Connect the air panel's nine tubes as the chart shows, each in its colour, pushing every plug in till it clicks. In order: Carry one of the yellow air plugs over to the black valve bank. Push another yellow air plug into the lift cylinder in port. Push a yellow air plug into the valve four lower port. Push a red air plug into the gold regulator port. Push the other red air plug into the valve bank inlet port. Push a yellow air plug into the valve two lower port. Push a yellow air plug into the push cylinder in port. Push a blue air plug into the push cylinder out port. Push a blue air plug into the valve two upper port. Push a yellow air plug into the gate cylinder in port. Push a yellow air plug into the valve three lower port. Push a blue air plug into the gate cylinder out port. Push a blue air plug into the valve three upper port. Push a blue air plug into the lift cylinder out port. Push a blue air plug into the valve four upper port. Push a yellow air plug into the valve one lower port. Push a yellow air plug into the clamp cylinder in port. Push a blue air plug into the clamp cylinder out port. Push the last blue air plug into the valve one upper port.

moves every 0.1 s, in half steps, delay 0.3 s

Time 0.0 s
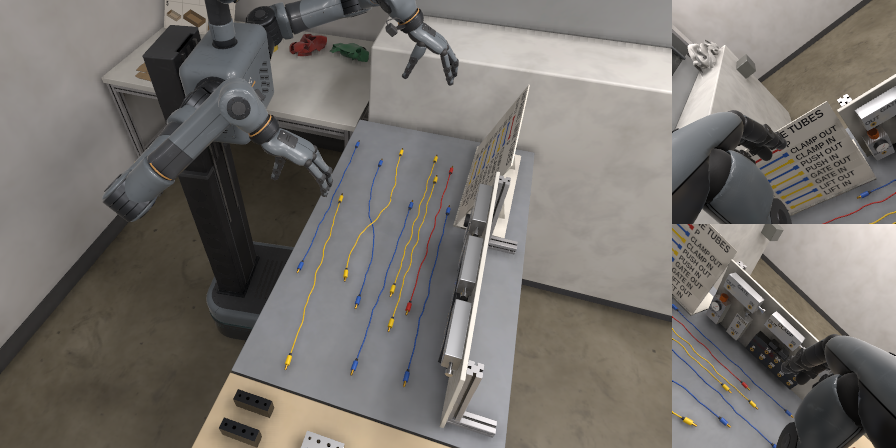C549 R477682440500600500598500481096t517487622i529606624m506607625r482607621e382689434 L559674528500600500402500519096t517513622i529394623m506393625r482393621e512659613

hold
B499500497
B495500489
B491500478
R494498499 B486500467
R490498498 L491496496 B482501457
B478501448
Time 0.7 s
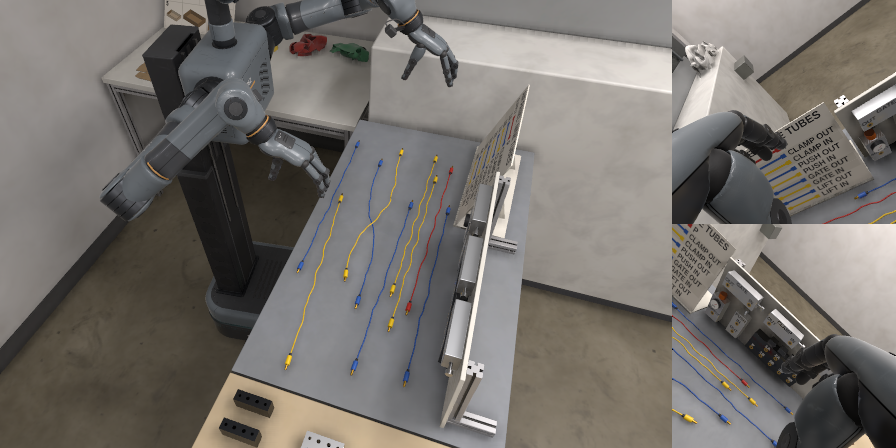C549 R474682439500600500598500479096t517487622i529606623m506607625r482607621e380689434 L558674526500600500402500521096t517513622i529394623m506393625r482393621e511659612

B475501440
B472502435
R498500502 L500498502 B469502428
L498498502 B467502425
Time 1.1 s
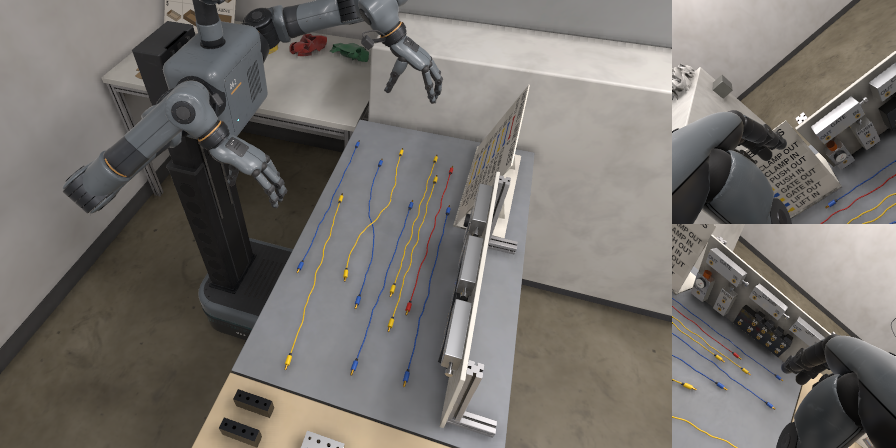C549 R449682433500600500594500466096t517487622i529606623m506607625r482607621e357689441 L543674507500600500406500534096t517513622i529394623m506393625r482393621e510659600

B467503423
B466503420
L500500500 B466503421
B466503425
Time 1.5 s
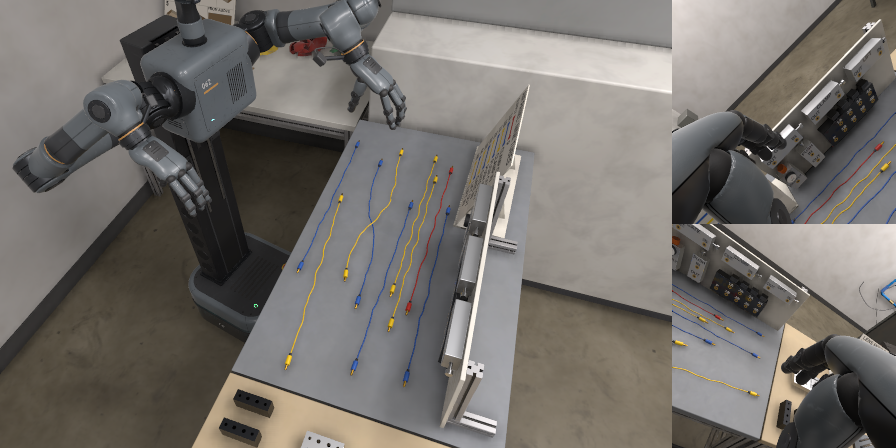C549 R408682432500600500584500446096t517487622i529606623m506607625r482607621e322689458 L516674483500600500415500553096t517513622i529394623m506393625r482393621e504659582

B468502427
B470502432
L503500503 B473502438
B476502444
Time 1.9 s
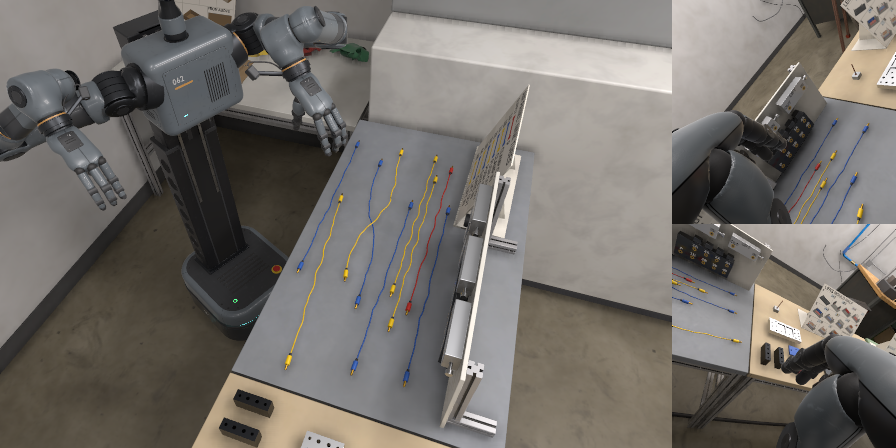C549 R363682440500600500569500427096t517487622i529606623m506607625r482607621e286689487 L480674464500600500431500572096t517513622i529394623m506393625r482393621e493659562

B479501453
R506498499 B483501462
R506498499 L506500501 B487501471
B491501480
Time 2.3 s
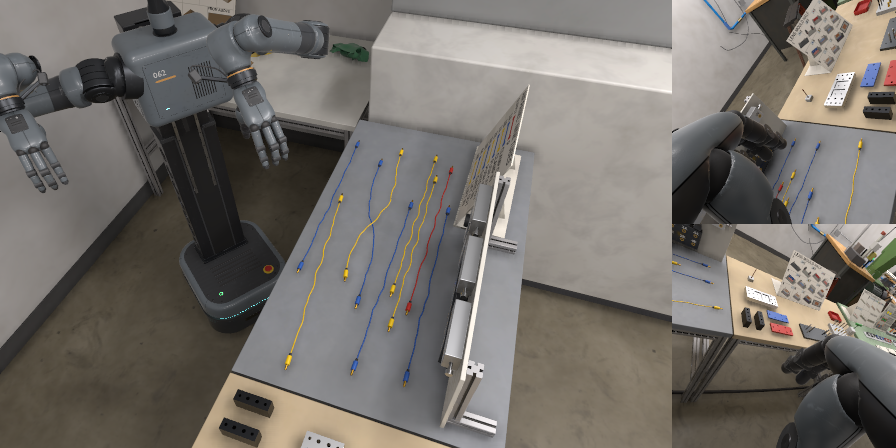C549 R331682454500600500554500416096t517487622i529606623m506607625r482607621e263690516 L451674456500600500445500584096t517513622i529394623m506393625r482393621e481659549

B496501491
R505502497 L504502499 B504501498
B514501499
B524501497
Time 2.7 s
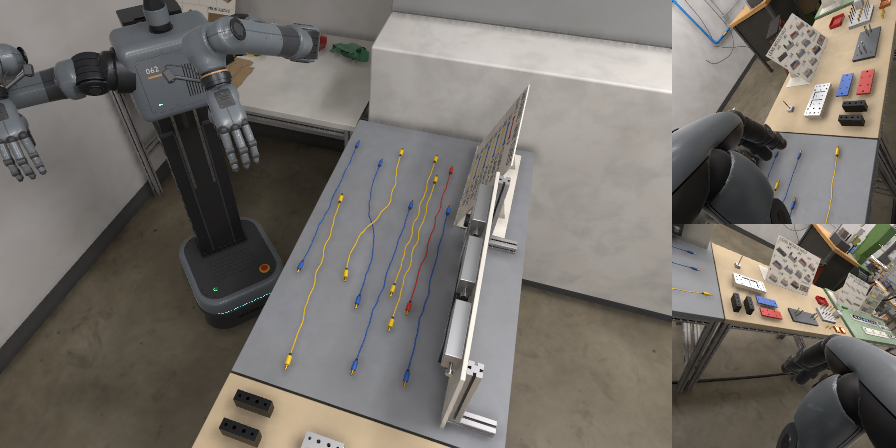C549 R319682462500600500547500412096t517487622i529606623m506607625r482607621e254689531 L438674455500600500452500588096t517513622i529394623m506393625r482393621e475659544

B535500494
B544500492
R502502492 L502504492 B552500493
B557500494
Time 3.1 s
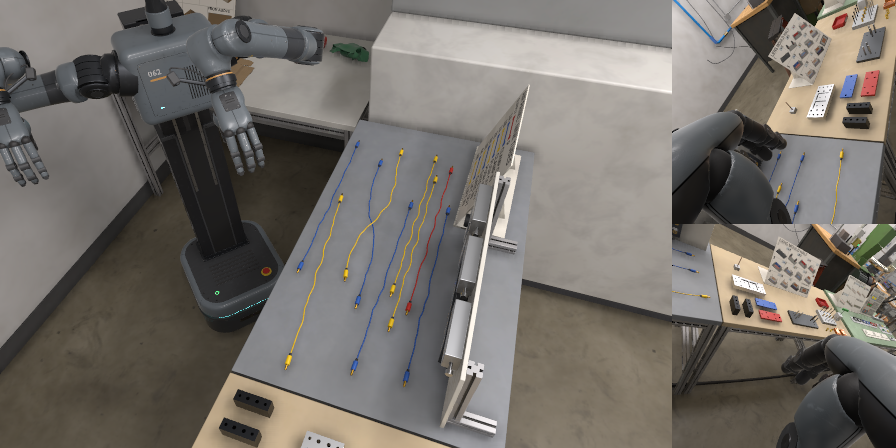C549 R324682456500600500548499412096t517487622i529606623m506607625r482607621e257689525 L443673449500600499451500587096t517513622i529394623m506393625r482393621e478659540

B562500494
B565499494
B566499494
B564499494
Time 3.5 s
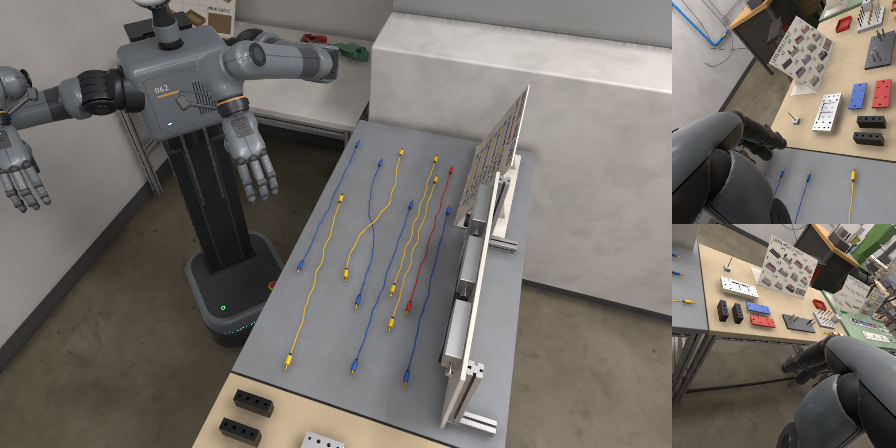C549 R333682435500600500547500412096t517487622i529606623m506607625r482607621e267689507 L452674427500600500453500588096t517513622i529394623m506393625r482393621e487659520

B561499496
B557499496
B550499498
B542499499
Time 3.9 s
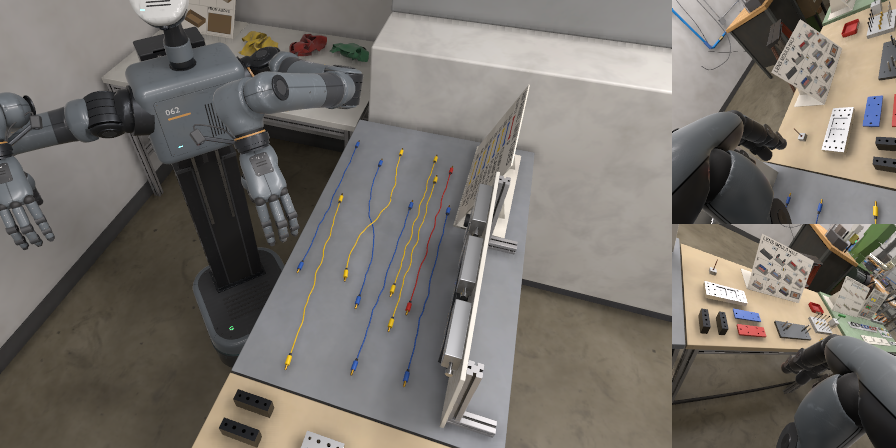C549 R345682409500600500546500411096t517487622i529606623m506607625r482607621e279689484 L464674400500600500454500589096t517513622i529394623m506393625r482393621e500659493

B532499500
B522499501
B511500501
B503500501
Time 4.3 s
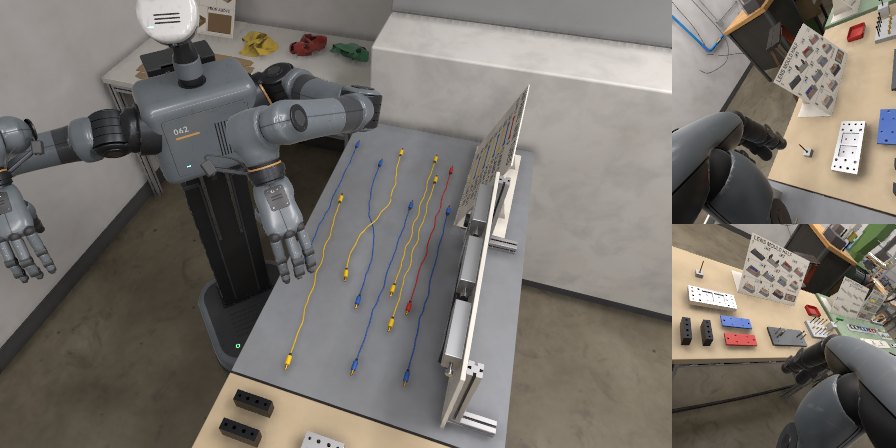C549 R352682393500600500545500411096t517487622i529606623m506607625r482607621e289689465 L472674382500600500455500589096t517513622i529394623m506393625r482393621e509659472

B501500501
B501500501
B502500501
B504500500
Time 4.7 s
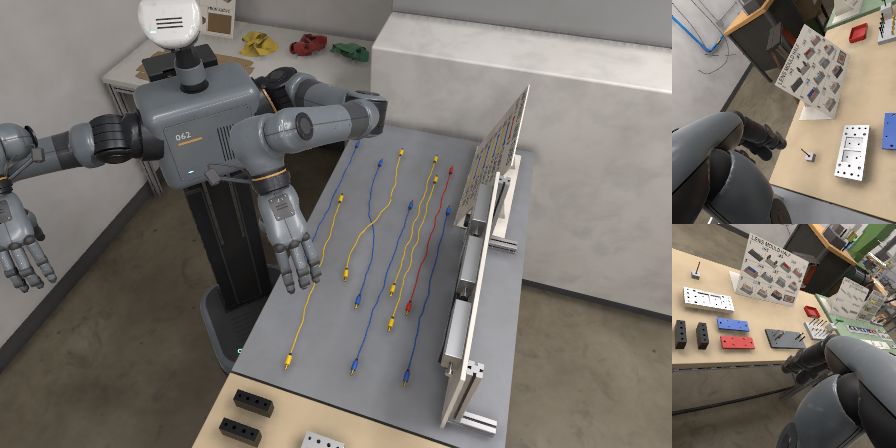C549 R355682388500600500545500411096t517487622i529606623m506607625r482607621e291689460 L474674377500600500455500589096t517513622i529394623m506393625r482393621e512659466

B505500500
B505500500
B506500500
B507500499
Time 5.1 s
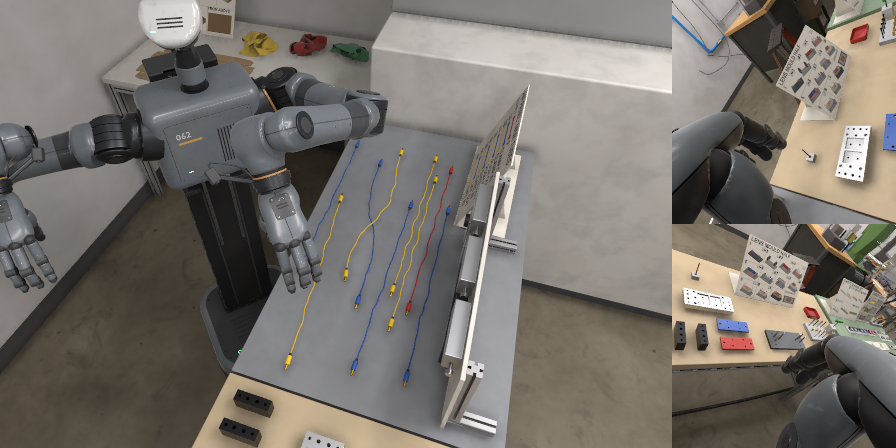C549 R355682387500600500545500411096t517487622i529606623m506607625r482607621e292689459 L475674376500600500455500589096t517513622i529394623m506393625r482393621e513659466

B508500499
B508500499
B509500499
B510500500
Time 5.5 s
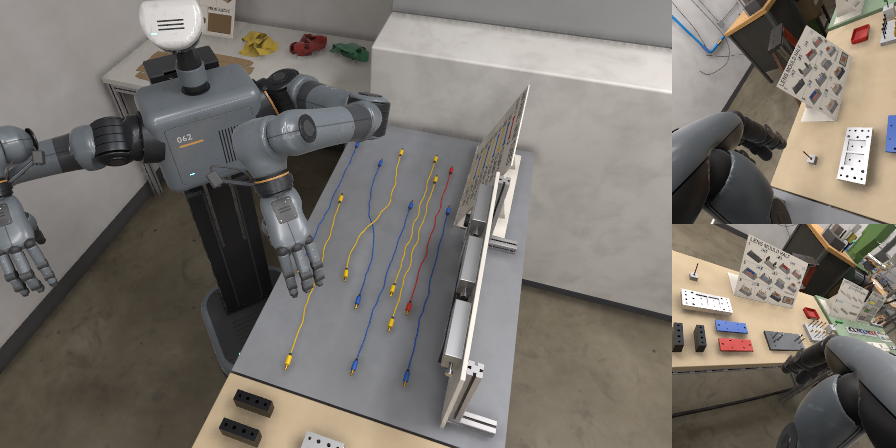C549 R356682385500600500545500411096t517487622i529606623m506607625r482607621e293689456 L476674374500600500455500589096t517513622i529394623m506393625r482393621e514659463

B510500500
B510500500
B510500499
B510500499
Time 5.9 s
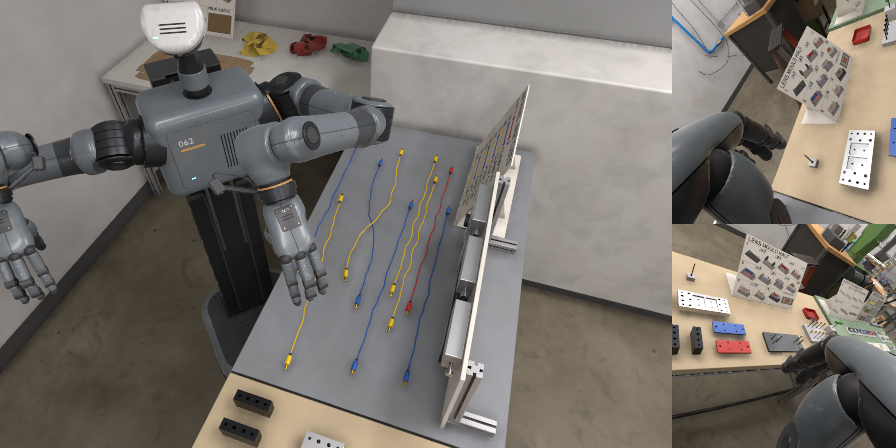C549 R358682381500600500545500411096t517487622i529606623m506607625r482607621e295689453 L477674370500600500455500589096t517513622i529394623m506393625r482393621e516659459

B511500499
B511500500
B511500500
B510500500
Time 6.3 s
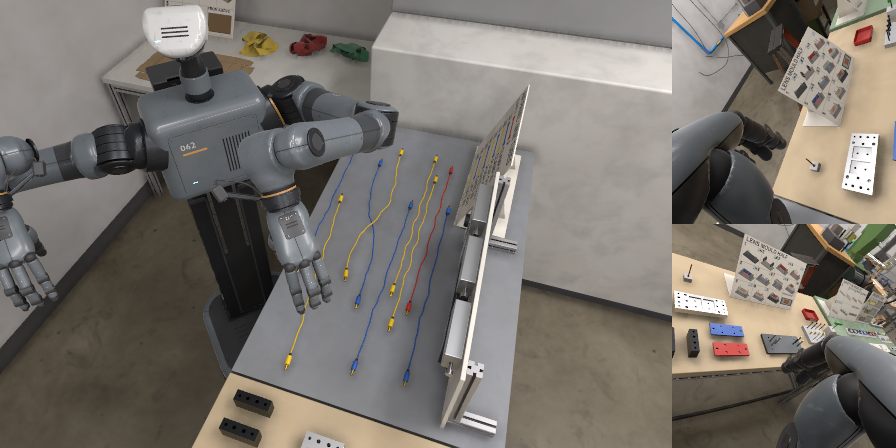C549 R360682377500600500545500410096t517487622i529606623m506607625r482607621e296689449 L479674366500600500455500589096t517513622i529394623m506393625r482393621e517659455

B510499499
B510499499
B510500500
B509500500
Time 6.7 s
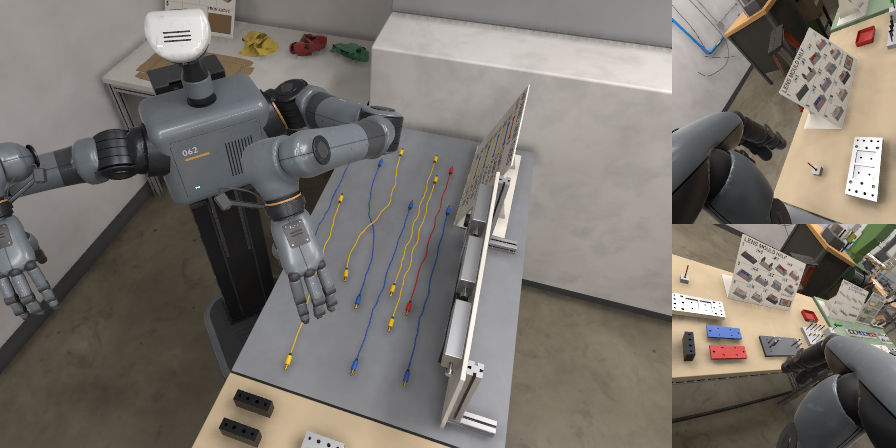C549 R362682373500600500545500410096t517487622i529606623m506607625r482607621e298689445 L481674361500600500455500589096t517513622i529394623m506393625r482393621e520659451

B508500500
B508500500
B508500500
B507500500
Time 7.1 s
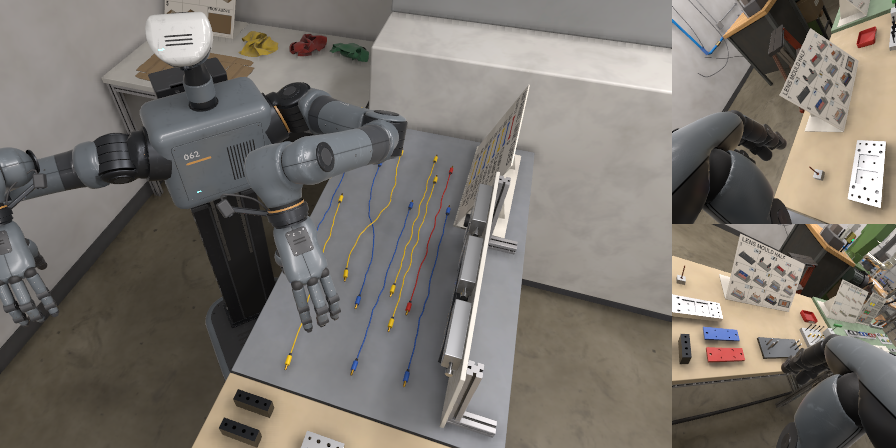C549 R363682369500600500544500410096t517487622i529606623m506607625r482607621e300689441 L483674358500600500455500589096t517513622i529394623m506393625r482393621e521659447

B506500499
B505500499
B504500500
B503500500
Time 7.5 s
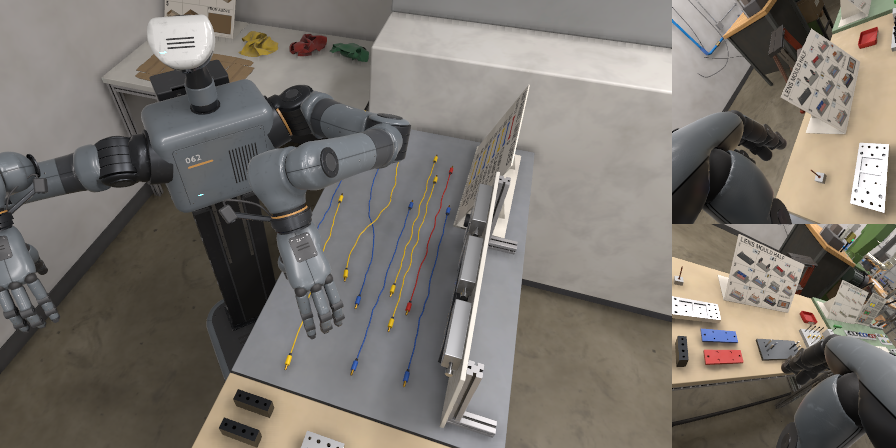C549 R365682366500600500544500410096t517487622i529606623m506607625r482607621e302689439 L484674355500600500455500589096t517513622i529394623m506393625r482393621e523659444

B502500500
B502500500
hold
hold
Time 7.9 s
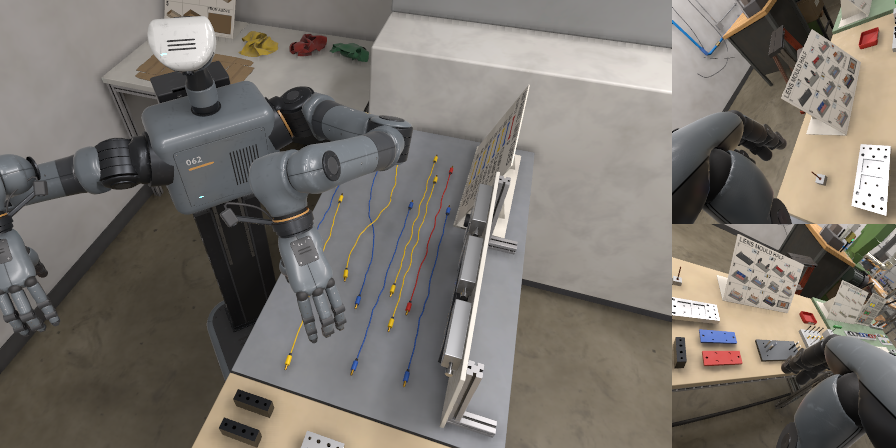C549 R365682365500600500544500410096t517487622i529606623m506607625r482607621e302689437 L485674353500600500455500590096t517513622i529394623m506393625r482393621e523659442

hold
hold
hold
hold
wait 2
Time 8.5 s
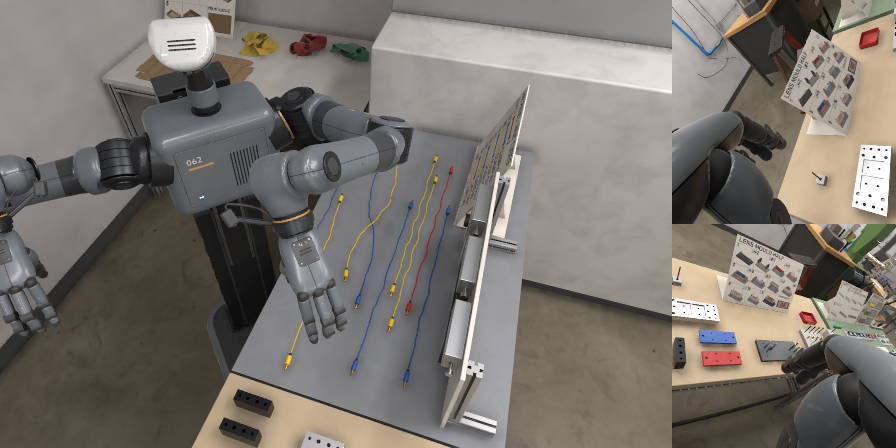C549 R366682365500600500544500410096t517487622i529606623m506607625r482607621e303689436 L485674353500600500455500590096t517513622i529394623m506393625r482393621e524659442

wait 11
R500504500 L500504500
R500518500e500518500 L500518500e500518500
R500534500e500536500 L500534500e500536500
R500546500e500544502 L500546500e502544500
R500548500e499544504 L500550500e504542501
R500542500e500540502 L502542500e502538500
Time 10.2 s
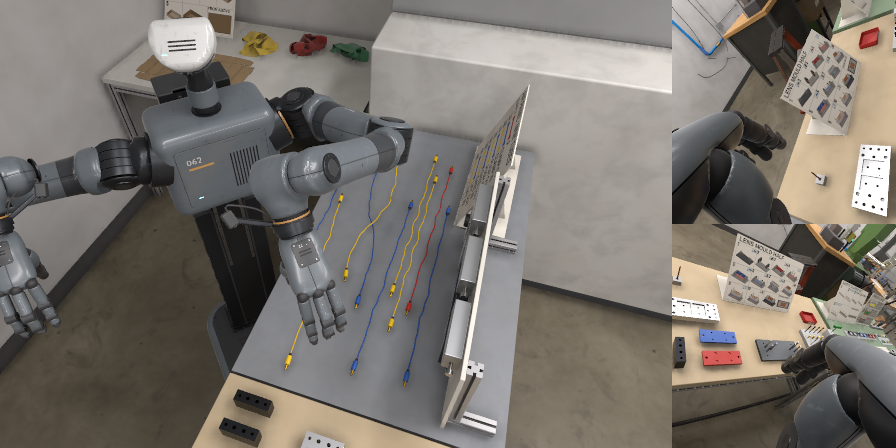C549 R366684365500600500544500410096t517487622i529606623m506607625r482607621e303691437 L485676353500600500455500590096t517513622i529394623m506393625r482393621e524661442

R500532502e500534498 L502532500e498534500
R500518502e499526494 L500518502e496528499
hold
hold
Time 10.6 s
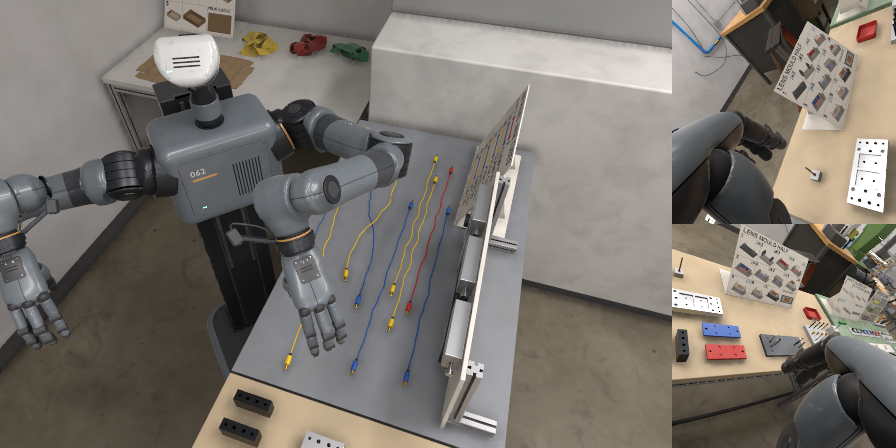C549 R366693364500600500544500410096t517487622i529606623m506607625r482607621e303700437 L485685353500600500455500590096t517513622i529394623m506393625r482393621e524670442

R502500500
hold
hold
Lm500502500
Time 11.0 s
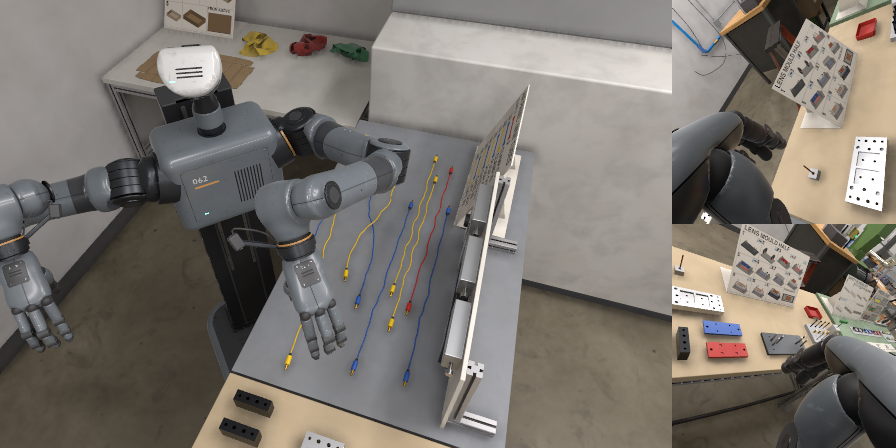C549 R365696364500600500544500410096t517487622i529606623m506607625r482607621e303703436 L485688353500600500455500590096t517513622i529394623m506393625r482393621e524674442

Lm500519499r501511502
Lm500544486r504542495
Li500501500m500554464r505563468
Lm500540458r503550450
Lm500517471r501522458
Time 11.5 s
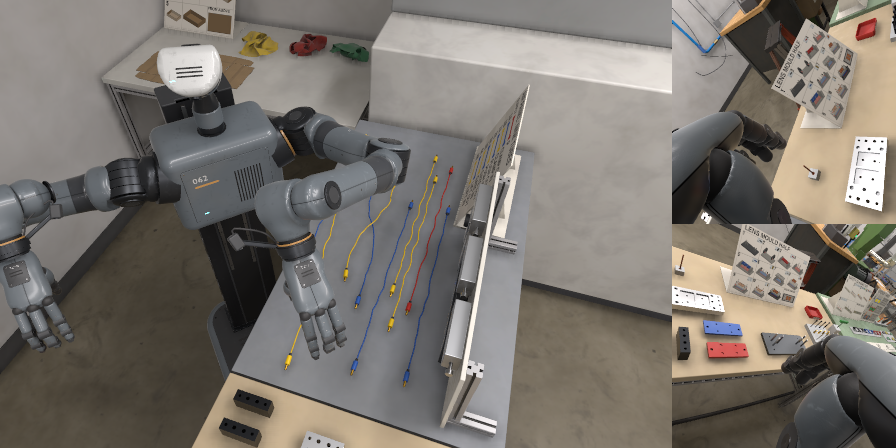C549 R366696365500600500544500410096t517487622i529606623m506607625r482607621e303703436 L485688353500600500455500590096t517513622i529394623m506399625r482396622e524674442

Lm500504488
Lm500501494r500501493
Lm500500495r500499495
Rm500498500
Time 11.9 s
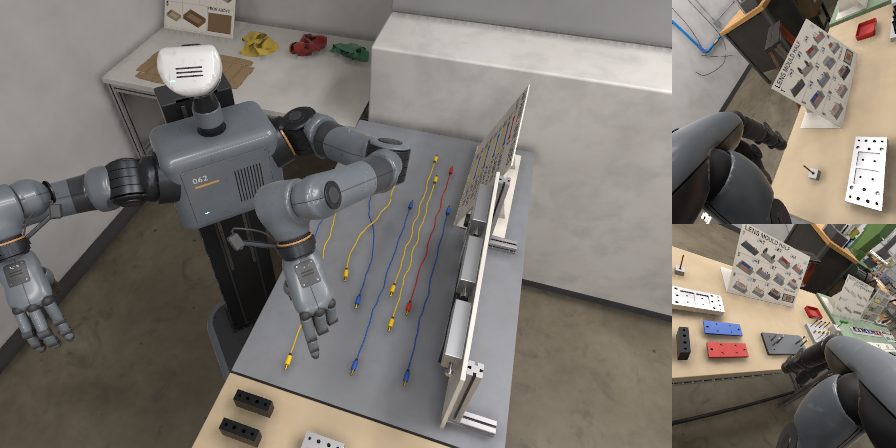C549 R366696365500600500544500410096t517487622i529606623m506607625r482607621e303703436 L485688353500600500455500590071t517513622i529395624m506455585r487460581e524674442

Rm500481499r501490501
Rm500456486r504458495
Ri500499500m500446464r505437468
Rm500460458r503450449
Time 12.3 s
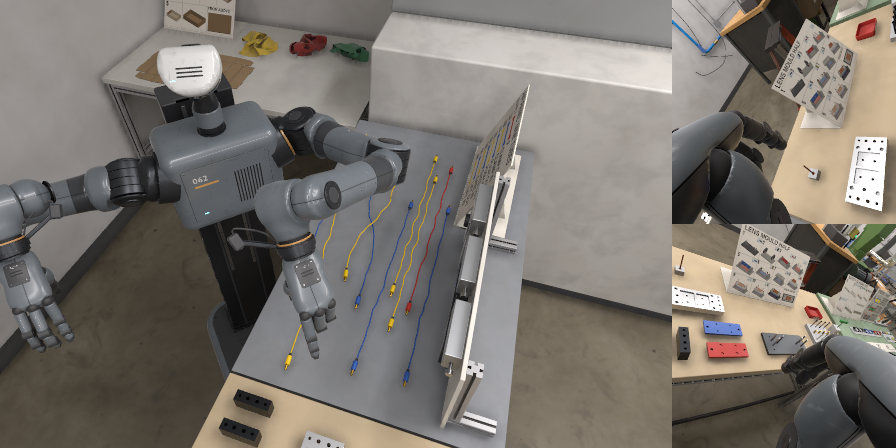C549 R366696365500600500544500410096t517487622i529606623m506606625r482607621e303703436 L485688353500600500455500590071t517513622i529395624m506456575r487460567e524674442

Rm500483471r501479456
Rm500496488r500497478
Rm500499494r500500493
Ri500499501m500500495r500500497 Li500501501
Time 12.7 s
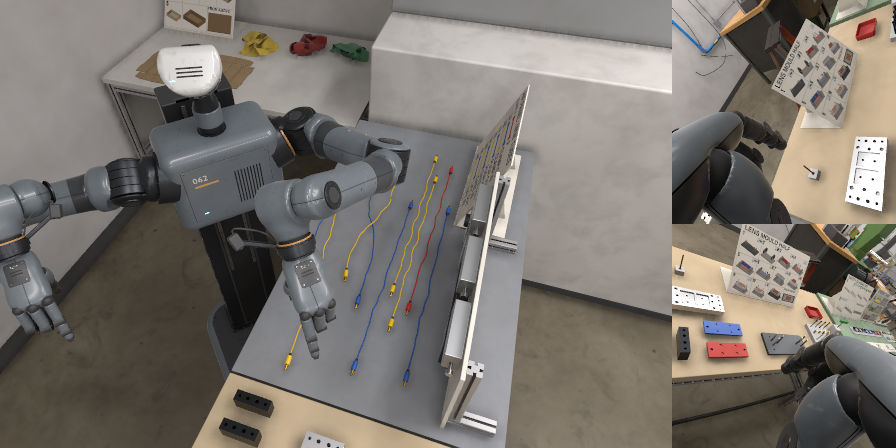C549 R366696365500600500544500410072t517487622i529605624m506548591r487543590e303703436 L485688353500600500455500590071t517513622i529395624m506456575r487460567e524674442

R498502498t500506502i499489502 L504498499496498507500t500494502i499511502
R496506491500502502500t500511502i498484500 L509496496492494517500t500489502i498516500
R494512482498504502500t500512501i499487498 L518490494482490533500t500488501i499513498
R492518472495506503500t500511499i499490492 L523484491474484551500t500489499i499510492
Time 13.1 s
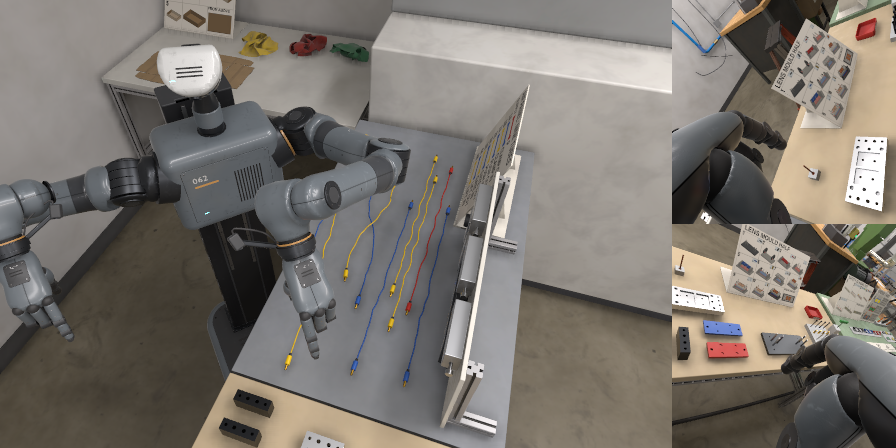C549 R366696365500600500544500410071t517487622i529605624m506544576r487540567e303703436 L485688353500600500455500590071t517513622i529395624m506456575r487460567e524674442

R488524464495506505500t500510494i499489486 L527474492469480565500t500490494i499511486
R487528460494506507500t500512486i499489487 L522466495467480572500t500488486i499511487
R485532460494508507500t500511486i499490493 L514458501468482575500t500489486i499510493
R483534459492508506500t500510490i499491498 L507452506472482576500t500490490i499510498
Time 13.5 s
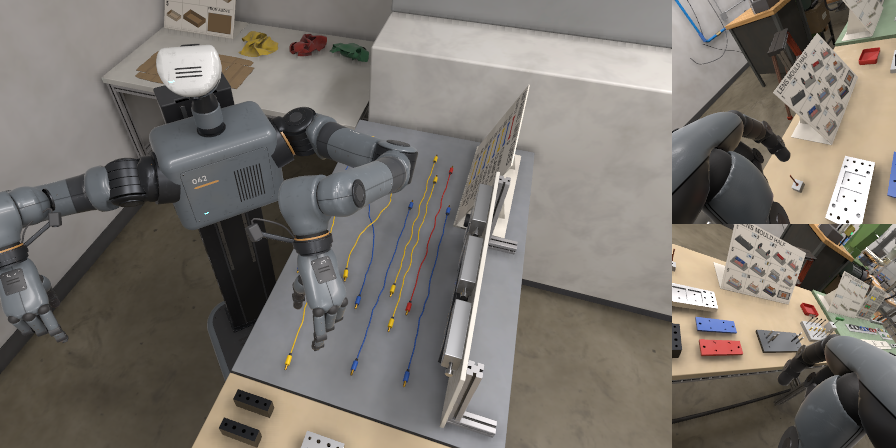C549 R364698361499600499542499409050t517499624i527588623m506544575r487540567e303703437 L486686351482598490450500587050t517501624i527412623m506456575r487460567e530679446

R480534461492506508500t500510496i499495500 L502446511476486579500t500490496i499505500e518570531
R482536461494506509500t500503500i500498499 L498442516477490581500t500490499i499505500
R484538463493506511500t500506498i499491497m500500498r500501498 L497438520479492581500t500496500i500504500
R485538466491504510500t500502500i500499500m500499500r500501500 L499436524484496580500t500499500
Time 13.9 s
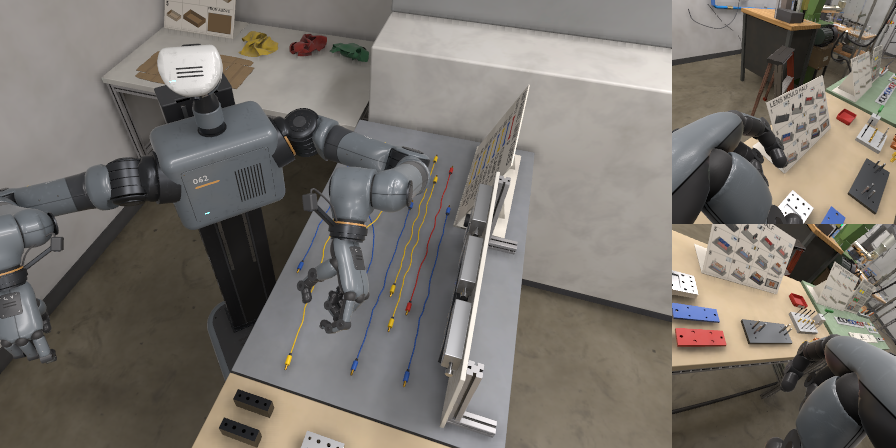C549 R361705352494600495537498407028t517514610i526573609m506544575r487540567e302702437 L489677350439570463440490579028t517486610i526427609m506456575r487460567e538692456

R487538466491504512500t500503500i500501501m500500501r500500501 L498436528486500581500t500499500
R489542467493504513500t500503499i500499499m500500501r500499500 L499436533487502581500t500497500
R495544466493502515500t500501500i500501500r500499500e502476490 L502436535489506584500t500500499i500501499e479568501
R499544467493502515500 L508438537491512584500t501496498i500505498m500500498r500500498e472568496
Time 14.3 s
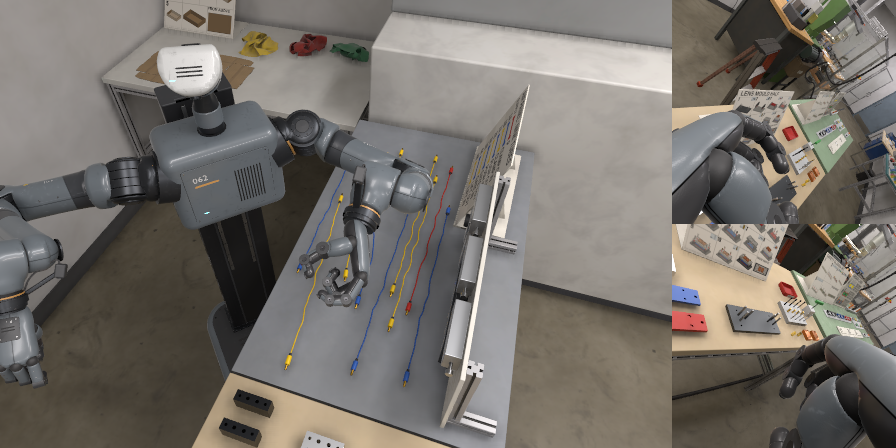C549 R357713344487599491534496406015t517522607i526565608m506544574r487540566e302700437 L488662353416517449447468578015t517476608i526434609m506456575r487460567e539706461

R503544470493502515500r500500501 L514444538493516583500t500498500i500499500m500501500r500499500e469562493
R507540471492500517500 L518448539496518581500i500498501m500500501r500500501e468556495
R508536473490500518500 L524452540496520581500m500500501r500500501e465554492
R507532477490500516500 L527456541496522579500e465550492
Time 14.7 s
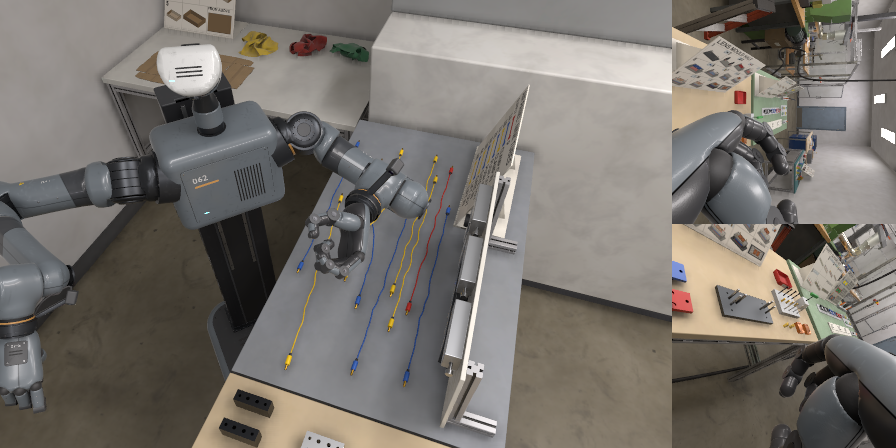C549 R355723335476596486532494405014t517525608i526567608m506544575r487540566e303695434 L490645362425454453480449583012t517474607i526436608m506456574r487460566e536720462

R507526479490500516500 L534462541498524580500e464546494
R504520481488500516500 L538468540498528580500
R502514482488500516500 L542474538499530578500
R502510482488500516500 L543482535499532576500
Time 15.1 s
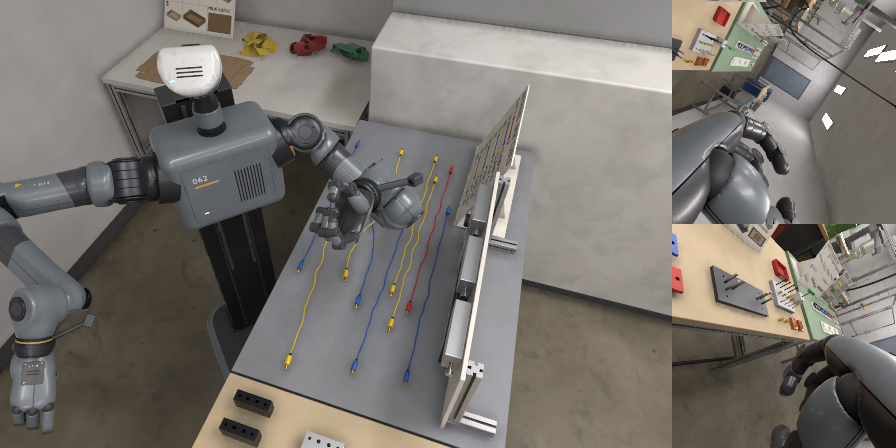C549 R356731329463591480532492406015t517524608i526568609m506544575r487540567e305690429 L496633371460416464524452584011t517473608i526434609m506456575r487460567e529731461

R504504484488500516500 L546488531499534576500
R504500484488502516500 L547496529497534575500
R507498487489502512500 L542504524497532567500
R515496489490500510500 L536512514499528557500
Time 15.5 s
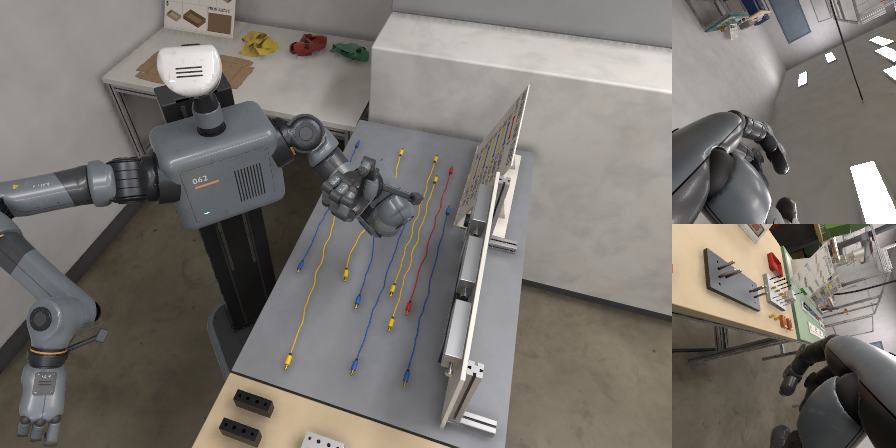C549 R356734325454585474533489406015t517524608i526568609m506544575r487540567e307685424 L506627378501405468559475577011t517473608i526434609m506456575r487460567e523739461

R518494492492500508500 L530514511500524551500
R526492494494498509500 L541524507502522556500e564460568
R540490495494494509500 L559546501505520567500
R548492495494492507500 L571574486514514575500
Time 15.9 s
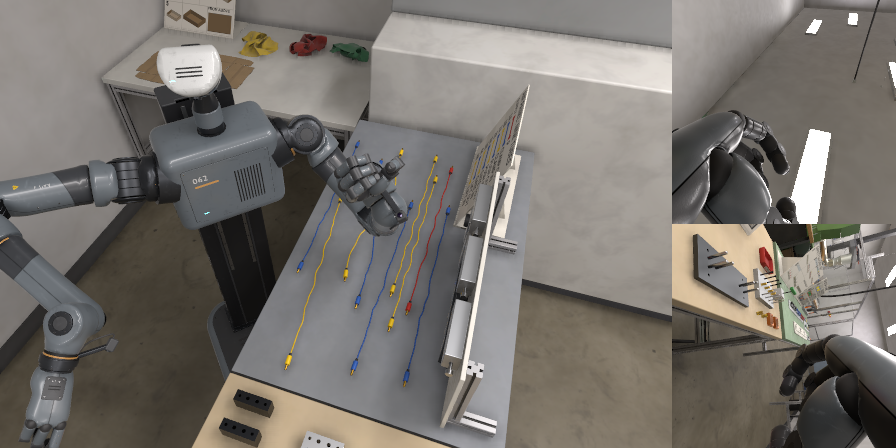C549 R358734321444576467533484407015t517524608i526568609m506544575r487540567e310680419 L518628384545419463580518557011t517473608i526434609m506456575r487460567e524741466

R552494498497490505500 L580602475521504577500
R555492502497490505500 L583624478528496574500
R557490503497490505500 L581640486535488572500
R557490503497488503500 L575652497540480567500e498512528
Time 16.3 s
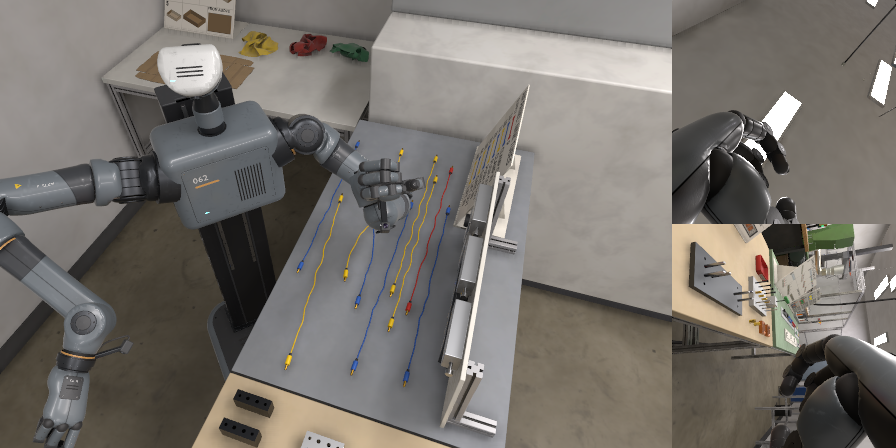C549 R366732319441571461538482409015t517524608i526568609m506544575r487540567e316673413 L531638384572449452570553548011t517473608i526434609m506456575r487460567e534735479

R557492503499488504500 L564658507544476559500e494514525
R555492502499490504500 L555660521546472552500e489518522
R553492502499490504500 L547662537548470548500e487520522
R553492502499490504500 L539658552551468545500e487518520
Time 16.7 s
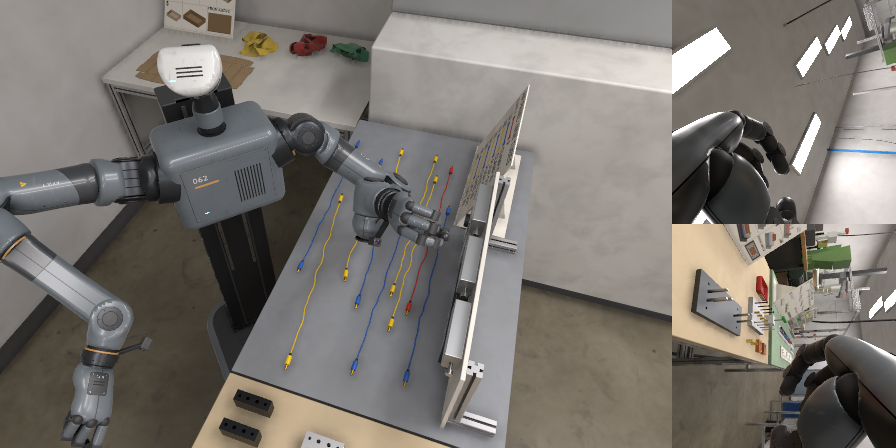C549 R378730320442568455546481413015t517524608i526568609m506544575r487540567e324666408 L549670381588505453531567567011t517473608i526434609m506456575r487460567e534738486

R549492503500490502500 L530644564551468538500
R538494503498492502500e517494489 L521618562542472530500
R526494502498494502500e512498492 L514584546530478521500
R513498499 L508546527520488513500
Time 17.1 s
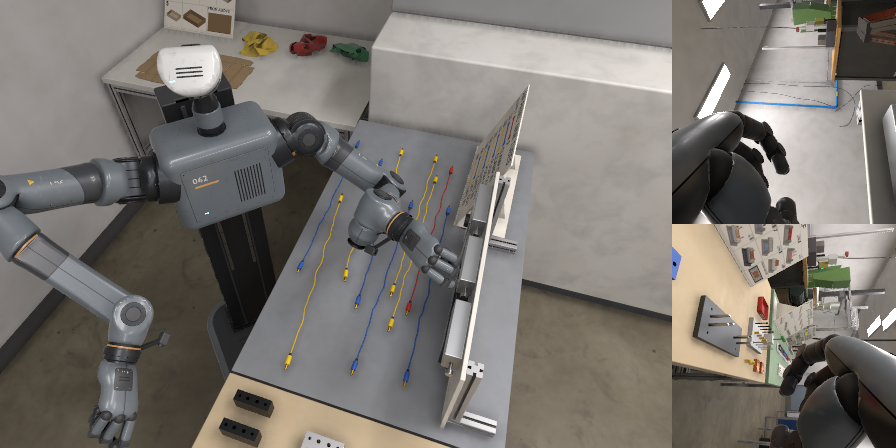C549 R389729320443566450552482416015t517524608i526568609m506544575r487540567e332661403 L559703388586545478497548588011t517473608i526434609m506456575r487460567e531742492

R504498499500498500500 L502518511
L500502502502498500500
hold
hold
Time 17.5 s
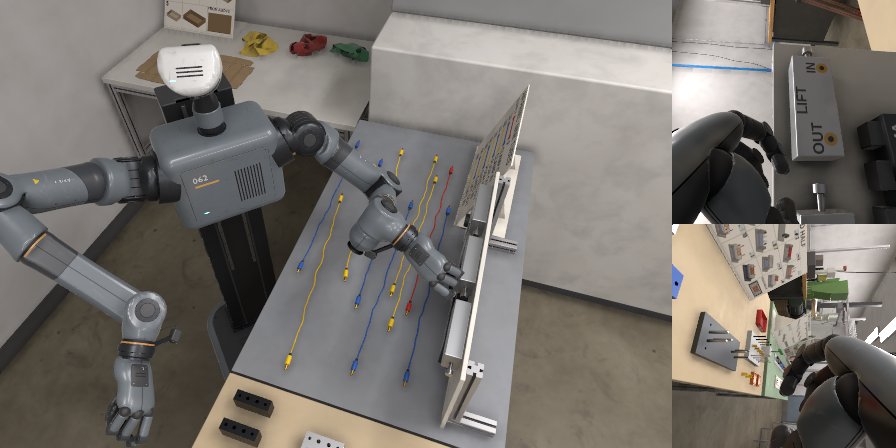C549 R397727320445564447557482419015t517524608i526568609m506544575r487540567e336659402 L563727401576564509473519594011t517473608i526434609m506456575r487460567e529745495

hold
L496494501
L489486504
L480474508
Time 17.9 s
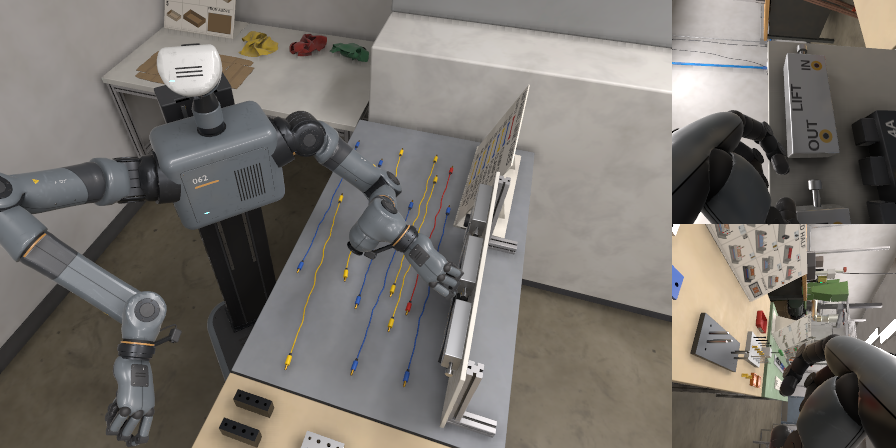C549 R397727320445564447557482420015t517524608i526568609m506544575r487540567e336659402 L563727401576564511472518594011t517473608i526434609m506456575r487460567e529745495

L475468511
L478472507
L487482505
L493490503
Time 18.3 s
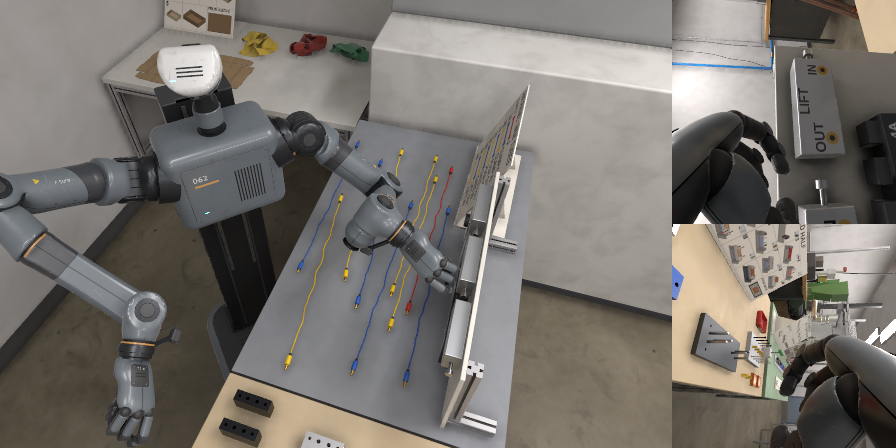C549 R397727320445564447557482420015t517524608i526568609m506544575r487540567e336659402 L560724402576564510472518594011t517473608i526434609m506456575r487460567e529745493

hold
hold
hold
B500500503
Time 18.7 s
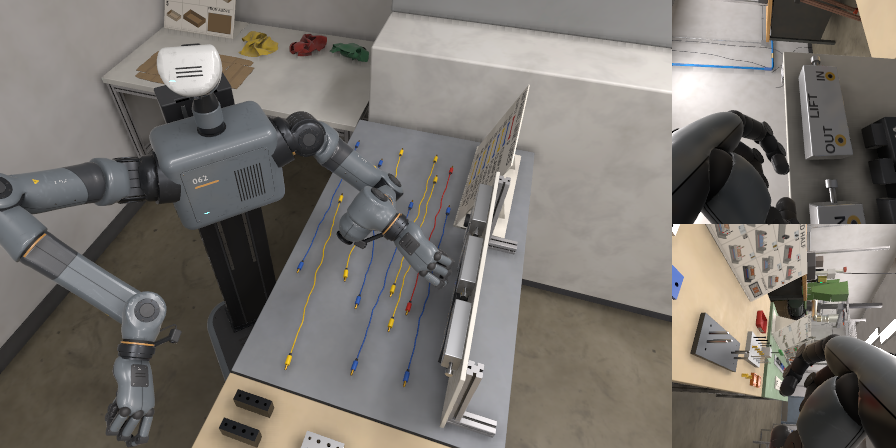C549 R397727320445564447557482420015t517524608i526568609m506544575r487540567e336659402 L557720403576564510472518594011t517473608i526434609m506456575r487460567e530744491

B500500510
B500500522
R504500501 L502500502 B500500534
B500500545
R504498501 L503502503 B500500553
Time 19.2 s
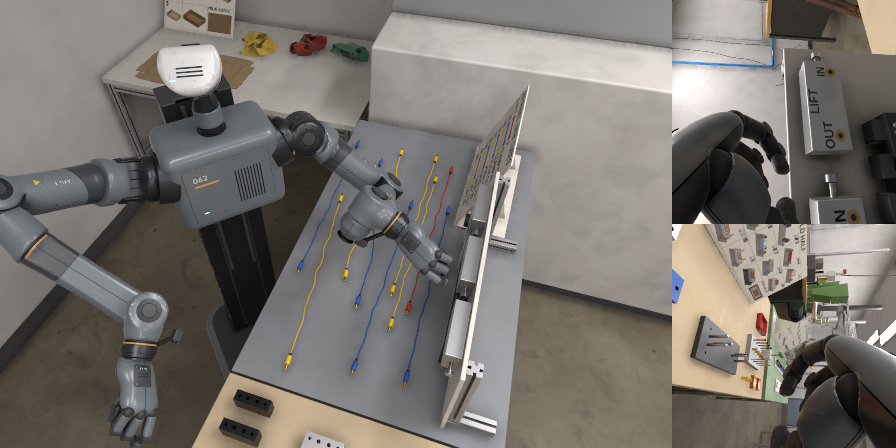C549 R398727320446564446558482420015t517524608i526568609m506544575r487540567e336659401 L557720405576564511471518594011t517473608i526434609m506456575r487460567e530744492

L503500503 B500500561
R502498500 B500500567
R502500500 L500500502 B500500573
B500500577
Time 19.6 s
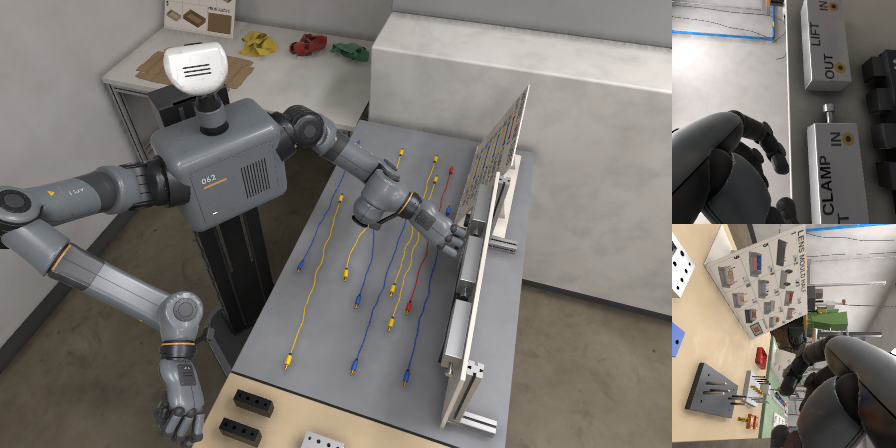C549 R420727319453564440567482428015t517524608i526568609m506544575r487540567e349659391 L567720423574564521459518590011t517473608i526434609m506456575r487460567e528744506

B500500579
B500500579
L500498502 B500500578
B500500574
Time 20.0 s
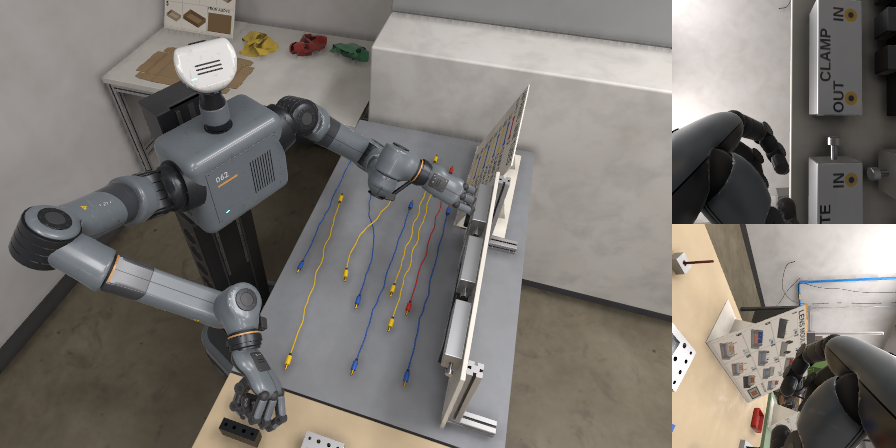C549 R462727325469564430583482447015t517524608i526568609m506544575r487540567e372659379 L579720462566564538439518577011t517473608i526434609m506456575r487460567e522744530

B500500570
L498500500 B500500563
B500500555
L498500498 B500500546
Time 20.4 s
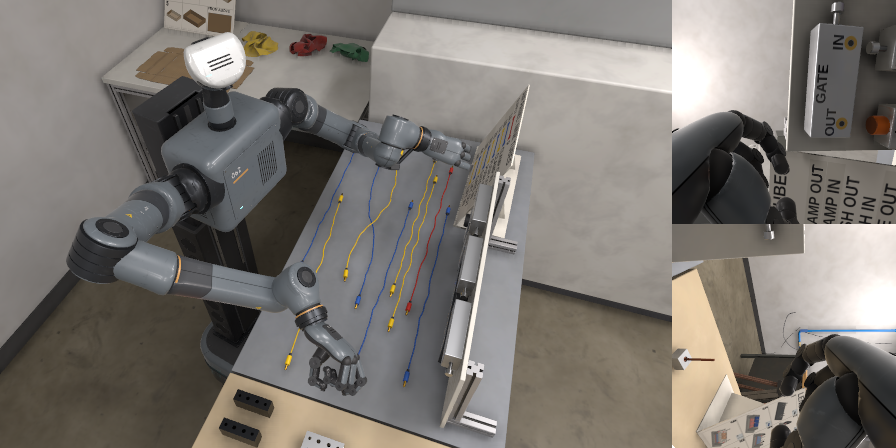C549 R498727340486564425593482467015t517524608i526568609m506544575r487540567e399659372 L581720500556564552423518561011t517473608i526434609m506456575r487460567e510744554

B500500537
R497500497 B500500526
L501498496 B500500514
R497500497
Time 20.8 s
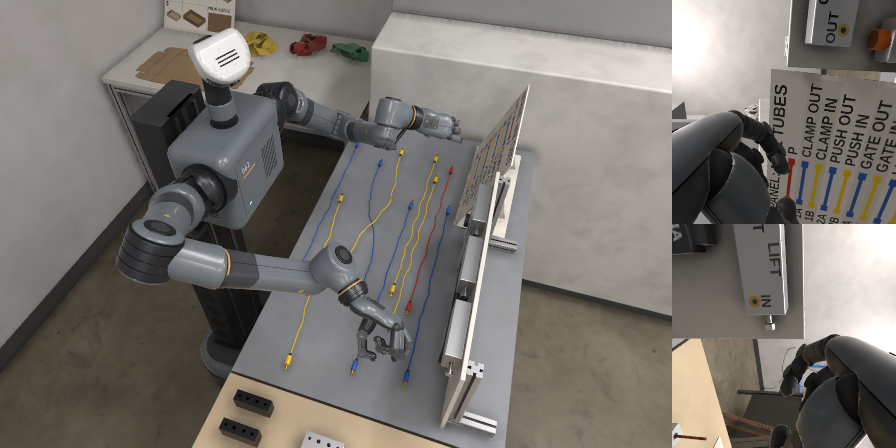C549 R522727355498564423597482483015t517524608i526568609m506544575r487540567e419659370 L577720527547564561414518548011t517473608i526434609m506456575r487460567e497744569

hold
L498500498
hold
hold
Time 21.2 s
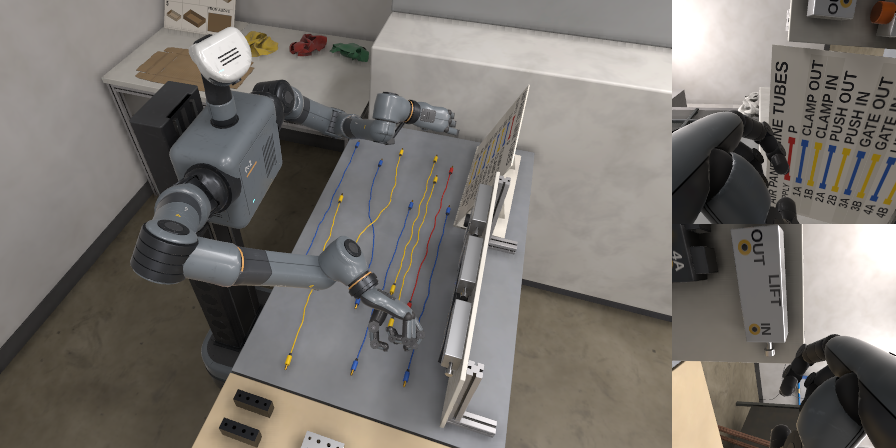C549 R526727359501564423597482486015t517524608i526568609m506544575r487540567e425659370 L576720533544564562412518544011t517473608i526434609m506456575r487460567e493744573

hold
R497498495
R491492484496504499500
R480482469494508499500
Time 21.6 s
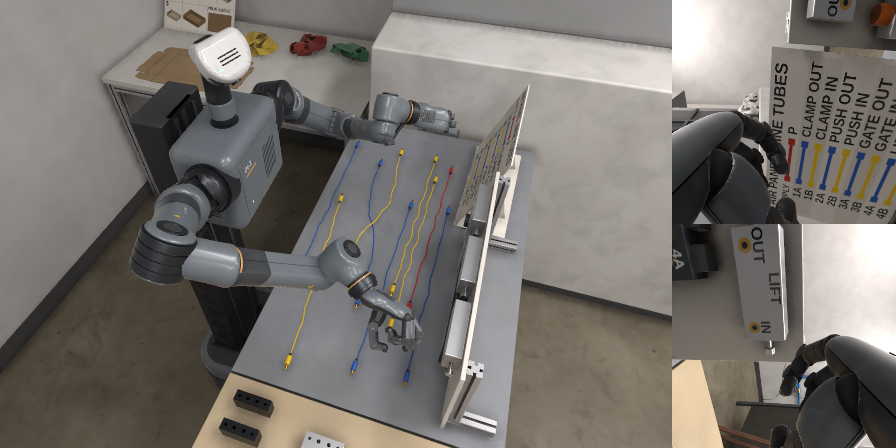C549 R526727358501564423597482486015t517524608i526568609m506544575r487540567e425659370 L576720532545564562412518544011t517473608i526434609m506456575r487460567e493744572

R466474451493512496500e463506491
R455472438489516495500e454514487
R444472432487518495500e446522485
R436478432491520496500e440532484
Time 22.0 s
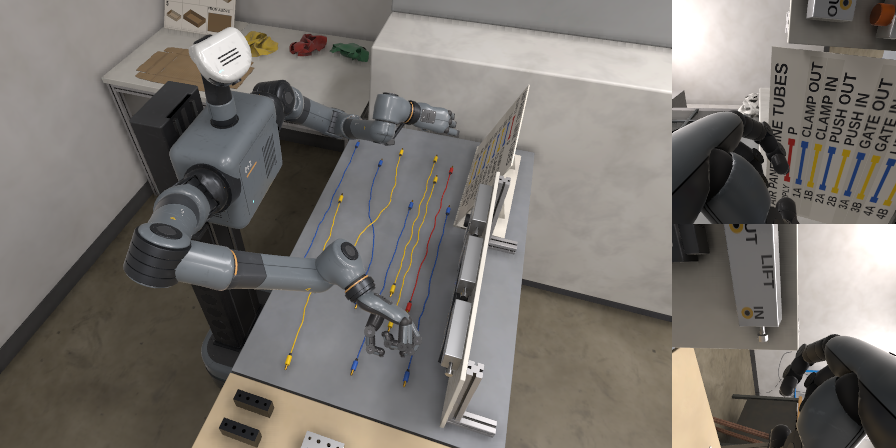C549 R523725353498562421597481483015t517524608i526568609m506544575r487540567e422660369 L576720532545564562412518544011t517473608i526434609m506456575r487460567e493744572

R432486439493522496500e440546482
R432502449494522499500
R438518465498520500500e453574481
R452532487502516500500e467586482
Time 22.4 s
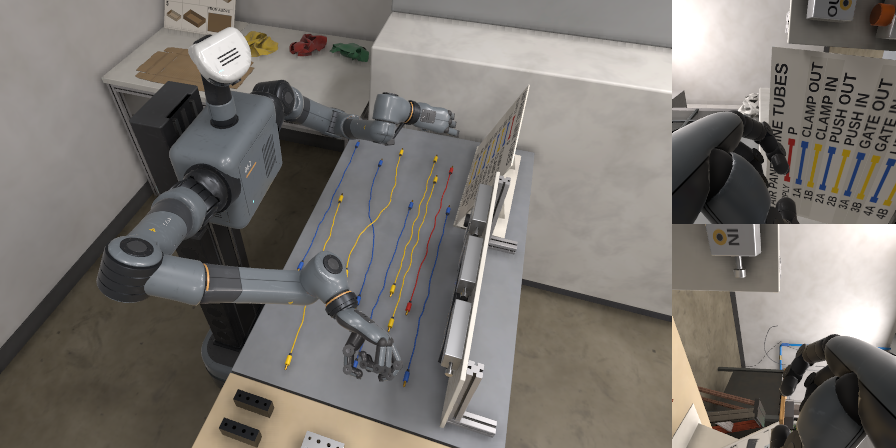C549 R512719340491557418593476473015t517524608i526568609m506544575r487540567e410665366 L576720532545564562412518544011t517473608i526434609m506456575r487460567e493744572

R473542512504510501500e483594484
R488550532508506502500e499592487
R510548554510500502500e518596492 Le502500500
R527546572509494504500e534598494
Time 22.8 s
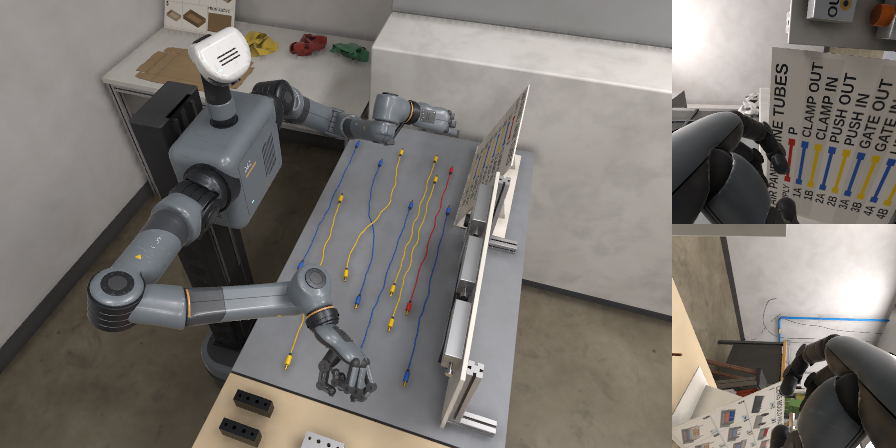C549 R498722332480556420588474460015t517524608i526568609m506544575r487540567e399682362 L576720532545564562412518544011t517473608i526434609m506456575r487460567e493744572

R536536584507488504500e545592500
R542526592508486502500
R541518591506484501500
R536510584504484501500
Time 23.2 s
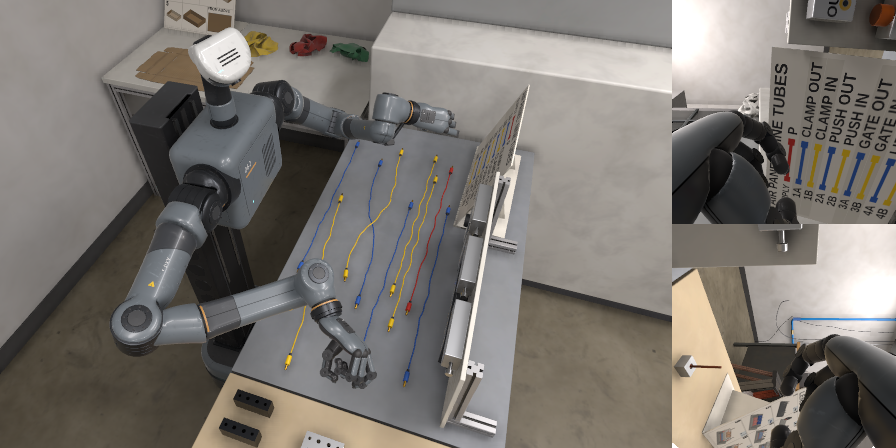C549 R500734345479561424589479459015t517524608i526568609m506544575r487540567e403703360 L576720532545564562412518544011t517473608i526434609m506456575r487460567e493744573

R530504573504486501500
R524500557502488500500
R516498539502492500500
R508498520502496500500
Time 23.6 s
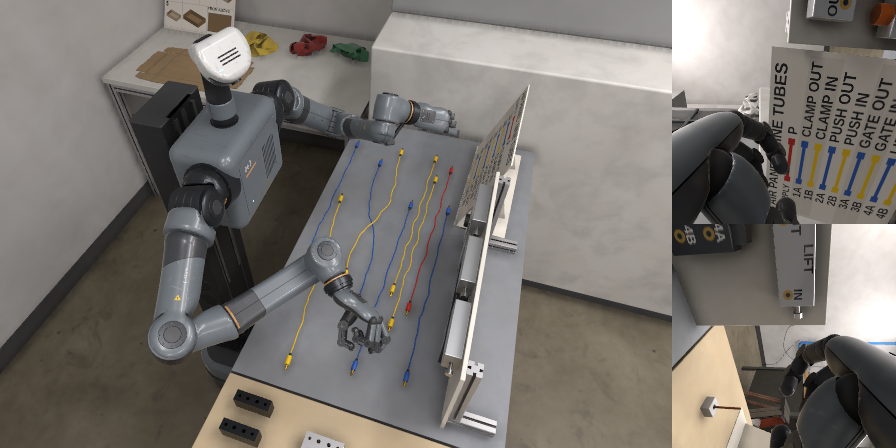C549 R509737365488564424593481469015t517524608i526568609m506544575r487540567e415717361 L576720532545564562412518544011t517473608i526434609m506456575r487460567e493744573

hold
R500500500
hold
hold
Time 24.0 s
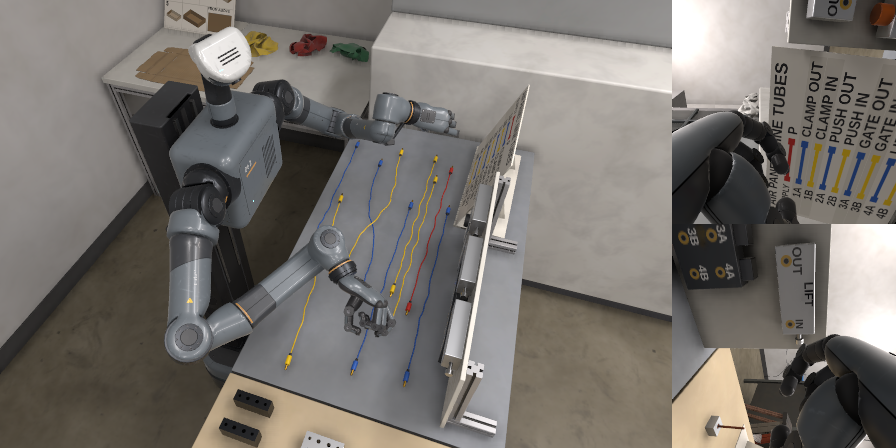C549 R512737372491564424595482474015t517524608i526568609m506544575r487540567e421722363 L576720532545564562412518544011t517473608i526434609m506456575r487460567e493744573

R504504511t500501499
R508510527t501505499i500496499m500500499r500501499
R513518540500502500500t500502500i500498500m500501500
R517522549500504500500t500504499i500496499m500500499r500500499
R518524554t501509497i500492497m500500497r500500497
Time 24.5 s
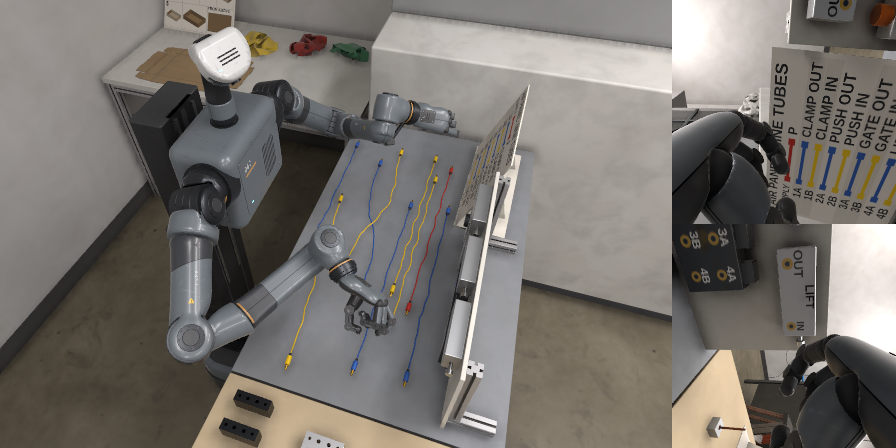C549 R513738374491564424595482474014t517525607i526568609m506544575r487540567e422722363 L576720532545564562412518544011t517473608i526434609m506456575r487460567e493744573

R518526555500502500500t500499500i500499500m500499500r500500501 L502502502
R518524555500504500500i500503502 L503514513500498500500
R518524555t499495502m500500502 L506530528500496500500
R518524555500502500500e541546546 L510548545500496500500
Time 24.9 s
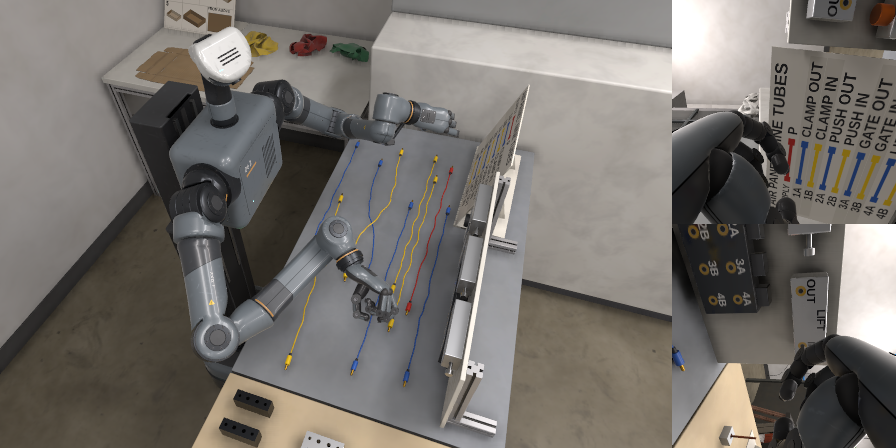C549 R516742383490564424594482472006t518530606i525562607m506544573r487540565e432730367 L576720532545564562412518544011t517473608i526434609m506456575r487460567e493744573

R518524555500504500500e527572570 L513560558500494500500
R516524555e518578582 L514566565500492500500
R517524553500502500500e515562577 L514566563500494500500
R518526554498504500500e518548572 L515568561500494500500
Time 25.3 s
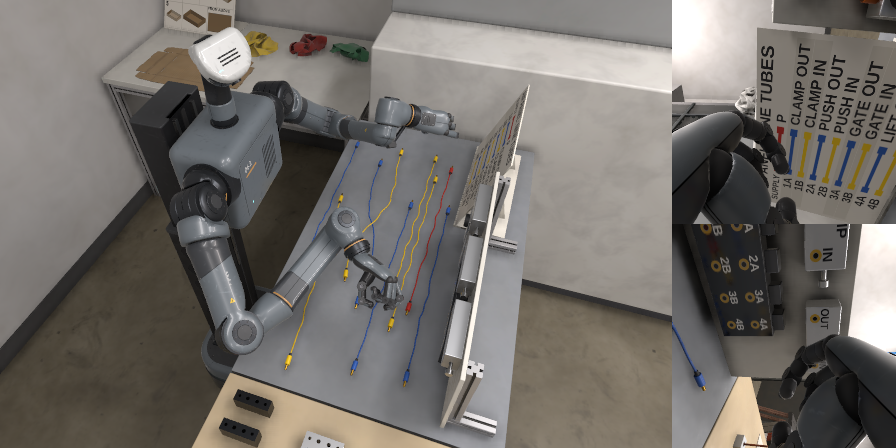C549 R520748395488564424594482470010t517527608i526565609m506544575r487541567e442738376 L577726537543564563411518542011t517473608i526434609m506456575r487460567e488745576

R518524554e520534566 L515566561500492498500
R518524554500502500500e517526561 L515568561500492500500
R517526553500502500500e515522559 L514566563500494500500
R517526553500502500500e513520560 L514566563500494500500
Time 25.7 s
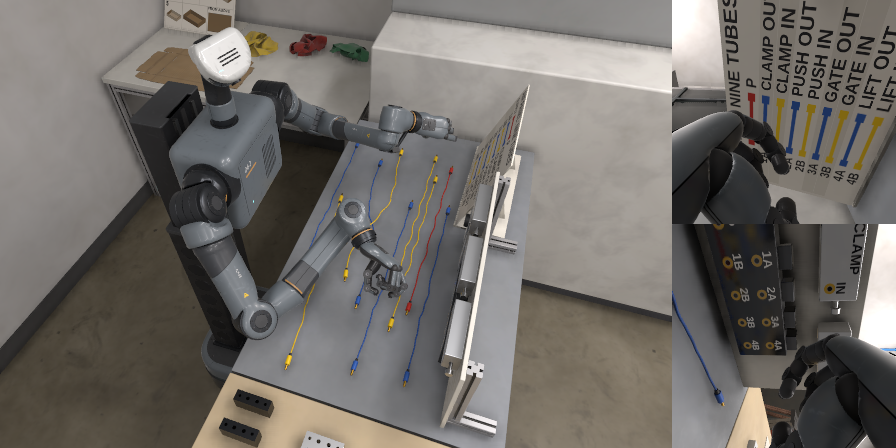C549 R524754408485564425593482467011t517527608i526565609m506544575r487541567e446752393 L580743553539564566409518537011t517473608i526434609m506456575r487460567e476748582

R518524554500502500500e511520566 L512568562500492500500
R518524554500504500500e513512558 L515564561500492498500
R515524549 L514560557500494500500
R512516538 L511546542500496500500
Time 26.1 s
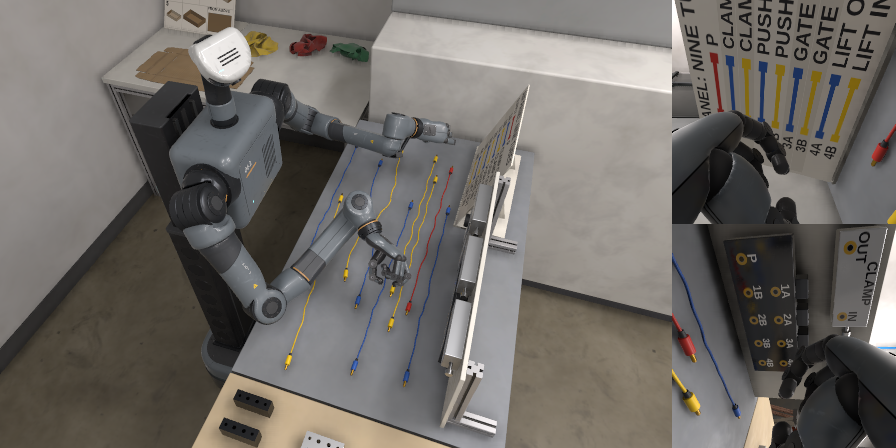C549 R528759420484564425592482465011t517527608i526565609m506544575r487541567e450757407 L583758567535564568407517532011t517473608i526434609m506456575r487460567e469749584

R507510522 L506530528
R502504509 L501512513
hold
R500500500
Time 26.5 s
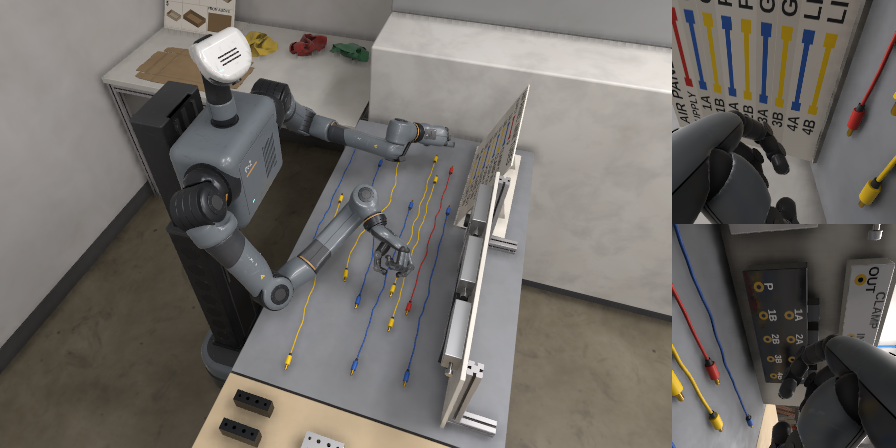C549 R532764430482564425591482463011t517527608i526565609m506544575r487541567e453759417 L586770579532564569406517528011t517473608i526434609m506456575r487460567e465750584

R500500500500502500500
hold
hold
L500518500500498500500
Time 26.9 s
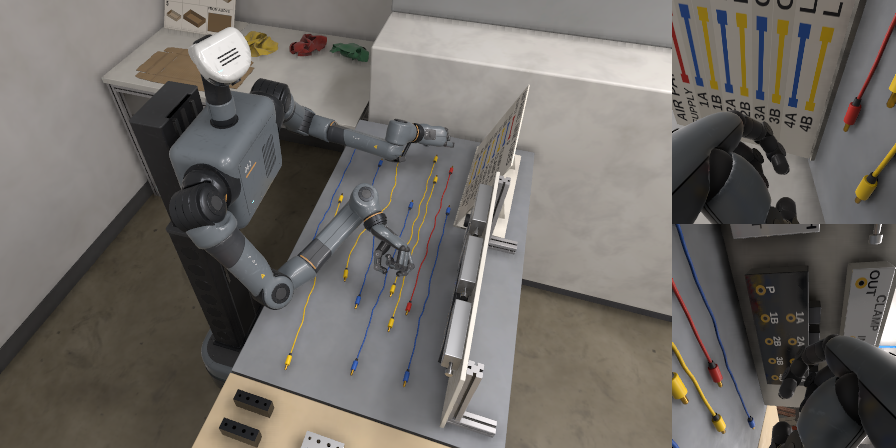C549 R532764430483564425591482464011t517527608i526565609m506544575r487541567e454759418 L586770579533564569406518528011t517473608i526434609m506456575r487460567e465750585

L500540502500494500500
L502558502500492500500
L503566503500492500500
L502560502500494500500
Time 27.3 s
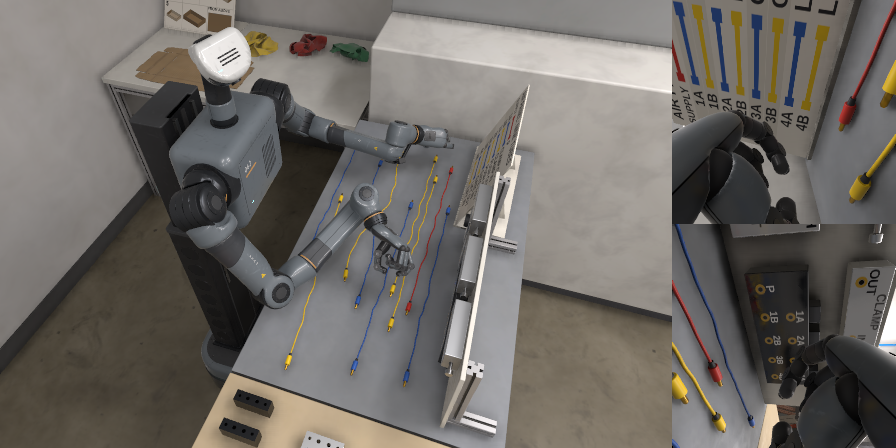C549 R532764430482564425591482463011t517527608i526565609m506544575r487541567e454758418 L586773580531564570405518527011t517473608i526434609m506456575r487460567e465750584

L500546502500496500500
L500532502
L500522502
L500516502
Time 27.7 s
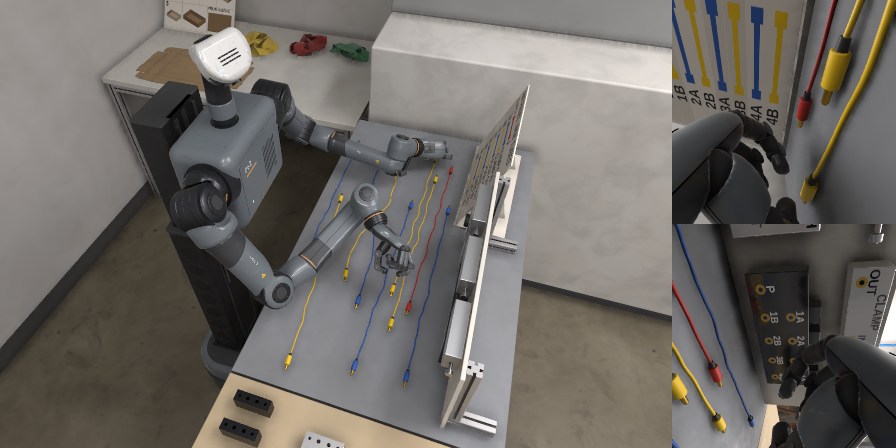C549 R532764430482564425591482463011t517527608i526565609m506544575r487541567e454758418 L586786580528564571404517521011t517473608i526434609m506456575r487460567e465754579

L500512502
L500508500
hold
L500508500t501501500
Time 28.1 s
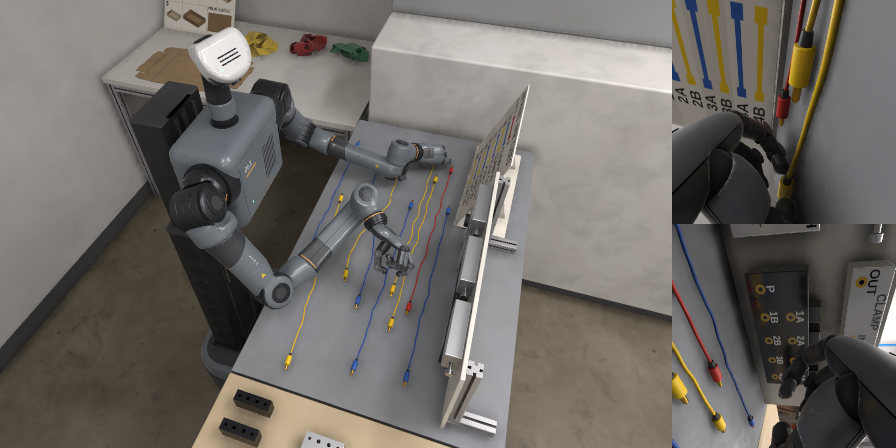C549 R532764430482564425591482463011t517527608i526565609m506544575r487541567e454758418 L586791581528564572404518521011t517472608i526434609m506456575r487460567e465755577

hold
Lt501497500i500503500
L498506500t501495500i500505500
L498504502
Li500505500
L500504502t500499500i500505500
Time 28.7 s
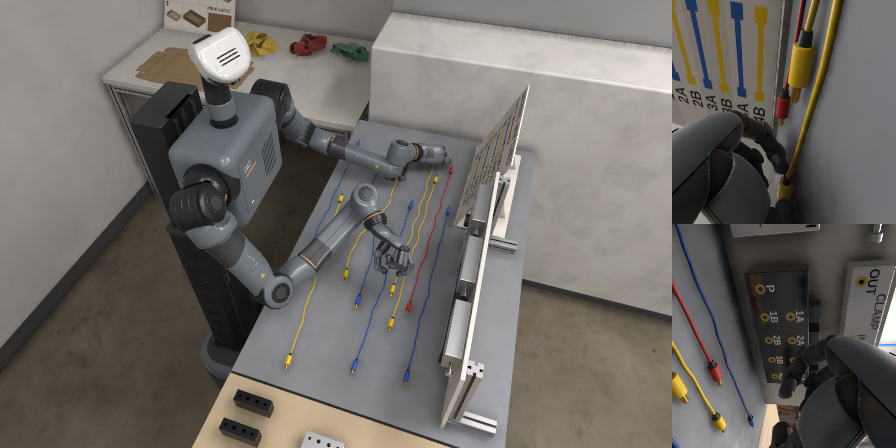C549 R531764430482564425591482463011t517527608i526565609m506544575r487541567e454758418 L586791581528564572404518521010t517472607i526435609m506456575r487460567e465756577

Li500505500
Lt500498500i500505500
Lt500497500i500501500
Lt501495498i500505497m500500499r500500499
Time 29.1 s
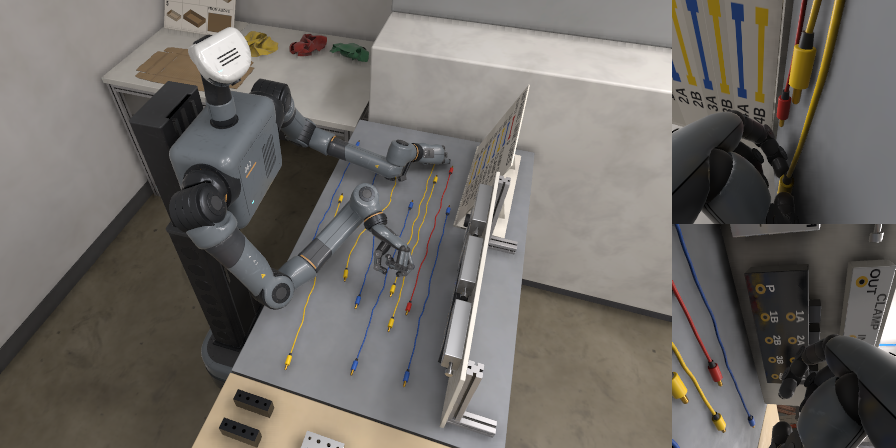C549 R532764430482564425591482463011t517527608i526565609m506544575r487541567e454758418 L586791581528564571404518521003t518468607i525440609m506456575r487460567e465756577

Lt501489494i499511493m500500497r500500497
Lt503484491i499516490
Lm500500497r500500497
Lt503484492i499517490m500500497r500500497
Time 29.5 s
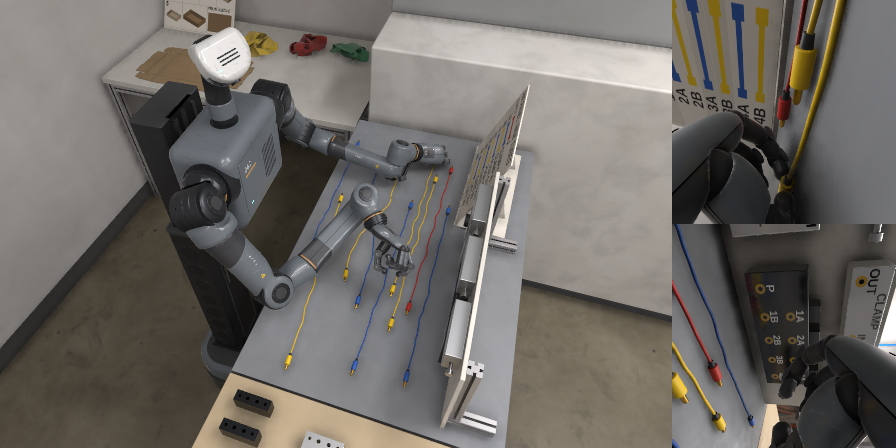C549 R532764430482564425591482463011t517527608i526565609m506544575r487541567e454758418 L586791580528564571404518521001t518467608i525442609m506456575r487460567e465756577

L498502502m500500497r500500497
L498492502i499517489m500500497r500500497
L497478503m500500497r500500497e501492513
L498452502t505486493i499516490m500500497e502488517
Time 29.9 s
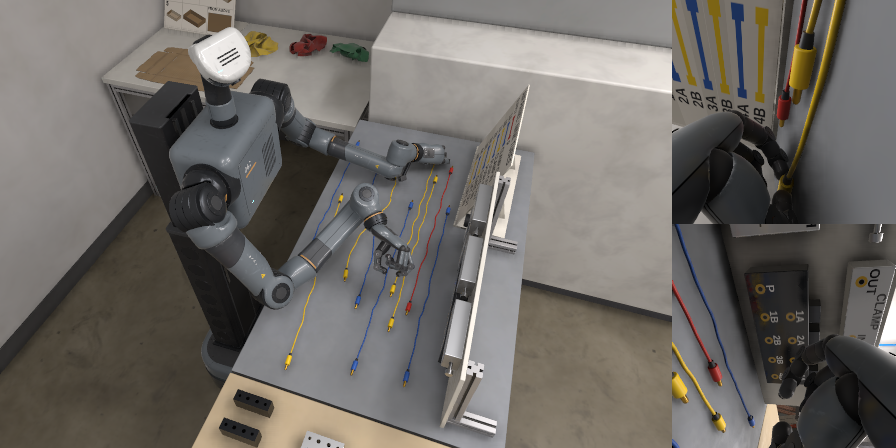C549 R532764430482564425591482463011t517527608i526565609m506544575r487541567e454758418 L586791580528564572404518521000t517466607i525442609m506456571r487460563e465756577

R500500502 L494434499500498500500t504490495i499512492m500500497r500499497e502488517
R502502509500498498500 L487426495t503494497i499509495m500500497e501488515
R508506520500496500500 L479424493500498500500e496488516
R513510534500496500500 L471424491500496500500t503493497m500499498r500499499
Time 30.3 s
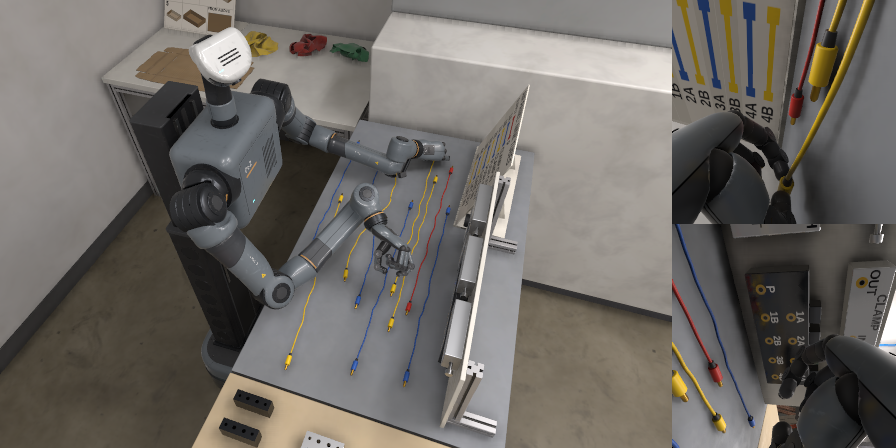C549 R532764430482564425591482463011t517527608i526565609m506544575r487541567e454759418 L586787581527564572404517521000t516465607i525443609m506456567r487460559e465754579

R514514544500494500500 L463428490t503492496i499509494r500498499
R515514549502492500500 L463432500t503490495i499510493
R515514549502492500500 L465438517500496500500t503488494i499512492
R514514546500494498500 L482454543t503486493i499513491
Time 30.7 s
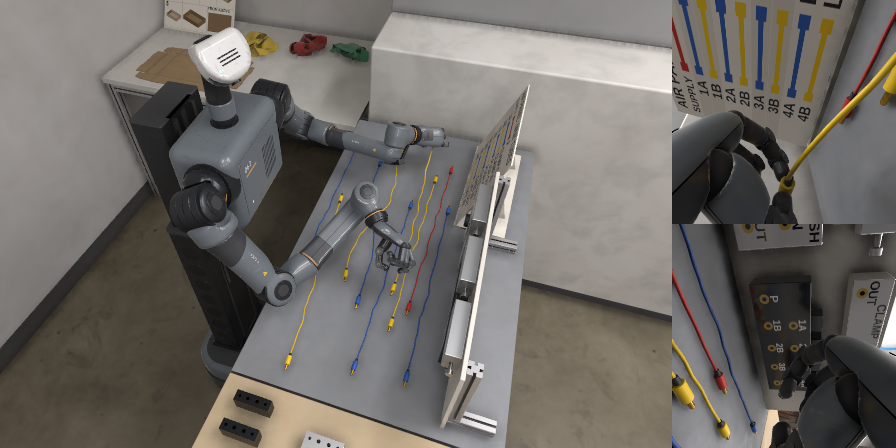C549 R533766435484564425592482465011t517527608i526565609m506544575r487541567e455758421 L582769579526565572404518519000t517466607i525443609m506456564r487458557e464752582

R514514544500494498500 L501476560t503484492i499515489
R513510534e513492513 L508492553502498500500t503485493i499514490
R507506522500496500500e514490503 L508498537t504487494i499513492
R502504509e506494499 L505498515500498500500t504489495i499511493
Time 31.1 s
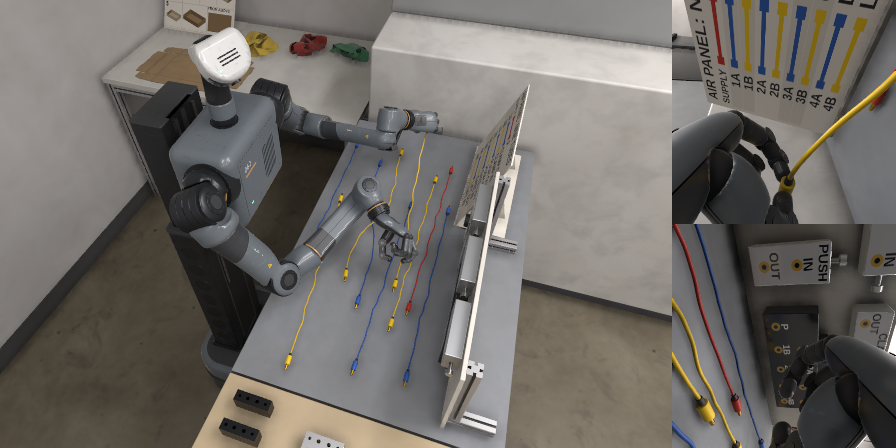C549 R537769445487564424593482469011t517527608i526565609m506544575r487541567e458757428 L575756583525565572403518517001t517466607i525443609m506455563r486457556e460749586

Lt503493497i499508495
R500500498502500500500
L500500500
hold
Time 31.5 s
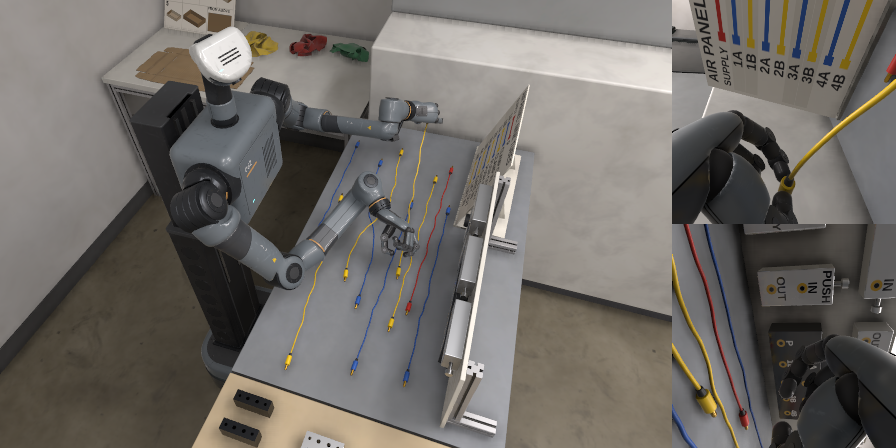C549 R539770451490564424594482472011t517527608i526565609m506544575r487541567e460756430 L576755592524564573403518516001t517466607i525443609m506455563r486457556e459747588

R501500504500498500500 L501500504
R504500509500494500500 L502498509
R507500516500490500500 L505498515
R509498523500488500500 L506500520
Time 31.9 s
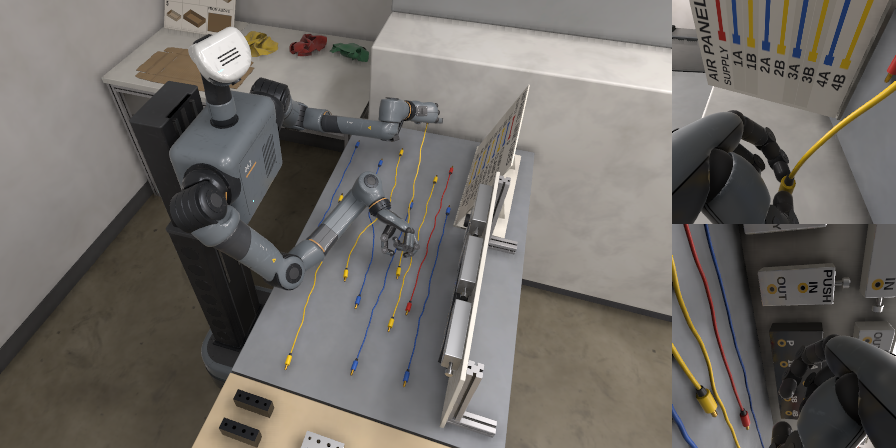C549 R539771450489564424594482472011t517527608i526565609m506544575r487541567e460756430 L576755592524564573403518516001t517467607i525444609m506455563r486457556e459747588

R513498525500488500500e510494500 L505500522
R511500523500488500500e513492497 L505500522
R508500518500490500500e507494495 L504500517
R506500512500492500500 L504500511
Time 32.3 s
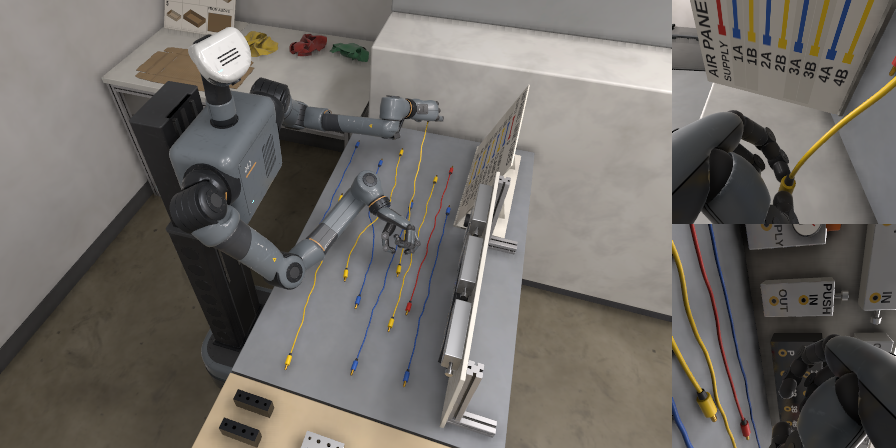C549 R540771453493564424596482477011t517527608i526565609m506544575r487541567e461755431 L577755594524564573403518516001t517467607i525444609m506455563r486457556e460747589

R503500505 L501500506
hold
R500500500
hold
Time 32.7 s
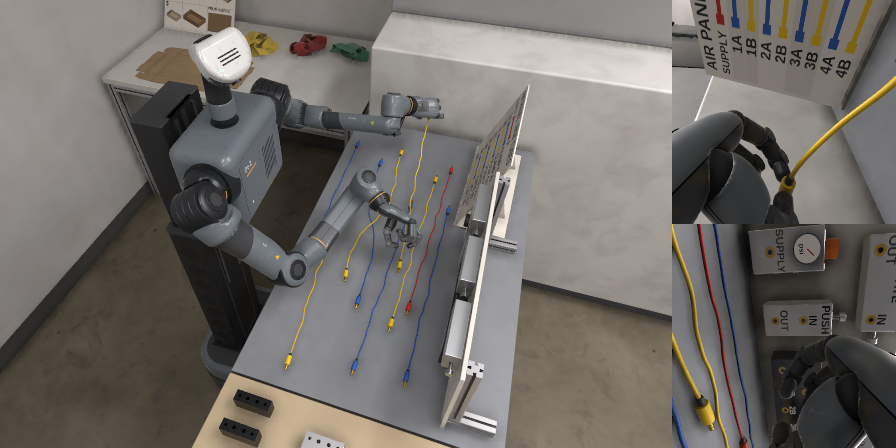C549 R543770458500564423597482485011t517527608i526565609m506544575r487541567e463754430 L578755598524565573403518516001t517467607i525444609m506455563r486457556e459746590

R500502500t500499500i500502500
R501518496
R499538494i500501500
R500556492
R502562492
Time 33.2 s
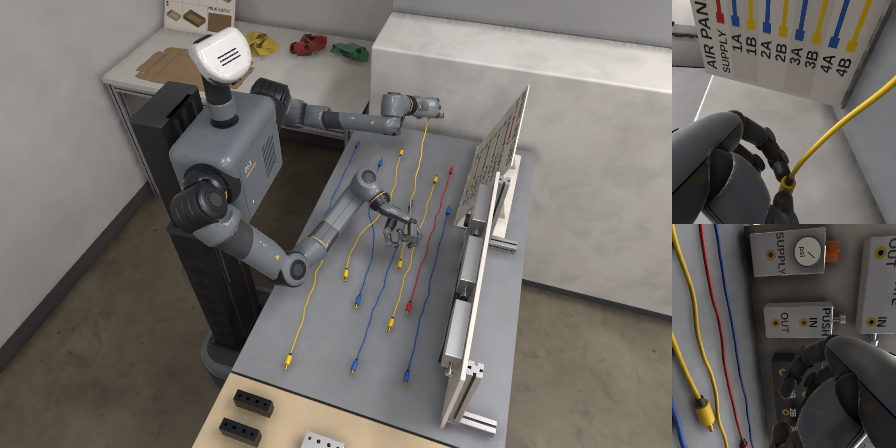C549 R543770458500564423597482486011t517527608i526565609m506544575r487541567e463754430 L578755599524564573403518516001t517467607i525444609m506455563r486457556e459746590

R499556494
R499544496
R500530498
R500522500
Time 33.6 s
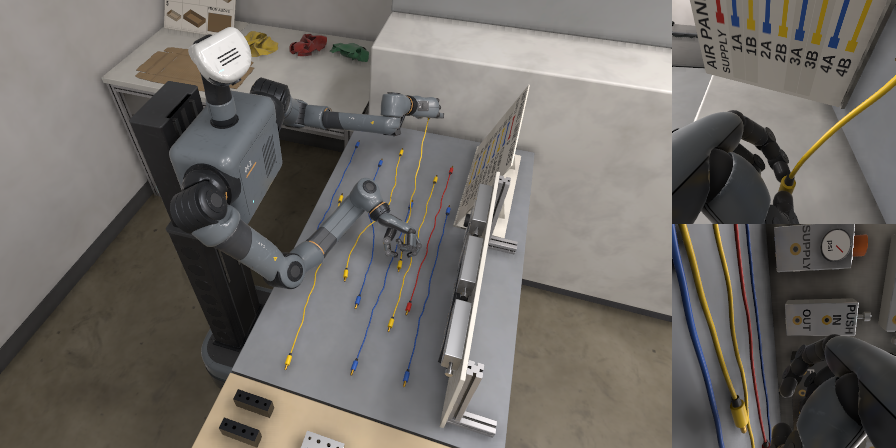C549 R543782457500564423597482485012t517526608i526567609m506544575r487541567e460756430 L578755599524564573403518516001t517467607i525444609m506455563r486457556e459746590

R500516500
R500512500502500500500
R498508500502500500500
hold
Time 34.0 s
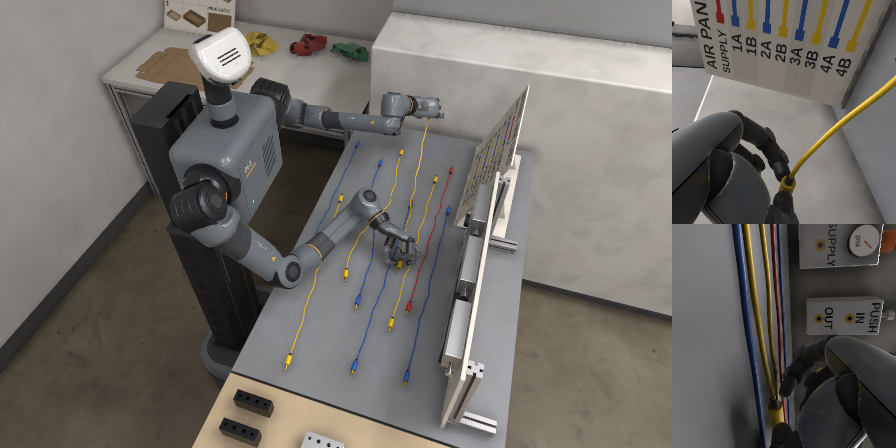C549 R543789456500564423597482485012t517526608i526567609m506544575r487541567e459757431 L578755599524564573403518516001t517467607i525444609m506455563r486457556e459746590

R500508500t501499500
hold
hold
hold
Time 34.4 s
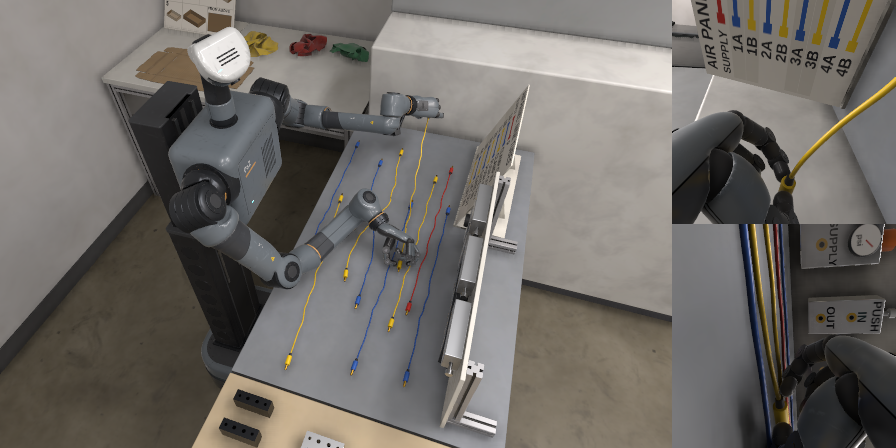C549 R543790456501565424597482485012t517527607i526567609m506544575r487541567e459757431 L578755599524564573403518516001t517467607i525444609m506455563r486457556e459746590

Rt501500501i500499500
R500508502t501504501i500495500
hold
Rt501504500i500501500
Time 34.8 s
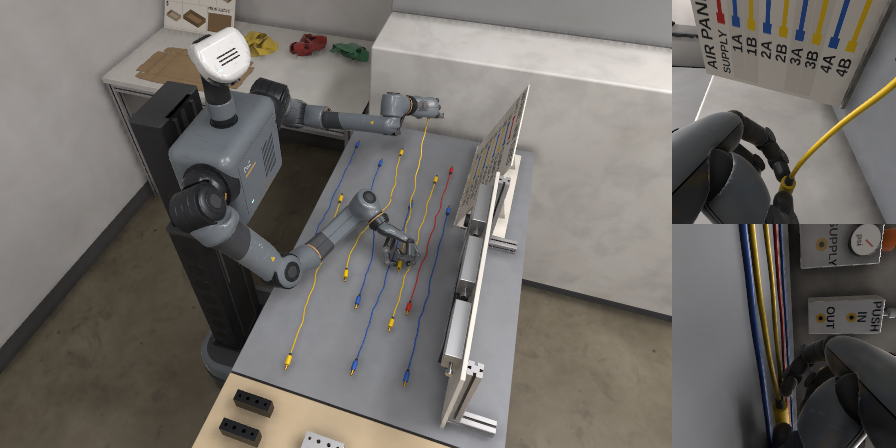C549 R543790456501565424597481485012t517526607i526567609m506544575r487541567e459757431 L578755599524564573403518516001t517467607i525444609m506455563r486457556e459746590

Ri500502500
hold
Rt501502500
Rt501502500
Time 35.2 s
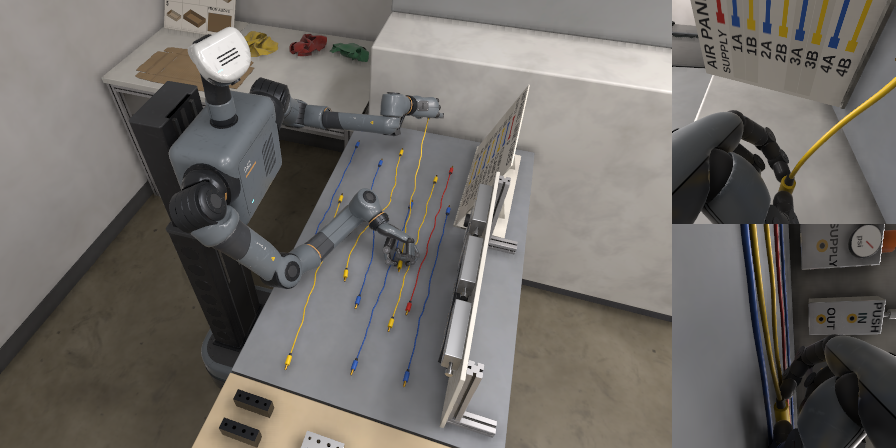C549 R543790456500565424597482485008t517529608i526565609m506544575r487541567e459757431 L578755599524564573403518516001t517467607i525444609m506455563r486457556e459746590

hold
Rt501502500
hold
hold
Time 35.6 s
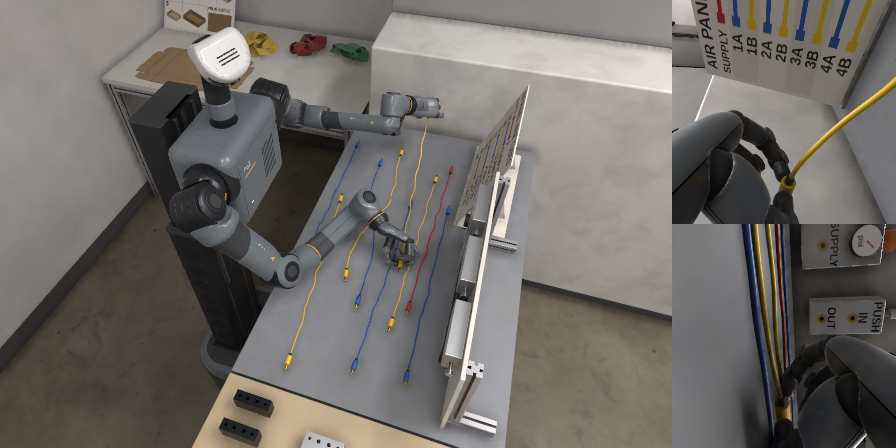C549 R543790456500565424597482485007t517531608i526566609m506544575r487541567e459757431 L578755599524564573403518516001t517467607i525444609m506455563r486457556e459746590

Rt501502500
hold
R502506498t501502499
hold
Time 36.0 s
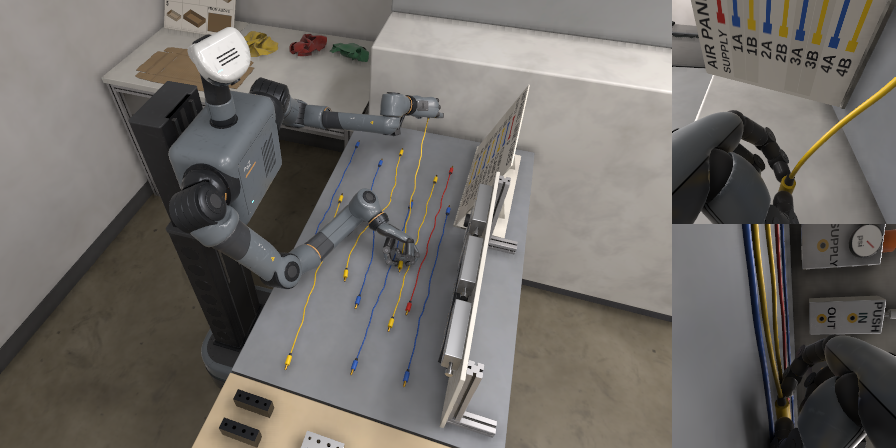C549 R543790456500565424597482485006t517532608i526566608m506544575r487541567e459757431 L578755599524564573403518516001t517467607i525444609m506455563r486457556e459746590

Rt500502500
hold
Rt501499499i500499500
Rt502504497i500493498m500500498r500500498
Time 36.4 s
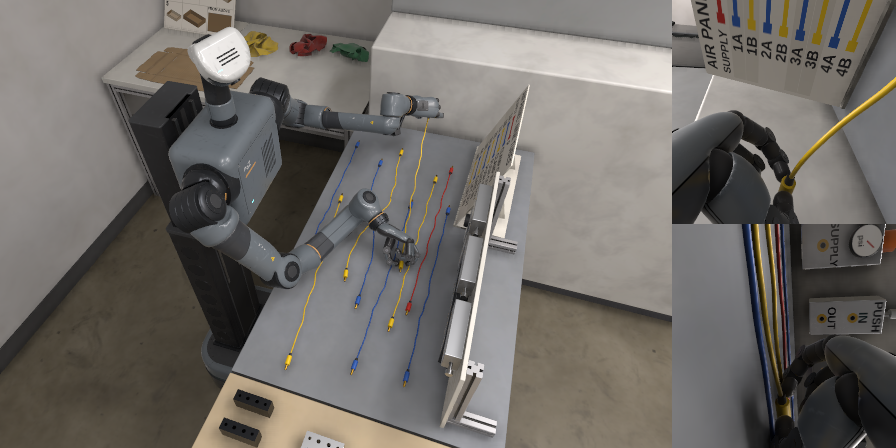C549 R543790456500565424597482485005t517533607i526566608m506544575r487541567e459757431 L578755599524564573403518516001t517467607i525444609m506455563r486457556e459746590

Rt502511494i499487495m500500497r500500497
Rt503515492i499484492m500500497r500500497
R498504498t503513494i499487494m500500497r500500497
Rm500500497r500500497
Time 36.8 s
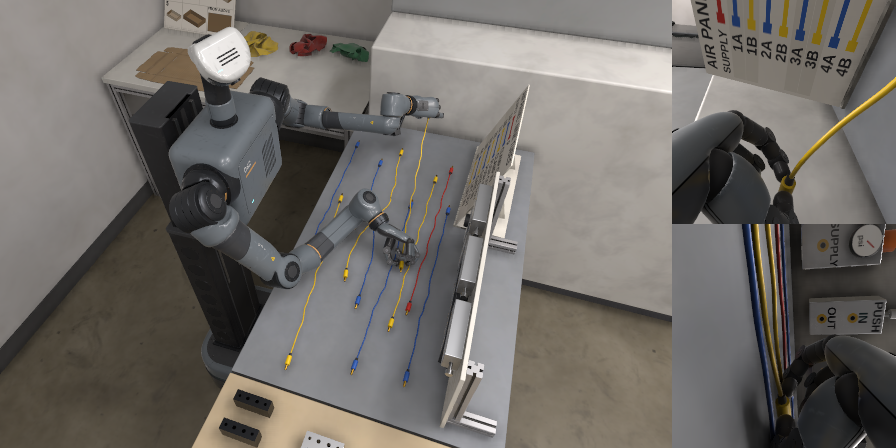C549 R543790456501565424597482485003t517534606i526565608m506544574r487541567e459757431 L578755599524564573403518516001t517467607i525444609m506455563r486457556e459746590

R498496498t503512494
R498476498t502505497i500493497m500500501r500500501
R498450498t501494500i500502500m500500504r500500504
R500422498t500489502i500506501m500500505r500500505e517488488
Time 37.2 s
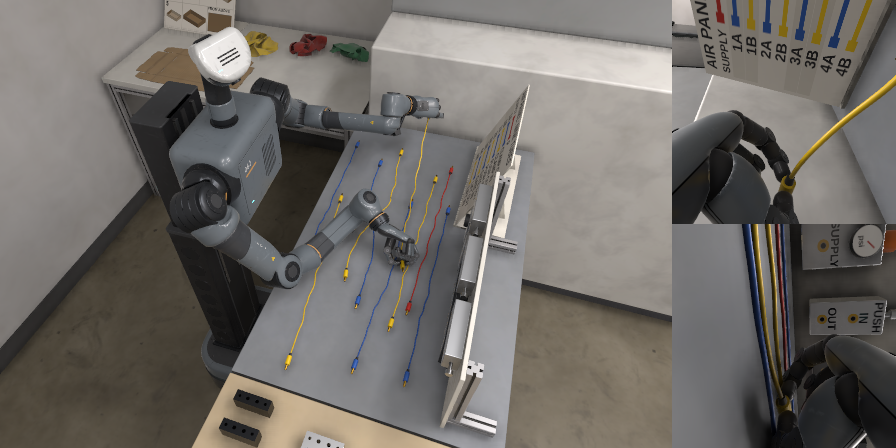C549 R544790456501565424597482485000t517537606i525561607m506544570r487541562e459757431 L578755599524564573403518516001t517467607i525444609m506455563r486457556e459746590

R500416498t500488503i501507502
R500436500t500493501
R500462500t500498500
R500484500
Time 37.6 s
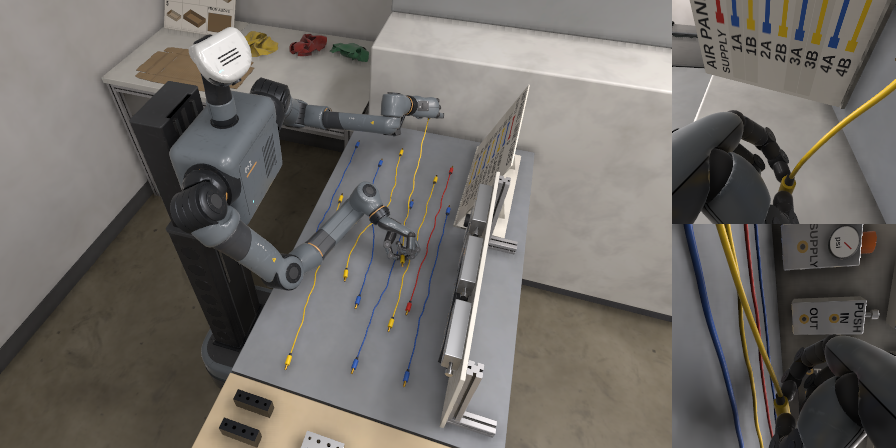C549 R543780456500565424597482485004t518532607i525563608m506544573r487540565e460756429 L578755599524564573403518516001t517467607i525444609m506455563r486457556e459746590

hold
hold
R502518502
R503538503
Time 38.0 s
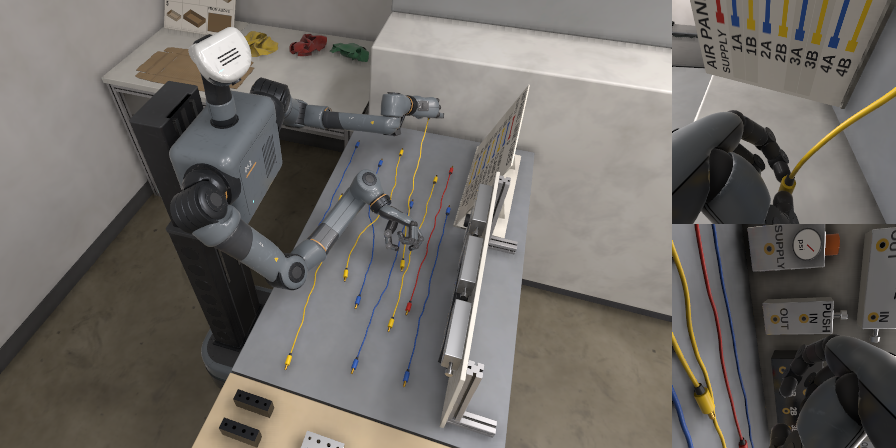C549 R543770456500565424597482485013t517526608i526567609m506544575r487541567e462754429 L578755599524564573403518516001t517467607i525444609m506455563r486457556e459746590

R503556503
R504564501500498500500
R504556501
R503542503
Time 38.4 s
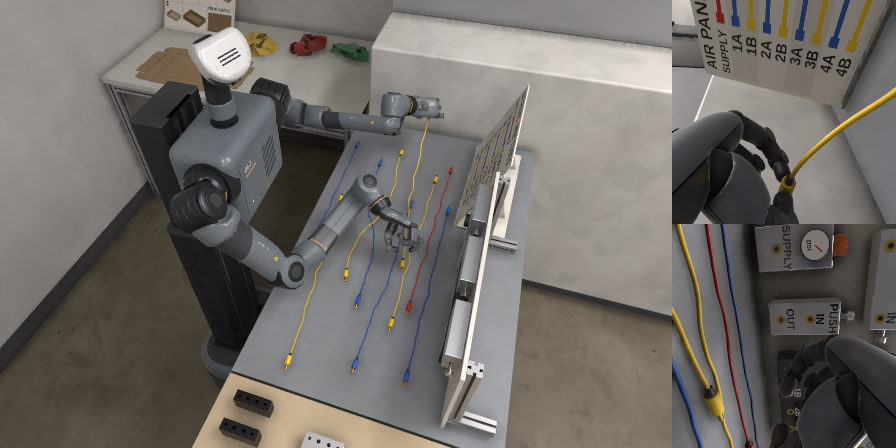C549 R544774456500564424597482485013t517526608i526567609m506544575r487541567e462755430 L578755599524564573403518516001t517467607i525444609m506455563r486457556e459746590

R502528502e504498499
R502522500e508494492
R502516498e508494494
R500512500e507496495 Li499509494
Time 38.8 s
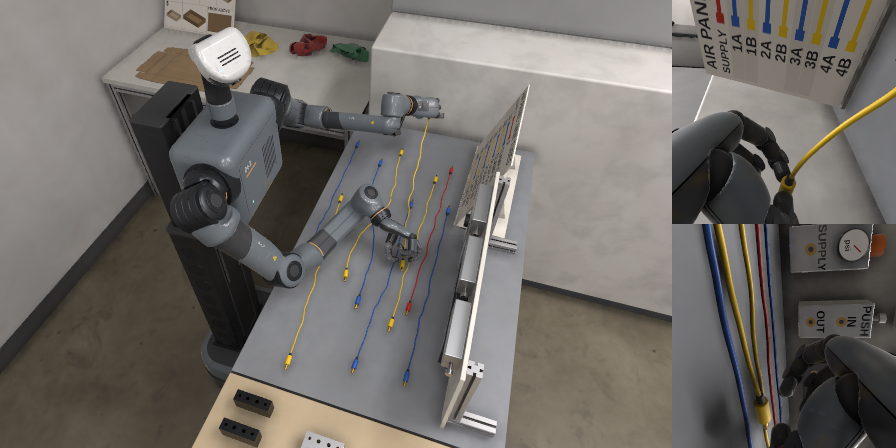C549 R545785456500564423597482486013t517526608i526567609m506544575r487541567e460756431 L578755599524564573403518516001t517467607i525444609m506455563r486457556e459746590

hold
Rt501500500i500499500
Ri500499500
hold
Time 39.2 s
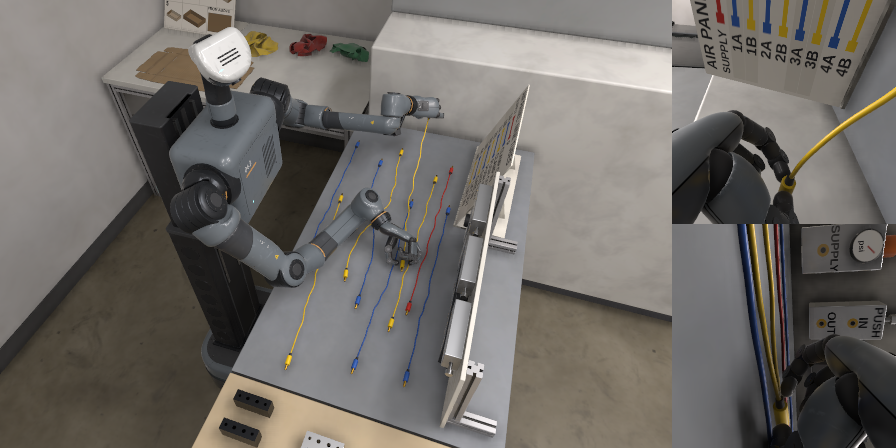C549 R545790457501564423597482486013t516526608i526567609m506544575r487541567e462755430 L578755599524564573403518516001t517467607i525444609m506455563r486457556e459746590

hold
R500506500t502500500
R500508500
hold
hold
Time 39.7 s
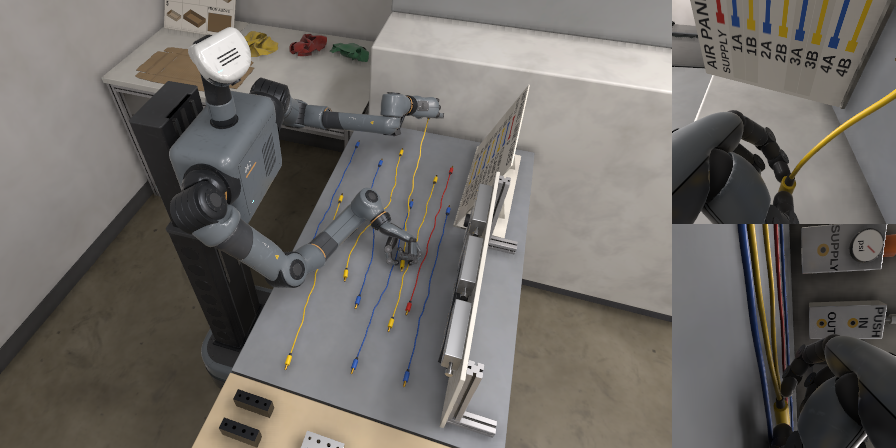C549 R545790457501564424597482486013t516526607i526567609m506544575r487541567e462755430 L578755599524564573403518516001t517467607i525444609m506455563r486457556e459746590

Ri500499500
R500508500
R500510500
R500512500t503500501
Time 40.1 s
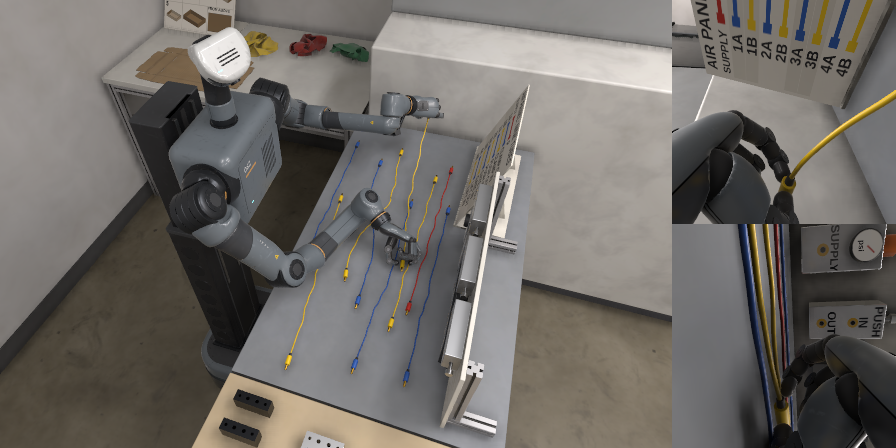C549 R545790457501565424597482486013t516526607i526567609m506544575r487541567e462755430 L578755599524564573403518516001t517467607i525444609m506455563r486457556e459746590

hold
hold
hold
hold
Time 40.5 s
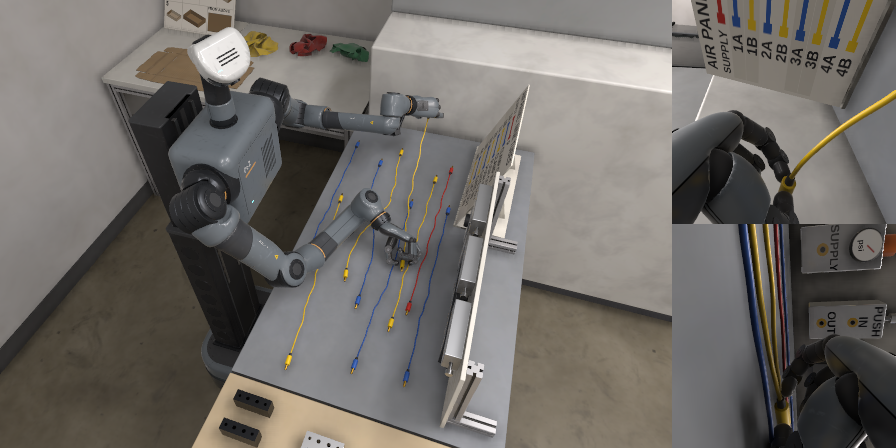C549 R545790457501565424597482486013t516526607i526567609m506544575r487541567e462755430 L578755599524564573403518516001t517467607i525444609m506455563r486457556e459746590

hold
Rt502503500
R500512502t501505500
hold
Ri500499500
Ri500500501
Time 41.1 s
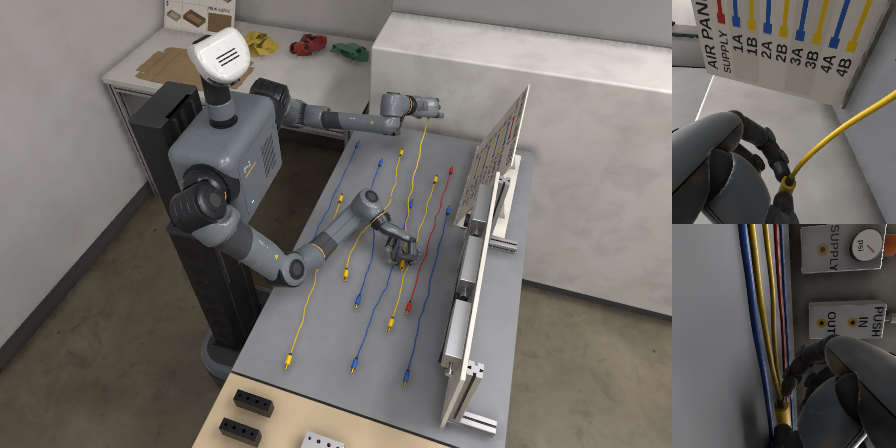C549 R545790457501565424597482486012t516526608i526567609m506544575r487541567e462755430 L578755599524564573403518516001t517467607i525444609m506455563r486457556e459746590

Ri500500501
Rt501500499i500497499
Rt502507496i499490496m500500498r500500498
Rt503514493i499484492m500500497r500500497
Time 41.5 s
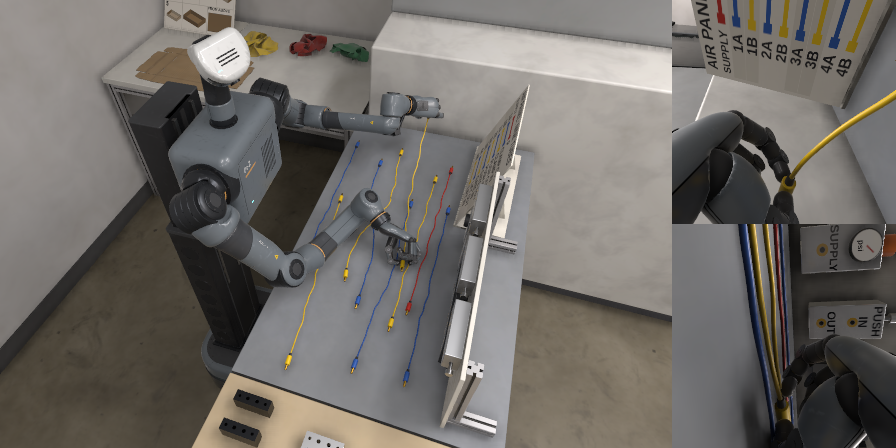C549 R545790457501565424597481486009t516530608i526567609m506544575r487541567e462755430 L578755599524564573403518516001t517467607i525444609m506455563r486457556e459746590

Rt503515494i499484493m500500497r500500497
Rm500500497r500500497
Ri499488495m500500497r500500497
Rt503512494i499487494m500500497r500500497
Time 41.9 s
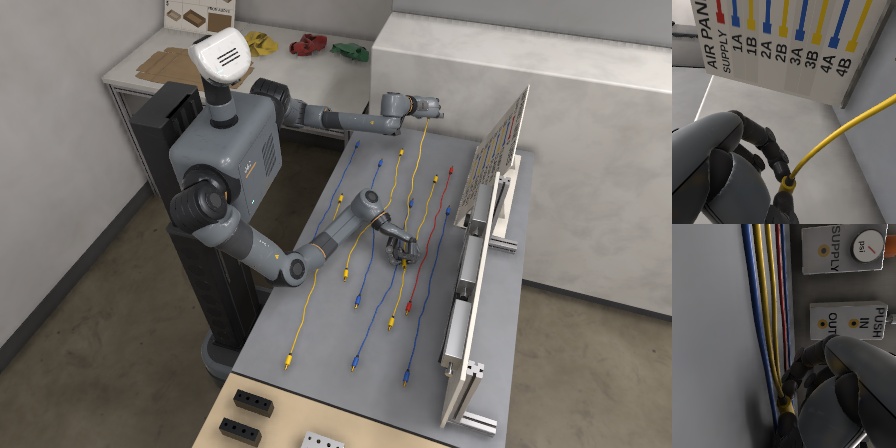C549 R545790457501565424597482486000t517536604i525560605m506544572r487541564e462755430 L578755599524564573403518516001t517467607i525444609m506455563r486457556e459746590

Rt503513494i499485494m500500497r500500497
Ri499485493m500500497
Rt504514493m500500497r500501497
Ri499484492m500500497
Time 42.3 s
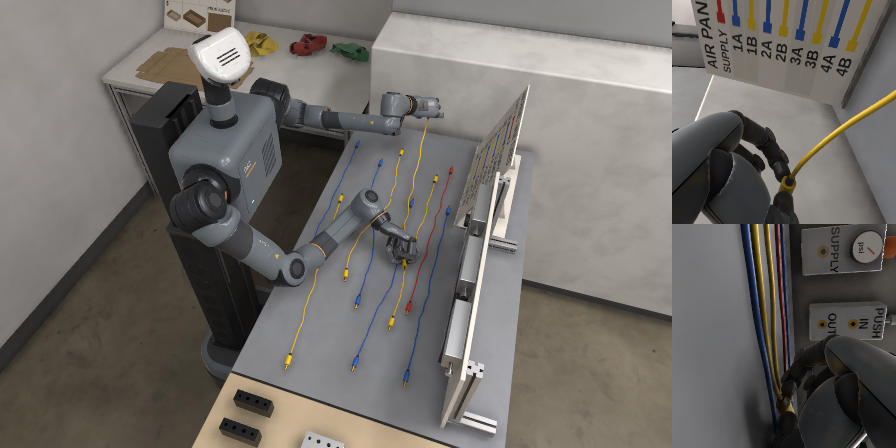C549 R545790457501565424597481486000t516537605i525560607m506544568r487541561e462755430 L578755599524564573403518516001t517467607i525444609m506455563r486457556e459746590

hold
R498508498m500501498r500501499
R499502496
R497494495
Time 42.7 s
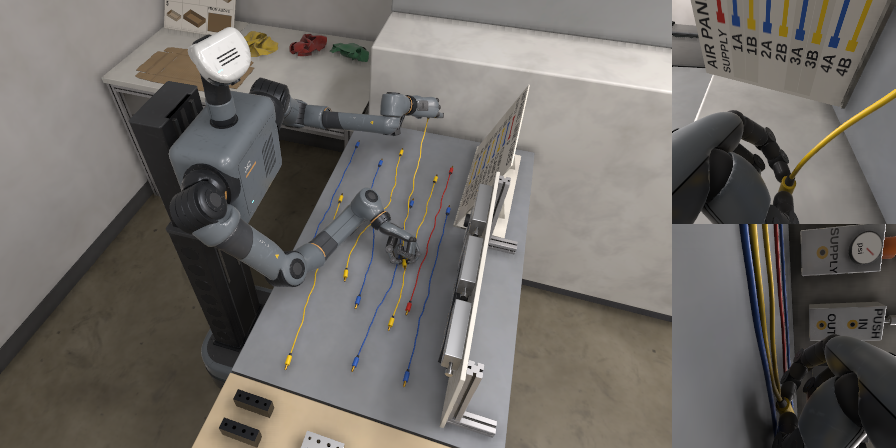C549 R545790458502565424597481486000t516537606i525560607m506544565r487542557e462755430 L578755599524564573403518516001t517467607i525444609m506455563r486457556e459746590

R497480495t504516492i498484491
R500470498t504514493i499486492
R500472500t503509496i499490495m500500499r500501499
R500480500t503506497i499492496
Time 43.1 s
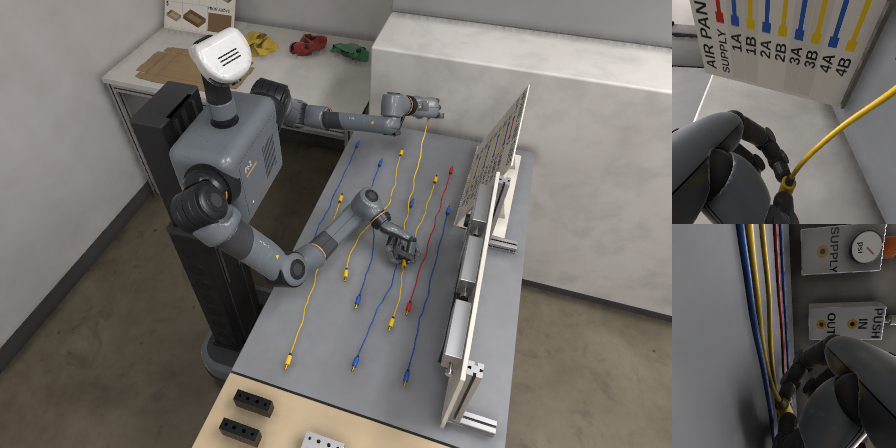C549 R545789457501565424597482486000t516536606i525559608m506545563r486543557e462755430 L578755599524565573403518516001t517467607i525444609m506455563r486457556e459746590

R500492500
Rm500500501
Rt503507497
hold
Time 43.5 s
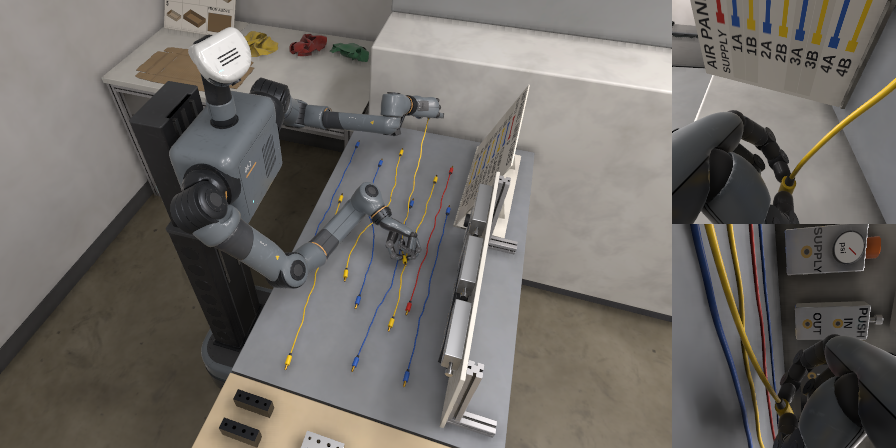C549 R545784457501565424597482486000t515536607i525559609m506545562r486543556e463754429 L578755599524564573403518516001t517467607i525444609m506455563r486457556e459746590

hold
Re513490489
Re523482481
R500498498 L499500494500502500500
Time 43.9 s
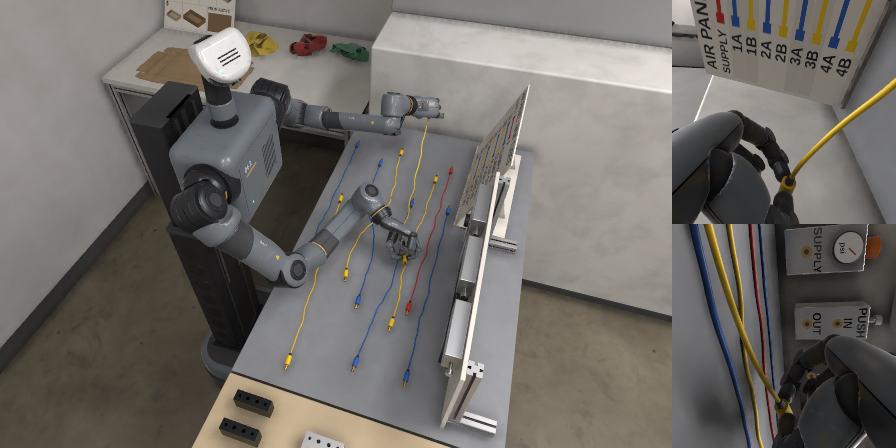C549 R545784457501564424597482486000t516536607i525559609m506545563r486543556e463754429 L578755599524564573403518516001t517467607i525444609m506455563r486457556e459746590

R500492500 L494500474500506500500
R500486502 L489502450500512500500e489500502
R499480504500498500500 L482504426500516500500e485500501
R500474502500494500500 L480506409500520500500
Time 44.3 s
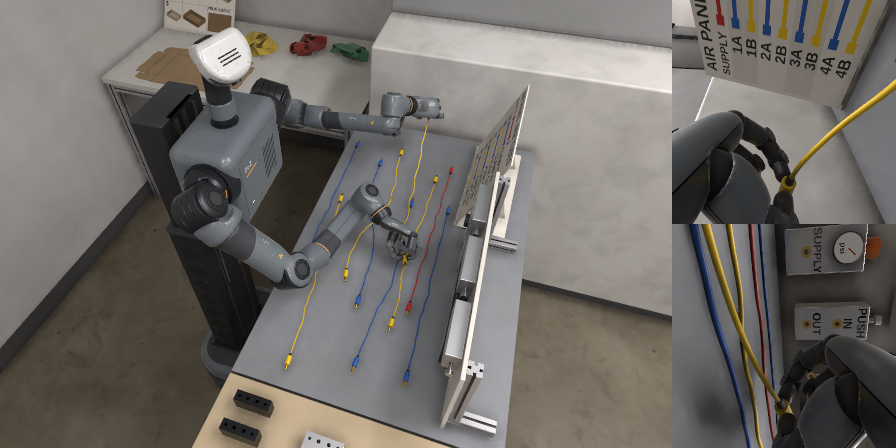C549 R545784457501564423597482486000t516536607i525559609m506545563r486543556e466752427 L578755598525564572403518517001t517467607i525444609m506455563r486457556e459746590

R500464498500490500500 L480506401500522502500
R501456494500486500500 L478506400500522502500t502493498
R500454484500484500500 L478504400500522500500
R496456472502482500500 L479506403498522502500t503490496i499510492
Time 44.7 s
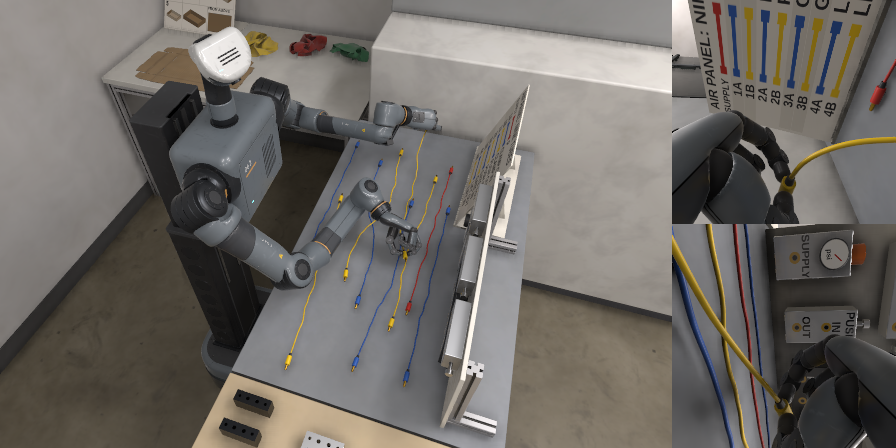C549 R545779458503564424598482489000t516536607i525559609m506545563r486543556e466751426 L575756581534564569406518530001t517467607i525444609m506455563r486457556e457747589

R492460463502482500500t502510496i499491495 L479506403498524502500t502492497i499508494
R492468455500482500500t503511495i499489494 L479506403500524500500
R491474451500482500500t503513493i499487492 L480506401500522500500e514506491
R491478449500482500500t504515492i499486491 L481506403498522502500
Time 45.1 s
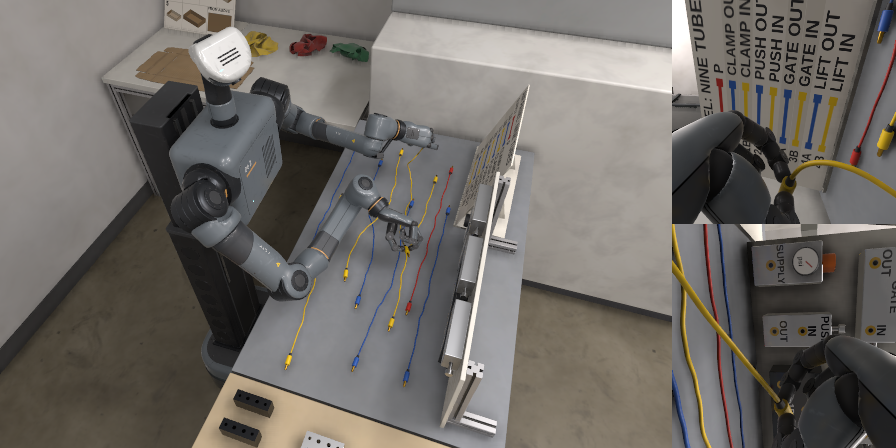C549 R545770455512565425598483500000t516536607i525559609m506545563r486543556e465750417 L571757561543565563411517543001t518467608i525444609m506455563r486457556e456749587

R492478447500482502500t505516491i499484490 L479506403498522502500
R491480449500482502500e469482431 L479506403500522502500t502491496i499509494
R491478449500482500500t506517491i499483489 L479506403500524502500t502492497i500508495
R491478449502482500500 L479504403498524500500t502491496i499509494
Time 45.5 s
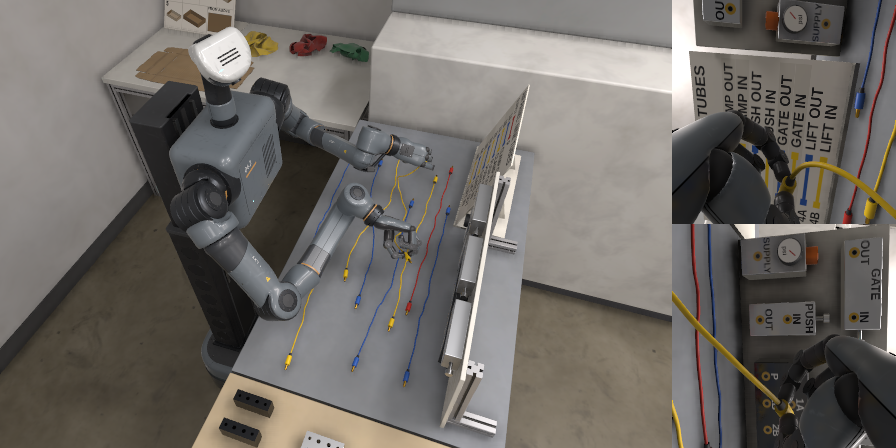C549 R544763443523565428597483516000t514537607i525559609m506545563r486543556e460749403 L567759537554565553421517560001t518467608i525444608m506455563r486457556e458751585

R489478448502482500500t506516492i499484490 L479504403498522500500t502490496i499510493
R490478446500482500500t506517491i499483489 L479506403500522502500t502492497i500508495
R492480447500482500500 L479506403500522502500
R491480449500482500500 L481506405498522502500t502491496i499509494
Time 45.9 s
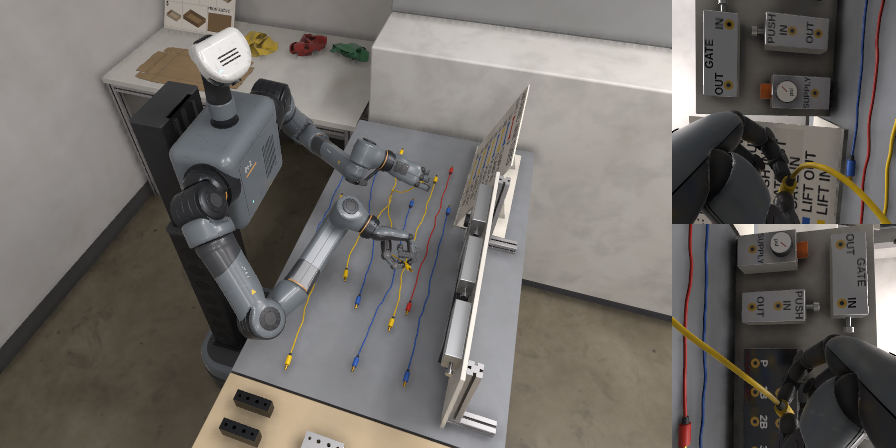C549 R542758432533566432594483530000t514537607i525559609m506545563r486543556e452745388 L563760514562566543433517572001t518467608i525444609m506455563r486457556e463754579

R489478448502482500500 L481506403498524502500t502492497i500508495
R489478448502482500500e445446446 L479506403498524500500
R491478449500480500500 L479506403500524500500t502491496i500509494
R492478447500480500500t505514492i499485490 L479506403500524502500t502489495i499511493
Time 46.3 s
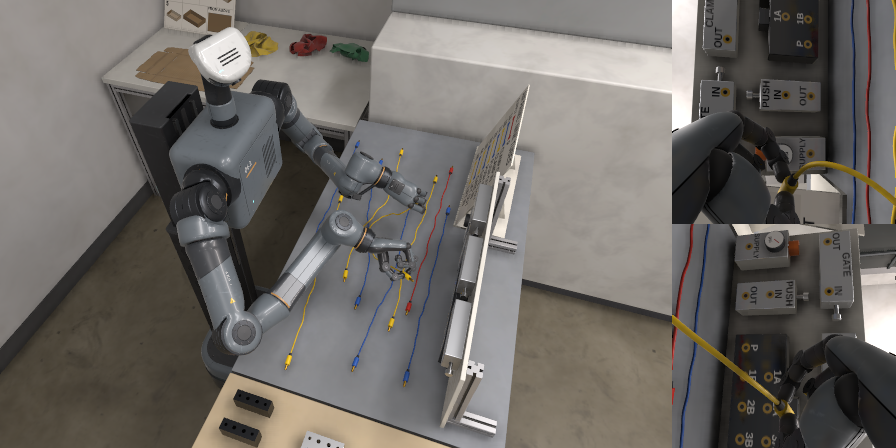C549 R540754422541566437590483541000t514537607i525559610m506545563r486543556e441739376 L559761495567566534443516581001t518467608i525444608m506455563r486457556e470758571

R491478449502482500500t505513493i499486491 L479506403498522502500t502487494i499512492
R489478448502482500500t505512494i499487492 L479506403498522502500t502485493i499514491
R489480448502482500500 L479504403500524500500t503483492i499515490e535500453
R491478449500482500500t504508496i499491495m500500499 L479504403500524500500t504482491i499516489e536496451
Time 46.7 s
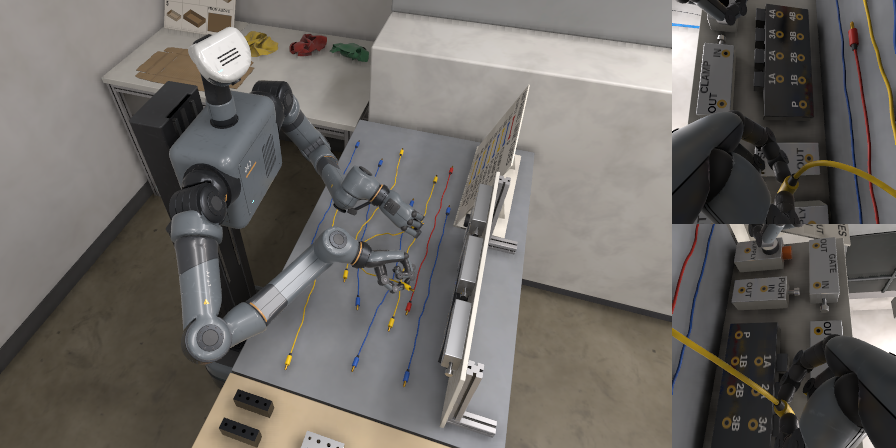C549 R538748409551566445582483555000t514537607i525559609m506545563r486543556e428726365 L554763470572567520460516590001t518467608i525444608m506455563r486457556e477760562

R491478449500482502500 L479506403498522502500i499516488e530496449
R492478447500480502500t504507496 L479506403498522502500e527494447
R492478447502480500500 L479506403498524502500
R489478448502482500500m500500501 L479506403498524500500
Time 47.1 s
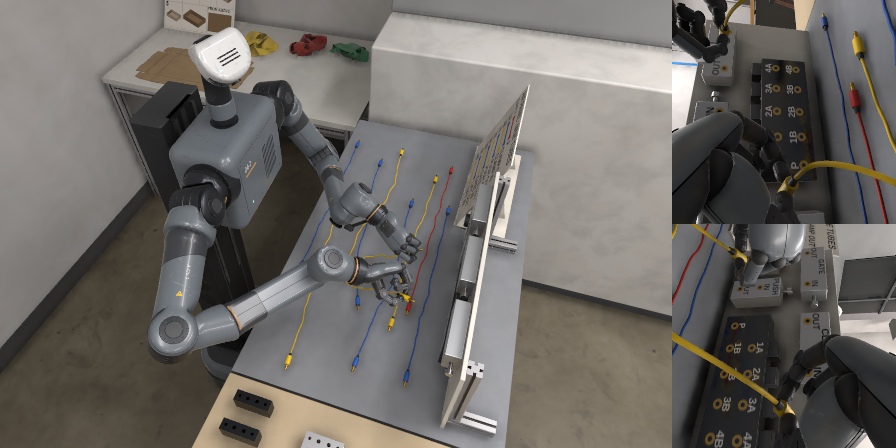C549 R537744400557567452574483565000t514537607i525559610m506545563r486543556e416711359 L551764451574567509474516595001t517467608i525444609m506455563r486457556e484760550

R489478448502482500500 L479506403500524500500
R493480451500482500500 L480506407500522502500
R493482457500482500500t503509496 L484504416498520502500e530478451
R494482462502484500500t503508496 L485504425498518502500e543464463
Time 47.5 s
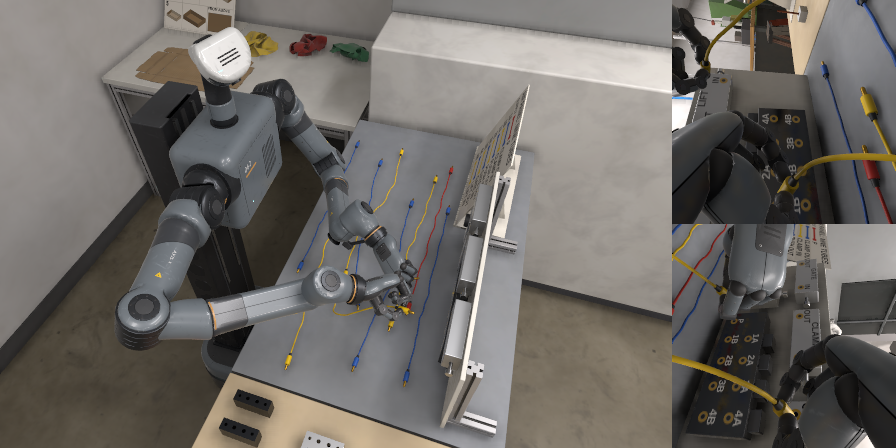C549 R534739388563567462563483576000t515536607i525558609m506545563r486543556e408693359 L545766426574567494493516598001t518467608i525444609m506455563r486457556e489758538

R495480460502486500500 L485506425500518502500e552452461
R492480455500484500500 L484506418500520502500e538456449
R489488458500486502500t503509496 L485506425498520502500e518470449
R491494469502490502500t503511495i499490494 L488504444498514502500
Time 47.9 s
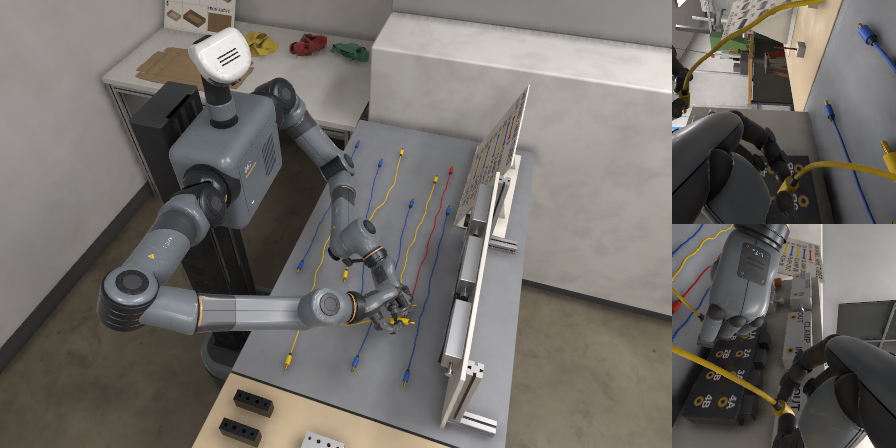C549 R533735380567568470554483583000t515536607i525558609m506545563r486543556e406679361 L542767409572568485505517598001t518467608i525444609m506455563r486457556e496753526

R495494485t503510495i499491494 L493502470500508500500
R499496496500496500500t503508496i500493496 L498498491
Lt503486492i499513491
L502498502498500502500t502491495i499509494
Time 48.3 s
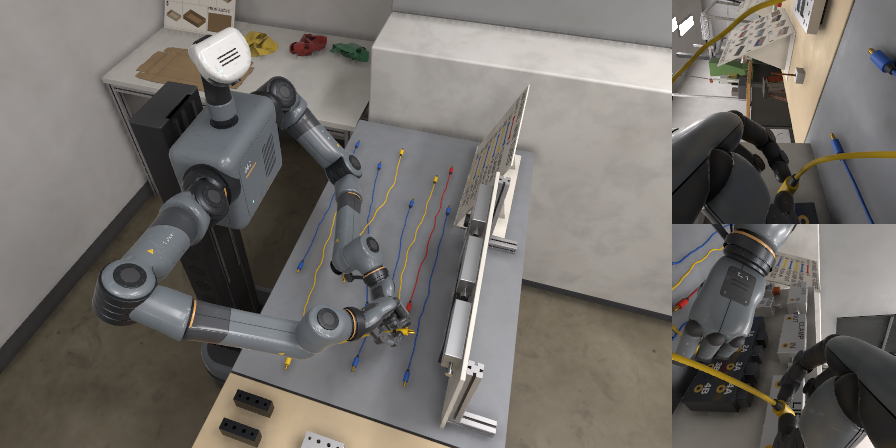C549 R531731371570568478545482587000t515537607i525558609m506545563r486543556e405675362 L539768392569568475518517597001t518467608i525444609m506455563r486457556e501746516

L500500500t502492496i500508495
hold
hold
R500500502
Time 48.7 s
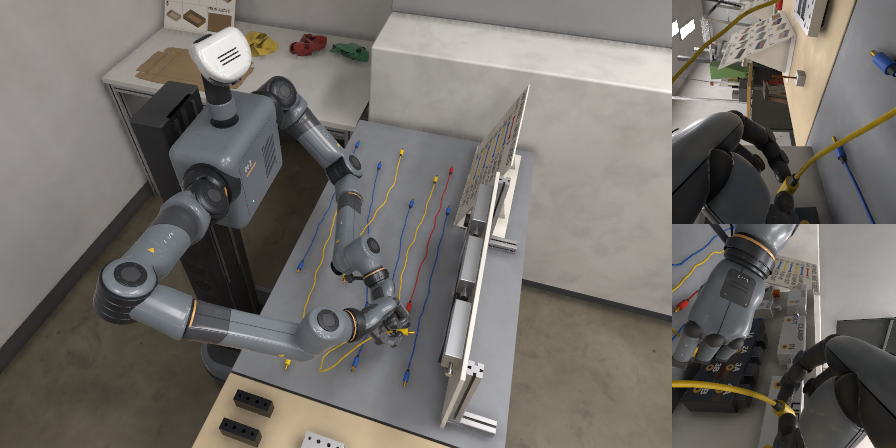C549 R532731371570568478544483588000t515537607i525558609m506545563r486543556e405675362 L539768392569568474519517597001t518467608i525444609m506455563r486457556e501745515

hold
hold
hold
hold
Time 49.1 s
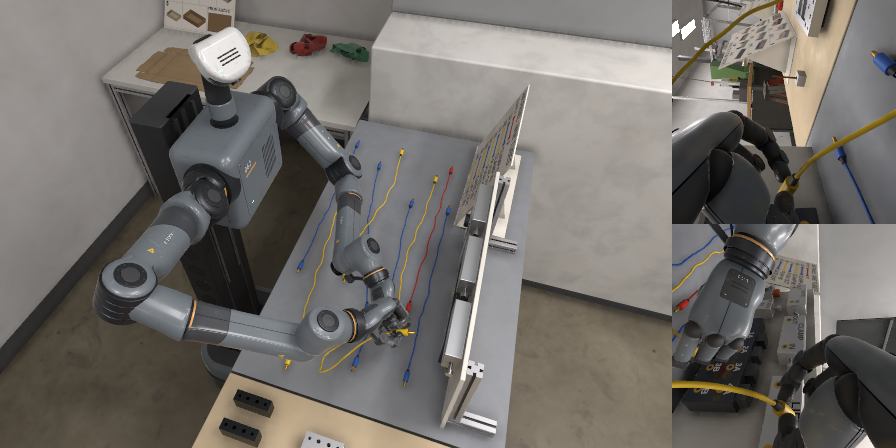C549 R532731371570568478544483588000t515536607i525558609m506545563r486543556e405675362 L539768392569568474519517597001t518467608i525444609m506455563r486457556e501745515

hold
hold
R511510496503504507500 L517512496503500505500
R525520489505506515500 L535528490504500511500
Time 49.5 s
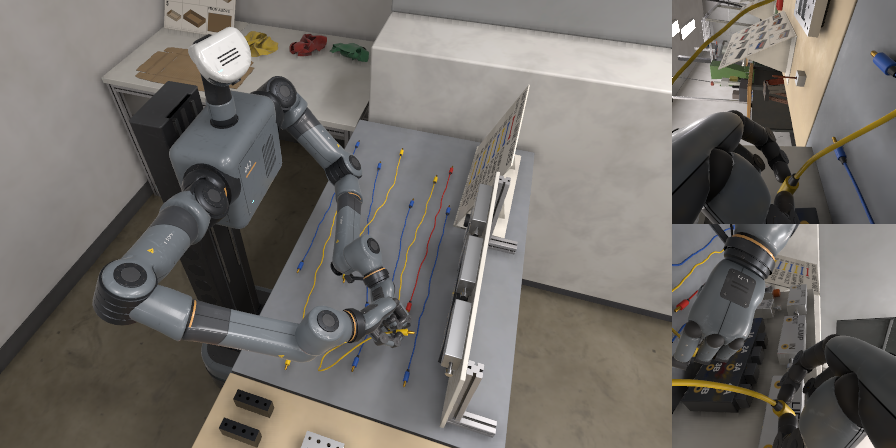C549 R531731370570568478544483588000t515536607i525558609m506545563r486543556e405675362 L539768392569568474519517597001t518467608i525444609m506455563r486457556e501745515

R543532481509508525500 L554540482505502515500t501491496
R553538475510512529500 L563544477506502518500t501492496
R552528479508512528500t503509496i500492496 L558530480505502515500t502490495i500509494
R542512485507510522500t503511494i499490494 L544512488504502511500t502488494i499511493
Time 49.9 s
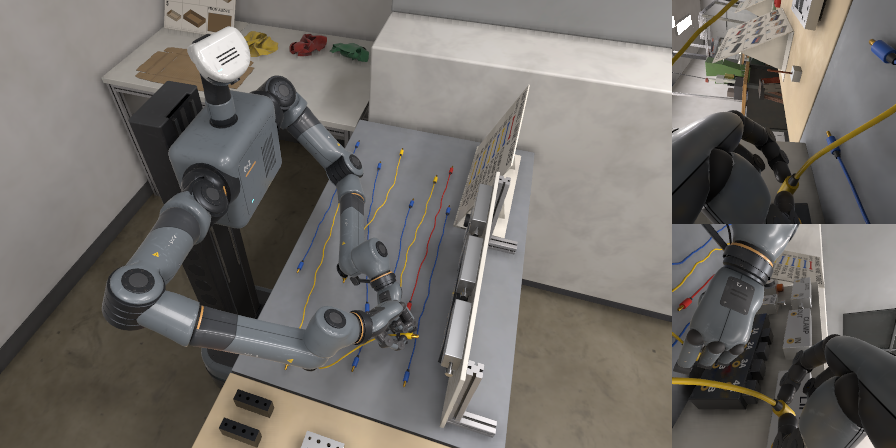C549 R535734369564573478548484586000t515536607i525558609m506545563r486543556e409678360 L543772391565572476518517597001t518467608i525444609m506455563r486457556e502744513

R528500492504506511500t503513493i499488493 L528500492t503486493i499512492
R518496494t503512494i499489494 L519496496t503485492i499514491
R513496495500500500500t503508496i499493496m500500499 L513498497t502489494i499510493
R511500496 L509500496t502492496i500507496
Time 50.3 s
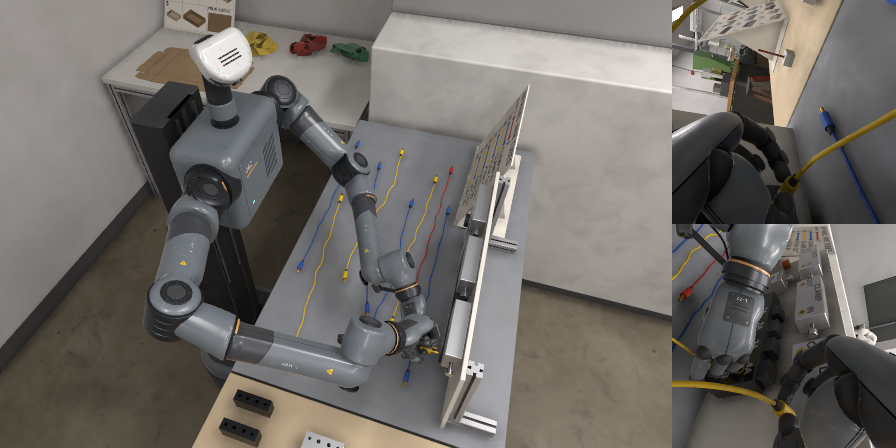C549 R545740365548585479557488581000t515537607i525558609m506545563r486543556e424684358 L555778387557579478518515597001t517467608i525444609m506455563r486457556e506735506

L507500497
R504500499t503509495i499492495
Rt503511494i499490494m500500501
Rt504512494i499488493
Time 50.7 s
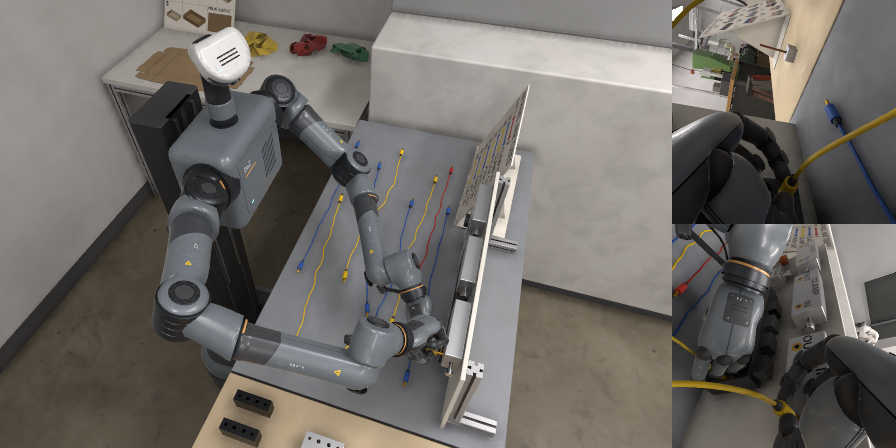C549 R547739364548585479557488581000t515537607i525558609m506545563r486543556e428685359 L557778386557579477518515597001t518467608i525444609m506455563r486457556e506733503

Rt505515492i499486491r500500501
R506500499497500493500t505517491i499484490 L506500499497498493500t501490495i499509495
R509500498494500488500t505517490i499484489 L508500500496498489500t502488494i499510493
R506500499496500491500 Lt502486493i499512492
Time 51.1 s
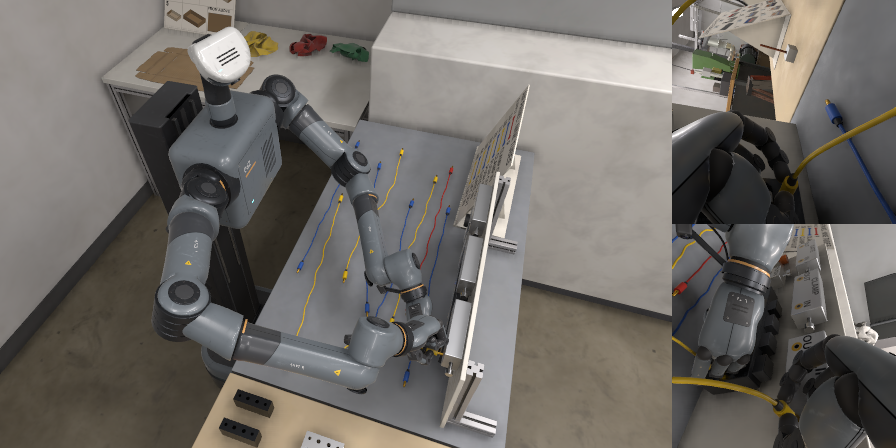C549 R547739364548585479557488581000t515537607i525558609m506545563r486543556e428685359 L557777386557579477518515597001t518467608i525444609m506455563r486457556e506733503

R506500499 Lt502485492i499513491
Lt503483491i499515490
Lt503482490i499516489
hold
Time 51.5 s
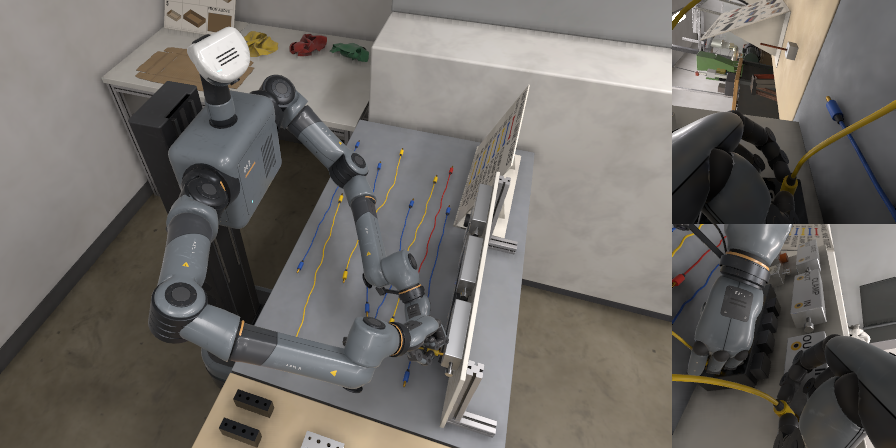C549 R548740364553581476556487582000t515537607i525558609m506545563r486543556e427686358 L557777386561576477518516597001t518467608i525444609m506455563r486457556e505735503

hold
L499502504501500504500
R505498497 L491502504504500509500
L487500505502500509500t503484491i499514491
L487500503t503488494i499510494
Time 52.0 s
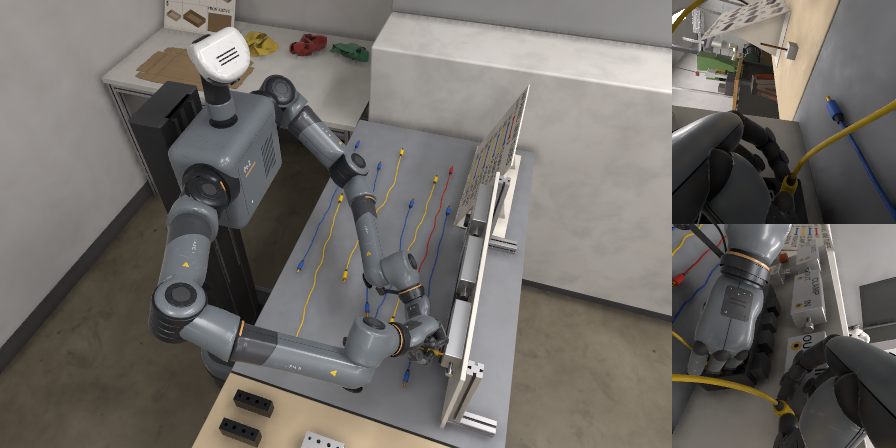C549 R548740364553581476556487582000t515537607i525558610m506545563r486543556e426686358 L557777386561576477518516597001t517467608i525444609m506455563r486457556e505735503

L493502503t503492496i500507496
hold
hold
hold
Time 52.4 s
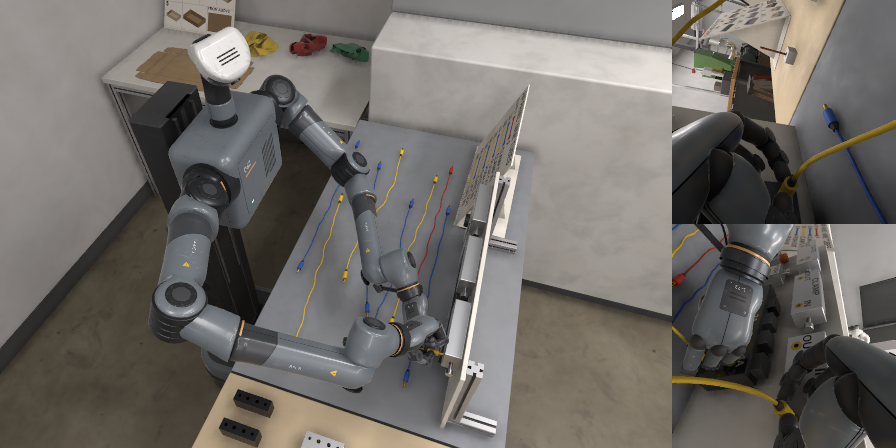C549 R548740364553581477556487582000t515537607i525558610m506545563r486543556e426686358 L555777387557579478517515597001t517467608i525444609m506455563r486457556e506735505

hold
L504502501
hold
hold
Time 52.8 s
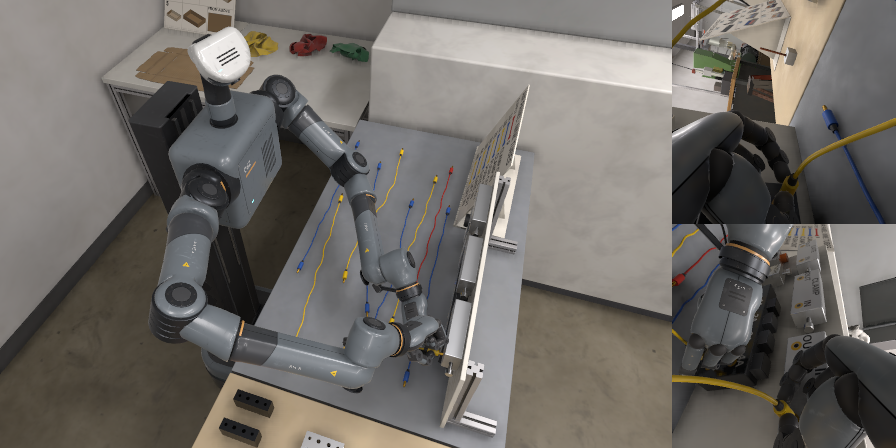C549 R548740364553581477556487582000t515537607i525558610m506545563r486543556e426686358 L555777387557579478517515597001t517467608i525444609m506455563r486457556e506735505

L502502498
hold
hold
hold
L498502498497502493500
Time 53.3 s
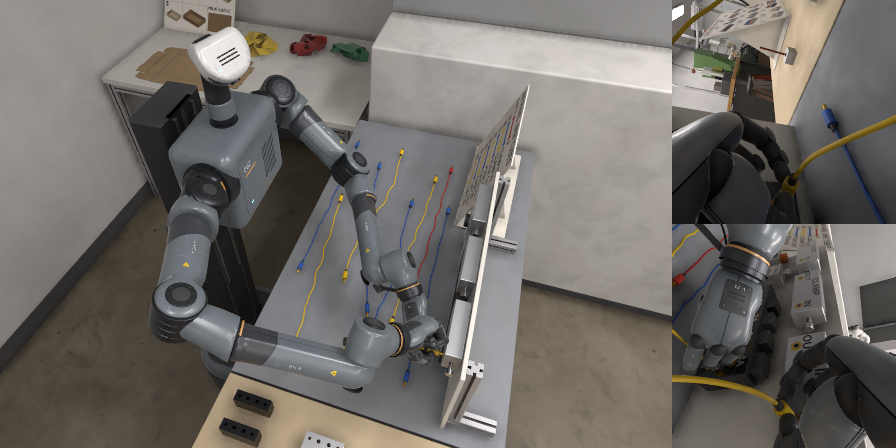C549 R548740364553581477556487582000t515537607i525558610m506545563r486543556e426686358 L555778387557579478517515597001t517467608i525444609m506455563r486457556e506735505

L499506494495504487500
L503506495
L509502496499500496500
L511502496
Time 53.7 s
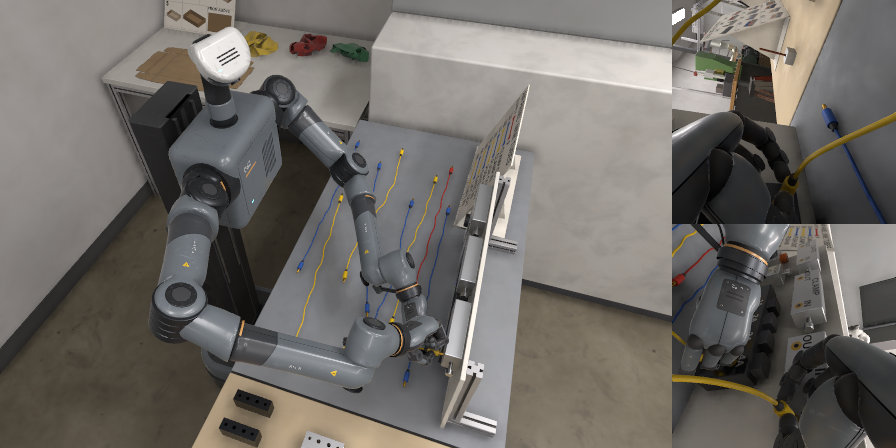C549 R548740364553581477556487582000t515537607i525558610m506545563r486543556e426686358 L555778386560576476519516597001t518467608i525444609m506455563r486457556e505735505

L509502496
L509500498
L511500498t501490494i499508495
Lt501488494i499510494
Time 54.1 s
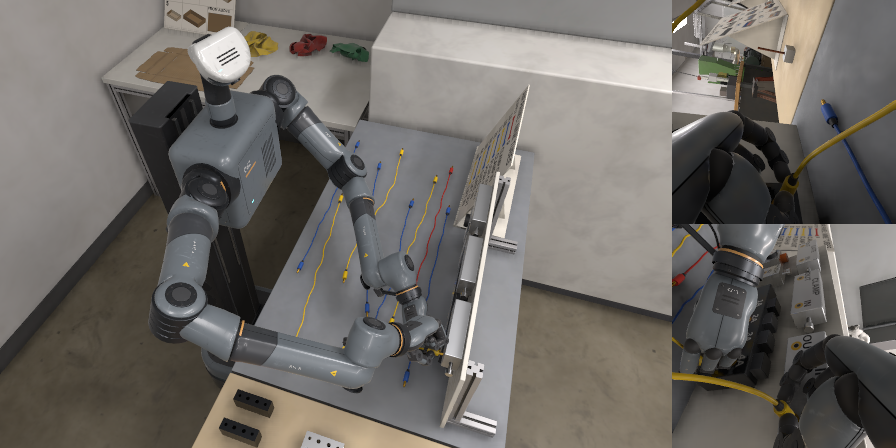C549 R548740364553581477556487582000t515537607i525558610m506545563r486543556e426686358 L556778386562574475520516597001t518467608i525444609m506455563r486457556e504736504

Lt501486493i499511493
Lt502484492i499513492
Lt503482491i499514491
Lt503482490i499515490
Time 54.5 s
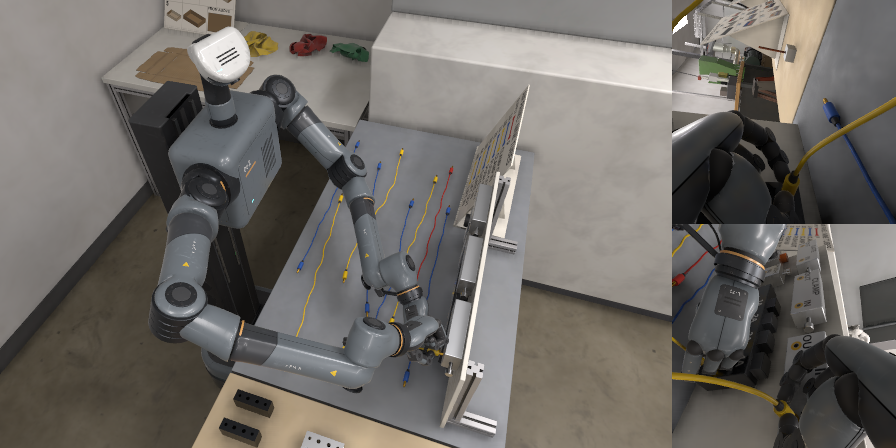C549 R548739363553581476556487582000t515537607i525558610m506545563r486543556e427686358 L557778385562574475520516597001t518467607i525444608m506455563r486457556e504736503

L509502498499500496500
L511502498497500493500
L513502499497500495500
hold
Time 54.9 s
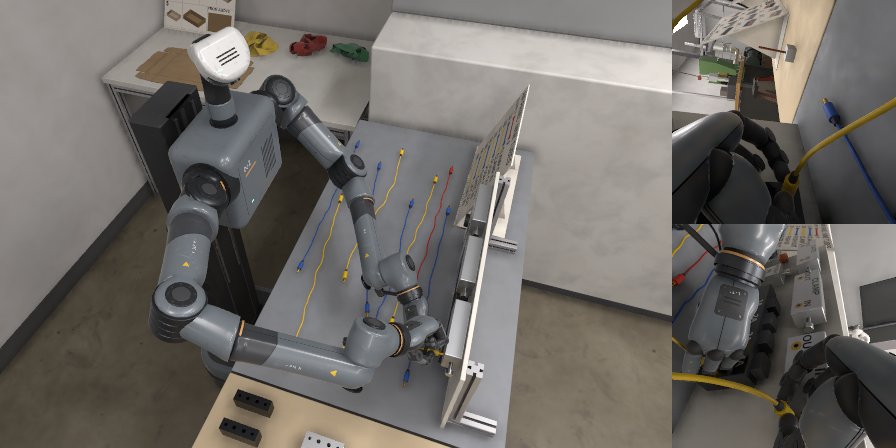C549 R548739363553581476556487582000t515537607i525558610m506545563r486543556e427686358 L557778385563574475520516597001t518467607i525444609m506455563r486457556e504736503

hold
hold
L506504499
hold
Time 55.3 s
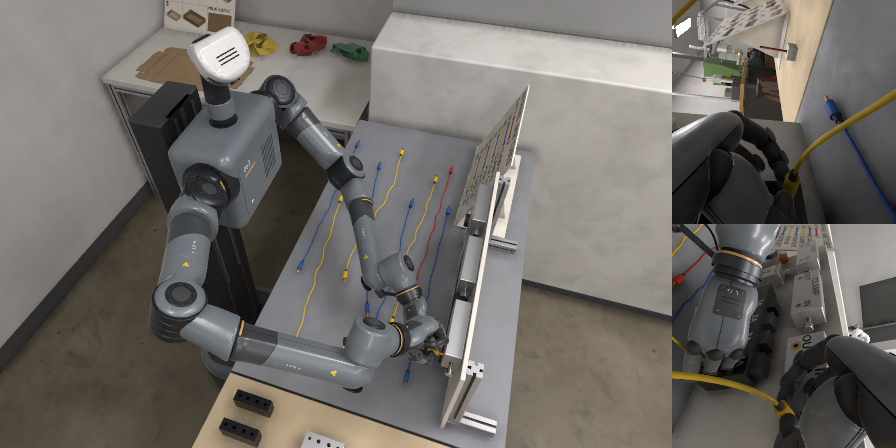C549 R548739363553581476556487582000t514537607i525558610m506545563r486543556e427686358 L557778385565572474520517596001t518467607i525444609m506455563r486457556e503737503

hold
R506500499497500493500 L506504499499500496500
R507502497493500484500 L509504498496500489500
R507504497492500482500 L511504498495500487500
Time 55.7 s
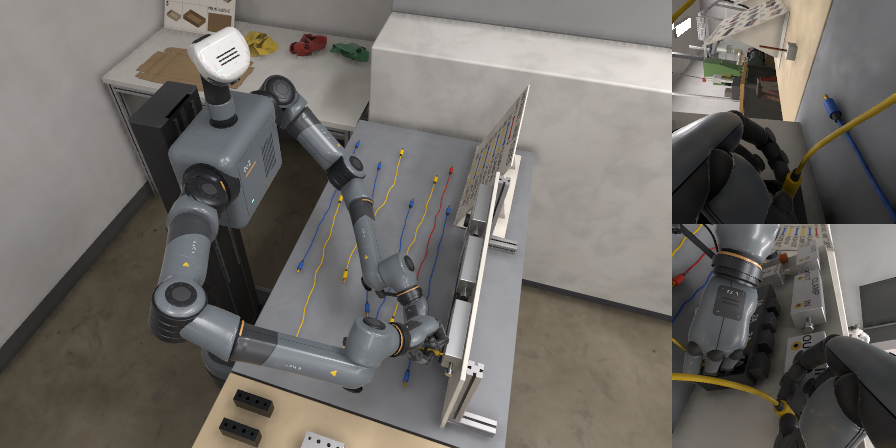C549 R548739363553581477556487582000t514537607i525558610m506545563r486543556e426686358 L558778385565572474520517596000t517467607i525444608m506455563r486457556e503737503

R509502498492500482500 L513504499494500488500e492510498
R511502498491500477500 L515504497495498487500e493508496
R513502497489500475500 L517504498495498485500e487508493
R513502495491500484500 L517504496496500489500e492502492
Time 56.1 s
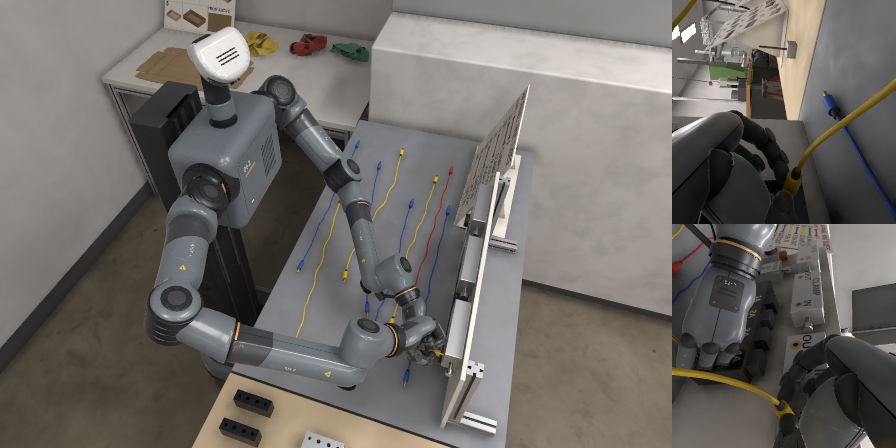C549 R549740363560576474555485582000t514537607i525558610m506545563r486543556e424688358 L558778385569567472522518596001t518467607i525444608m506455563r486457556e501739503

R518500494495502493500 L513506497t501489496i499510495e499496494
R520500494 L515504499t501487495i499511494e505492495
R502502500500500502500 L504502501t502487494i499512493
Lt503486493i499513491
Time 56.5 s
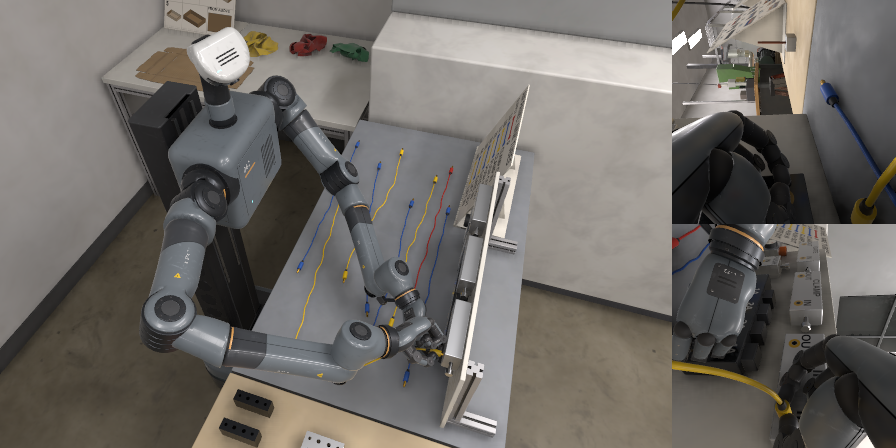C549 R550740363570564469552483584000t515536607i525558609m506545563r486543556e420694358 L560778384575559470523519595000t518460604i524450605m506455563r486457556e499741502

Li499514491
Lr500500501
Lt503485492i499514490
Rt505515492i499486491 Li499514490
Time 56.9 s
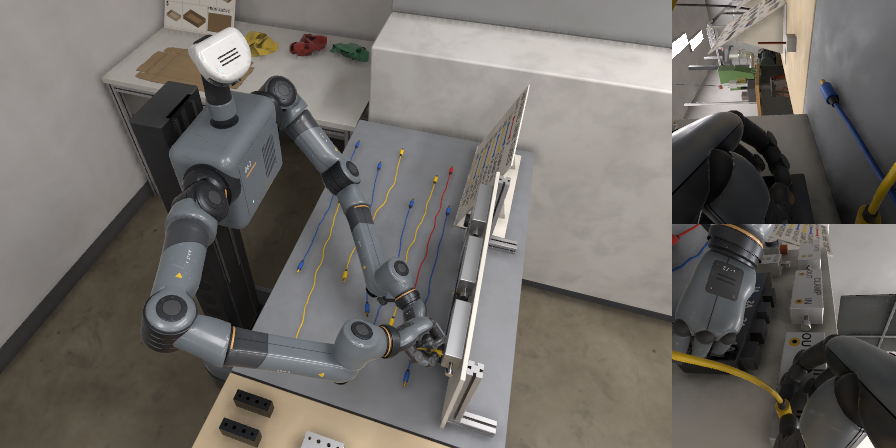C549 R550740363570564469553484583000t514536607i525558609m506545563r486543556e420693358 L560778384575558470523519595000t517459606i524450607m506455563r486457556e499740502

Rt505514493
R500502500t506516491i499485490 L504502499t504485492i499515490
Rt506517491i499484490
R502502500t506518490i499483489 L504502501t504486493i499512491
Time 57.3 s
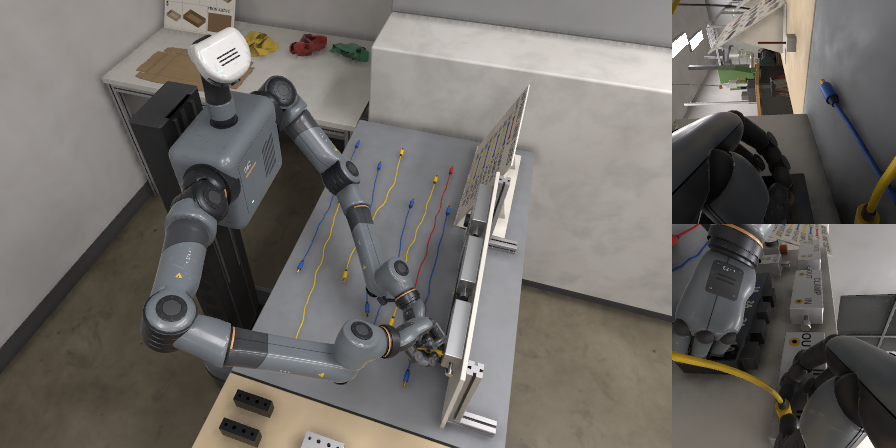C549 R550740363570564469553484583000t514536607i525558609m506545563r486543556e420693358 L560778384575558470523519595000t516458606i524451607m506455563r486457556e499740502

R502502500500500498500 Lt504491496i500507495m500500501r500500501
R504502499 Lt504492496m500500503r500501502
R506502499 Lt504490495i499508494r500501503
R511502498 Lt504488493i499511492
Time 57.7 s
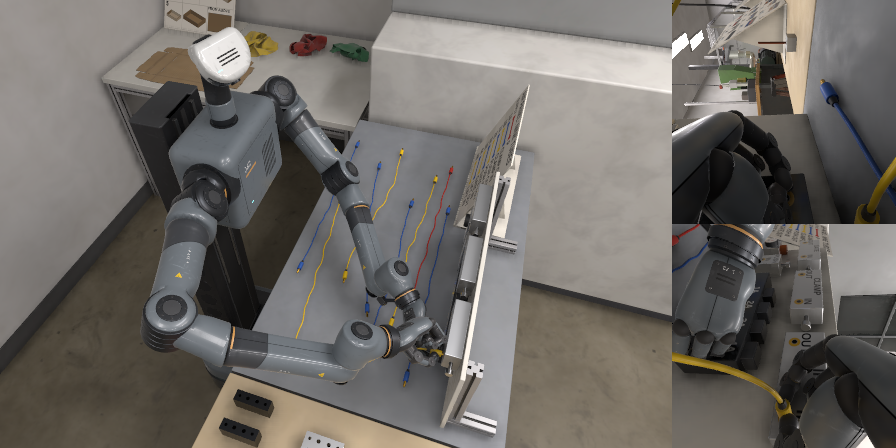C549 R550740363570564469552484584000t514536607i525558610m506545563r486543556e420693358 L560778384575558470523519595000t515458606i524452608m506455563r486457556e499740502

R515502497 Lr500500501
R517502496 Lt504489494i499510493
R520502494
R522502493
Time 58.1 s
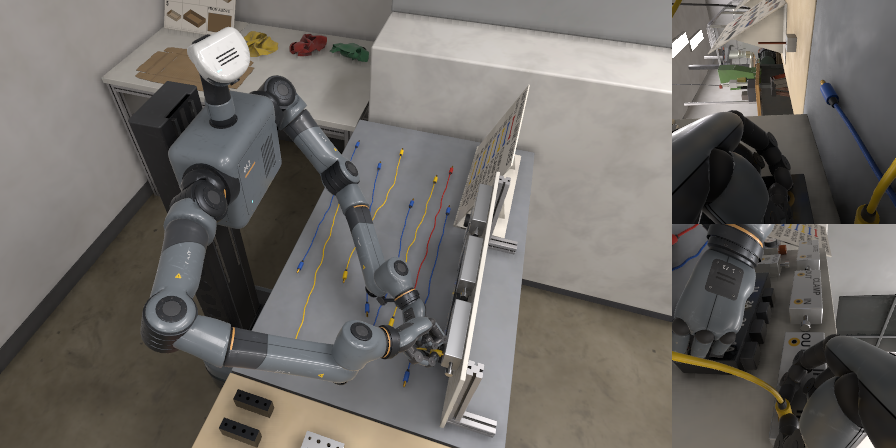C549 R550740363570564469552483584000t514536607i525558609m506545563r486543556e420694358 L560778384575558470523519595000t515458606i524451608m506455566r487458558e499740502

R522502493
hold
R513502497 L508506502
R506502499
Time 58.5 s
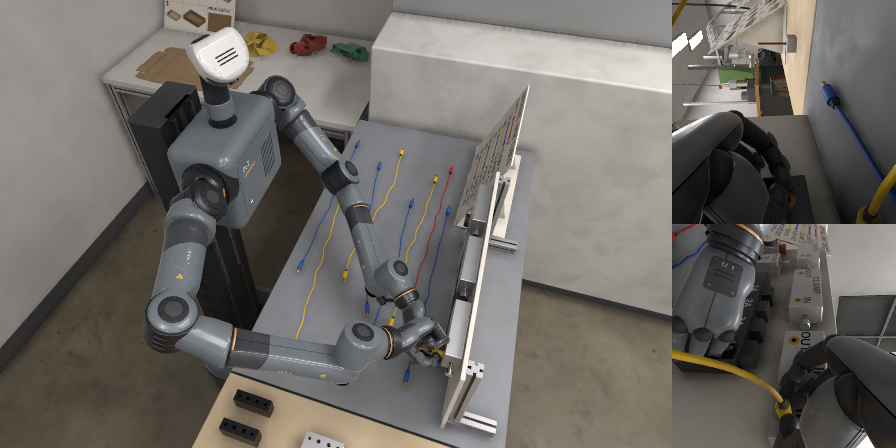C549 R551740363571564469552483584000t515536607i525558609m506545563r486543556e422695358 L560778384575559470523519595000t515458606i524451608m506455566r487458558e499740502

R500500502
R495500503 L504502499
R495500503
hold
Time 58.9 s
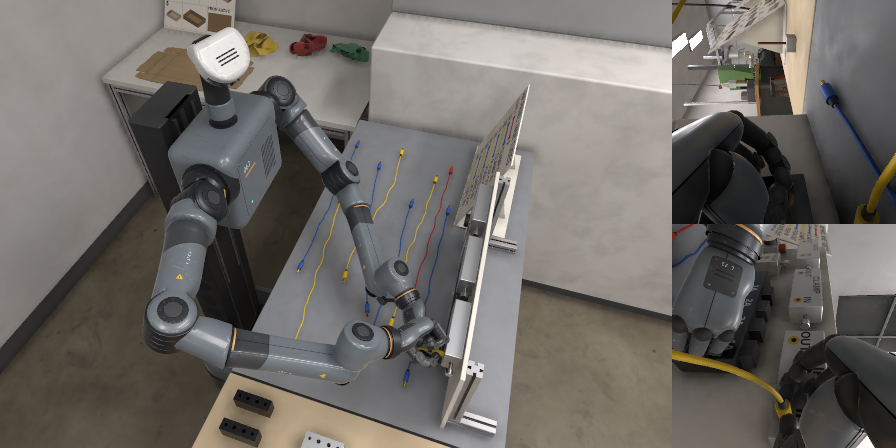C549 R551740363571563469552483584000t515536607i525558609m506545563r486543556e421695358 L560778384575559470523519595000t515458606i524451608m506455566r487458558e500740502

R497500503 L506502501
hold
R497500503
L504502501
hold
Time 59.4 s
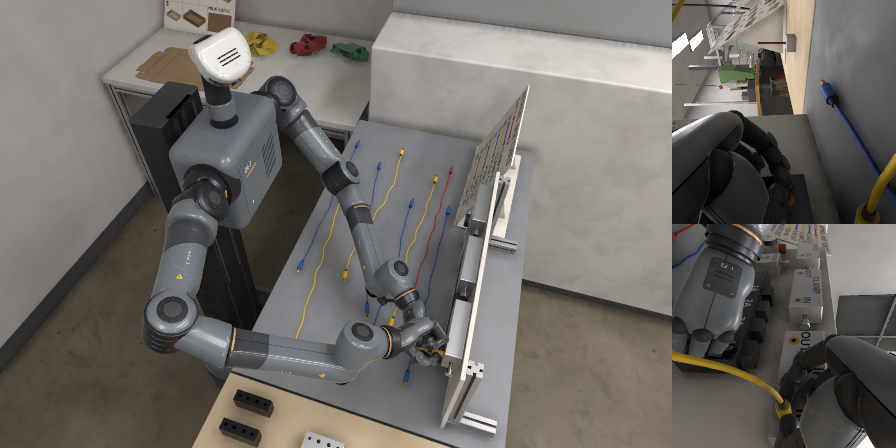C549 R551740363571564469552483583000t514537607i525558610m506545563r486543556e420694358 L560778384576558470523519595000t515458606i524451608m506455566r487458558e499741502

hold
L504502501
hold
L502498509502496502500t504492496i500507495m500501501r500500501
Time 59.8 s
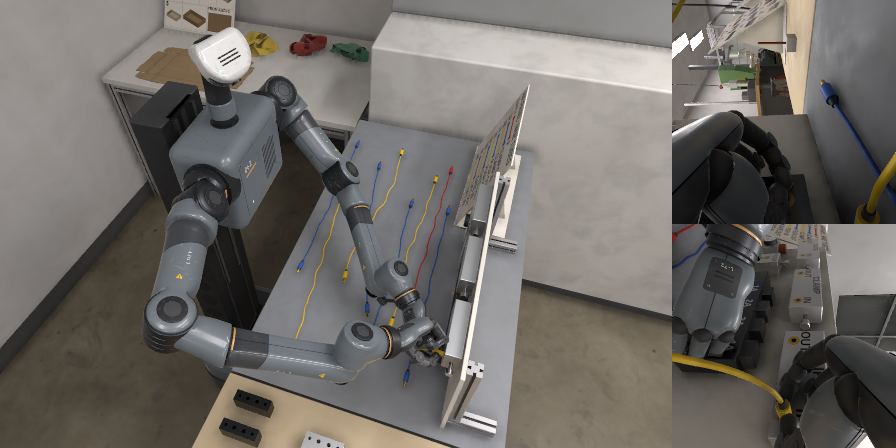C549 R551740363570564469552483583000t514537607i525558610m506545563r486543556e420694358 L560778384576558470523519595000t515458606i524451608m506455566r487458558e499741502

L497490522503488505500t503502499i501497498m500501504r500502503
L490480537502480509500t502512501i501486501m500500506r500501506e505516532
L481470547502474511500t501514502i501485501m500500506r500501507e500524537
R497500503 L483470547504476509500t500511502m500500505e497520530
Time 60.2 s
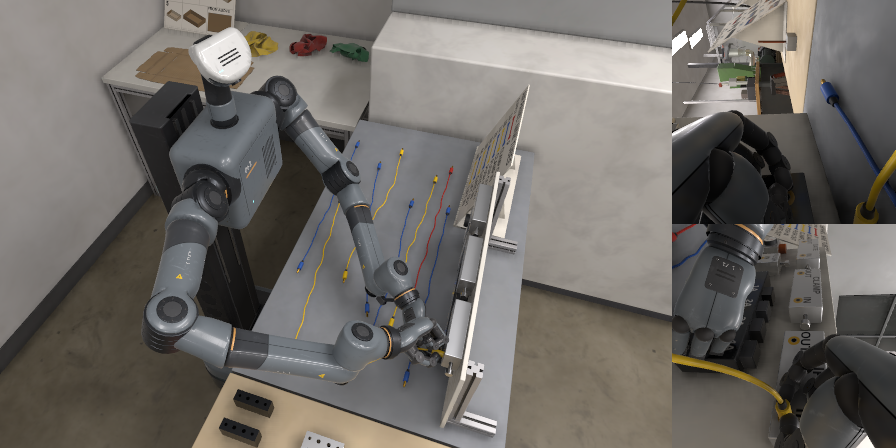C549 R551740363570564469552483583000t514537607i525558610m506545563r486543556e420694358 L560778384576559471522519596000t515458606i524451608m506455566r487458558e499741503

L488478534503482505500t500506500r500500503e498512518
L492488519502488502500i500498500
Lt500501500
hold
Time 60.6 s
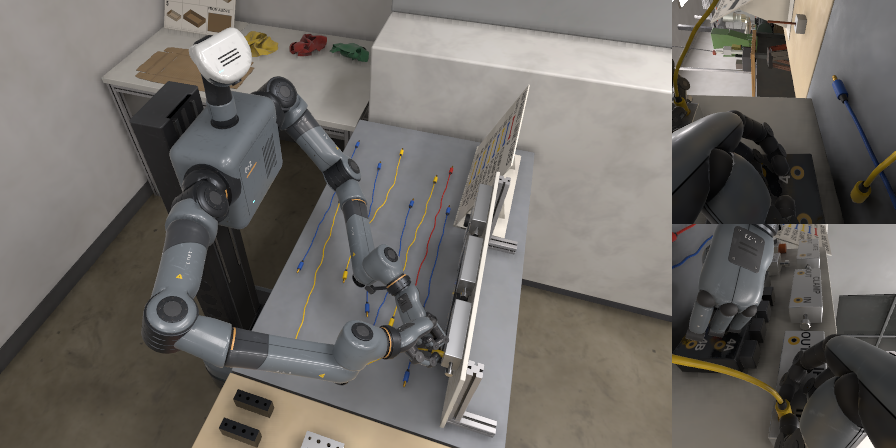C549 R551740363570564469552483583000t514537607i525558610m506545563r486543556e420694358 L557773394575565485504518598009t517472608i526436609m506456574r487460566e500745510

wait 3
L498498502
L496496501
hold
hold
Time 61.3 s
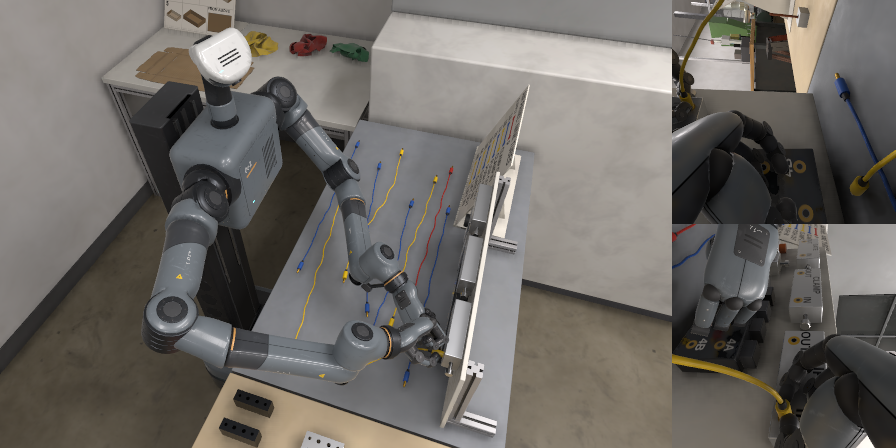C549 R551740363570564469552483583000t514537607i525558610m506545563r486543556e420694358 L556772396575565488500518598011t517473608i526434609m506456575r487460567e500746511

L500502500
L500518500500502500500
L498536502500504500500
L498552502500506500500
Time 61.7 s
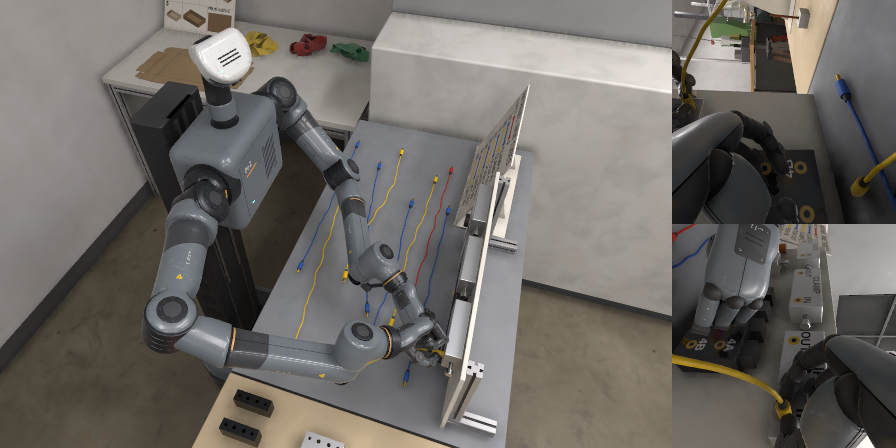C549 R551740363570564469552483583000t514537607i525558610m506545563r486543556e420694358 L556772396575565489500518598011t517473608i526434609m506456575r487460567e500746511

L500560502500506500500
L500554500
L498542500498504500500
L500528502
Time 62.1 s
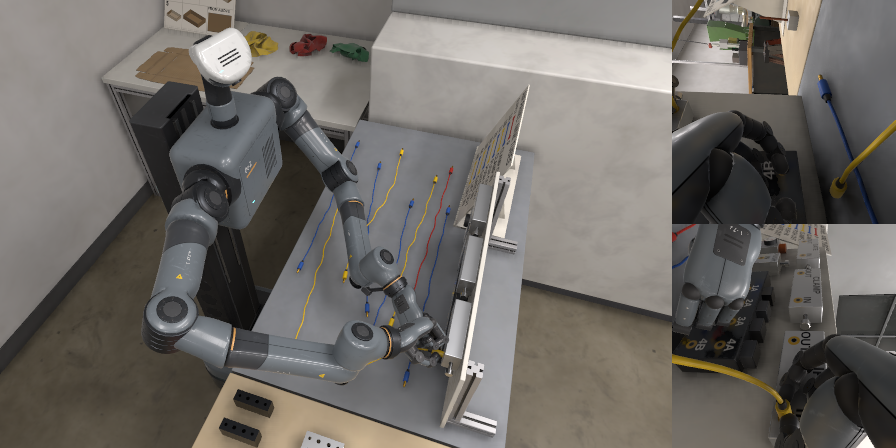C549 R551740363570564469552483583000t514537607i525558610m506545563r486543556e420694358 L556779396575565487502517598011t517473608i526434609m506456575r487460567e498747511

L500520502
L500514502
L500510502
Rt507517490i499483487
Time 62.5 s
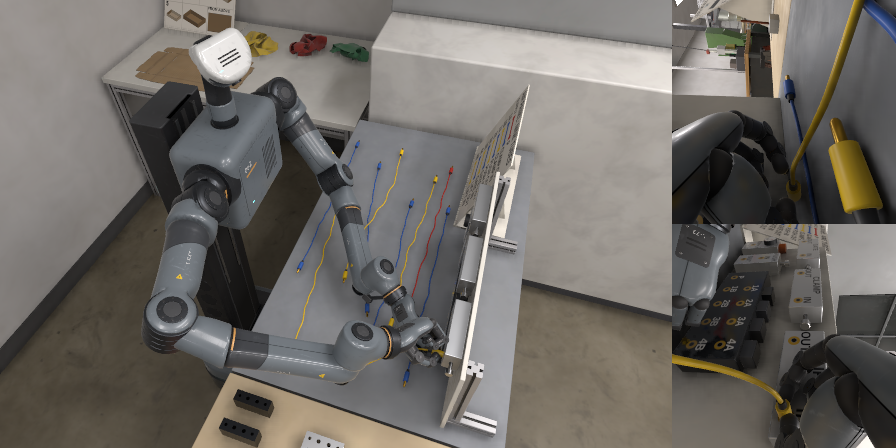C549 R551740363570564469552483583000t514537607i525558610m506545563r486543556e420694358 L556789396575565484505518598011t517473608i526434609m506456575r487460567e494749510

hold
L500502500
Lt501500500
hold
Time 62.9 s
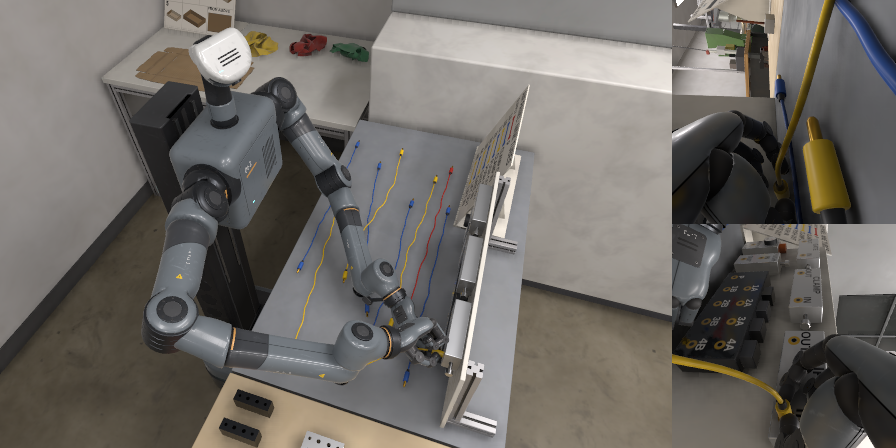C549 R551740363570564469553483583000t514537607i525558610m506545563r486543556e420694358 L556791396574565484505518598011t516473608i526434609m506456575r487460567e493750510

Lt501497500i500502500
L500500502t501495500i500504500
Li500504500
L500500502i499504500
Li499504500
Lt500499500i500504500
L500500502t500498500i500504500
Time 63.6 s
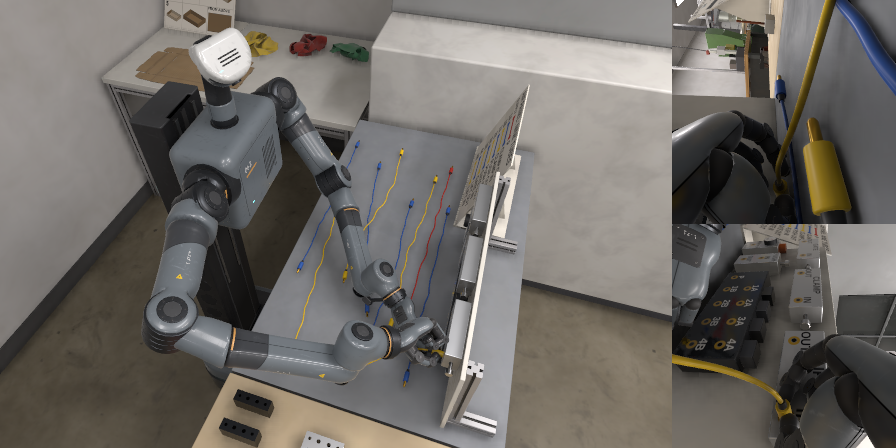C549 R551740363570564469552483583000t514537607i525558610m506545563r486543556e420694358 L556791396574565484505518598007t517470607i525437608m506456575r487460567e493750510

Lt500497500i500504500
Lt501498499i500502499
Lt501492495i499508495m500500498r500500498
Lt502485492i499514491m500500497r500500497
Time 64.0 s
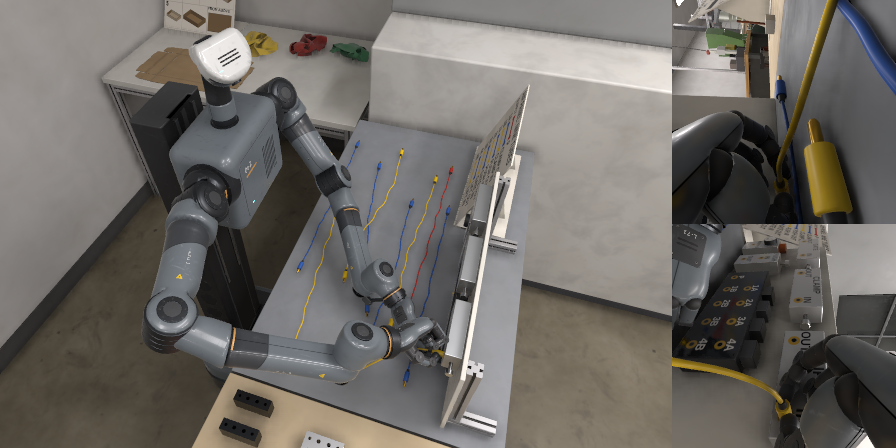C549 R551740363570564469552483583000t514537607i525558610m506545563r486543556e420694358 L556791396574565484505518598002t517468608i525441609m506456575r487460567e493750510

Lt503485492i499515490m500500497r500500497
Lt504485493i499516490m500500497r500500497
Lm500500497r500500497
L500498502m500500497r500500497
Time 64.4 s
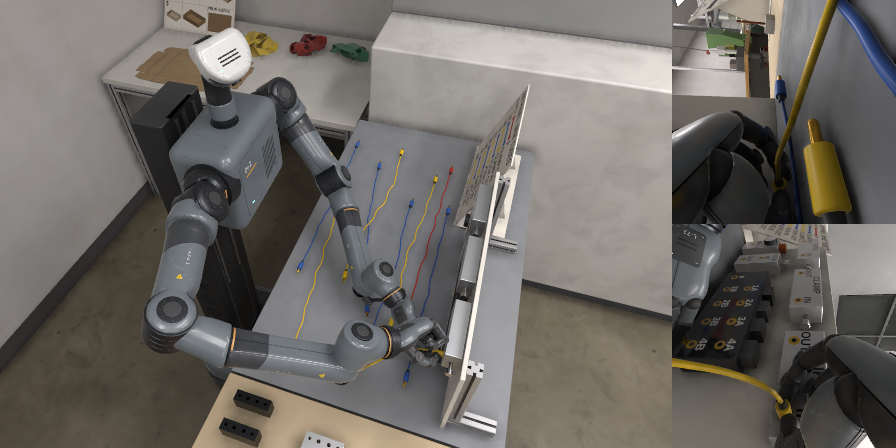C549 R551740363570564469552483583000t514537607i525558610m506545563r486543556e420694358 L556791396574565484505518598000t517465606i525442608m506456573r487460566e493750510

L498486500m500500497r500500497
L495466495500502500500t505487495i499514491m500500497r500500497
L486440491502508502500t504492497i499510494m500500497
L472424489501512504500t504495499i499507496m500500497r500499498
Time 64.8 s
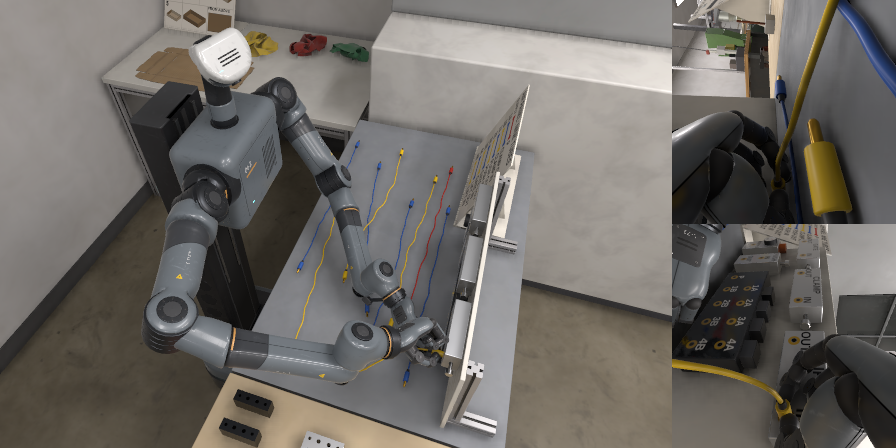C549 R551740363570564469552483583000t514537607i525558610m506545563r486543556e420694358 L556791396574565484505518598000t515464606i525443608m506456569r487460561e493750510

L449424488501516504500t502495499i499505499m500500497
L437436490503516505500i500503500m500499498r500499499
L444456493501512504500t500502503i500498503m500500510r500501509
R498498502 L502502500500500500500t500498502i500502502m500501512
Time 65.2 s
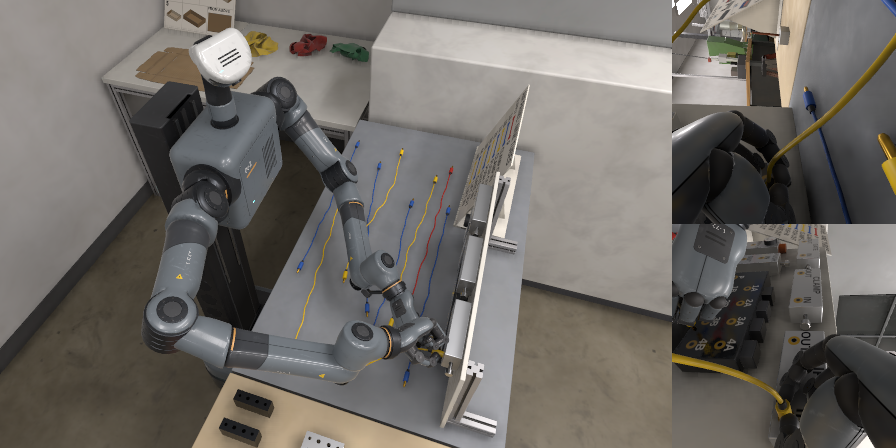C549 R551740363570564469552483583000t514537607i525558610m506545563r486543556e420694358 L554782394573566482509517598000t517460604i524449605m506456566r487460558e499747512

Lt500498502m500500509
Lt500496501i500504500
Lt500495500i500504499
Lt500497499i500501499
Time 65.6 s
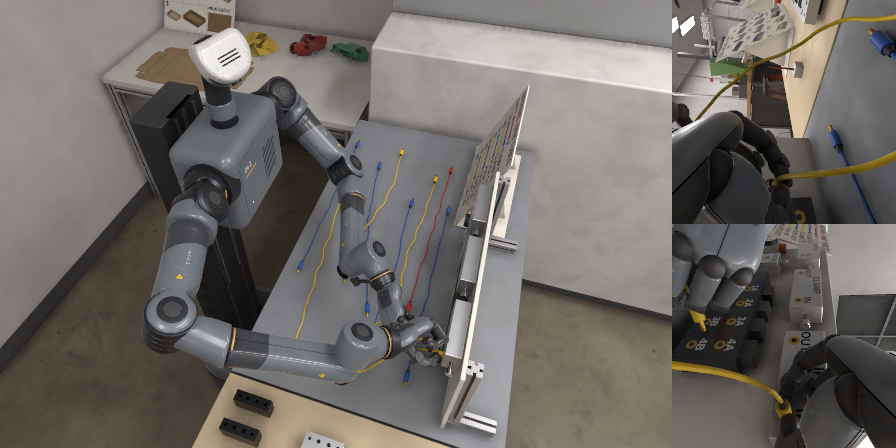C549 R551740363570564469552483583000t514537607i525558610m506545563r486543556e420694358 L545772392570568476516517597000t517460607i524449608m506457572r487460564e502745514

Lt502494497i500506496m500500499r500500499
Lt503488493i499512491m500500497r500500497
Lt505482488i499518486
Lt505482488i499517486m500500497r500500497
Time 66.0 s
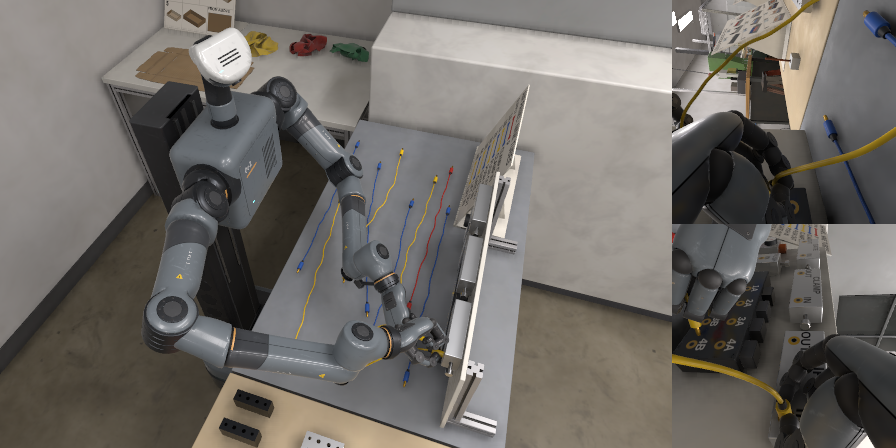C549 R551740363570564469552483583000t514537607i525558610m506545563r486543556e420694358 L546773392570568477516517597000t516458608i524450610m506456575r487460566e502745514

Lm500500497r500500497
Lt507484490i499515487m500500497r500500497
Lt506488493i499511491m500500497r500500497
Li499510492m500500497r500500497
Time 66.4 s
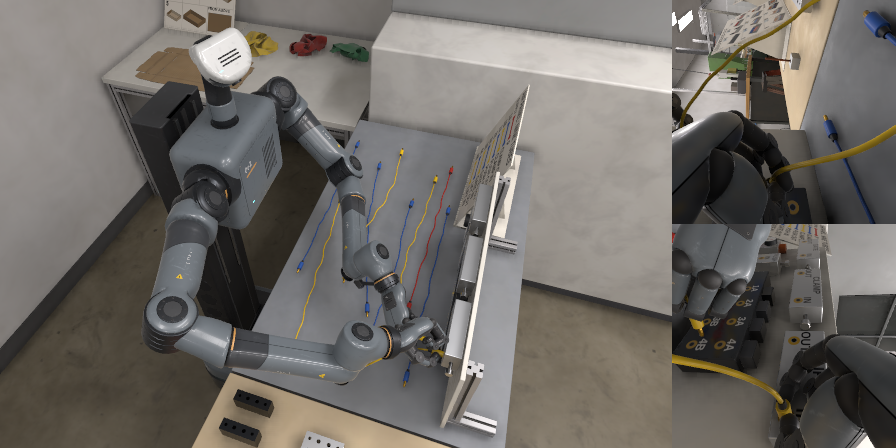C549 R551740363570564469552483583000t514537607i525558610m506545563r486543556e420694358 L546773392570568477516517597000t514455606i524453608m506456572r487460563e502745514

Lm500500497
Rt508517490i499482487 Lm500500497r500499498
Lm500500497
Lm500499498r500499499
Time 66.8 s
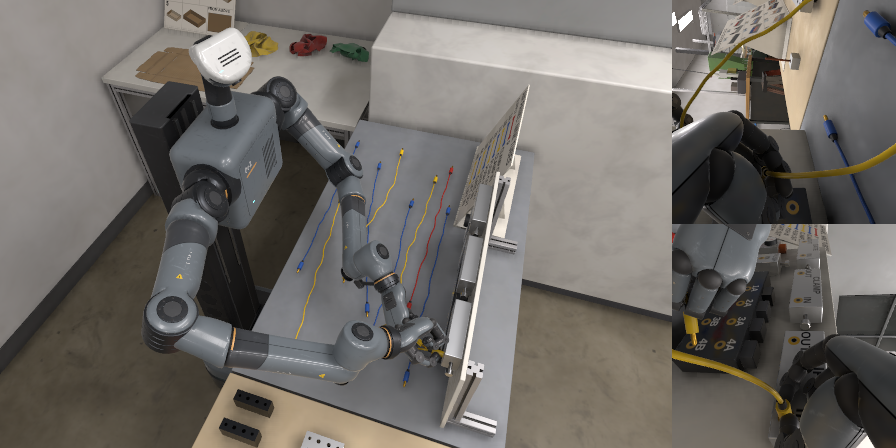C549 R551740363570564469552483583000t514537607i525558610m506545563r486543556e420694358 L546773392570568477516517597000t514449603i523459603m506456568r487460559e502745514

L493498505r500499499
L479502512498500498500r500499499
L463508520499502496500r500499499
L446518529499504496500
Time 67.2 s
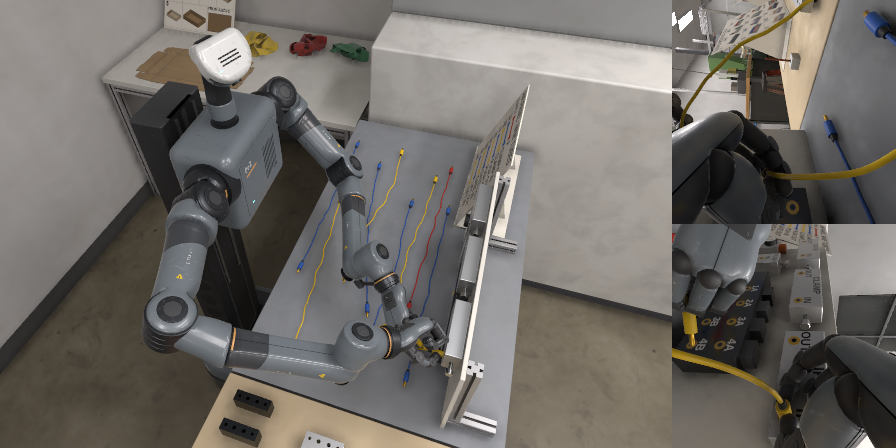C549 R551740363570564469552483584000t514537607i525558610m506545563r486543556e420694358 L546773392570568477516517597000t514449603i524459603m506456564r487459557e502745514

L439526531497504495500r500499500
L451534526
L470536516498502498500
L484532509
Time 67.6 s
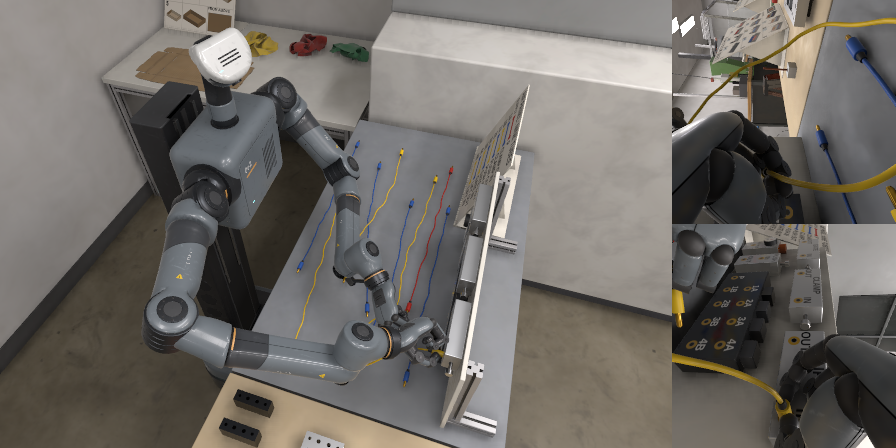C549 R551740363570564469552483584000t514537607i525558610m506545563r486543556e420694358 L541774395571566476517517597000t514449603i523459603m506455564r486458556e499749519

L490526506
L495520503
L498514502
hold
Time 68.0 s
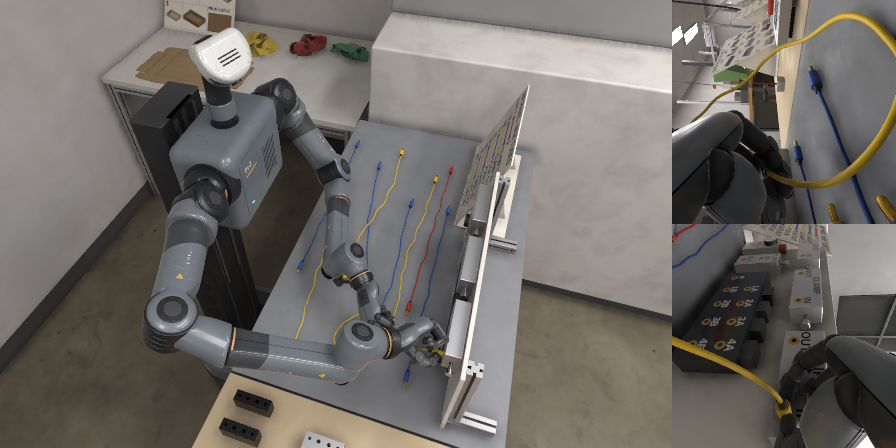C549 R551740363570564469552483584000t514537607i525558610m506545563r486543556e420694358 L531782400572564473520518596000t514449603i523459603m506455564r486457556e493755524

hold
hold
hold
hold
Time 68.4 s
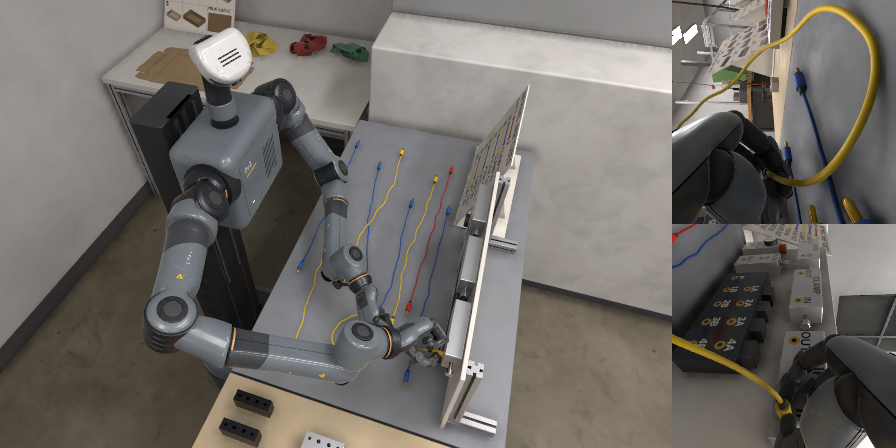C549 R551740363570564469552483584000t514537607i525558610m506545563r486543556e420694358 L531786400572564473520518596000t514449603i523459603m506455564r486457556e491756524

L500498502
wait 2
L498500500
L498500498t505495498i500503497m500500501r500501501
L497500495t503512504i501486504m500501505r500501505
L497500495t500528505i502472506m500501508r500504507
L497500495t501528503i503471505m500500506r500502507
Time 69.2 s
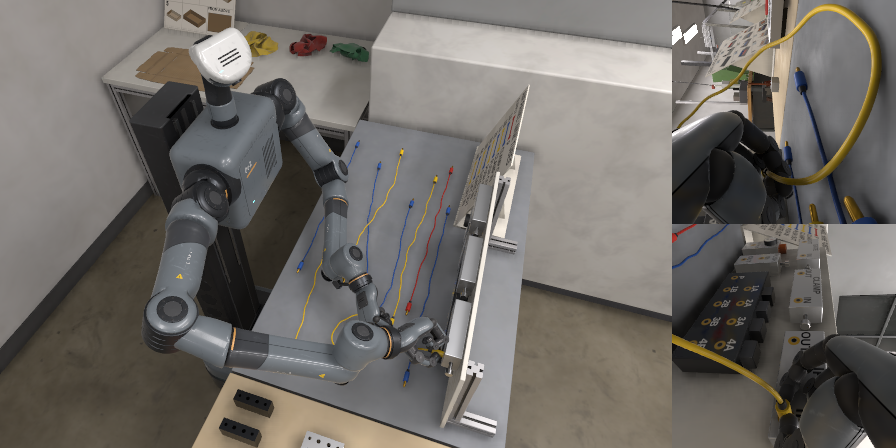C549 R551740363570564469552483584000t514537607i525558610m506545563r486543556e420694358 L531786401572564473520518596000t514449603i523459603m506455564r486457556e491756524

L497500495t500525503i502478503m500500506r500501505
L497500497t503513502i501489500r500499503
Lt503507500
Lr500500501
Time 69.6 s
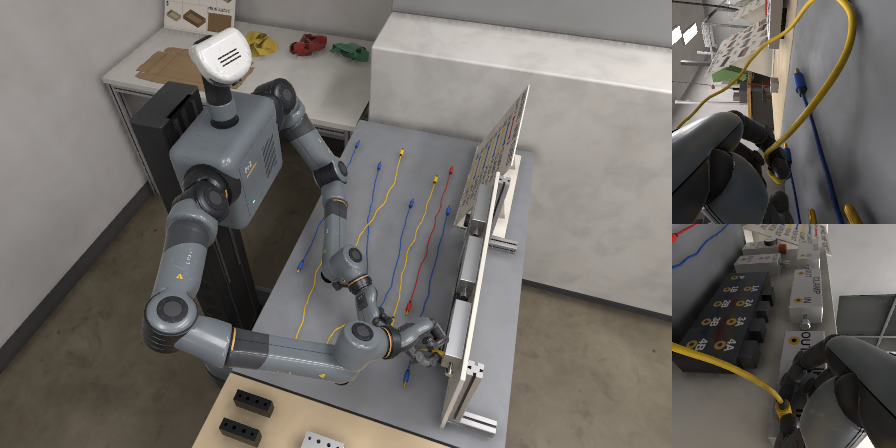C549 R551740363570564469552483584000t514537607i525558610m506545563r486543556e420694358 L530786400572564473520518596000t514465607i525441608m506456570r487460562e491756523

Lt501501499
hold
hold
hold
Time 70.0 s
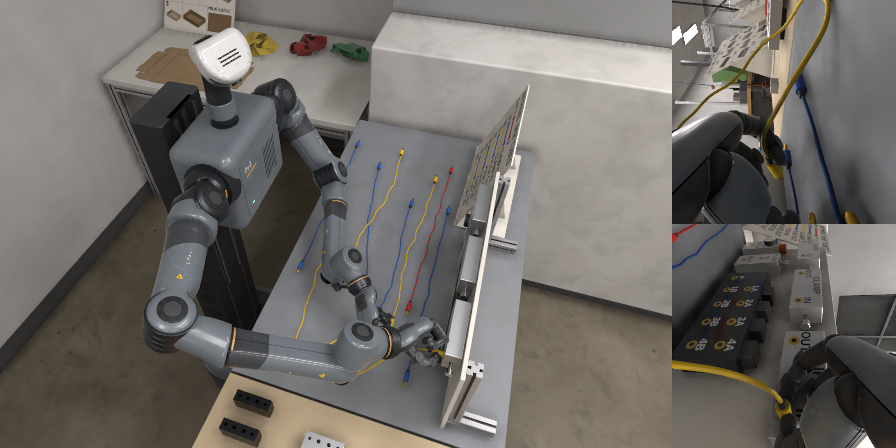C549 R551740363570564469552483584000t514537607i525558610m506545563r486543556e420694358 L530786399572564473520518596026t517483608i527424609m506456575r487460566e491756523

L501494504t500506505i500495505
L501488506t500511511i501489512
L500486508t500514514i501486514
L500486508t500517510i501484509
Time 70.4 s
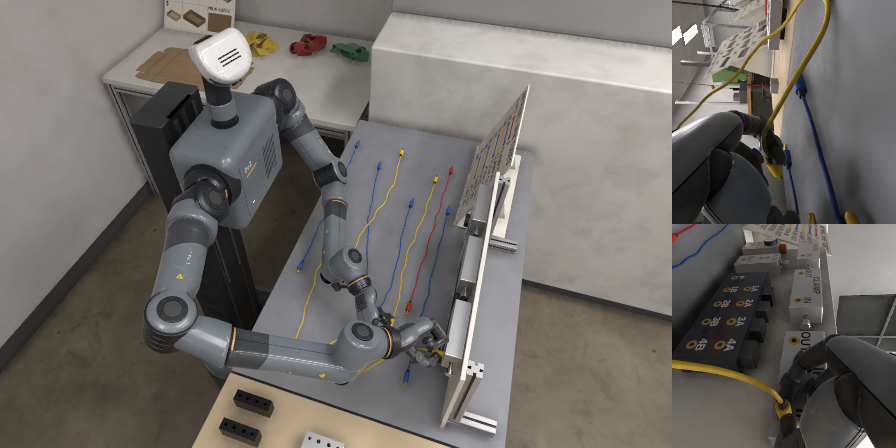C549 R551740363570564469552483584000t514537607i525558610m506545563r486543556e420694358 L530786399572564473520518596027t517483608i527424609m506456575r487460567e491756523

L503492507
L502494502t500506501
hold
hold
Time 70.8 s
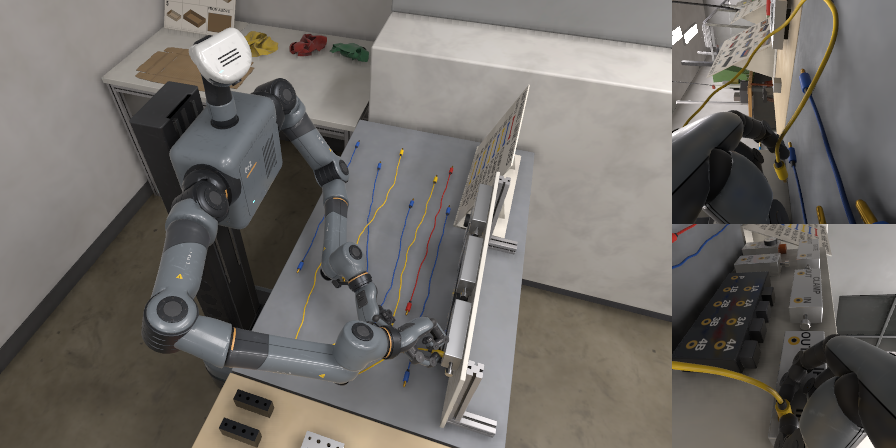C549 R551740363570564469552483584000t514537607i525558610m506545563r486543556e420694358 L530784400572564473520518596052t517500623i528406624m506456575r487460567e492756524

hold
hold
hold
hold
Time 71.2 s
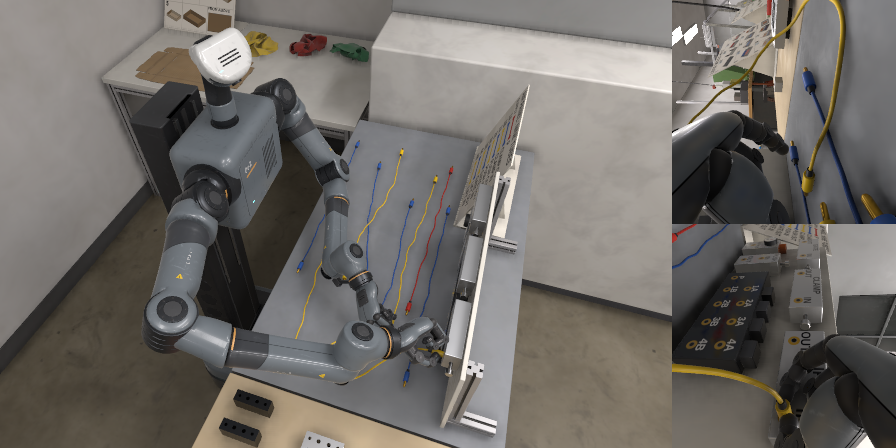C549 R551740363570564469552483584000t514537607i525558610m506545563r486543556e420694358 L531783401572564473520518596060t517505624i528402625m506456575r487460567e492756525

hold
hold
hold
hold
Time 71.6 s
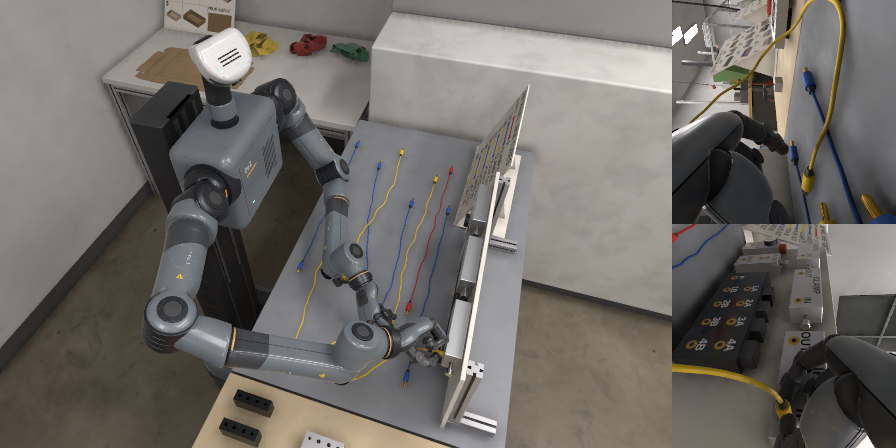C549 R551740363570564469552483584000t514537607i525558610m506545563r486543556e420694358 L531783401572564473520518596060t517506624i528402625m506456575r487460567e492756525

hold
hold
hold
L500498498500504500500t500494500i499506500
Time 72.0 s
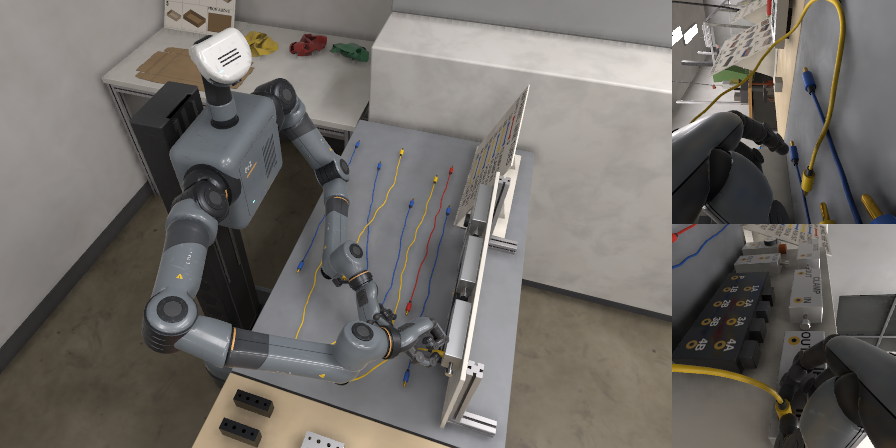C549 R551740363570564469552483584000t514537607i525558610m506545563r486543556e420694358 L531783401572564473520518596060t517506624i528402625m506456575r487460567e492756524

L504498493500508500500t500490498i499512496
L507498485500512500500t500488493i499512493
L510496482500516500500t500488487i499512487
L513496480500518500500t500489486i499511488
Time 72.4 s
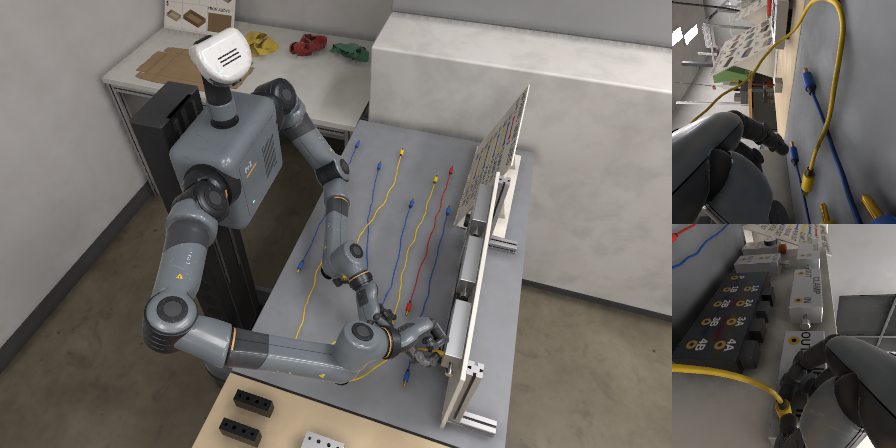C549 R551740363570564469552483584000t514537607i525558610m506545563r486543556e420694358 L531783400572564472521518596058t517504624i528404625m506456575r487460567e493755525

Rt509518490 L512496482500516500500t500490491i499510492
L509496486500514500500t500490496i499509497
L506496491500510500500t500491499
L503498497t500497500i499505500
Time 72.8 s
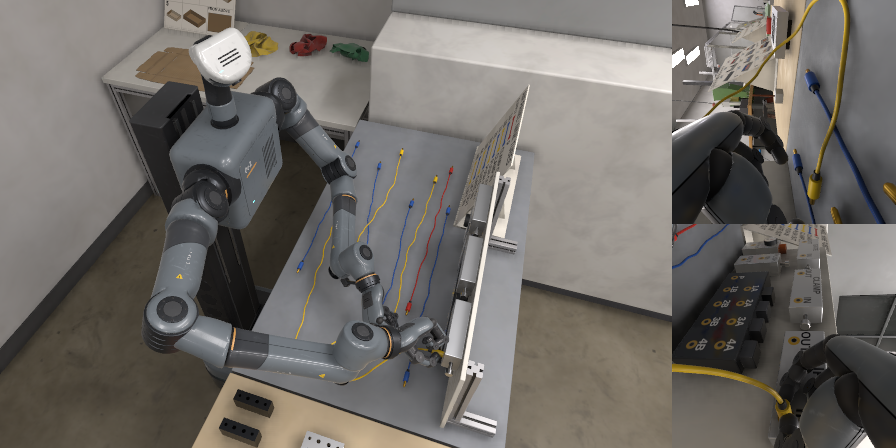C549 R551740363570564469552483584000t514537607i525558610m506545563r486543556e420694358 L533783396568564465531518593031t517487612i527422612m506456575r487460567e498751523

Lt500499500
hold
L498498500t500498500
L498500500t501498499i500503499r500500499
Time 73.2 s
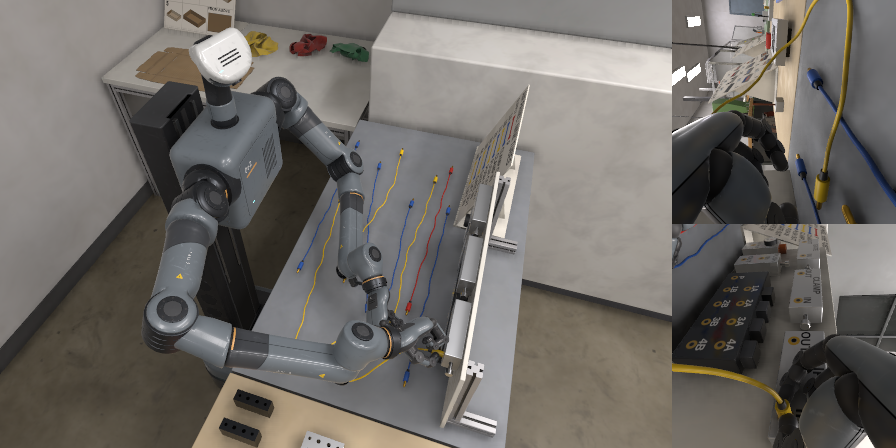C549 R551740363570564469552483584000t515537608i525558610m506545563r486543556e420694358 L535782394566564460538518591016t517477608i526431609m506456575r487460567e502747522

L500510500t500500499i500501500r500499500
L500522498500498500500t500499500i500499500r500500501
L500528498r500500501
L500528498500498500500
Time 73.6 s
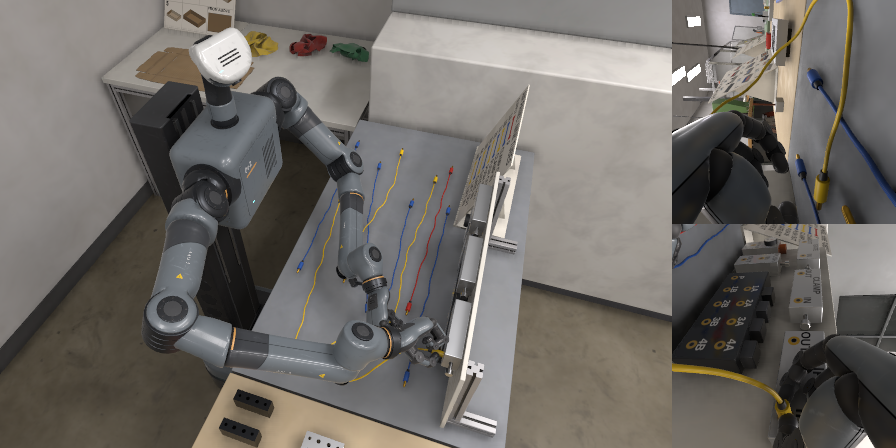C549 R551740363570564469552483584000t515537608i525558610m506545563r486543556e420694358 L535782394566564460538518591014t517475608i526434609m506456575r487460567e502747522

L502524498
L500518498
L500512500
L500510500
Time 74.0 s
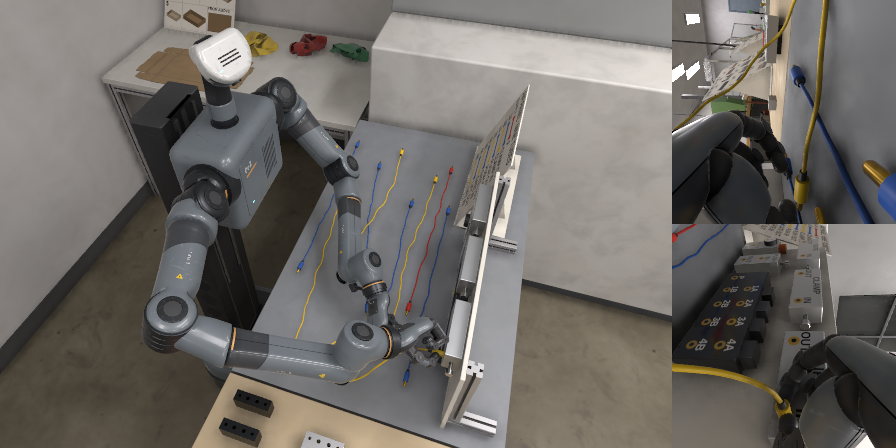C549 R551740363570564469552483584000t515537608i525558610m506545563r486543556e420694358 L535788393566564461537518591014t517475608i526433609m506456575r487460567e499750520

L500506500
hold
hold
Lt501495500i500505500
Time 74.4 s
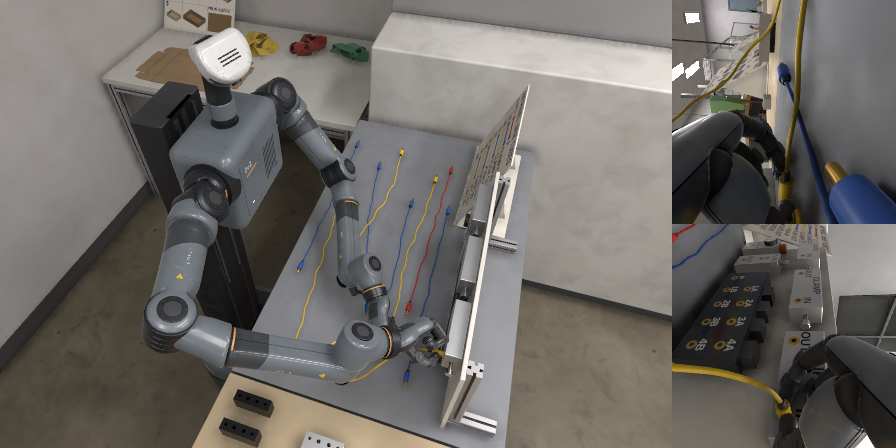C549 R551740363570564469552483584000t515537608i525558610m506545563r486543556e420694358 L535791393566564461537518591013t517474608i526433609m506456575r487460567e497751519

L498500502
Li500505500
Li499505500
Li500505500
Lt500499500i500505500
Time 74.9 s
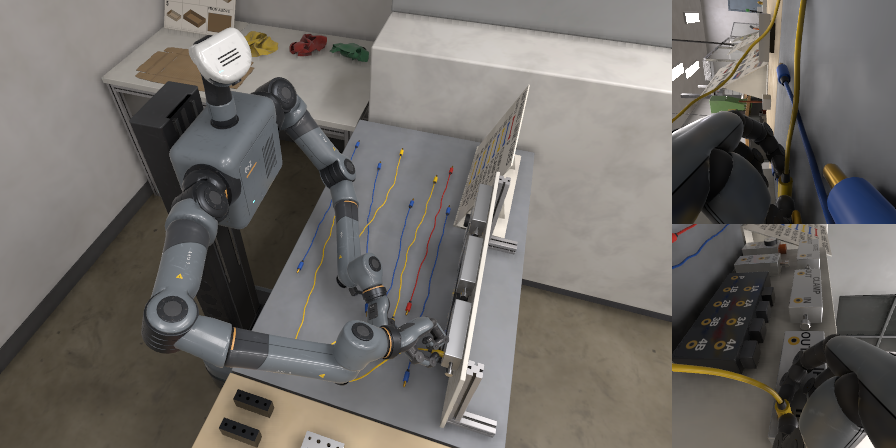C549 R551740363570564469552483584000t515537608i525558610m506545563r486543556e420694358 L535791393566564461537518591007t517470607i525437609m506456575r487460567e497751519

Lt500498500i500505500
Lt500501500i500501500
Lt501495498i500505497m500500499r500500498
Lt502488494i499511493m500500497r500500497
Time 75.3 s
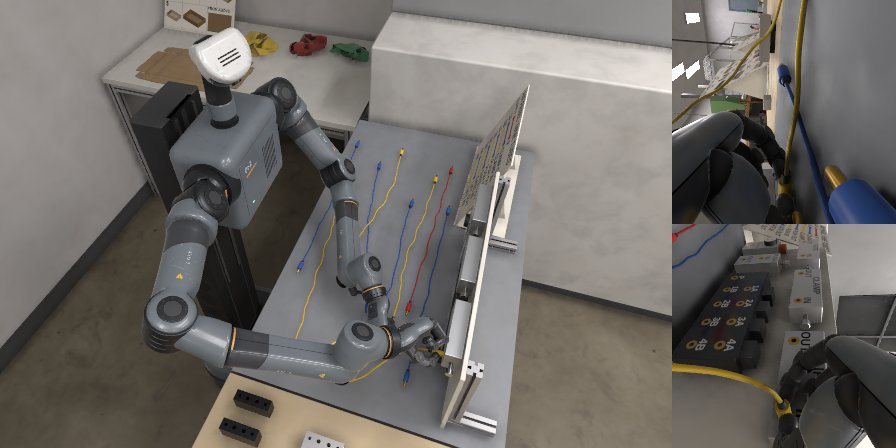C549 R551740363570564469552483584000t515537608i525558610m506545563r486543556e420694358 L535791393566564461537518591004t517469608i525441609m506456575r487460567e497751519

Lt503483491i499515490r500500497
Lt502488494i499510494m500500497r500500497
Lt503486494i499512494m500500497r500500497
Lt504484492i499514492m500500497r500500497
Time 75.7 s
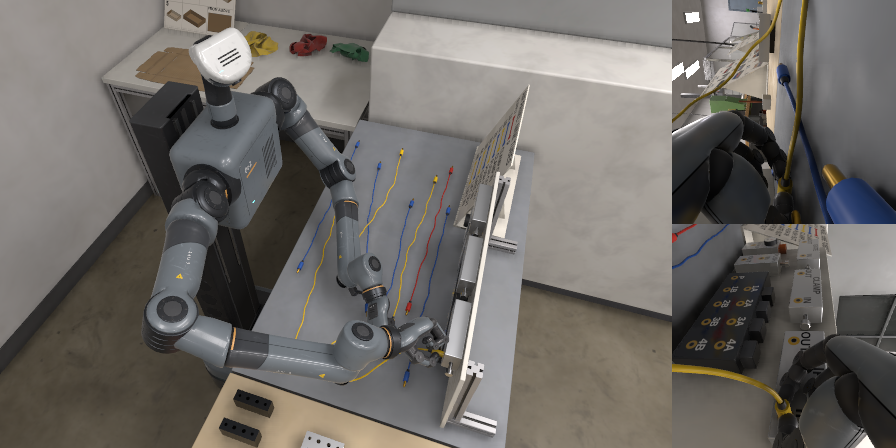C549 R551740363570564469552483584000t515537608i525558610m506545563r486543556e420694358 L535791393566564461537518591001t517467607i525444608m506456573r487460565e497751519

L500492500t504483491i499515491m500500497r500500497
L498480498m500500497r500500497
L497458493502494500500t504484492i499514492m500500497
L500440492502488502500t503489495i499510495m500500497r500499497
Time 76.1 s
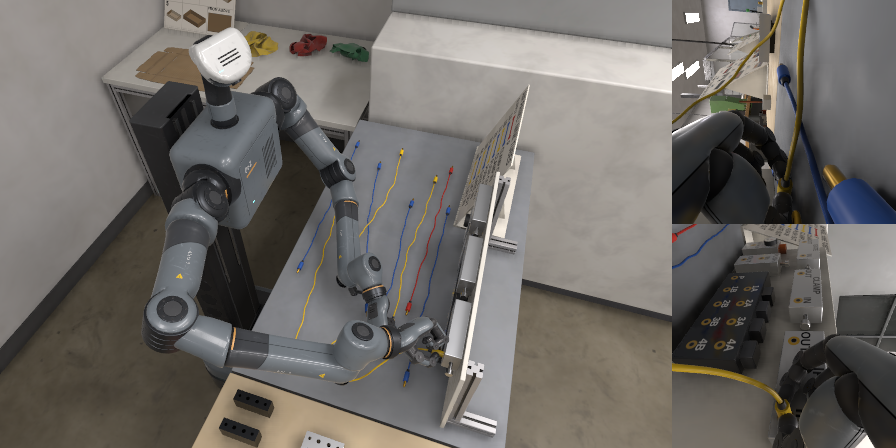C549 R551740363570564469552483584000t515537608i525558610m506545563r486543556e420694358 L535791393566564461537518591001t516467607i525444608m506456569r487460561e497751519

L510428492501482504500t503491496i499508496m500500497
L519424496503480505500t504491496m500499498
L521436499503484505500r500499499e524472485
L518456500502488502500r500498499
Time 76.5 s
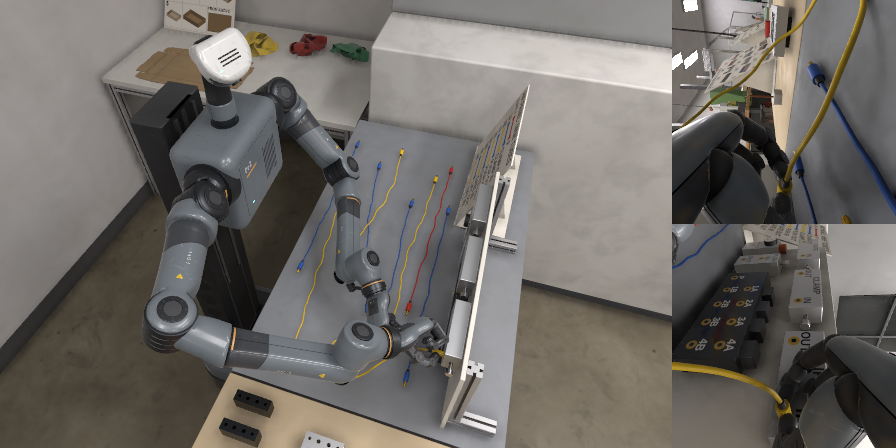C549 R551740363570564469552483584000t515537608i525558610m506545563r486543556e420694358 L536781392567566466530518594000t515467607i525444609m506456565r487459558e499749518

L512478503
L504492501500498500500
hold
hold
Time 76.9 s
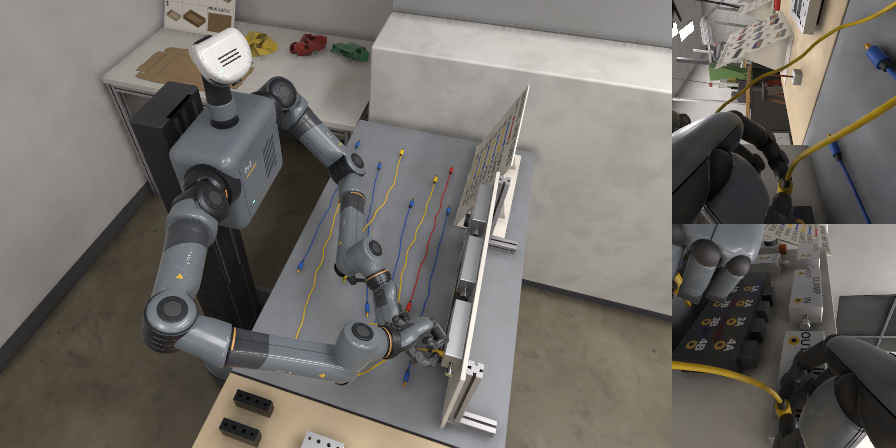C549 R551740363570564469552483584000t515537608i525558610m506545563r486543556e420694358 L540770392569568474520517597001t516467607i525444609m506455564r486458556e503744515

L511514496498502498500
L527530492
L540538485499504496500
L549538483499506496500t503490496
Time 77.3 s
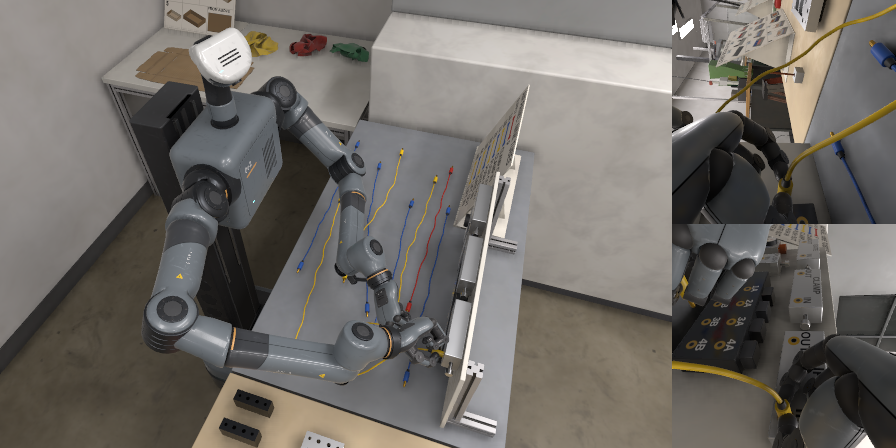C549 R551740363570564469552483584000t515537608i525558610m506545563r486543556e420694358 L541769391569568474519517597001t516467607i525444609m506455564r486457556e504743515

L547526484499504496500
L536510488498502498500t503488494i499510494
L525502491498502498500t504486493i499512493
L519500496t503491496i499508496m500500499
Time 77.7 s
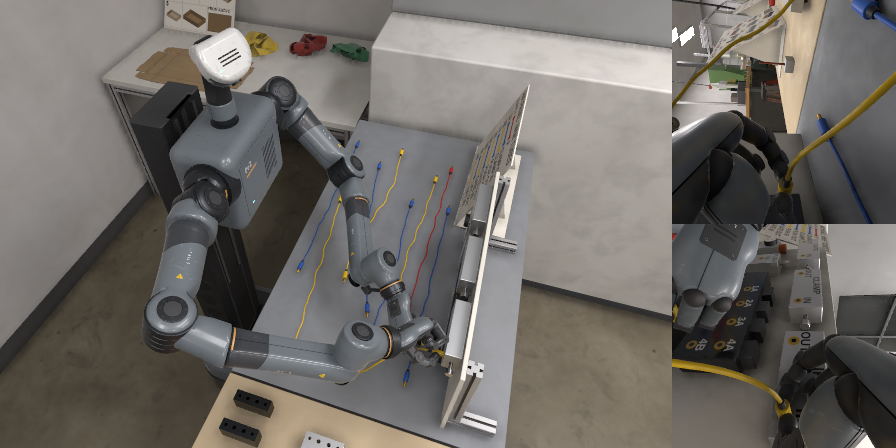C549 R551740363570564469552483584000t515537608i525558610m506545563r486543556e420694358 L550778388570566472522517596001t516467608i525444609m506455564r486457556e503742511

L513498497
L509498496t504491496
hold
Lt503490495i499508495m500500501
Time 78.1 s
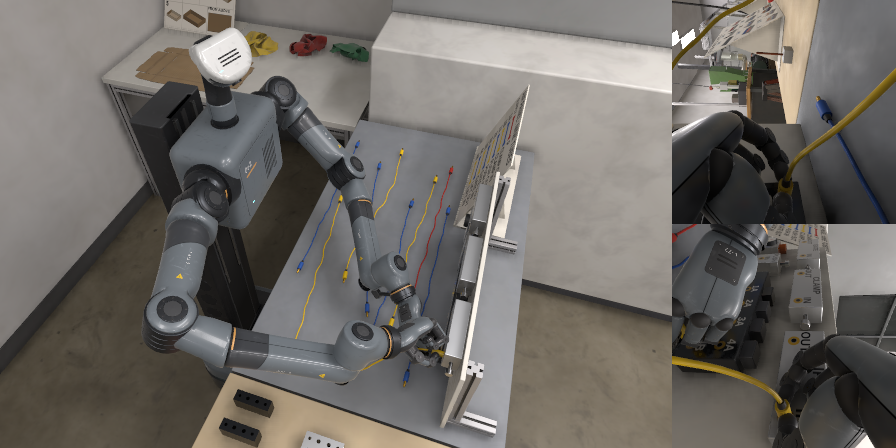C549 R551740363570564469552483584000t515537608i525558610m506545563r486543556e420694358 L556778387571565471524517596001t516467608i525444609m506455563r486457556e503740507

Lt503488494i499510494
Lt503486493i499512493
Lt503490495i499508495
L504500499t503488494i499510494
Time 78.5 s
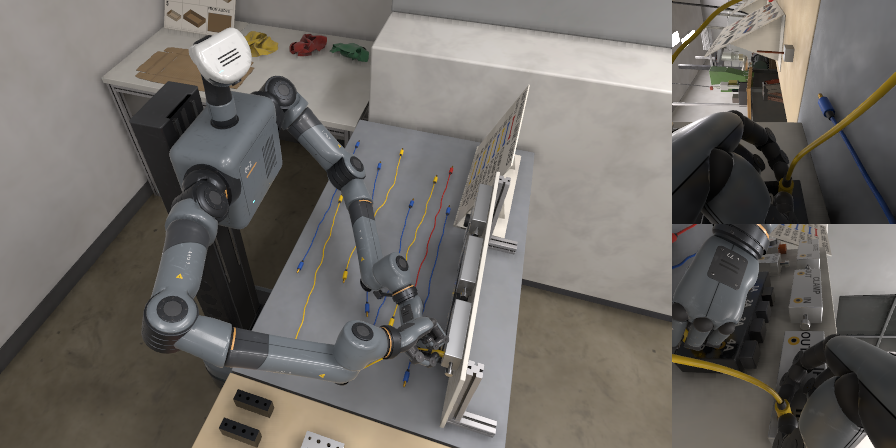C549 R551740363570564469552483584000t515537608i525558610m506545563r486543556e420694358 L557778386571565471524517596001t517467608i525444609m506455563r486457556e503739506

L506500499t503489495i499509495m500500499
Lt503488494i499510494
Lt503486493i499512493
Lt504485492i499513492
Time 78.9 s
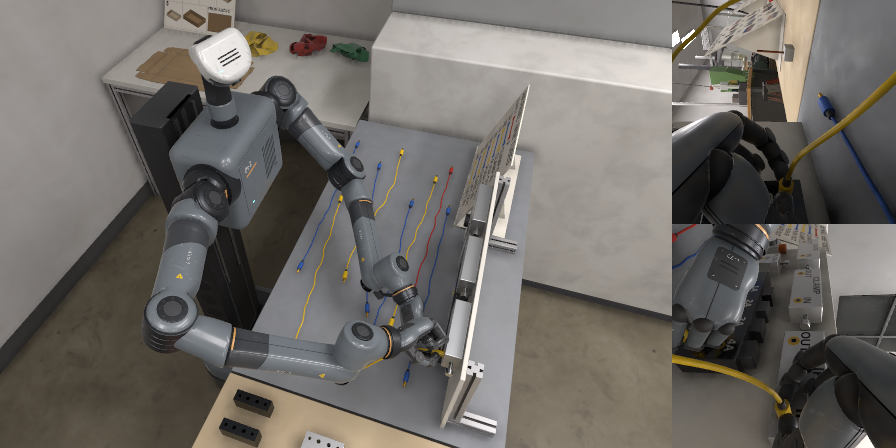C549 R551740363570564469552483584000t515537608i525558610m506545563r486543556e420694358 L557778386571565471524517596001t517467607i525444609m506455564r486457556e503739506

Lt504483491i499515491m500500501
Lt505481490i499516489
L504500499
L507502497
L507502497
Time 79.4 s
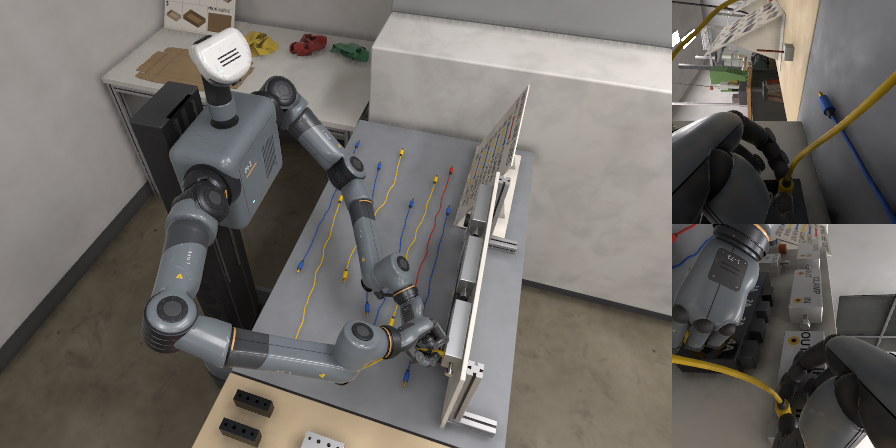C549 R551740363570564469552483584000t515537608i525558610m506545563r486543556e420694358 L557778386571565471524517596001t517467607i525444609m506455563r486457556e503739506

L507502497498500498500
L511502498
L513502497
L517502496
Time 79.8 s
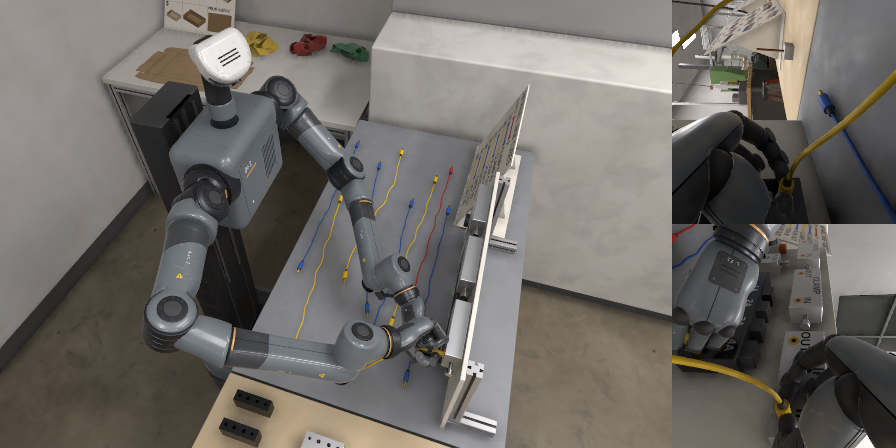C549 R551739363570564469552483584000t515537608i525558610m506545563r486543556e420694358 L558778385571564471524517596001t517467607i525444609m506455564r486457556e503739505

L519502496
L520502494
L520504494
L520504494t502481491
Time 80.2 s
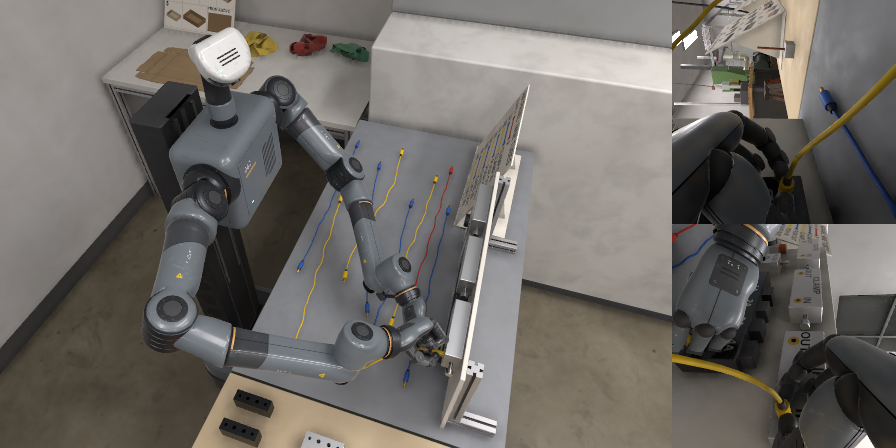C549 R551739363570564469552483584000t515537608i525559610m506545563r486543556e420694358 L559778385571564470524518595001t518467607i525444609m506455564r486457556e502739505

L522504495
R500502500 L524504495
hold
Rt507518489 L517502498
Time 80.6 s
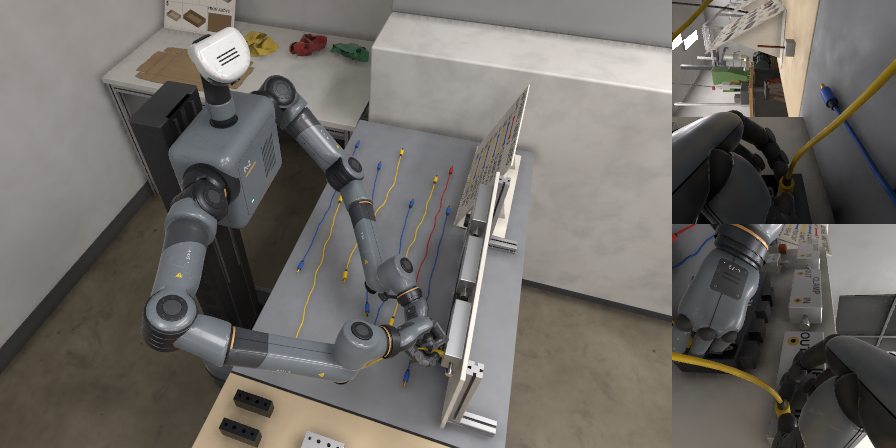C549 R551739363570564468552483583000t516537608i525559610m506545563r486543556e421694358 L560778385571564470524518595002t518468607i525445608m506455564r486457555e502738503

L508502500
L502500502
L495500503
hold
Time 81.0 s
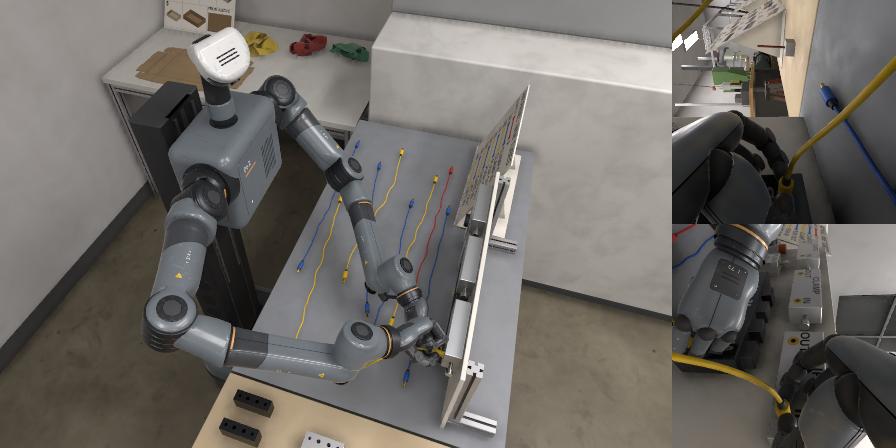C549 R551739363570564469552483584000t516537608i525559610m506545563r486543556e421694358 L560778385572563470524518595002t518468607i525445608m506455564r486457555e502738503

L496500501t503486493i499513491m500500499
Li499514491
Lt504484492i499516490
Rt505514492i499486491 Lt503487494i499513492
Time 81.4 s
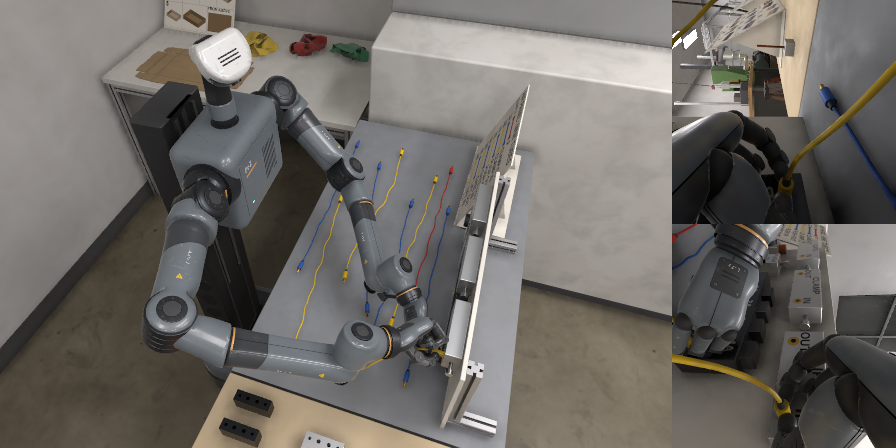C549 R551739363570564469552483584000t516537608i525559610m506545563r486543556e420694358 L560778385571564471524518596001t516467608i525444609m506455564r486457556e502739504

R502500500t502505498i500495498 L498500500t501495498i500505497
Rt500499500i500501500 L500500500t500501500i500499500
Rt500499500 Lt500502500i500498500
R500500500t500498500i500502500 L498498500t500502500i500498500
R491494504t500497500i500503500 L484490507t500502500i500498500
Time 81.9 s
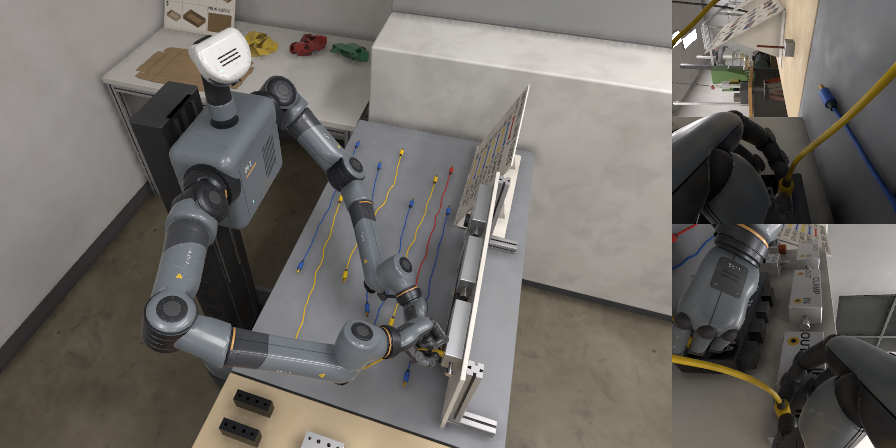C549 R551739363570564469552483584000t515537608i525559610m506545563r486543556e420694358 L559778385571564471524517596001t516467608i525444609m506455563r486457556e503739504

R478486507t501493501i501506500m500500502r500499502 L466480515t501505500i501493500m500500502r500501502
R461478516t502492500i501506499m500499505r500499505 L447472535500494500500i501493500m500501506r500502506
R448476521i500503499m500498507r500499505 L435470553500488500500t501503500m500501508r500503506
R445484524500504500500t501498499m500499507r500499505 L439478570500484500500m500501507r500502506e487540567
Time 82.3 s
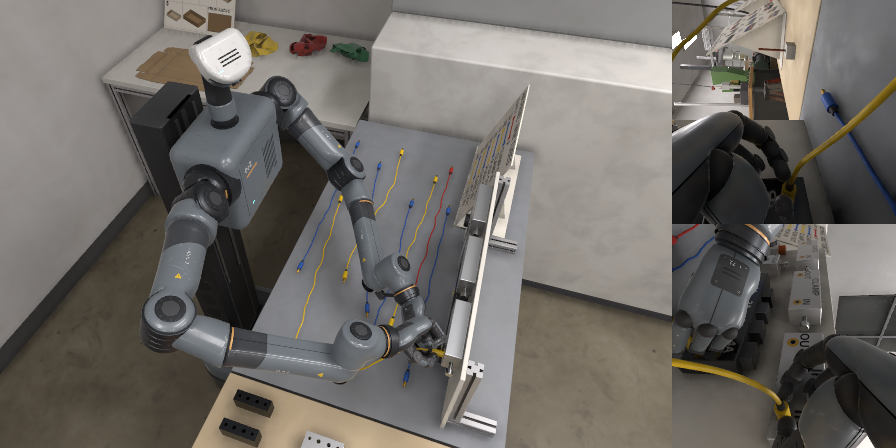C549 R549739363570564469552483583003t515533608i525562610m506545564r486543557e419694358 L557777386571564471524517596005t516470608i525441609m506455563r486457556e503739506

R449496525500510498500m500500506r500499504 L451488581500480500500t501500500m500500506r500501505e478540567
R457508525500516500500r500499504 L459496587500476500500r500500504e471542565
R462514522500520500500r500499503 L469496589500474500500
R462514522500524500500 L480498594500476500500m500500501
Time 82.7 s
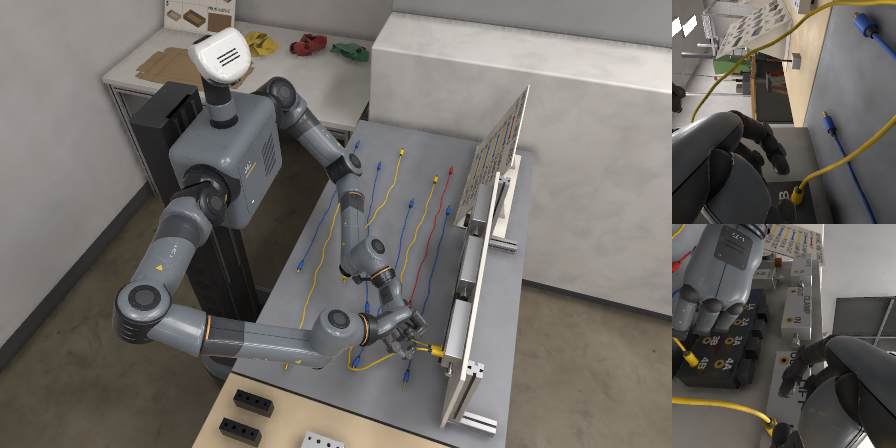C549 R540735367570564468553483583011t517527608i526566610m506543571r487542562e410687359 L545772396573564476517518597011t517473608i526435609m506456571r487460562e502747518

R460514522500524500500m500500501 L494498597502476500500
R464514524500524500500 L509498596502476500500
R467516527500524500500 L521498595500474500500
R474518531500524500500 L530500593500474500500e483504558
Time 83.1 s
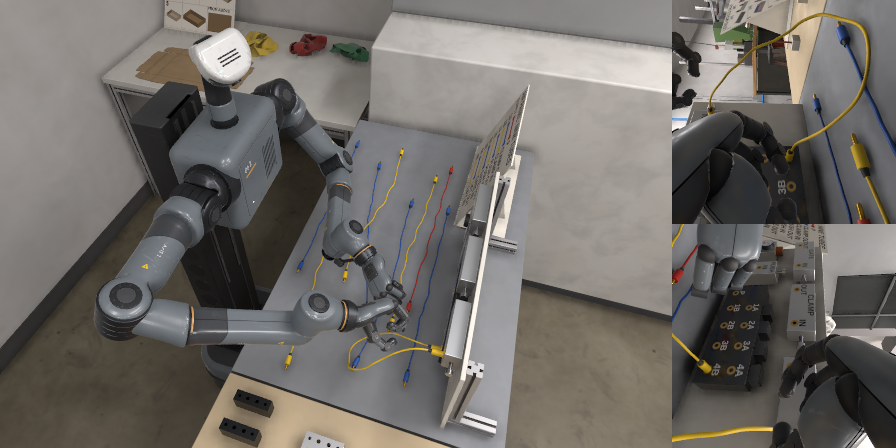C549 R530738373564564457566483573011t517527607i526566609m506544574r487540566e401688361 L538771419576564490498518598011t517473608i526435609m506456574r487460566e495755533

R478520532500524500500 L534502592502476500500
R484520535500524500500 L537502591502476498500
R487522538500524500500 L537500591500476500500
R493522541500524500500 L539500591500476500500
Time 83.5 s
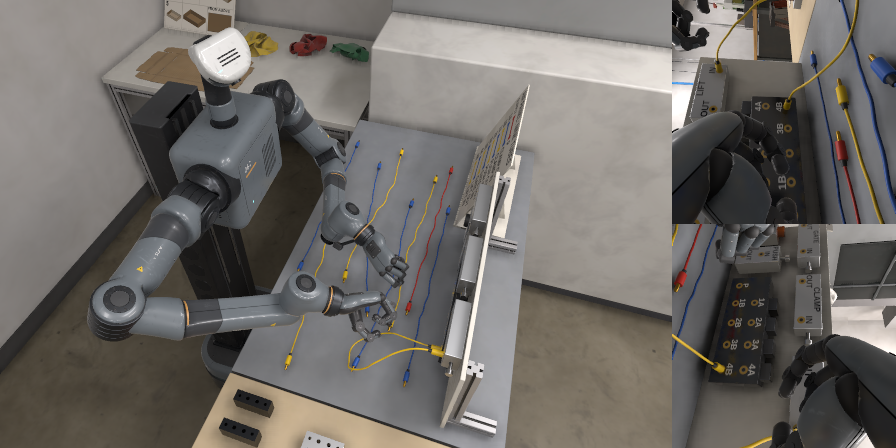C549 R523741378556564448577482561011t517527607i526566609m506544575r487540566e396690362 L541770437577564502483518597011t517473608i526435609m506456575r487460566e490757547

R498524543500522500500 L537500591500476500500
R503524542500522502500 L535500588500476500500e485490546
R505524540500524502500 L537500591502476500500
R509522541498524500500 L537498591502476500500
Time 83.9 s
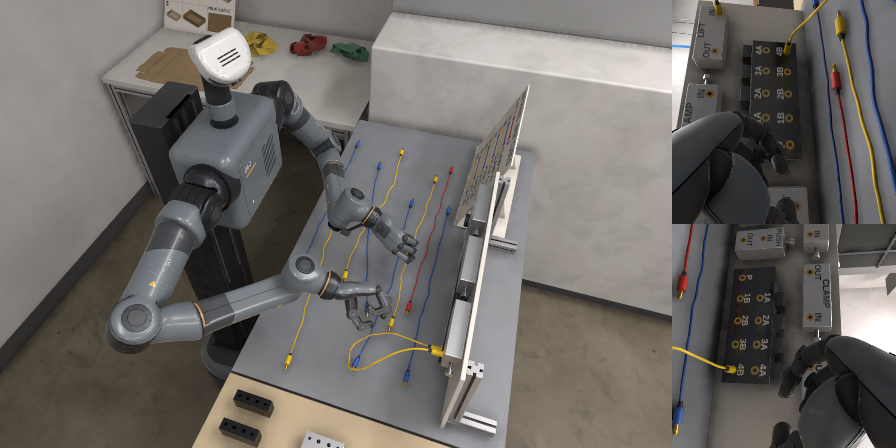C549 R520747386545564437588482544011t517527607i526566609m506544575r487540566e400702360 L550771460575564517464518592011t517473608i526435609m506456575r487460566e486757559

R511522540500524500500 L535500590500476500500
R514522538500524500500 L535500590500476498500
R516522539500522500500 L535500590502478498500e485482538
R518522539500522500500 L537500591500478500500e488480536
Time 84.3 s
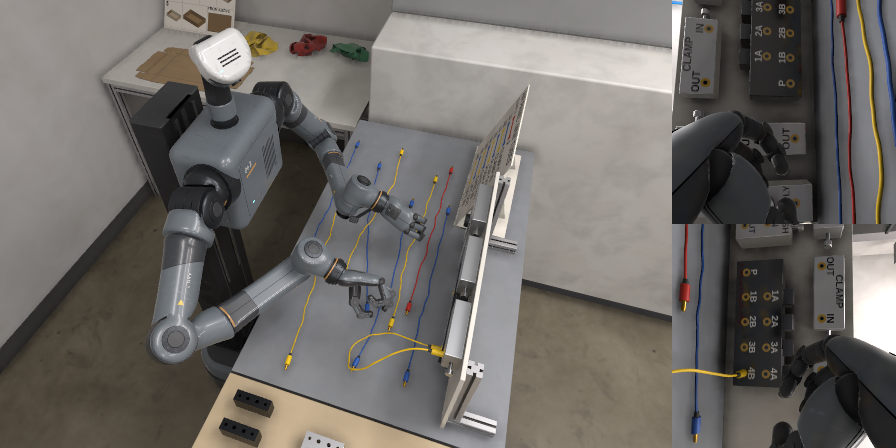C549 R521752395533564430594482528011t517527607i526566609m506544575r487540566e412723363 L558770481571564530448518584011t517473608i526435609m506456575r487460566e482754568

R518520537500524500500 L537500591500476500500e487482532
R521520534500524500500 L535500588500476500500
R525522533500524500500 L535498588500476500500
R526522531500524502500 L535500590502476500500
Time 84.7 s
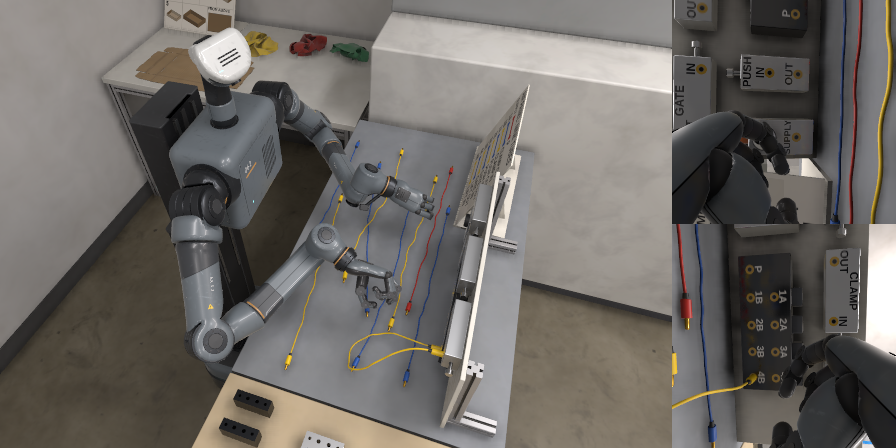C549 R524757403520564426598482511011t517527607i526566609m506544575r487540566e426739372 L565770501565564541435518574011t517473608i526435609m506456575r487460566e478751577

R528520531500522502500 L535500588502478500500
R530518530500522500500 L537500589500478500500e497484520
R531518528500522500500e556510550 L539500587500478500500e502484517
R533518524500524500500 L544500584500476500500e504488509
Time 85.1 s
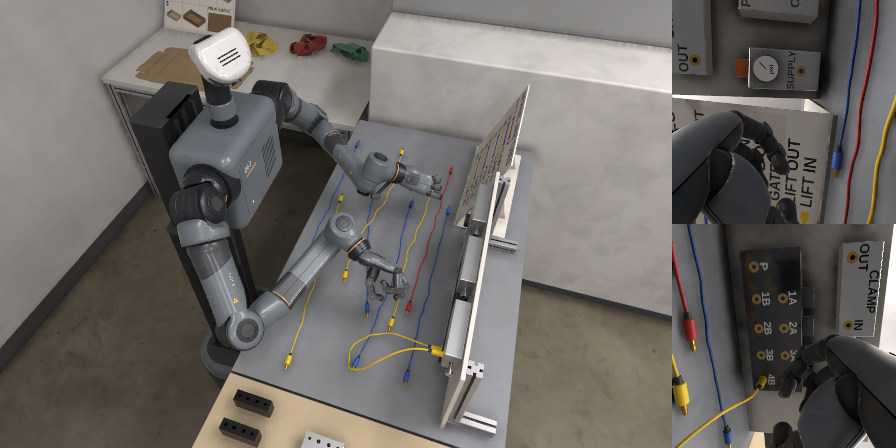C549 R529762410505564423598483493011t517527607i526566609m506544575r487540566e440747383 L573770522556564552423518561011t517473608i526435609m506456575r487460566e475748583

R536518523500524498500 L547500583500476500500
R538518521500522498500 L551502580502478500500
R539516519500522500500 L553502580502478498500
R537514517500522500500 L555502574500478498500
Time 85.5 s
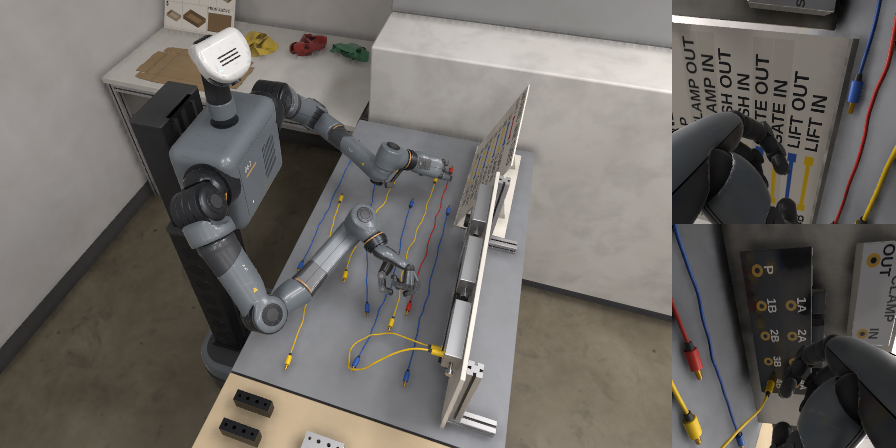C549 R536765415492564423595483475011t517527607i526566609m506544575r487540566e452750395 L582770541546565561413518547011t517473608i526435609m506456575r487460566e475745586

R536514514500520500500 L554504568500480500500
R528510511500516500500 L544502551500484500500
R517506508502510500500 L527500533500490500500e520494494
R505502503 L511500515e510494500
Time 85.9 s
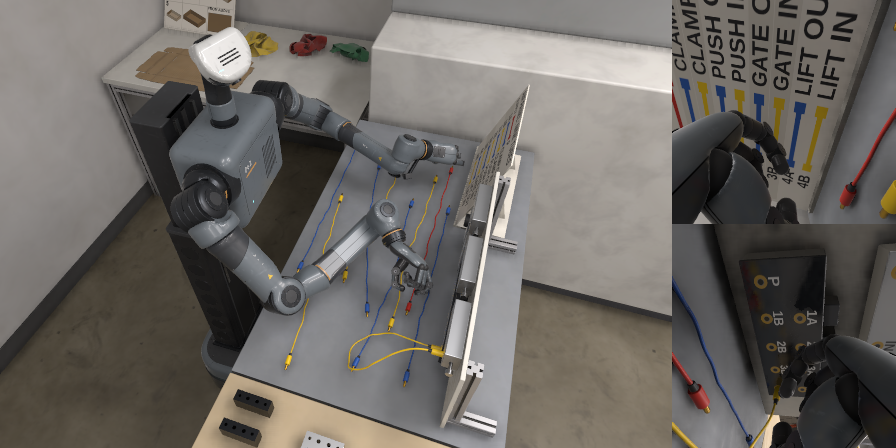C549 R544769419479564426589482459011t517527607i526566609m506544575r487540566e462750407 L593771559535564568407518531011t517473608i526435609m506456575r487460566e479744585

R500500500500500498500 Le504498501
hold
hold
hold
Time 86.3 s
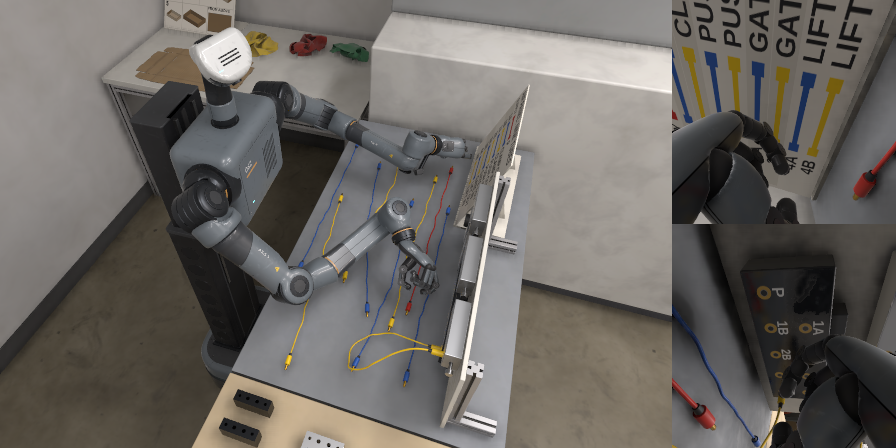C549 R547770421473564428587483453011t517527607i526566609m506544575r487540566e467748414 L598771565531565570405518525011t517473608i526435609m506456575r487460566e483743583

hold
hold
L498500498
hold
hold
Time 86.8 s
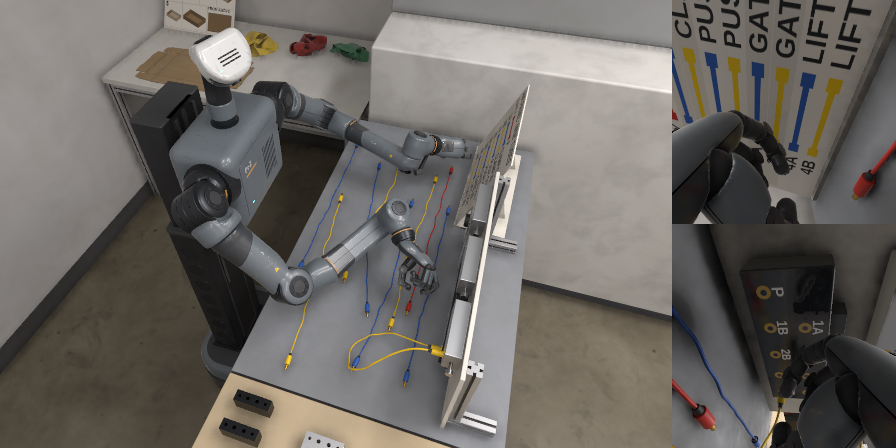C549 R547771421474564428587482453011t517527607i526566609m506544575r487540566e467748413 L598771565531564570405518526011t517473608i526435609m506456575r487460566e483743583

hold
R498518498 L500518502500498500500
R495538495 L500540502500496500500
R493554494500498500500 L502558502500496500500
R493562494 L503562503500496500500
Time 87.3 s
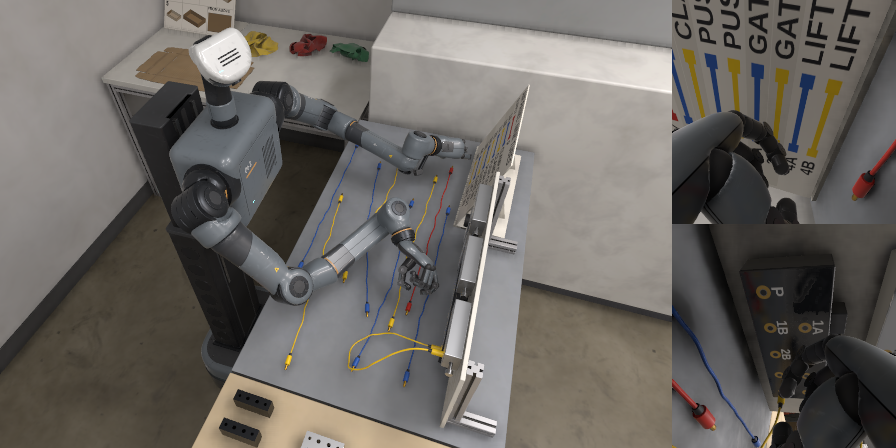C549 R547771421474564428587482453011t517527607i526566609m506544575r487540566e467748413 L598771565531564570405518526011t517473608i526435609m506456575r487460566e483743583

R495556497500498500500 L500556500500496500500
R496542499 L500542500
R498530500 L500530502
R498522500 L500522500
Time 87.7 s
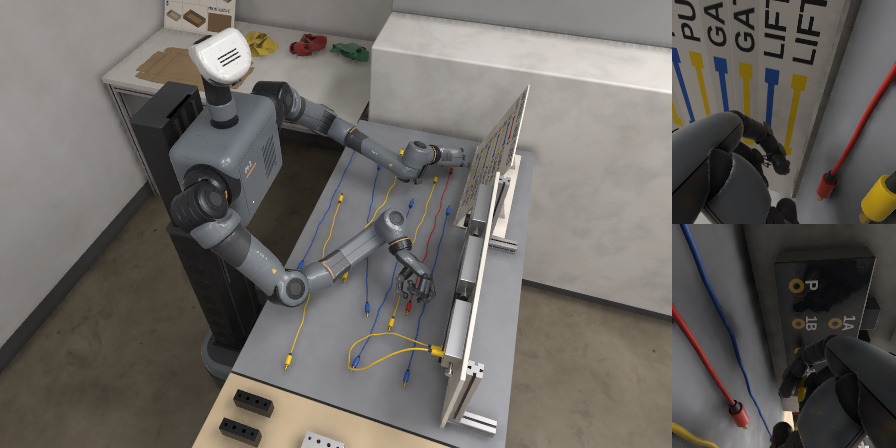C549 R546781420474564428587482454011t517527607i526566609m506544575r487540566e464751414 L598782566528564571404517523011t517473608i526435609m506456575r487460566e483746579

R500516500 L500516500
R500512500 L500510500
L500510502
Rt501500500
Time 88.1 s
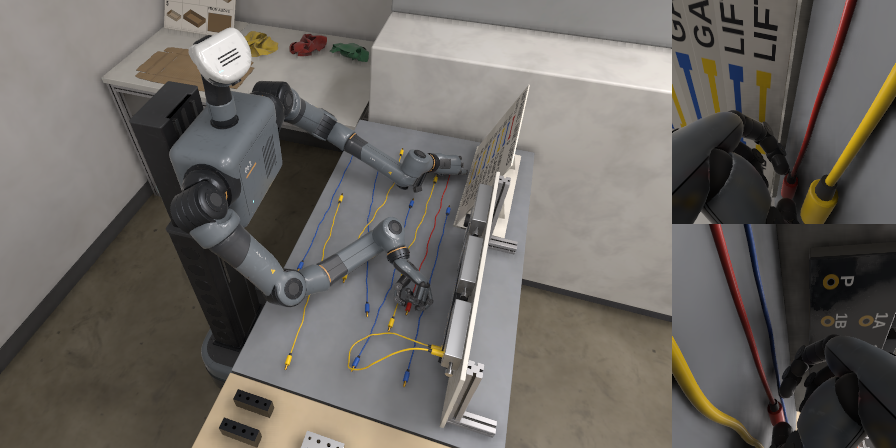C549 R545789419475564427587482454011t517527607i526566609m506544575r487540566e462753415 L598790566528564571404517522011t517473608i526435609m506456575r487460566e483748577

Ri500499499
hold
Rt501502501i500497500 Lt501497500i500503500
Rt501504500i500495500 L500506500t500495500i499505500
R502504500t501504500 L500504500
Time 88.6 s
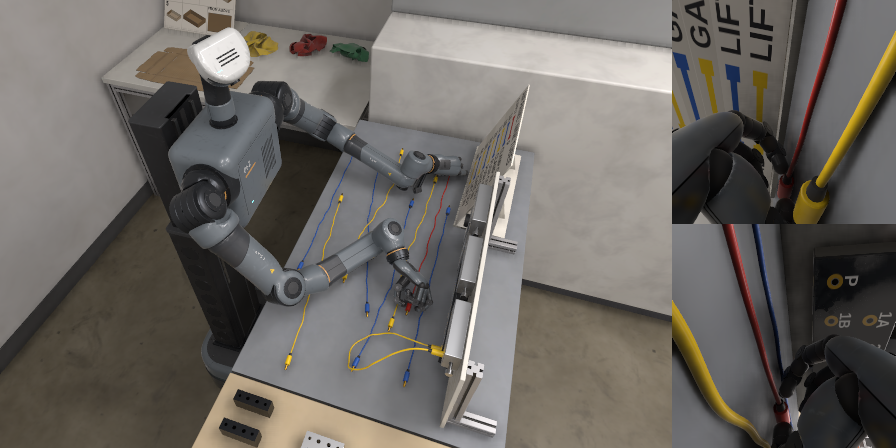C549 R545790420475564428587482454011t516527607i526566609m506544575r487540566e462753416 L598790566528564571404518522011t517473607i526435609m506456575r487460566e483749577

Ri500495500 L500504502i499505500
Rt501502500i500495500 Li499505500
R498504500t501502500 Lt500499500i499505500
Ri500495500 Lt500498500i499505500
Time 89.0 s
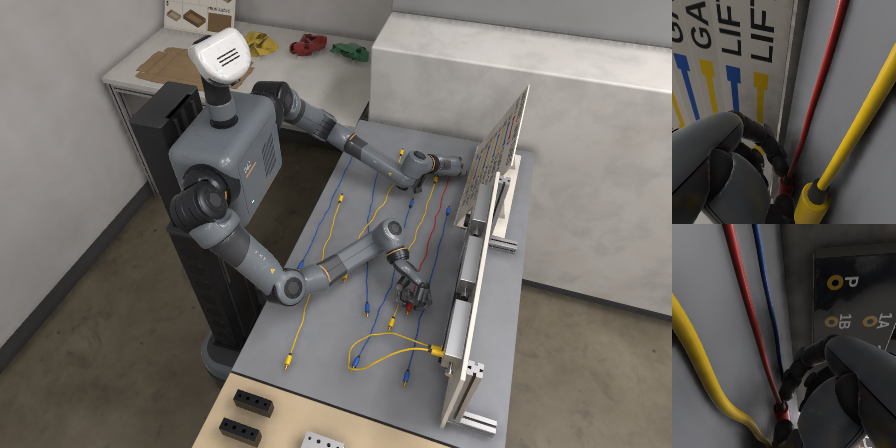C549 R545790420475564428587482454006t517530608i525562609m506544575r487540566e462753416 L598790565528564571404518522005t517469607i525438609m506456575r487460566e483749577

Rt501503500i500496500 Lt500497500i499505500
Rt500501500i500500501 Lt501498499i500503498
Rt501506497i499494497m500500498r500500499 Lt502491495i499509494m500500497r500500498
Rt502513493i499488493m500500497r500500497 Lt503485492i499514490r500500497
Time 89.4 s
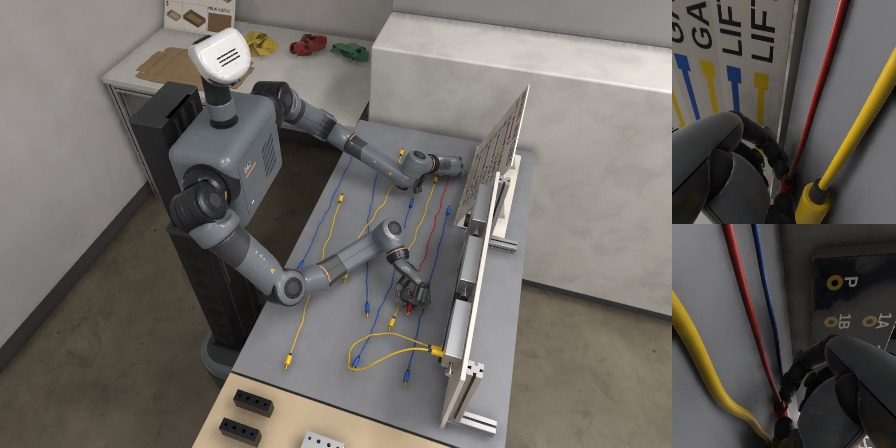C549 R545790420475564428587482454002t517532608i525558609m506544575r487540566e462753416 L598790565528564571404518522001t517468608i525443609m506456575r487460566e483749577

Rt503518490i499483489m500500497 Lt503484492i499515490m500500497r500500497
Rm500500497r500500497 Lt503483491i499517489m500500497r500500497
Rt504517491m500500497r500500497 Lm500500497r500500497
Rm500500497r500500497 Lm500500497r500500497
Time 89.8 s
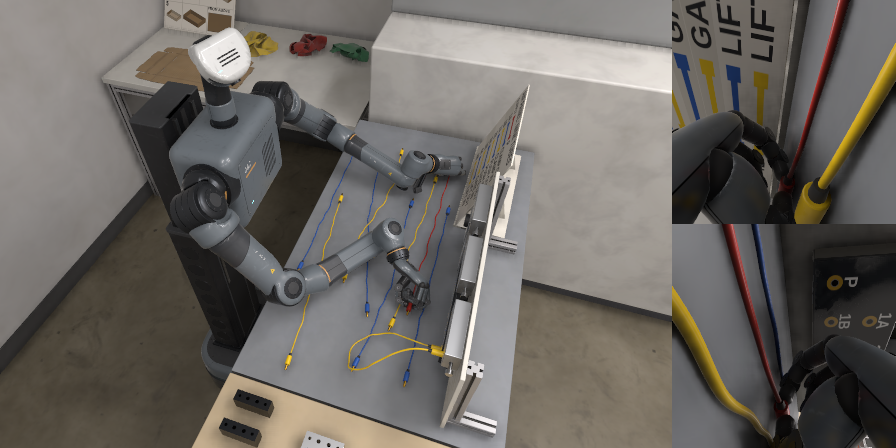C549 R545790420475564428587482454000t516534607i525557608m506544573r487540564e462753416 L598790565528564571404518522000t517466607i525443609m506456572r487460564e483749577

Rm500500497r500500497 Lm500500497r500500497
R500496500e504494493 L500496500e503492507
R502484502500498502500m500500497r500501497 L498482498m500500497r500499498
R503476503500488500500t504514493i499486491m500500497 L496462491505510503500t505485493i499515490m500500497r500499498
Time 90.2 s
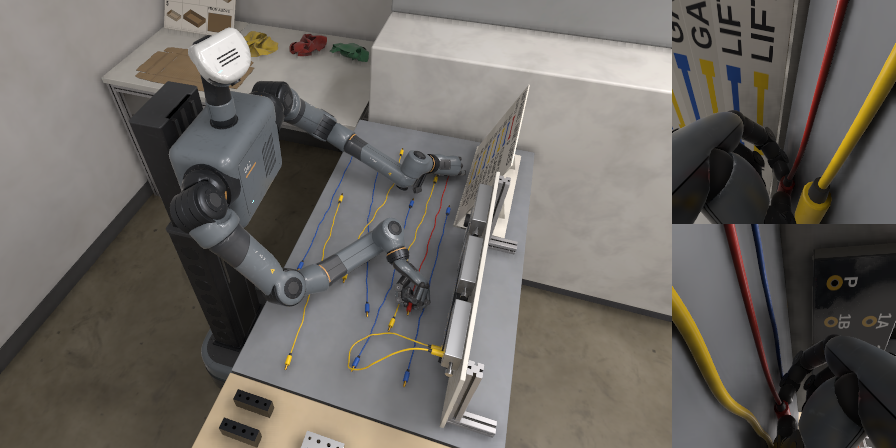C549 R545790420475564428587482454000t515534607i525557609m506544569r487540561e462753416 L598790565528564571404518522000t515466607i525443609m506456569r487460561e483749577

R501476504502474500500t503510496i499490494m500500497r500501498 L488446481511522505500t504490496i499511494m500500497r500499498
R497478503502468500500t503507497i499492496m500500497r500501498 L477444466515528507500t504493497i499508495m500499498r500499498
R499480504500466500500t503509496i499491495m500501498r500501499 L468454454515530507500r500499499
R503482505500466500500t503511495i499489493 L464470444515530507500t503492497i499509495r500499499
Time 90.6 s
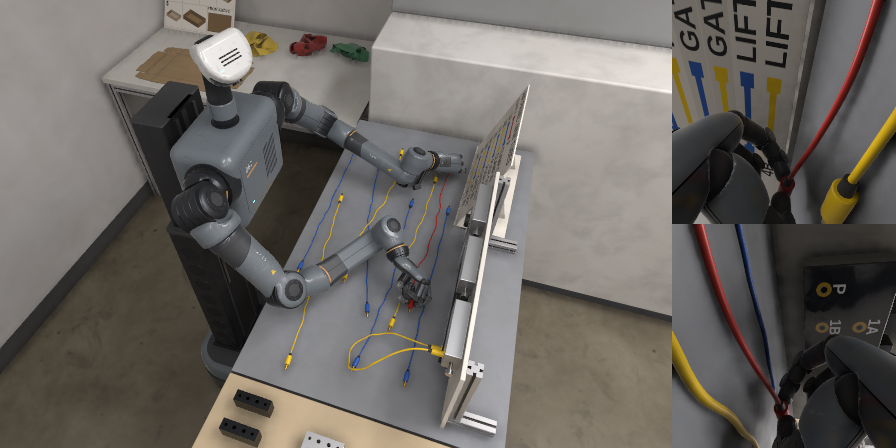C549 R546786420480564426590482460000t515534607i525557609m506544565r487541558e462752413 L598785564531563571405516527000t515466607i525443609m506456565r487459558e483747579

R505482507502466500500t503513494i499488492r500501500 L460484442514530509500t502490495i499510493r500499500
R502482509502468500500t504514493i499486491 L459490439514530509500t503489495i499511493
R502482509502468500500t504516492i499484490 L459492439515532507500t503490495i499510493e496480519
R502482509502466500500t505517491i499484489 L459494439515532507500t502492496i499508495e500478516
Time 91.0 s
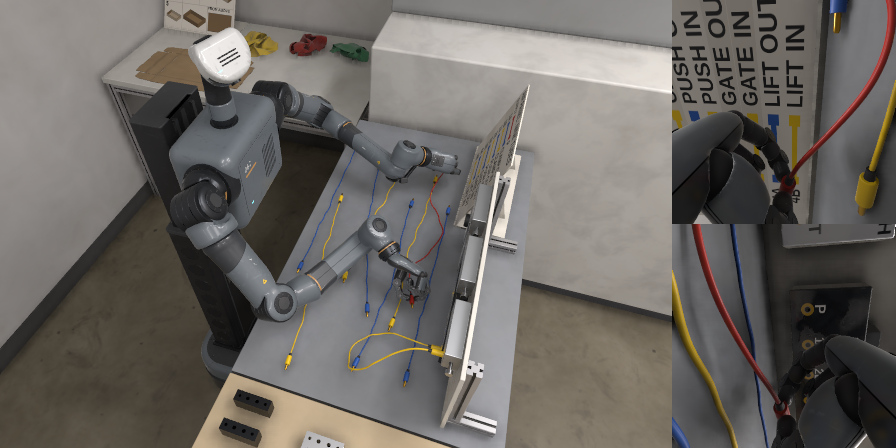C549 R547782422499565424597483485000t516534607i525557609m506545563r486542556e457752403 L591776553544557570413506550001t517467608i525444609m506455563r486457556e480742586

R504482509502466500500t504513494i499487492 L459494439514530509500t502491496i499509494
R504484509500466500500t504514493i499486491 L457494437514530509500i499508495
R506486510500466500500t504513494i499487492e487476458 L457492439514530509500i499509494
R506486510502468500500t504514493i499486491 L459492439515530507500t503492496i500508495
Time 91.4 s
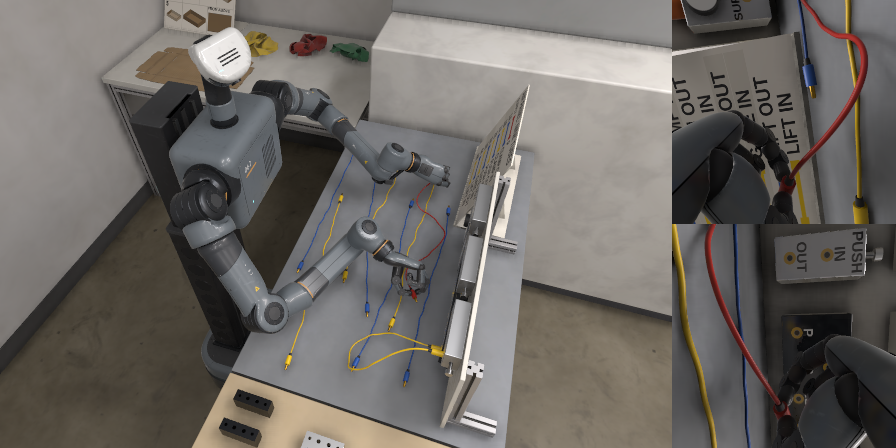C549 R548778424518566427598483510000t515534607i525557609m506545563r486543556e453750395 L583774540556552564428494569001t516467607i525444609m506455563r486457556e478738590

R506484512502468500500t505516492i499484489 L459494439515532507500t503491496i499509494
R505486513502466500500t504514493i499487491 L459494439514532509500t503492497i500508495
R505486513502466500500t504512494i499488492 L459492439514530509500
R505488513502466500500t504514493i499486491 L461494438514530509500t502490495i499510493
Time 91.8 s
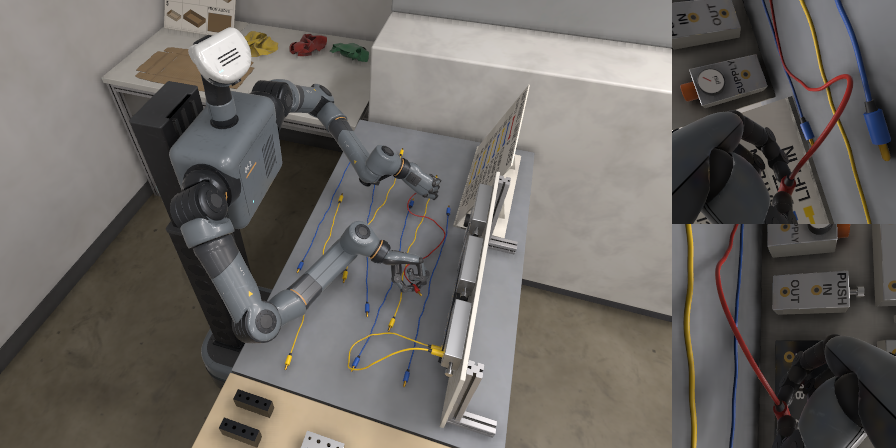C549 R550774426536566434593484534000t515534607i525557609m506545563r486543556e449745386 L574772525567549555446481582001t517467607i525444609m506455563r486457556e480735592

R507488514502466500500t504515492i499485490 L464494434514532509500t502492496i499508495
R507490514502466500500t504513493i499487491 L475496431515532507500t502491496i499509495
R507488514502466500500t504512494 L486500429515530507500t503489495i499511493
R507490514502466500500t505514493i499486490 L500502430514530509500t503487494i499513492
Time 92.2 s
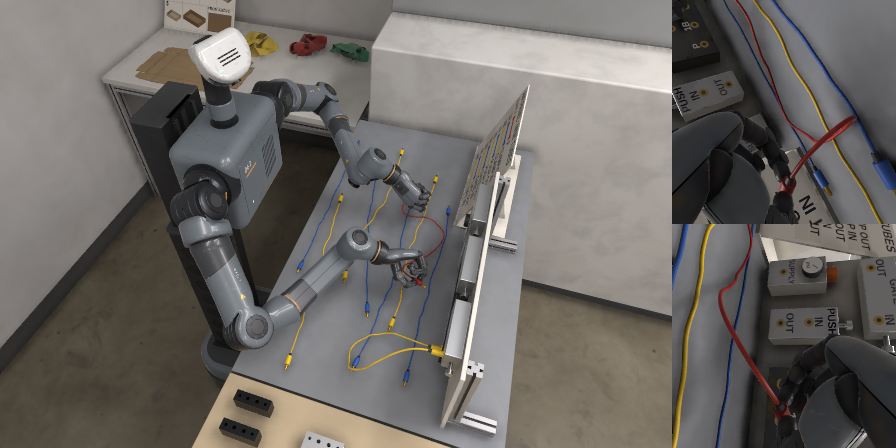C549 R552772430551567446581484556000t515534607i525557609m506545563r486543556e446740379 L565771511575549544468468589001t517467607i525444609m506455563r486457556e484733591

R509490514502466502500t505516492i499485489 L514504429514530509500t503485493i499514491
R509490514502468502500t505517491i499484488 L527508434514530509500t504483491i499516489
R507490514502468500500 L536510443514530509500t504482490i499517488
R506492512502474500500t504514493i499486490 L533508456511526507500
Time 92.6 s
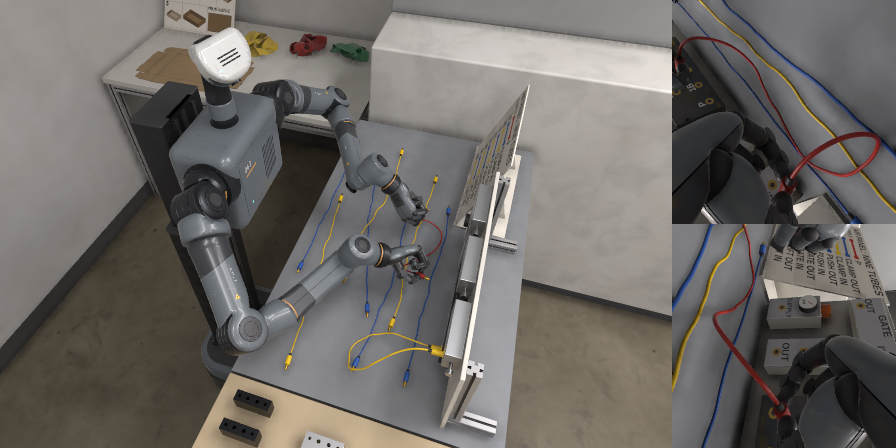C549 R554769434563567461564484575000t515534607i525557609m506545563r486543556e445733374 L564771495581549531492456590001t517467607i525444609m506455563r486457556e492733585

R503494507502482500500t504513493i499487491 L523504470505518505500
R501496504502490500500t504511495i499489493 L513502487503508503500
Rt503507497i499492495 L505500497t505485493i499515490
Lt504490495i499511493
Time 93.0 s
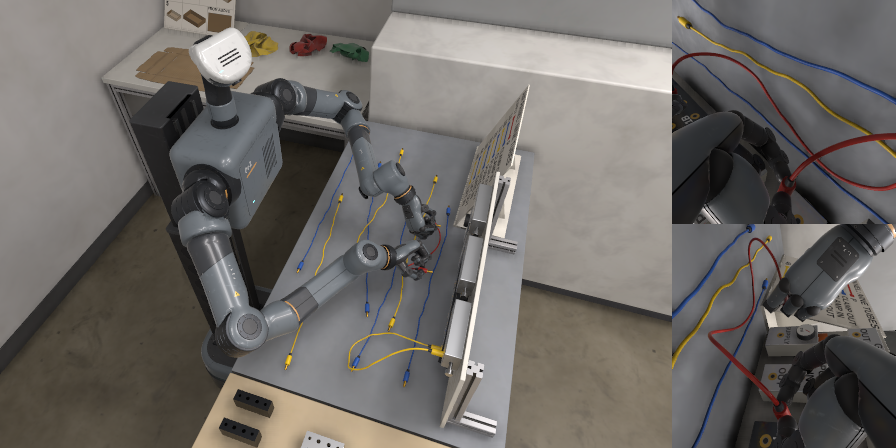C549 R556767437569568476547483587000t515534607i525557609m506545563r486543556e446726370 L571773483584551520512448584000t515466607i525444609m506455563r486457556e503731575

Lt504492497i499508495
hold
hold
hold
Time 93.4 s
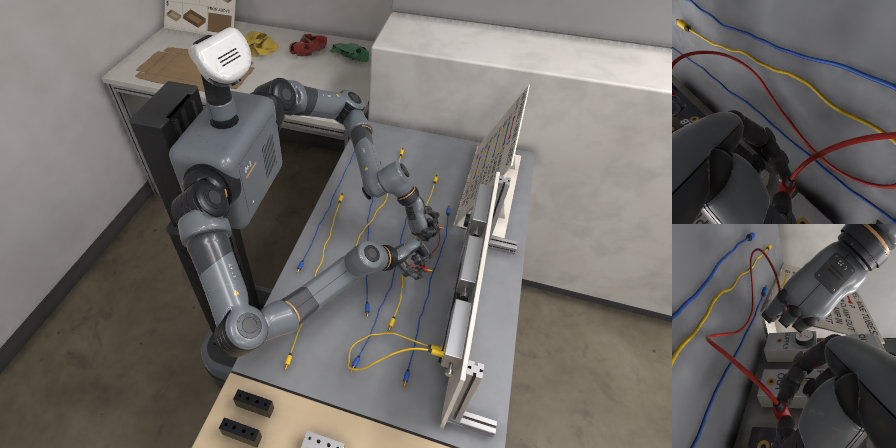C549 R556767438570568478545483588000t515534607i525557609m506545563r486543556e446725369 L572773482584552519514447584000t516466607i525444609m506455563r486457556e505730574

L500502500
Re502492502 Le498490500
R500502500e499490506 Le496484499
R500502500e496492509 Le494482499
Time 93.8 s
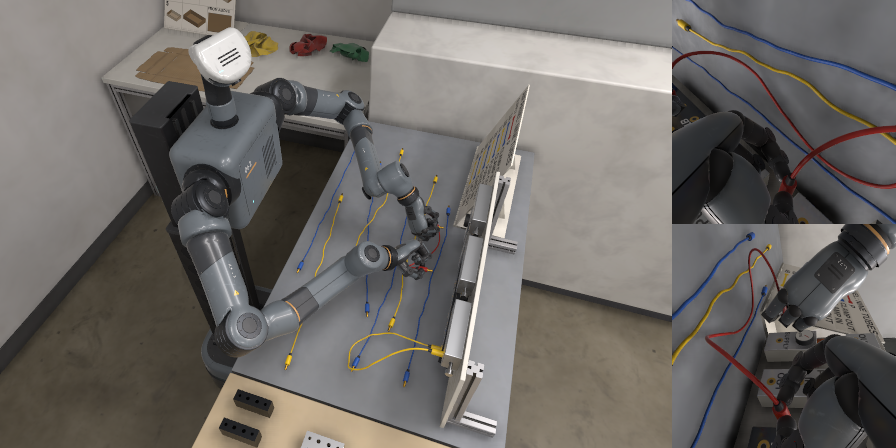C549 R556767438570568478545483588000t516534607i525557609m506545563r486543556e446725369 L572773482584552519514447584001t517467608i525444609m506455563r486457556e505730574

Re494494509 L498502500e493484496
Re493492511 Le493480496
Re493490513 Le491478496
Re493490515 Le491476496
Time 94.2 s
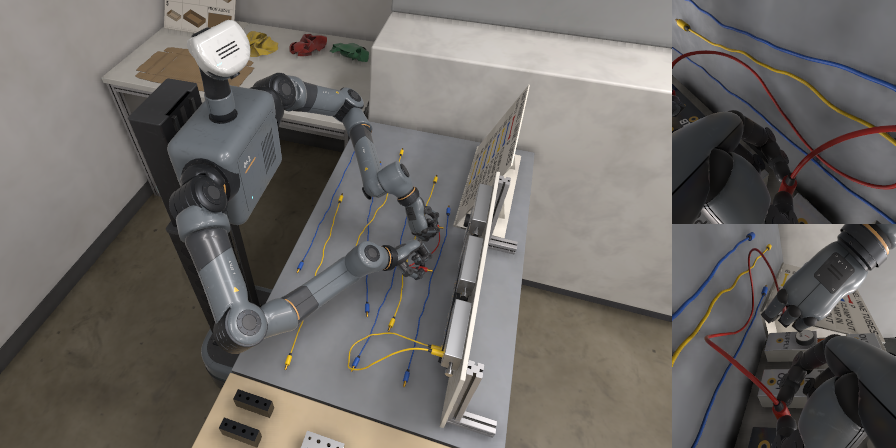C549 R556767438570568478545483588000t516534607i525557609m506545563r486543556e446723370 L572773482584552519514447584001t517467608i525444609m506455563r486457556e504728573

R500500502e492490517 Le491476494
Re490490516 L500500500e491476494
Re490490518 L500500498498502500500e491476494
Re490488518 L500500500e489476493
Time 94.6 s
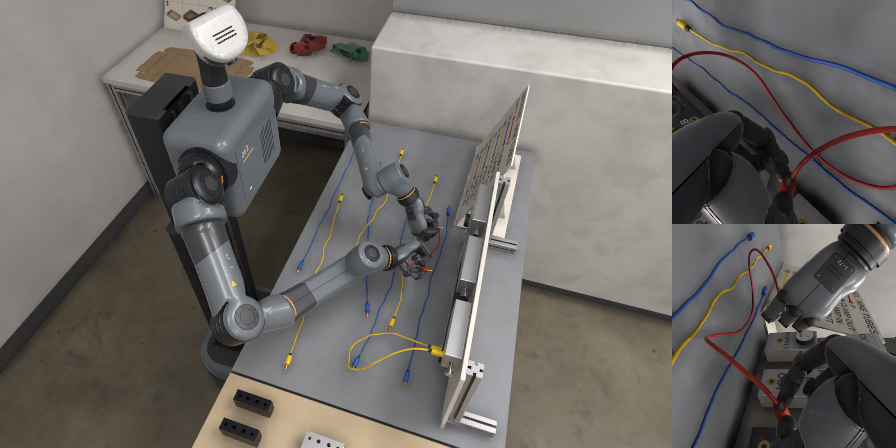C549 R556767438570568478545483588000t516534607i525557609m506545563r486543556e444721373 L572773482584552519514447584001t517467608i525444609m506455563r486457556e502723572

R498500500e492488517 L500500502500500500500e492478492
Re493490515 Le494482492
R500498500e493494513 L500498500e495486495
Re495494511 L500498500e497488495
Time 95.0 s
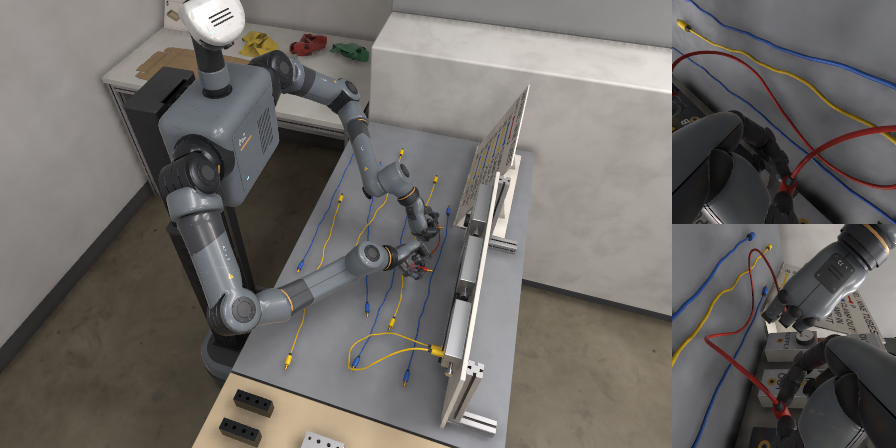C549 R556767438570568478545483588000t516534607i525557609m506545563r486543556e443718377 L572773482584552518515447584001t517467608i525444609m506455563r486457556e500718571

Le497492497
hold
hold
R502500500 L504500501
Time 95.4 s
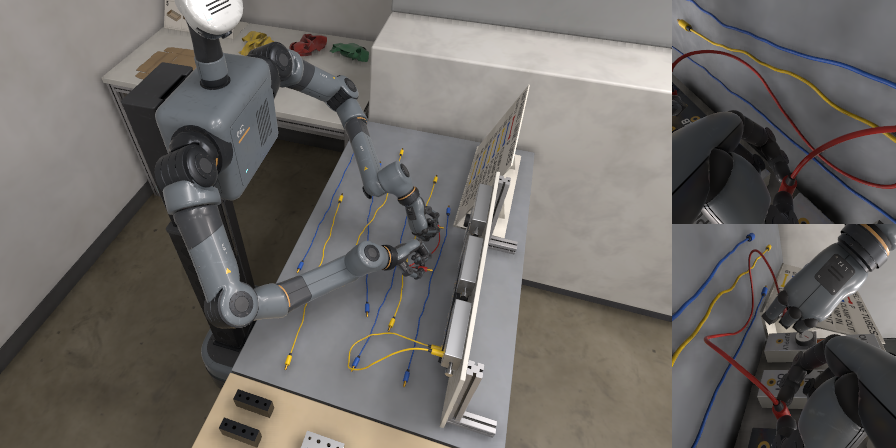C549 R556767438570568478545483588000t516534607i525557609m506545563r486543556e441716380 L572773482584552518514447584001t517467608i525444609m506455563r486457556e499714569

R513514495502500502500 L519508504500498502500
R527528492501502506500 L535518508
R544538488502502509500 L554526508502496502500
R553542483504502509500t502508496i499491494 L564528507503496505500
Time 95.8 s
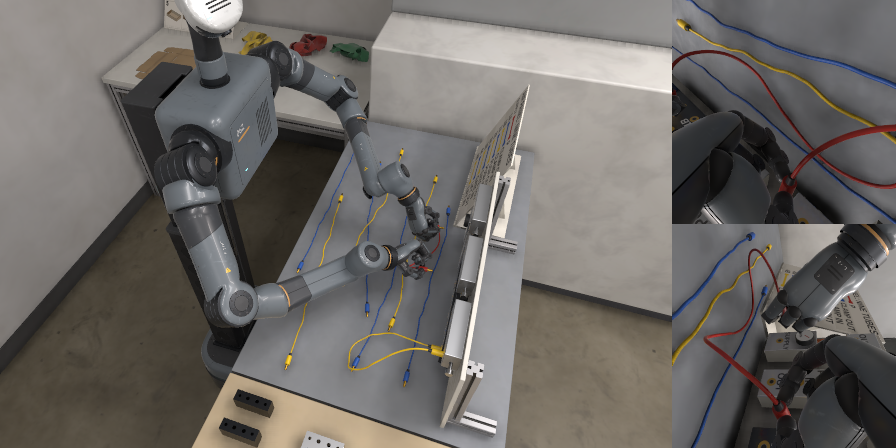C549 R556767438570568478545483588000t516534607i525557609m506545563r486543556e441716380 L573774482584552518514447584001t517467608i525444609m506455563r486457556e499714569

R549528483504502509500 L556518498501498504500t502491496i499509494
R538510486t503510495i499490493 L541506493500498502500t502489495i499511493
R525500491t503512494i499488492 L524498493t503487494i499512492
R516500493t503511495i499489493 L515496495t503488494
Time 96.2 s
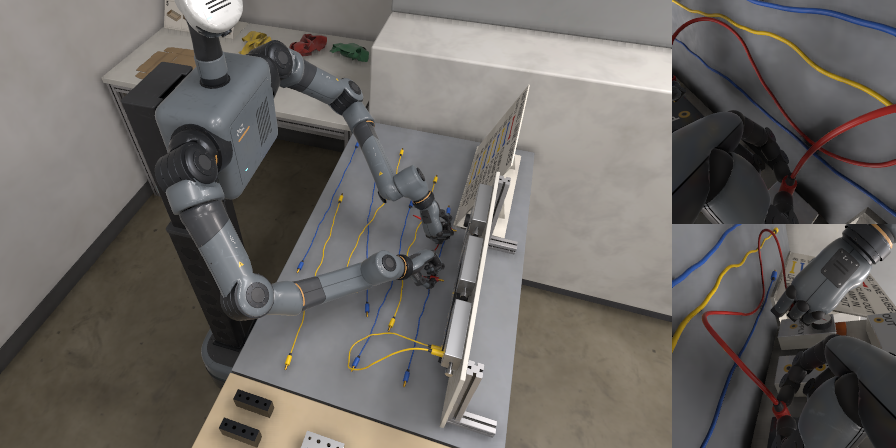C549 R566776434565573478547484587000t515534607i525556609m506545563r486543556e449716384 L584779484582554521514447584001t517467608i525444609m506455563r486457556e503713564

R513498497t503507497i500492495 L512498494t502492496i499508495
R511498496 L509500496
R507500497500500502500 L507500497
R502500498 Lt502490496i499510494
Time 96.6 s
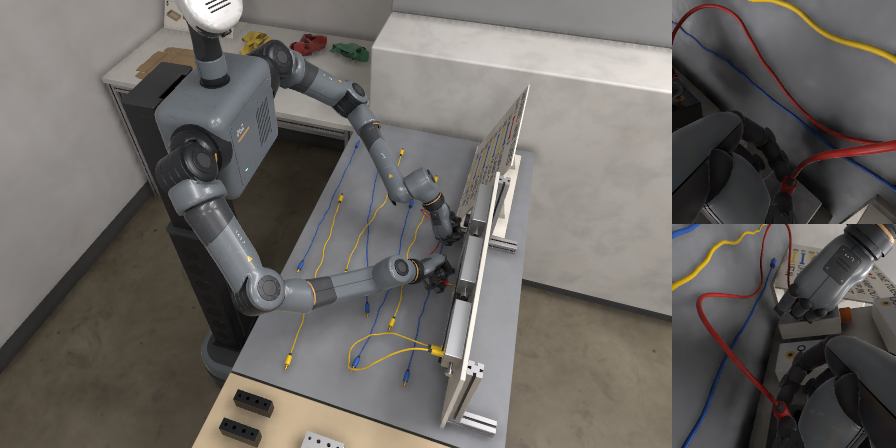C549 R571777432564574479548484586000t515534607i525556609m506545563r486543556e455714386 L589779483581554522513447584001t517467608i525444609m506455563r486457556e506712559

Lt503488495i499511493
Lt503486494i499513492
L504498499t503483492i499515490
L507498497498502498500t504482490i499516488
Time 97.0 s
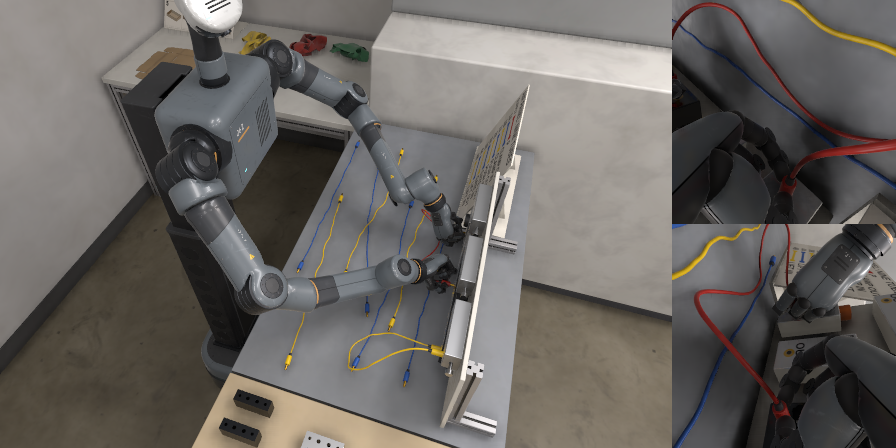C549 R572776432563574479548484586001t516533608i525556609m506545563r486543556e457713387 L590780482581554522513447584001t517467608i525444609m506455563r486457556e506712558

L507498497499506494500
L505498497499504496500
hold
L502498498
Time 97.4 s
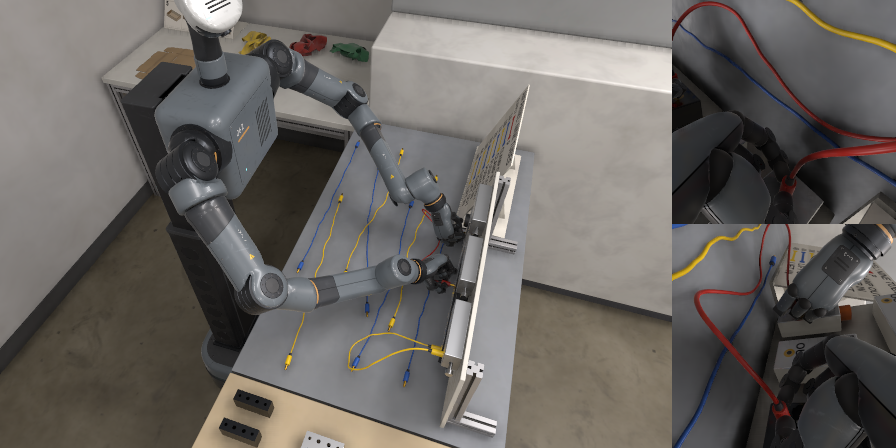C549 R572777432563574479548484587001t516533608i525556609m506545563r486543556e457713387 L591780482582554521513447584001t517467608i525444609m506455563r486457556e506712558

hold
hold
R502500498498500498500
R505502497499500496500
R507502497499500494500 L504500499499504496500
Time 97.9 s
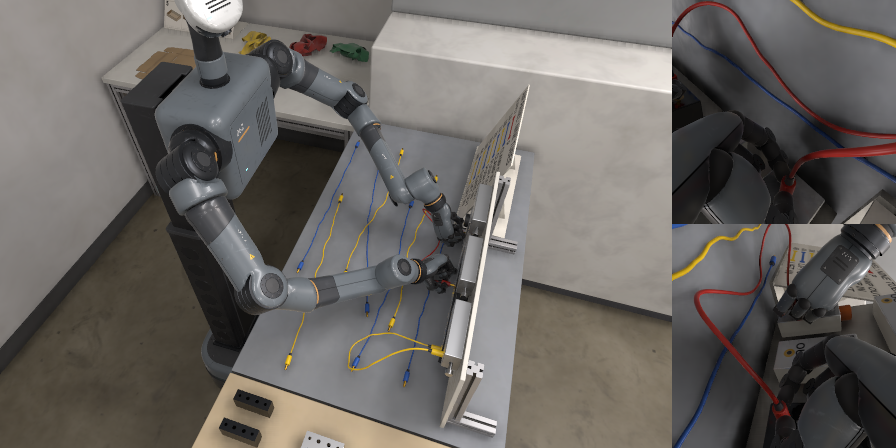C549 R572777432563574479548484587001t516533608i525556609m506545563r486543556e457713387 L591780482583553519514447584001t517467608i525444609m506455563r486457556e506713558

R507502497498500491500t501509496 L506500499497506493500
R509502498496500489500t501511495i499490494 L508502500498508491500
R511504496495500487500t501513494i499489493 L511502498498508491500
R513504495495500487500t502515493i499487492 L513500497496508491500
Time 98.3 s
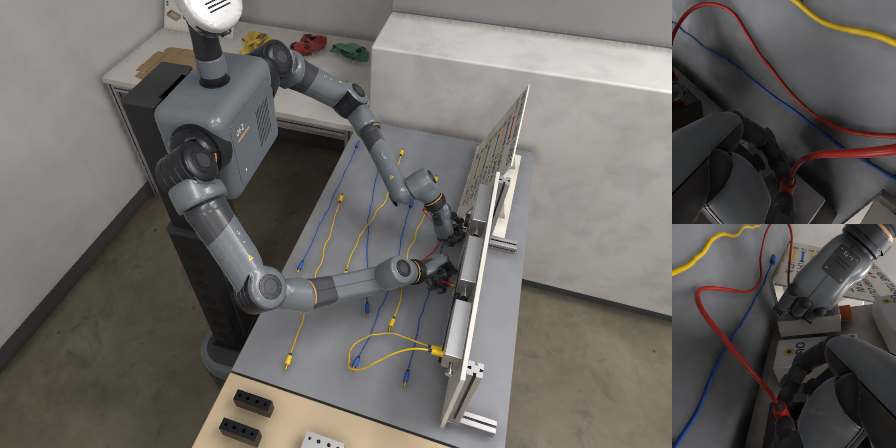C549 R573777432565573478547484587001t517533608i525556609m506545563r486543556e455715388 L591779482583552519514447584001t517467608i525444609m506455563r486457556e506713559

R513504495496500491500t503516492i499486491 L515500497496510489500
R516502493t504518491i499485490 L519500496
R518502492 L522500495498502498500
R521502490 L524500493
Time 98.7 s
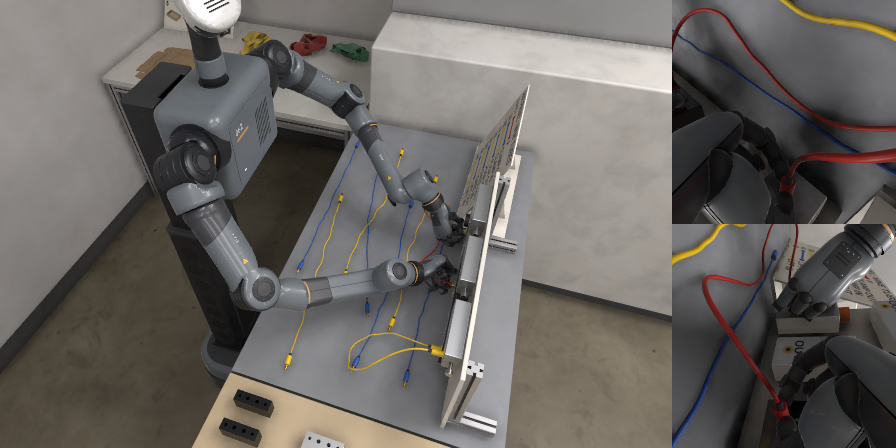C549 R574777432572566476545482587000t515533607i525556608m506545563r486543556e451722394 L592780482587547513516448584001t518467608i525444609m506455563r486457556e504714560

R523504491 L526500494
R522504493 L524500493
R523504491500502500500 L526500494t502482491i499516491
hold
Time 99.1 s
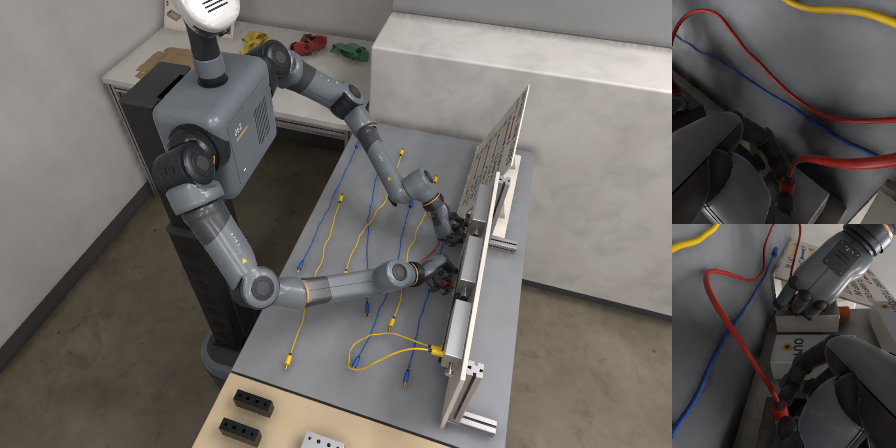C549 R575777431573564475545482588001t515533607i525556608m506545563r486543556e452723395 L593780481589545510517449584001t518467607i525444608m506455563r486457556e504714559

hold
R516502493 L519500496
R507502495 L511500498
R500502498 L504500501
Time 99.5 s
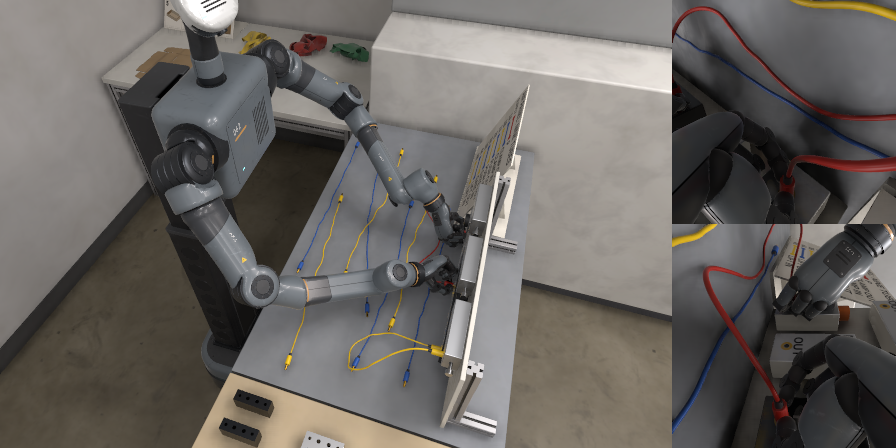C549 R575777431573563475545482588001t515533608i525556608m506545563r486543556e452724396 L593779481589545510517449584001t518467607i525444608m506455563r486457556e504714559

R496500501 L498500502
R496500501
Rt504514492i499488492
Rt504513493 Lt503481490i499516488
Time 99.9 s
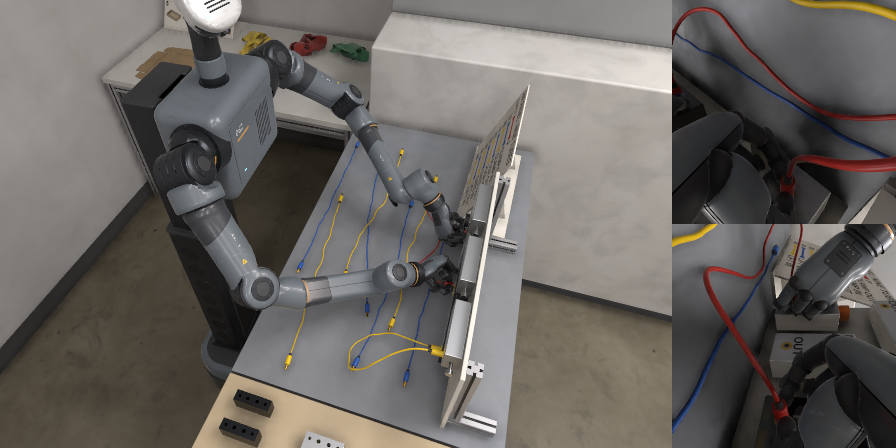C549 R575777431573563475545483587000t515533608i525556608m506545563r486543556e451724396 L593779481589545509517449584001t518467607i525444609m506455563r486457556e504714560

Rt505515491i499486491
Rt505518490i499484489 Lt502485493i499513491m500500499r500500499
R498502500 L502500500t502490495i500509494m500499499r500499499
R500504500t505519489i498482488 L504502501t502491496i500508495
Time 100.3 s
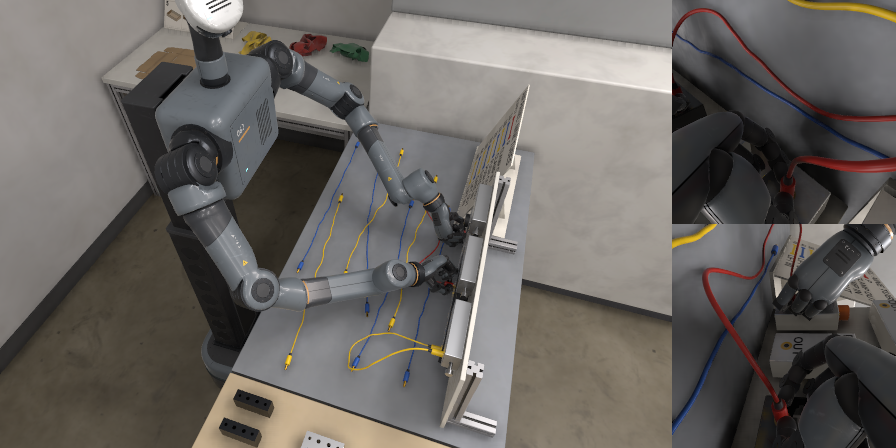C549 R575776431573564475546482587000t515534608i525556609m506545563r486543556e450724395 L593779481589545509517449584001t517467608i525444609m506455563r486457556e504715560

R502504498 L506502499t502490496
R505504497 L508502500t502488495i499510494m500501501r500501501
R509504496 L513502499t502487494i499512493
R513504495 L515502497t503485493i499513491
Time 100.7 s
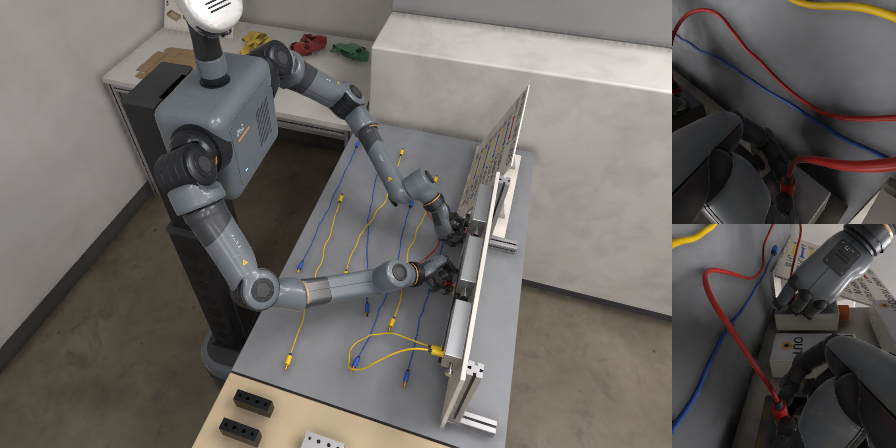C549 R575777431573564475545482587000t515534608i525556609m506545563r486543556e451724395 L593779481589544509517449584001t517467607i525444609m506454562r486456555e504715560

R516504493 L519502496t503483492i499515490
R520504492 L524502495t503482491i499516489
R525504491 L526502494
R527504490 L530502493
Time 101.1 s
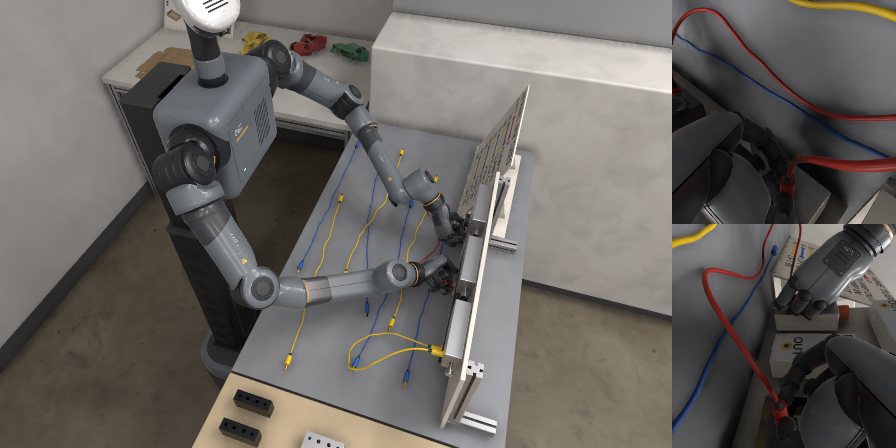C549 R575776431573564475545482587000t515534608i525556609m506545563r486543556e451724396 L593779481589544510517449584001t517467607i525444609m506455563r486457556e504714559

R527504490
hold
R520504492 L521502497
R513504495 L513500499
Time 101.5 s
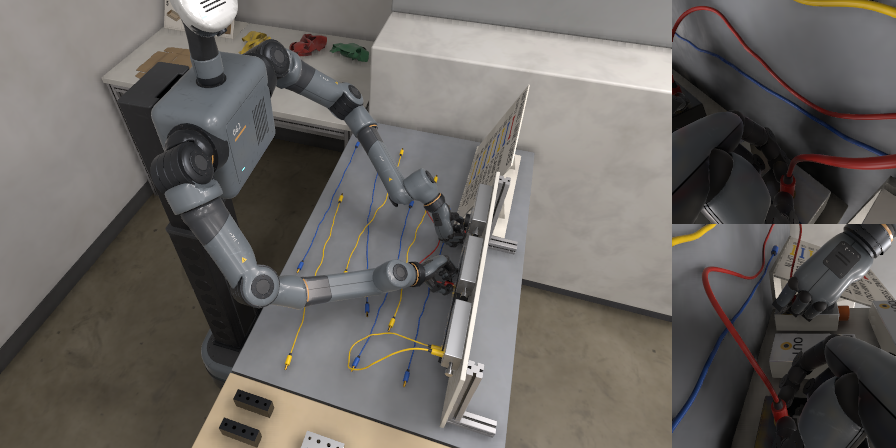C549 R576776431573563475545482588000t515533608i525555609m506545563r486543556e452724397 L594779481589545510517448584001t517467607i525444608m506455563r486457556e505714558

R505502497 L506500499
R500502498 L502500500
R500502498 L500500500
hold
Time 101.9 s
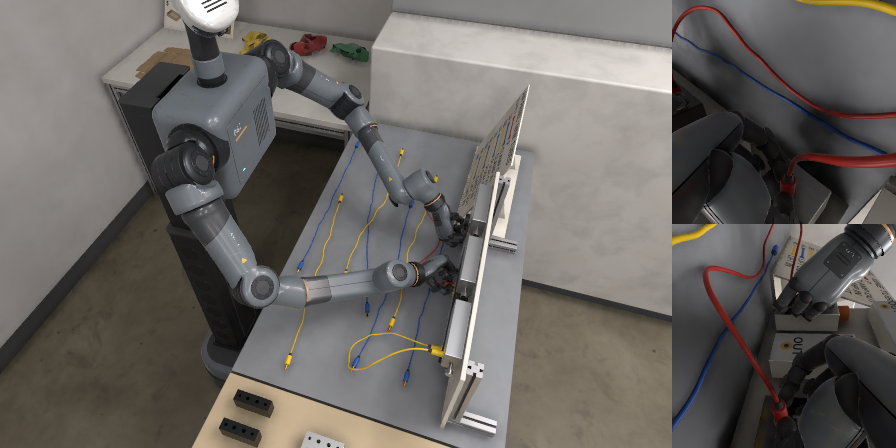C549 R576776431574563475545482588001t515533608i525555609m506545563r486543556e451724396 L594779481589544510517448584001t518467607i525444608m506455563r486457556e504714559

L502500500
Lt502486493i499513492
Rt504516492i499487492 Lt501491496i499508495
Rt501505498i499495498 Lt501497499i500503499
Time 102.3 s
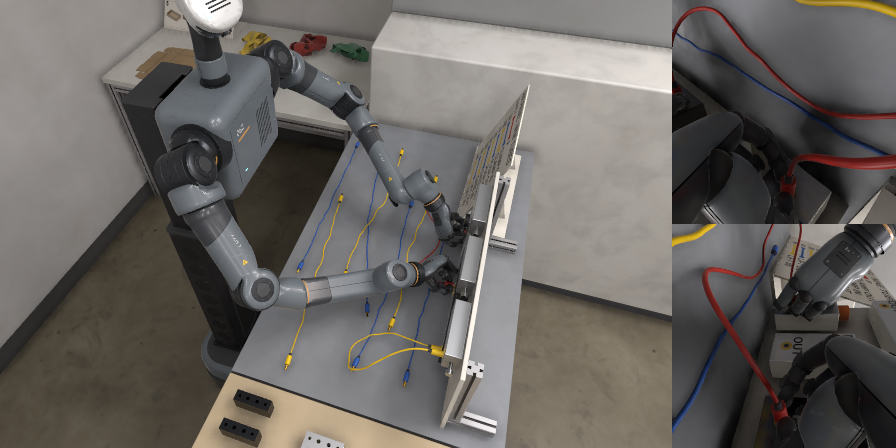C549 R575776431573563475545482587000t515533608i525555609m506545563r486543556e451724395 L594779481589544509517449584001t517467608i525444609m506455563r486457556e504714560

R502502498t500499500i500501500 L504500499t500501500i500499500
Rt500498500 Lt500502500
Rt500497500i500502500 L502502500t500503500i500498500
Rt500497500i500503500 L498502502t500503500i500498500
R500500500t501495500i501507500m500500502r500499501 L493500503t500506501i501492500m500500502r500501502
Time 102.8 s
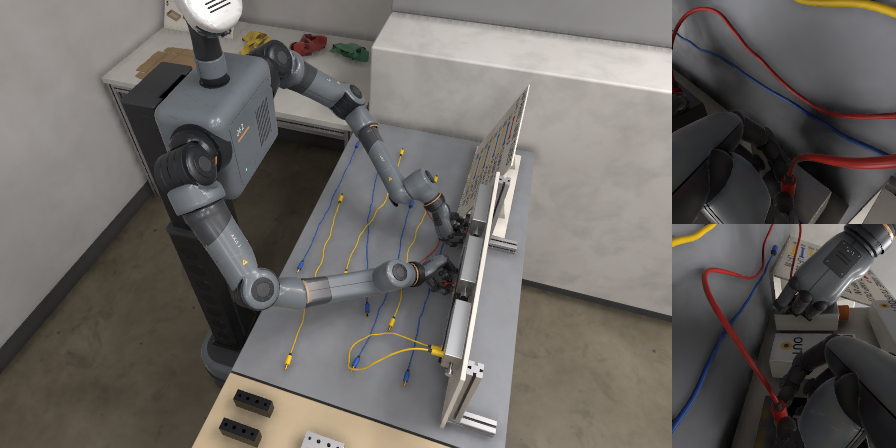C549 R575776431573563475545482587000t515533608i525556609m506545563r486543556e451724395 L594779481589544509517449584001t517467608i525444609m506455563r486457556e504714560

R498502502t502495500i501508500m500500506r500500504 L491500504t500504500i501492500m500500506r500501505
Rt502497500m500498507r500498506 L491502504t500502500m500502507r500502506
R498502502m500499507r500498510 Li500498500m500501507r500502506
Rm500500506r500498509 Lm500500506r500501505
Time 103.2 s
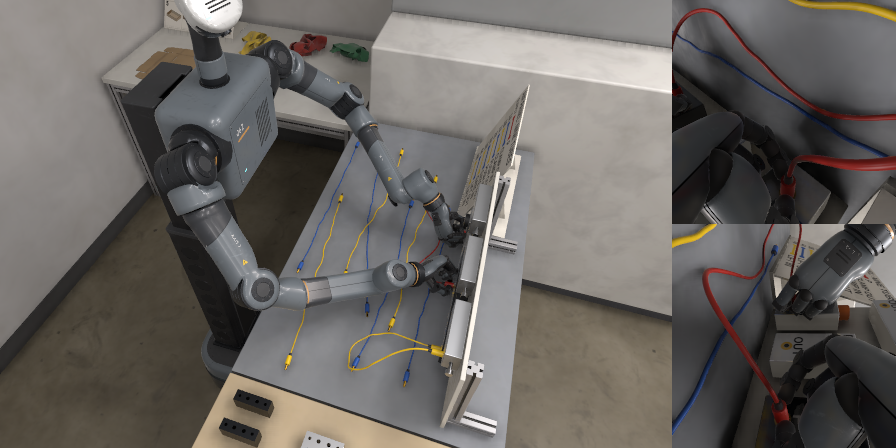C549 R575777431573564475546482587006t515529608i525560609m506545563r486543556e450724395 L593779481589544509517449584007t517471608i525440609m506455563r486458557e503714560

Rr500500507
Rr500500505 Lr500500502
Rt501503500i500497500m500500501r500500501 Lt500497500i500503500m500500501
Rt500505500i499495500r500500498 Lt500495500i500505500
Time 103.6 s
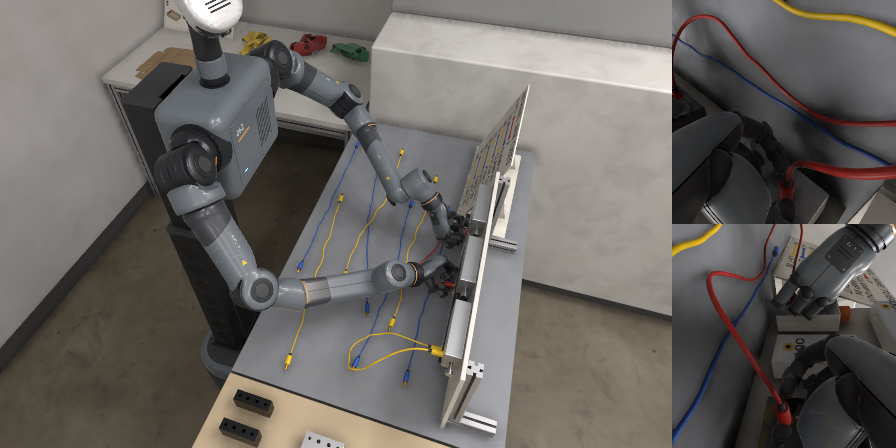C549 R575777431573564475546482587011t517526608i526566609m506543572r487540566e450724395 L592779482589544509517448584011t517473608i526434609m506457572r487460564e503715561

R504500499i499495500 L502500498i500505500
Ri500495500r500500498 Li500505500
Rt500497500i499495500 Li500505500
R502500498t500497499i499495500 Lt500499500i500505500
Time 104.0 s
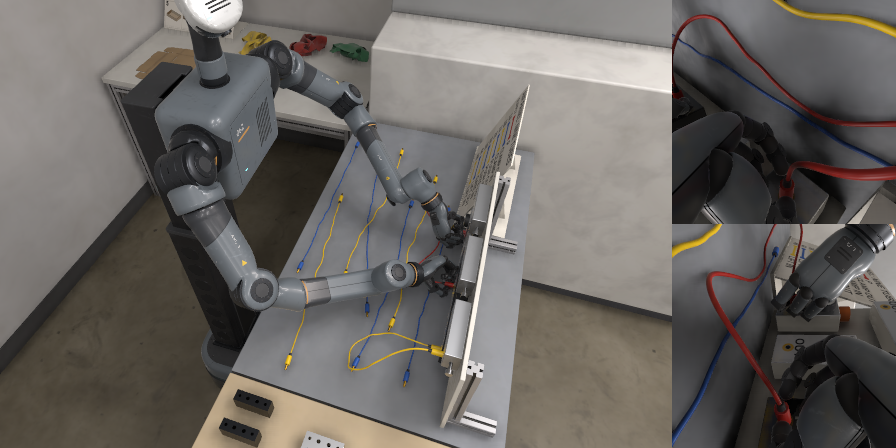C549 R575777431573564475545482587008t517529608i525563609m506544575r487540569e450724395 L592779482589544510517449584008t517471608i525437609m506456575r487460566e503715561

Ri499495499 Lt500503500i500505500
Ri499495500 Lt500498498i500503498
Rt501502500i500498499 Lt501491496i499507495m500500497r500499498
Rt501508498i499494496m500500498r500501498 Lt502486494i499512492r500500497
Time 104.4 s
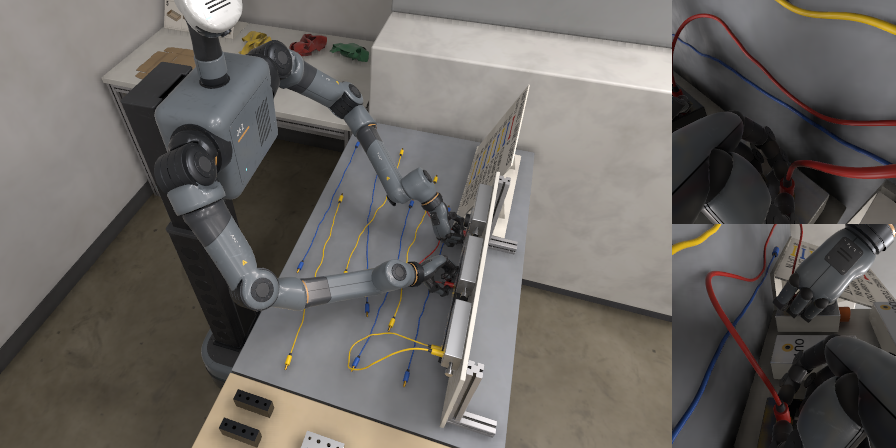C549 R575777431573564475545482587005t517528608i525557609m506544575r487540567e450724395 L592779482589544509517449584002t517468608i525443609m506456575r487460566e503715561

Rt502514494i499489491m500500497r500500497 Lt502486494i499513491m500500497r500500497
Rt503517492i499485489m500500497r500500497 Lt502485493i499515490m500500497r500500497
Rt503516493m500500497r500500497 Lm500500497r500500497
Rt503518492i499482488m500500497r500500497 Lm500500497r500500497
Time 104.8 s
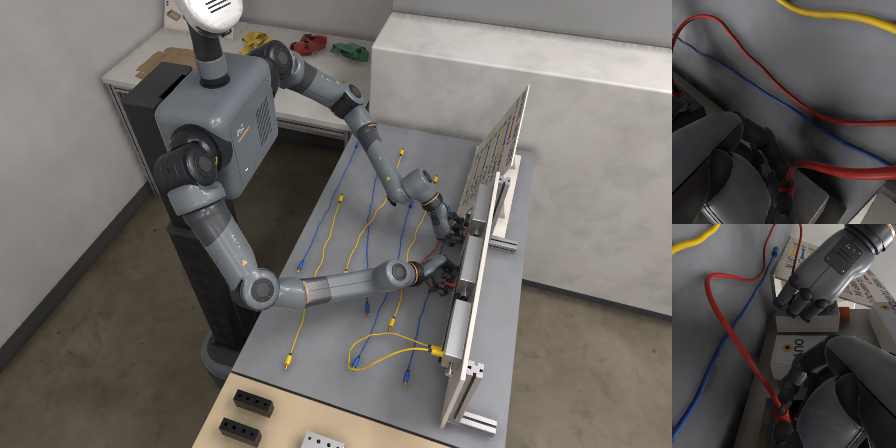C549 R575777432573564475545482587004t517529608i525554609m506544575r487540567e450724395 L592780482589544510517449584001t517468607i525444609m506456573r487459565e503715561

Rm500500497r500500497 Lm500500497r500500497
Rm500500497r500500497
Rm500500497r500500497 Lm500500497r500499498
hold
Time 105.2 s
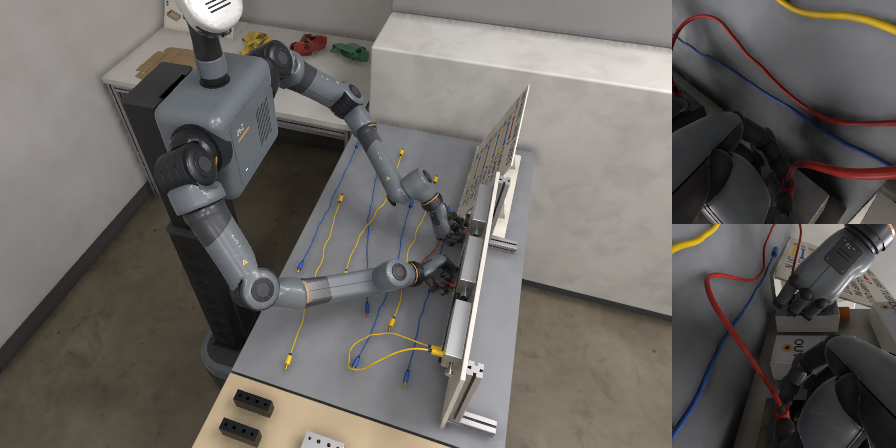C549 R575777432573564475545482587001t517531607i525554609m506544570r487540563e450724395 L592779482589544510517449584000t517467607i525444609m506456569r487460561e503715561

R503502495m500500497r500501498
L502500500m500499498r500499499
R505502495 L504500499
R510502494m500501499r500501499 L506502499t503484492i499516489r500499499
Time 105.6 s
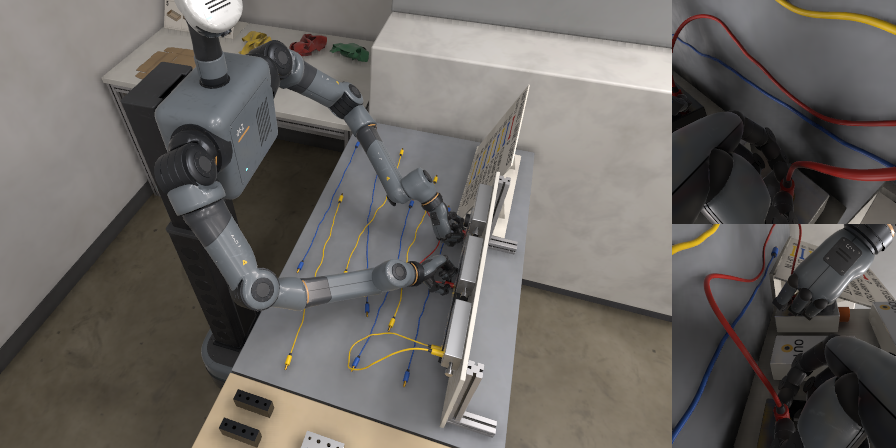C549 R575777432573564475545482587001t516531607i525554610m506544566r487540558e450724395 L592779482589544509517449584000t517467607i525444609m506456565r487459558e503715561

R512502492 L511502498t503483491i499517488
R516502491 L515502495
R519502490 L520502494t503483492
R521504488 L522500495
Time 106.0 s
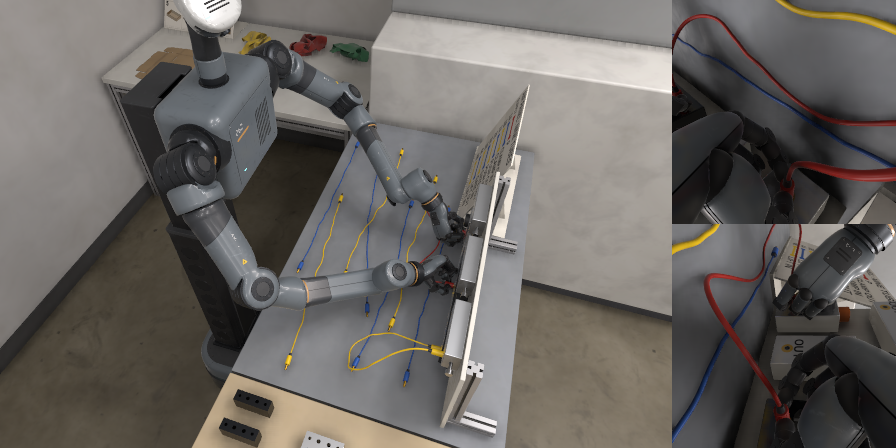C549 R575777432573564475545482587001t516531607i525554610m506544564r487542557e451724396 L592779482589544509517449584001t517467607i525444609m506455563r486458557e503715561

R524504487 L526500494
R528502486 L528500492
L528502492
hold
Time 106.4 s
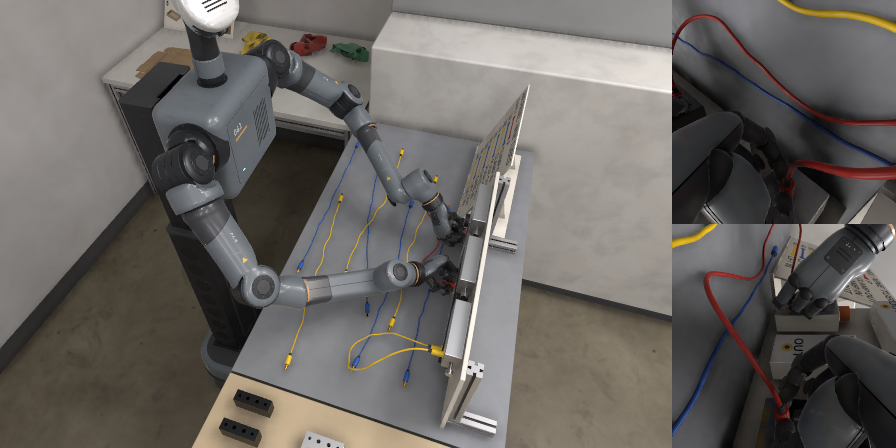C549 R576777432573564475545482587002t516531607i525554609m506545564r487542556e452724396 L592779482589545510517449584001t517467607i525444608m506455563r486457557e504715560

R521502488 L519502496
R514502491 L513502499
R508502492 L504502501
R501502494 L500502502
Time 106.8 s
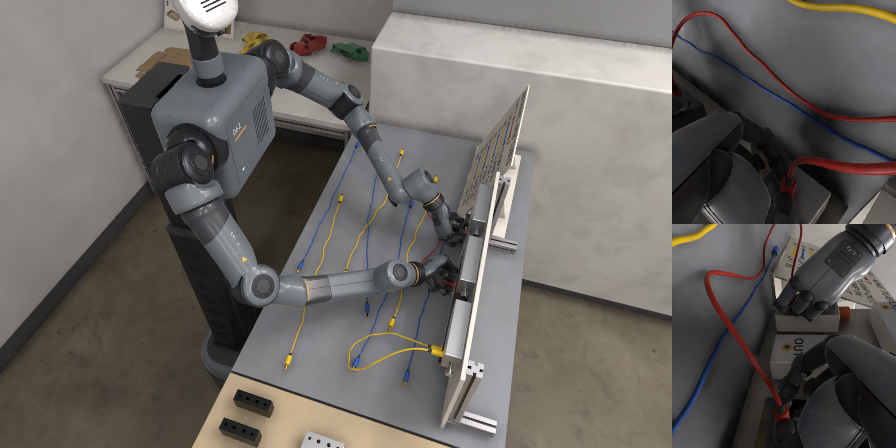C549 R576777432573563475545482588002t517531607i524553609m506545564r487542556e452724397 L593779481589544510517449584001t517467607i525444608m506455563r486457557e504714559

L500502502
hold
hold
Rt502509496i499491494 Lt501491496i499509495
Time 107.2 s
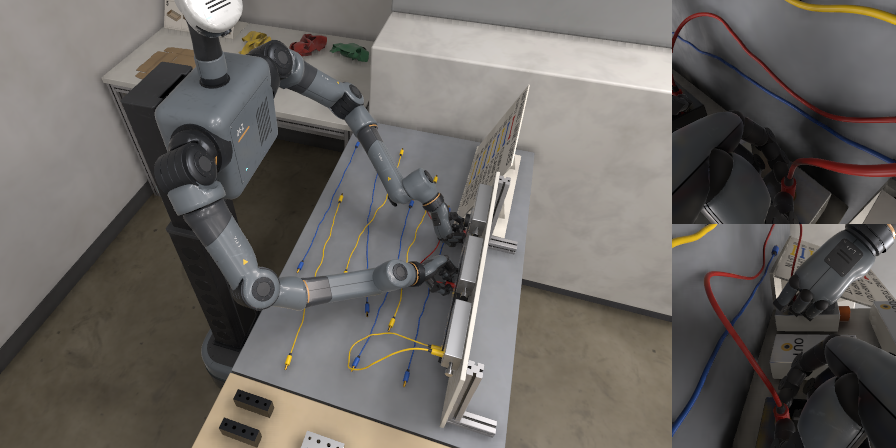C549 R575777432573563475545482587001t516531607i524554610m506545564r487542557e451724396 L593779481589544509517449584001t517467608i525444608m506455563r486457557e503715560

R506502493t500499500i500499500 L502502500t500501500i500501500
Ri500501500 Li500499500
R503500495t500498500i500502500 L500500502t500502500i500498500
R490492500t500498500i500502500 L484494500t500503500i500497500
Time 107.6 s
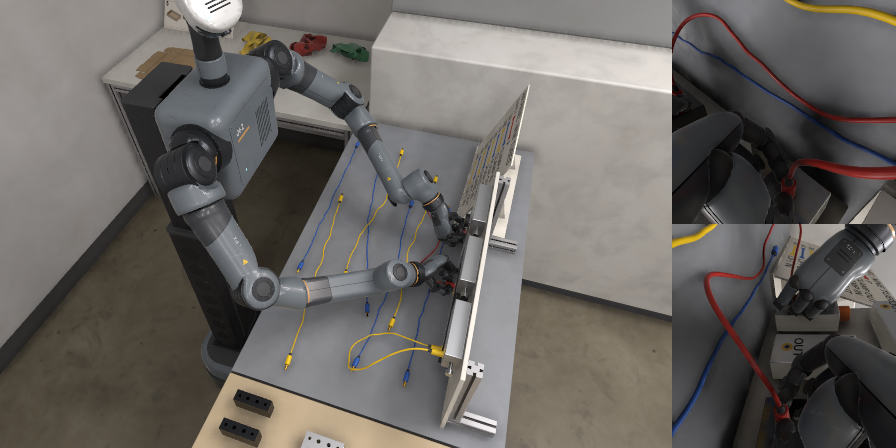C549 R575777432573564475545482587002t516531607i525554610m506545564r487542557e451724396 L593779481589544509517449584001t517467608i525444609m506455563r486457557e503715560

R472482506t500497500i500503500 L461486499t500503500i500497500
R452478514502508500500t500494500i501511499m500499504r500499504 L441478505494492499500t501506501i501492500m500501504r500501504
R443474518502516500500t501496500i501510499m500499507r500498506 L433474515491482496500t501503500m500500506r500502506
R447480517500524500500t501500500i500506499m500499507r500498506 L438478529487474495500i500496500m500500506r500502507
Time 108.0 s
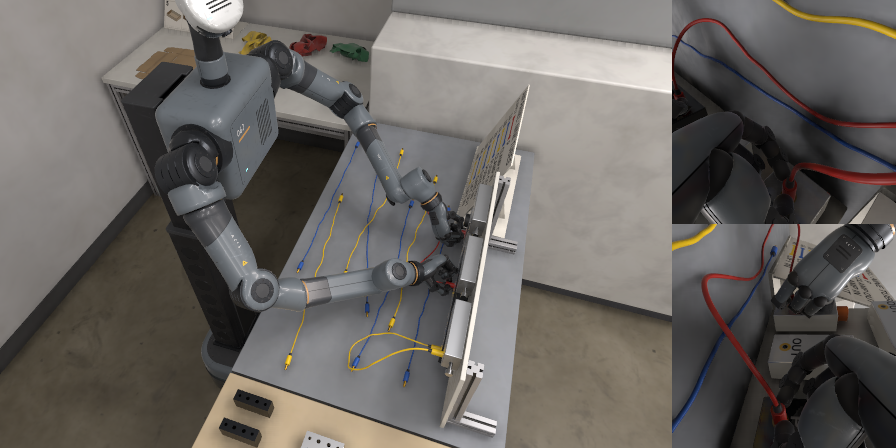C549 R574776431573564475546483587005t516528607i525556610m506545564r487542557e450724395 L590779482589545510517448584005t517470608i525442609m506455563r486457557e503715562

R458488511498530500500t501503501m500500506r500500506 L453482536485470494500i500499500m500500506r500501505
R463496508500532500500m500500504e457536544 L460488540483468494500m500500505r500500504
R464498506500534500500m500500503e460534548 L463490543483466492500m500500504
R462498506500534500500r500500501e463532553 L466490548483466492500
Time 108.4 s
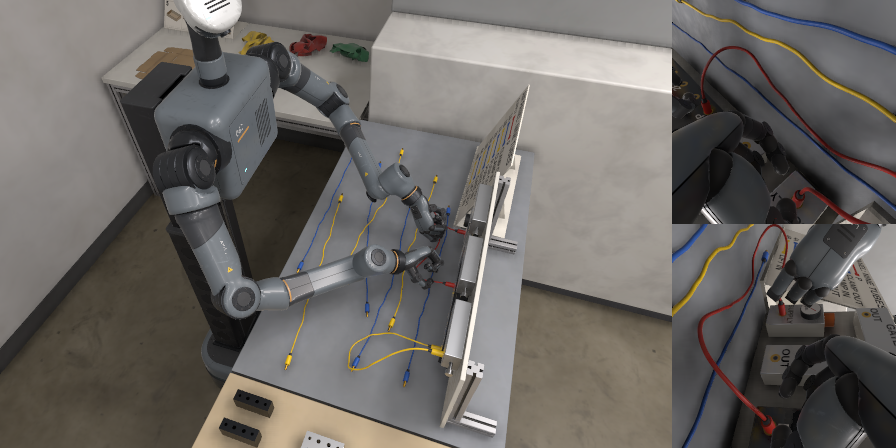C549 R562771434569564466557482580013t517525607i526566609m506543571r487540563e440727393 L577774486588544519503455589012t517473608i526435609m506456570r487460564e493720569

R461498508498534500500e467530554 L474490551483466492500
R462498506498534500500e470524551 L485490558483466494500
R461500501500534500500e473520547 L495494558483466494500
R463498493500534500500 L506496561483466494500
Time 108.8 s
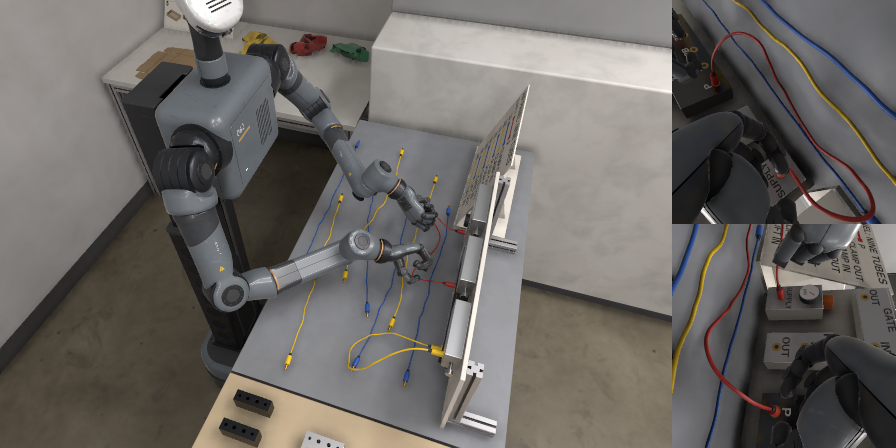C549 R554771435558565450575482563011t517527608i526566609m506543574r487540566e431735403 L569772497583543534479467592011t517473608i526435609m506456574r487460566e478726573

R466498486498534500500 L513496560485466494500
R470498479498534500500 L518496557485466494500e479508495
R473498473500534500500 L520498556483468492500e485508493
R480498469500534500500e507502514 L524498555483468492500
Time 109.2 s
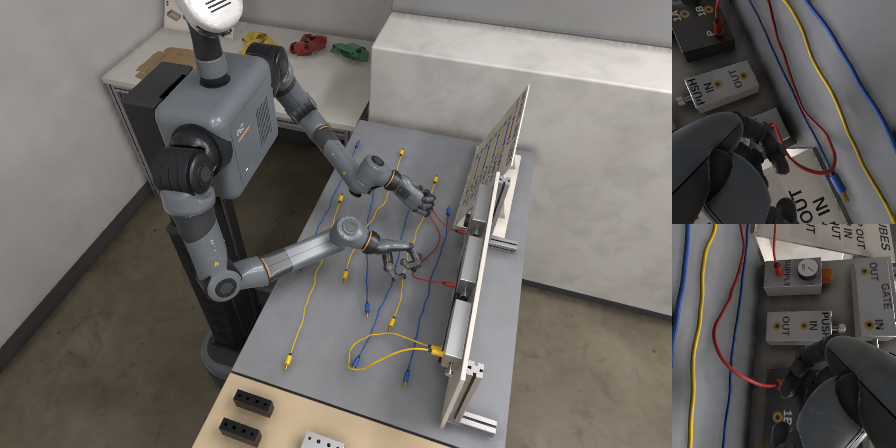C549 R545770434543564437589482542011t517527608i526566609m506543575r487540566e425739413 L568770511575545549455481587011t517473608i526435609m506456575r487460566e467729574

R488498464500534500500e521498497 L526500555485468494500
R492498461500534500500e528494492 L528498556485466494500
R494498462500532502500e532494493 L526498555483466494500
R494498462498532502500e534494494 L525498553483468494500
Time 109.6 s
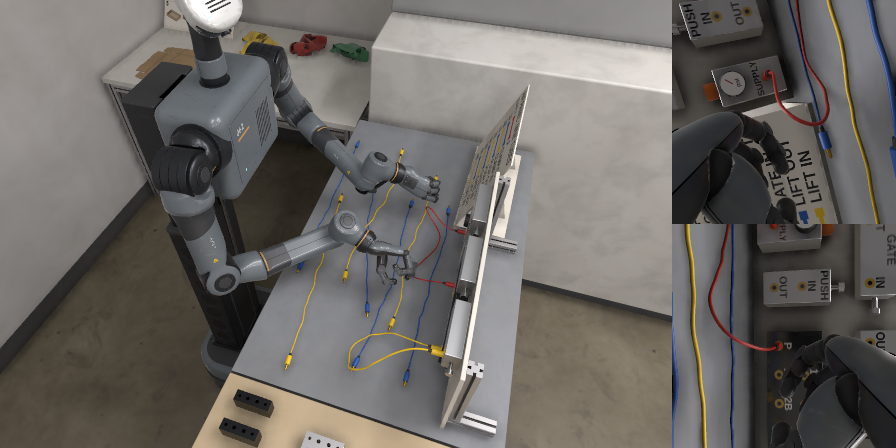C549 R539770428526564428597482518011t517527608i526566609m506543575r487540566e423740418 L572770524563549560434494575011t517473608i526435609m506456575r487460566e463731573

R494496462498534500500e534494495 L524500557485468494500
R494498462500534500500e530494503 L524500557485468494500
R492500463500534502500e530494503 L524500557483468494500
R490502465500532502500e529492498 L520500554483468494500
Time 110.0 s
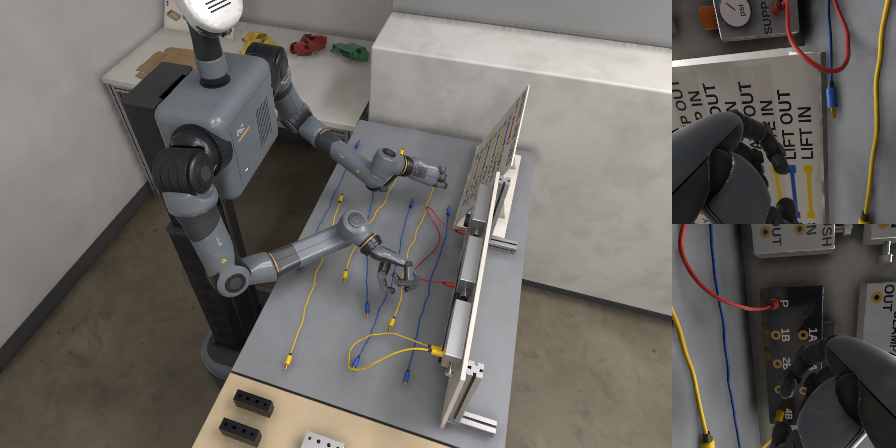C549 R537770419507564423598482494011t517527608i526566609m506543575r487540566e430739416 L577770536549555568417505556011t517473608i526435609m506456575r487460566e462733569

R489500467500530500500e524494501 L517502553485470494500
R489502475500524500500 L509504539491478496500
R491502484500516500500 L504502526495486497500
L503500513
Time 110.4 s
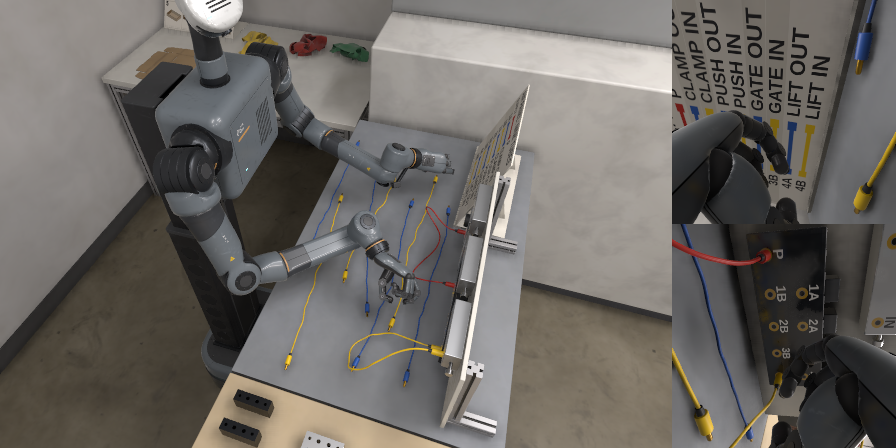C549 R534770411487564424594482469011t517527608i526566609m506543575r487540566e436738416 L582770548535562571407515533011t517473608i526435609m506456575r487460566e464735565

L501500504498498500500
hold
hold
R500518500500504500500 L498518498
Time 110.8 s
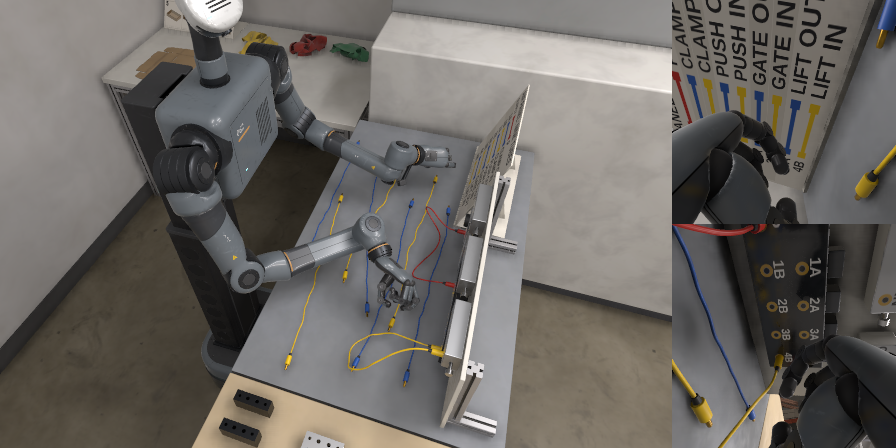C549 R533770408480564426590482460011t517527608i526566609m506543575r487540566e438737417 L583771554529564571404518524011t517473608i526435609m506456575r487460566e465735563

R500538500500510500500 L498538500500498500500
R500554500500512500500 L500556500500496500500
R502564502500514500500 L500564500500496500500
R500558500500512500500 L500556500
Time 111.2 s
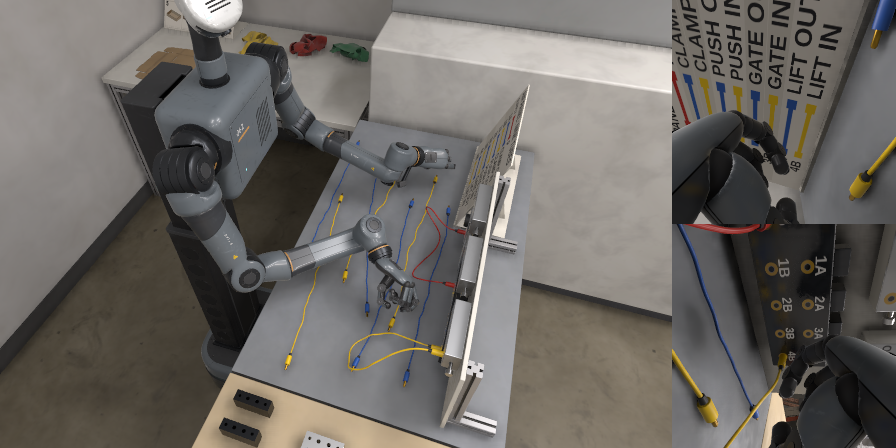C549 R532773408478564427589482458011t517527608i526566609m506543575r487540566e439737418 L582774553529564571404518523011t517473608i526435609m506456575r487460566e465735563

R498544500500508500500 L500544500500498500500
R500530502 L498530500
R500522502 L498522500
R500516500 L498516500
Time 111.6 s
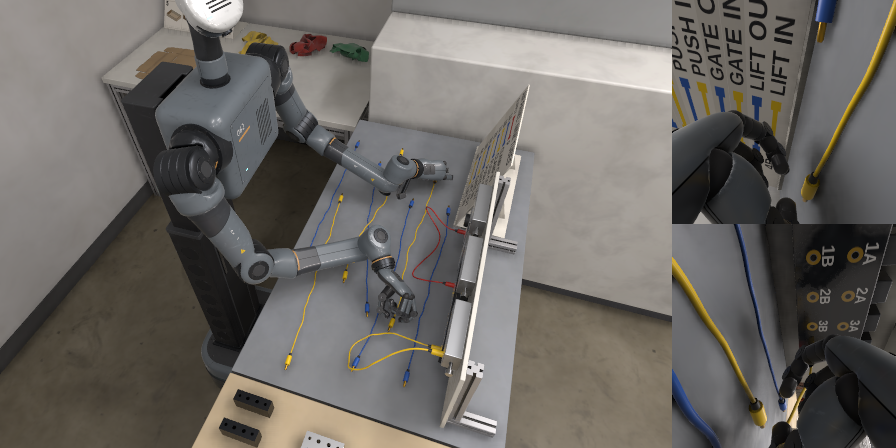C549 R532785408471564429585482450011t517527608i526566609m506543575r487540566e443737423 L582786554527564572404518520011t517473608i526435609m506456575r487460566e467736560

R500512500 L500512500
hold
Rt501500499
R500504500i500499500
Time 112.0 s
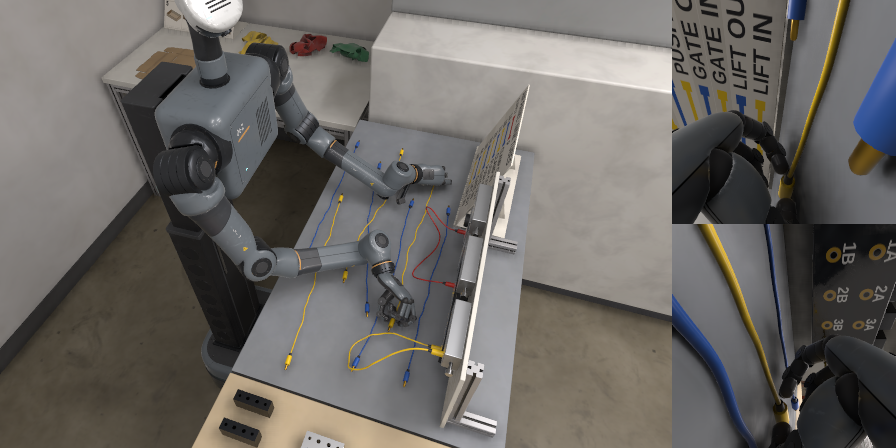C549 R532790408471564429584482449011t517527608i526566609m506543575r487540566e445736425 L582791554527564572404518520011t517473607i526435609m506456575r487460566e468736558

L500504500
Rt501502500i500497500 Lt501498500i500503500
Rt501504500i500495500 Lt501495500i500505500
R500502502 L500502500
Rt500503500i499495500 Lt500497500i499505500
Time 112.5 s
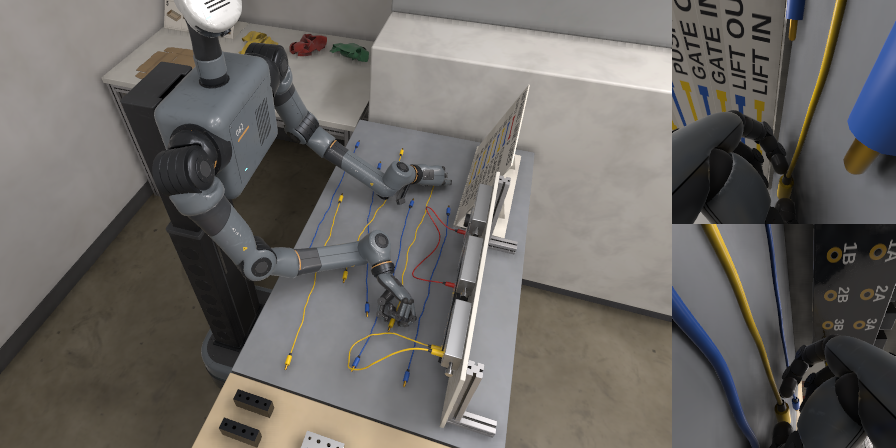C549 R532790408471564429584482449011t517527607i526566609m506543575r487540566e445736425 L582791554527564572404518520011t517473607i526435609m506456575r487460566e468736558

Ri500495500 Li500505500
Ri500495500 Lt500499500i500505500
Rt500502500i500495500 Lt500498500i500505500
Rt500503500i500495500 Lt500497500i500501500
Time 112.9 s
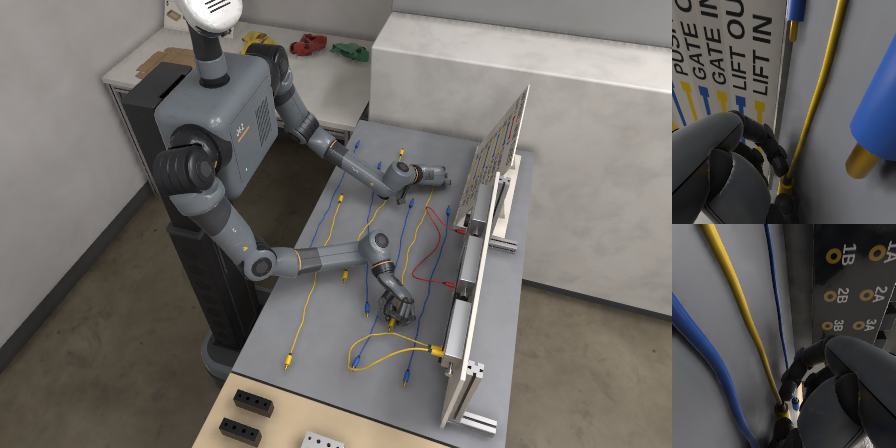C549 R532790408471564429584482449005t518531607i525562609m506543575r487540566e445736426 L582791553527564572404518520005t518469607i525438609m506456575r487460566e468736558

Rt500499500i500499500 Lt501495498i500505497m500500499r500500499
Rt501506497i499495496m500500499r500500499 Lt502489494i499511493m500500497r500500497
Rt502513493i499489492m500500497r500500497 Lt503484491i499516489
Rt503517491i499485490 Li499516490m500500497r500500497
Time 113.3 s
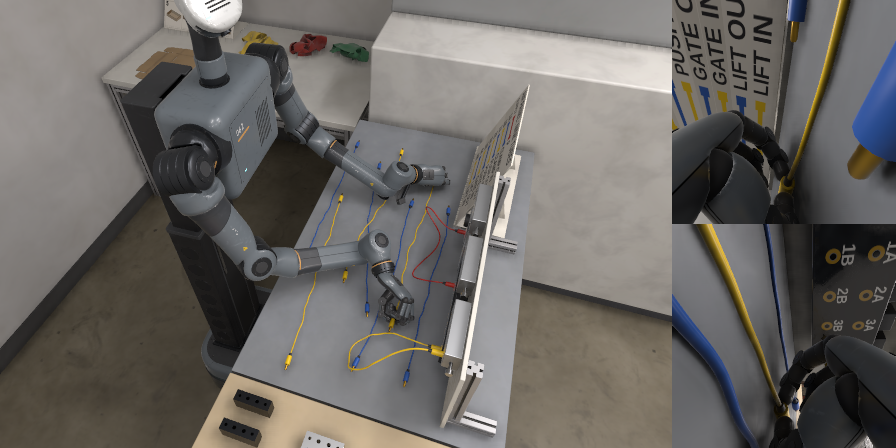C549 R532790408471564429584482449002t517532608i525557609m506543575r487540566e445736426 L582791553527564572404518520002t517468608i525443609m506456575r487460566e468736558

Rt503516492m500500497r500500497 Lt503484492i499517490m500500497r500500497
Rt504517492i499484490m500500497r500500497 Lm500500497r500500497
Rm500500497r500500497 Li499517489m500500497r500500497
Rm500500497r500500497 Lm500500497r500500497
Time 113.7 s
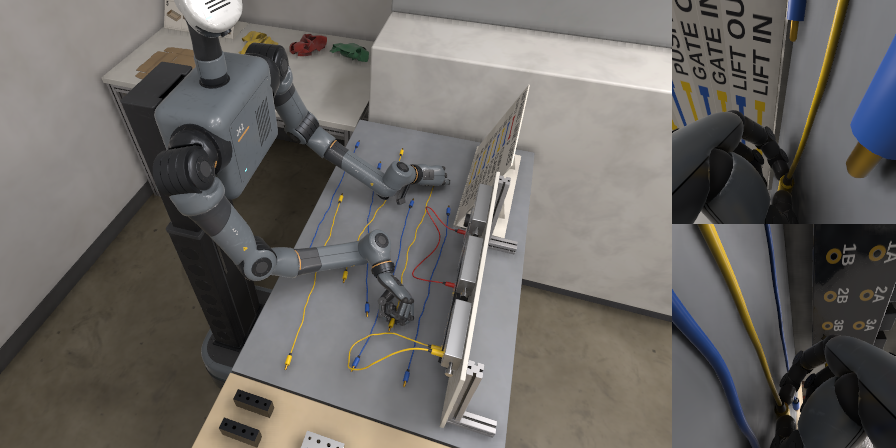C549 R532790408471564429584482449000t516533607i525557608m506543572r487540564e445736426 L582791553527564572404518520000t517466607i525443609m506456571r487459563e468736558

Rm500500497r500500497
Lm500500497r500499498
Rm500500497r500501498
R498494498 L500496502
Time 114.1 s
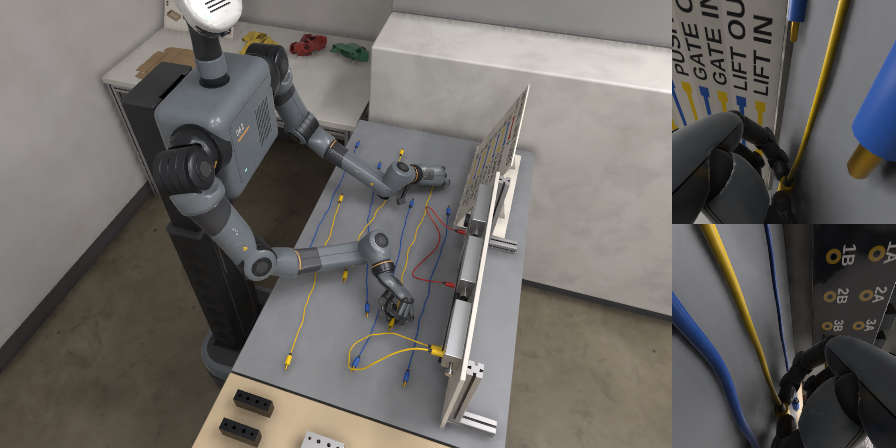C549 R532790408471564429584482449000t516534607i525557608m506543569r487540561e445736426 L582791553527564572404518520000t516466607i525443609m506456568r487459560e468736558

R498480498 L500482502m500499498r500499499
R496456499500498500500t504514493i499485491m500501499r500501499 L495454503500502500500t504486493i499515490
R491432502500494500500t503510495i499489494m500501498 L489430504500506500500t504490495i499511493r500499499
R471426510500488500500t503507497i500492496r500501499 L469424509500512500500t503493497i499509495r500499499e461490546
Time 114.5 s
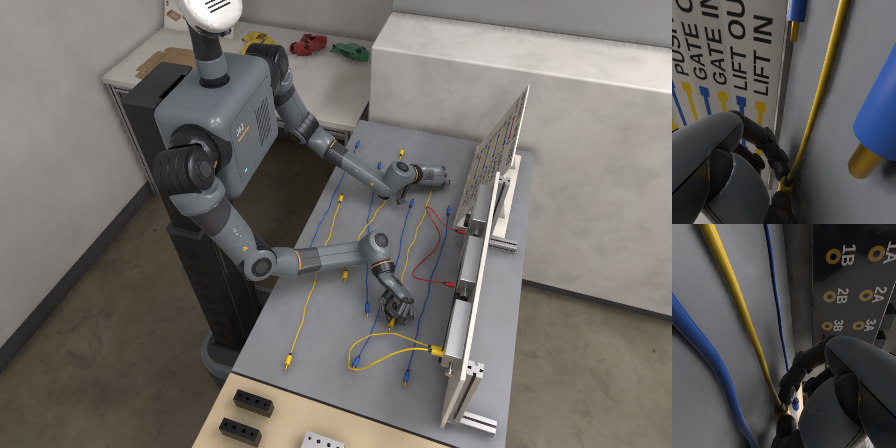C549 R532789408471564429584482449000t516534607i525557609m506544565r487541557e445736425 L582790553527564572404518520000t516466607i525443609m506456565r487458557e468736558

R444436522500480500500t503508496i499491495m500501499 L445436516500520500500
R421458529500474500500t503510495i499490493e409512459 L423456523500526500500t502491496i499510494
R410480535500472502500t503512494i499488492 L409478528500526500500t503489495i499512493
R406494536500472502500t504514493i499487491m500500501 L403492529500526500500t503487494i499513491
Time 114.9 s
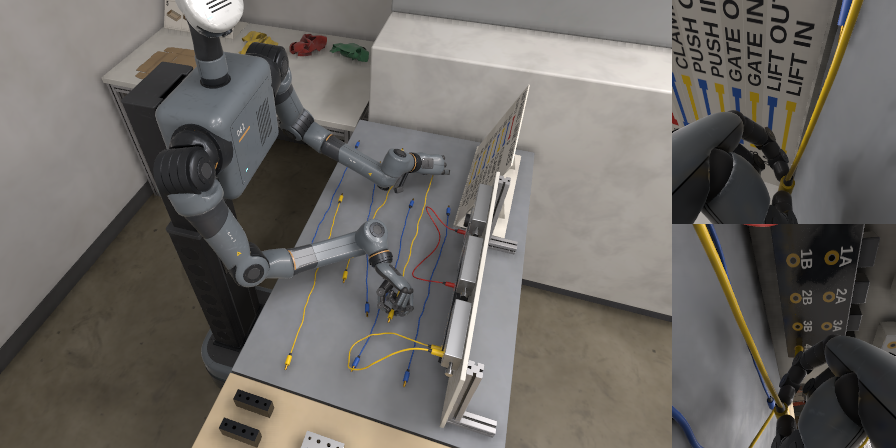C549 R530777409475565428587482454000t516534607i525556609m506545563r486542556e438738421 L579778554530565570405518525001t517466607i525443609m506455563r486457556e462735564

R406500536500472500500t504515492i499485490 L405496527500526500500t504486493i499515490
R408502534500474500500t504517491i499484489 L405500527500526502500t504484492i499516489
R410502535500474502500 L407500528500526502500t504483491i499517488e407434538
R426500528502478502500 L425500524502522500500e423444521
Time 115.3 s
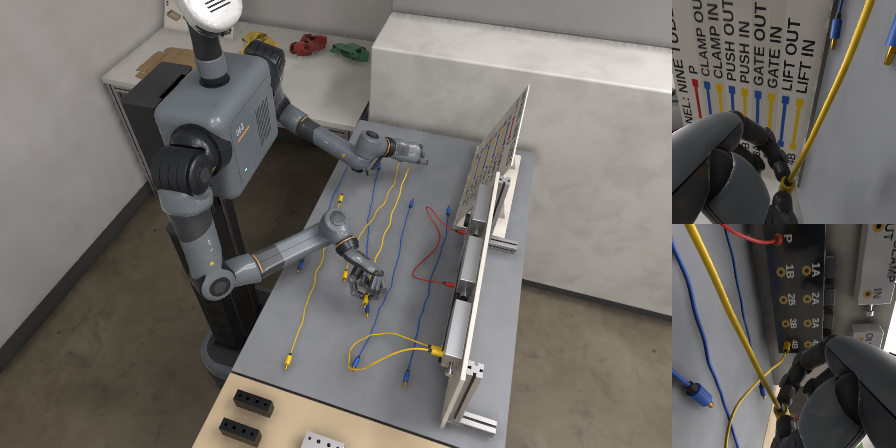C549 R515771415488565425594483470001t516534607i525556609m506545563r486543556e417739413 L564772559542565564410518541001t517466607i525443609m506455563r486457556e441728580

R448500519502486500500 L449500517500514500500e445464506
R482502508500488500500 L476500497500510500500
R511502498500486502500t504513494i499487492m500500499 L500498471500512500500t504485493i499515490
R532500493500482502500t503508496i499491495r500501499 L517494444500518502500t503490495i499511493
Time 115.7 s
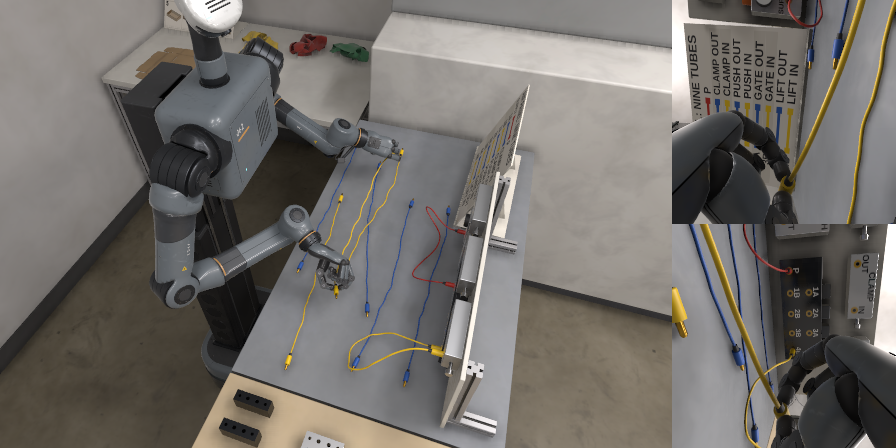C549 R494771424505565424598483492000t516534607i525557609m506545563r486543556e399735405 L542771565554565554421517559001t517466607i525443609m506455563r486457556e422714588

R543498489500476500500t503507496i499492495r500501500e522486460 L523492419500524502500t503493497i499509495
R550498487502470500500 L521490408500528502500
R551496485502468500500t503508496i499491494 L522488404500530502500
R550496487502470500500t503510495i499490494m500500501 L522488403500530500500t502491496i499510494
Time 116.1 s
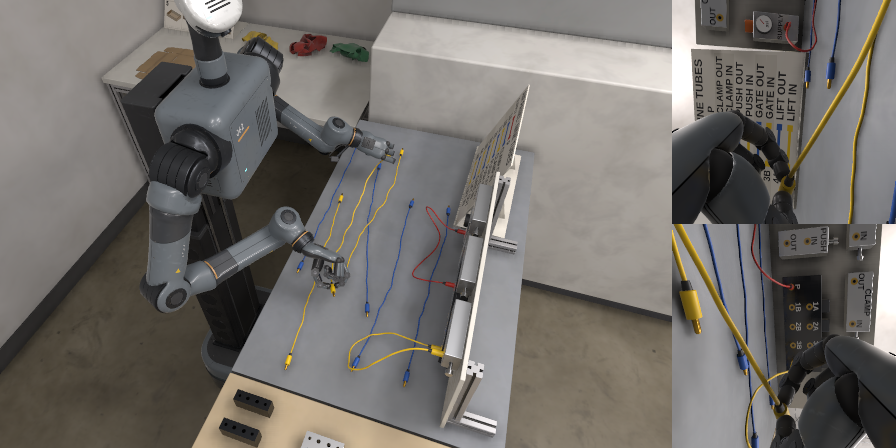C549 R494771424513565425599484503001t516534607i525556609m506545563r486543556e397732401 L541770559559566547428517567001t517466607i525443609m506455563r486457556e421712589

R550498489502470500500t503512494i499488493r500499500 L520488404498530500500t502489494i499511492
R550498487502468500500t503514493i499487491 L516488405498530502500t503487493i499513491
R550498487502468500500t504516492i499485490 L514486405500530502500t503485492i499515490
R552498487502468500500t504518491i499484489 L510486402500530502500t504484492i499516489e587494506
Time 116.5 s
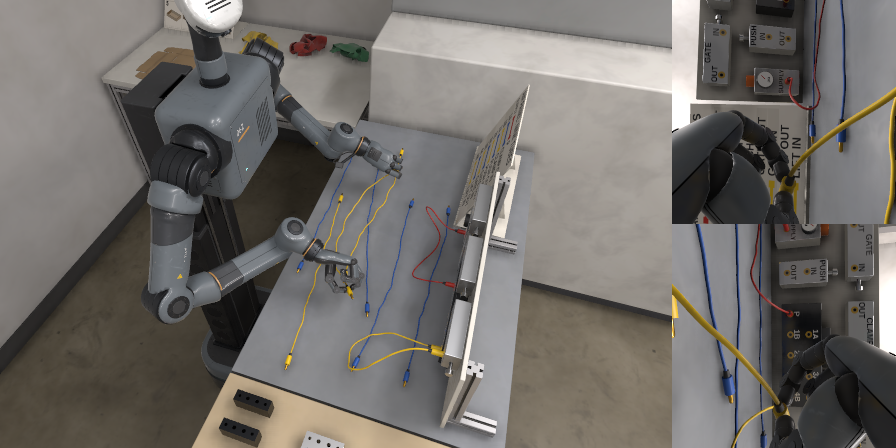C549 R506770422529566431595484525001t517533607i525556609m506545563r486544556e402728391 L546768537567566534444516581001t517467608i525444609m506455563r486457556e435714593

R550498487502468500500 L506488403500530502500t504483491i499517488
R550496487502470500500e531466462 L504488404498530502500
R550496487502468500500e533468464 L500486403498530502500
R550496487502468500500e531470470 L502486404500530502500
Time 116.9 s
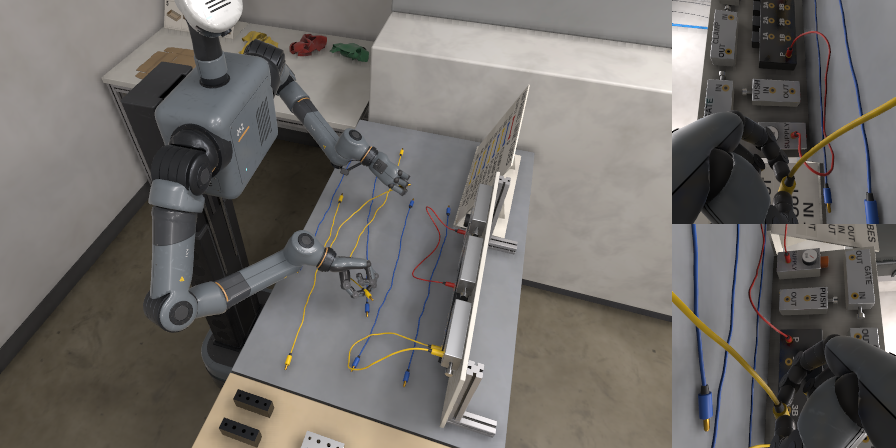C549 R516770420543566439588484544001t517533607i525556609m506545564r486543556e408722382 L550765518572566520461516591001t517466607i525444609m506455563r486457556e452714594

R550498487502468500500e533472475 L506486403500530502500
R552498487502470500500e535476481 L518488406498530502500
R550498487502470500500e536480486 L527490408497530503500
R550496487502468500500e536482488 L541490413499530504500
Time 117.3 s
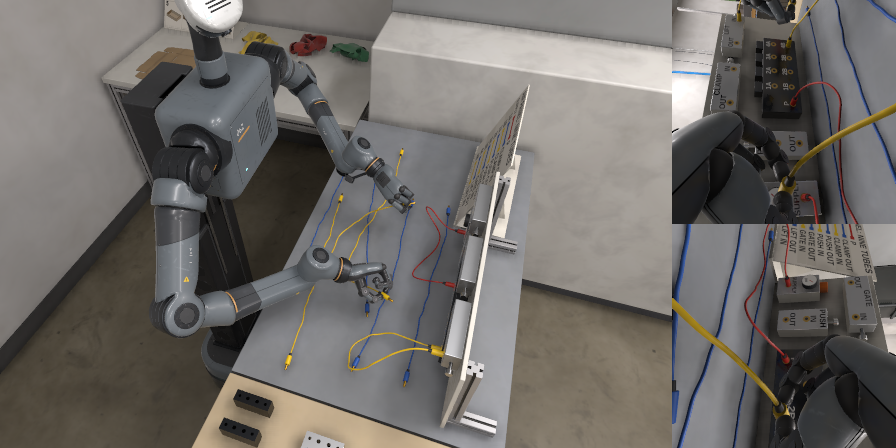C549 R529769417557567453573484566001t517534608i525556609m506545564r486543556e415715375 L551762493574567501484516597001t517466608i525444609m506455563r486457556e469714591

R548498488502470500500e537486492 L550492423500530502500
R539498491502476500500 L549492439500524502500
R526498494502482500500 L538494461498516502500
R513496497502490500500t504515492i499485490 L521496480498510502500
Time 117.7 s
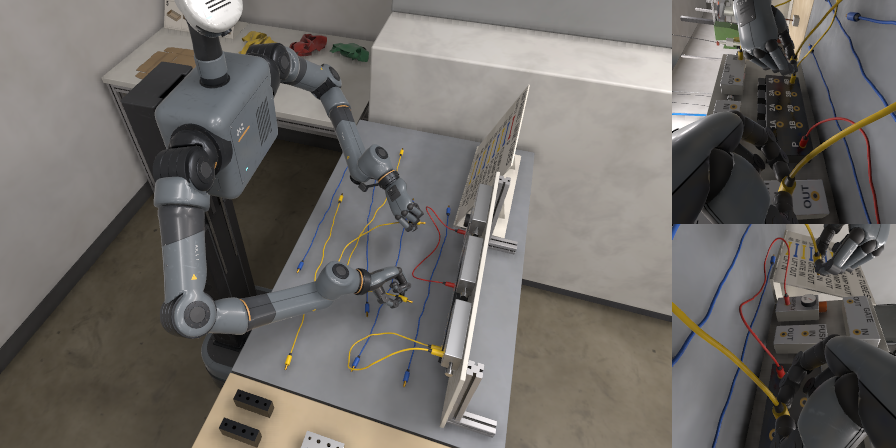C549 R541768415566568468556484581001t517534608i525556609m506545564r486543556e423711371 L557760472572568485505516599001t517466608i525444609m506455563r486457556e489711582

Rt503511494i499489493m500500499r500501500 Lt504485492i499515490
Rt503507496i500492495 Lt503489495i499511493
R500500502 Lt503493497i500508495
hold
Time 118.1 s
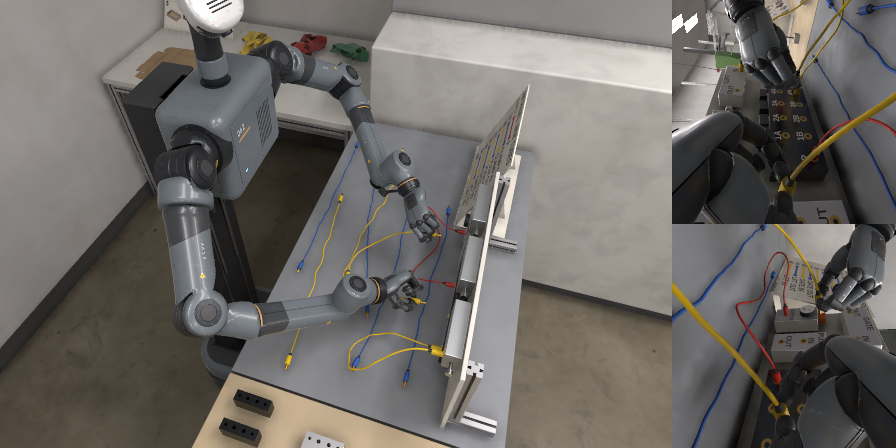C549 R548768414570568478544483588001t517534608i525556609m506545564r486543556e428709371 L565759462569568475518517597001t517466608i525444609m506455563r486457556e501706575

hold
Lt502492496
R502504498 L502502498
R515516495 L515516495
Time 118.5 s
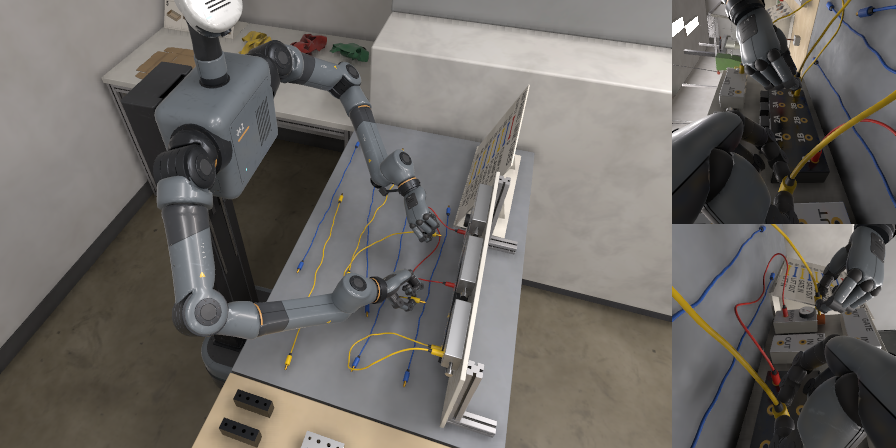C549 R548767414570568478544483588001t517533607i525556609m506545563r486544556e428709371 L565759462569568475519517597001t518467608i525444609m506455563r486457556e502706575

R530530493502498502500 L533528489502502502500
R548538488501498504500 L549536483501502504500
R555538484501500506500 L556538480501502504500i499509495
R547522484501500504500t502509496m500500501r500499500 L549524485t502489495i499510493
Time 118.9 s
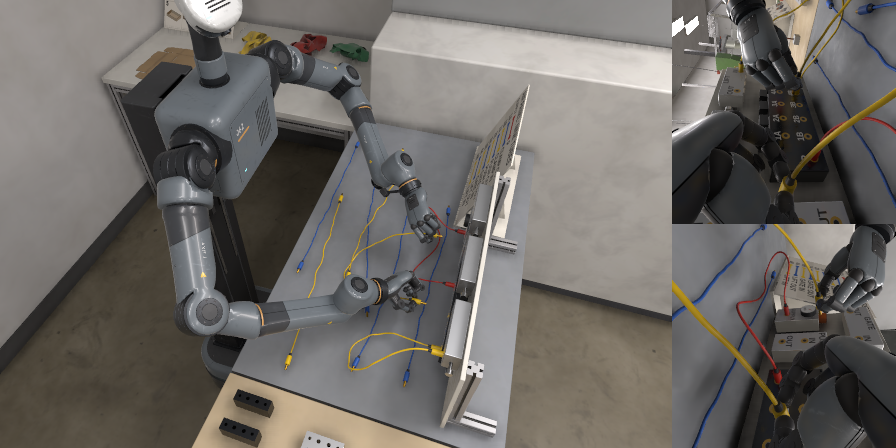C549 R549769413570568478544483588001t517533607i525556609m506545563r486544556e429710372 L566760462569568475519517597001t518467608i525444609m506455563r486457556e502707573

R533506489502500502500t502511495i499490494 L535508490502500502500t502488494i499512492
R522500493t502510496i499491495 L522500493t502486493i499514491
R513498495t502508497i499493496 L516496493t502490495i499510494
R512498494 L511500496t502492496i499508495
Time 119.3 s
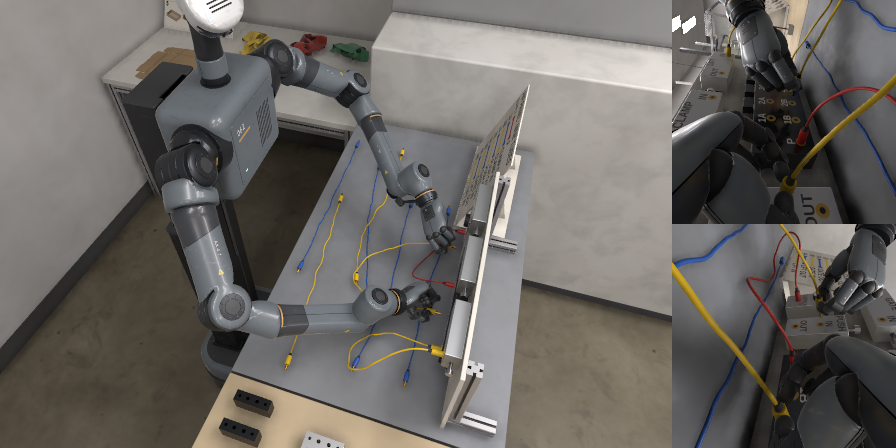C549 R560776410568571479544484588001t517533607i525556609m506545563r486543556e439713377 L578767458566570474520517597001t518467608i525444609m506455563r486457556e508707564

R511500496 L511500496
Rt502508496 Li499509495
Rt502510495i499491494 Lt502489495i499510494
Rt502512494i499489493 Lt502487494i499512493
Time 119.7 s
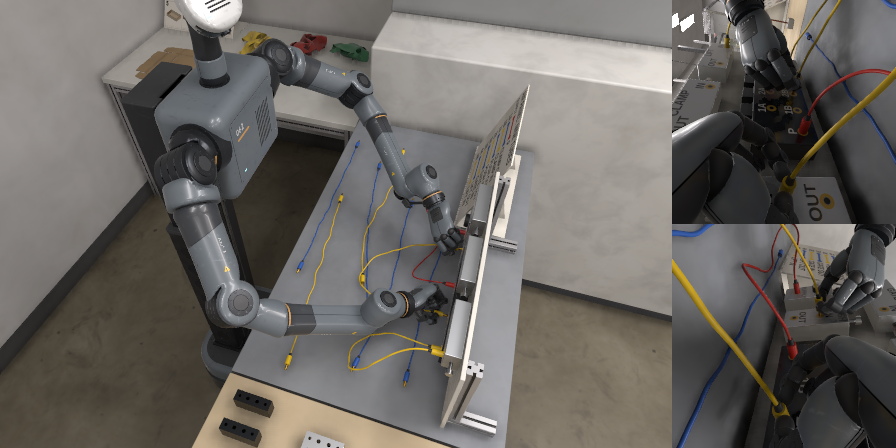C549 R563776409567571479544483588001t517533608i525556609m506545564r486543556e443713378 L581767457566571475519517597001t517467608i525444609m506455563r486457556e510705561

Rt502514493i499488492 Lt502486493i499513491
Rt503516492i499486491 Lt503483492i499515490
Rt503518491i499484490 Lt503482491i499516489
Ri499484489
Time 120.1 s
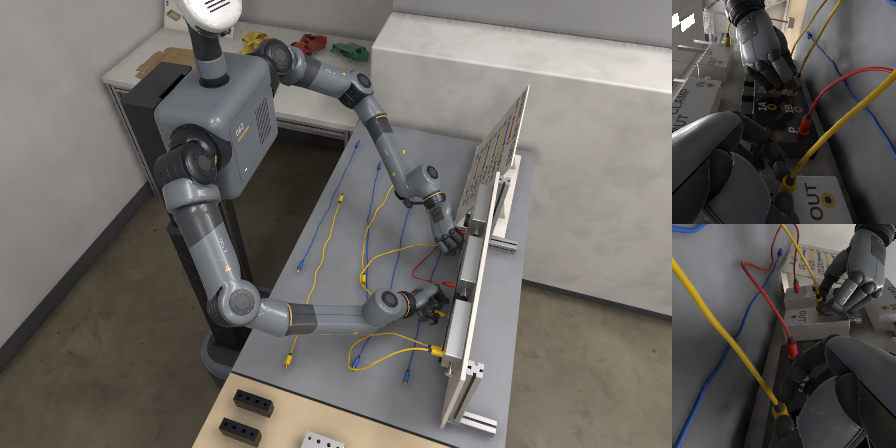C549 R564776409567571479544483588001t518533607i525556609m506545564r486543556e443713378 L582767457566571475519517597001t518467607i525444609m506455563r486457556e511705560

hold
Rt503518490
hold
hold
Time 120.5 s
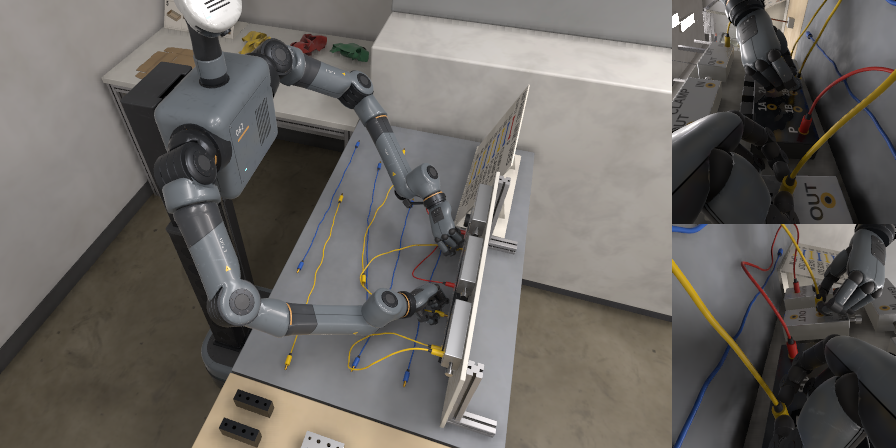C549 R564776409567571479545483588001t517533608i525556609m506545564r486543556e443713378 L582767457566571475519517597001t518467608i525444609m506455563r486457556e511705560

R505500497 L505500497498500498500
R507502497498500498500 L507500497497500493500
R509502496497500493500 L509500496498500491500
R509502498497500493500 L509502496496500491500
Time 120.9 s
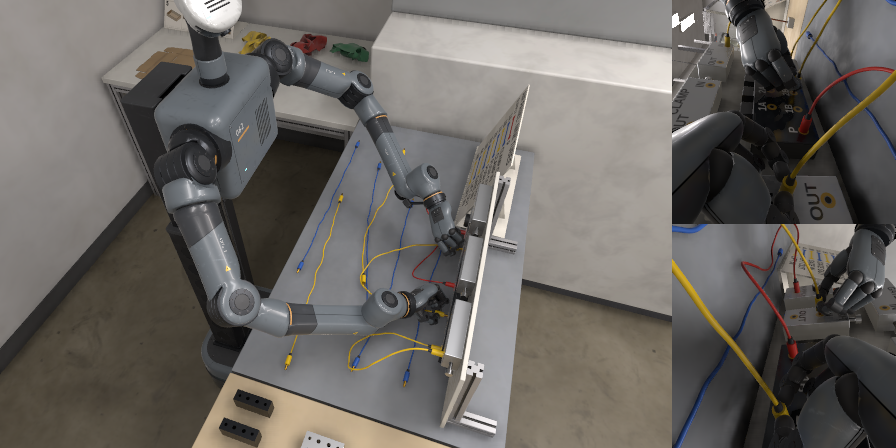C549 R564776409567571479545483588001t517533608i525556609m506545564r486543556e443713378 L582767457566571475519517597001t518467608i525444609m506455563r486457556e511705560

R511502498498500491500 L510500494494500488500
R513502497496500489500 L512502494495500485500
R515504495496500491500 L518502494495500485500
R518504492498500491500 L520502494495500487500
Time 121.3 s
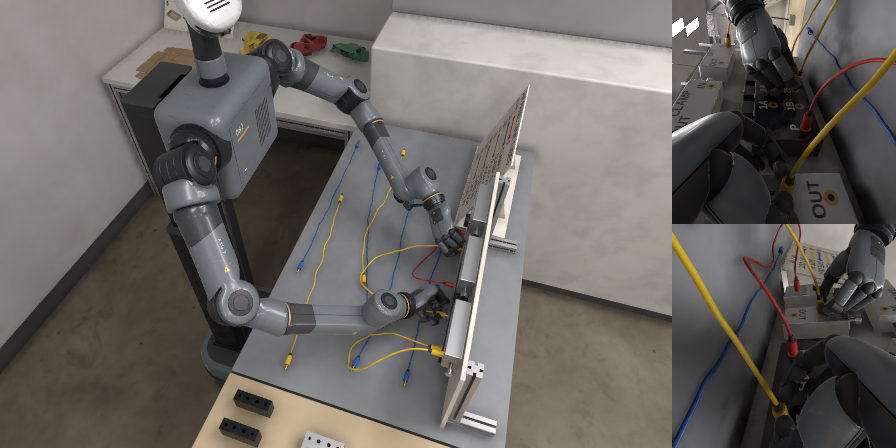C549 R565776408570568478544483588001t517533607i525556609m506545564r486543556e442716380 L583767456570566473520518596001t518467608i525444609m506455563r486457556e508710560

R523502491 L522500493
R523504491 L525502491
R525504491 L529502490
R525504491 L525502491
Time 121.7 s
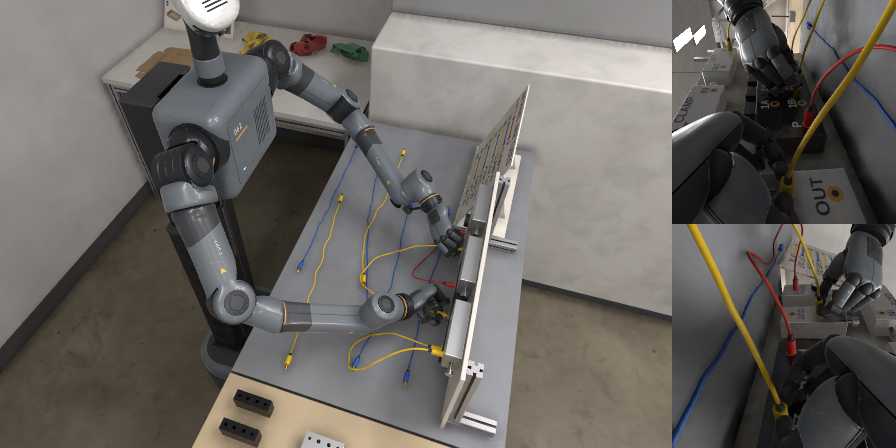C549 R566776408575563477542482589001t517533607i525556608m506545564r486543556e440721385 L583767456576558471522519596001t518467608i525444608m506455563r486457556e501717558

R523504491 L527502492
R523504491 L527502492
L528502492
hold
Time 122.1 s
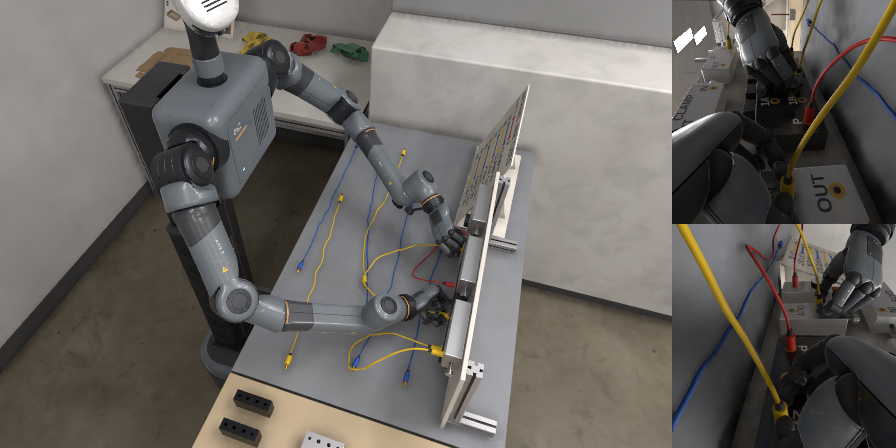C549 R567776408575563477542482589001t517533607i525556608m506545564r486543556e442721386 L585767456576558471522519596002t518468607i525444608m506455563r486457556e502718557

R518504494 L522502493
R511502496 L513502495
R504502499 L507500497500500500500
R498502500 L500500500
R496502501 L500500500
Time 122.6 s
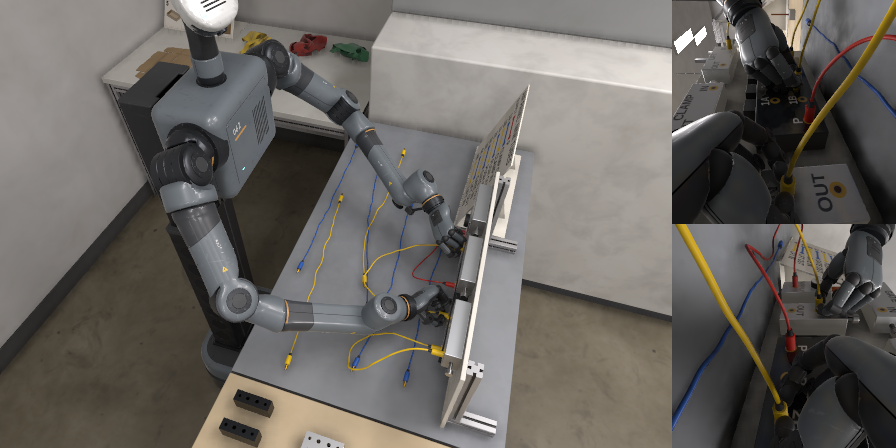C549 R567776408575563477542482589001t517532607i525556608m506545564r486543556e442721386 L585767456576558471523519596002t518468607i525444608m506455563r486457556e502718556

Rt503517491i499485490 L500500500
Rt502514493i499488493m500500499
Rt503515492i499487491 Lt502483491i499515490
Rt503514493i499488492 Lt501488494i499511494
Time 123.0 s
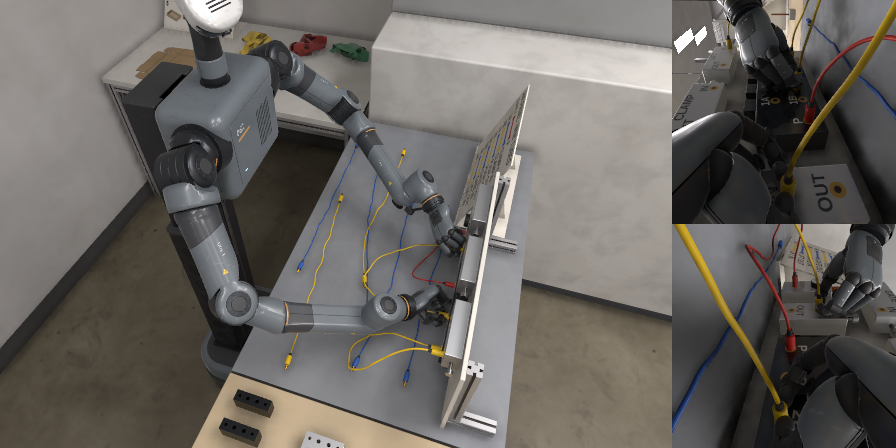C549 R567776408575563477543482589001t517533608i525556608m506545564r486543556e440721385 L585767456576558471522519596001t518467608i525444608m506455563r486457556e501718558

R500502500t501506497i499495497m500500501 Lt501495498i500505498
Rt500499500i500501500m500500501 L502500498t500501500i500499500
R500502500
Rt500498500i500502500 Lt500502500i500498500
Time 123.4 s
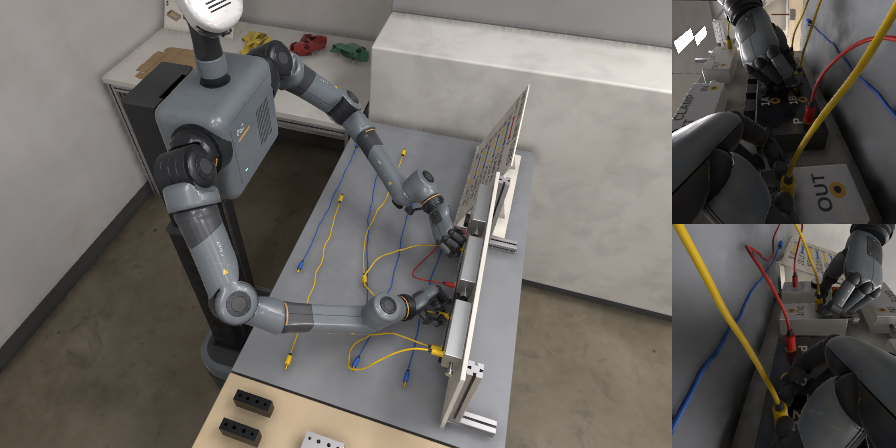C549 R567776408575563477543482589001t517533608i525556608m506545563r486543556e440721385 L585767456576558471522519596001t518467608i525444608m506455563r486457556e501718558

R493496503t500497500i500503500 L488492506t500502500i500497500
R480488506t501495500i501505500 L469482511t500505500i500495500m500500501
R464478512t501494500i501507500m500499505r500499505 L445476524500498500500t500505500i501493500m500501505r500501505
R453472516500502500500t501498500m500498507r500497506 L426472536500496500500t500502500m500502507r500502507
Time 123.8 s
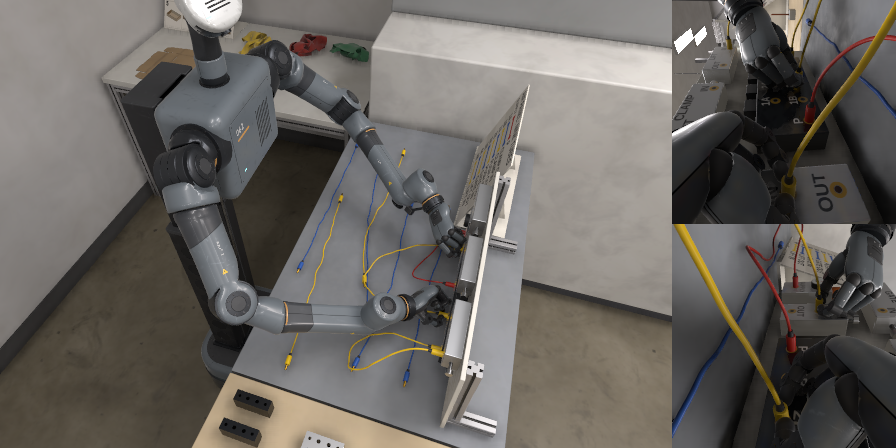C549 R567776408575563477542482589003t516532608i525557609m506545564r486543556e440721385 L585767456576557471523519596003t518469608i525443608m506455563r486457556e501718558

R456478514500510500500m500499508r500498507 L425482540500484500500i500496500m500501507r500502507
R469486509500518500500m500500506r500499505 L436494539500472502500m500500506r500501505
R478494507500522500500r500500504 L446502539498466502500m500500505r500501504
R480496508500522500500m500500502 L449504542498462502500m500500503
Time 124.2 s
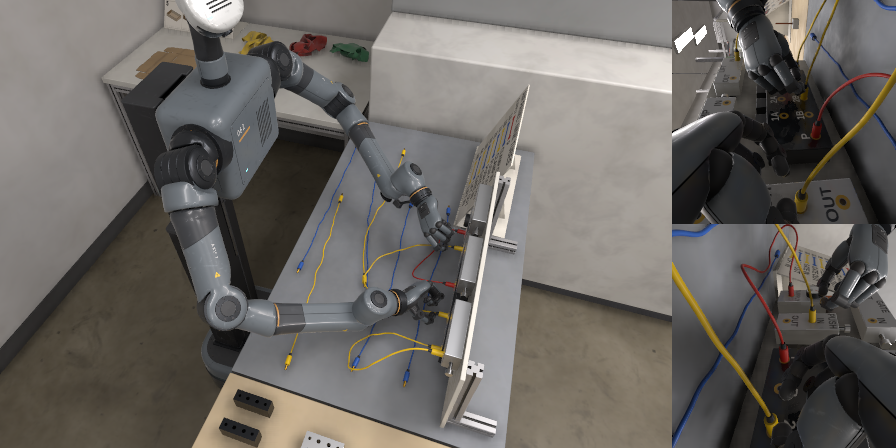C549 R560773410574563477543482588011t517526607i526564608m506544568r487541560e434719380 L574763461577558472521519596011t518474608i526436608m506456568r487458560e495718568

R477496509500522500500 L454504549500462502500
R473496508500524500500m500500501r500500501 L461504555500462500500
R473498508500524500500e478516514 L470504561500462500500
R478498507498522500500e482516514 L481504565500462502500
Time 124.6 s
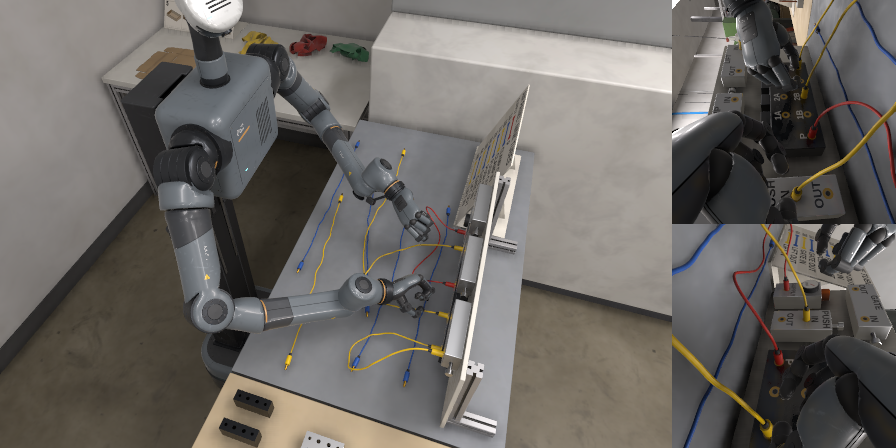C549 R554771412570563466556482581011t517527607i526565608m506544574r487540566e428720380 L561763470580559490498520598011t518473608i526434609m506456574r487460566e474729572

R477500509500522500500e483518519 L491506568500462502500
R477500509500524500500e482518523 L499506567500462502500
R476500507500524500500 L507504569500462502500e454506479
R475500509500522500500 L511502570500464500500
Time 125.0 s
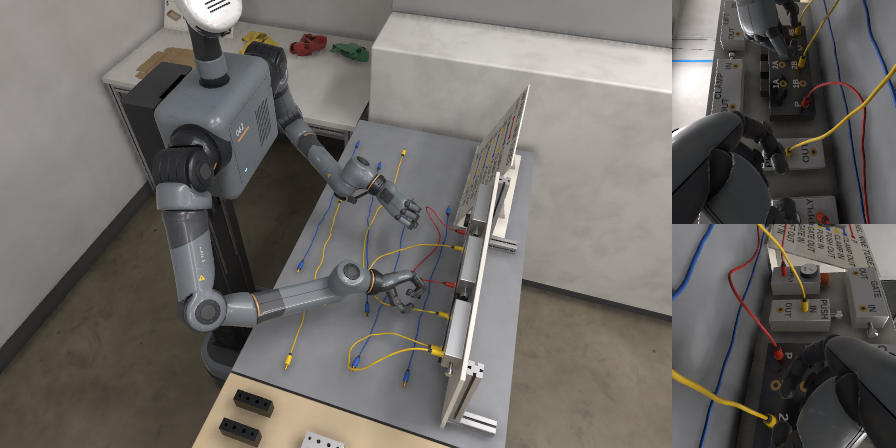C549 R548770413563563454569482570011t517527607i526565608m506544575r487540567e423723383 L553763484579560512471520593011t518473608i526434609m506456575r487460566e453735569

R475500509500522500500 L511504568500464502500
R477498509500524500500 L511506568500462502500
R475500509500524500500 L507506567500462502500
R475498509500522500500 L503506568500464502500
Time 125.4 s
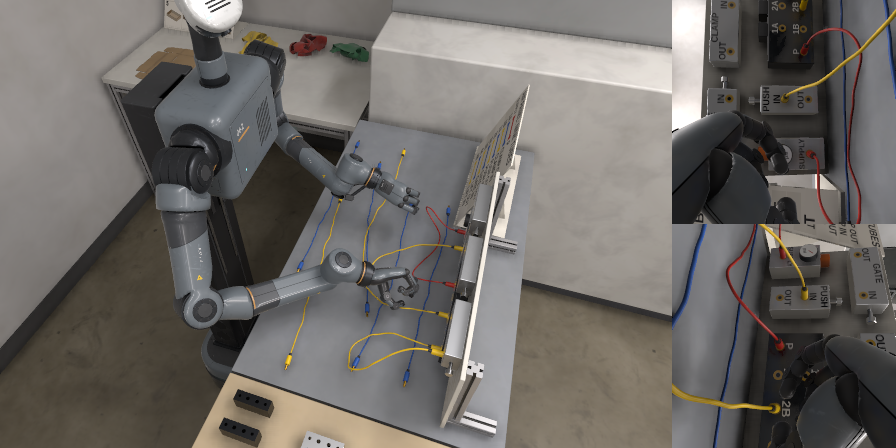C549 R542770414554564445580482557011t517527607i526565608m506544575r487540567e419728388 L554764500572561532446520582011t518473608i526434609m506456575r487460566e442736564

R476498507498522500500 L498506569500464502500
R476498507498524500500 L495508569500464502500e486502482
R476498507500524502500 L491510568500464502500e488502483
R476498507500522502500 L487512565500464502500e494502492
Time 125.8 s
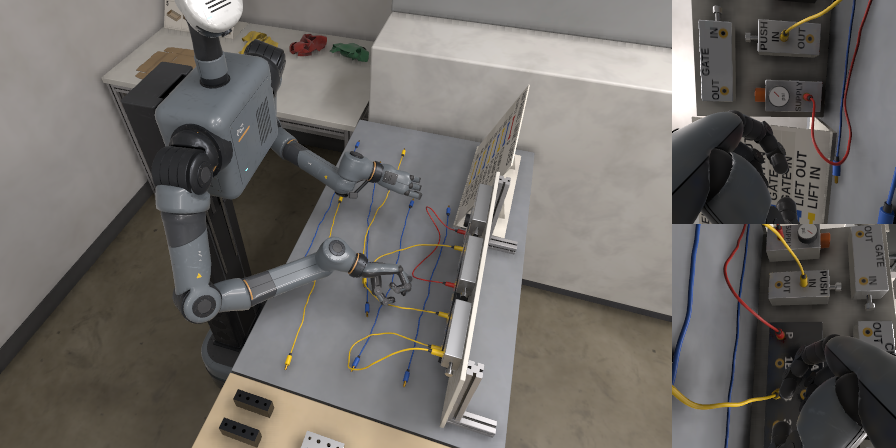C549 R536770416543564436589481542011t517527607i526565608m506544575r487540567e417732394 L555765516560563550425520564011t518473608i526434609m506456575r487460566e437737559

R476498507500522500500 L481514563500464502500e500498508
R474496504500524500500 L477512564502464502500e497498505
R476496505500524500500 L471514571502474502500
R476498505500522500500 L468516579500486502500e456486512
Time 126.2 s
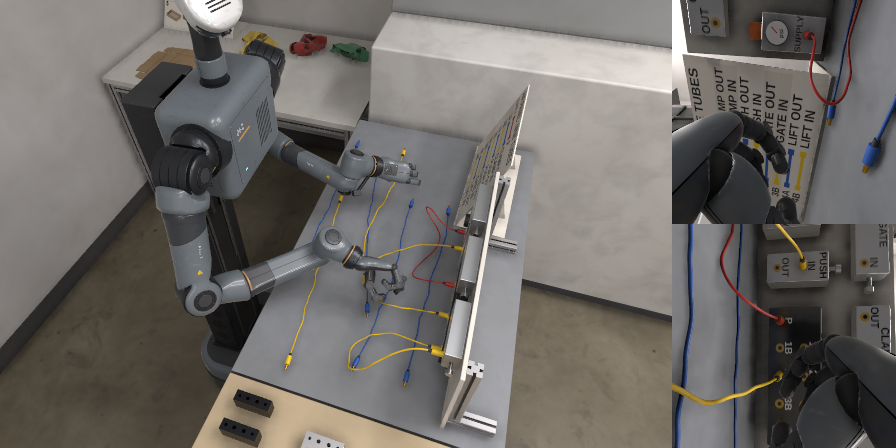C549 R531770417533564430594482528011t517527607i526565608m506544575r487540567e415735401 L553767530545564562412519544011t518473608i526434609m506456575r487460566e434738556

R474500506500522500500 L464518584e447476525
R473502508500524502500 L462518586
R475502509500524502500 L461518588
R480502508500522500500 L464520584
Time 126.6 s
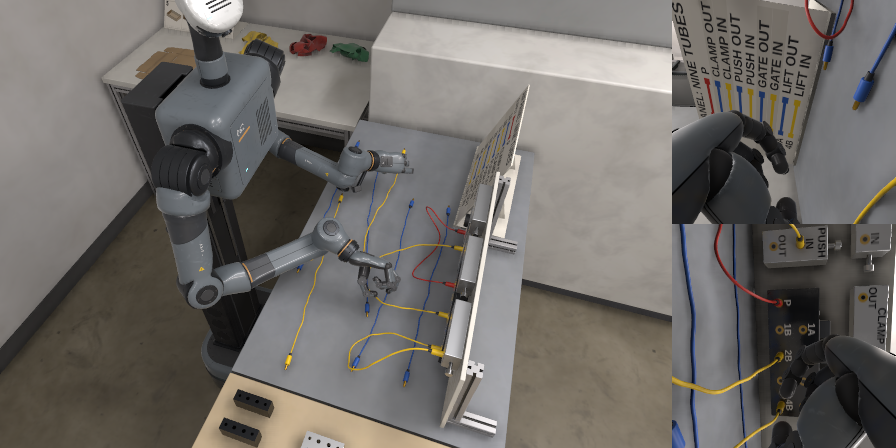C549 R525769418519564426598482509011t517527607i526565608m506544575r487540567e414738408 L546770548529564571404518523011t518473608i526434609m506456575r487460566e429736558

R485504505500516500500 L473514564
R489502502500510500500 L482508543
R494502501500506500500 L491504521
hold
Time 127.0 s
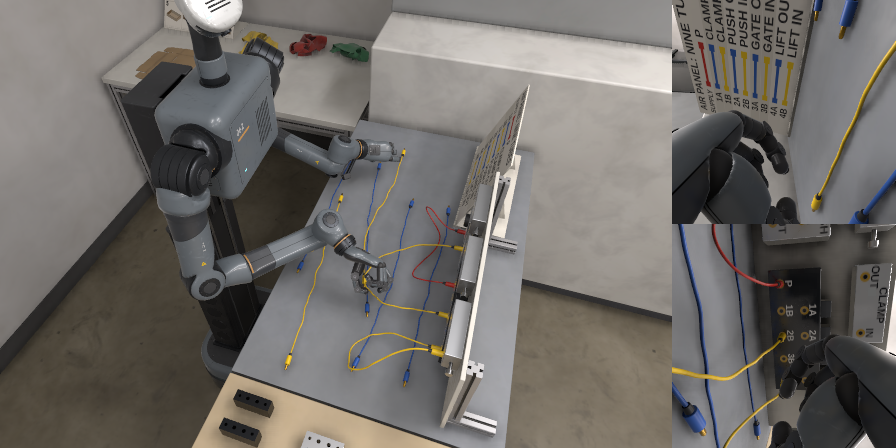C549 R519770419505564424598482492011t517527607i526565608m506544575r487540567e414740415 L537775567529565571404518523011t518473608i526434609m506456575r487460566e418728567

R500500500
hold
R500500500 L500502500
R500510500500506500500 L500512500500496500500
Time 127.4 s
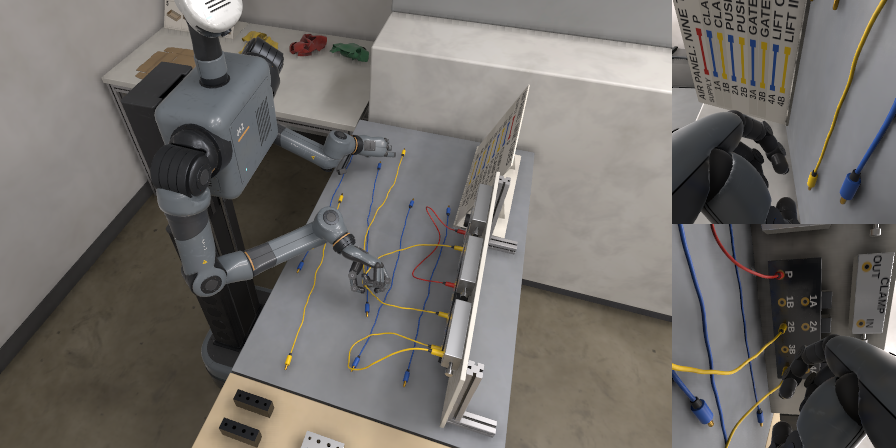C549 R517770420501564423597482487011t517527607i526565608m506544575r487540567e415740417 L535776572529564571404518523011t518473608i526434609m506456575r487460566e416726569

R500524498500514500500 L500528500500490500500
R500540498500522500500e530504521 L500542500500486500500
R500554500500530502500e547502517 L500548500500484500500
R500556500500532500500e550500522 L500544500500486500500
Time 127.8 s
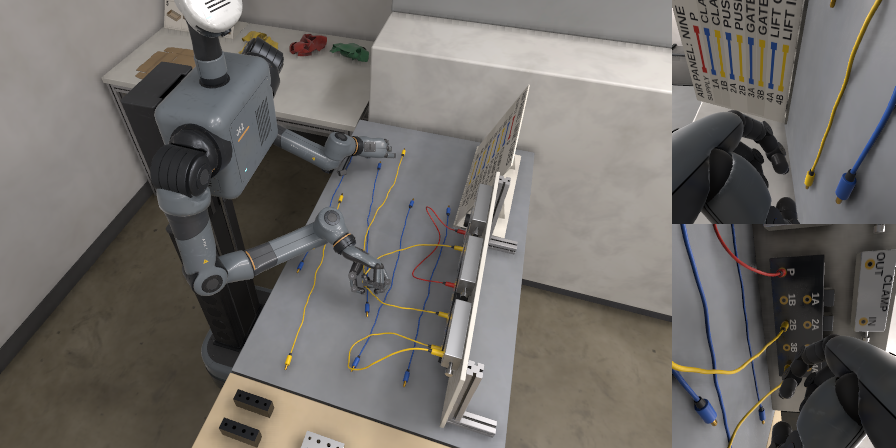C549 R517772420499564423597482483011t517527607i526565608m506544575r487540567e415740418 L534778573527564572404518520011t518473608i526434609m506456575r487460566e416726568

R500552498500530500500e542500532 L500534500
R498544498500520500500e527500527 L498524500500498500500
R496532499e511500513 L498518500
R498522500e503498503 L500514500
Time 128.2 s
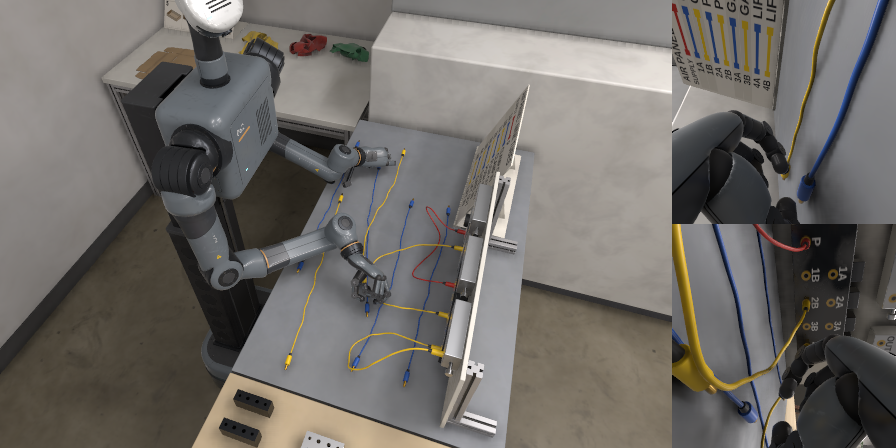C549 R516783419482564425591482463011t517527607i526565608m506544575r487540567e424741423 L534787573520564574402518510011t518473608i526434609m506456575r487460566e420731563

R500516500 L500510500
R500510500 L500506500
hold
Ri500501501
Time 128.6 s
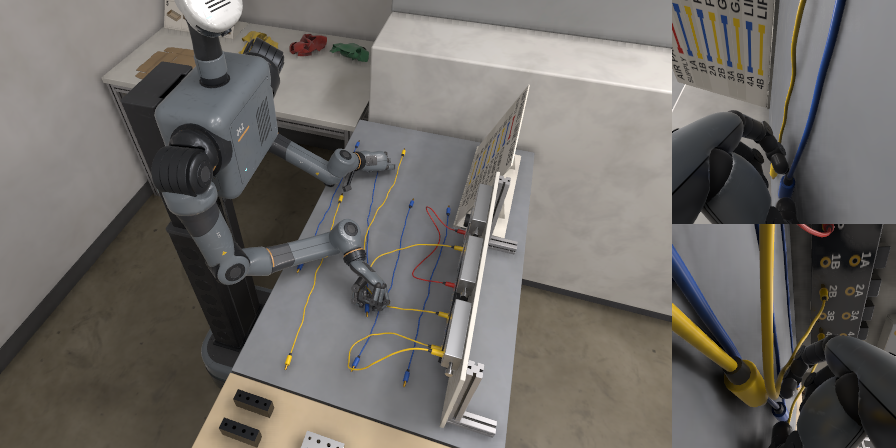C549 R516790419478564426589482457011t517527607i526565608m506544575r487540567e427741426 L534791573519564574402518510011t517473607i526434609m506456575r487460566e421731562

Li500500501
Rt501501501i500499501 Lt501499501i500501501
R500504500t501505501i500496501 Lt501496500i500505500
R500502500 L500502502
Ri499495500 Li500505500
R498502500i500495500 Lt500498500i499505500
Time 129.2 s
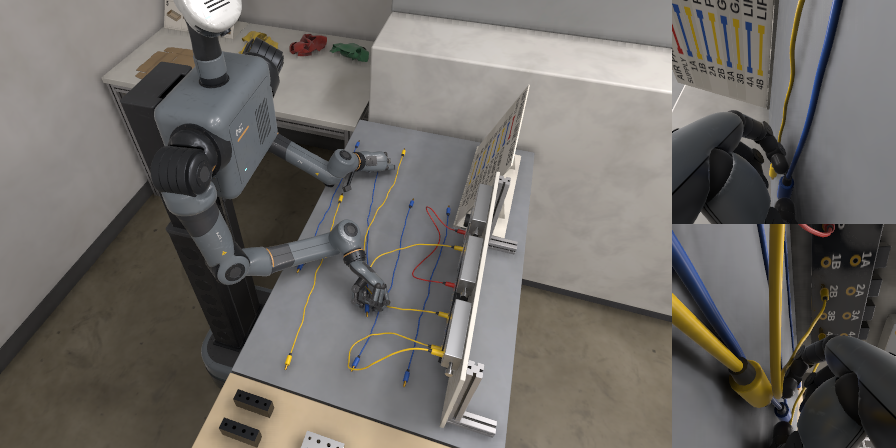C549 R516790419478564426589481457010t517527607i526565608m506544575r487540567e428741426 L534791573520564574402518510011t516473608i526435609m506456575r487460566e421732562

Ri500495500
Rt500502499i500495500 Lt500498500i500505500
Rt500500499i500499499 Lt500497500i500505500
Rt500505497i499494497m500500499r500500499 Lt500500499i500501499
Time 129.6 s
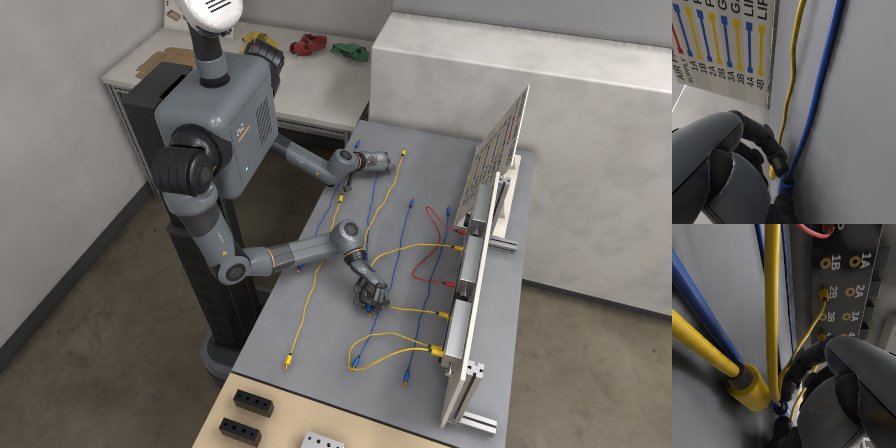C549 R516790419478564426589481457003t518532608i525561609m506544575r487540567e428741426 L534791573520564574402518510004t517468607i525440609m506456575r487460566e421731562

Rt501512494i499488493m500500497r500500497 L498504502t501493496i499507496m500500498r500500498
Rt503517491i499483489 Lt502487493i499512492m500500497r500500497
Rt503516492m500500497r500500497 Lt503484492i499515490m500500497r500500497
Rt503516492m500500497r500500497 Lm500500497r500500497
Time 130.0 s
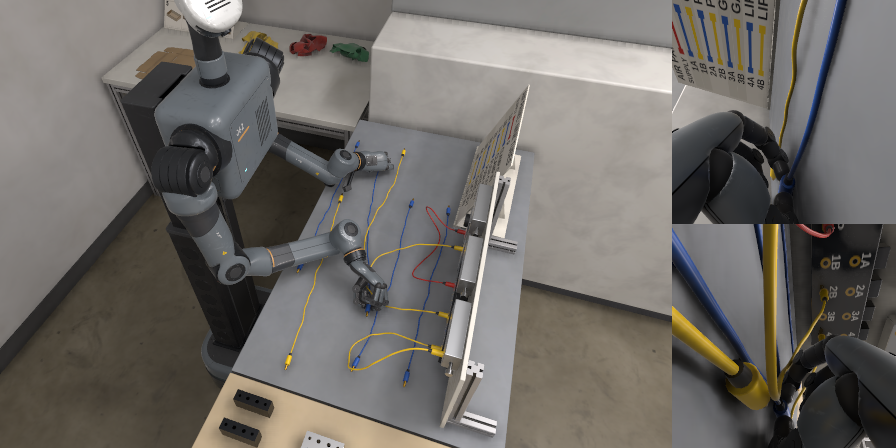C549 R516790419478564426589482457001t518533607i525558609m506544575r487540567e428741426 L534791572520564574402518510001t517467608i525443609m506456575r487460566e421731562

Ri499483489m500500497r500500497 Lt504484492i499516490m500500497r500500497
R498502500m500500497r500500497 Lm500500497r500500497
R498492500 L498498500i499517490m500500497r500500497
R494482501t504517492m500500497r500501497 L498494502
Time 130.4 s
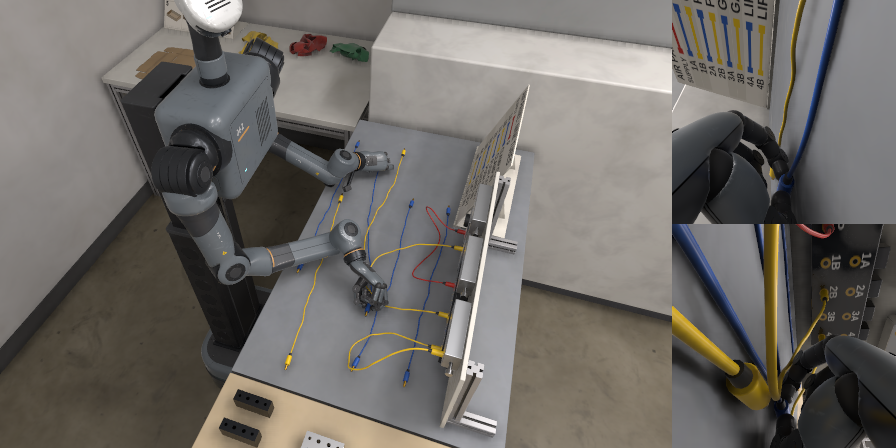C549 R516790419478564426589482457000t517534606i525558609m506544571r487540563e428741426 L534791573520564574402518510000t516466606i525443608m506456571r487460563e421731562

R481474502t503514494i499485491m500500497 L498488502t504484493i499516490m500500497r500499498
R464474506t502510496i499489494m500500497r500501498 L498484502t504489495i499512492m500500497r500499498
R449482509t502508497i499490495m500500497r500501498 L492480500t503493497i499508495m500500497r500499498
R442492509m500501498r500501499 L486478499m500499498r500499499
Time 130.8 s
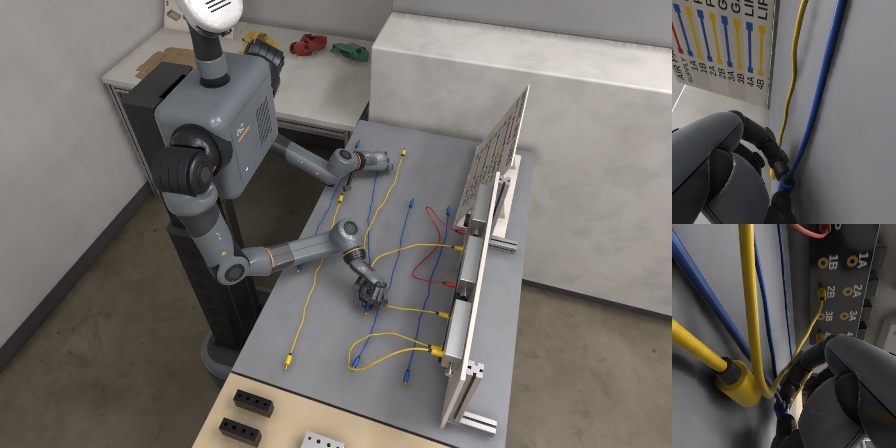C549 R516789419478564426589482457000t516534607i525557609m506544568r487540560e427741426 L534791572519564574402518510000t516466607i525443609m506456568r487460559e421731562

R442496509t502510496i499489494r500502499 L480482497r500499499
R442498509i499489493 L476486497r500499499
R442498509t502508496i499491494 L474490496
R444498510 L474492498e480488508
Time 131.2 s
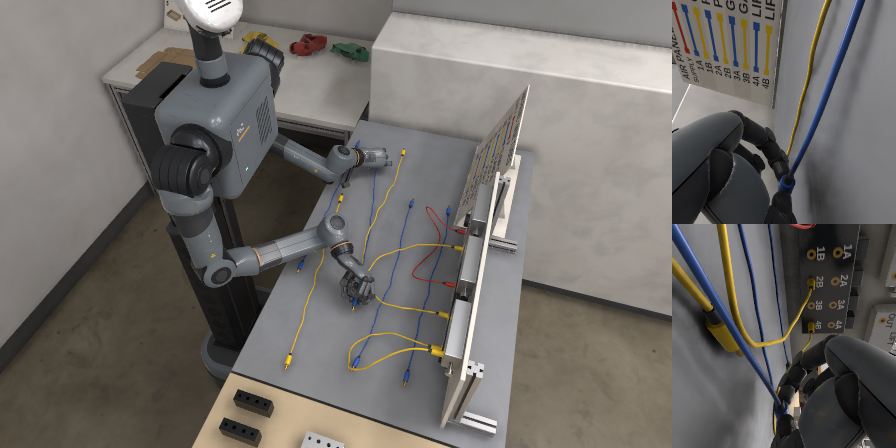C549 R506784421478564426589482458000t516534607i525557610m506544563r487542557e417741425 L532786573519564574402518510000t516466607i525443609m506456564r487458557e418730562

R457498509 L480494499e486490507
R472500506 L488496499e491494502
R487500503 L494500499e496496499
R496500499
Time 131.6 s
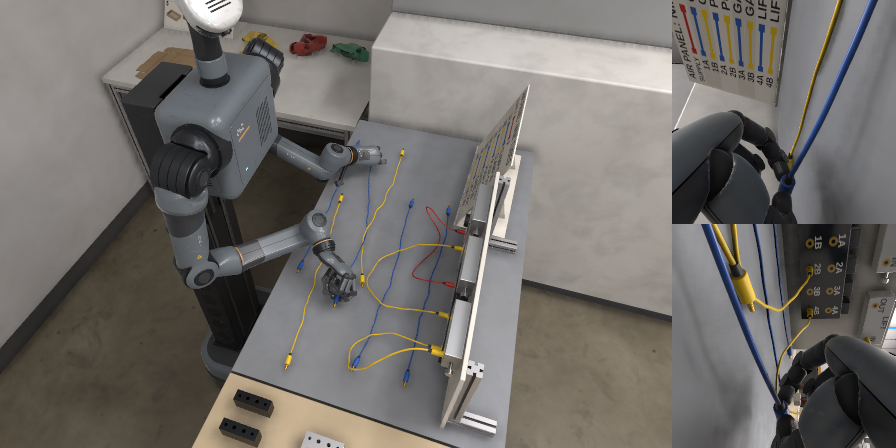C549 R495784423478564426589482458000t516534607i525557610m506545563r486543556e407741423 L528784572519565574402518510000t516466607i525443609m506455563r486458556e413727563

hold
hold
R504490501 L503488497
R510476502 L506474491
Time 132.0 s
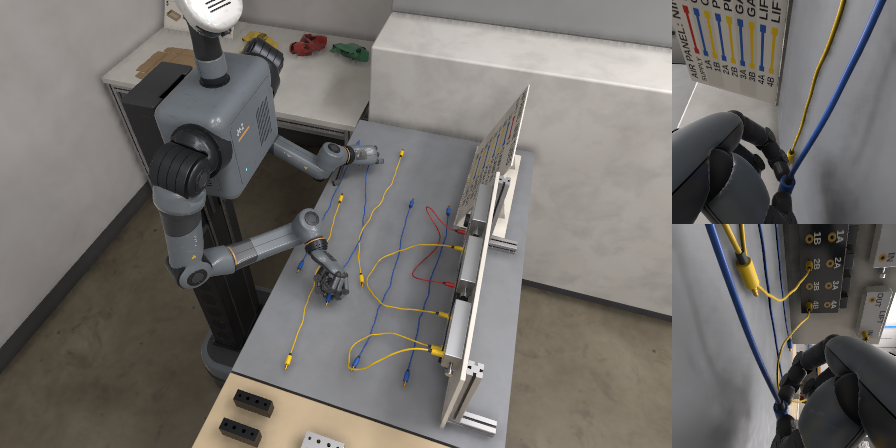C549 R489783424478564426589482458000t516534607i525557610m506545563r486543556e404740423 L525783572519564574402518510000t516466607i525443609m506455563r486457556e412726563

R518460502 L513456480
R529450500e523504497 L520444468
R546444494 L527446447e525522481
R558448491 L531460429502500500500e539526482
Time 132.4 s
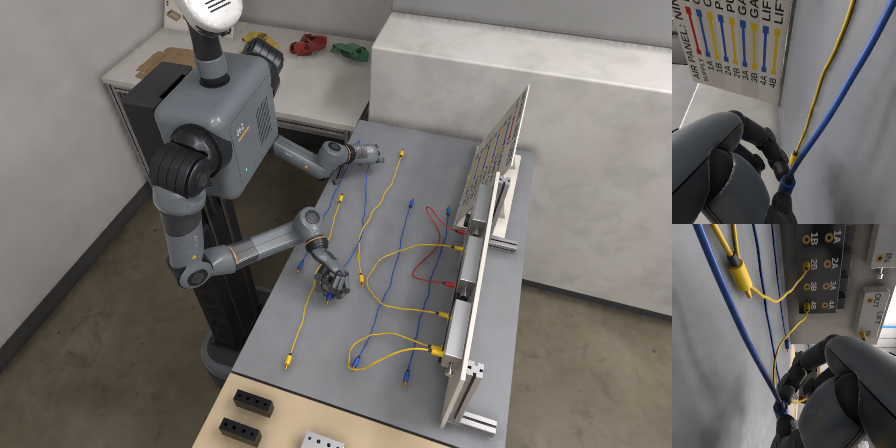C549 R490781424478564426589482458000t516534607i525557610m506545563r486543556e404740423 L526781571519564574402518510000t516466607i525443609m506455563r486457556e412726563

R556464490502492500500 L529478420505508503500e540524487
R550478489500482500500 L526490422509520506500e533518491
R539486491500474500500 L521496427511526507500
R528490492502470500500t502509496i499490494 L519496428511530507500t503493498i499509494
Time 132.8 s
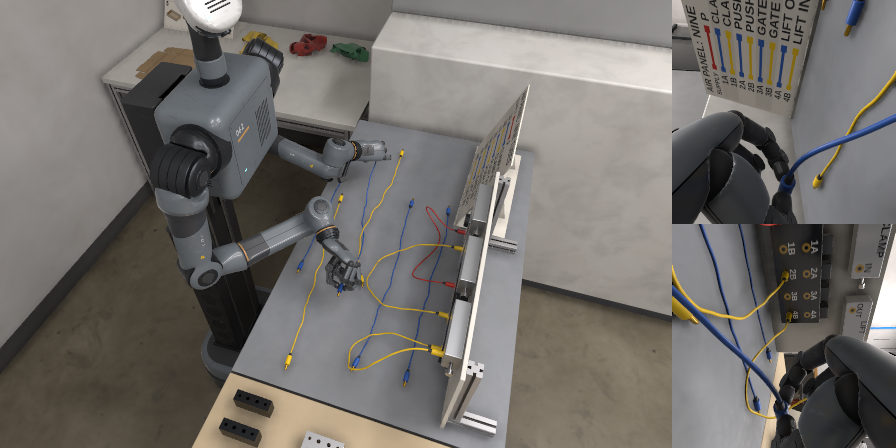C549 R499770424478564426589482458000t516534607i525557610m506545563r486543556e412741424 L531770560519564574402518510000t516466607i525443609m506455563r486457556e416730559

R527492492502468500500 L519496428513532507500
R528492492500468500500t503511495i499488493 L520498431513532507500
R528494492500468500500t503513494i499487491 L520498431510532509500
R528494492502468498500t503512495i499488492 L518496430512532509500
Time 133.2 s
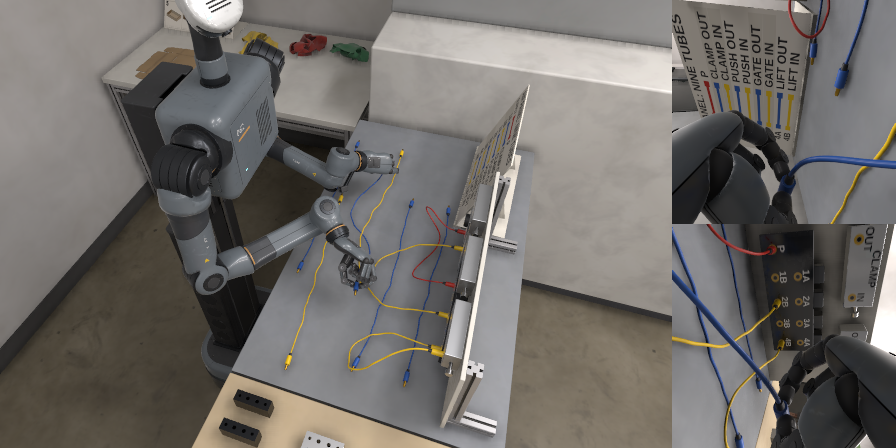C549 R509766421490564424595483474000t516534607i525557610m506545563r486543556e414740418 L537769543530560575405512529001t516466607i525443609m506455563r486457556e423734558

R527492492502468498500t502509496i499490494 L514496429512532509500t502492496
R527492492502468500500t503511495i499488493 L512496429510532509500t502490495i499510493
R528492492502468500500t503513494i499487491 L510494428511532507500t503488494i499512491
R528492492502468500500t503511495i499488493 L510494428513532507500t503486493i499514490
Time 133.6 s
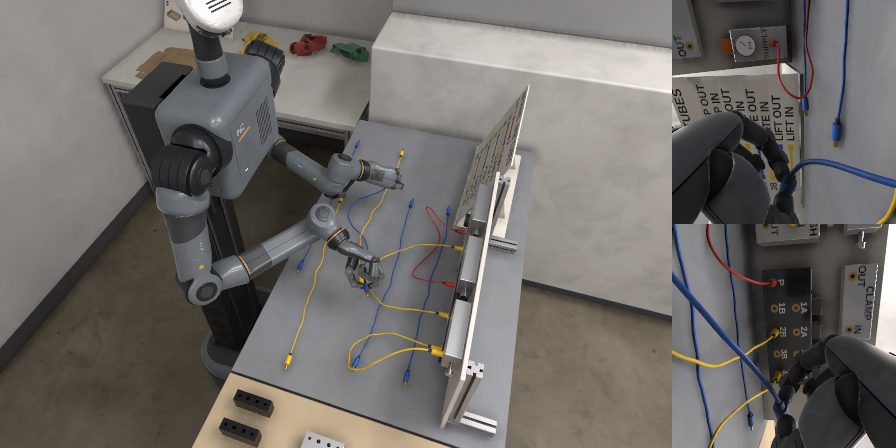C549 R516764420509565424599483497000t516534607i525557610m506545563r486543556e413738409 L542768528544555571414502552001t517467608i525444609m506455563r486457556e429736558

R528492492502468500500t503513494i499487491 L508496428512534509500t503487494i499513491
R528494492502468500500t503514493i499485490e503472449 L504496427512534509500t502490496i499510493
R527494492502470500500t504516492i499484489e505470450 L502494429510532509500t503488495i499512492
R529492490502468500500t504518490i499482487 L502492429510532509500t503486494i499514491
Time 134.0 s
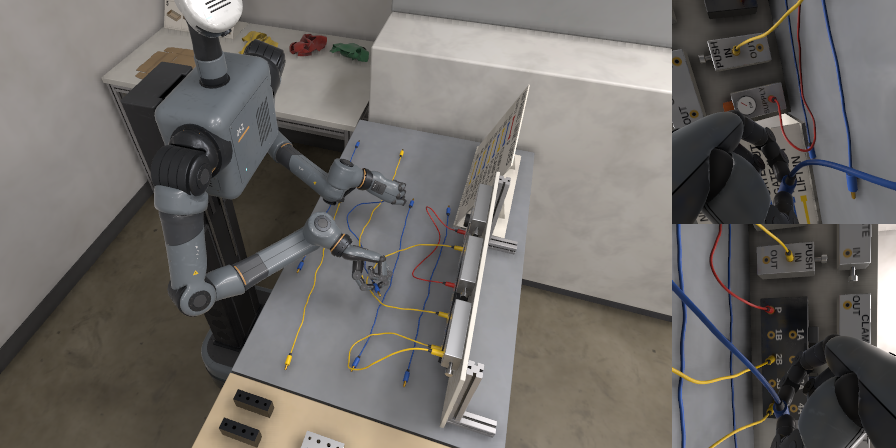C549 R523763418526566429596484521000t516534607i525557610m506545563r486543556e412734399 L545767512557551564429491570001t517467608i525444609m506455563r486457556e436738557

R529492490502468500500t504516492i499484489 L502494429512532509500t504484492i499515489
R528492492502468498500t504517491i499483488 L504496427512532509500t504483491i499516488
R528494492502468500500i499482487 L508498428510532509500
R528494492500468500500t504516492i499484489 L512500429510532509500
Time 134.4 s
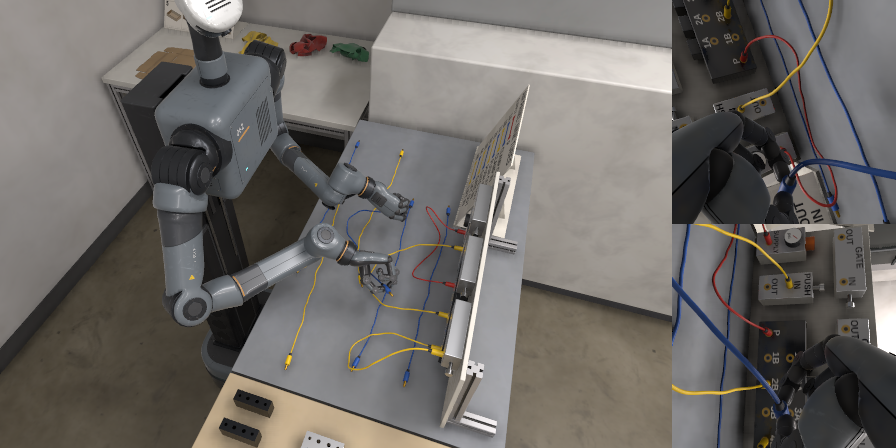C549 R530761417542567438589484543000t516534607i525557610m506545563r486543556e413728389 L546765495569550553450480584001t517467608i525444609m506455563r486457556e444739555

R528494492502468500500t505518490i499482487 L518504432512532509500
R527494492502470500500 L525510436512532509500
R528492492502468500500 L533514438512532509500
R528492492502468500500t504516492i499484489 L540518443510532509500
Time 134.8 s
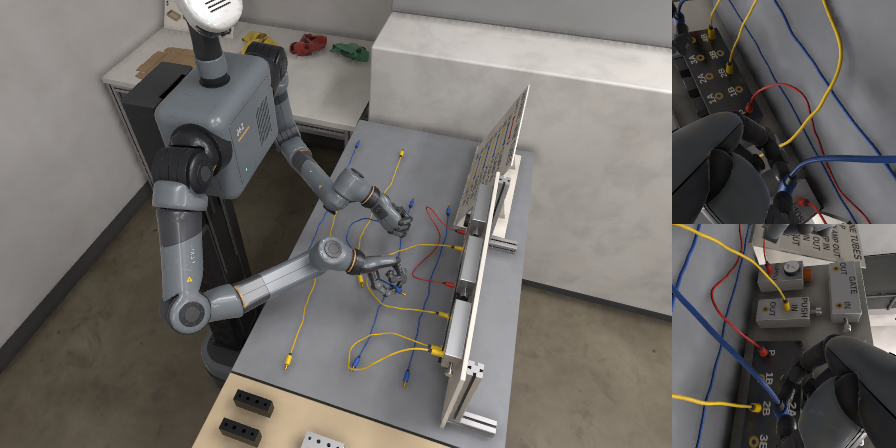C549 R536759416555567450576484563000t516534607i525557610m506545563r486543556e416721380 L548765479577550540473469591001t517467608i525444609m506455563r486457556e456740551

R528492492502470500500t504517491i499483488 L544522453510532509500
R527494492502472500500t504518490 L546524461511530507500
R520494494502478502500 L535520471507522506500
R511496496502484502500 L522514483505514505500
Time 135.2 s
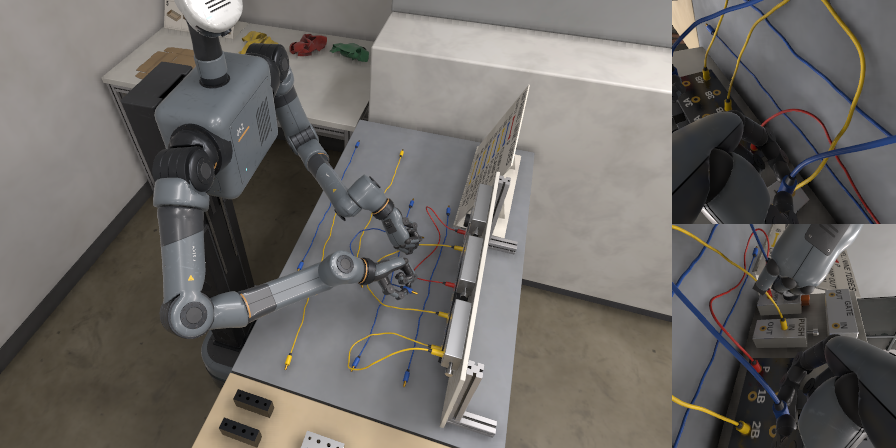C549 R543758415565567465559483579000t516534607i525557610m506545563r486543556e421711372 L555768465581552526497459591001t517467608i525444609m506455563r486457556e470738546

R504498499t504514493i499486491 L510506494502508502500
Rt503509496i499490494m500501499 Lt504485492i499515489
Rt503508496i499491494 Lt503489495i499511492m500500499r500499500
L500498500t502493497i499508495
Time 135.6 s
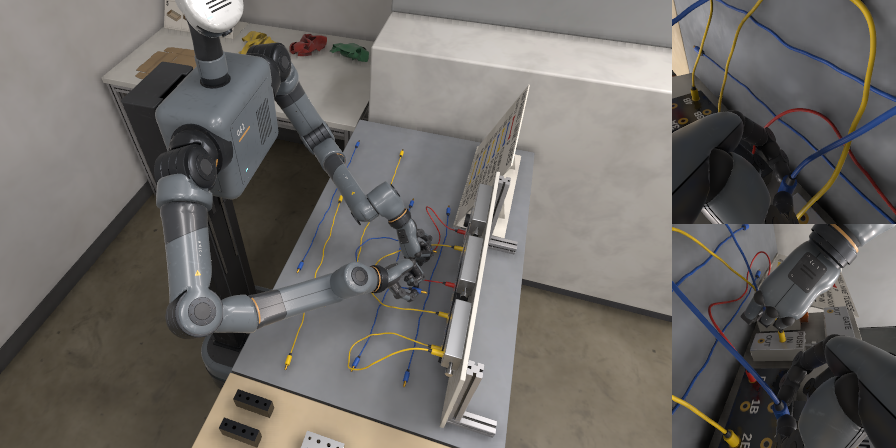C549 R548757414569568477545483588000t516535607i525557610m506545563r486543556e428703367 L563773458582554516514453587001t517467608i525444609m506455563r486457556e481735543

Ri499491495m500500501
R502502498 L504502501
R513514497 L516512504502498502500m500500501
R528528492500502502500 L531524507502496502500
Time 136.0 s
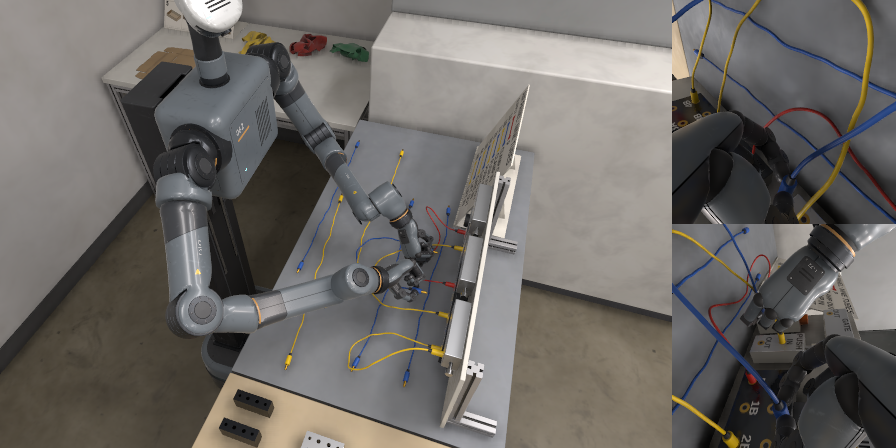C549 R548757414570568478545483588001t516534607i525557610m506546562r486543556e428702367 L564773458583554515515453587001t517467608i525444609m506455563r486457556e482734543

R546538488502502502500 L550532505501494504500
R555538486501502504500t502510495i499490494 L561534502501494504500t501491496
R548526486501502504500 L552522496502494502500t501490496i499509495
R538510488t503511495i499489493 L539508492502496502500t502488495i499511494
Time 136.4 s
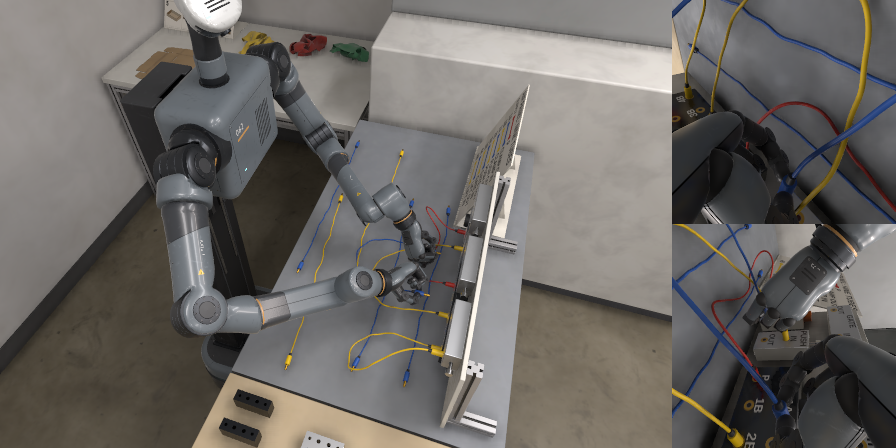C549 R551760413569569477545483588001t516534607i525557610m506546563r486543556e431704368 L567775458582555516514453587001t517467608i525444609m506455563r486457556e484734542

R525502491t503510495i499490494 L526502494t502489495i499510494
R516498493t502508496i499491495 L517500496t502491496i499509495
R513498497 L513500497
R511500496 L511500496
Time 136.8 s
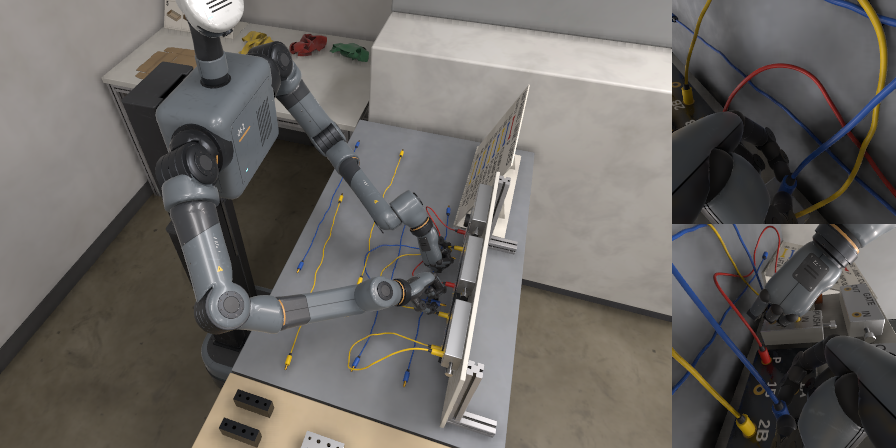C549 R561766410567571477547483587001t516534607i525557610m506546563r486543556e440706372 L578780458579557521512452587001t516466608i525444609m506455563r486457556e490731536

L509500498
R502500498t502510496 Lt502490495i499510494
Rt502509496 Lt502488494i499512493
Lt503486494i499513492
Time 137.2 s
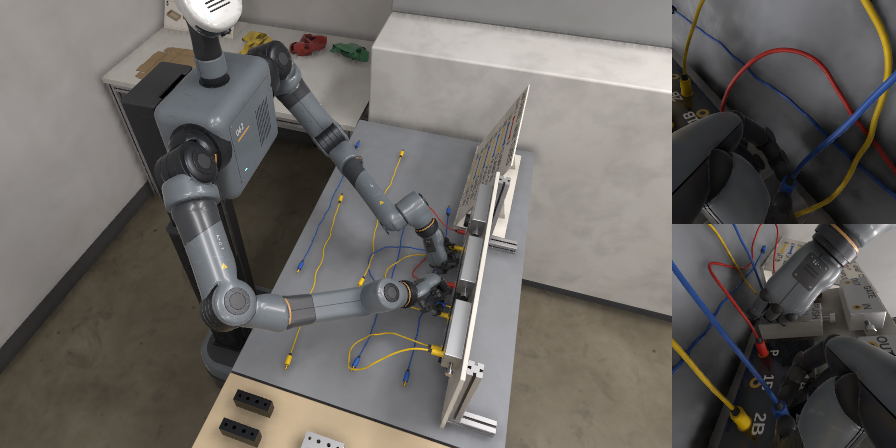C549 R564765408567570477547483587001t516534607i525557610m506546563r486543556e443705372 L581781457579557521512452587001t516466608i525444609m506455563r486457556e492729533

Rt502510496 Lt503484492i499516490
R504502499498502498500t503512494i499489493 L506500499498502498500t504482491i499517489
R507502497499502496500t503513493i499487492 L507500497497504495500t504481490i499518488
R507502497499500494500t503515492i499486491 L509500498497506493500
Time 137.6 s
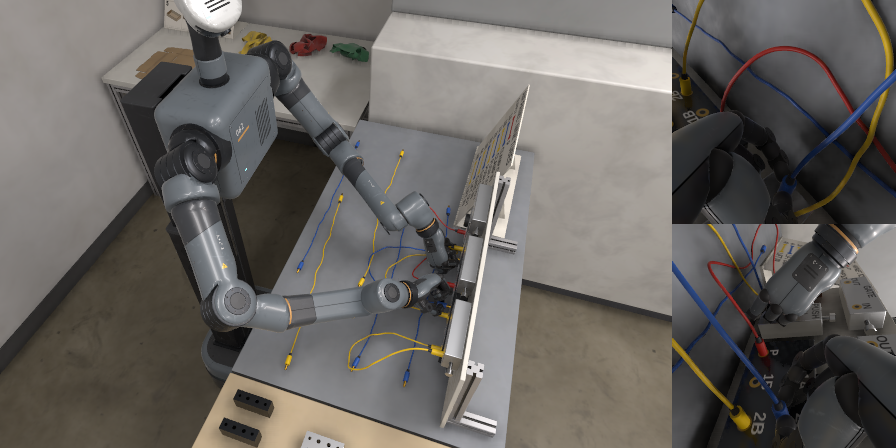C549 R564765408567570477547483587001t516534607i525557610m506546563r486543556e443705372 L581780457579557521512452587000t516466608i525444609m506455563r486457556e492729533

R509502498497498493500t503513493i499487492 L511502498498508491500
R513504497496500491500t503515493i499486491 L511502498496510489500
R513504495494500488500t504517491i499484489 L511502496497510487500
R513504495494500488500t504519490i499483488 L515502495497510487500
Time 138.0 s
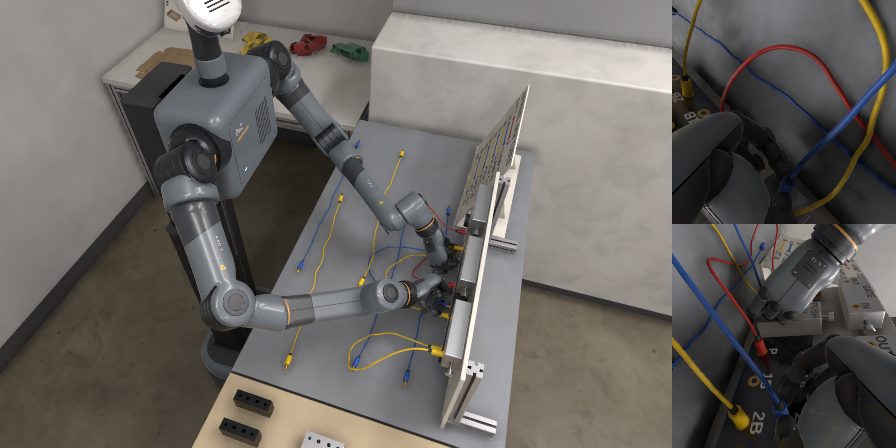C549 R565765408569568476547482587001t516534607i525557610m506546563r486543556e442708374 L582780457582555518513453587000t516466608i525444610m506455563r486457556e491729534

R518504494496500491500 L518500494496508491500
R520504492i499483489 L522502495
R523504491 L524502493500502498500
R525504491 L527502492
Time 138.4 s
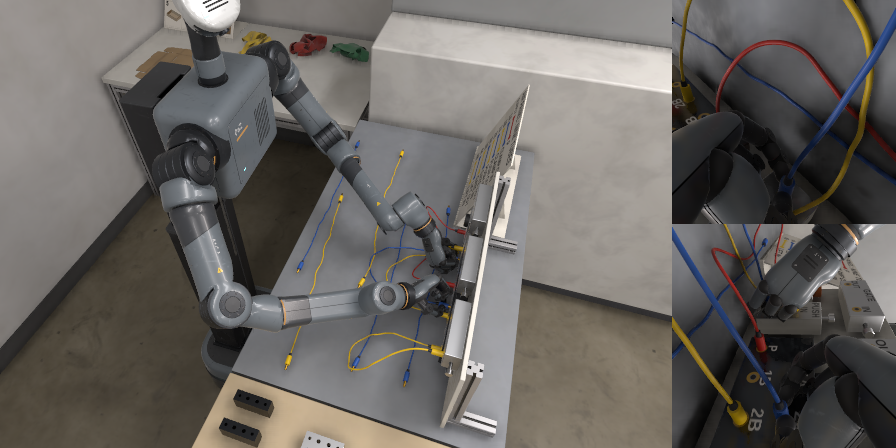C549 R566766408574562474545482587001t517534607i525557609m506546563r486543556e440714378 L582781457587548511514454588000t516466608i525444610m506455563r486457556e490730537

R527504490 L528502492
R525504491 L524502493
L526502494
R523506491
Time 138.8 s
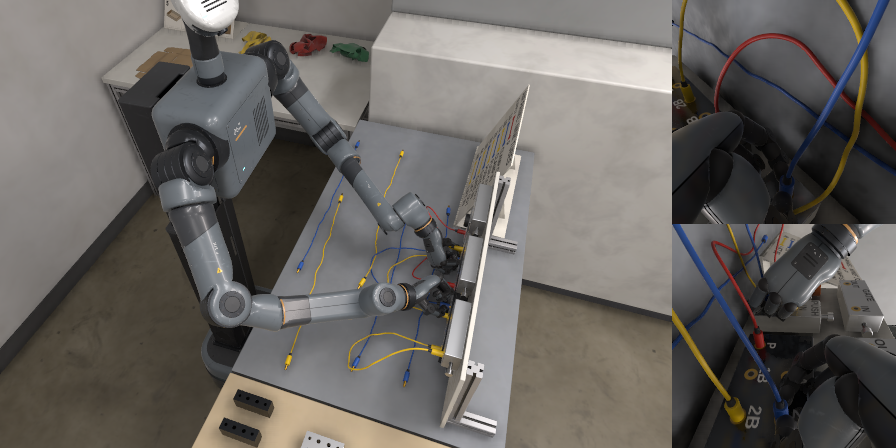C549 R567765407575560474545482588001t517534607i525556609m506546563r486543556e440715379 L584780456588546509515454588000t516466607i525444609m506455563r486457556e491730536

hold
R516504493 L517504496
R509504496 L511502498
R502502498 L504502501
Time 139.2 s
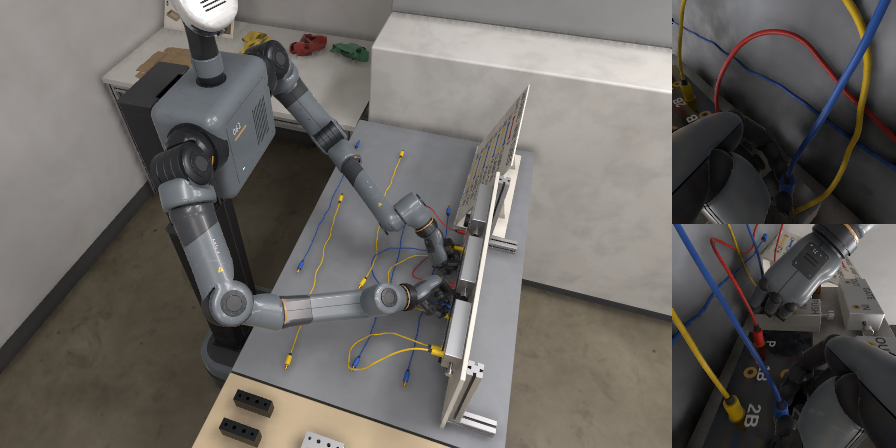C549 R567765407575560474545482588001t517534607i525556609m506546563r486543556e441715379 L584780456588546509515454588001t517467607i525444609m506455563r486457556e492729536

R498502502 L498502502
R496502501 L498502502
L498502502500500500500
hold
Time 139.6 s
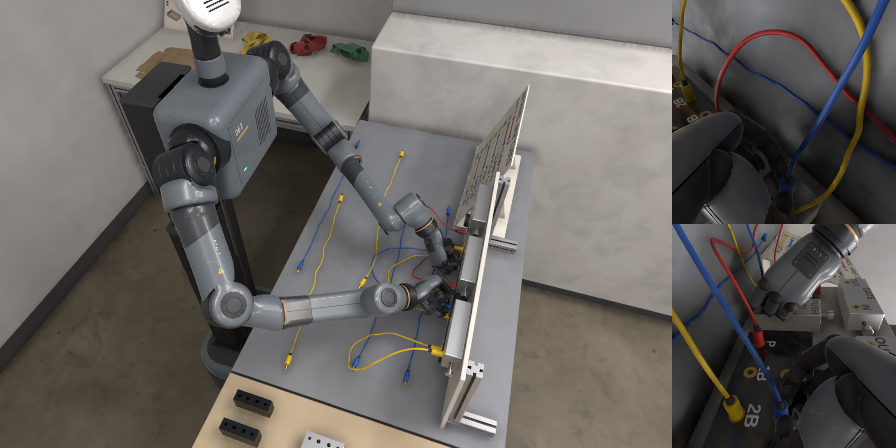C549 R567765407575560474545482588001t517534607i525556609m506546563r486543556e440715379 L584780456588546509515454588001t517467607i525444609m506455563r486457556e491730537

Lt504482491i499517489
Rt503514493i499486491 Lt504483491
R500502502t501505498i500495497 L500500500t503488494i499511492m500500502r500501503
Rt500499500i500501500 L502502500t501498498i500499497m500500506r500501505
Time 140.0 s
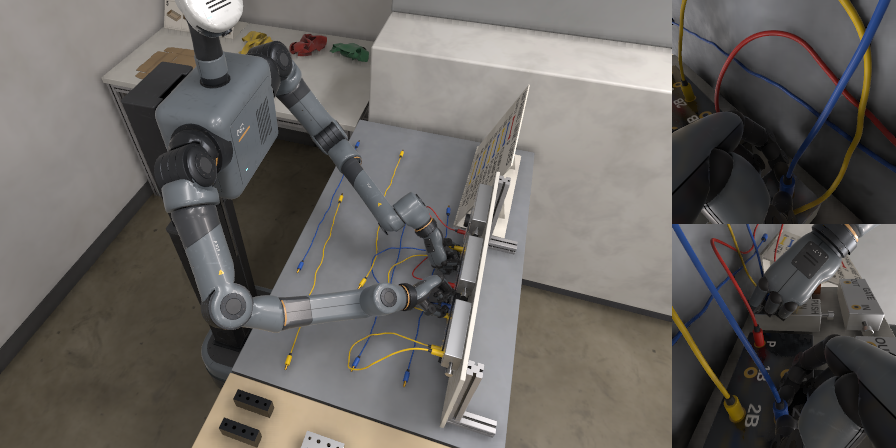C549 R567765407575560474545482588000t516534608i525557610m506546563r486543556e439715379 L584780456588546509515454588000t516466608i525444610m506455563r486457556e490730537

R500502500t500498500 Lt501506501i501491499m500502509r500502508
R498500502i500502500 L498500500t501508502i501490500m500501508
R487492505t501497500i500503500 L482492500t501508502m500500506r500501505
R471482510500502500500t501494501i501507500m500499502r500499502 L461480501t500505499r500501503
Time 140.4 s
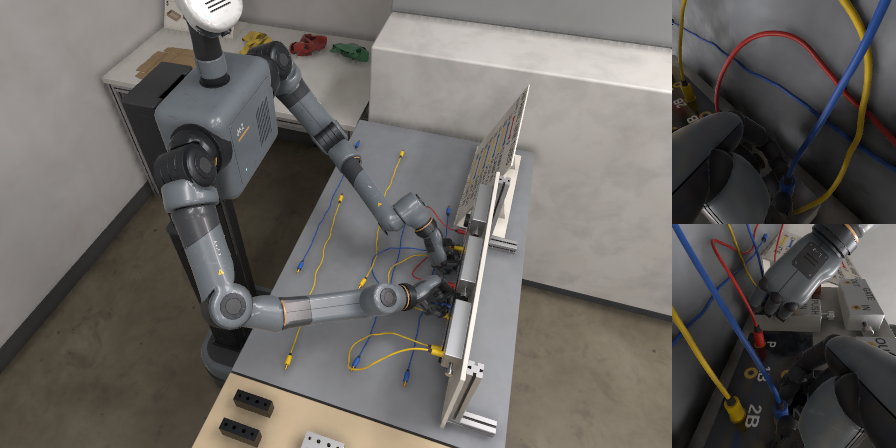C549 R567765407575560474545482587001t516534608i525557610m506546563r486543556e439715379 L584780456588546509515454588000t516466607i525443609m506455566r487458559e491730537

R455476516500506500500t501492501i501509500m500498506r500498506 L436470512498498500500i500500499
R446474518500514498500t501495500i501506499m500498507r500497506 L420462527497494497500i500501500
R452482520500522498500m500499507r500498506 L424460544493484496500t500499499
R465492517500528500500m500500505r500499505 L434462557489472495500t500498500
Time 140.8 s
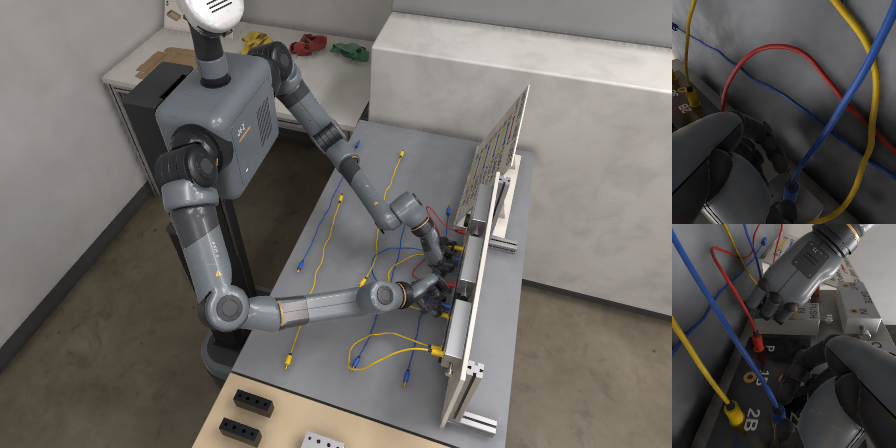C549 R564764409575561474545482587007t516530608i525561610m506545564r486543556e436715377 L580779456588546509515454588013t517475609i526434609m506456575r487459566e488731540

R472500514502532500500m500501504 L444466563485466494500t500498500
R473502512502534500500t500501499r500500502 L452470567485464494500
R471502512500534500500e471544557 L462472575485466494500
R470502514500532500500 L474476584485466493500
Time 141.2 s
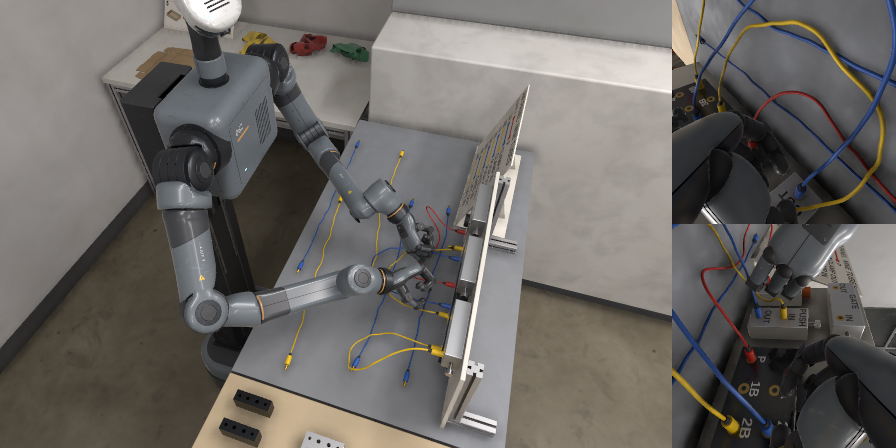C549 R554760412570561463558481579014t517525608i526567609m506543573r487540564e425721381 L564771465588545516505459591013t517475607i526435609m506456575r487460567e474737549

R470504516500532500500 L492484590485464493500
R470506516500532500500 L508490592485464494500e439500506
R472508516500532500500 L520494591485466494500
R473506518500532500500 L527498588487466493500
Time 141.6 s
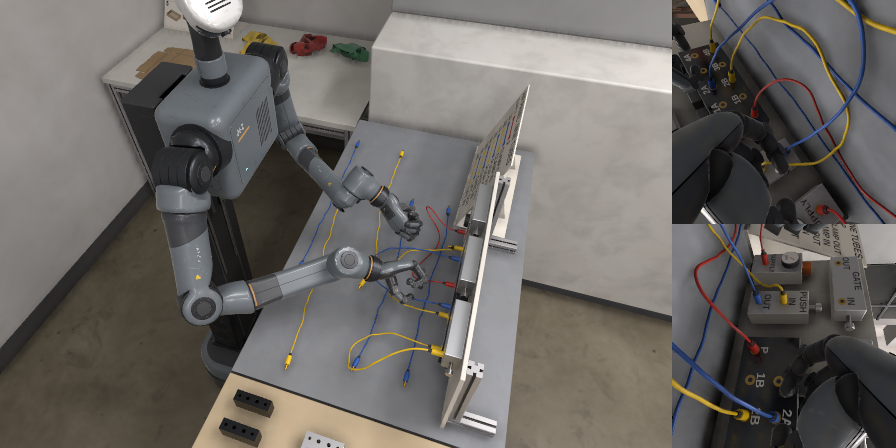C549 R547761414559562448576481563013t517526607i526567609m506544575r487540566e418731393 L555765481584545532480470593011t517473607i526435609m506456575r487460567e455739555

R473506518500532502500 L529500587487466493500
R473508520500532502500 L529500589485466494500
R475508521500532500500 L527500588485468494500
R476508523500534500500 L523502589485468494500
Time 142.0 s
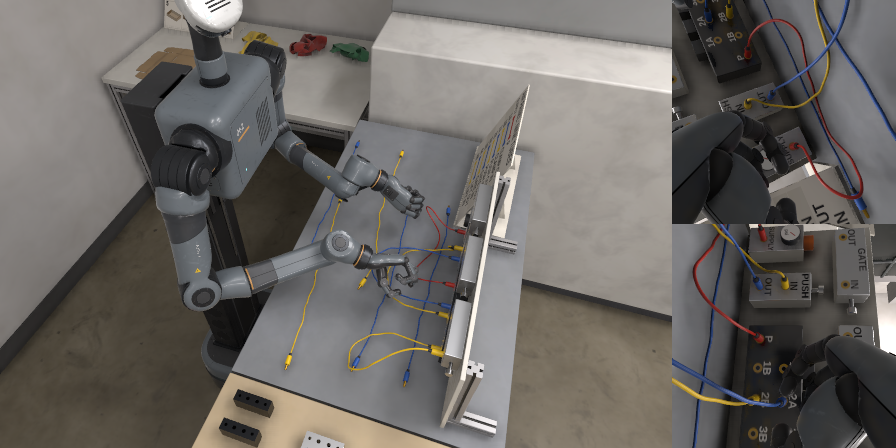C549 R541762417547562437587480545013t517526607i526567609m506544575r487540566e415737407 L557763499576546546458481589011t517473607i526435609m506456575r487460567e445739556

R478508524500532500500e518508537 L516506592485466494500e489500502
R480510524500532500500e527504518 L510508591487466495500e492498508
R480510524502532500500e535502518 L506508590487468495500e491496512
R482510527502532502500e536500521 L500510588485468494500e487496505
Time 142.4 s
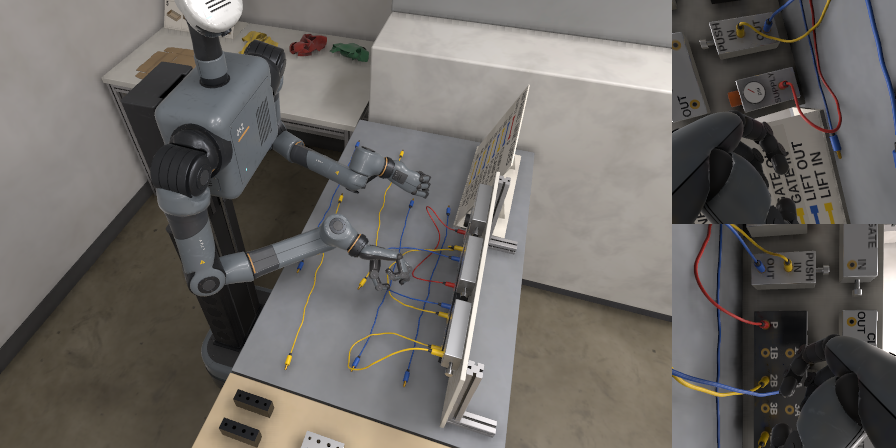C549 R533764421527563427596481519013t517526607i526567609m506544575r487540566e415741420 L563763522563550559434494575011t517473607i526435609m506456575r487460567e441739554

R481510528500532502500e540500524 L493512591485466494500e484498500
R484510527500532500500e539498525 L488514590487466495500e486496509
R482508527502532500500e533498536 L486514589487468495500e490494518
R482508527502532502500 L486514589485468493500e490496510
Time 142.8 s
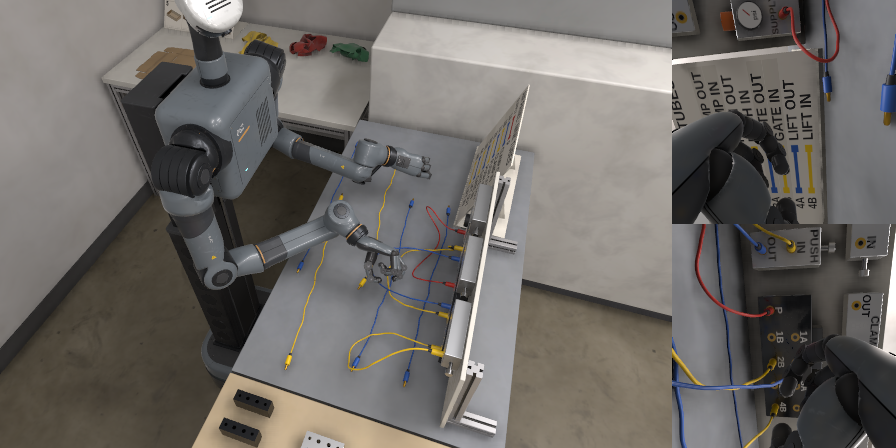C549 R529766426511563423598481498013t517526607i526567609m506544575r487540566e421741424 L564765540551554567419504559011t517473607i526435609m506456575r487460567e439738556

R482510527502532502500 L485516591487470495500
R480510526502532500500e530492538 L485516591489474495500
R477508528500530500500e531490524 L485514591493484496500
R476508525500524502500e527492516 L485514585498494500500
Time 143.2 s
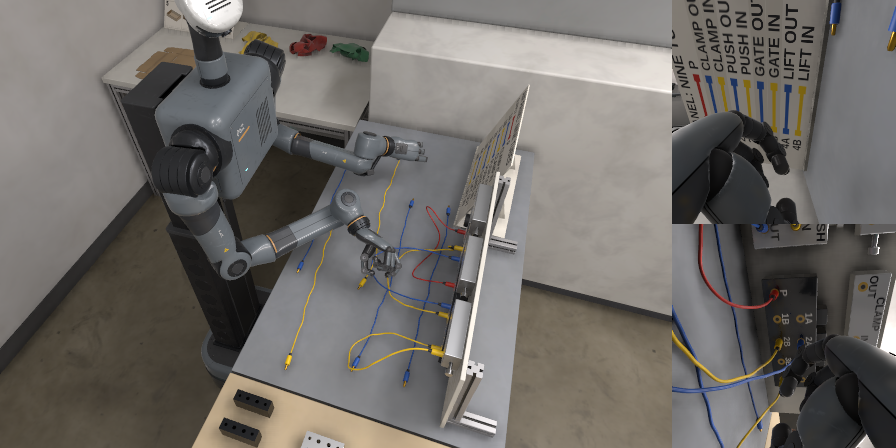C549 R524769433490564424594481472013t517526607i526567609m506544575r487540566e429741431 L560769562534561572407514533011t517473607i526435609m506456575r487460567e436737559

R474508523502514502500e514496503 L489512565
R477504519e506500491 L492508543
R486502509e502500492 L496502519
Re500500498
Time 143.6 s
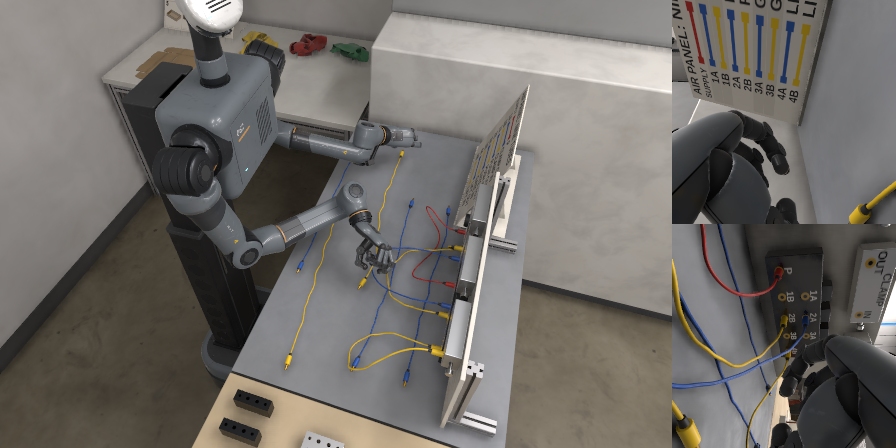C549 R518771438473564428586482452013t517526607i526567609m506544575r487540566e435739438 L557772582526564572404518520011t517473607i526435609m506456575r487460567e433736562

hold
hold
R500518502e506500493 L500518502
R498538502e513498487 L500538502
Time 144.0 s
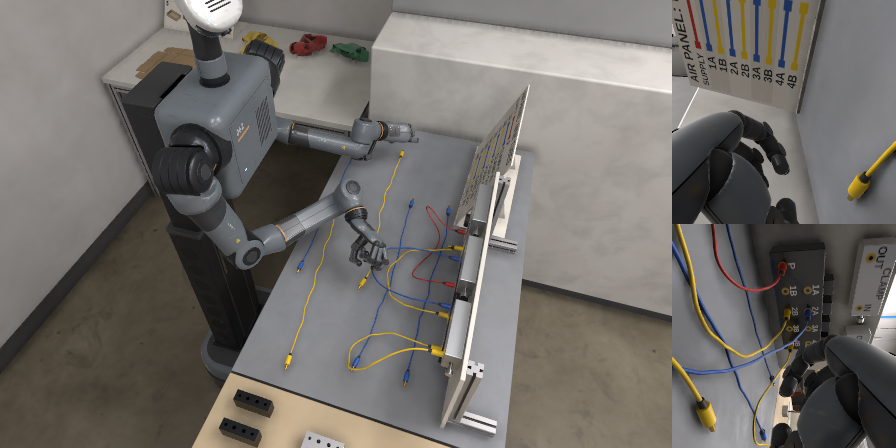C549 R515771441471564429585482450013t517526607i526567609m506544575r487540566e435739436 L556773588526564572404518520011t517473607i526435609m506456575r487460567e432734564

R496552499e513498487 L500550502
R496560499e514496493 L502554502500498500500
R498552500e511498498 L500550502
R498540502e511498498 L500538502
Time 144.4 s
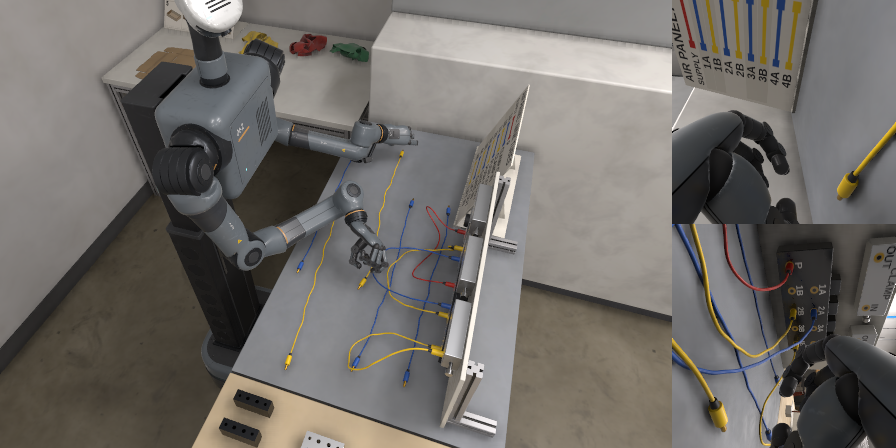C549 R515776441471564429585482450013t517526607i526567609m506544575r487540566e437739435 L555777588526564572404517520011t517473607i526435609m506456575r487460567e433735563

R498528502e511498496 L498528502
R498518500500502498500e509498496 L498520502
R498514500e506498499 L500514500
R500512500 L500510500
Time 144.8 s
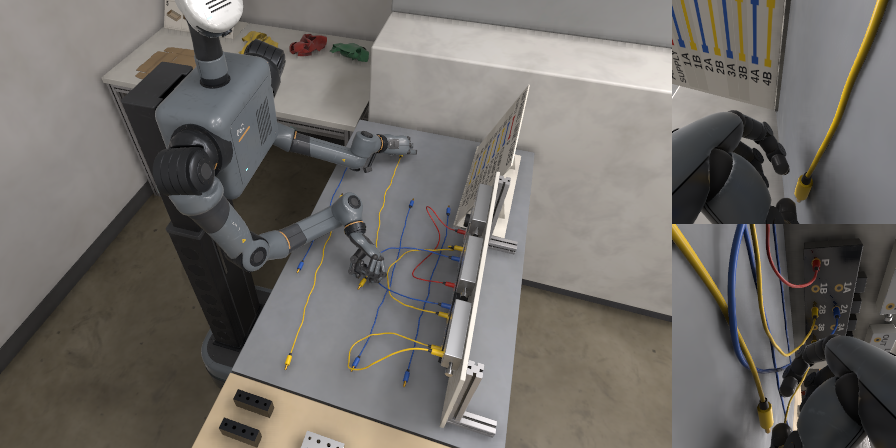C549 R514787441471564429585482450013t517526607i526567609m506544575r487540566e439738434 L556788589526564572403517519011t517473607i526435609m506456575r487460567e435737559

R500506500 L500506500
R500504500
Rt501499501
Ri500500501
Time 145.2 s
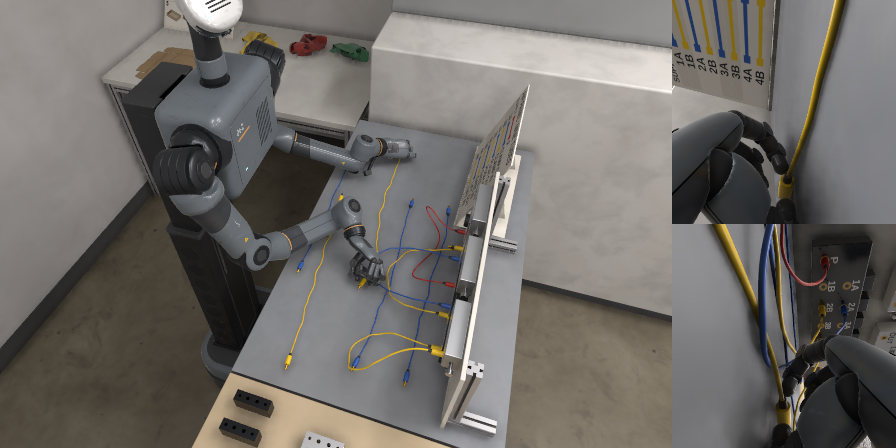C549 R514790441471564429584482449013t516526607i526567608m506544575r487540566e441738434 L555791589526564572403518519011t517473607i526435609m506456575r487460567e436737559

Rt501502501i500498501 Lt501498501i500503500
R500502500t501504500i500496500 L500502500t500496501i499505500
Ri500495500 L500502500500500500500t500496500
Rt501503500i500495500 Lt500497500i499505500
R498500500t500502500i499495500 L500502502t500498500i499505500
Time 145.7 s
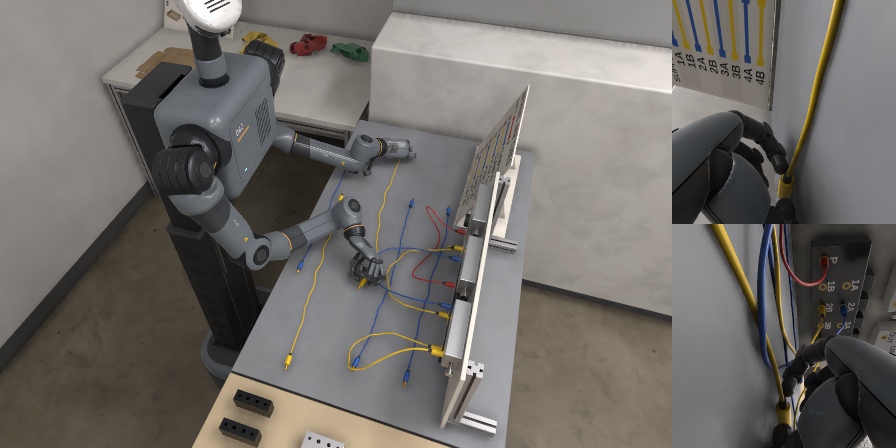C549 R514790441471564429584481449013t516526608i526567609m506544575r487540566e441738434 L555791589526564572403518519011t517473607i526435609m506456575r487460567e436737559

Ri500495500 Lt500498500i499505500
Rt500502500i500495500 Lt500497500i499505500
R500502500t500502500i500495500 Lt500499500i500501500
Rt500503500i500495500 Lt501495497i499506496m500500498r500500499
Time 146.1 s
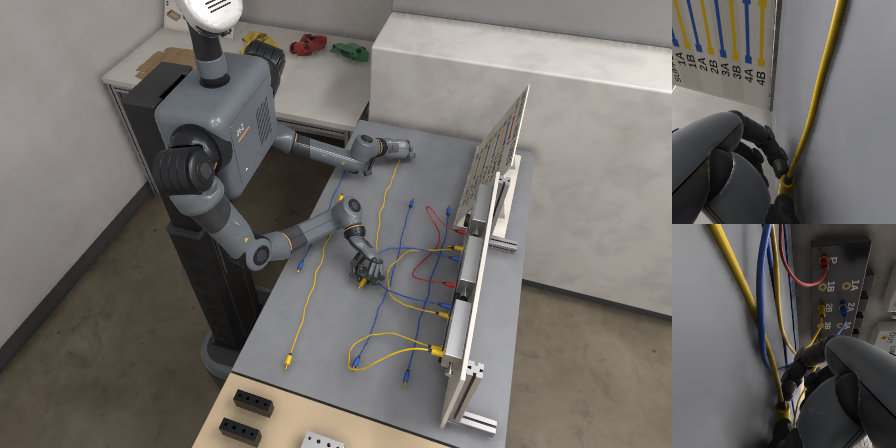C549 R514790441471564429584482449005t517531608i525561609m506544575r487540566e441738434 L556791589526564572403518519003t517468608i525441609m506456575r487460567e436737558

Rt500501499i500497499 Lt502488493i499512492m500500497r500500497
Rt501509496i499491495m500500498r500500498 Lt503483491i499516489m500500497
Rt503516492i499485491m500500497r500500497 Lt503484492m500500497r500500497
Rt503518491i499484490m500500497r500500497 Lt504483491i499517489m500500497r500500497
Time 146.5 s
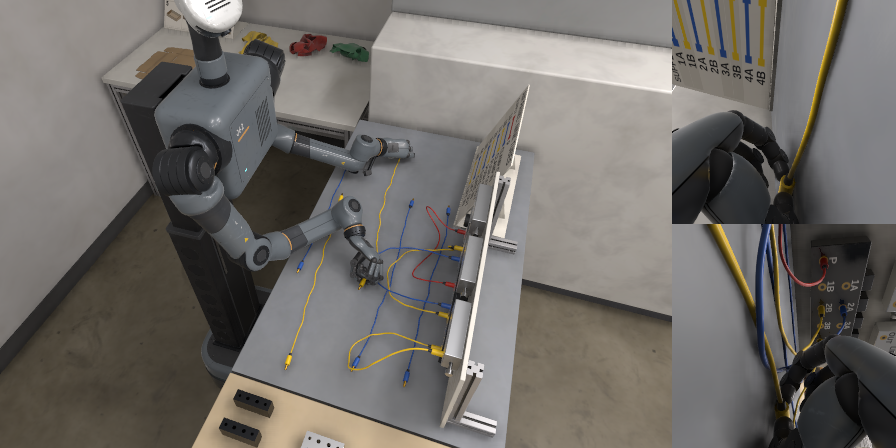C549 R514790441471564429584481449002t517532608i525558609m506544575r487540566e441738434 L555791589526564572403518519001t517467608i525443609m506456575r487460566e436737558

R500500500m500500497r500500497 L498500500m500500497r500500497
R502490500t504518491i499483490m500500497r500500497 L500490498m500500497r500500497
R503474503500498500500i499483489m500500497r500500497 L501474494t504485492i499516490m500500497r500500497
R505456505500494500500t505514493i499486491m500500497r500500497 L504452482t503489495i499512493m500500497
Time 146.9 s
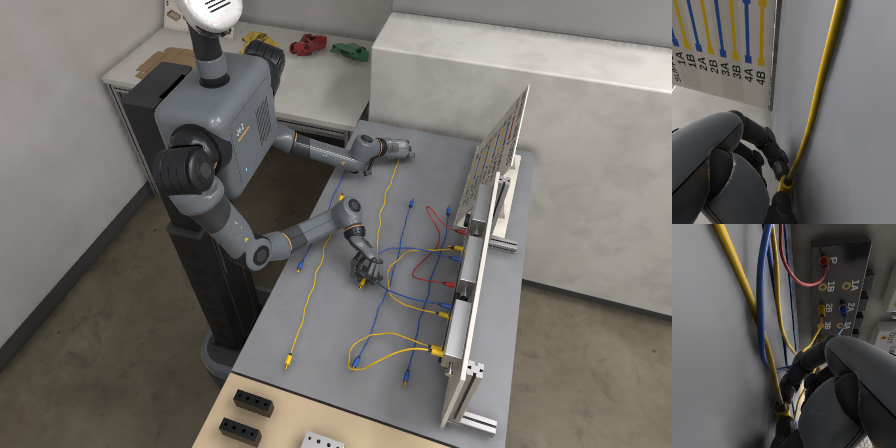C549 R514790441471564429584482449000t516534607i525556608m506544572r487540563e441738434 L555791589526564572403518519000t516466607i525443609m506456570r487460562e436737558

R507444504500490500500t504510496i499490494m500500497 L503436468500502500500t503493497i499509495m500500497r500499497
R508446502500480500500t504509496i499491495m500500497r500501497 L504434448500514500500m500500497r500499498
R506452499500472502500m500500497 L506440430500526500500r500499499
R505458495500468502500i499490494m500500497 L505452417500532502500m500499498r500498499
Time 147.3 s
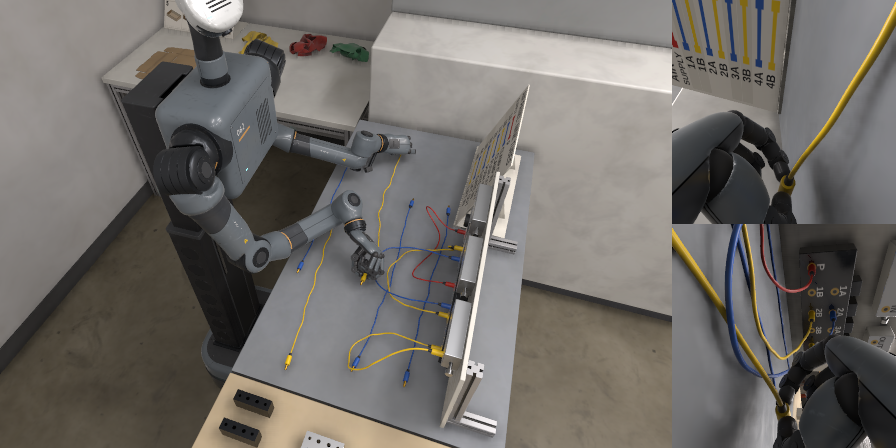C549 R515785442473564429585482451000t515534607i525556609m506544568r487540560e440738432 L556785587526564572403518519000t516466607i525444609m506456567r487460559e434737559

R507462487502466500500t504512495i499489493m500501498r500502499 L506460411500534502500t502491496i499509494m500499499
R508468475502466500500t504514494i499487492 L505464409500534502500t502492497i499508495
R508476465500466500500t504515492i499485490 L505464407500534500500e509486539
R507484459500466500500t505517491i499484489e478482417 L505466409500534500500t503491496i499510494
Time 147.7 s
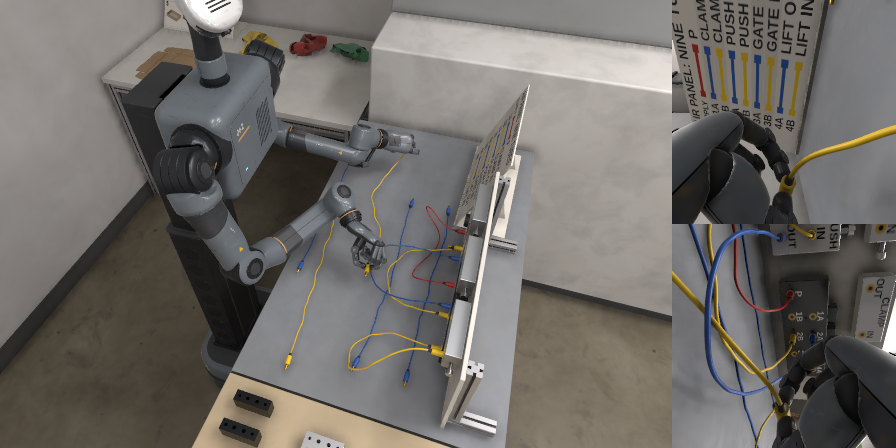C549 R517773442489565425594483471000t515534608i525556609m506544564r487541557e438738423 L558771570539565566409517538001t516467607i525444609m506455563r486458556e431735563

R507488459502466500500t505518490i498482488 L505466409498534502500i499509494
R508490457502466500500 L503464408498534502500t503492497
R508492457500466500500 L498464409500534502500t503490496i499510494
R508494455500466500500 L494464410500534502500t503489495i499512493
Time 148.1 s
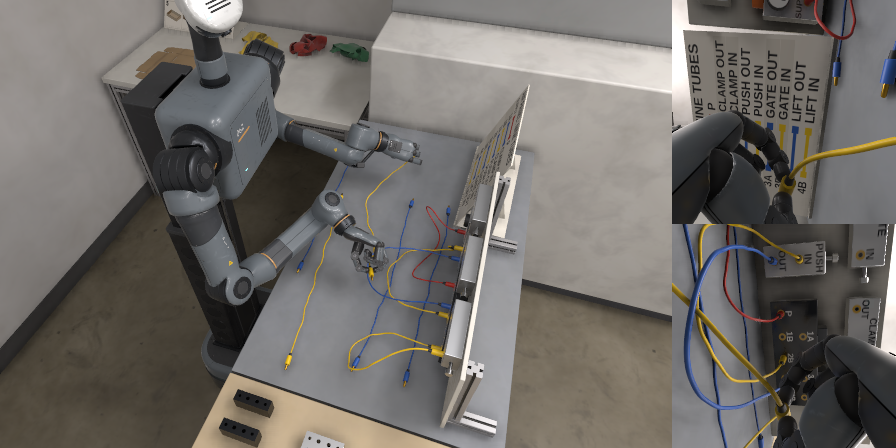C549 R520767434509565425599483497000t514534608i525556610m506545563r486543556e433736407 L560764549554565554421516560001t516467607i525444609m506455563r486457556e433732570

R508496455502466500500 L490464411498534502500t503487493i499513491
R510496455502466500500 L488462411498534502500t503485492i499515490
R512496456502466500500 L486462411500534502500t504483491i499516488
R516498458502466500500e481436438 L482464410500534502500i499517488
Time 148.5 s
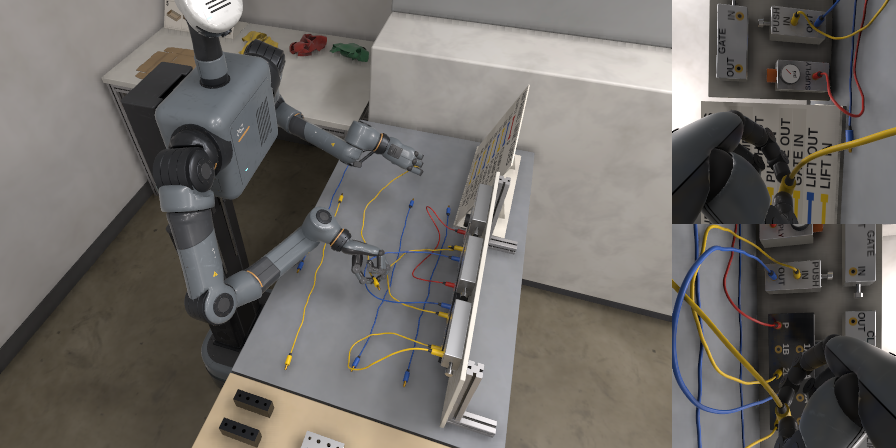C549 R522766425527566430596484522000t514534607i525556610m506545563r486543556e426729390 L559756529565566538439516577001t517467608i525444609m506455563r486457556e440729578

R520500459502466500500e486436445 L479464411498534502500
R522502460502466500500e488442456 L481462414498534502500
R525502463502466498500e492450465 L481462414500534502500
R529502464502464498500 L488462411500534502500
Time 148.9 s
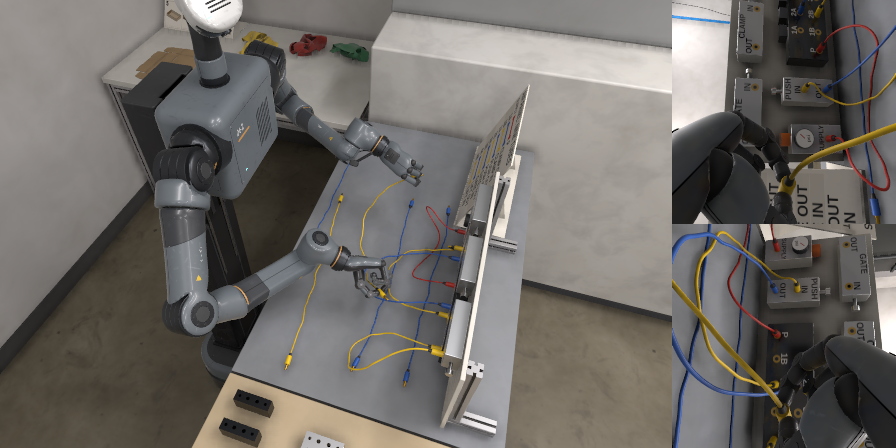C549 R525765417542566438589484543000t513534607i525556610m506545563r486543556e421716376 L557749510571566522457516589001t516467607i525444609m506455563r486457556e451725583

R532504466502464500500 L496464411498536502500
R536506469502466500500 L510466410498536502500
R537508474502466500500 L526470414500534502500
R538510478502466502500 L543476422500534502500
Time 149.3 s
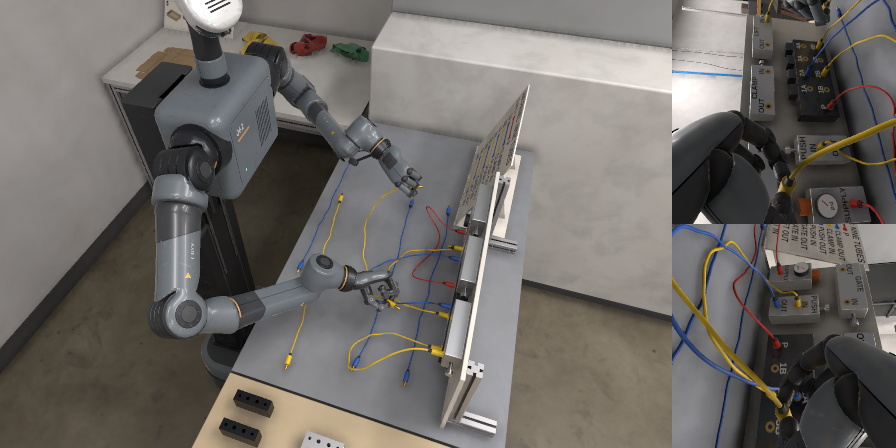C549 R532765408559567454572483567000t513534607i525556610m506545563r486543556e419705368 L553740488574567501484516597001t516467607i525444609m506455563r486457556e466722585

R535510481502468502500 L551480430498532502500
R526508485502476500500 L544484451498524502500
R516504491500484500500 L531488470498516502500
L517492488
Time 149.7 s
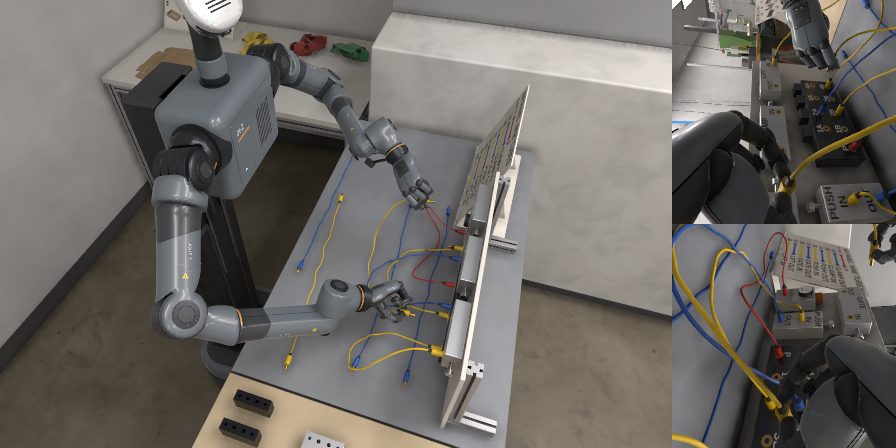C549 R540767403567568471553483583000t513534607i525556610m506545563r486543556e419706368 L560734469572568483509516598001t516467607i525444609m506455563r486457556e488714581

Rt508516492i499484488 Lt505484492i499516489
R500498502t507512495i499488491 Lt504489495i499512492
Rt506508497i499491494m500500499 Lt503492497i499509495
Lt503492497
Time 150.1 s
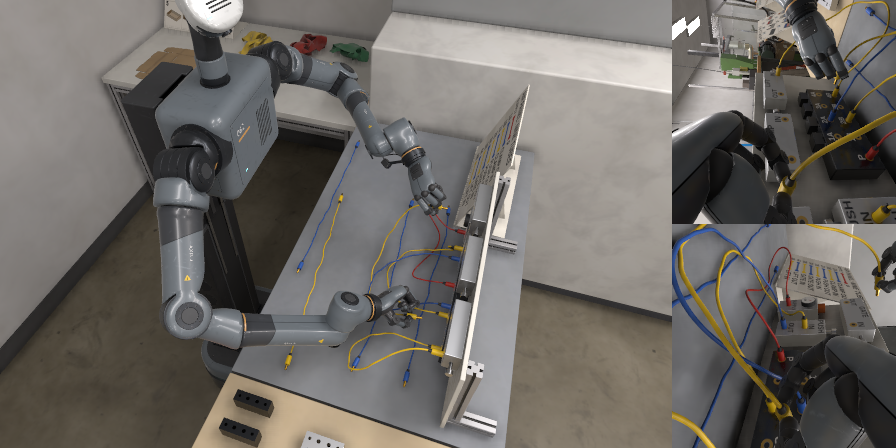C549 R544768402570568477544483588000t513534607i525556610m506545563r486543556e420711372 L565732463569568475519517597001t516467608i525444609m506455563r486457556e499707577

Li499509494
Rt504509496m500500501
R500502500502500500500 L500500500
R513512497502500502500 L512512494
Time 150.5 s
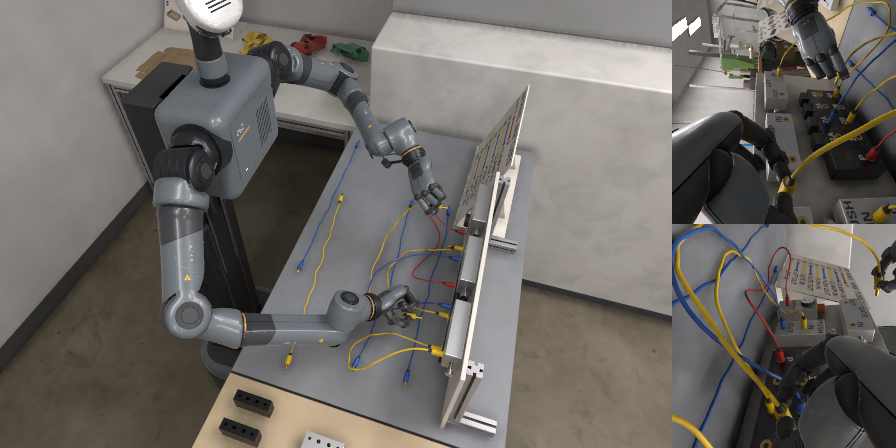C549 R544768402570568477545483588000t516534608i525556610m506545562r486543556e420711371 L565732463569568475519517597001t517467608i525444609m506455563r486457556e499707577

R528526494501502504500 L527528488502502502500
R544538488503504507500 L545538482503502507500
R555542486504506509500 L556540478503502507500t502491496
R551528485502504509500t502511495i499490494 L550528479503500505500t503489495i499511493
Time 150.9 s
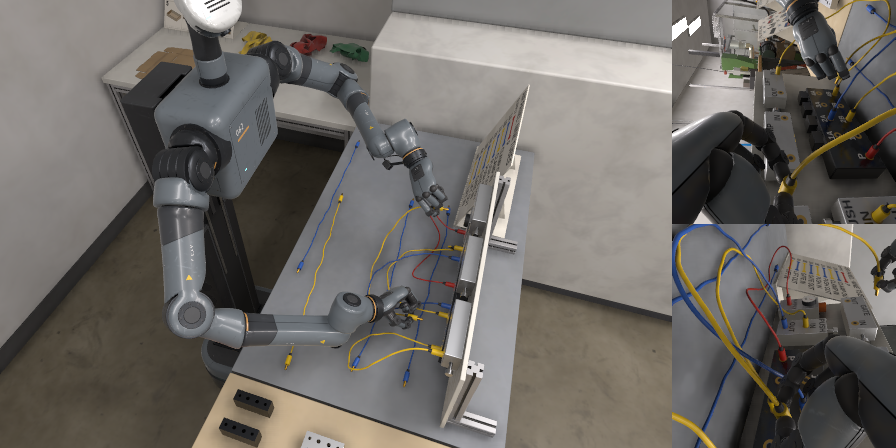C549 R545769401569569478545483588000t516534608i525556610m506545563r486543556e421712372 L567734462569568475519517597001t517467608i525444609m506455563r486457556e499707576

R538510488501502506500t503513494i499488492 L538512486501500504500t503487494i499512492
R525500491t503515493i499486491 L525502491t503485493i499514490
R518498494500502500500t504516492i499485490 L517498496t503486493
R513498495t505518490i499483488 L513498497t503490496i499510494
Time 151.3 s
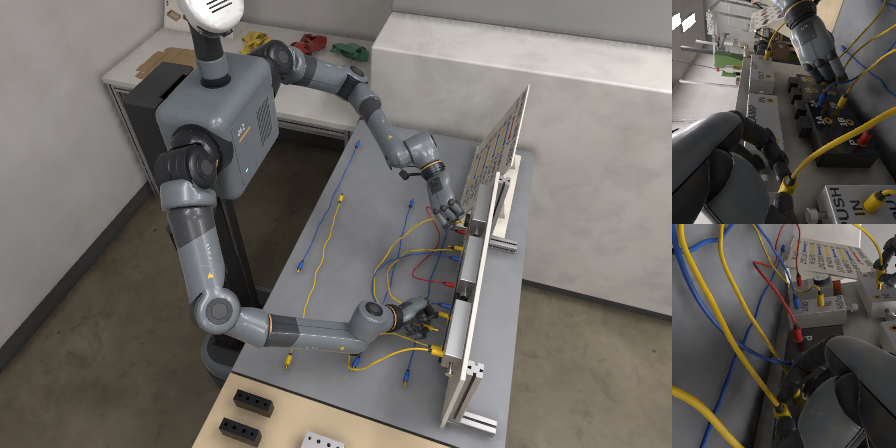C549 R556777398564573477548484586000t515534608i525556610m506545563r486543556e433715376 L578741458565572476519516597001t517467608i525444609m506455563r486457556e506705569

R513498497t506520490i499482487 L511500496t503492496i499508494
R509498498 Lt502491496i499509494
hold
Lt502488495i499510494
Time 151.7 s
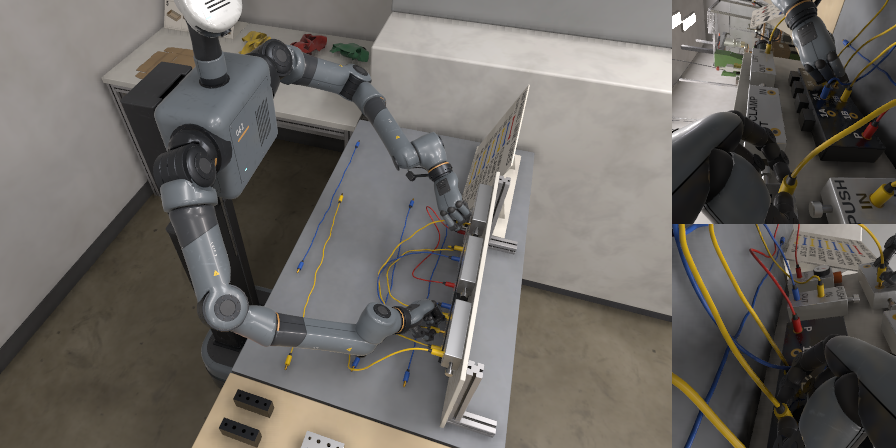C549 R559777397564573477549484586000t514534608i525556610m506545563r486543556e437714377 L581741457565572475519516597001t517467608i525444609m506455563r486457556e509703566

Lt502487494i499512492
R506498499 Lt503484492i499514490
R509498498498500498500 Lt503482491i499516489
R511498498499500496500 Lt503481490i499516488
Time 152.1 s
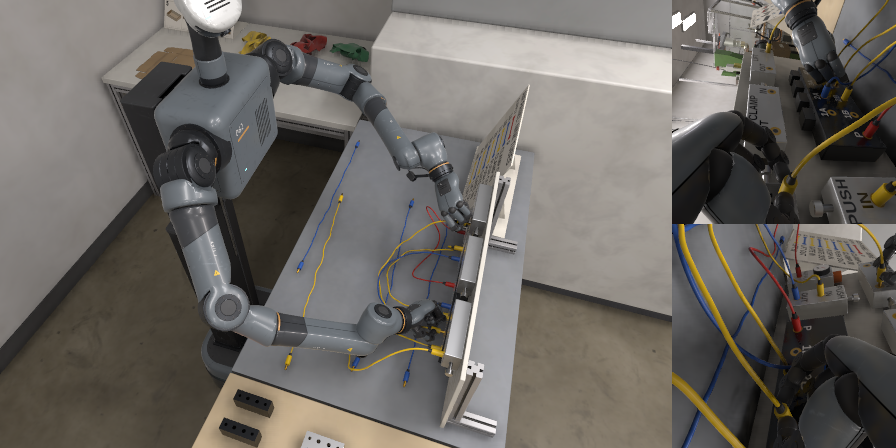C549 R560777397564573477549484586000t514534608i525556610m506545563r486543556e438714378 L582741456565572475519516597001t518468608i525445609m506455563r486457556e510703566

R509498498499500496500
hold
hold
L505502497499500496500
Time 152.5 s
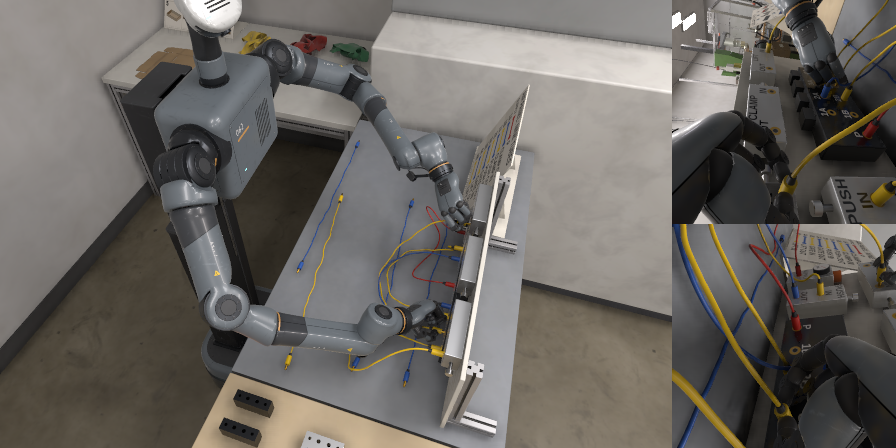C549 R560777397565572476549484586000t515534608i525556610m506545563r486543556e438715378 L582741457565572475519516597001t517467608i525445609m506455563r486457556e510703566

L507502495497500493500
R506500499499500496500 L509502496498500491500
R509502498497500493500 L509500496496500489500
R511502498497502493500 L511502496495500487500
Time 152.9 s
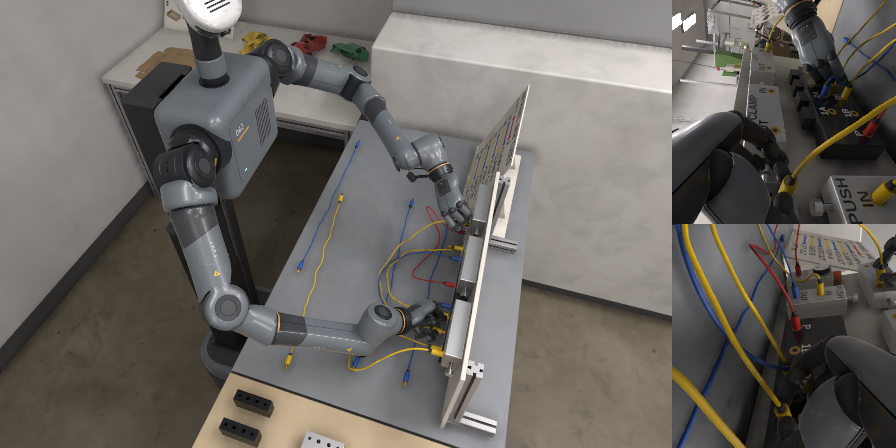C549 R560777397566572476549484586000t514534608i525556610m506545563r486543556e438716379 L582741456566571475519516597001t517467608i525445609m506455563r486457556e509703566

R513502499497502493500 L512502494493500484500
R515502497496500491500 L515502495493500484500
R518502494496500489500 L518502494494500488500
R522502493 L523502491497500493500
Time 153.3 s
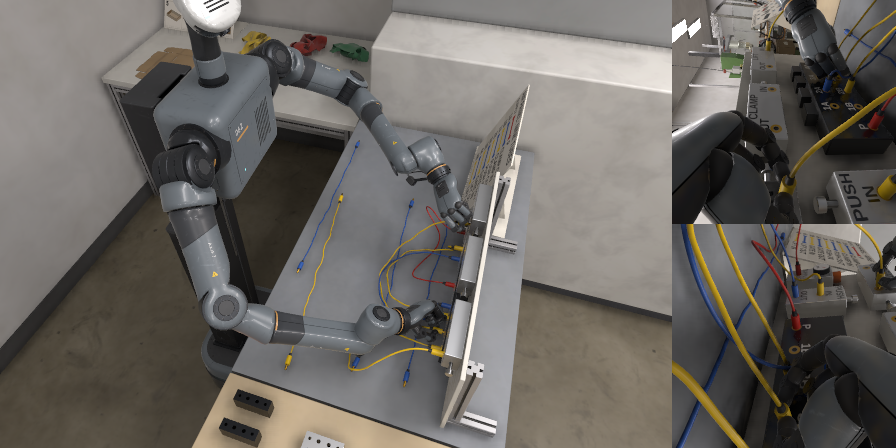C549 R561777397568568475548483586000t515534608i525556610m506545563r486543556e436719381 L583741456572564473520517596001t517468608i525445609m506455563r486457556e507707565

R524502493 L525502491
R527502492 L527504490
R529502490 L527504490
R529502490 L523504491
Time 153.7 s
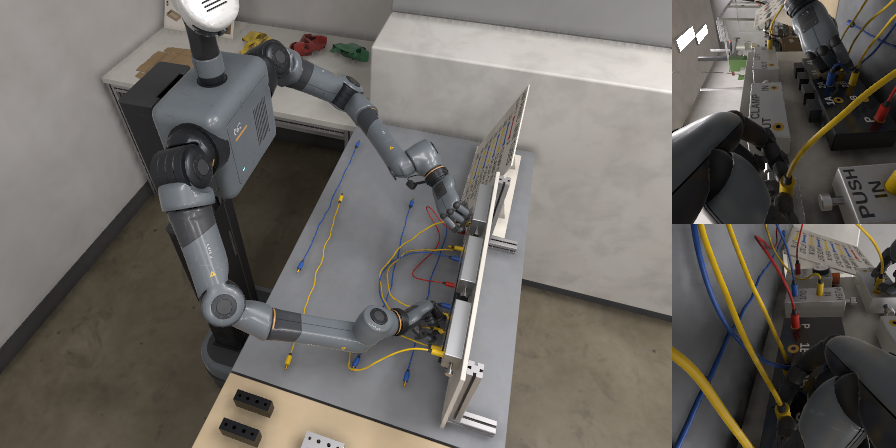C549 R561777396572564474547482586000t515534608i525556610m506545563r486543556e435723385 L584741456576558472522518596001t517468608i525445608m506455563r486457556e504711564

R529502490 L525504491i499515491
hold
hold
R522502493 L518504494
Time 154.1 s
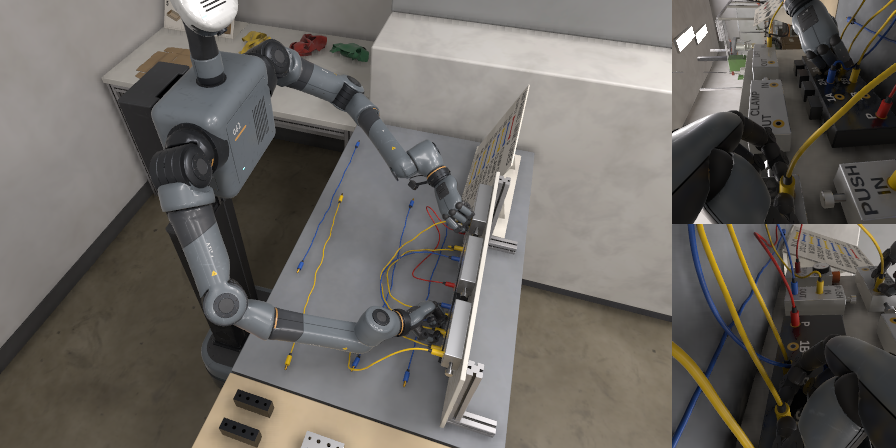C549 R562777396572564474547482587000t515534608i525556610m506545563r486543556e437723386 L585741455576558472522518596002t517468607i525445608m506455563r486457556e505710563

R515502495 L509502496
R509500498 L502502498
R502500498 L498502500
R502500500 L498502500
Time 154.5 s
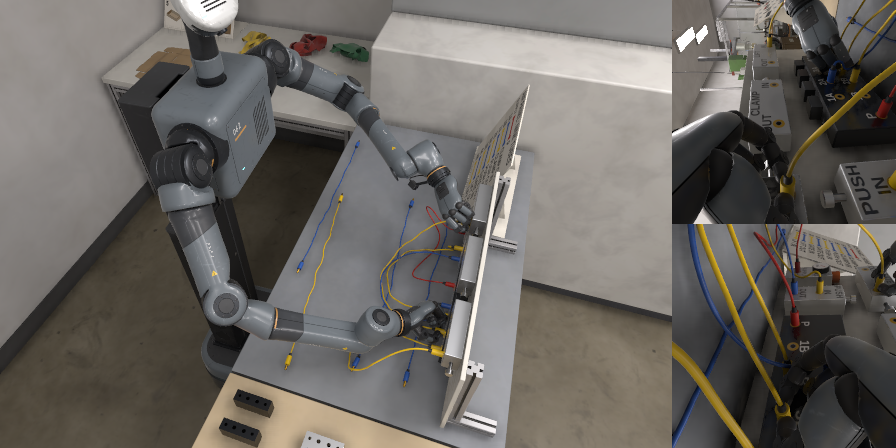C549 R562777396572564474547482586000t515534608i525556610m506545563r486543556e437723386 L585741455577558472522518596002t518468608i525445608m506455563r486457556e505710563

hold
Li499516489
hold
Lt502486493i499512492
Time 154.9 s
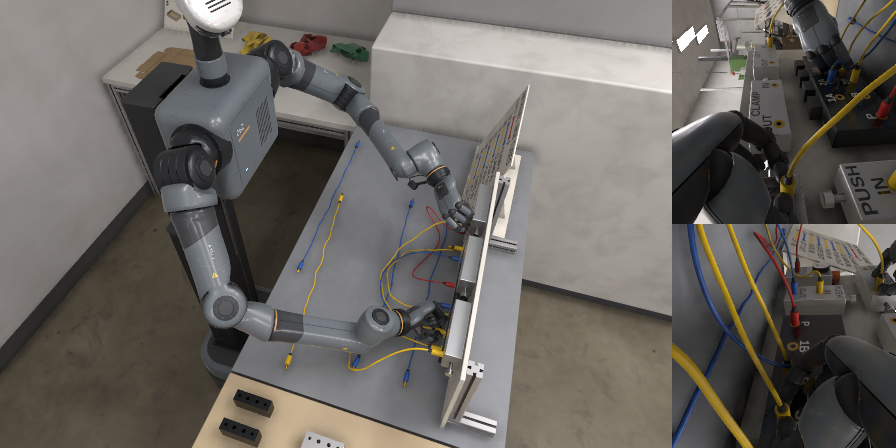C549 R562777396572564474547482586000t515534608i525556610m506545563r486543556e435723385 L585741456576558472522518596001t517468608i525445609m506455563r486457556e504711565

R504500501t504514493i499488491m500499502r500499502 Lt501495498i500505498
R506500499t503502498i500500496m500498507r500497506 L502502498t500501500i500499500
Rt502494500i501509499m500500508r500499507 Lt500502500
R504498501t502493500i501510499m500500509r500500507 Lt500502500i500497500
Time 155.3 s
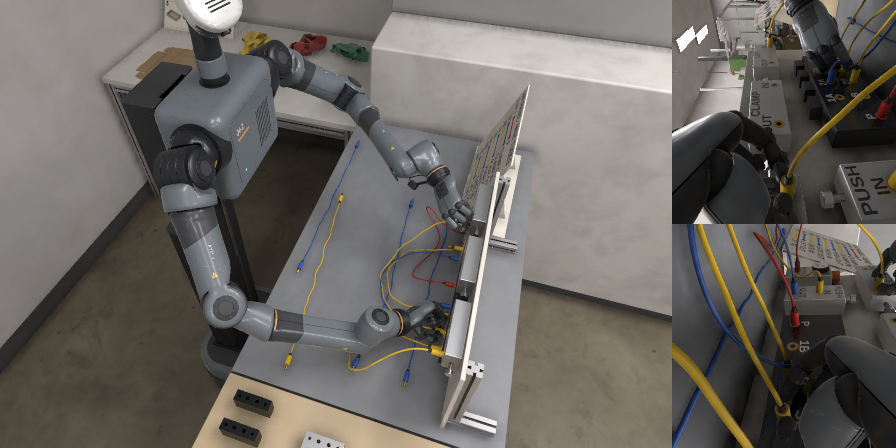C549 R562777396572564474547482586000t515534608i525556610m506545563r486543556e435723385 L585741456576558472522518596001t517468608i525445609m506455563r486457556e504711565

R493494505t502492501i501510501r500500503 Lt500502500i500497500
R480486508i501507501r500500503 Lt501506501i501493500m500500502r500501502
R464478512r500499503 Lt501507501i501492500m500501506r500501505
R453472518500502500500t499500500 Lt501507500m500500506r500501505
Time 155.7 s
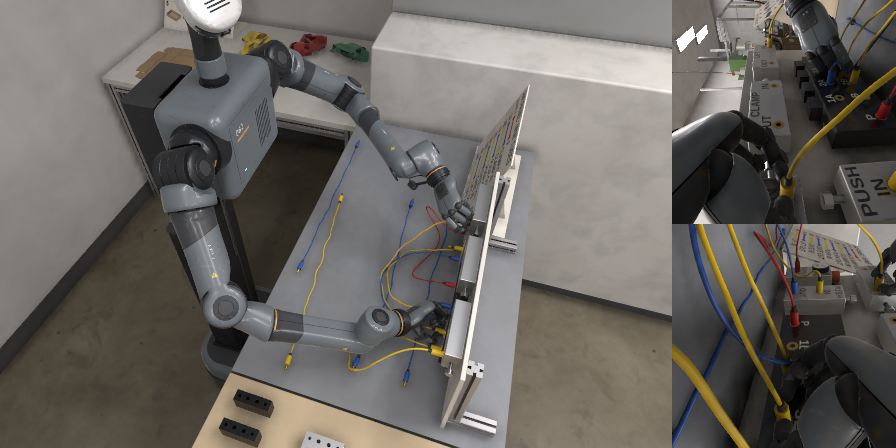C549 R562776396572564474547482586008t517529607i525564608m506544574r487541564e435723385 L585741455576558472522518596005t516470608i525443609m506455563r486457556e504711564

R453476518500510500500t499502500i500501500r500500501 Lm500500506r500503505
R460484515500518500500i500499500 L496498501t500500499m500500505r500501506
R466488515500522500500i500497500 L482490506t500496500m500501505r500501505
R466488515500524500500e488464471 L466480515
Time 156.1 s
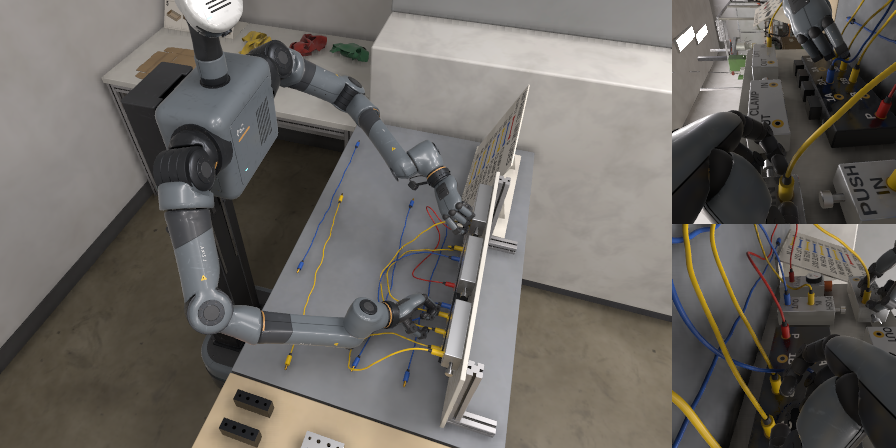C549 R554772399572564472549483585014t518525608i526569609m506544575r487540567e428719379 L585741455576558472522518596015t518477608i526435609m506456569r487458561e504711564

R466488515500524498500i500498500e494466474 L445480526500498500500r500500501
R464488514500522498500 L426486536500494500500
R462488514500522500500 L432498538500484500500
R461490516500524500500 L447510533498472502500
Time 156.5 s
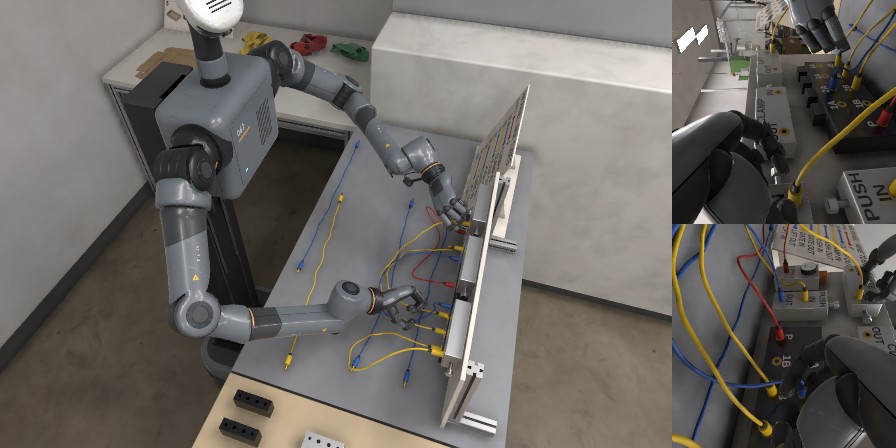C549 R546769402566564460563483576011t517527608i526566609m506544575r487540567e423712373 L580738457576558472522518596012t518474608i526434609m506456574r487460566e502712567

R465492517500524500500 L456518533498464502500
R467492517500522500500 L459520534500462502500
R467494519500524502500 L461522536500462502500
R468494523500524502500 L462522541500462500500
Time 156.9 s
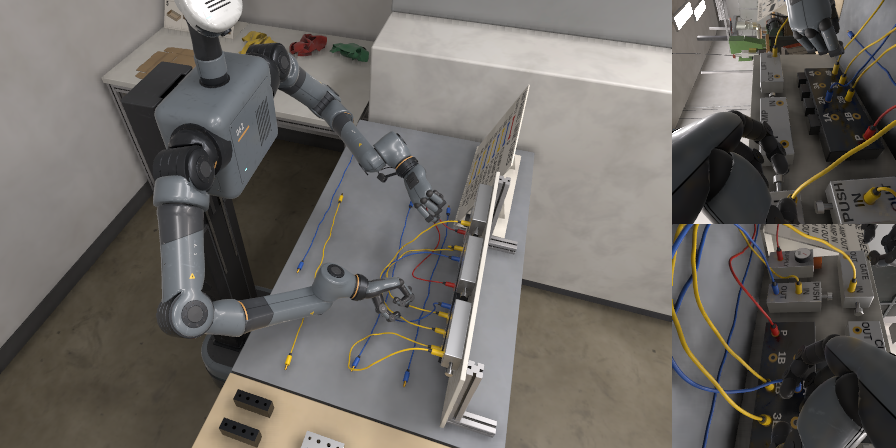C549 R538767405558564450575482564011t517527608i526566609m506544575r487540567e421709370 L566739466579559483507519598011t518473608i526434609m506456575r487460567e486722572

R469494528500522500500e500524518 L469524546500462500500
R471496528498522500500 L477528548500462502500
R475498529498524500500 L484530550500462502500
R478498532500524500500 L492530552500462502500
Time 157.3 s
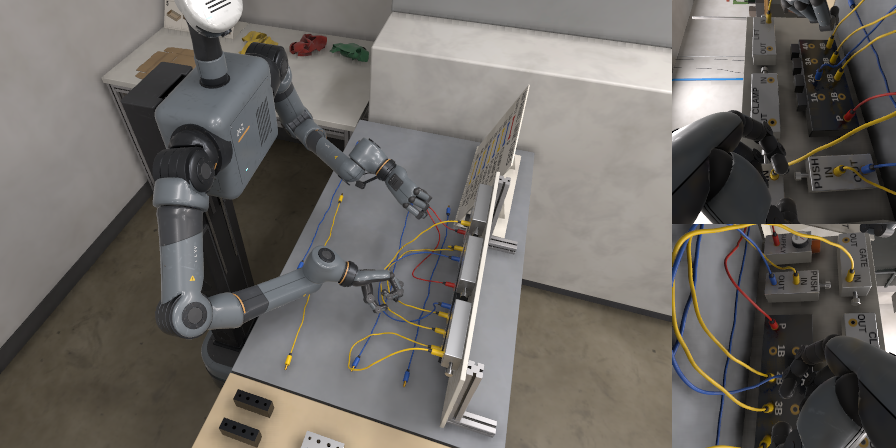C549 R531766408549565442584482551011t517527608i526566609m506544575r487540567e419713373 L558743473580560502483519597011t518473608i526434609m506456575r487460567e464735564

R480500532500524500500 L500530551500462502500
R482502535500524500500 L507530551500464502500e471502475
R483502537500524500500 L511530550500464502500e494500492
R485504538498522500500 L515530553500464502500e508502500
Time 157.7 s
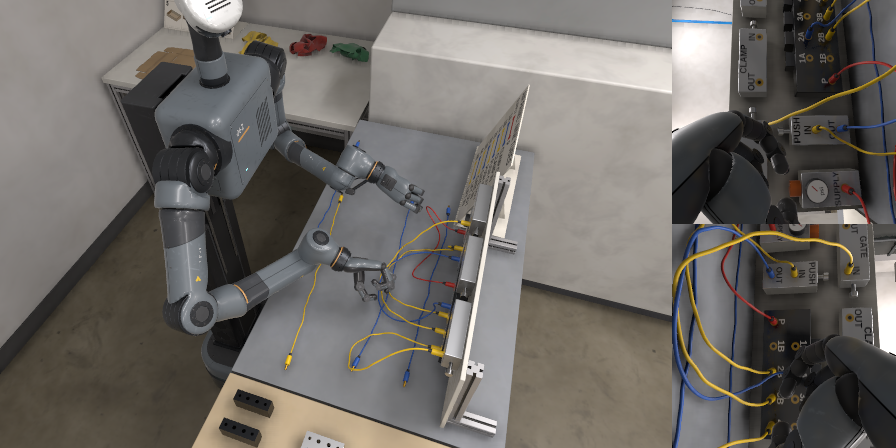C549 R524765415537564433592482534011t517527608i526566609m506544575r487540567e419720379 L554750487575561526454520586011t518473608i526434609m506456575r487460567e446739556

R487506538498522500500 L517530551500464502500e515502499
R490506537500524500500 L517528551500464502500e522502501
R487504538500524500500 L514528548500464502500e516502493
R487504538500524502500 L511530550500464502500e518502494
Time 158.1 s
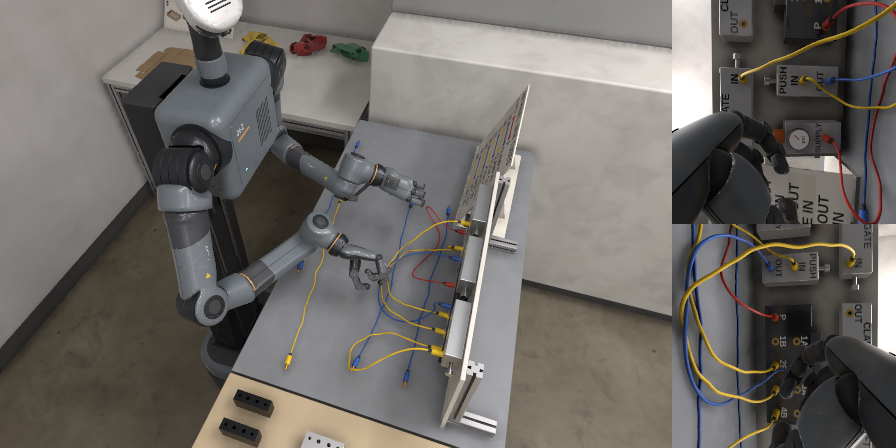C549 R520766423525564427597482517011t517527608i526566609m506544575r487540567e422728389 L556757499564562545432519571011t518473608i526434609m506456575r487460567e443740552

R487504538500522500500 L509530549500464502500e523500499
R485504538500522500500 L507534551500464502500e518502492
R484504535500522500500 L503534548500466502500e513502489
R483502531500522500500 L496532542500468502500e519500498
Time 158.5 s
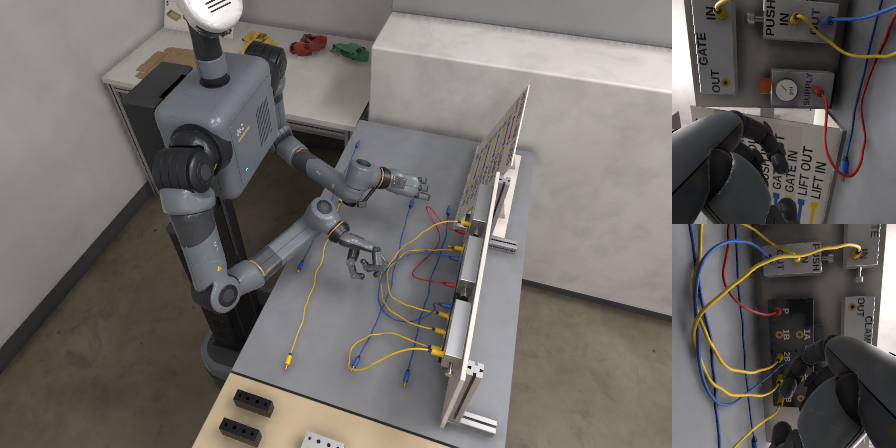C549 R517767431511564424598482499011t517527608i526566609m506544575r487540567e426735401 L558763511549563560415519549011t518473608i526434609m506456575r487460567e447740552

R484500523500516500500 L495526532500476502500e518500502
R491500514500510500500e498508528 L496516519500484502500
R495500505 L498508510500492500500
hold
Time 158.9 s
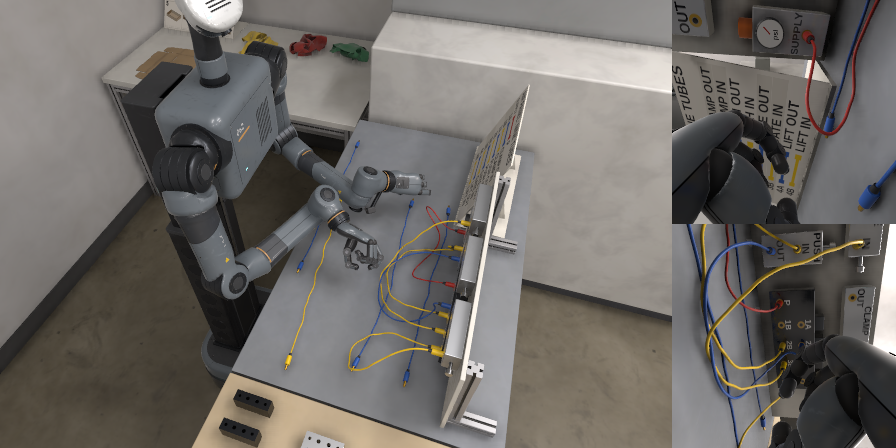C549 R513768438499564424597482483011t517527608i526566609m506544575r487540567e429738413 L558770521532564570405518527011t518473608i526434609m506456575r487460567e451740551

hold
R500500500
L500502500
L500518502
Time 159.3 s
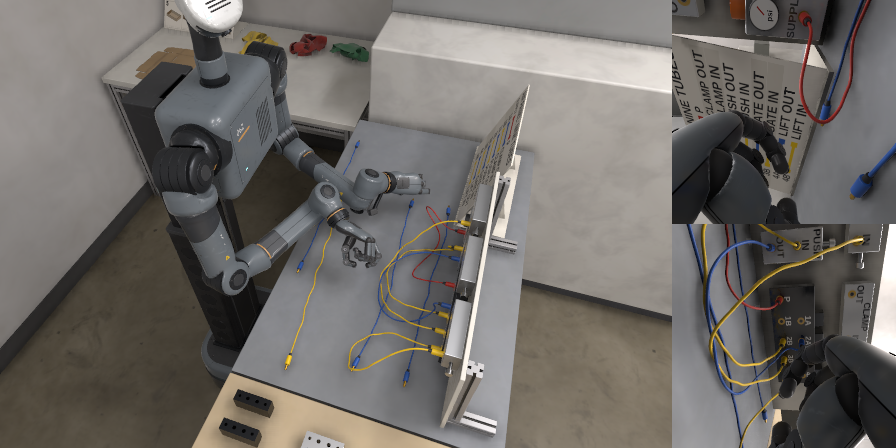C549 R512768439497564424596482481011t517527608i526566609m506544575r487540567e428739417 L557772523528564571404518522011t518473608i526434609m506456575r487460567e452740550

L502538502
L502554502
L503562503500502502500
L503554505
L502542502
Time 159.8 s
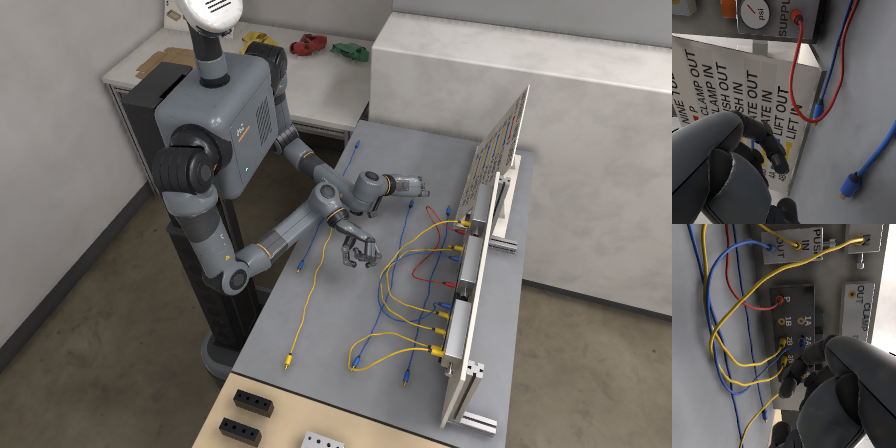C549 R512768439497564424596482481011t517527608i526566609m506544575r487540567e428739417 L557776523528564572404518522011t518473608i526434609m506456575r487460567e452740550

L500530502
L500522500
L500516502
L500512500
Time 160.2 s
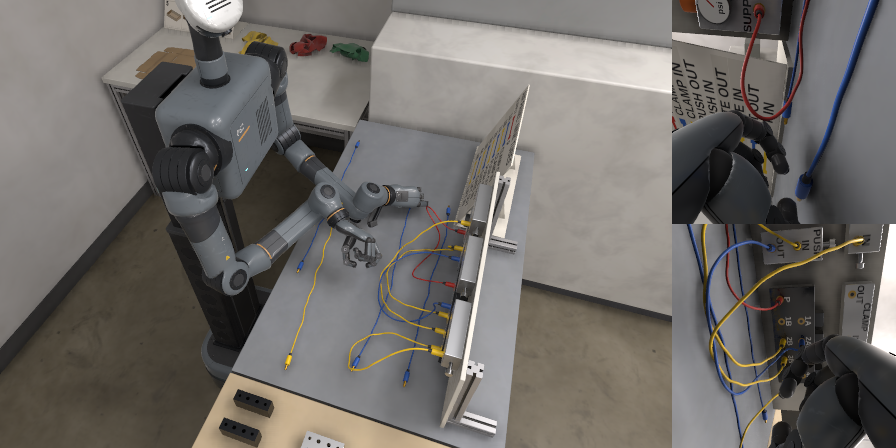C549 R512768439497564424596482481011t517527608i526566609m506544575r487540567e428739417 L558788524528564571404517522011t518473608i526434609m506456575r487460567e453740550

hold
L500506502
R502500500 Lt501500500
hold
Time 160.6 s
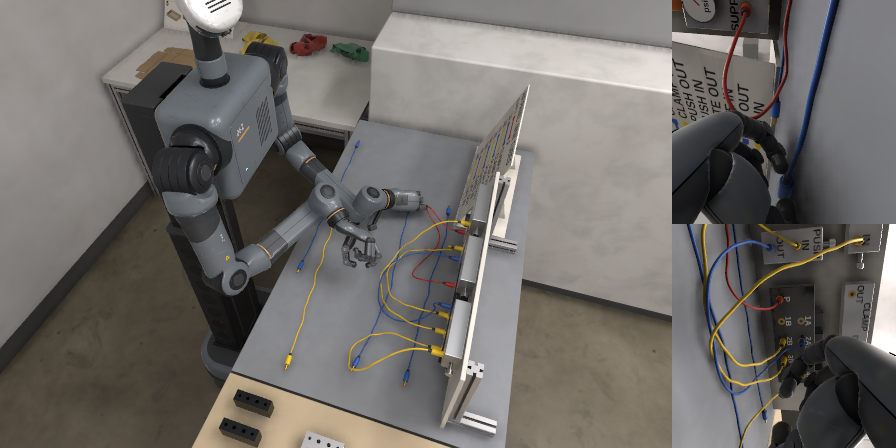C549 R512768439497564424596482481011t517527608i526566609m506544575r487540567e428739417 L558791524528564571404517522011t517473607i526434609m506456575r487460567e454740550

Lt501497499i500504499m500500499r500500499
L501504504t501491497i499509496m500500497r500500497
L503502507t502485494i499515493
Lt502484494i499514493m500500497r500500497
L500498502t502489496i499510496m500500497r500500497
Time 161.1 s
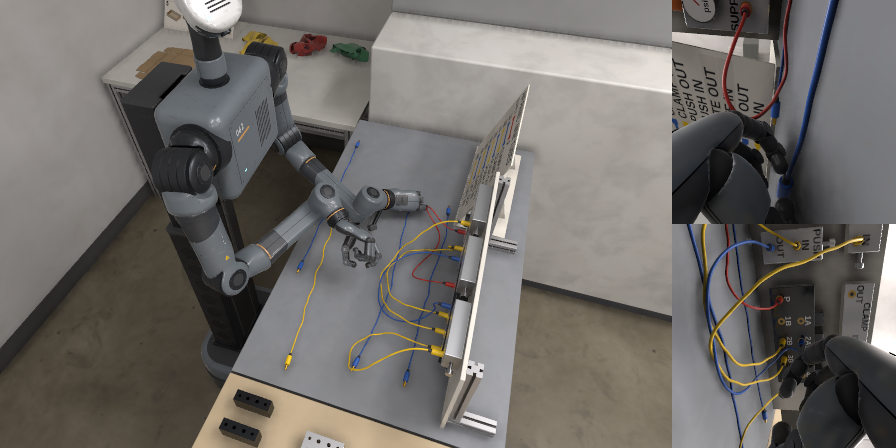C549 R512768439497564424596482481011t517527608i526566609m506544575r487540567e428739417 L558791524528564571404518522009t517472607i526436608m506456574r487460566e454740550

Lt502493498i500506498m500500497r500500497
Lt502498499i500504499m500500497r500500497
Li500504498m500500497r500500497
Lt501495498i499507497m500500497
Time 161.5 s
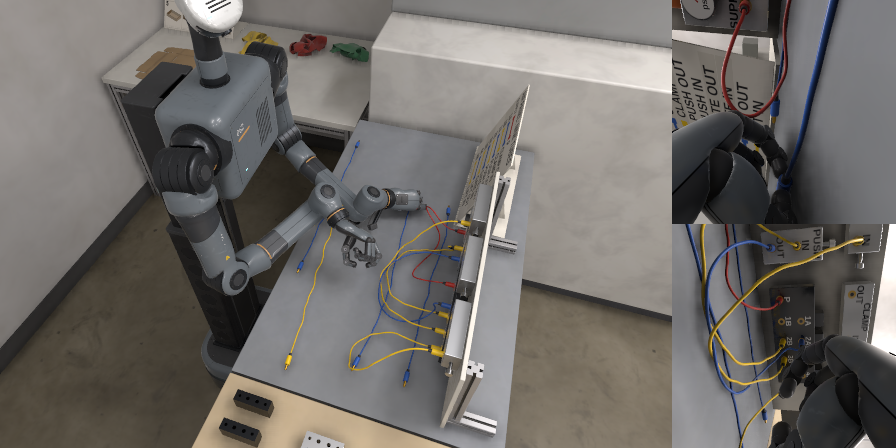C549 R512768439497564424596482481011t517527608i526566609m506544575r487540567e428739417 L558791525528564571404517522000t517465606i525441607m506456570r487460562e454740550

Lm500500497r500499498
Lt501494498
Lt501493498m500499498r500499499
Lr500499499
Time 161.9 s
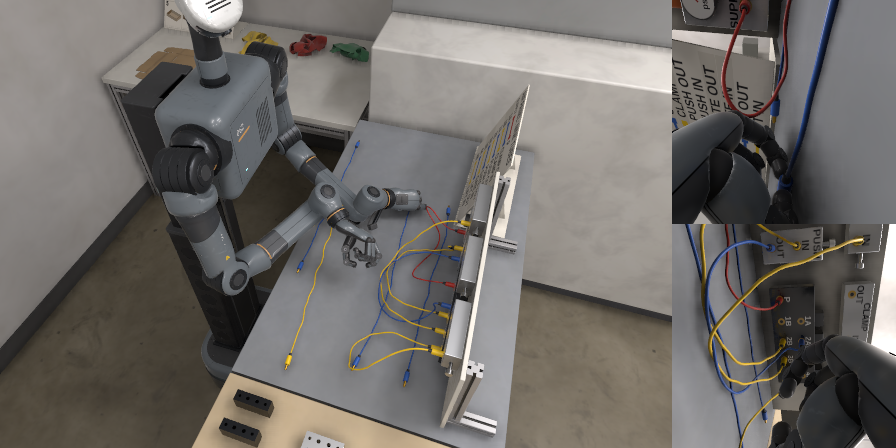C549 R512768439497564424596482481011t517527608i526566609m506544575r487540567e428739417 L558791525528564571404517522000t517466606i525442607m506456566r487460559e454740550

L500498500i499507497r500499499
L500486502
L498470502
L487450503500498500500
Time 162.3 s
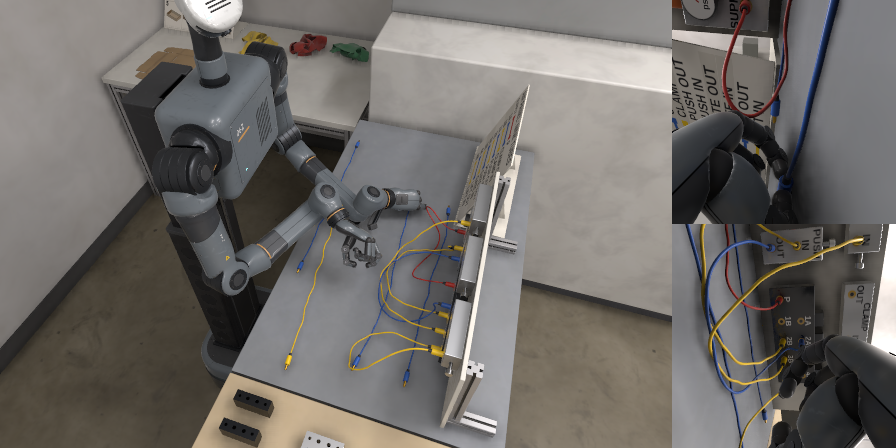C549 R512768439497564424596482481011t517527608i526566609m506544575r487540567e428739417 L558791525528564571404517522000t517466606i525442607m506455564r487458557e454740550

L472438508500496500500
L450446513500494498500t502492497i499508496r500499500
L432460519500494498500t502490496i499510495e445492524
L424472526502494500500t502488495i499512493e439486531
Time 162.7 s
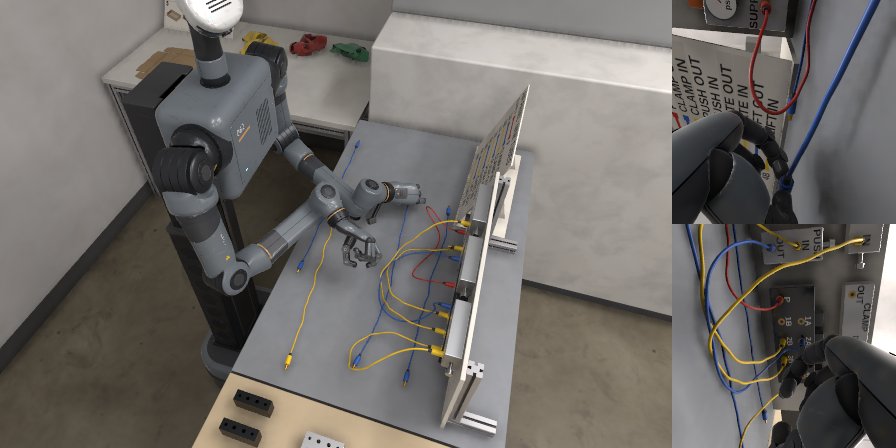C549 R512768439497564424596482481011t517527608i526566609m506544575r487540567e428739417 L557785526528565571404517522000t517466607i525442608m506455564r487458557e452740551

L424480534502494500500t503486494i499513492
L432484544500494500500t503485492i499515490
L442486556500492500500t504483491i499516489
L453488569502492500500
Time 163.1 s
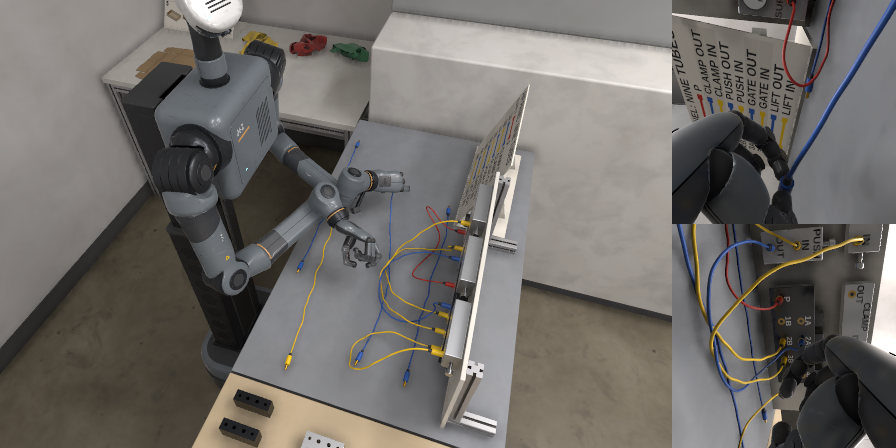C549 R512768439497564424596482481011t517527608i526566609m506544575r487540567e428739417 L543775529525564572403518518000t517466607i525442609m506455564r486457557e440738556

L466488578502494500500
L475490582500494500500t504485492i499515490
L481492582500492500500t504488494i499513492
L487492581500494500500i499512492
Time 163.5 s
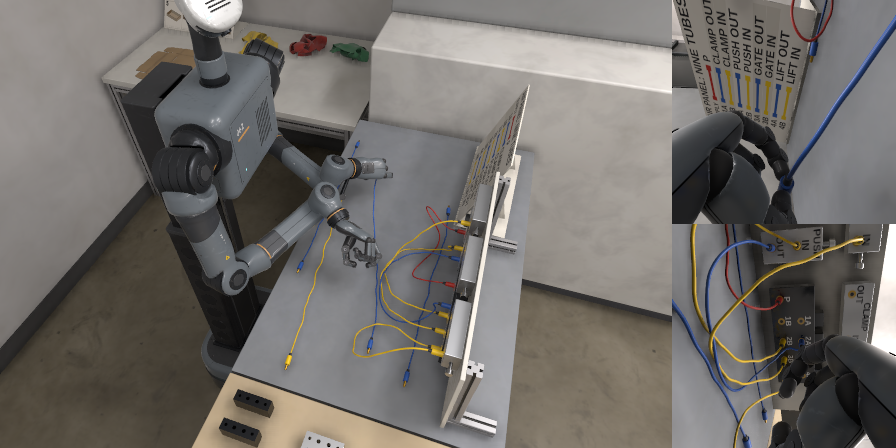C549 R512768439497564424596482481011t517527608i526566609m506544575r487540567e428739417 L529772544522564573402518513000t516465607i525442609m506455564r486457557e427733564

L489492584500494500500t503490496i499510494m500500499r500500499e478464540
L491492584502494500500t502492497i499509495
L491492584502494500500t502493497i499508495
L491492582500494500500t502492496i499509494
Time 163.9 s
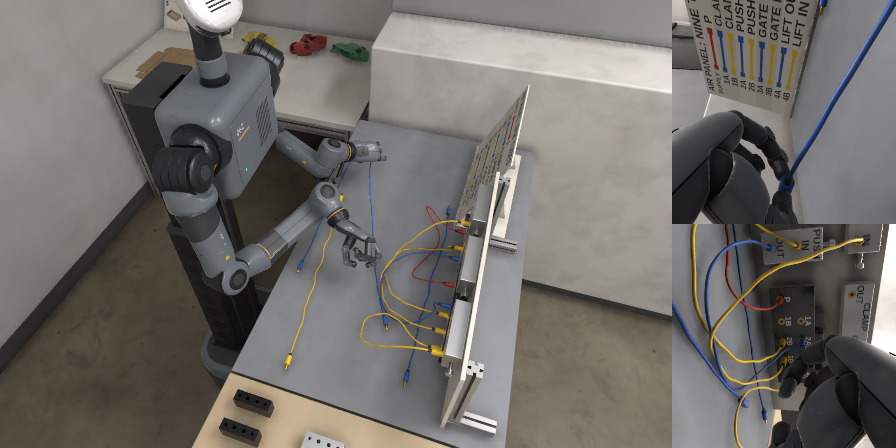C549 R512768439497564424596482481011t517527608i526566609m506544575r487540567e428739417 L525770562518565574402518509000t517465607i525442609m506455564r486457557e419725573

L491494576500494500500t502493497i499508495
L493496558r500500501
L495496538502498498500
L498498518
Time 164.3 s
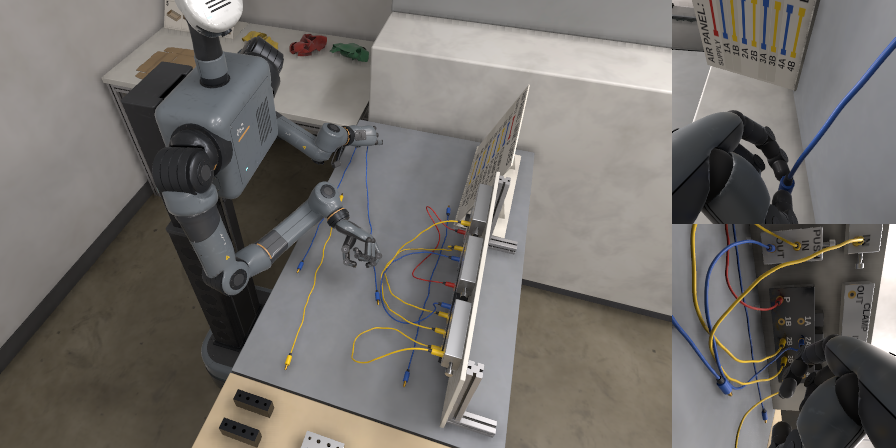C549 R512768439497564424596482481011t517527608i526566609m506544575r487540567e428739417 L524768579515565575402517505000t517466607i525443609m506455563r486457556e414717580

L499500504500498500500
Le503498505
hold
L500500500
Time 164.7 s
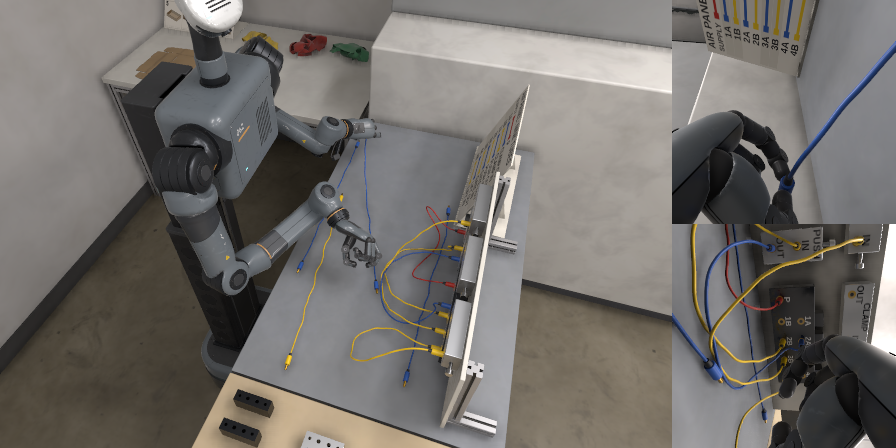C549 R512768439497564424596482481011t517527608i526566609m506544575r487540567e428739417 L522767588514564576402518503000t517466607i525443609m506455563r486457557e412714582

R502500502 L500500502
R505500513 L495500513
R510502529500498500500 L491500529
R518502545500494500500 L489500547500498500500
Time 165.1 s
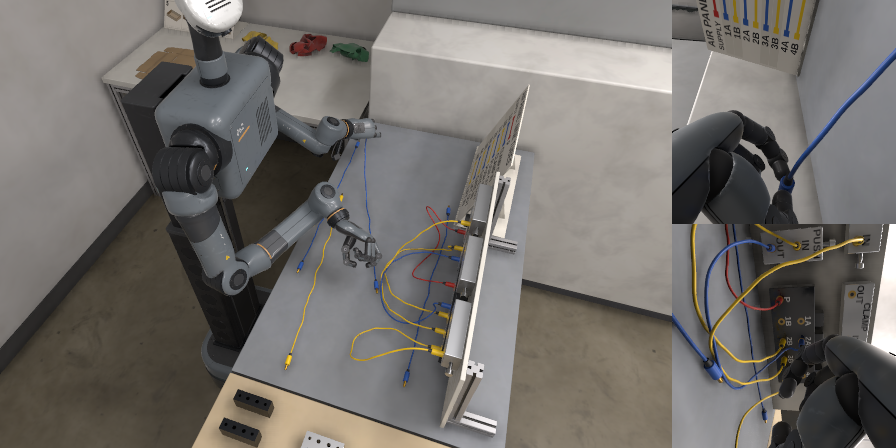C549 R512768439497564424596482481011t517527608i526566609m506544575r487540567e428739417 L522767588513564575402518502000t517466607i525443609m506455563r486457557e412713583

R523500559500492500500 L485500558500496500500
R526500565500492500500 L483500564500496500500
R526502565500492500500 L483500566
R524506563502492500500 L483500564500496500500e489472514
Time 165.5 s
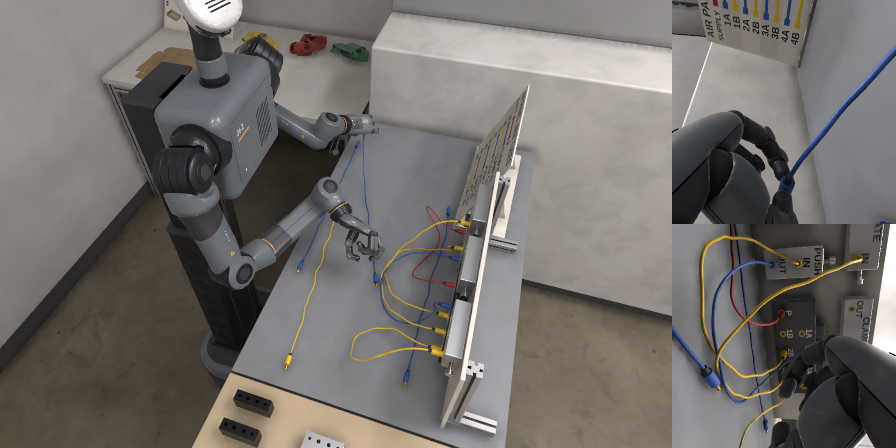C549 R515768447499564423597482483011t517527608i526566609m506544575r487540567e431739421 L520767595512564576402518501000t517466607i525443609m506455563r486457557e410710584

R521510558502492500500 L485500558e493476513
R517512543500494500500e526492522 L488500544
R509512523e521494507 L494500527
R505508507 L497498512502498500500
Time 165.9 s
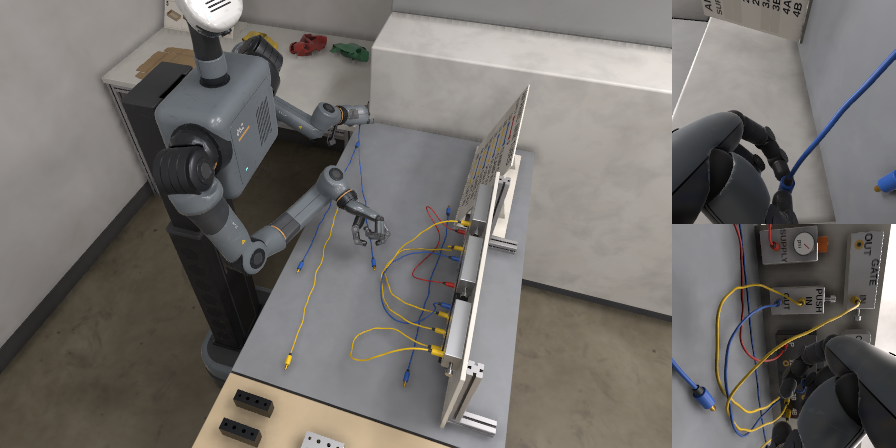C549 R521769461503564423598482489011t517527608i526566609m506544575r487540567e438739431 L516767610510564576402518498000t517466607i525443609m506455563r486457557e407705586

hold
hold
hold
hold
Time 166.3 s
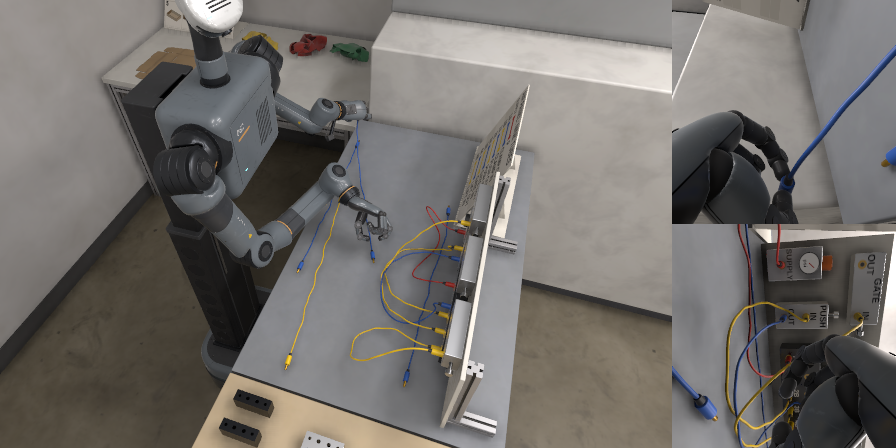C549 R523771466504564423598482490011t517527608i526566609m506544575r487540567e442737435 L515767615509564576402517498000t517466607i525443609m506455563r486457557e406702588

R500518500502498500500e506498493
R500538500e508496494 L500500500
R500554500500498500500e511496498
R500560500500498500500e515496497
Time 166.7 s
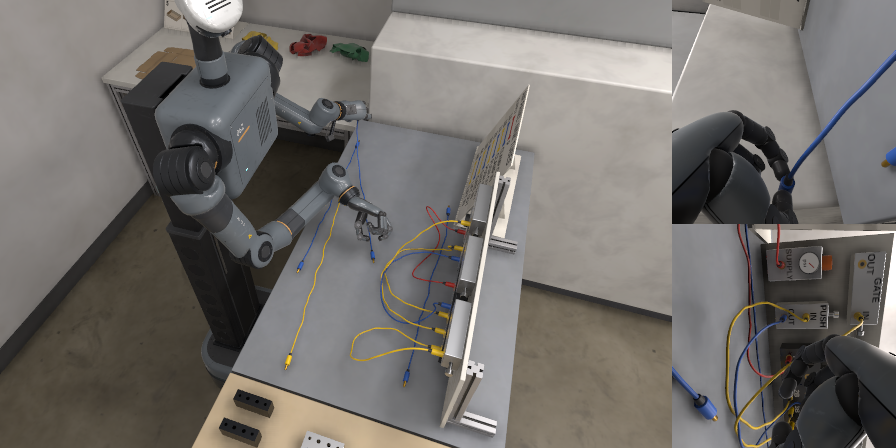C549 R523771465504564423598482490011t517527608i526566609m506544575r487540567e442737435 L515767615509564576402517498000t517466607i525443609m506455563r486457557e406702588

R500552500e517494496
R500540500e517492496
R500528500e515494497
R500520500e511496498
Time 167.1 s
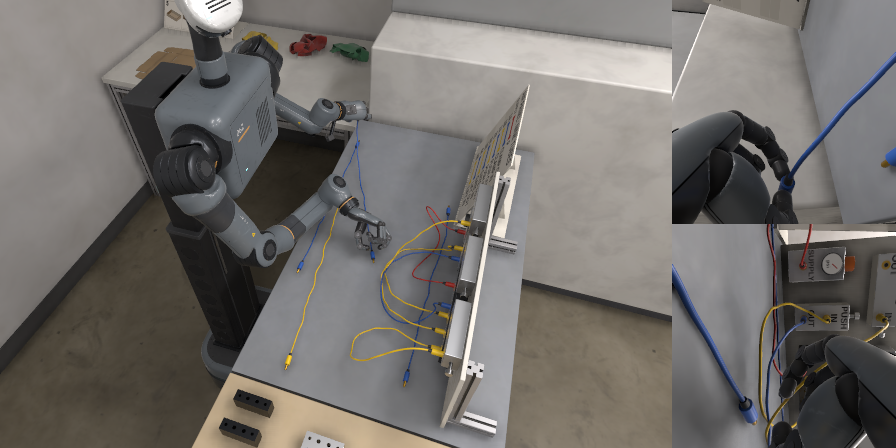C549 R523783465505564424598482492011t517527608i526566609m506544575r487540567e445736434 L515767615509564576402517497000t517466607i525443609m506455563r486457557e406702588

R500516500e511496498
R500512502e509494498
R500506500
hold
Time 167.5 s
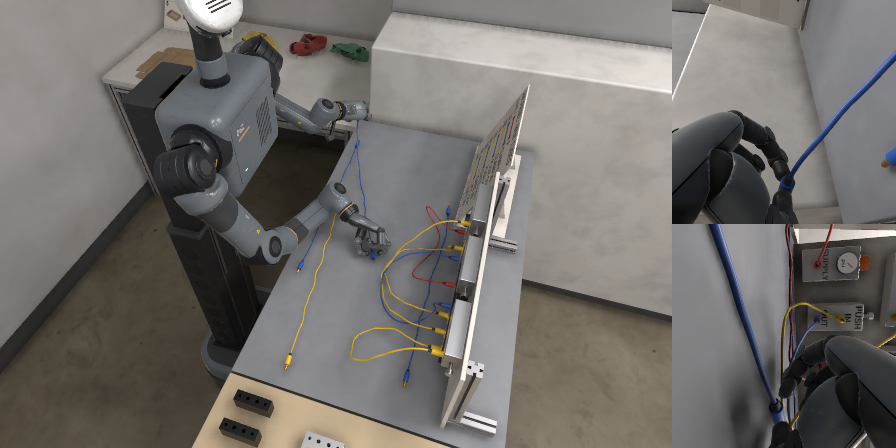C549 R523789465506564424598482492011t517527608i526566609m506544575r487540567e448735433 L515767615509564576402517498000t517466607i525443609m506455563r486457557e406702588

hold
R500502500t501504500i500495500
R498500500
L500500500
Rt500502500i500495500
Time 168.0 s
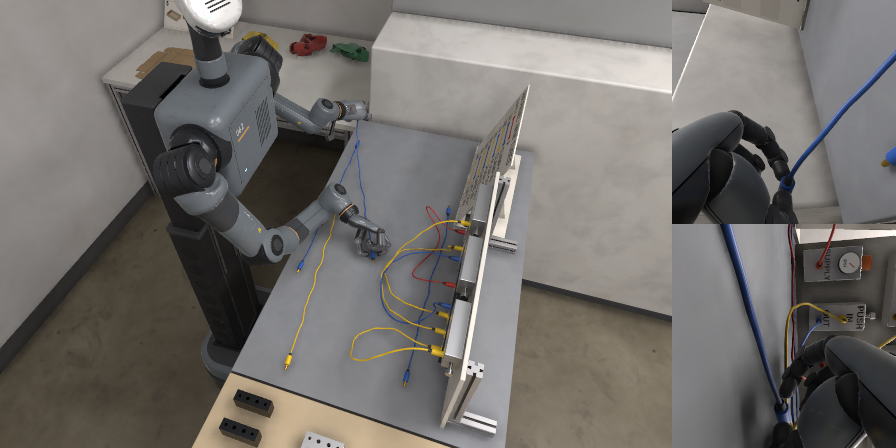C549 R523790466506565424598482492011t517527608i526565609m506544575r487540567e449734433 L515767615509564576402518498000t517466607i525443609m506455563r486457557e406702588

Ri500495500
Rt500502500i500495500
Rt500503500i500495500
Rt500502498i500497498m500500499r500500499
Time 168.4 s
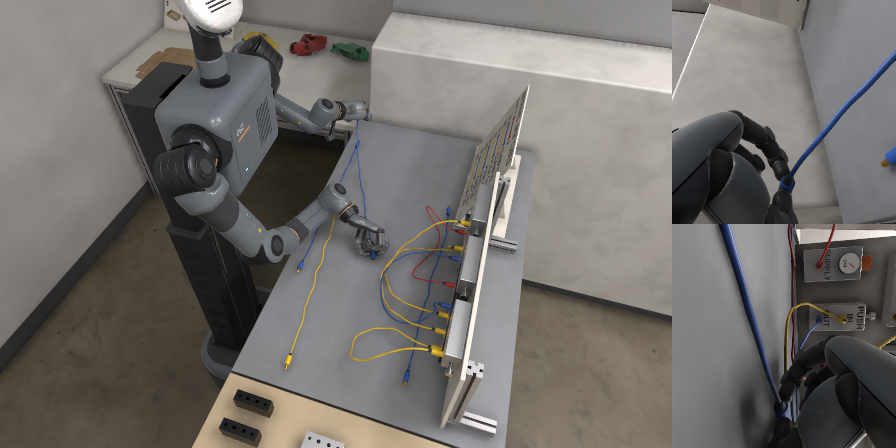C549 R523790466506565424598482492003t518532608i525559609m506544575r487540567e449735433 L515767615509564576402517497000t517466607i525443609m506455563r486457557e406702588

Rt501509495i499492495m500500497r500500497
Rt502515491i499486490
Rt503516491i499485490m500500497r500500497
Rt504517492i499484490m500500497r500500497
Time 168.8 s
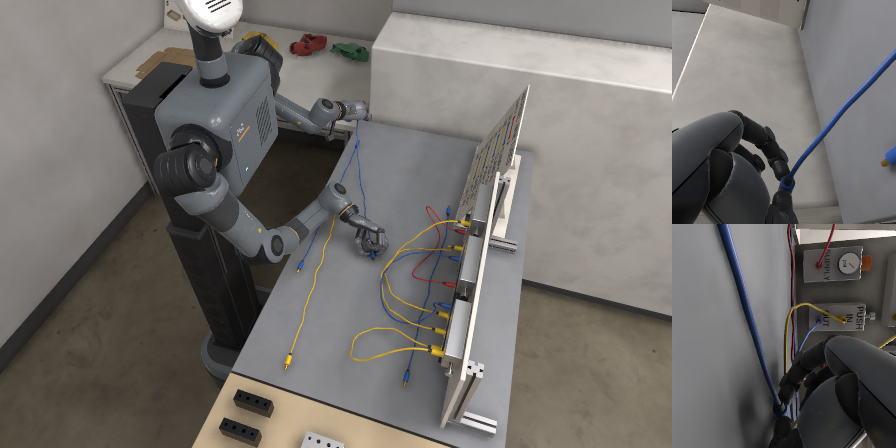C549 R523790466506565424598482492001t517532608i525557609m506544575r487540567e449734433 L515767615509564576402517497000t517466607i525443609m506455563r486457557e406702588

Rm500500497r500500497
Rm500500497r500500497
Ri499483489m500500497r500500497
hold
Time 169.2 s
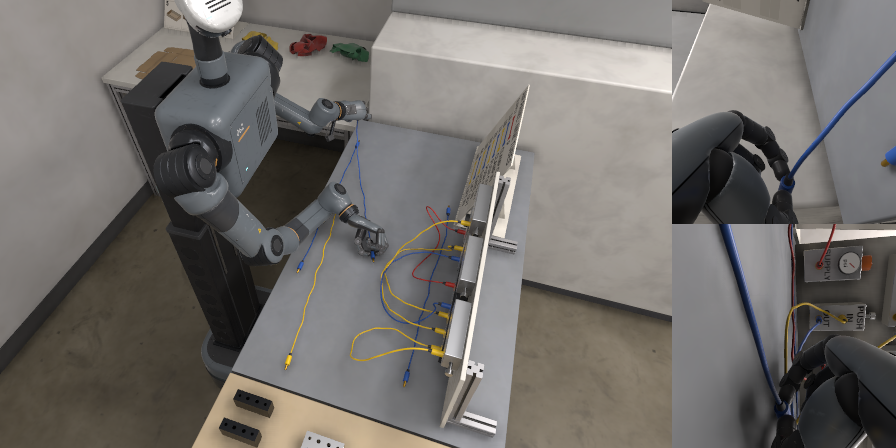C549 R523790466505565424598482492000t516534607i525557609m506544570r487540562e449735433 L515767615509564576402517497000t517466607i525443609m506455563r486457557e406702588

Rm500500497r500501497
Lt503493498i500509494
Rm500500497
Rm500501498r500501499
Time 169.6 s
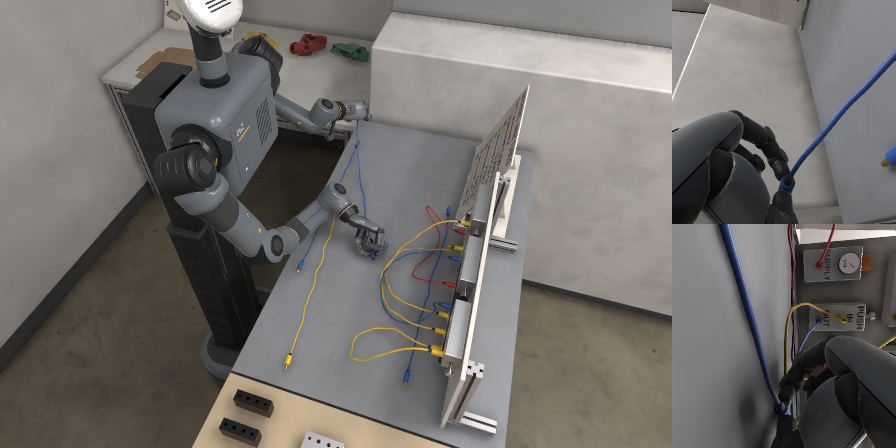C549 R523790466505565424598482492000t516534607i525556609m506544567r487540559e449735433 L515767615509564576402517497000t517466607i525443609m506455563r486457557e406702588

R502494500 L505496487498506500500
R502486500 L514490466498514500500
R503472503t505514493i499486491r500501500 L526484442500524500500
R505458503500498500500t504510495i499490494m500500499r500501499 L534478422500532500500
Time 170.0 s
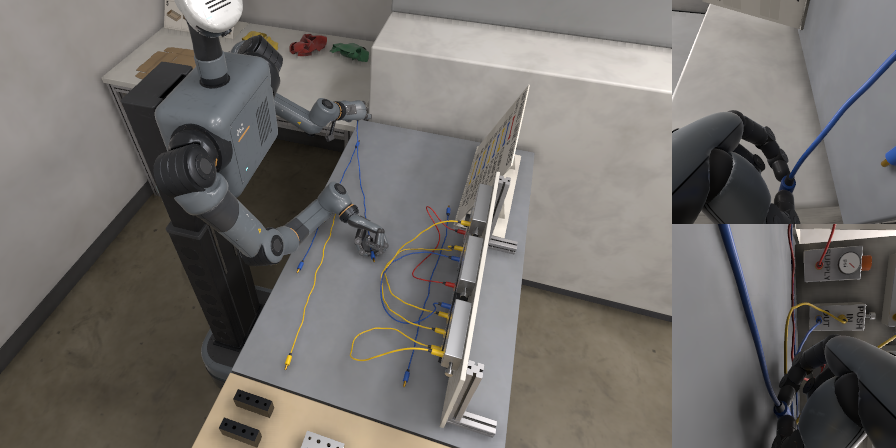C549 R523790466505565424598482492000t516534607i525556609m506544564r487542557e449735433 L515767615509564576402517497001t518466608i525443608m506455563r486457557e406702588

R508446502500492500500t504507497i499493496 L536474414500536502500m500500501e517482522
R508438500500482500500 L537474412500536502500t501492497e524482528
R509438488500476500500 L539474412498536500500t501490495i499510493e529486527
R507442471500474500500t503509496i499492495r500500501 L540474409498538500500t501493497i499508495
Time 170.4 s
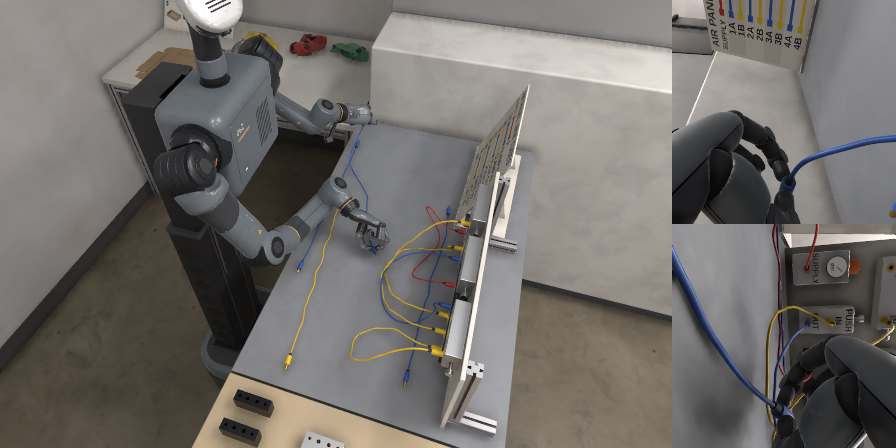C549 R524783466506565424598482493000t516534607i525555608m506545563r486543556e450734432 L522763601524565572403517517001t518466608i525443608m506455563r486457557e407701589

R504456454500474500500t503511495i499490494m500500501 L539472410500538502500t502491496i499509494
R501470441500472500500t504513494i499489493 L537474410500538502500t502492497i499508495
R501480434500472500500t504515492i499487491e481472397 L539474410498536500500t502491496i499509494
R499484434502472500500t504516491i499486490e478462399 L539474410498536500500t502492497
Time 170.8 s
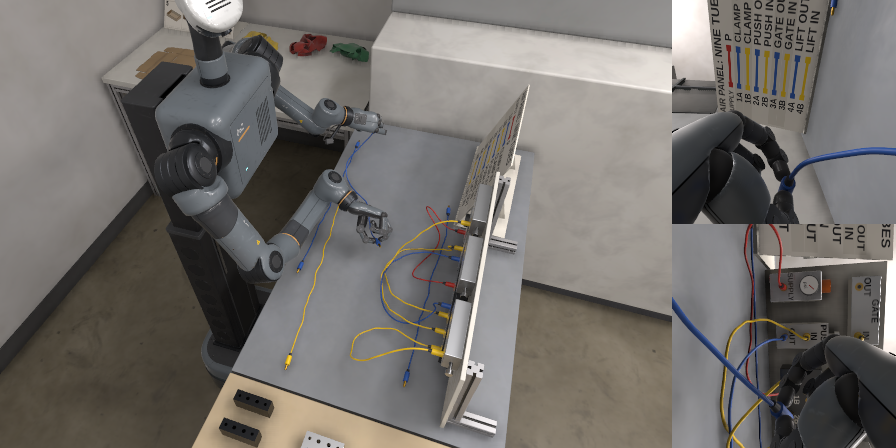C549 R526770463520565427598483511000t517534608i525555608m506545563r486543556e450733419 L531758581543565563411516543001t517466608i525443608m506455564r486457557e413698595

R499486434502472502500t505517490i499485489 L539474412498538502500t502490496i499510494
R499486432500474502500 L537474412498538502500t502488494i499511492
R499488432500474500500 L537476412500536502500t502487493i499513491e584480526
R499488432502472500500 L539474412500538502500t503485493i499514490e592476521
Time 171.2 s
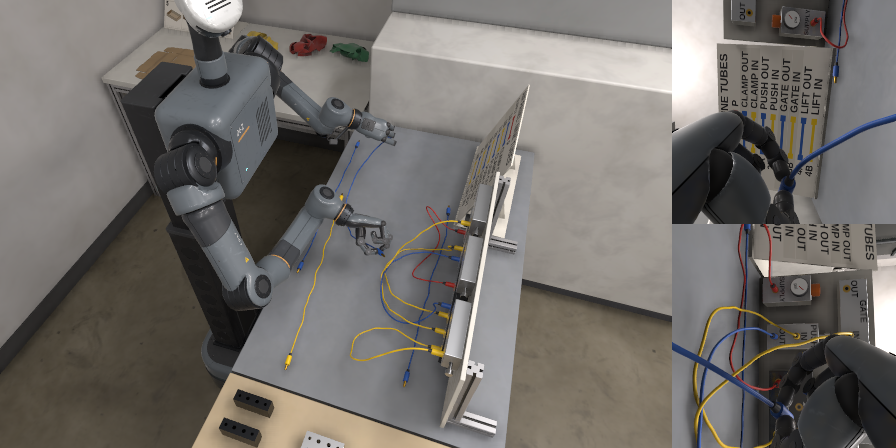C549 R526765449535566434593483532000t516534608i525555608m506545564r486543557e446727397 L541752561558566548427516566001t518466608i525443608m506455564r486457557e424696601

R500488430502472500500 L539474412498538502500t504483491i499516488e591476515
R500490430502472500500 L539476410498538502500
R503490433502472500500 L537476412498538502500
R507488432500474500500 L539474412498538502500
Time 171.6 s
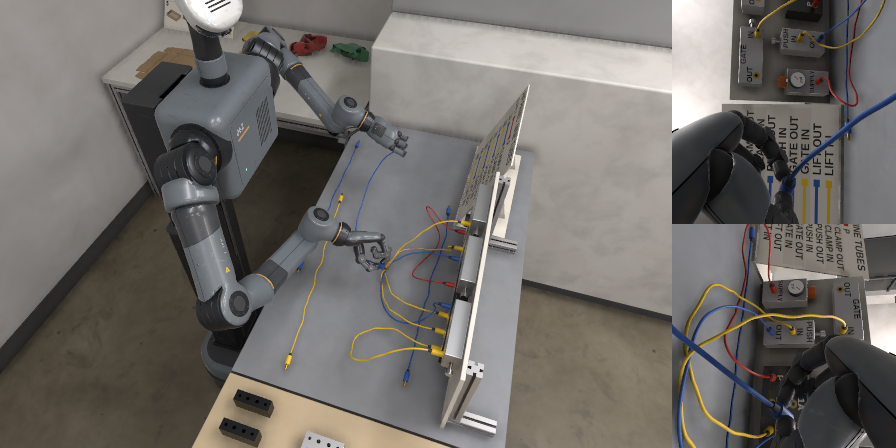C549 R527762436546566441586483548000t516534608i525555608m506545564r486543557e438715378 L549747543567566533445516582000t517466608i525443608m506455564r486457557e443692606

R513488435500474500500 L538474414498536502500
R521490435502472500500 L539474412498538502500
R530492439502472500500 L539476412500538502500
R538492443502472502500 L539474412500538502500
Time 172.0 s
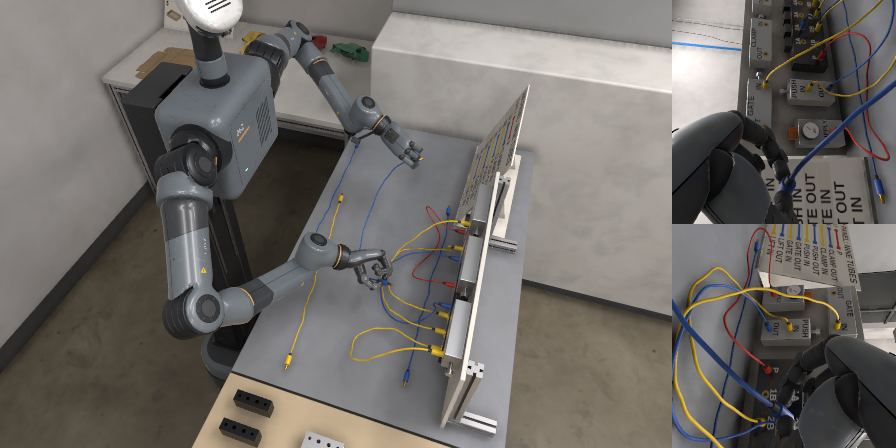C549 R528760422557567452574483565000t516534608i525555608m506545564r486543557e429699365 L558742523573567512470516594000t517466608i525443608m506455564r486457557e463688606

R546494451502472502500 L539474412498538502500
R550496460502472500500 L538476414498536502500
R540500468502480500500 L530482431498528502500
R526502475502488502500e492552525 L519486455498520502500
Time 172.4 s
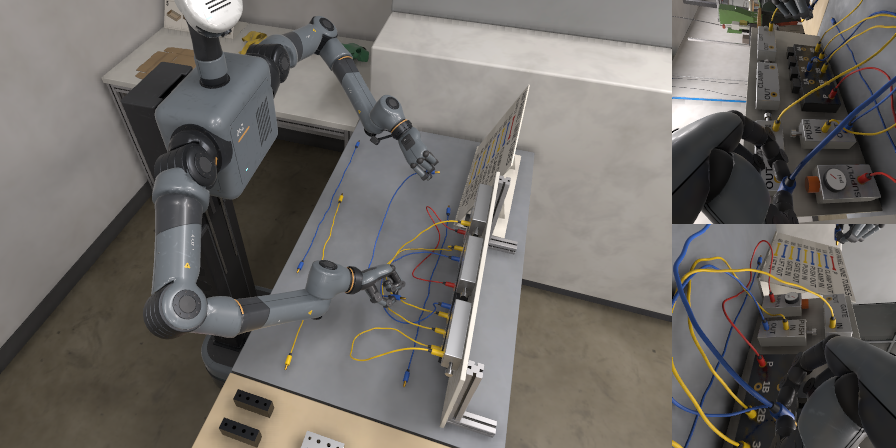C549 R535757408567567467557483581000t516534608i525555608m506545564r486543557e423690361 L567736500573568489500516599000t517466608i525443608m506455564r486457557e484682601

R514496491502492500500e500530516 L508492475500512502500
Rt505515492i499487491e501510506 Li499516489
Rt504510495i499491494m500500499r500500499 Lt503488494i499512492m500500499r500500499
Rt504508496i499493496 Lt502492497i499508495m500499499
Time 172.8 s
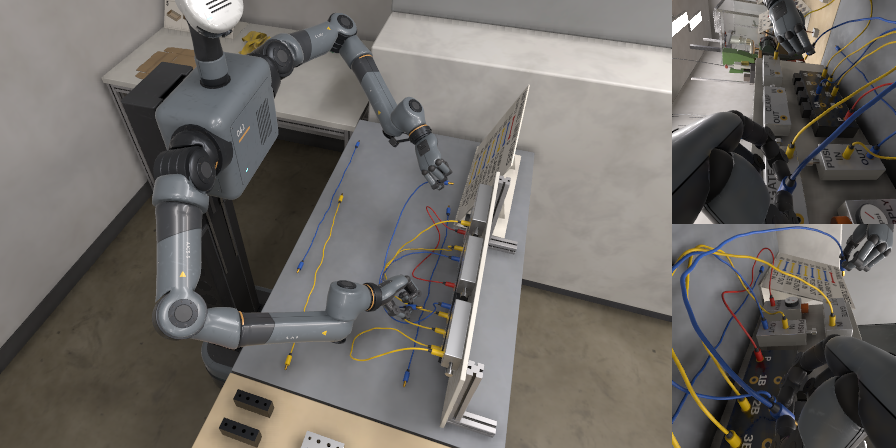C549 R544757402570568478545483588000t516534608i525555608m506545564r486543557e421702366 L573732487569568475518517597000t517466608i525443608m506455564r486457557e498676592

R500500500 Lt502493497
hold
hold
hold
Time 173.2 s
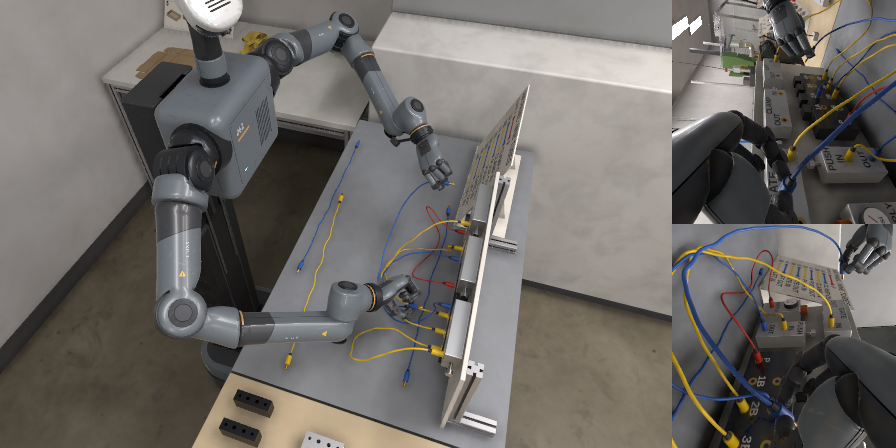C549 R544756402570568478544482588000t517534608i525555609m506545563r486543556e420703367 L573732486568568475519517597001t517466608i525443608m506455563r486457556e500675591

hold
hold
hold
hold
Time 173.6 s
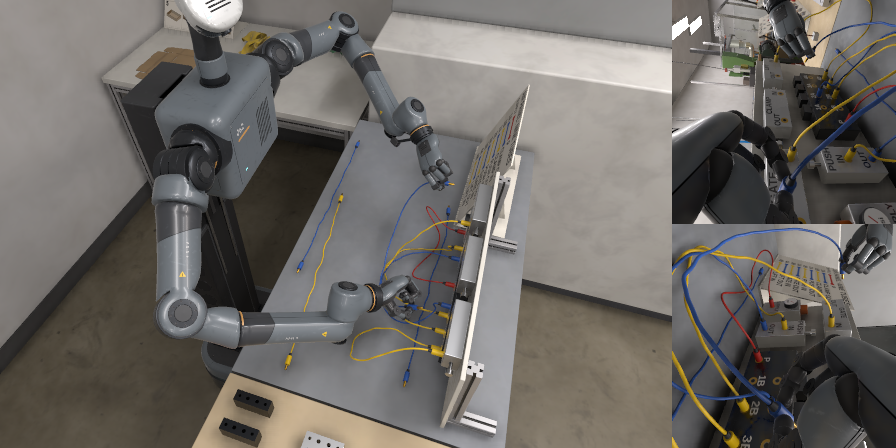C549 R544757402570568478544482588000t518533608i525555609m506545563r486543556e420703367 L573732486568568475519517597001t517466608i525443608m506454563r486457556e500675591

hold
hold
hold
hold
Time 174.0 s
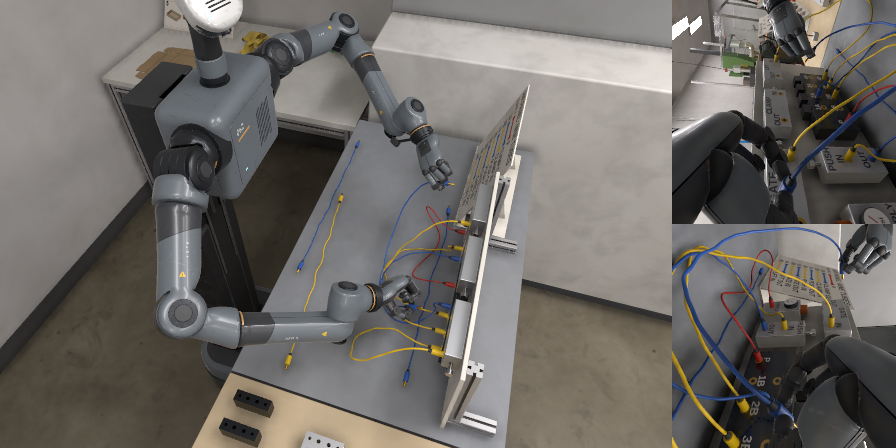C549 R544757402570568478544482588000t518533608i525555609m506545563r486543556e420703367 L573732486568568475519517597001t517466608i525443608m506454563r486457556e500675591

R509508498503498507500 L511510496
R517516496505498515500 L525522491501500504500
R528524492507496524500i500492495m500500501r500500501 L540532487503500507500
R538530488510496529500 L551536483504498509500t502491496m500501501r500500501
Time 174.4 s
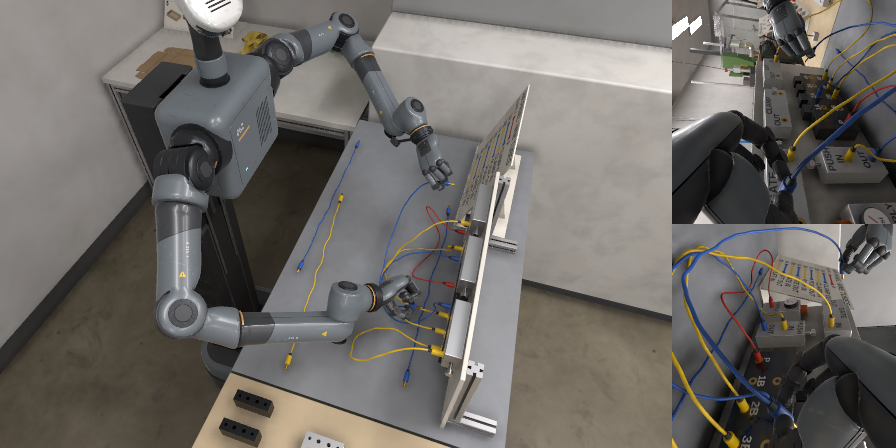C549 R544757402570569479544482588000t518533608i525556609m506545563r486543556e420703367 L574732486569568475519517597001t517466608i525443608m506454563r486457556e500675591

R544530488511494533500t502511495i499490494 L547526484502498509500
R544522488511494531500t502513494i499489493 L538512488501498504500t502490495i499510494
R538510488508496527500t503514492i499487491 L527504492502500502500i499509494
R531502491506498520500t503516492i499486490 L518498494t502492496i500508495
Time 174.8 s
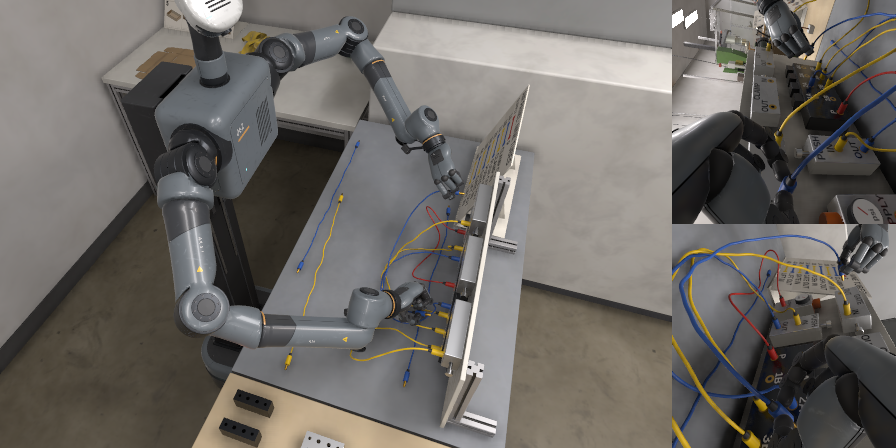C549 R550763400556581485545485588001t518533608i525556609m506545563r486543556e432700366 L583739483565572476517516597001t517466608i525443608m506455563r486457556e507676585

R525500491504500511500t504518490i499484488 L513498495
R518500494t503516492i499485490 L511500496
R512498494t503512494i499489493m500500499r500500499 L509500496
R509498496t502508496i499493495 L507500497
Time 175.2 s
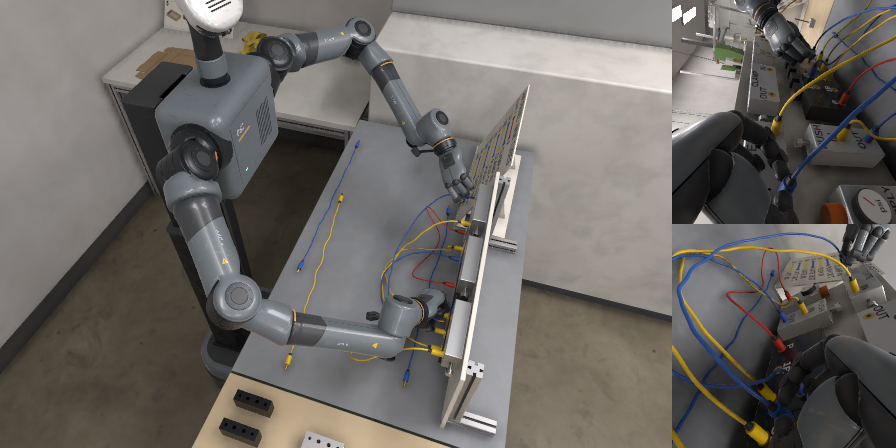C549 R558765398541591492545488589000t518533608i525556609m506545564r486543557e447698370 L588740481564573477517516597000t517466608i525443608m506455564r486457557e512674579

Rt502510495i499491494 L504498499
Rt502512494i499489493 Lt502489495i499510494
Rt502514493i499488492 Lt501492497i499507496
Rt503516492i499486491m500500501r500500501 Lt501490496i499509495
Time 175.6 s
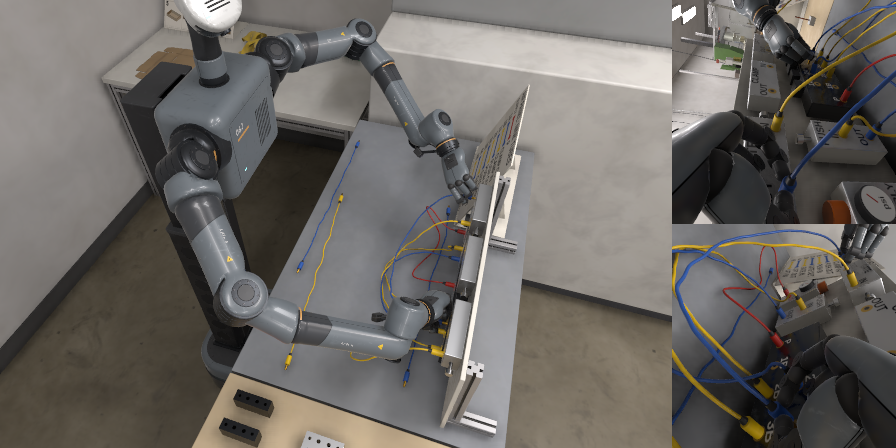C549 R560766397540591492545488589001t518533608i525556609m506545563r486543556e450698372 L590740481564573477517516597001t518466608i525443608m506455564r486457557e513674578

Rt503517491i499485489 Lt502488494i499510493
Rt503518490i499484488 Lt502487493i499512492
R502500498 Lt503484492i499514491
R498500502 Lt503482490i499516489
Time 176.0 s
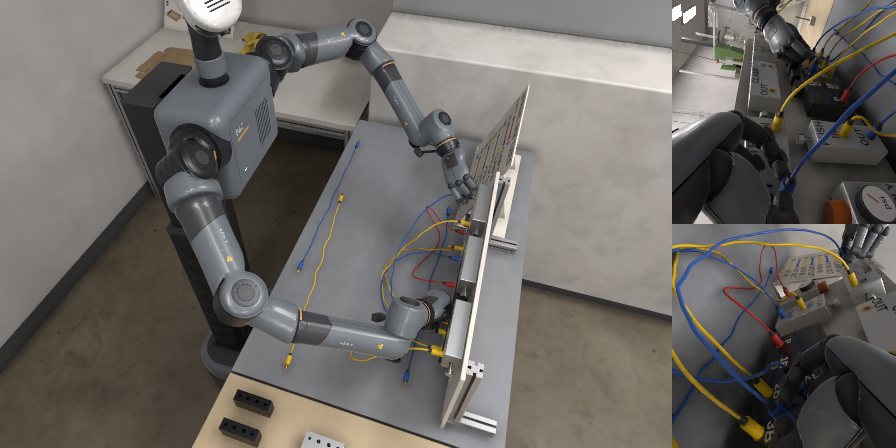C549 R560766397541591492545488589001t518533608i525556609m506545563r486543556e450699372 L590740481564573477517516597001t518466608i525443608m506455564r486457557e513674578

R493500503500500500500
R489500504t504516492i499485490
R491500504t503512494i499489493m500500499r500500499
Rt502508496i499492495
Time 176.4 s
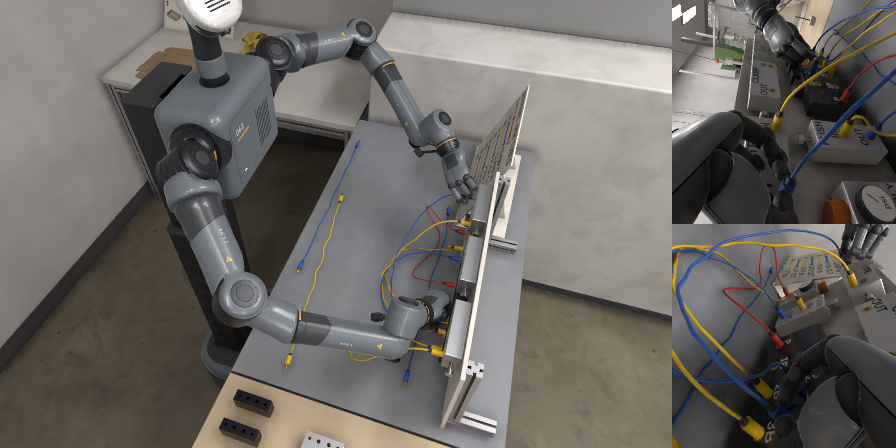C549 R559765397541591492545488588001t517533608i525556609m506545564r486543556e450698372 L590740481564574477517516597000t517466608i525443608m506455564r486457557e513674578

hold
hold
L504500499500500498500
L507500497499500496500
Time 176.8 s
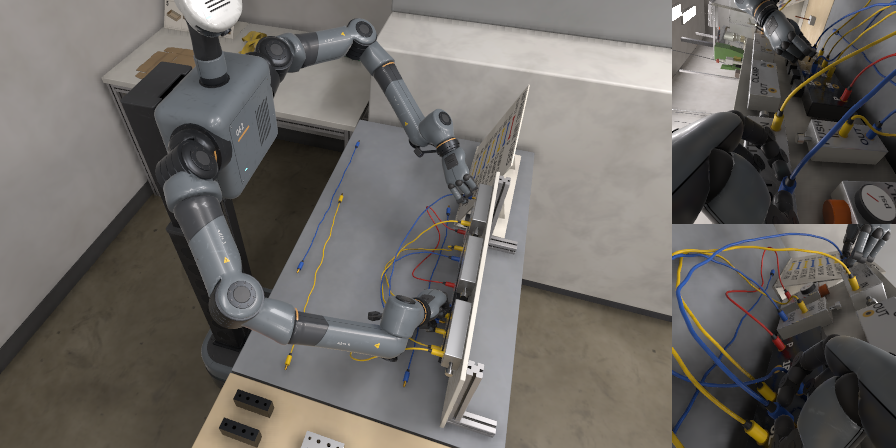C549 R558765398541591492545488589001t517533608i525556609m506545563r486543556e448698371 L590740481564573477517516597000t517466608i525443608m506455564r486457557e513674578

L509502496497500493500
L509502496496500491500
L507502495495500487500
L511502496495500485500
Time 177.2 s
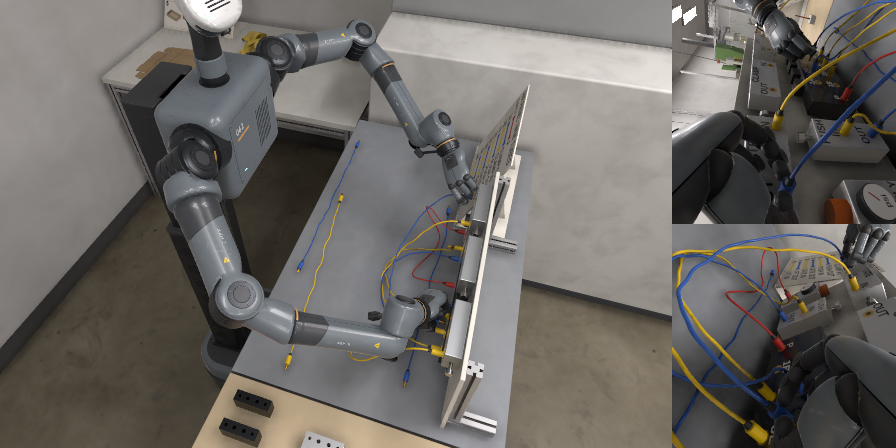C549 R558765398541591492545488589001t517533608i525556609m506545563r486543556e448698371 L590740481565572476517516597000t517466608i525443608m506455564r486457557e513675578

L513500495497500487500
L518500494496498489500
L520500494
L522502495i499515491
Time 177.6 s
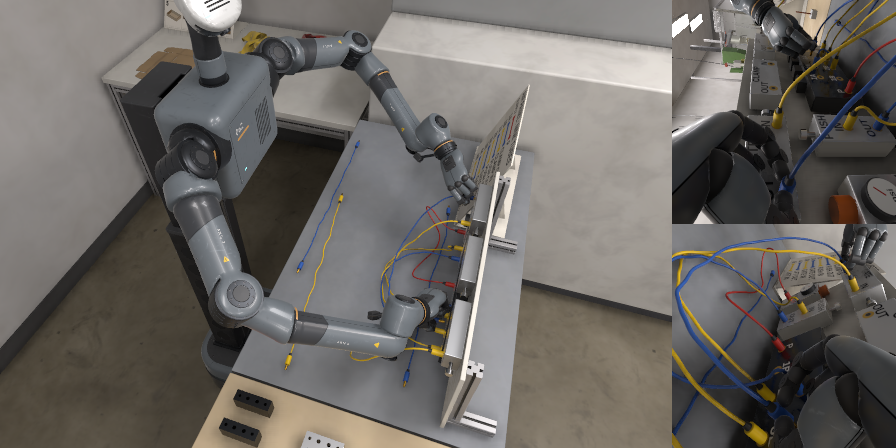C549 R558765398541591492545488589001t517533608i525556609m506545563r486543556e448698371 L591740480571565474519518597000t517466608i525443608m506455564r486457557e510684579

L522500493
L522500493
L522502493
L522502493
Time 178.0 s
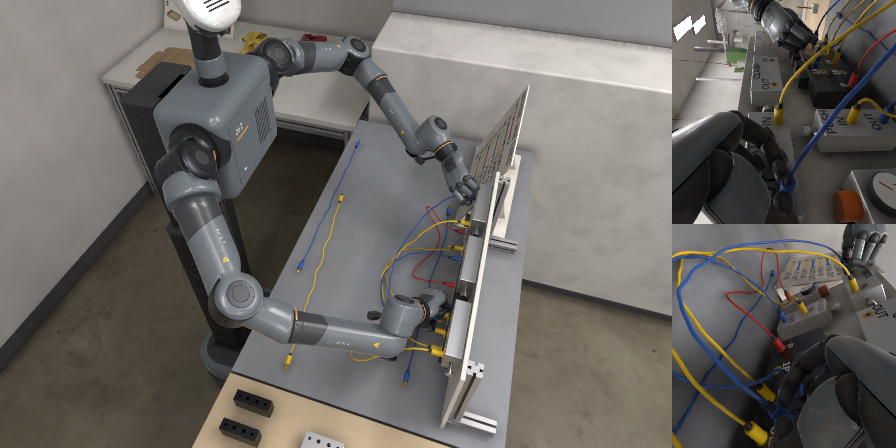C549 R558765398541591492545488589001t517533608i525556609m506545563r486543556e448698371 L593740480573563474519518597001t517467607i525443607m506455564r486457557e508688579

L522502493
hold
L511502496
L504502499
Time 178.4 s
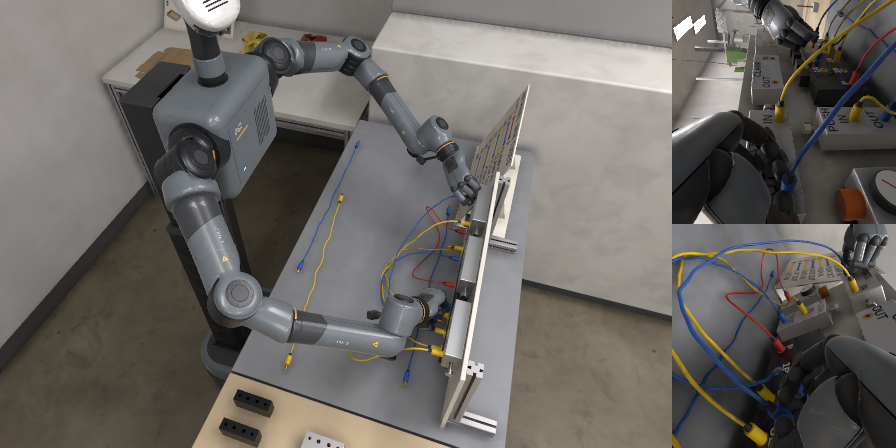C549 R557765398541591492545488589001t517533608i525556609m506545563r486543556e448698371 L594740480573563474519519597001t518467607i525443607m506455564r486457557e509688578

L498500502
L493500503
hold
L494500501t502484491i499513492
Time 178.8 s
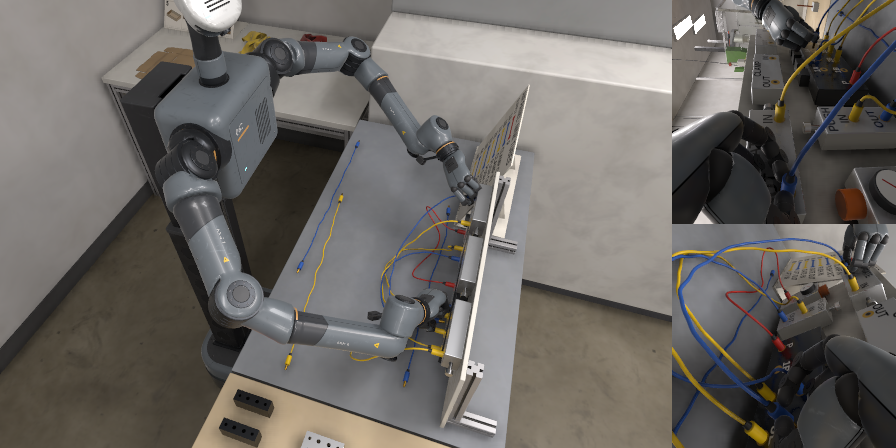C549 R558765398541591492545488588001t517533608i525556609m506545563r486543556e448698371 L594740480574562474518518597001t518467608i525443607m506455564r486457557e509688578

L494500501t503483491i499514491
Lt503482490i499515490
Lt504481489i499517489
R502498500
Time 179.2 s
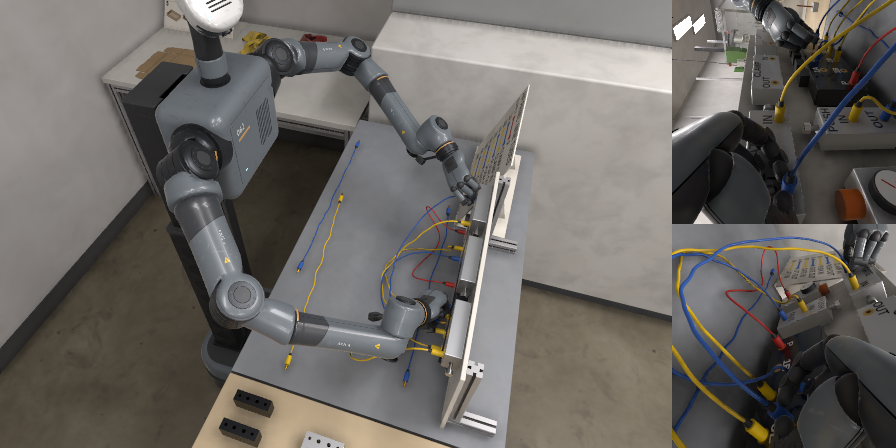C549 R558766398541591492545488588001t517533608i525556609m506545563r486543556e448698371 L593740480574562474518518597000t517466608i525443608m506455564r486457557e508688579

R506498499
R507498495
R505500495
R505498497
R504498499t502509496i499491494m500500501r500500501
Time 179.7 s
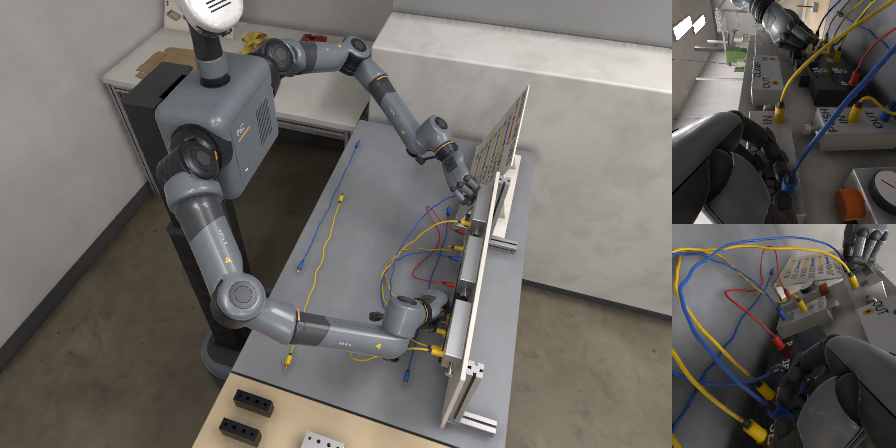C549 R559766398541591492545488588001t517533608i525556609m506545563r486543556e449698371 L593740480574562474518518597000t517466608i525443609m506455564r486457557e508688579

R507498497499500494500t502511495i499490493
R507498497498500489500t503513494i499488492
Rt503515493i499487491
R507496497498502498500t503517491i499485489
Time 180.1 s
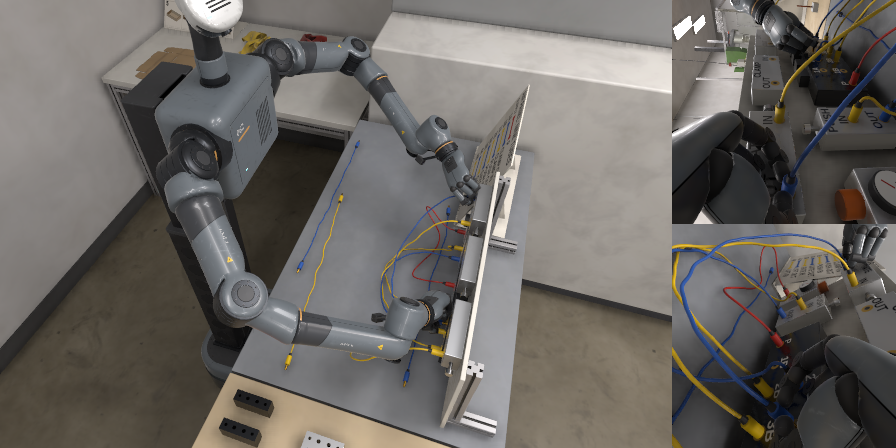C549 R560766397541591492545488589001t517533608i525556609m506545563r486543556e450698372 L593740480574562474518518597000t516466608i525443609m506455564r486457557e508688579

Rt503518490i499484488
hold
R505496497498500498500
R507498497497500487500
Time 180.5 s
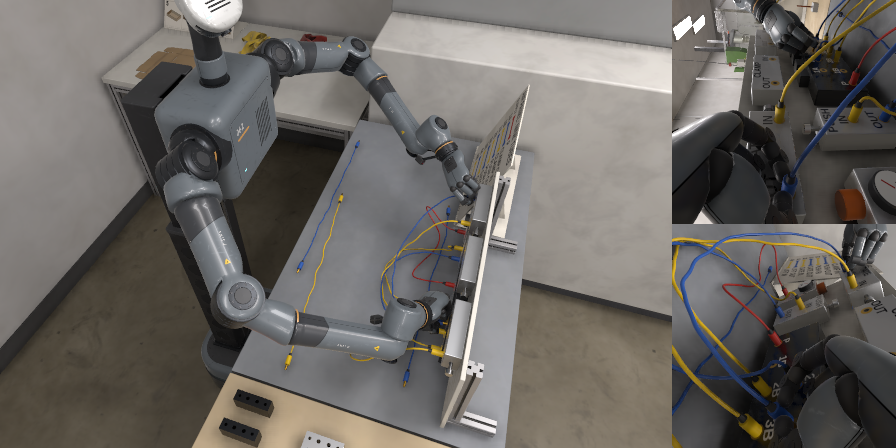C549 R560766397545589491544486589001t518533608i525556609m506545564r486543556e448700372 L593740480574562474518518597000t516466608i525443609m506455564r486457557e508688579

R506498499495500476500
R506500499492502473500
R506500499492502472500
R506498499492500472500
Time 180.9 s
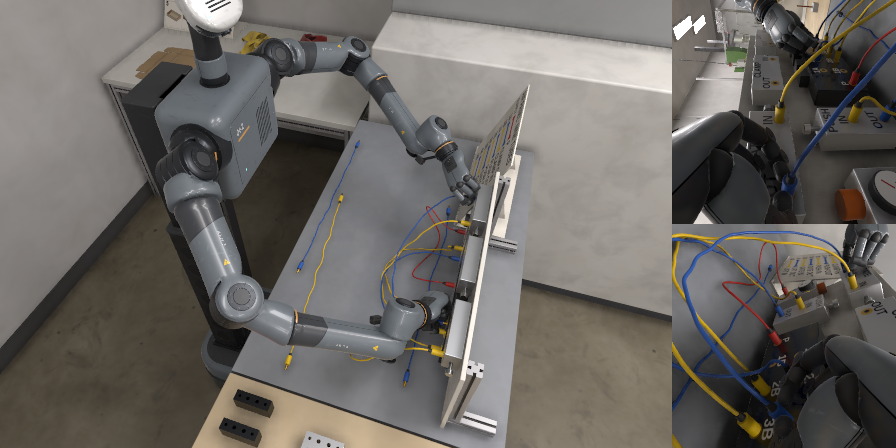C549 R560766397547588491544486589001t518533608i525556609m506545564r486543556e447701372 L593740480574562474518518597000t516466608i525443609m506455564r486457557e508688579

R509500498494500474500
R509498498494500474500
R509500498493502476500
R511500496493502484500
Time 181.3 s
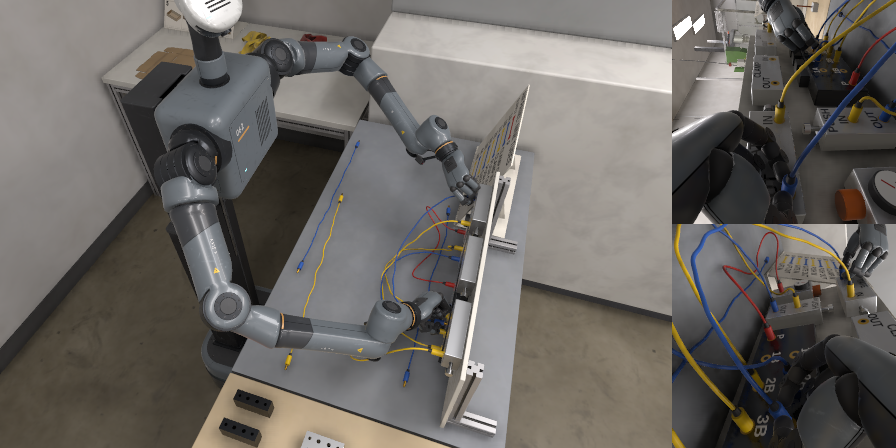C549 R561766397564575486541482589001t518533608i525555608m506545564r486543556e439709374 L593740480574562474518518597000t516466608i525443609m506455564r486457557e508688579

R516500493496500491500
R518500492 Lt506481489i499517487
R518502494
R520502492
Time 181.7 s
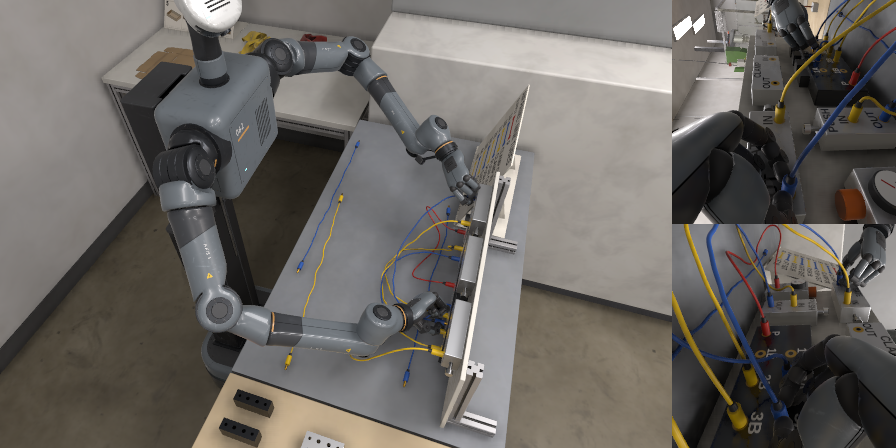C549 R562765396575564482539480590001t518532608i525555608m506545564r486543556e434717379 L593740480574562474518518597000t516466608i525443609m506455564r486457557e508688579

R520502492 L496502499
Rt503519491i499485490
hold
R507500497
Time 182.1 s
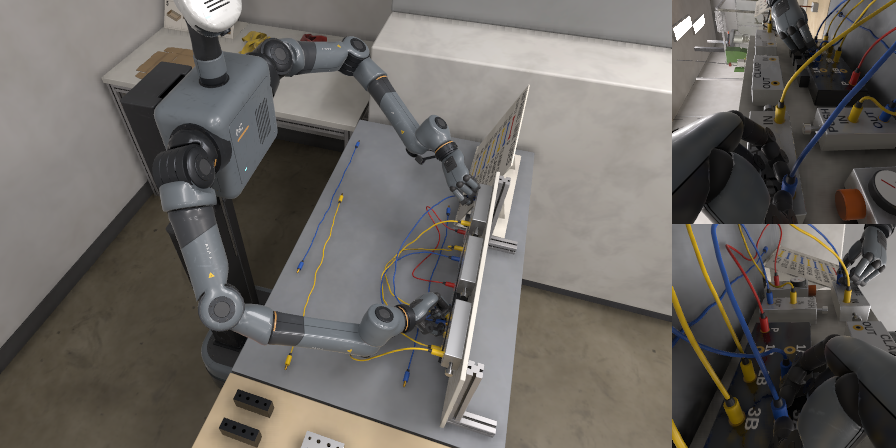C549 R564765396576562482538480590002t518532608i525555608m506545564r486543556e436718381 L593740480574562474518518597000t516465609i525443609m506455564r486457557e508688579

R500500500
R493500503
R488500506
hold
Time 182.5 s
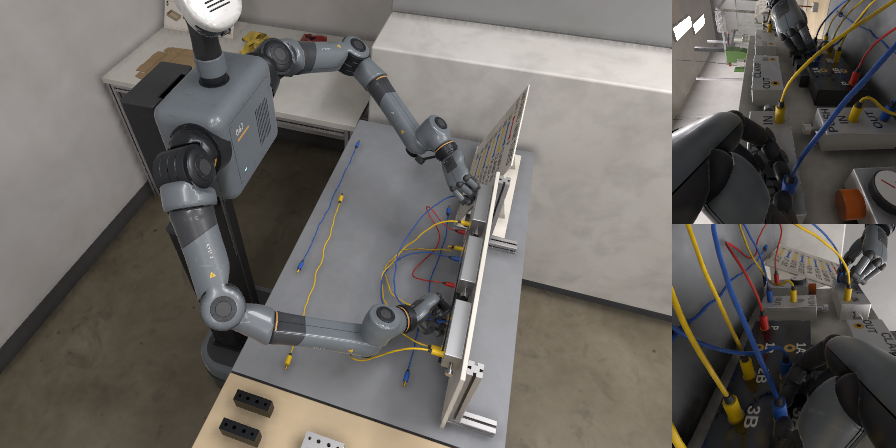C549 R564765396576562482538480590001t517532608i525555608m506545564r486543556e436718381 L593740480574562474518518597000t517465609i525443609m506455564r486457557e508688579

R491500504500500500500
L496500499
hold
Rt503514493i499488492 L496500499500502500500
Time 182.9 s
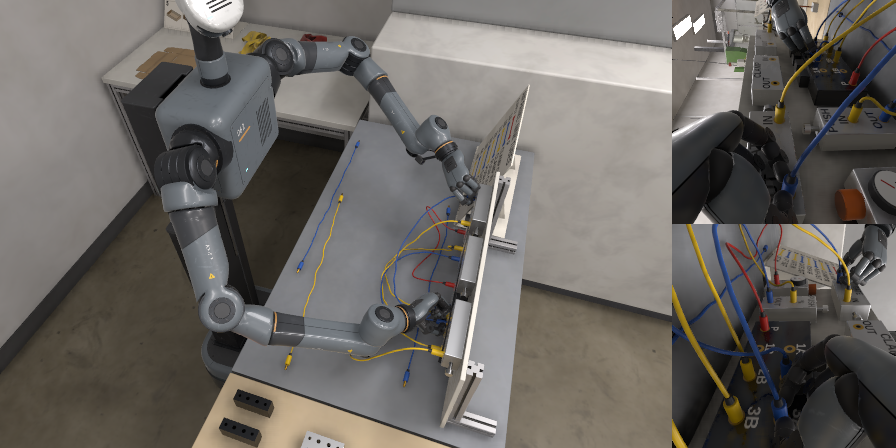C549 R564765396576562482538480590001t516533608i525555609m506545564r486543556e435718380 L593740480574562474518518597000t517465609i525443609m506455564r486457557e508688580

Rt501505498i500496498
R493500503t500499500i500501500
Rt500498500 L496500499
Rt500498500i500502500
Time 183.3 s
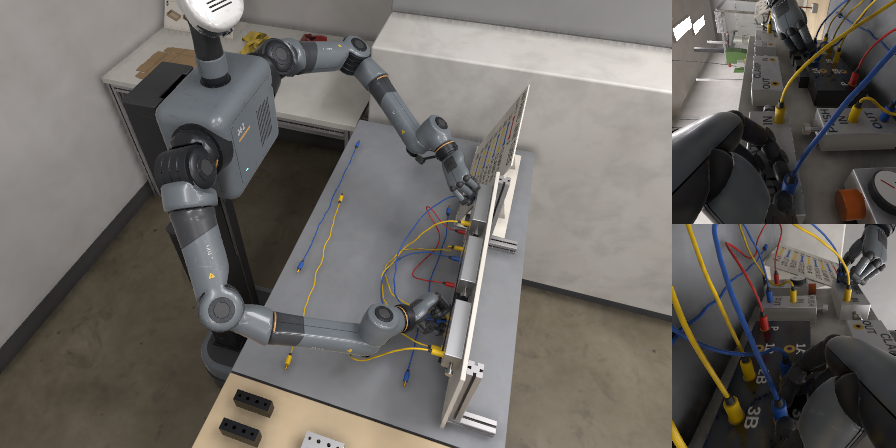C549 R564765396576562481538480590001t516533608i525555609m506545564r486543556e435718380 L593740480574562474519518596000t517466609i525443609m506455564r486457557e508687579

R498502502t500497500i500503500 L496500501500500500500
R498502502t501495500i501507500m500500502r500499502
R496502501i501508500m500499505r500499505 Lt506481489i499518486
R496502501t501498499m500498507r500499505
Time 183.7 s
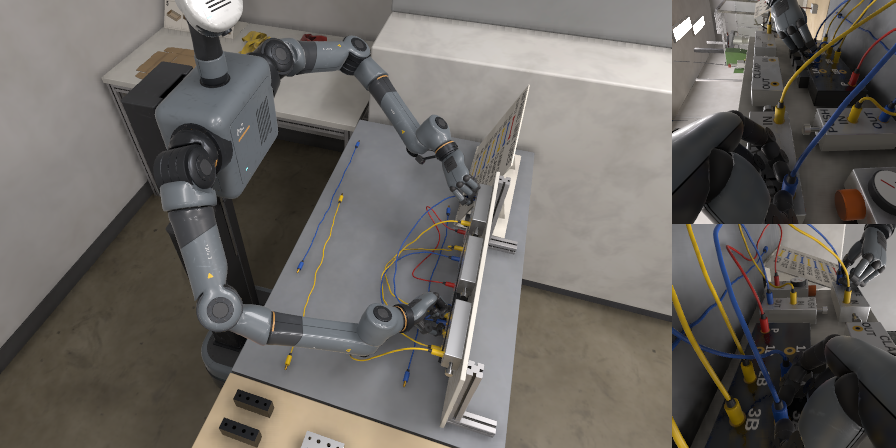C549 R563765396576562482538480590004t516531608i525557609m506545564r486543556e434718380 L593740480574562474519518596000t517466609i525443609m506455564r486457557e508687579

R496502501m500499507r500499505
Rm500500506r500499505
Rr500499504
hold
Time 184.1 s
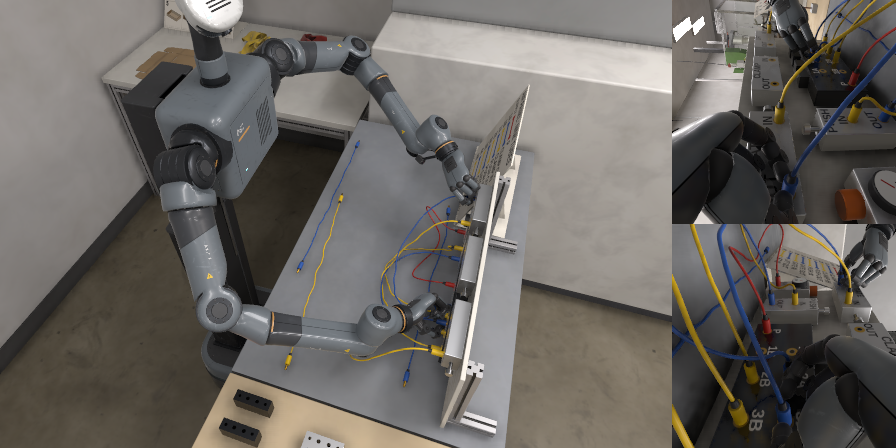C549 R562766396576562481538480590011t517527608i526565609m506543570r487542561e434719380 L593740480574562474519518597000t517466609i525443609m506455564r486457557e508687579

hold
Rr500500501
R500498502
hold
R500498502
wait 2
R502498500t501505500i500496500
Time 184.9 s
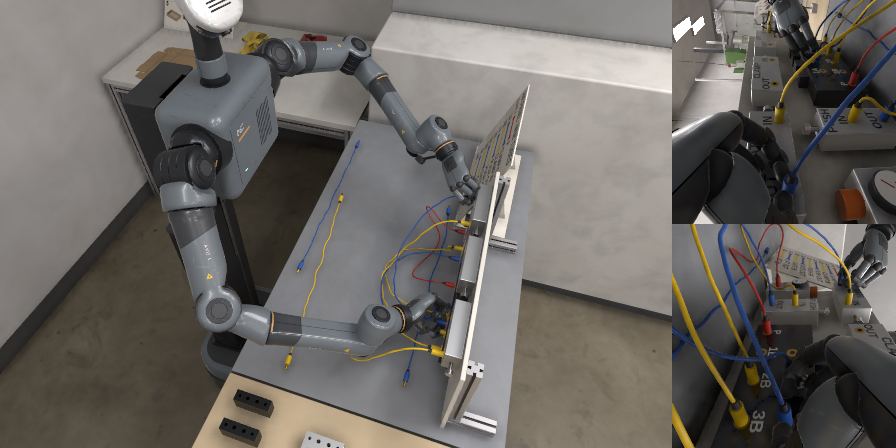C549 R562766396576562482538480590011t517527607i526565609m506544574r487541567e433719380 L593740480574562474519518597000t517466609i525443609m506455564r486457557e508687579

Ri500495500
Rt500504500
Rt500497500i500495500
Rt500497500i500495500
Ri499495500
Ri499495500
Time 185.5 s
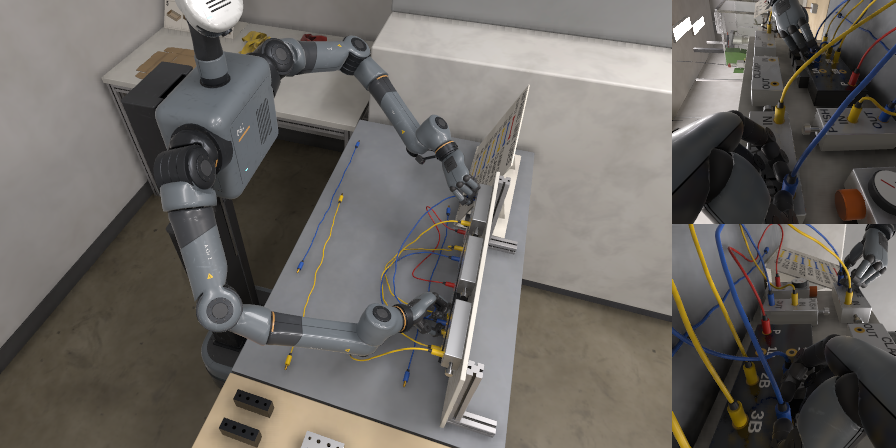C549 R562766396576562482538480590005t517531608i525561609m506544574r487541567e434719380 L593740480574562474519518597000t517466609i525443609m506455564r486457557e508687579

Rt500501500i500499500
Rt501505498i500497497m500500499r500500499
Rt501511496i499492494m500500497r500500497
Rt501512495i499490493
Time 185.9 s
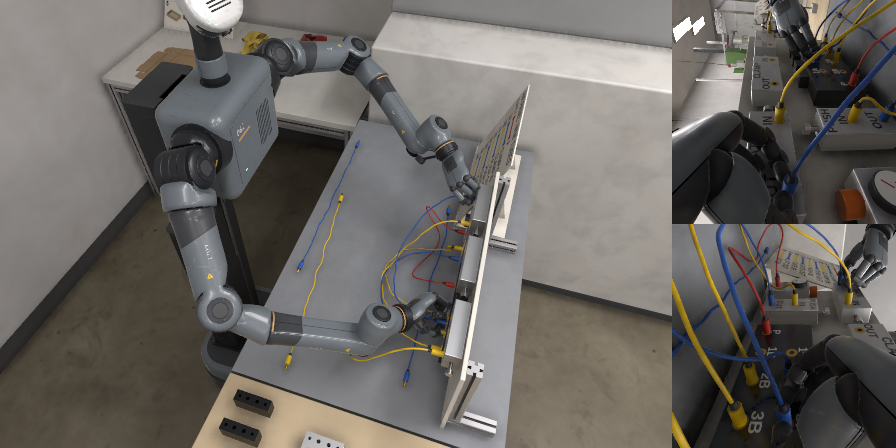C549 R562766397576562482538480590005t517528608i525555609m506544574r487541567e434719380 L593740480574562474519518597000t517466609i525443609m506455564r486457557e508687579

Ri499490494m500500497r500500497 Lt507481489
Rt502513495i499487493m500500497r500500497
Rm500500497r500500497
Rt503514495i499486492m500500497r500500497
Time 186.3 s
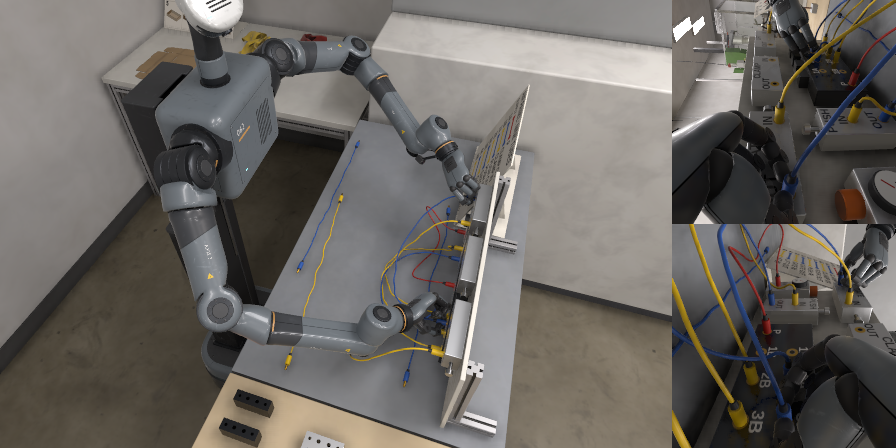C549 R562766396576562482538480590001t517531607i525554608m506544572r487541564e434719380 L593740480574562474519518597000t517466609i525443609m506455564r486457557e508687579

Rt503514494i499486491m500500497r500500497
Rt503515493m500500497
Ri499485490m500500497r500501498
Rr500501498
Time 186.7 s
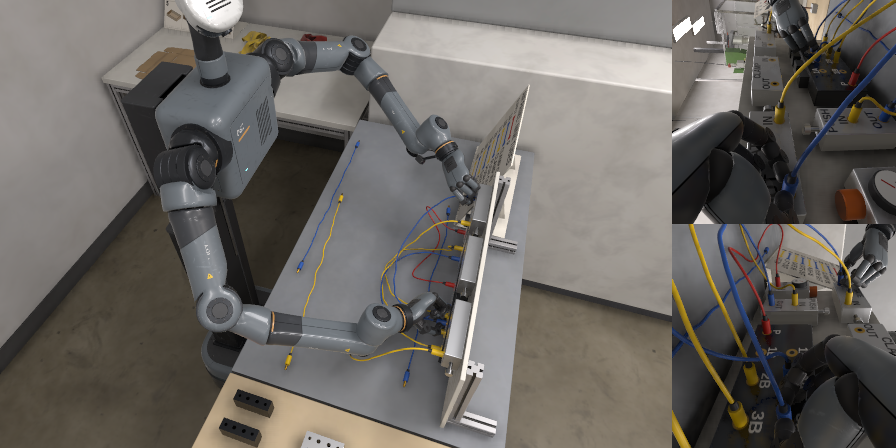C549 R562766396576562482538480590001t517531607i525554609m506544568r487541561e434719380 L593740480574562474519518597000t517466609i525443609m506455564r486457557e508687579

R500500498t503516493m500501498
Rt504517492i499484488r500501499
Rt504518492i499483488
hold
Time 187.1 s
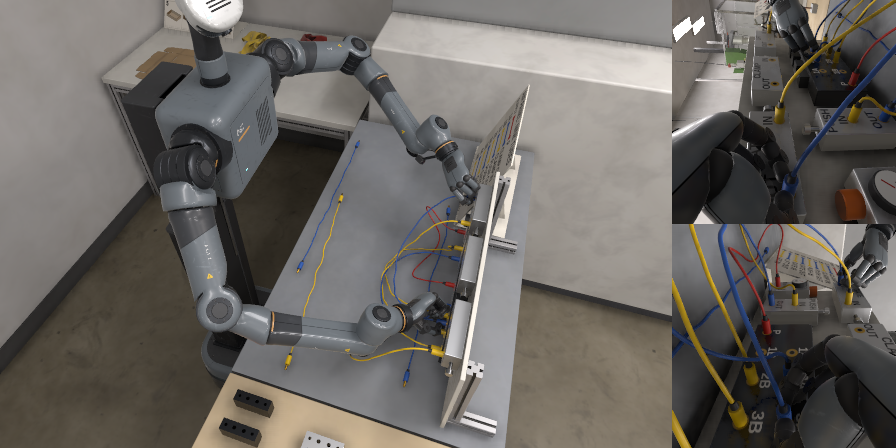C549 R562766396576562482538480590001t516531607i525554609m506544565r487542558e434719380 L593740480574562474519518597000t517466609i525444609m506455564r486457557e508687579

hold
hold
hold
R505500497
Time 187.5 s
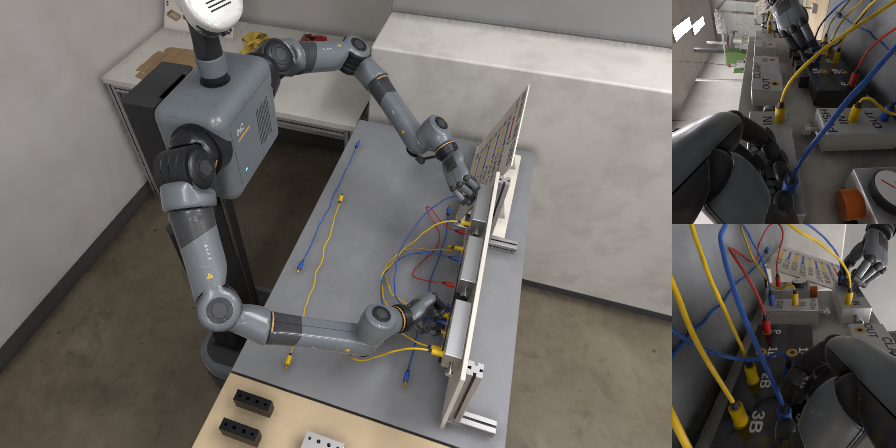C549 R562766396576562482538480590001t516532607i525554609m506545563r486542557e434719380 L593740480574562474519518597000t517466609i525444609m506455564r486457557e508687579

R507500497
R509500496
R513498495
R516498493 L496502499
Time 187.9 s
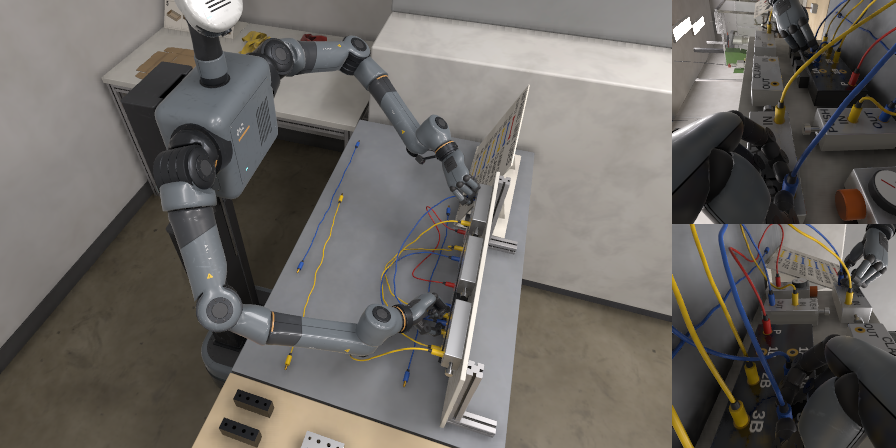C549 R562766396576562482538480590001t516532607i525554609m506545563r486542557e434719381 L593740480574562474519518597000t517466609i525444609m506455564r486457557e508687579

R518498492
R520498492
R523498491
R525498491 L496502501
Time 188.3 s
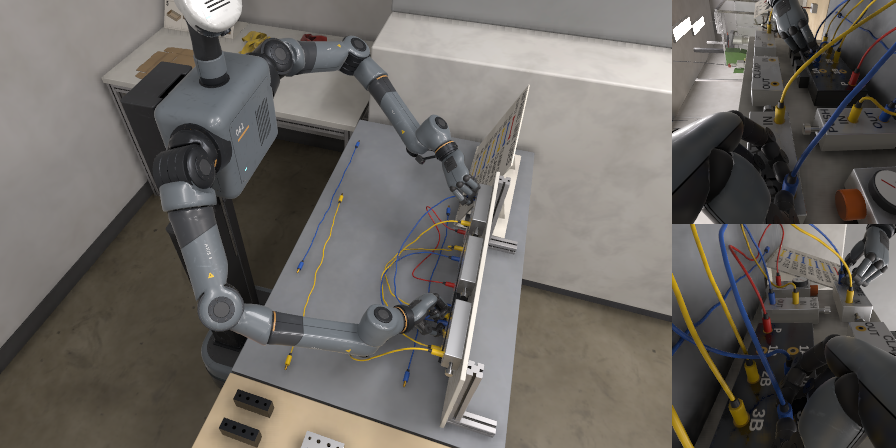C549 R563766396576562482538480590001t516532607i525554609m506545563r486542557e435719381 L593740480574562474519518597000t517466609i525444609m506455564r486457557e508687579

hold
R513496495
R507496497
R500496500
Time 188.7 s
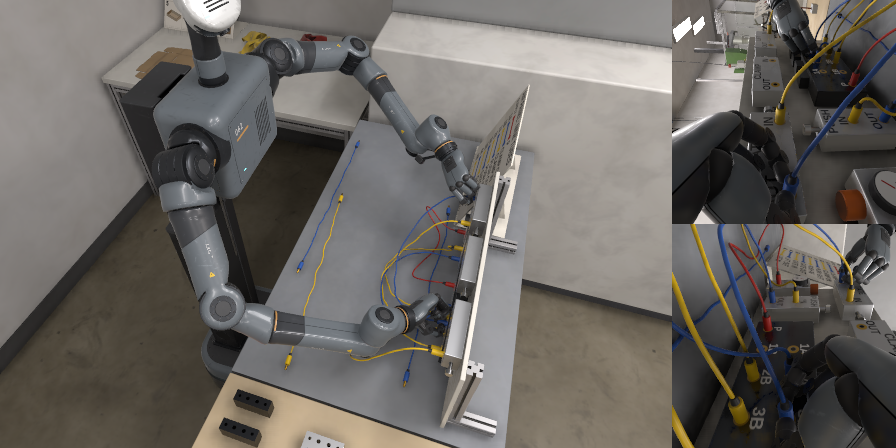C549 R564766396576562482538480590001t516532606i525554609m506545563r486542557e436719381 L593739480574562474519518597000t518466609i525444609m506455564r486457557e508688579

R494496501 L500502500
R495496503 L500502500
R497498503
R498498502 L500502500
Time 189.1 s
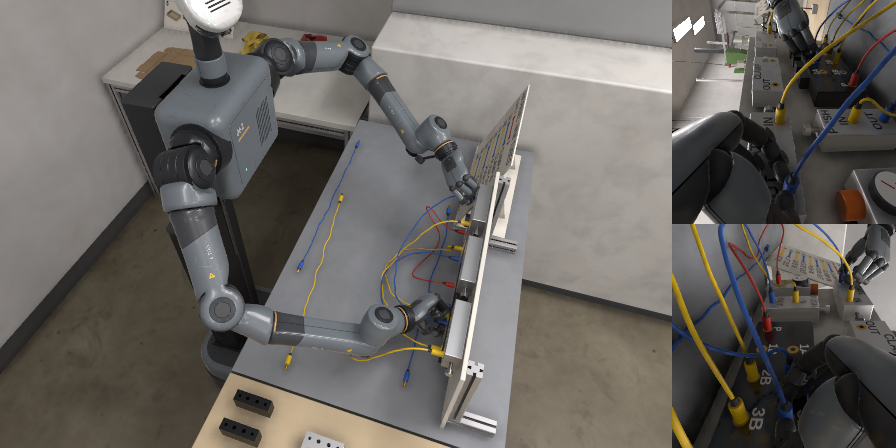C549 R563766396576562481538480590001t516532607i525554609m506545563r486542557e435719381 L593740480574562474519518596000t518466609i525444609m506455564r486457557e508687580

hold
Rt503513494i499487491 Lt505485492i499514490
Rt501505498i499495497 Lt502495498i500505497
R500498500t500499500i500501500 L502502498t500501500i500499500
Rt500499500 Lt500501500
R498498500t500498500i500502500 L500500500t500502500i500497501
R482490506t500498499i500502499 L488494506t500503500i500497500
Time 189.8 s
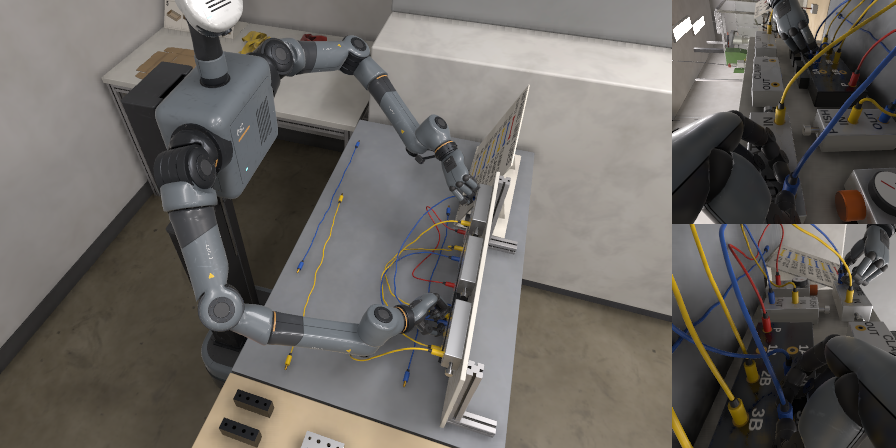C549 R563766396576562482538480590001t515532607i525554610m506545563r486542557e435719381 L593740480574562474519518597000t518466609i525444609m506455564r486457557e508687579

R462480512t501494500i501506499m500500502r500499502 L477488509t500506500i500494500m500500502r500501501
R436474518500502500500t501492501i501512499m500499506r500499505 L460480515t500506499i501493500m500501506r500501505
R421478523500506500500t502496501i501509500m500498507r500499505 L446480520t500503499m500500506r500501505
R421490523500518500500t501500500m500499507r500499506 L443490526500498500500m500500506r500501505
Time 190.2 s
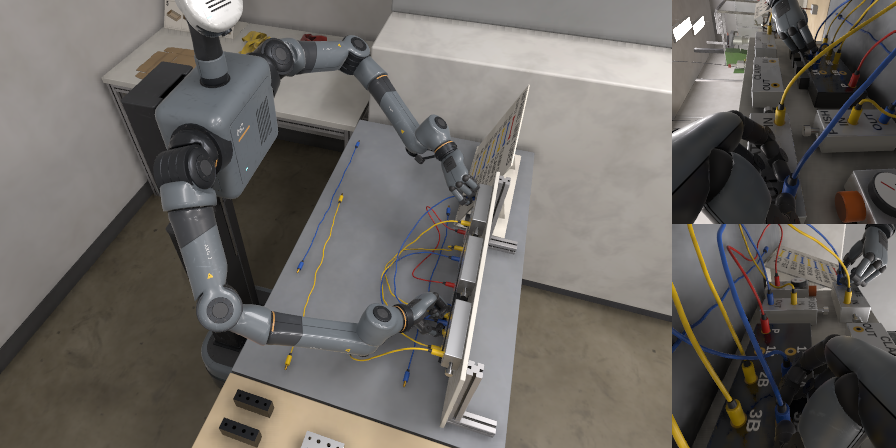C549 R562765396576562482538480590005t515529607i525557610m506545563r486542557e433718380 L592739480573563474519518596004t518469609i525441609m506455564r486457557e508687580

R432500521500530500500i500501500m500500505r500499505 L445506526500496502500m500500505r500501505
R438506519500534500500m500501504 L449518527m500500504r500501504
R439508515500536500500r500500502e476456470 L451526528500496502500m500500503r500501503
R436508504500536500500t500501500e478464479 L456532531
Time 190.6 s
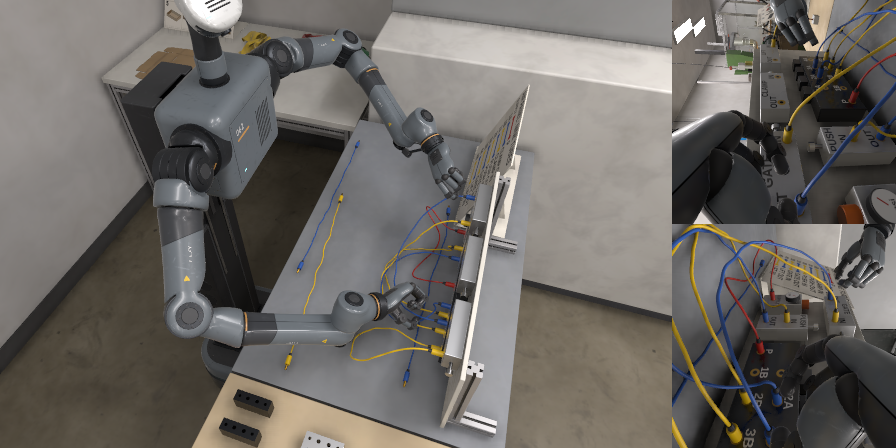C549 R546761401575562476545480587015t517524608i526567609m506543571r487541563e419713373 L581736484574563474519518597012t518474608i526435609m506456570r487458562e501686588

R435508489500536502500 L462536532500498500500
R441506472500538502500 L474542533500496500500
R452504458500538500500 L492548535500496502500
R467504445500536502500 L510550537502496502500
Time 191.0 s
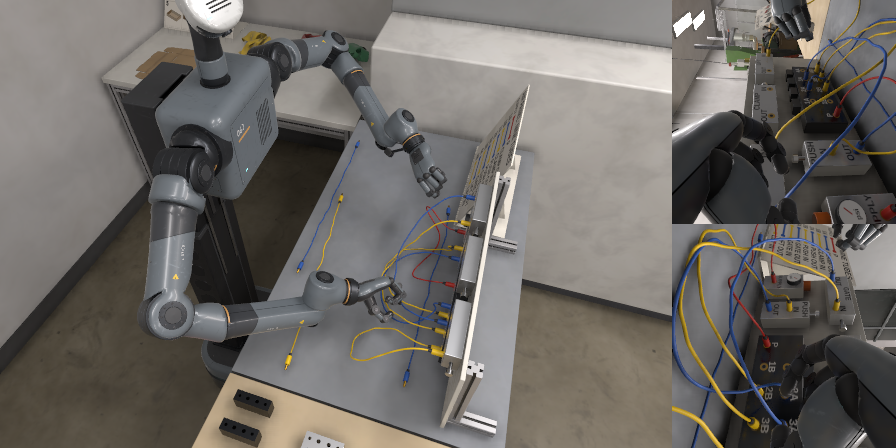C549 R532762403566563458566480572014t517525608i526567609m506544575r487540566e412705368 L571742491573564476516518597012t518474608i526434609m506456575r487460566e491691594

R482504436500536502500 L524550536
R498506436500536502500 L534546532500496502500
R514508438498538502500e521522509 L536544531500496502500
R531510444498538500500e538534515 L538544529502496502500
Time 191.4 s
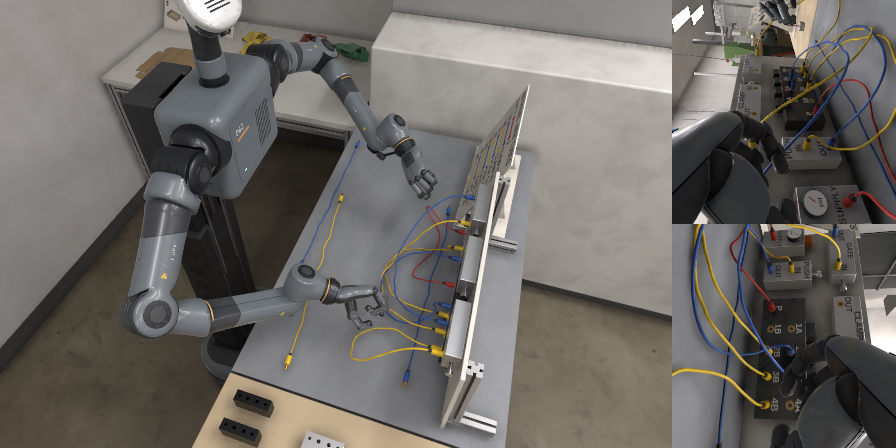C549 R520763394551564442584480551014t517525608i526567609m506544575r487540566e405704368 L568752499573564478513518598012t518474608i526434609m506456575r487460566e483697596

R544514453500538500500 L541542528
R552516461500536502500 L541540528500496500500
R559514466500536502500 L540542530500496502500
R560514473500536502500 L539540527502496502500
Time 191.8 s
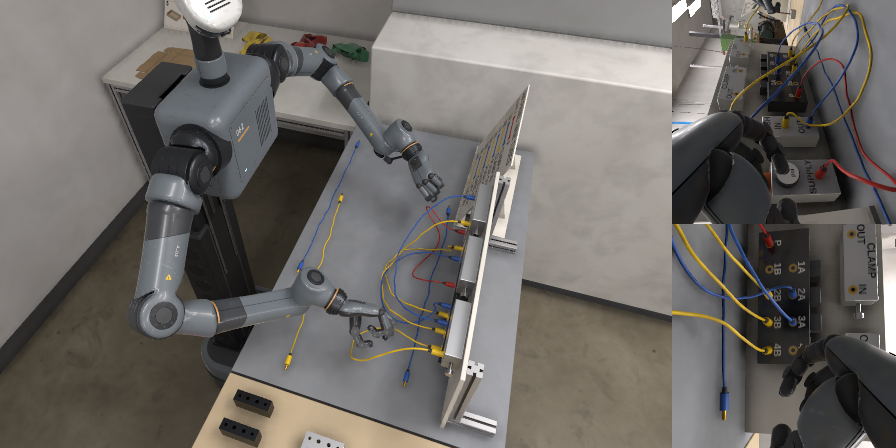C549 R521765381534564431594481529014t517525608i526567609m506544575r487540566e408708370 L574760505573565480511518598012t518474608i526434609m506456575r487460566e484701593

R556514478500534500500 L537536525
R545510484500524500500 L528530521500498500500
R531506491500514500500 L518518512500498500500
R515502497500508500500 L507506506
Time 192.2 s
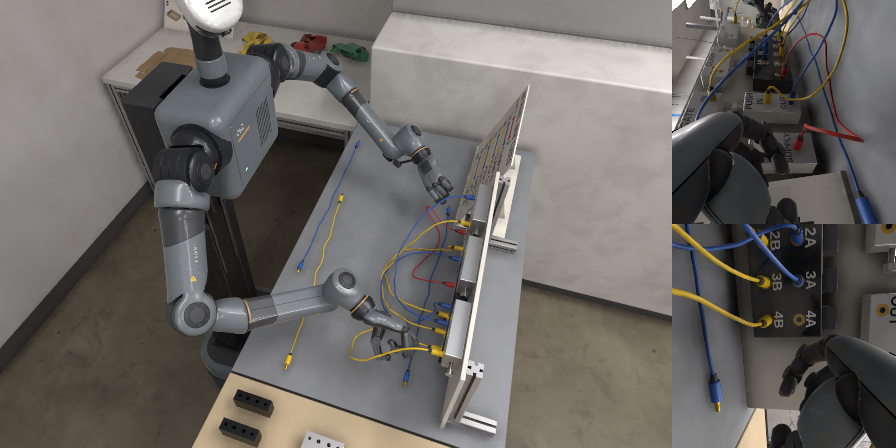C549 R533769372511564424598482499014t517525608i526567609m506544575r487540566e422718378 L584771512573566482507518598012t518474608i526434609m506456575r487460566e487705589

hold
L498500502
hold
L502502500t500497500i500503500
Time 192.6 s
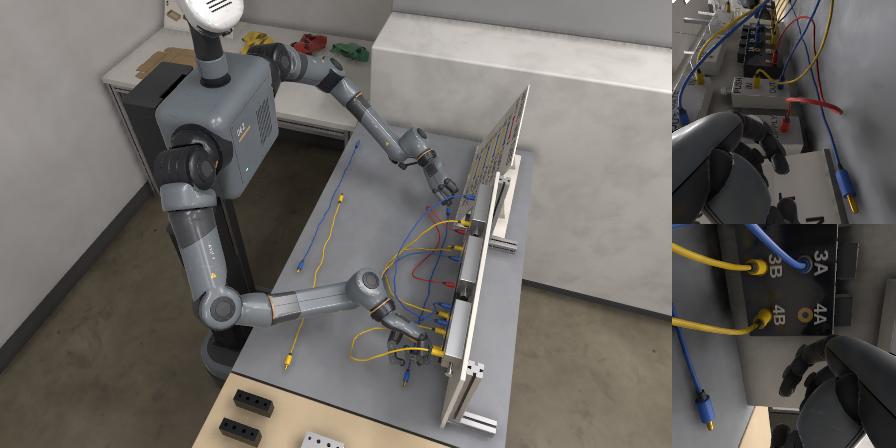C549 R539771369500565424597482485014t517525608i526567609m506544575r487540566e432722383 L589775515573567483506518598012t518474608i526434609m506456575r487460566e489707586

L504506499500498500500t500495500i500505500
L505510495i499505500
L510518494500496500500i499505500
L514524493500494500500t499498500i499505500
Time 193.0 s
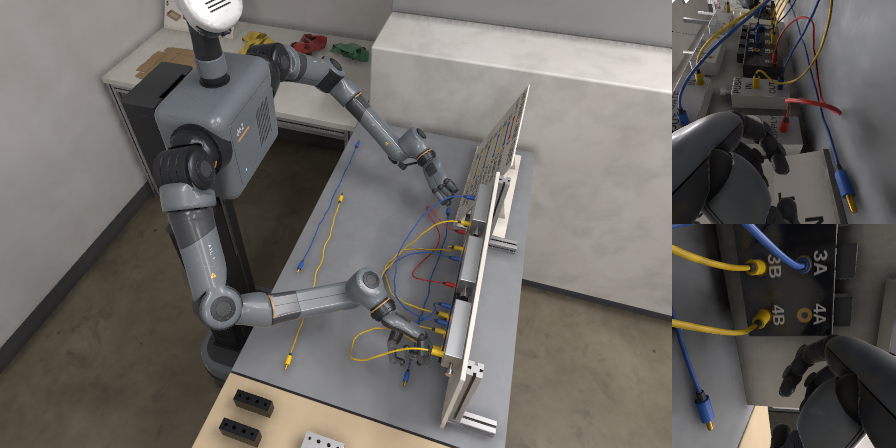C549 R539770369500565424597482485014t517525608i526567609m506544575r487540566e432722384 L589775515573567483506518598012t518473608i526435609m506456575r487460566e489707586

R500500498 L516528491500494500500i500504500
L516528491500494500500t500497500i500503500
L512528494t500496500
L509528496500496500500t500496500
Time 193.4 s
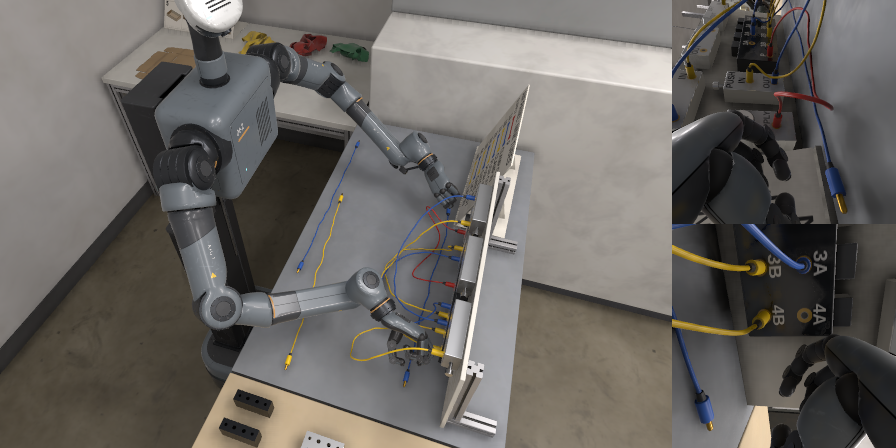C549 R539770369500565424597482485014t517525608i526567609m506544575r487540566e432722384 L591779514573567486503518598003t518468608i525442609m506456575r487460566e489711583

L507524497t501497498i500503498m500500499
L502522498t500498499i500500499m500501500
L500518498t500499500i500499500m500500501
L502514500m500500501
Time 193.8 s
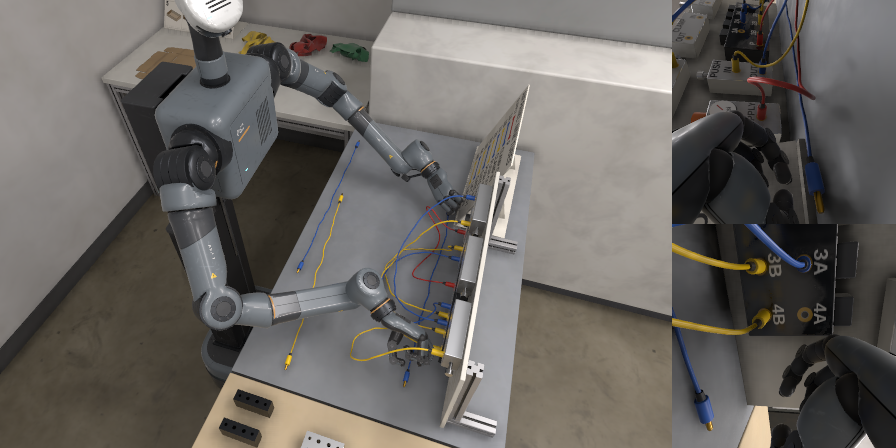C549 R539770369500565424597482485014t517525608i526567609m506544575r487540566e432722383 L594786513573567488500518598000t517464608i525445609m506456575r487460566e491715577

L502510500
L500506500
L500504500
Li500500501
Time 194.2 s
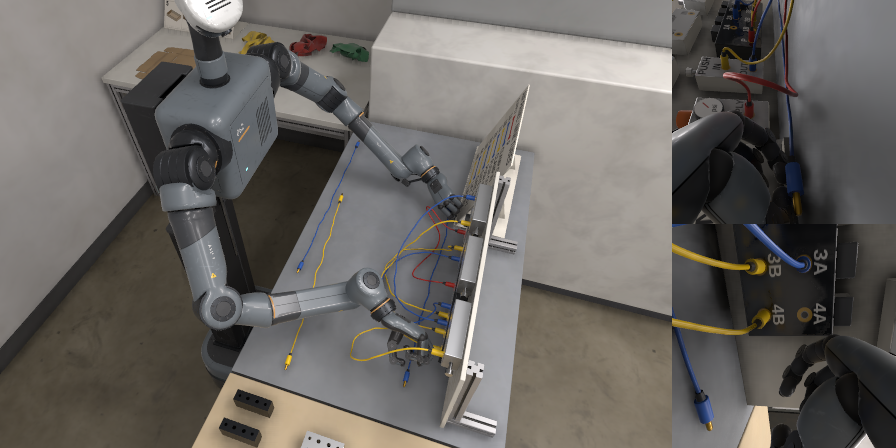C549 R539770369500565424597482485014t517525608i526567609m506544575r487540566e432722383 L594790513574567488500518598000t517463608i525445608m506456575r487460566e491718574

hold
hold
Li500499501
hold
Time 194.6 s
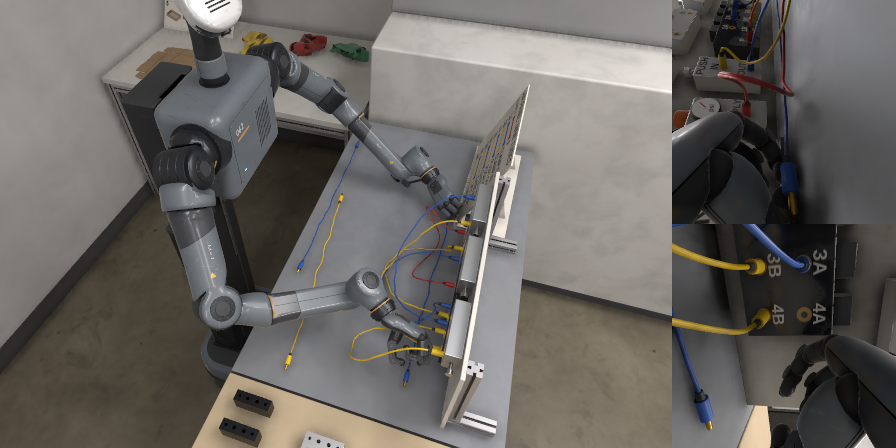C549 R539770369500565424597482485014t517525608i526567609m506544575r487540566e432722383 L594790513573567488500518598000t517463608i525445608m506456575r487460566e491718573

L495502503
L489502504i500498501
L480502508
L469500511i500499501
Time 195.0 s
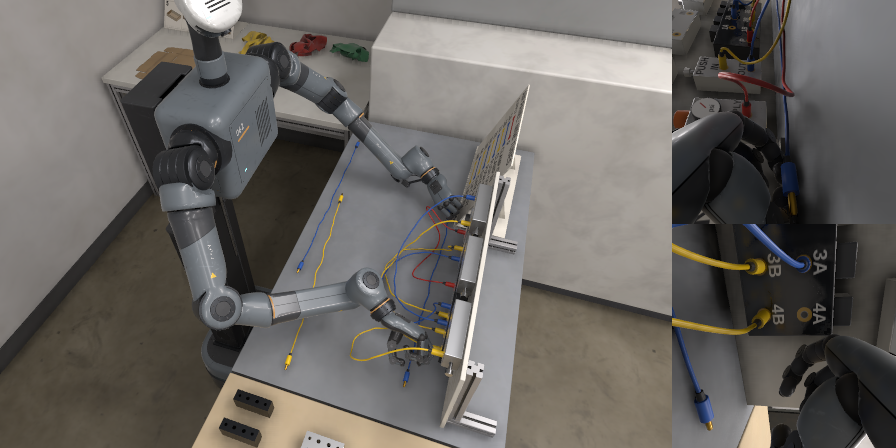C549 R539770369500565424597482485014t517525608i526567609m506544575r487540566e432722383 L594790513573567488500518598000t517463608i525445609m506456575r487460566e491718573

L464500514
L464498514
L473490510
L487476505i500501499
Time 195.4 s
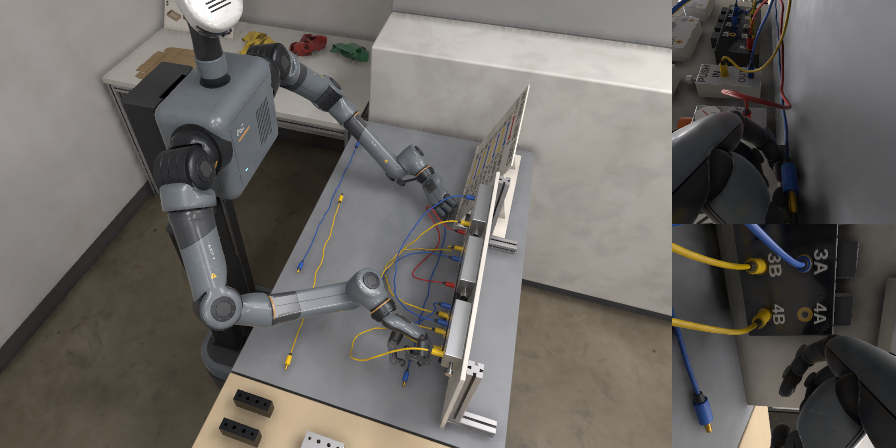C549 R539770369500565424597482485014t517525608i526567609m506544575r487540566e432722383 L589790514573567488500518598000t517463608i525444610m506456575r487460566e487718576

R500500500 L493456503
L496440501
L494446501
L493458503
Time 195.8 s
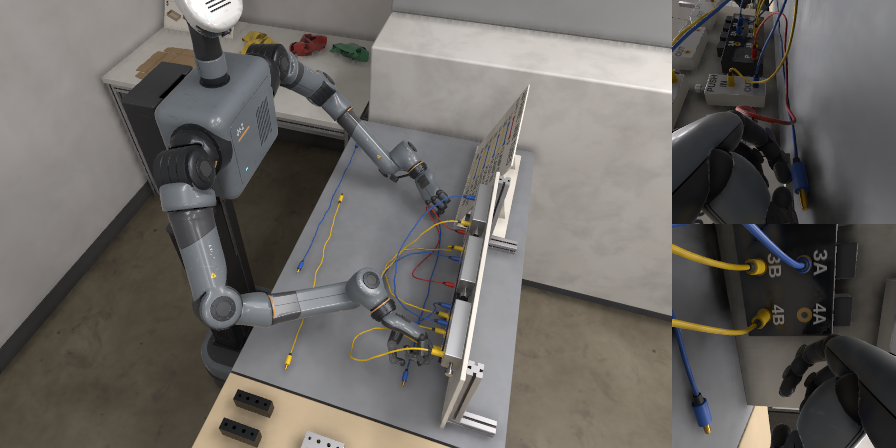C549 R539770369500565424597482485014t517525608i526567609m506544575r487540566e432722383 L584787516573567488500518598000t517463608i525444609m506456575r487460566e482717582

L496478501
hold
hold
hold
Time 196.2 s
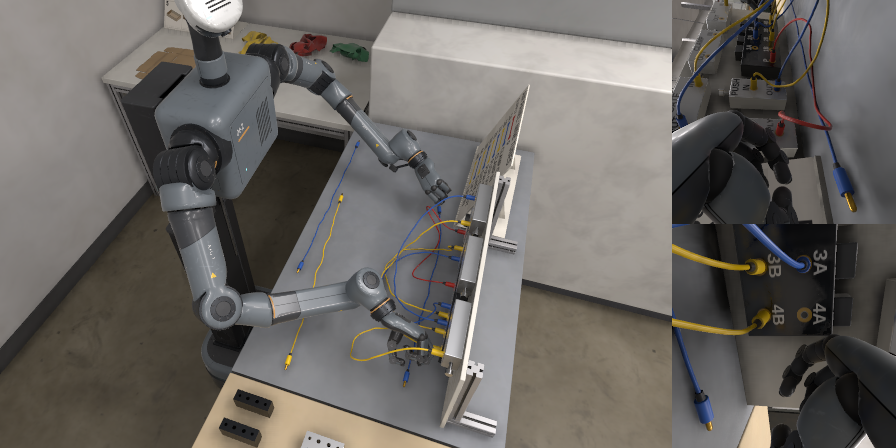C549 R539770369500565424597482485014t517525608i526567609m506544575r487540566e432722383 L583777517574567488500518598000t517463608i525444609m506456575r487460566e482710588

L500498498500494500500t500503500i500497500
L500498498500484500500t500509500i501492500
L500496498500474500500t500512500i501489500
L500494498502468498500
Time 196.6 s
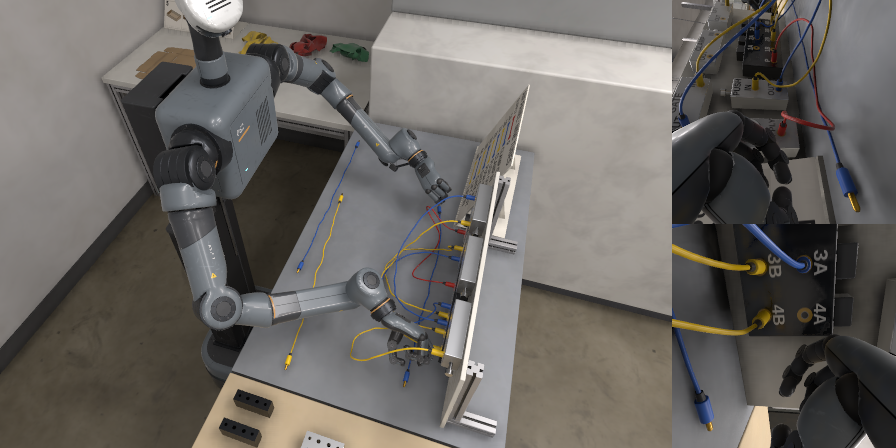C549 R539770369500565424597482485014t517525608i526567609m506544575r487540566e432722383 L583776517574567489499518598000t517463608i525444609m506456575r487460566e482710589

L500494498502466498500
L500494500500466498500i500498500
L502494500500464498500
L502496500500464498500
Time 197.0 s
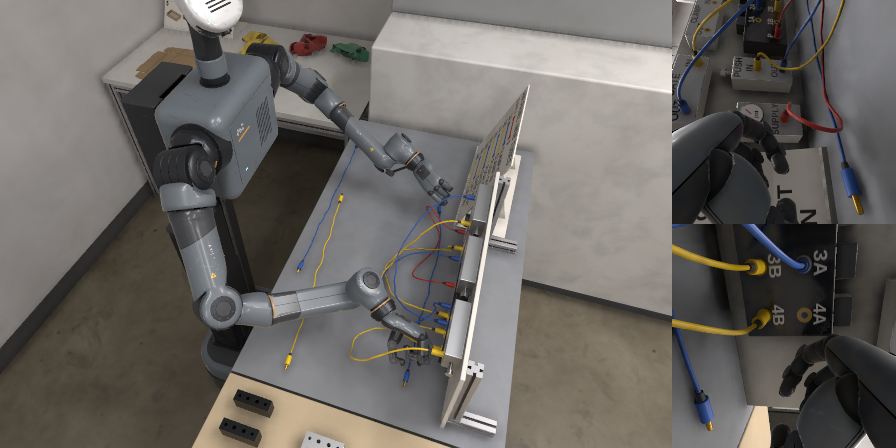C549 R539770369500565424597482485014t517525608i526567609m506544575r487540566e432722383 L583775517574567504480517596013t517474608i526434609m506456575r487460566e476717586

L502494498500464498500
L500494498502464498500
L500494498502464498500
L500496498500466498500
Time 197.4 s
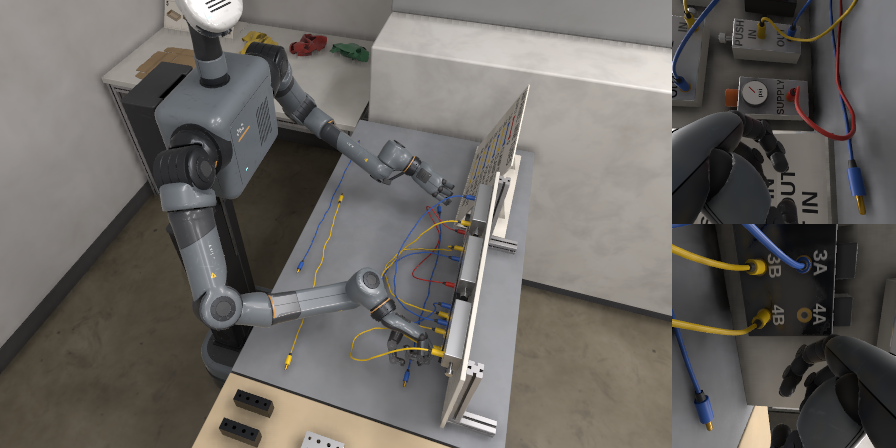C549 R539770369500565424597482485014t517525608i526567609m506544575r487540566e432722383 L583774517571566523455517588014t517475608i526432609m506456575r487460566e466729574

L500496498500466498500
L500496498502464498500e494518429
L501496496502464498500e508510448
Re503494495 L503496497500466500500e518502465
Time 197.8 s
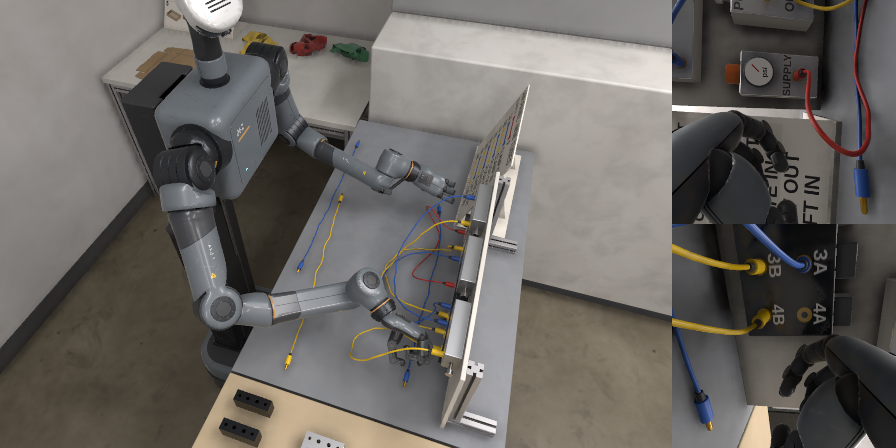C549 R539770369500565424597482485014t517525608i526567609m506544575r487540566e432722383 L583773518563566541434517573014t517475608i526432609m506456575r487460566e460738558

L502496498500466500500e526498475
L500496498500466498500e532496479
L498498498500466498500e535496481
L500496498500468500500e537494482
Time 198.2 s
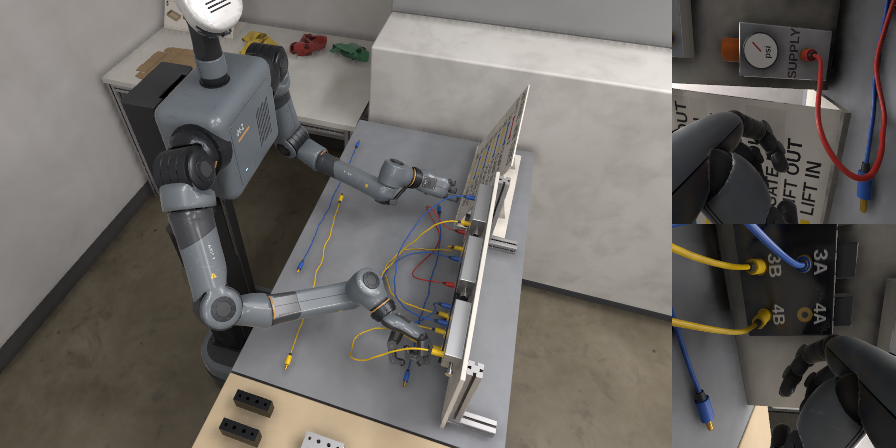C549 R539770369500565424597482485014t517525608i526567609m506544575r487540566e432722383 L583772518550565557417517553014t517475608i526432609m506456575r487460566e460740546

L500496498502476500500e532494487
L500498498502486500500
L500500498500492500500
L498500500e506498501
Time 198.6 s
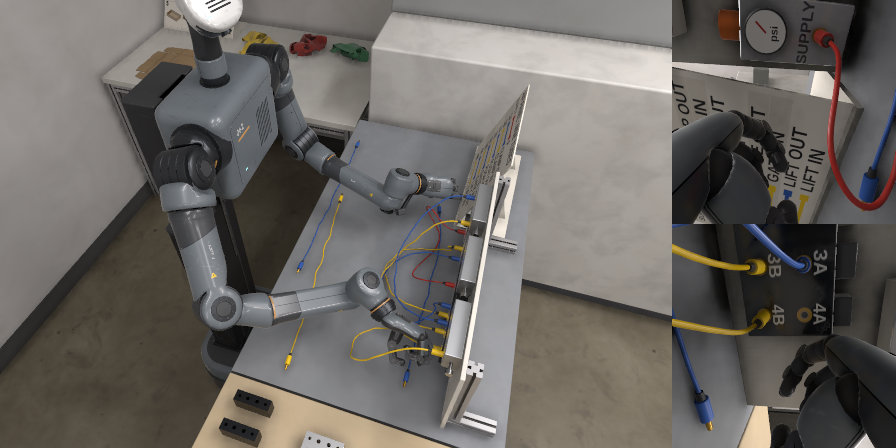C549 R539770369500565424597482485014t517525608i526567609m506544575r487540566e432722383 L582772518537565567408518534014t517475608i526432609m506456575r487460566e467739542

hold
hold
R500518500 L500518500e508498512
R500538500 L498540500e514496520
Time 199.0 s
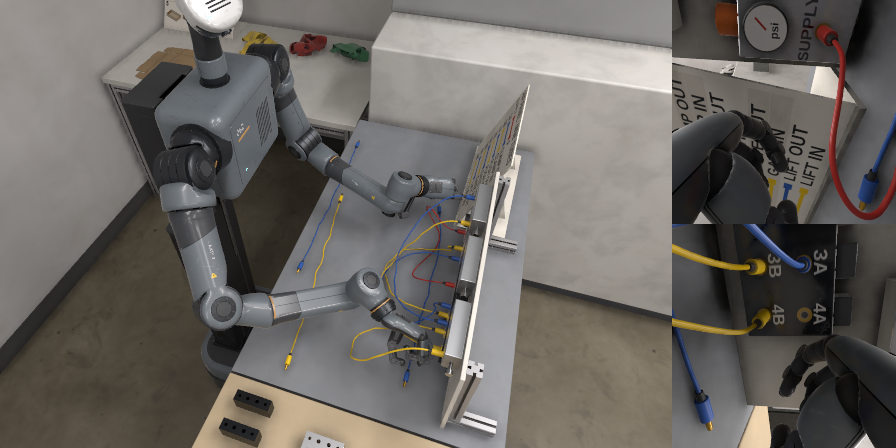C549 R539770369500565424597482485014t517525608i526567609m506544575r487540566e432722383 L582771518532564570405518527014t517475608i526432609m506456575r487460566e470739541

R500554500 L498556502500502502500e509496512
R502562500 L498564502
R500556500 L498558500
R500542500 L498542500
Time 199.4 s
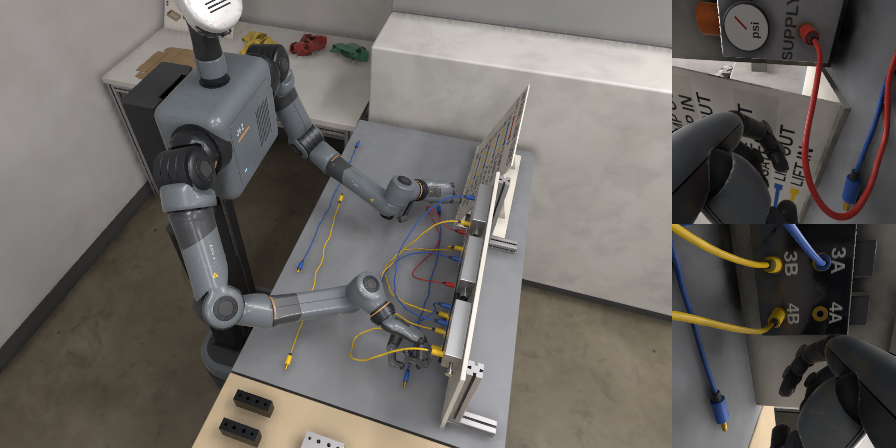C549 R539774369500565424597482485014t517525608i526567609m506544575r487540566e433723384 L582776517532564570405518527014t517475608i526432609m506456575r487460566e472738543

R500530500 L498530500
R500520500 L498522500
R500516500 L498516500
R500512500 L498512500
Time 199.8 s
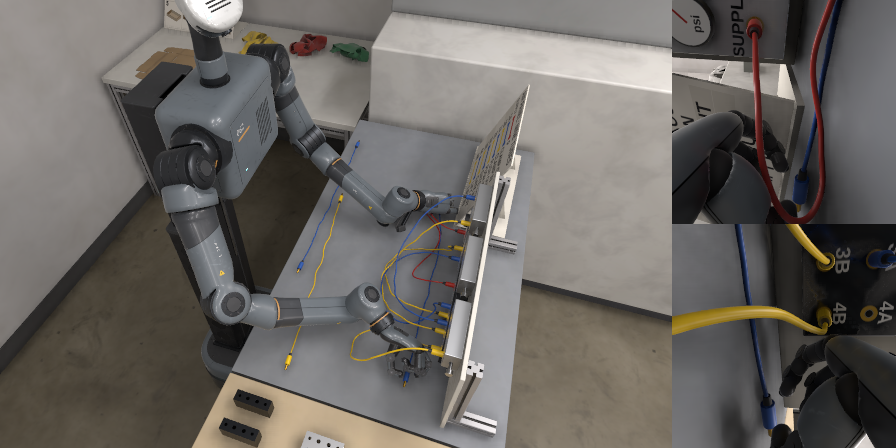C549 R539786369500564424597482485014t517525608i526567609m506544575r487540566e435725388 L581788518532564569405517528014t517475608i526432609m506456575r487460566e473738543

hold
Rt501500500 L500506502
R500508500
Rt501499500
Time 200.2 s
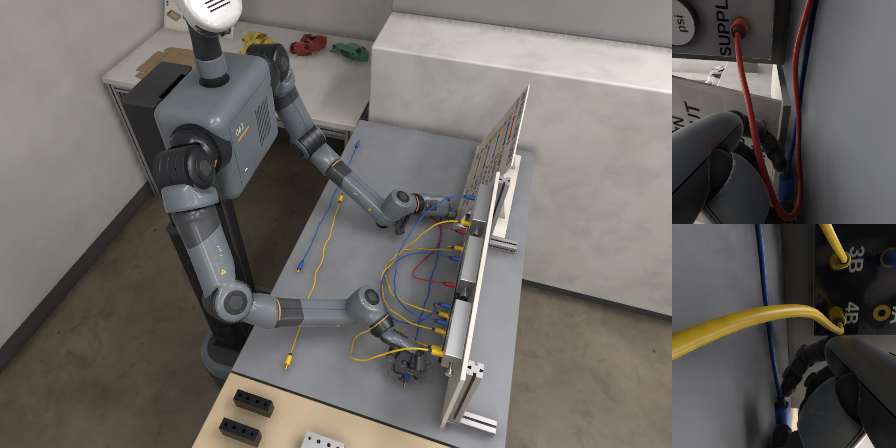C549 R539789369500564423597482485013t517526608i526567609m506544575r487540566e436726389 L581791518532564569406518528014t516474607i526432609m506456575r487460566e474738542

R500506500500500502500t501502500i500498500 Lt502498500i500503500
Rt501505500i500496500 L502504500t501496500i499505500
R500502500
Ri499495500 L500504502i500505500
Ri500496500 Lt500498500i499505500
Rt500501500i500496500 Li499505500
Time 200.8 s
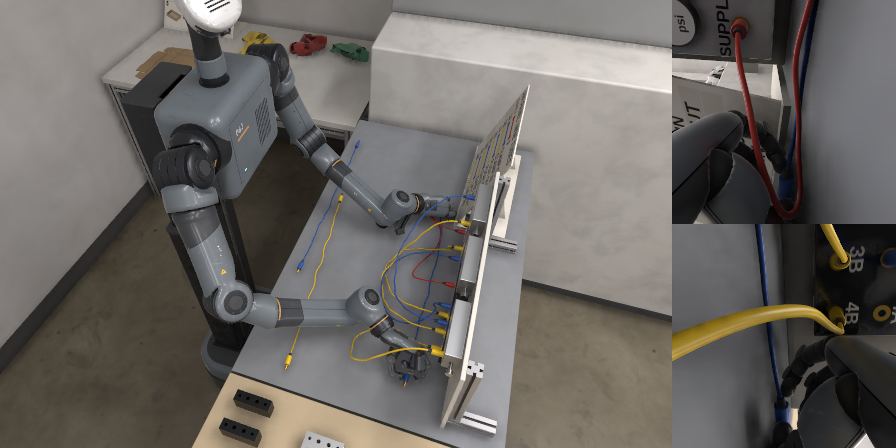C549 R540789369500564423597482485010t517528607i526566609m506544575r487540566e436726390 L581791518532565569406518528010t517472607i526435609m506456575r487460566e474738542

Rt500501500i500496500 Lt500498500i499505500
Rt500502500i500496500 L500504502t500498500i499505500
Rt500503500i500496500 Lt500502500i500501500
Rt500503500i500496500 Lt501494498i499507497m500500498r500500499
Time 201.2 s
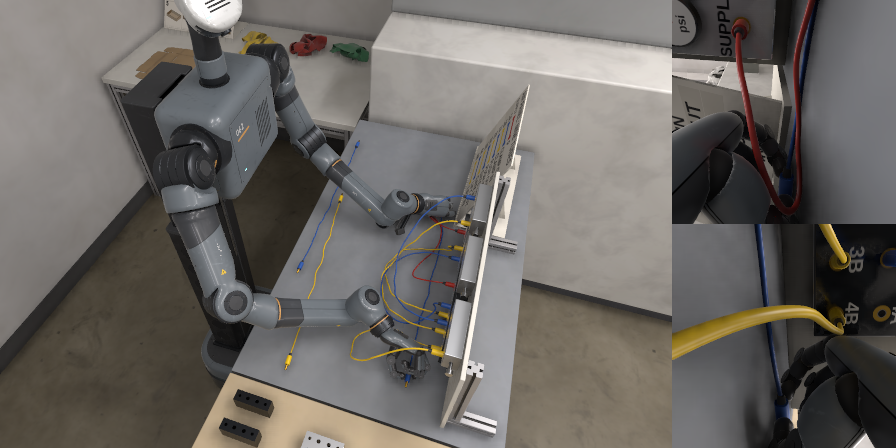C549 R540789369500564423597482485005t517531607i525561608m506544575r487540566e436726389 L581791518533565569406518528005t517470607i525440609m506456575r487460566e474738542

Rt500502499i500498499 Lt502487494i499512493m500500497r500500497
Rt501508496i499492496m500500497r500500498 Lt503482491i499516490m500500497
Rt502515492i499487492r500500497 Lt503482491i499515491m500500497r500500497
Rt503516491i499486491m500500497r500500497 Lm500500497r500500497
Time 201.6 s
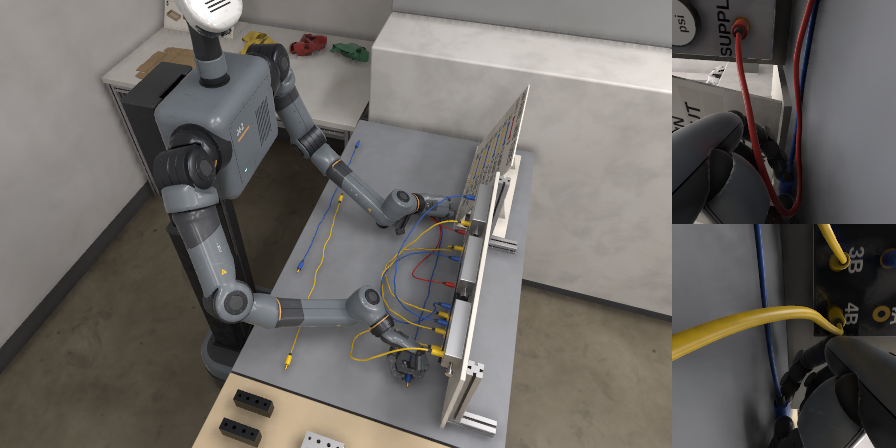C549 R540789369500564423597482485002t517533608i525558609m506544575r487540566e436726389 L581791518532565569406518528001t517468607i525444608m506456574r487460566e474738542

Rt504517491i499485491m500500497r500500497 Li499516490m500500497r500500497
Ri499484491m500500497r500500497 Lt505482491m500500497r500500497
Rm500500497r500500497 Li499517490m500500497r500500497
R498504500t505517491m500500497r500500497
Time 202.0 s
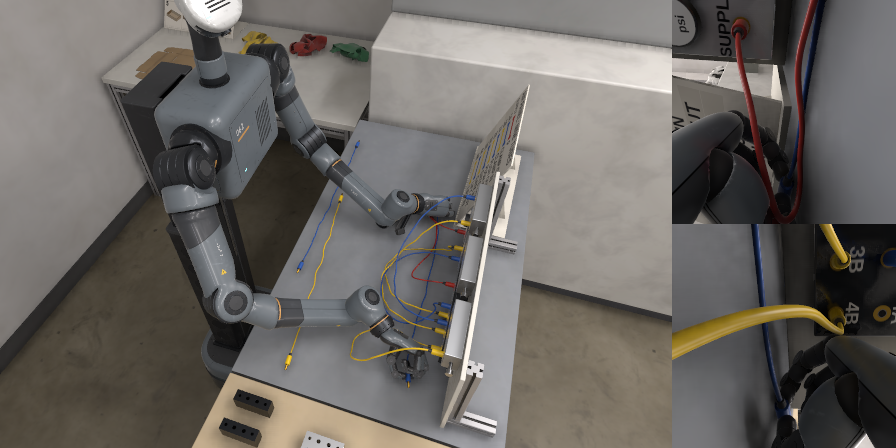C549 R540789369500564423597482485000t516534607i525557608m506544571r487540563e436726389 L581791518532565569406518528000t515467607i525444608m506456570r487460562e474738542

R498504500 Lm500500497r500499498
Rm500500497r500501497
Lt505481490m500500497r500499499
hold
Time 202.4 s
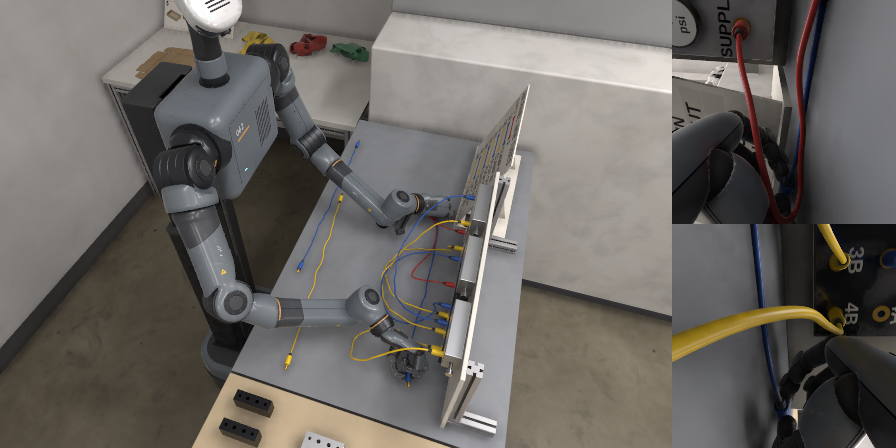C549 R540789369500564423597482485000t515534607i525557608m506544567r487541559e436726389 L581791517533565569406518528000t515467608i525444609m506456567r487460558e474738542

Rm500501498r500501499 Li499517489m500499499r500499499
hold
hold
hold
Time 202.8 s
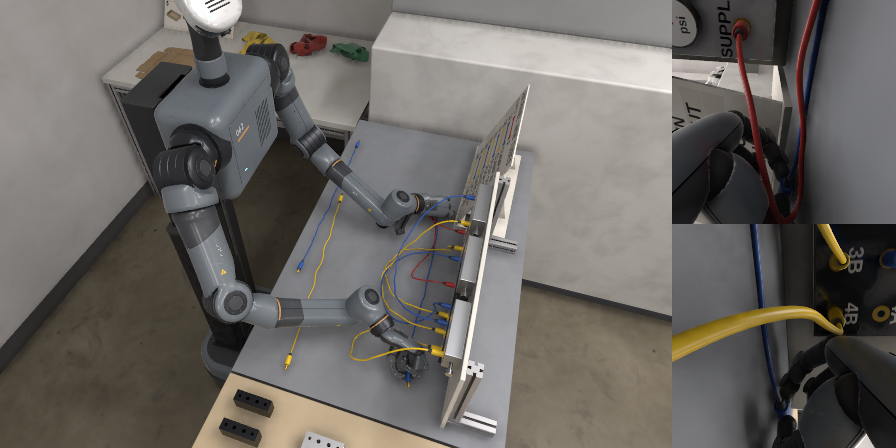C549 R540789369500564423597482485000t515534607i525557608m506544565r487542557e436726389 L581791517533565569406518528000t514466607i525444609m506456564r487459557e474738542

hold
R496502501 L499502504
R495498503 L497500505
R493492505 L494494507502498500500
R488484508t506515492i499486491r500501500 L490486506i499518488r500499500
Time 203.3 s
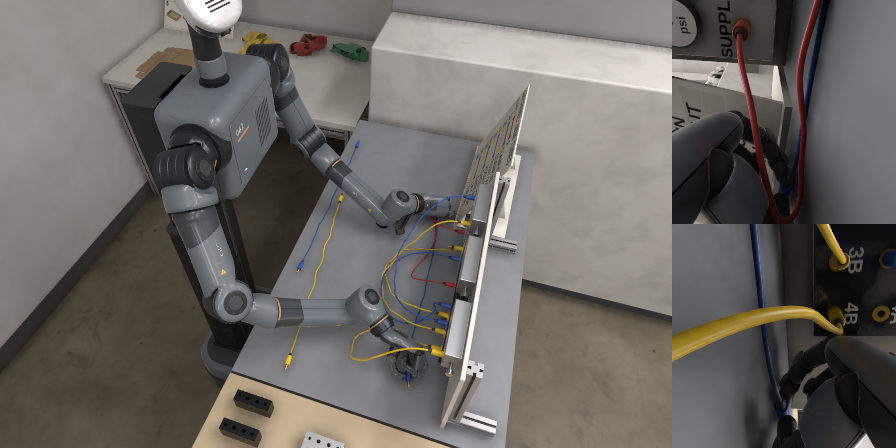C549 R540789369500564423597482485000t515534607i525557608m506545563r486542556e436726389 L581791517533565569406518528000t514466607i525444609m506455564r487458556e474738542

R481480512t505511494i499490493m500500499r500501499 L486480509500498500500t506485493i499515491m500500499
R478480517t505508497i499493496 L480478516t505489495i499511493r500499499
R471480528 L470480524500496500500t505490496i499510494
R464480533t504508496 L464480531
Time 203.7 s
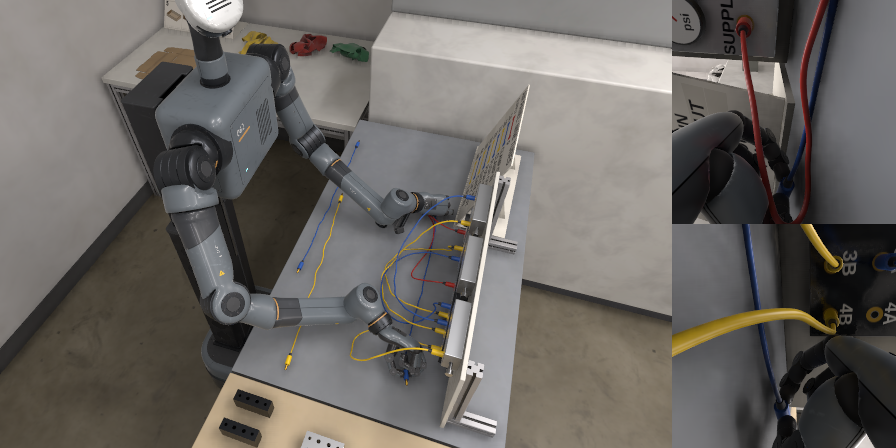C549 R538788370500564424597482485000t515534607i525557609m506545563r486543556e434726388 L580789518532564570405517527000t513466608i525445610m506455564r486458556e472738543

R461480536t503509495i499492495m500500501r500500501e469498491 L457480535500496498500
R460480538500498500500t503511494i499491494 L451482536500496498500t504489495i499511494r500500501
R461484534t503513493i499489493 L443484532500494500500t505487494i499512492m500500501
R463484528t503515492i499488492 L434484530502494500500t505485493i499514491
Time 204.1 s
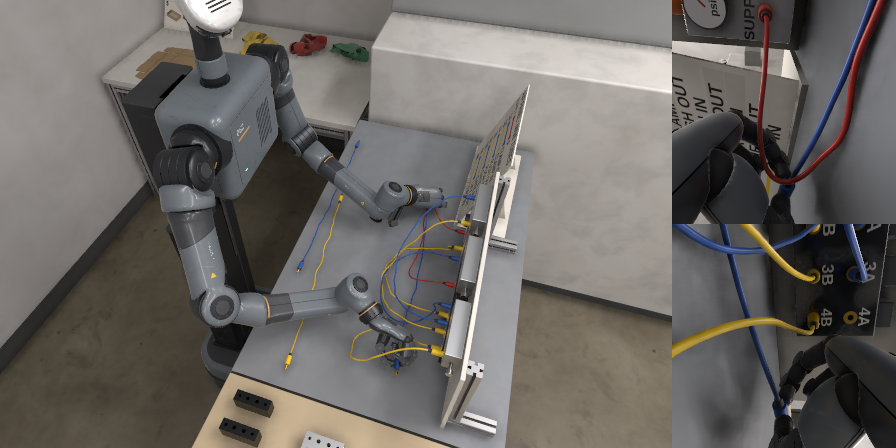C549 R532783376500564424597482485001t518533608i525557609m506545562r486543556e428726387 L574785523530565570405517525000t514467608i525445610m506455563r486457556e466739547

R464486523498498500500t503514493i499488493 L426486528502494500500t505483492i499515490
R465488519498496500500t502509496i499492496m500500499r500500499 L420488525502492500500t506481490i499517488e438494529
R465488517500496500500t502508496i499493496 L419486522500492500500t506480489i499518487
R466488515 L418484518500494500500
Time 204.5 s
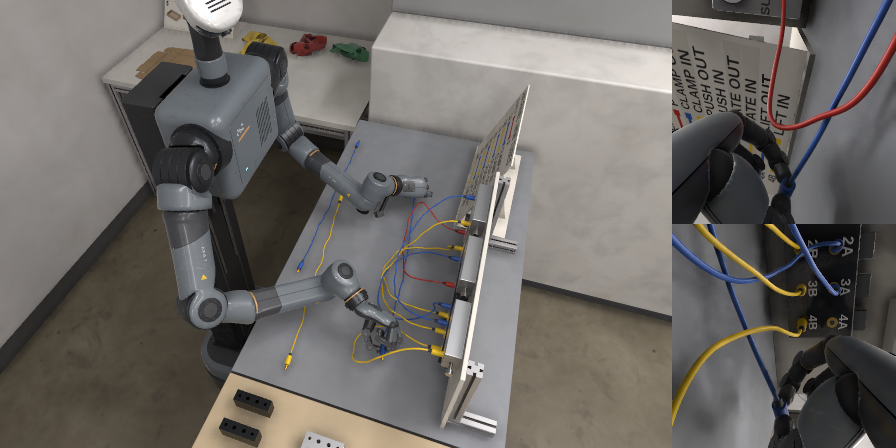C549 R523779383501565424598482487001t518534608i525557608m506545563r486543556e421726386 L561781530528565571404518522000t514467608i525445610m506455563r486457556e454740554

R470488507500496500500 L417482514
R472490504500494500500 L416480507502496500500
R473490500500494500500e477482482 L417480504
R473488500500496500500e479480483 L417480504
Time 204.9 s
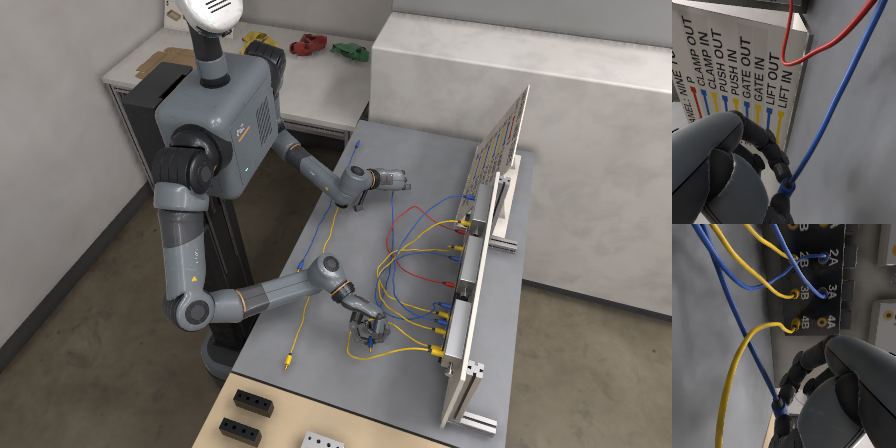C549 R516777387503564423598482489001t518534608i525557608m506545563r486543556e415725384 L543778535525565572403518518000t513466608i525445610m506455564r486457556e439737560

R476490499500496500500 L423480503
R480492499500496500500t501509496i499492496m500500501r500500501 L432482503
R485494501 L451486501
R490496500500498502500 L469492501
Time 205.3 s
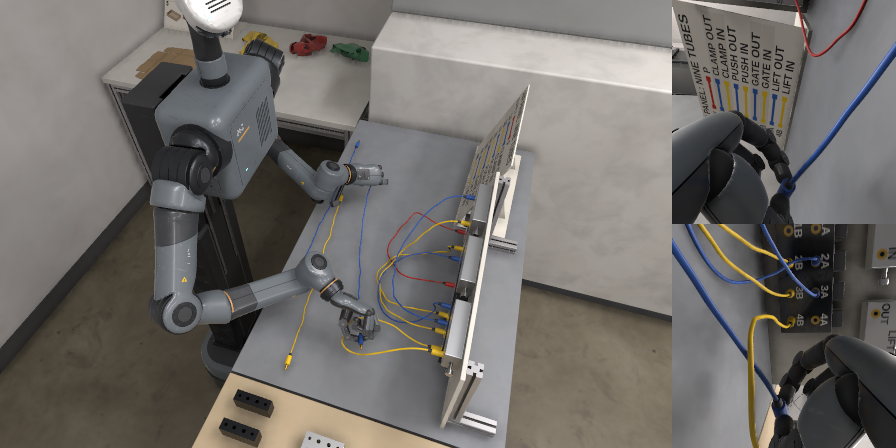C549 R510774388507564424598482494001t518534608i525557608m506545563r486543556e409721381 L525773536524564573403518517000t513466608i525445610m506455564r486457556e424732564

L487498501t507482490i499517488
Lt506486493i499513491m500500499r500500499
Lt505490496i499510494
L500500500
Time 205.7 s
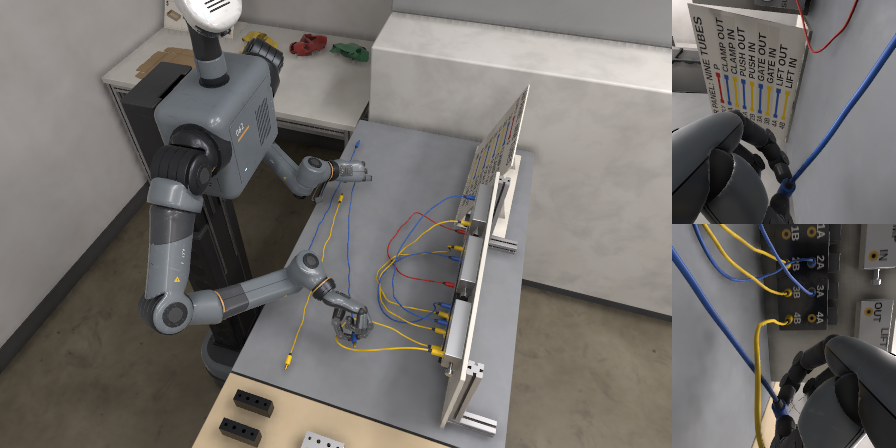C549 R506773388508564424598482496001t516534608i525557609m506545563r486543556e406719379 L513770536524564573403518517000t513466608i525445610m506455564r486457556e416727567

Lt505490495
Lr500500501
hold
hold
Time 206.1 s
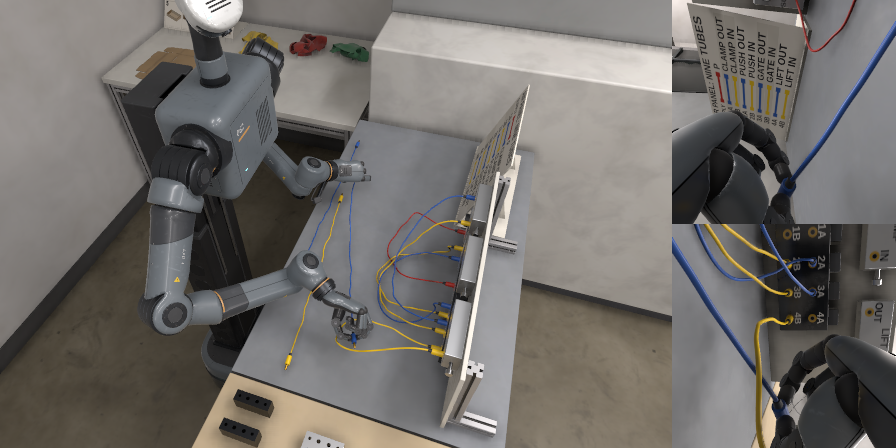C549 R506773387508564424598483496001t516534608i525557609m506545563r486543556e406719379 L513770536524564573403518516000t514466608i525445610m506455563r486457556e416727567

hold
hold
hold
hold
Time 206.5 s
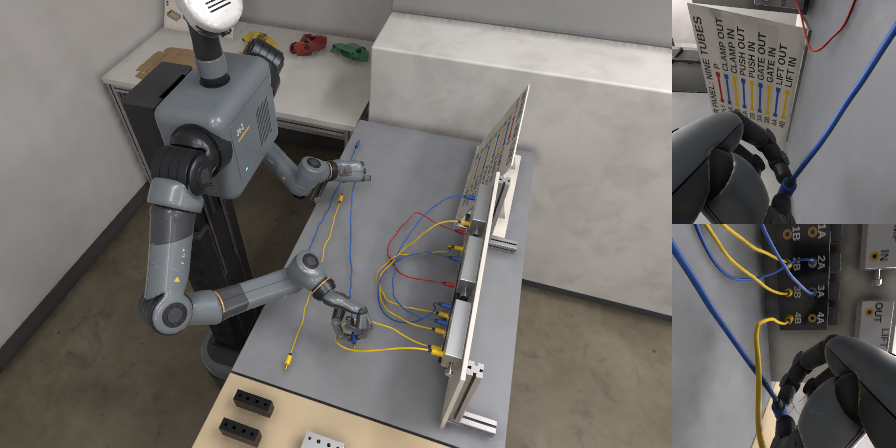C549 R506773387508564424598483496001t516534608i525557609m506545563r486543556e406719379 L513770536524564573403518516000t515467608i525445610m506455563r486457556e416727567

R504496501500494500500 L504494484500508500500
R510494500500488500500 L510486467500516500500
R516492500502482500500 L512476447500526502500
R520488501502476500500 L515468434498532502500
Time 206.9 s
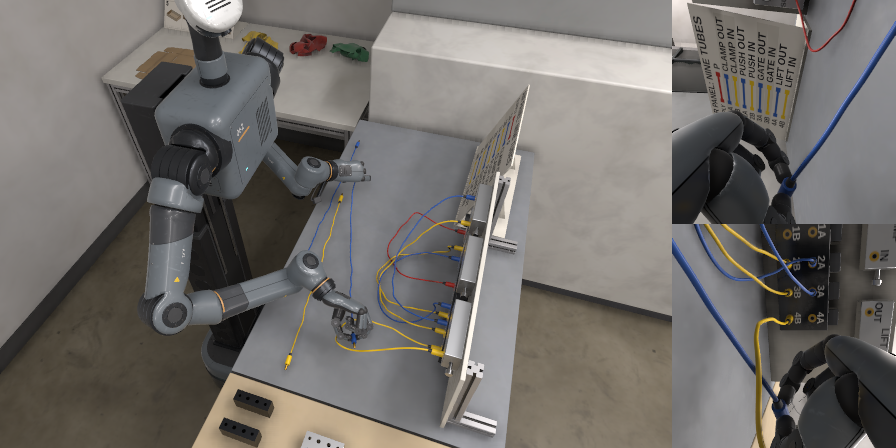C549 R506773387508564424598483496001t516534608i525557609m506545563r486543556e406719379 L513770536524564573403518516000t515467608i525445610m506455563r486457557e416727567

R524486501502474500500 L515466427498536500500e526508510
R525488500502474500500 L513466425500536500500e530510511
R523488499502474500500 L513466427500536502500t504488494i499511493m500500501
R522486501502474500500t502511495i499490495 L513466427498536502500t504487493i499512492
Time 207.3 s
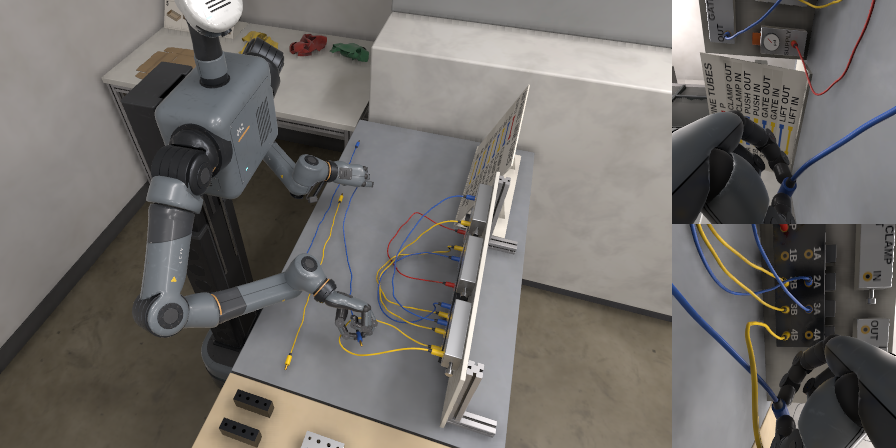C549 R511770388520565426598483511001t516534608i525557609m506545563r486543556e406715376 L516764523538565566408517536000t515467608i525445610m506455563r486457557e418727568

R522486501502476500500t502510495i499491495 L511466427498536500500t505485493i499514491
R525488500502474500500t502509496 L511466427500536500500t505483491i499516489
R525488500502474500500t503509496i499492495 L511466427498536502500t506481490i499517488
R525486500502474500500t503510496i499491495 L511466427498536502500t506480489i498518487
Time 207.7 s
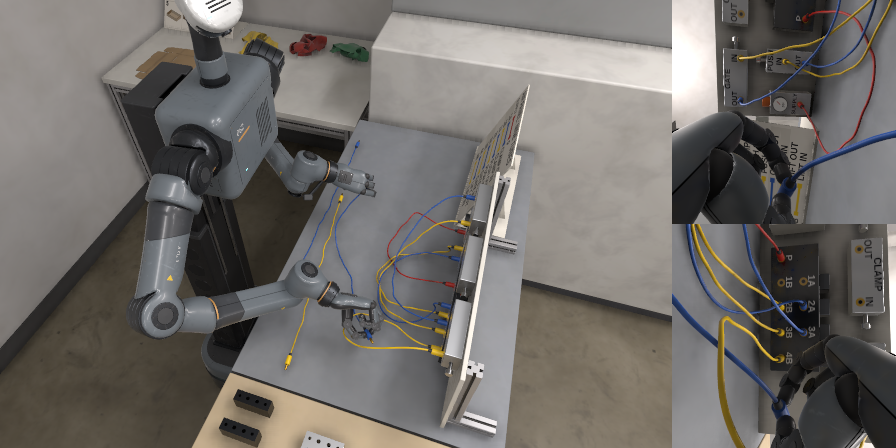C549 R517768388533565432594483530000t516534608i525556609m506545563r486543556e406708371 L520757506554565553422516560000t514467608i525445610m506455563r486457557e425730569

R522488501502474500500t503509496i499492495e510470484 L511466427498536500500
R522488501502474500500t503511495i499490494 L511466427498536500500
R525488500500474500500t503510496i499491495 L511466427500536502500
R525488500500474500500t503509496i499492495 L513466427500536502500
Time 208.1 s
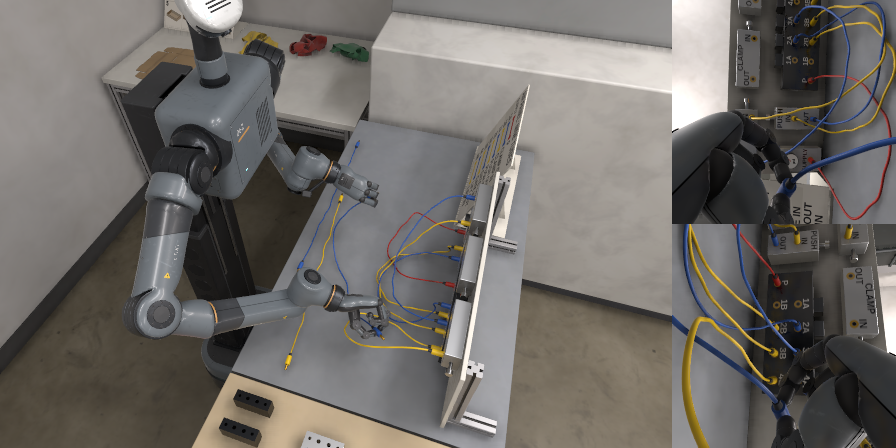C549 R522765388545566440586483548000t516534608i525556609m506545563r486543556e407702367 L523750489566566536440516579000t514466608i525445610m506455564r486457557e433733567

R525488500502474500500 L517468428498536502500
R525486500502474500500 L519468426498538502500
R522488501502474500500 L525470428498536502500
R522488501502476500500t503511495i499490494 L532472431500536502500
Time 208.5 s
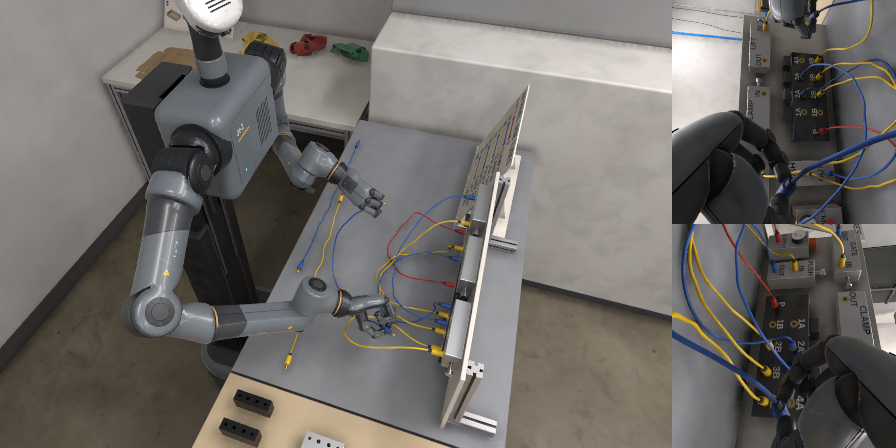C549 R527763389555566449577484562000t516534608i525556609m506545563r486543556e409698365 L525743474572567520460516590000t513466608i525445610m506455564r486457557e445737563

R524488501502476500500t503513494i499488493 L538474435500536502500
R525486500502474500500t504515493i499487492 L543476438498536502500
R522488501502474502500t504516491i499485490 L548482441498536502500
R522488501502476502500t505518490i499484489 L551484448500534502500
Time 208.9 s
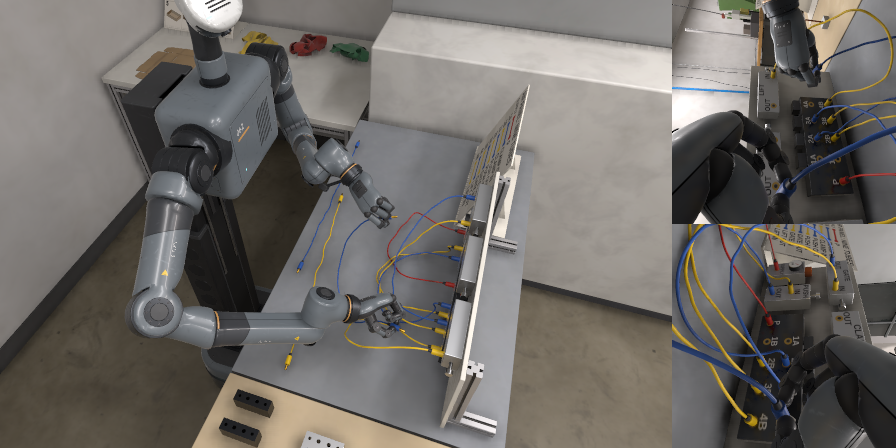C549 R533759389564567463562483576000t516534608i525556609m506545563r486543556e410699365 L532736456574567497489516598000t513466608i525445610m506455564r486457557e463737558

R518488500502482500500t505517491 L541488462500526502500
R510494500500490500500t504514492i499487491 L528490478498516502500
R504496501500496500500t504513493i499487492 L514496491
Rt503509496i499491495m500500499r500500499 L502498498498502500500t508482490i499517487
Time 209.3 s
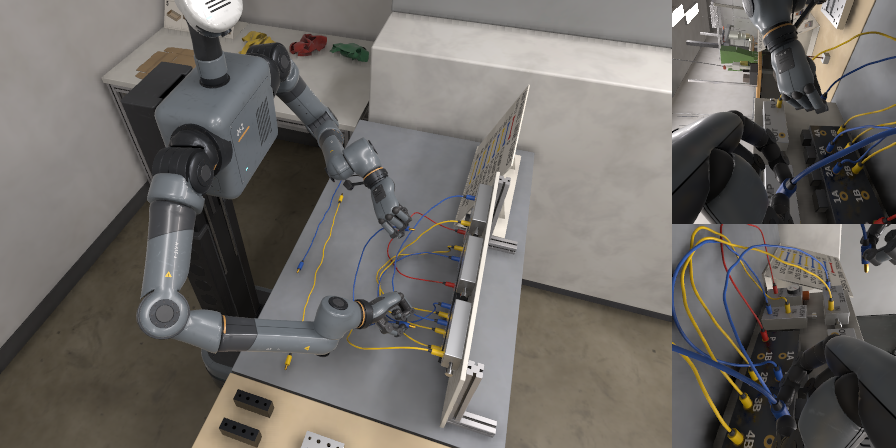C549 R539757390569568476547483587000t515534608i525557609m506545563r486543556e412702367 L542732443570568478514516598000t513466608i525445610m506455564r486457557e484731555

Lt507486493i499513491m500500499r500500499
Lt506490496i499510494
Lt505490495
hold
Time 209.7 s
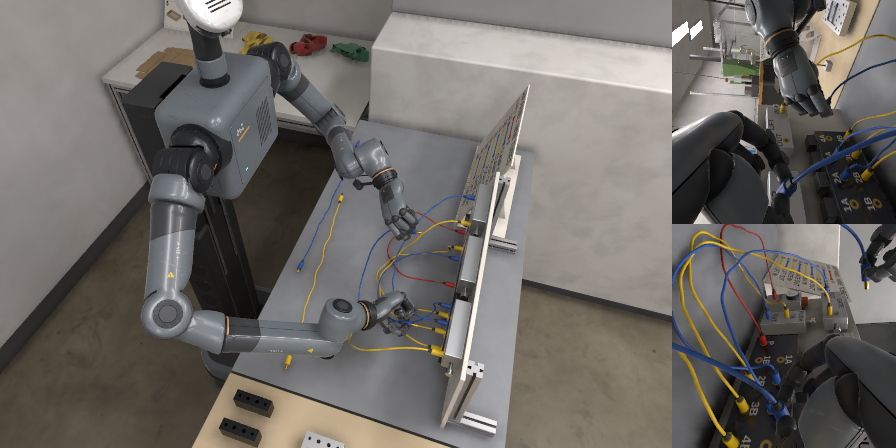C549 R539756390570568478544483588000t516534608i525557609m506545563r486543556e414703367 L545731440569568474519518597000t514466608i525445610m506455564r486457557e490728555

R500500500
R500500500
hold
hold
R515514495500502502500
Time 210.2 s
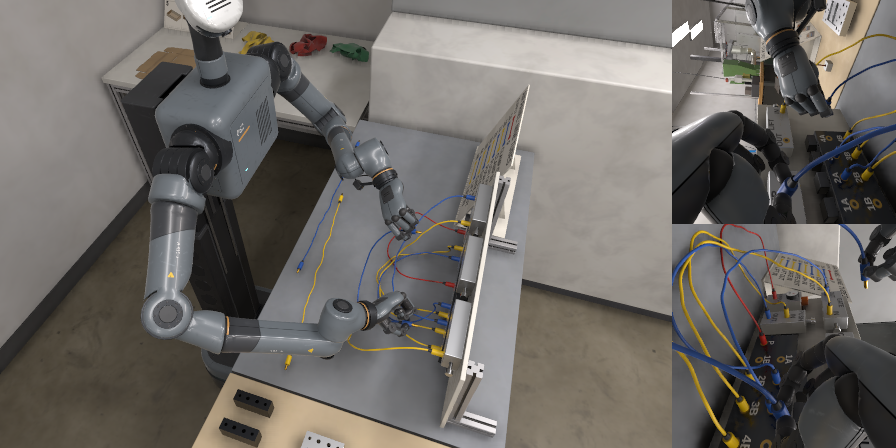C549 R540756390570568478545483588000t516534608i525556609m506545563r486543556e414703367 L545731440569568474519518597000t515467609i525445610m506455563r486457556e490728555

R531530491501504504500
R544538488503506507500
R553536483504506509500t504511495i499490494m500500501r500500501
R549524485502506509500t504513493i499488492
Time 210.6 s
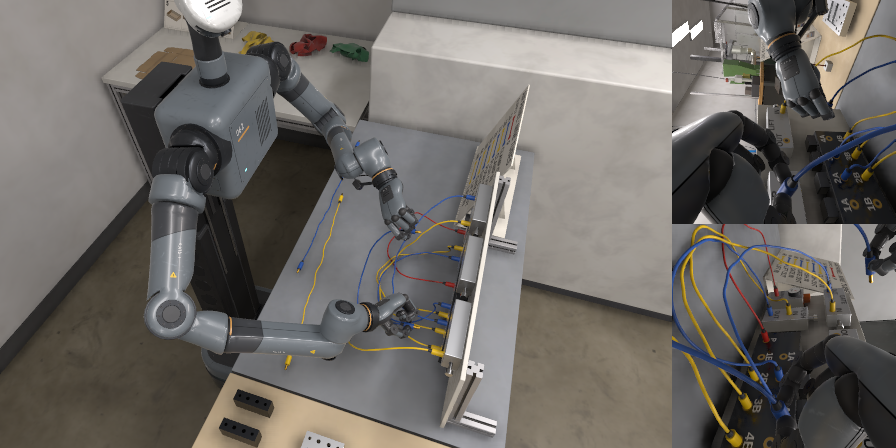C549 R542758389569569477546483587000t516534608i525556609m506545563r486543556e415704367 L545731440569568474519518597000t515467609i525445610m506455563r486457556e490728555

R535508490501504506500t504514492i499487491
R524500493t505516491i499485490
R516498493t504515492i499486491
R512500494t504511495i499490494m500500499r500500499
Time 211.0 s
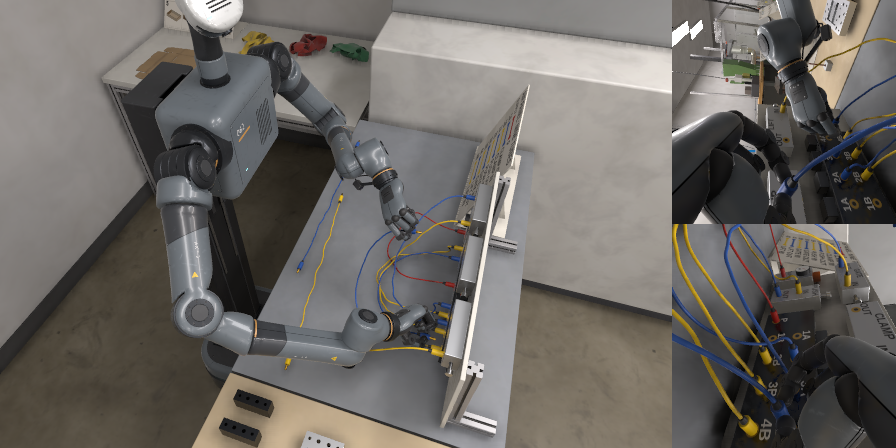C549 R552765386564573476550484585000t516534608i525556609m506545563r486543556e427706369 L545731440569568474519518597000t515467609i525445610m506455563r486457556e490728555

R511500496t503509496i499491495
hold
Rt503510495i499491494
Rt503509496i499491495r500500501
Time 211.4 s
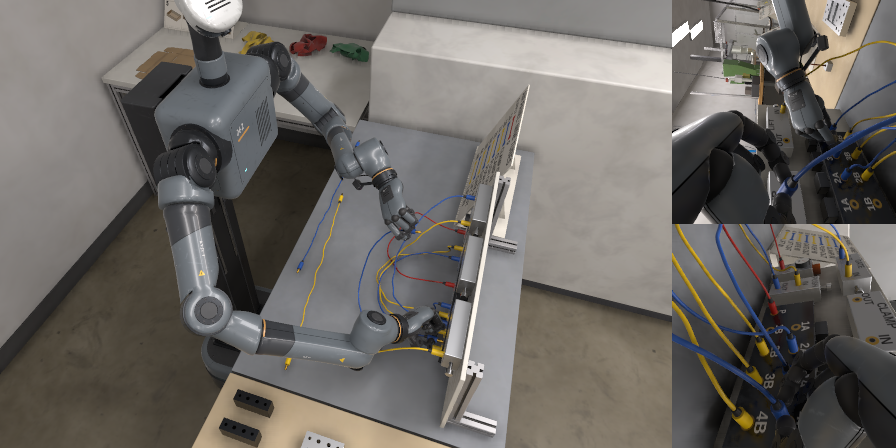C549 R556765385563574476551484585000t516534608i525556609m506545563r486543556e432706370 L545731440569568474519518597000t515467609i525445610m506455563r486457556e490728555

Rm500500501
hold
R502500498500500498500t503510495i499491494
R505502497499500496500t503512494i499489493
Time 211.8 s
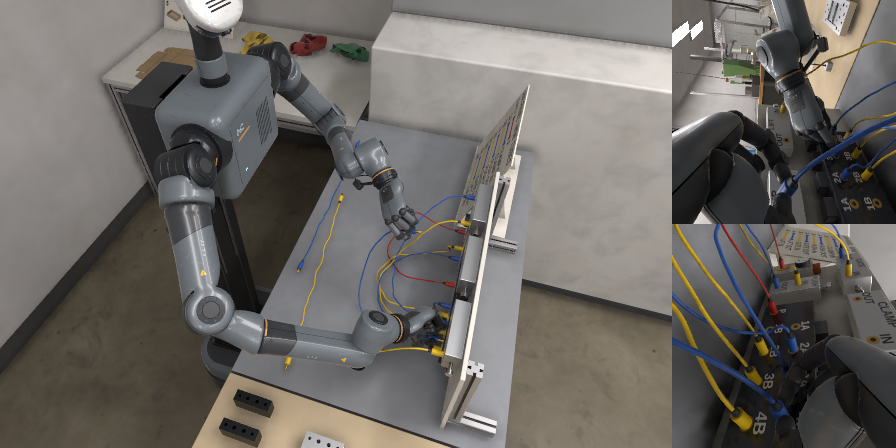C549 R556765385563574476551484585000t516534608i525556609m506545563r486543556e433706370 L545731441569568474519518597000t515467609i525445610m506455563r486457556e490728555

R505502497497502493500t503514493i499487492
R505502497496502491500t503512494i499489494
R509502498494500488500t504514493i499488492
R512502494495500487500t504516492i499486491
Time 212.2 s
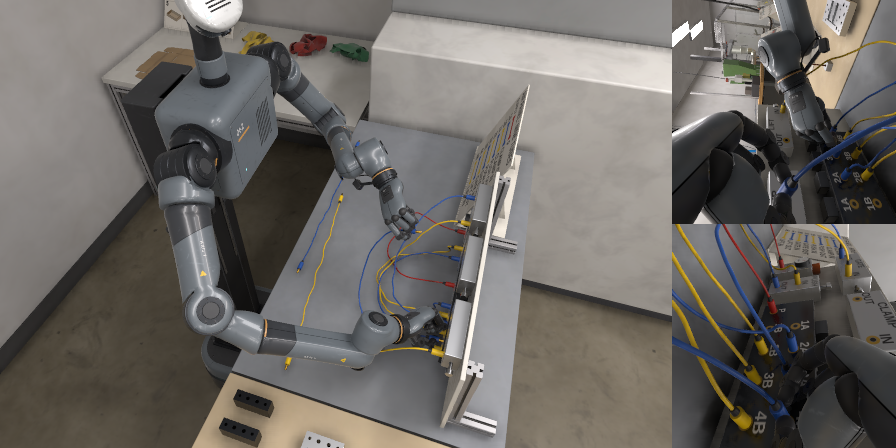C549 R557765385565572476550484585000t516534608i525556609m506545563r486543557e432708371 L545731441569568474519518597000t515467609i525445610m506455563r486457556e490728555

R514502493496500489500t504517491i499485490
R514502493496500491500t504519489i499483489
R516502491
R519502490
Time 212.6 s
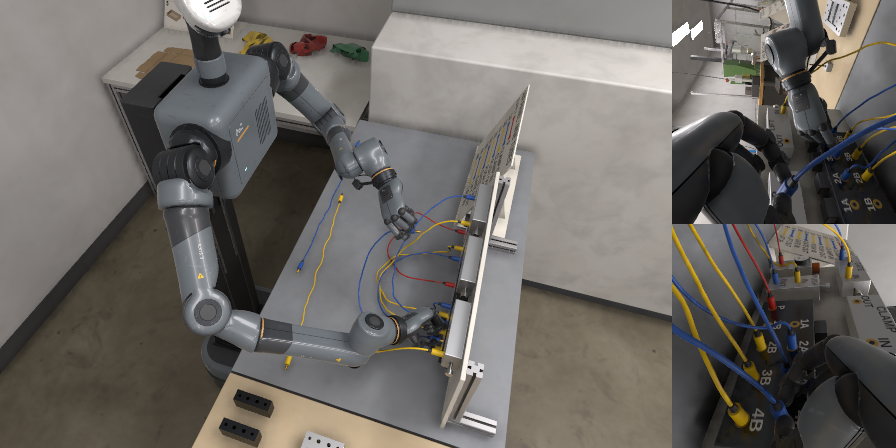C549 R557765384570566473549482585000t517534608i525556609m506545563r486543557e430713374 L544731441569568474519518597000t515467609i525445610m506455563r486457556e490728555

R523502489
R525504489
R521504490
R518504492
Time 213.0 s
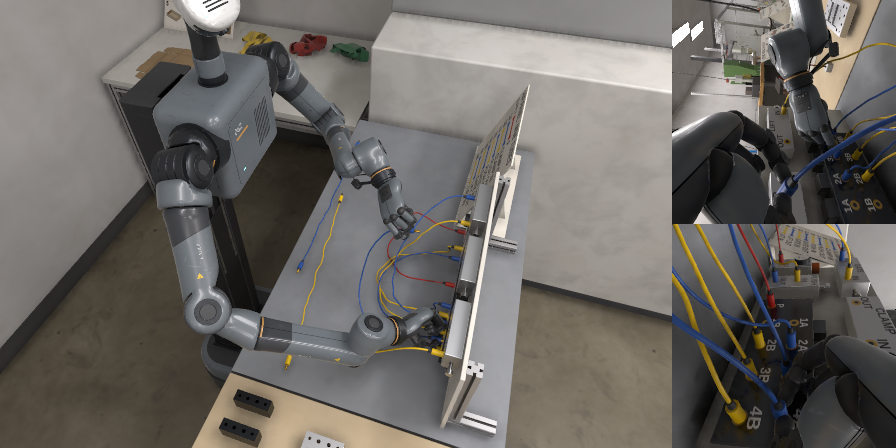C549 R558765384572563473548482586001t517534608i525556609m506545563r486543557e430716377 L544731441569568474519518597000t515467609i525445610m506455563r486457556e490728555

hold
hold
R510504494
R501502496
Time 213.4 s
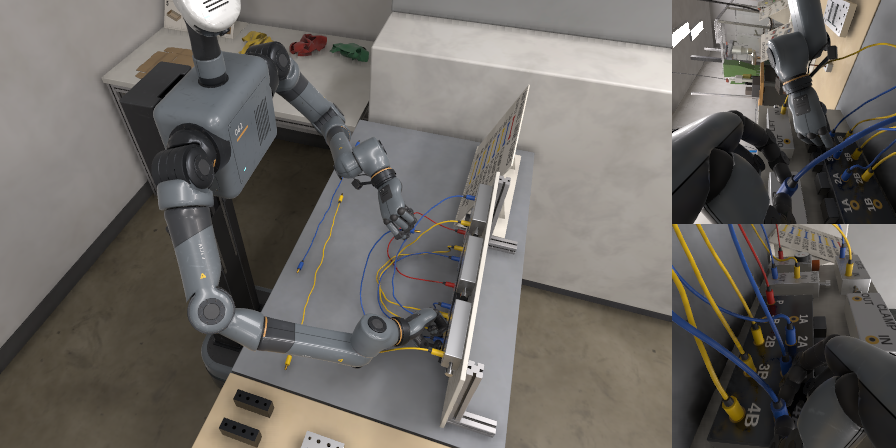C549 R560765384572563473548482586001t517533608i525556608m506545563r486543557e432716377 L544731441569568474519518597000t515467609i525445610m506455563r486457556e490728555

R494502499
R491502502
R491502504
hold
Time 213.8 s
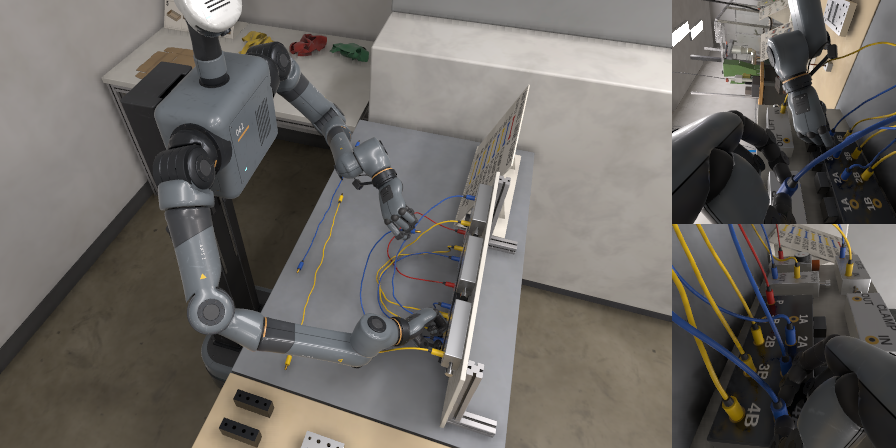C549 R560765384572563472548482586001t517534608i525556609m506545563r486543557e431716377 L545731441569568474519518597000t515467609i525445610m506455563r486457556e490728555

R491502502500500500500 L498498500
hold
hold
R493502503t504514493i499486491
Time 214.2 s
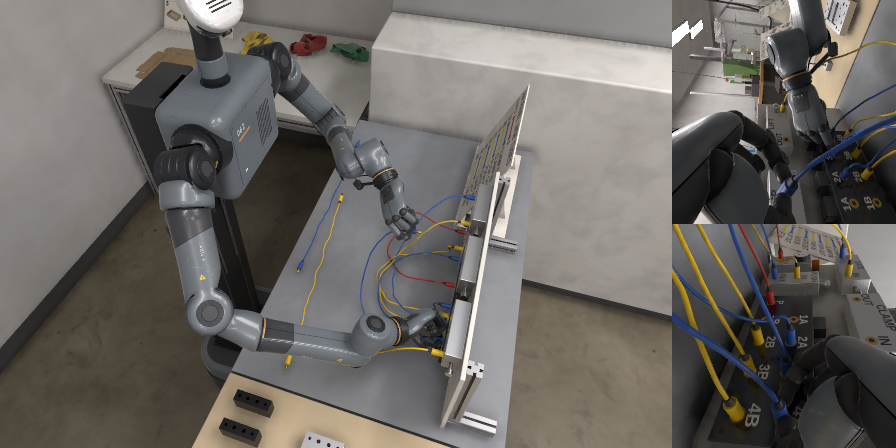C549 R559765384572563472548482586000t516534608i525557610m506545563r486543557e430716376 L545731441569568474519518597000t515467609i525445610m506455563r486457556e490728555

R496502501t501505498i499495497
Rt500499500i500501500 Lt502489495m500500501r500500501
R493500503t500498500 L498500502
R480492508t500497500i500502500
R462480512t500497500i500502500
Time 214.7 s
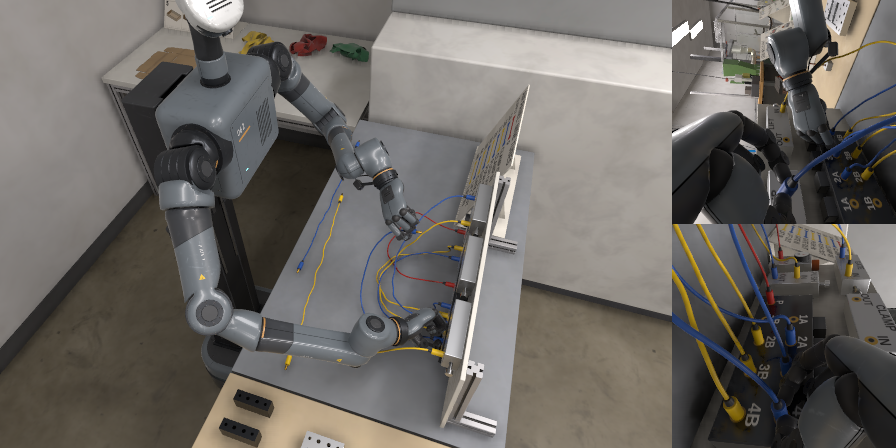C549 R559765384572563472549482586000t516535608i525557610m506545563r486543557e430716376 L545731440569568474519518597000t515467609i525445610m506455563r486457556e490728555

R441472517500502500500t500494500i500506500m500500502r500499501 L500498500
R425470524500506500500t501494500i501507499m500499505r500499505
R432478521500518500500m500500506r500499505
R445488518500530500500t501499499i500502499m500500506r500499505
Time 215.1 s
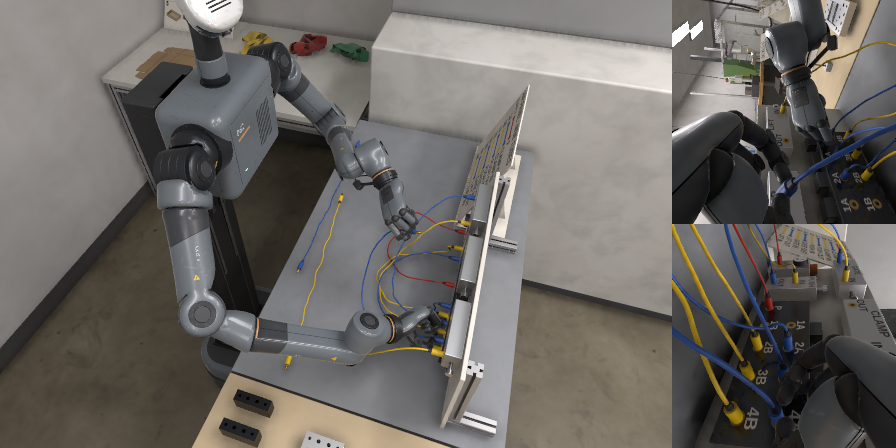C549 R556764384572563472549482585003t516533608i525559610m506545563r486543557e425714374 L545731440569568474519518597000t514466608i525445610m506455564r486457557e490728555

R453496516500534498500m500500505r500499505
R452496514502536498500m500499505r500499504e489450475
R448496513502536500500r500499503
R448494511500536500500 L498500498
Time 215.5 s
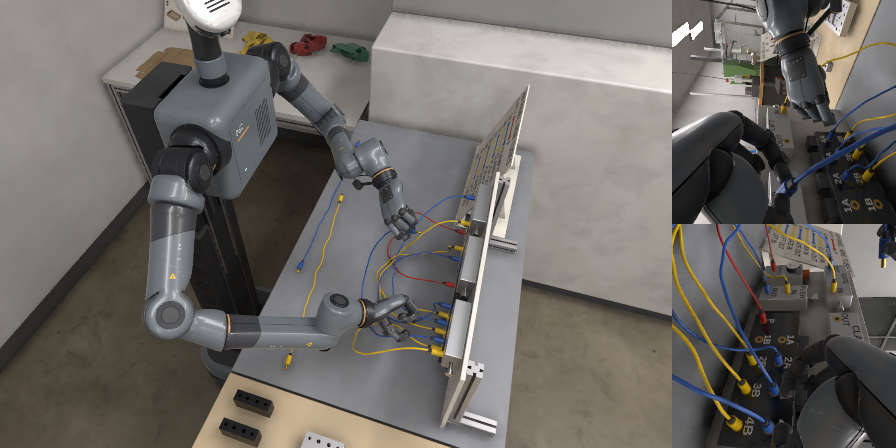C549 R540758389568563463560482578012t516527608i526566609m506545570r487542562e413704367 L545731440569568474519518597000t514466608i525445610m506455564r486457557e490728555

R448498511498536502500 L494500490
R448498511498538502500 L488500479
R449500509500538500500 L484500463
R449502507500536500500e488528516 L482500453
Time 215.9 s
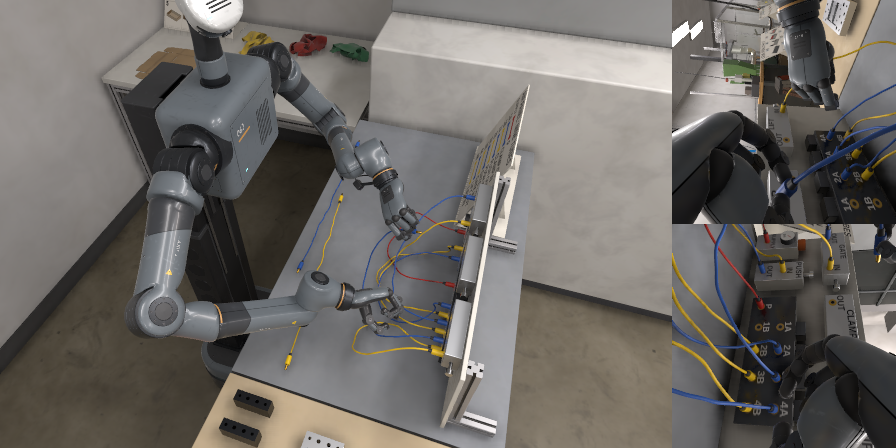C549 R530758391557564449576481562011t517527607i526566609m506544575r487540566e411697364 L545731440569568474519518597000t514466608i525445610m506455564r486457557e490728555

R450502505500536500500e490528516 L479500448
R450502503500536500500 L479498448
R449506500498538502500 L477500449
R449508499498538502500 L479498450
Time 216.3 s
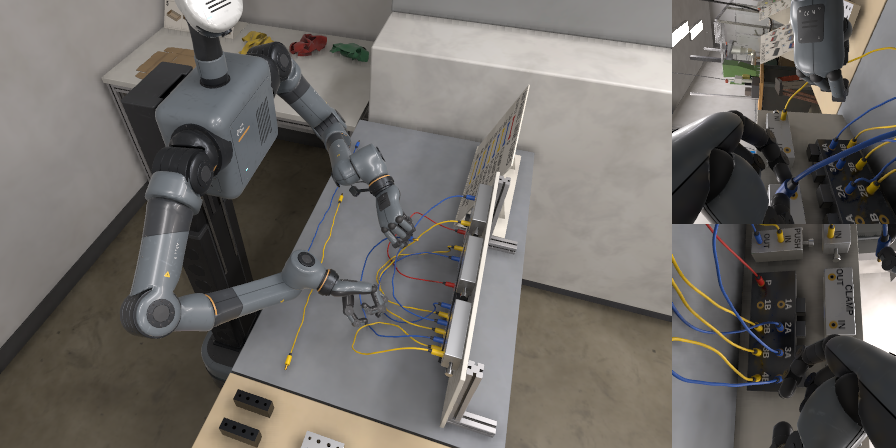C549 R518758393541564435590481538011t517527607i526566609m506544575r487540566e407701366 L542731434569568474519518597000t514466608i525445610m506455564r486457557e490729548

R450508495500538502500 L479498450
R450510493500538500500 L479500448
R453512489498536500500 L482500446e516488458
R452516487498536502500 L483500447t505490495e529478464
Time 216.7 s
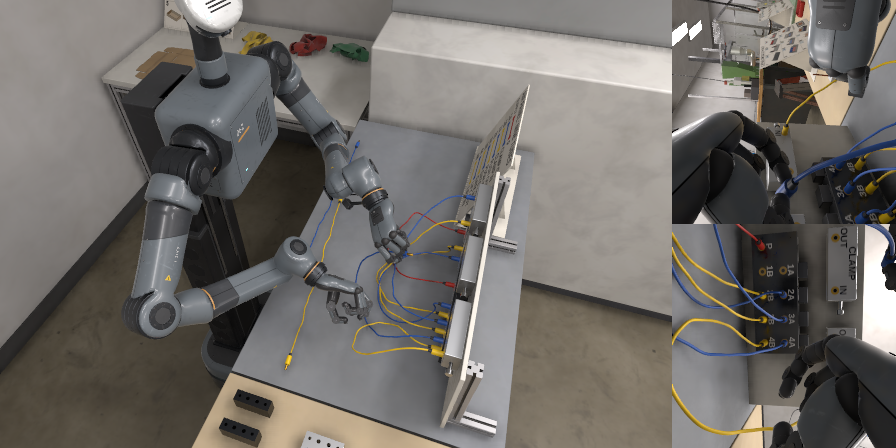C549 R504759392519564426598482509011t517527607i526566609m506544575r487540566e404708371 L537731422569568474519517597000t514466608i525445610m506455564r486457557e490731537

R450518484500534502500 L490500446t505489495i499511493e533472464
R447522480500528500500 L496502448500502500500e531470462
R433528472500518500500 L506500448e533466463
R419534469 L518500451t505487494i499512492e537462465
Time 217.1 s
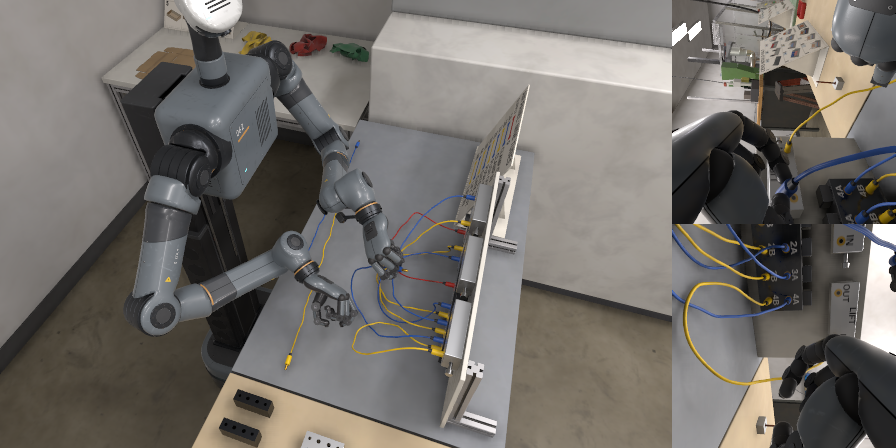C549 R492761390498564423597482482011t517527607i526566609m506544575r487540566e401715377 L533731410569568474519517597000t514466608i525445610m506455564r486457557e493728528

R416540471 L530500460t505485493i499514491e539458472
R423542476 L537500472t505483491i499516489e535460481
R445534487 L534500485500500502500t506482490i499517488e523470489
R468524497 L524500493t506483491e512484492
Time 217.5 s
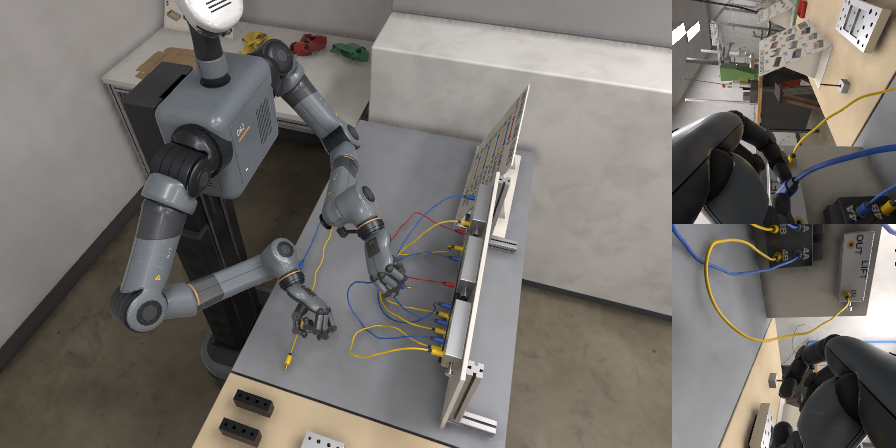C549 R480766385487565425593482468011t517527607i526566609m506544575r487540566e392712378 L534731400569568474519517597000t514466608i525445610m506455564r486457557e500721520

R484514500 L513500499500500500500t506484492i499515490e503496497
Lt505489495i499511493m500500499r500500499
Lt504490495i499510494
hold
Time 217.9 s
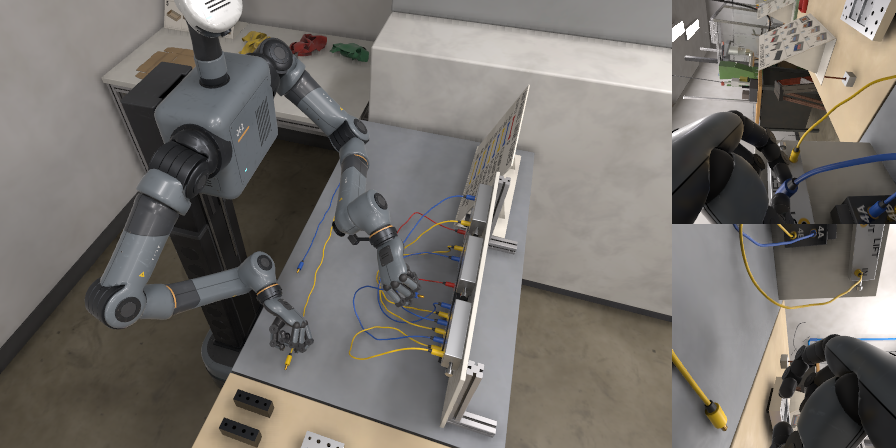C549 R465775381487564425593482469011t517527607i526566609m506544575r487540566e385706377 L542731394568568475519517597000t514466608i525445610m506455564r486457557e506714516

Lt504490495
L502502500
L513514495503498507500
L527528488505494513500
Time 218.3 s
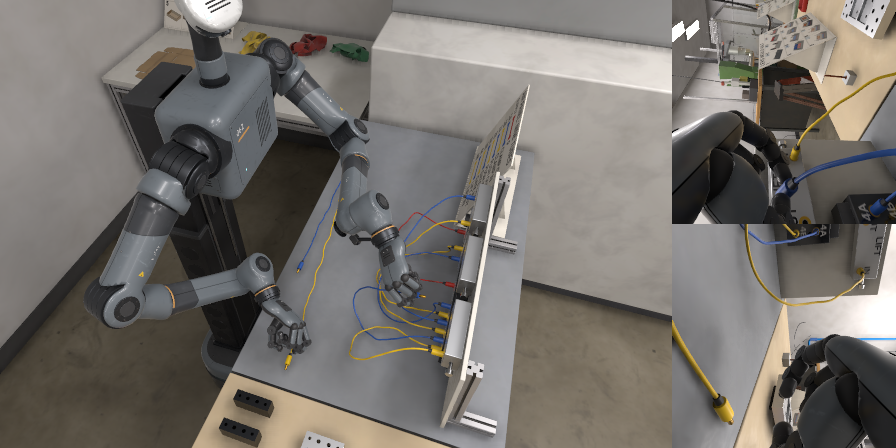C549 R464776381487564425593482468011t517527607i526566609m506544575r487540566e385706377 L542731394569568475519517597000t514466608i525445610m506455563r486457556e506714516

L543538481508492520500
L552540477509492525500t504489495i499511493m500500501r500500501
L550528481508492520500t505487494i499512492
L540510485503494513500t505485492i499514490
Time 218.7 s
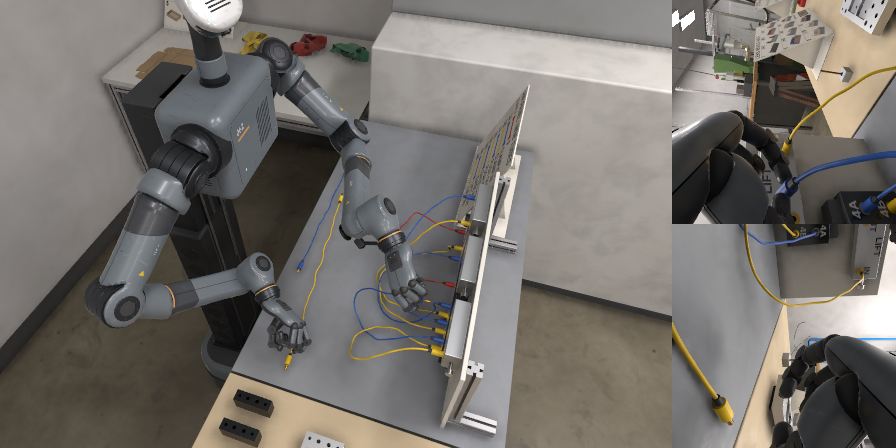C549 R464775381487564425593482468011t517527607i526566609m506544575r487540566e385706377 L546736392564573478515516598000t514466608i525445610m506455563r486457556e506713514

L529500490t506483491i499516489
L518498494500500502500t506482490i499517488
L513500497t506483491
L511500496500500500500t505487494i499512492m500500499r500500499
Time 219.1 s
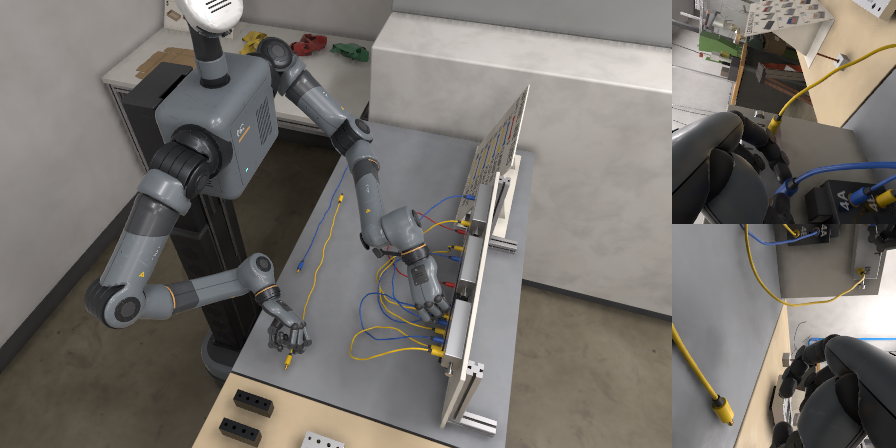C549 R464776381487564425593482468011t517527607i526566609m506544575r487540566e385706377 L556741388555582485508513599000t514466608i525445610m506455564r486457557e507706505

hold
L507500497t505485492i499514490
Lt505483491i499515489
Lt505481490i499517488r500500501
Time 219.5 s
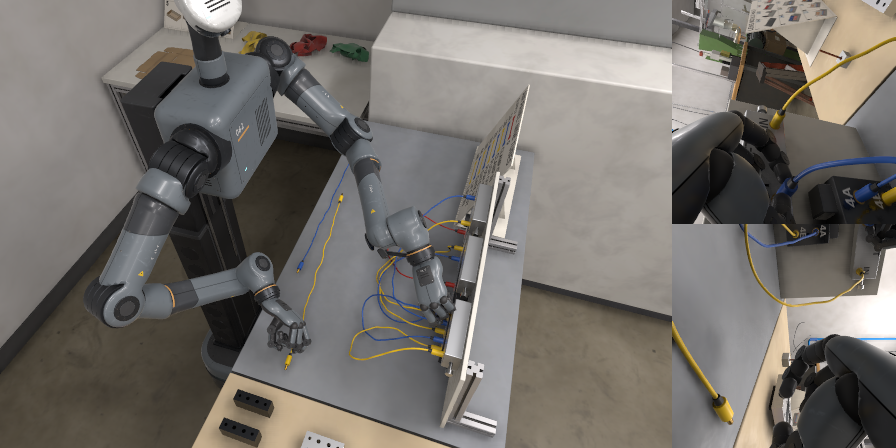C549 R464775381487564425593482468011t517527607i526566609m506544575r487540566e385706377 L558741388555582485508513599000t515467609i525445610m506455563r486457556e507704503

Lt505479488i499518486m500500501
L509500498499500494500
L511502498498500489500
L509500498498500491500
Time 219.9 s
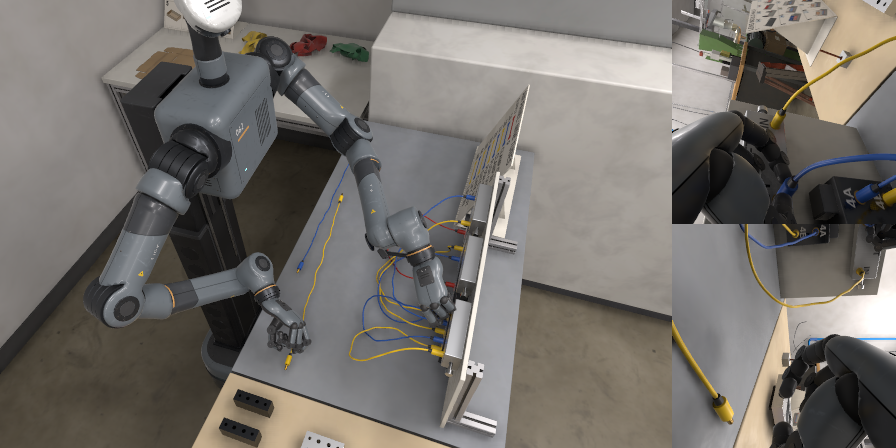C549 R464775381487564425593482468011t517527607i526566609m506544575r487540566e385706377 L558741388555582485508513599000t515467609i525445610m506455563r486457556e507704503

hold
hold
hold
L509502498497500493500
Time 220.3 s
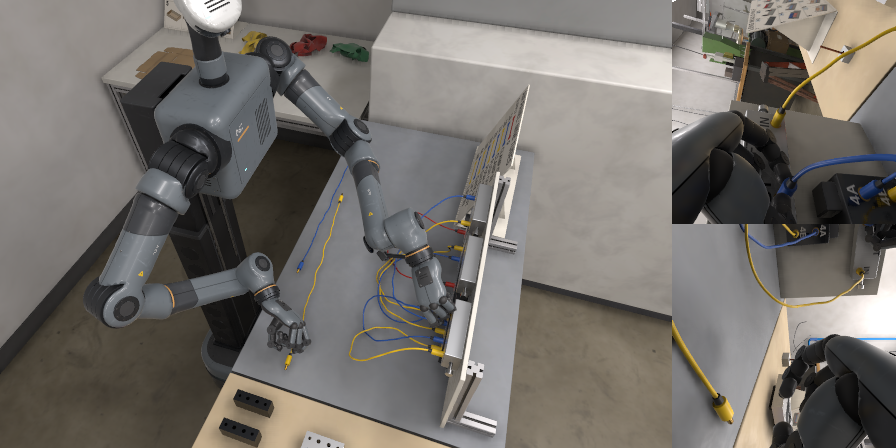C549 R464775381487564425593482468011t517527607i526566609m506544575r487540566e385706377 L558741388559579484509514599000t515467609i525445610m506455564r486457556e506705503

L509502498497500487500
L509504498497500485500
L511502496496500483500
L513502497495500478500
L515502495495500476500
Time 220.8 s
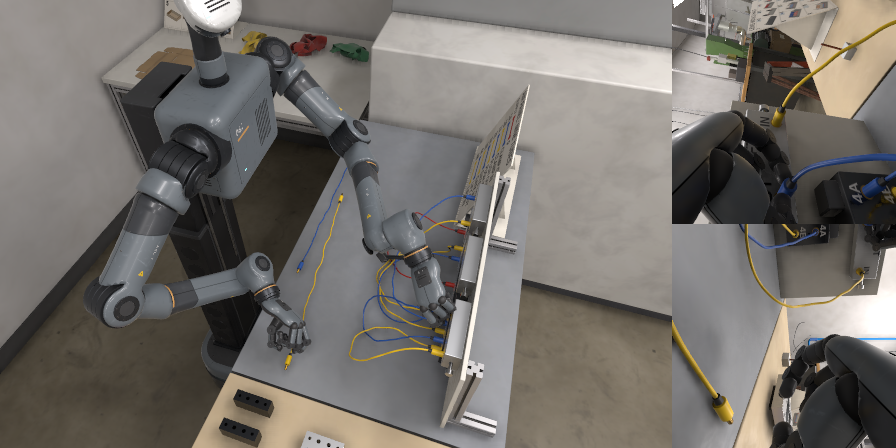C549 R464775381487564425593482468011t517527607i526566609m506544575r487540566e385706377 L559741388562577483509515598000t515467609i525445610m506455564r486457556e505707504

L518502494495500485500
L520500494i499517488
L522502493
L522504493
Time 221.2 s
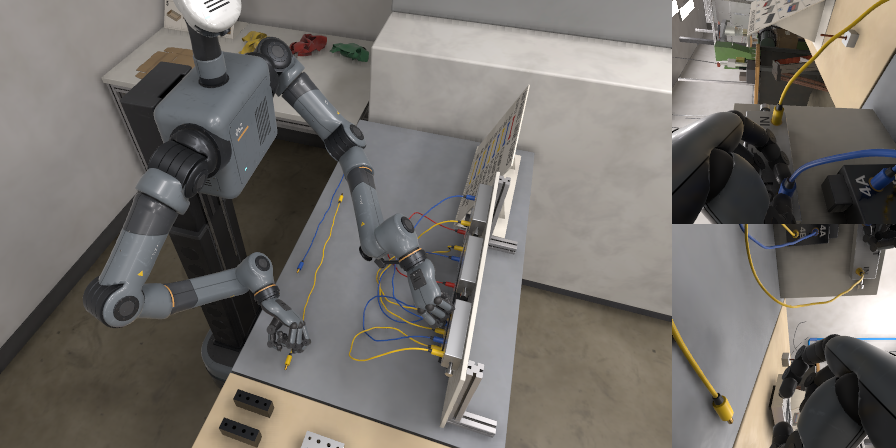C549 R464775381487564425593482468011t517527607i526566609m506544575r487540566e385706377 L560741387573566480512516598001t515467608i525445609m506455564r486457556e502711504

L522502495
L524504493
L524504493
hold
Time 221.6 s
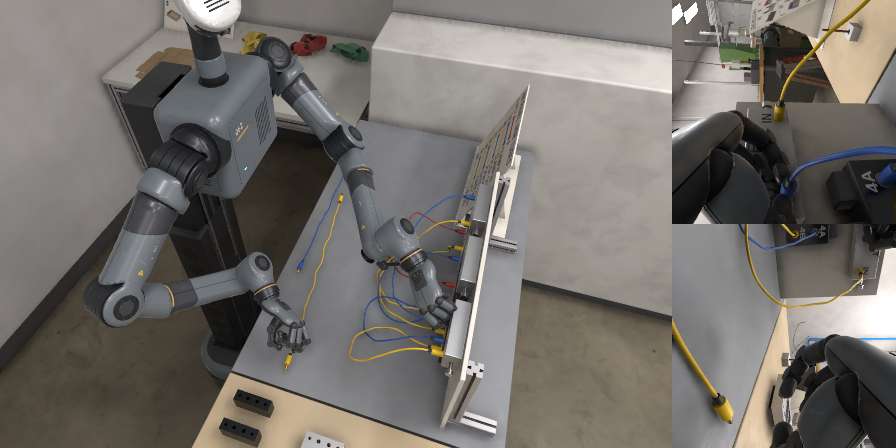C549 R464775382487564424593482469011t517527607i526566609m506544575r487540566e385706377 L561741387574564479512517598001t515468608i525446609m506455564r486457556e502711503

L515504495
L509504498
L502502500
L495502503
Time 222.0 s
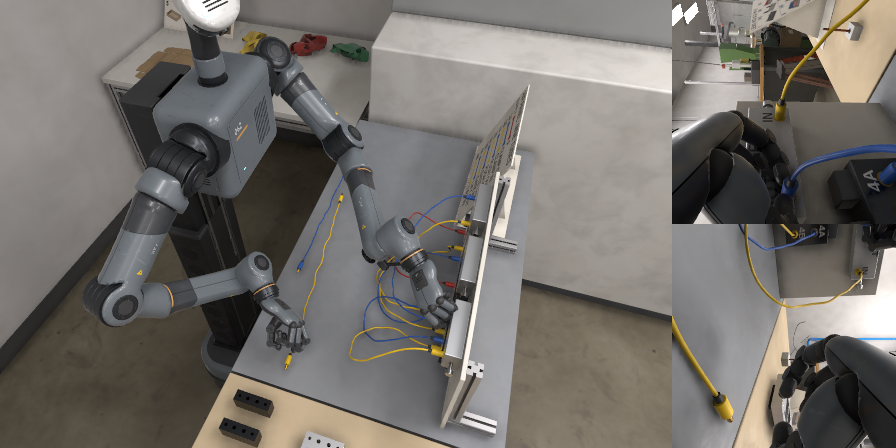C549 R463775382487564424593482468011t517527607i526566609m506544575r487540566e385706377 L561741387574564479512517598001t517469608i525446609m506455564r486457556e502710503

hold
hold
hold
Lt502489495i499510494
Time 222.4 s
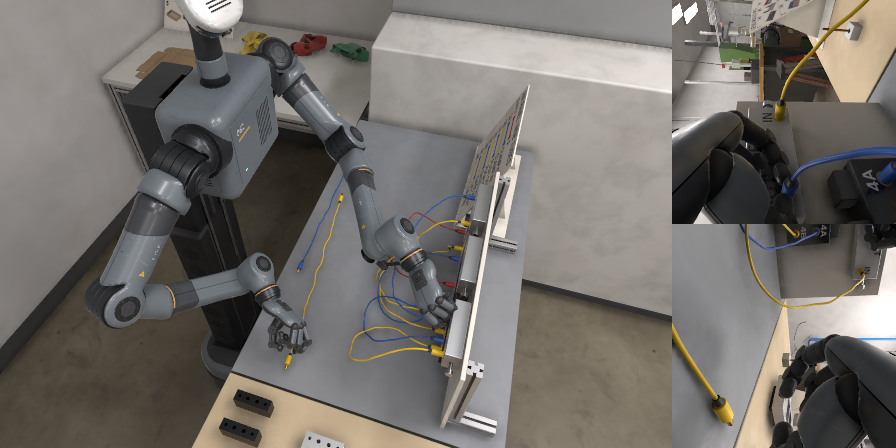C549 R464776381487564425593482468011t517527607i526566609m506544575r487540566e385706377 L561741387574564479512517598001t516467609i525445609m506455564r486457556e502711504

L500502500t501500500i500501500
Lt500501500i500499500
L498500502t500502500i500498500
L484490507t500503500i500497500
L464480512t500503500i500497500
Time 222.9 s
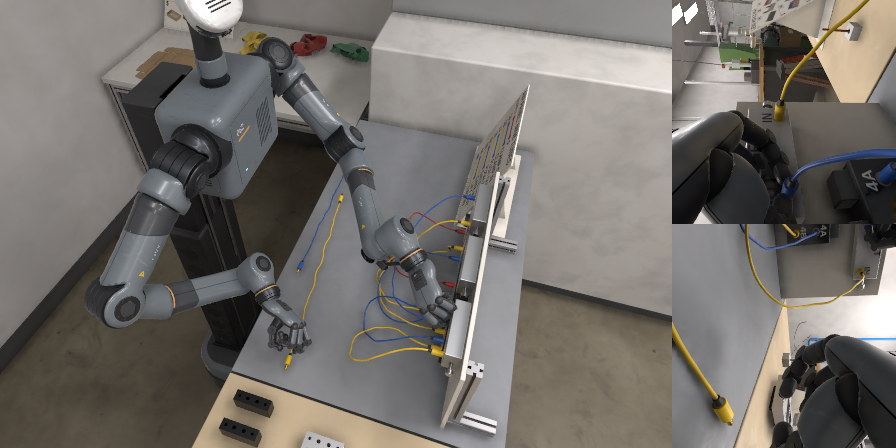C549 R464775381487564425593482468011t517527607i526566609m506544575r487540566e385706377 L561741387574564479512517598001t515468609i525445610m506455564r486457556e502711504

L441476523500498500500t501507499i501491499m500501504r500502504e500520535
L422480535500494500500t502504499m500500506r500501505
L419494539500482500500t502501499m500500506r500501505
L421506539500470500500m500500506r500501505
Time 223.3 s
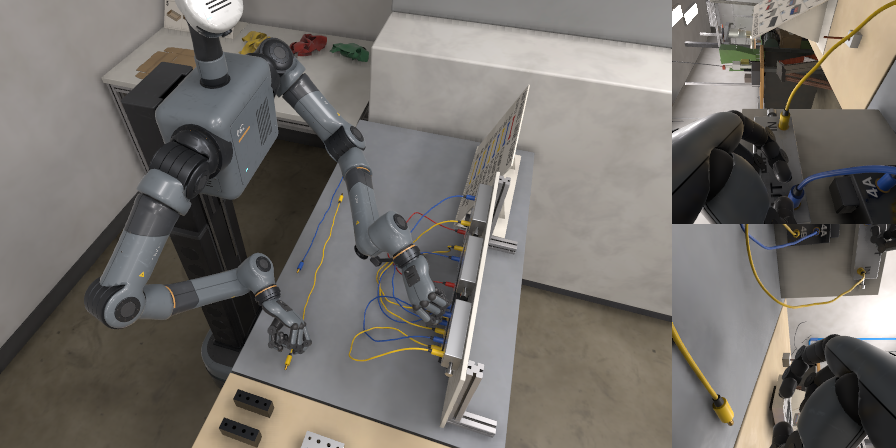C549 R464776381487564425593482468011t517527607i526566609m506544575r487540566e385706377 L556738389574564480512517598006t515471609i525442610m506455564r486457557e502713507

L424512538500464500500m500501505r500501504
L426516538500464500500r500501504
L427516543502464500500m500500502e466522496
L429516549502462500500e481510496
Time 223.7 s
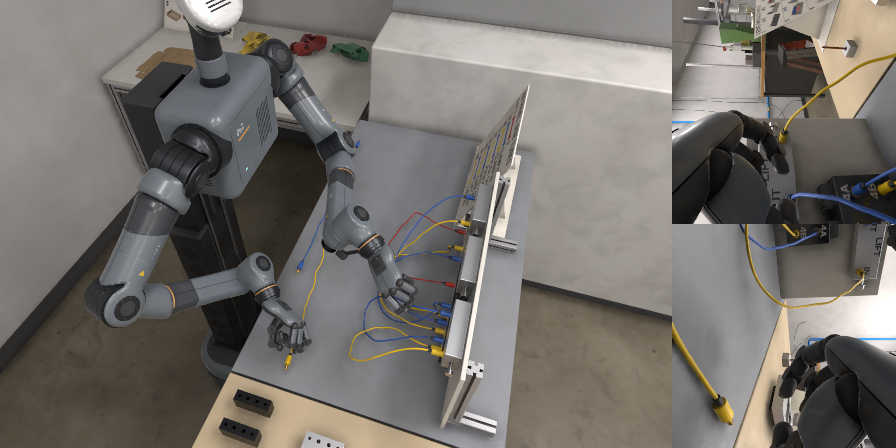C549 R464775381487564425593482468011t517527607i526566609m506544575r487540566e385706377 L538738398577564491497518598012t517473608i526435609m506456572r487459564e496722513

L436518555500462500500e486508499
L441520560500462500500e485508501
L453522569502462500500e478514507
L463522573502462500500
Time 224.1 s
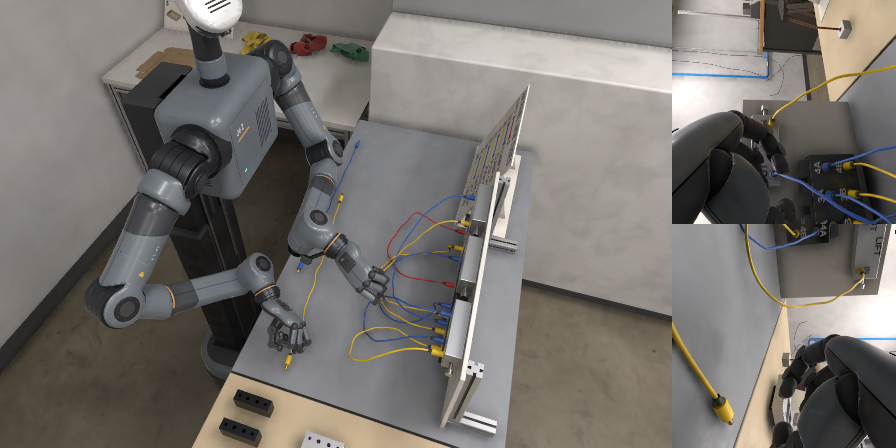C549 R464775381487564425593482468011t517527607i526566609m506544575r487540566e385706377 L524741407576564509474517595011t517473608i526434609m506456575r487460566e488727513

L474522578502462500500
L483520582500462500500e459526526
L490522586500464500500
L494522587502464500500
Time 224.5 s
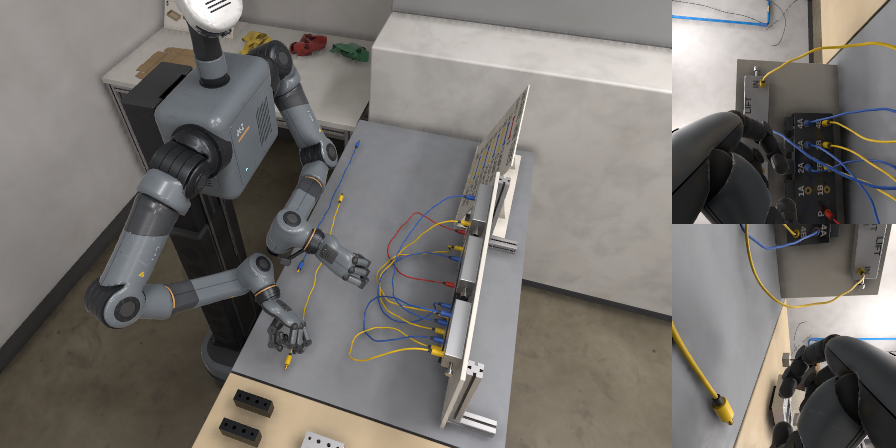C549 R464776381487564425593482468011t517527607i526566609m506544575r487540566e385706377 L513745422571564529449518584011t517473608i526434609m506456575r487460567e483731515

L495522585502462500500
L497522583502462500500
L497520585500462500500e450520532
L497520585500462498500e421522531
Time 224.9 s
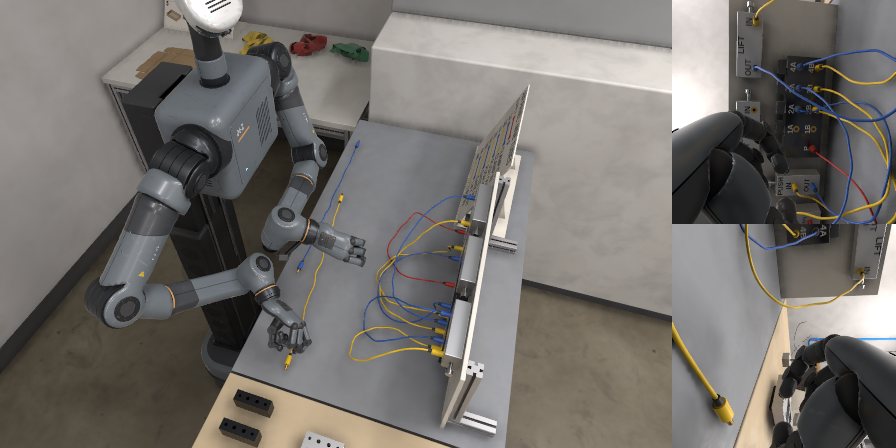C549 R464775381487564425593482468011t517527607i526566609m506544575r487540566e385706377 L510750441561564547429518568011t517473608i526434609m506456575r487460567e476736522

L494522587502462498500e407518528
L495520585502462500500e406512524
L496522587502462500500e415506521
L497522585502464498500e424500519
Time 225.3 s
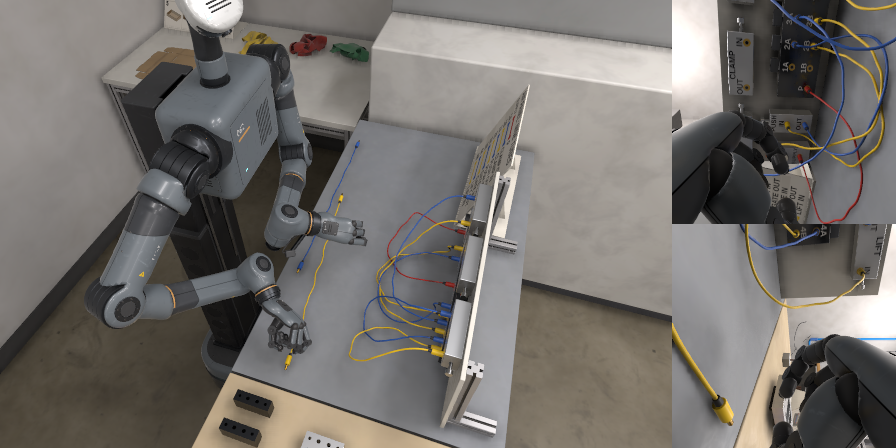C549 R464775381487564425593482468011t517527607i526566609m506544575r487540566e385706377 L508755462544565563411518543011t517473608i526434609m506456575r487460567e464740530

L497522585500466498500e443498524
L494522587500470500500
L493522591502482500500
L495524595
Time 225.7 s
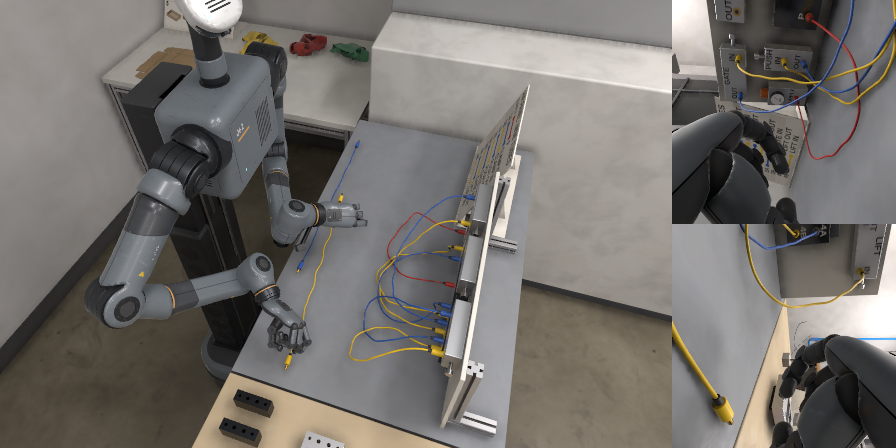C549 R464776381487564425593482468011t517527607i526566609m506544575r487540566e385706377 L506759481525565572403517518011t517473608i526434609m506456575r487460567e446741535

L493524593e459482579
L493524595e429472566
L491526592e427466559
L488528590e450464566
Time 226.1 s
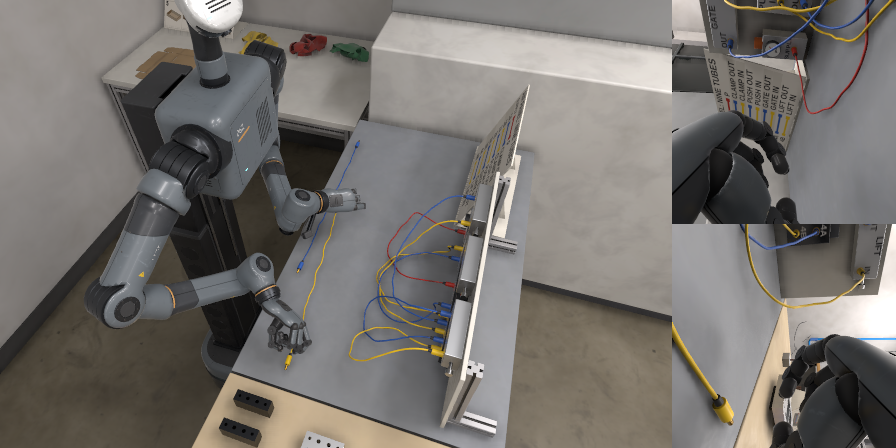C549 R464776381487564425593482468011t517527607i526566609m506544575r487540566e385706377 L504764502517564575402517507011t517473608i526434609m506456575r487460567e438740547

L485534585500500498500
L484538578
L487532557
L488522534
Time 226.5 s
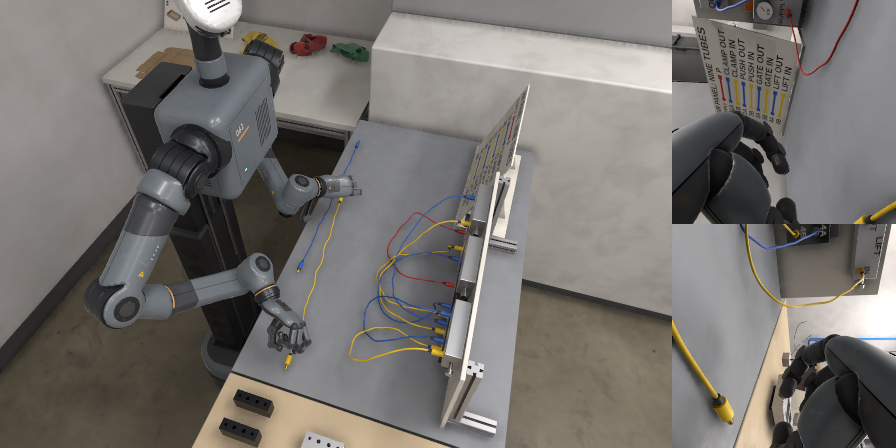C549 R464776381487564425593482468011t517527607i526566609m506544575r487540566e385706377 L502770522517564575402517507011t517473608i526434609m506456575r487460567e425733562

L493512515
hold
hold
hold
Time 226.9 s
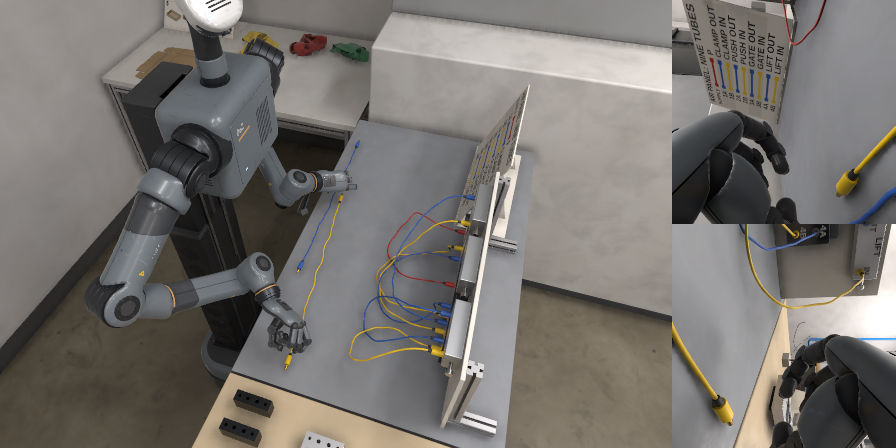C549 R464775381487564425593482468011t517527607i526566609m506544575r487540566e385706377 L499776533517565574402518507011t517473608i526434609m506456575r487460567e421727572

R502518502 L500518498501502504500
R500538502500502500500 L500536498502504509500
R500548502500504500500e513530515 L501546496502506509500
R502550500500504500500e515530514 L501548496502506509500
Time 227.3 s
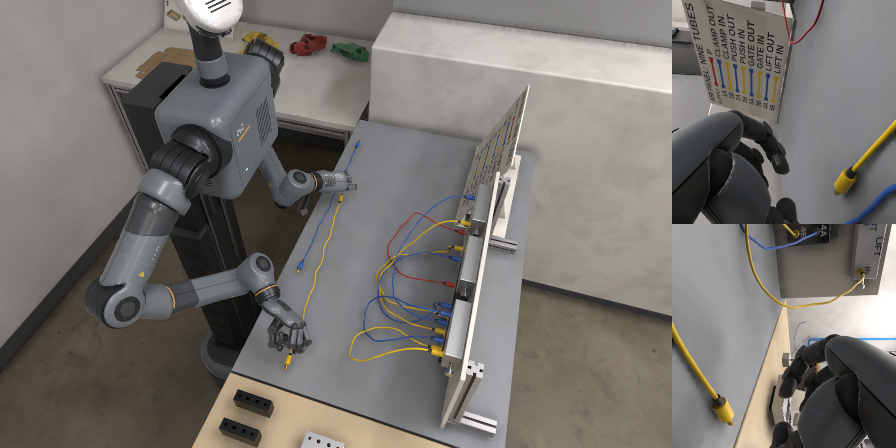C549 R464776381487564425593482468011t517527607i526566609m506544575r487540566e385706377 L499777533517564575402517507011t517473608i526434609m506456575r487460567e421727572

R502542502e511522513 L500542498
R500530502 L500530498
R498520502 L500520498
R498514500 L498514498
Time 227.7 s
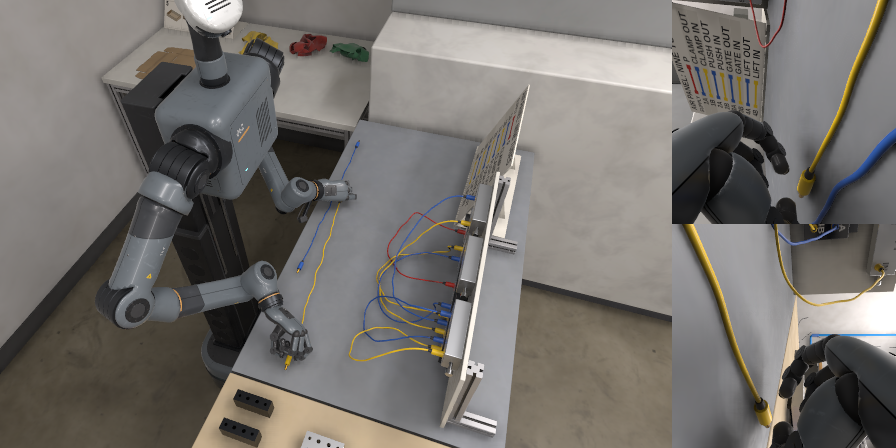C549 R464786381485564425592482466011t517527607i526566609m506544575r487540566e387711380 L499787533515564575401511511011t517473608i526434609m506456575r487460567e423728571

hold
R500506502 L498506500
hold
Rt501500501i500500501 Li500500501
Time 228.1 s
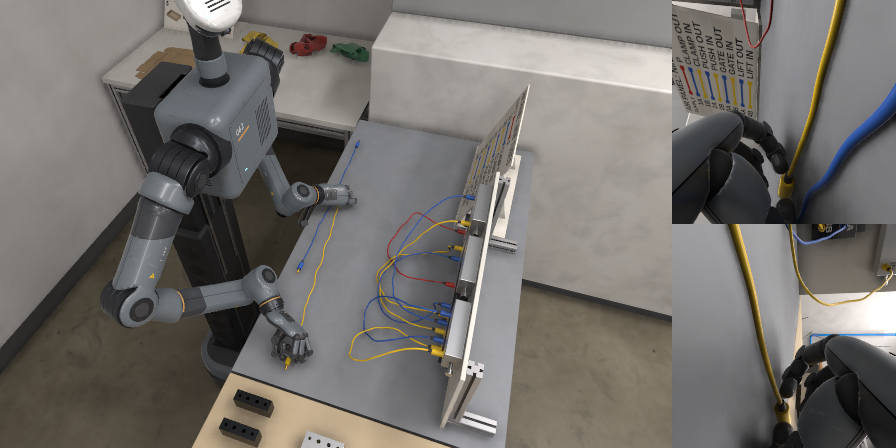C549 R464790381485564425592481466011t517527607i526566608m506544575r487540566e388714381 L499790532516564575401511511011t517473607i526435608m506456575r487460567e424729570

Rt501502501i500498501 Lt500497500i500502501
R500504502t501504500i500496500 L499504496498500498500t500495500i499504501
R500502500t501504500i500495500 L497504493499500496500
Rt500503500 Li499505500
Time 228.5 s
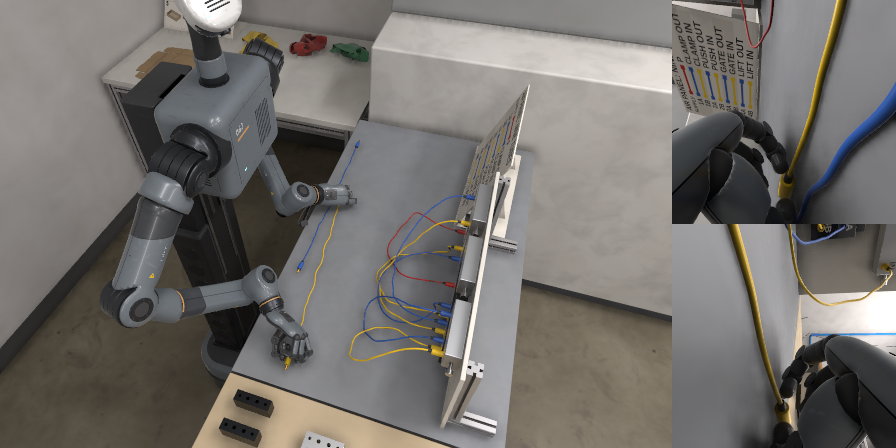C549 R464790381485564425592481466010t517527608i526565608m506544575r487540566e388714381 L499791532516564575401511511011t517473607i526435608m506456575r487460567e424729570

Ri500495500 Li499505500
Lt500499500i499505500
Rt500502500i500496501 Lt500498500i499505500
Rt500503500i499496501 Lt500497500i499505500
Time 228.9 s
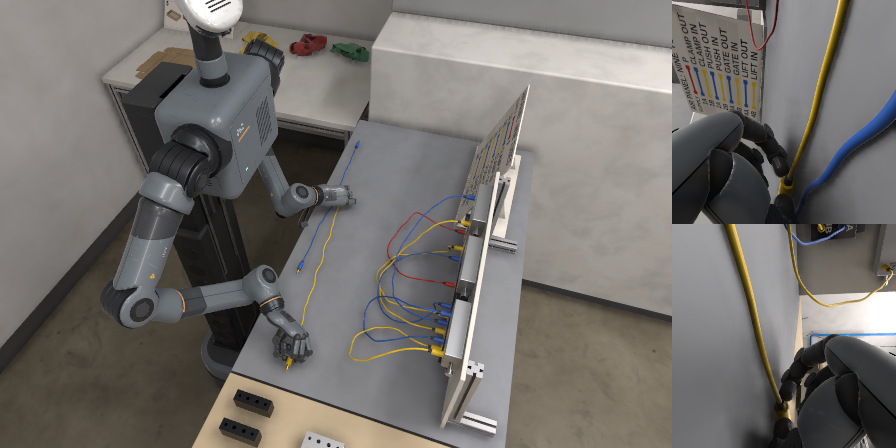C549 R465790381485564425592481466005t517531608i525562608m506544575r487540566e388714381 L499790531517564575402514511005t517469608i525438609m506456575r487460567e424729569

Ri499495500 L498504502t500499500i500501500
Rt501502498i500497498 Lt501494497i499506497m500500499r500500499
Rt502509494i500491494m500500497r500500498 Lt502487494i499512493m500500497r500500497
Rt503515491i499486490r500500497 Lt504482491i499516490
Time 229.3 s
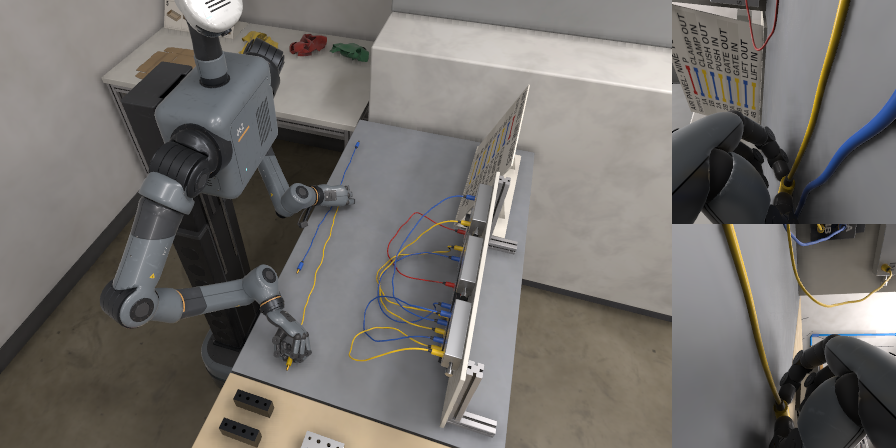C549 R465789382485564425592481466002t517533608i525558609m506544575r487540566e388714381 L499790531517564575402514511001t517467608i525443609m506456575r487460567e424729569

Rt503516492i499485491m500500497r500500497 Lt504483491m500500497r500500497
Rt503517492i499484490m500500497r500500497 Lt504483491i499517489m500500497r500500497
Rm500500497r500500497 Lm500500497r500500497
Rm500500497r500500497 Lm500500497r500500497
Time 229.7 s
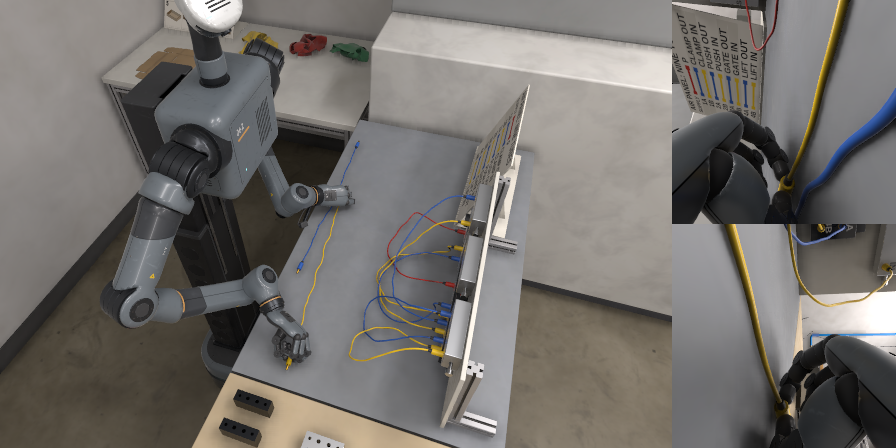C549 R465790381485564425592482466000t517534607i525557608m506544572r487540564e388714381 L499790531517564575402514511000t516466607i525443609m506456572r487460564e424729569

Rm500500497r500500497 Lm500500497r500500497
hold
Ri499483489m500500497r500501498 Lm500500497r500499498
hold
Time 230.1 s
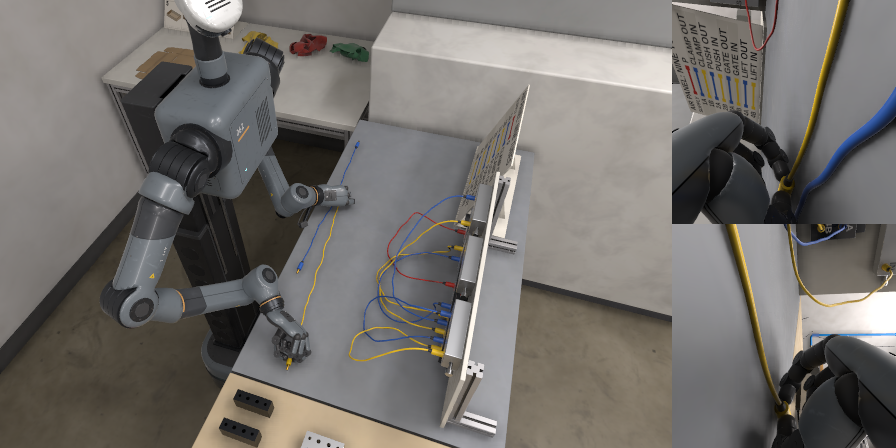C549 R465789382485564425592482466000t515535607i525557609m506544568r487540560e388714381 L499790531517564575402514511000t516466607i525443609m506456568r487459560e424729569

hold
Rm500501498r500501498 Lm500499498r500499499
hold
hold
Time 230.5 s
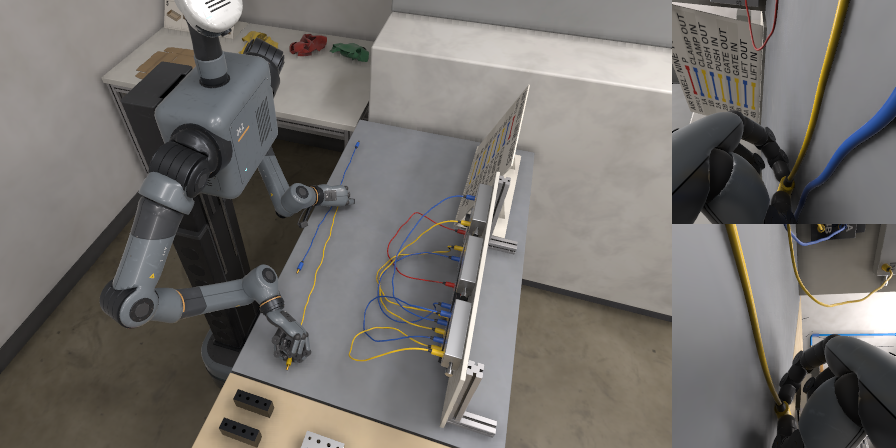C549 R465789382485564425592482466000t515535607i525557609m506544565r487541558e388714381 L499790531517564575402514511000t515465607i525444608m506456565r487459558e424729569

hold
hold
hold
hold
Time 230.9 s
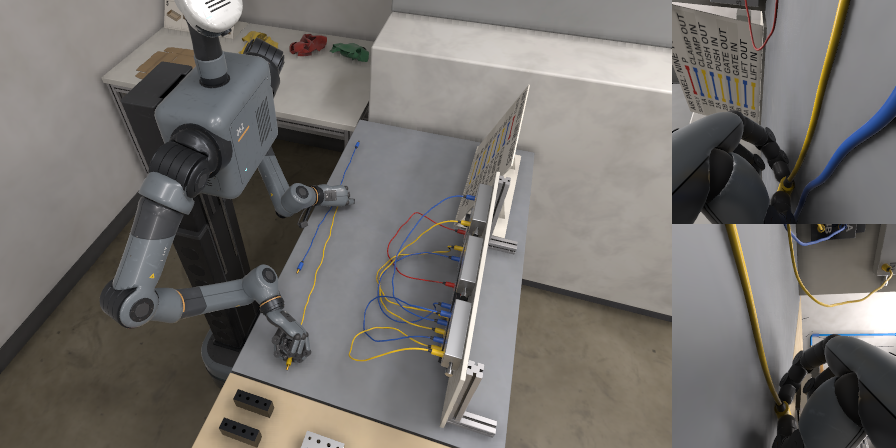C549 R465789382485564425592482466000t515535607i525557609m506545564r487542556e388714381 L499791531517564575402514511000t515465607i525444608m506455563r486458557e424729569

hold
hold
hold
Lt506483490i499515490
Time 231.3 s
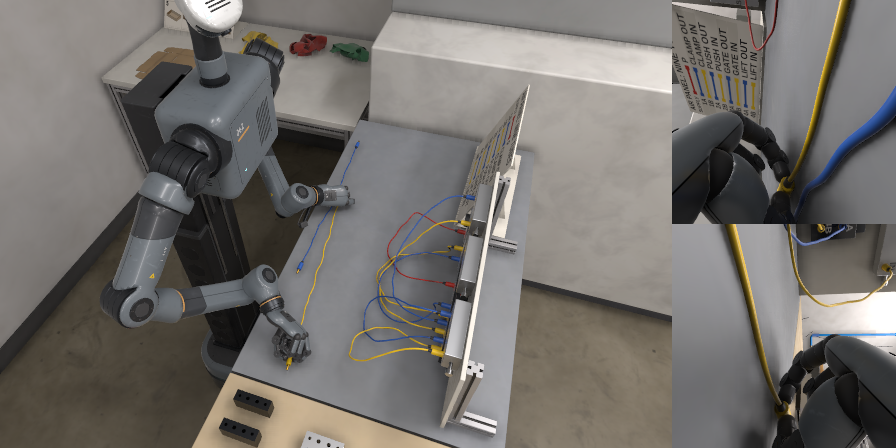C549 R465789382485564425592482466000t515535607i525557609m506545563r487542556e388714381 L499791531517564575402514511000t515465607i525444608m506455563r486458557e424729569

hold
hold
Rt506517492r500501500
hold
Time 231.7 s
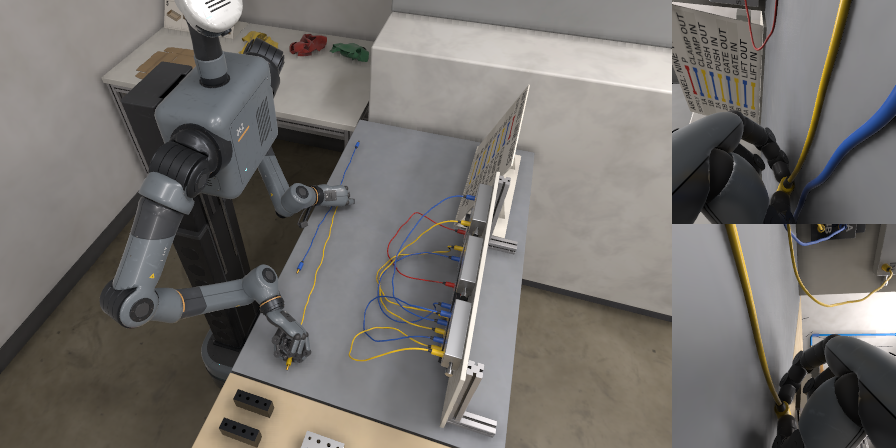C549 R465789382485564425592482466000t515535607i525557609m506545563r486542556e388714381 L499791531517564575402514511000t515465607i525445608m506455563r486458557e424729569

hold
hold
hold
R502492500 L500490498
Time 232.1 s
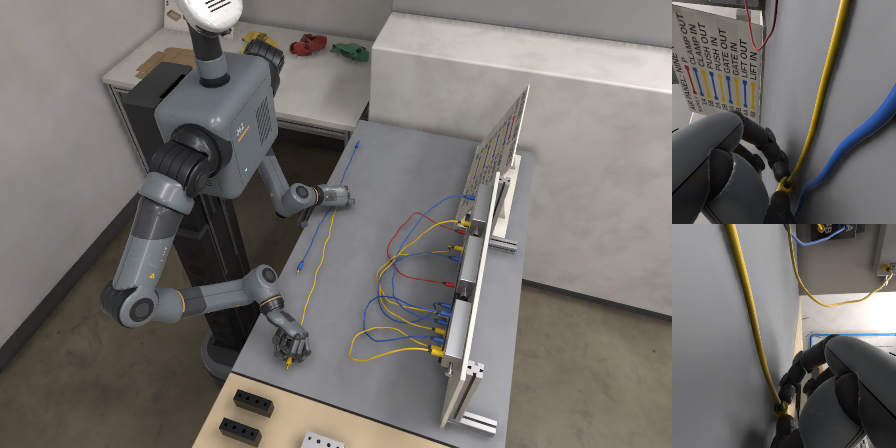C549 R465789382485564425592482466000t516534608i525557609m506545563r486543556e388714381 L499791531517564575402514511000t515465607i525445608m506455563r486458557e424729569

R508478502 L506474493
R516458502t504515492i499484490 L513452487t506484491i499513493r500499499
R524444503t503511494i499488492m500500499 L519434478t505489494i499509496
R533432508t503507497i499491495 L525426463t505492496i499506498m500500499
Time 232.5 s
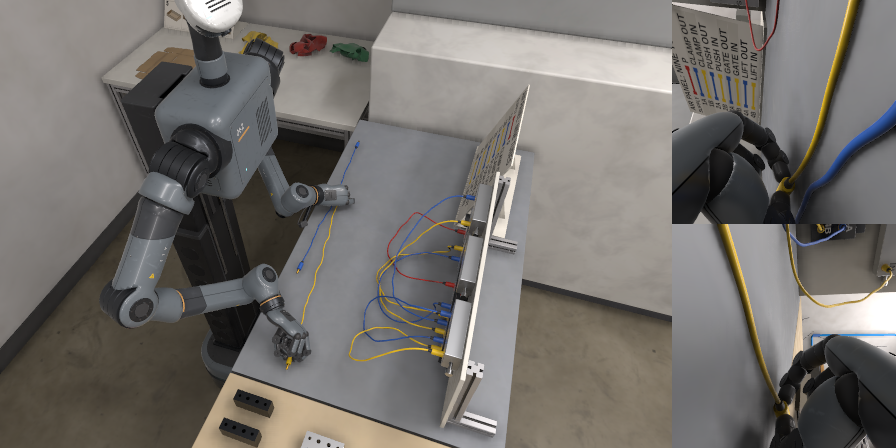C549 R465789382485564425592482466000t517534608i525557609m506545563r486543556e388713381 L499790531517564575401513511000t515465607i525445608m506455563r486458557e424729569

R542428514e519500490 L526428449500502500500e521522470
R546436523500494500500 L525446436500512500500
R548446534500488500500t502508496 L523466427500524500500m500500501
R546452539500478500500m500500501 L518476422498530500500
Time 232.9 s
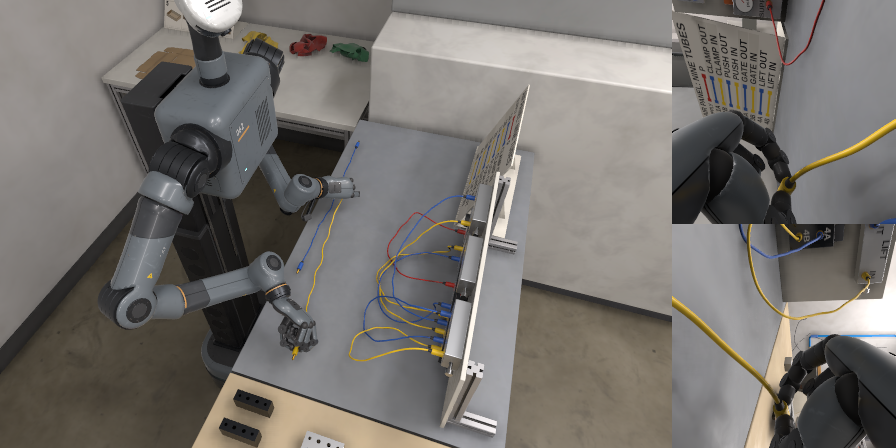C549 R470777383485565425592482466000t517534608i525557609m506545563r486543556e389712379 L503777526517564575401513511000t516465608i525445608m506455563r486457556e424731566

R544456541500470500500 L516480422498534500500
R542460538500468500500i499491494 L516484424498536500500t503491495i499508496
R542460538500468500500i499492495 L516486422498538500500t504489494i499509495
R542460538502466500500e521480478 L516486420498538500500t504487493i499511494
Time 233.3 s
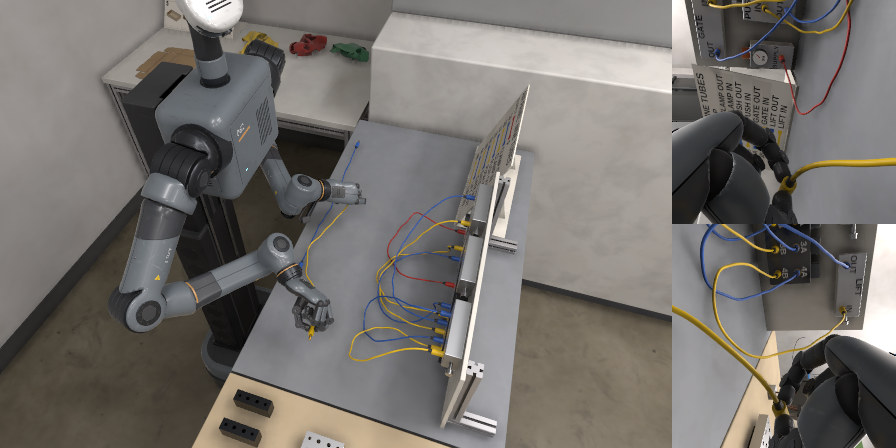C549 R481763391494565424596483478000t518534608i525557609m506545563r486543556e394713378 L509767508530565570405513528000t516466608i525444609m506455563r486457556e430735561

R542460538502466500500i499491494e522478476 L516486422498536502500t504485491i499512492
R541462538502468500500e521482480 L514486421498536502500t505484490i499514491
R540460540502468500500 L514484421498536500500t505482489i499515490
R542460540502466500500i499492495 L516486424498536500500
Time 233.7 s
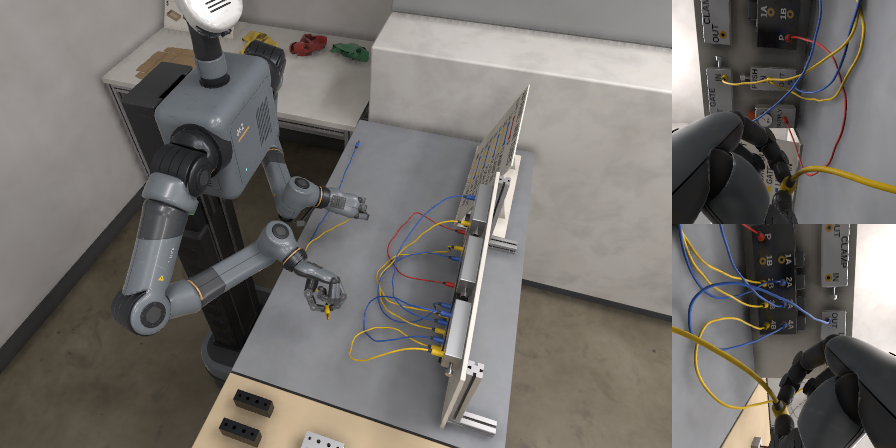C549 R491755399513565425599483502000t518534608i525557609m506545563r486543556e398710374 L513764490548565558417513554000t516466608i525444609m506455563r486457556e437738558

R544460539502466500500t502509496i499491494 L516486422496538501500e544504488
R545462535502468500500t502511495i499490493 L516486422496538501500e546504486
R548462534502468500500t503513494i499488492 L520488422498536502500e547504482
R552464531502468500500t503514493i499486491 L524490423498536502500
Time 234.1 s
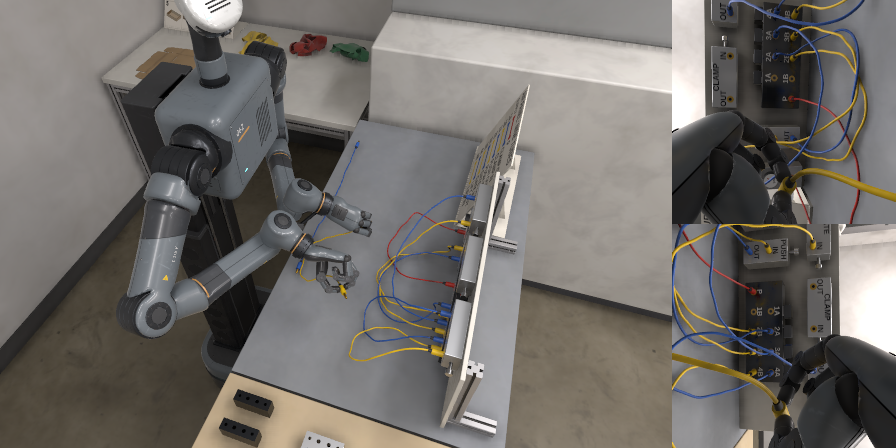C549 R501746408531566431595484527001t518534608i525557609m506545563r486543556e403706370 L517761472562566543434514574000t516465608i525444609m506455563r486457556e445740554

R556468525502466500500t503516492i499485490 L530494425498538502500
R560472518502466500500t504518490i499484488 L539500429498538502500
R565474511502466500500 L548506435496536501500
R569480505502466500500 L556514443496536501500
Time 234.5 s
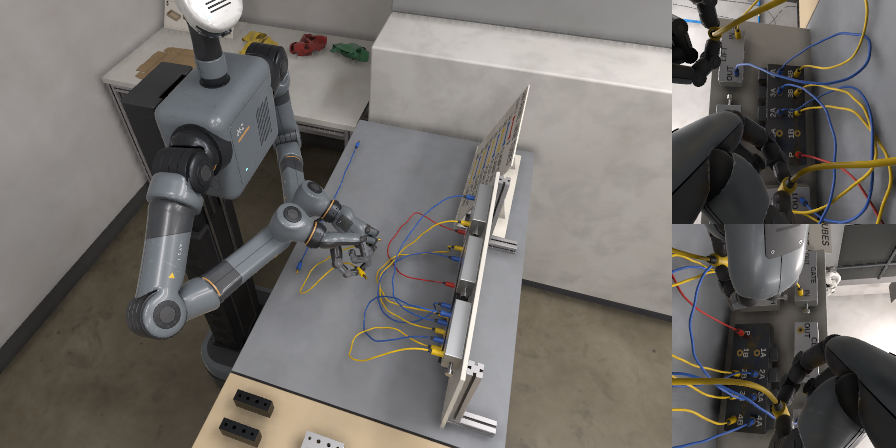C549 R513738416546567441586484549001t517534608i525557609m506545563r486543556e410702367 L522758454570567524456514589000t516465608i525444609m506455563r486457556e455740549

R568486499502468500500 L561520448498538502500
R570488491502468500500e534460485 L566524456498538502500
R569492485502466500500e536458488 L568528462498538502500
R568494483502466500500e537460490 L569528467498536502500
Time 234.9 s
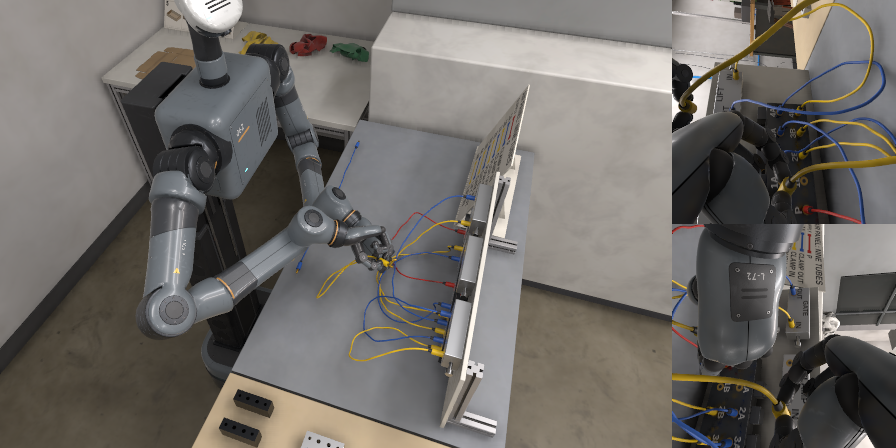C549 R527733419559567455571484569000t517534608i525557609m506545563r486543556e417696363 L533760439573568503482515597000t516465608i525444609m506455563r486457556e469739546

R563496484502470500500e541462493 L566526472498534502500
R548496486502478500500e534468495 L550520481498526502500
R531498491502486500500e523476497 L533512489498516502500
R511498496502492500500t504516492i499485490 L515506495t506484490i499514491
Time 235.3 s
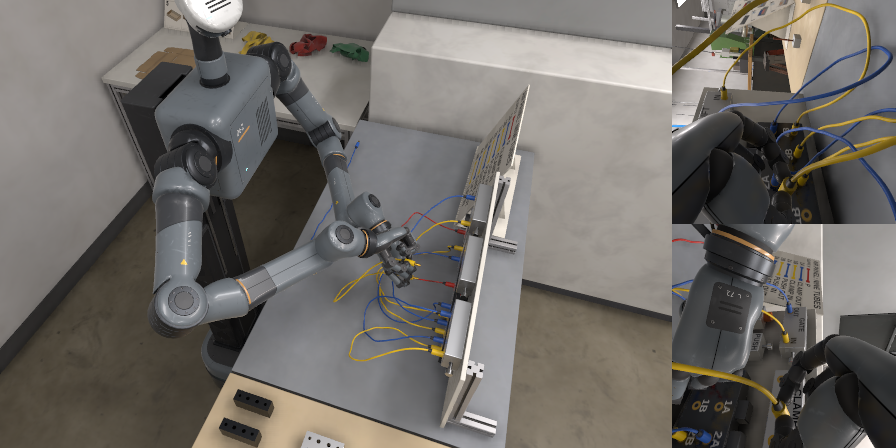C549 R541731417567568469555484582000t517534608i525557609m506545563r486543556e425688361 L546765431572568485506516599000t516465608i525444609m506455563r486457556e486732545

R500498500t503511495i499489493m500500499 L502500498500502500500t505485491i499512493
Rt502508497i499492495 L498500502500502500500t504490494i499508496m500500499
Lt504491495i499507497
Rt502508496
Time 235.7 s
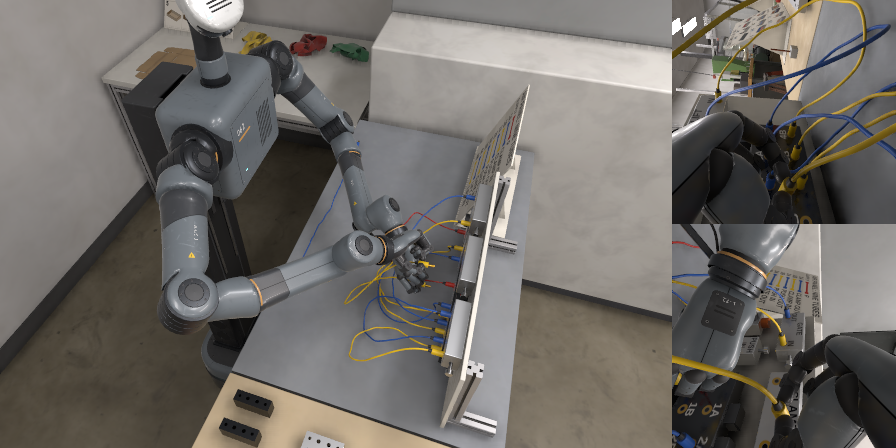C549 R549730415570568478544483588001t517534608i525557609m506545563r486543556e431682360 L554768427569568475519517597000t516466608i525444609m506455563r486457556e496726544

hold
hold
hold
hold
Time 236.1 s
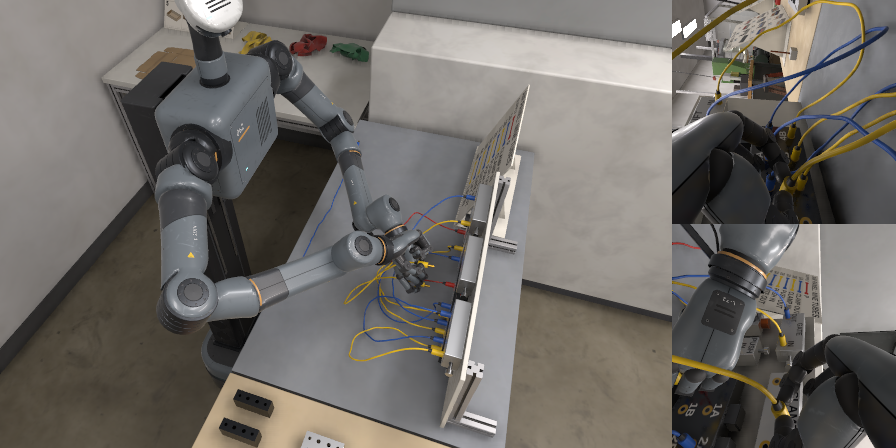C549 R548730415570568478544483588001t517534608i525557609m506545563r486543556e431682360 L553768427568568474520517597000t517466608i525444609m506455562r486457556e496726544

hold
R502502498 L502502498
R513514495502500502500 L513514495502498502500
R528528492501500504500 L527530488503498507500
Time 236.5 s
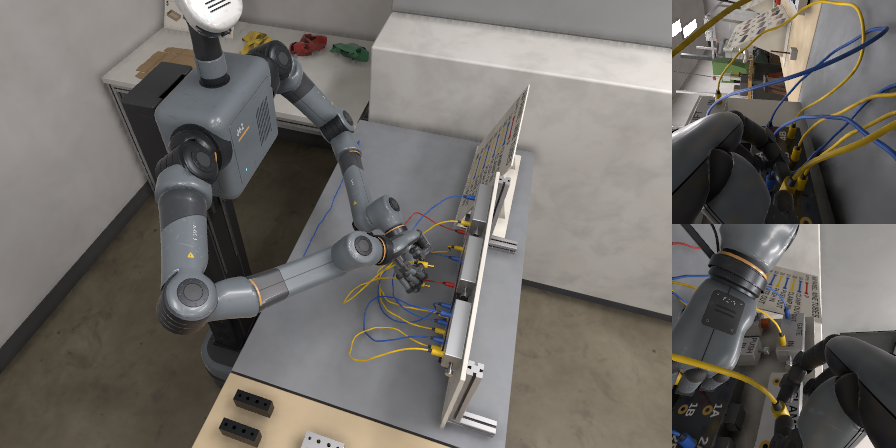C549 R548730415570568478544483588001t517534608i525557609m506545563r486543556e431682360 L553768427568568474520517597000t517466608i525444609m506455562r486457556e496726544

R546538488502500509500 L543542481502498509500
R555540484504500511500 L554544480504498509500i499508495m500500501
R551526485503500507500t502509496i499491494m500500501 L549528483502498509500t502488493i499509494
R538510488501500504500t502511495i499490493 L536510486501500506500t503487492i499511493
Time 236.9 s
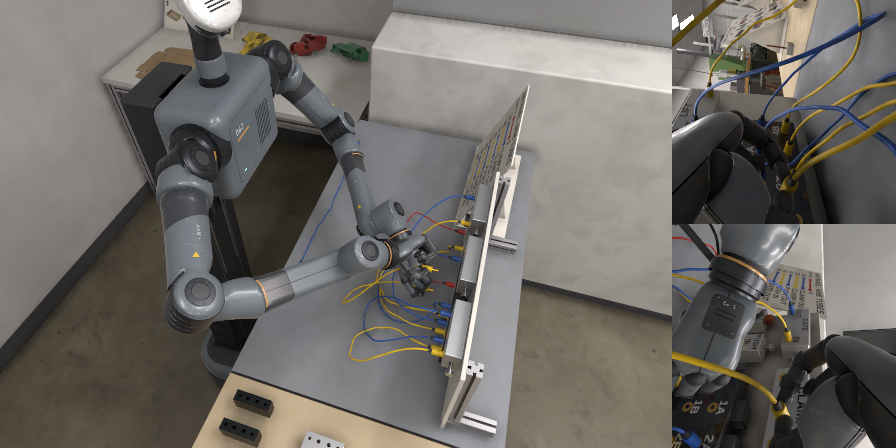C549 R551733414569569479544483588001t517534608i525557609m506545563r486543556e434683361 L556772426567570475518517597000t517466608i525444609m506455562r486457556e497725541

R523500491t502513494i499488492 L525500491t503485491i499512492
R515496495t503514493i499487491 L515498495t502485493i499514492
R511498496t502510495i499490493m500500499 L513498497t502488495i499511494
R511500496t502508496i499492495 L515498495t502486493i499513492
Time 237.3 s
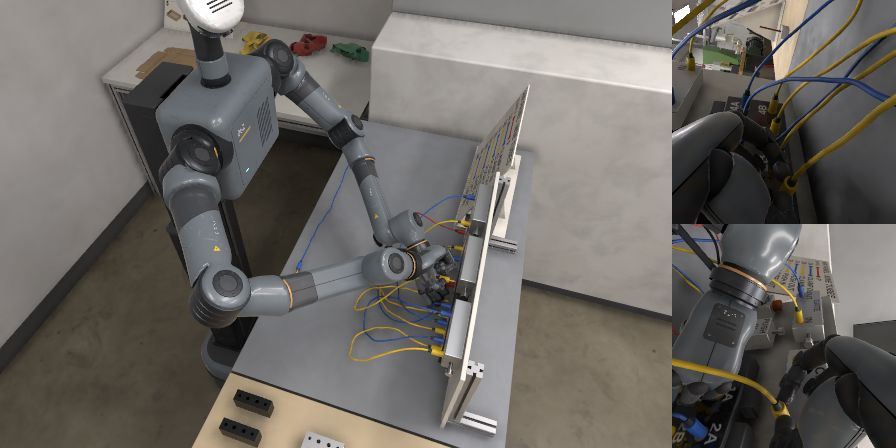C549 R563740411564574480545484588001t517534608i525557609m506545563r486543556e444681363 L568778422563574477516516597000t517466608i525444609m506455563r486457556e503721532

Lt503483491i499514491
Lt503481490i499515491
Rt502510496i499491494m500500501 Lt504479488i499515490
Rt502512495i499489493 Li499515491
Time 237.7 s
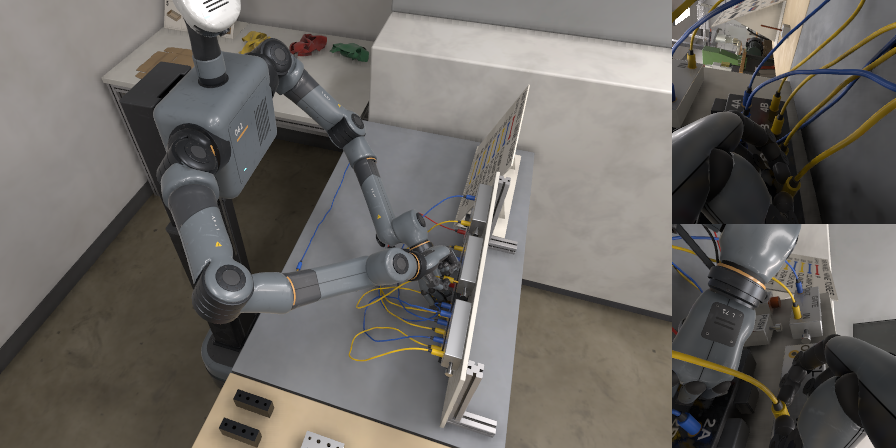C549 R564739410564574480545484588001t517533608i525556609m506545563r486543556e447680364 L569778421563574477517516597000t516467609i525446608m506455563r486457556e504719529

Rt502514494i499488492
Rt503515493i499486491 Lt506479487i499512494
Rt503517492i499485490 Lt505487494i499511494
Rt503518491i499484489 Lr500500501
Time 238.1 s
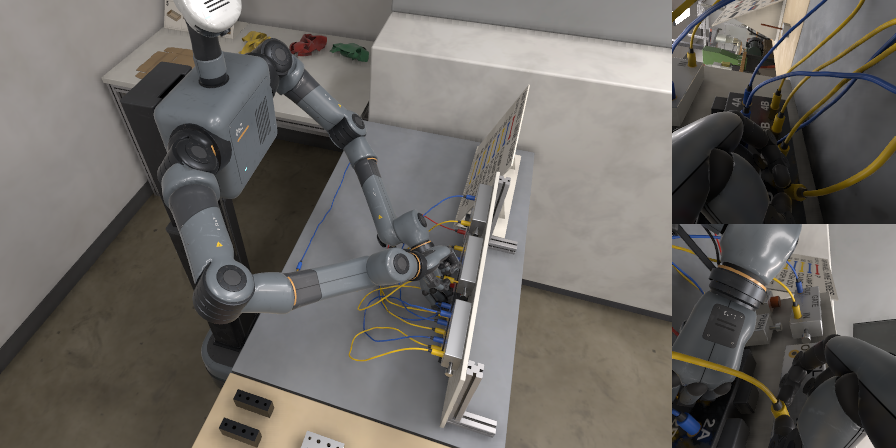C549 R565739410564574480546484588001t518533608i525556608m506545563r486543556e447680364 L569778421563574477517516597000t514466609i524450605m506455563r486457556e504719529

Lt506487494
Rt503518490 Lt506484492i499512492
hold
Lt507484491i499513491
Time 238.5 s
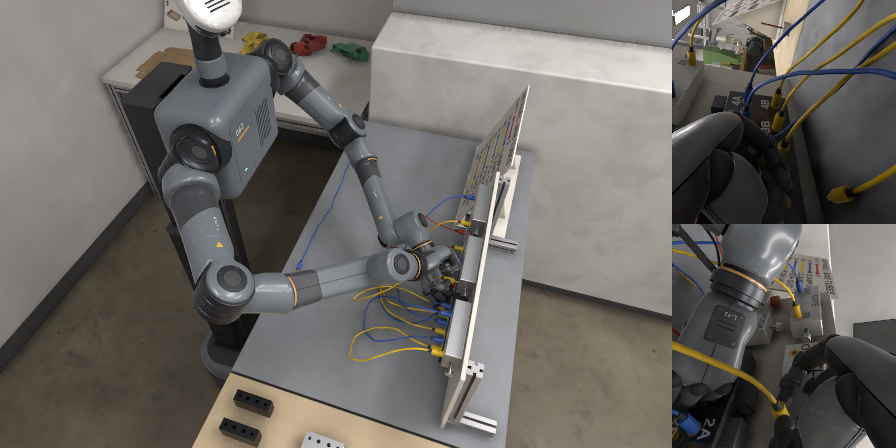C549 R565739410564574480546484588001t517533608i525556609m506545563r486543556e447680364 L570778421563574477516516597000t514457605i524454605m506455563r486457556e505719529

Lt507485492
hold
hold
Lt504506503i501491506m500501503r500501502
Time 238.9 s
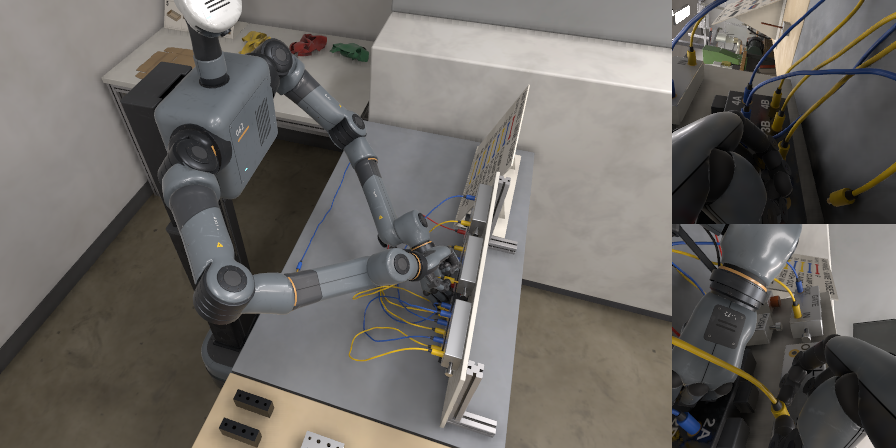C549 R565739410564574480546484588001t517533608i525556609m506545563r486543556e447680364 L570778421563574477516516597000t513452604i524458603m506455563r486457556e504719529

Lm500501506r500502505
Lm500501507r500502507
Lm500500506r500501507
Lm500500505
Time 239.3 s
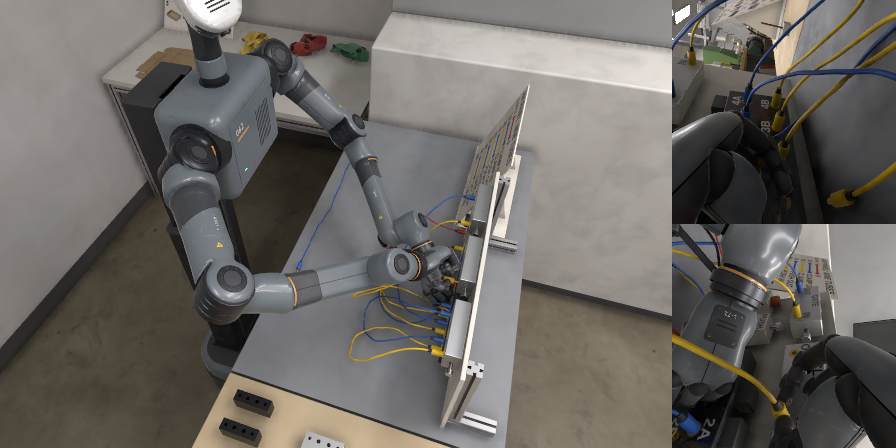C549 R565739410564574480546484588001t517533608i525556609m506545563r486543556e447680364 L570778421563574477516516597000t513452605i524457604m506455564r486457557e504719529

Lr500500503
Lm500500502r500500503
hold
Lm500500501
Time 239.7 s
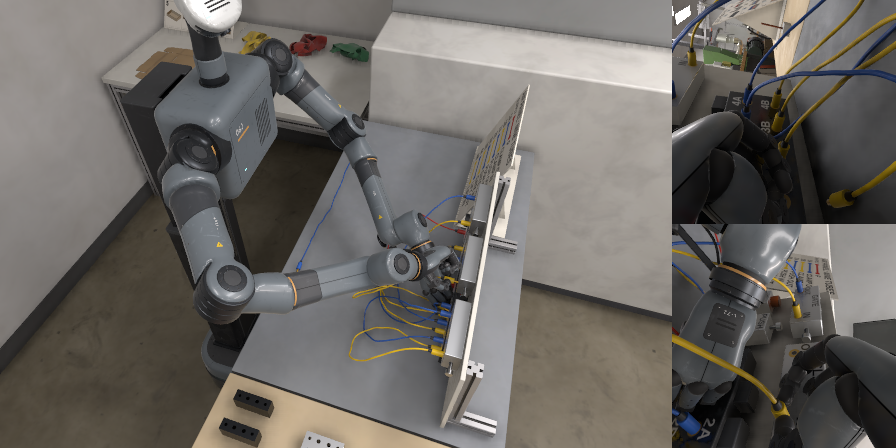C549 R565739410564574480546484588001t517533608i525556609m506545563r486543556e447680364 L570778421563574477516517597000t513454606i524455606m506456573r487460564e504719529

hold
hold
hold
L498502500
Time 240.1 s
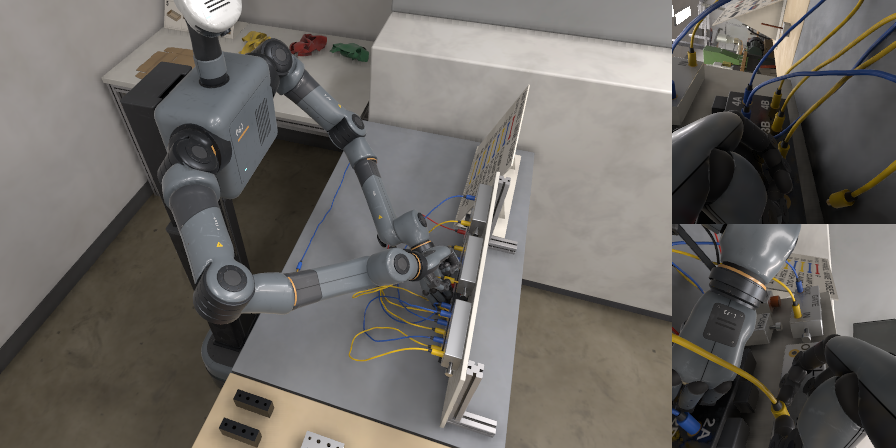C549 R565739410564574480546484588001t517533608i525556609m506545563r486543556e447680364 L570778421563574477517517597000t513454606i524455606m506456574r487461566e504719529

L493502503
L504502501500500500500
hold
hold
hold
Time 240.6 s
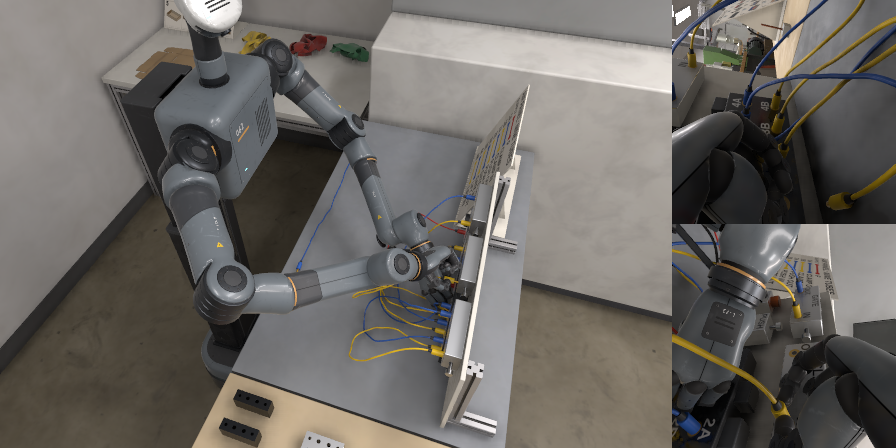C549 R565739410564574480546484588001t517533608i525556608m506545563r486543556e447680364 L569778421563574477516516597000t513454606i524455606m506456575r487460567e504719530

hold
hold
hold
hold
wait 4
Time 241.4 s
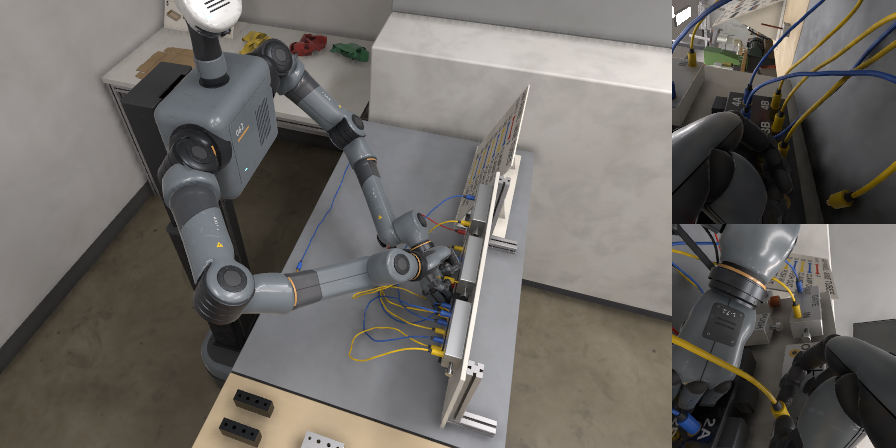C549 R565739410564574480546484588001t517533608i525556609m506545563r486543556e447680364 L570778421564574476517517597000t513454606i524455606m506456575r487460567e504719529

hold
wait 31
R504502499498500498500
R506502499497500493500
R509502498498500491500
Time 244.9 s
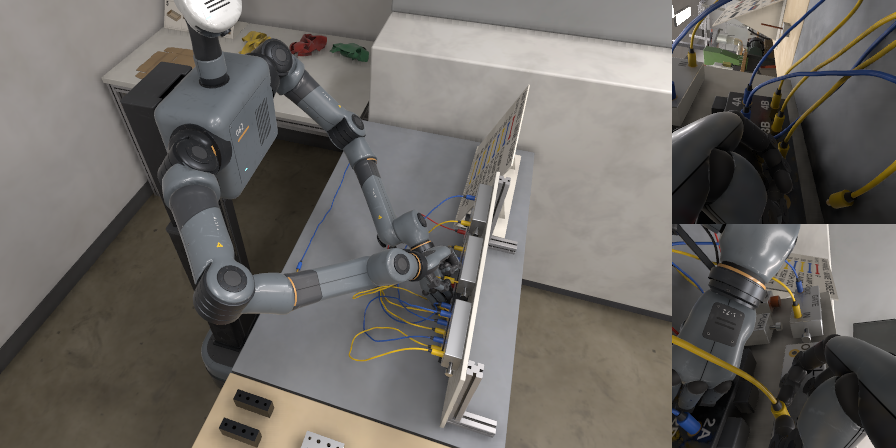C549 R565739410564574480546484588001t517533608i525556609m506545563r486543556e447680364 L570778421564574476517517597000t513454606i524455606m506456575r487460567e504719529

R509502498496500489500
R509504498495500487500
R511504496493500484500
R515504495495500485500 L502502498
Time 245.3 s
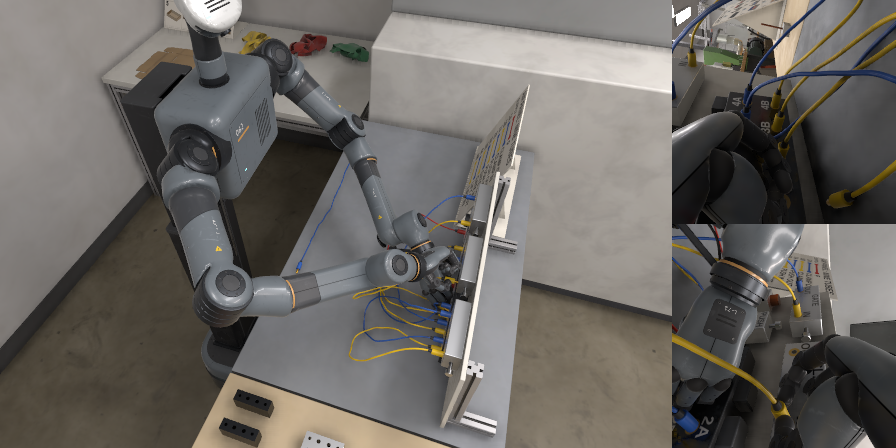C549 R565740410567571479545484588001t517533608i525556608m506545563r486543556e446684364 L570778421564574476517517597000t513454606i524455606m506456575r487460567e504719529

R518504494497500487500
R520504492
R522504493
R522504493
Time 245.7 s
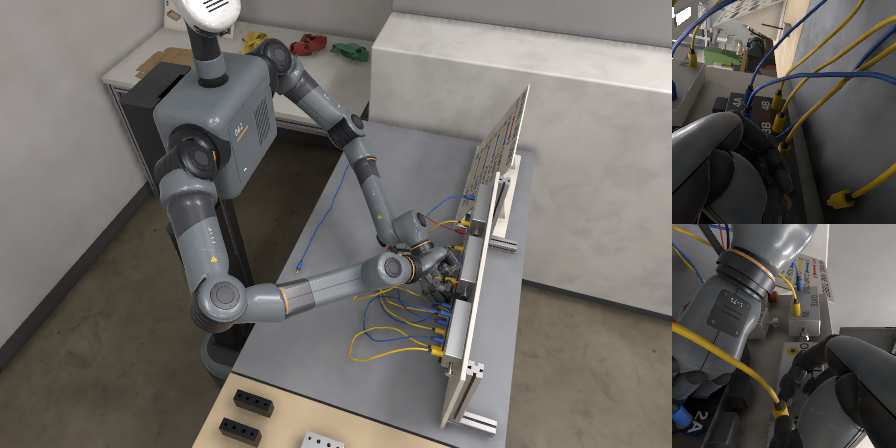C549 R566740410574563477543482588001t517533608i525556608m506545563r486543556e442694366 L569778421564574476517517597000t513454606i524455606m506456575r487460567e504719529

R522504493t502518491i499485491
R522504493
R520504494
R518504494t504519491
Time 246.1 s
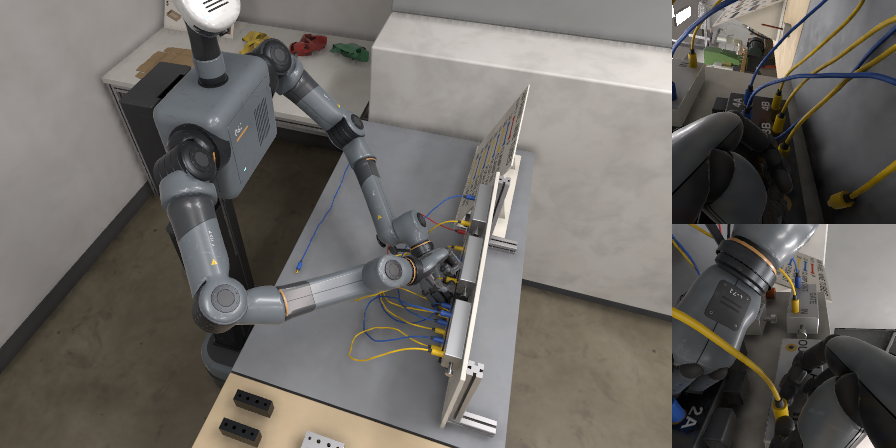C549 R568739409576561477542481589001t517533608i525556608m506545563r486543556e442696367 L569778421564574477517517597000t513454606i524455606m506456575r487460567e504719529

R516504493
R511504496
R504502499
R498502502
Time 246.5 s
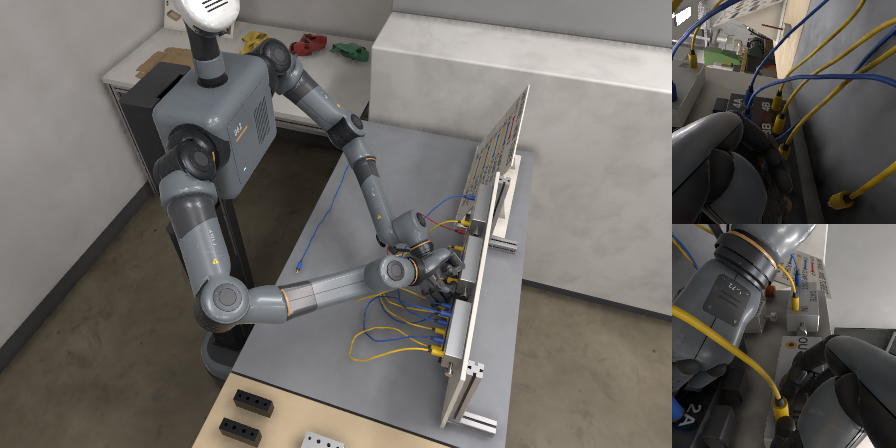C549 R569739409576561476542481589001t517533607i525556608m506545563r486543556e443696368 L569777421564574476517517597000t513454606i524455606m506456575r487460567e504719529

R491502502
R493502505
R495502505
hold
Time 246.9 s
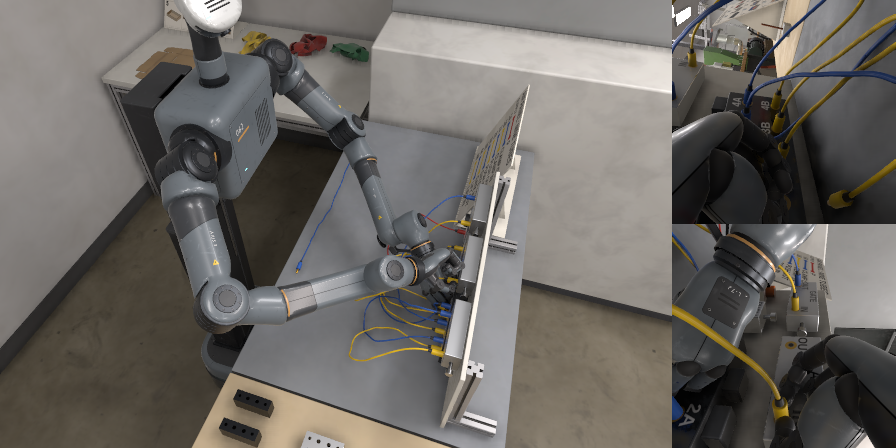C549 R568739409576560476542481589001t517533608i525556608m506545563r486543556e442696367 L569778421563574476517517597000t513454606i524455606m506456575r487460567e504719529

Ri499484489
hold
hold
hold
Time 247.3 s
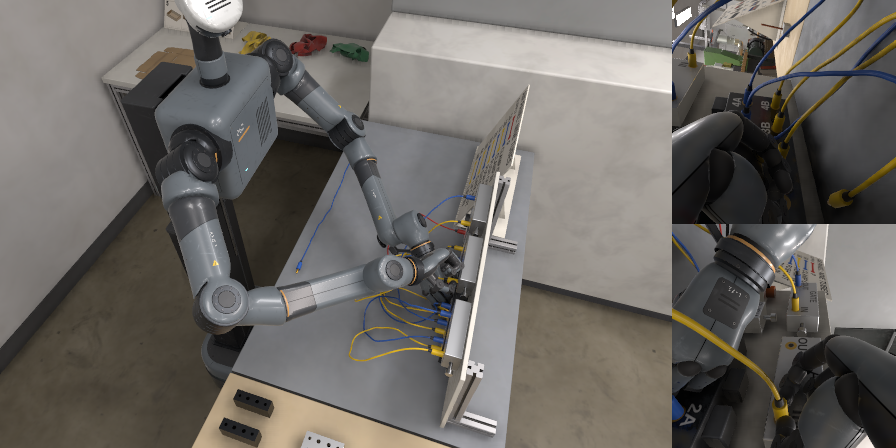C549 R568739409576560476543482589000t516534608i525556609m506545563r486543556e442696367 L569778421564573476517517597000t513454606i524455606m506456575r487460567e504720529

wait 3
R497504503
hold
R500504502
R504504501
R506504499
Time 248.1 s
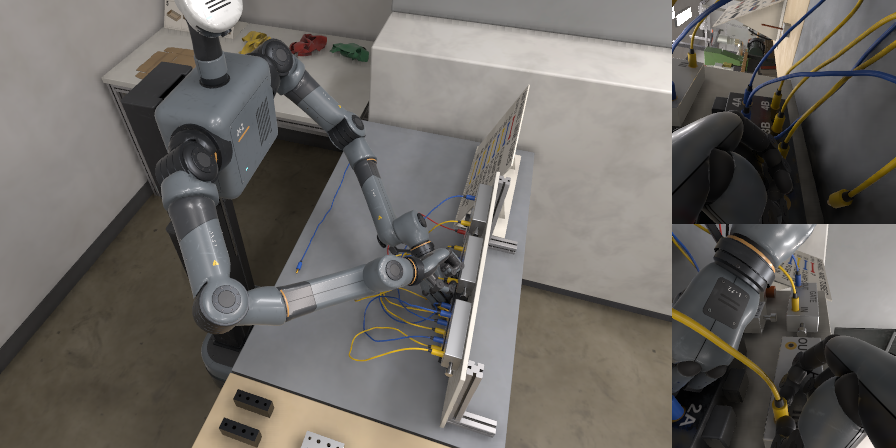C549 R568739409576560476543482589000t516534608i525556609m506545563r486543556e442696367 L569778421564573476517517597000t513454606i524455606m506456575r487460567e504720529

R511504498
R513504497
R518504494
R520504492
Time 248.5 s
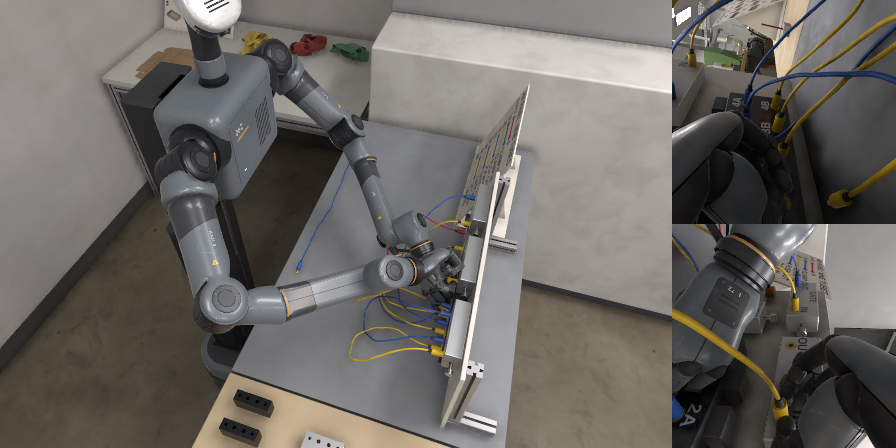C549 R568739409576561476542481589000t516534608i525556609m506545563r486543556e442696367 L569778421564574476517517597000t513454606i524455606m506456575r487460567e504719529

R522504493 L506504501
R524506493
R522506493
R515504495
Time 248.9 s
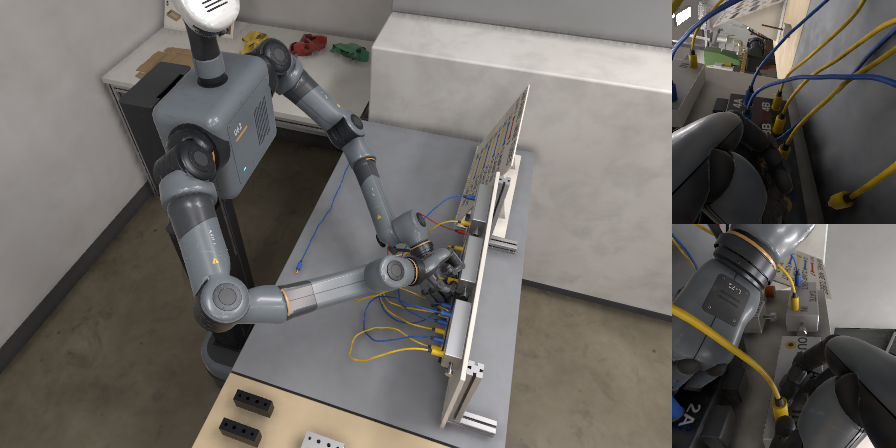C549 R569739409576561476542481589001t517533607i525556608m506545563r486543556e443696367 L569777421564574476517517597000t513454606i524455606m506456575r487460567e504719529

R509504498
R502502500
R496502501 L502502498
hold
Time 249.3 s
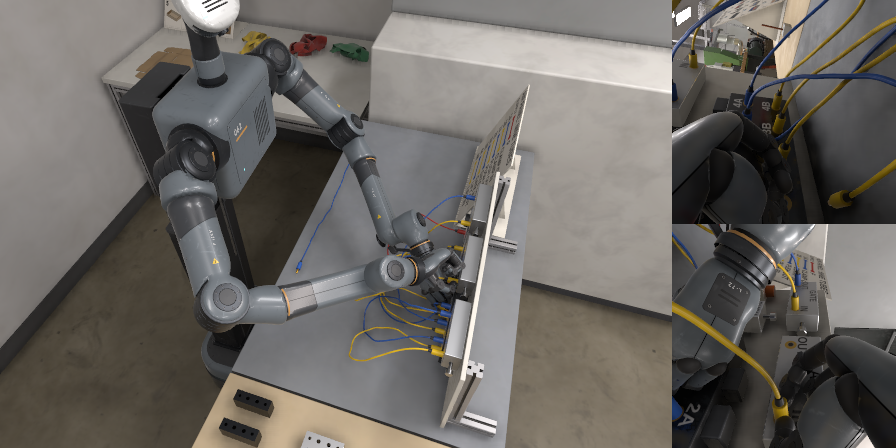C549 R569739409576560476542481589001t517533607i525556608m506545563r486543556e443696368 L569778421564574476517517597000t513454606i524455606m506456575r487460567e504719529

R497502503
hold
hold
hold
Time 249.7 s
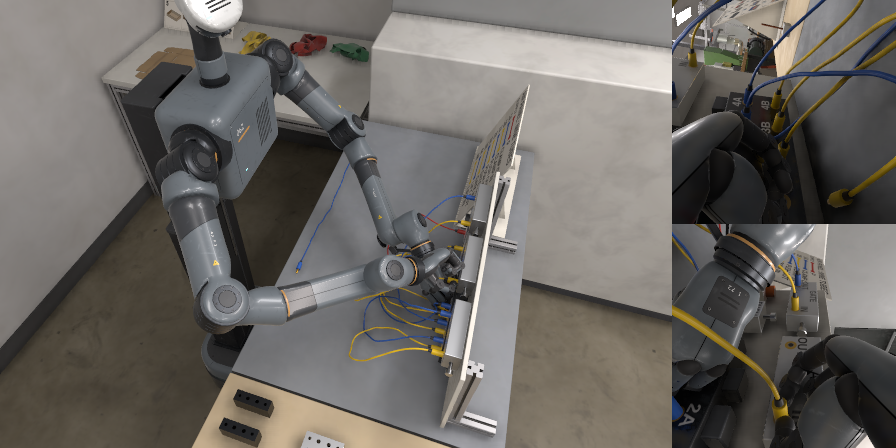C549 R568739409576560476543482589001t517533608i525556609m506545563r486543556e442696367 L570778421564574476517517597000t513454606i524455606m506456575r487460567e504719530

hold
hold
hold
hold
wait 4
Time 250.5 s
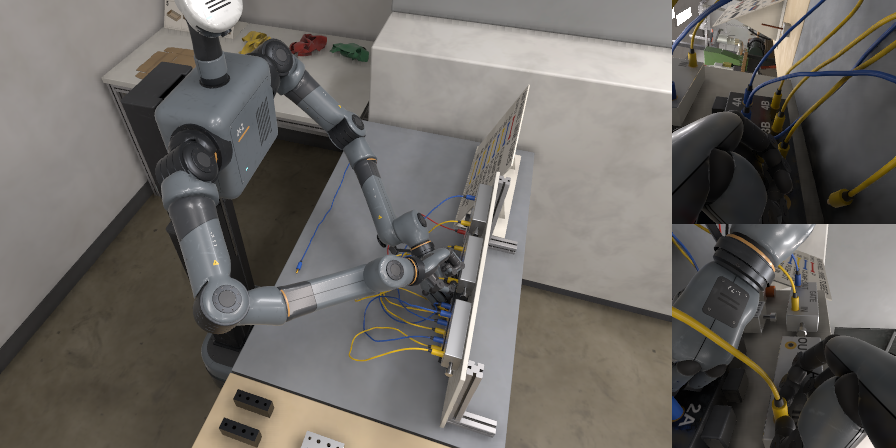C549 R568739409576561476543482589001t516533608i525556609m506545563r486543556e442696367 L569778421564573476517517597000t513454606i524455606m506456575r487460567e504719530

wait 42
Rt505519489
hold
hold
hold
hold
hold
hold
hold
hold
hold
hold
hold
hold
hold
hold
hold
hold
hold
hold
hold
hold
hold
hold
hold
hold
hold
hold
hold
hold
R500502502t504513493i499489493 L500500502500500500500t503504501i500494503
Rt501503499i500497499 L495498503498500498500t502508502i501490504
Rt500499500i500501500 L487496505499500494500t501514502i501484504
R498500502t500498500i500502500 L482494508498500489500t504517502i502482504
R482492506t500498500i500503500 L479492510496500489500i501487501
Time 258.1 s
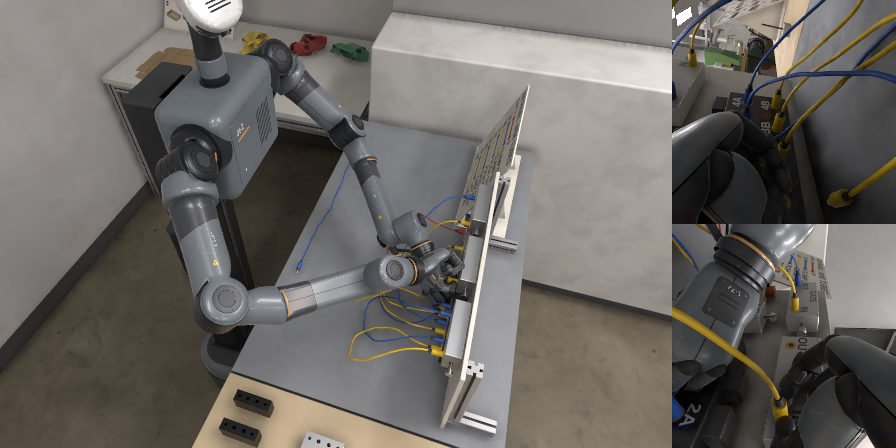C549 R568739409576561476542482589001t516533608i525556609m506545563r486543556e442696367 L569778421564573476517517597000t513454606i524455606m506456575r487460567e504720530

R462480512t500498500i500503500 L479492512496500489500i501492500
R438474521500504500500t501494500i501507500m500499503r500499502 L478494514498502491500i500497500
R416478526500508500500t501496500i501507500m500499507r500499505 L476498515497502493500
R405492527500510500500m500499507r500499505 L476502517497504495500i500501500
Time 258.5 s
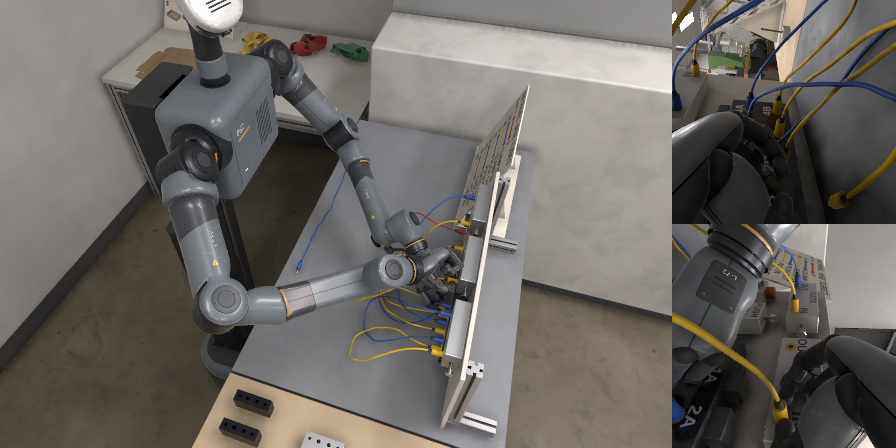C549 R567739409576561476542482589003t516531608i525558609m506545563r486543556e441696367 L566777423568569475518517597006t516469608i525438609m506456575r487460567e498725533

R406506526500510500500m500500506r500499505 L473510520498504498500
R406514526500512500500t500500499m500500504r500499505 L475514521500504498500
R405516521500512502500m500500503r500499504 L479514522500506500500
R405516511500512502500m500500502r500499503 L481516518
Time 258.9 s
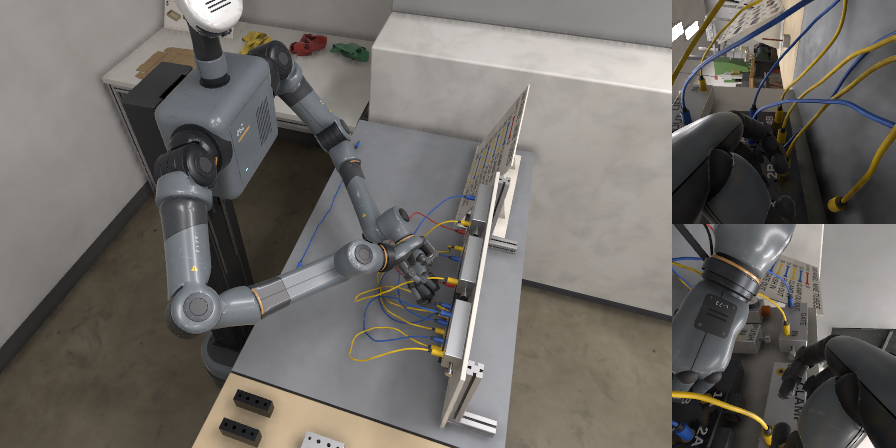C549 R553735414575561474546482587011t517527608i526565609m506544568r487542560e427697364 L562776425571565473520518596009t517471608i526434609m506456575r487460567e493729538

R403520500502512500500 L486520515500504500500
R406522478502512500500 L490520510
R415524458500512502500 L494520509
R428526438500514502500 L494520507
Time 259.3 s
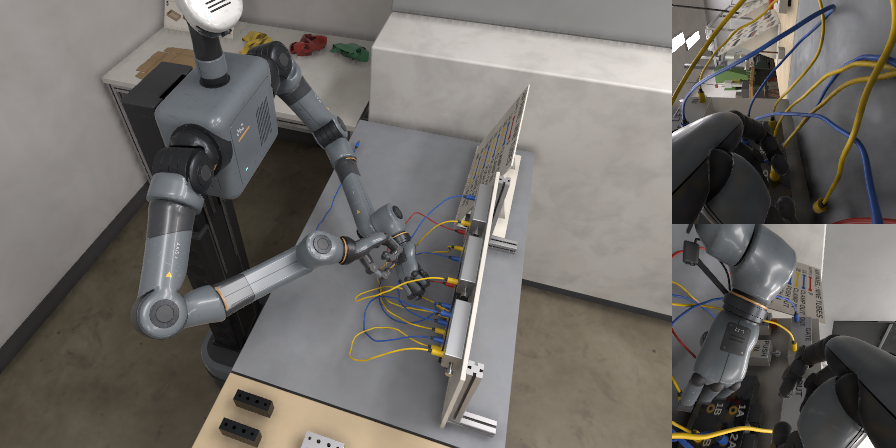C549 R529738419571562467554482582011t517527607i526566609m506543574r487540566e408702367 L556779430570565470524518595009t517472608i526435609m506456575r487460567e490730543

R440526423500514502500 L499520506500502500500
R446524416500512502500 L502516502
R448524414500512502500 L500514500
R445524420500512502500 L500514500
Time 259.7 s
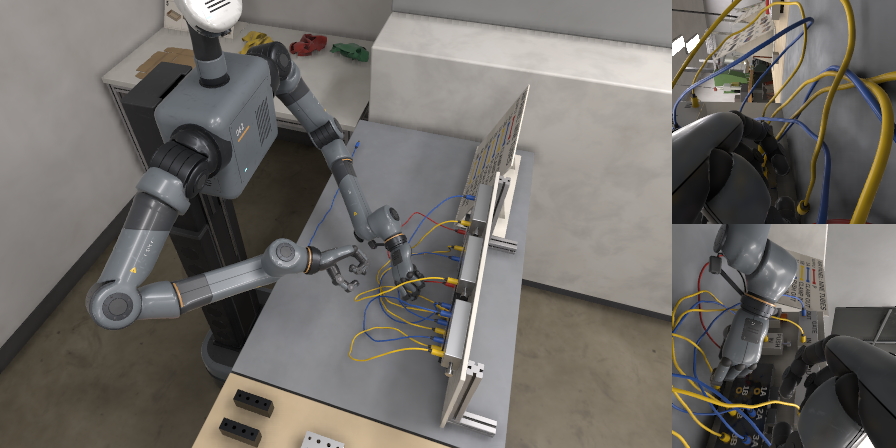C549 R510743411568563461561482577011t517527607i526566609m506543574r487540566e385700373 L554784432570564469526518595009t517471608i526435609m506456575r487460567e487732544

R444520430500512500500 L500512500
R452514452500510500500 L500510500
R465508475 L500508500t501501500
R483504492498504502500
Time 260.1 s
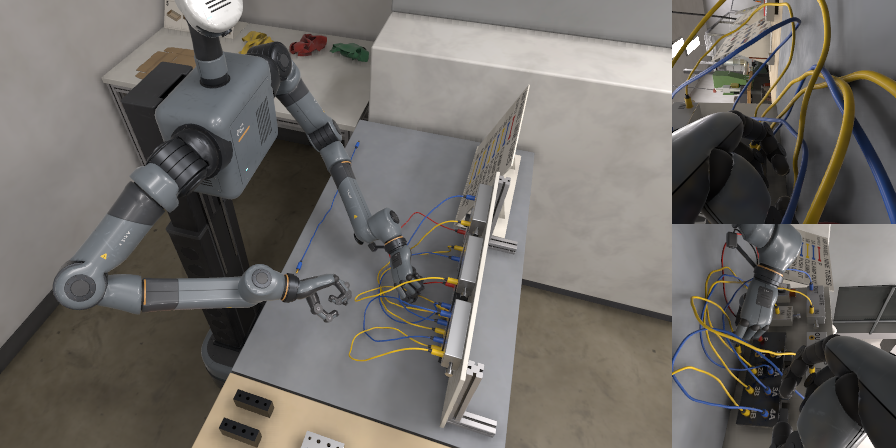C549 R498748393563564456568482572011t517527607i526566609m506543575r487540566e369696383 L554787432570564468527518595009t517471608i526435609m506456575r487460567e486732542

R497502497
hold
hold
L500502502t500497500i500503500
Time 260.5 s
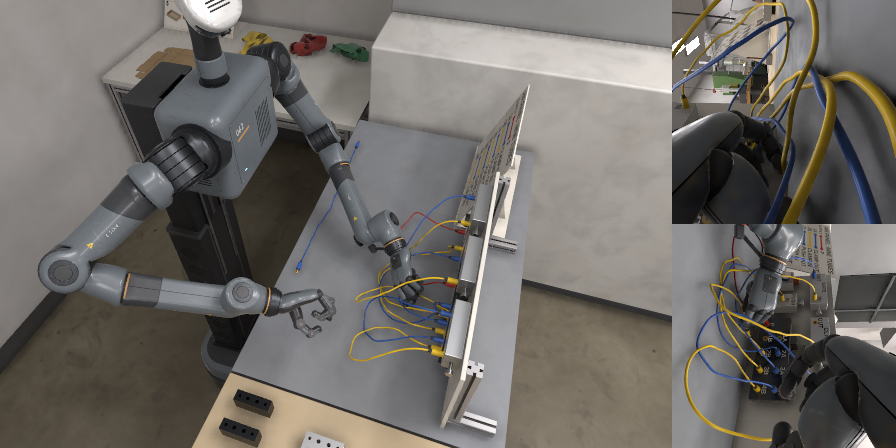C549 R490750386561564453571482568011t517527607i526566609m506543575r487540566e361695390 L554789432570564468527518595010t517472608i526435609m506456575r487460567e485733541

L500506502t500495500i500505500
Li500505500
R500500500 Li499505500
Li499505500
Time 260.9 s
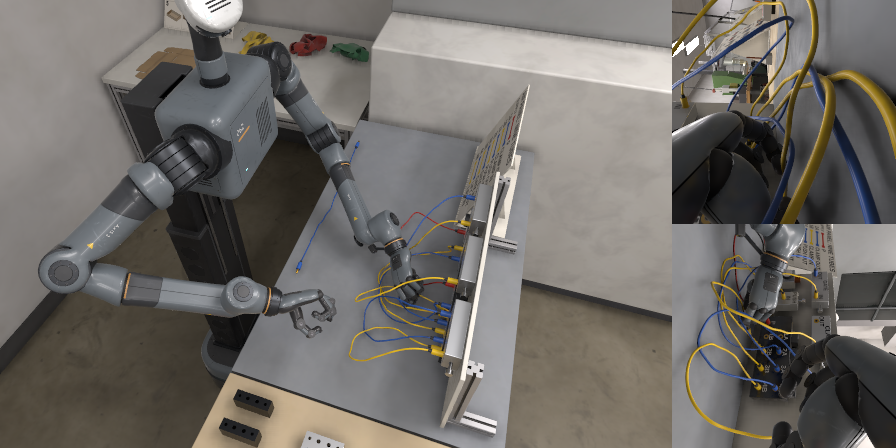C549 R490750385560564453571483568011t517527607i526566609m506543575r487540566e361695390 L554789432570564468527518595009t517472608i526436609m506456575r487460567e485733541

Lt500498500i499505500
Lt500497500i499505500
Lt500496500i499505500
Lt500496500i499505499
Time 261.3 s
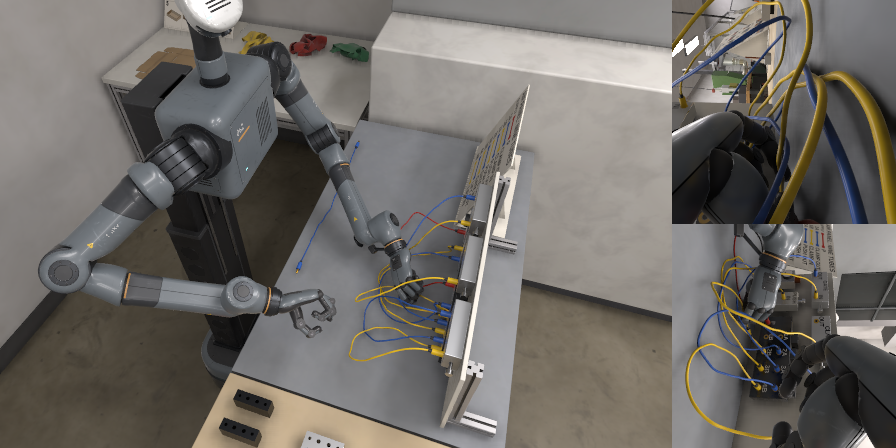C549 R490750386560564453571483568011t517527607i526566609m506543575r487540566e361695390 L554790432570564469527518595002t517467608i525442609m506456575r487460567e485733541

Lt500495500i499505499
Li499505498
Lt501497498i500504498
Lt501494497i500506496m500500498r500500498
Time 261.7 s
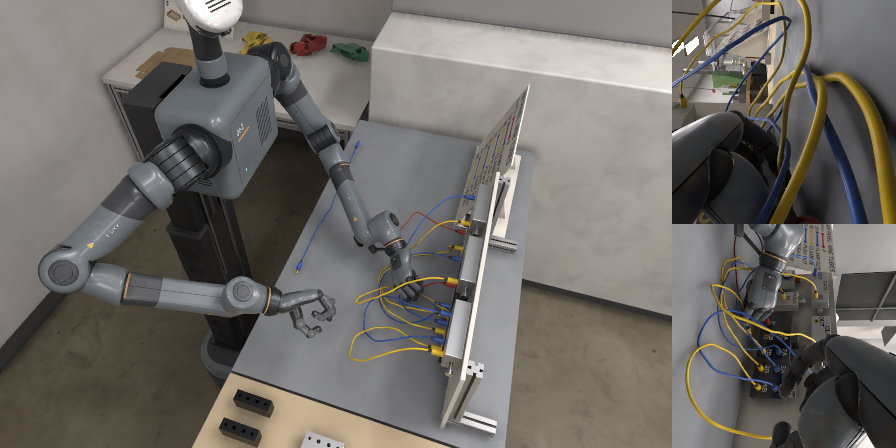C549 R490750386560564453571483568011t517527607i526566609m506543575r487540566e361695390 L554790432570564469527518595000t517464608i524448610m506456575r487460567e485733541

Lt501492495i499508494m500500497r500500497
Lt501492496m500500497r500500497
Lm500500497r500500497
Lm500500497r500500497
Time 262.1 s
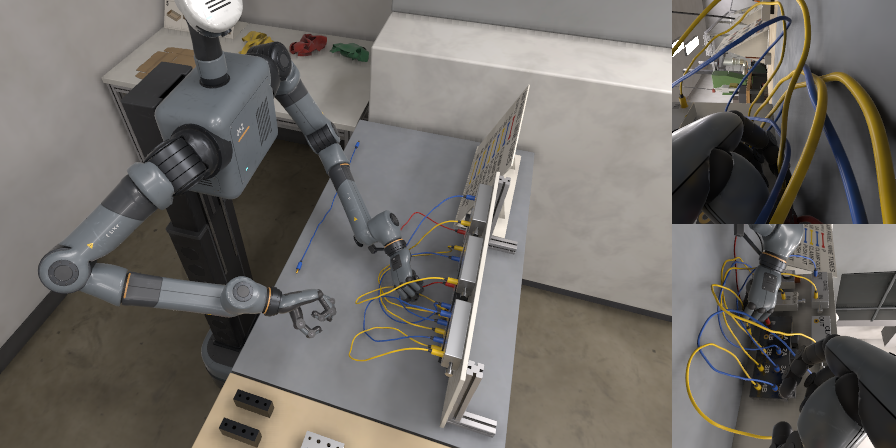C549 R490750385560564453571483568011t517527607i526566609m506543575r487540566e361695390 L554790432570564469527518595000t517464609i524448610m506456575r487460567e485733541

Lm500500497r500500497
Lm500500497r500500497
Lm500500497r500500497
Lt502490496i499510494m500500497r500499498
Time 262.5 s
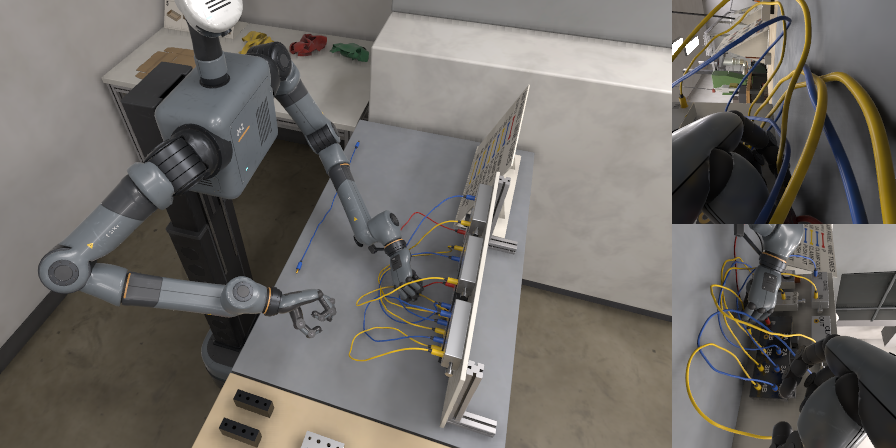C549 R490750385560564453571483568011t517527607i526566609m506543575r487540566e361695390 L554790432570564469527518595000t517463607i524449609m506456570r487460562e485733541

L500498500t503484492i499515490
Lt504482490i499517487m500499498r500499499
L500496500r500499499
L500496500m500499498r500499499
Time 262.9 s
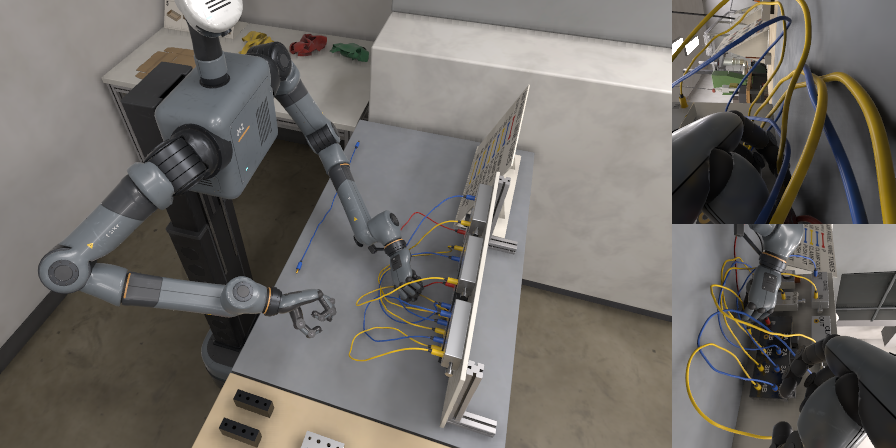C549 R490750385560564453571483568011t517527607i526566609m506543575r487540566e361695390 L554790432570564469526518595000t517463607i524449609m506456566r487460559e485733541

L500494500r500499499
L498490500r500499499
L496484501
L491482504
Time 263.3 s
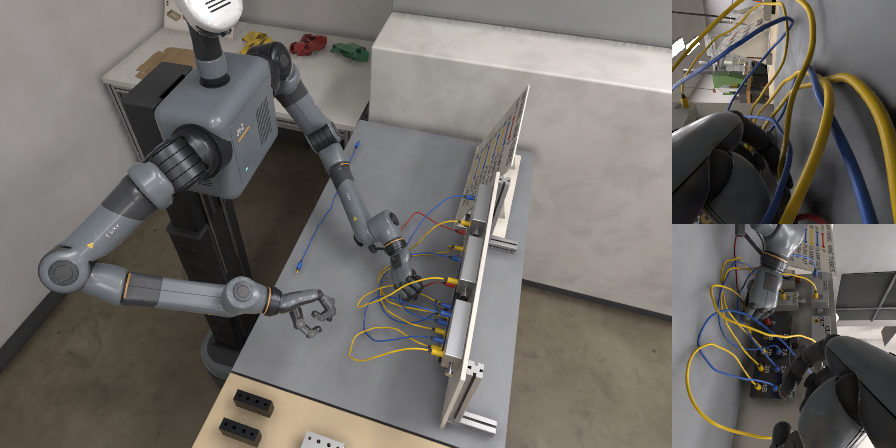C549 R490750385560564453571483568011t517527607i526566609m506543575r487540566e361695390 L554789432570564468527518595000t517462607i524450608m506455564r487458557e485733541

L488484506
L489486504i499516488
hold
hold
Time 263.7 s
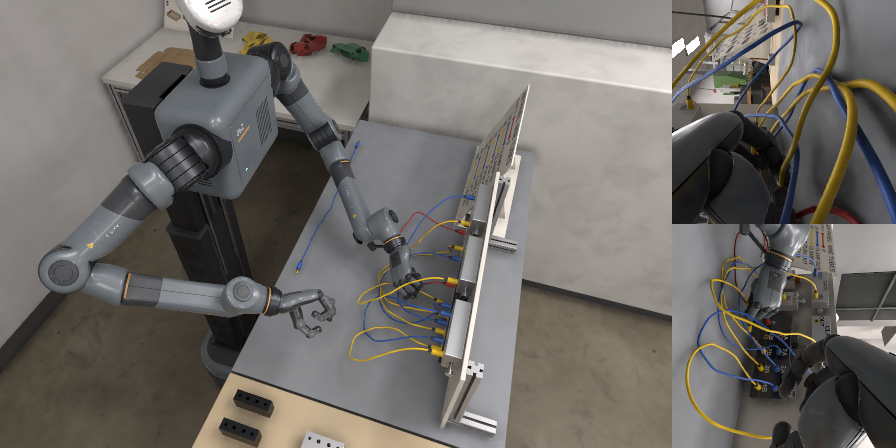C549 R490750385560564453571483568011t517527607i526566609m506543575r487540566e361695390 L553786433570564468526518595000t517462607i524450608m506455563r486457556e486732544

hold
hold
hold
L498492502500498500500
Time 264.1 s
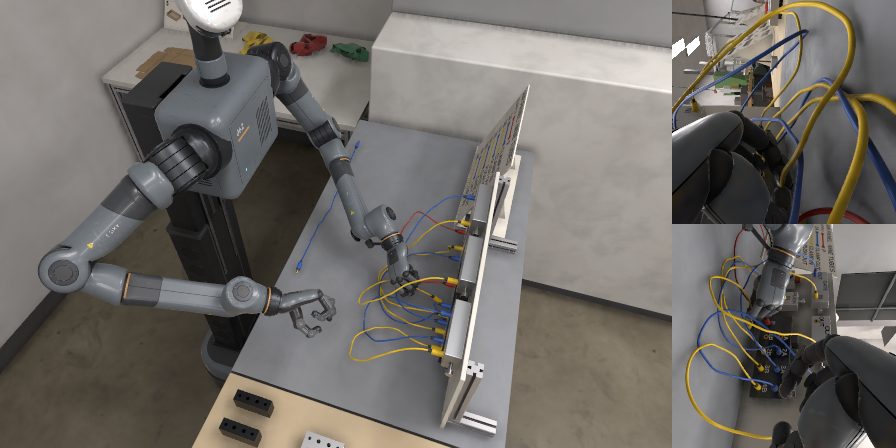C549 R490750386560564453571483568011t517527607i526566609m506543575r487540566e361695390 L552784433570564469526518595000t517462607i524450608m506455563r486457556e486732545

L495480505500496500500
L490466506500494500500
L484454507500492500500
L476450513500490500500
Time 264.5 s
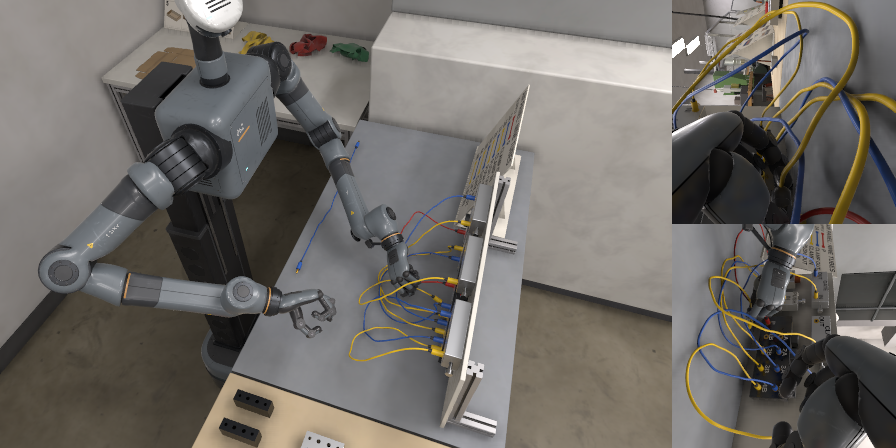C549 R490750385560564453571483568011t517527607i526566609m506543575r487540566e361695390 L552784433570564469526518595000t517462607i524450608m506455563r486457556e486732545

L469448518500486500500
L456450523500482500500
L444456530500476500500
L441460536500472500500
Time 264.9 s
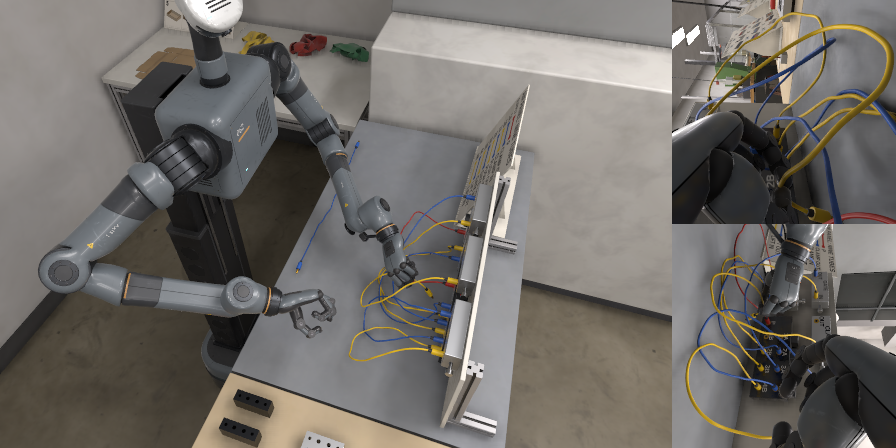C549 R490750385560564453571483568011t517527607i526566609m506543575r487540566e361695390 L548775435572564473520518596000t517462607i524450608m506455563r486457556e484732550

L442466538500472500500e415522505
L452478540500468498500e414518499
L462490542500466498500e412514490
L470498542502464500500
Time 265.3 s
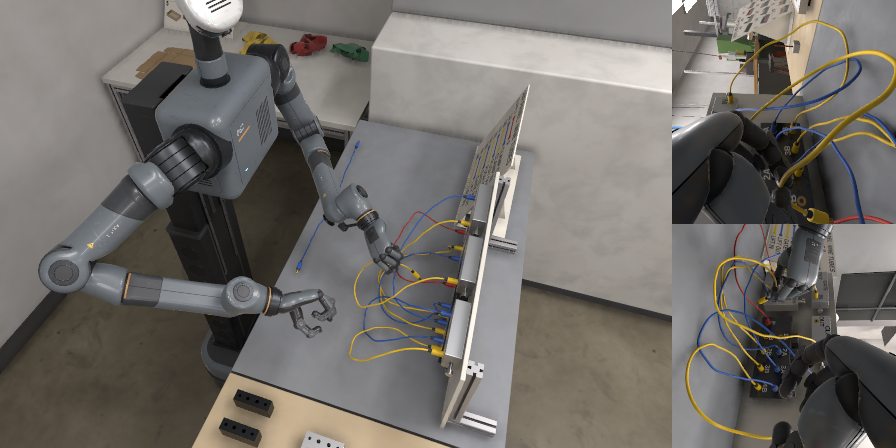C549 R490750386560564453571483568011t517527607i526566609m506543575r487540566e361695390 L537765442575565485504518598000t517462607i524450608m506455563r486457556e470737554

L474504543502464500500
L476506542500464500500
L478508542500464500500
L478510544500462500500e463496493
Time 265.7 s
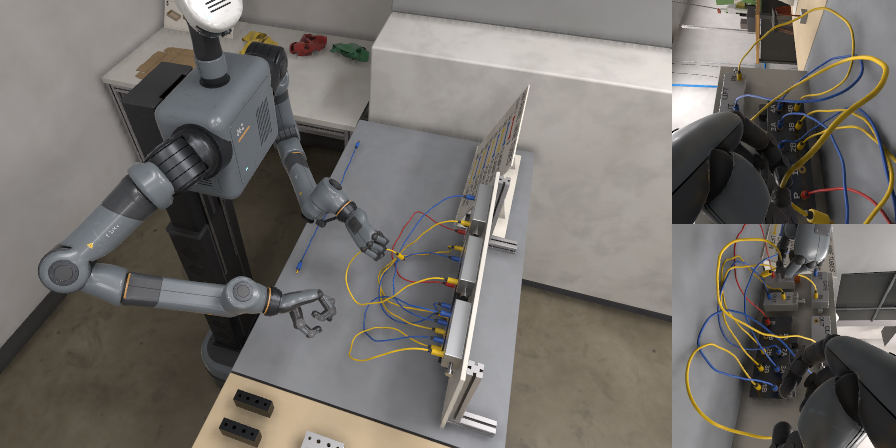C549 R490750386560564453571483568011t517527607i526566609m506543575r487540566e361695390 L529762450576565501484518597000t517462607i524450608m506455563r486457556e452740553

L478510544502464498500e485498501
L481514539502466500500e488498499
L485520538500468500500e493500496
L488524534500470500500e503502497
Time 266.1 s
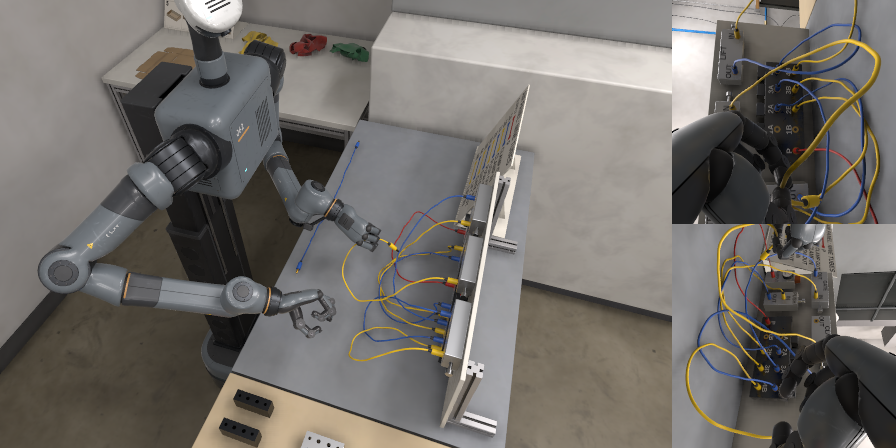C549 R490750385560564453571483568011t517527607i526566609m506543575r487540566e361695390 L523763462572565524455518587000t517462607i524450608m506455563r486457556e439740551

L490530533502470500500e504502493
L495530532502470500500e508502492
L495532532500472500500e512502492
L493534529500474500500e505502489
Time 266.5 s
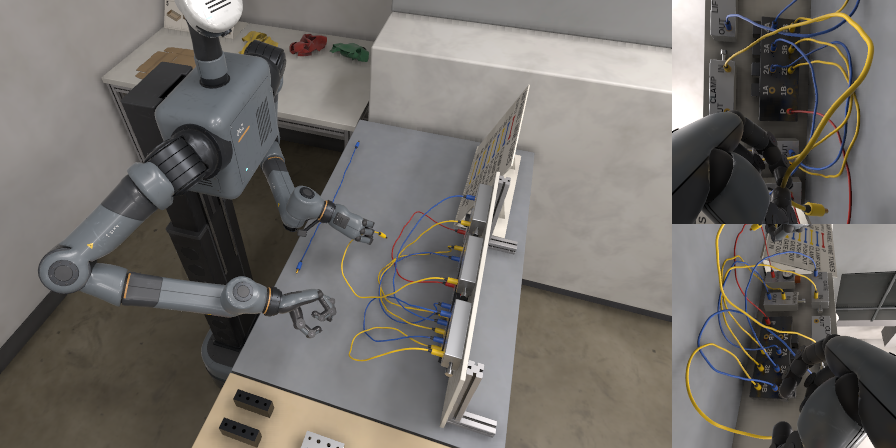C549 R490750385560564453571483568011t517527607i526566609m506543575r487540566e361695390 L519767471564564541435518574000t517462607i524450608m506455563r486457556e438739551

L493536523502476502500e496502483
L491538512500480502500
L489538502500486500500
L489538493
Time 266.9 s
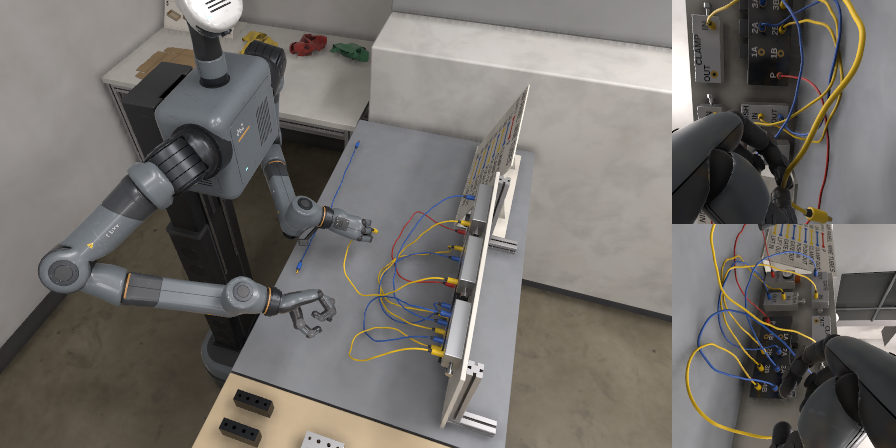C549 R490750385560564453571483568011t517527607i526566609m506543575r487540566e361695390 L517773478556564553422518560000t517462607i524450608m506455563r486457556e439740549

L490538490500496500500
L490532490
L491526488
L494518490500500502500
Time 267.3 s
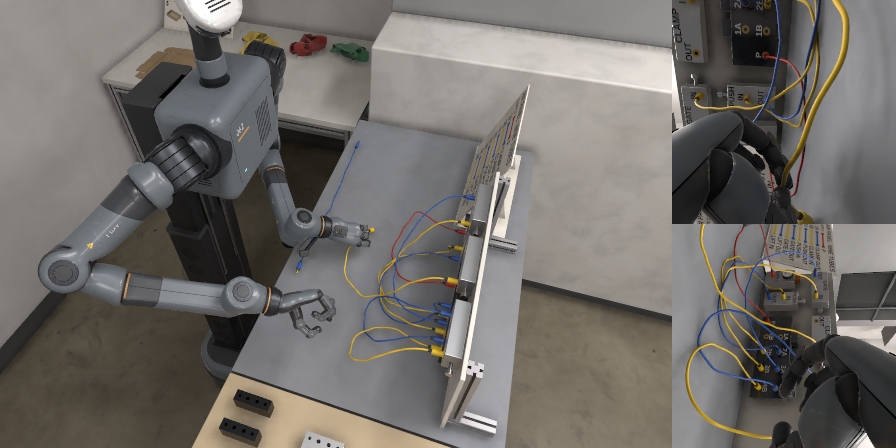C549 R490750385560564453571483568011t517527607i526566609m506543575r487540566e361695390 L514782479548564560415518550000t517462607i524450608m506455563r486457556e439740545

L495510495
hold
hold
L500500500
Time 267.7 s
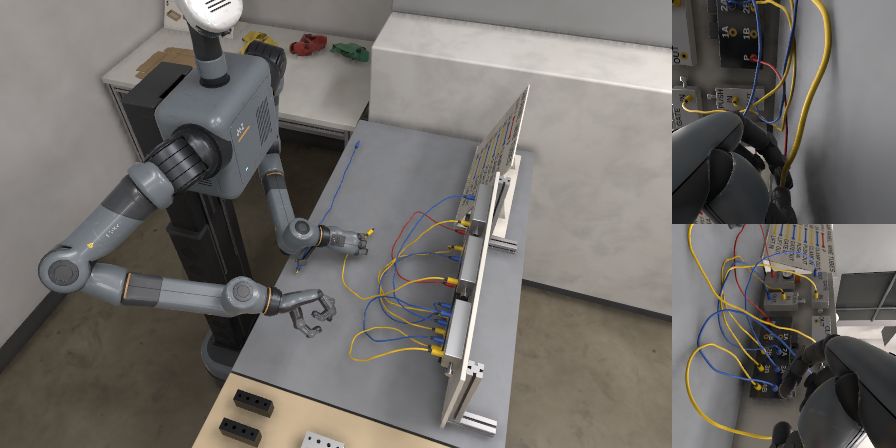C549 R490750385560564453571483568011t517527607i526566609m506543575r487540566e361695390 L513788477547564560414517549000t517462607i524450608m506455563r486457556e439741542

hold
Lt503483491i499515489
L500502500t502489494i499509493m500501503r500501502
Lt501501499i500495499m500502507r500501505
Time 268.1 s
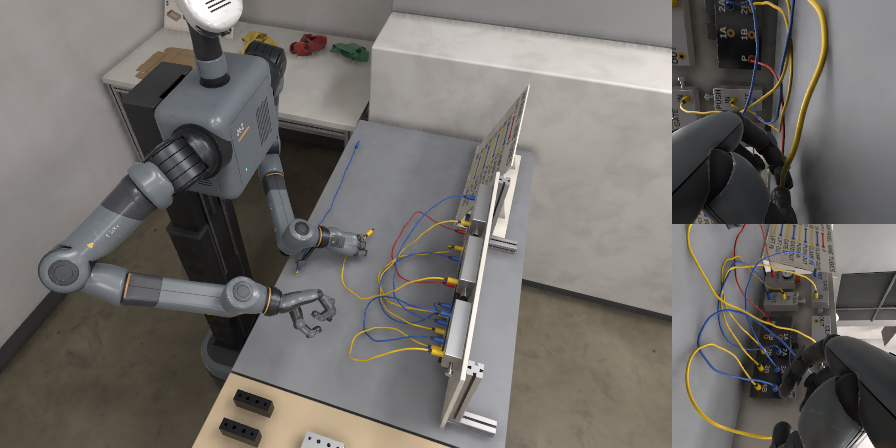C549 R490750386560564453571483568011t517527607i526566609m506543575r487540566e361695390 L512789477547564560414517549000t517462607i524450608m506455563r486457556e439741542

Lt500510501i501485501m500500506r500503507
Lt500512502i501484501m500501507r500502508
L502492502t500510501i501488501m500500506
L503484505t500504500i500496500
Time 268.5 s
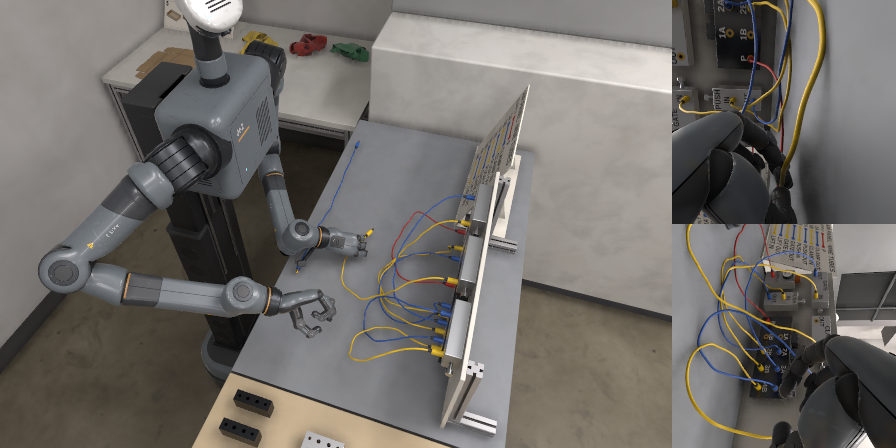C549 R490750385560564453571483568011t517527607i526566609m506543575r487540566e361695390 L512789477547564560414517549000t517462607i524450608m506456565r487458558e439741542

L504474509i500500501
L509464514500498498500t500499500
L517462526500496498500i500501500
L526468541500494500500
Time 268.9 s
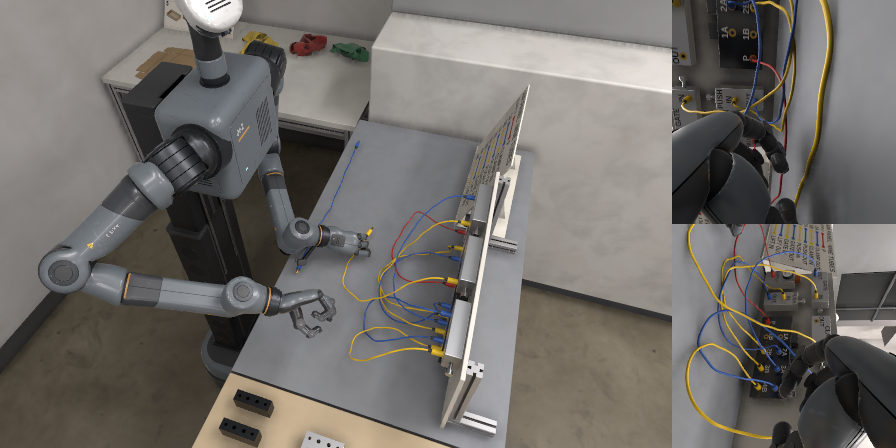C549 R490750385560564453571483568011t517527607i526566609m506543575r487540566e361695390 L513787477547565560414517549012t517474608i526433609m506457574r487460566e439741542

L532474550500492500500e513498532
L533480555500490500500e517498533
L529486546500492500500
L518492529500494500500
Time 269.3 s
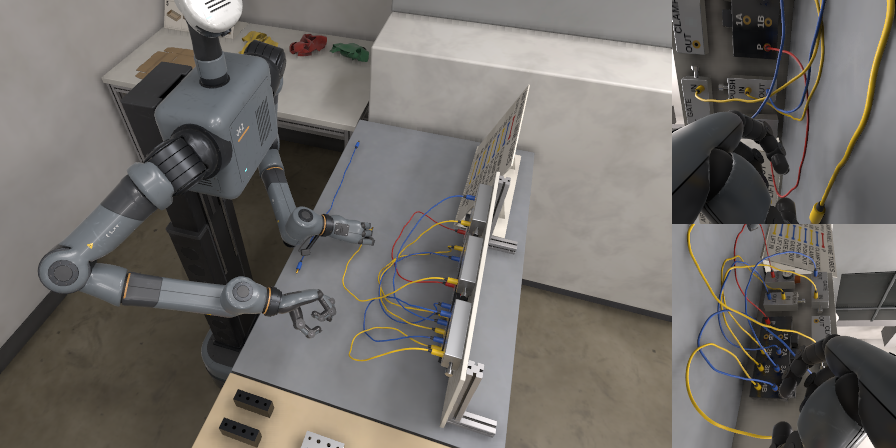C549 R490750385561564453571483568011t517527607i526566609m506543575r487540566e361695390 L516780483546564561413518546011t517473608i526434609m506456575r487460567e438740546

L509496514
hold
L500500500
hold
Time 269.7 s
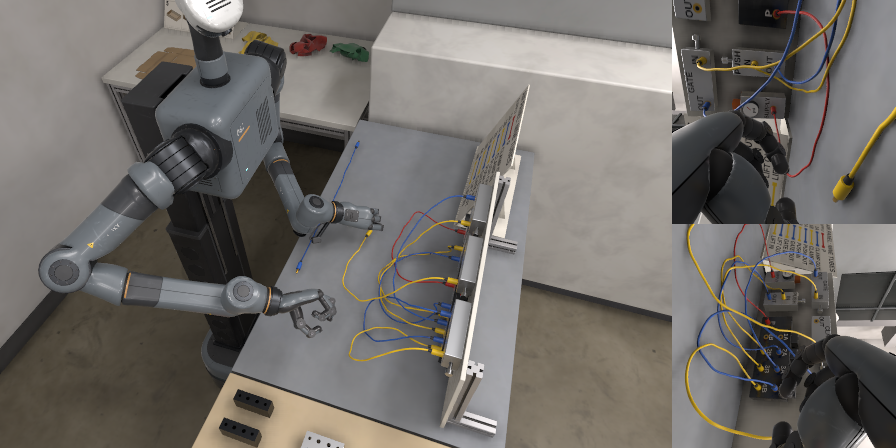C549 R490750386560564453571483568011t517527607i526566609m506543575r487540566e361695390 L522777493542565564411518541011t517473608i526434609m506456575r487460567e440740551

L500502500
L498518500
L498536498
L498548498
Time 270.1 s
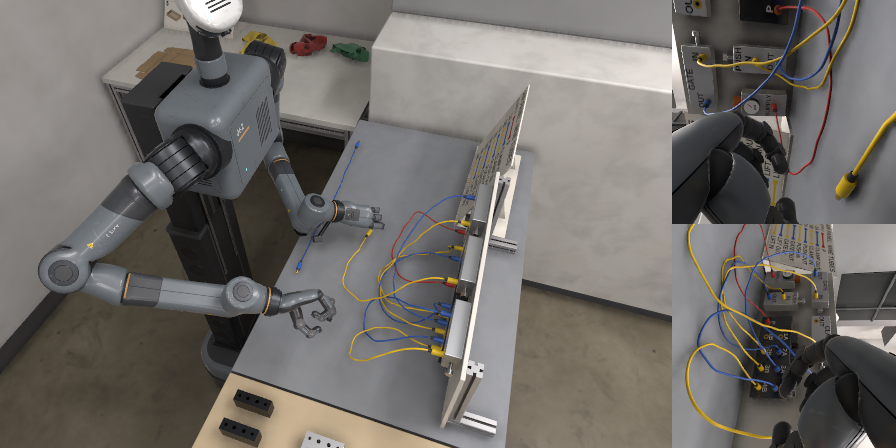C549 R490750385560564453571483568011t517527607i526566609m506543575r487540566e361695390 L522776493542565564410518541011t517473608i526434609m506456575r487460567e440740552

L498550498500502500500
L498540500
L498530500
L498522500500500500500
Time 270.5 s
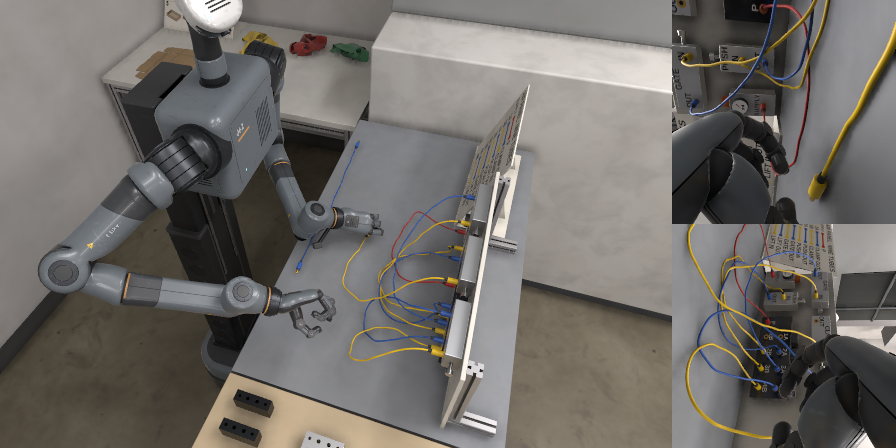C549 R490750385560564453571483568011t517527607i526566609m506543575r487540566e361695390 L522785493542564564410518541011t517473608i526434609m506456575r487460567e441740551

L500514500
L500508500
hold
hold
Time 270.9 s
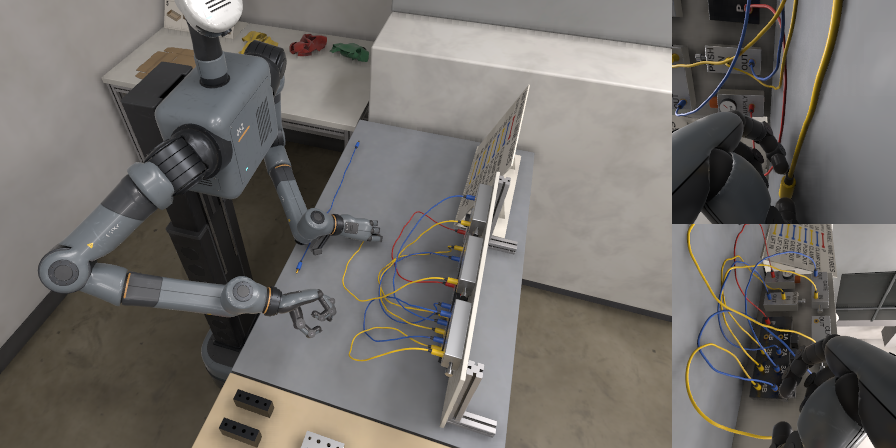C549 R490750386560564453571483568011t517527607i526566609m506543575r487540566e361695390 L521791493542564564411518541011t517473608i526434609m506456575r487460567e442740550

L500502500t501496500i500504500
L500500500
Li500505500
Lt500498500i499505500
hold
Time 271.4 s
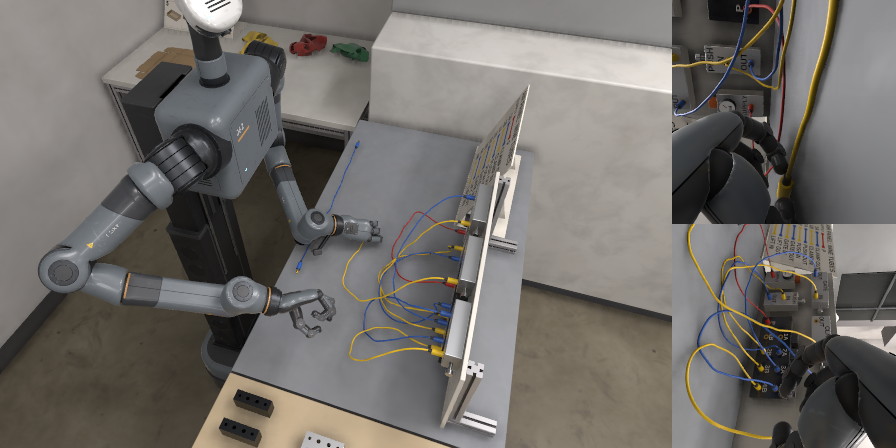C549 R490750386560564453571483568011t517527607i526566609m506543575r487540566e361695390 L522791493543564564411518541008t517471608i526436609m506456575r487460567e442740550

Lt500498500i499505500
Lt500497500i499505500
Lt500502500i500500501
Lt501495497i500505497m500500498r500500499
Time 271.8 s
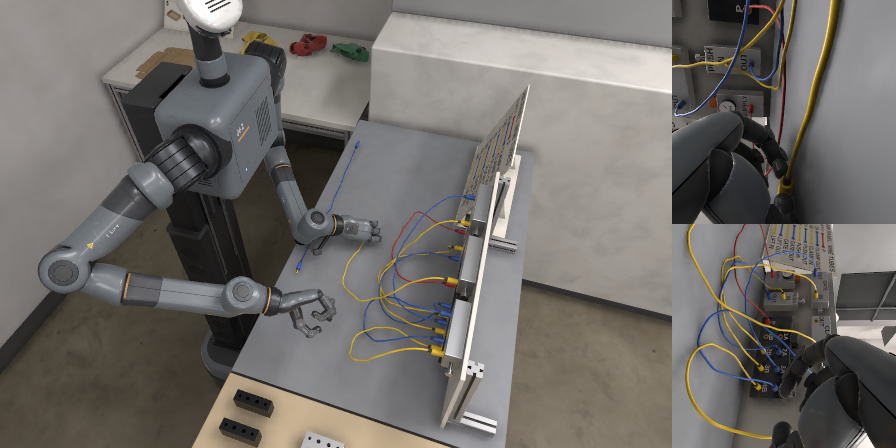C549 R490750385560564453571483568011t517527607i526566609m506543575r487540566e361695390 L522791493542564564411518541003t517468608i525441609m506456575r487460567e442740550

Lt502488494i499511493m500500497r500500497
Lt503483491i499515490m500500497
Lt503484492m500500497r500500497
L500500500t504482492i499516490m500500497r500500497
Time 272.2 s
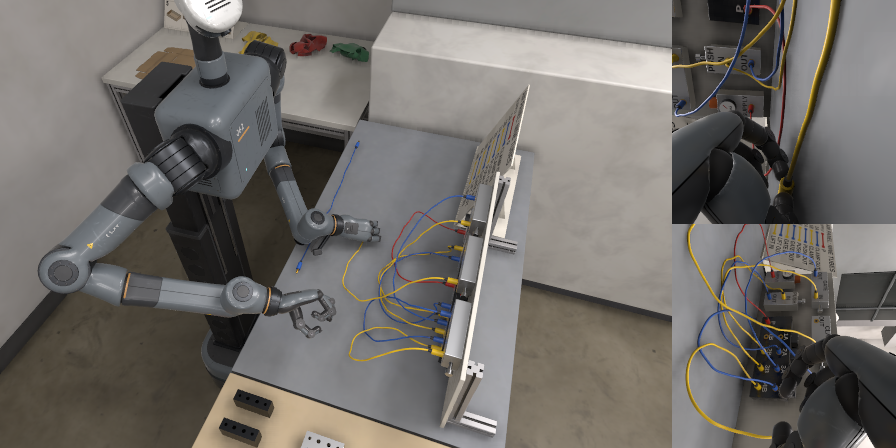C549 R490750385560564453571483568011t517527607i526566609m506543575r487540566e361695390 L522791493542564564411518541001t517467607i525443608m506456574r487460566e442740550

L502488498m500500497r500500497
L503474495m500500497r500500497
L507450489t503487493i499514491m500500497r500500497
L509432486500502500500t502492496i499510494m500500497e512500501
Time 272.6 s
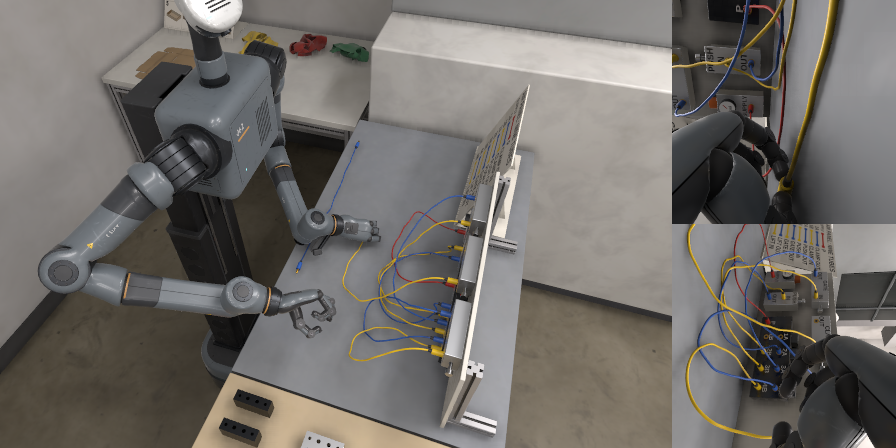C549 R490750385560564453571483568011t517527607i526566609m506543575r487540566e361695390 L521791493542564564411518541000t516466607i525443608m506456570r487460562e442740550

L510422484500510500500t502493497i499509495m500500497r500499498e520500513
L509420479500520500500t503493497m500500497
L507426471500528500500t503492496i499509494m500499498r500499499
L503438460500532500500t503490495i499511493r500499499
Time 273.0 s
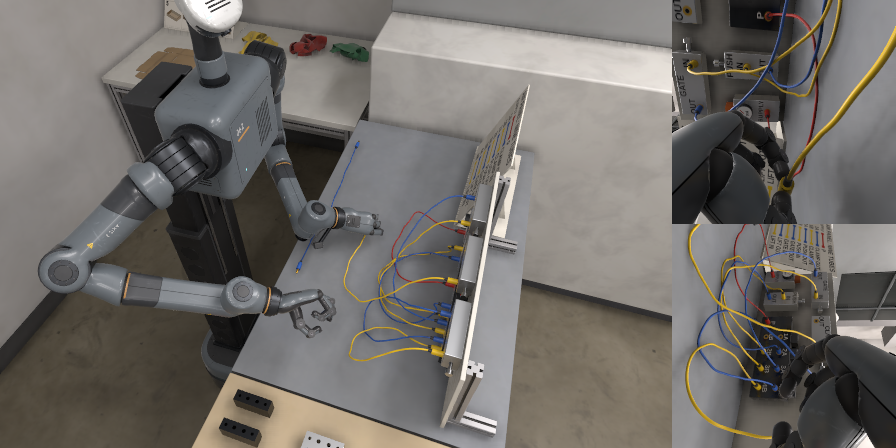C549 R490750385560564453571483568011t517527607i526566609m506543575r487540566e361695390 L523779490543564563411518543000t516466607i525443609m506456566r487460559e443740550

L500452445500534500500t503488494i499512492r500499499
L497466432500536500500t503486493i499514491r500499499
L495478425500536502500t504485492i499515490
L495484425500534502500t505483491i499517488r500499500
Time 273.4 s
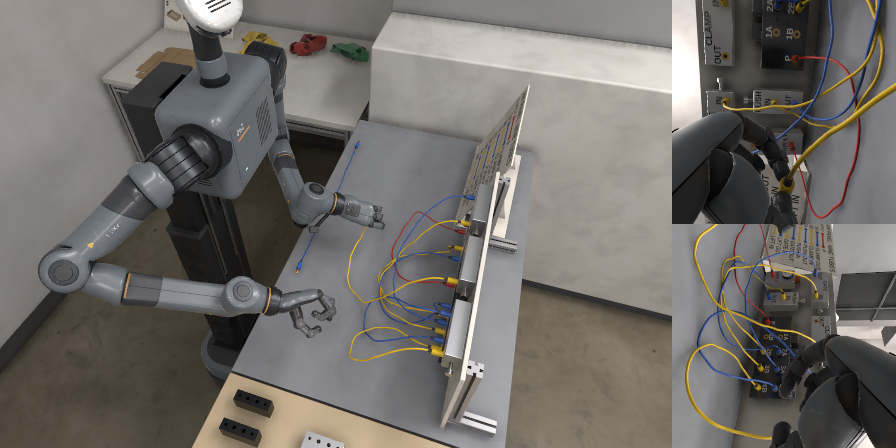C549 R490750386560564453571483568011t517527607i526566609m506543575r487540566e361695390 L525764482555565552423517561000t516466607i525443609m506455563r487458557e445740553

L495486425500536500500
L499490426498536500500e540500489
L505494425498536502500
L513500425500536502500
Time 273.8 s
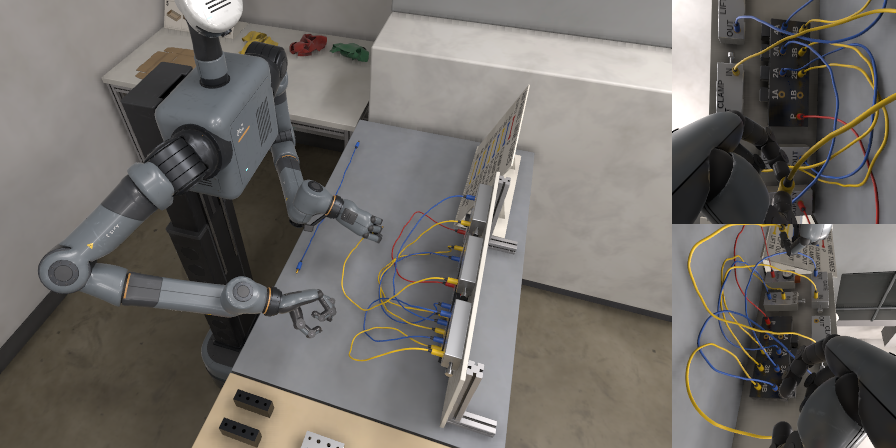C549 R490750385560564453571483568011t517527607i526566609m506543575r487540566e361695390 L524759465566565536441516579000t516466607i525443609m506455563r486457556e450740551

L524506430500536502500
L536510434498536502500
L548516443497536503500
L556520453499536504500
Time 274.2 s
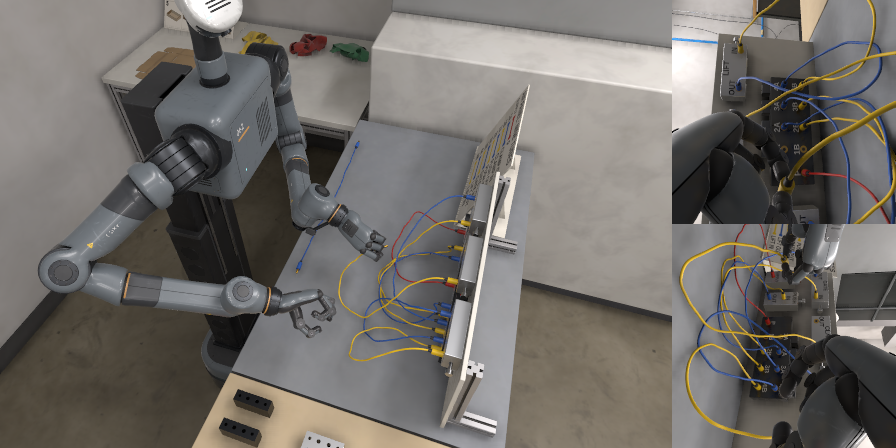C549 R490750386560564453571483568011t517527607i526566609m506543575r487540566e361695390 L526758447573566517464516592000t516466607i525443609m506455563r486457557e459740547

L564524463500536502500
L567526468498536502500
L566528472498534502500
L563526476500532502500
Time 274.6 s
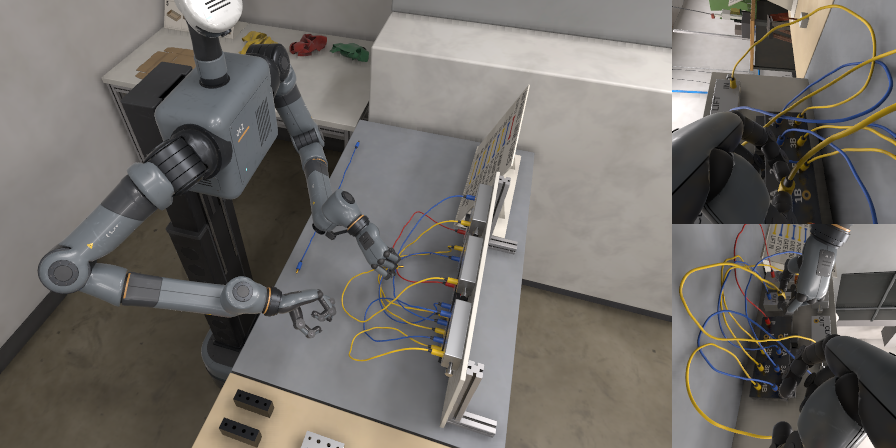C549 R490750385560564453571483568011t517527607i526566609m506543575r487540566e361695390 L535761436574567500487516598000t516466608i525443609m506455563r486457557e473738544

L549520483500526502500
L533512491500516502500
L517506498500508502500t504485492i499515489
Lt504486493i499514491
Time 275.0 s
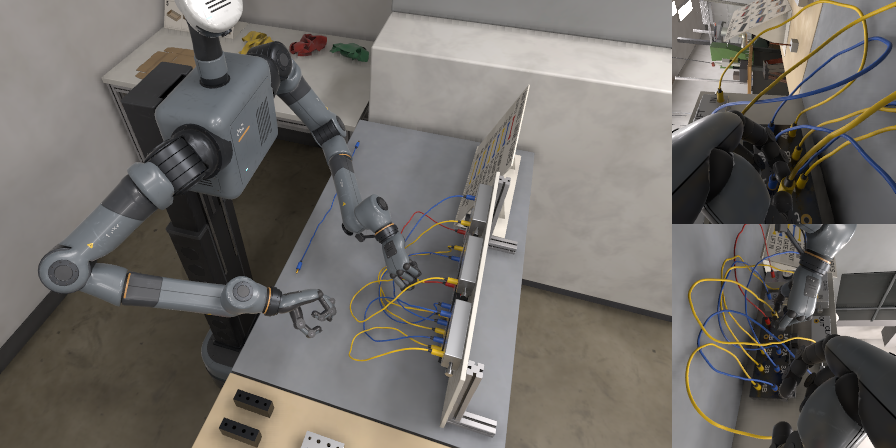C549 R490750386560564453571483568011t517527607i526566609m506543575r487540566e361695390 L551767428571567479514516598000t516466608i525443609m506455563r486457557e490730544

Lt503491496i499510494m500499499r500500499
Lt503493497i499508495
L502502498
L512516494502500502500
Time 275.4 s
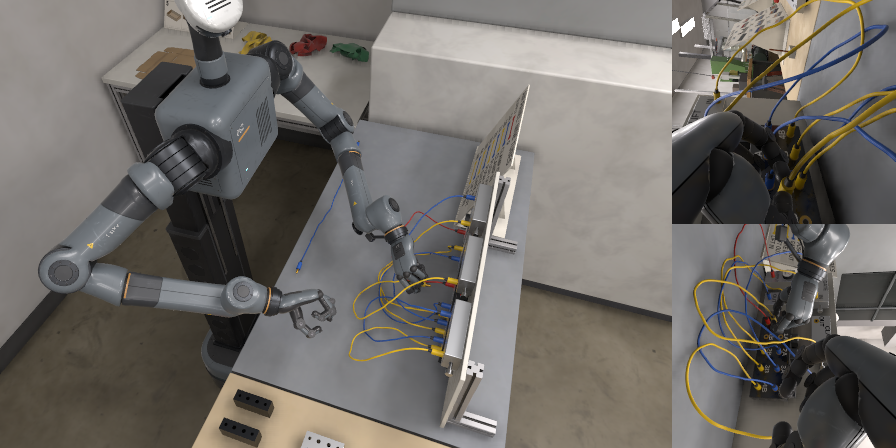C549 R490750386560564453571483568011t517527607i526566609m506543575r487540566e361695390 L554768427569568475519516597000t516466608i525443609m506455563r486457557e496726544

L521532490505500503500
L534544485507500504500
L543544483507500504500t502492496i499509494m500501501r500500501
L543528483507500504500t502490495i499511493
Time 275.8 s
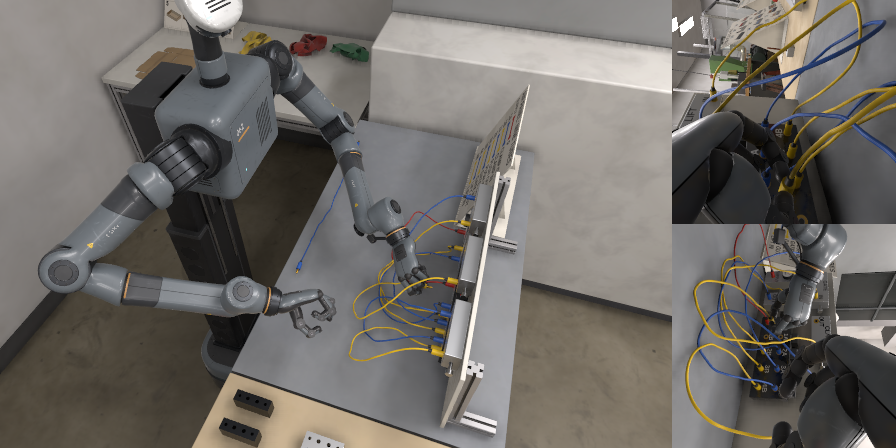C549 R490750386560564453571483568011t517527607i526566609m506543575r487540566e361695390 L555771426568569476519516597001t517467608i525443609m506454563r486457556e496726543

L534510487505500503500t502488494i499512492
L524502493t503486493i499514491
L517500496t503487494i499513492
L511498496t502492496i499509494m500499499r500500499
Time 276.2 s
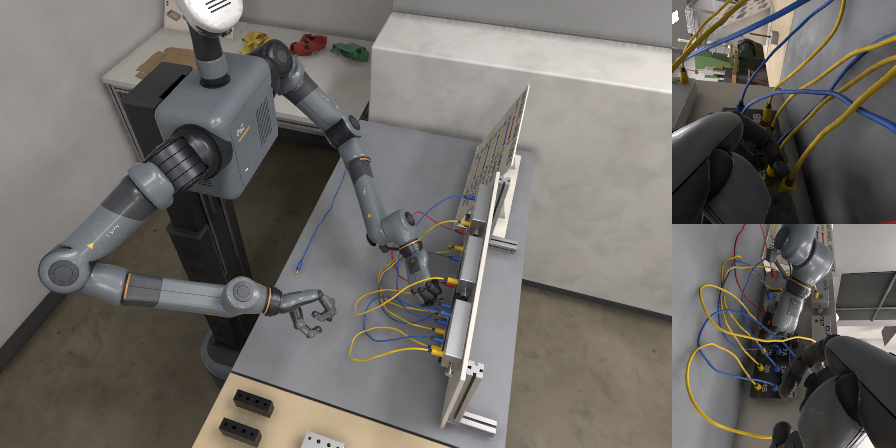C549 R490750385560564453571483568011t517527607i526566609m506543575r487540566e361695390 L564778423567572480518511598001t517467608i525444609m506455563r486457556e501723534

L509500496i499508495
L505500497
Lt502492497
hold
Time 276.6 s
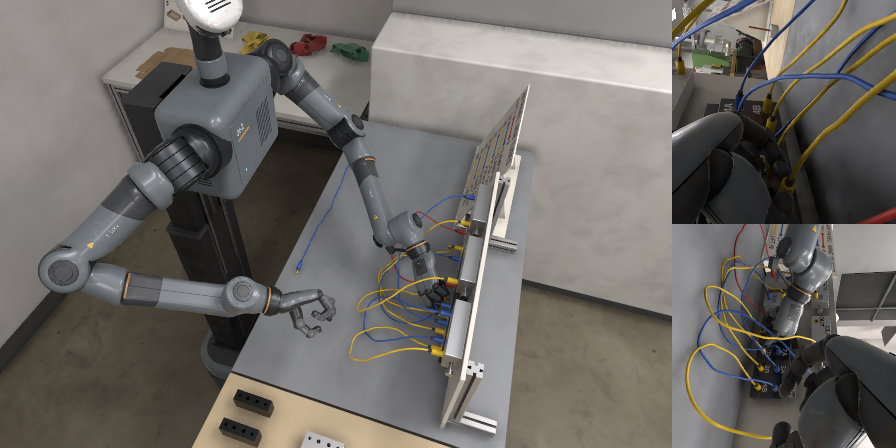C549 R490750386560564453571483568011t517527607i526566609m506543575r487540566e361695390 L568779422566572480518510598001t517467608i525444609m506455563r486457556e503720531

hold
L502500502
L499498504
hold
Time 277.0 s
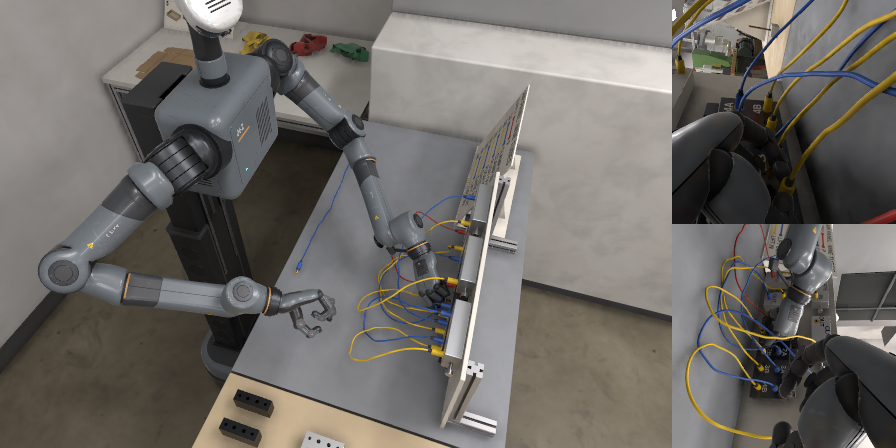C549 R490750386560564453571483568011t517527607i526566609m506543575r487540566e361695390 L568778422566572480518511598001t517467608i525444609m506454563r486457556e504720530

L500498502
L502498500
L502500498
L505500497
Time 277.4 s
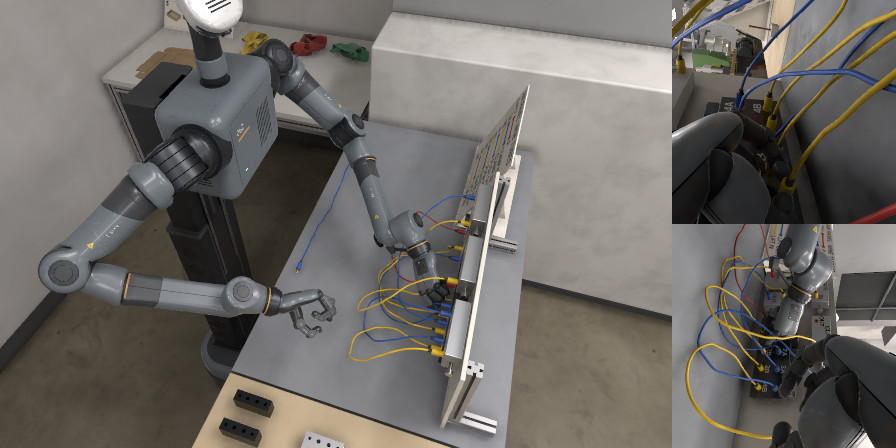C549 R490750385560564453571483568011t517527607i526566609m506543575r487540566e361695390 L568778422566572480518510598001t517467608i525444609m506454562r486457556e504720531

L505500497
L504500499t501491496i499509496m500501501r500500501
L506500499
Lt501490496i499509495
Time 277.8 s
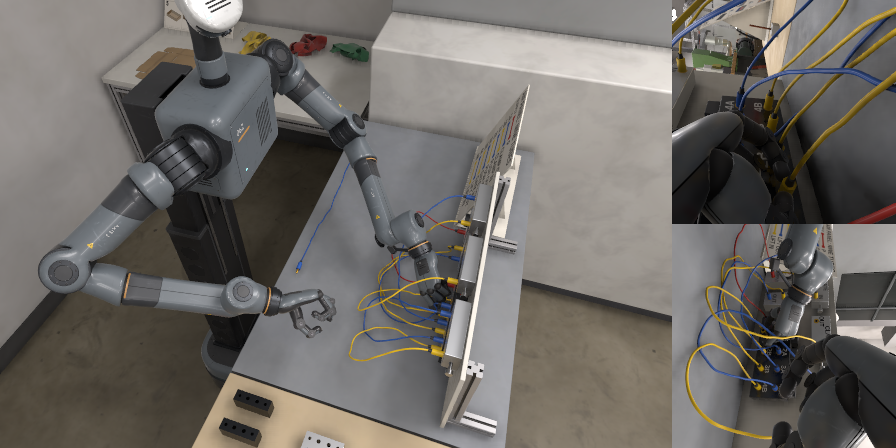C549 R490750385560564453571483568011t517527607i526566609m506543575r487540566e361695390 L569778422566572480518511598001t517467608i525444609m506454562r486457556e504719530

Lt502488494i499511493
Lt503486493i499513492
Lt503484493i499515491
Lt503483491i499516489
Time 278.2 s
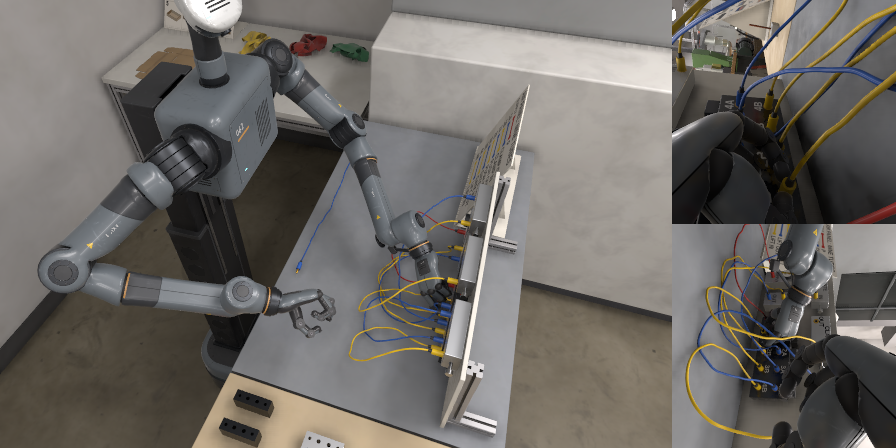C549 R490750386561564453571483568011t517527607i526566609m506543575r487540566e361695390 L569778422566572480518510598001t517467608i525444609m506455563r486457556e504719530

L506500499t504481490i499518488
L509500498500500498500
L509498496499500496500
L509500496497500493500t504480490
L509500496496500491500
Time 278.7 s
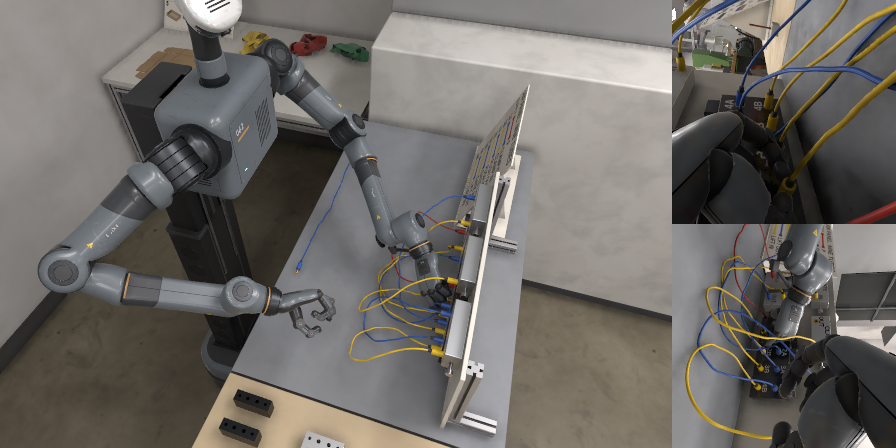C549 R490750386561564453571483568011t517527607i526566609m506543575r487540566e361695390 L569778422566572480518510598000t516467608i525444609m506455563r486457557e504719530

L513500497494500488500
L515500495495500487500
L517500496495500487500
L522502495496500489500
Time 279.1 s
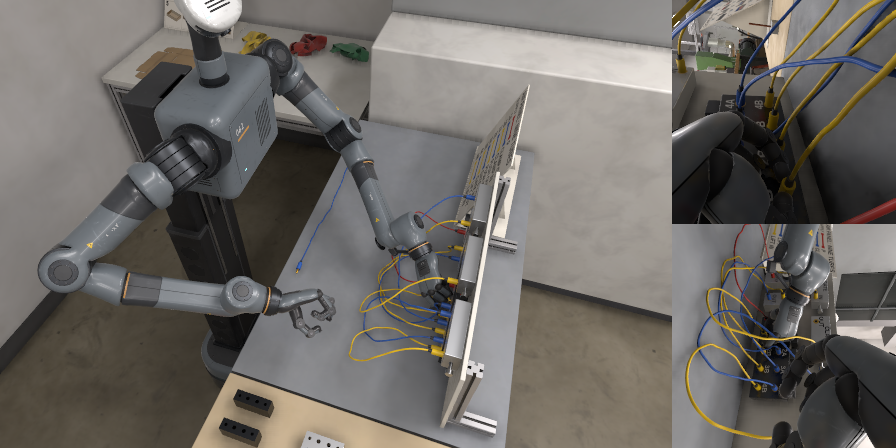C549 R490750386561564453571483568011t517527607i526566609m506543575r487540566e361695390 L570778421570568478519511597000t516467608i525444610m506455563r486457557e502721528

L524502495
L522500495
L526500494500500500500
L528502492
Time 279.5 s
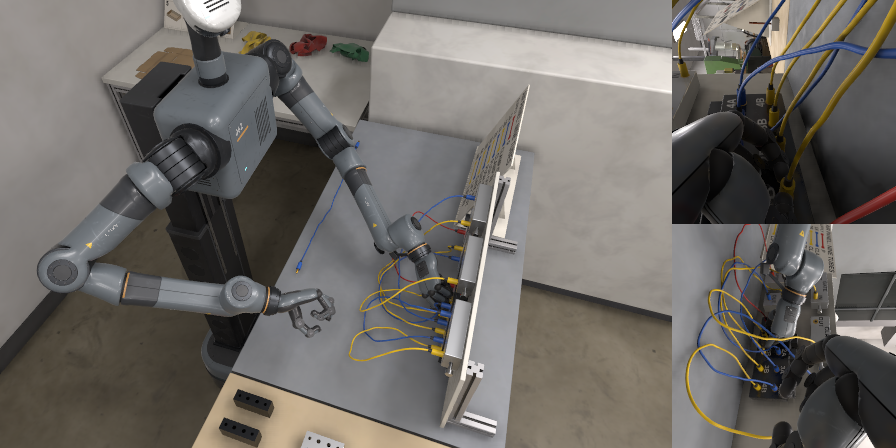C549 R490750386561564453571483568011t517527607i526566609m506543575r487540566e361695390 L571778421575562476521512597001t516467608i525444609m506455563r486457557e496726526

L528502492
L530502493
L530502493
L526502494
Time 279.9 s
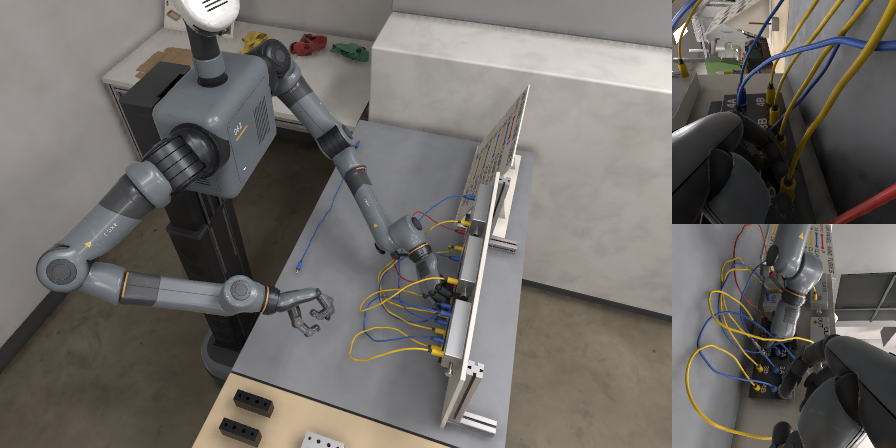C549 R489749386561564453571483568011t517527607i526566609m506543575r487540566e361695390 L572778420575561476521512597001t516467608i525445609m506455563r486457556e496725525

L519500496
L513500499
L506500501
L502498500
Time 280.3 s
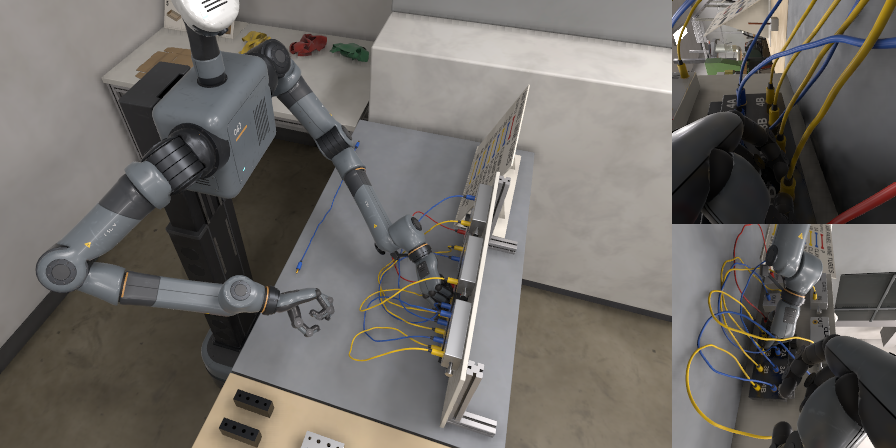C549 R489749386561564453571483568011t517527607i526566609m506543575r487540566e361695390 L572778420576561476521512597001t516467608i525445609m506455563r486457556e496725524

hold
L504500501
hold
hold
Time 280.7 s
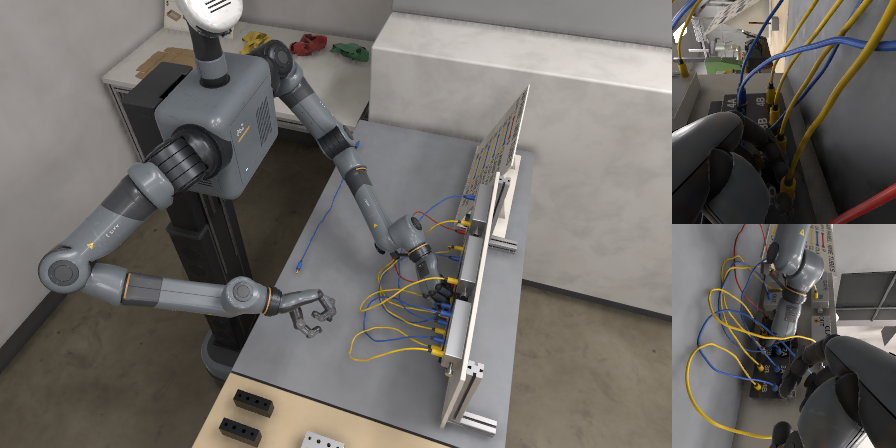C549 R490750385560564453571483568011t517527607i526566609m506543575r487540566e361695390 L572778421575561476521512597000t516467609i525444609m506455563r486457556e496726526

R501502506500504500500 Lt504482490i499516489m500500501
R499504514500508500500 L506500499t503491495i500506495m500501505r500500503
R495506521500512500500 Lt501502499i500494499m500501509r500503506
R494508525500516500500 L502498500t501507501i501490500m500499507r500502509
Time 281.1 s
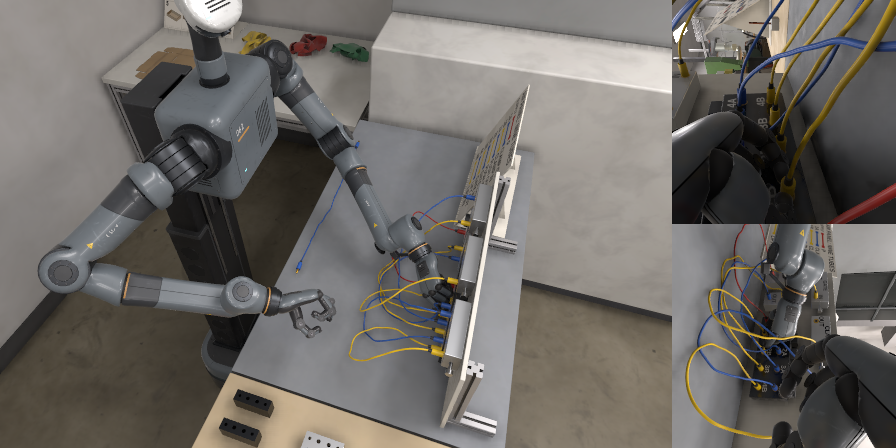C549 R490750385560564453571483568011t517527607i526566609m506543575r487540566e361695390 L572778421575561476521512597000t516467609i525444609m506455563r486457557e496726526

R494510525500518500500 L487490503t501509501i501490500m500500506r500501509
R496508526500518500500e493528539 L467478509t501505499i501492500r500500507
R494508527500518500500e495528540 L444466522500498502500t500501499r500500503
R491506529500518498500e496530546 L424460534500496500500m500500501r500499500
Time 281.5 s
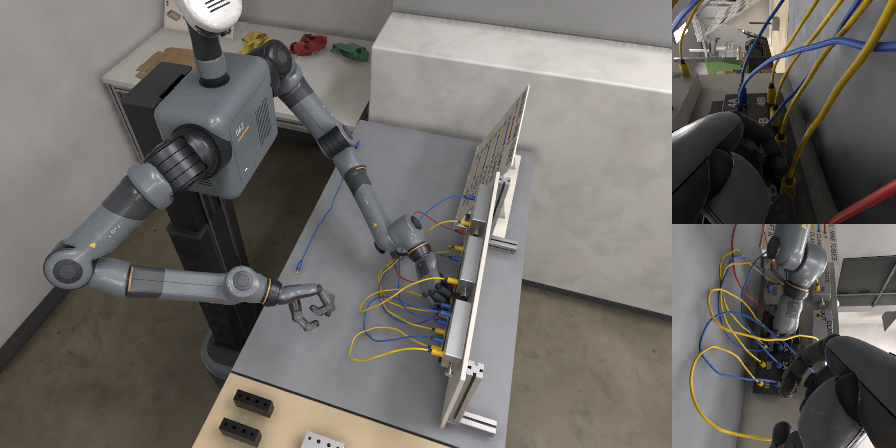C549 R489751390555564447578483560011t517527607i526566609m506543575r487540566e360700396 L571778421575561476521512597007t517470608i525437609m506456572r487460564e495726526

R491504531500518498500e495530550 L416460542500486500500i500500501r500500499
R491506529500518500500e498528553 L420462545498474500500i500502500e423540542
R492508527500518500500e499526557 L423464548498468500500i500503500e409540528
R494508525500516500500e501524560 L427466549498468500500
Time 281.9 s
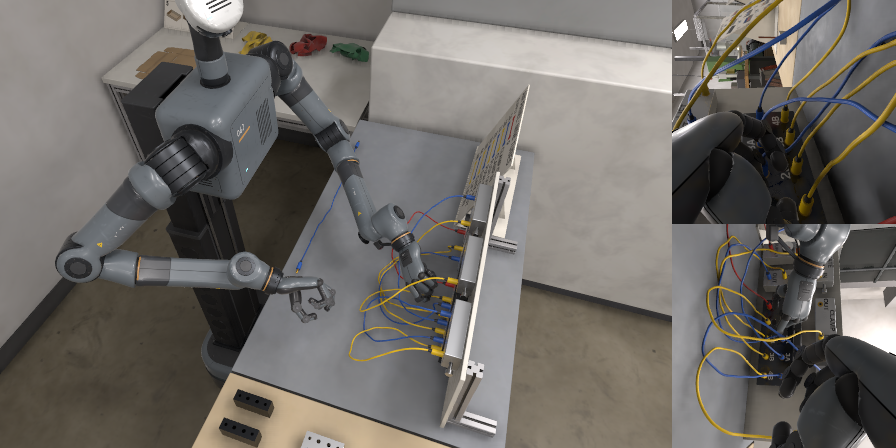C549 R487753396547564439586482548011t517527607i526566609m506543575r487540566e358706405 L558771426576561478518512598013t517473608i526431609m506456575r487459567e492729538

R494508525500516500500 L428468553498468500500
R492508527500518500500 L431468560500466500500
R493508529500518500500 L442472573500466500500
R493506529500518500500 L456478582498468500500
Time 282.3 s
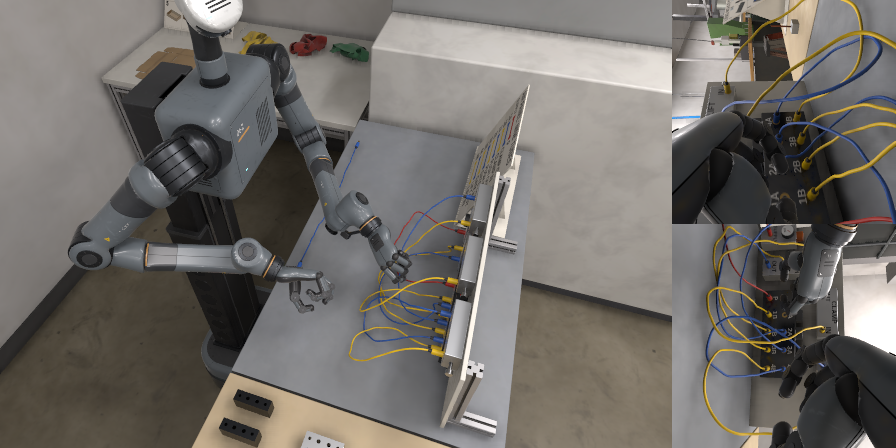C549 R485755401540564434591482538011t517527607i526566609m506543575r487540566e358712418 L543764436578562492499514599011t517473608i526434609m506456575r487460567e474737545

R494508527500518500500 L475488591500468500500
R494508527502518500500 L492496597500466500500e446492539
R494508527502518500500 L511502597500466500500
R496508528500518500500 L519506597500468500500
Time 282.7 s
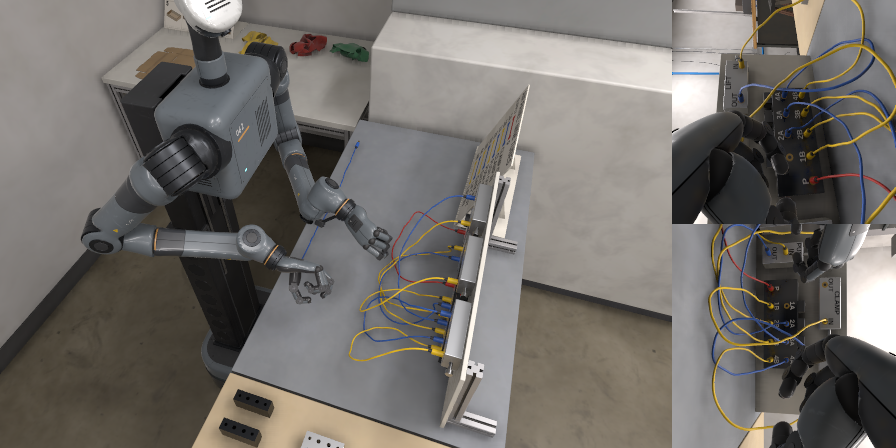C549 R483757407530564429596482523011t517527607i526566609m506543575r487540566e359715432 L529757454578562512474515595011t517473608i526434609m506456575r487460567e455740551

R496506528500518500500e512508527 L523506598500468500500
R494506527500516500500e512510509 L523506596500468500500
R494508527500516500500e513514497 L523506596500468500500
R492510527500518500500e516518491 L524508594500468500500
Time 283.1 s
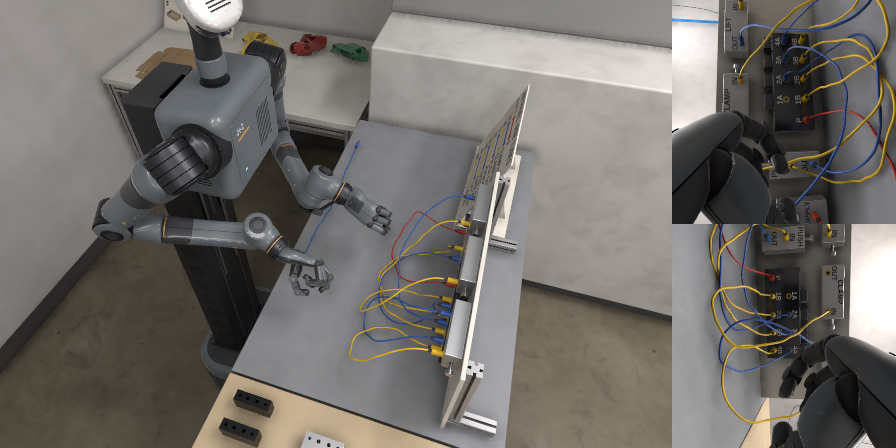C549 R481759413519564426598482510011t517527607i526566609m506543575r487540566e361717442 L531757476573562529452516586011t517473608i526434609m506456575r487460567e445738560

R492508527500518500500e520520492 L524506594500468500500
R494506527500518502500e522520495 L521506595500470500500
R494506527500518502500e525522498 L517508596498470500500
R494508527500518500500e525522498 L511510597498468500500
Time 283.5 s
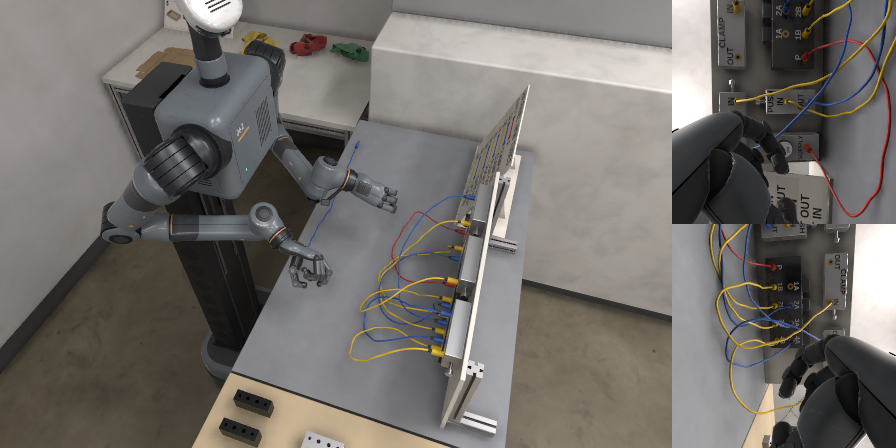C549 R479760419511564424598482498011t517527607i526566609m506543575r487540566e364720442 L535759495565563543435516574011t517473608i526434609m506456575r487460567e439735565

R494508527500518500500e527522498 L503510595500468500500
R494508527502518500500e529520500 L496512596500468500500
R494508527502518500500e531520501 L491514594500468500500
R494508527500518500500e533522501 L484516595500470500500
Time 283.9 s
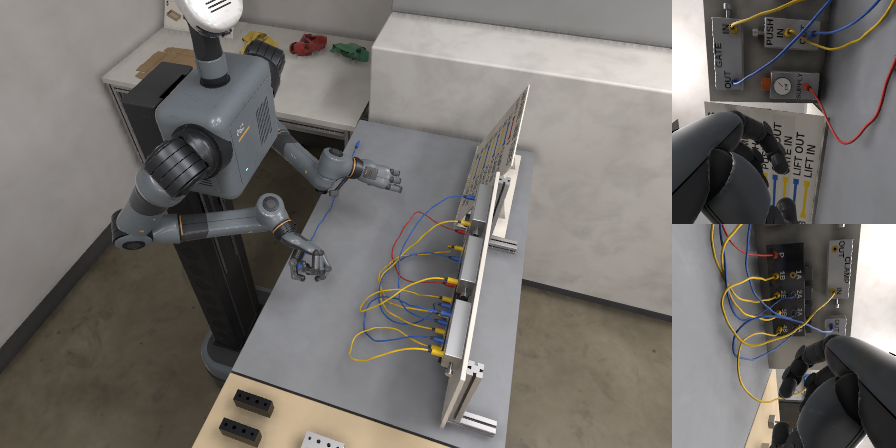C549 R477762425499564423597482483011t517527607i526566609m506543575r487540566e369724441 L538760519551564558418517554011t517473608i526434609m506456575r487460567e433733569

R494508527500518500500e532520503 L478518594500470500500
R492508527500518502500e534520506 L473518592500470500500
R492508527500518502500e533518508 L471518590500480500500
R493508531502516500500e527512518 L471520590
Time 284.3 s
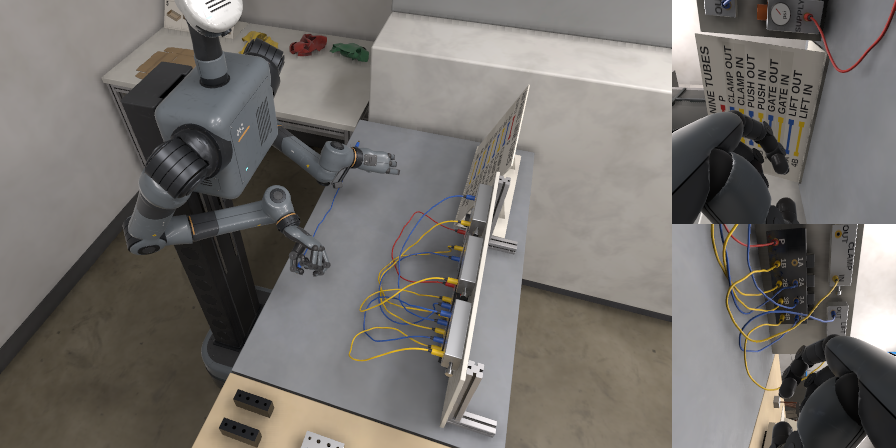C549 R476764431489564424594481470011t517527607i526566609m506543575r487540566e375729441 L535764541537564567408518534011t517473608i526434609m506456575r487460567e427729571

R491510537502510500500e515504524 L473520590
R488512542500504500500 L473518590
R488514544 L471518592
R488516544 L471520590
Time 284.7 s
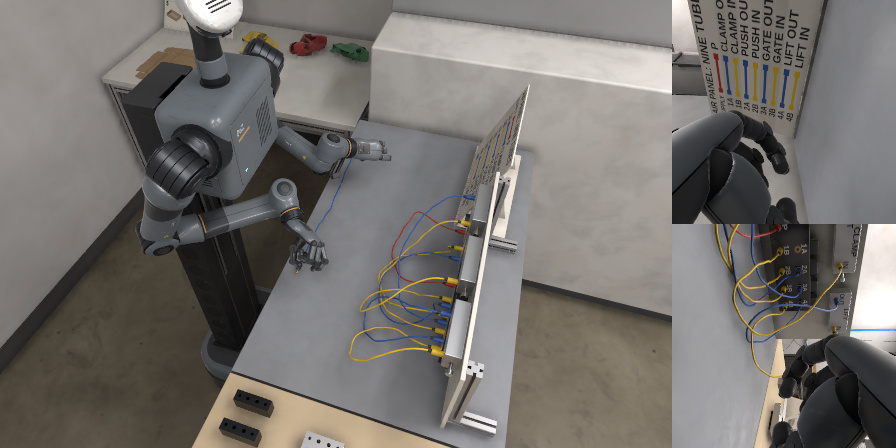C549 R474766438479564426589482459011t517527607i526566609m506543575r487540566e382732443 L529768561529564571404518523011t517473608i526434609m506456575r487460567e418723576

R488518542e512502509 L471520590e475450527
R490520543e515504506 L471518590e480452524
R491522541e518508502 L474518588e481458518
R491524537e521510497 L474518584e487466513
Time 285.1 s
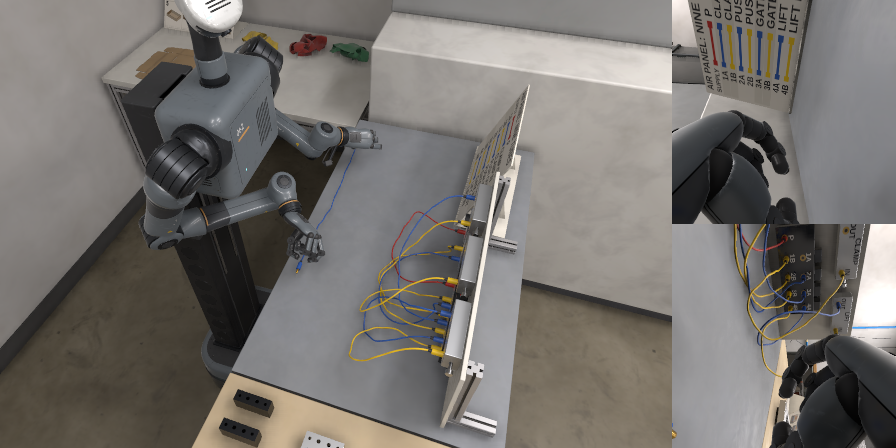C549 R471769446479564426589482458011t517527607i526566609m506543575r487540566e383732447 L523771579529564571404518523011t517473608i526434609m506456575r487460567e410711584

R494520525e517508498 L479514563
R497514514 L487508540
R497508505 L494504519
hold
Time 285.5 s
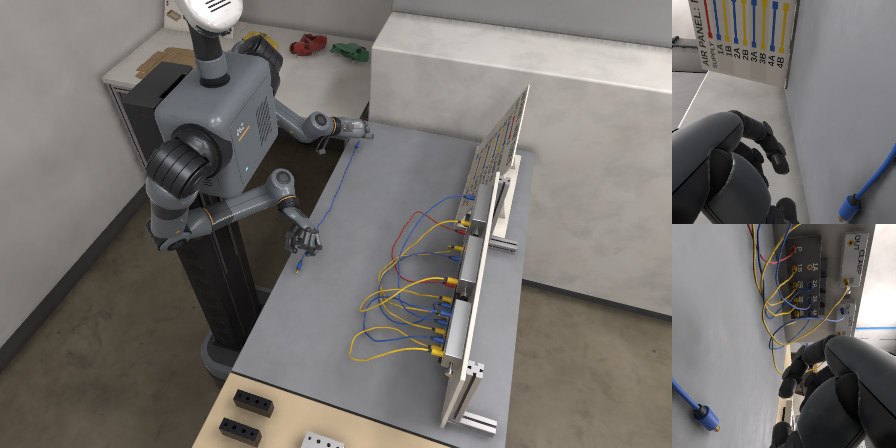C549 R469774456479564426589482459011t517527607i526566609m506543575r487540566e387734447 L516776600529564571404518523011t517473608i526434609m506456575r487460567e406702588

hold
hold
hold
R498520500500498500500 L500518498500498500500
R496540499 L500538498500496500500
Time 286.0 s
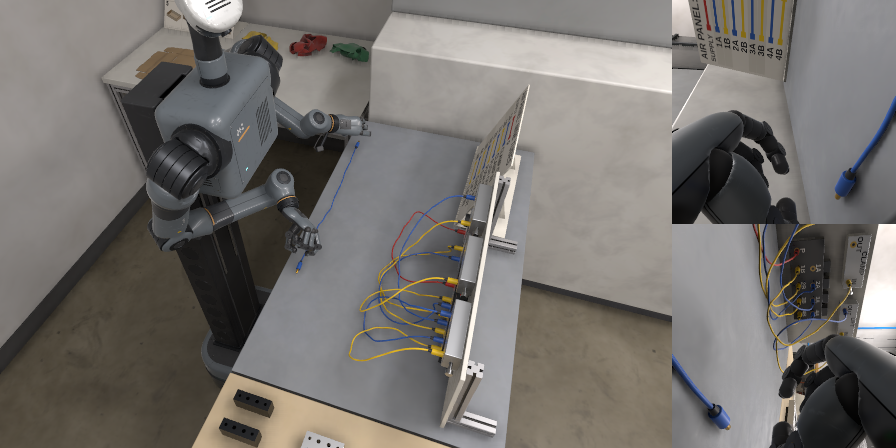C549 R468775457479564426589482458011t517527607i526566609m506543575r487540566e388734448 L515776604529564571404518523011t517473608i526434609m506456575r487460567e406700589

R496550499500496500500 L500548498500496500500
R496550501 L500548498
R496540501 L498540498500498500500
R498528502502498500500 L498530500
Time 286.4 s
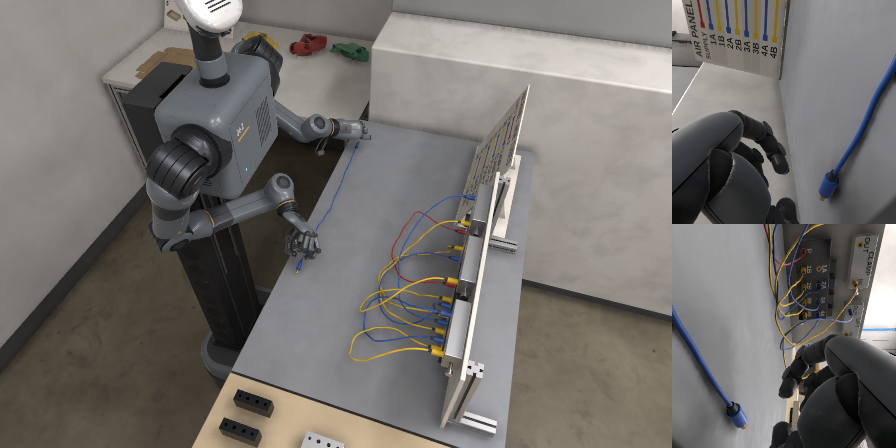C549 R468781457479564426590482459011t517527607i526566609m506543575r487540566e388734447 L515782604528564572404518521011t517473608i526434609m506456575r487460567e407703587

R498520500 L498520500
R498516500 L500514498
L500508498
R500502500
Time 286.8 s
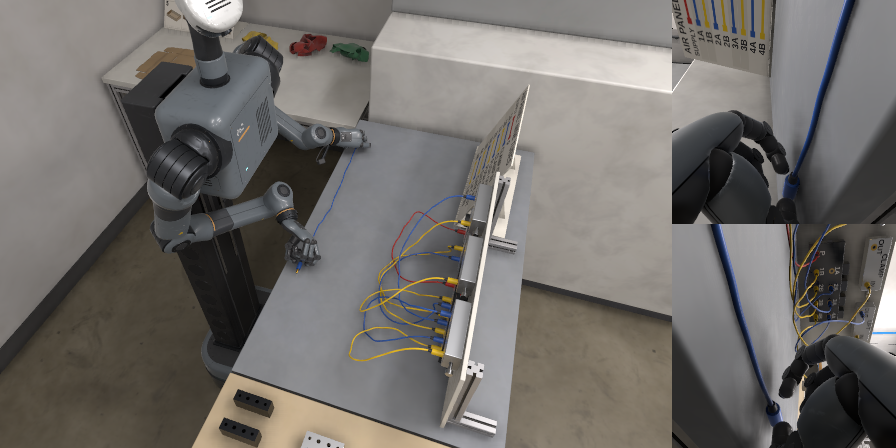C549 R467789457481564426590482461011t517527607i526566609m506543575r487540566e390735447 L515790603527564572404518520011t517473608i526434609m506456575r487460567e409708585

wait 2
Rt500505500i499495500 L500502500t501497500i499504500
R502500502
L500500502t501497500i500505500
Ri499495500 Lt501497500i500505500
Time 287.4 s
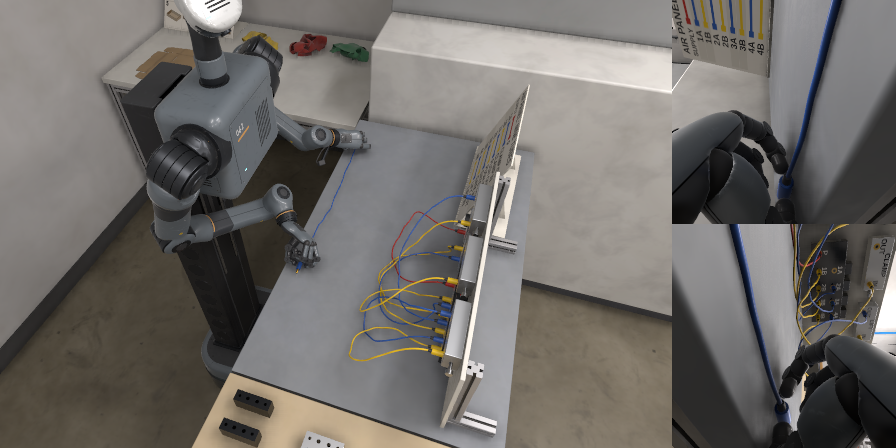C549 R467790457481565426590482461011t517527607i526566609m506543575r487540566e390735447 L515791603527564572404518520011t516473607i526435609m506456575r487460567e410709585

Ri499495500 Li499504500
Rt500501500i499495500 Lt500498500i500504500
Rt500503500i499495500 L498502500t500497500i500504500
Rt500499500i500499500 Lt500497500i500502500
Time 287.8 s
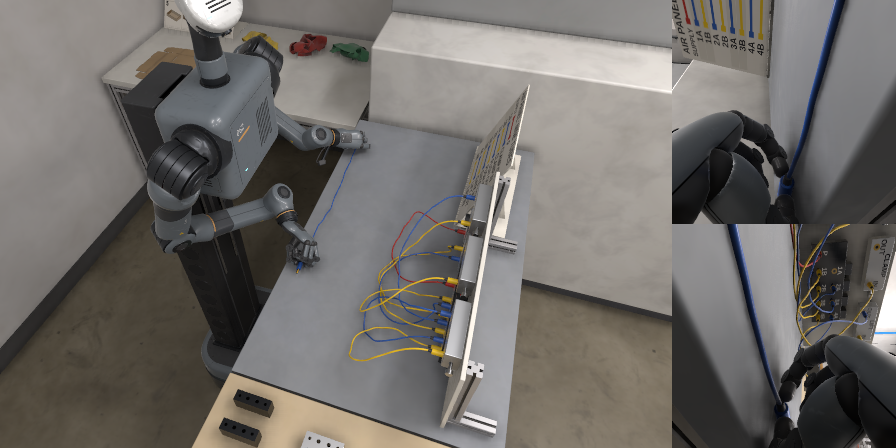C549 R467790457481565426590482461004t517532607i525561609m506543575r487540566e390735447 L515790603527564572404518520005t517470608i525439609m506456575r487460567e410709585

Rt501506497i499494496m500500499r500500499 Lt501495497i500505497m500500499r500500499
Rt502513493i499489492m500500497r500500497 Lt502489494i499511493m500500497r500500497
Rt503517491i499485490 Lt503484491i499515490
Rt503516492m500500497r500500497 Lm500500497r500500497
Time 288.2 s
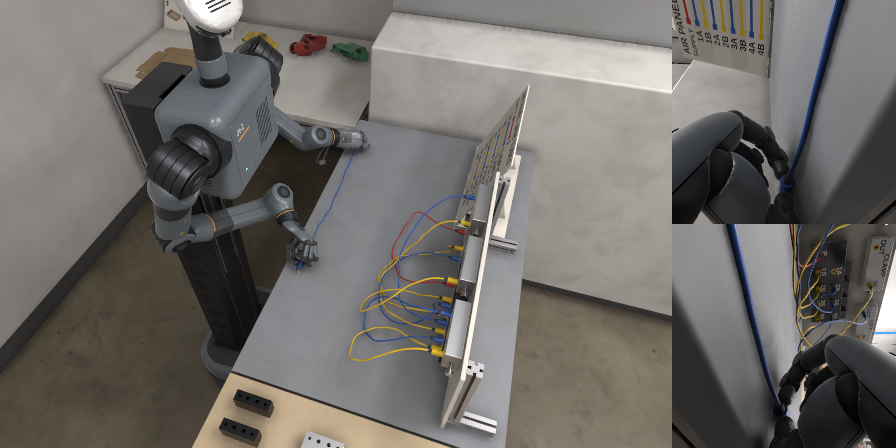C549 R467790457481565426590482461001t517532608i525557609m506543575r487540566e390735447 L515790603527564572404518520001t517467608i525442609m506456575r487460567e410709585

R500498500t504517492i499484490m500500497r500500497 L500500500t503484492i499517490m500500497r500500497
R504488501m500500497r500500497 L503488497m500500497r500500497
R512474501t504516493i499485491m500500497r500500497 L508474492m500500497r500500497e497490505
R525454500t503511495i499489493m500500497r500500497 L515452481t503487494i499513492m500500497r500500497
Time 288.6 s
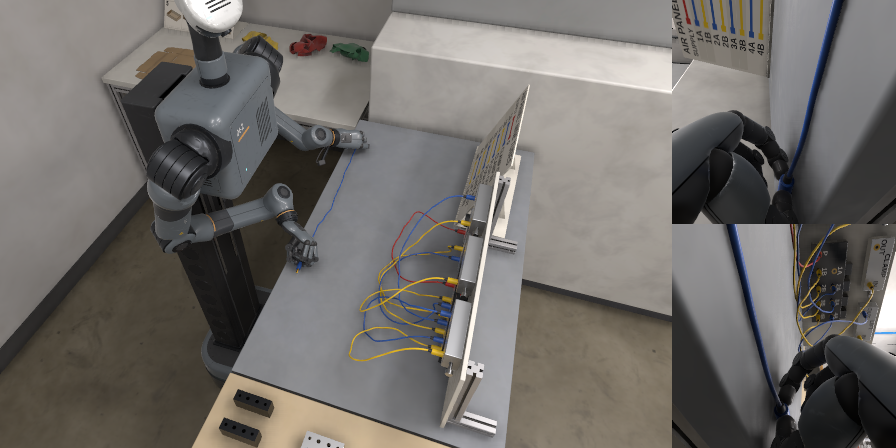C549 R467790457481565426590482461000t516533607i525556608m506544571r487540563e390735447 L515790603527564572404518520000t517466607i525443608m506456572r487460564e410709585

R540440495t502507497i499492495m500500497 L520436466t503492496i499509494m500500497
R557440484m500500497r500501498 L525436446t503494497i499508495m500500497r500499497
R571450475498498500500e545516492 L529442429500502500500m500500497
R572464471500488500500m500501498r500501499e546520468 L529450416500514500500t503493497m500499498
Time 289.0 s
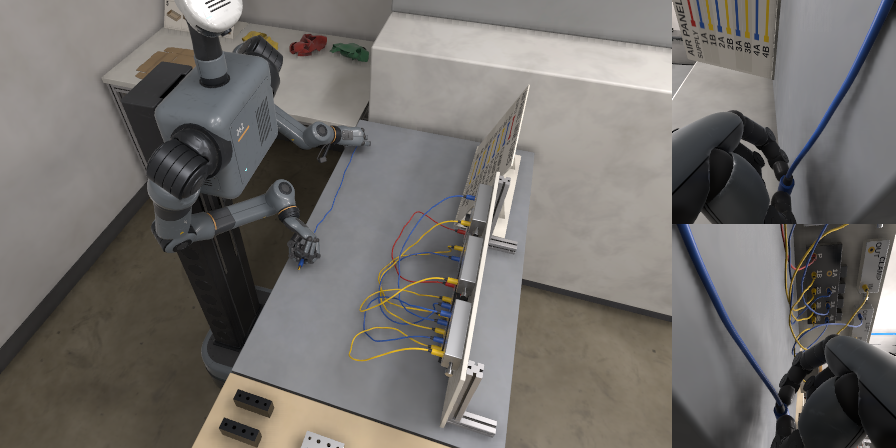C549 R470784458481565426590482461000t516534607i525557609m506544567r487540559e391735447 L517785601527564572404518520000t516466607i525443609m506456568r487460560e409707586

R564478474500476500500r500501499e532518450 L529460410500526502500m500499498r500499499
R557484474500468500500t503508496i499491494r500501499e516512446 L527464408500532502500t503492496i500509494r500498499
R551486475500466500500t503510495i499489493r500501499e508506446 L525464409500536500500t502493497i499508495
R551486477502464500500t503512494i499488492 L525464409500538500500
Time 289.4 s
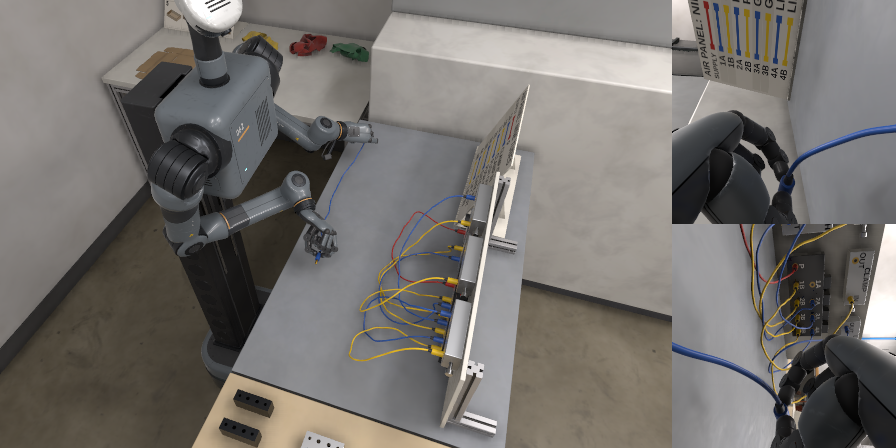C549 R484774453483564425592483464000t516534607i525556609m506544564r487541557e398738445 L523772586530564570405518524000t516466607i525443609m506456564r487459557e409708585

R552488477502464500500t503514493i499486491 L525466409500538500500t502491496i499510494e538490531
R555488476502464498500t504516492i499485490 L525466409498536502500t502492497i499509495
R553486475502464498500t504517491i499483489e501498451 L523466409498536502500t502493497i499508495
R551486475502464500500e500494455 L517464407498538502500t503491496i499510494
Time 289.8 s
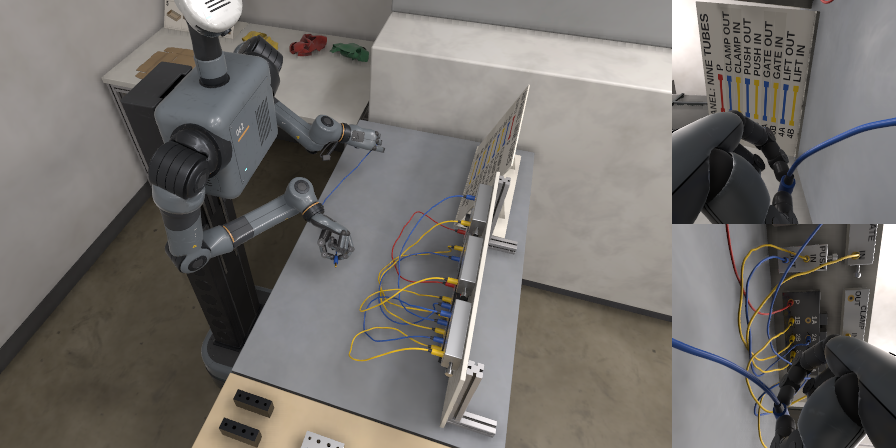C549 R495771448499564424597483485000t517534607i525556609m506545563r486542556e401740433 L529765568544565562412517545001t517466607i525443609m506455563r486457556e414706590

R551486477500464500500i499483488 L513462409500538502500t503492496i500509494
R552486477500464500500 L511462408500538500500t503490495i499510493
R553488475502464500500 L509462408498536502500t503488495i499512492
R553486475502464498500 L507462407498536502500t503486494i499513491
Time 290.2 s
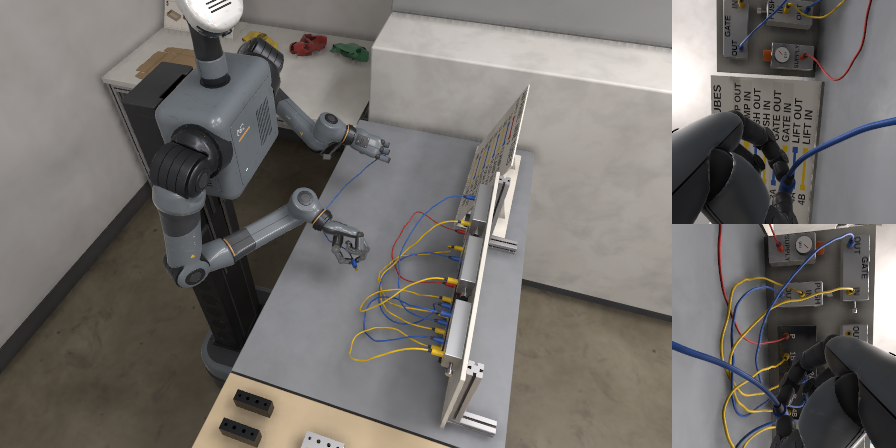C549 R509767442522566428598484515000t516534608i525556609m506545563r486543556e402740423 L535757545561566545430516570001t517467607i525443609m506455563r486457556e425705597

R553486475502464500500 L503462406500538502500t503484493i499515490e586484518
R553488475502464500500 L503460406500538502500t504483491i499516488e595480514
R553488475502464500500 L505462409498538502500e597480506
R553488475502462500500 L509464408498538502500
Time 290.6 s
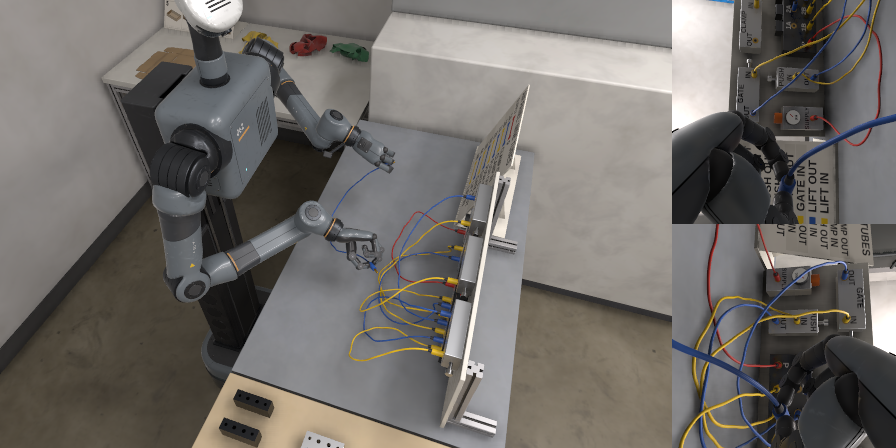C549 R522764438541566437590484541000t516534608i525556609m506545563r486543556e406738410 L538749524570566527452516586001t517467607i525444609m506455563r486457556e440703601

R553486475502464500500 L517464407498538502500
R553486475502464500500 L531466411500538502500
R553490475502464502500 L544472416499538504500
R552490477502464502500 L556478425497538503500
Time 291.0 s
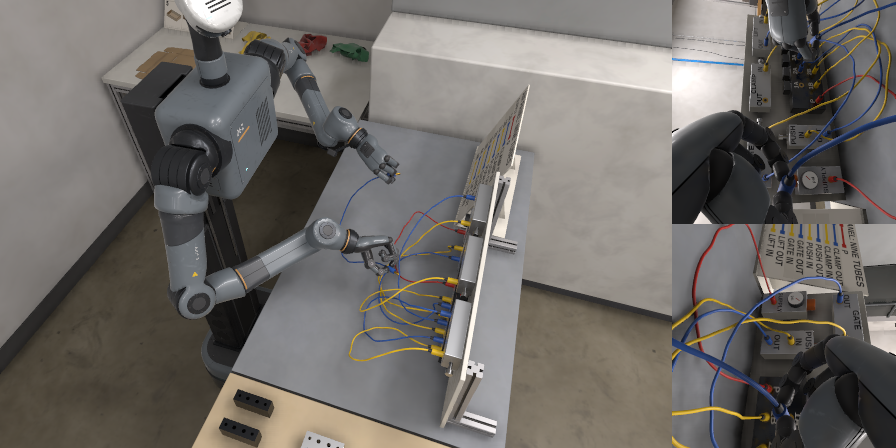C549 R534761433556567451575484564000t516534608i525556609m506545563r486543556e414732395 L539740503574567506478516596000t517466607i525443609m506455563r486457556e461700602

R549488476504466501500 L562482436498534502500
R535492481504476501500 L552486454498526502500
R524494487502484500500 L537490474498518502500
Rt505516491i499485489 L517496489
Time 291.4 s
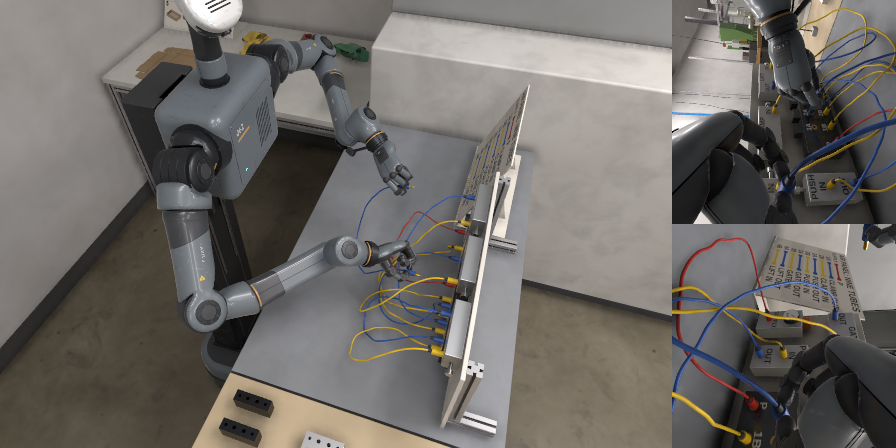C549 R546758429567567468556484582000t516534608i525556609m506545563r486543556e425721380 L548734483572568485505516599000t516466607i525443609m506455563r486457556e485694596

Rt504511494i499489492m500501499r500501500 Lt504485492i499515489
R498500502t503508497i499492495 Lt504489495i499511492
Rt503508496 Lt503493497i499508495
hold
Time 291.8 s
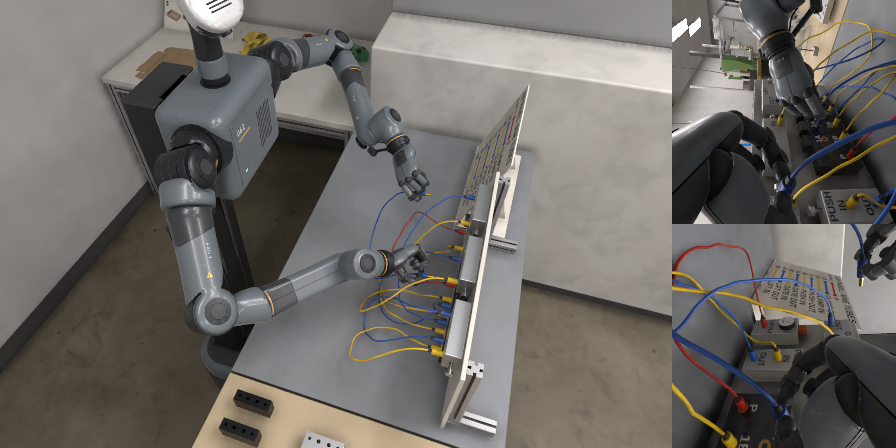C549 R552757426570568478545483588000t516534608i525556609m506545563r486543556e432712374 L557732476569568475518517597000t516466607i525443609m506455563r486457556e495688592

Rt502508496
hold
hold
hold
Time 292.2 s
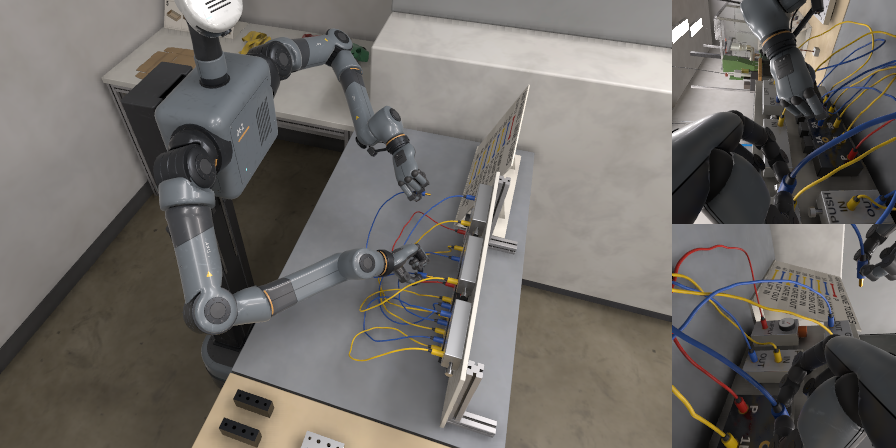C549 R552757426570568478545483588001t517533608i525556609m506546563r486543556e432712374 L556732476569568475519517597001t517467608i525444609m506455563r486457556e495688592

hold
hold
hold
hold
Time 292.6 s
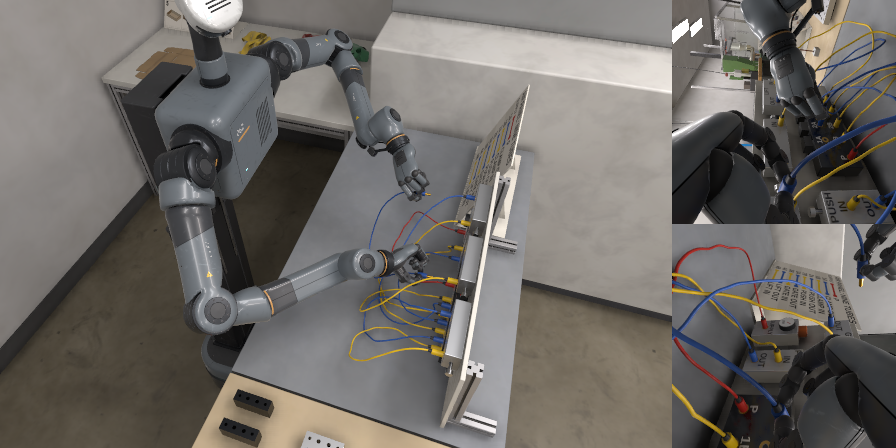C549 R552757426570568478545483588001t517533608i525556609m506546563r486543556e432712374 L556732476569568475519517597001t517467608i525444609m506455563r486457556e495688592

hold
R511514496501498504500
R524530493502498509500
R538538488504500511500t502509496m500499501
R544538488504500511500
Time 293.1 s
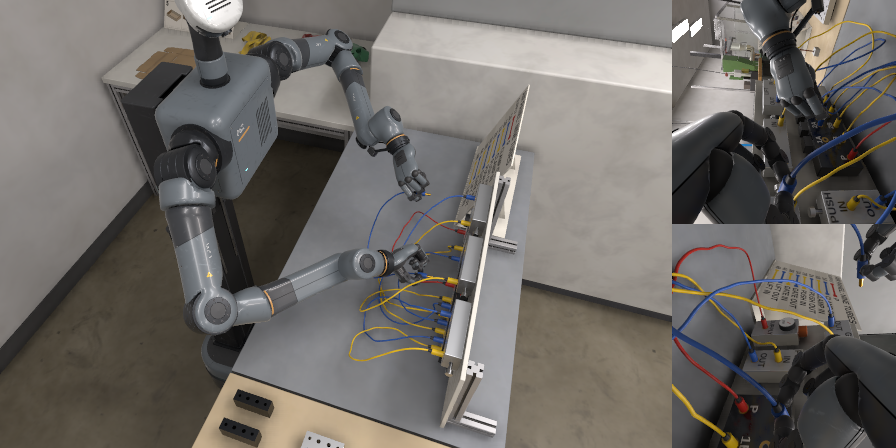C549 R552757426570568478545483588001t517533608i525556609m506546563r486543556e432712374 L557732476569568475519517597001t517467608i525444609m506455563r486457556e495688592

R542522489502500509500t502511495i499490494
R531508489503500505500t503513493i499488492
R523500491502500502500t503515492i499487491
R513500495t502511495i499490494m500501499
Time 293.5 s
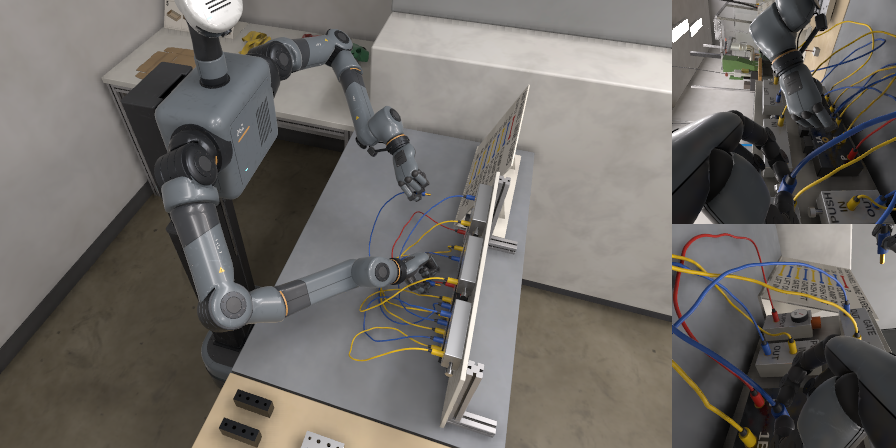C549 R559764424565573480545484588001t517533608i525556609m506545563r486543556e442709374 L557732476569568475519517597001t517467608i525444609m506455563r486457556e495688592

R511498496t502508496i499492496
R509500498
R507500497
Rm500499501
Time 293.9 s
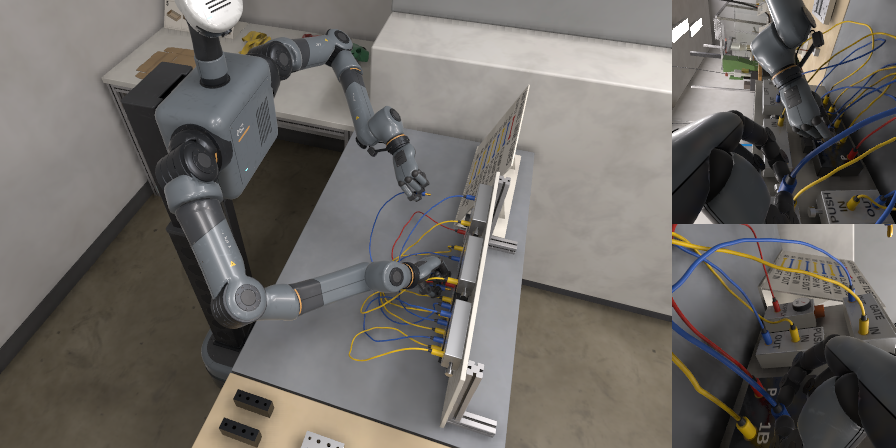C549 R565765422563575481546484588001t517533608i525556609m506545563r486543556e448706375 L556732476569568475519517597001t517467608i525444609m506455563r486457556e495688592

hold
hold
hold
hold
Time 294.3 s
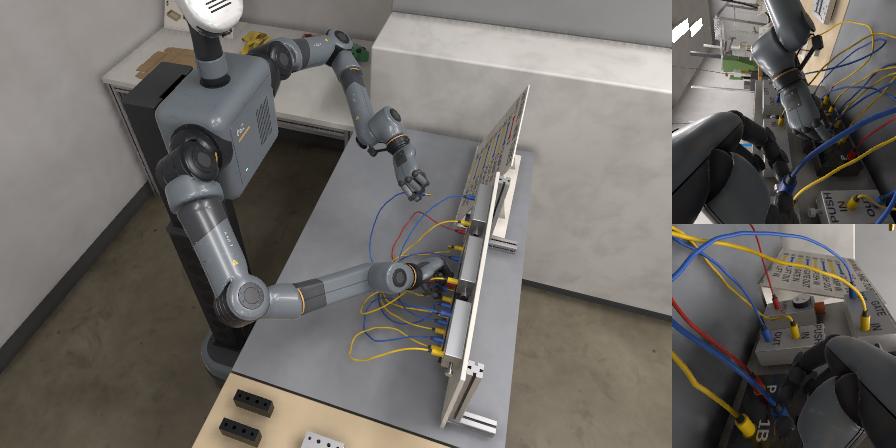C549 R566766421563575481546484588001t517533608i525556609m506545563r486543556e449705375 L557732476569568475519517597001t517467608i525444609m506455563r486457556e495688592

hold
R500498498
hold
R502498498
R505500497
R506500499
R506500499
hold
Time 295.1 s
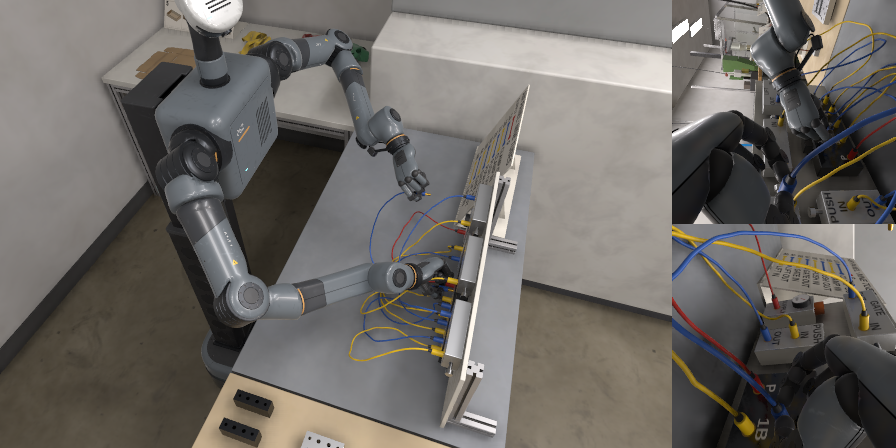C549 R567765421563575480546484588001t517533608i525556609m506545563r486543556e449705375 L556732476569568475519517597001t518467608i525444609m506455563r486457556e495688592

R505498497
hold
Rt502510495i499491494
Rt502512494i499489493
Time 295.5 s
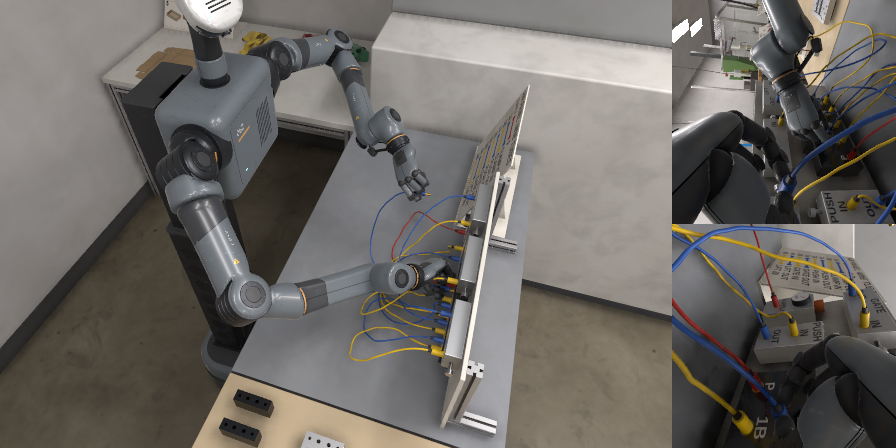C549 R568765421563575481546484588001t517533608i525556609m506545563r486543556e450705375 L556732476569568475519517597001t518467608i525444609m506455563r486457556e495688592

Rt502514493i499488492
Rt503516491i499485490
R504500499t503518490i499484488
R507502497498500498500
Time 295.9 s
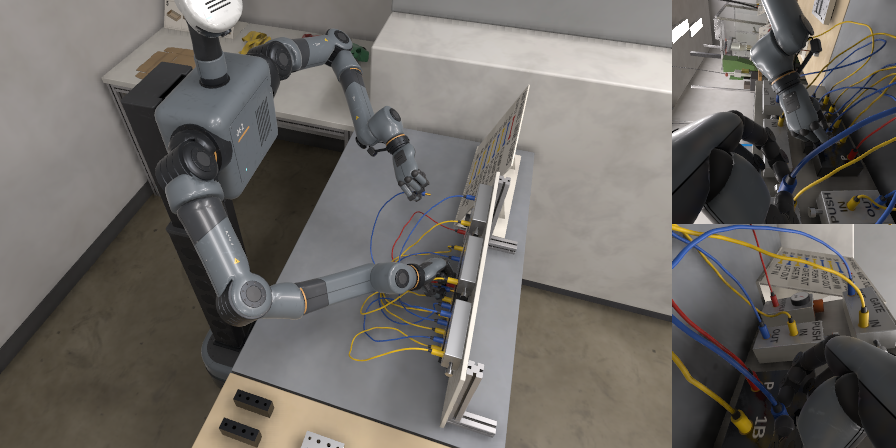C549 R568765421563575481546484588001t517533608i525556609m506545563r486543556e450705375 L556732476569568475519517597001t518467608i525444609m506455563r486457556e495688592

R509502498497500493500
R509502498498500491500
R508502500496498489500
R511502498495500487500
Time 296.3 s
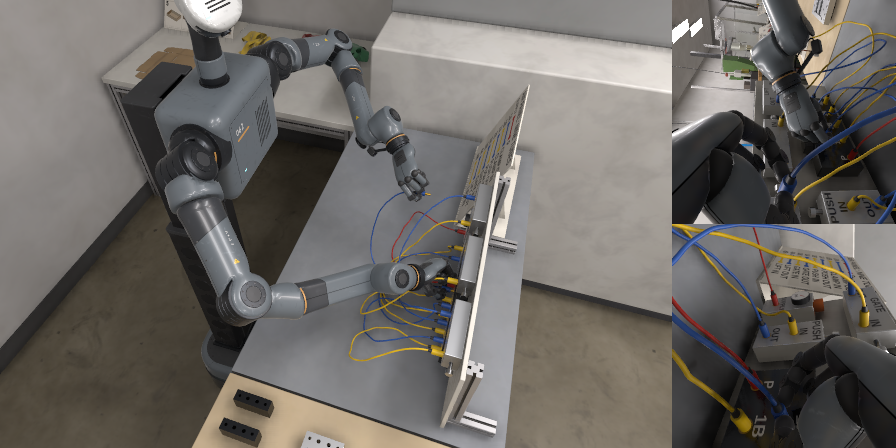C549 R568765420564574480545484588001t517533608i525556609m506545563r486543556e450705376 L556732476569568475519517597001t518467608i525444609m506455563r486457556e495688592

R513504497495500487500 L502500500
R515504495496500489500
R518502492497500493500
R521502490i499485490
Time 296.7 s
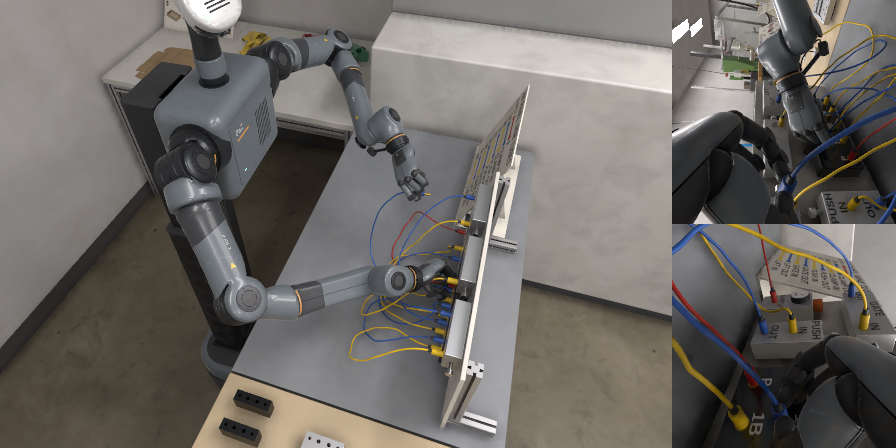C549 R569766420570568478544483588001t517533608i525556609m506545563r486543556e447711379 L556732476569568475519517597001t518467608i525444609m506455563r486457556e495688592

R525502491
R523502491
R523502491
R522504493
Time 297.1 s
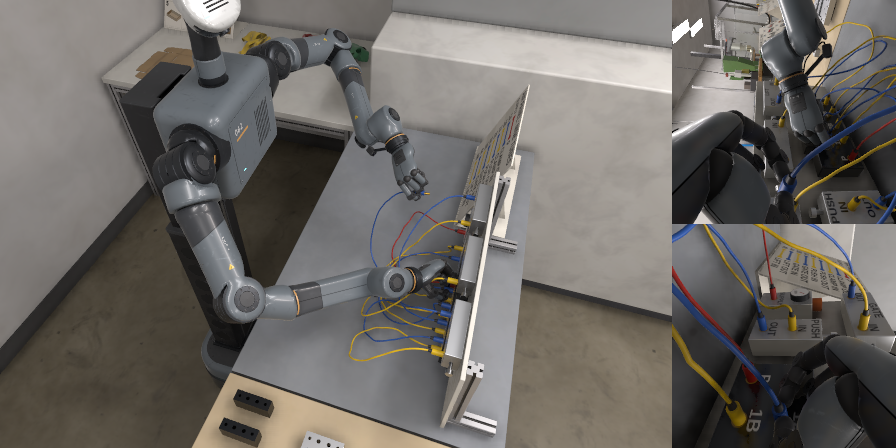C549 R571765420573565477543482589001t517532607i525555608m506545563r486543556e446715381 L556732476569568475519517597001t518467608i525444609m506455563r486457556e495688592

R520504492
R520504492500500500500
R513502495
R505502497
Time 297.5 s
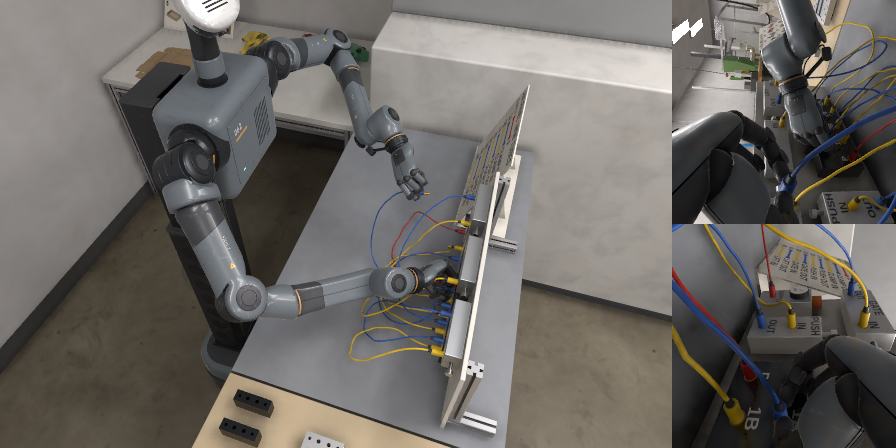C549 R571765420573564477543482588001t517532607i525555608m506545563r486543556e447714382 L556731476569568475519517597001t518467608i525444609m506455563r486457556e495688592

R498502500
R493500503
R493500503
hold
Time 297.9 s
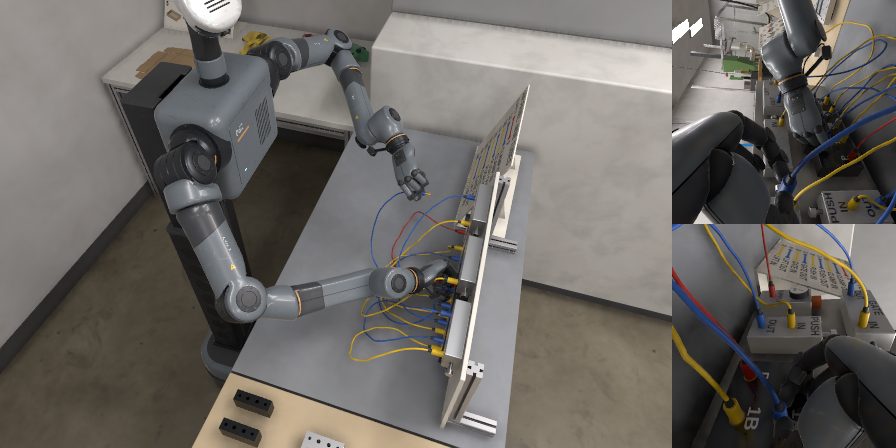C549 R572765420573564477543482588001t517532608i525555608m506545563r486543556e447715382 L556732476569568475519517597001t518467608i525444609m506455563r486457556e495688592

hold
R497500503t502510496i500491495
Rt500499500i500499500
Ri500501500
R495500503t500498500i500502500
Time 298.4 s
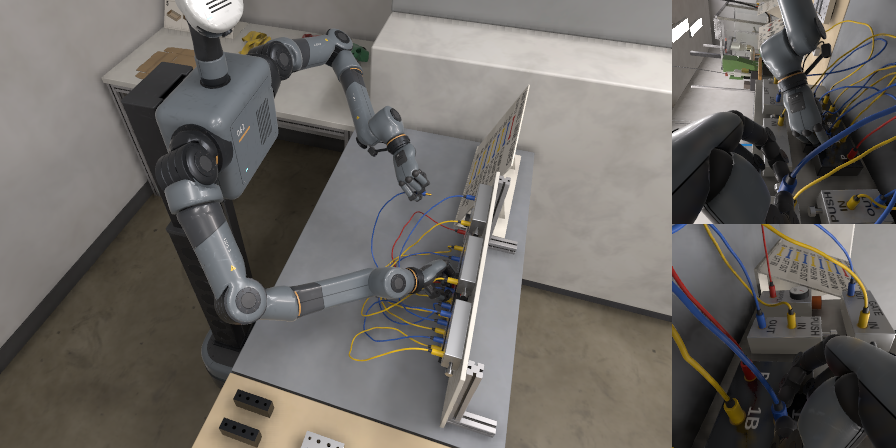C549 R571765419573564477543482588001t517533608i525555609m506545563r486543556e446715381 L557732476569568475518517597001t518467608i525444609m506455563r486457556e495688592

R484492507t500498500i500503500
R467480511t500497500i500503500
R443472516t501494500i501508500m500499504r500498504
R423470523500502500500t501497500m500499507r500499505
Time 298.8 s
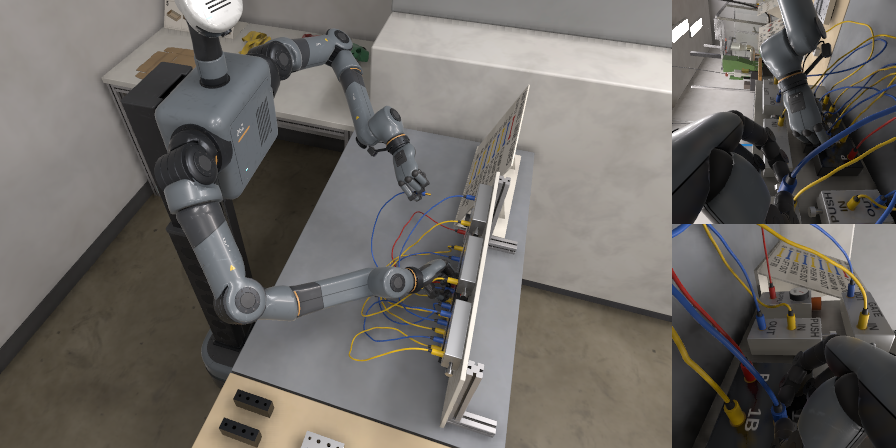C549 R571765420573564477543482589002t516531608i525556609m506545563r486543556e446715381 L557732476569568475519517597001t518467608i525444609m506455563r486457556e495688592

R414476525500504500500m500499507r500499505
R412484525500504498500m500500506r500499505 L498498498
R410490526500504498500t500500499m500500504r500499505 L493500484
R410492524500504500500m500501503r500499504 L487500468
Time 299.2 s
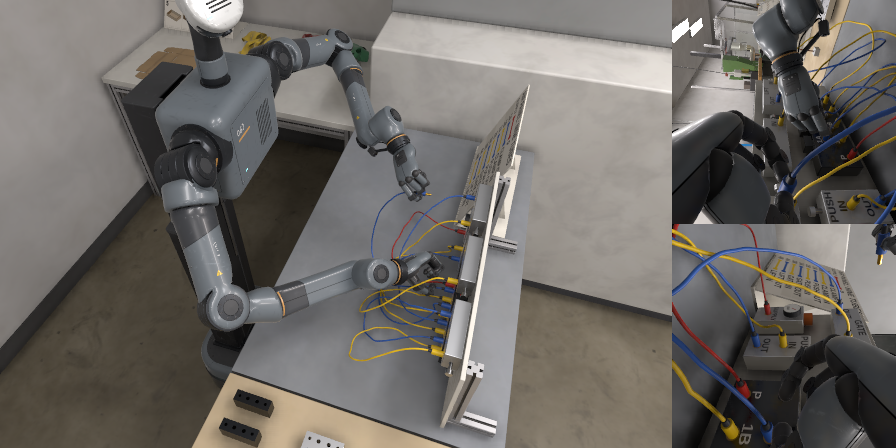C549 R559760424573565477543482588011t517526608i525564609m506544567r487542559e435715377 L557732476569568475519517597001t518467608i525444609m506455563r486457556e495688592

R410492518500504500500 L479498448
R408490510500504500500m500500501 L473498432
R411486494498504500500 L470500425
R415484478500504500500 L475498422
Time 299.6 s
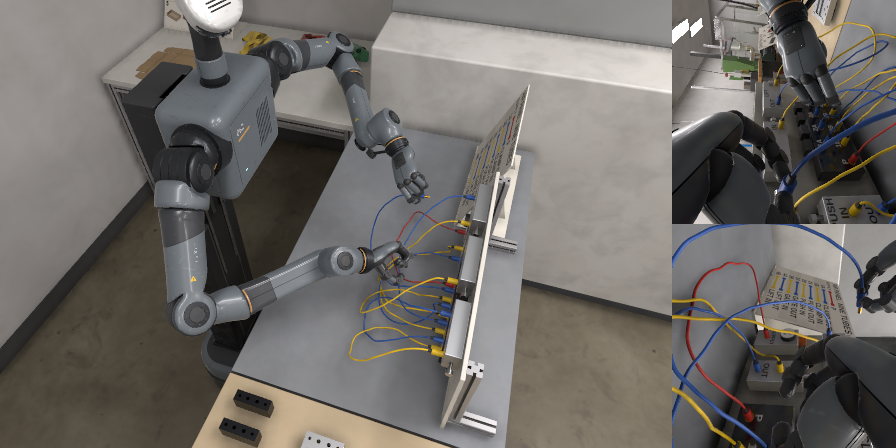C549 R539757429572564475546482587011t517527607i526565609m506544574r487541566e417719378 L555732473569568475519517597001t518467608i525444609m506455563r486457556e497690590

R424484456500504500500 L485498423
R436482440500504500500 L497500425i499509494
R441480433 L522500433500502500500t502490496i499511493
R445480436500504500500 L541500446t502488495i499512492
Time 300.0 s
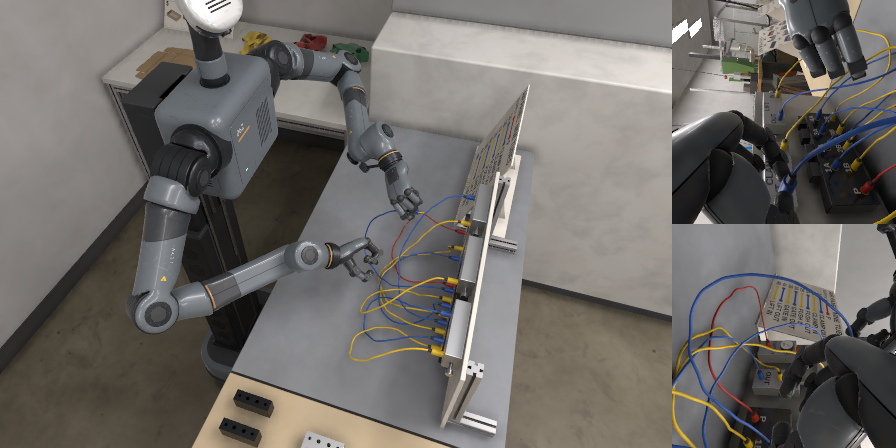C549 R519754429572564473548482586011t517527607i526565609m506544575r487541566e397716379 L550732457569568475518517597001t518467608i525444609m506455563r486457556e502701578

R456486457 L541500466t502486494i499514491
R468490478498502500500 L528500486t503485492i499515489
R483494492 L515498497t503486493i499514490
R494498499 Lt502490496i499510493
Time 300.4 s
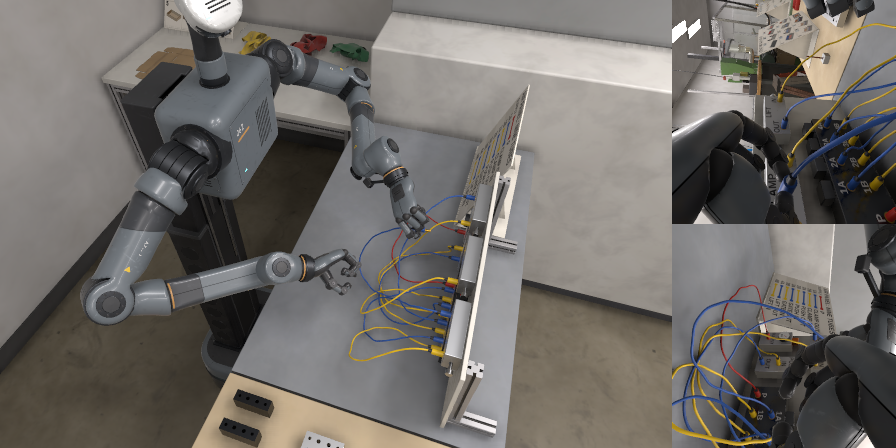C549 R506750415571564472550482585011t517527607i526565609m506544575r487540566e380702377 L553732442569568475519517597001t517467608i525444609m506455563r486457556e509704564

Lt502493497i499508495
hold
hold
hold
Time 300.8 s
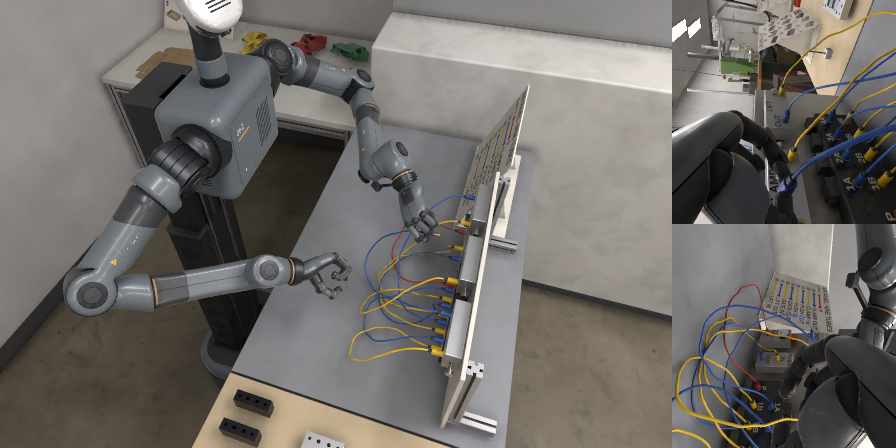C549 R501748413571564471550482585011t517527607i526565609m506544575r487540566e375698379 L557732440568568474519517597001t517467608i525444609m506455563r486457556e511703562

L513514497502498502500
L528530492503498507500
L542536485504498509500
L549536483504498511500
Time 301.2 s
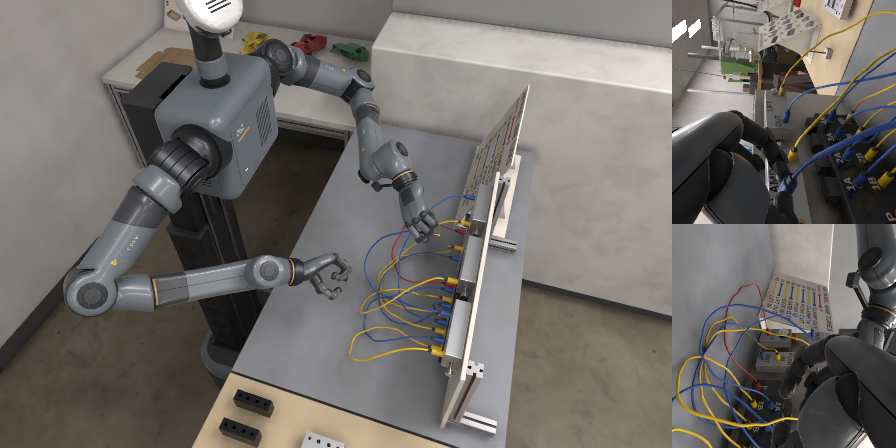C549 R501748413571564471551482584011t517527607i526565609m506544575r487540566e375699379 L557732440568568474519517597001t517467608i525444609m506455563r486457556e511703562

L545524484502498509500t502492496i499509494
L534508487501498504500t502490496i499510493
L524500493t503488495i499512492
L517498496t502492497i499508495
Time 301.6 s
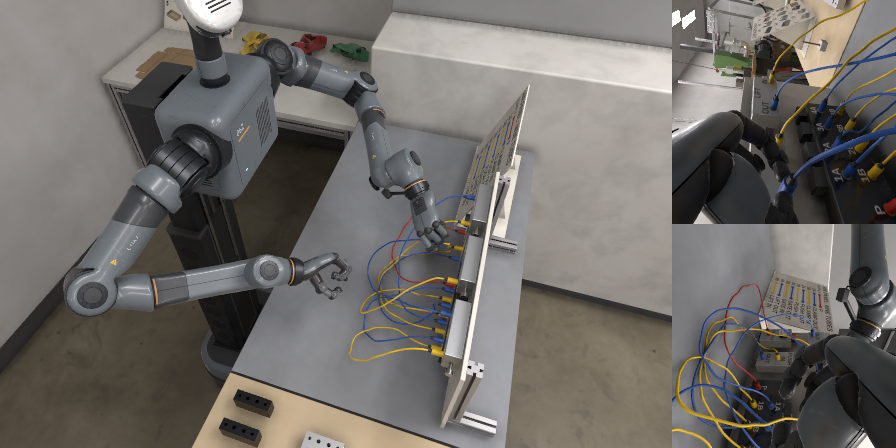C549 R501748413571564471551482584011t517527607i526565609m506544575r487540566e375699379 L566739437564573477516516597001t517467608i525444609m506455563r486457556e514702556

L511498496t502493497
L509500498
hold
L502500498
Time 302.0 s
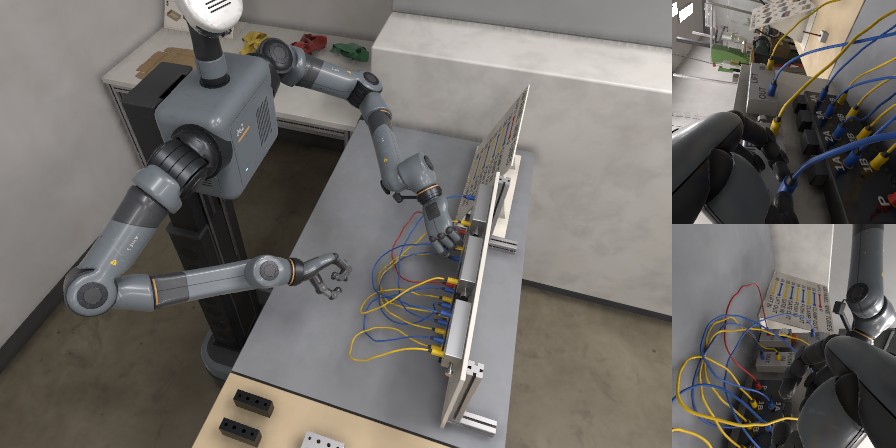C549 R501748413571564471551482584011t517527607i526565609m506544575r487540566e375699379 L571741435563574478515516598001t517467608i525444609m506455563r486457556e516700552

L500500500
hold
hold
hold
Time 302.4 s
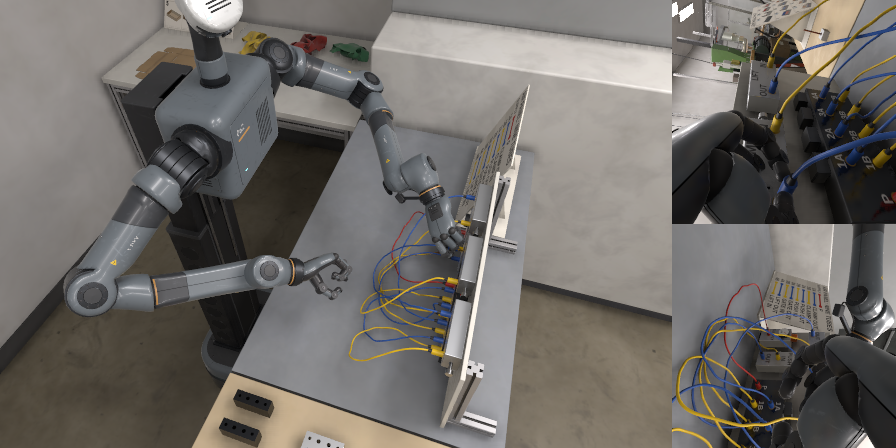C549 R501748413571564471551482584011t517527607i526565609m506544575r487540566e375699379 L573741435563574478515516598001t517467608i525444609m506455563r486457556e517700552

L502500500
hold
L502500498
L504500499
L506500499
L504500499
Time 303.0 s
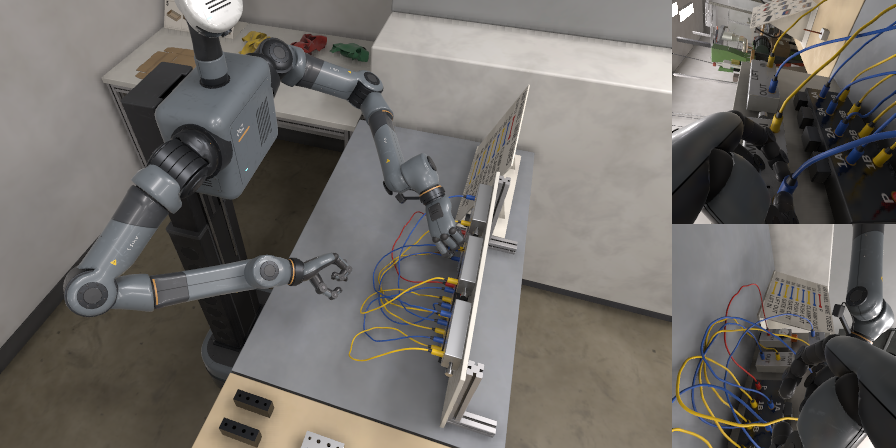C549 R501748413571564471551482584011t517527607i526565609m506544575r487541566e375699379 L573741435563574478515516598001t517467608i525444609m506455563r486457556e517700552

L504500499
L506498499
hold
L504500499t502491496i499510494
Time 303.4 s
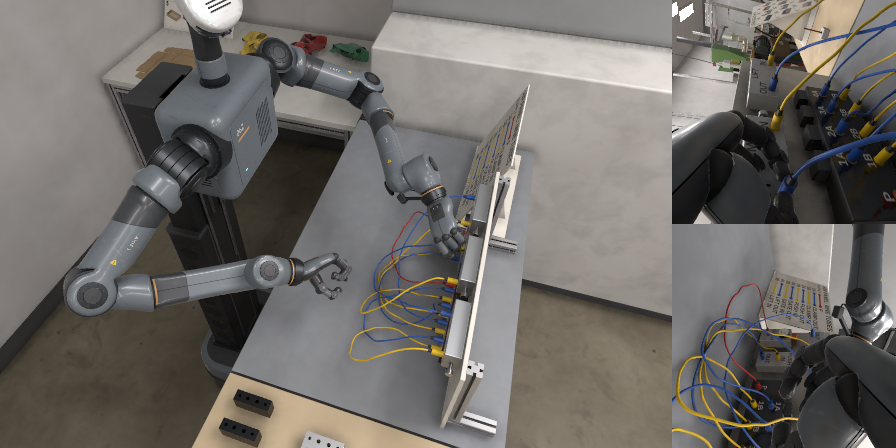C549 R501748413571564471551482584011t517527607i526565609m506544575r487541566e375699379 L574741434563574478515516598001t517467608i525444609m506455563r486457556e517699551

Lt502489495i499511493
Lt502487494i499513491
Lt503485493i499514490
Lt503483492i499516489
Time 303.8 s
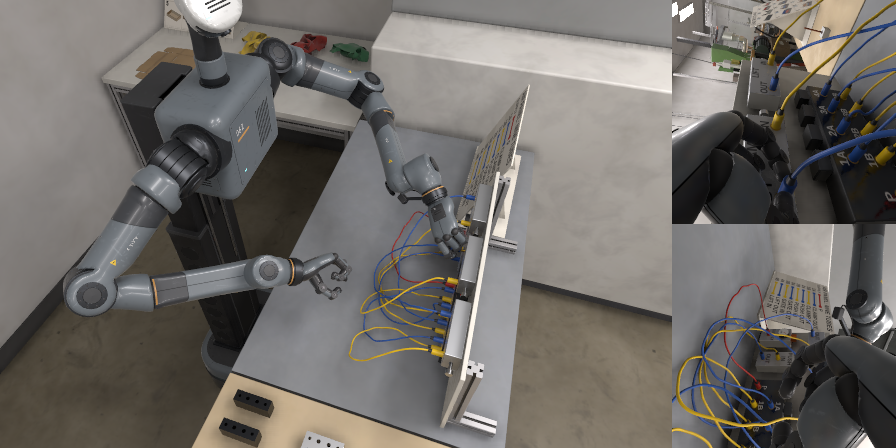C549 R501748413571564471551482584011t517527607i526565609m506544575r487541566e375699379 L574741434563574478515516598001t517467608i525444609m506455563r486457556e517699550

Lt503483491i499516488
L506500499498500498500
L507500497497500493500
L509502498496500489500
L509502498495500487500
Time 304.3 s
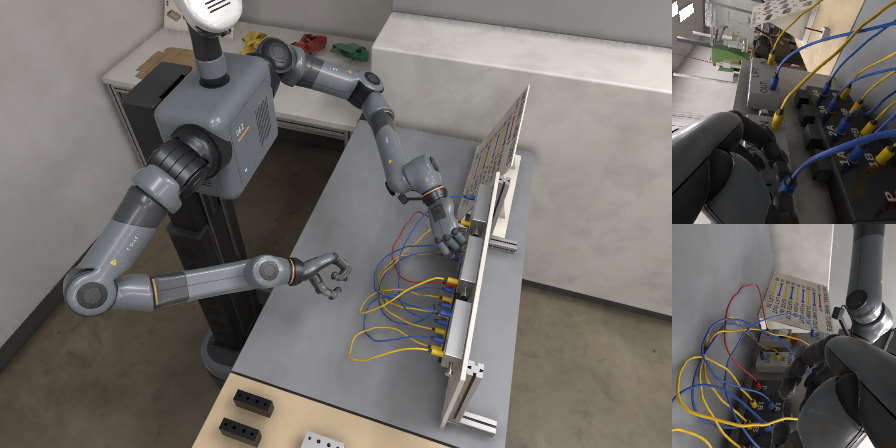C549 R501748413571564471551482584011t517527607i526565609m506544575r487540566e375699379 L574741434563574478515516598001t517467608i525444609m506455563r486457556e517699550

L509502498494500482500
L511502496494500480500
L515502495494500482500
L517500496497498487500
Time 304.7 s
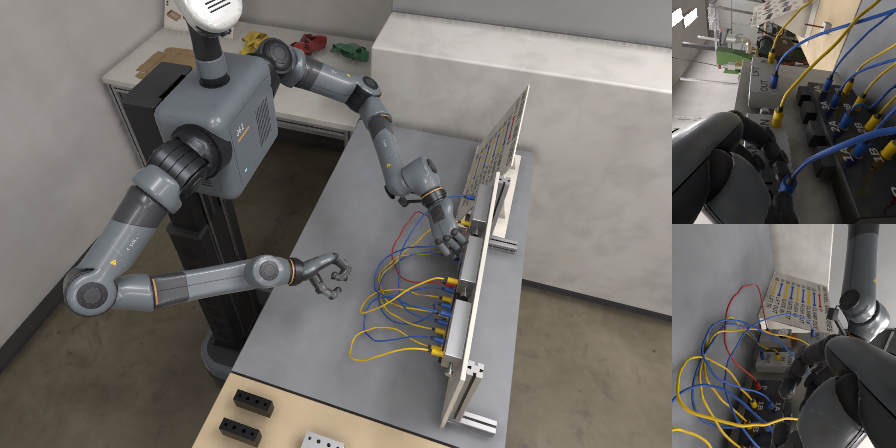C549 R501748413571564471551482584011t517527607i526565609m506544575r487541566e375699379 L575741434568569476517517597001t517467608i525444608m506455563r486457556e515703550

L520500494
L524500493498500498500
L524502493
L522502495t503481491i499515492
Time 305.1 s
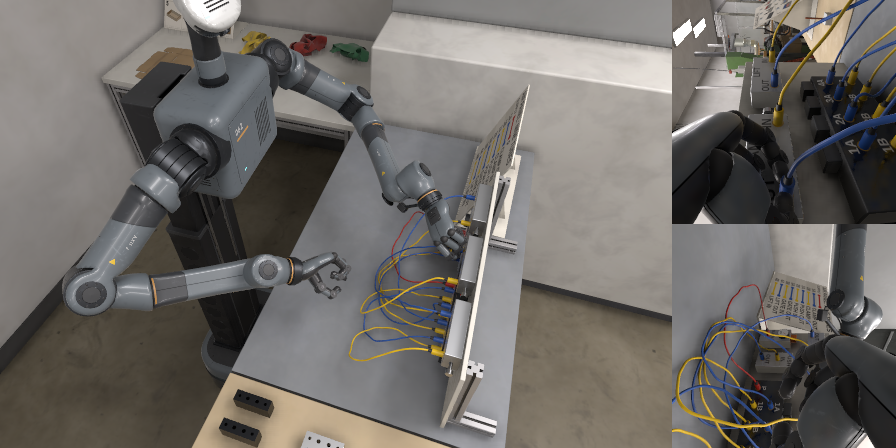C549 R501748413571564471551482584011t517527607i526565609m506544575r487540566e375699379 L576741433576560474519518597001t517467608i525444608m506455563r486457556e510711549

L524502495
R507504497 L524502493
hold
L520502494
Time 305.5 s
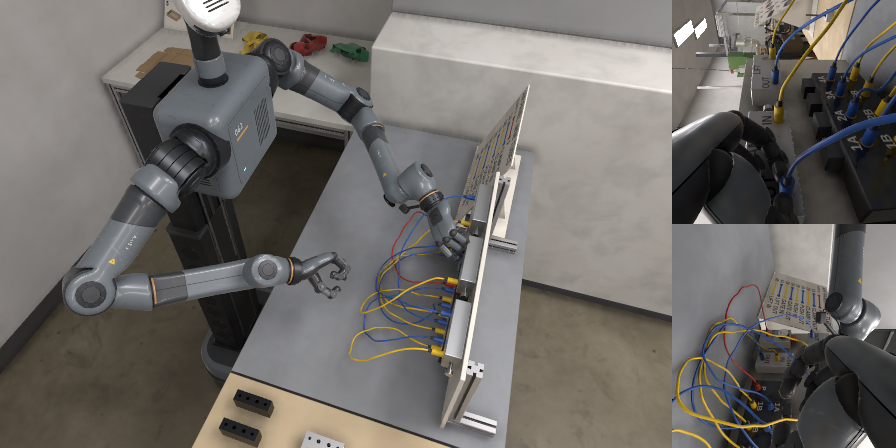C549 R500748413571564471551482584011t517527607i526565609m506544575r487540566e375699379 L578741433576559473519519596002t518468607i525444607m506455563r486457556e510711548

L511502496
L504500499
L498500502
L495500503
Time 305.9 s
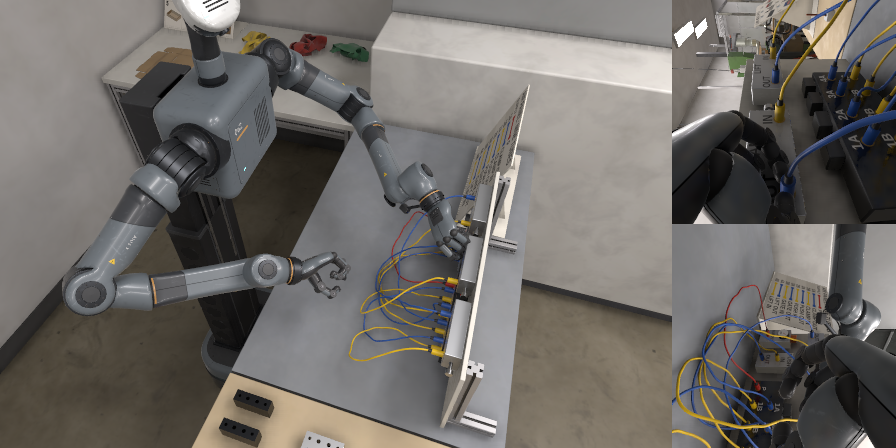C549 R500748413571564471551482584011t517527607i526565609m506544575r487541566e375699379 L578740433576559473519519596002t518468607i525445608m506455563r486457556e511711548

Li499515489
Lt502486492i499512491
Lt502491495i500509494
Li499508494
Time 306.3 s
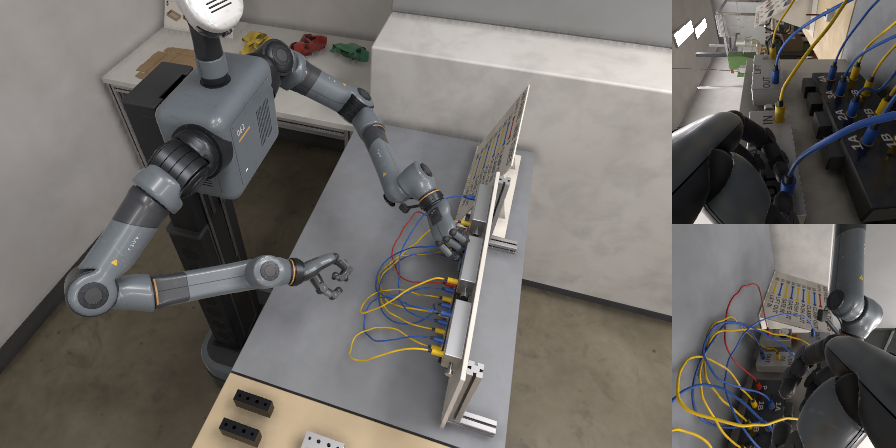C549 R501749413571564471551482584011t517527607i526565609m506544575r487541566e375699379 L577740433576559473519519596001t517467608i525444609m506455563r486457556e510711550

L498500500t501496498i500504497
Lt500499500i500500501
L500500500t500501500i500499500
Lt500502500i500498500
L491494502t500502500i500498500
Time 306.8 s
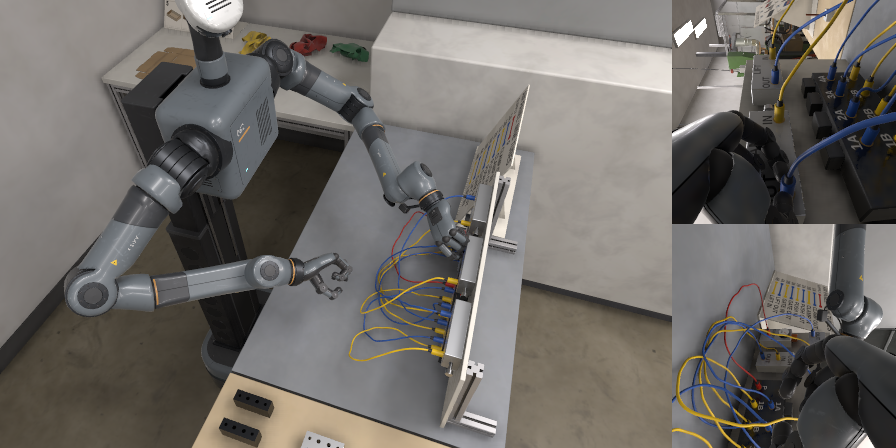C549 R501749413571564471551482584011t517527607i526565609m506544575r487540566e375699379 L577741433576559473519519596001t517467608i525444609m506455563r486457556e510711550

L476486507t500503500i500497500
L457478517t501508500i501491500m500501504r500502504
L436472528t501509500i501489500m500502507r500503506
L422478535502500502500t501505500m500501509r500502507
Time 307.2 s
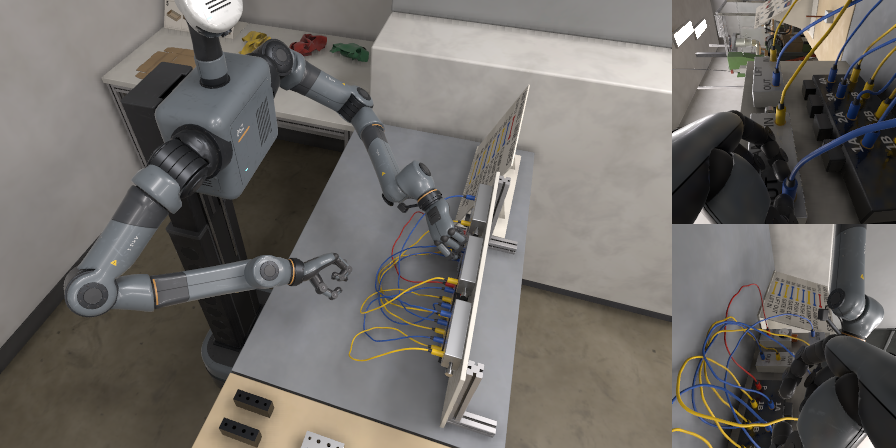C549 R501749413571564471551482584011t517527607i526565609m506544575r487541566e375699379 L576740433576559473519519596004t517469608i525442609m506455563r486457556e510711550

L417490538t500502500r500501506e474504551
L419500541502500502500m500499504r500500504
L424504544m500499503
L427504551502502502500r500500501
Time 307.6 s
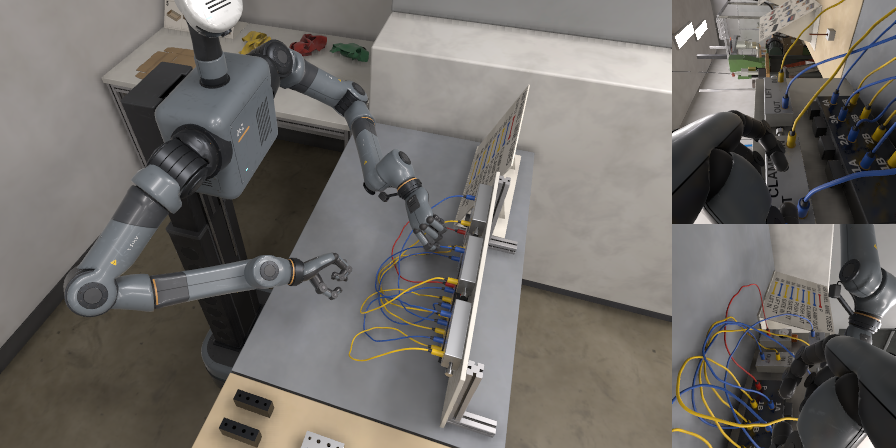C549 R501748413571564471551482584011t517527607i526565609m506544575r487540566e375699379 L561735440576560474519519596017t518477608i526431609m506457571r487460563e506712559

L429506560502502502500m500500501r500500501
L434506565502500502500
L440506566502500502500
L443506569501500504500
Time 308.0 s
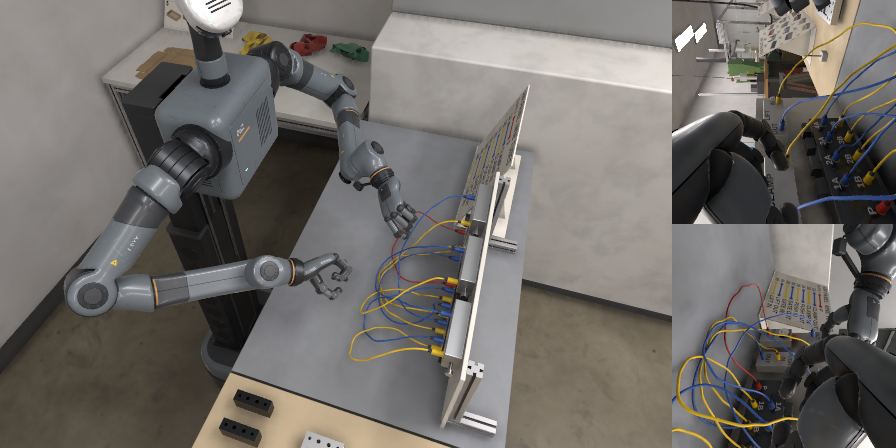C549 R501749412571564471551482584011t517527607i526565609m506544575r487540566e375699379 L545736450575561473519518596018t517477608i526430609m506456575r487460566e498714571

L445508571
L445506571
L447506570502502502500
L456506558
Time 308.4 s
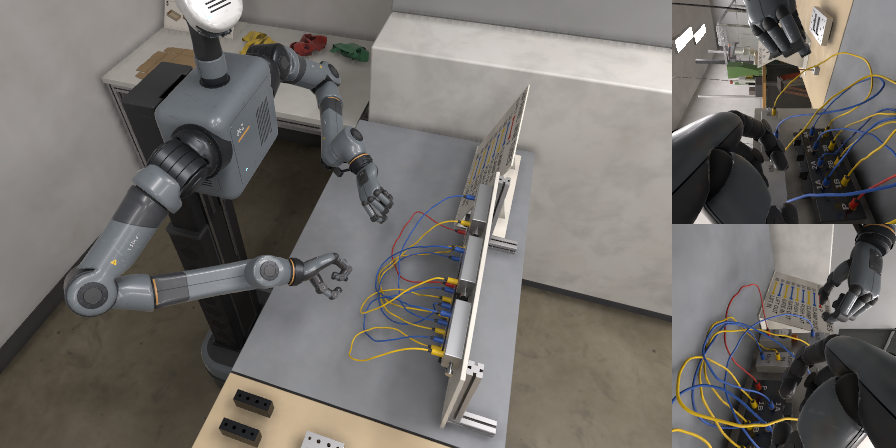C549 R501748413571564471551482584011t517527607i526565609m506544575r487541566e375699379 L533737463573563474519518596018t517477608i526430609m506456575r487460567e486711585

L468506540
L482504523
hold
hold
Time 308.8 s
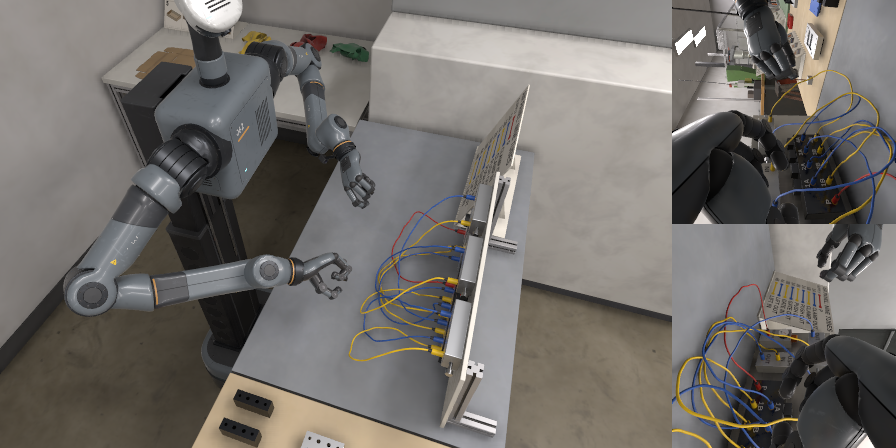C549 R501748413571564471551482584011t517527607i526565609m506544575r487541566e375699379 L520738479572564473520518596018t517477608i526430609m506456575r487460567e471702598

hold
hold
hold
hold
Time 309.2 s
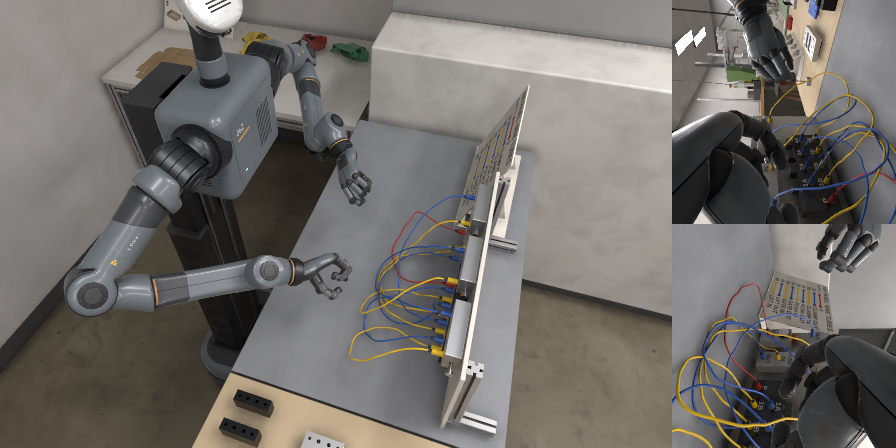C549 R501749413571564471551482584011t517527607i526565609m506544575r487540566e375699379 L519738480572564473520518596018t517477608i526430609m506456575r487460567e467701601

hold
hold
hold
hold
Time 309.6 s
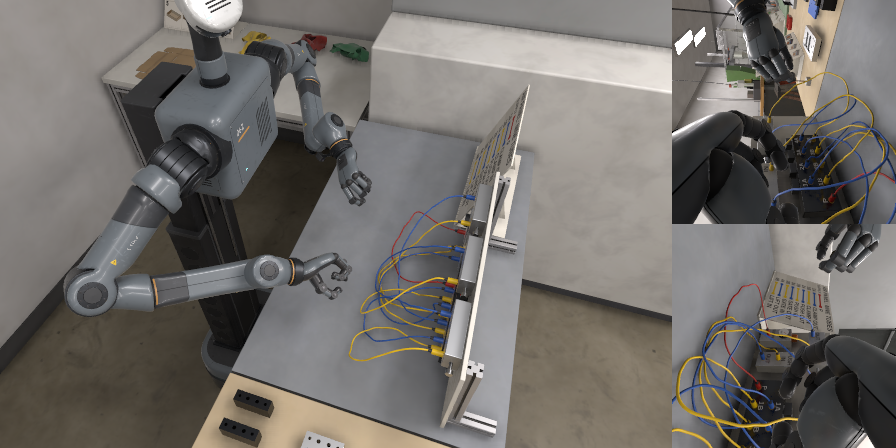C549 R501748413571564471551482584011t517527607i526565609m506544575r487540566e375699379 L519739480572564473520517596018t517477608i526430609m506456575r487460567e467701601

hold
hold
hold
hold
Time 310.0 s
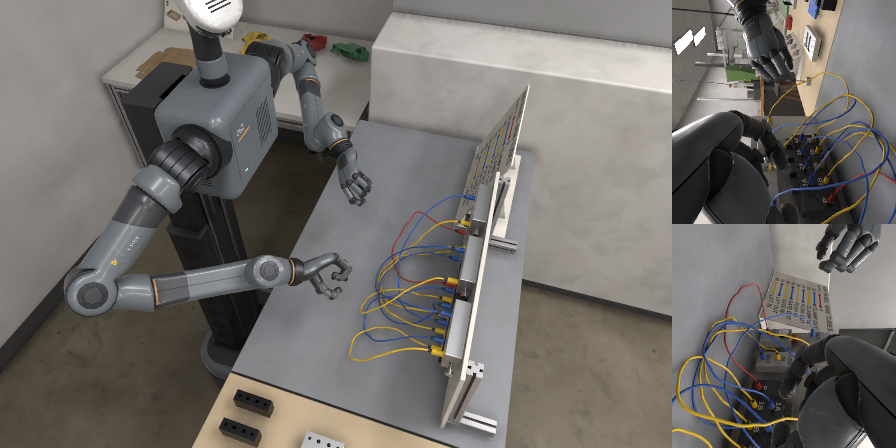C549 R501749413571564471551482584011t517527607i526565609m506544575r487541566e375699379 L519739480572564473520517596018t517477608i526430609m506456575r487460567e467701601

done
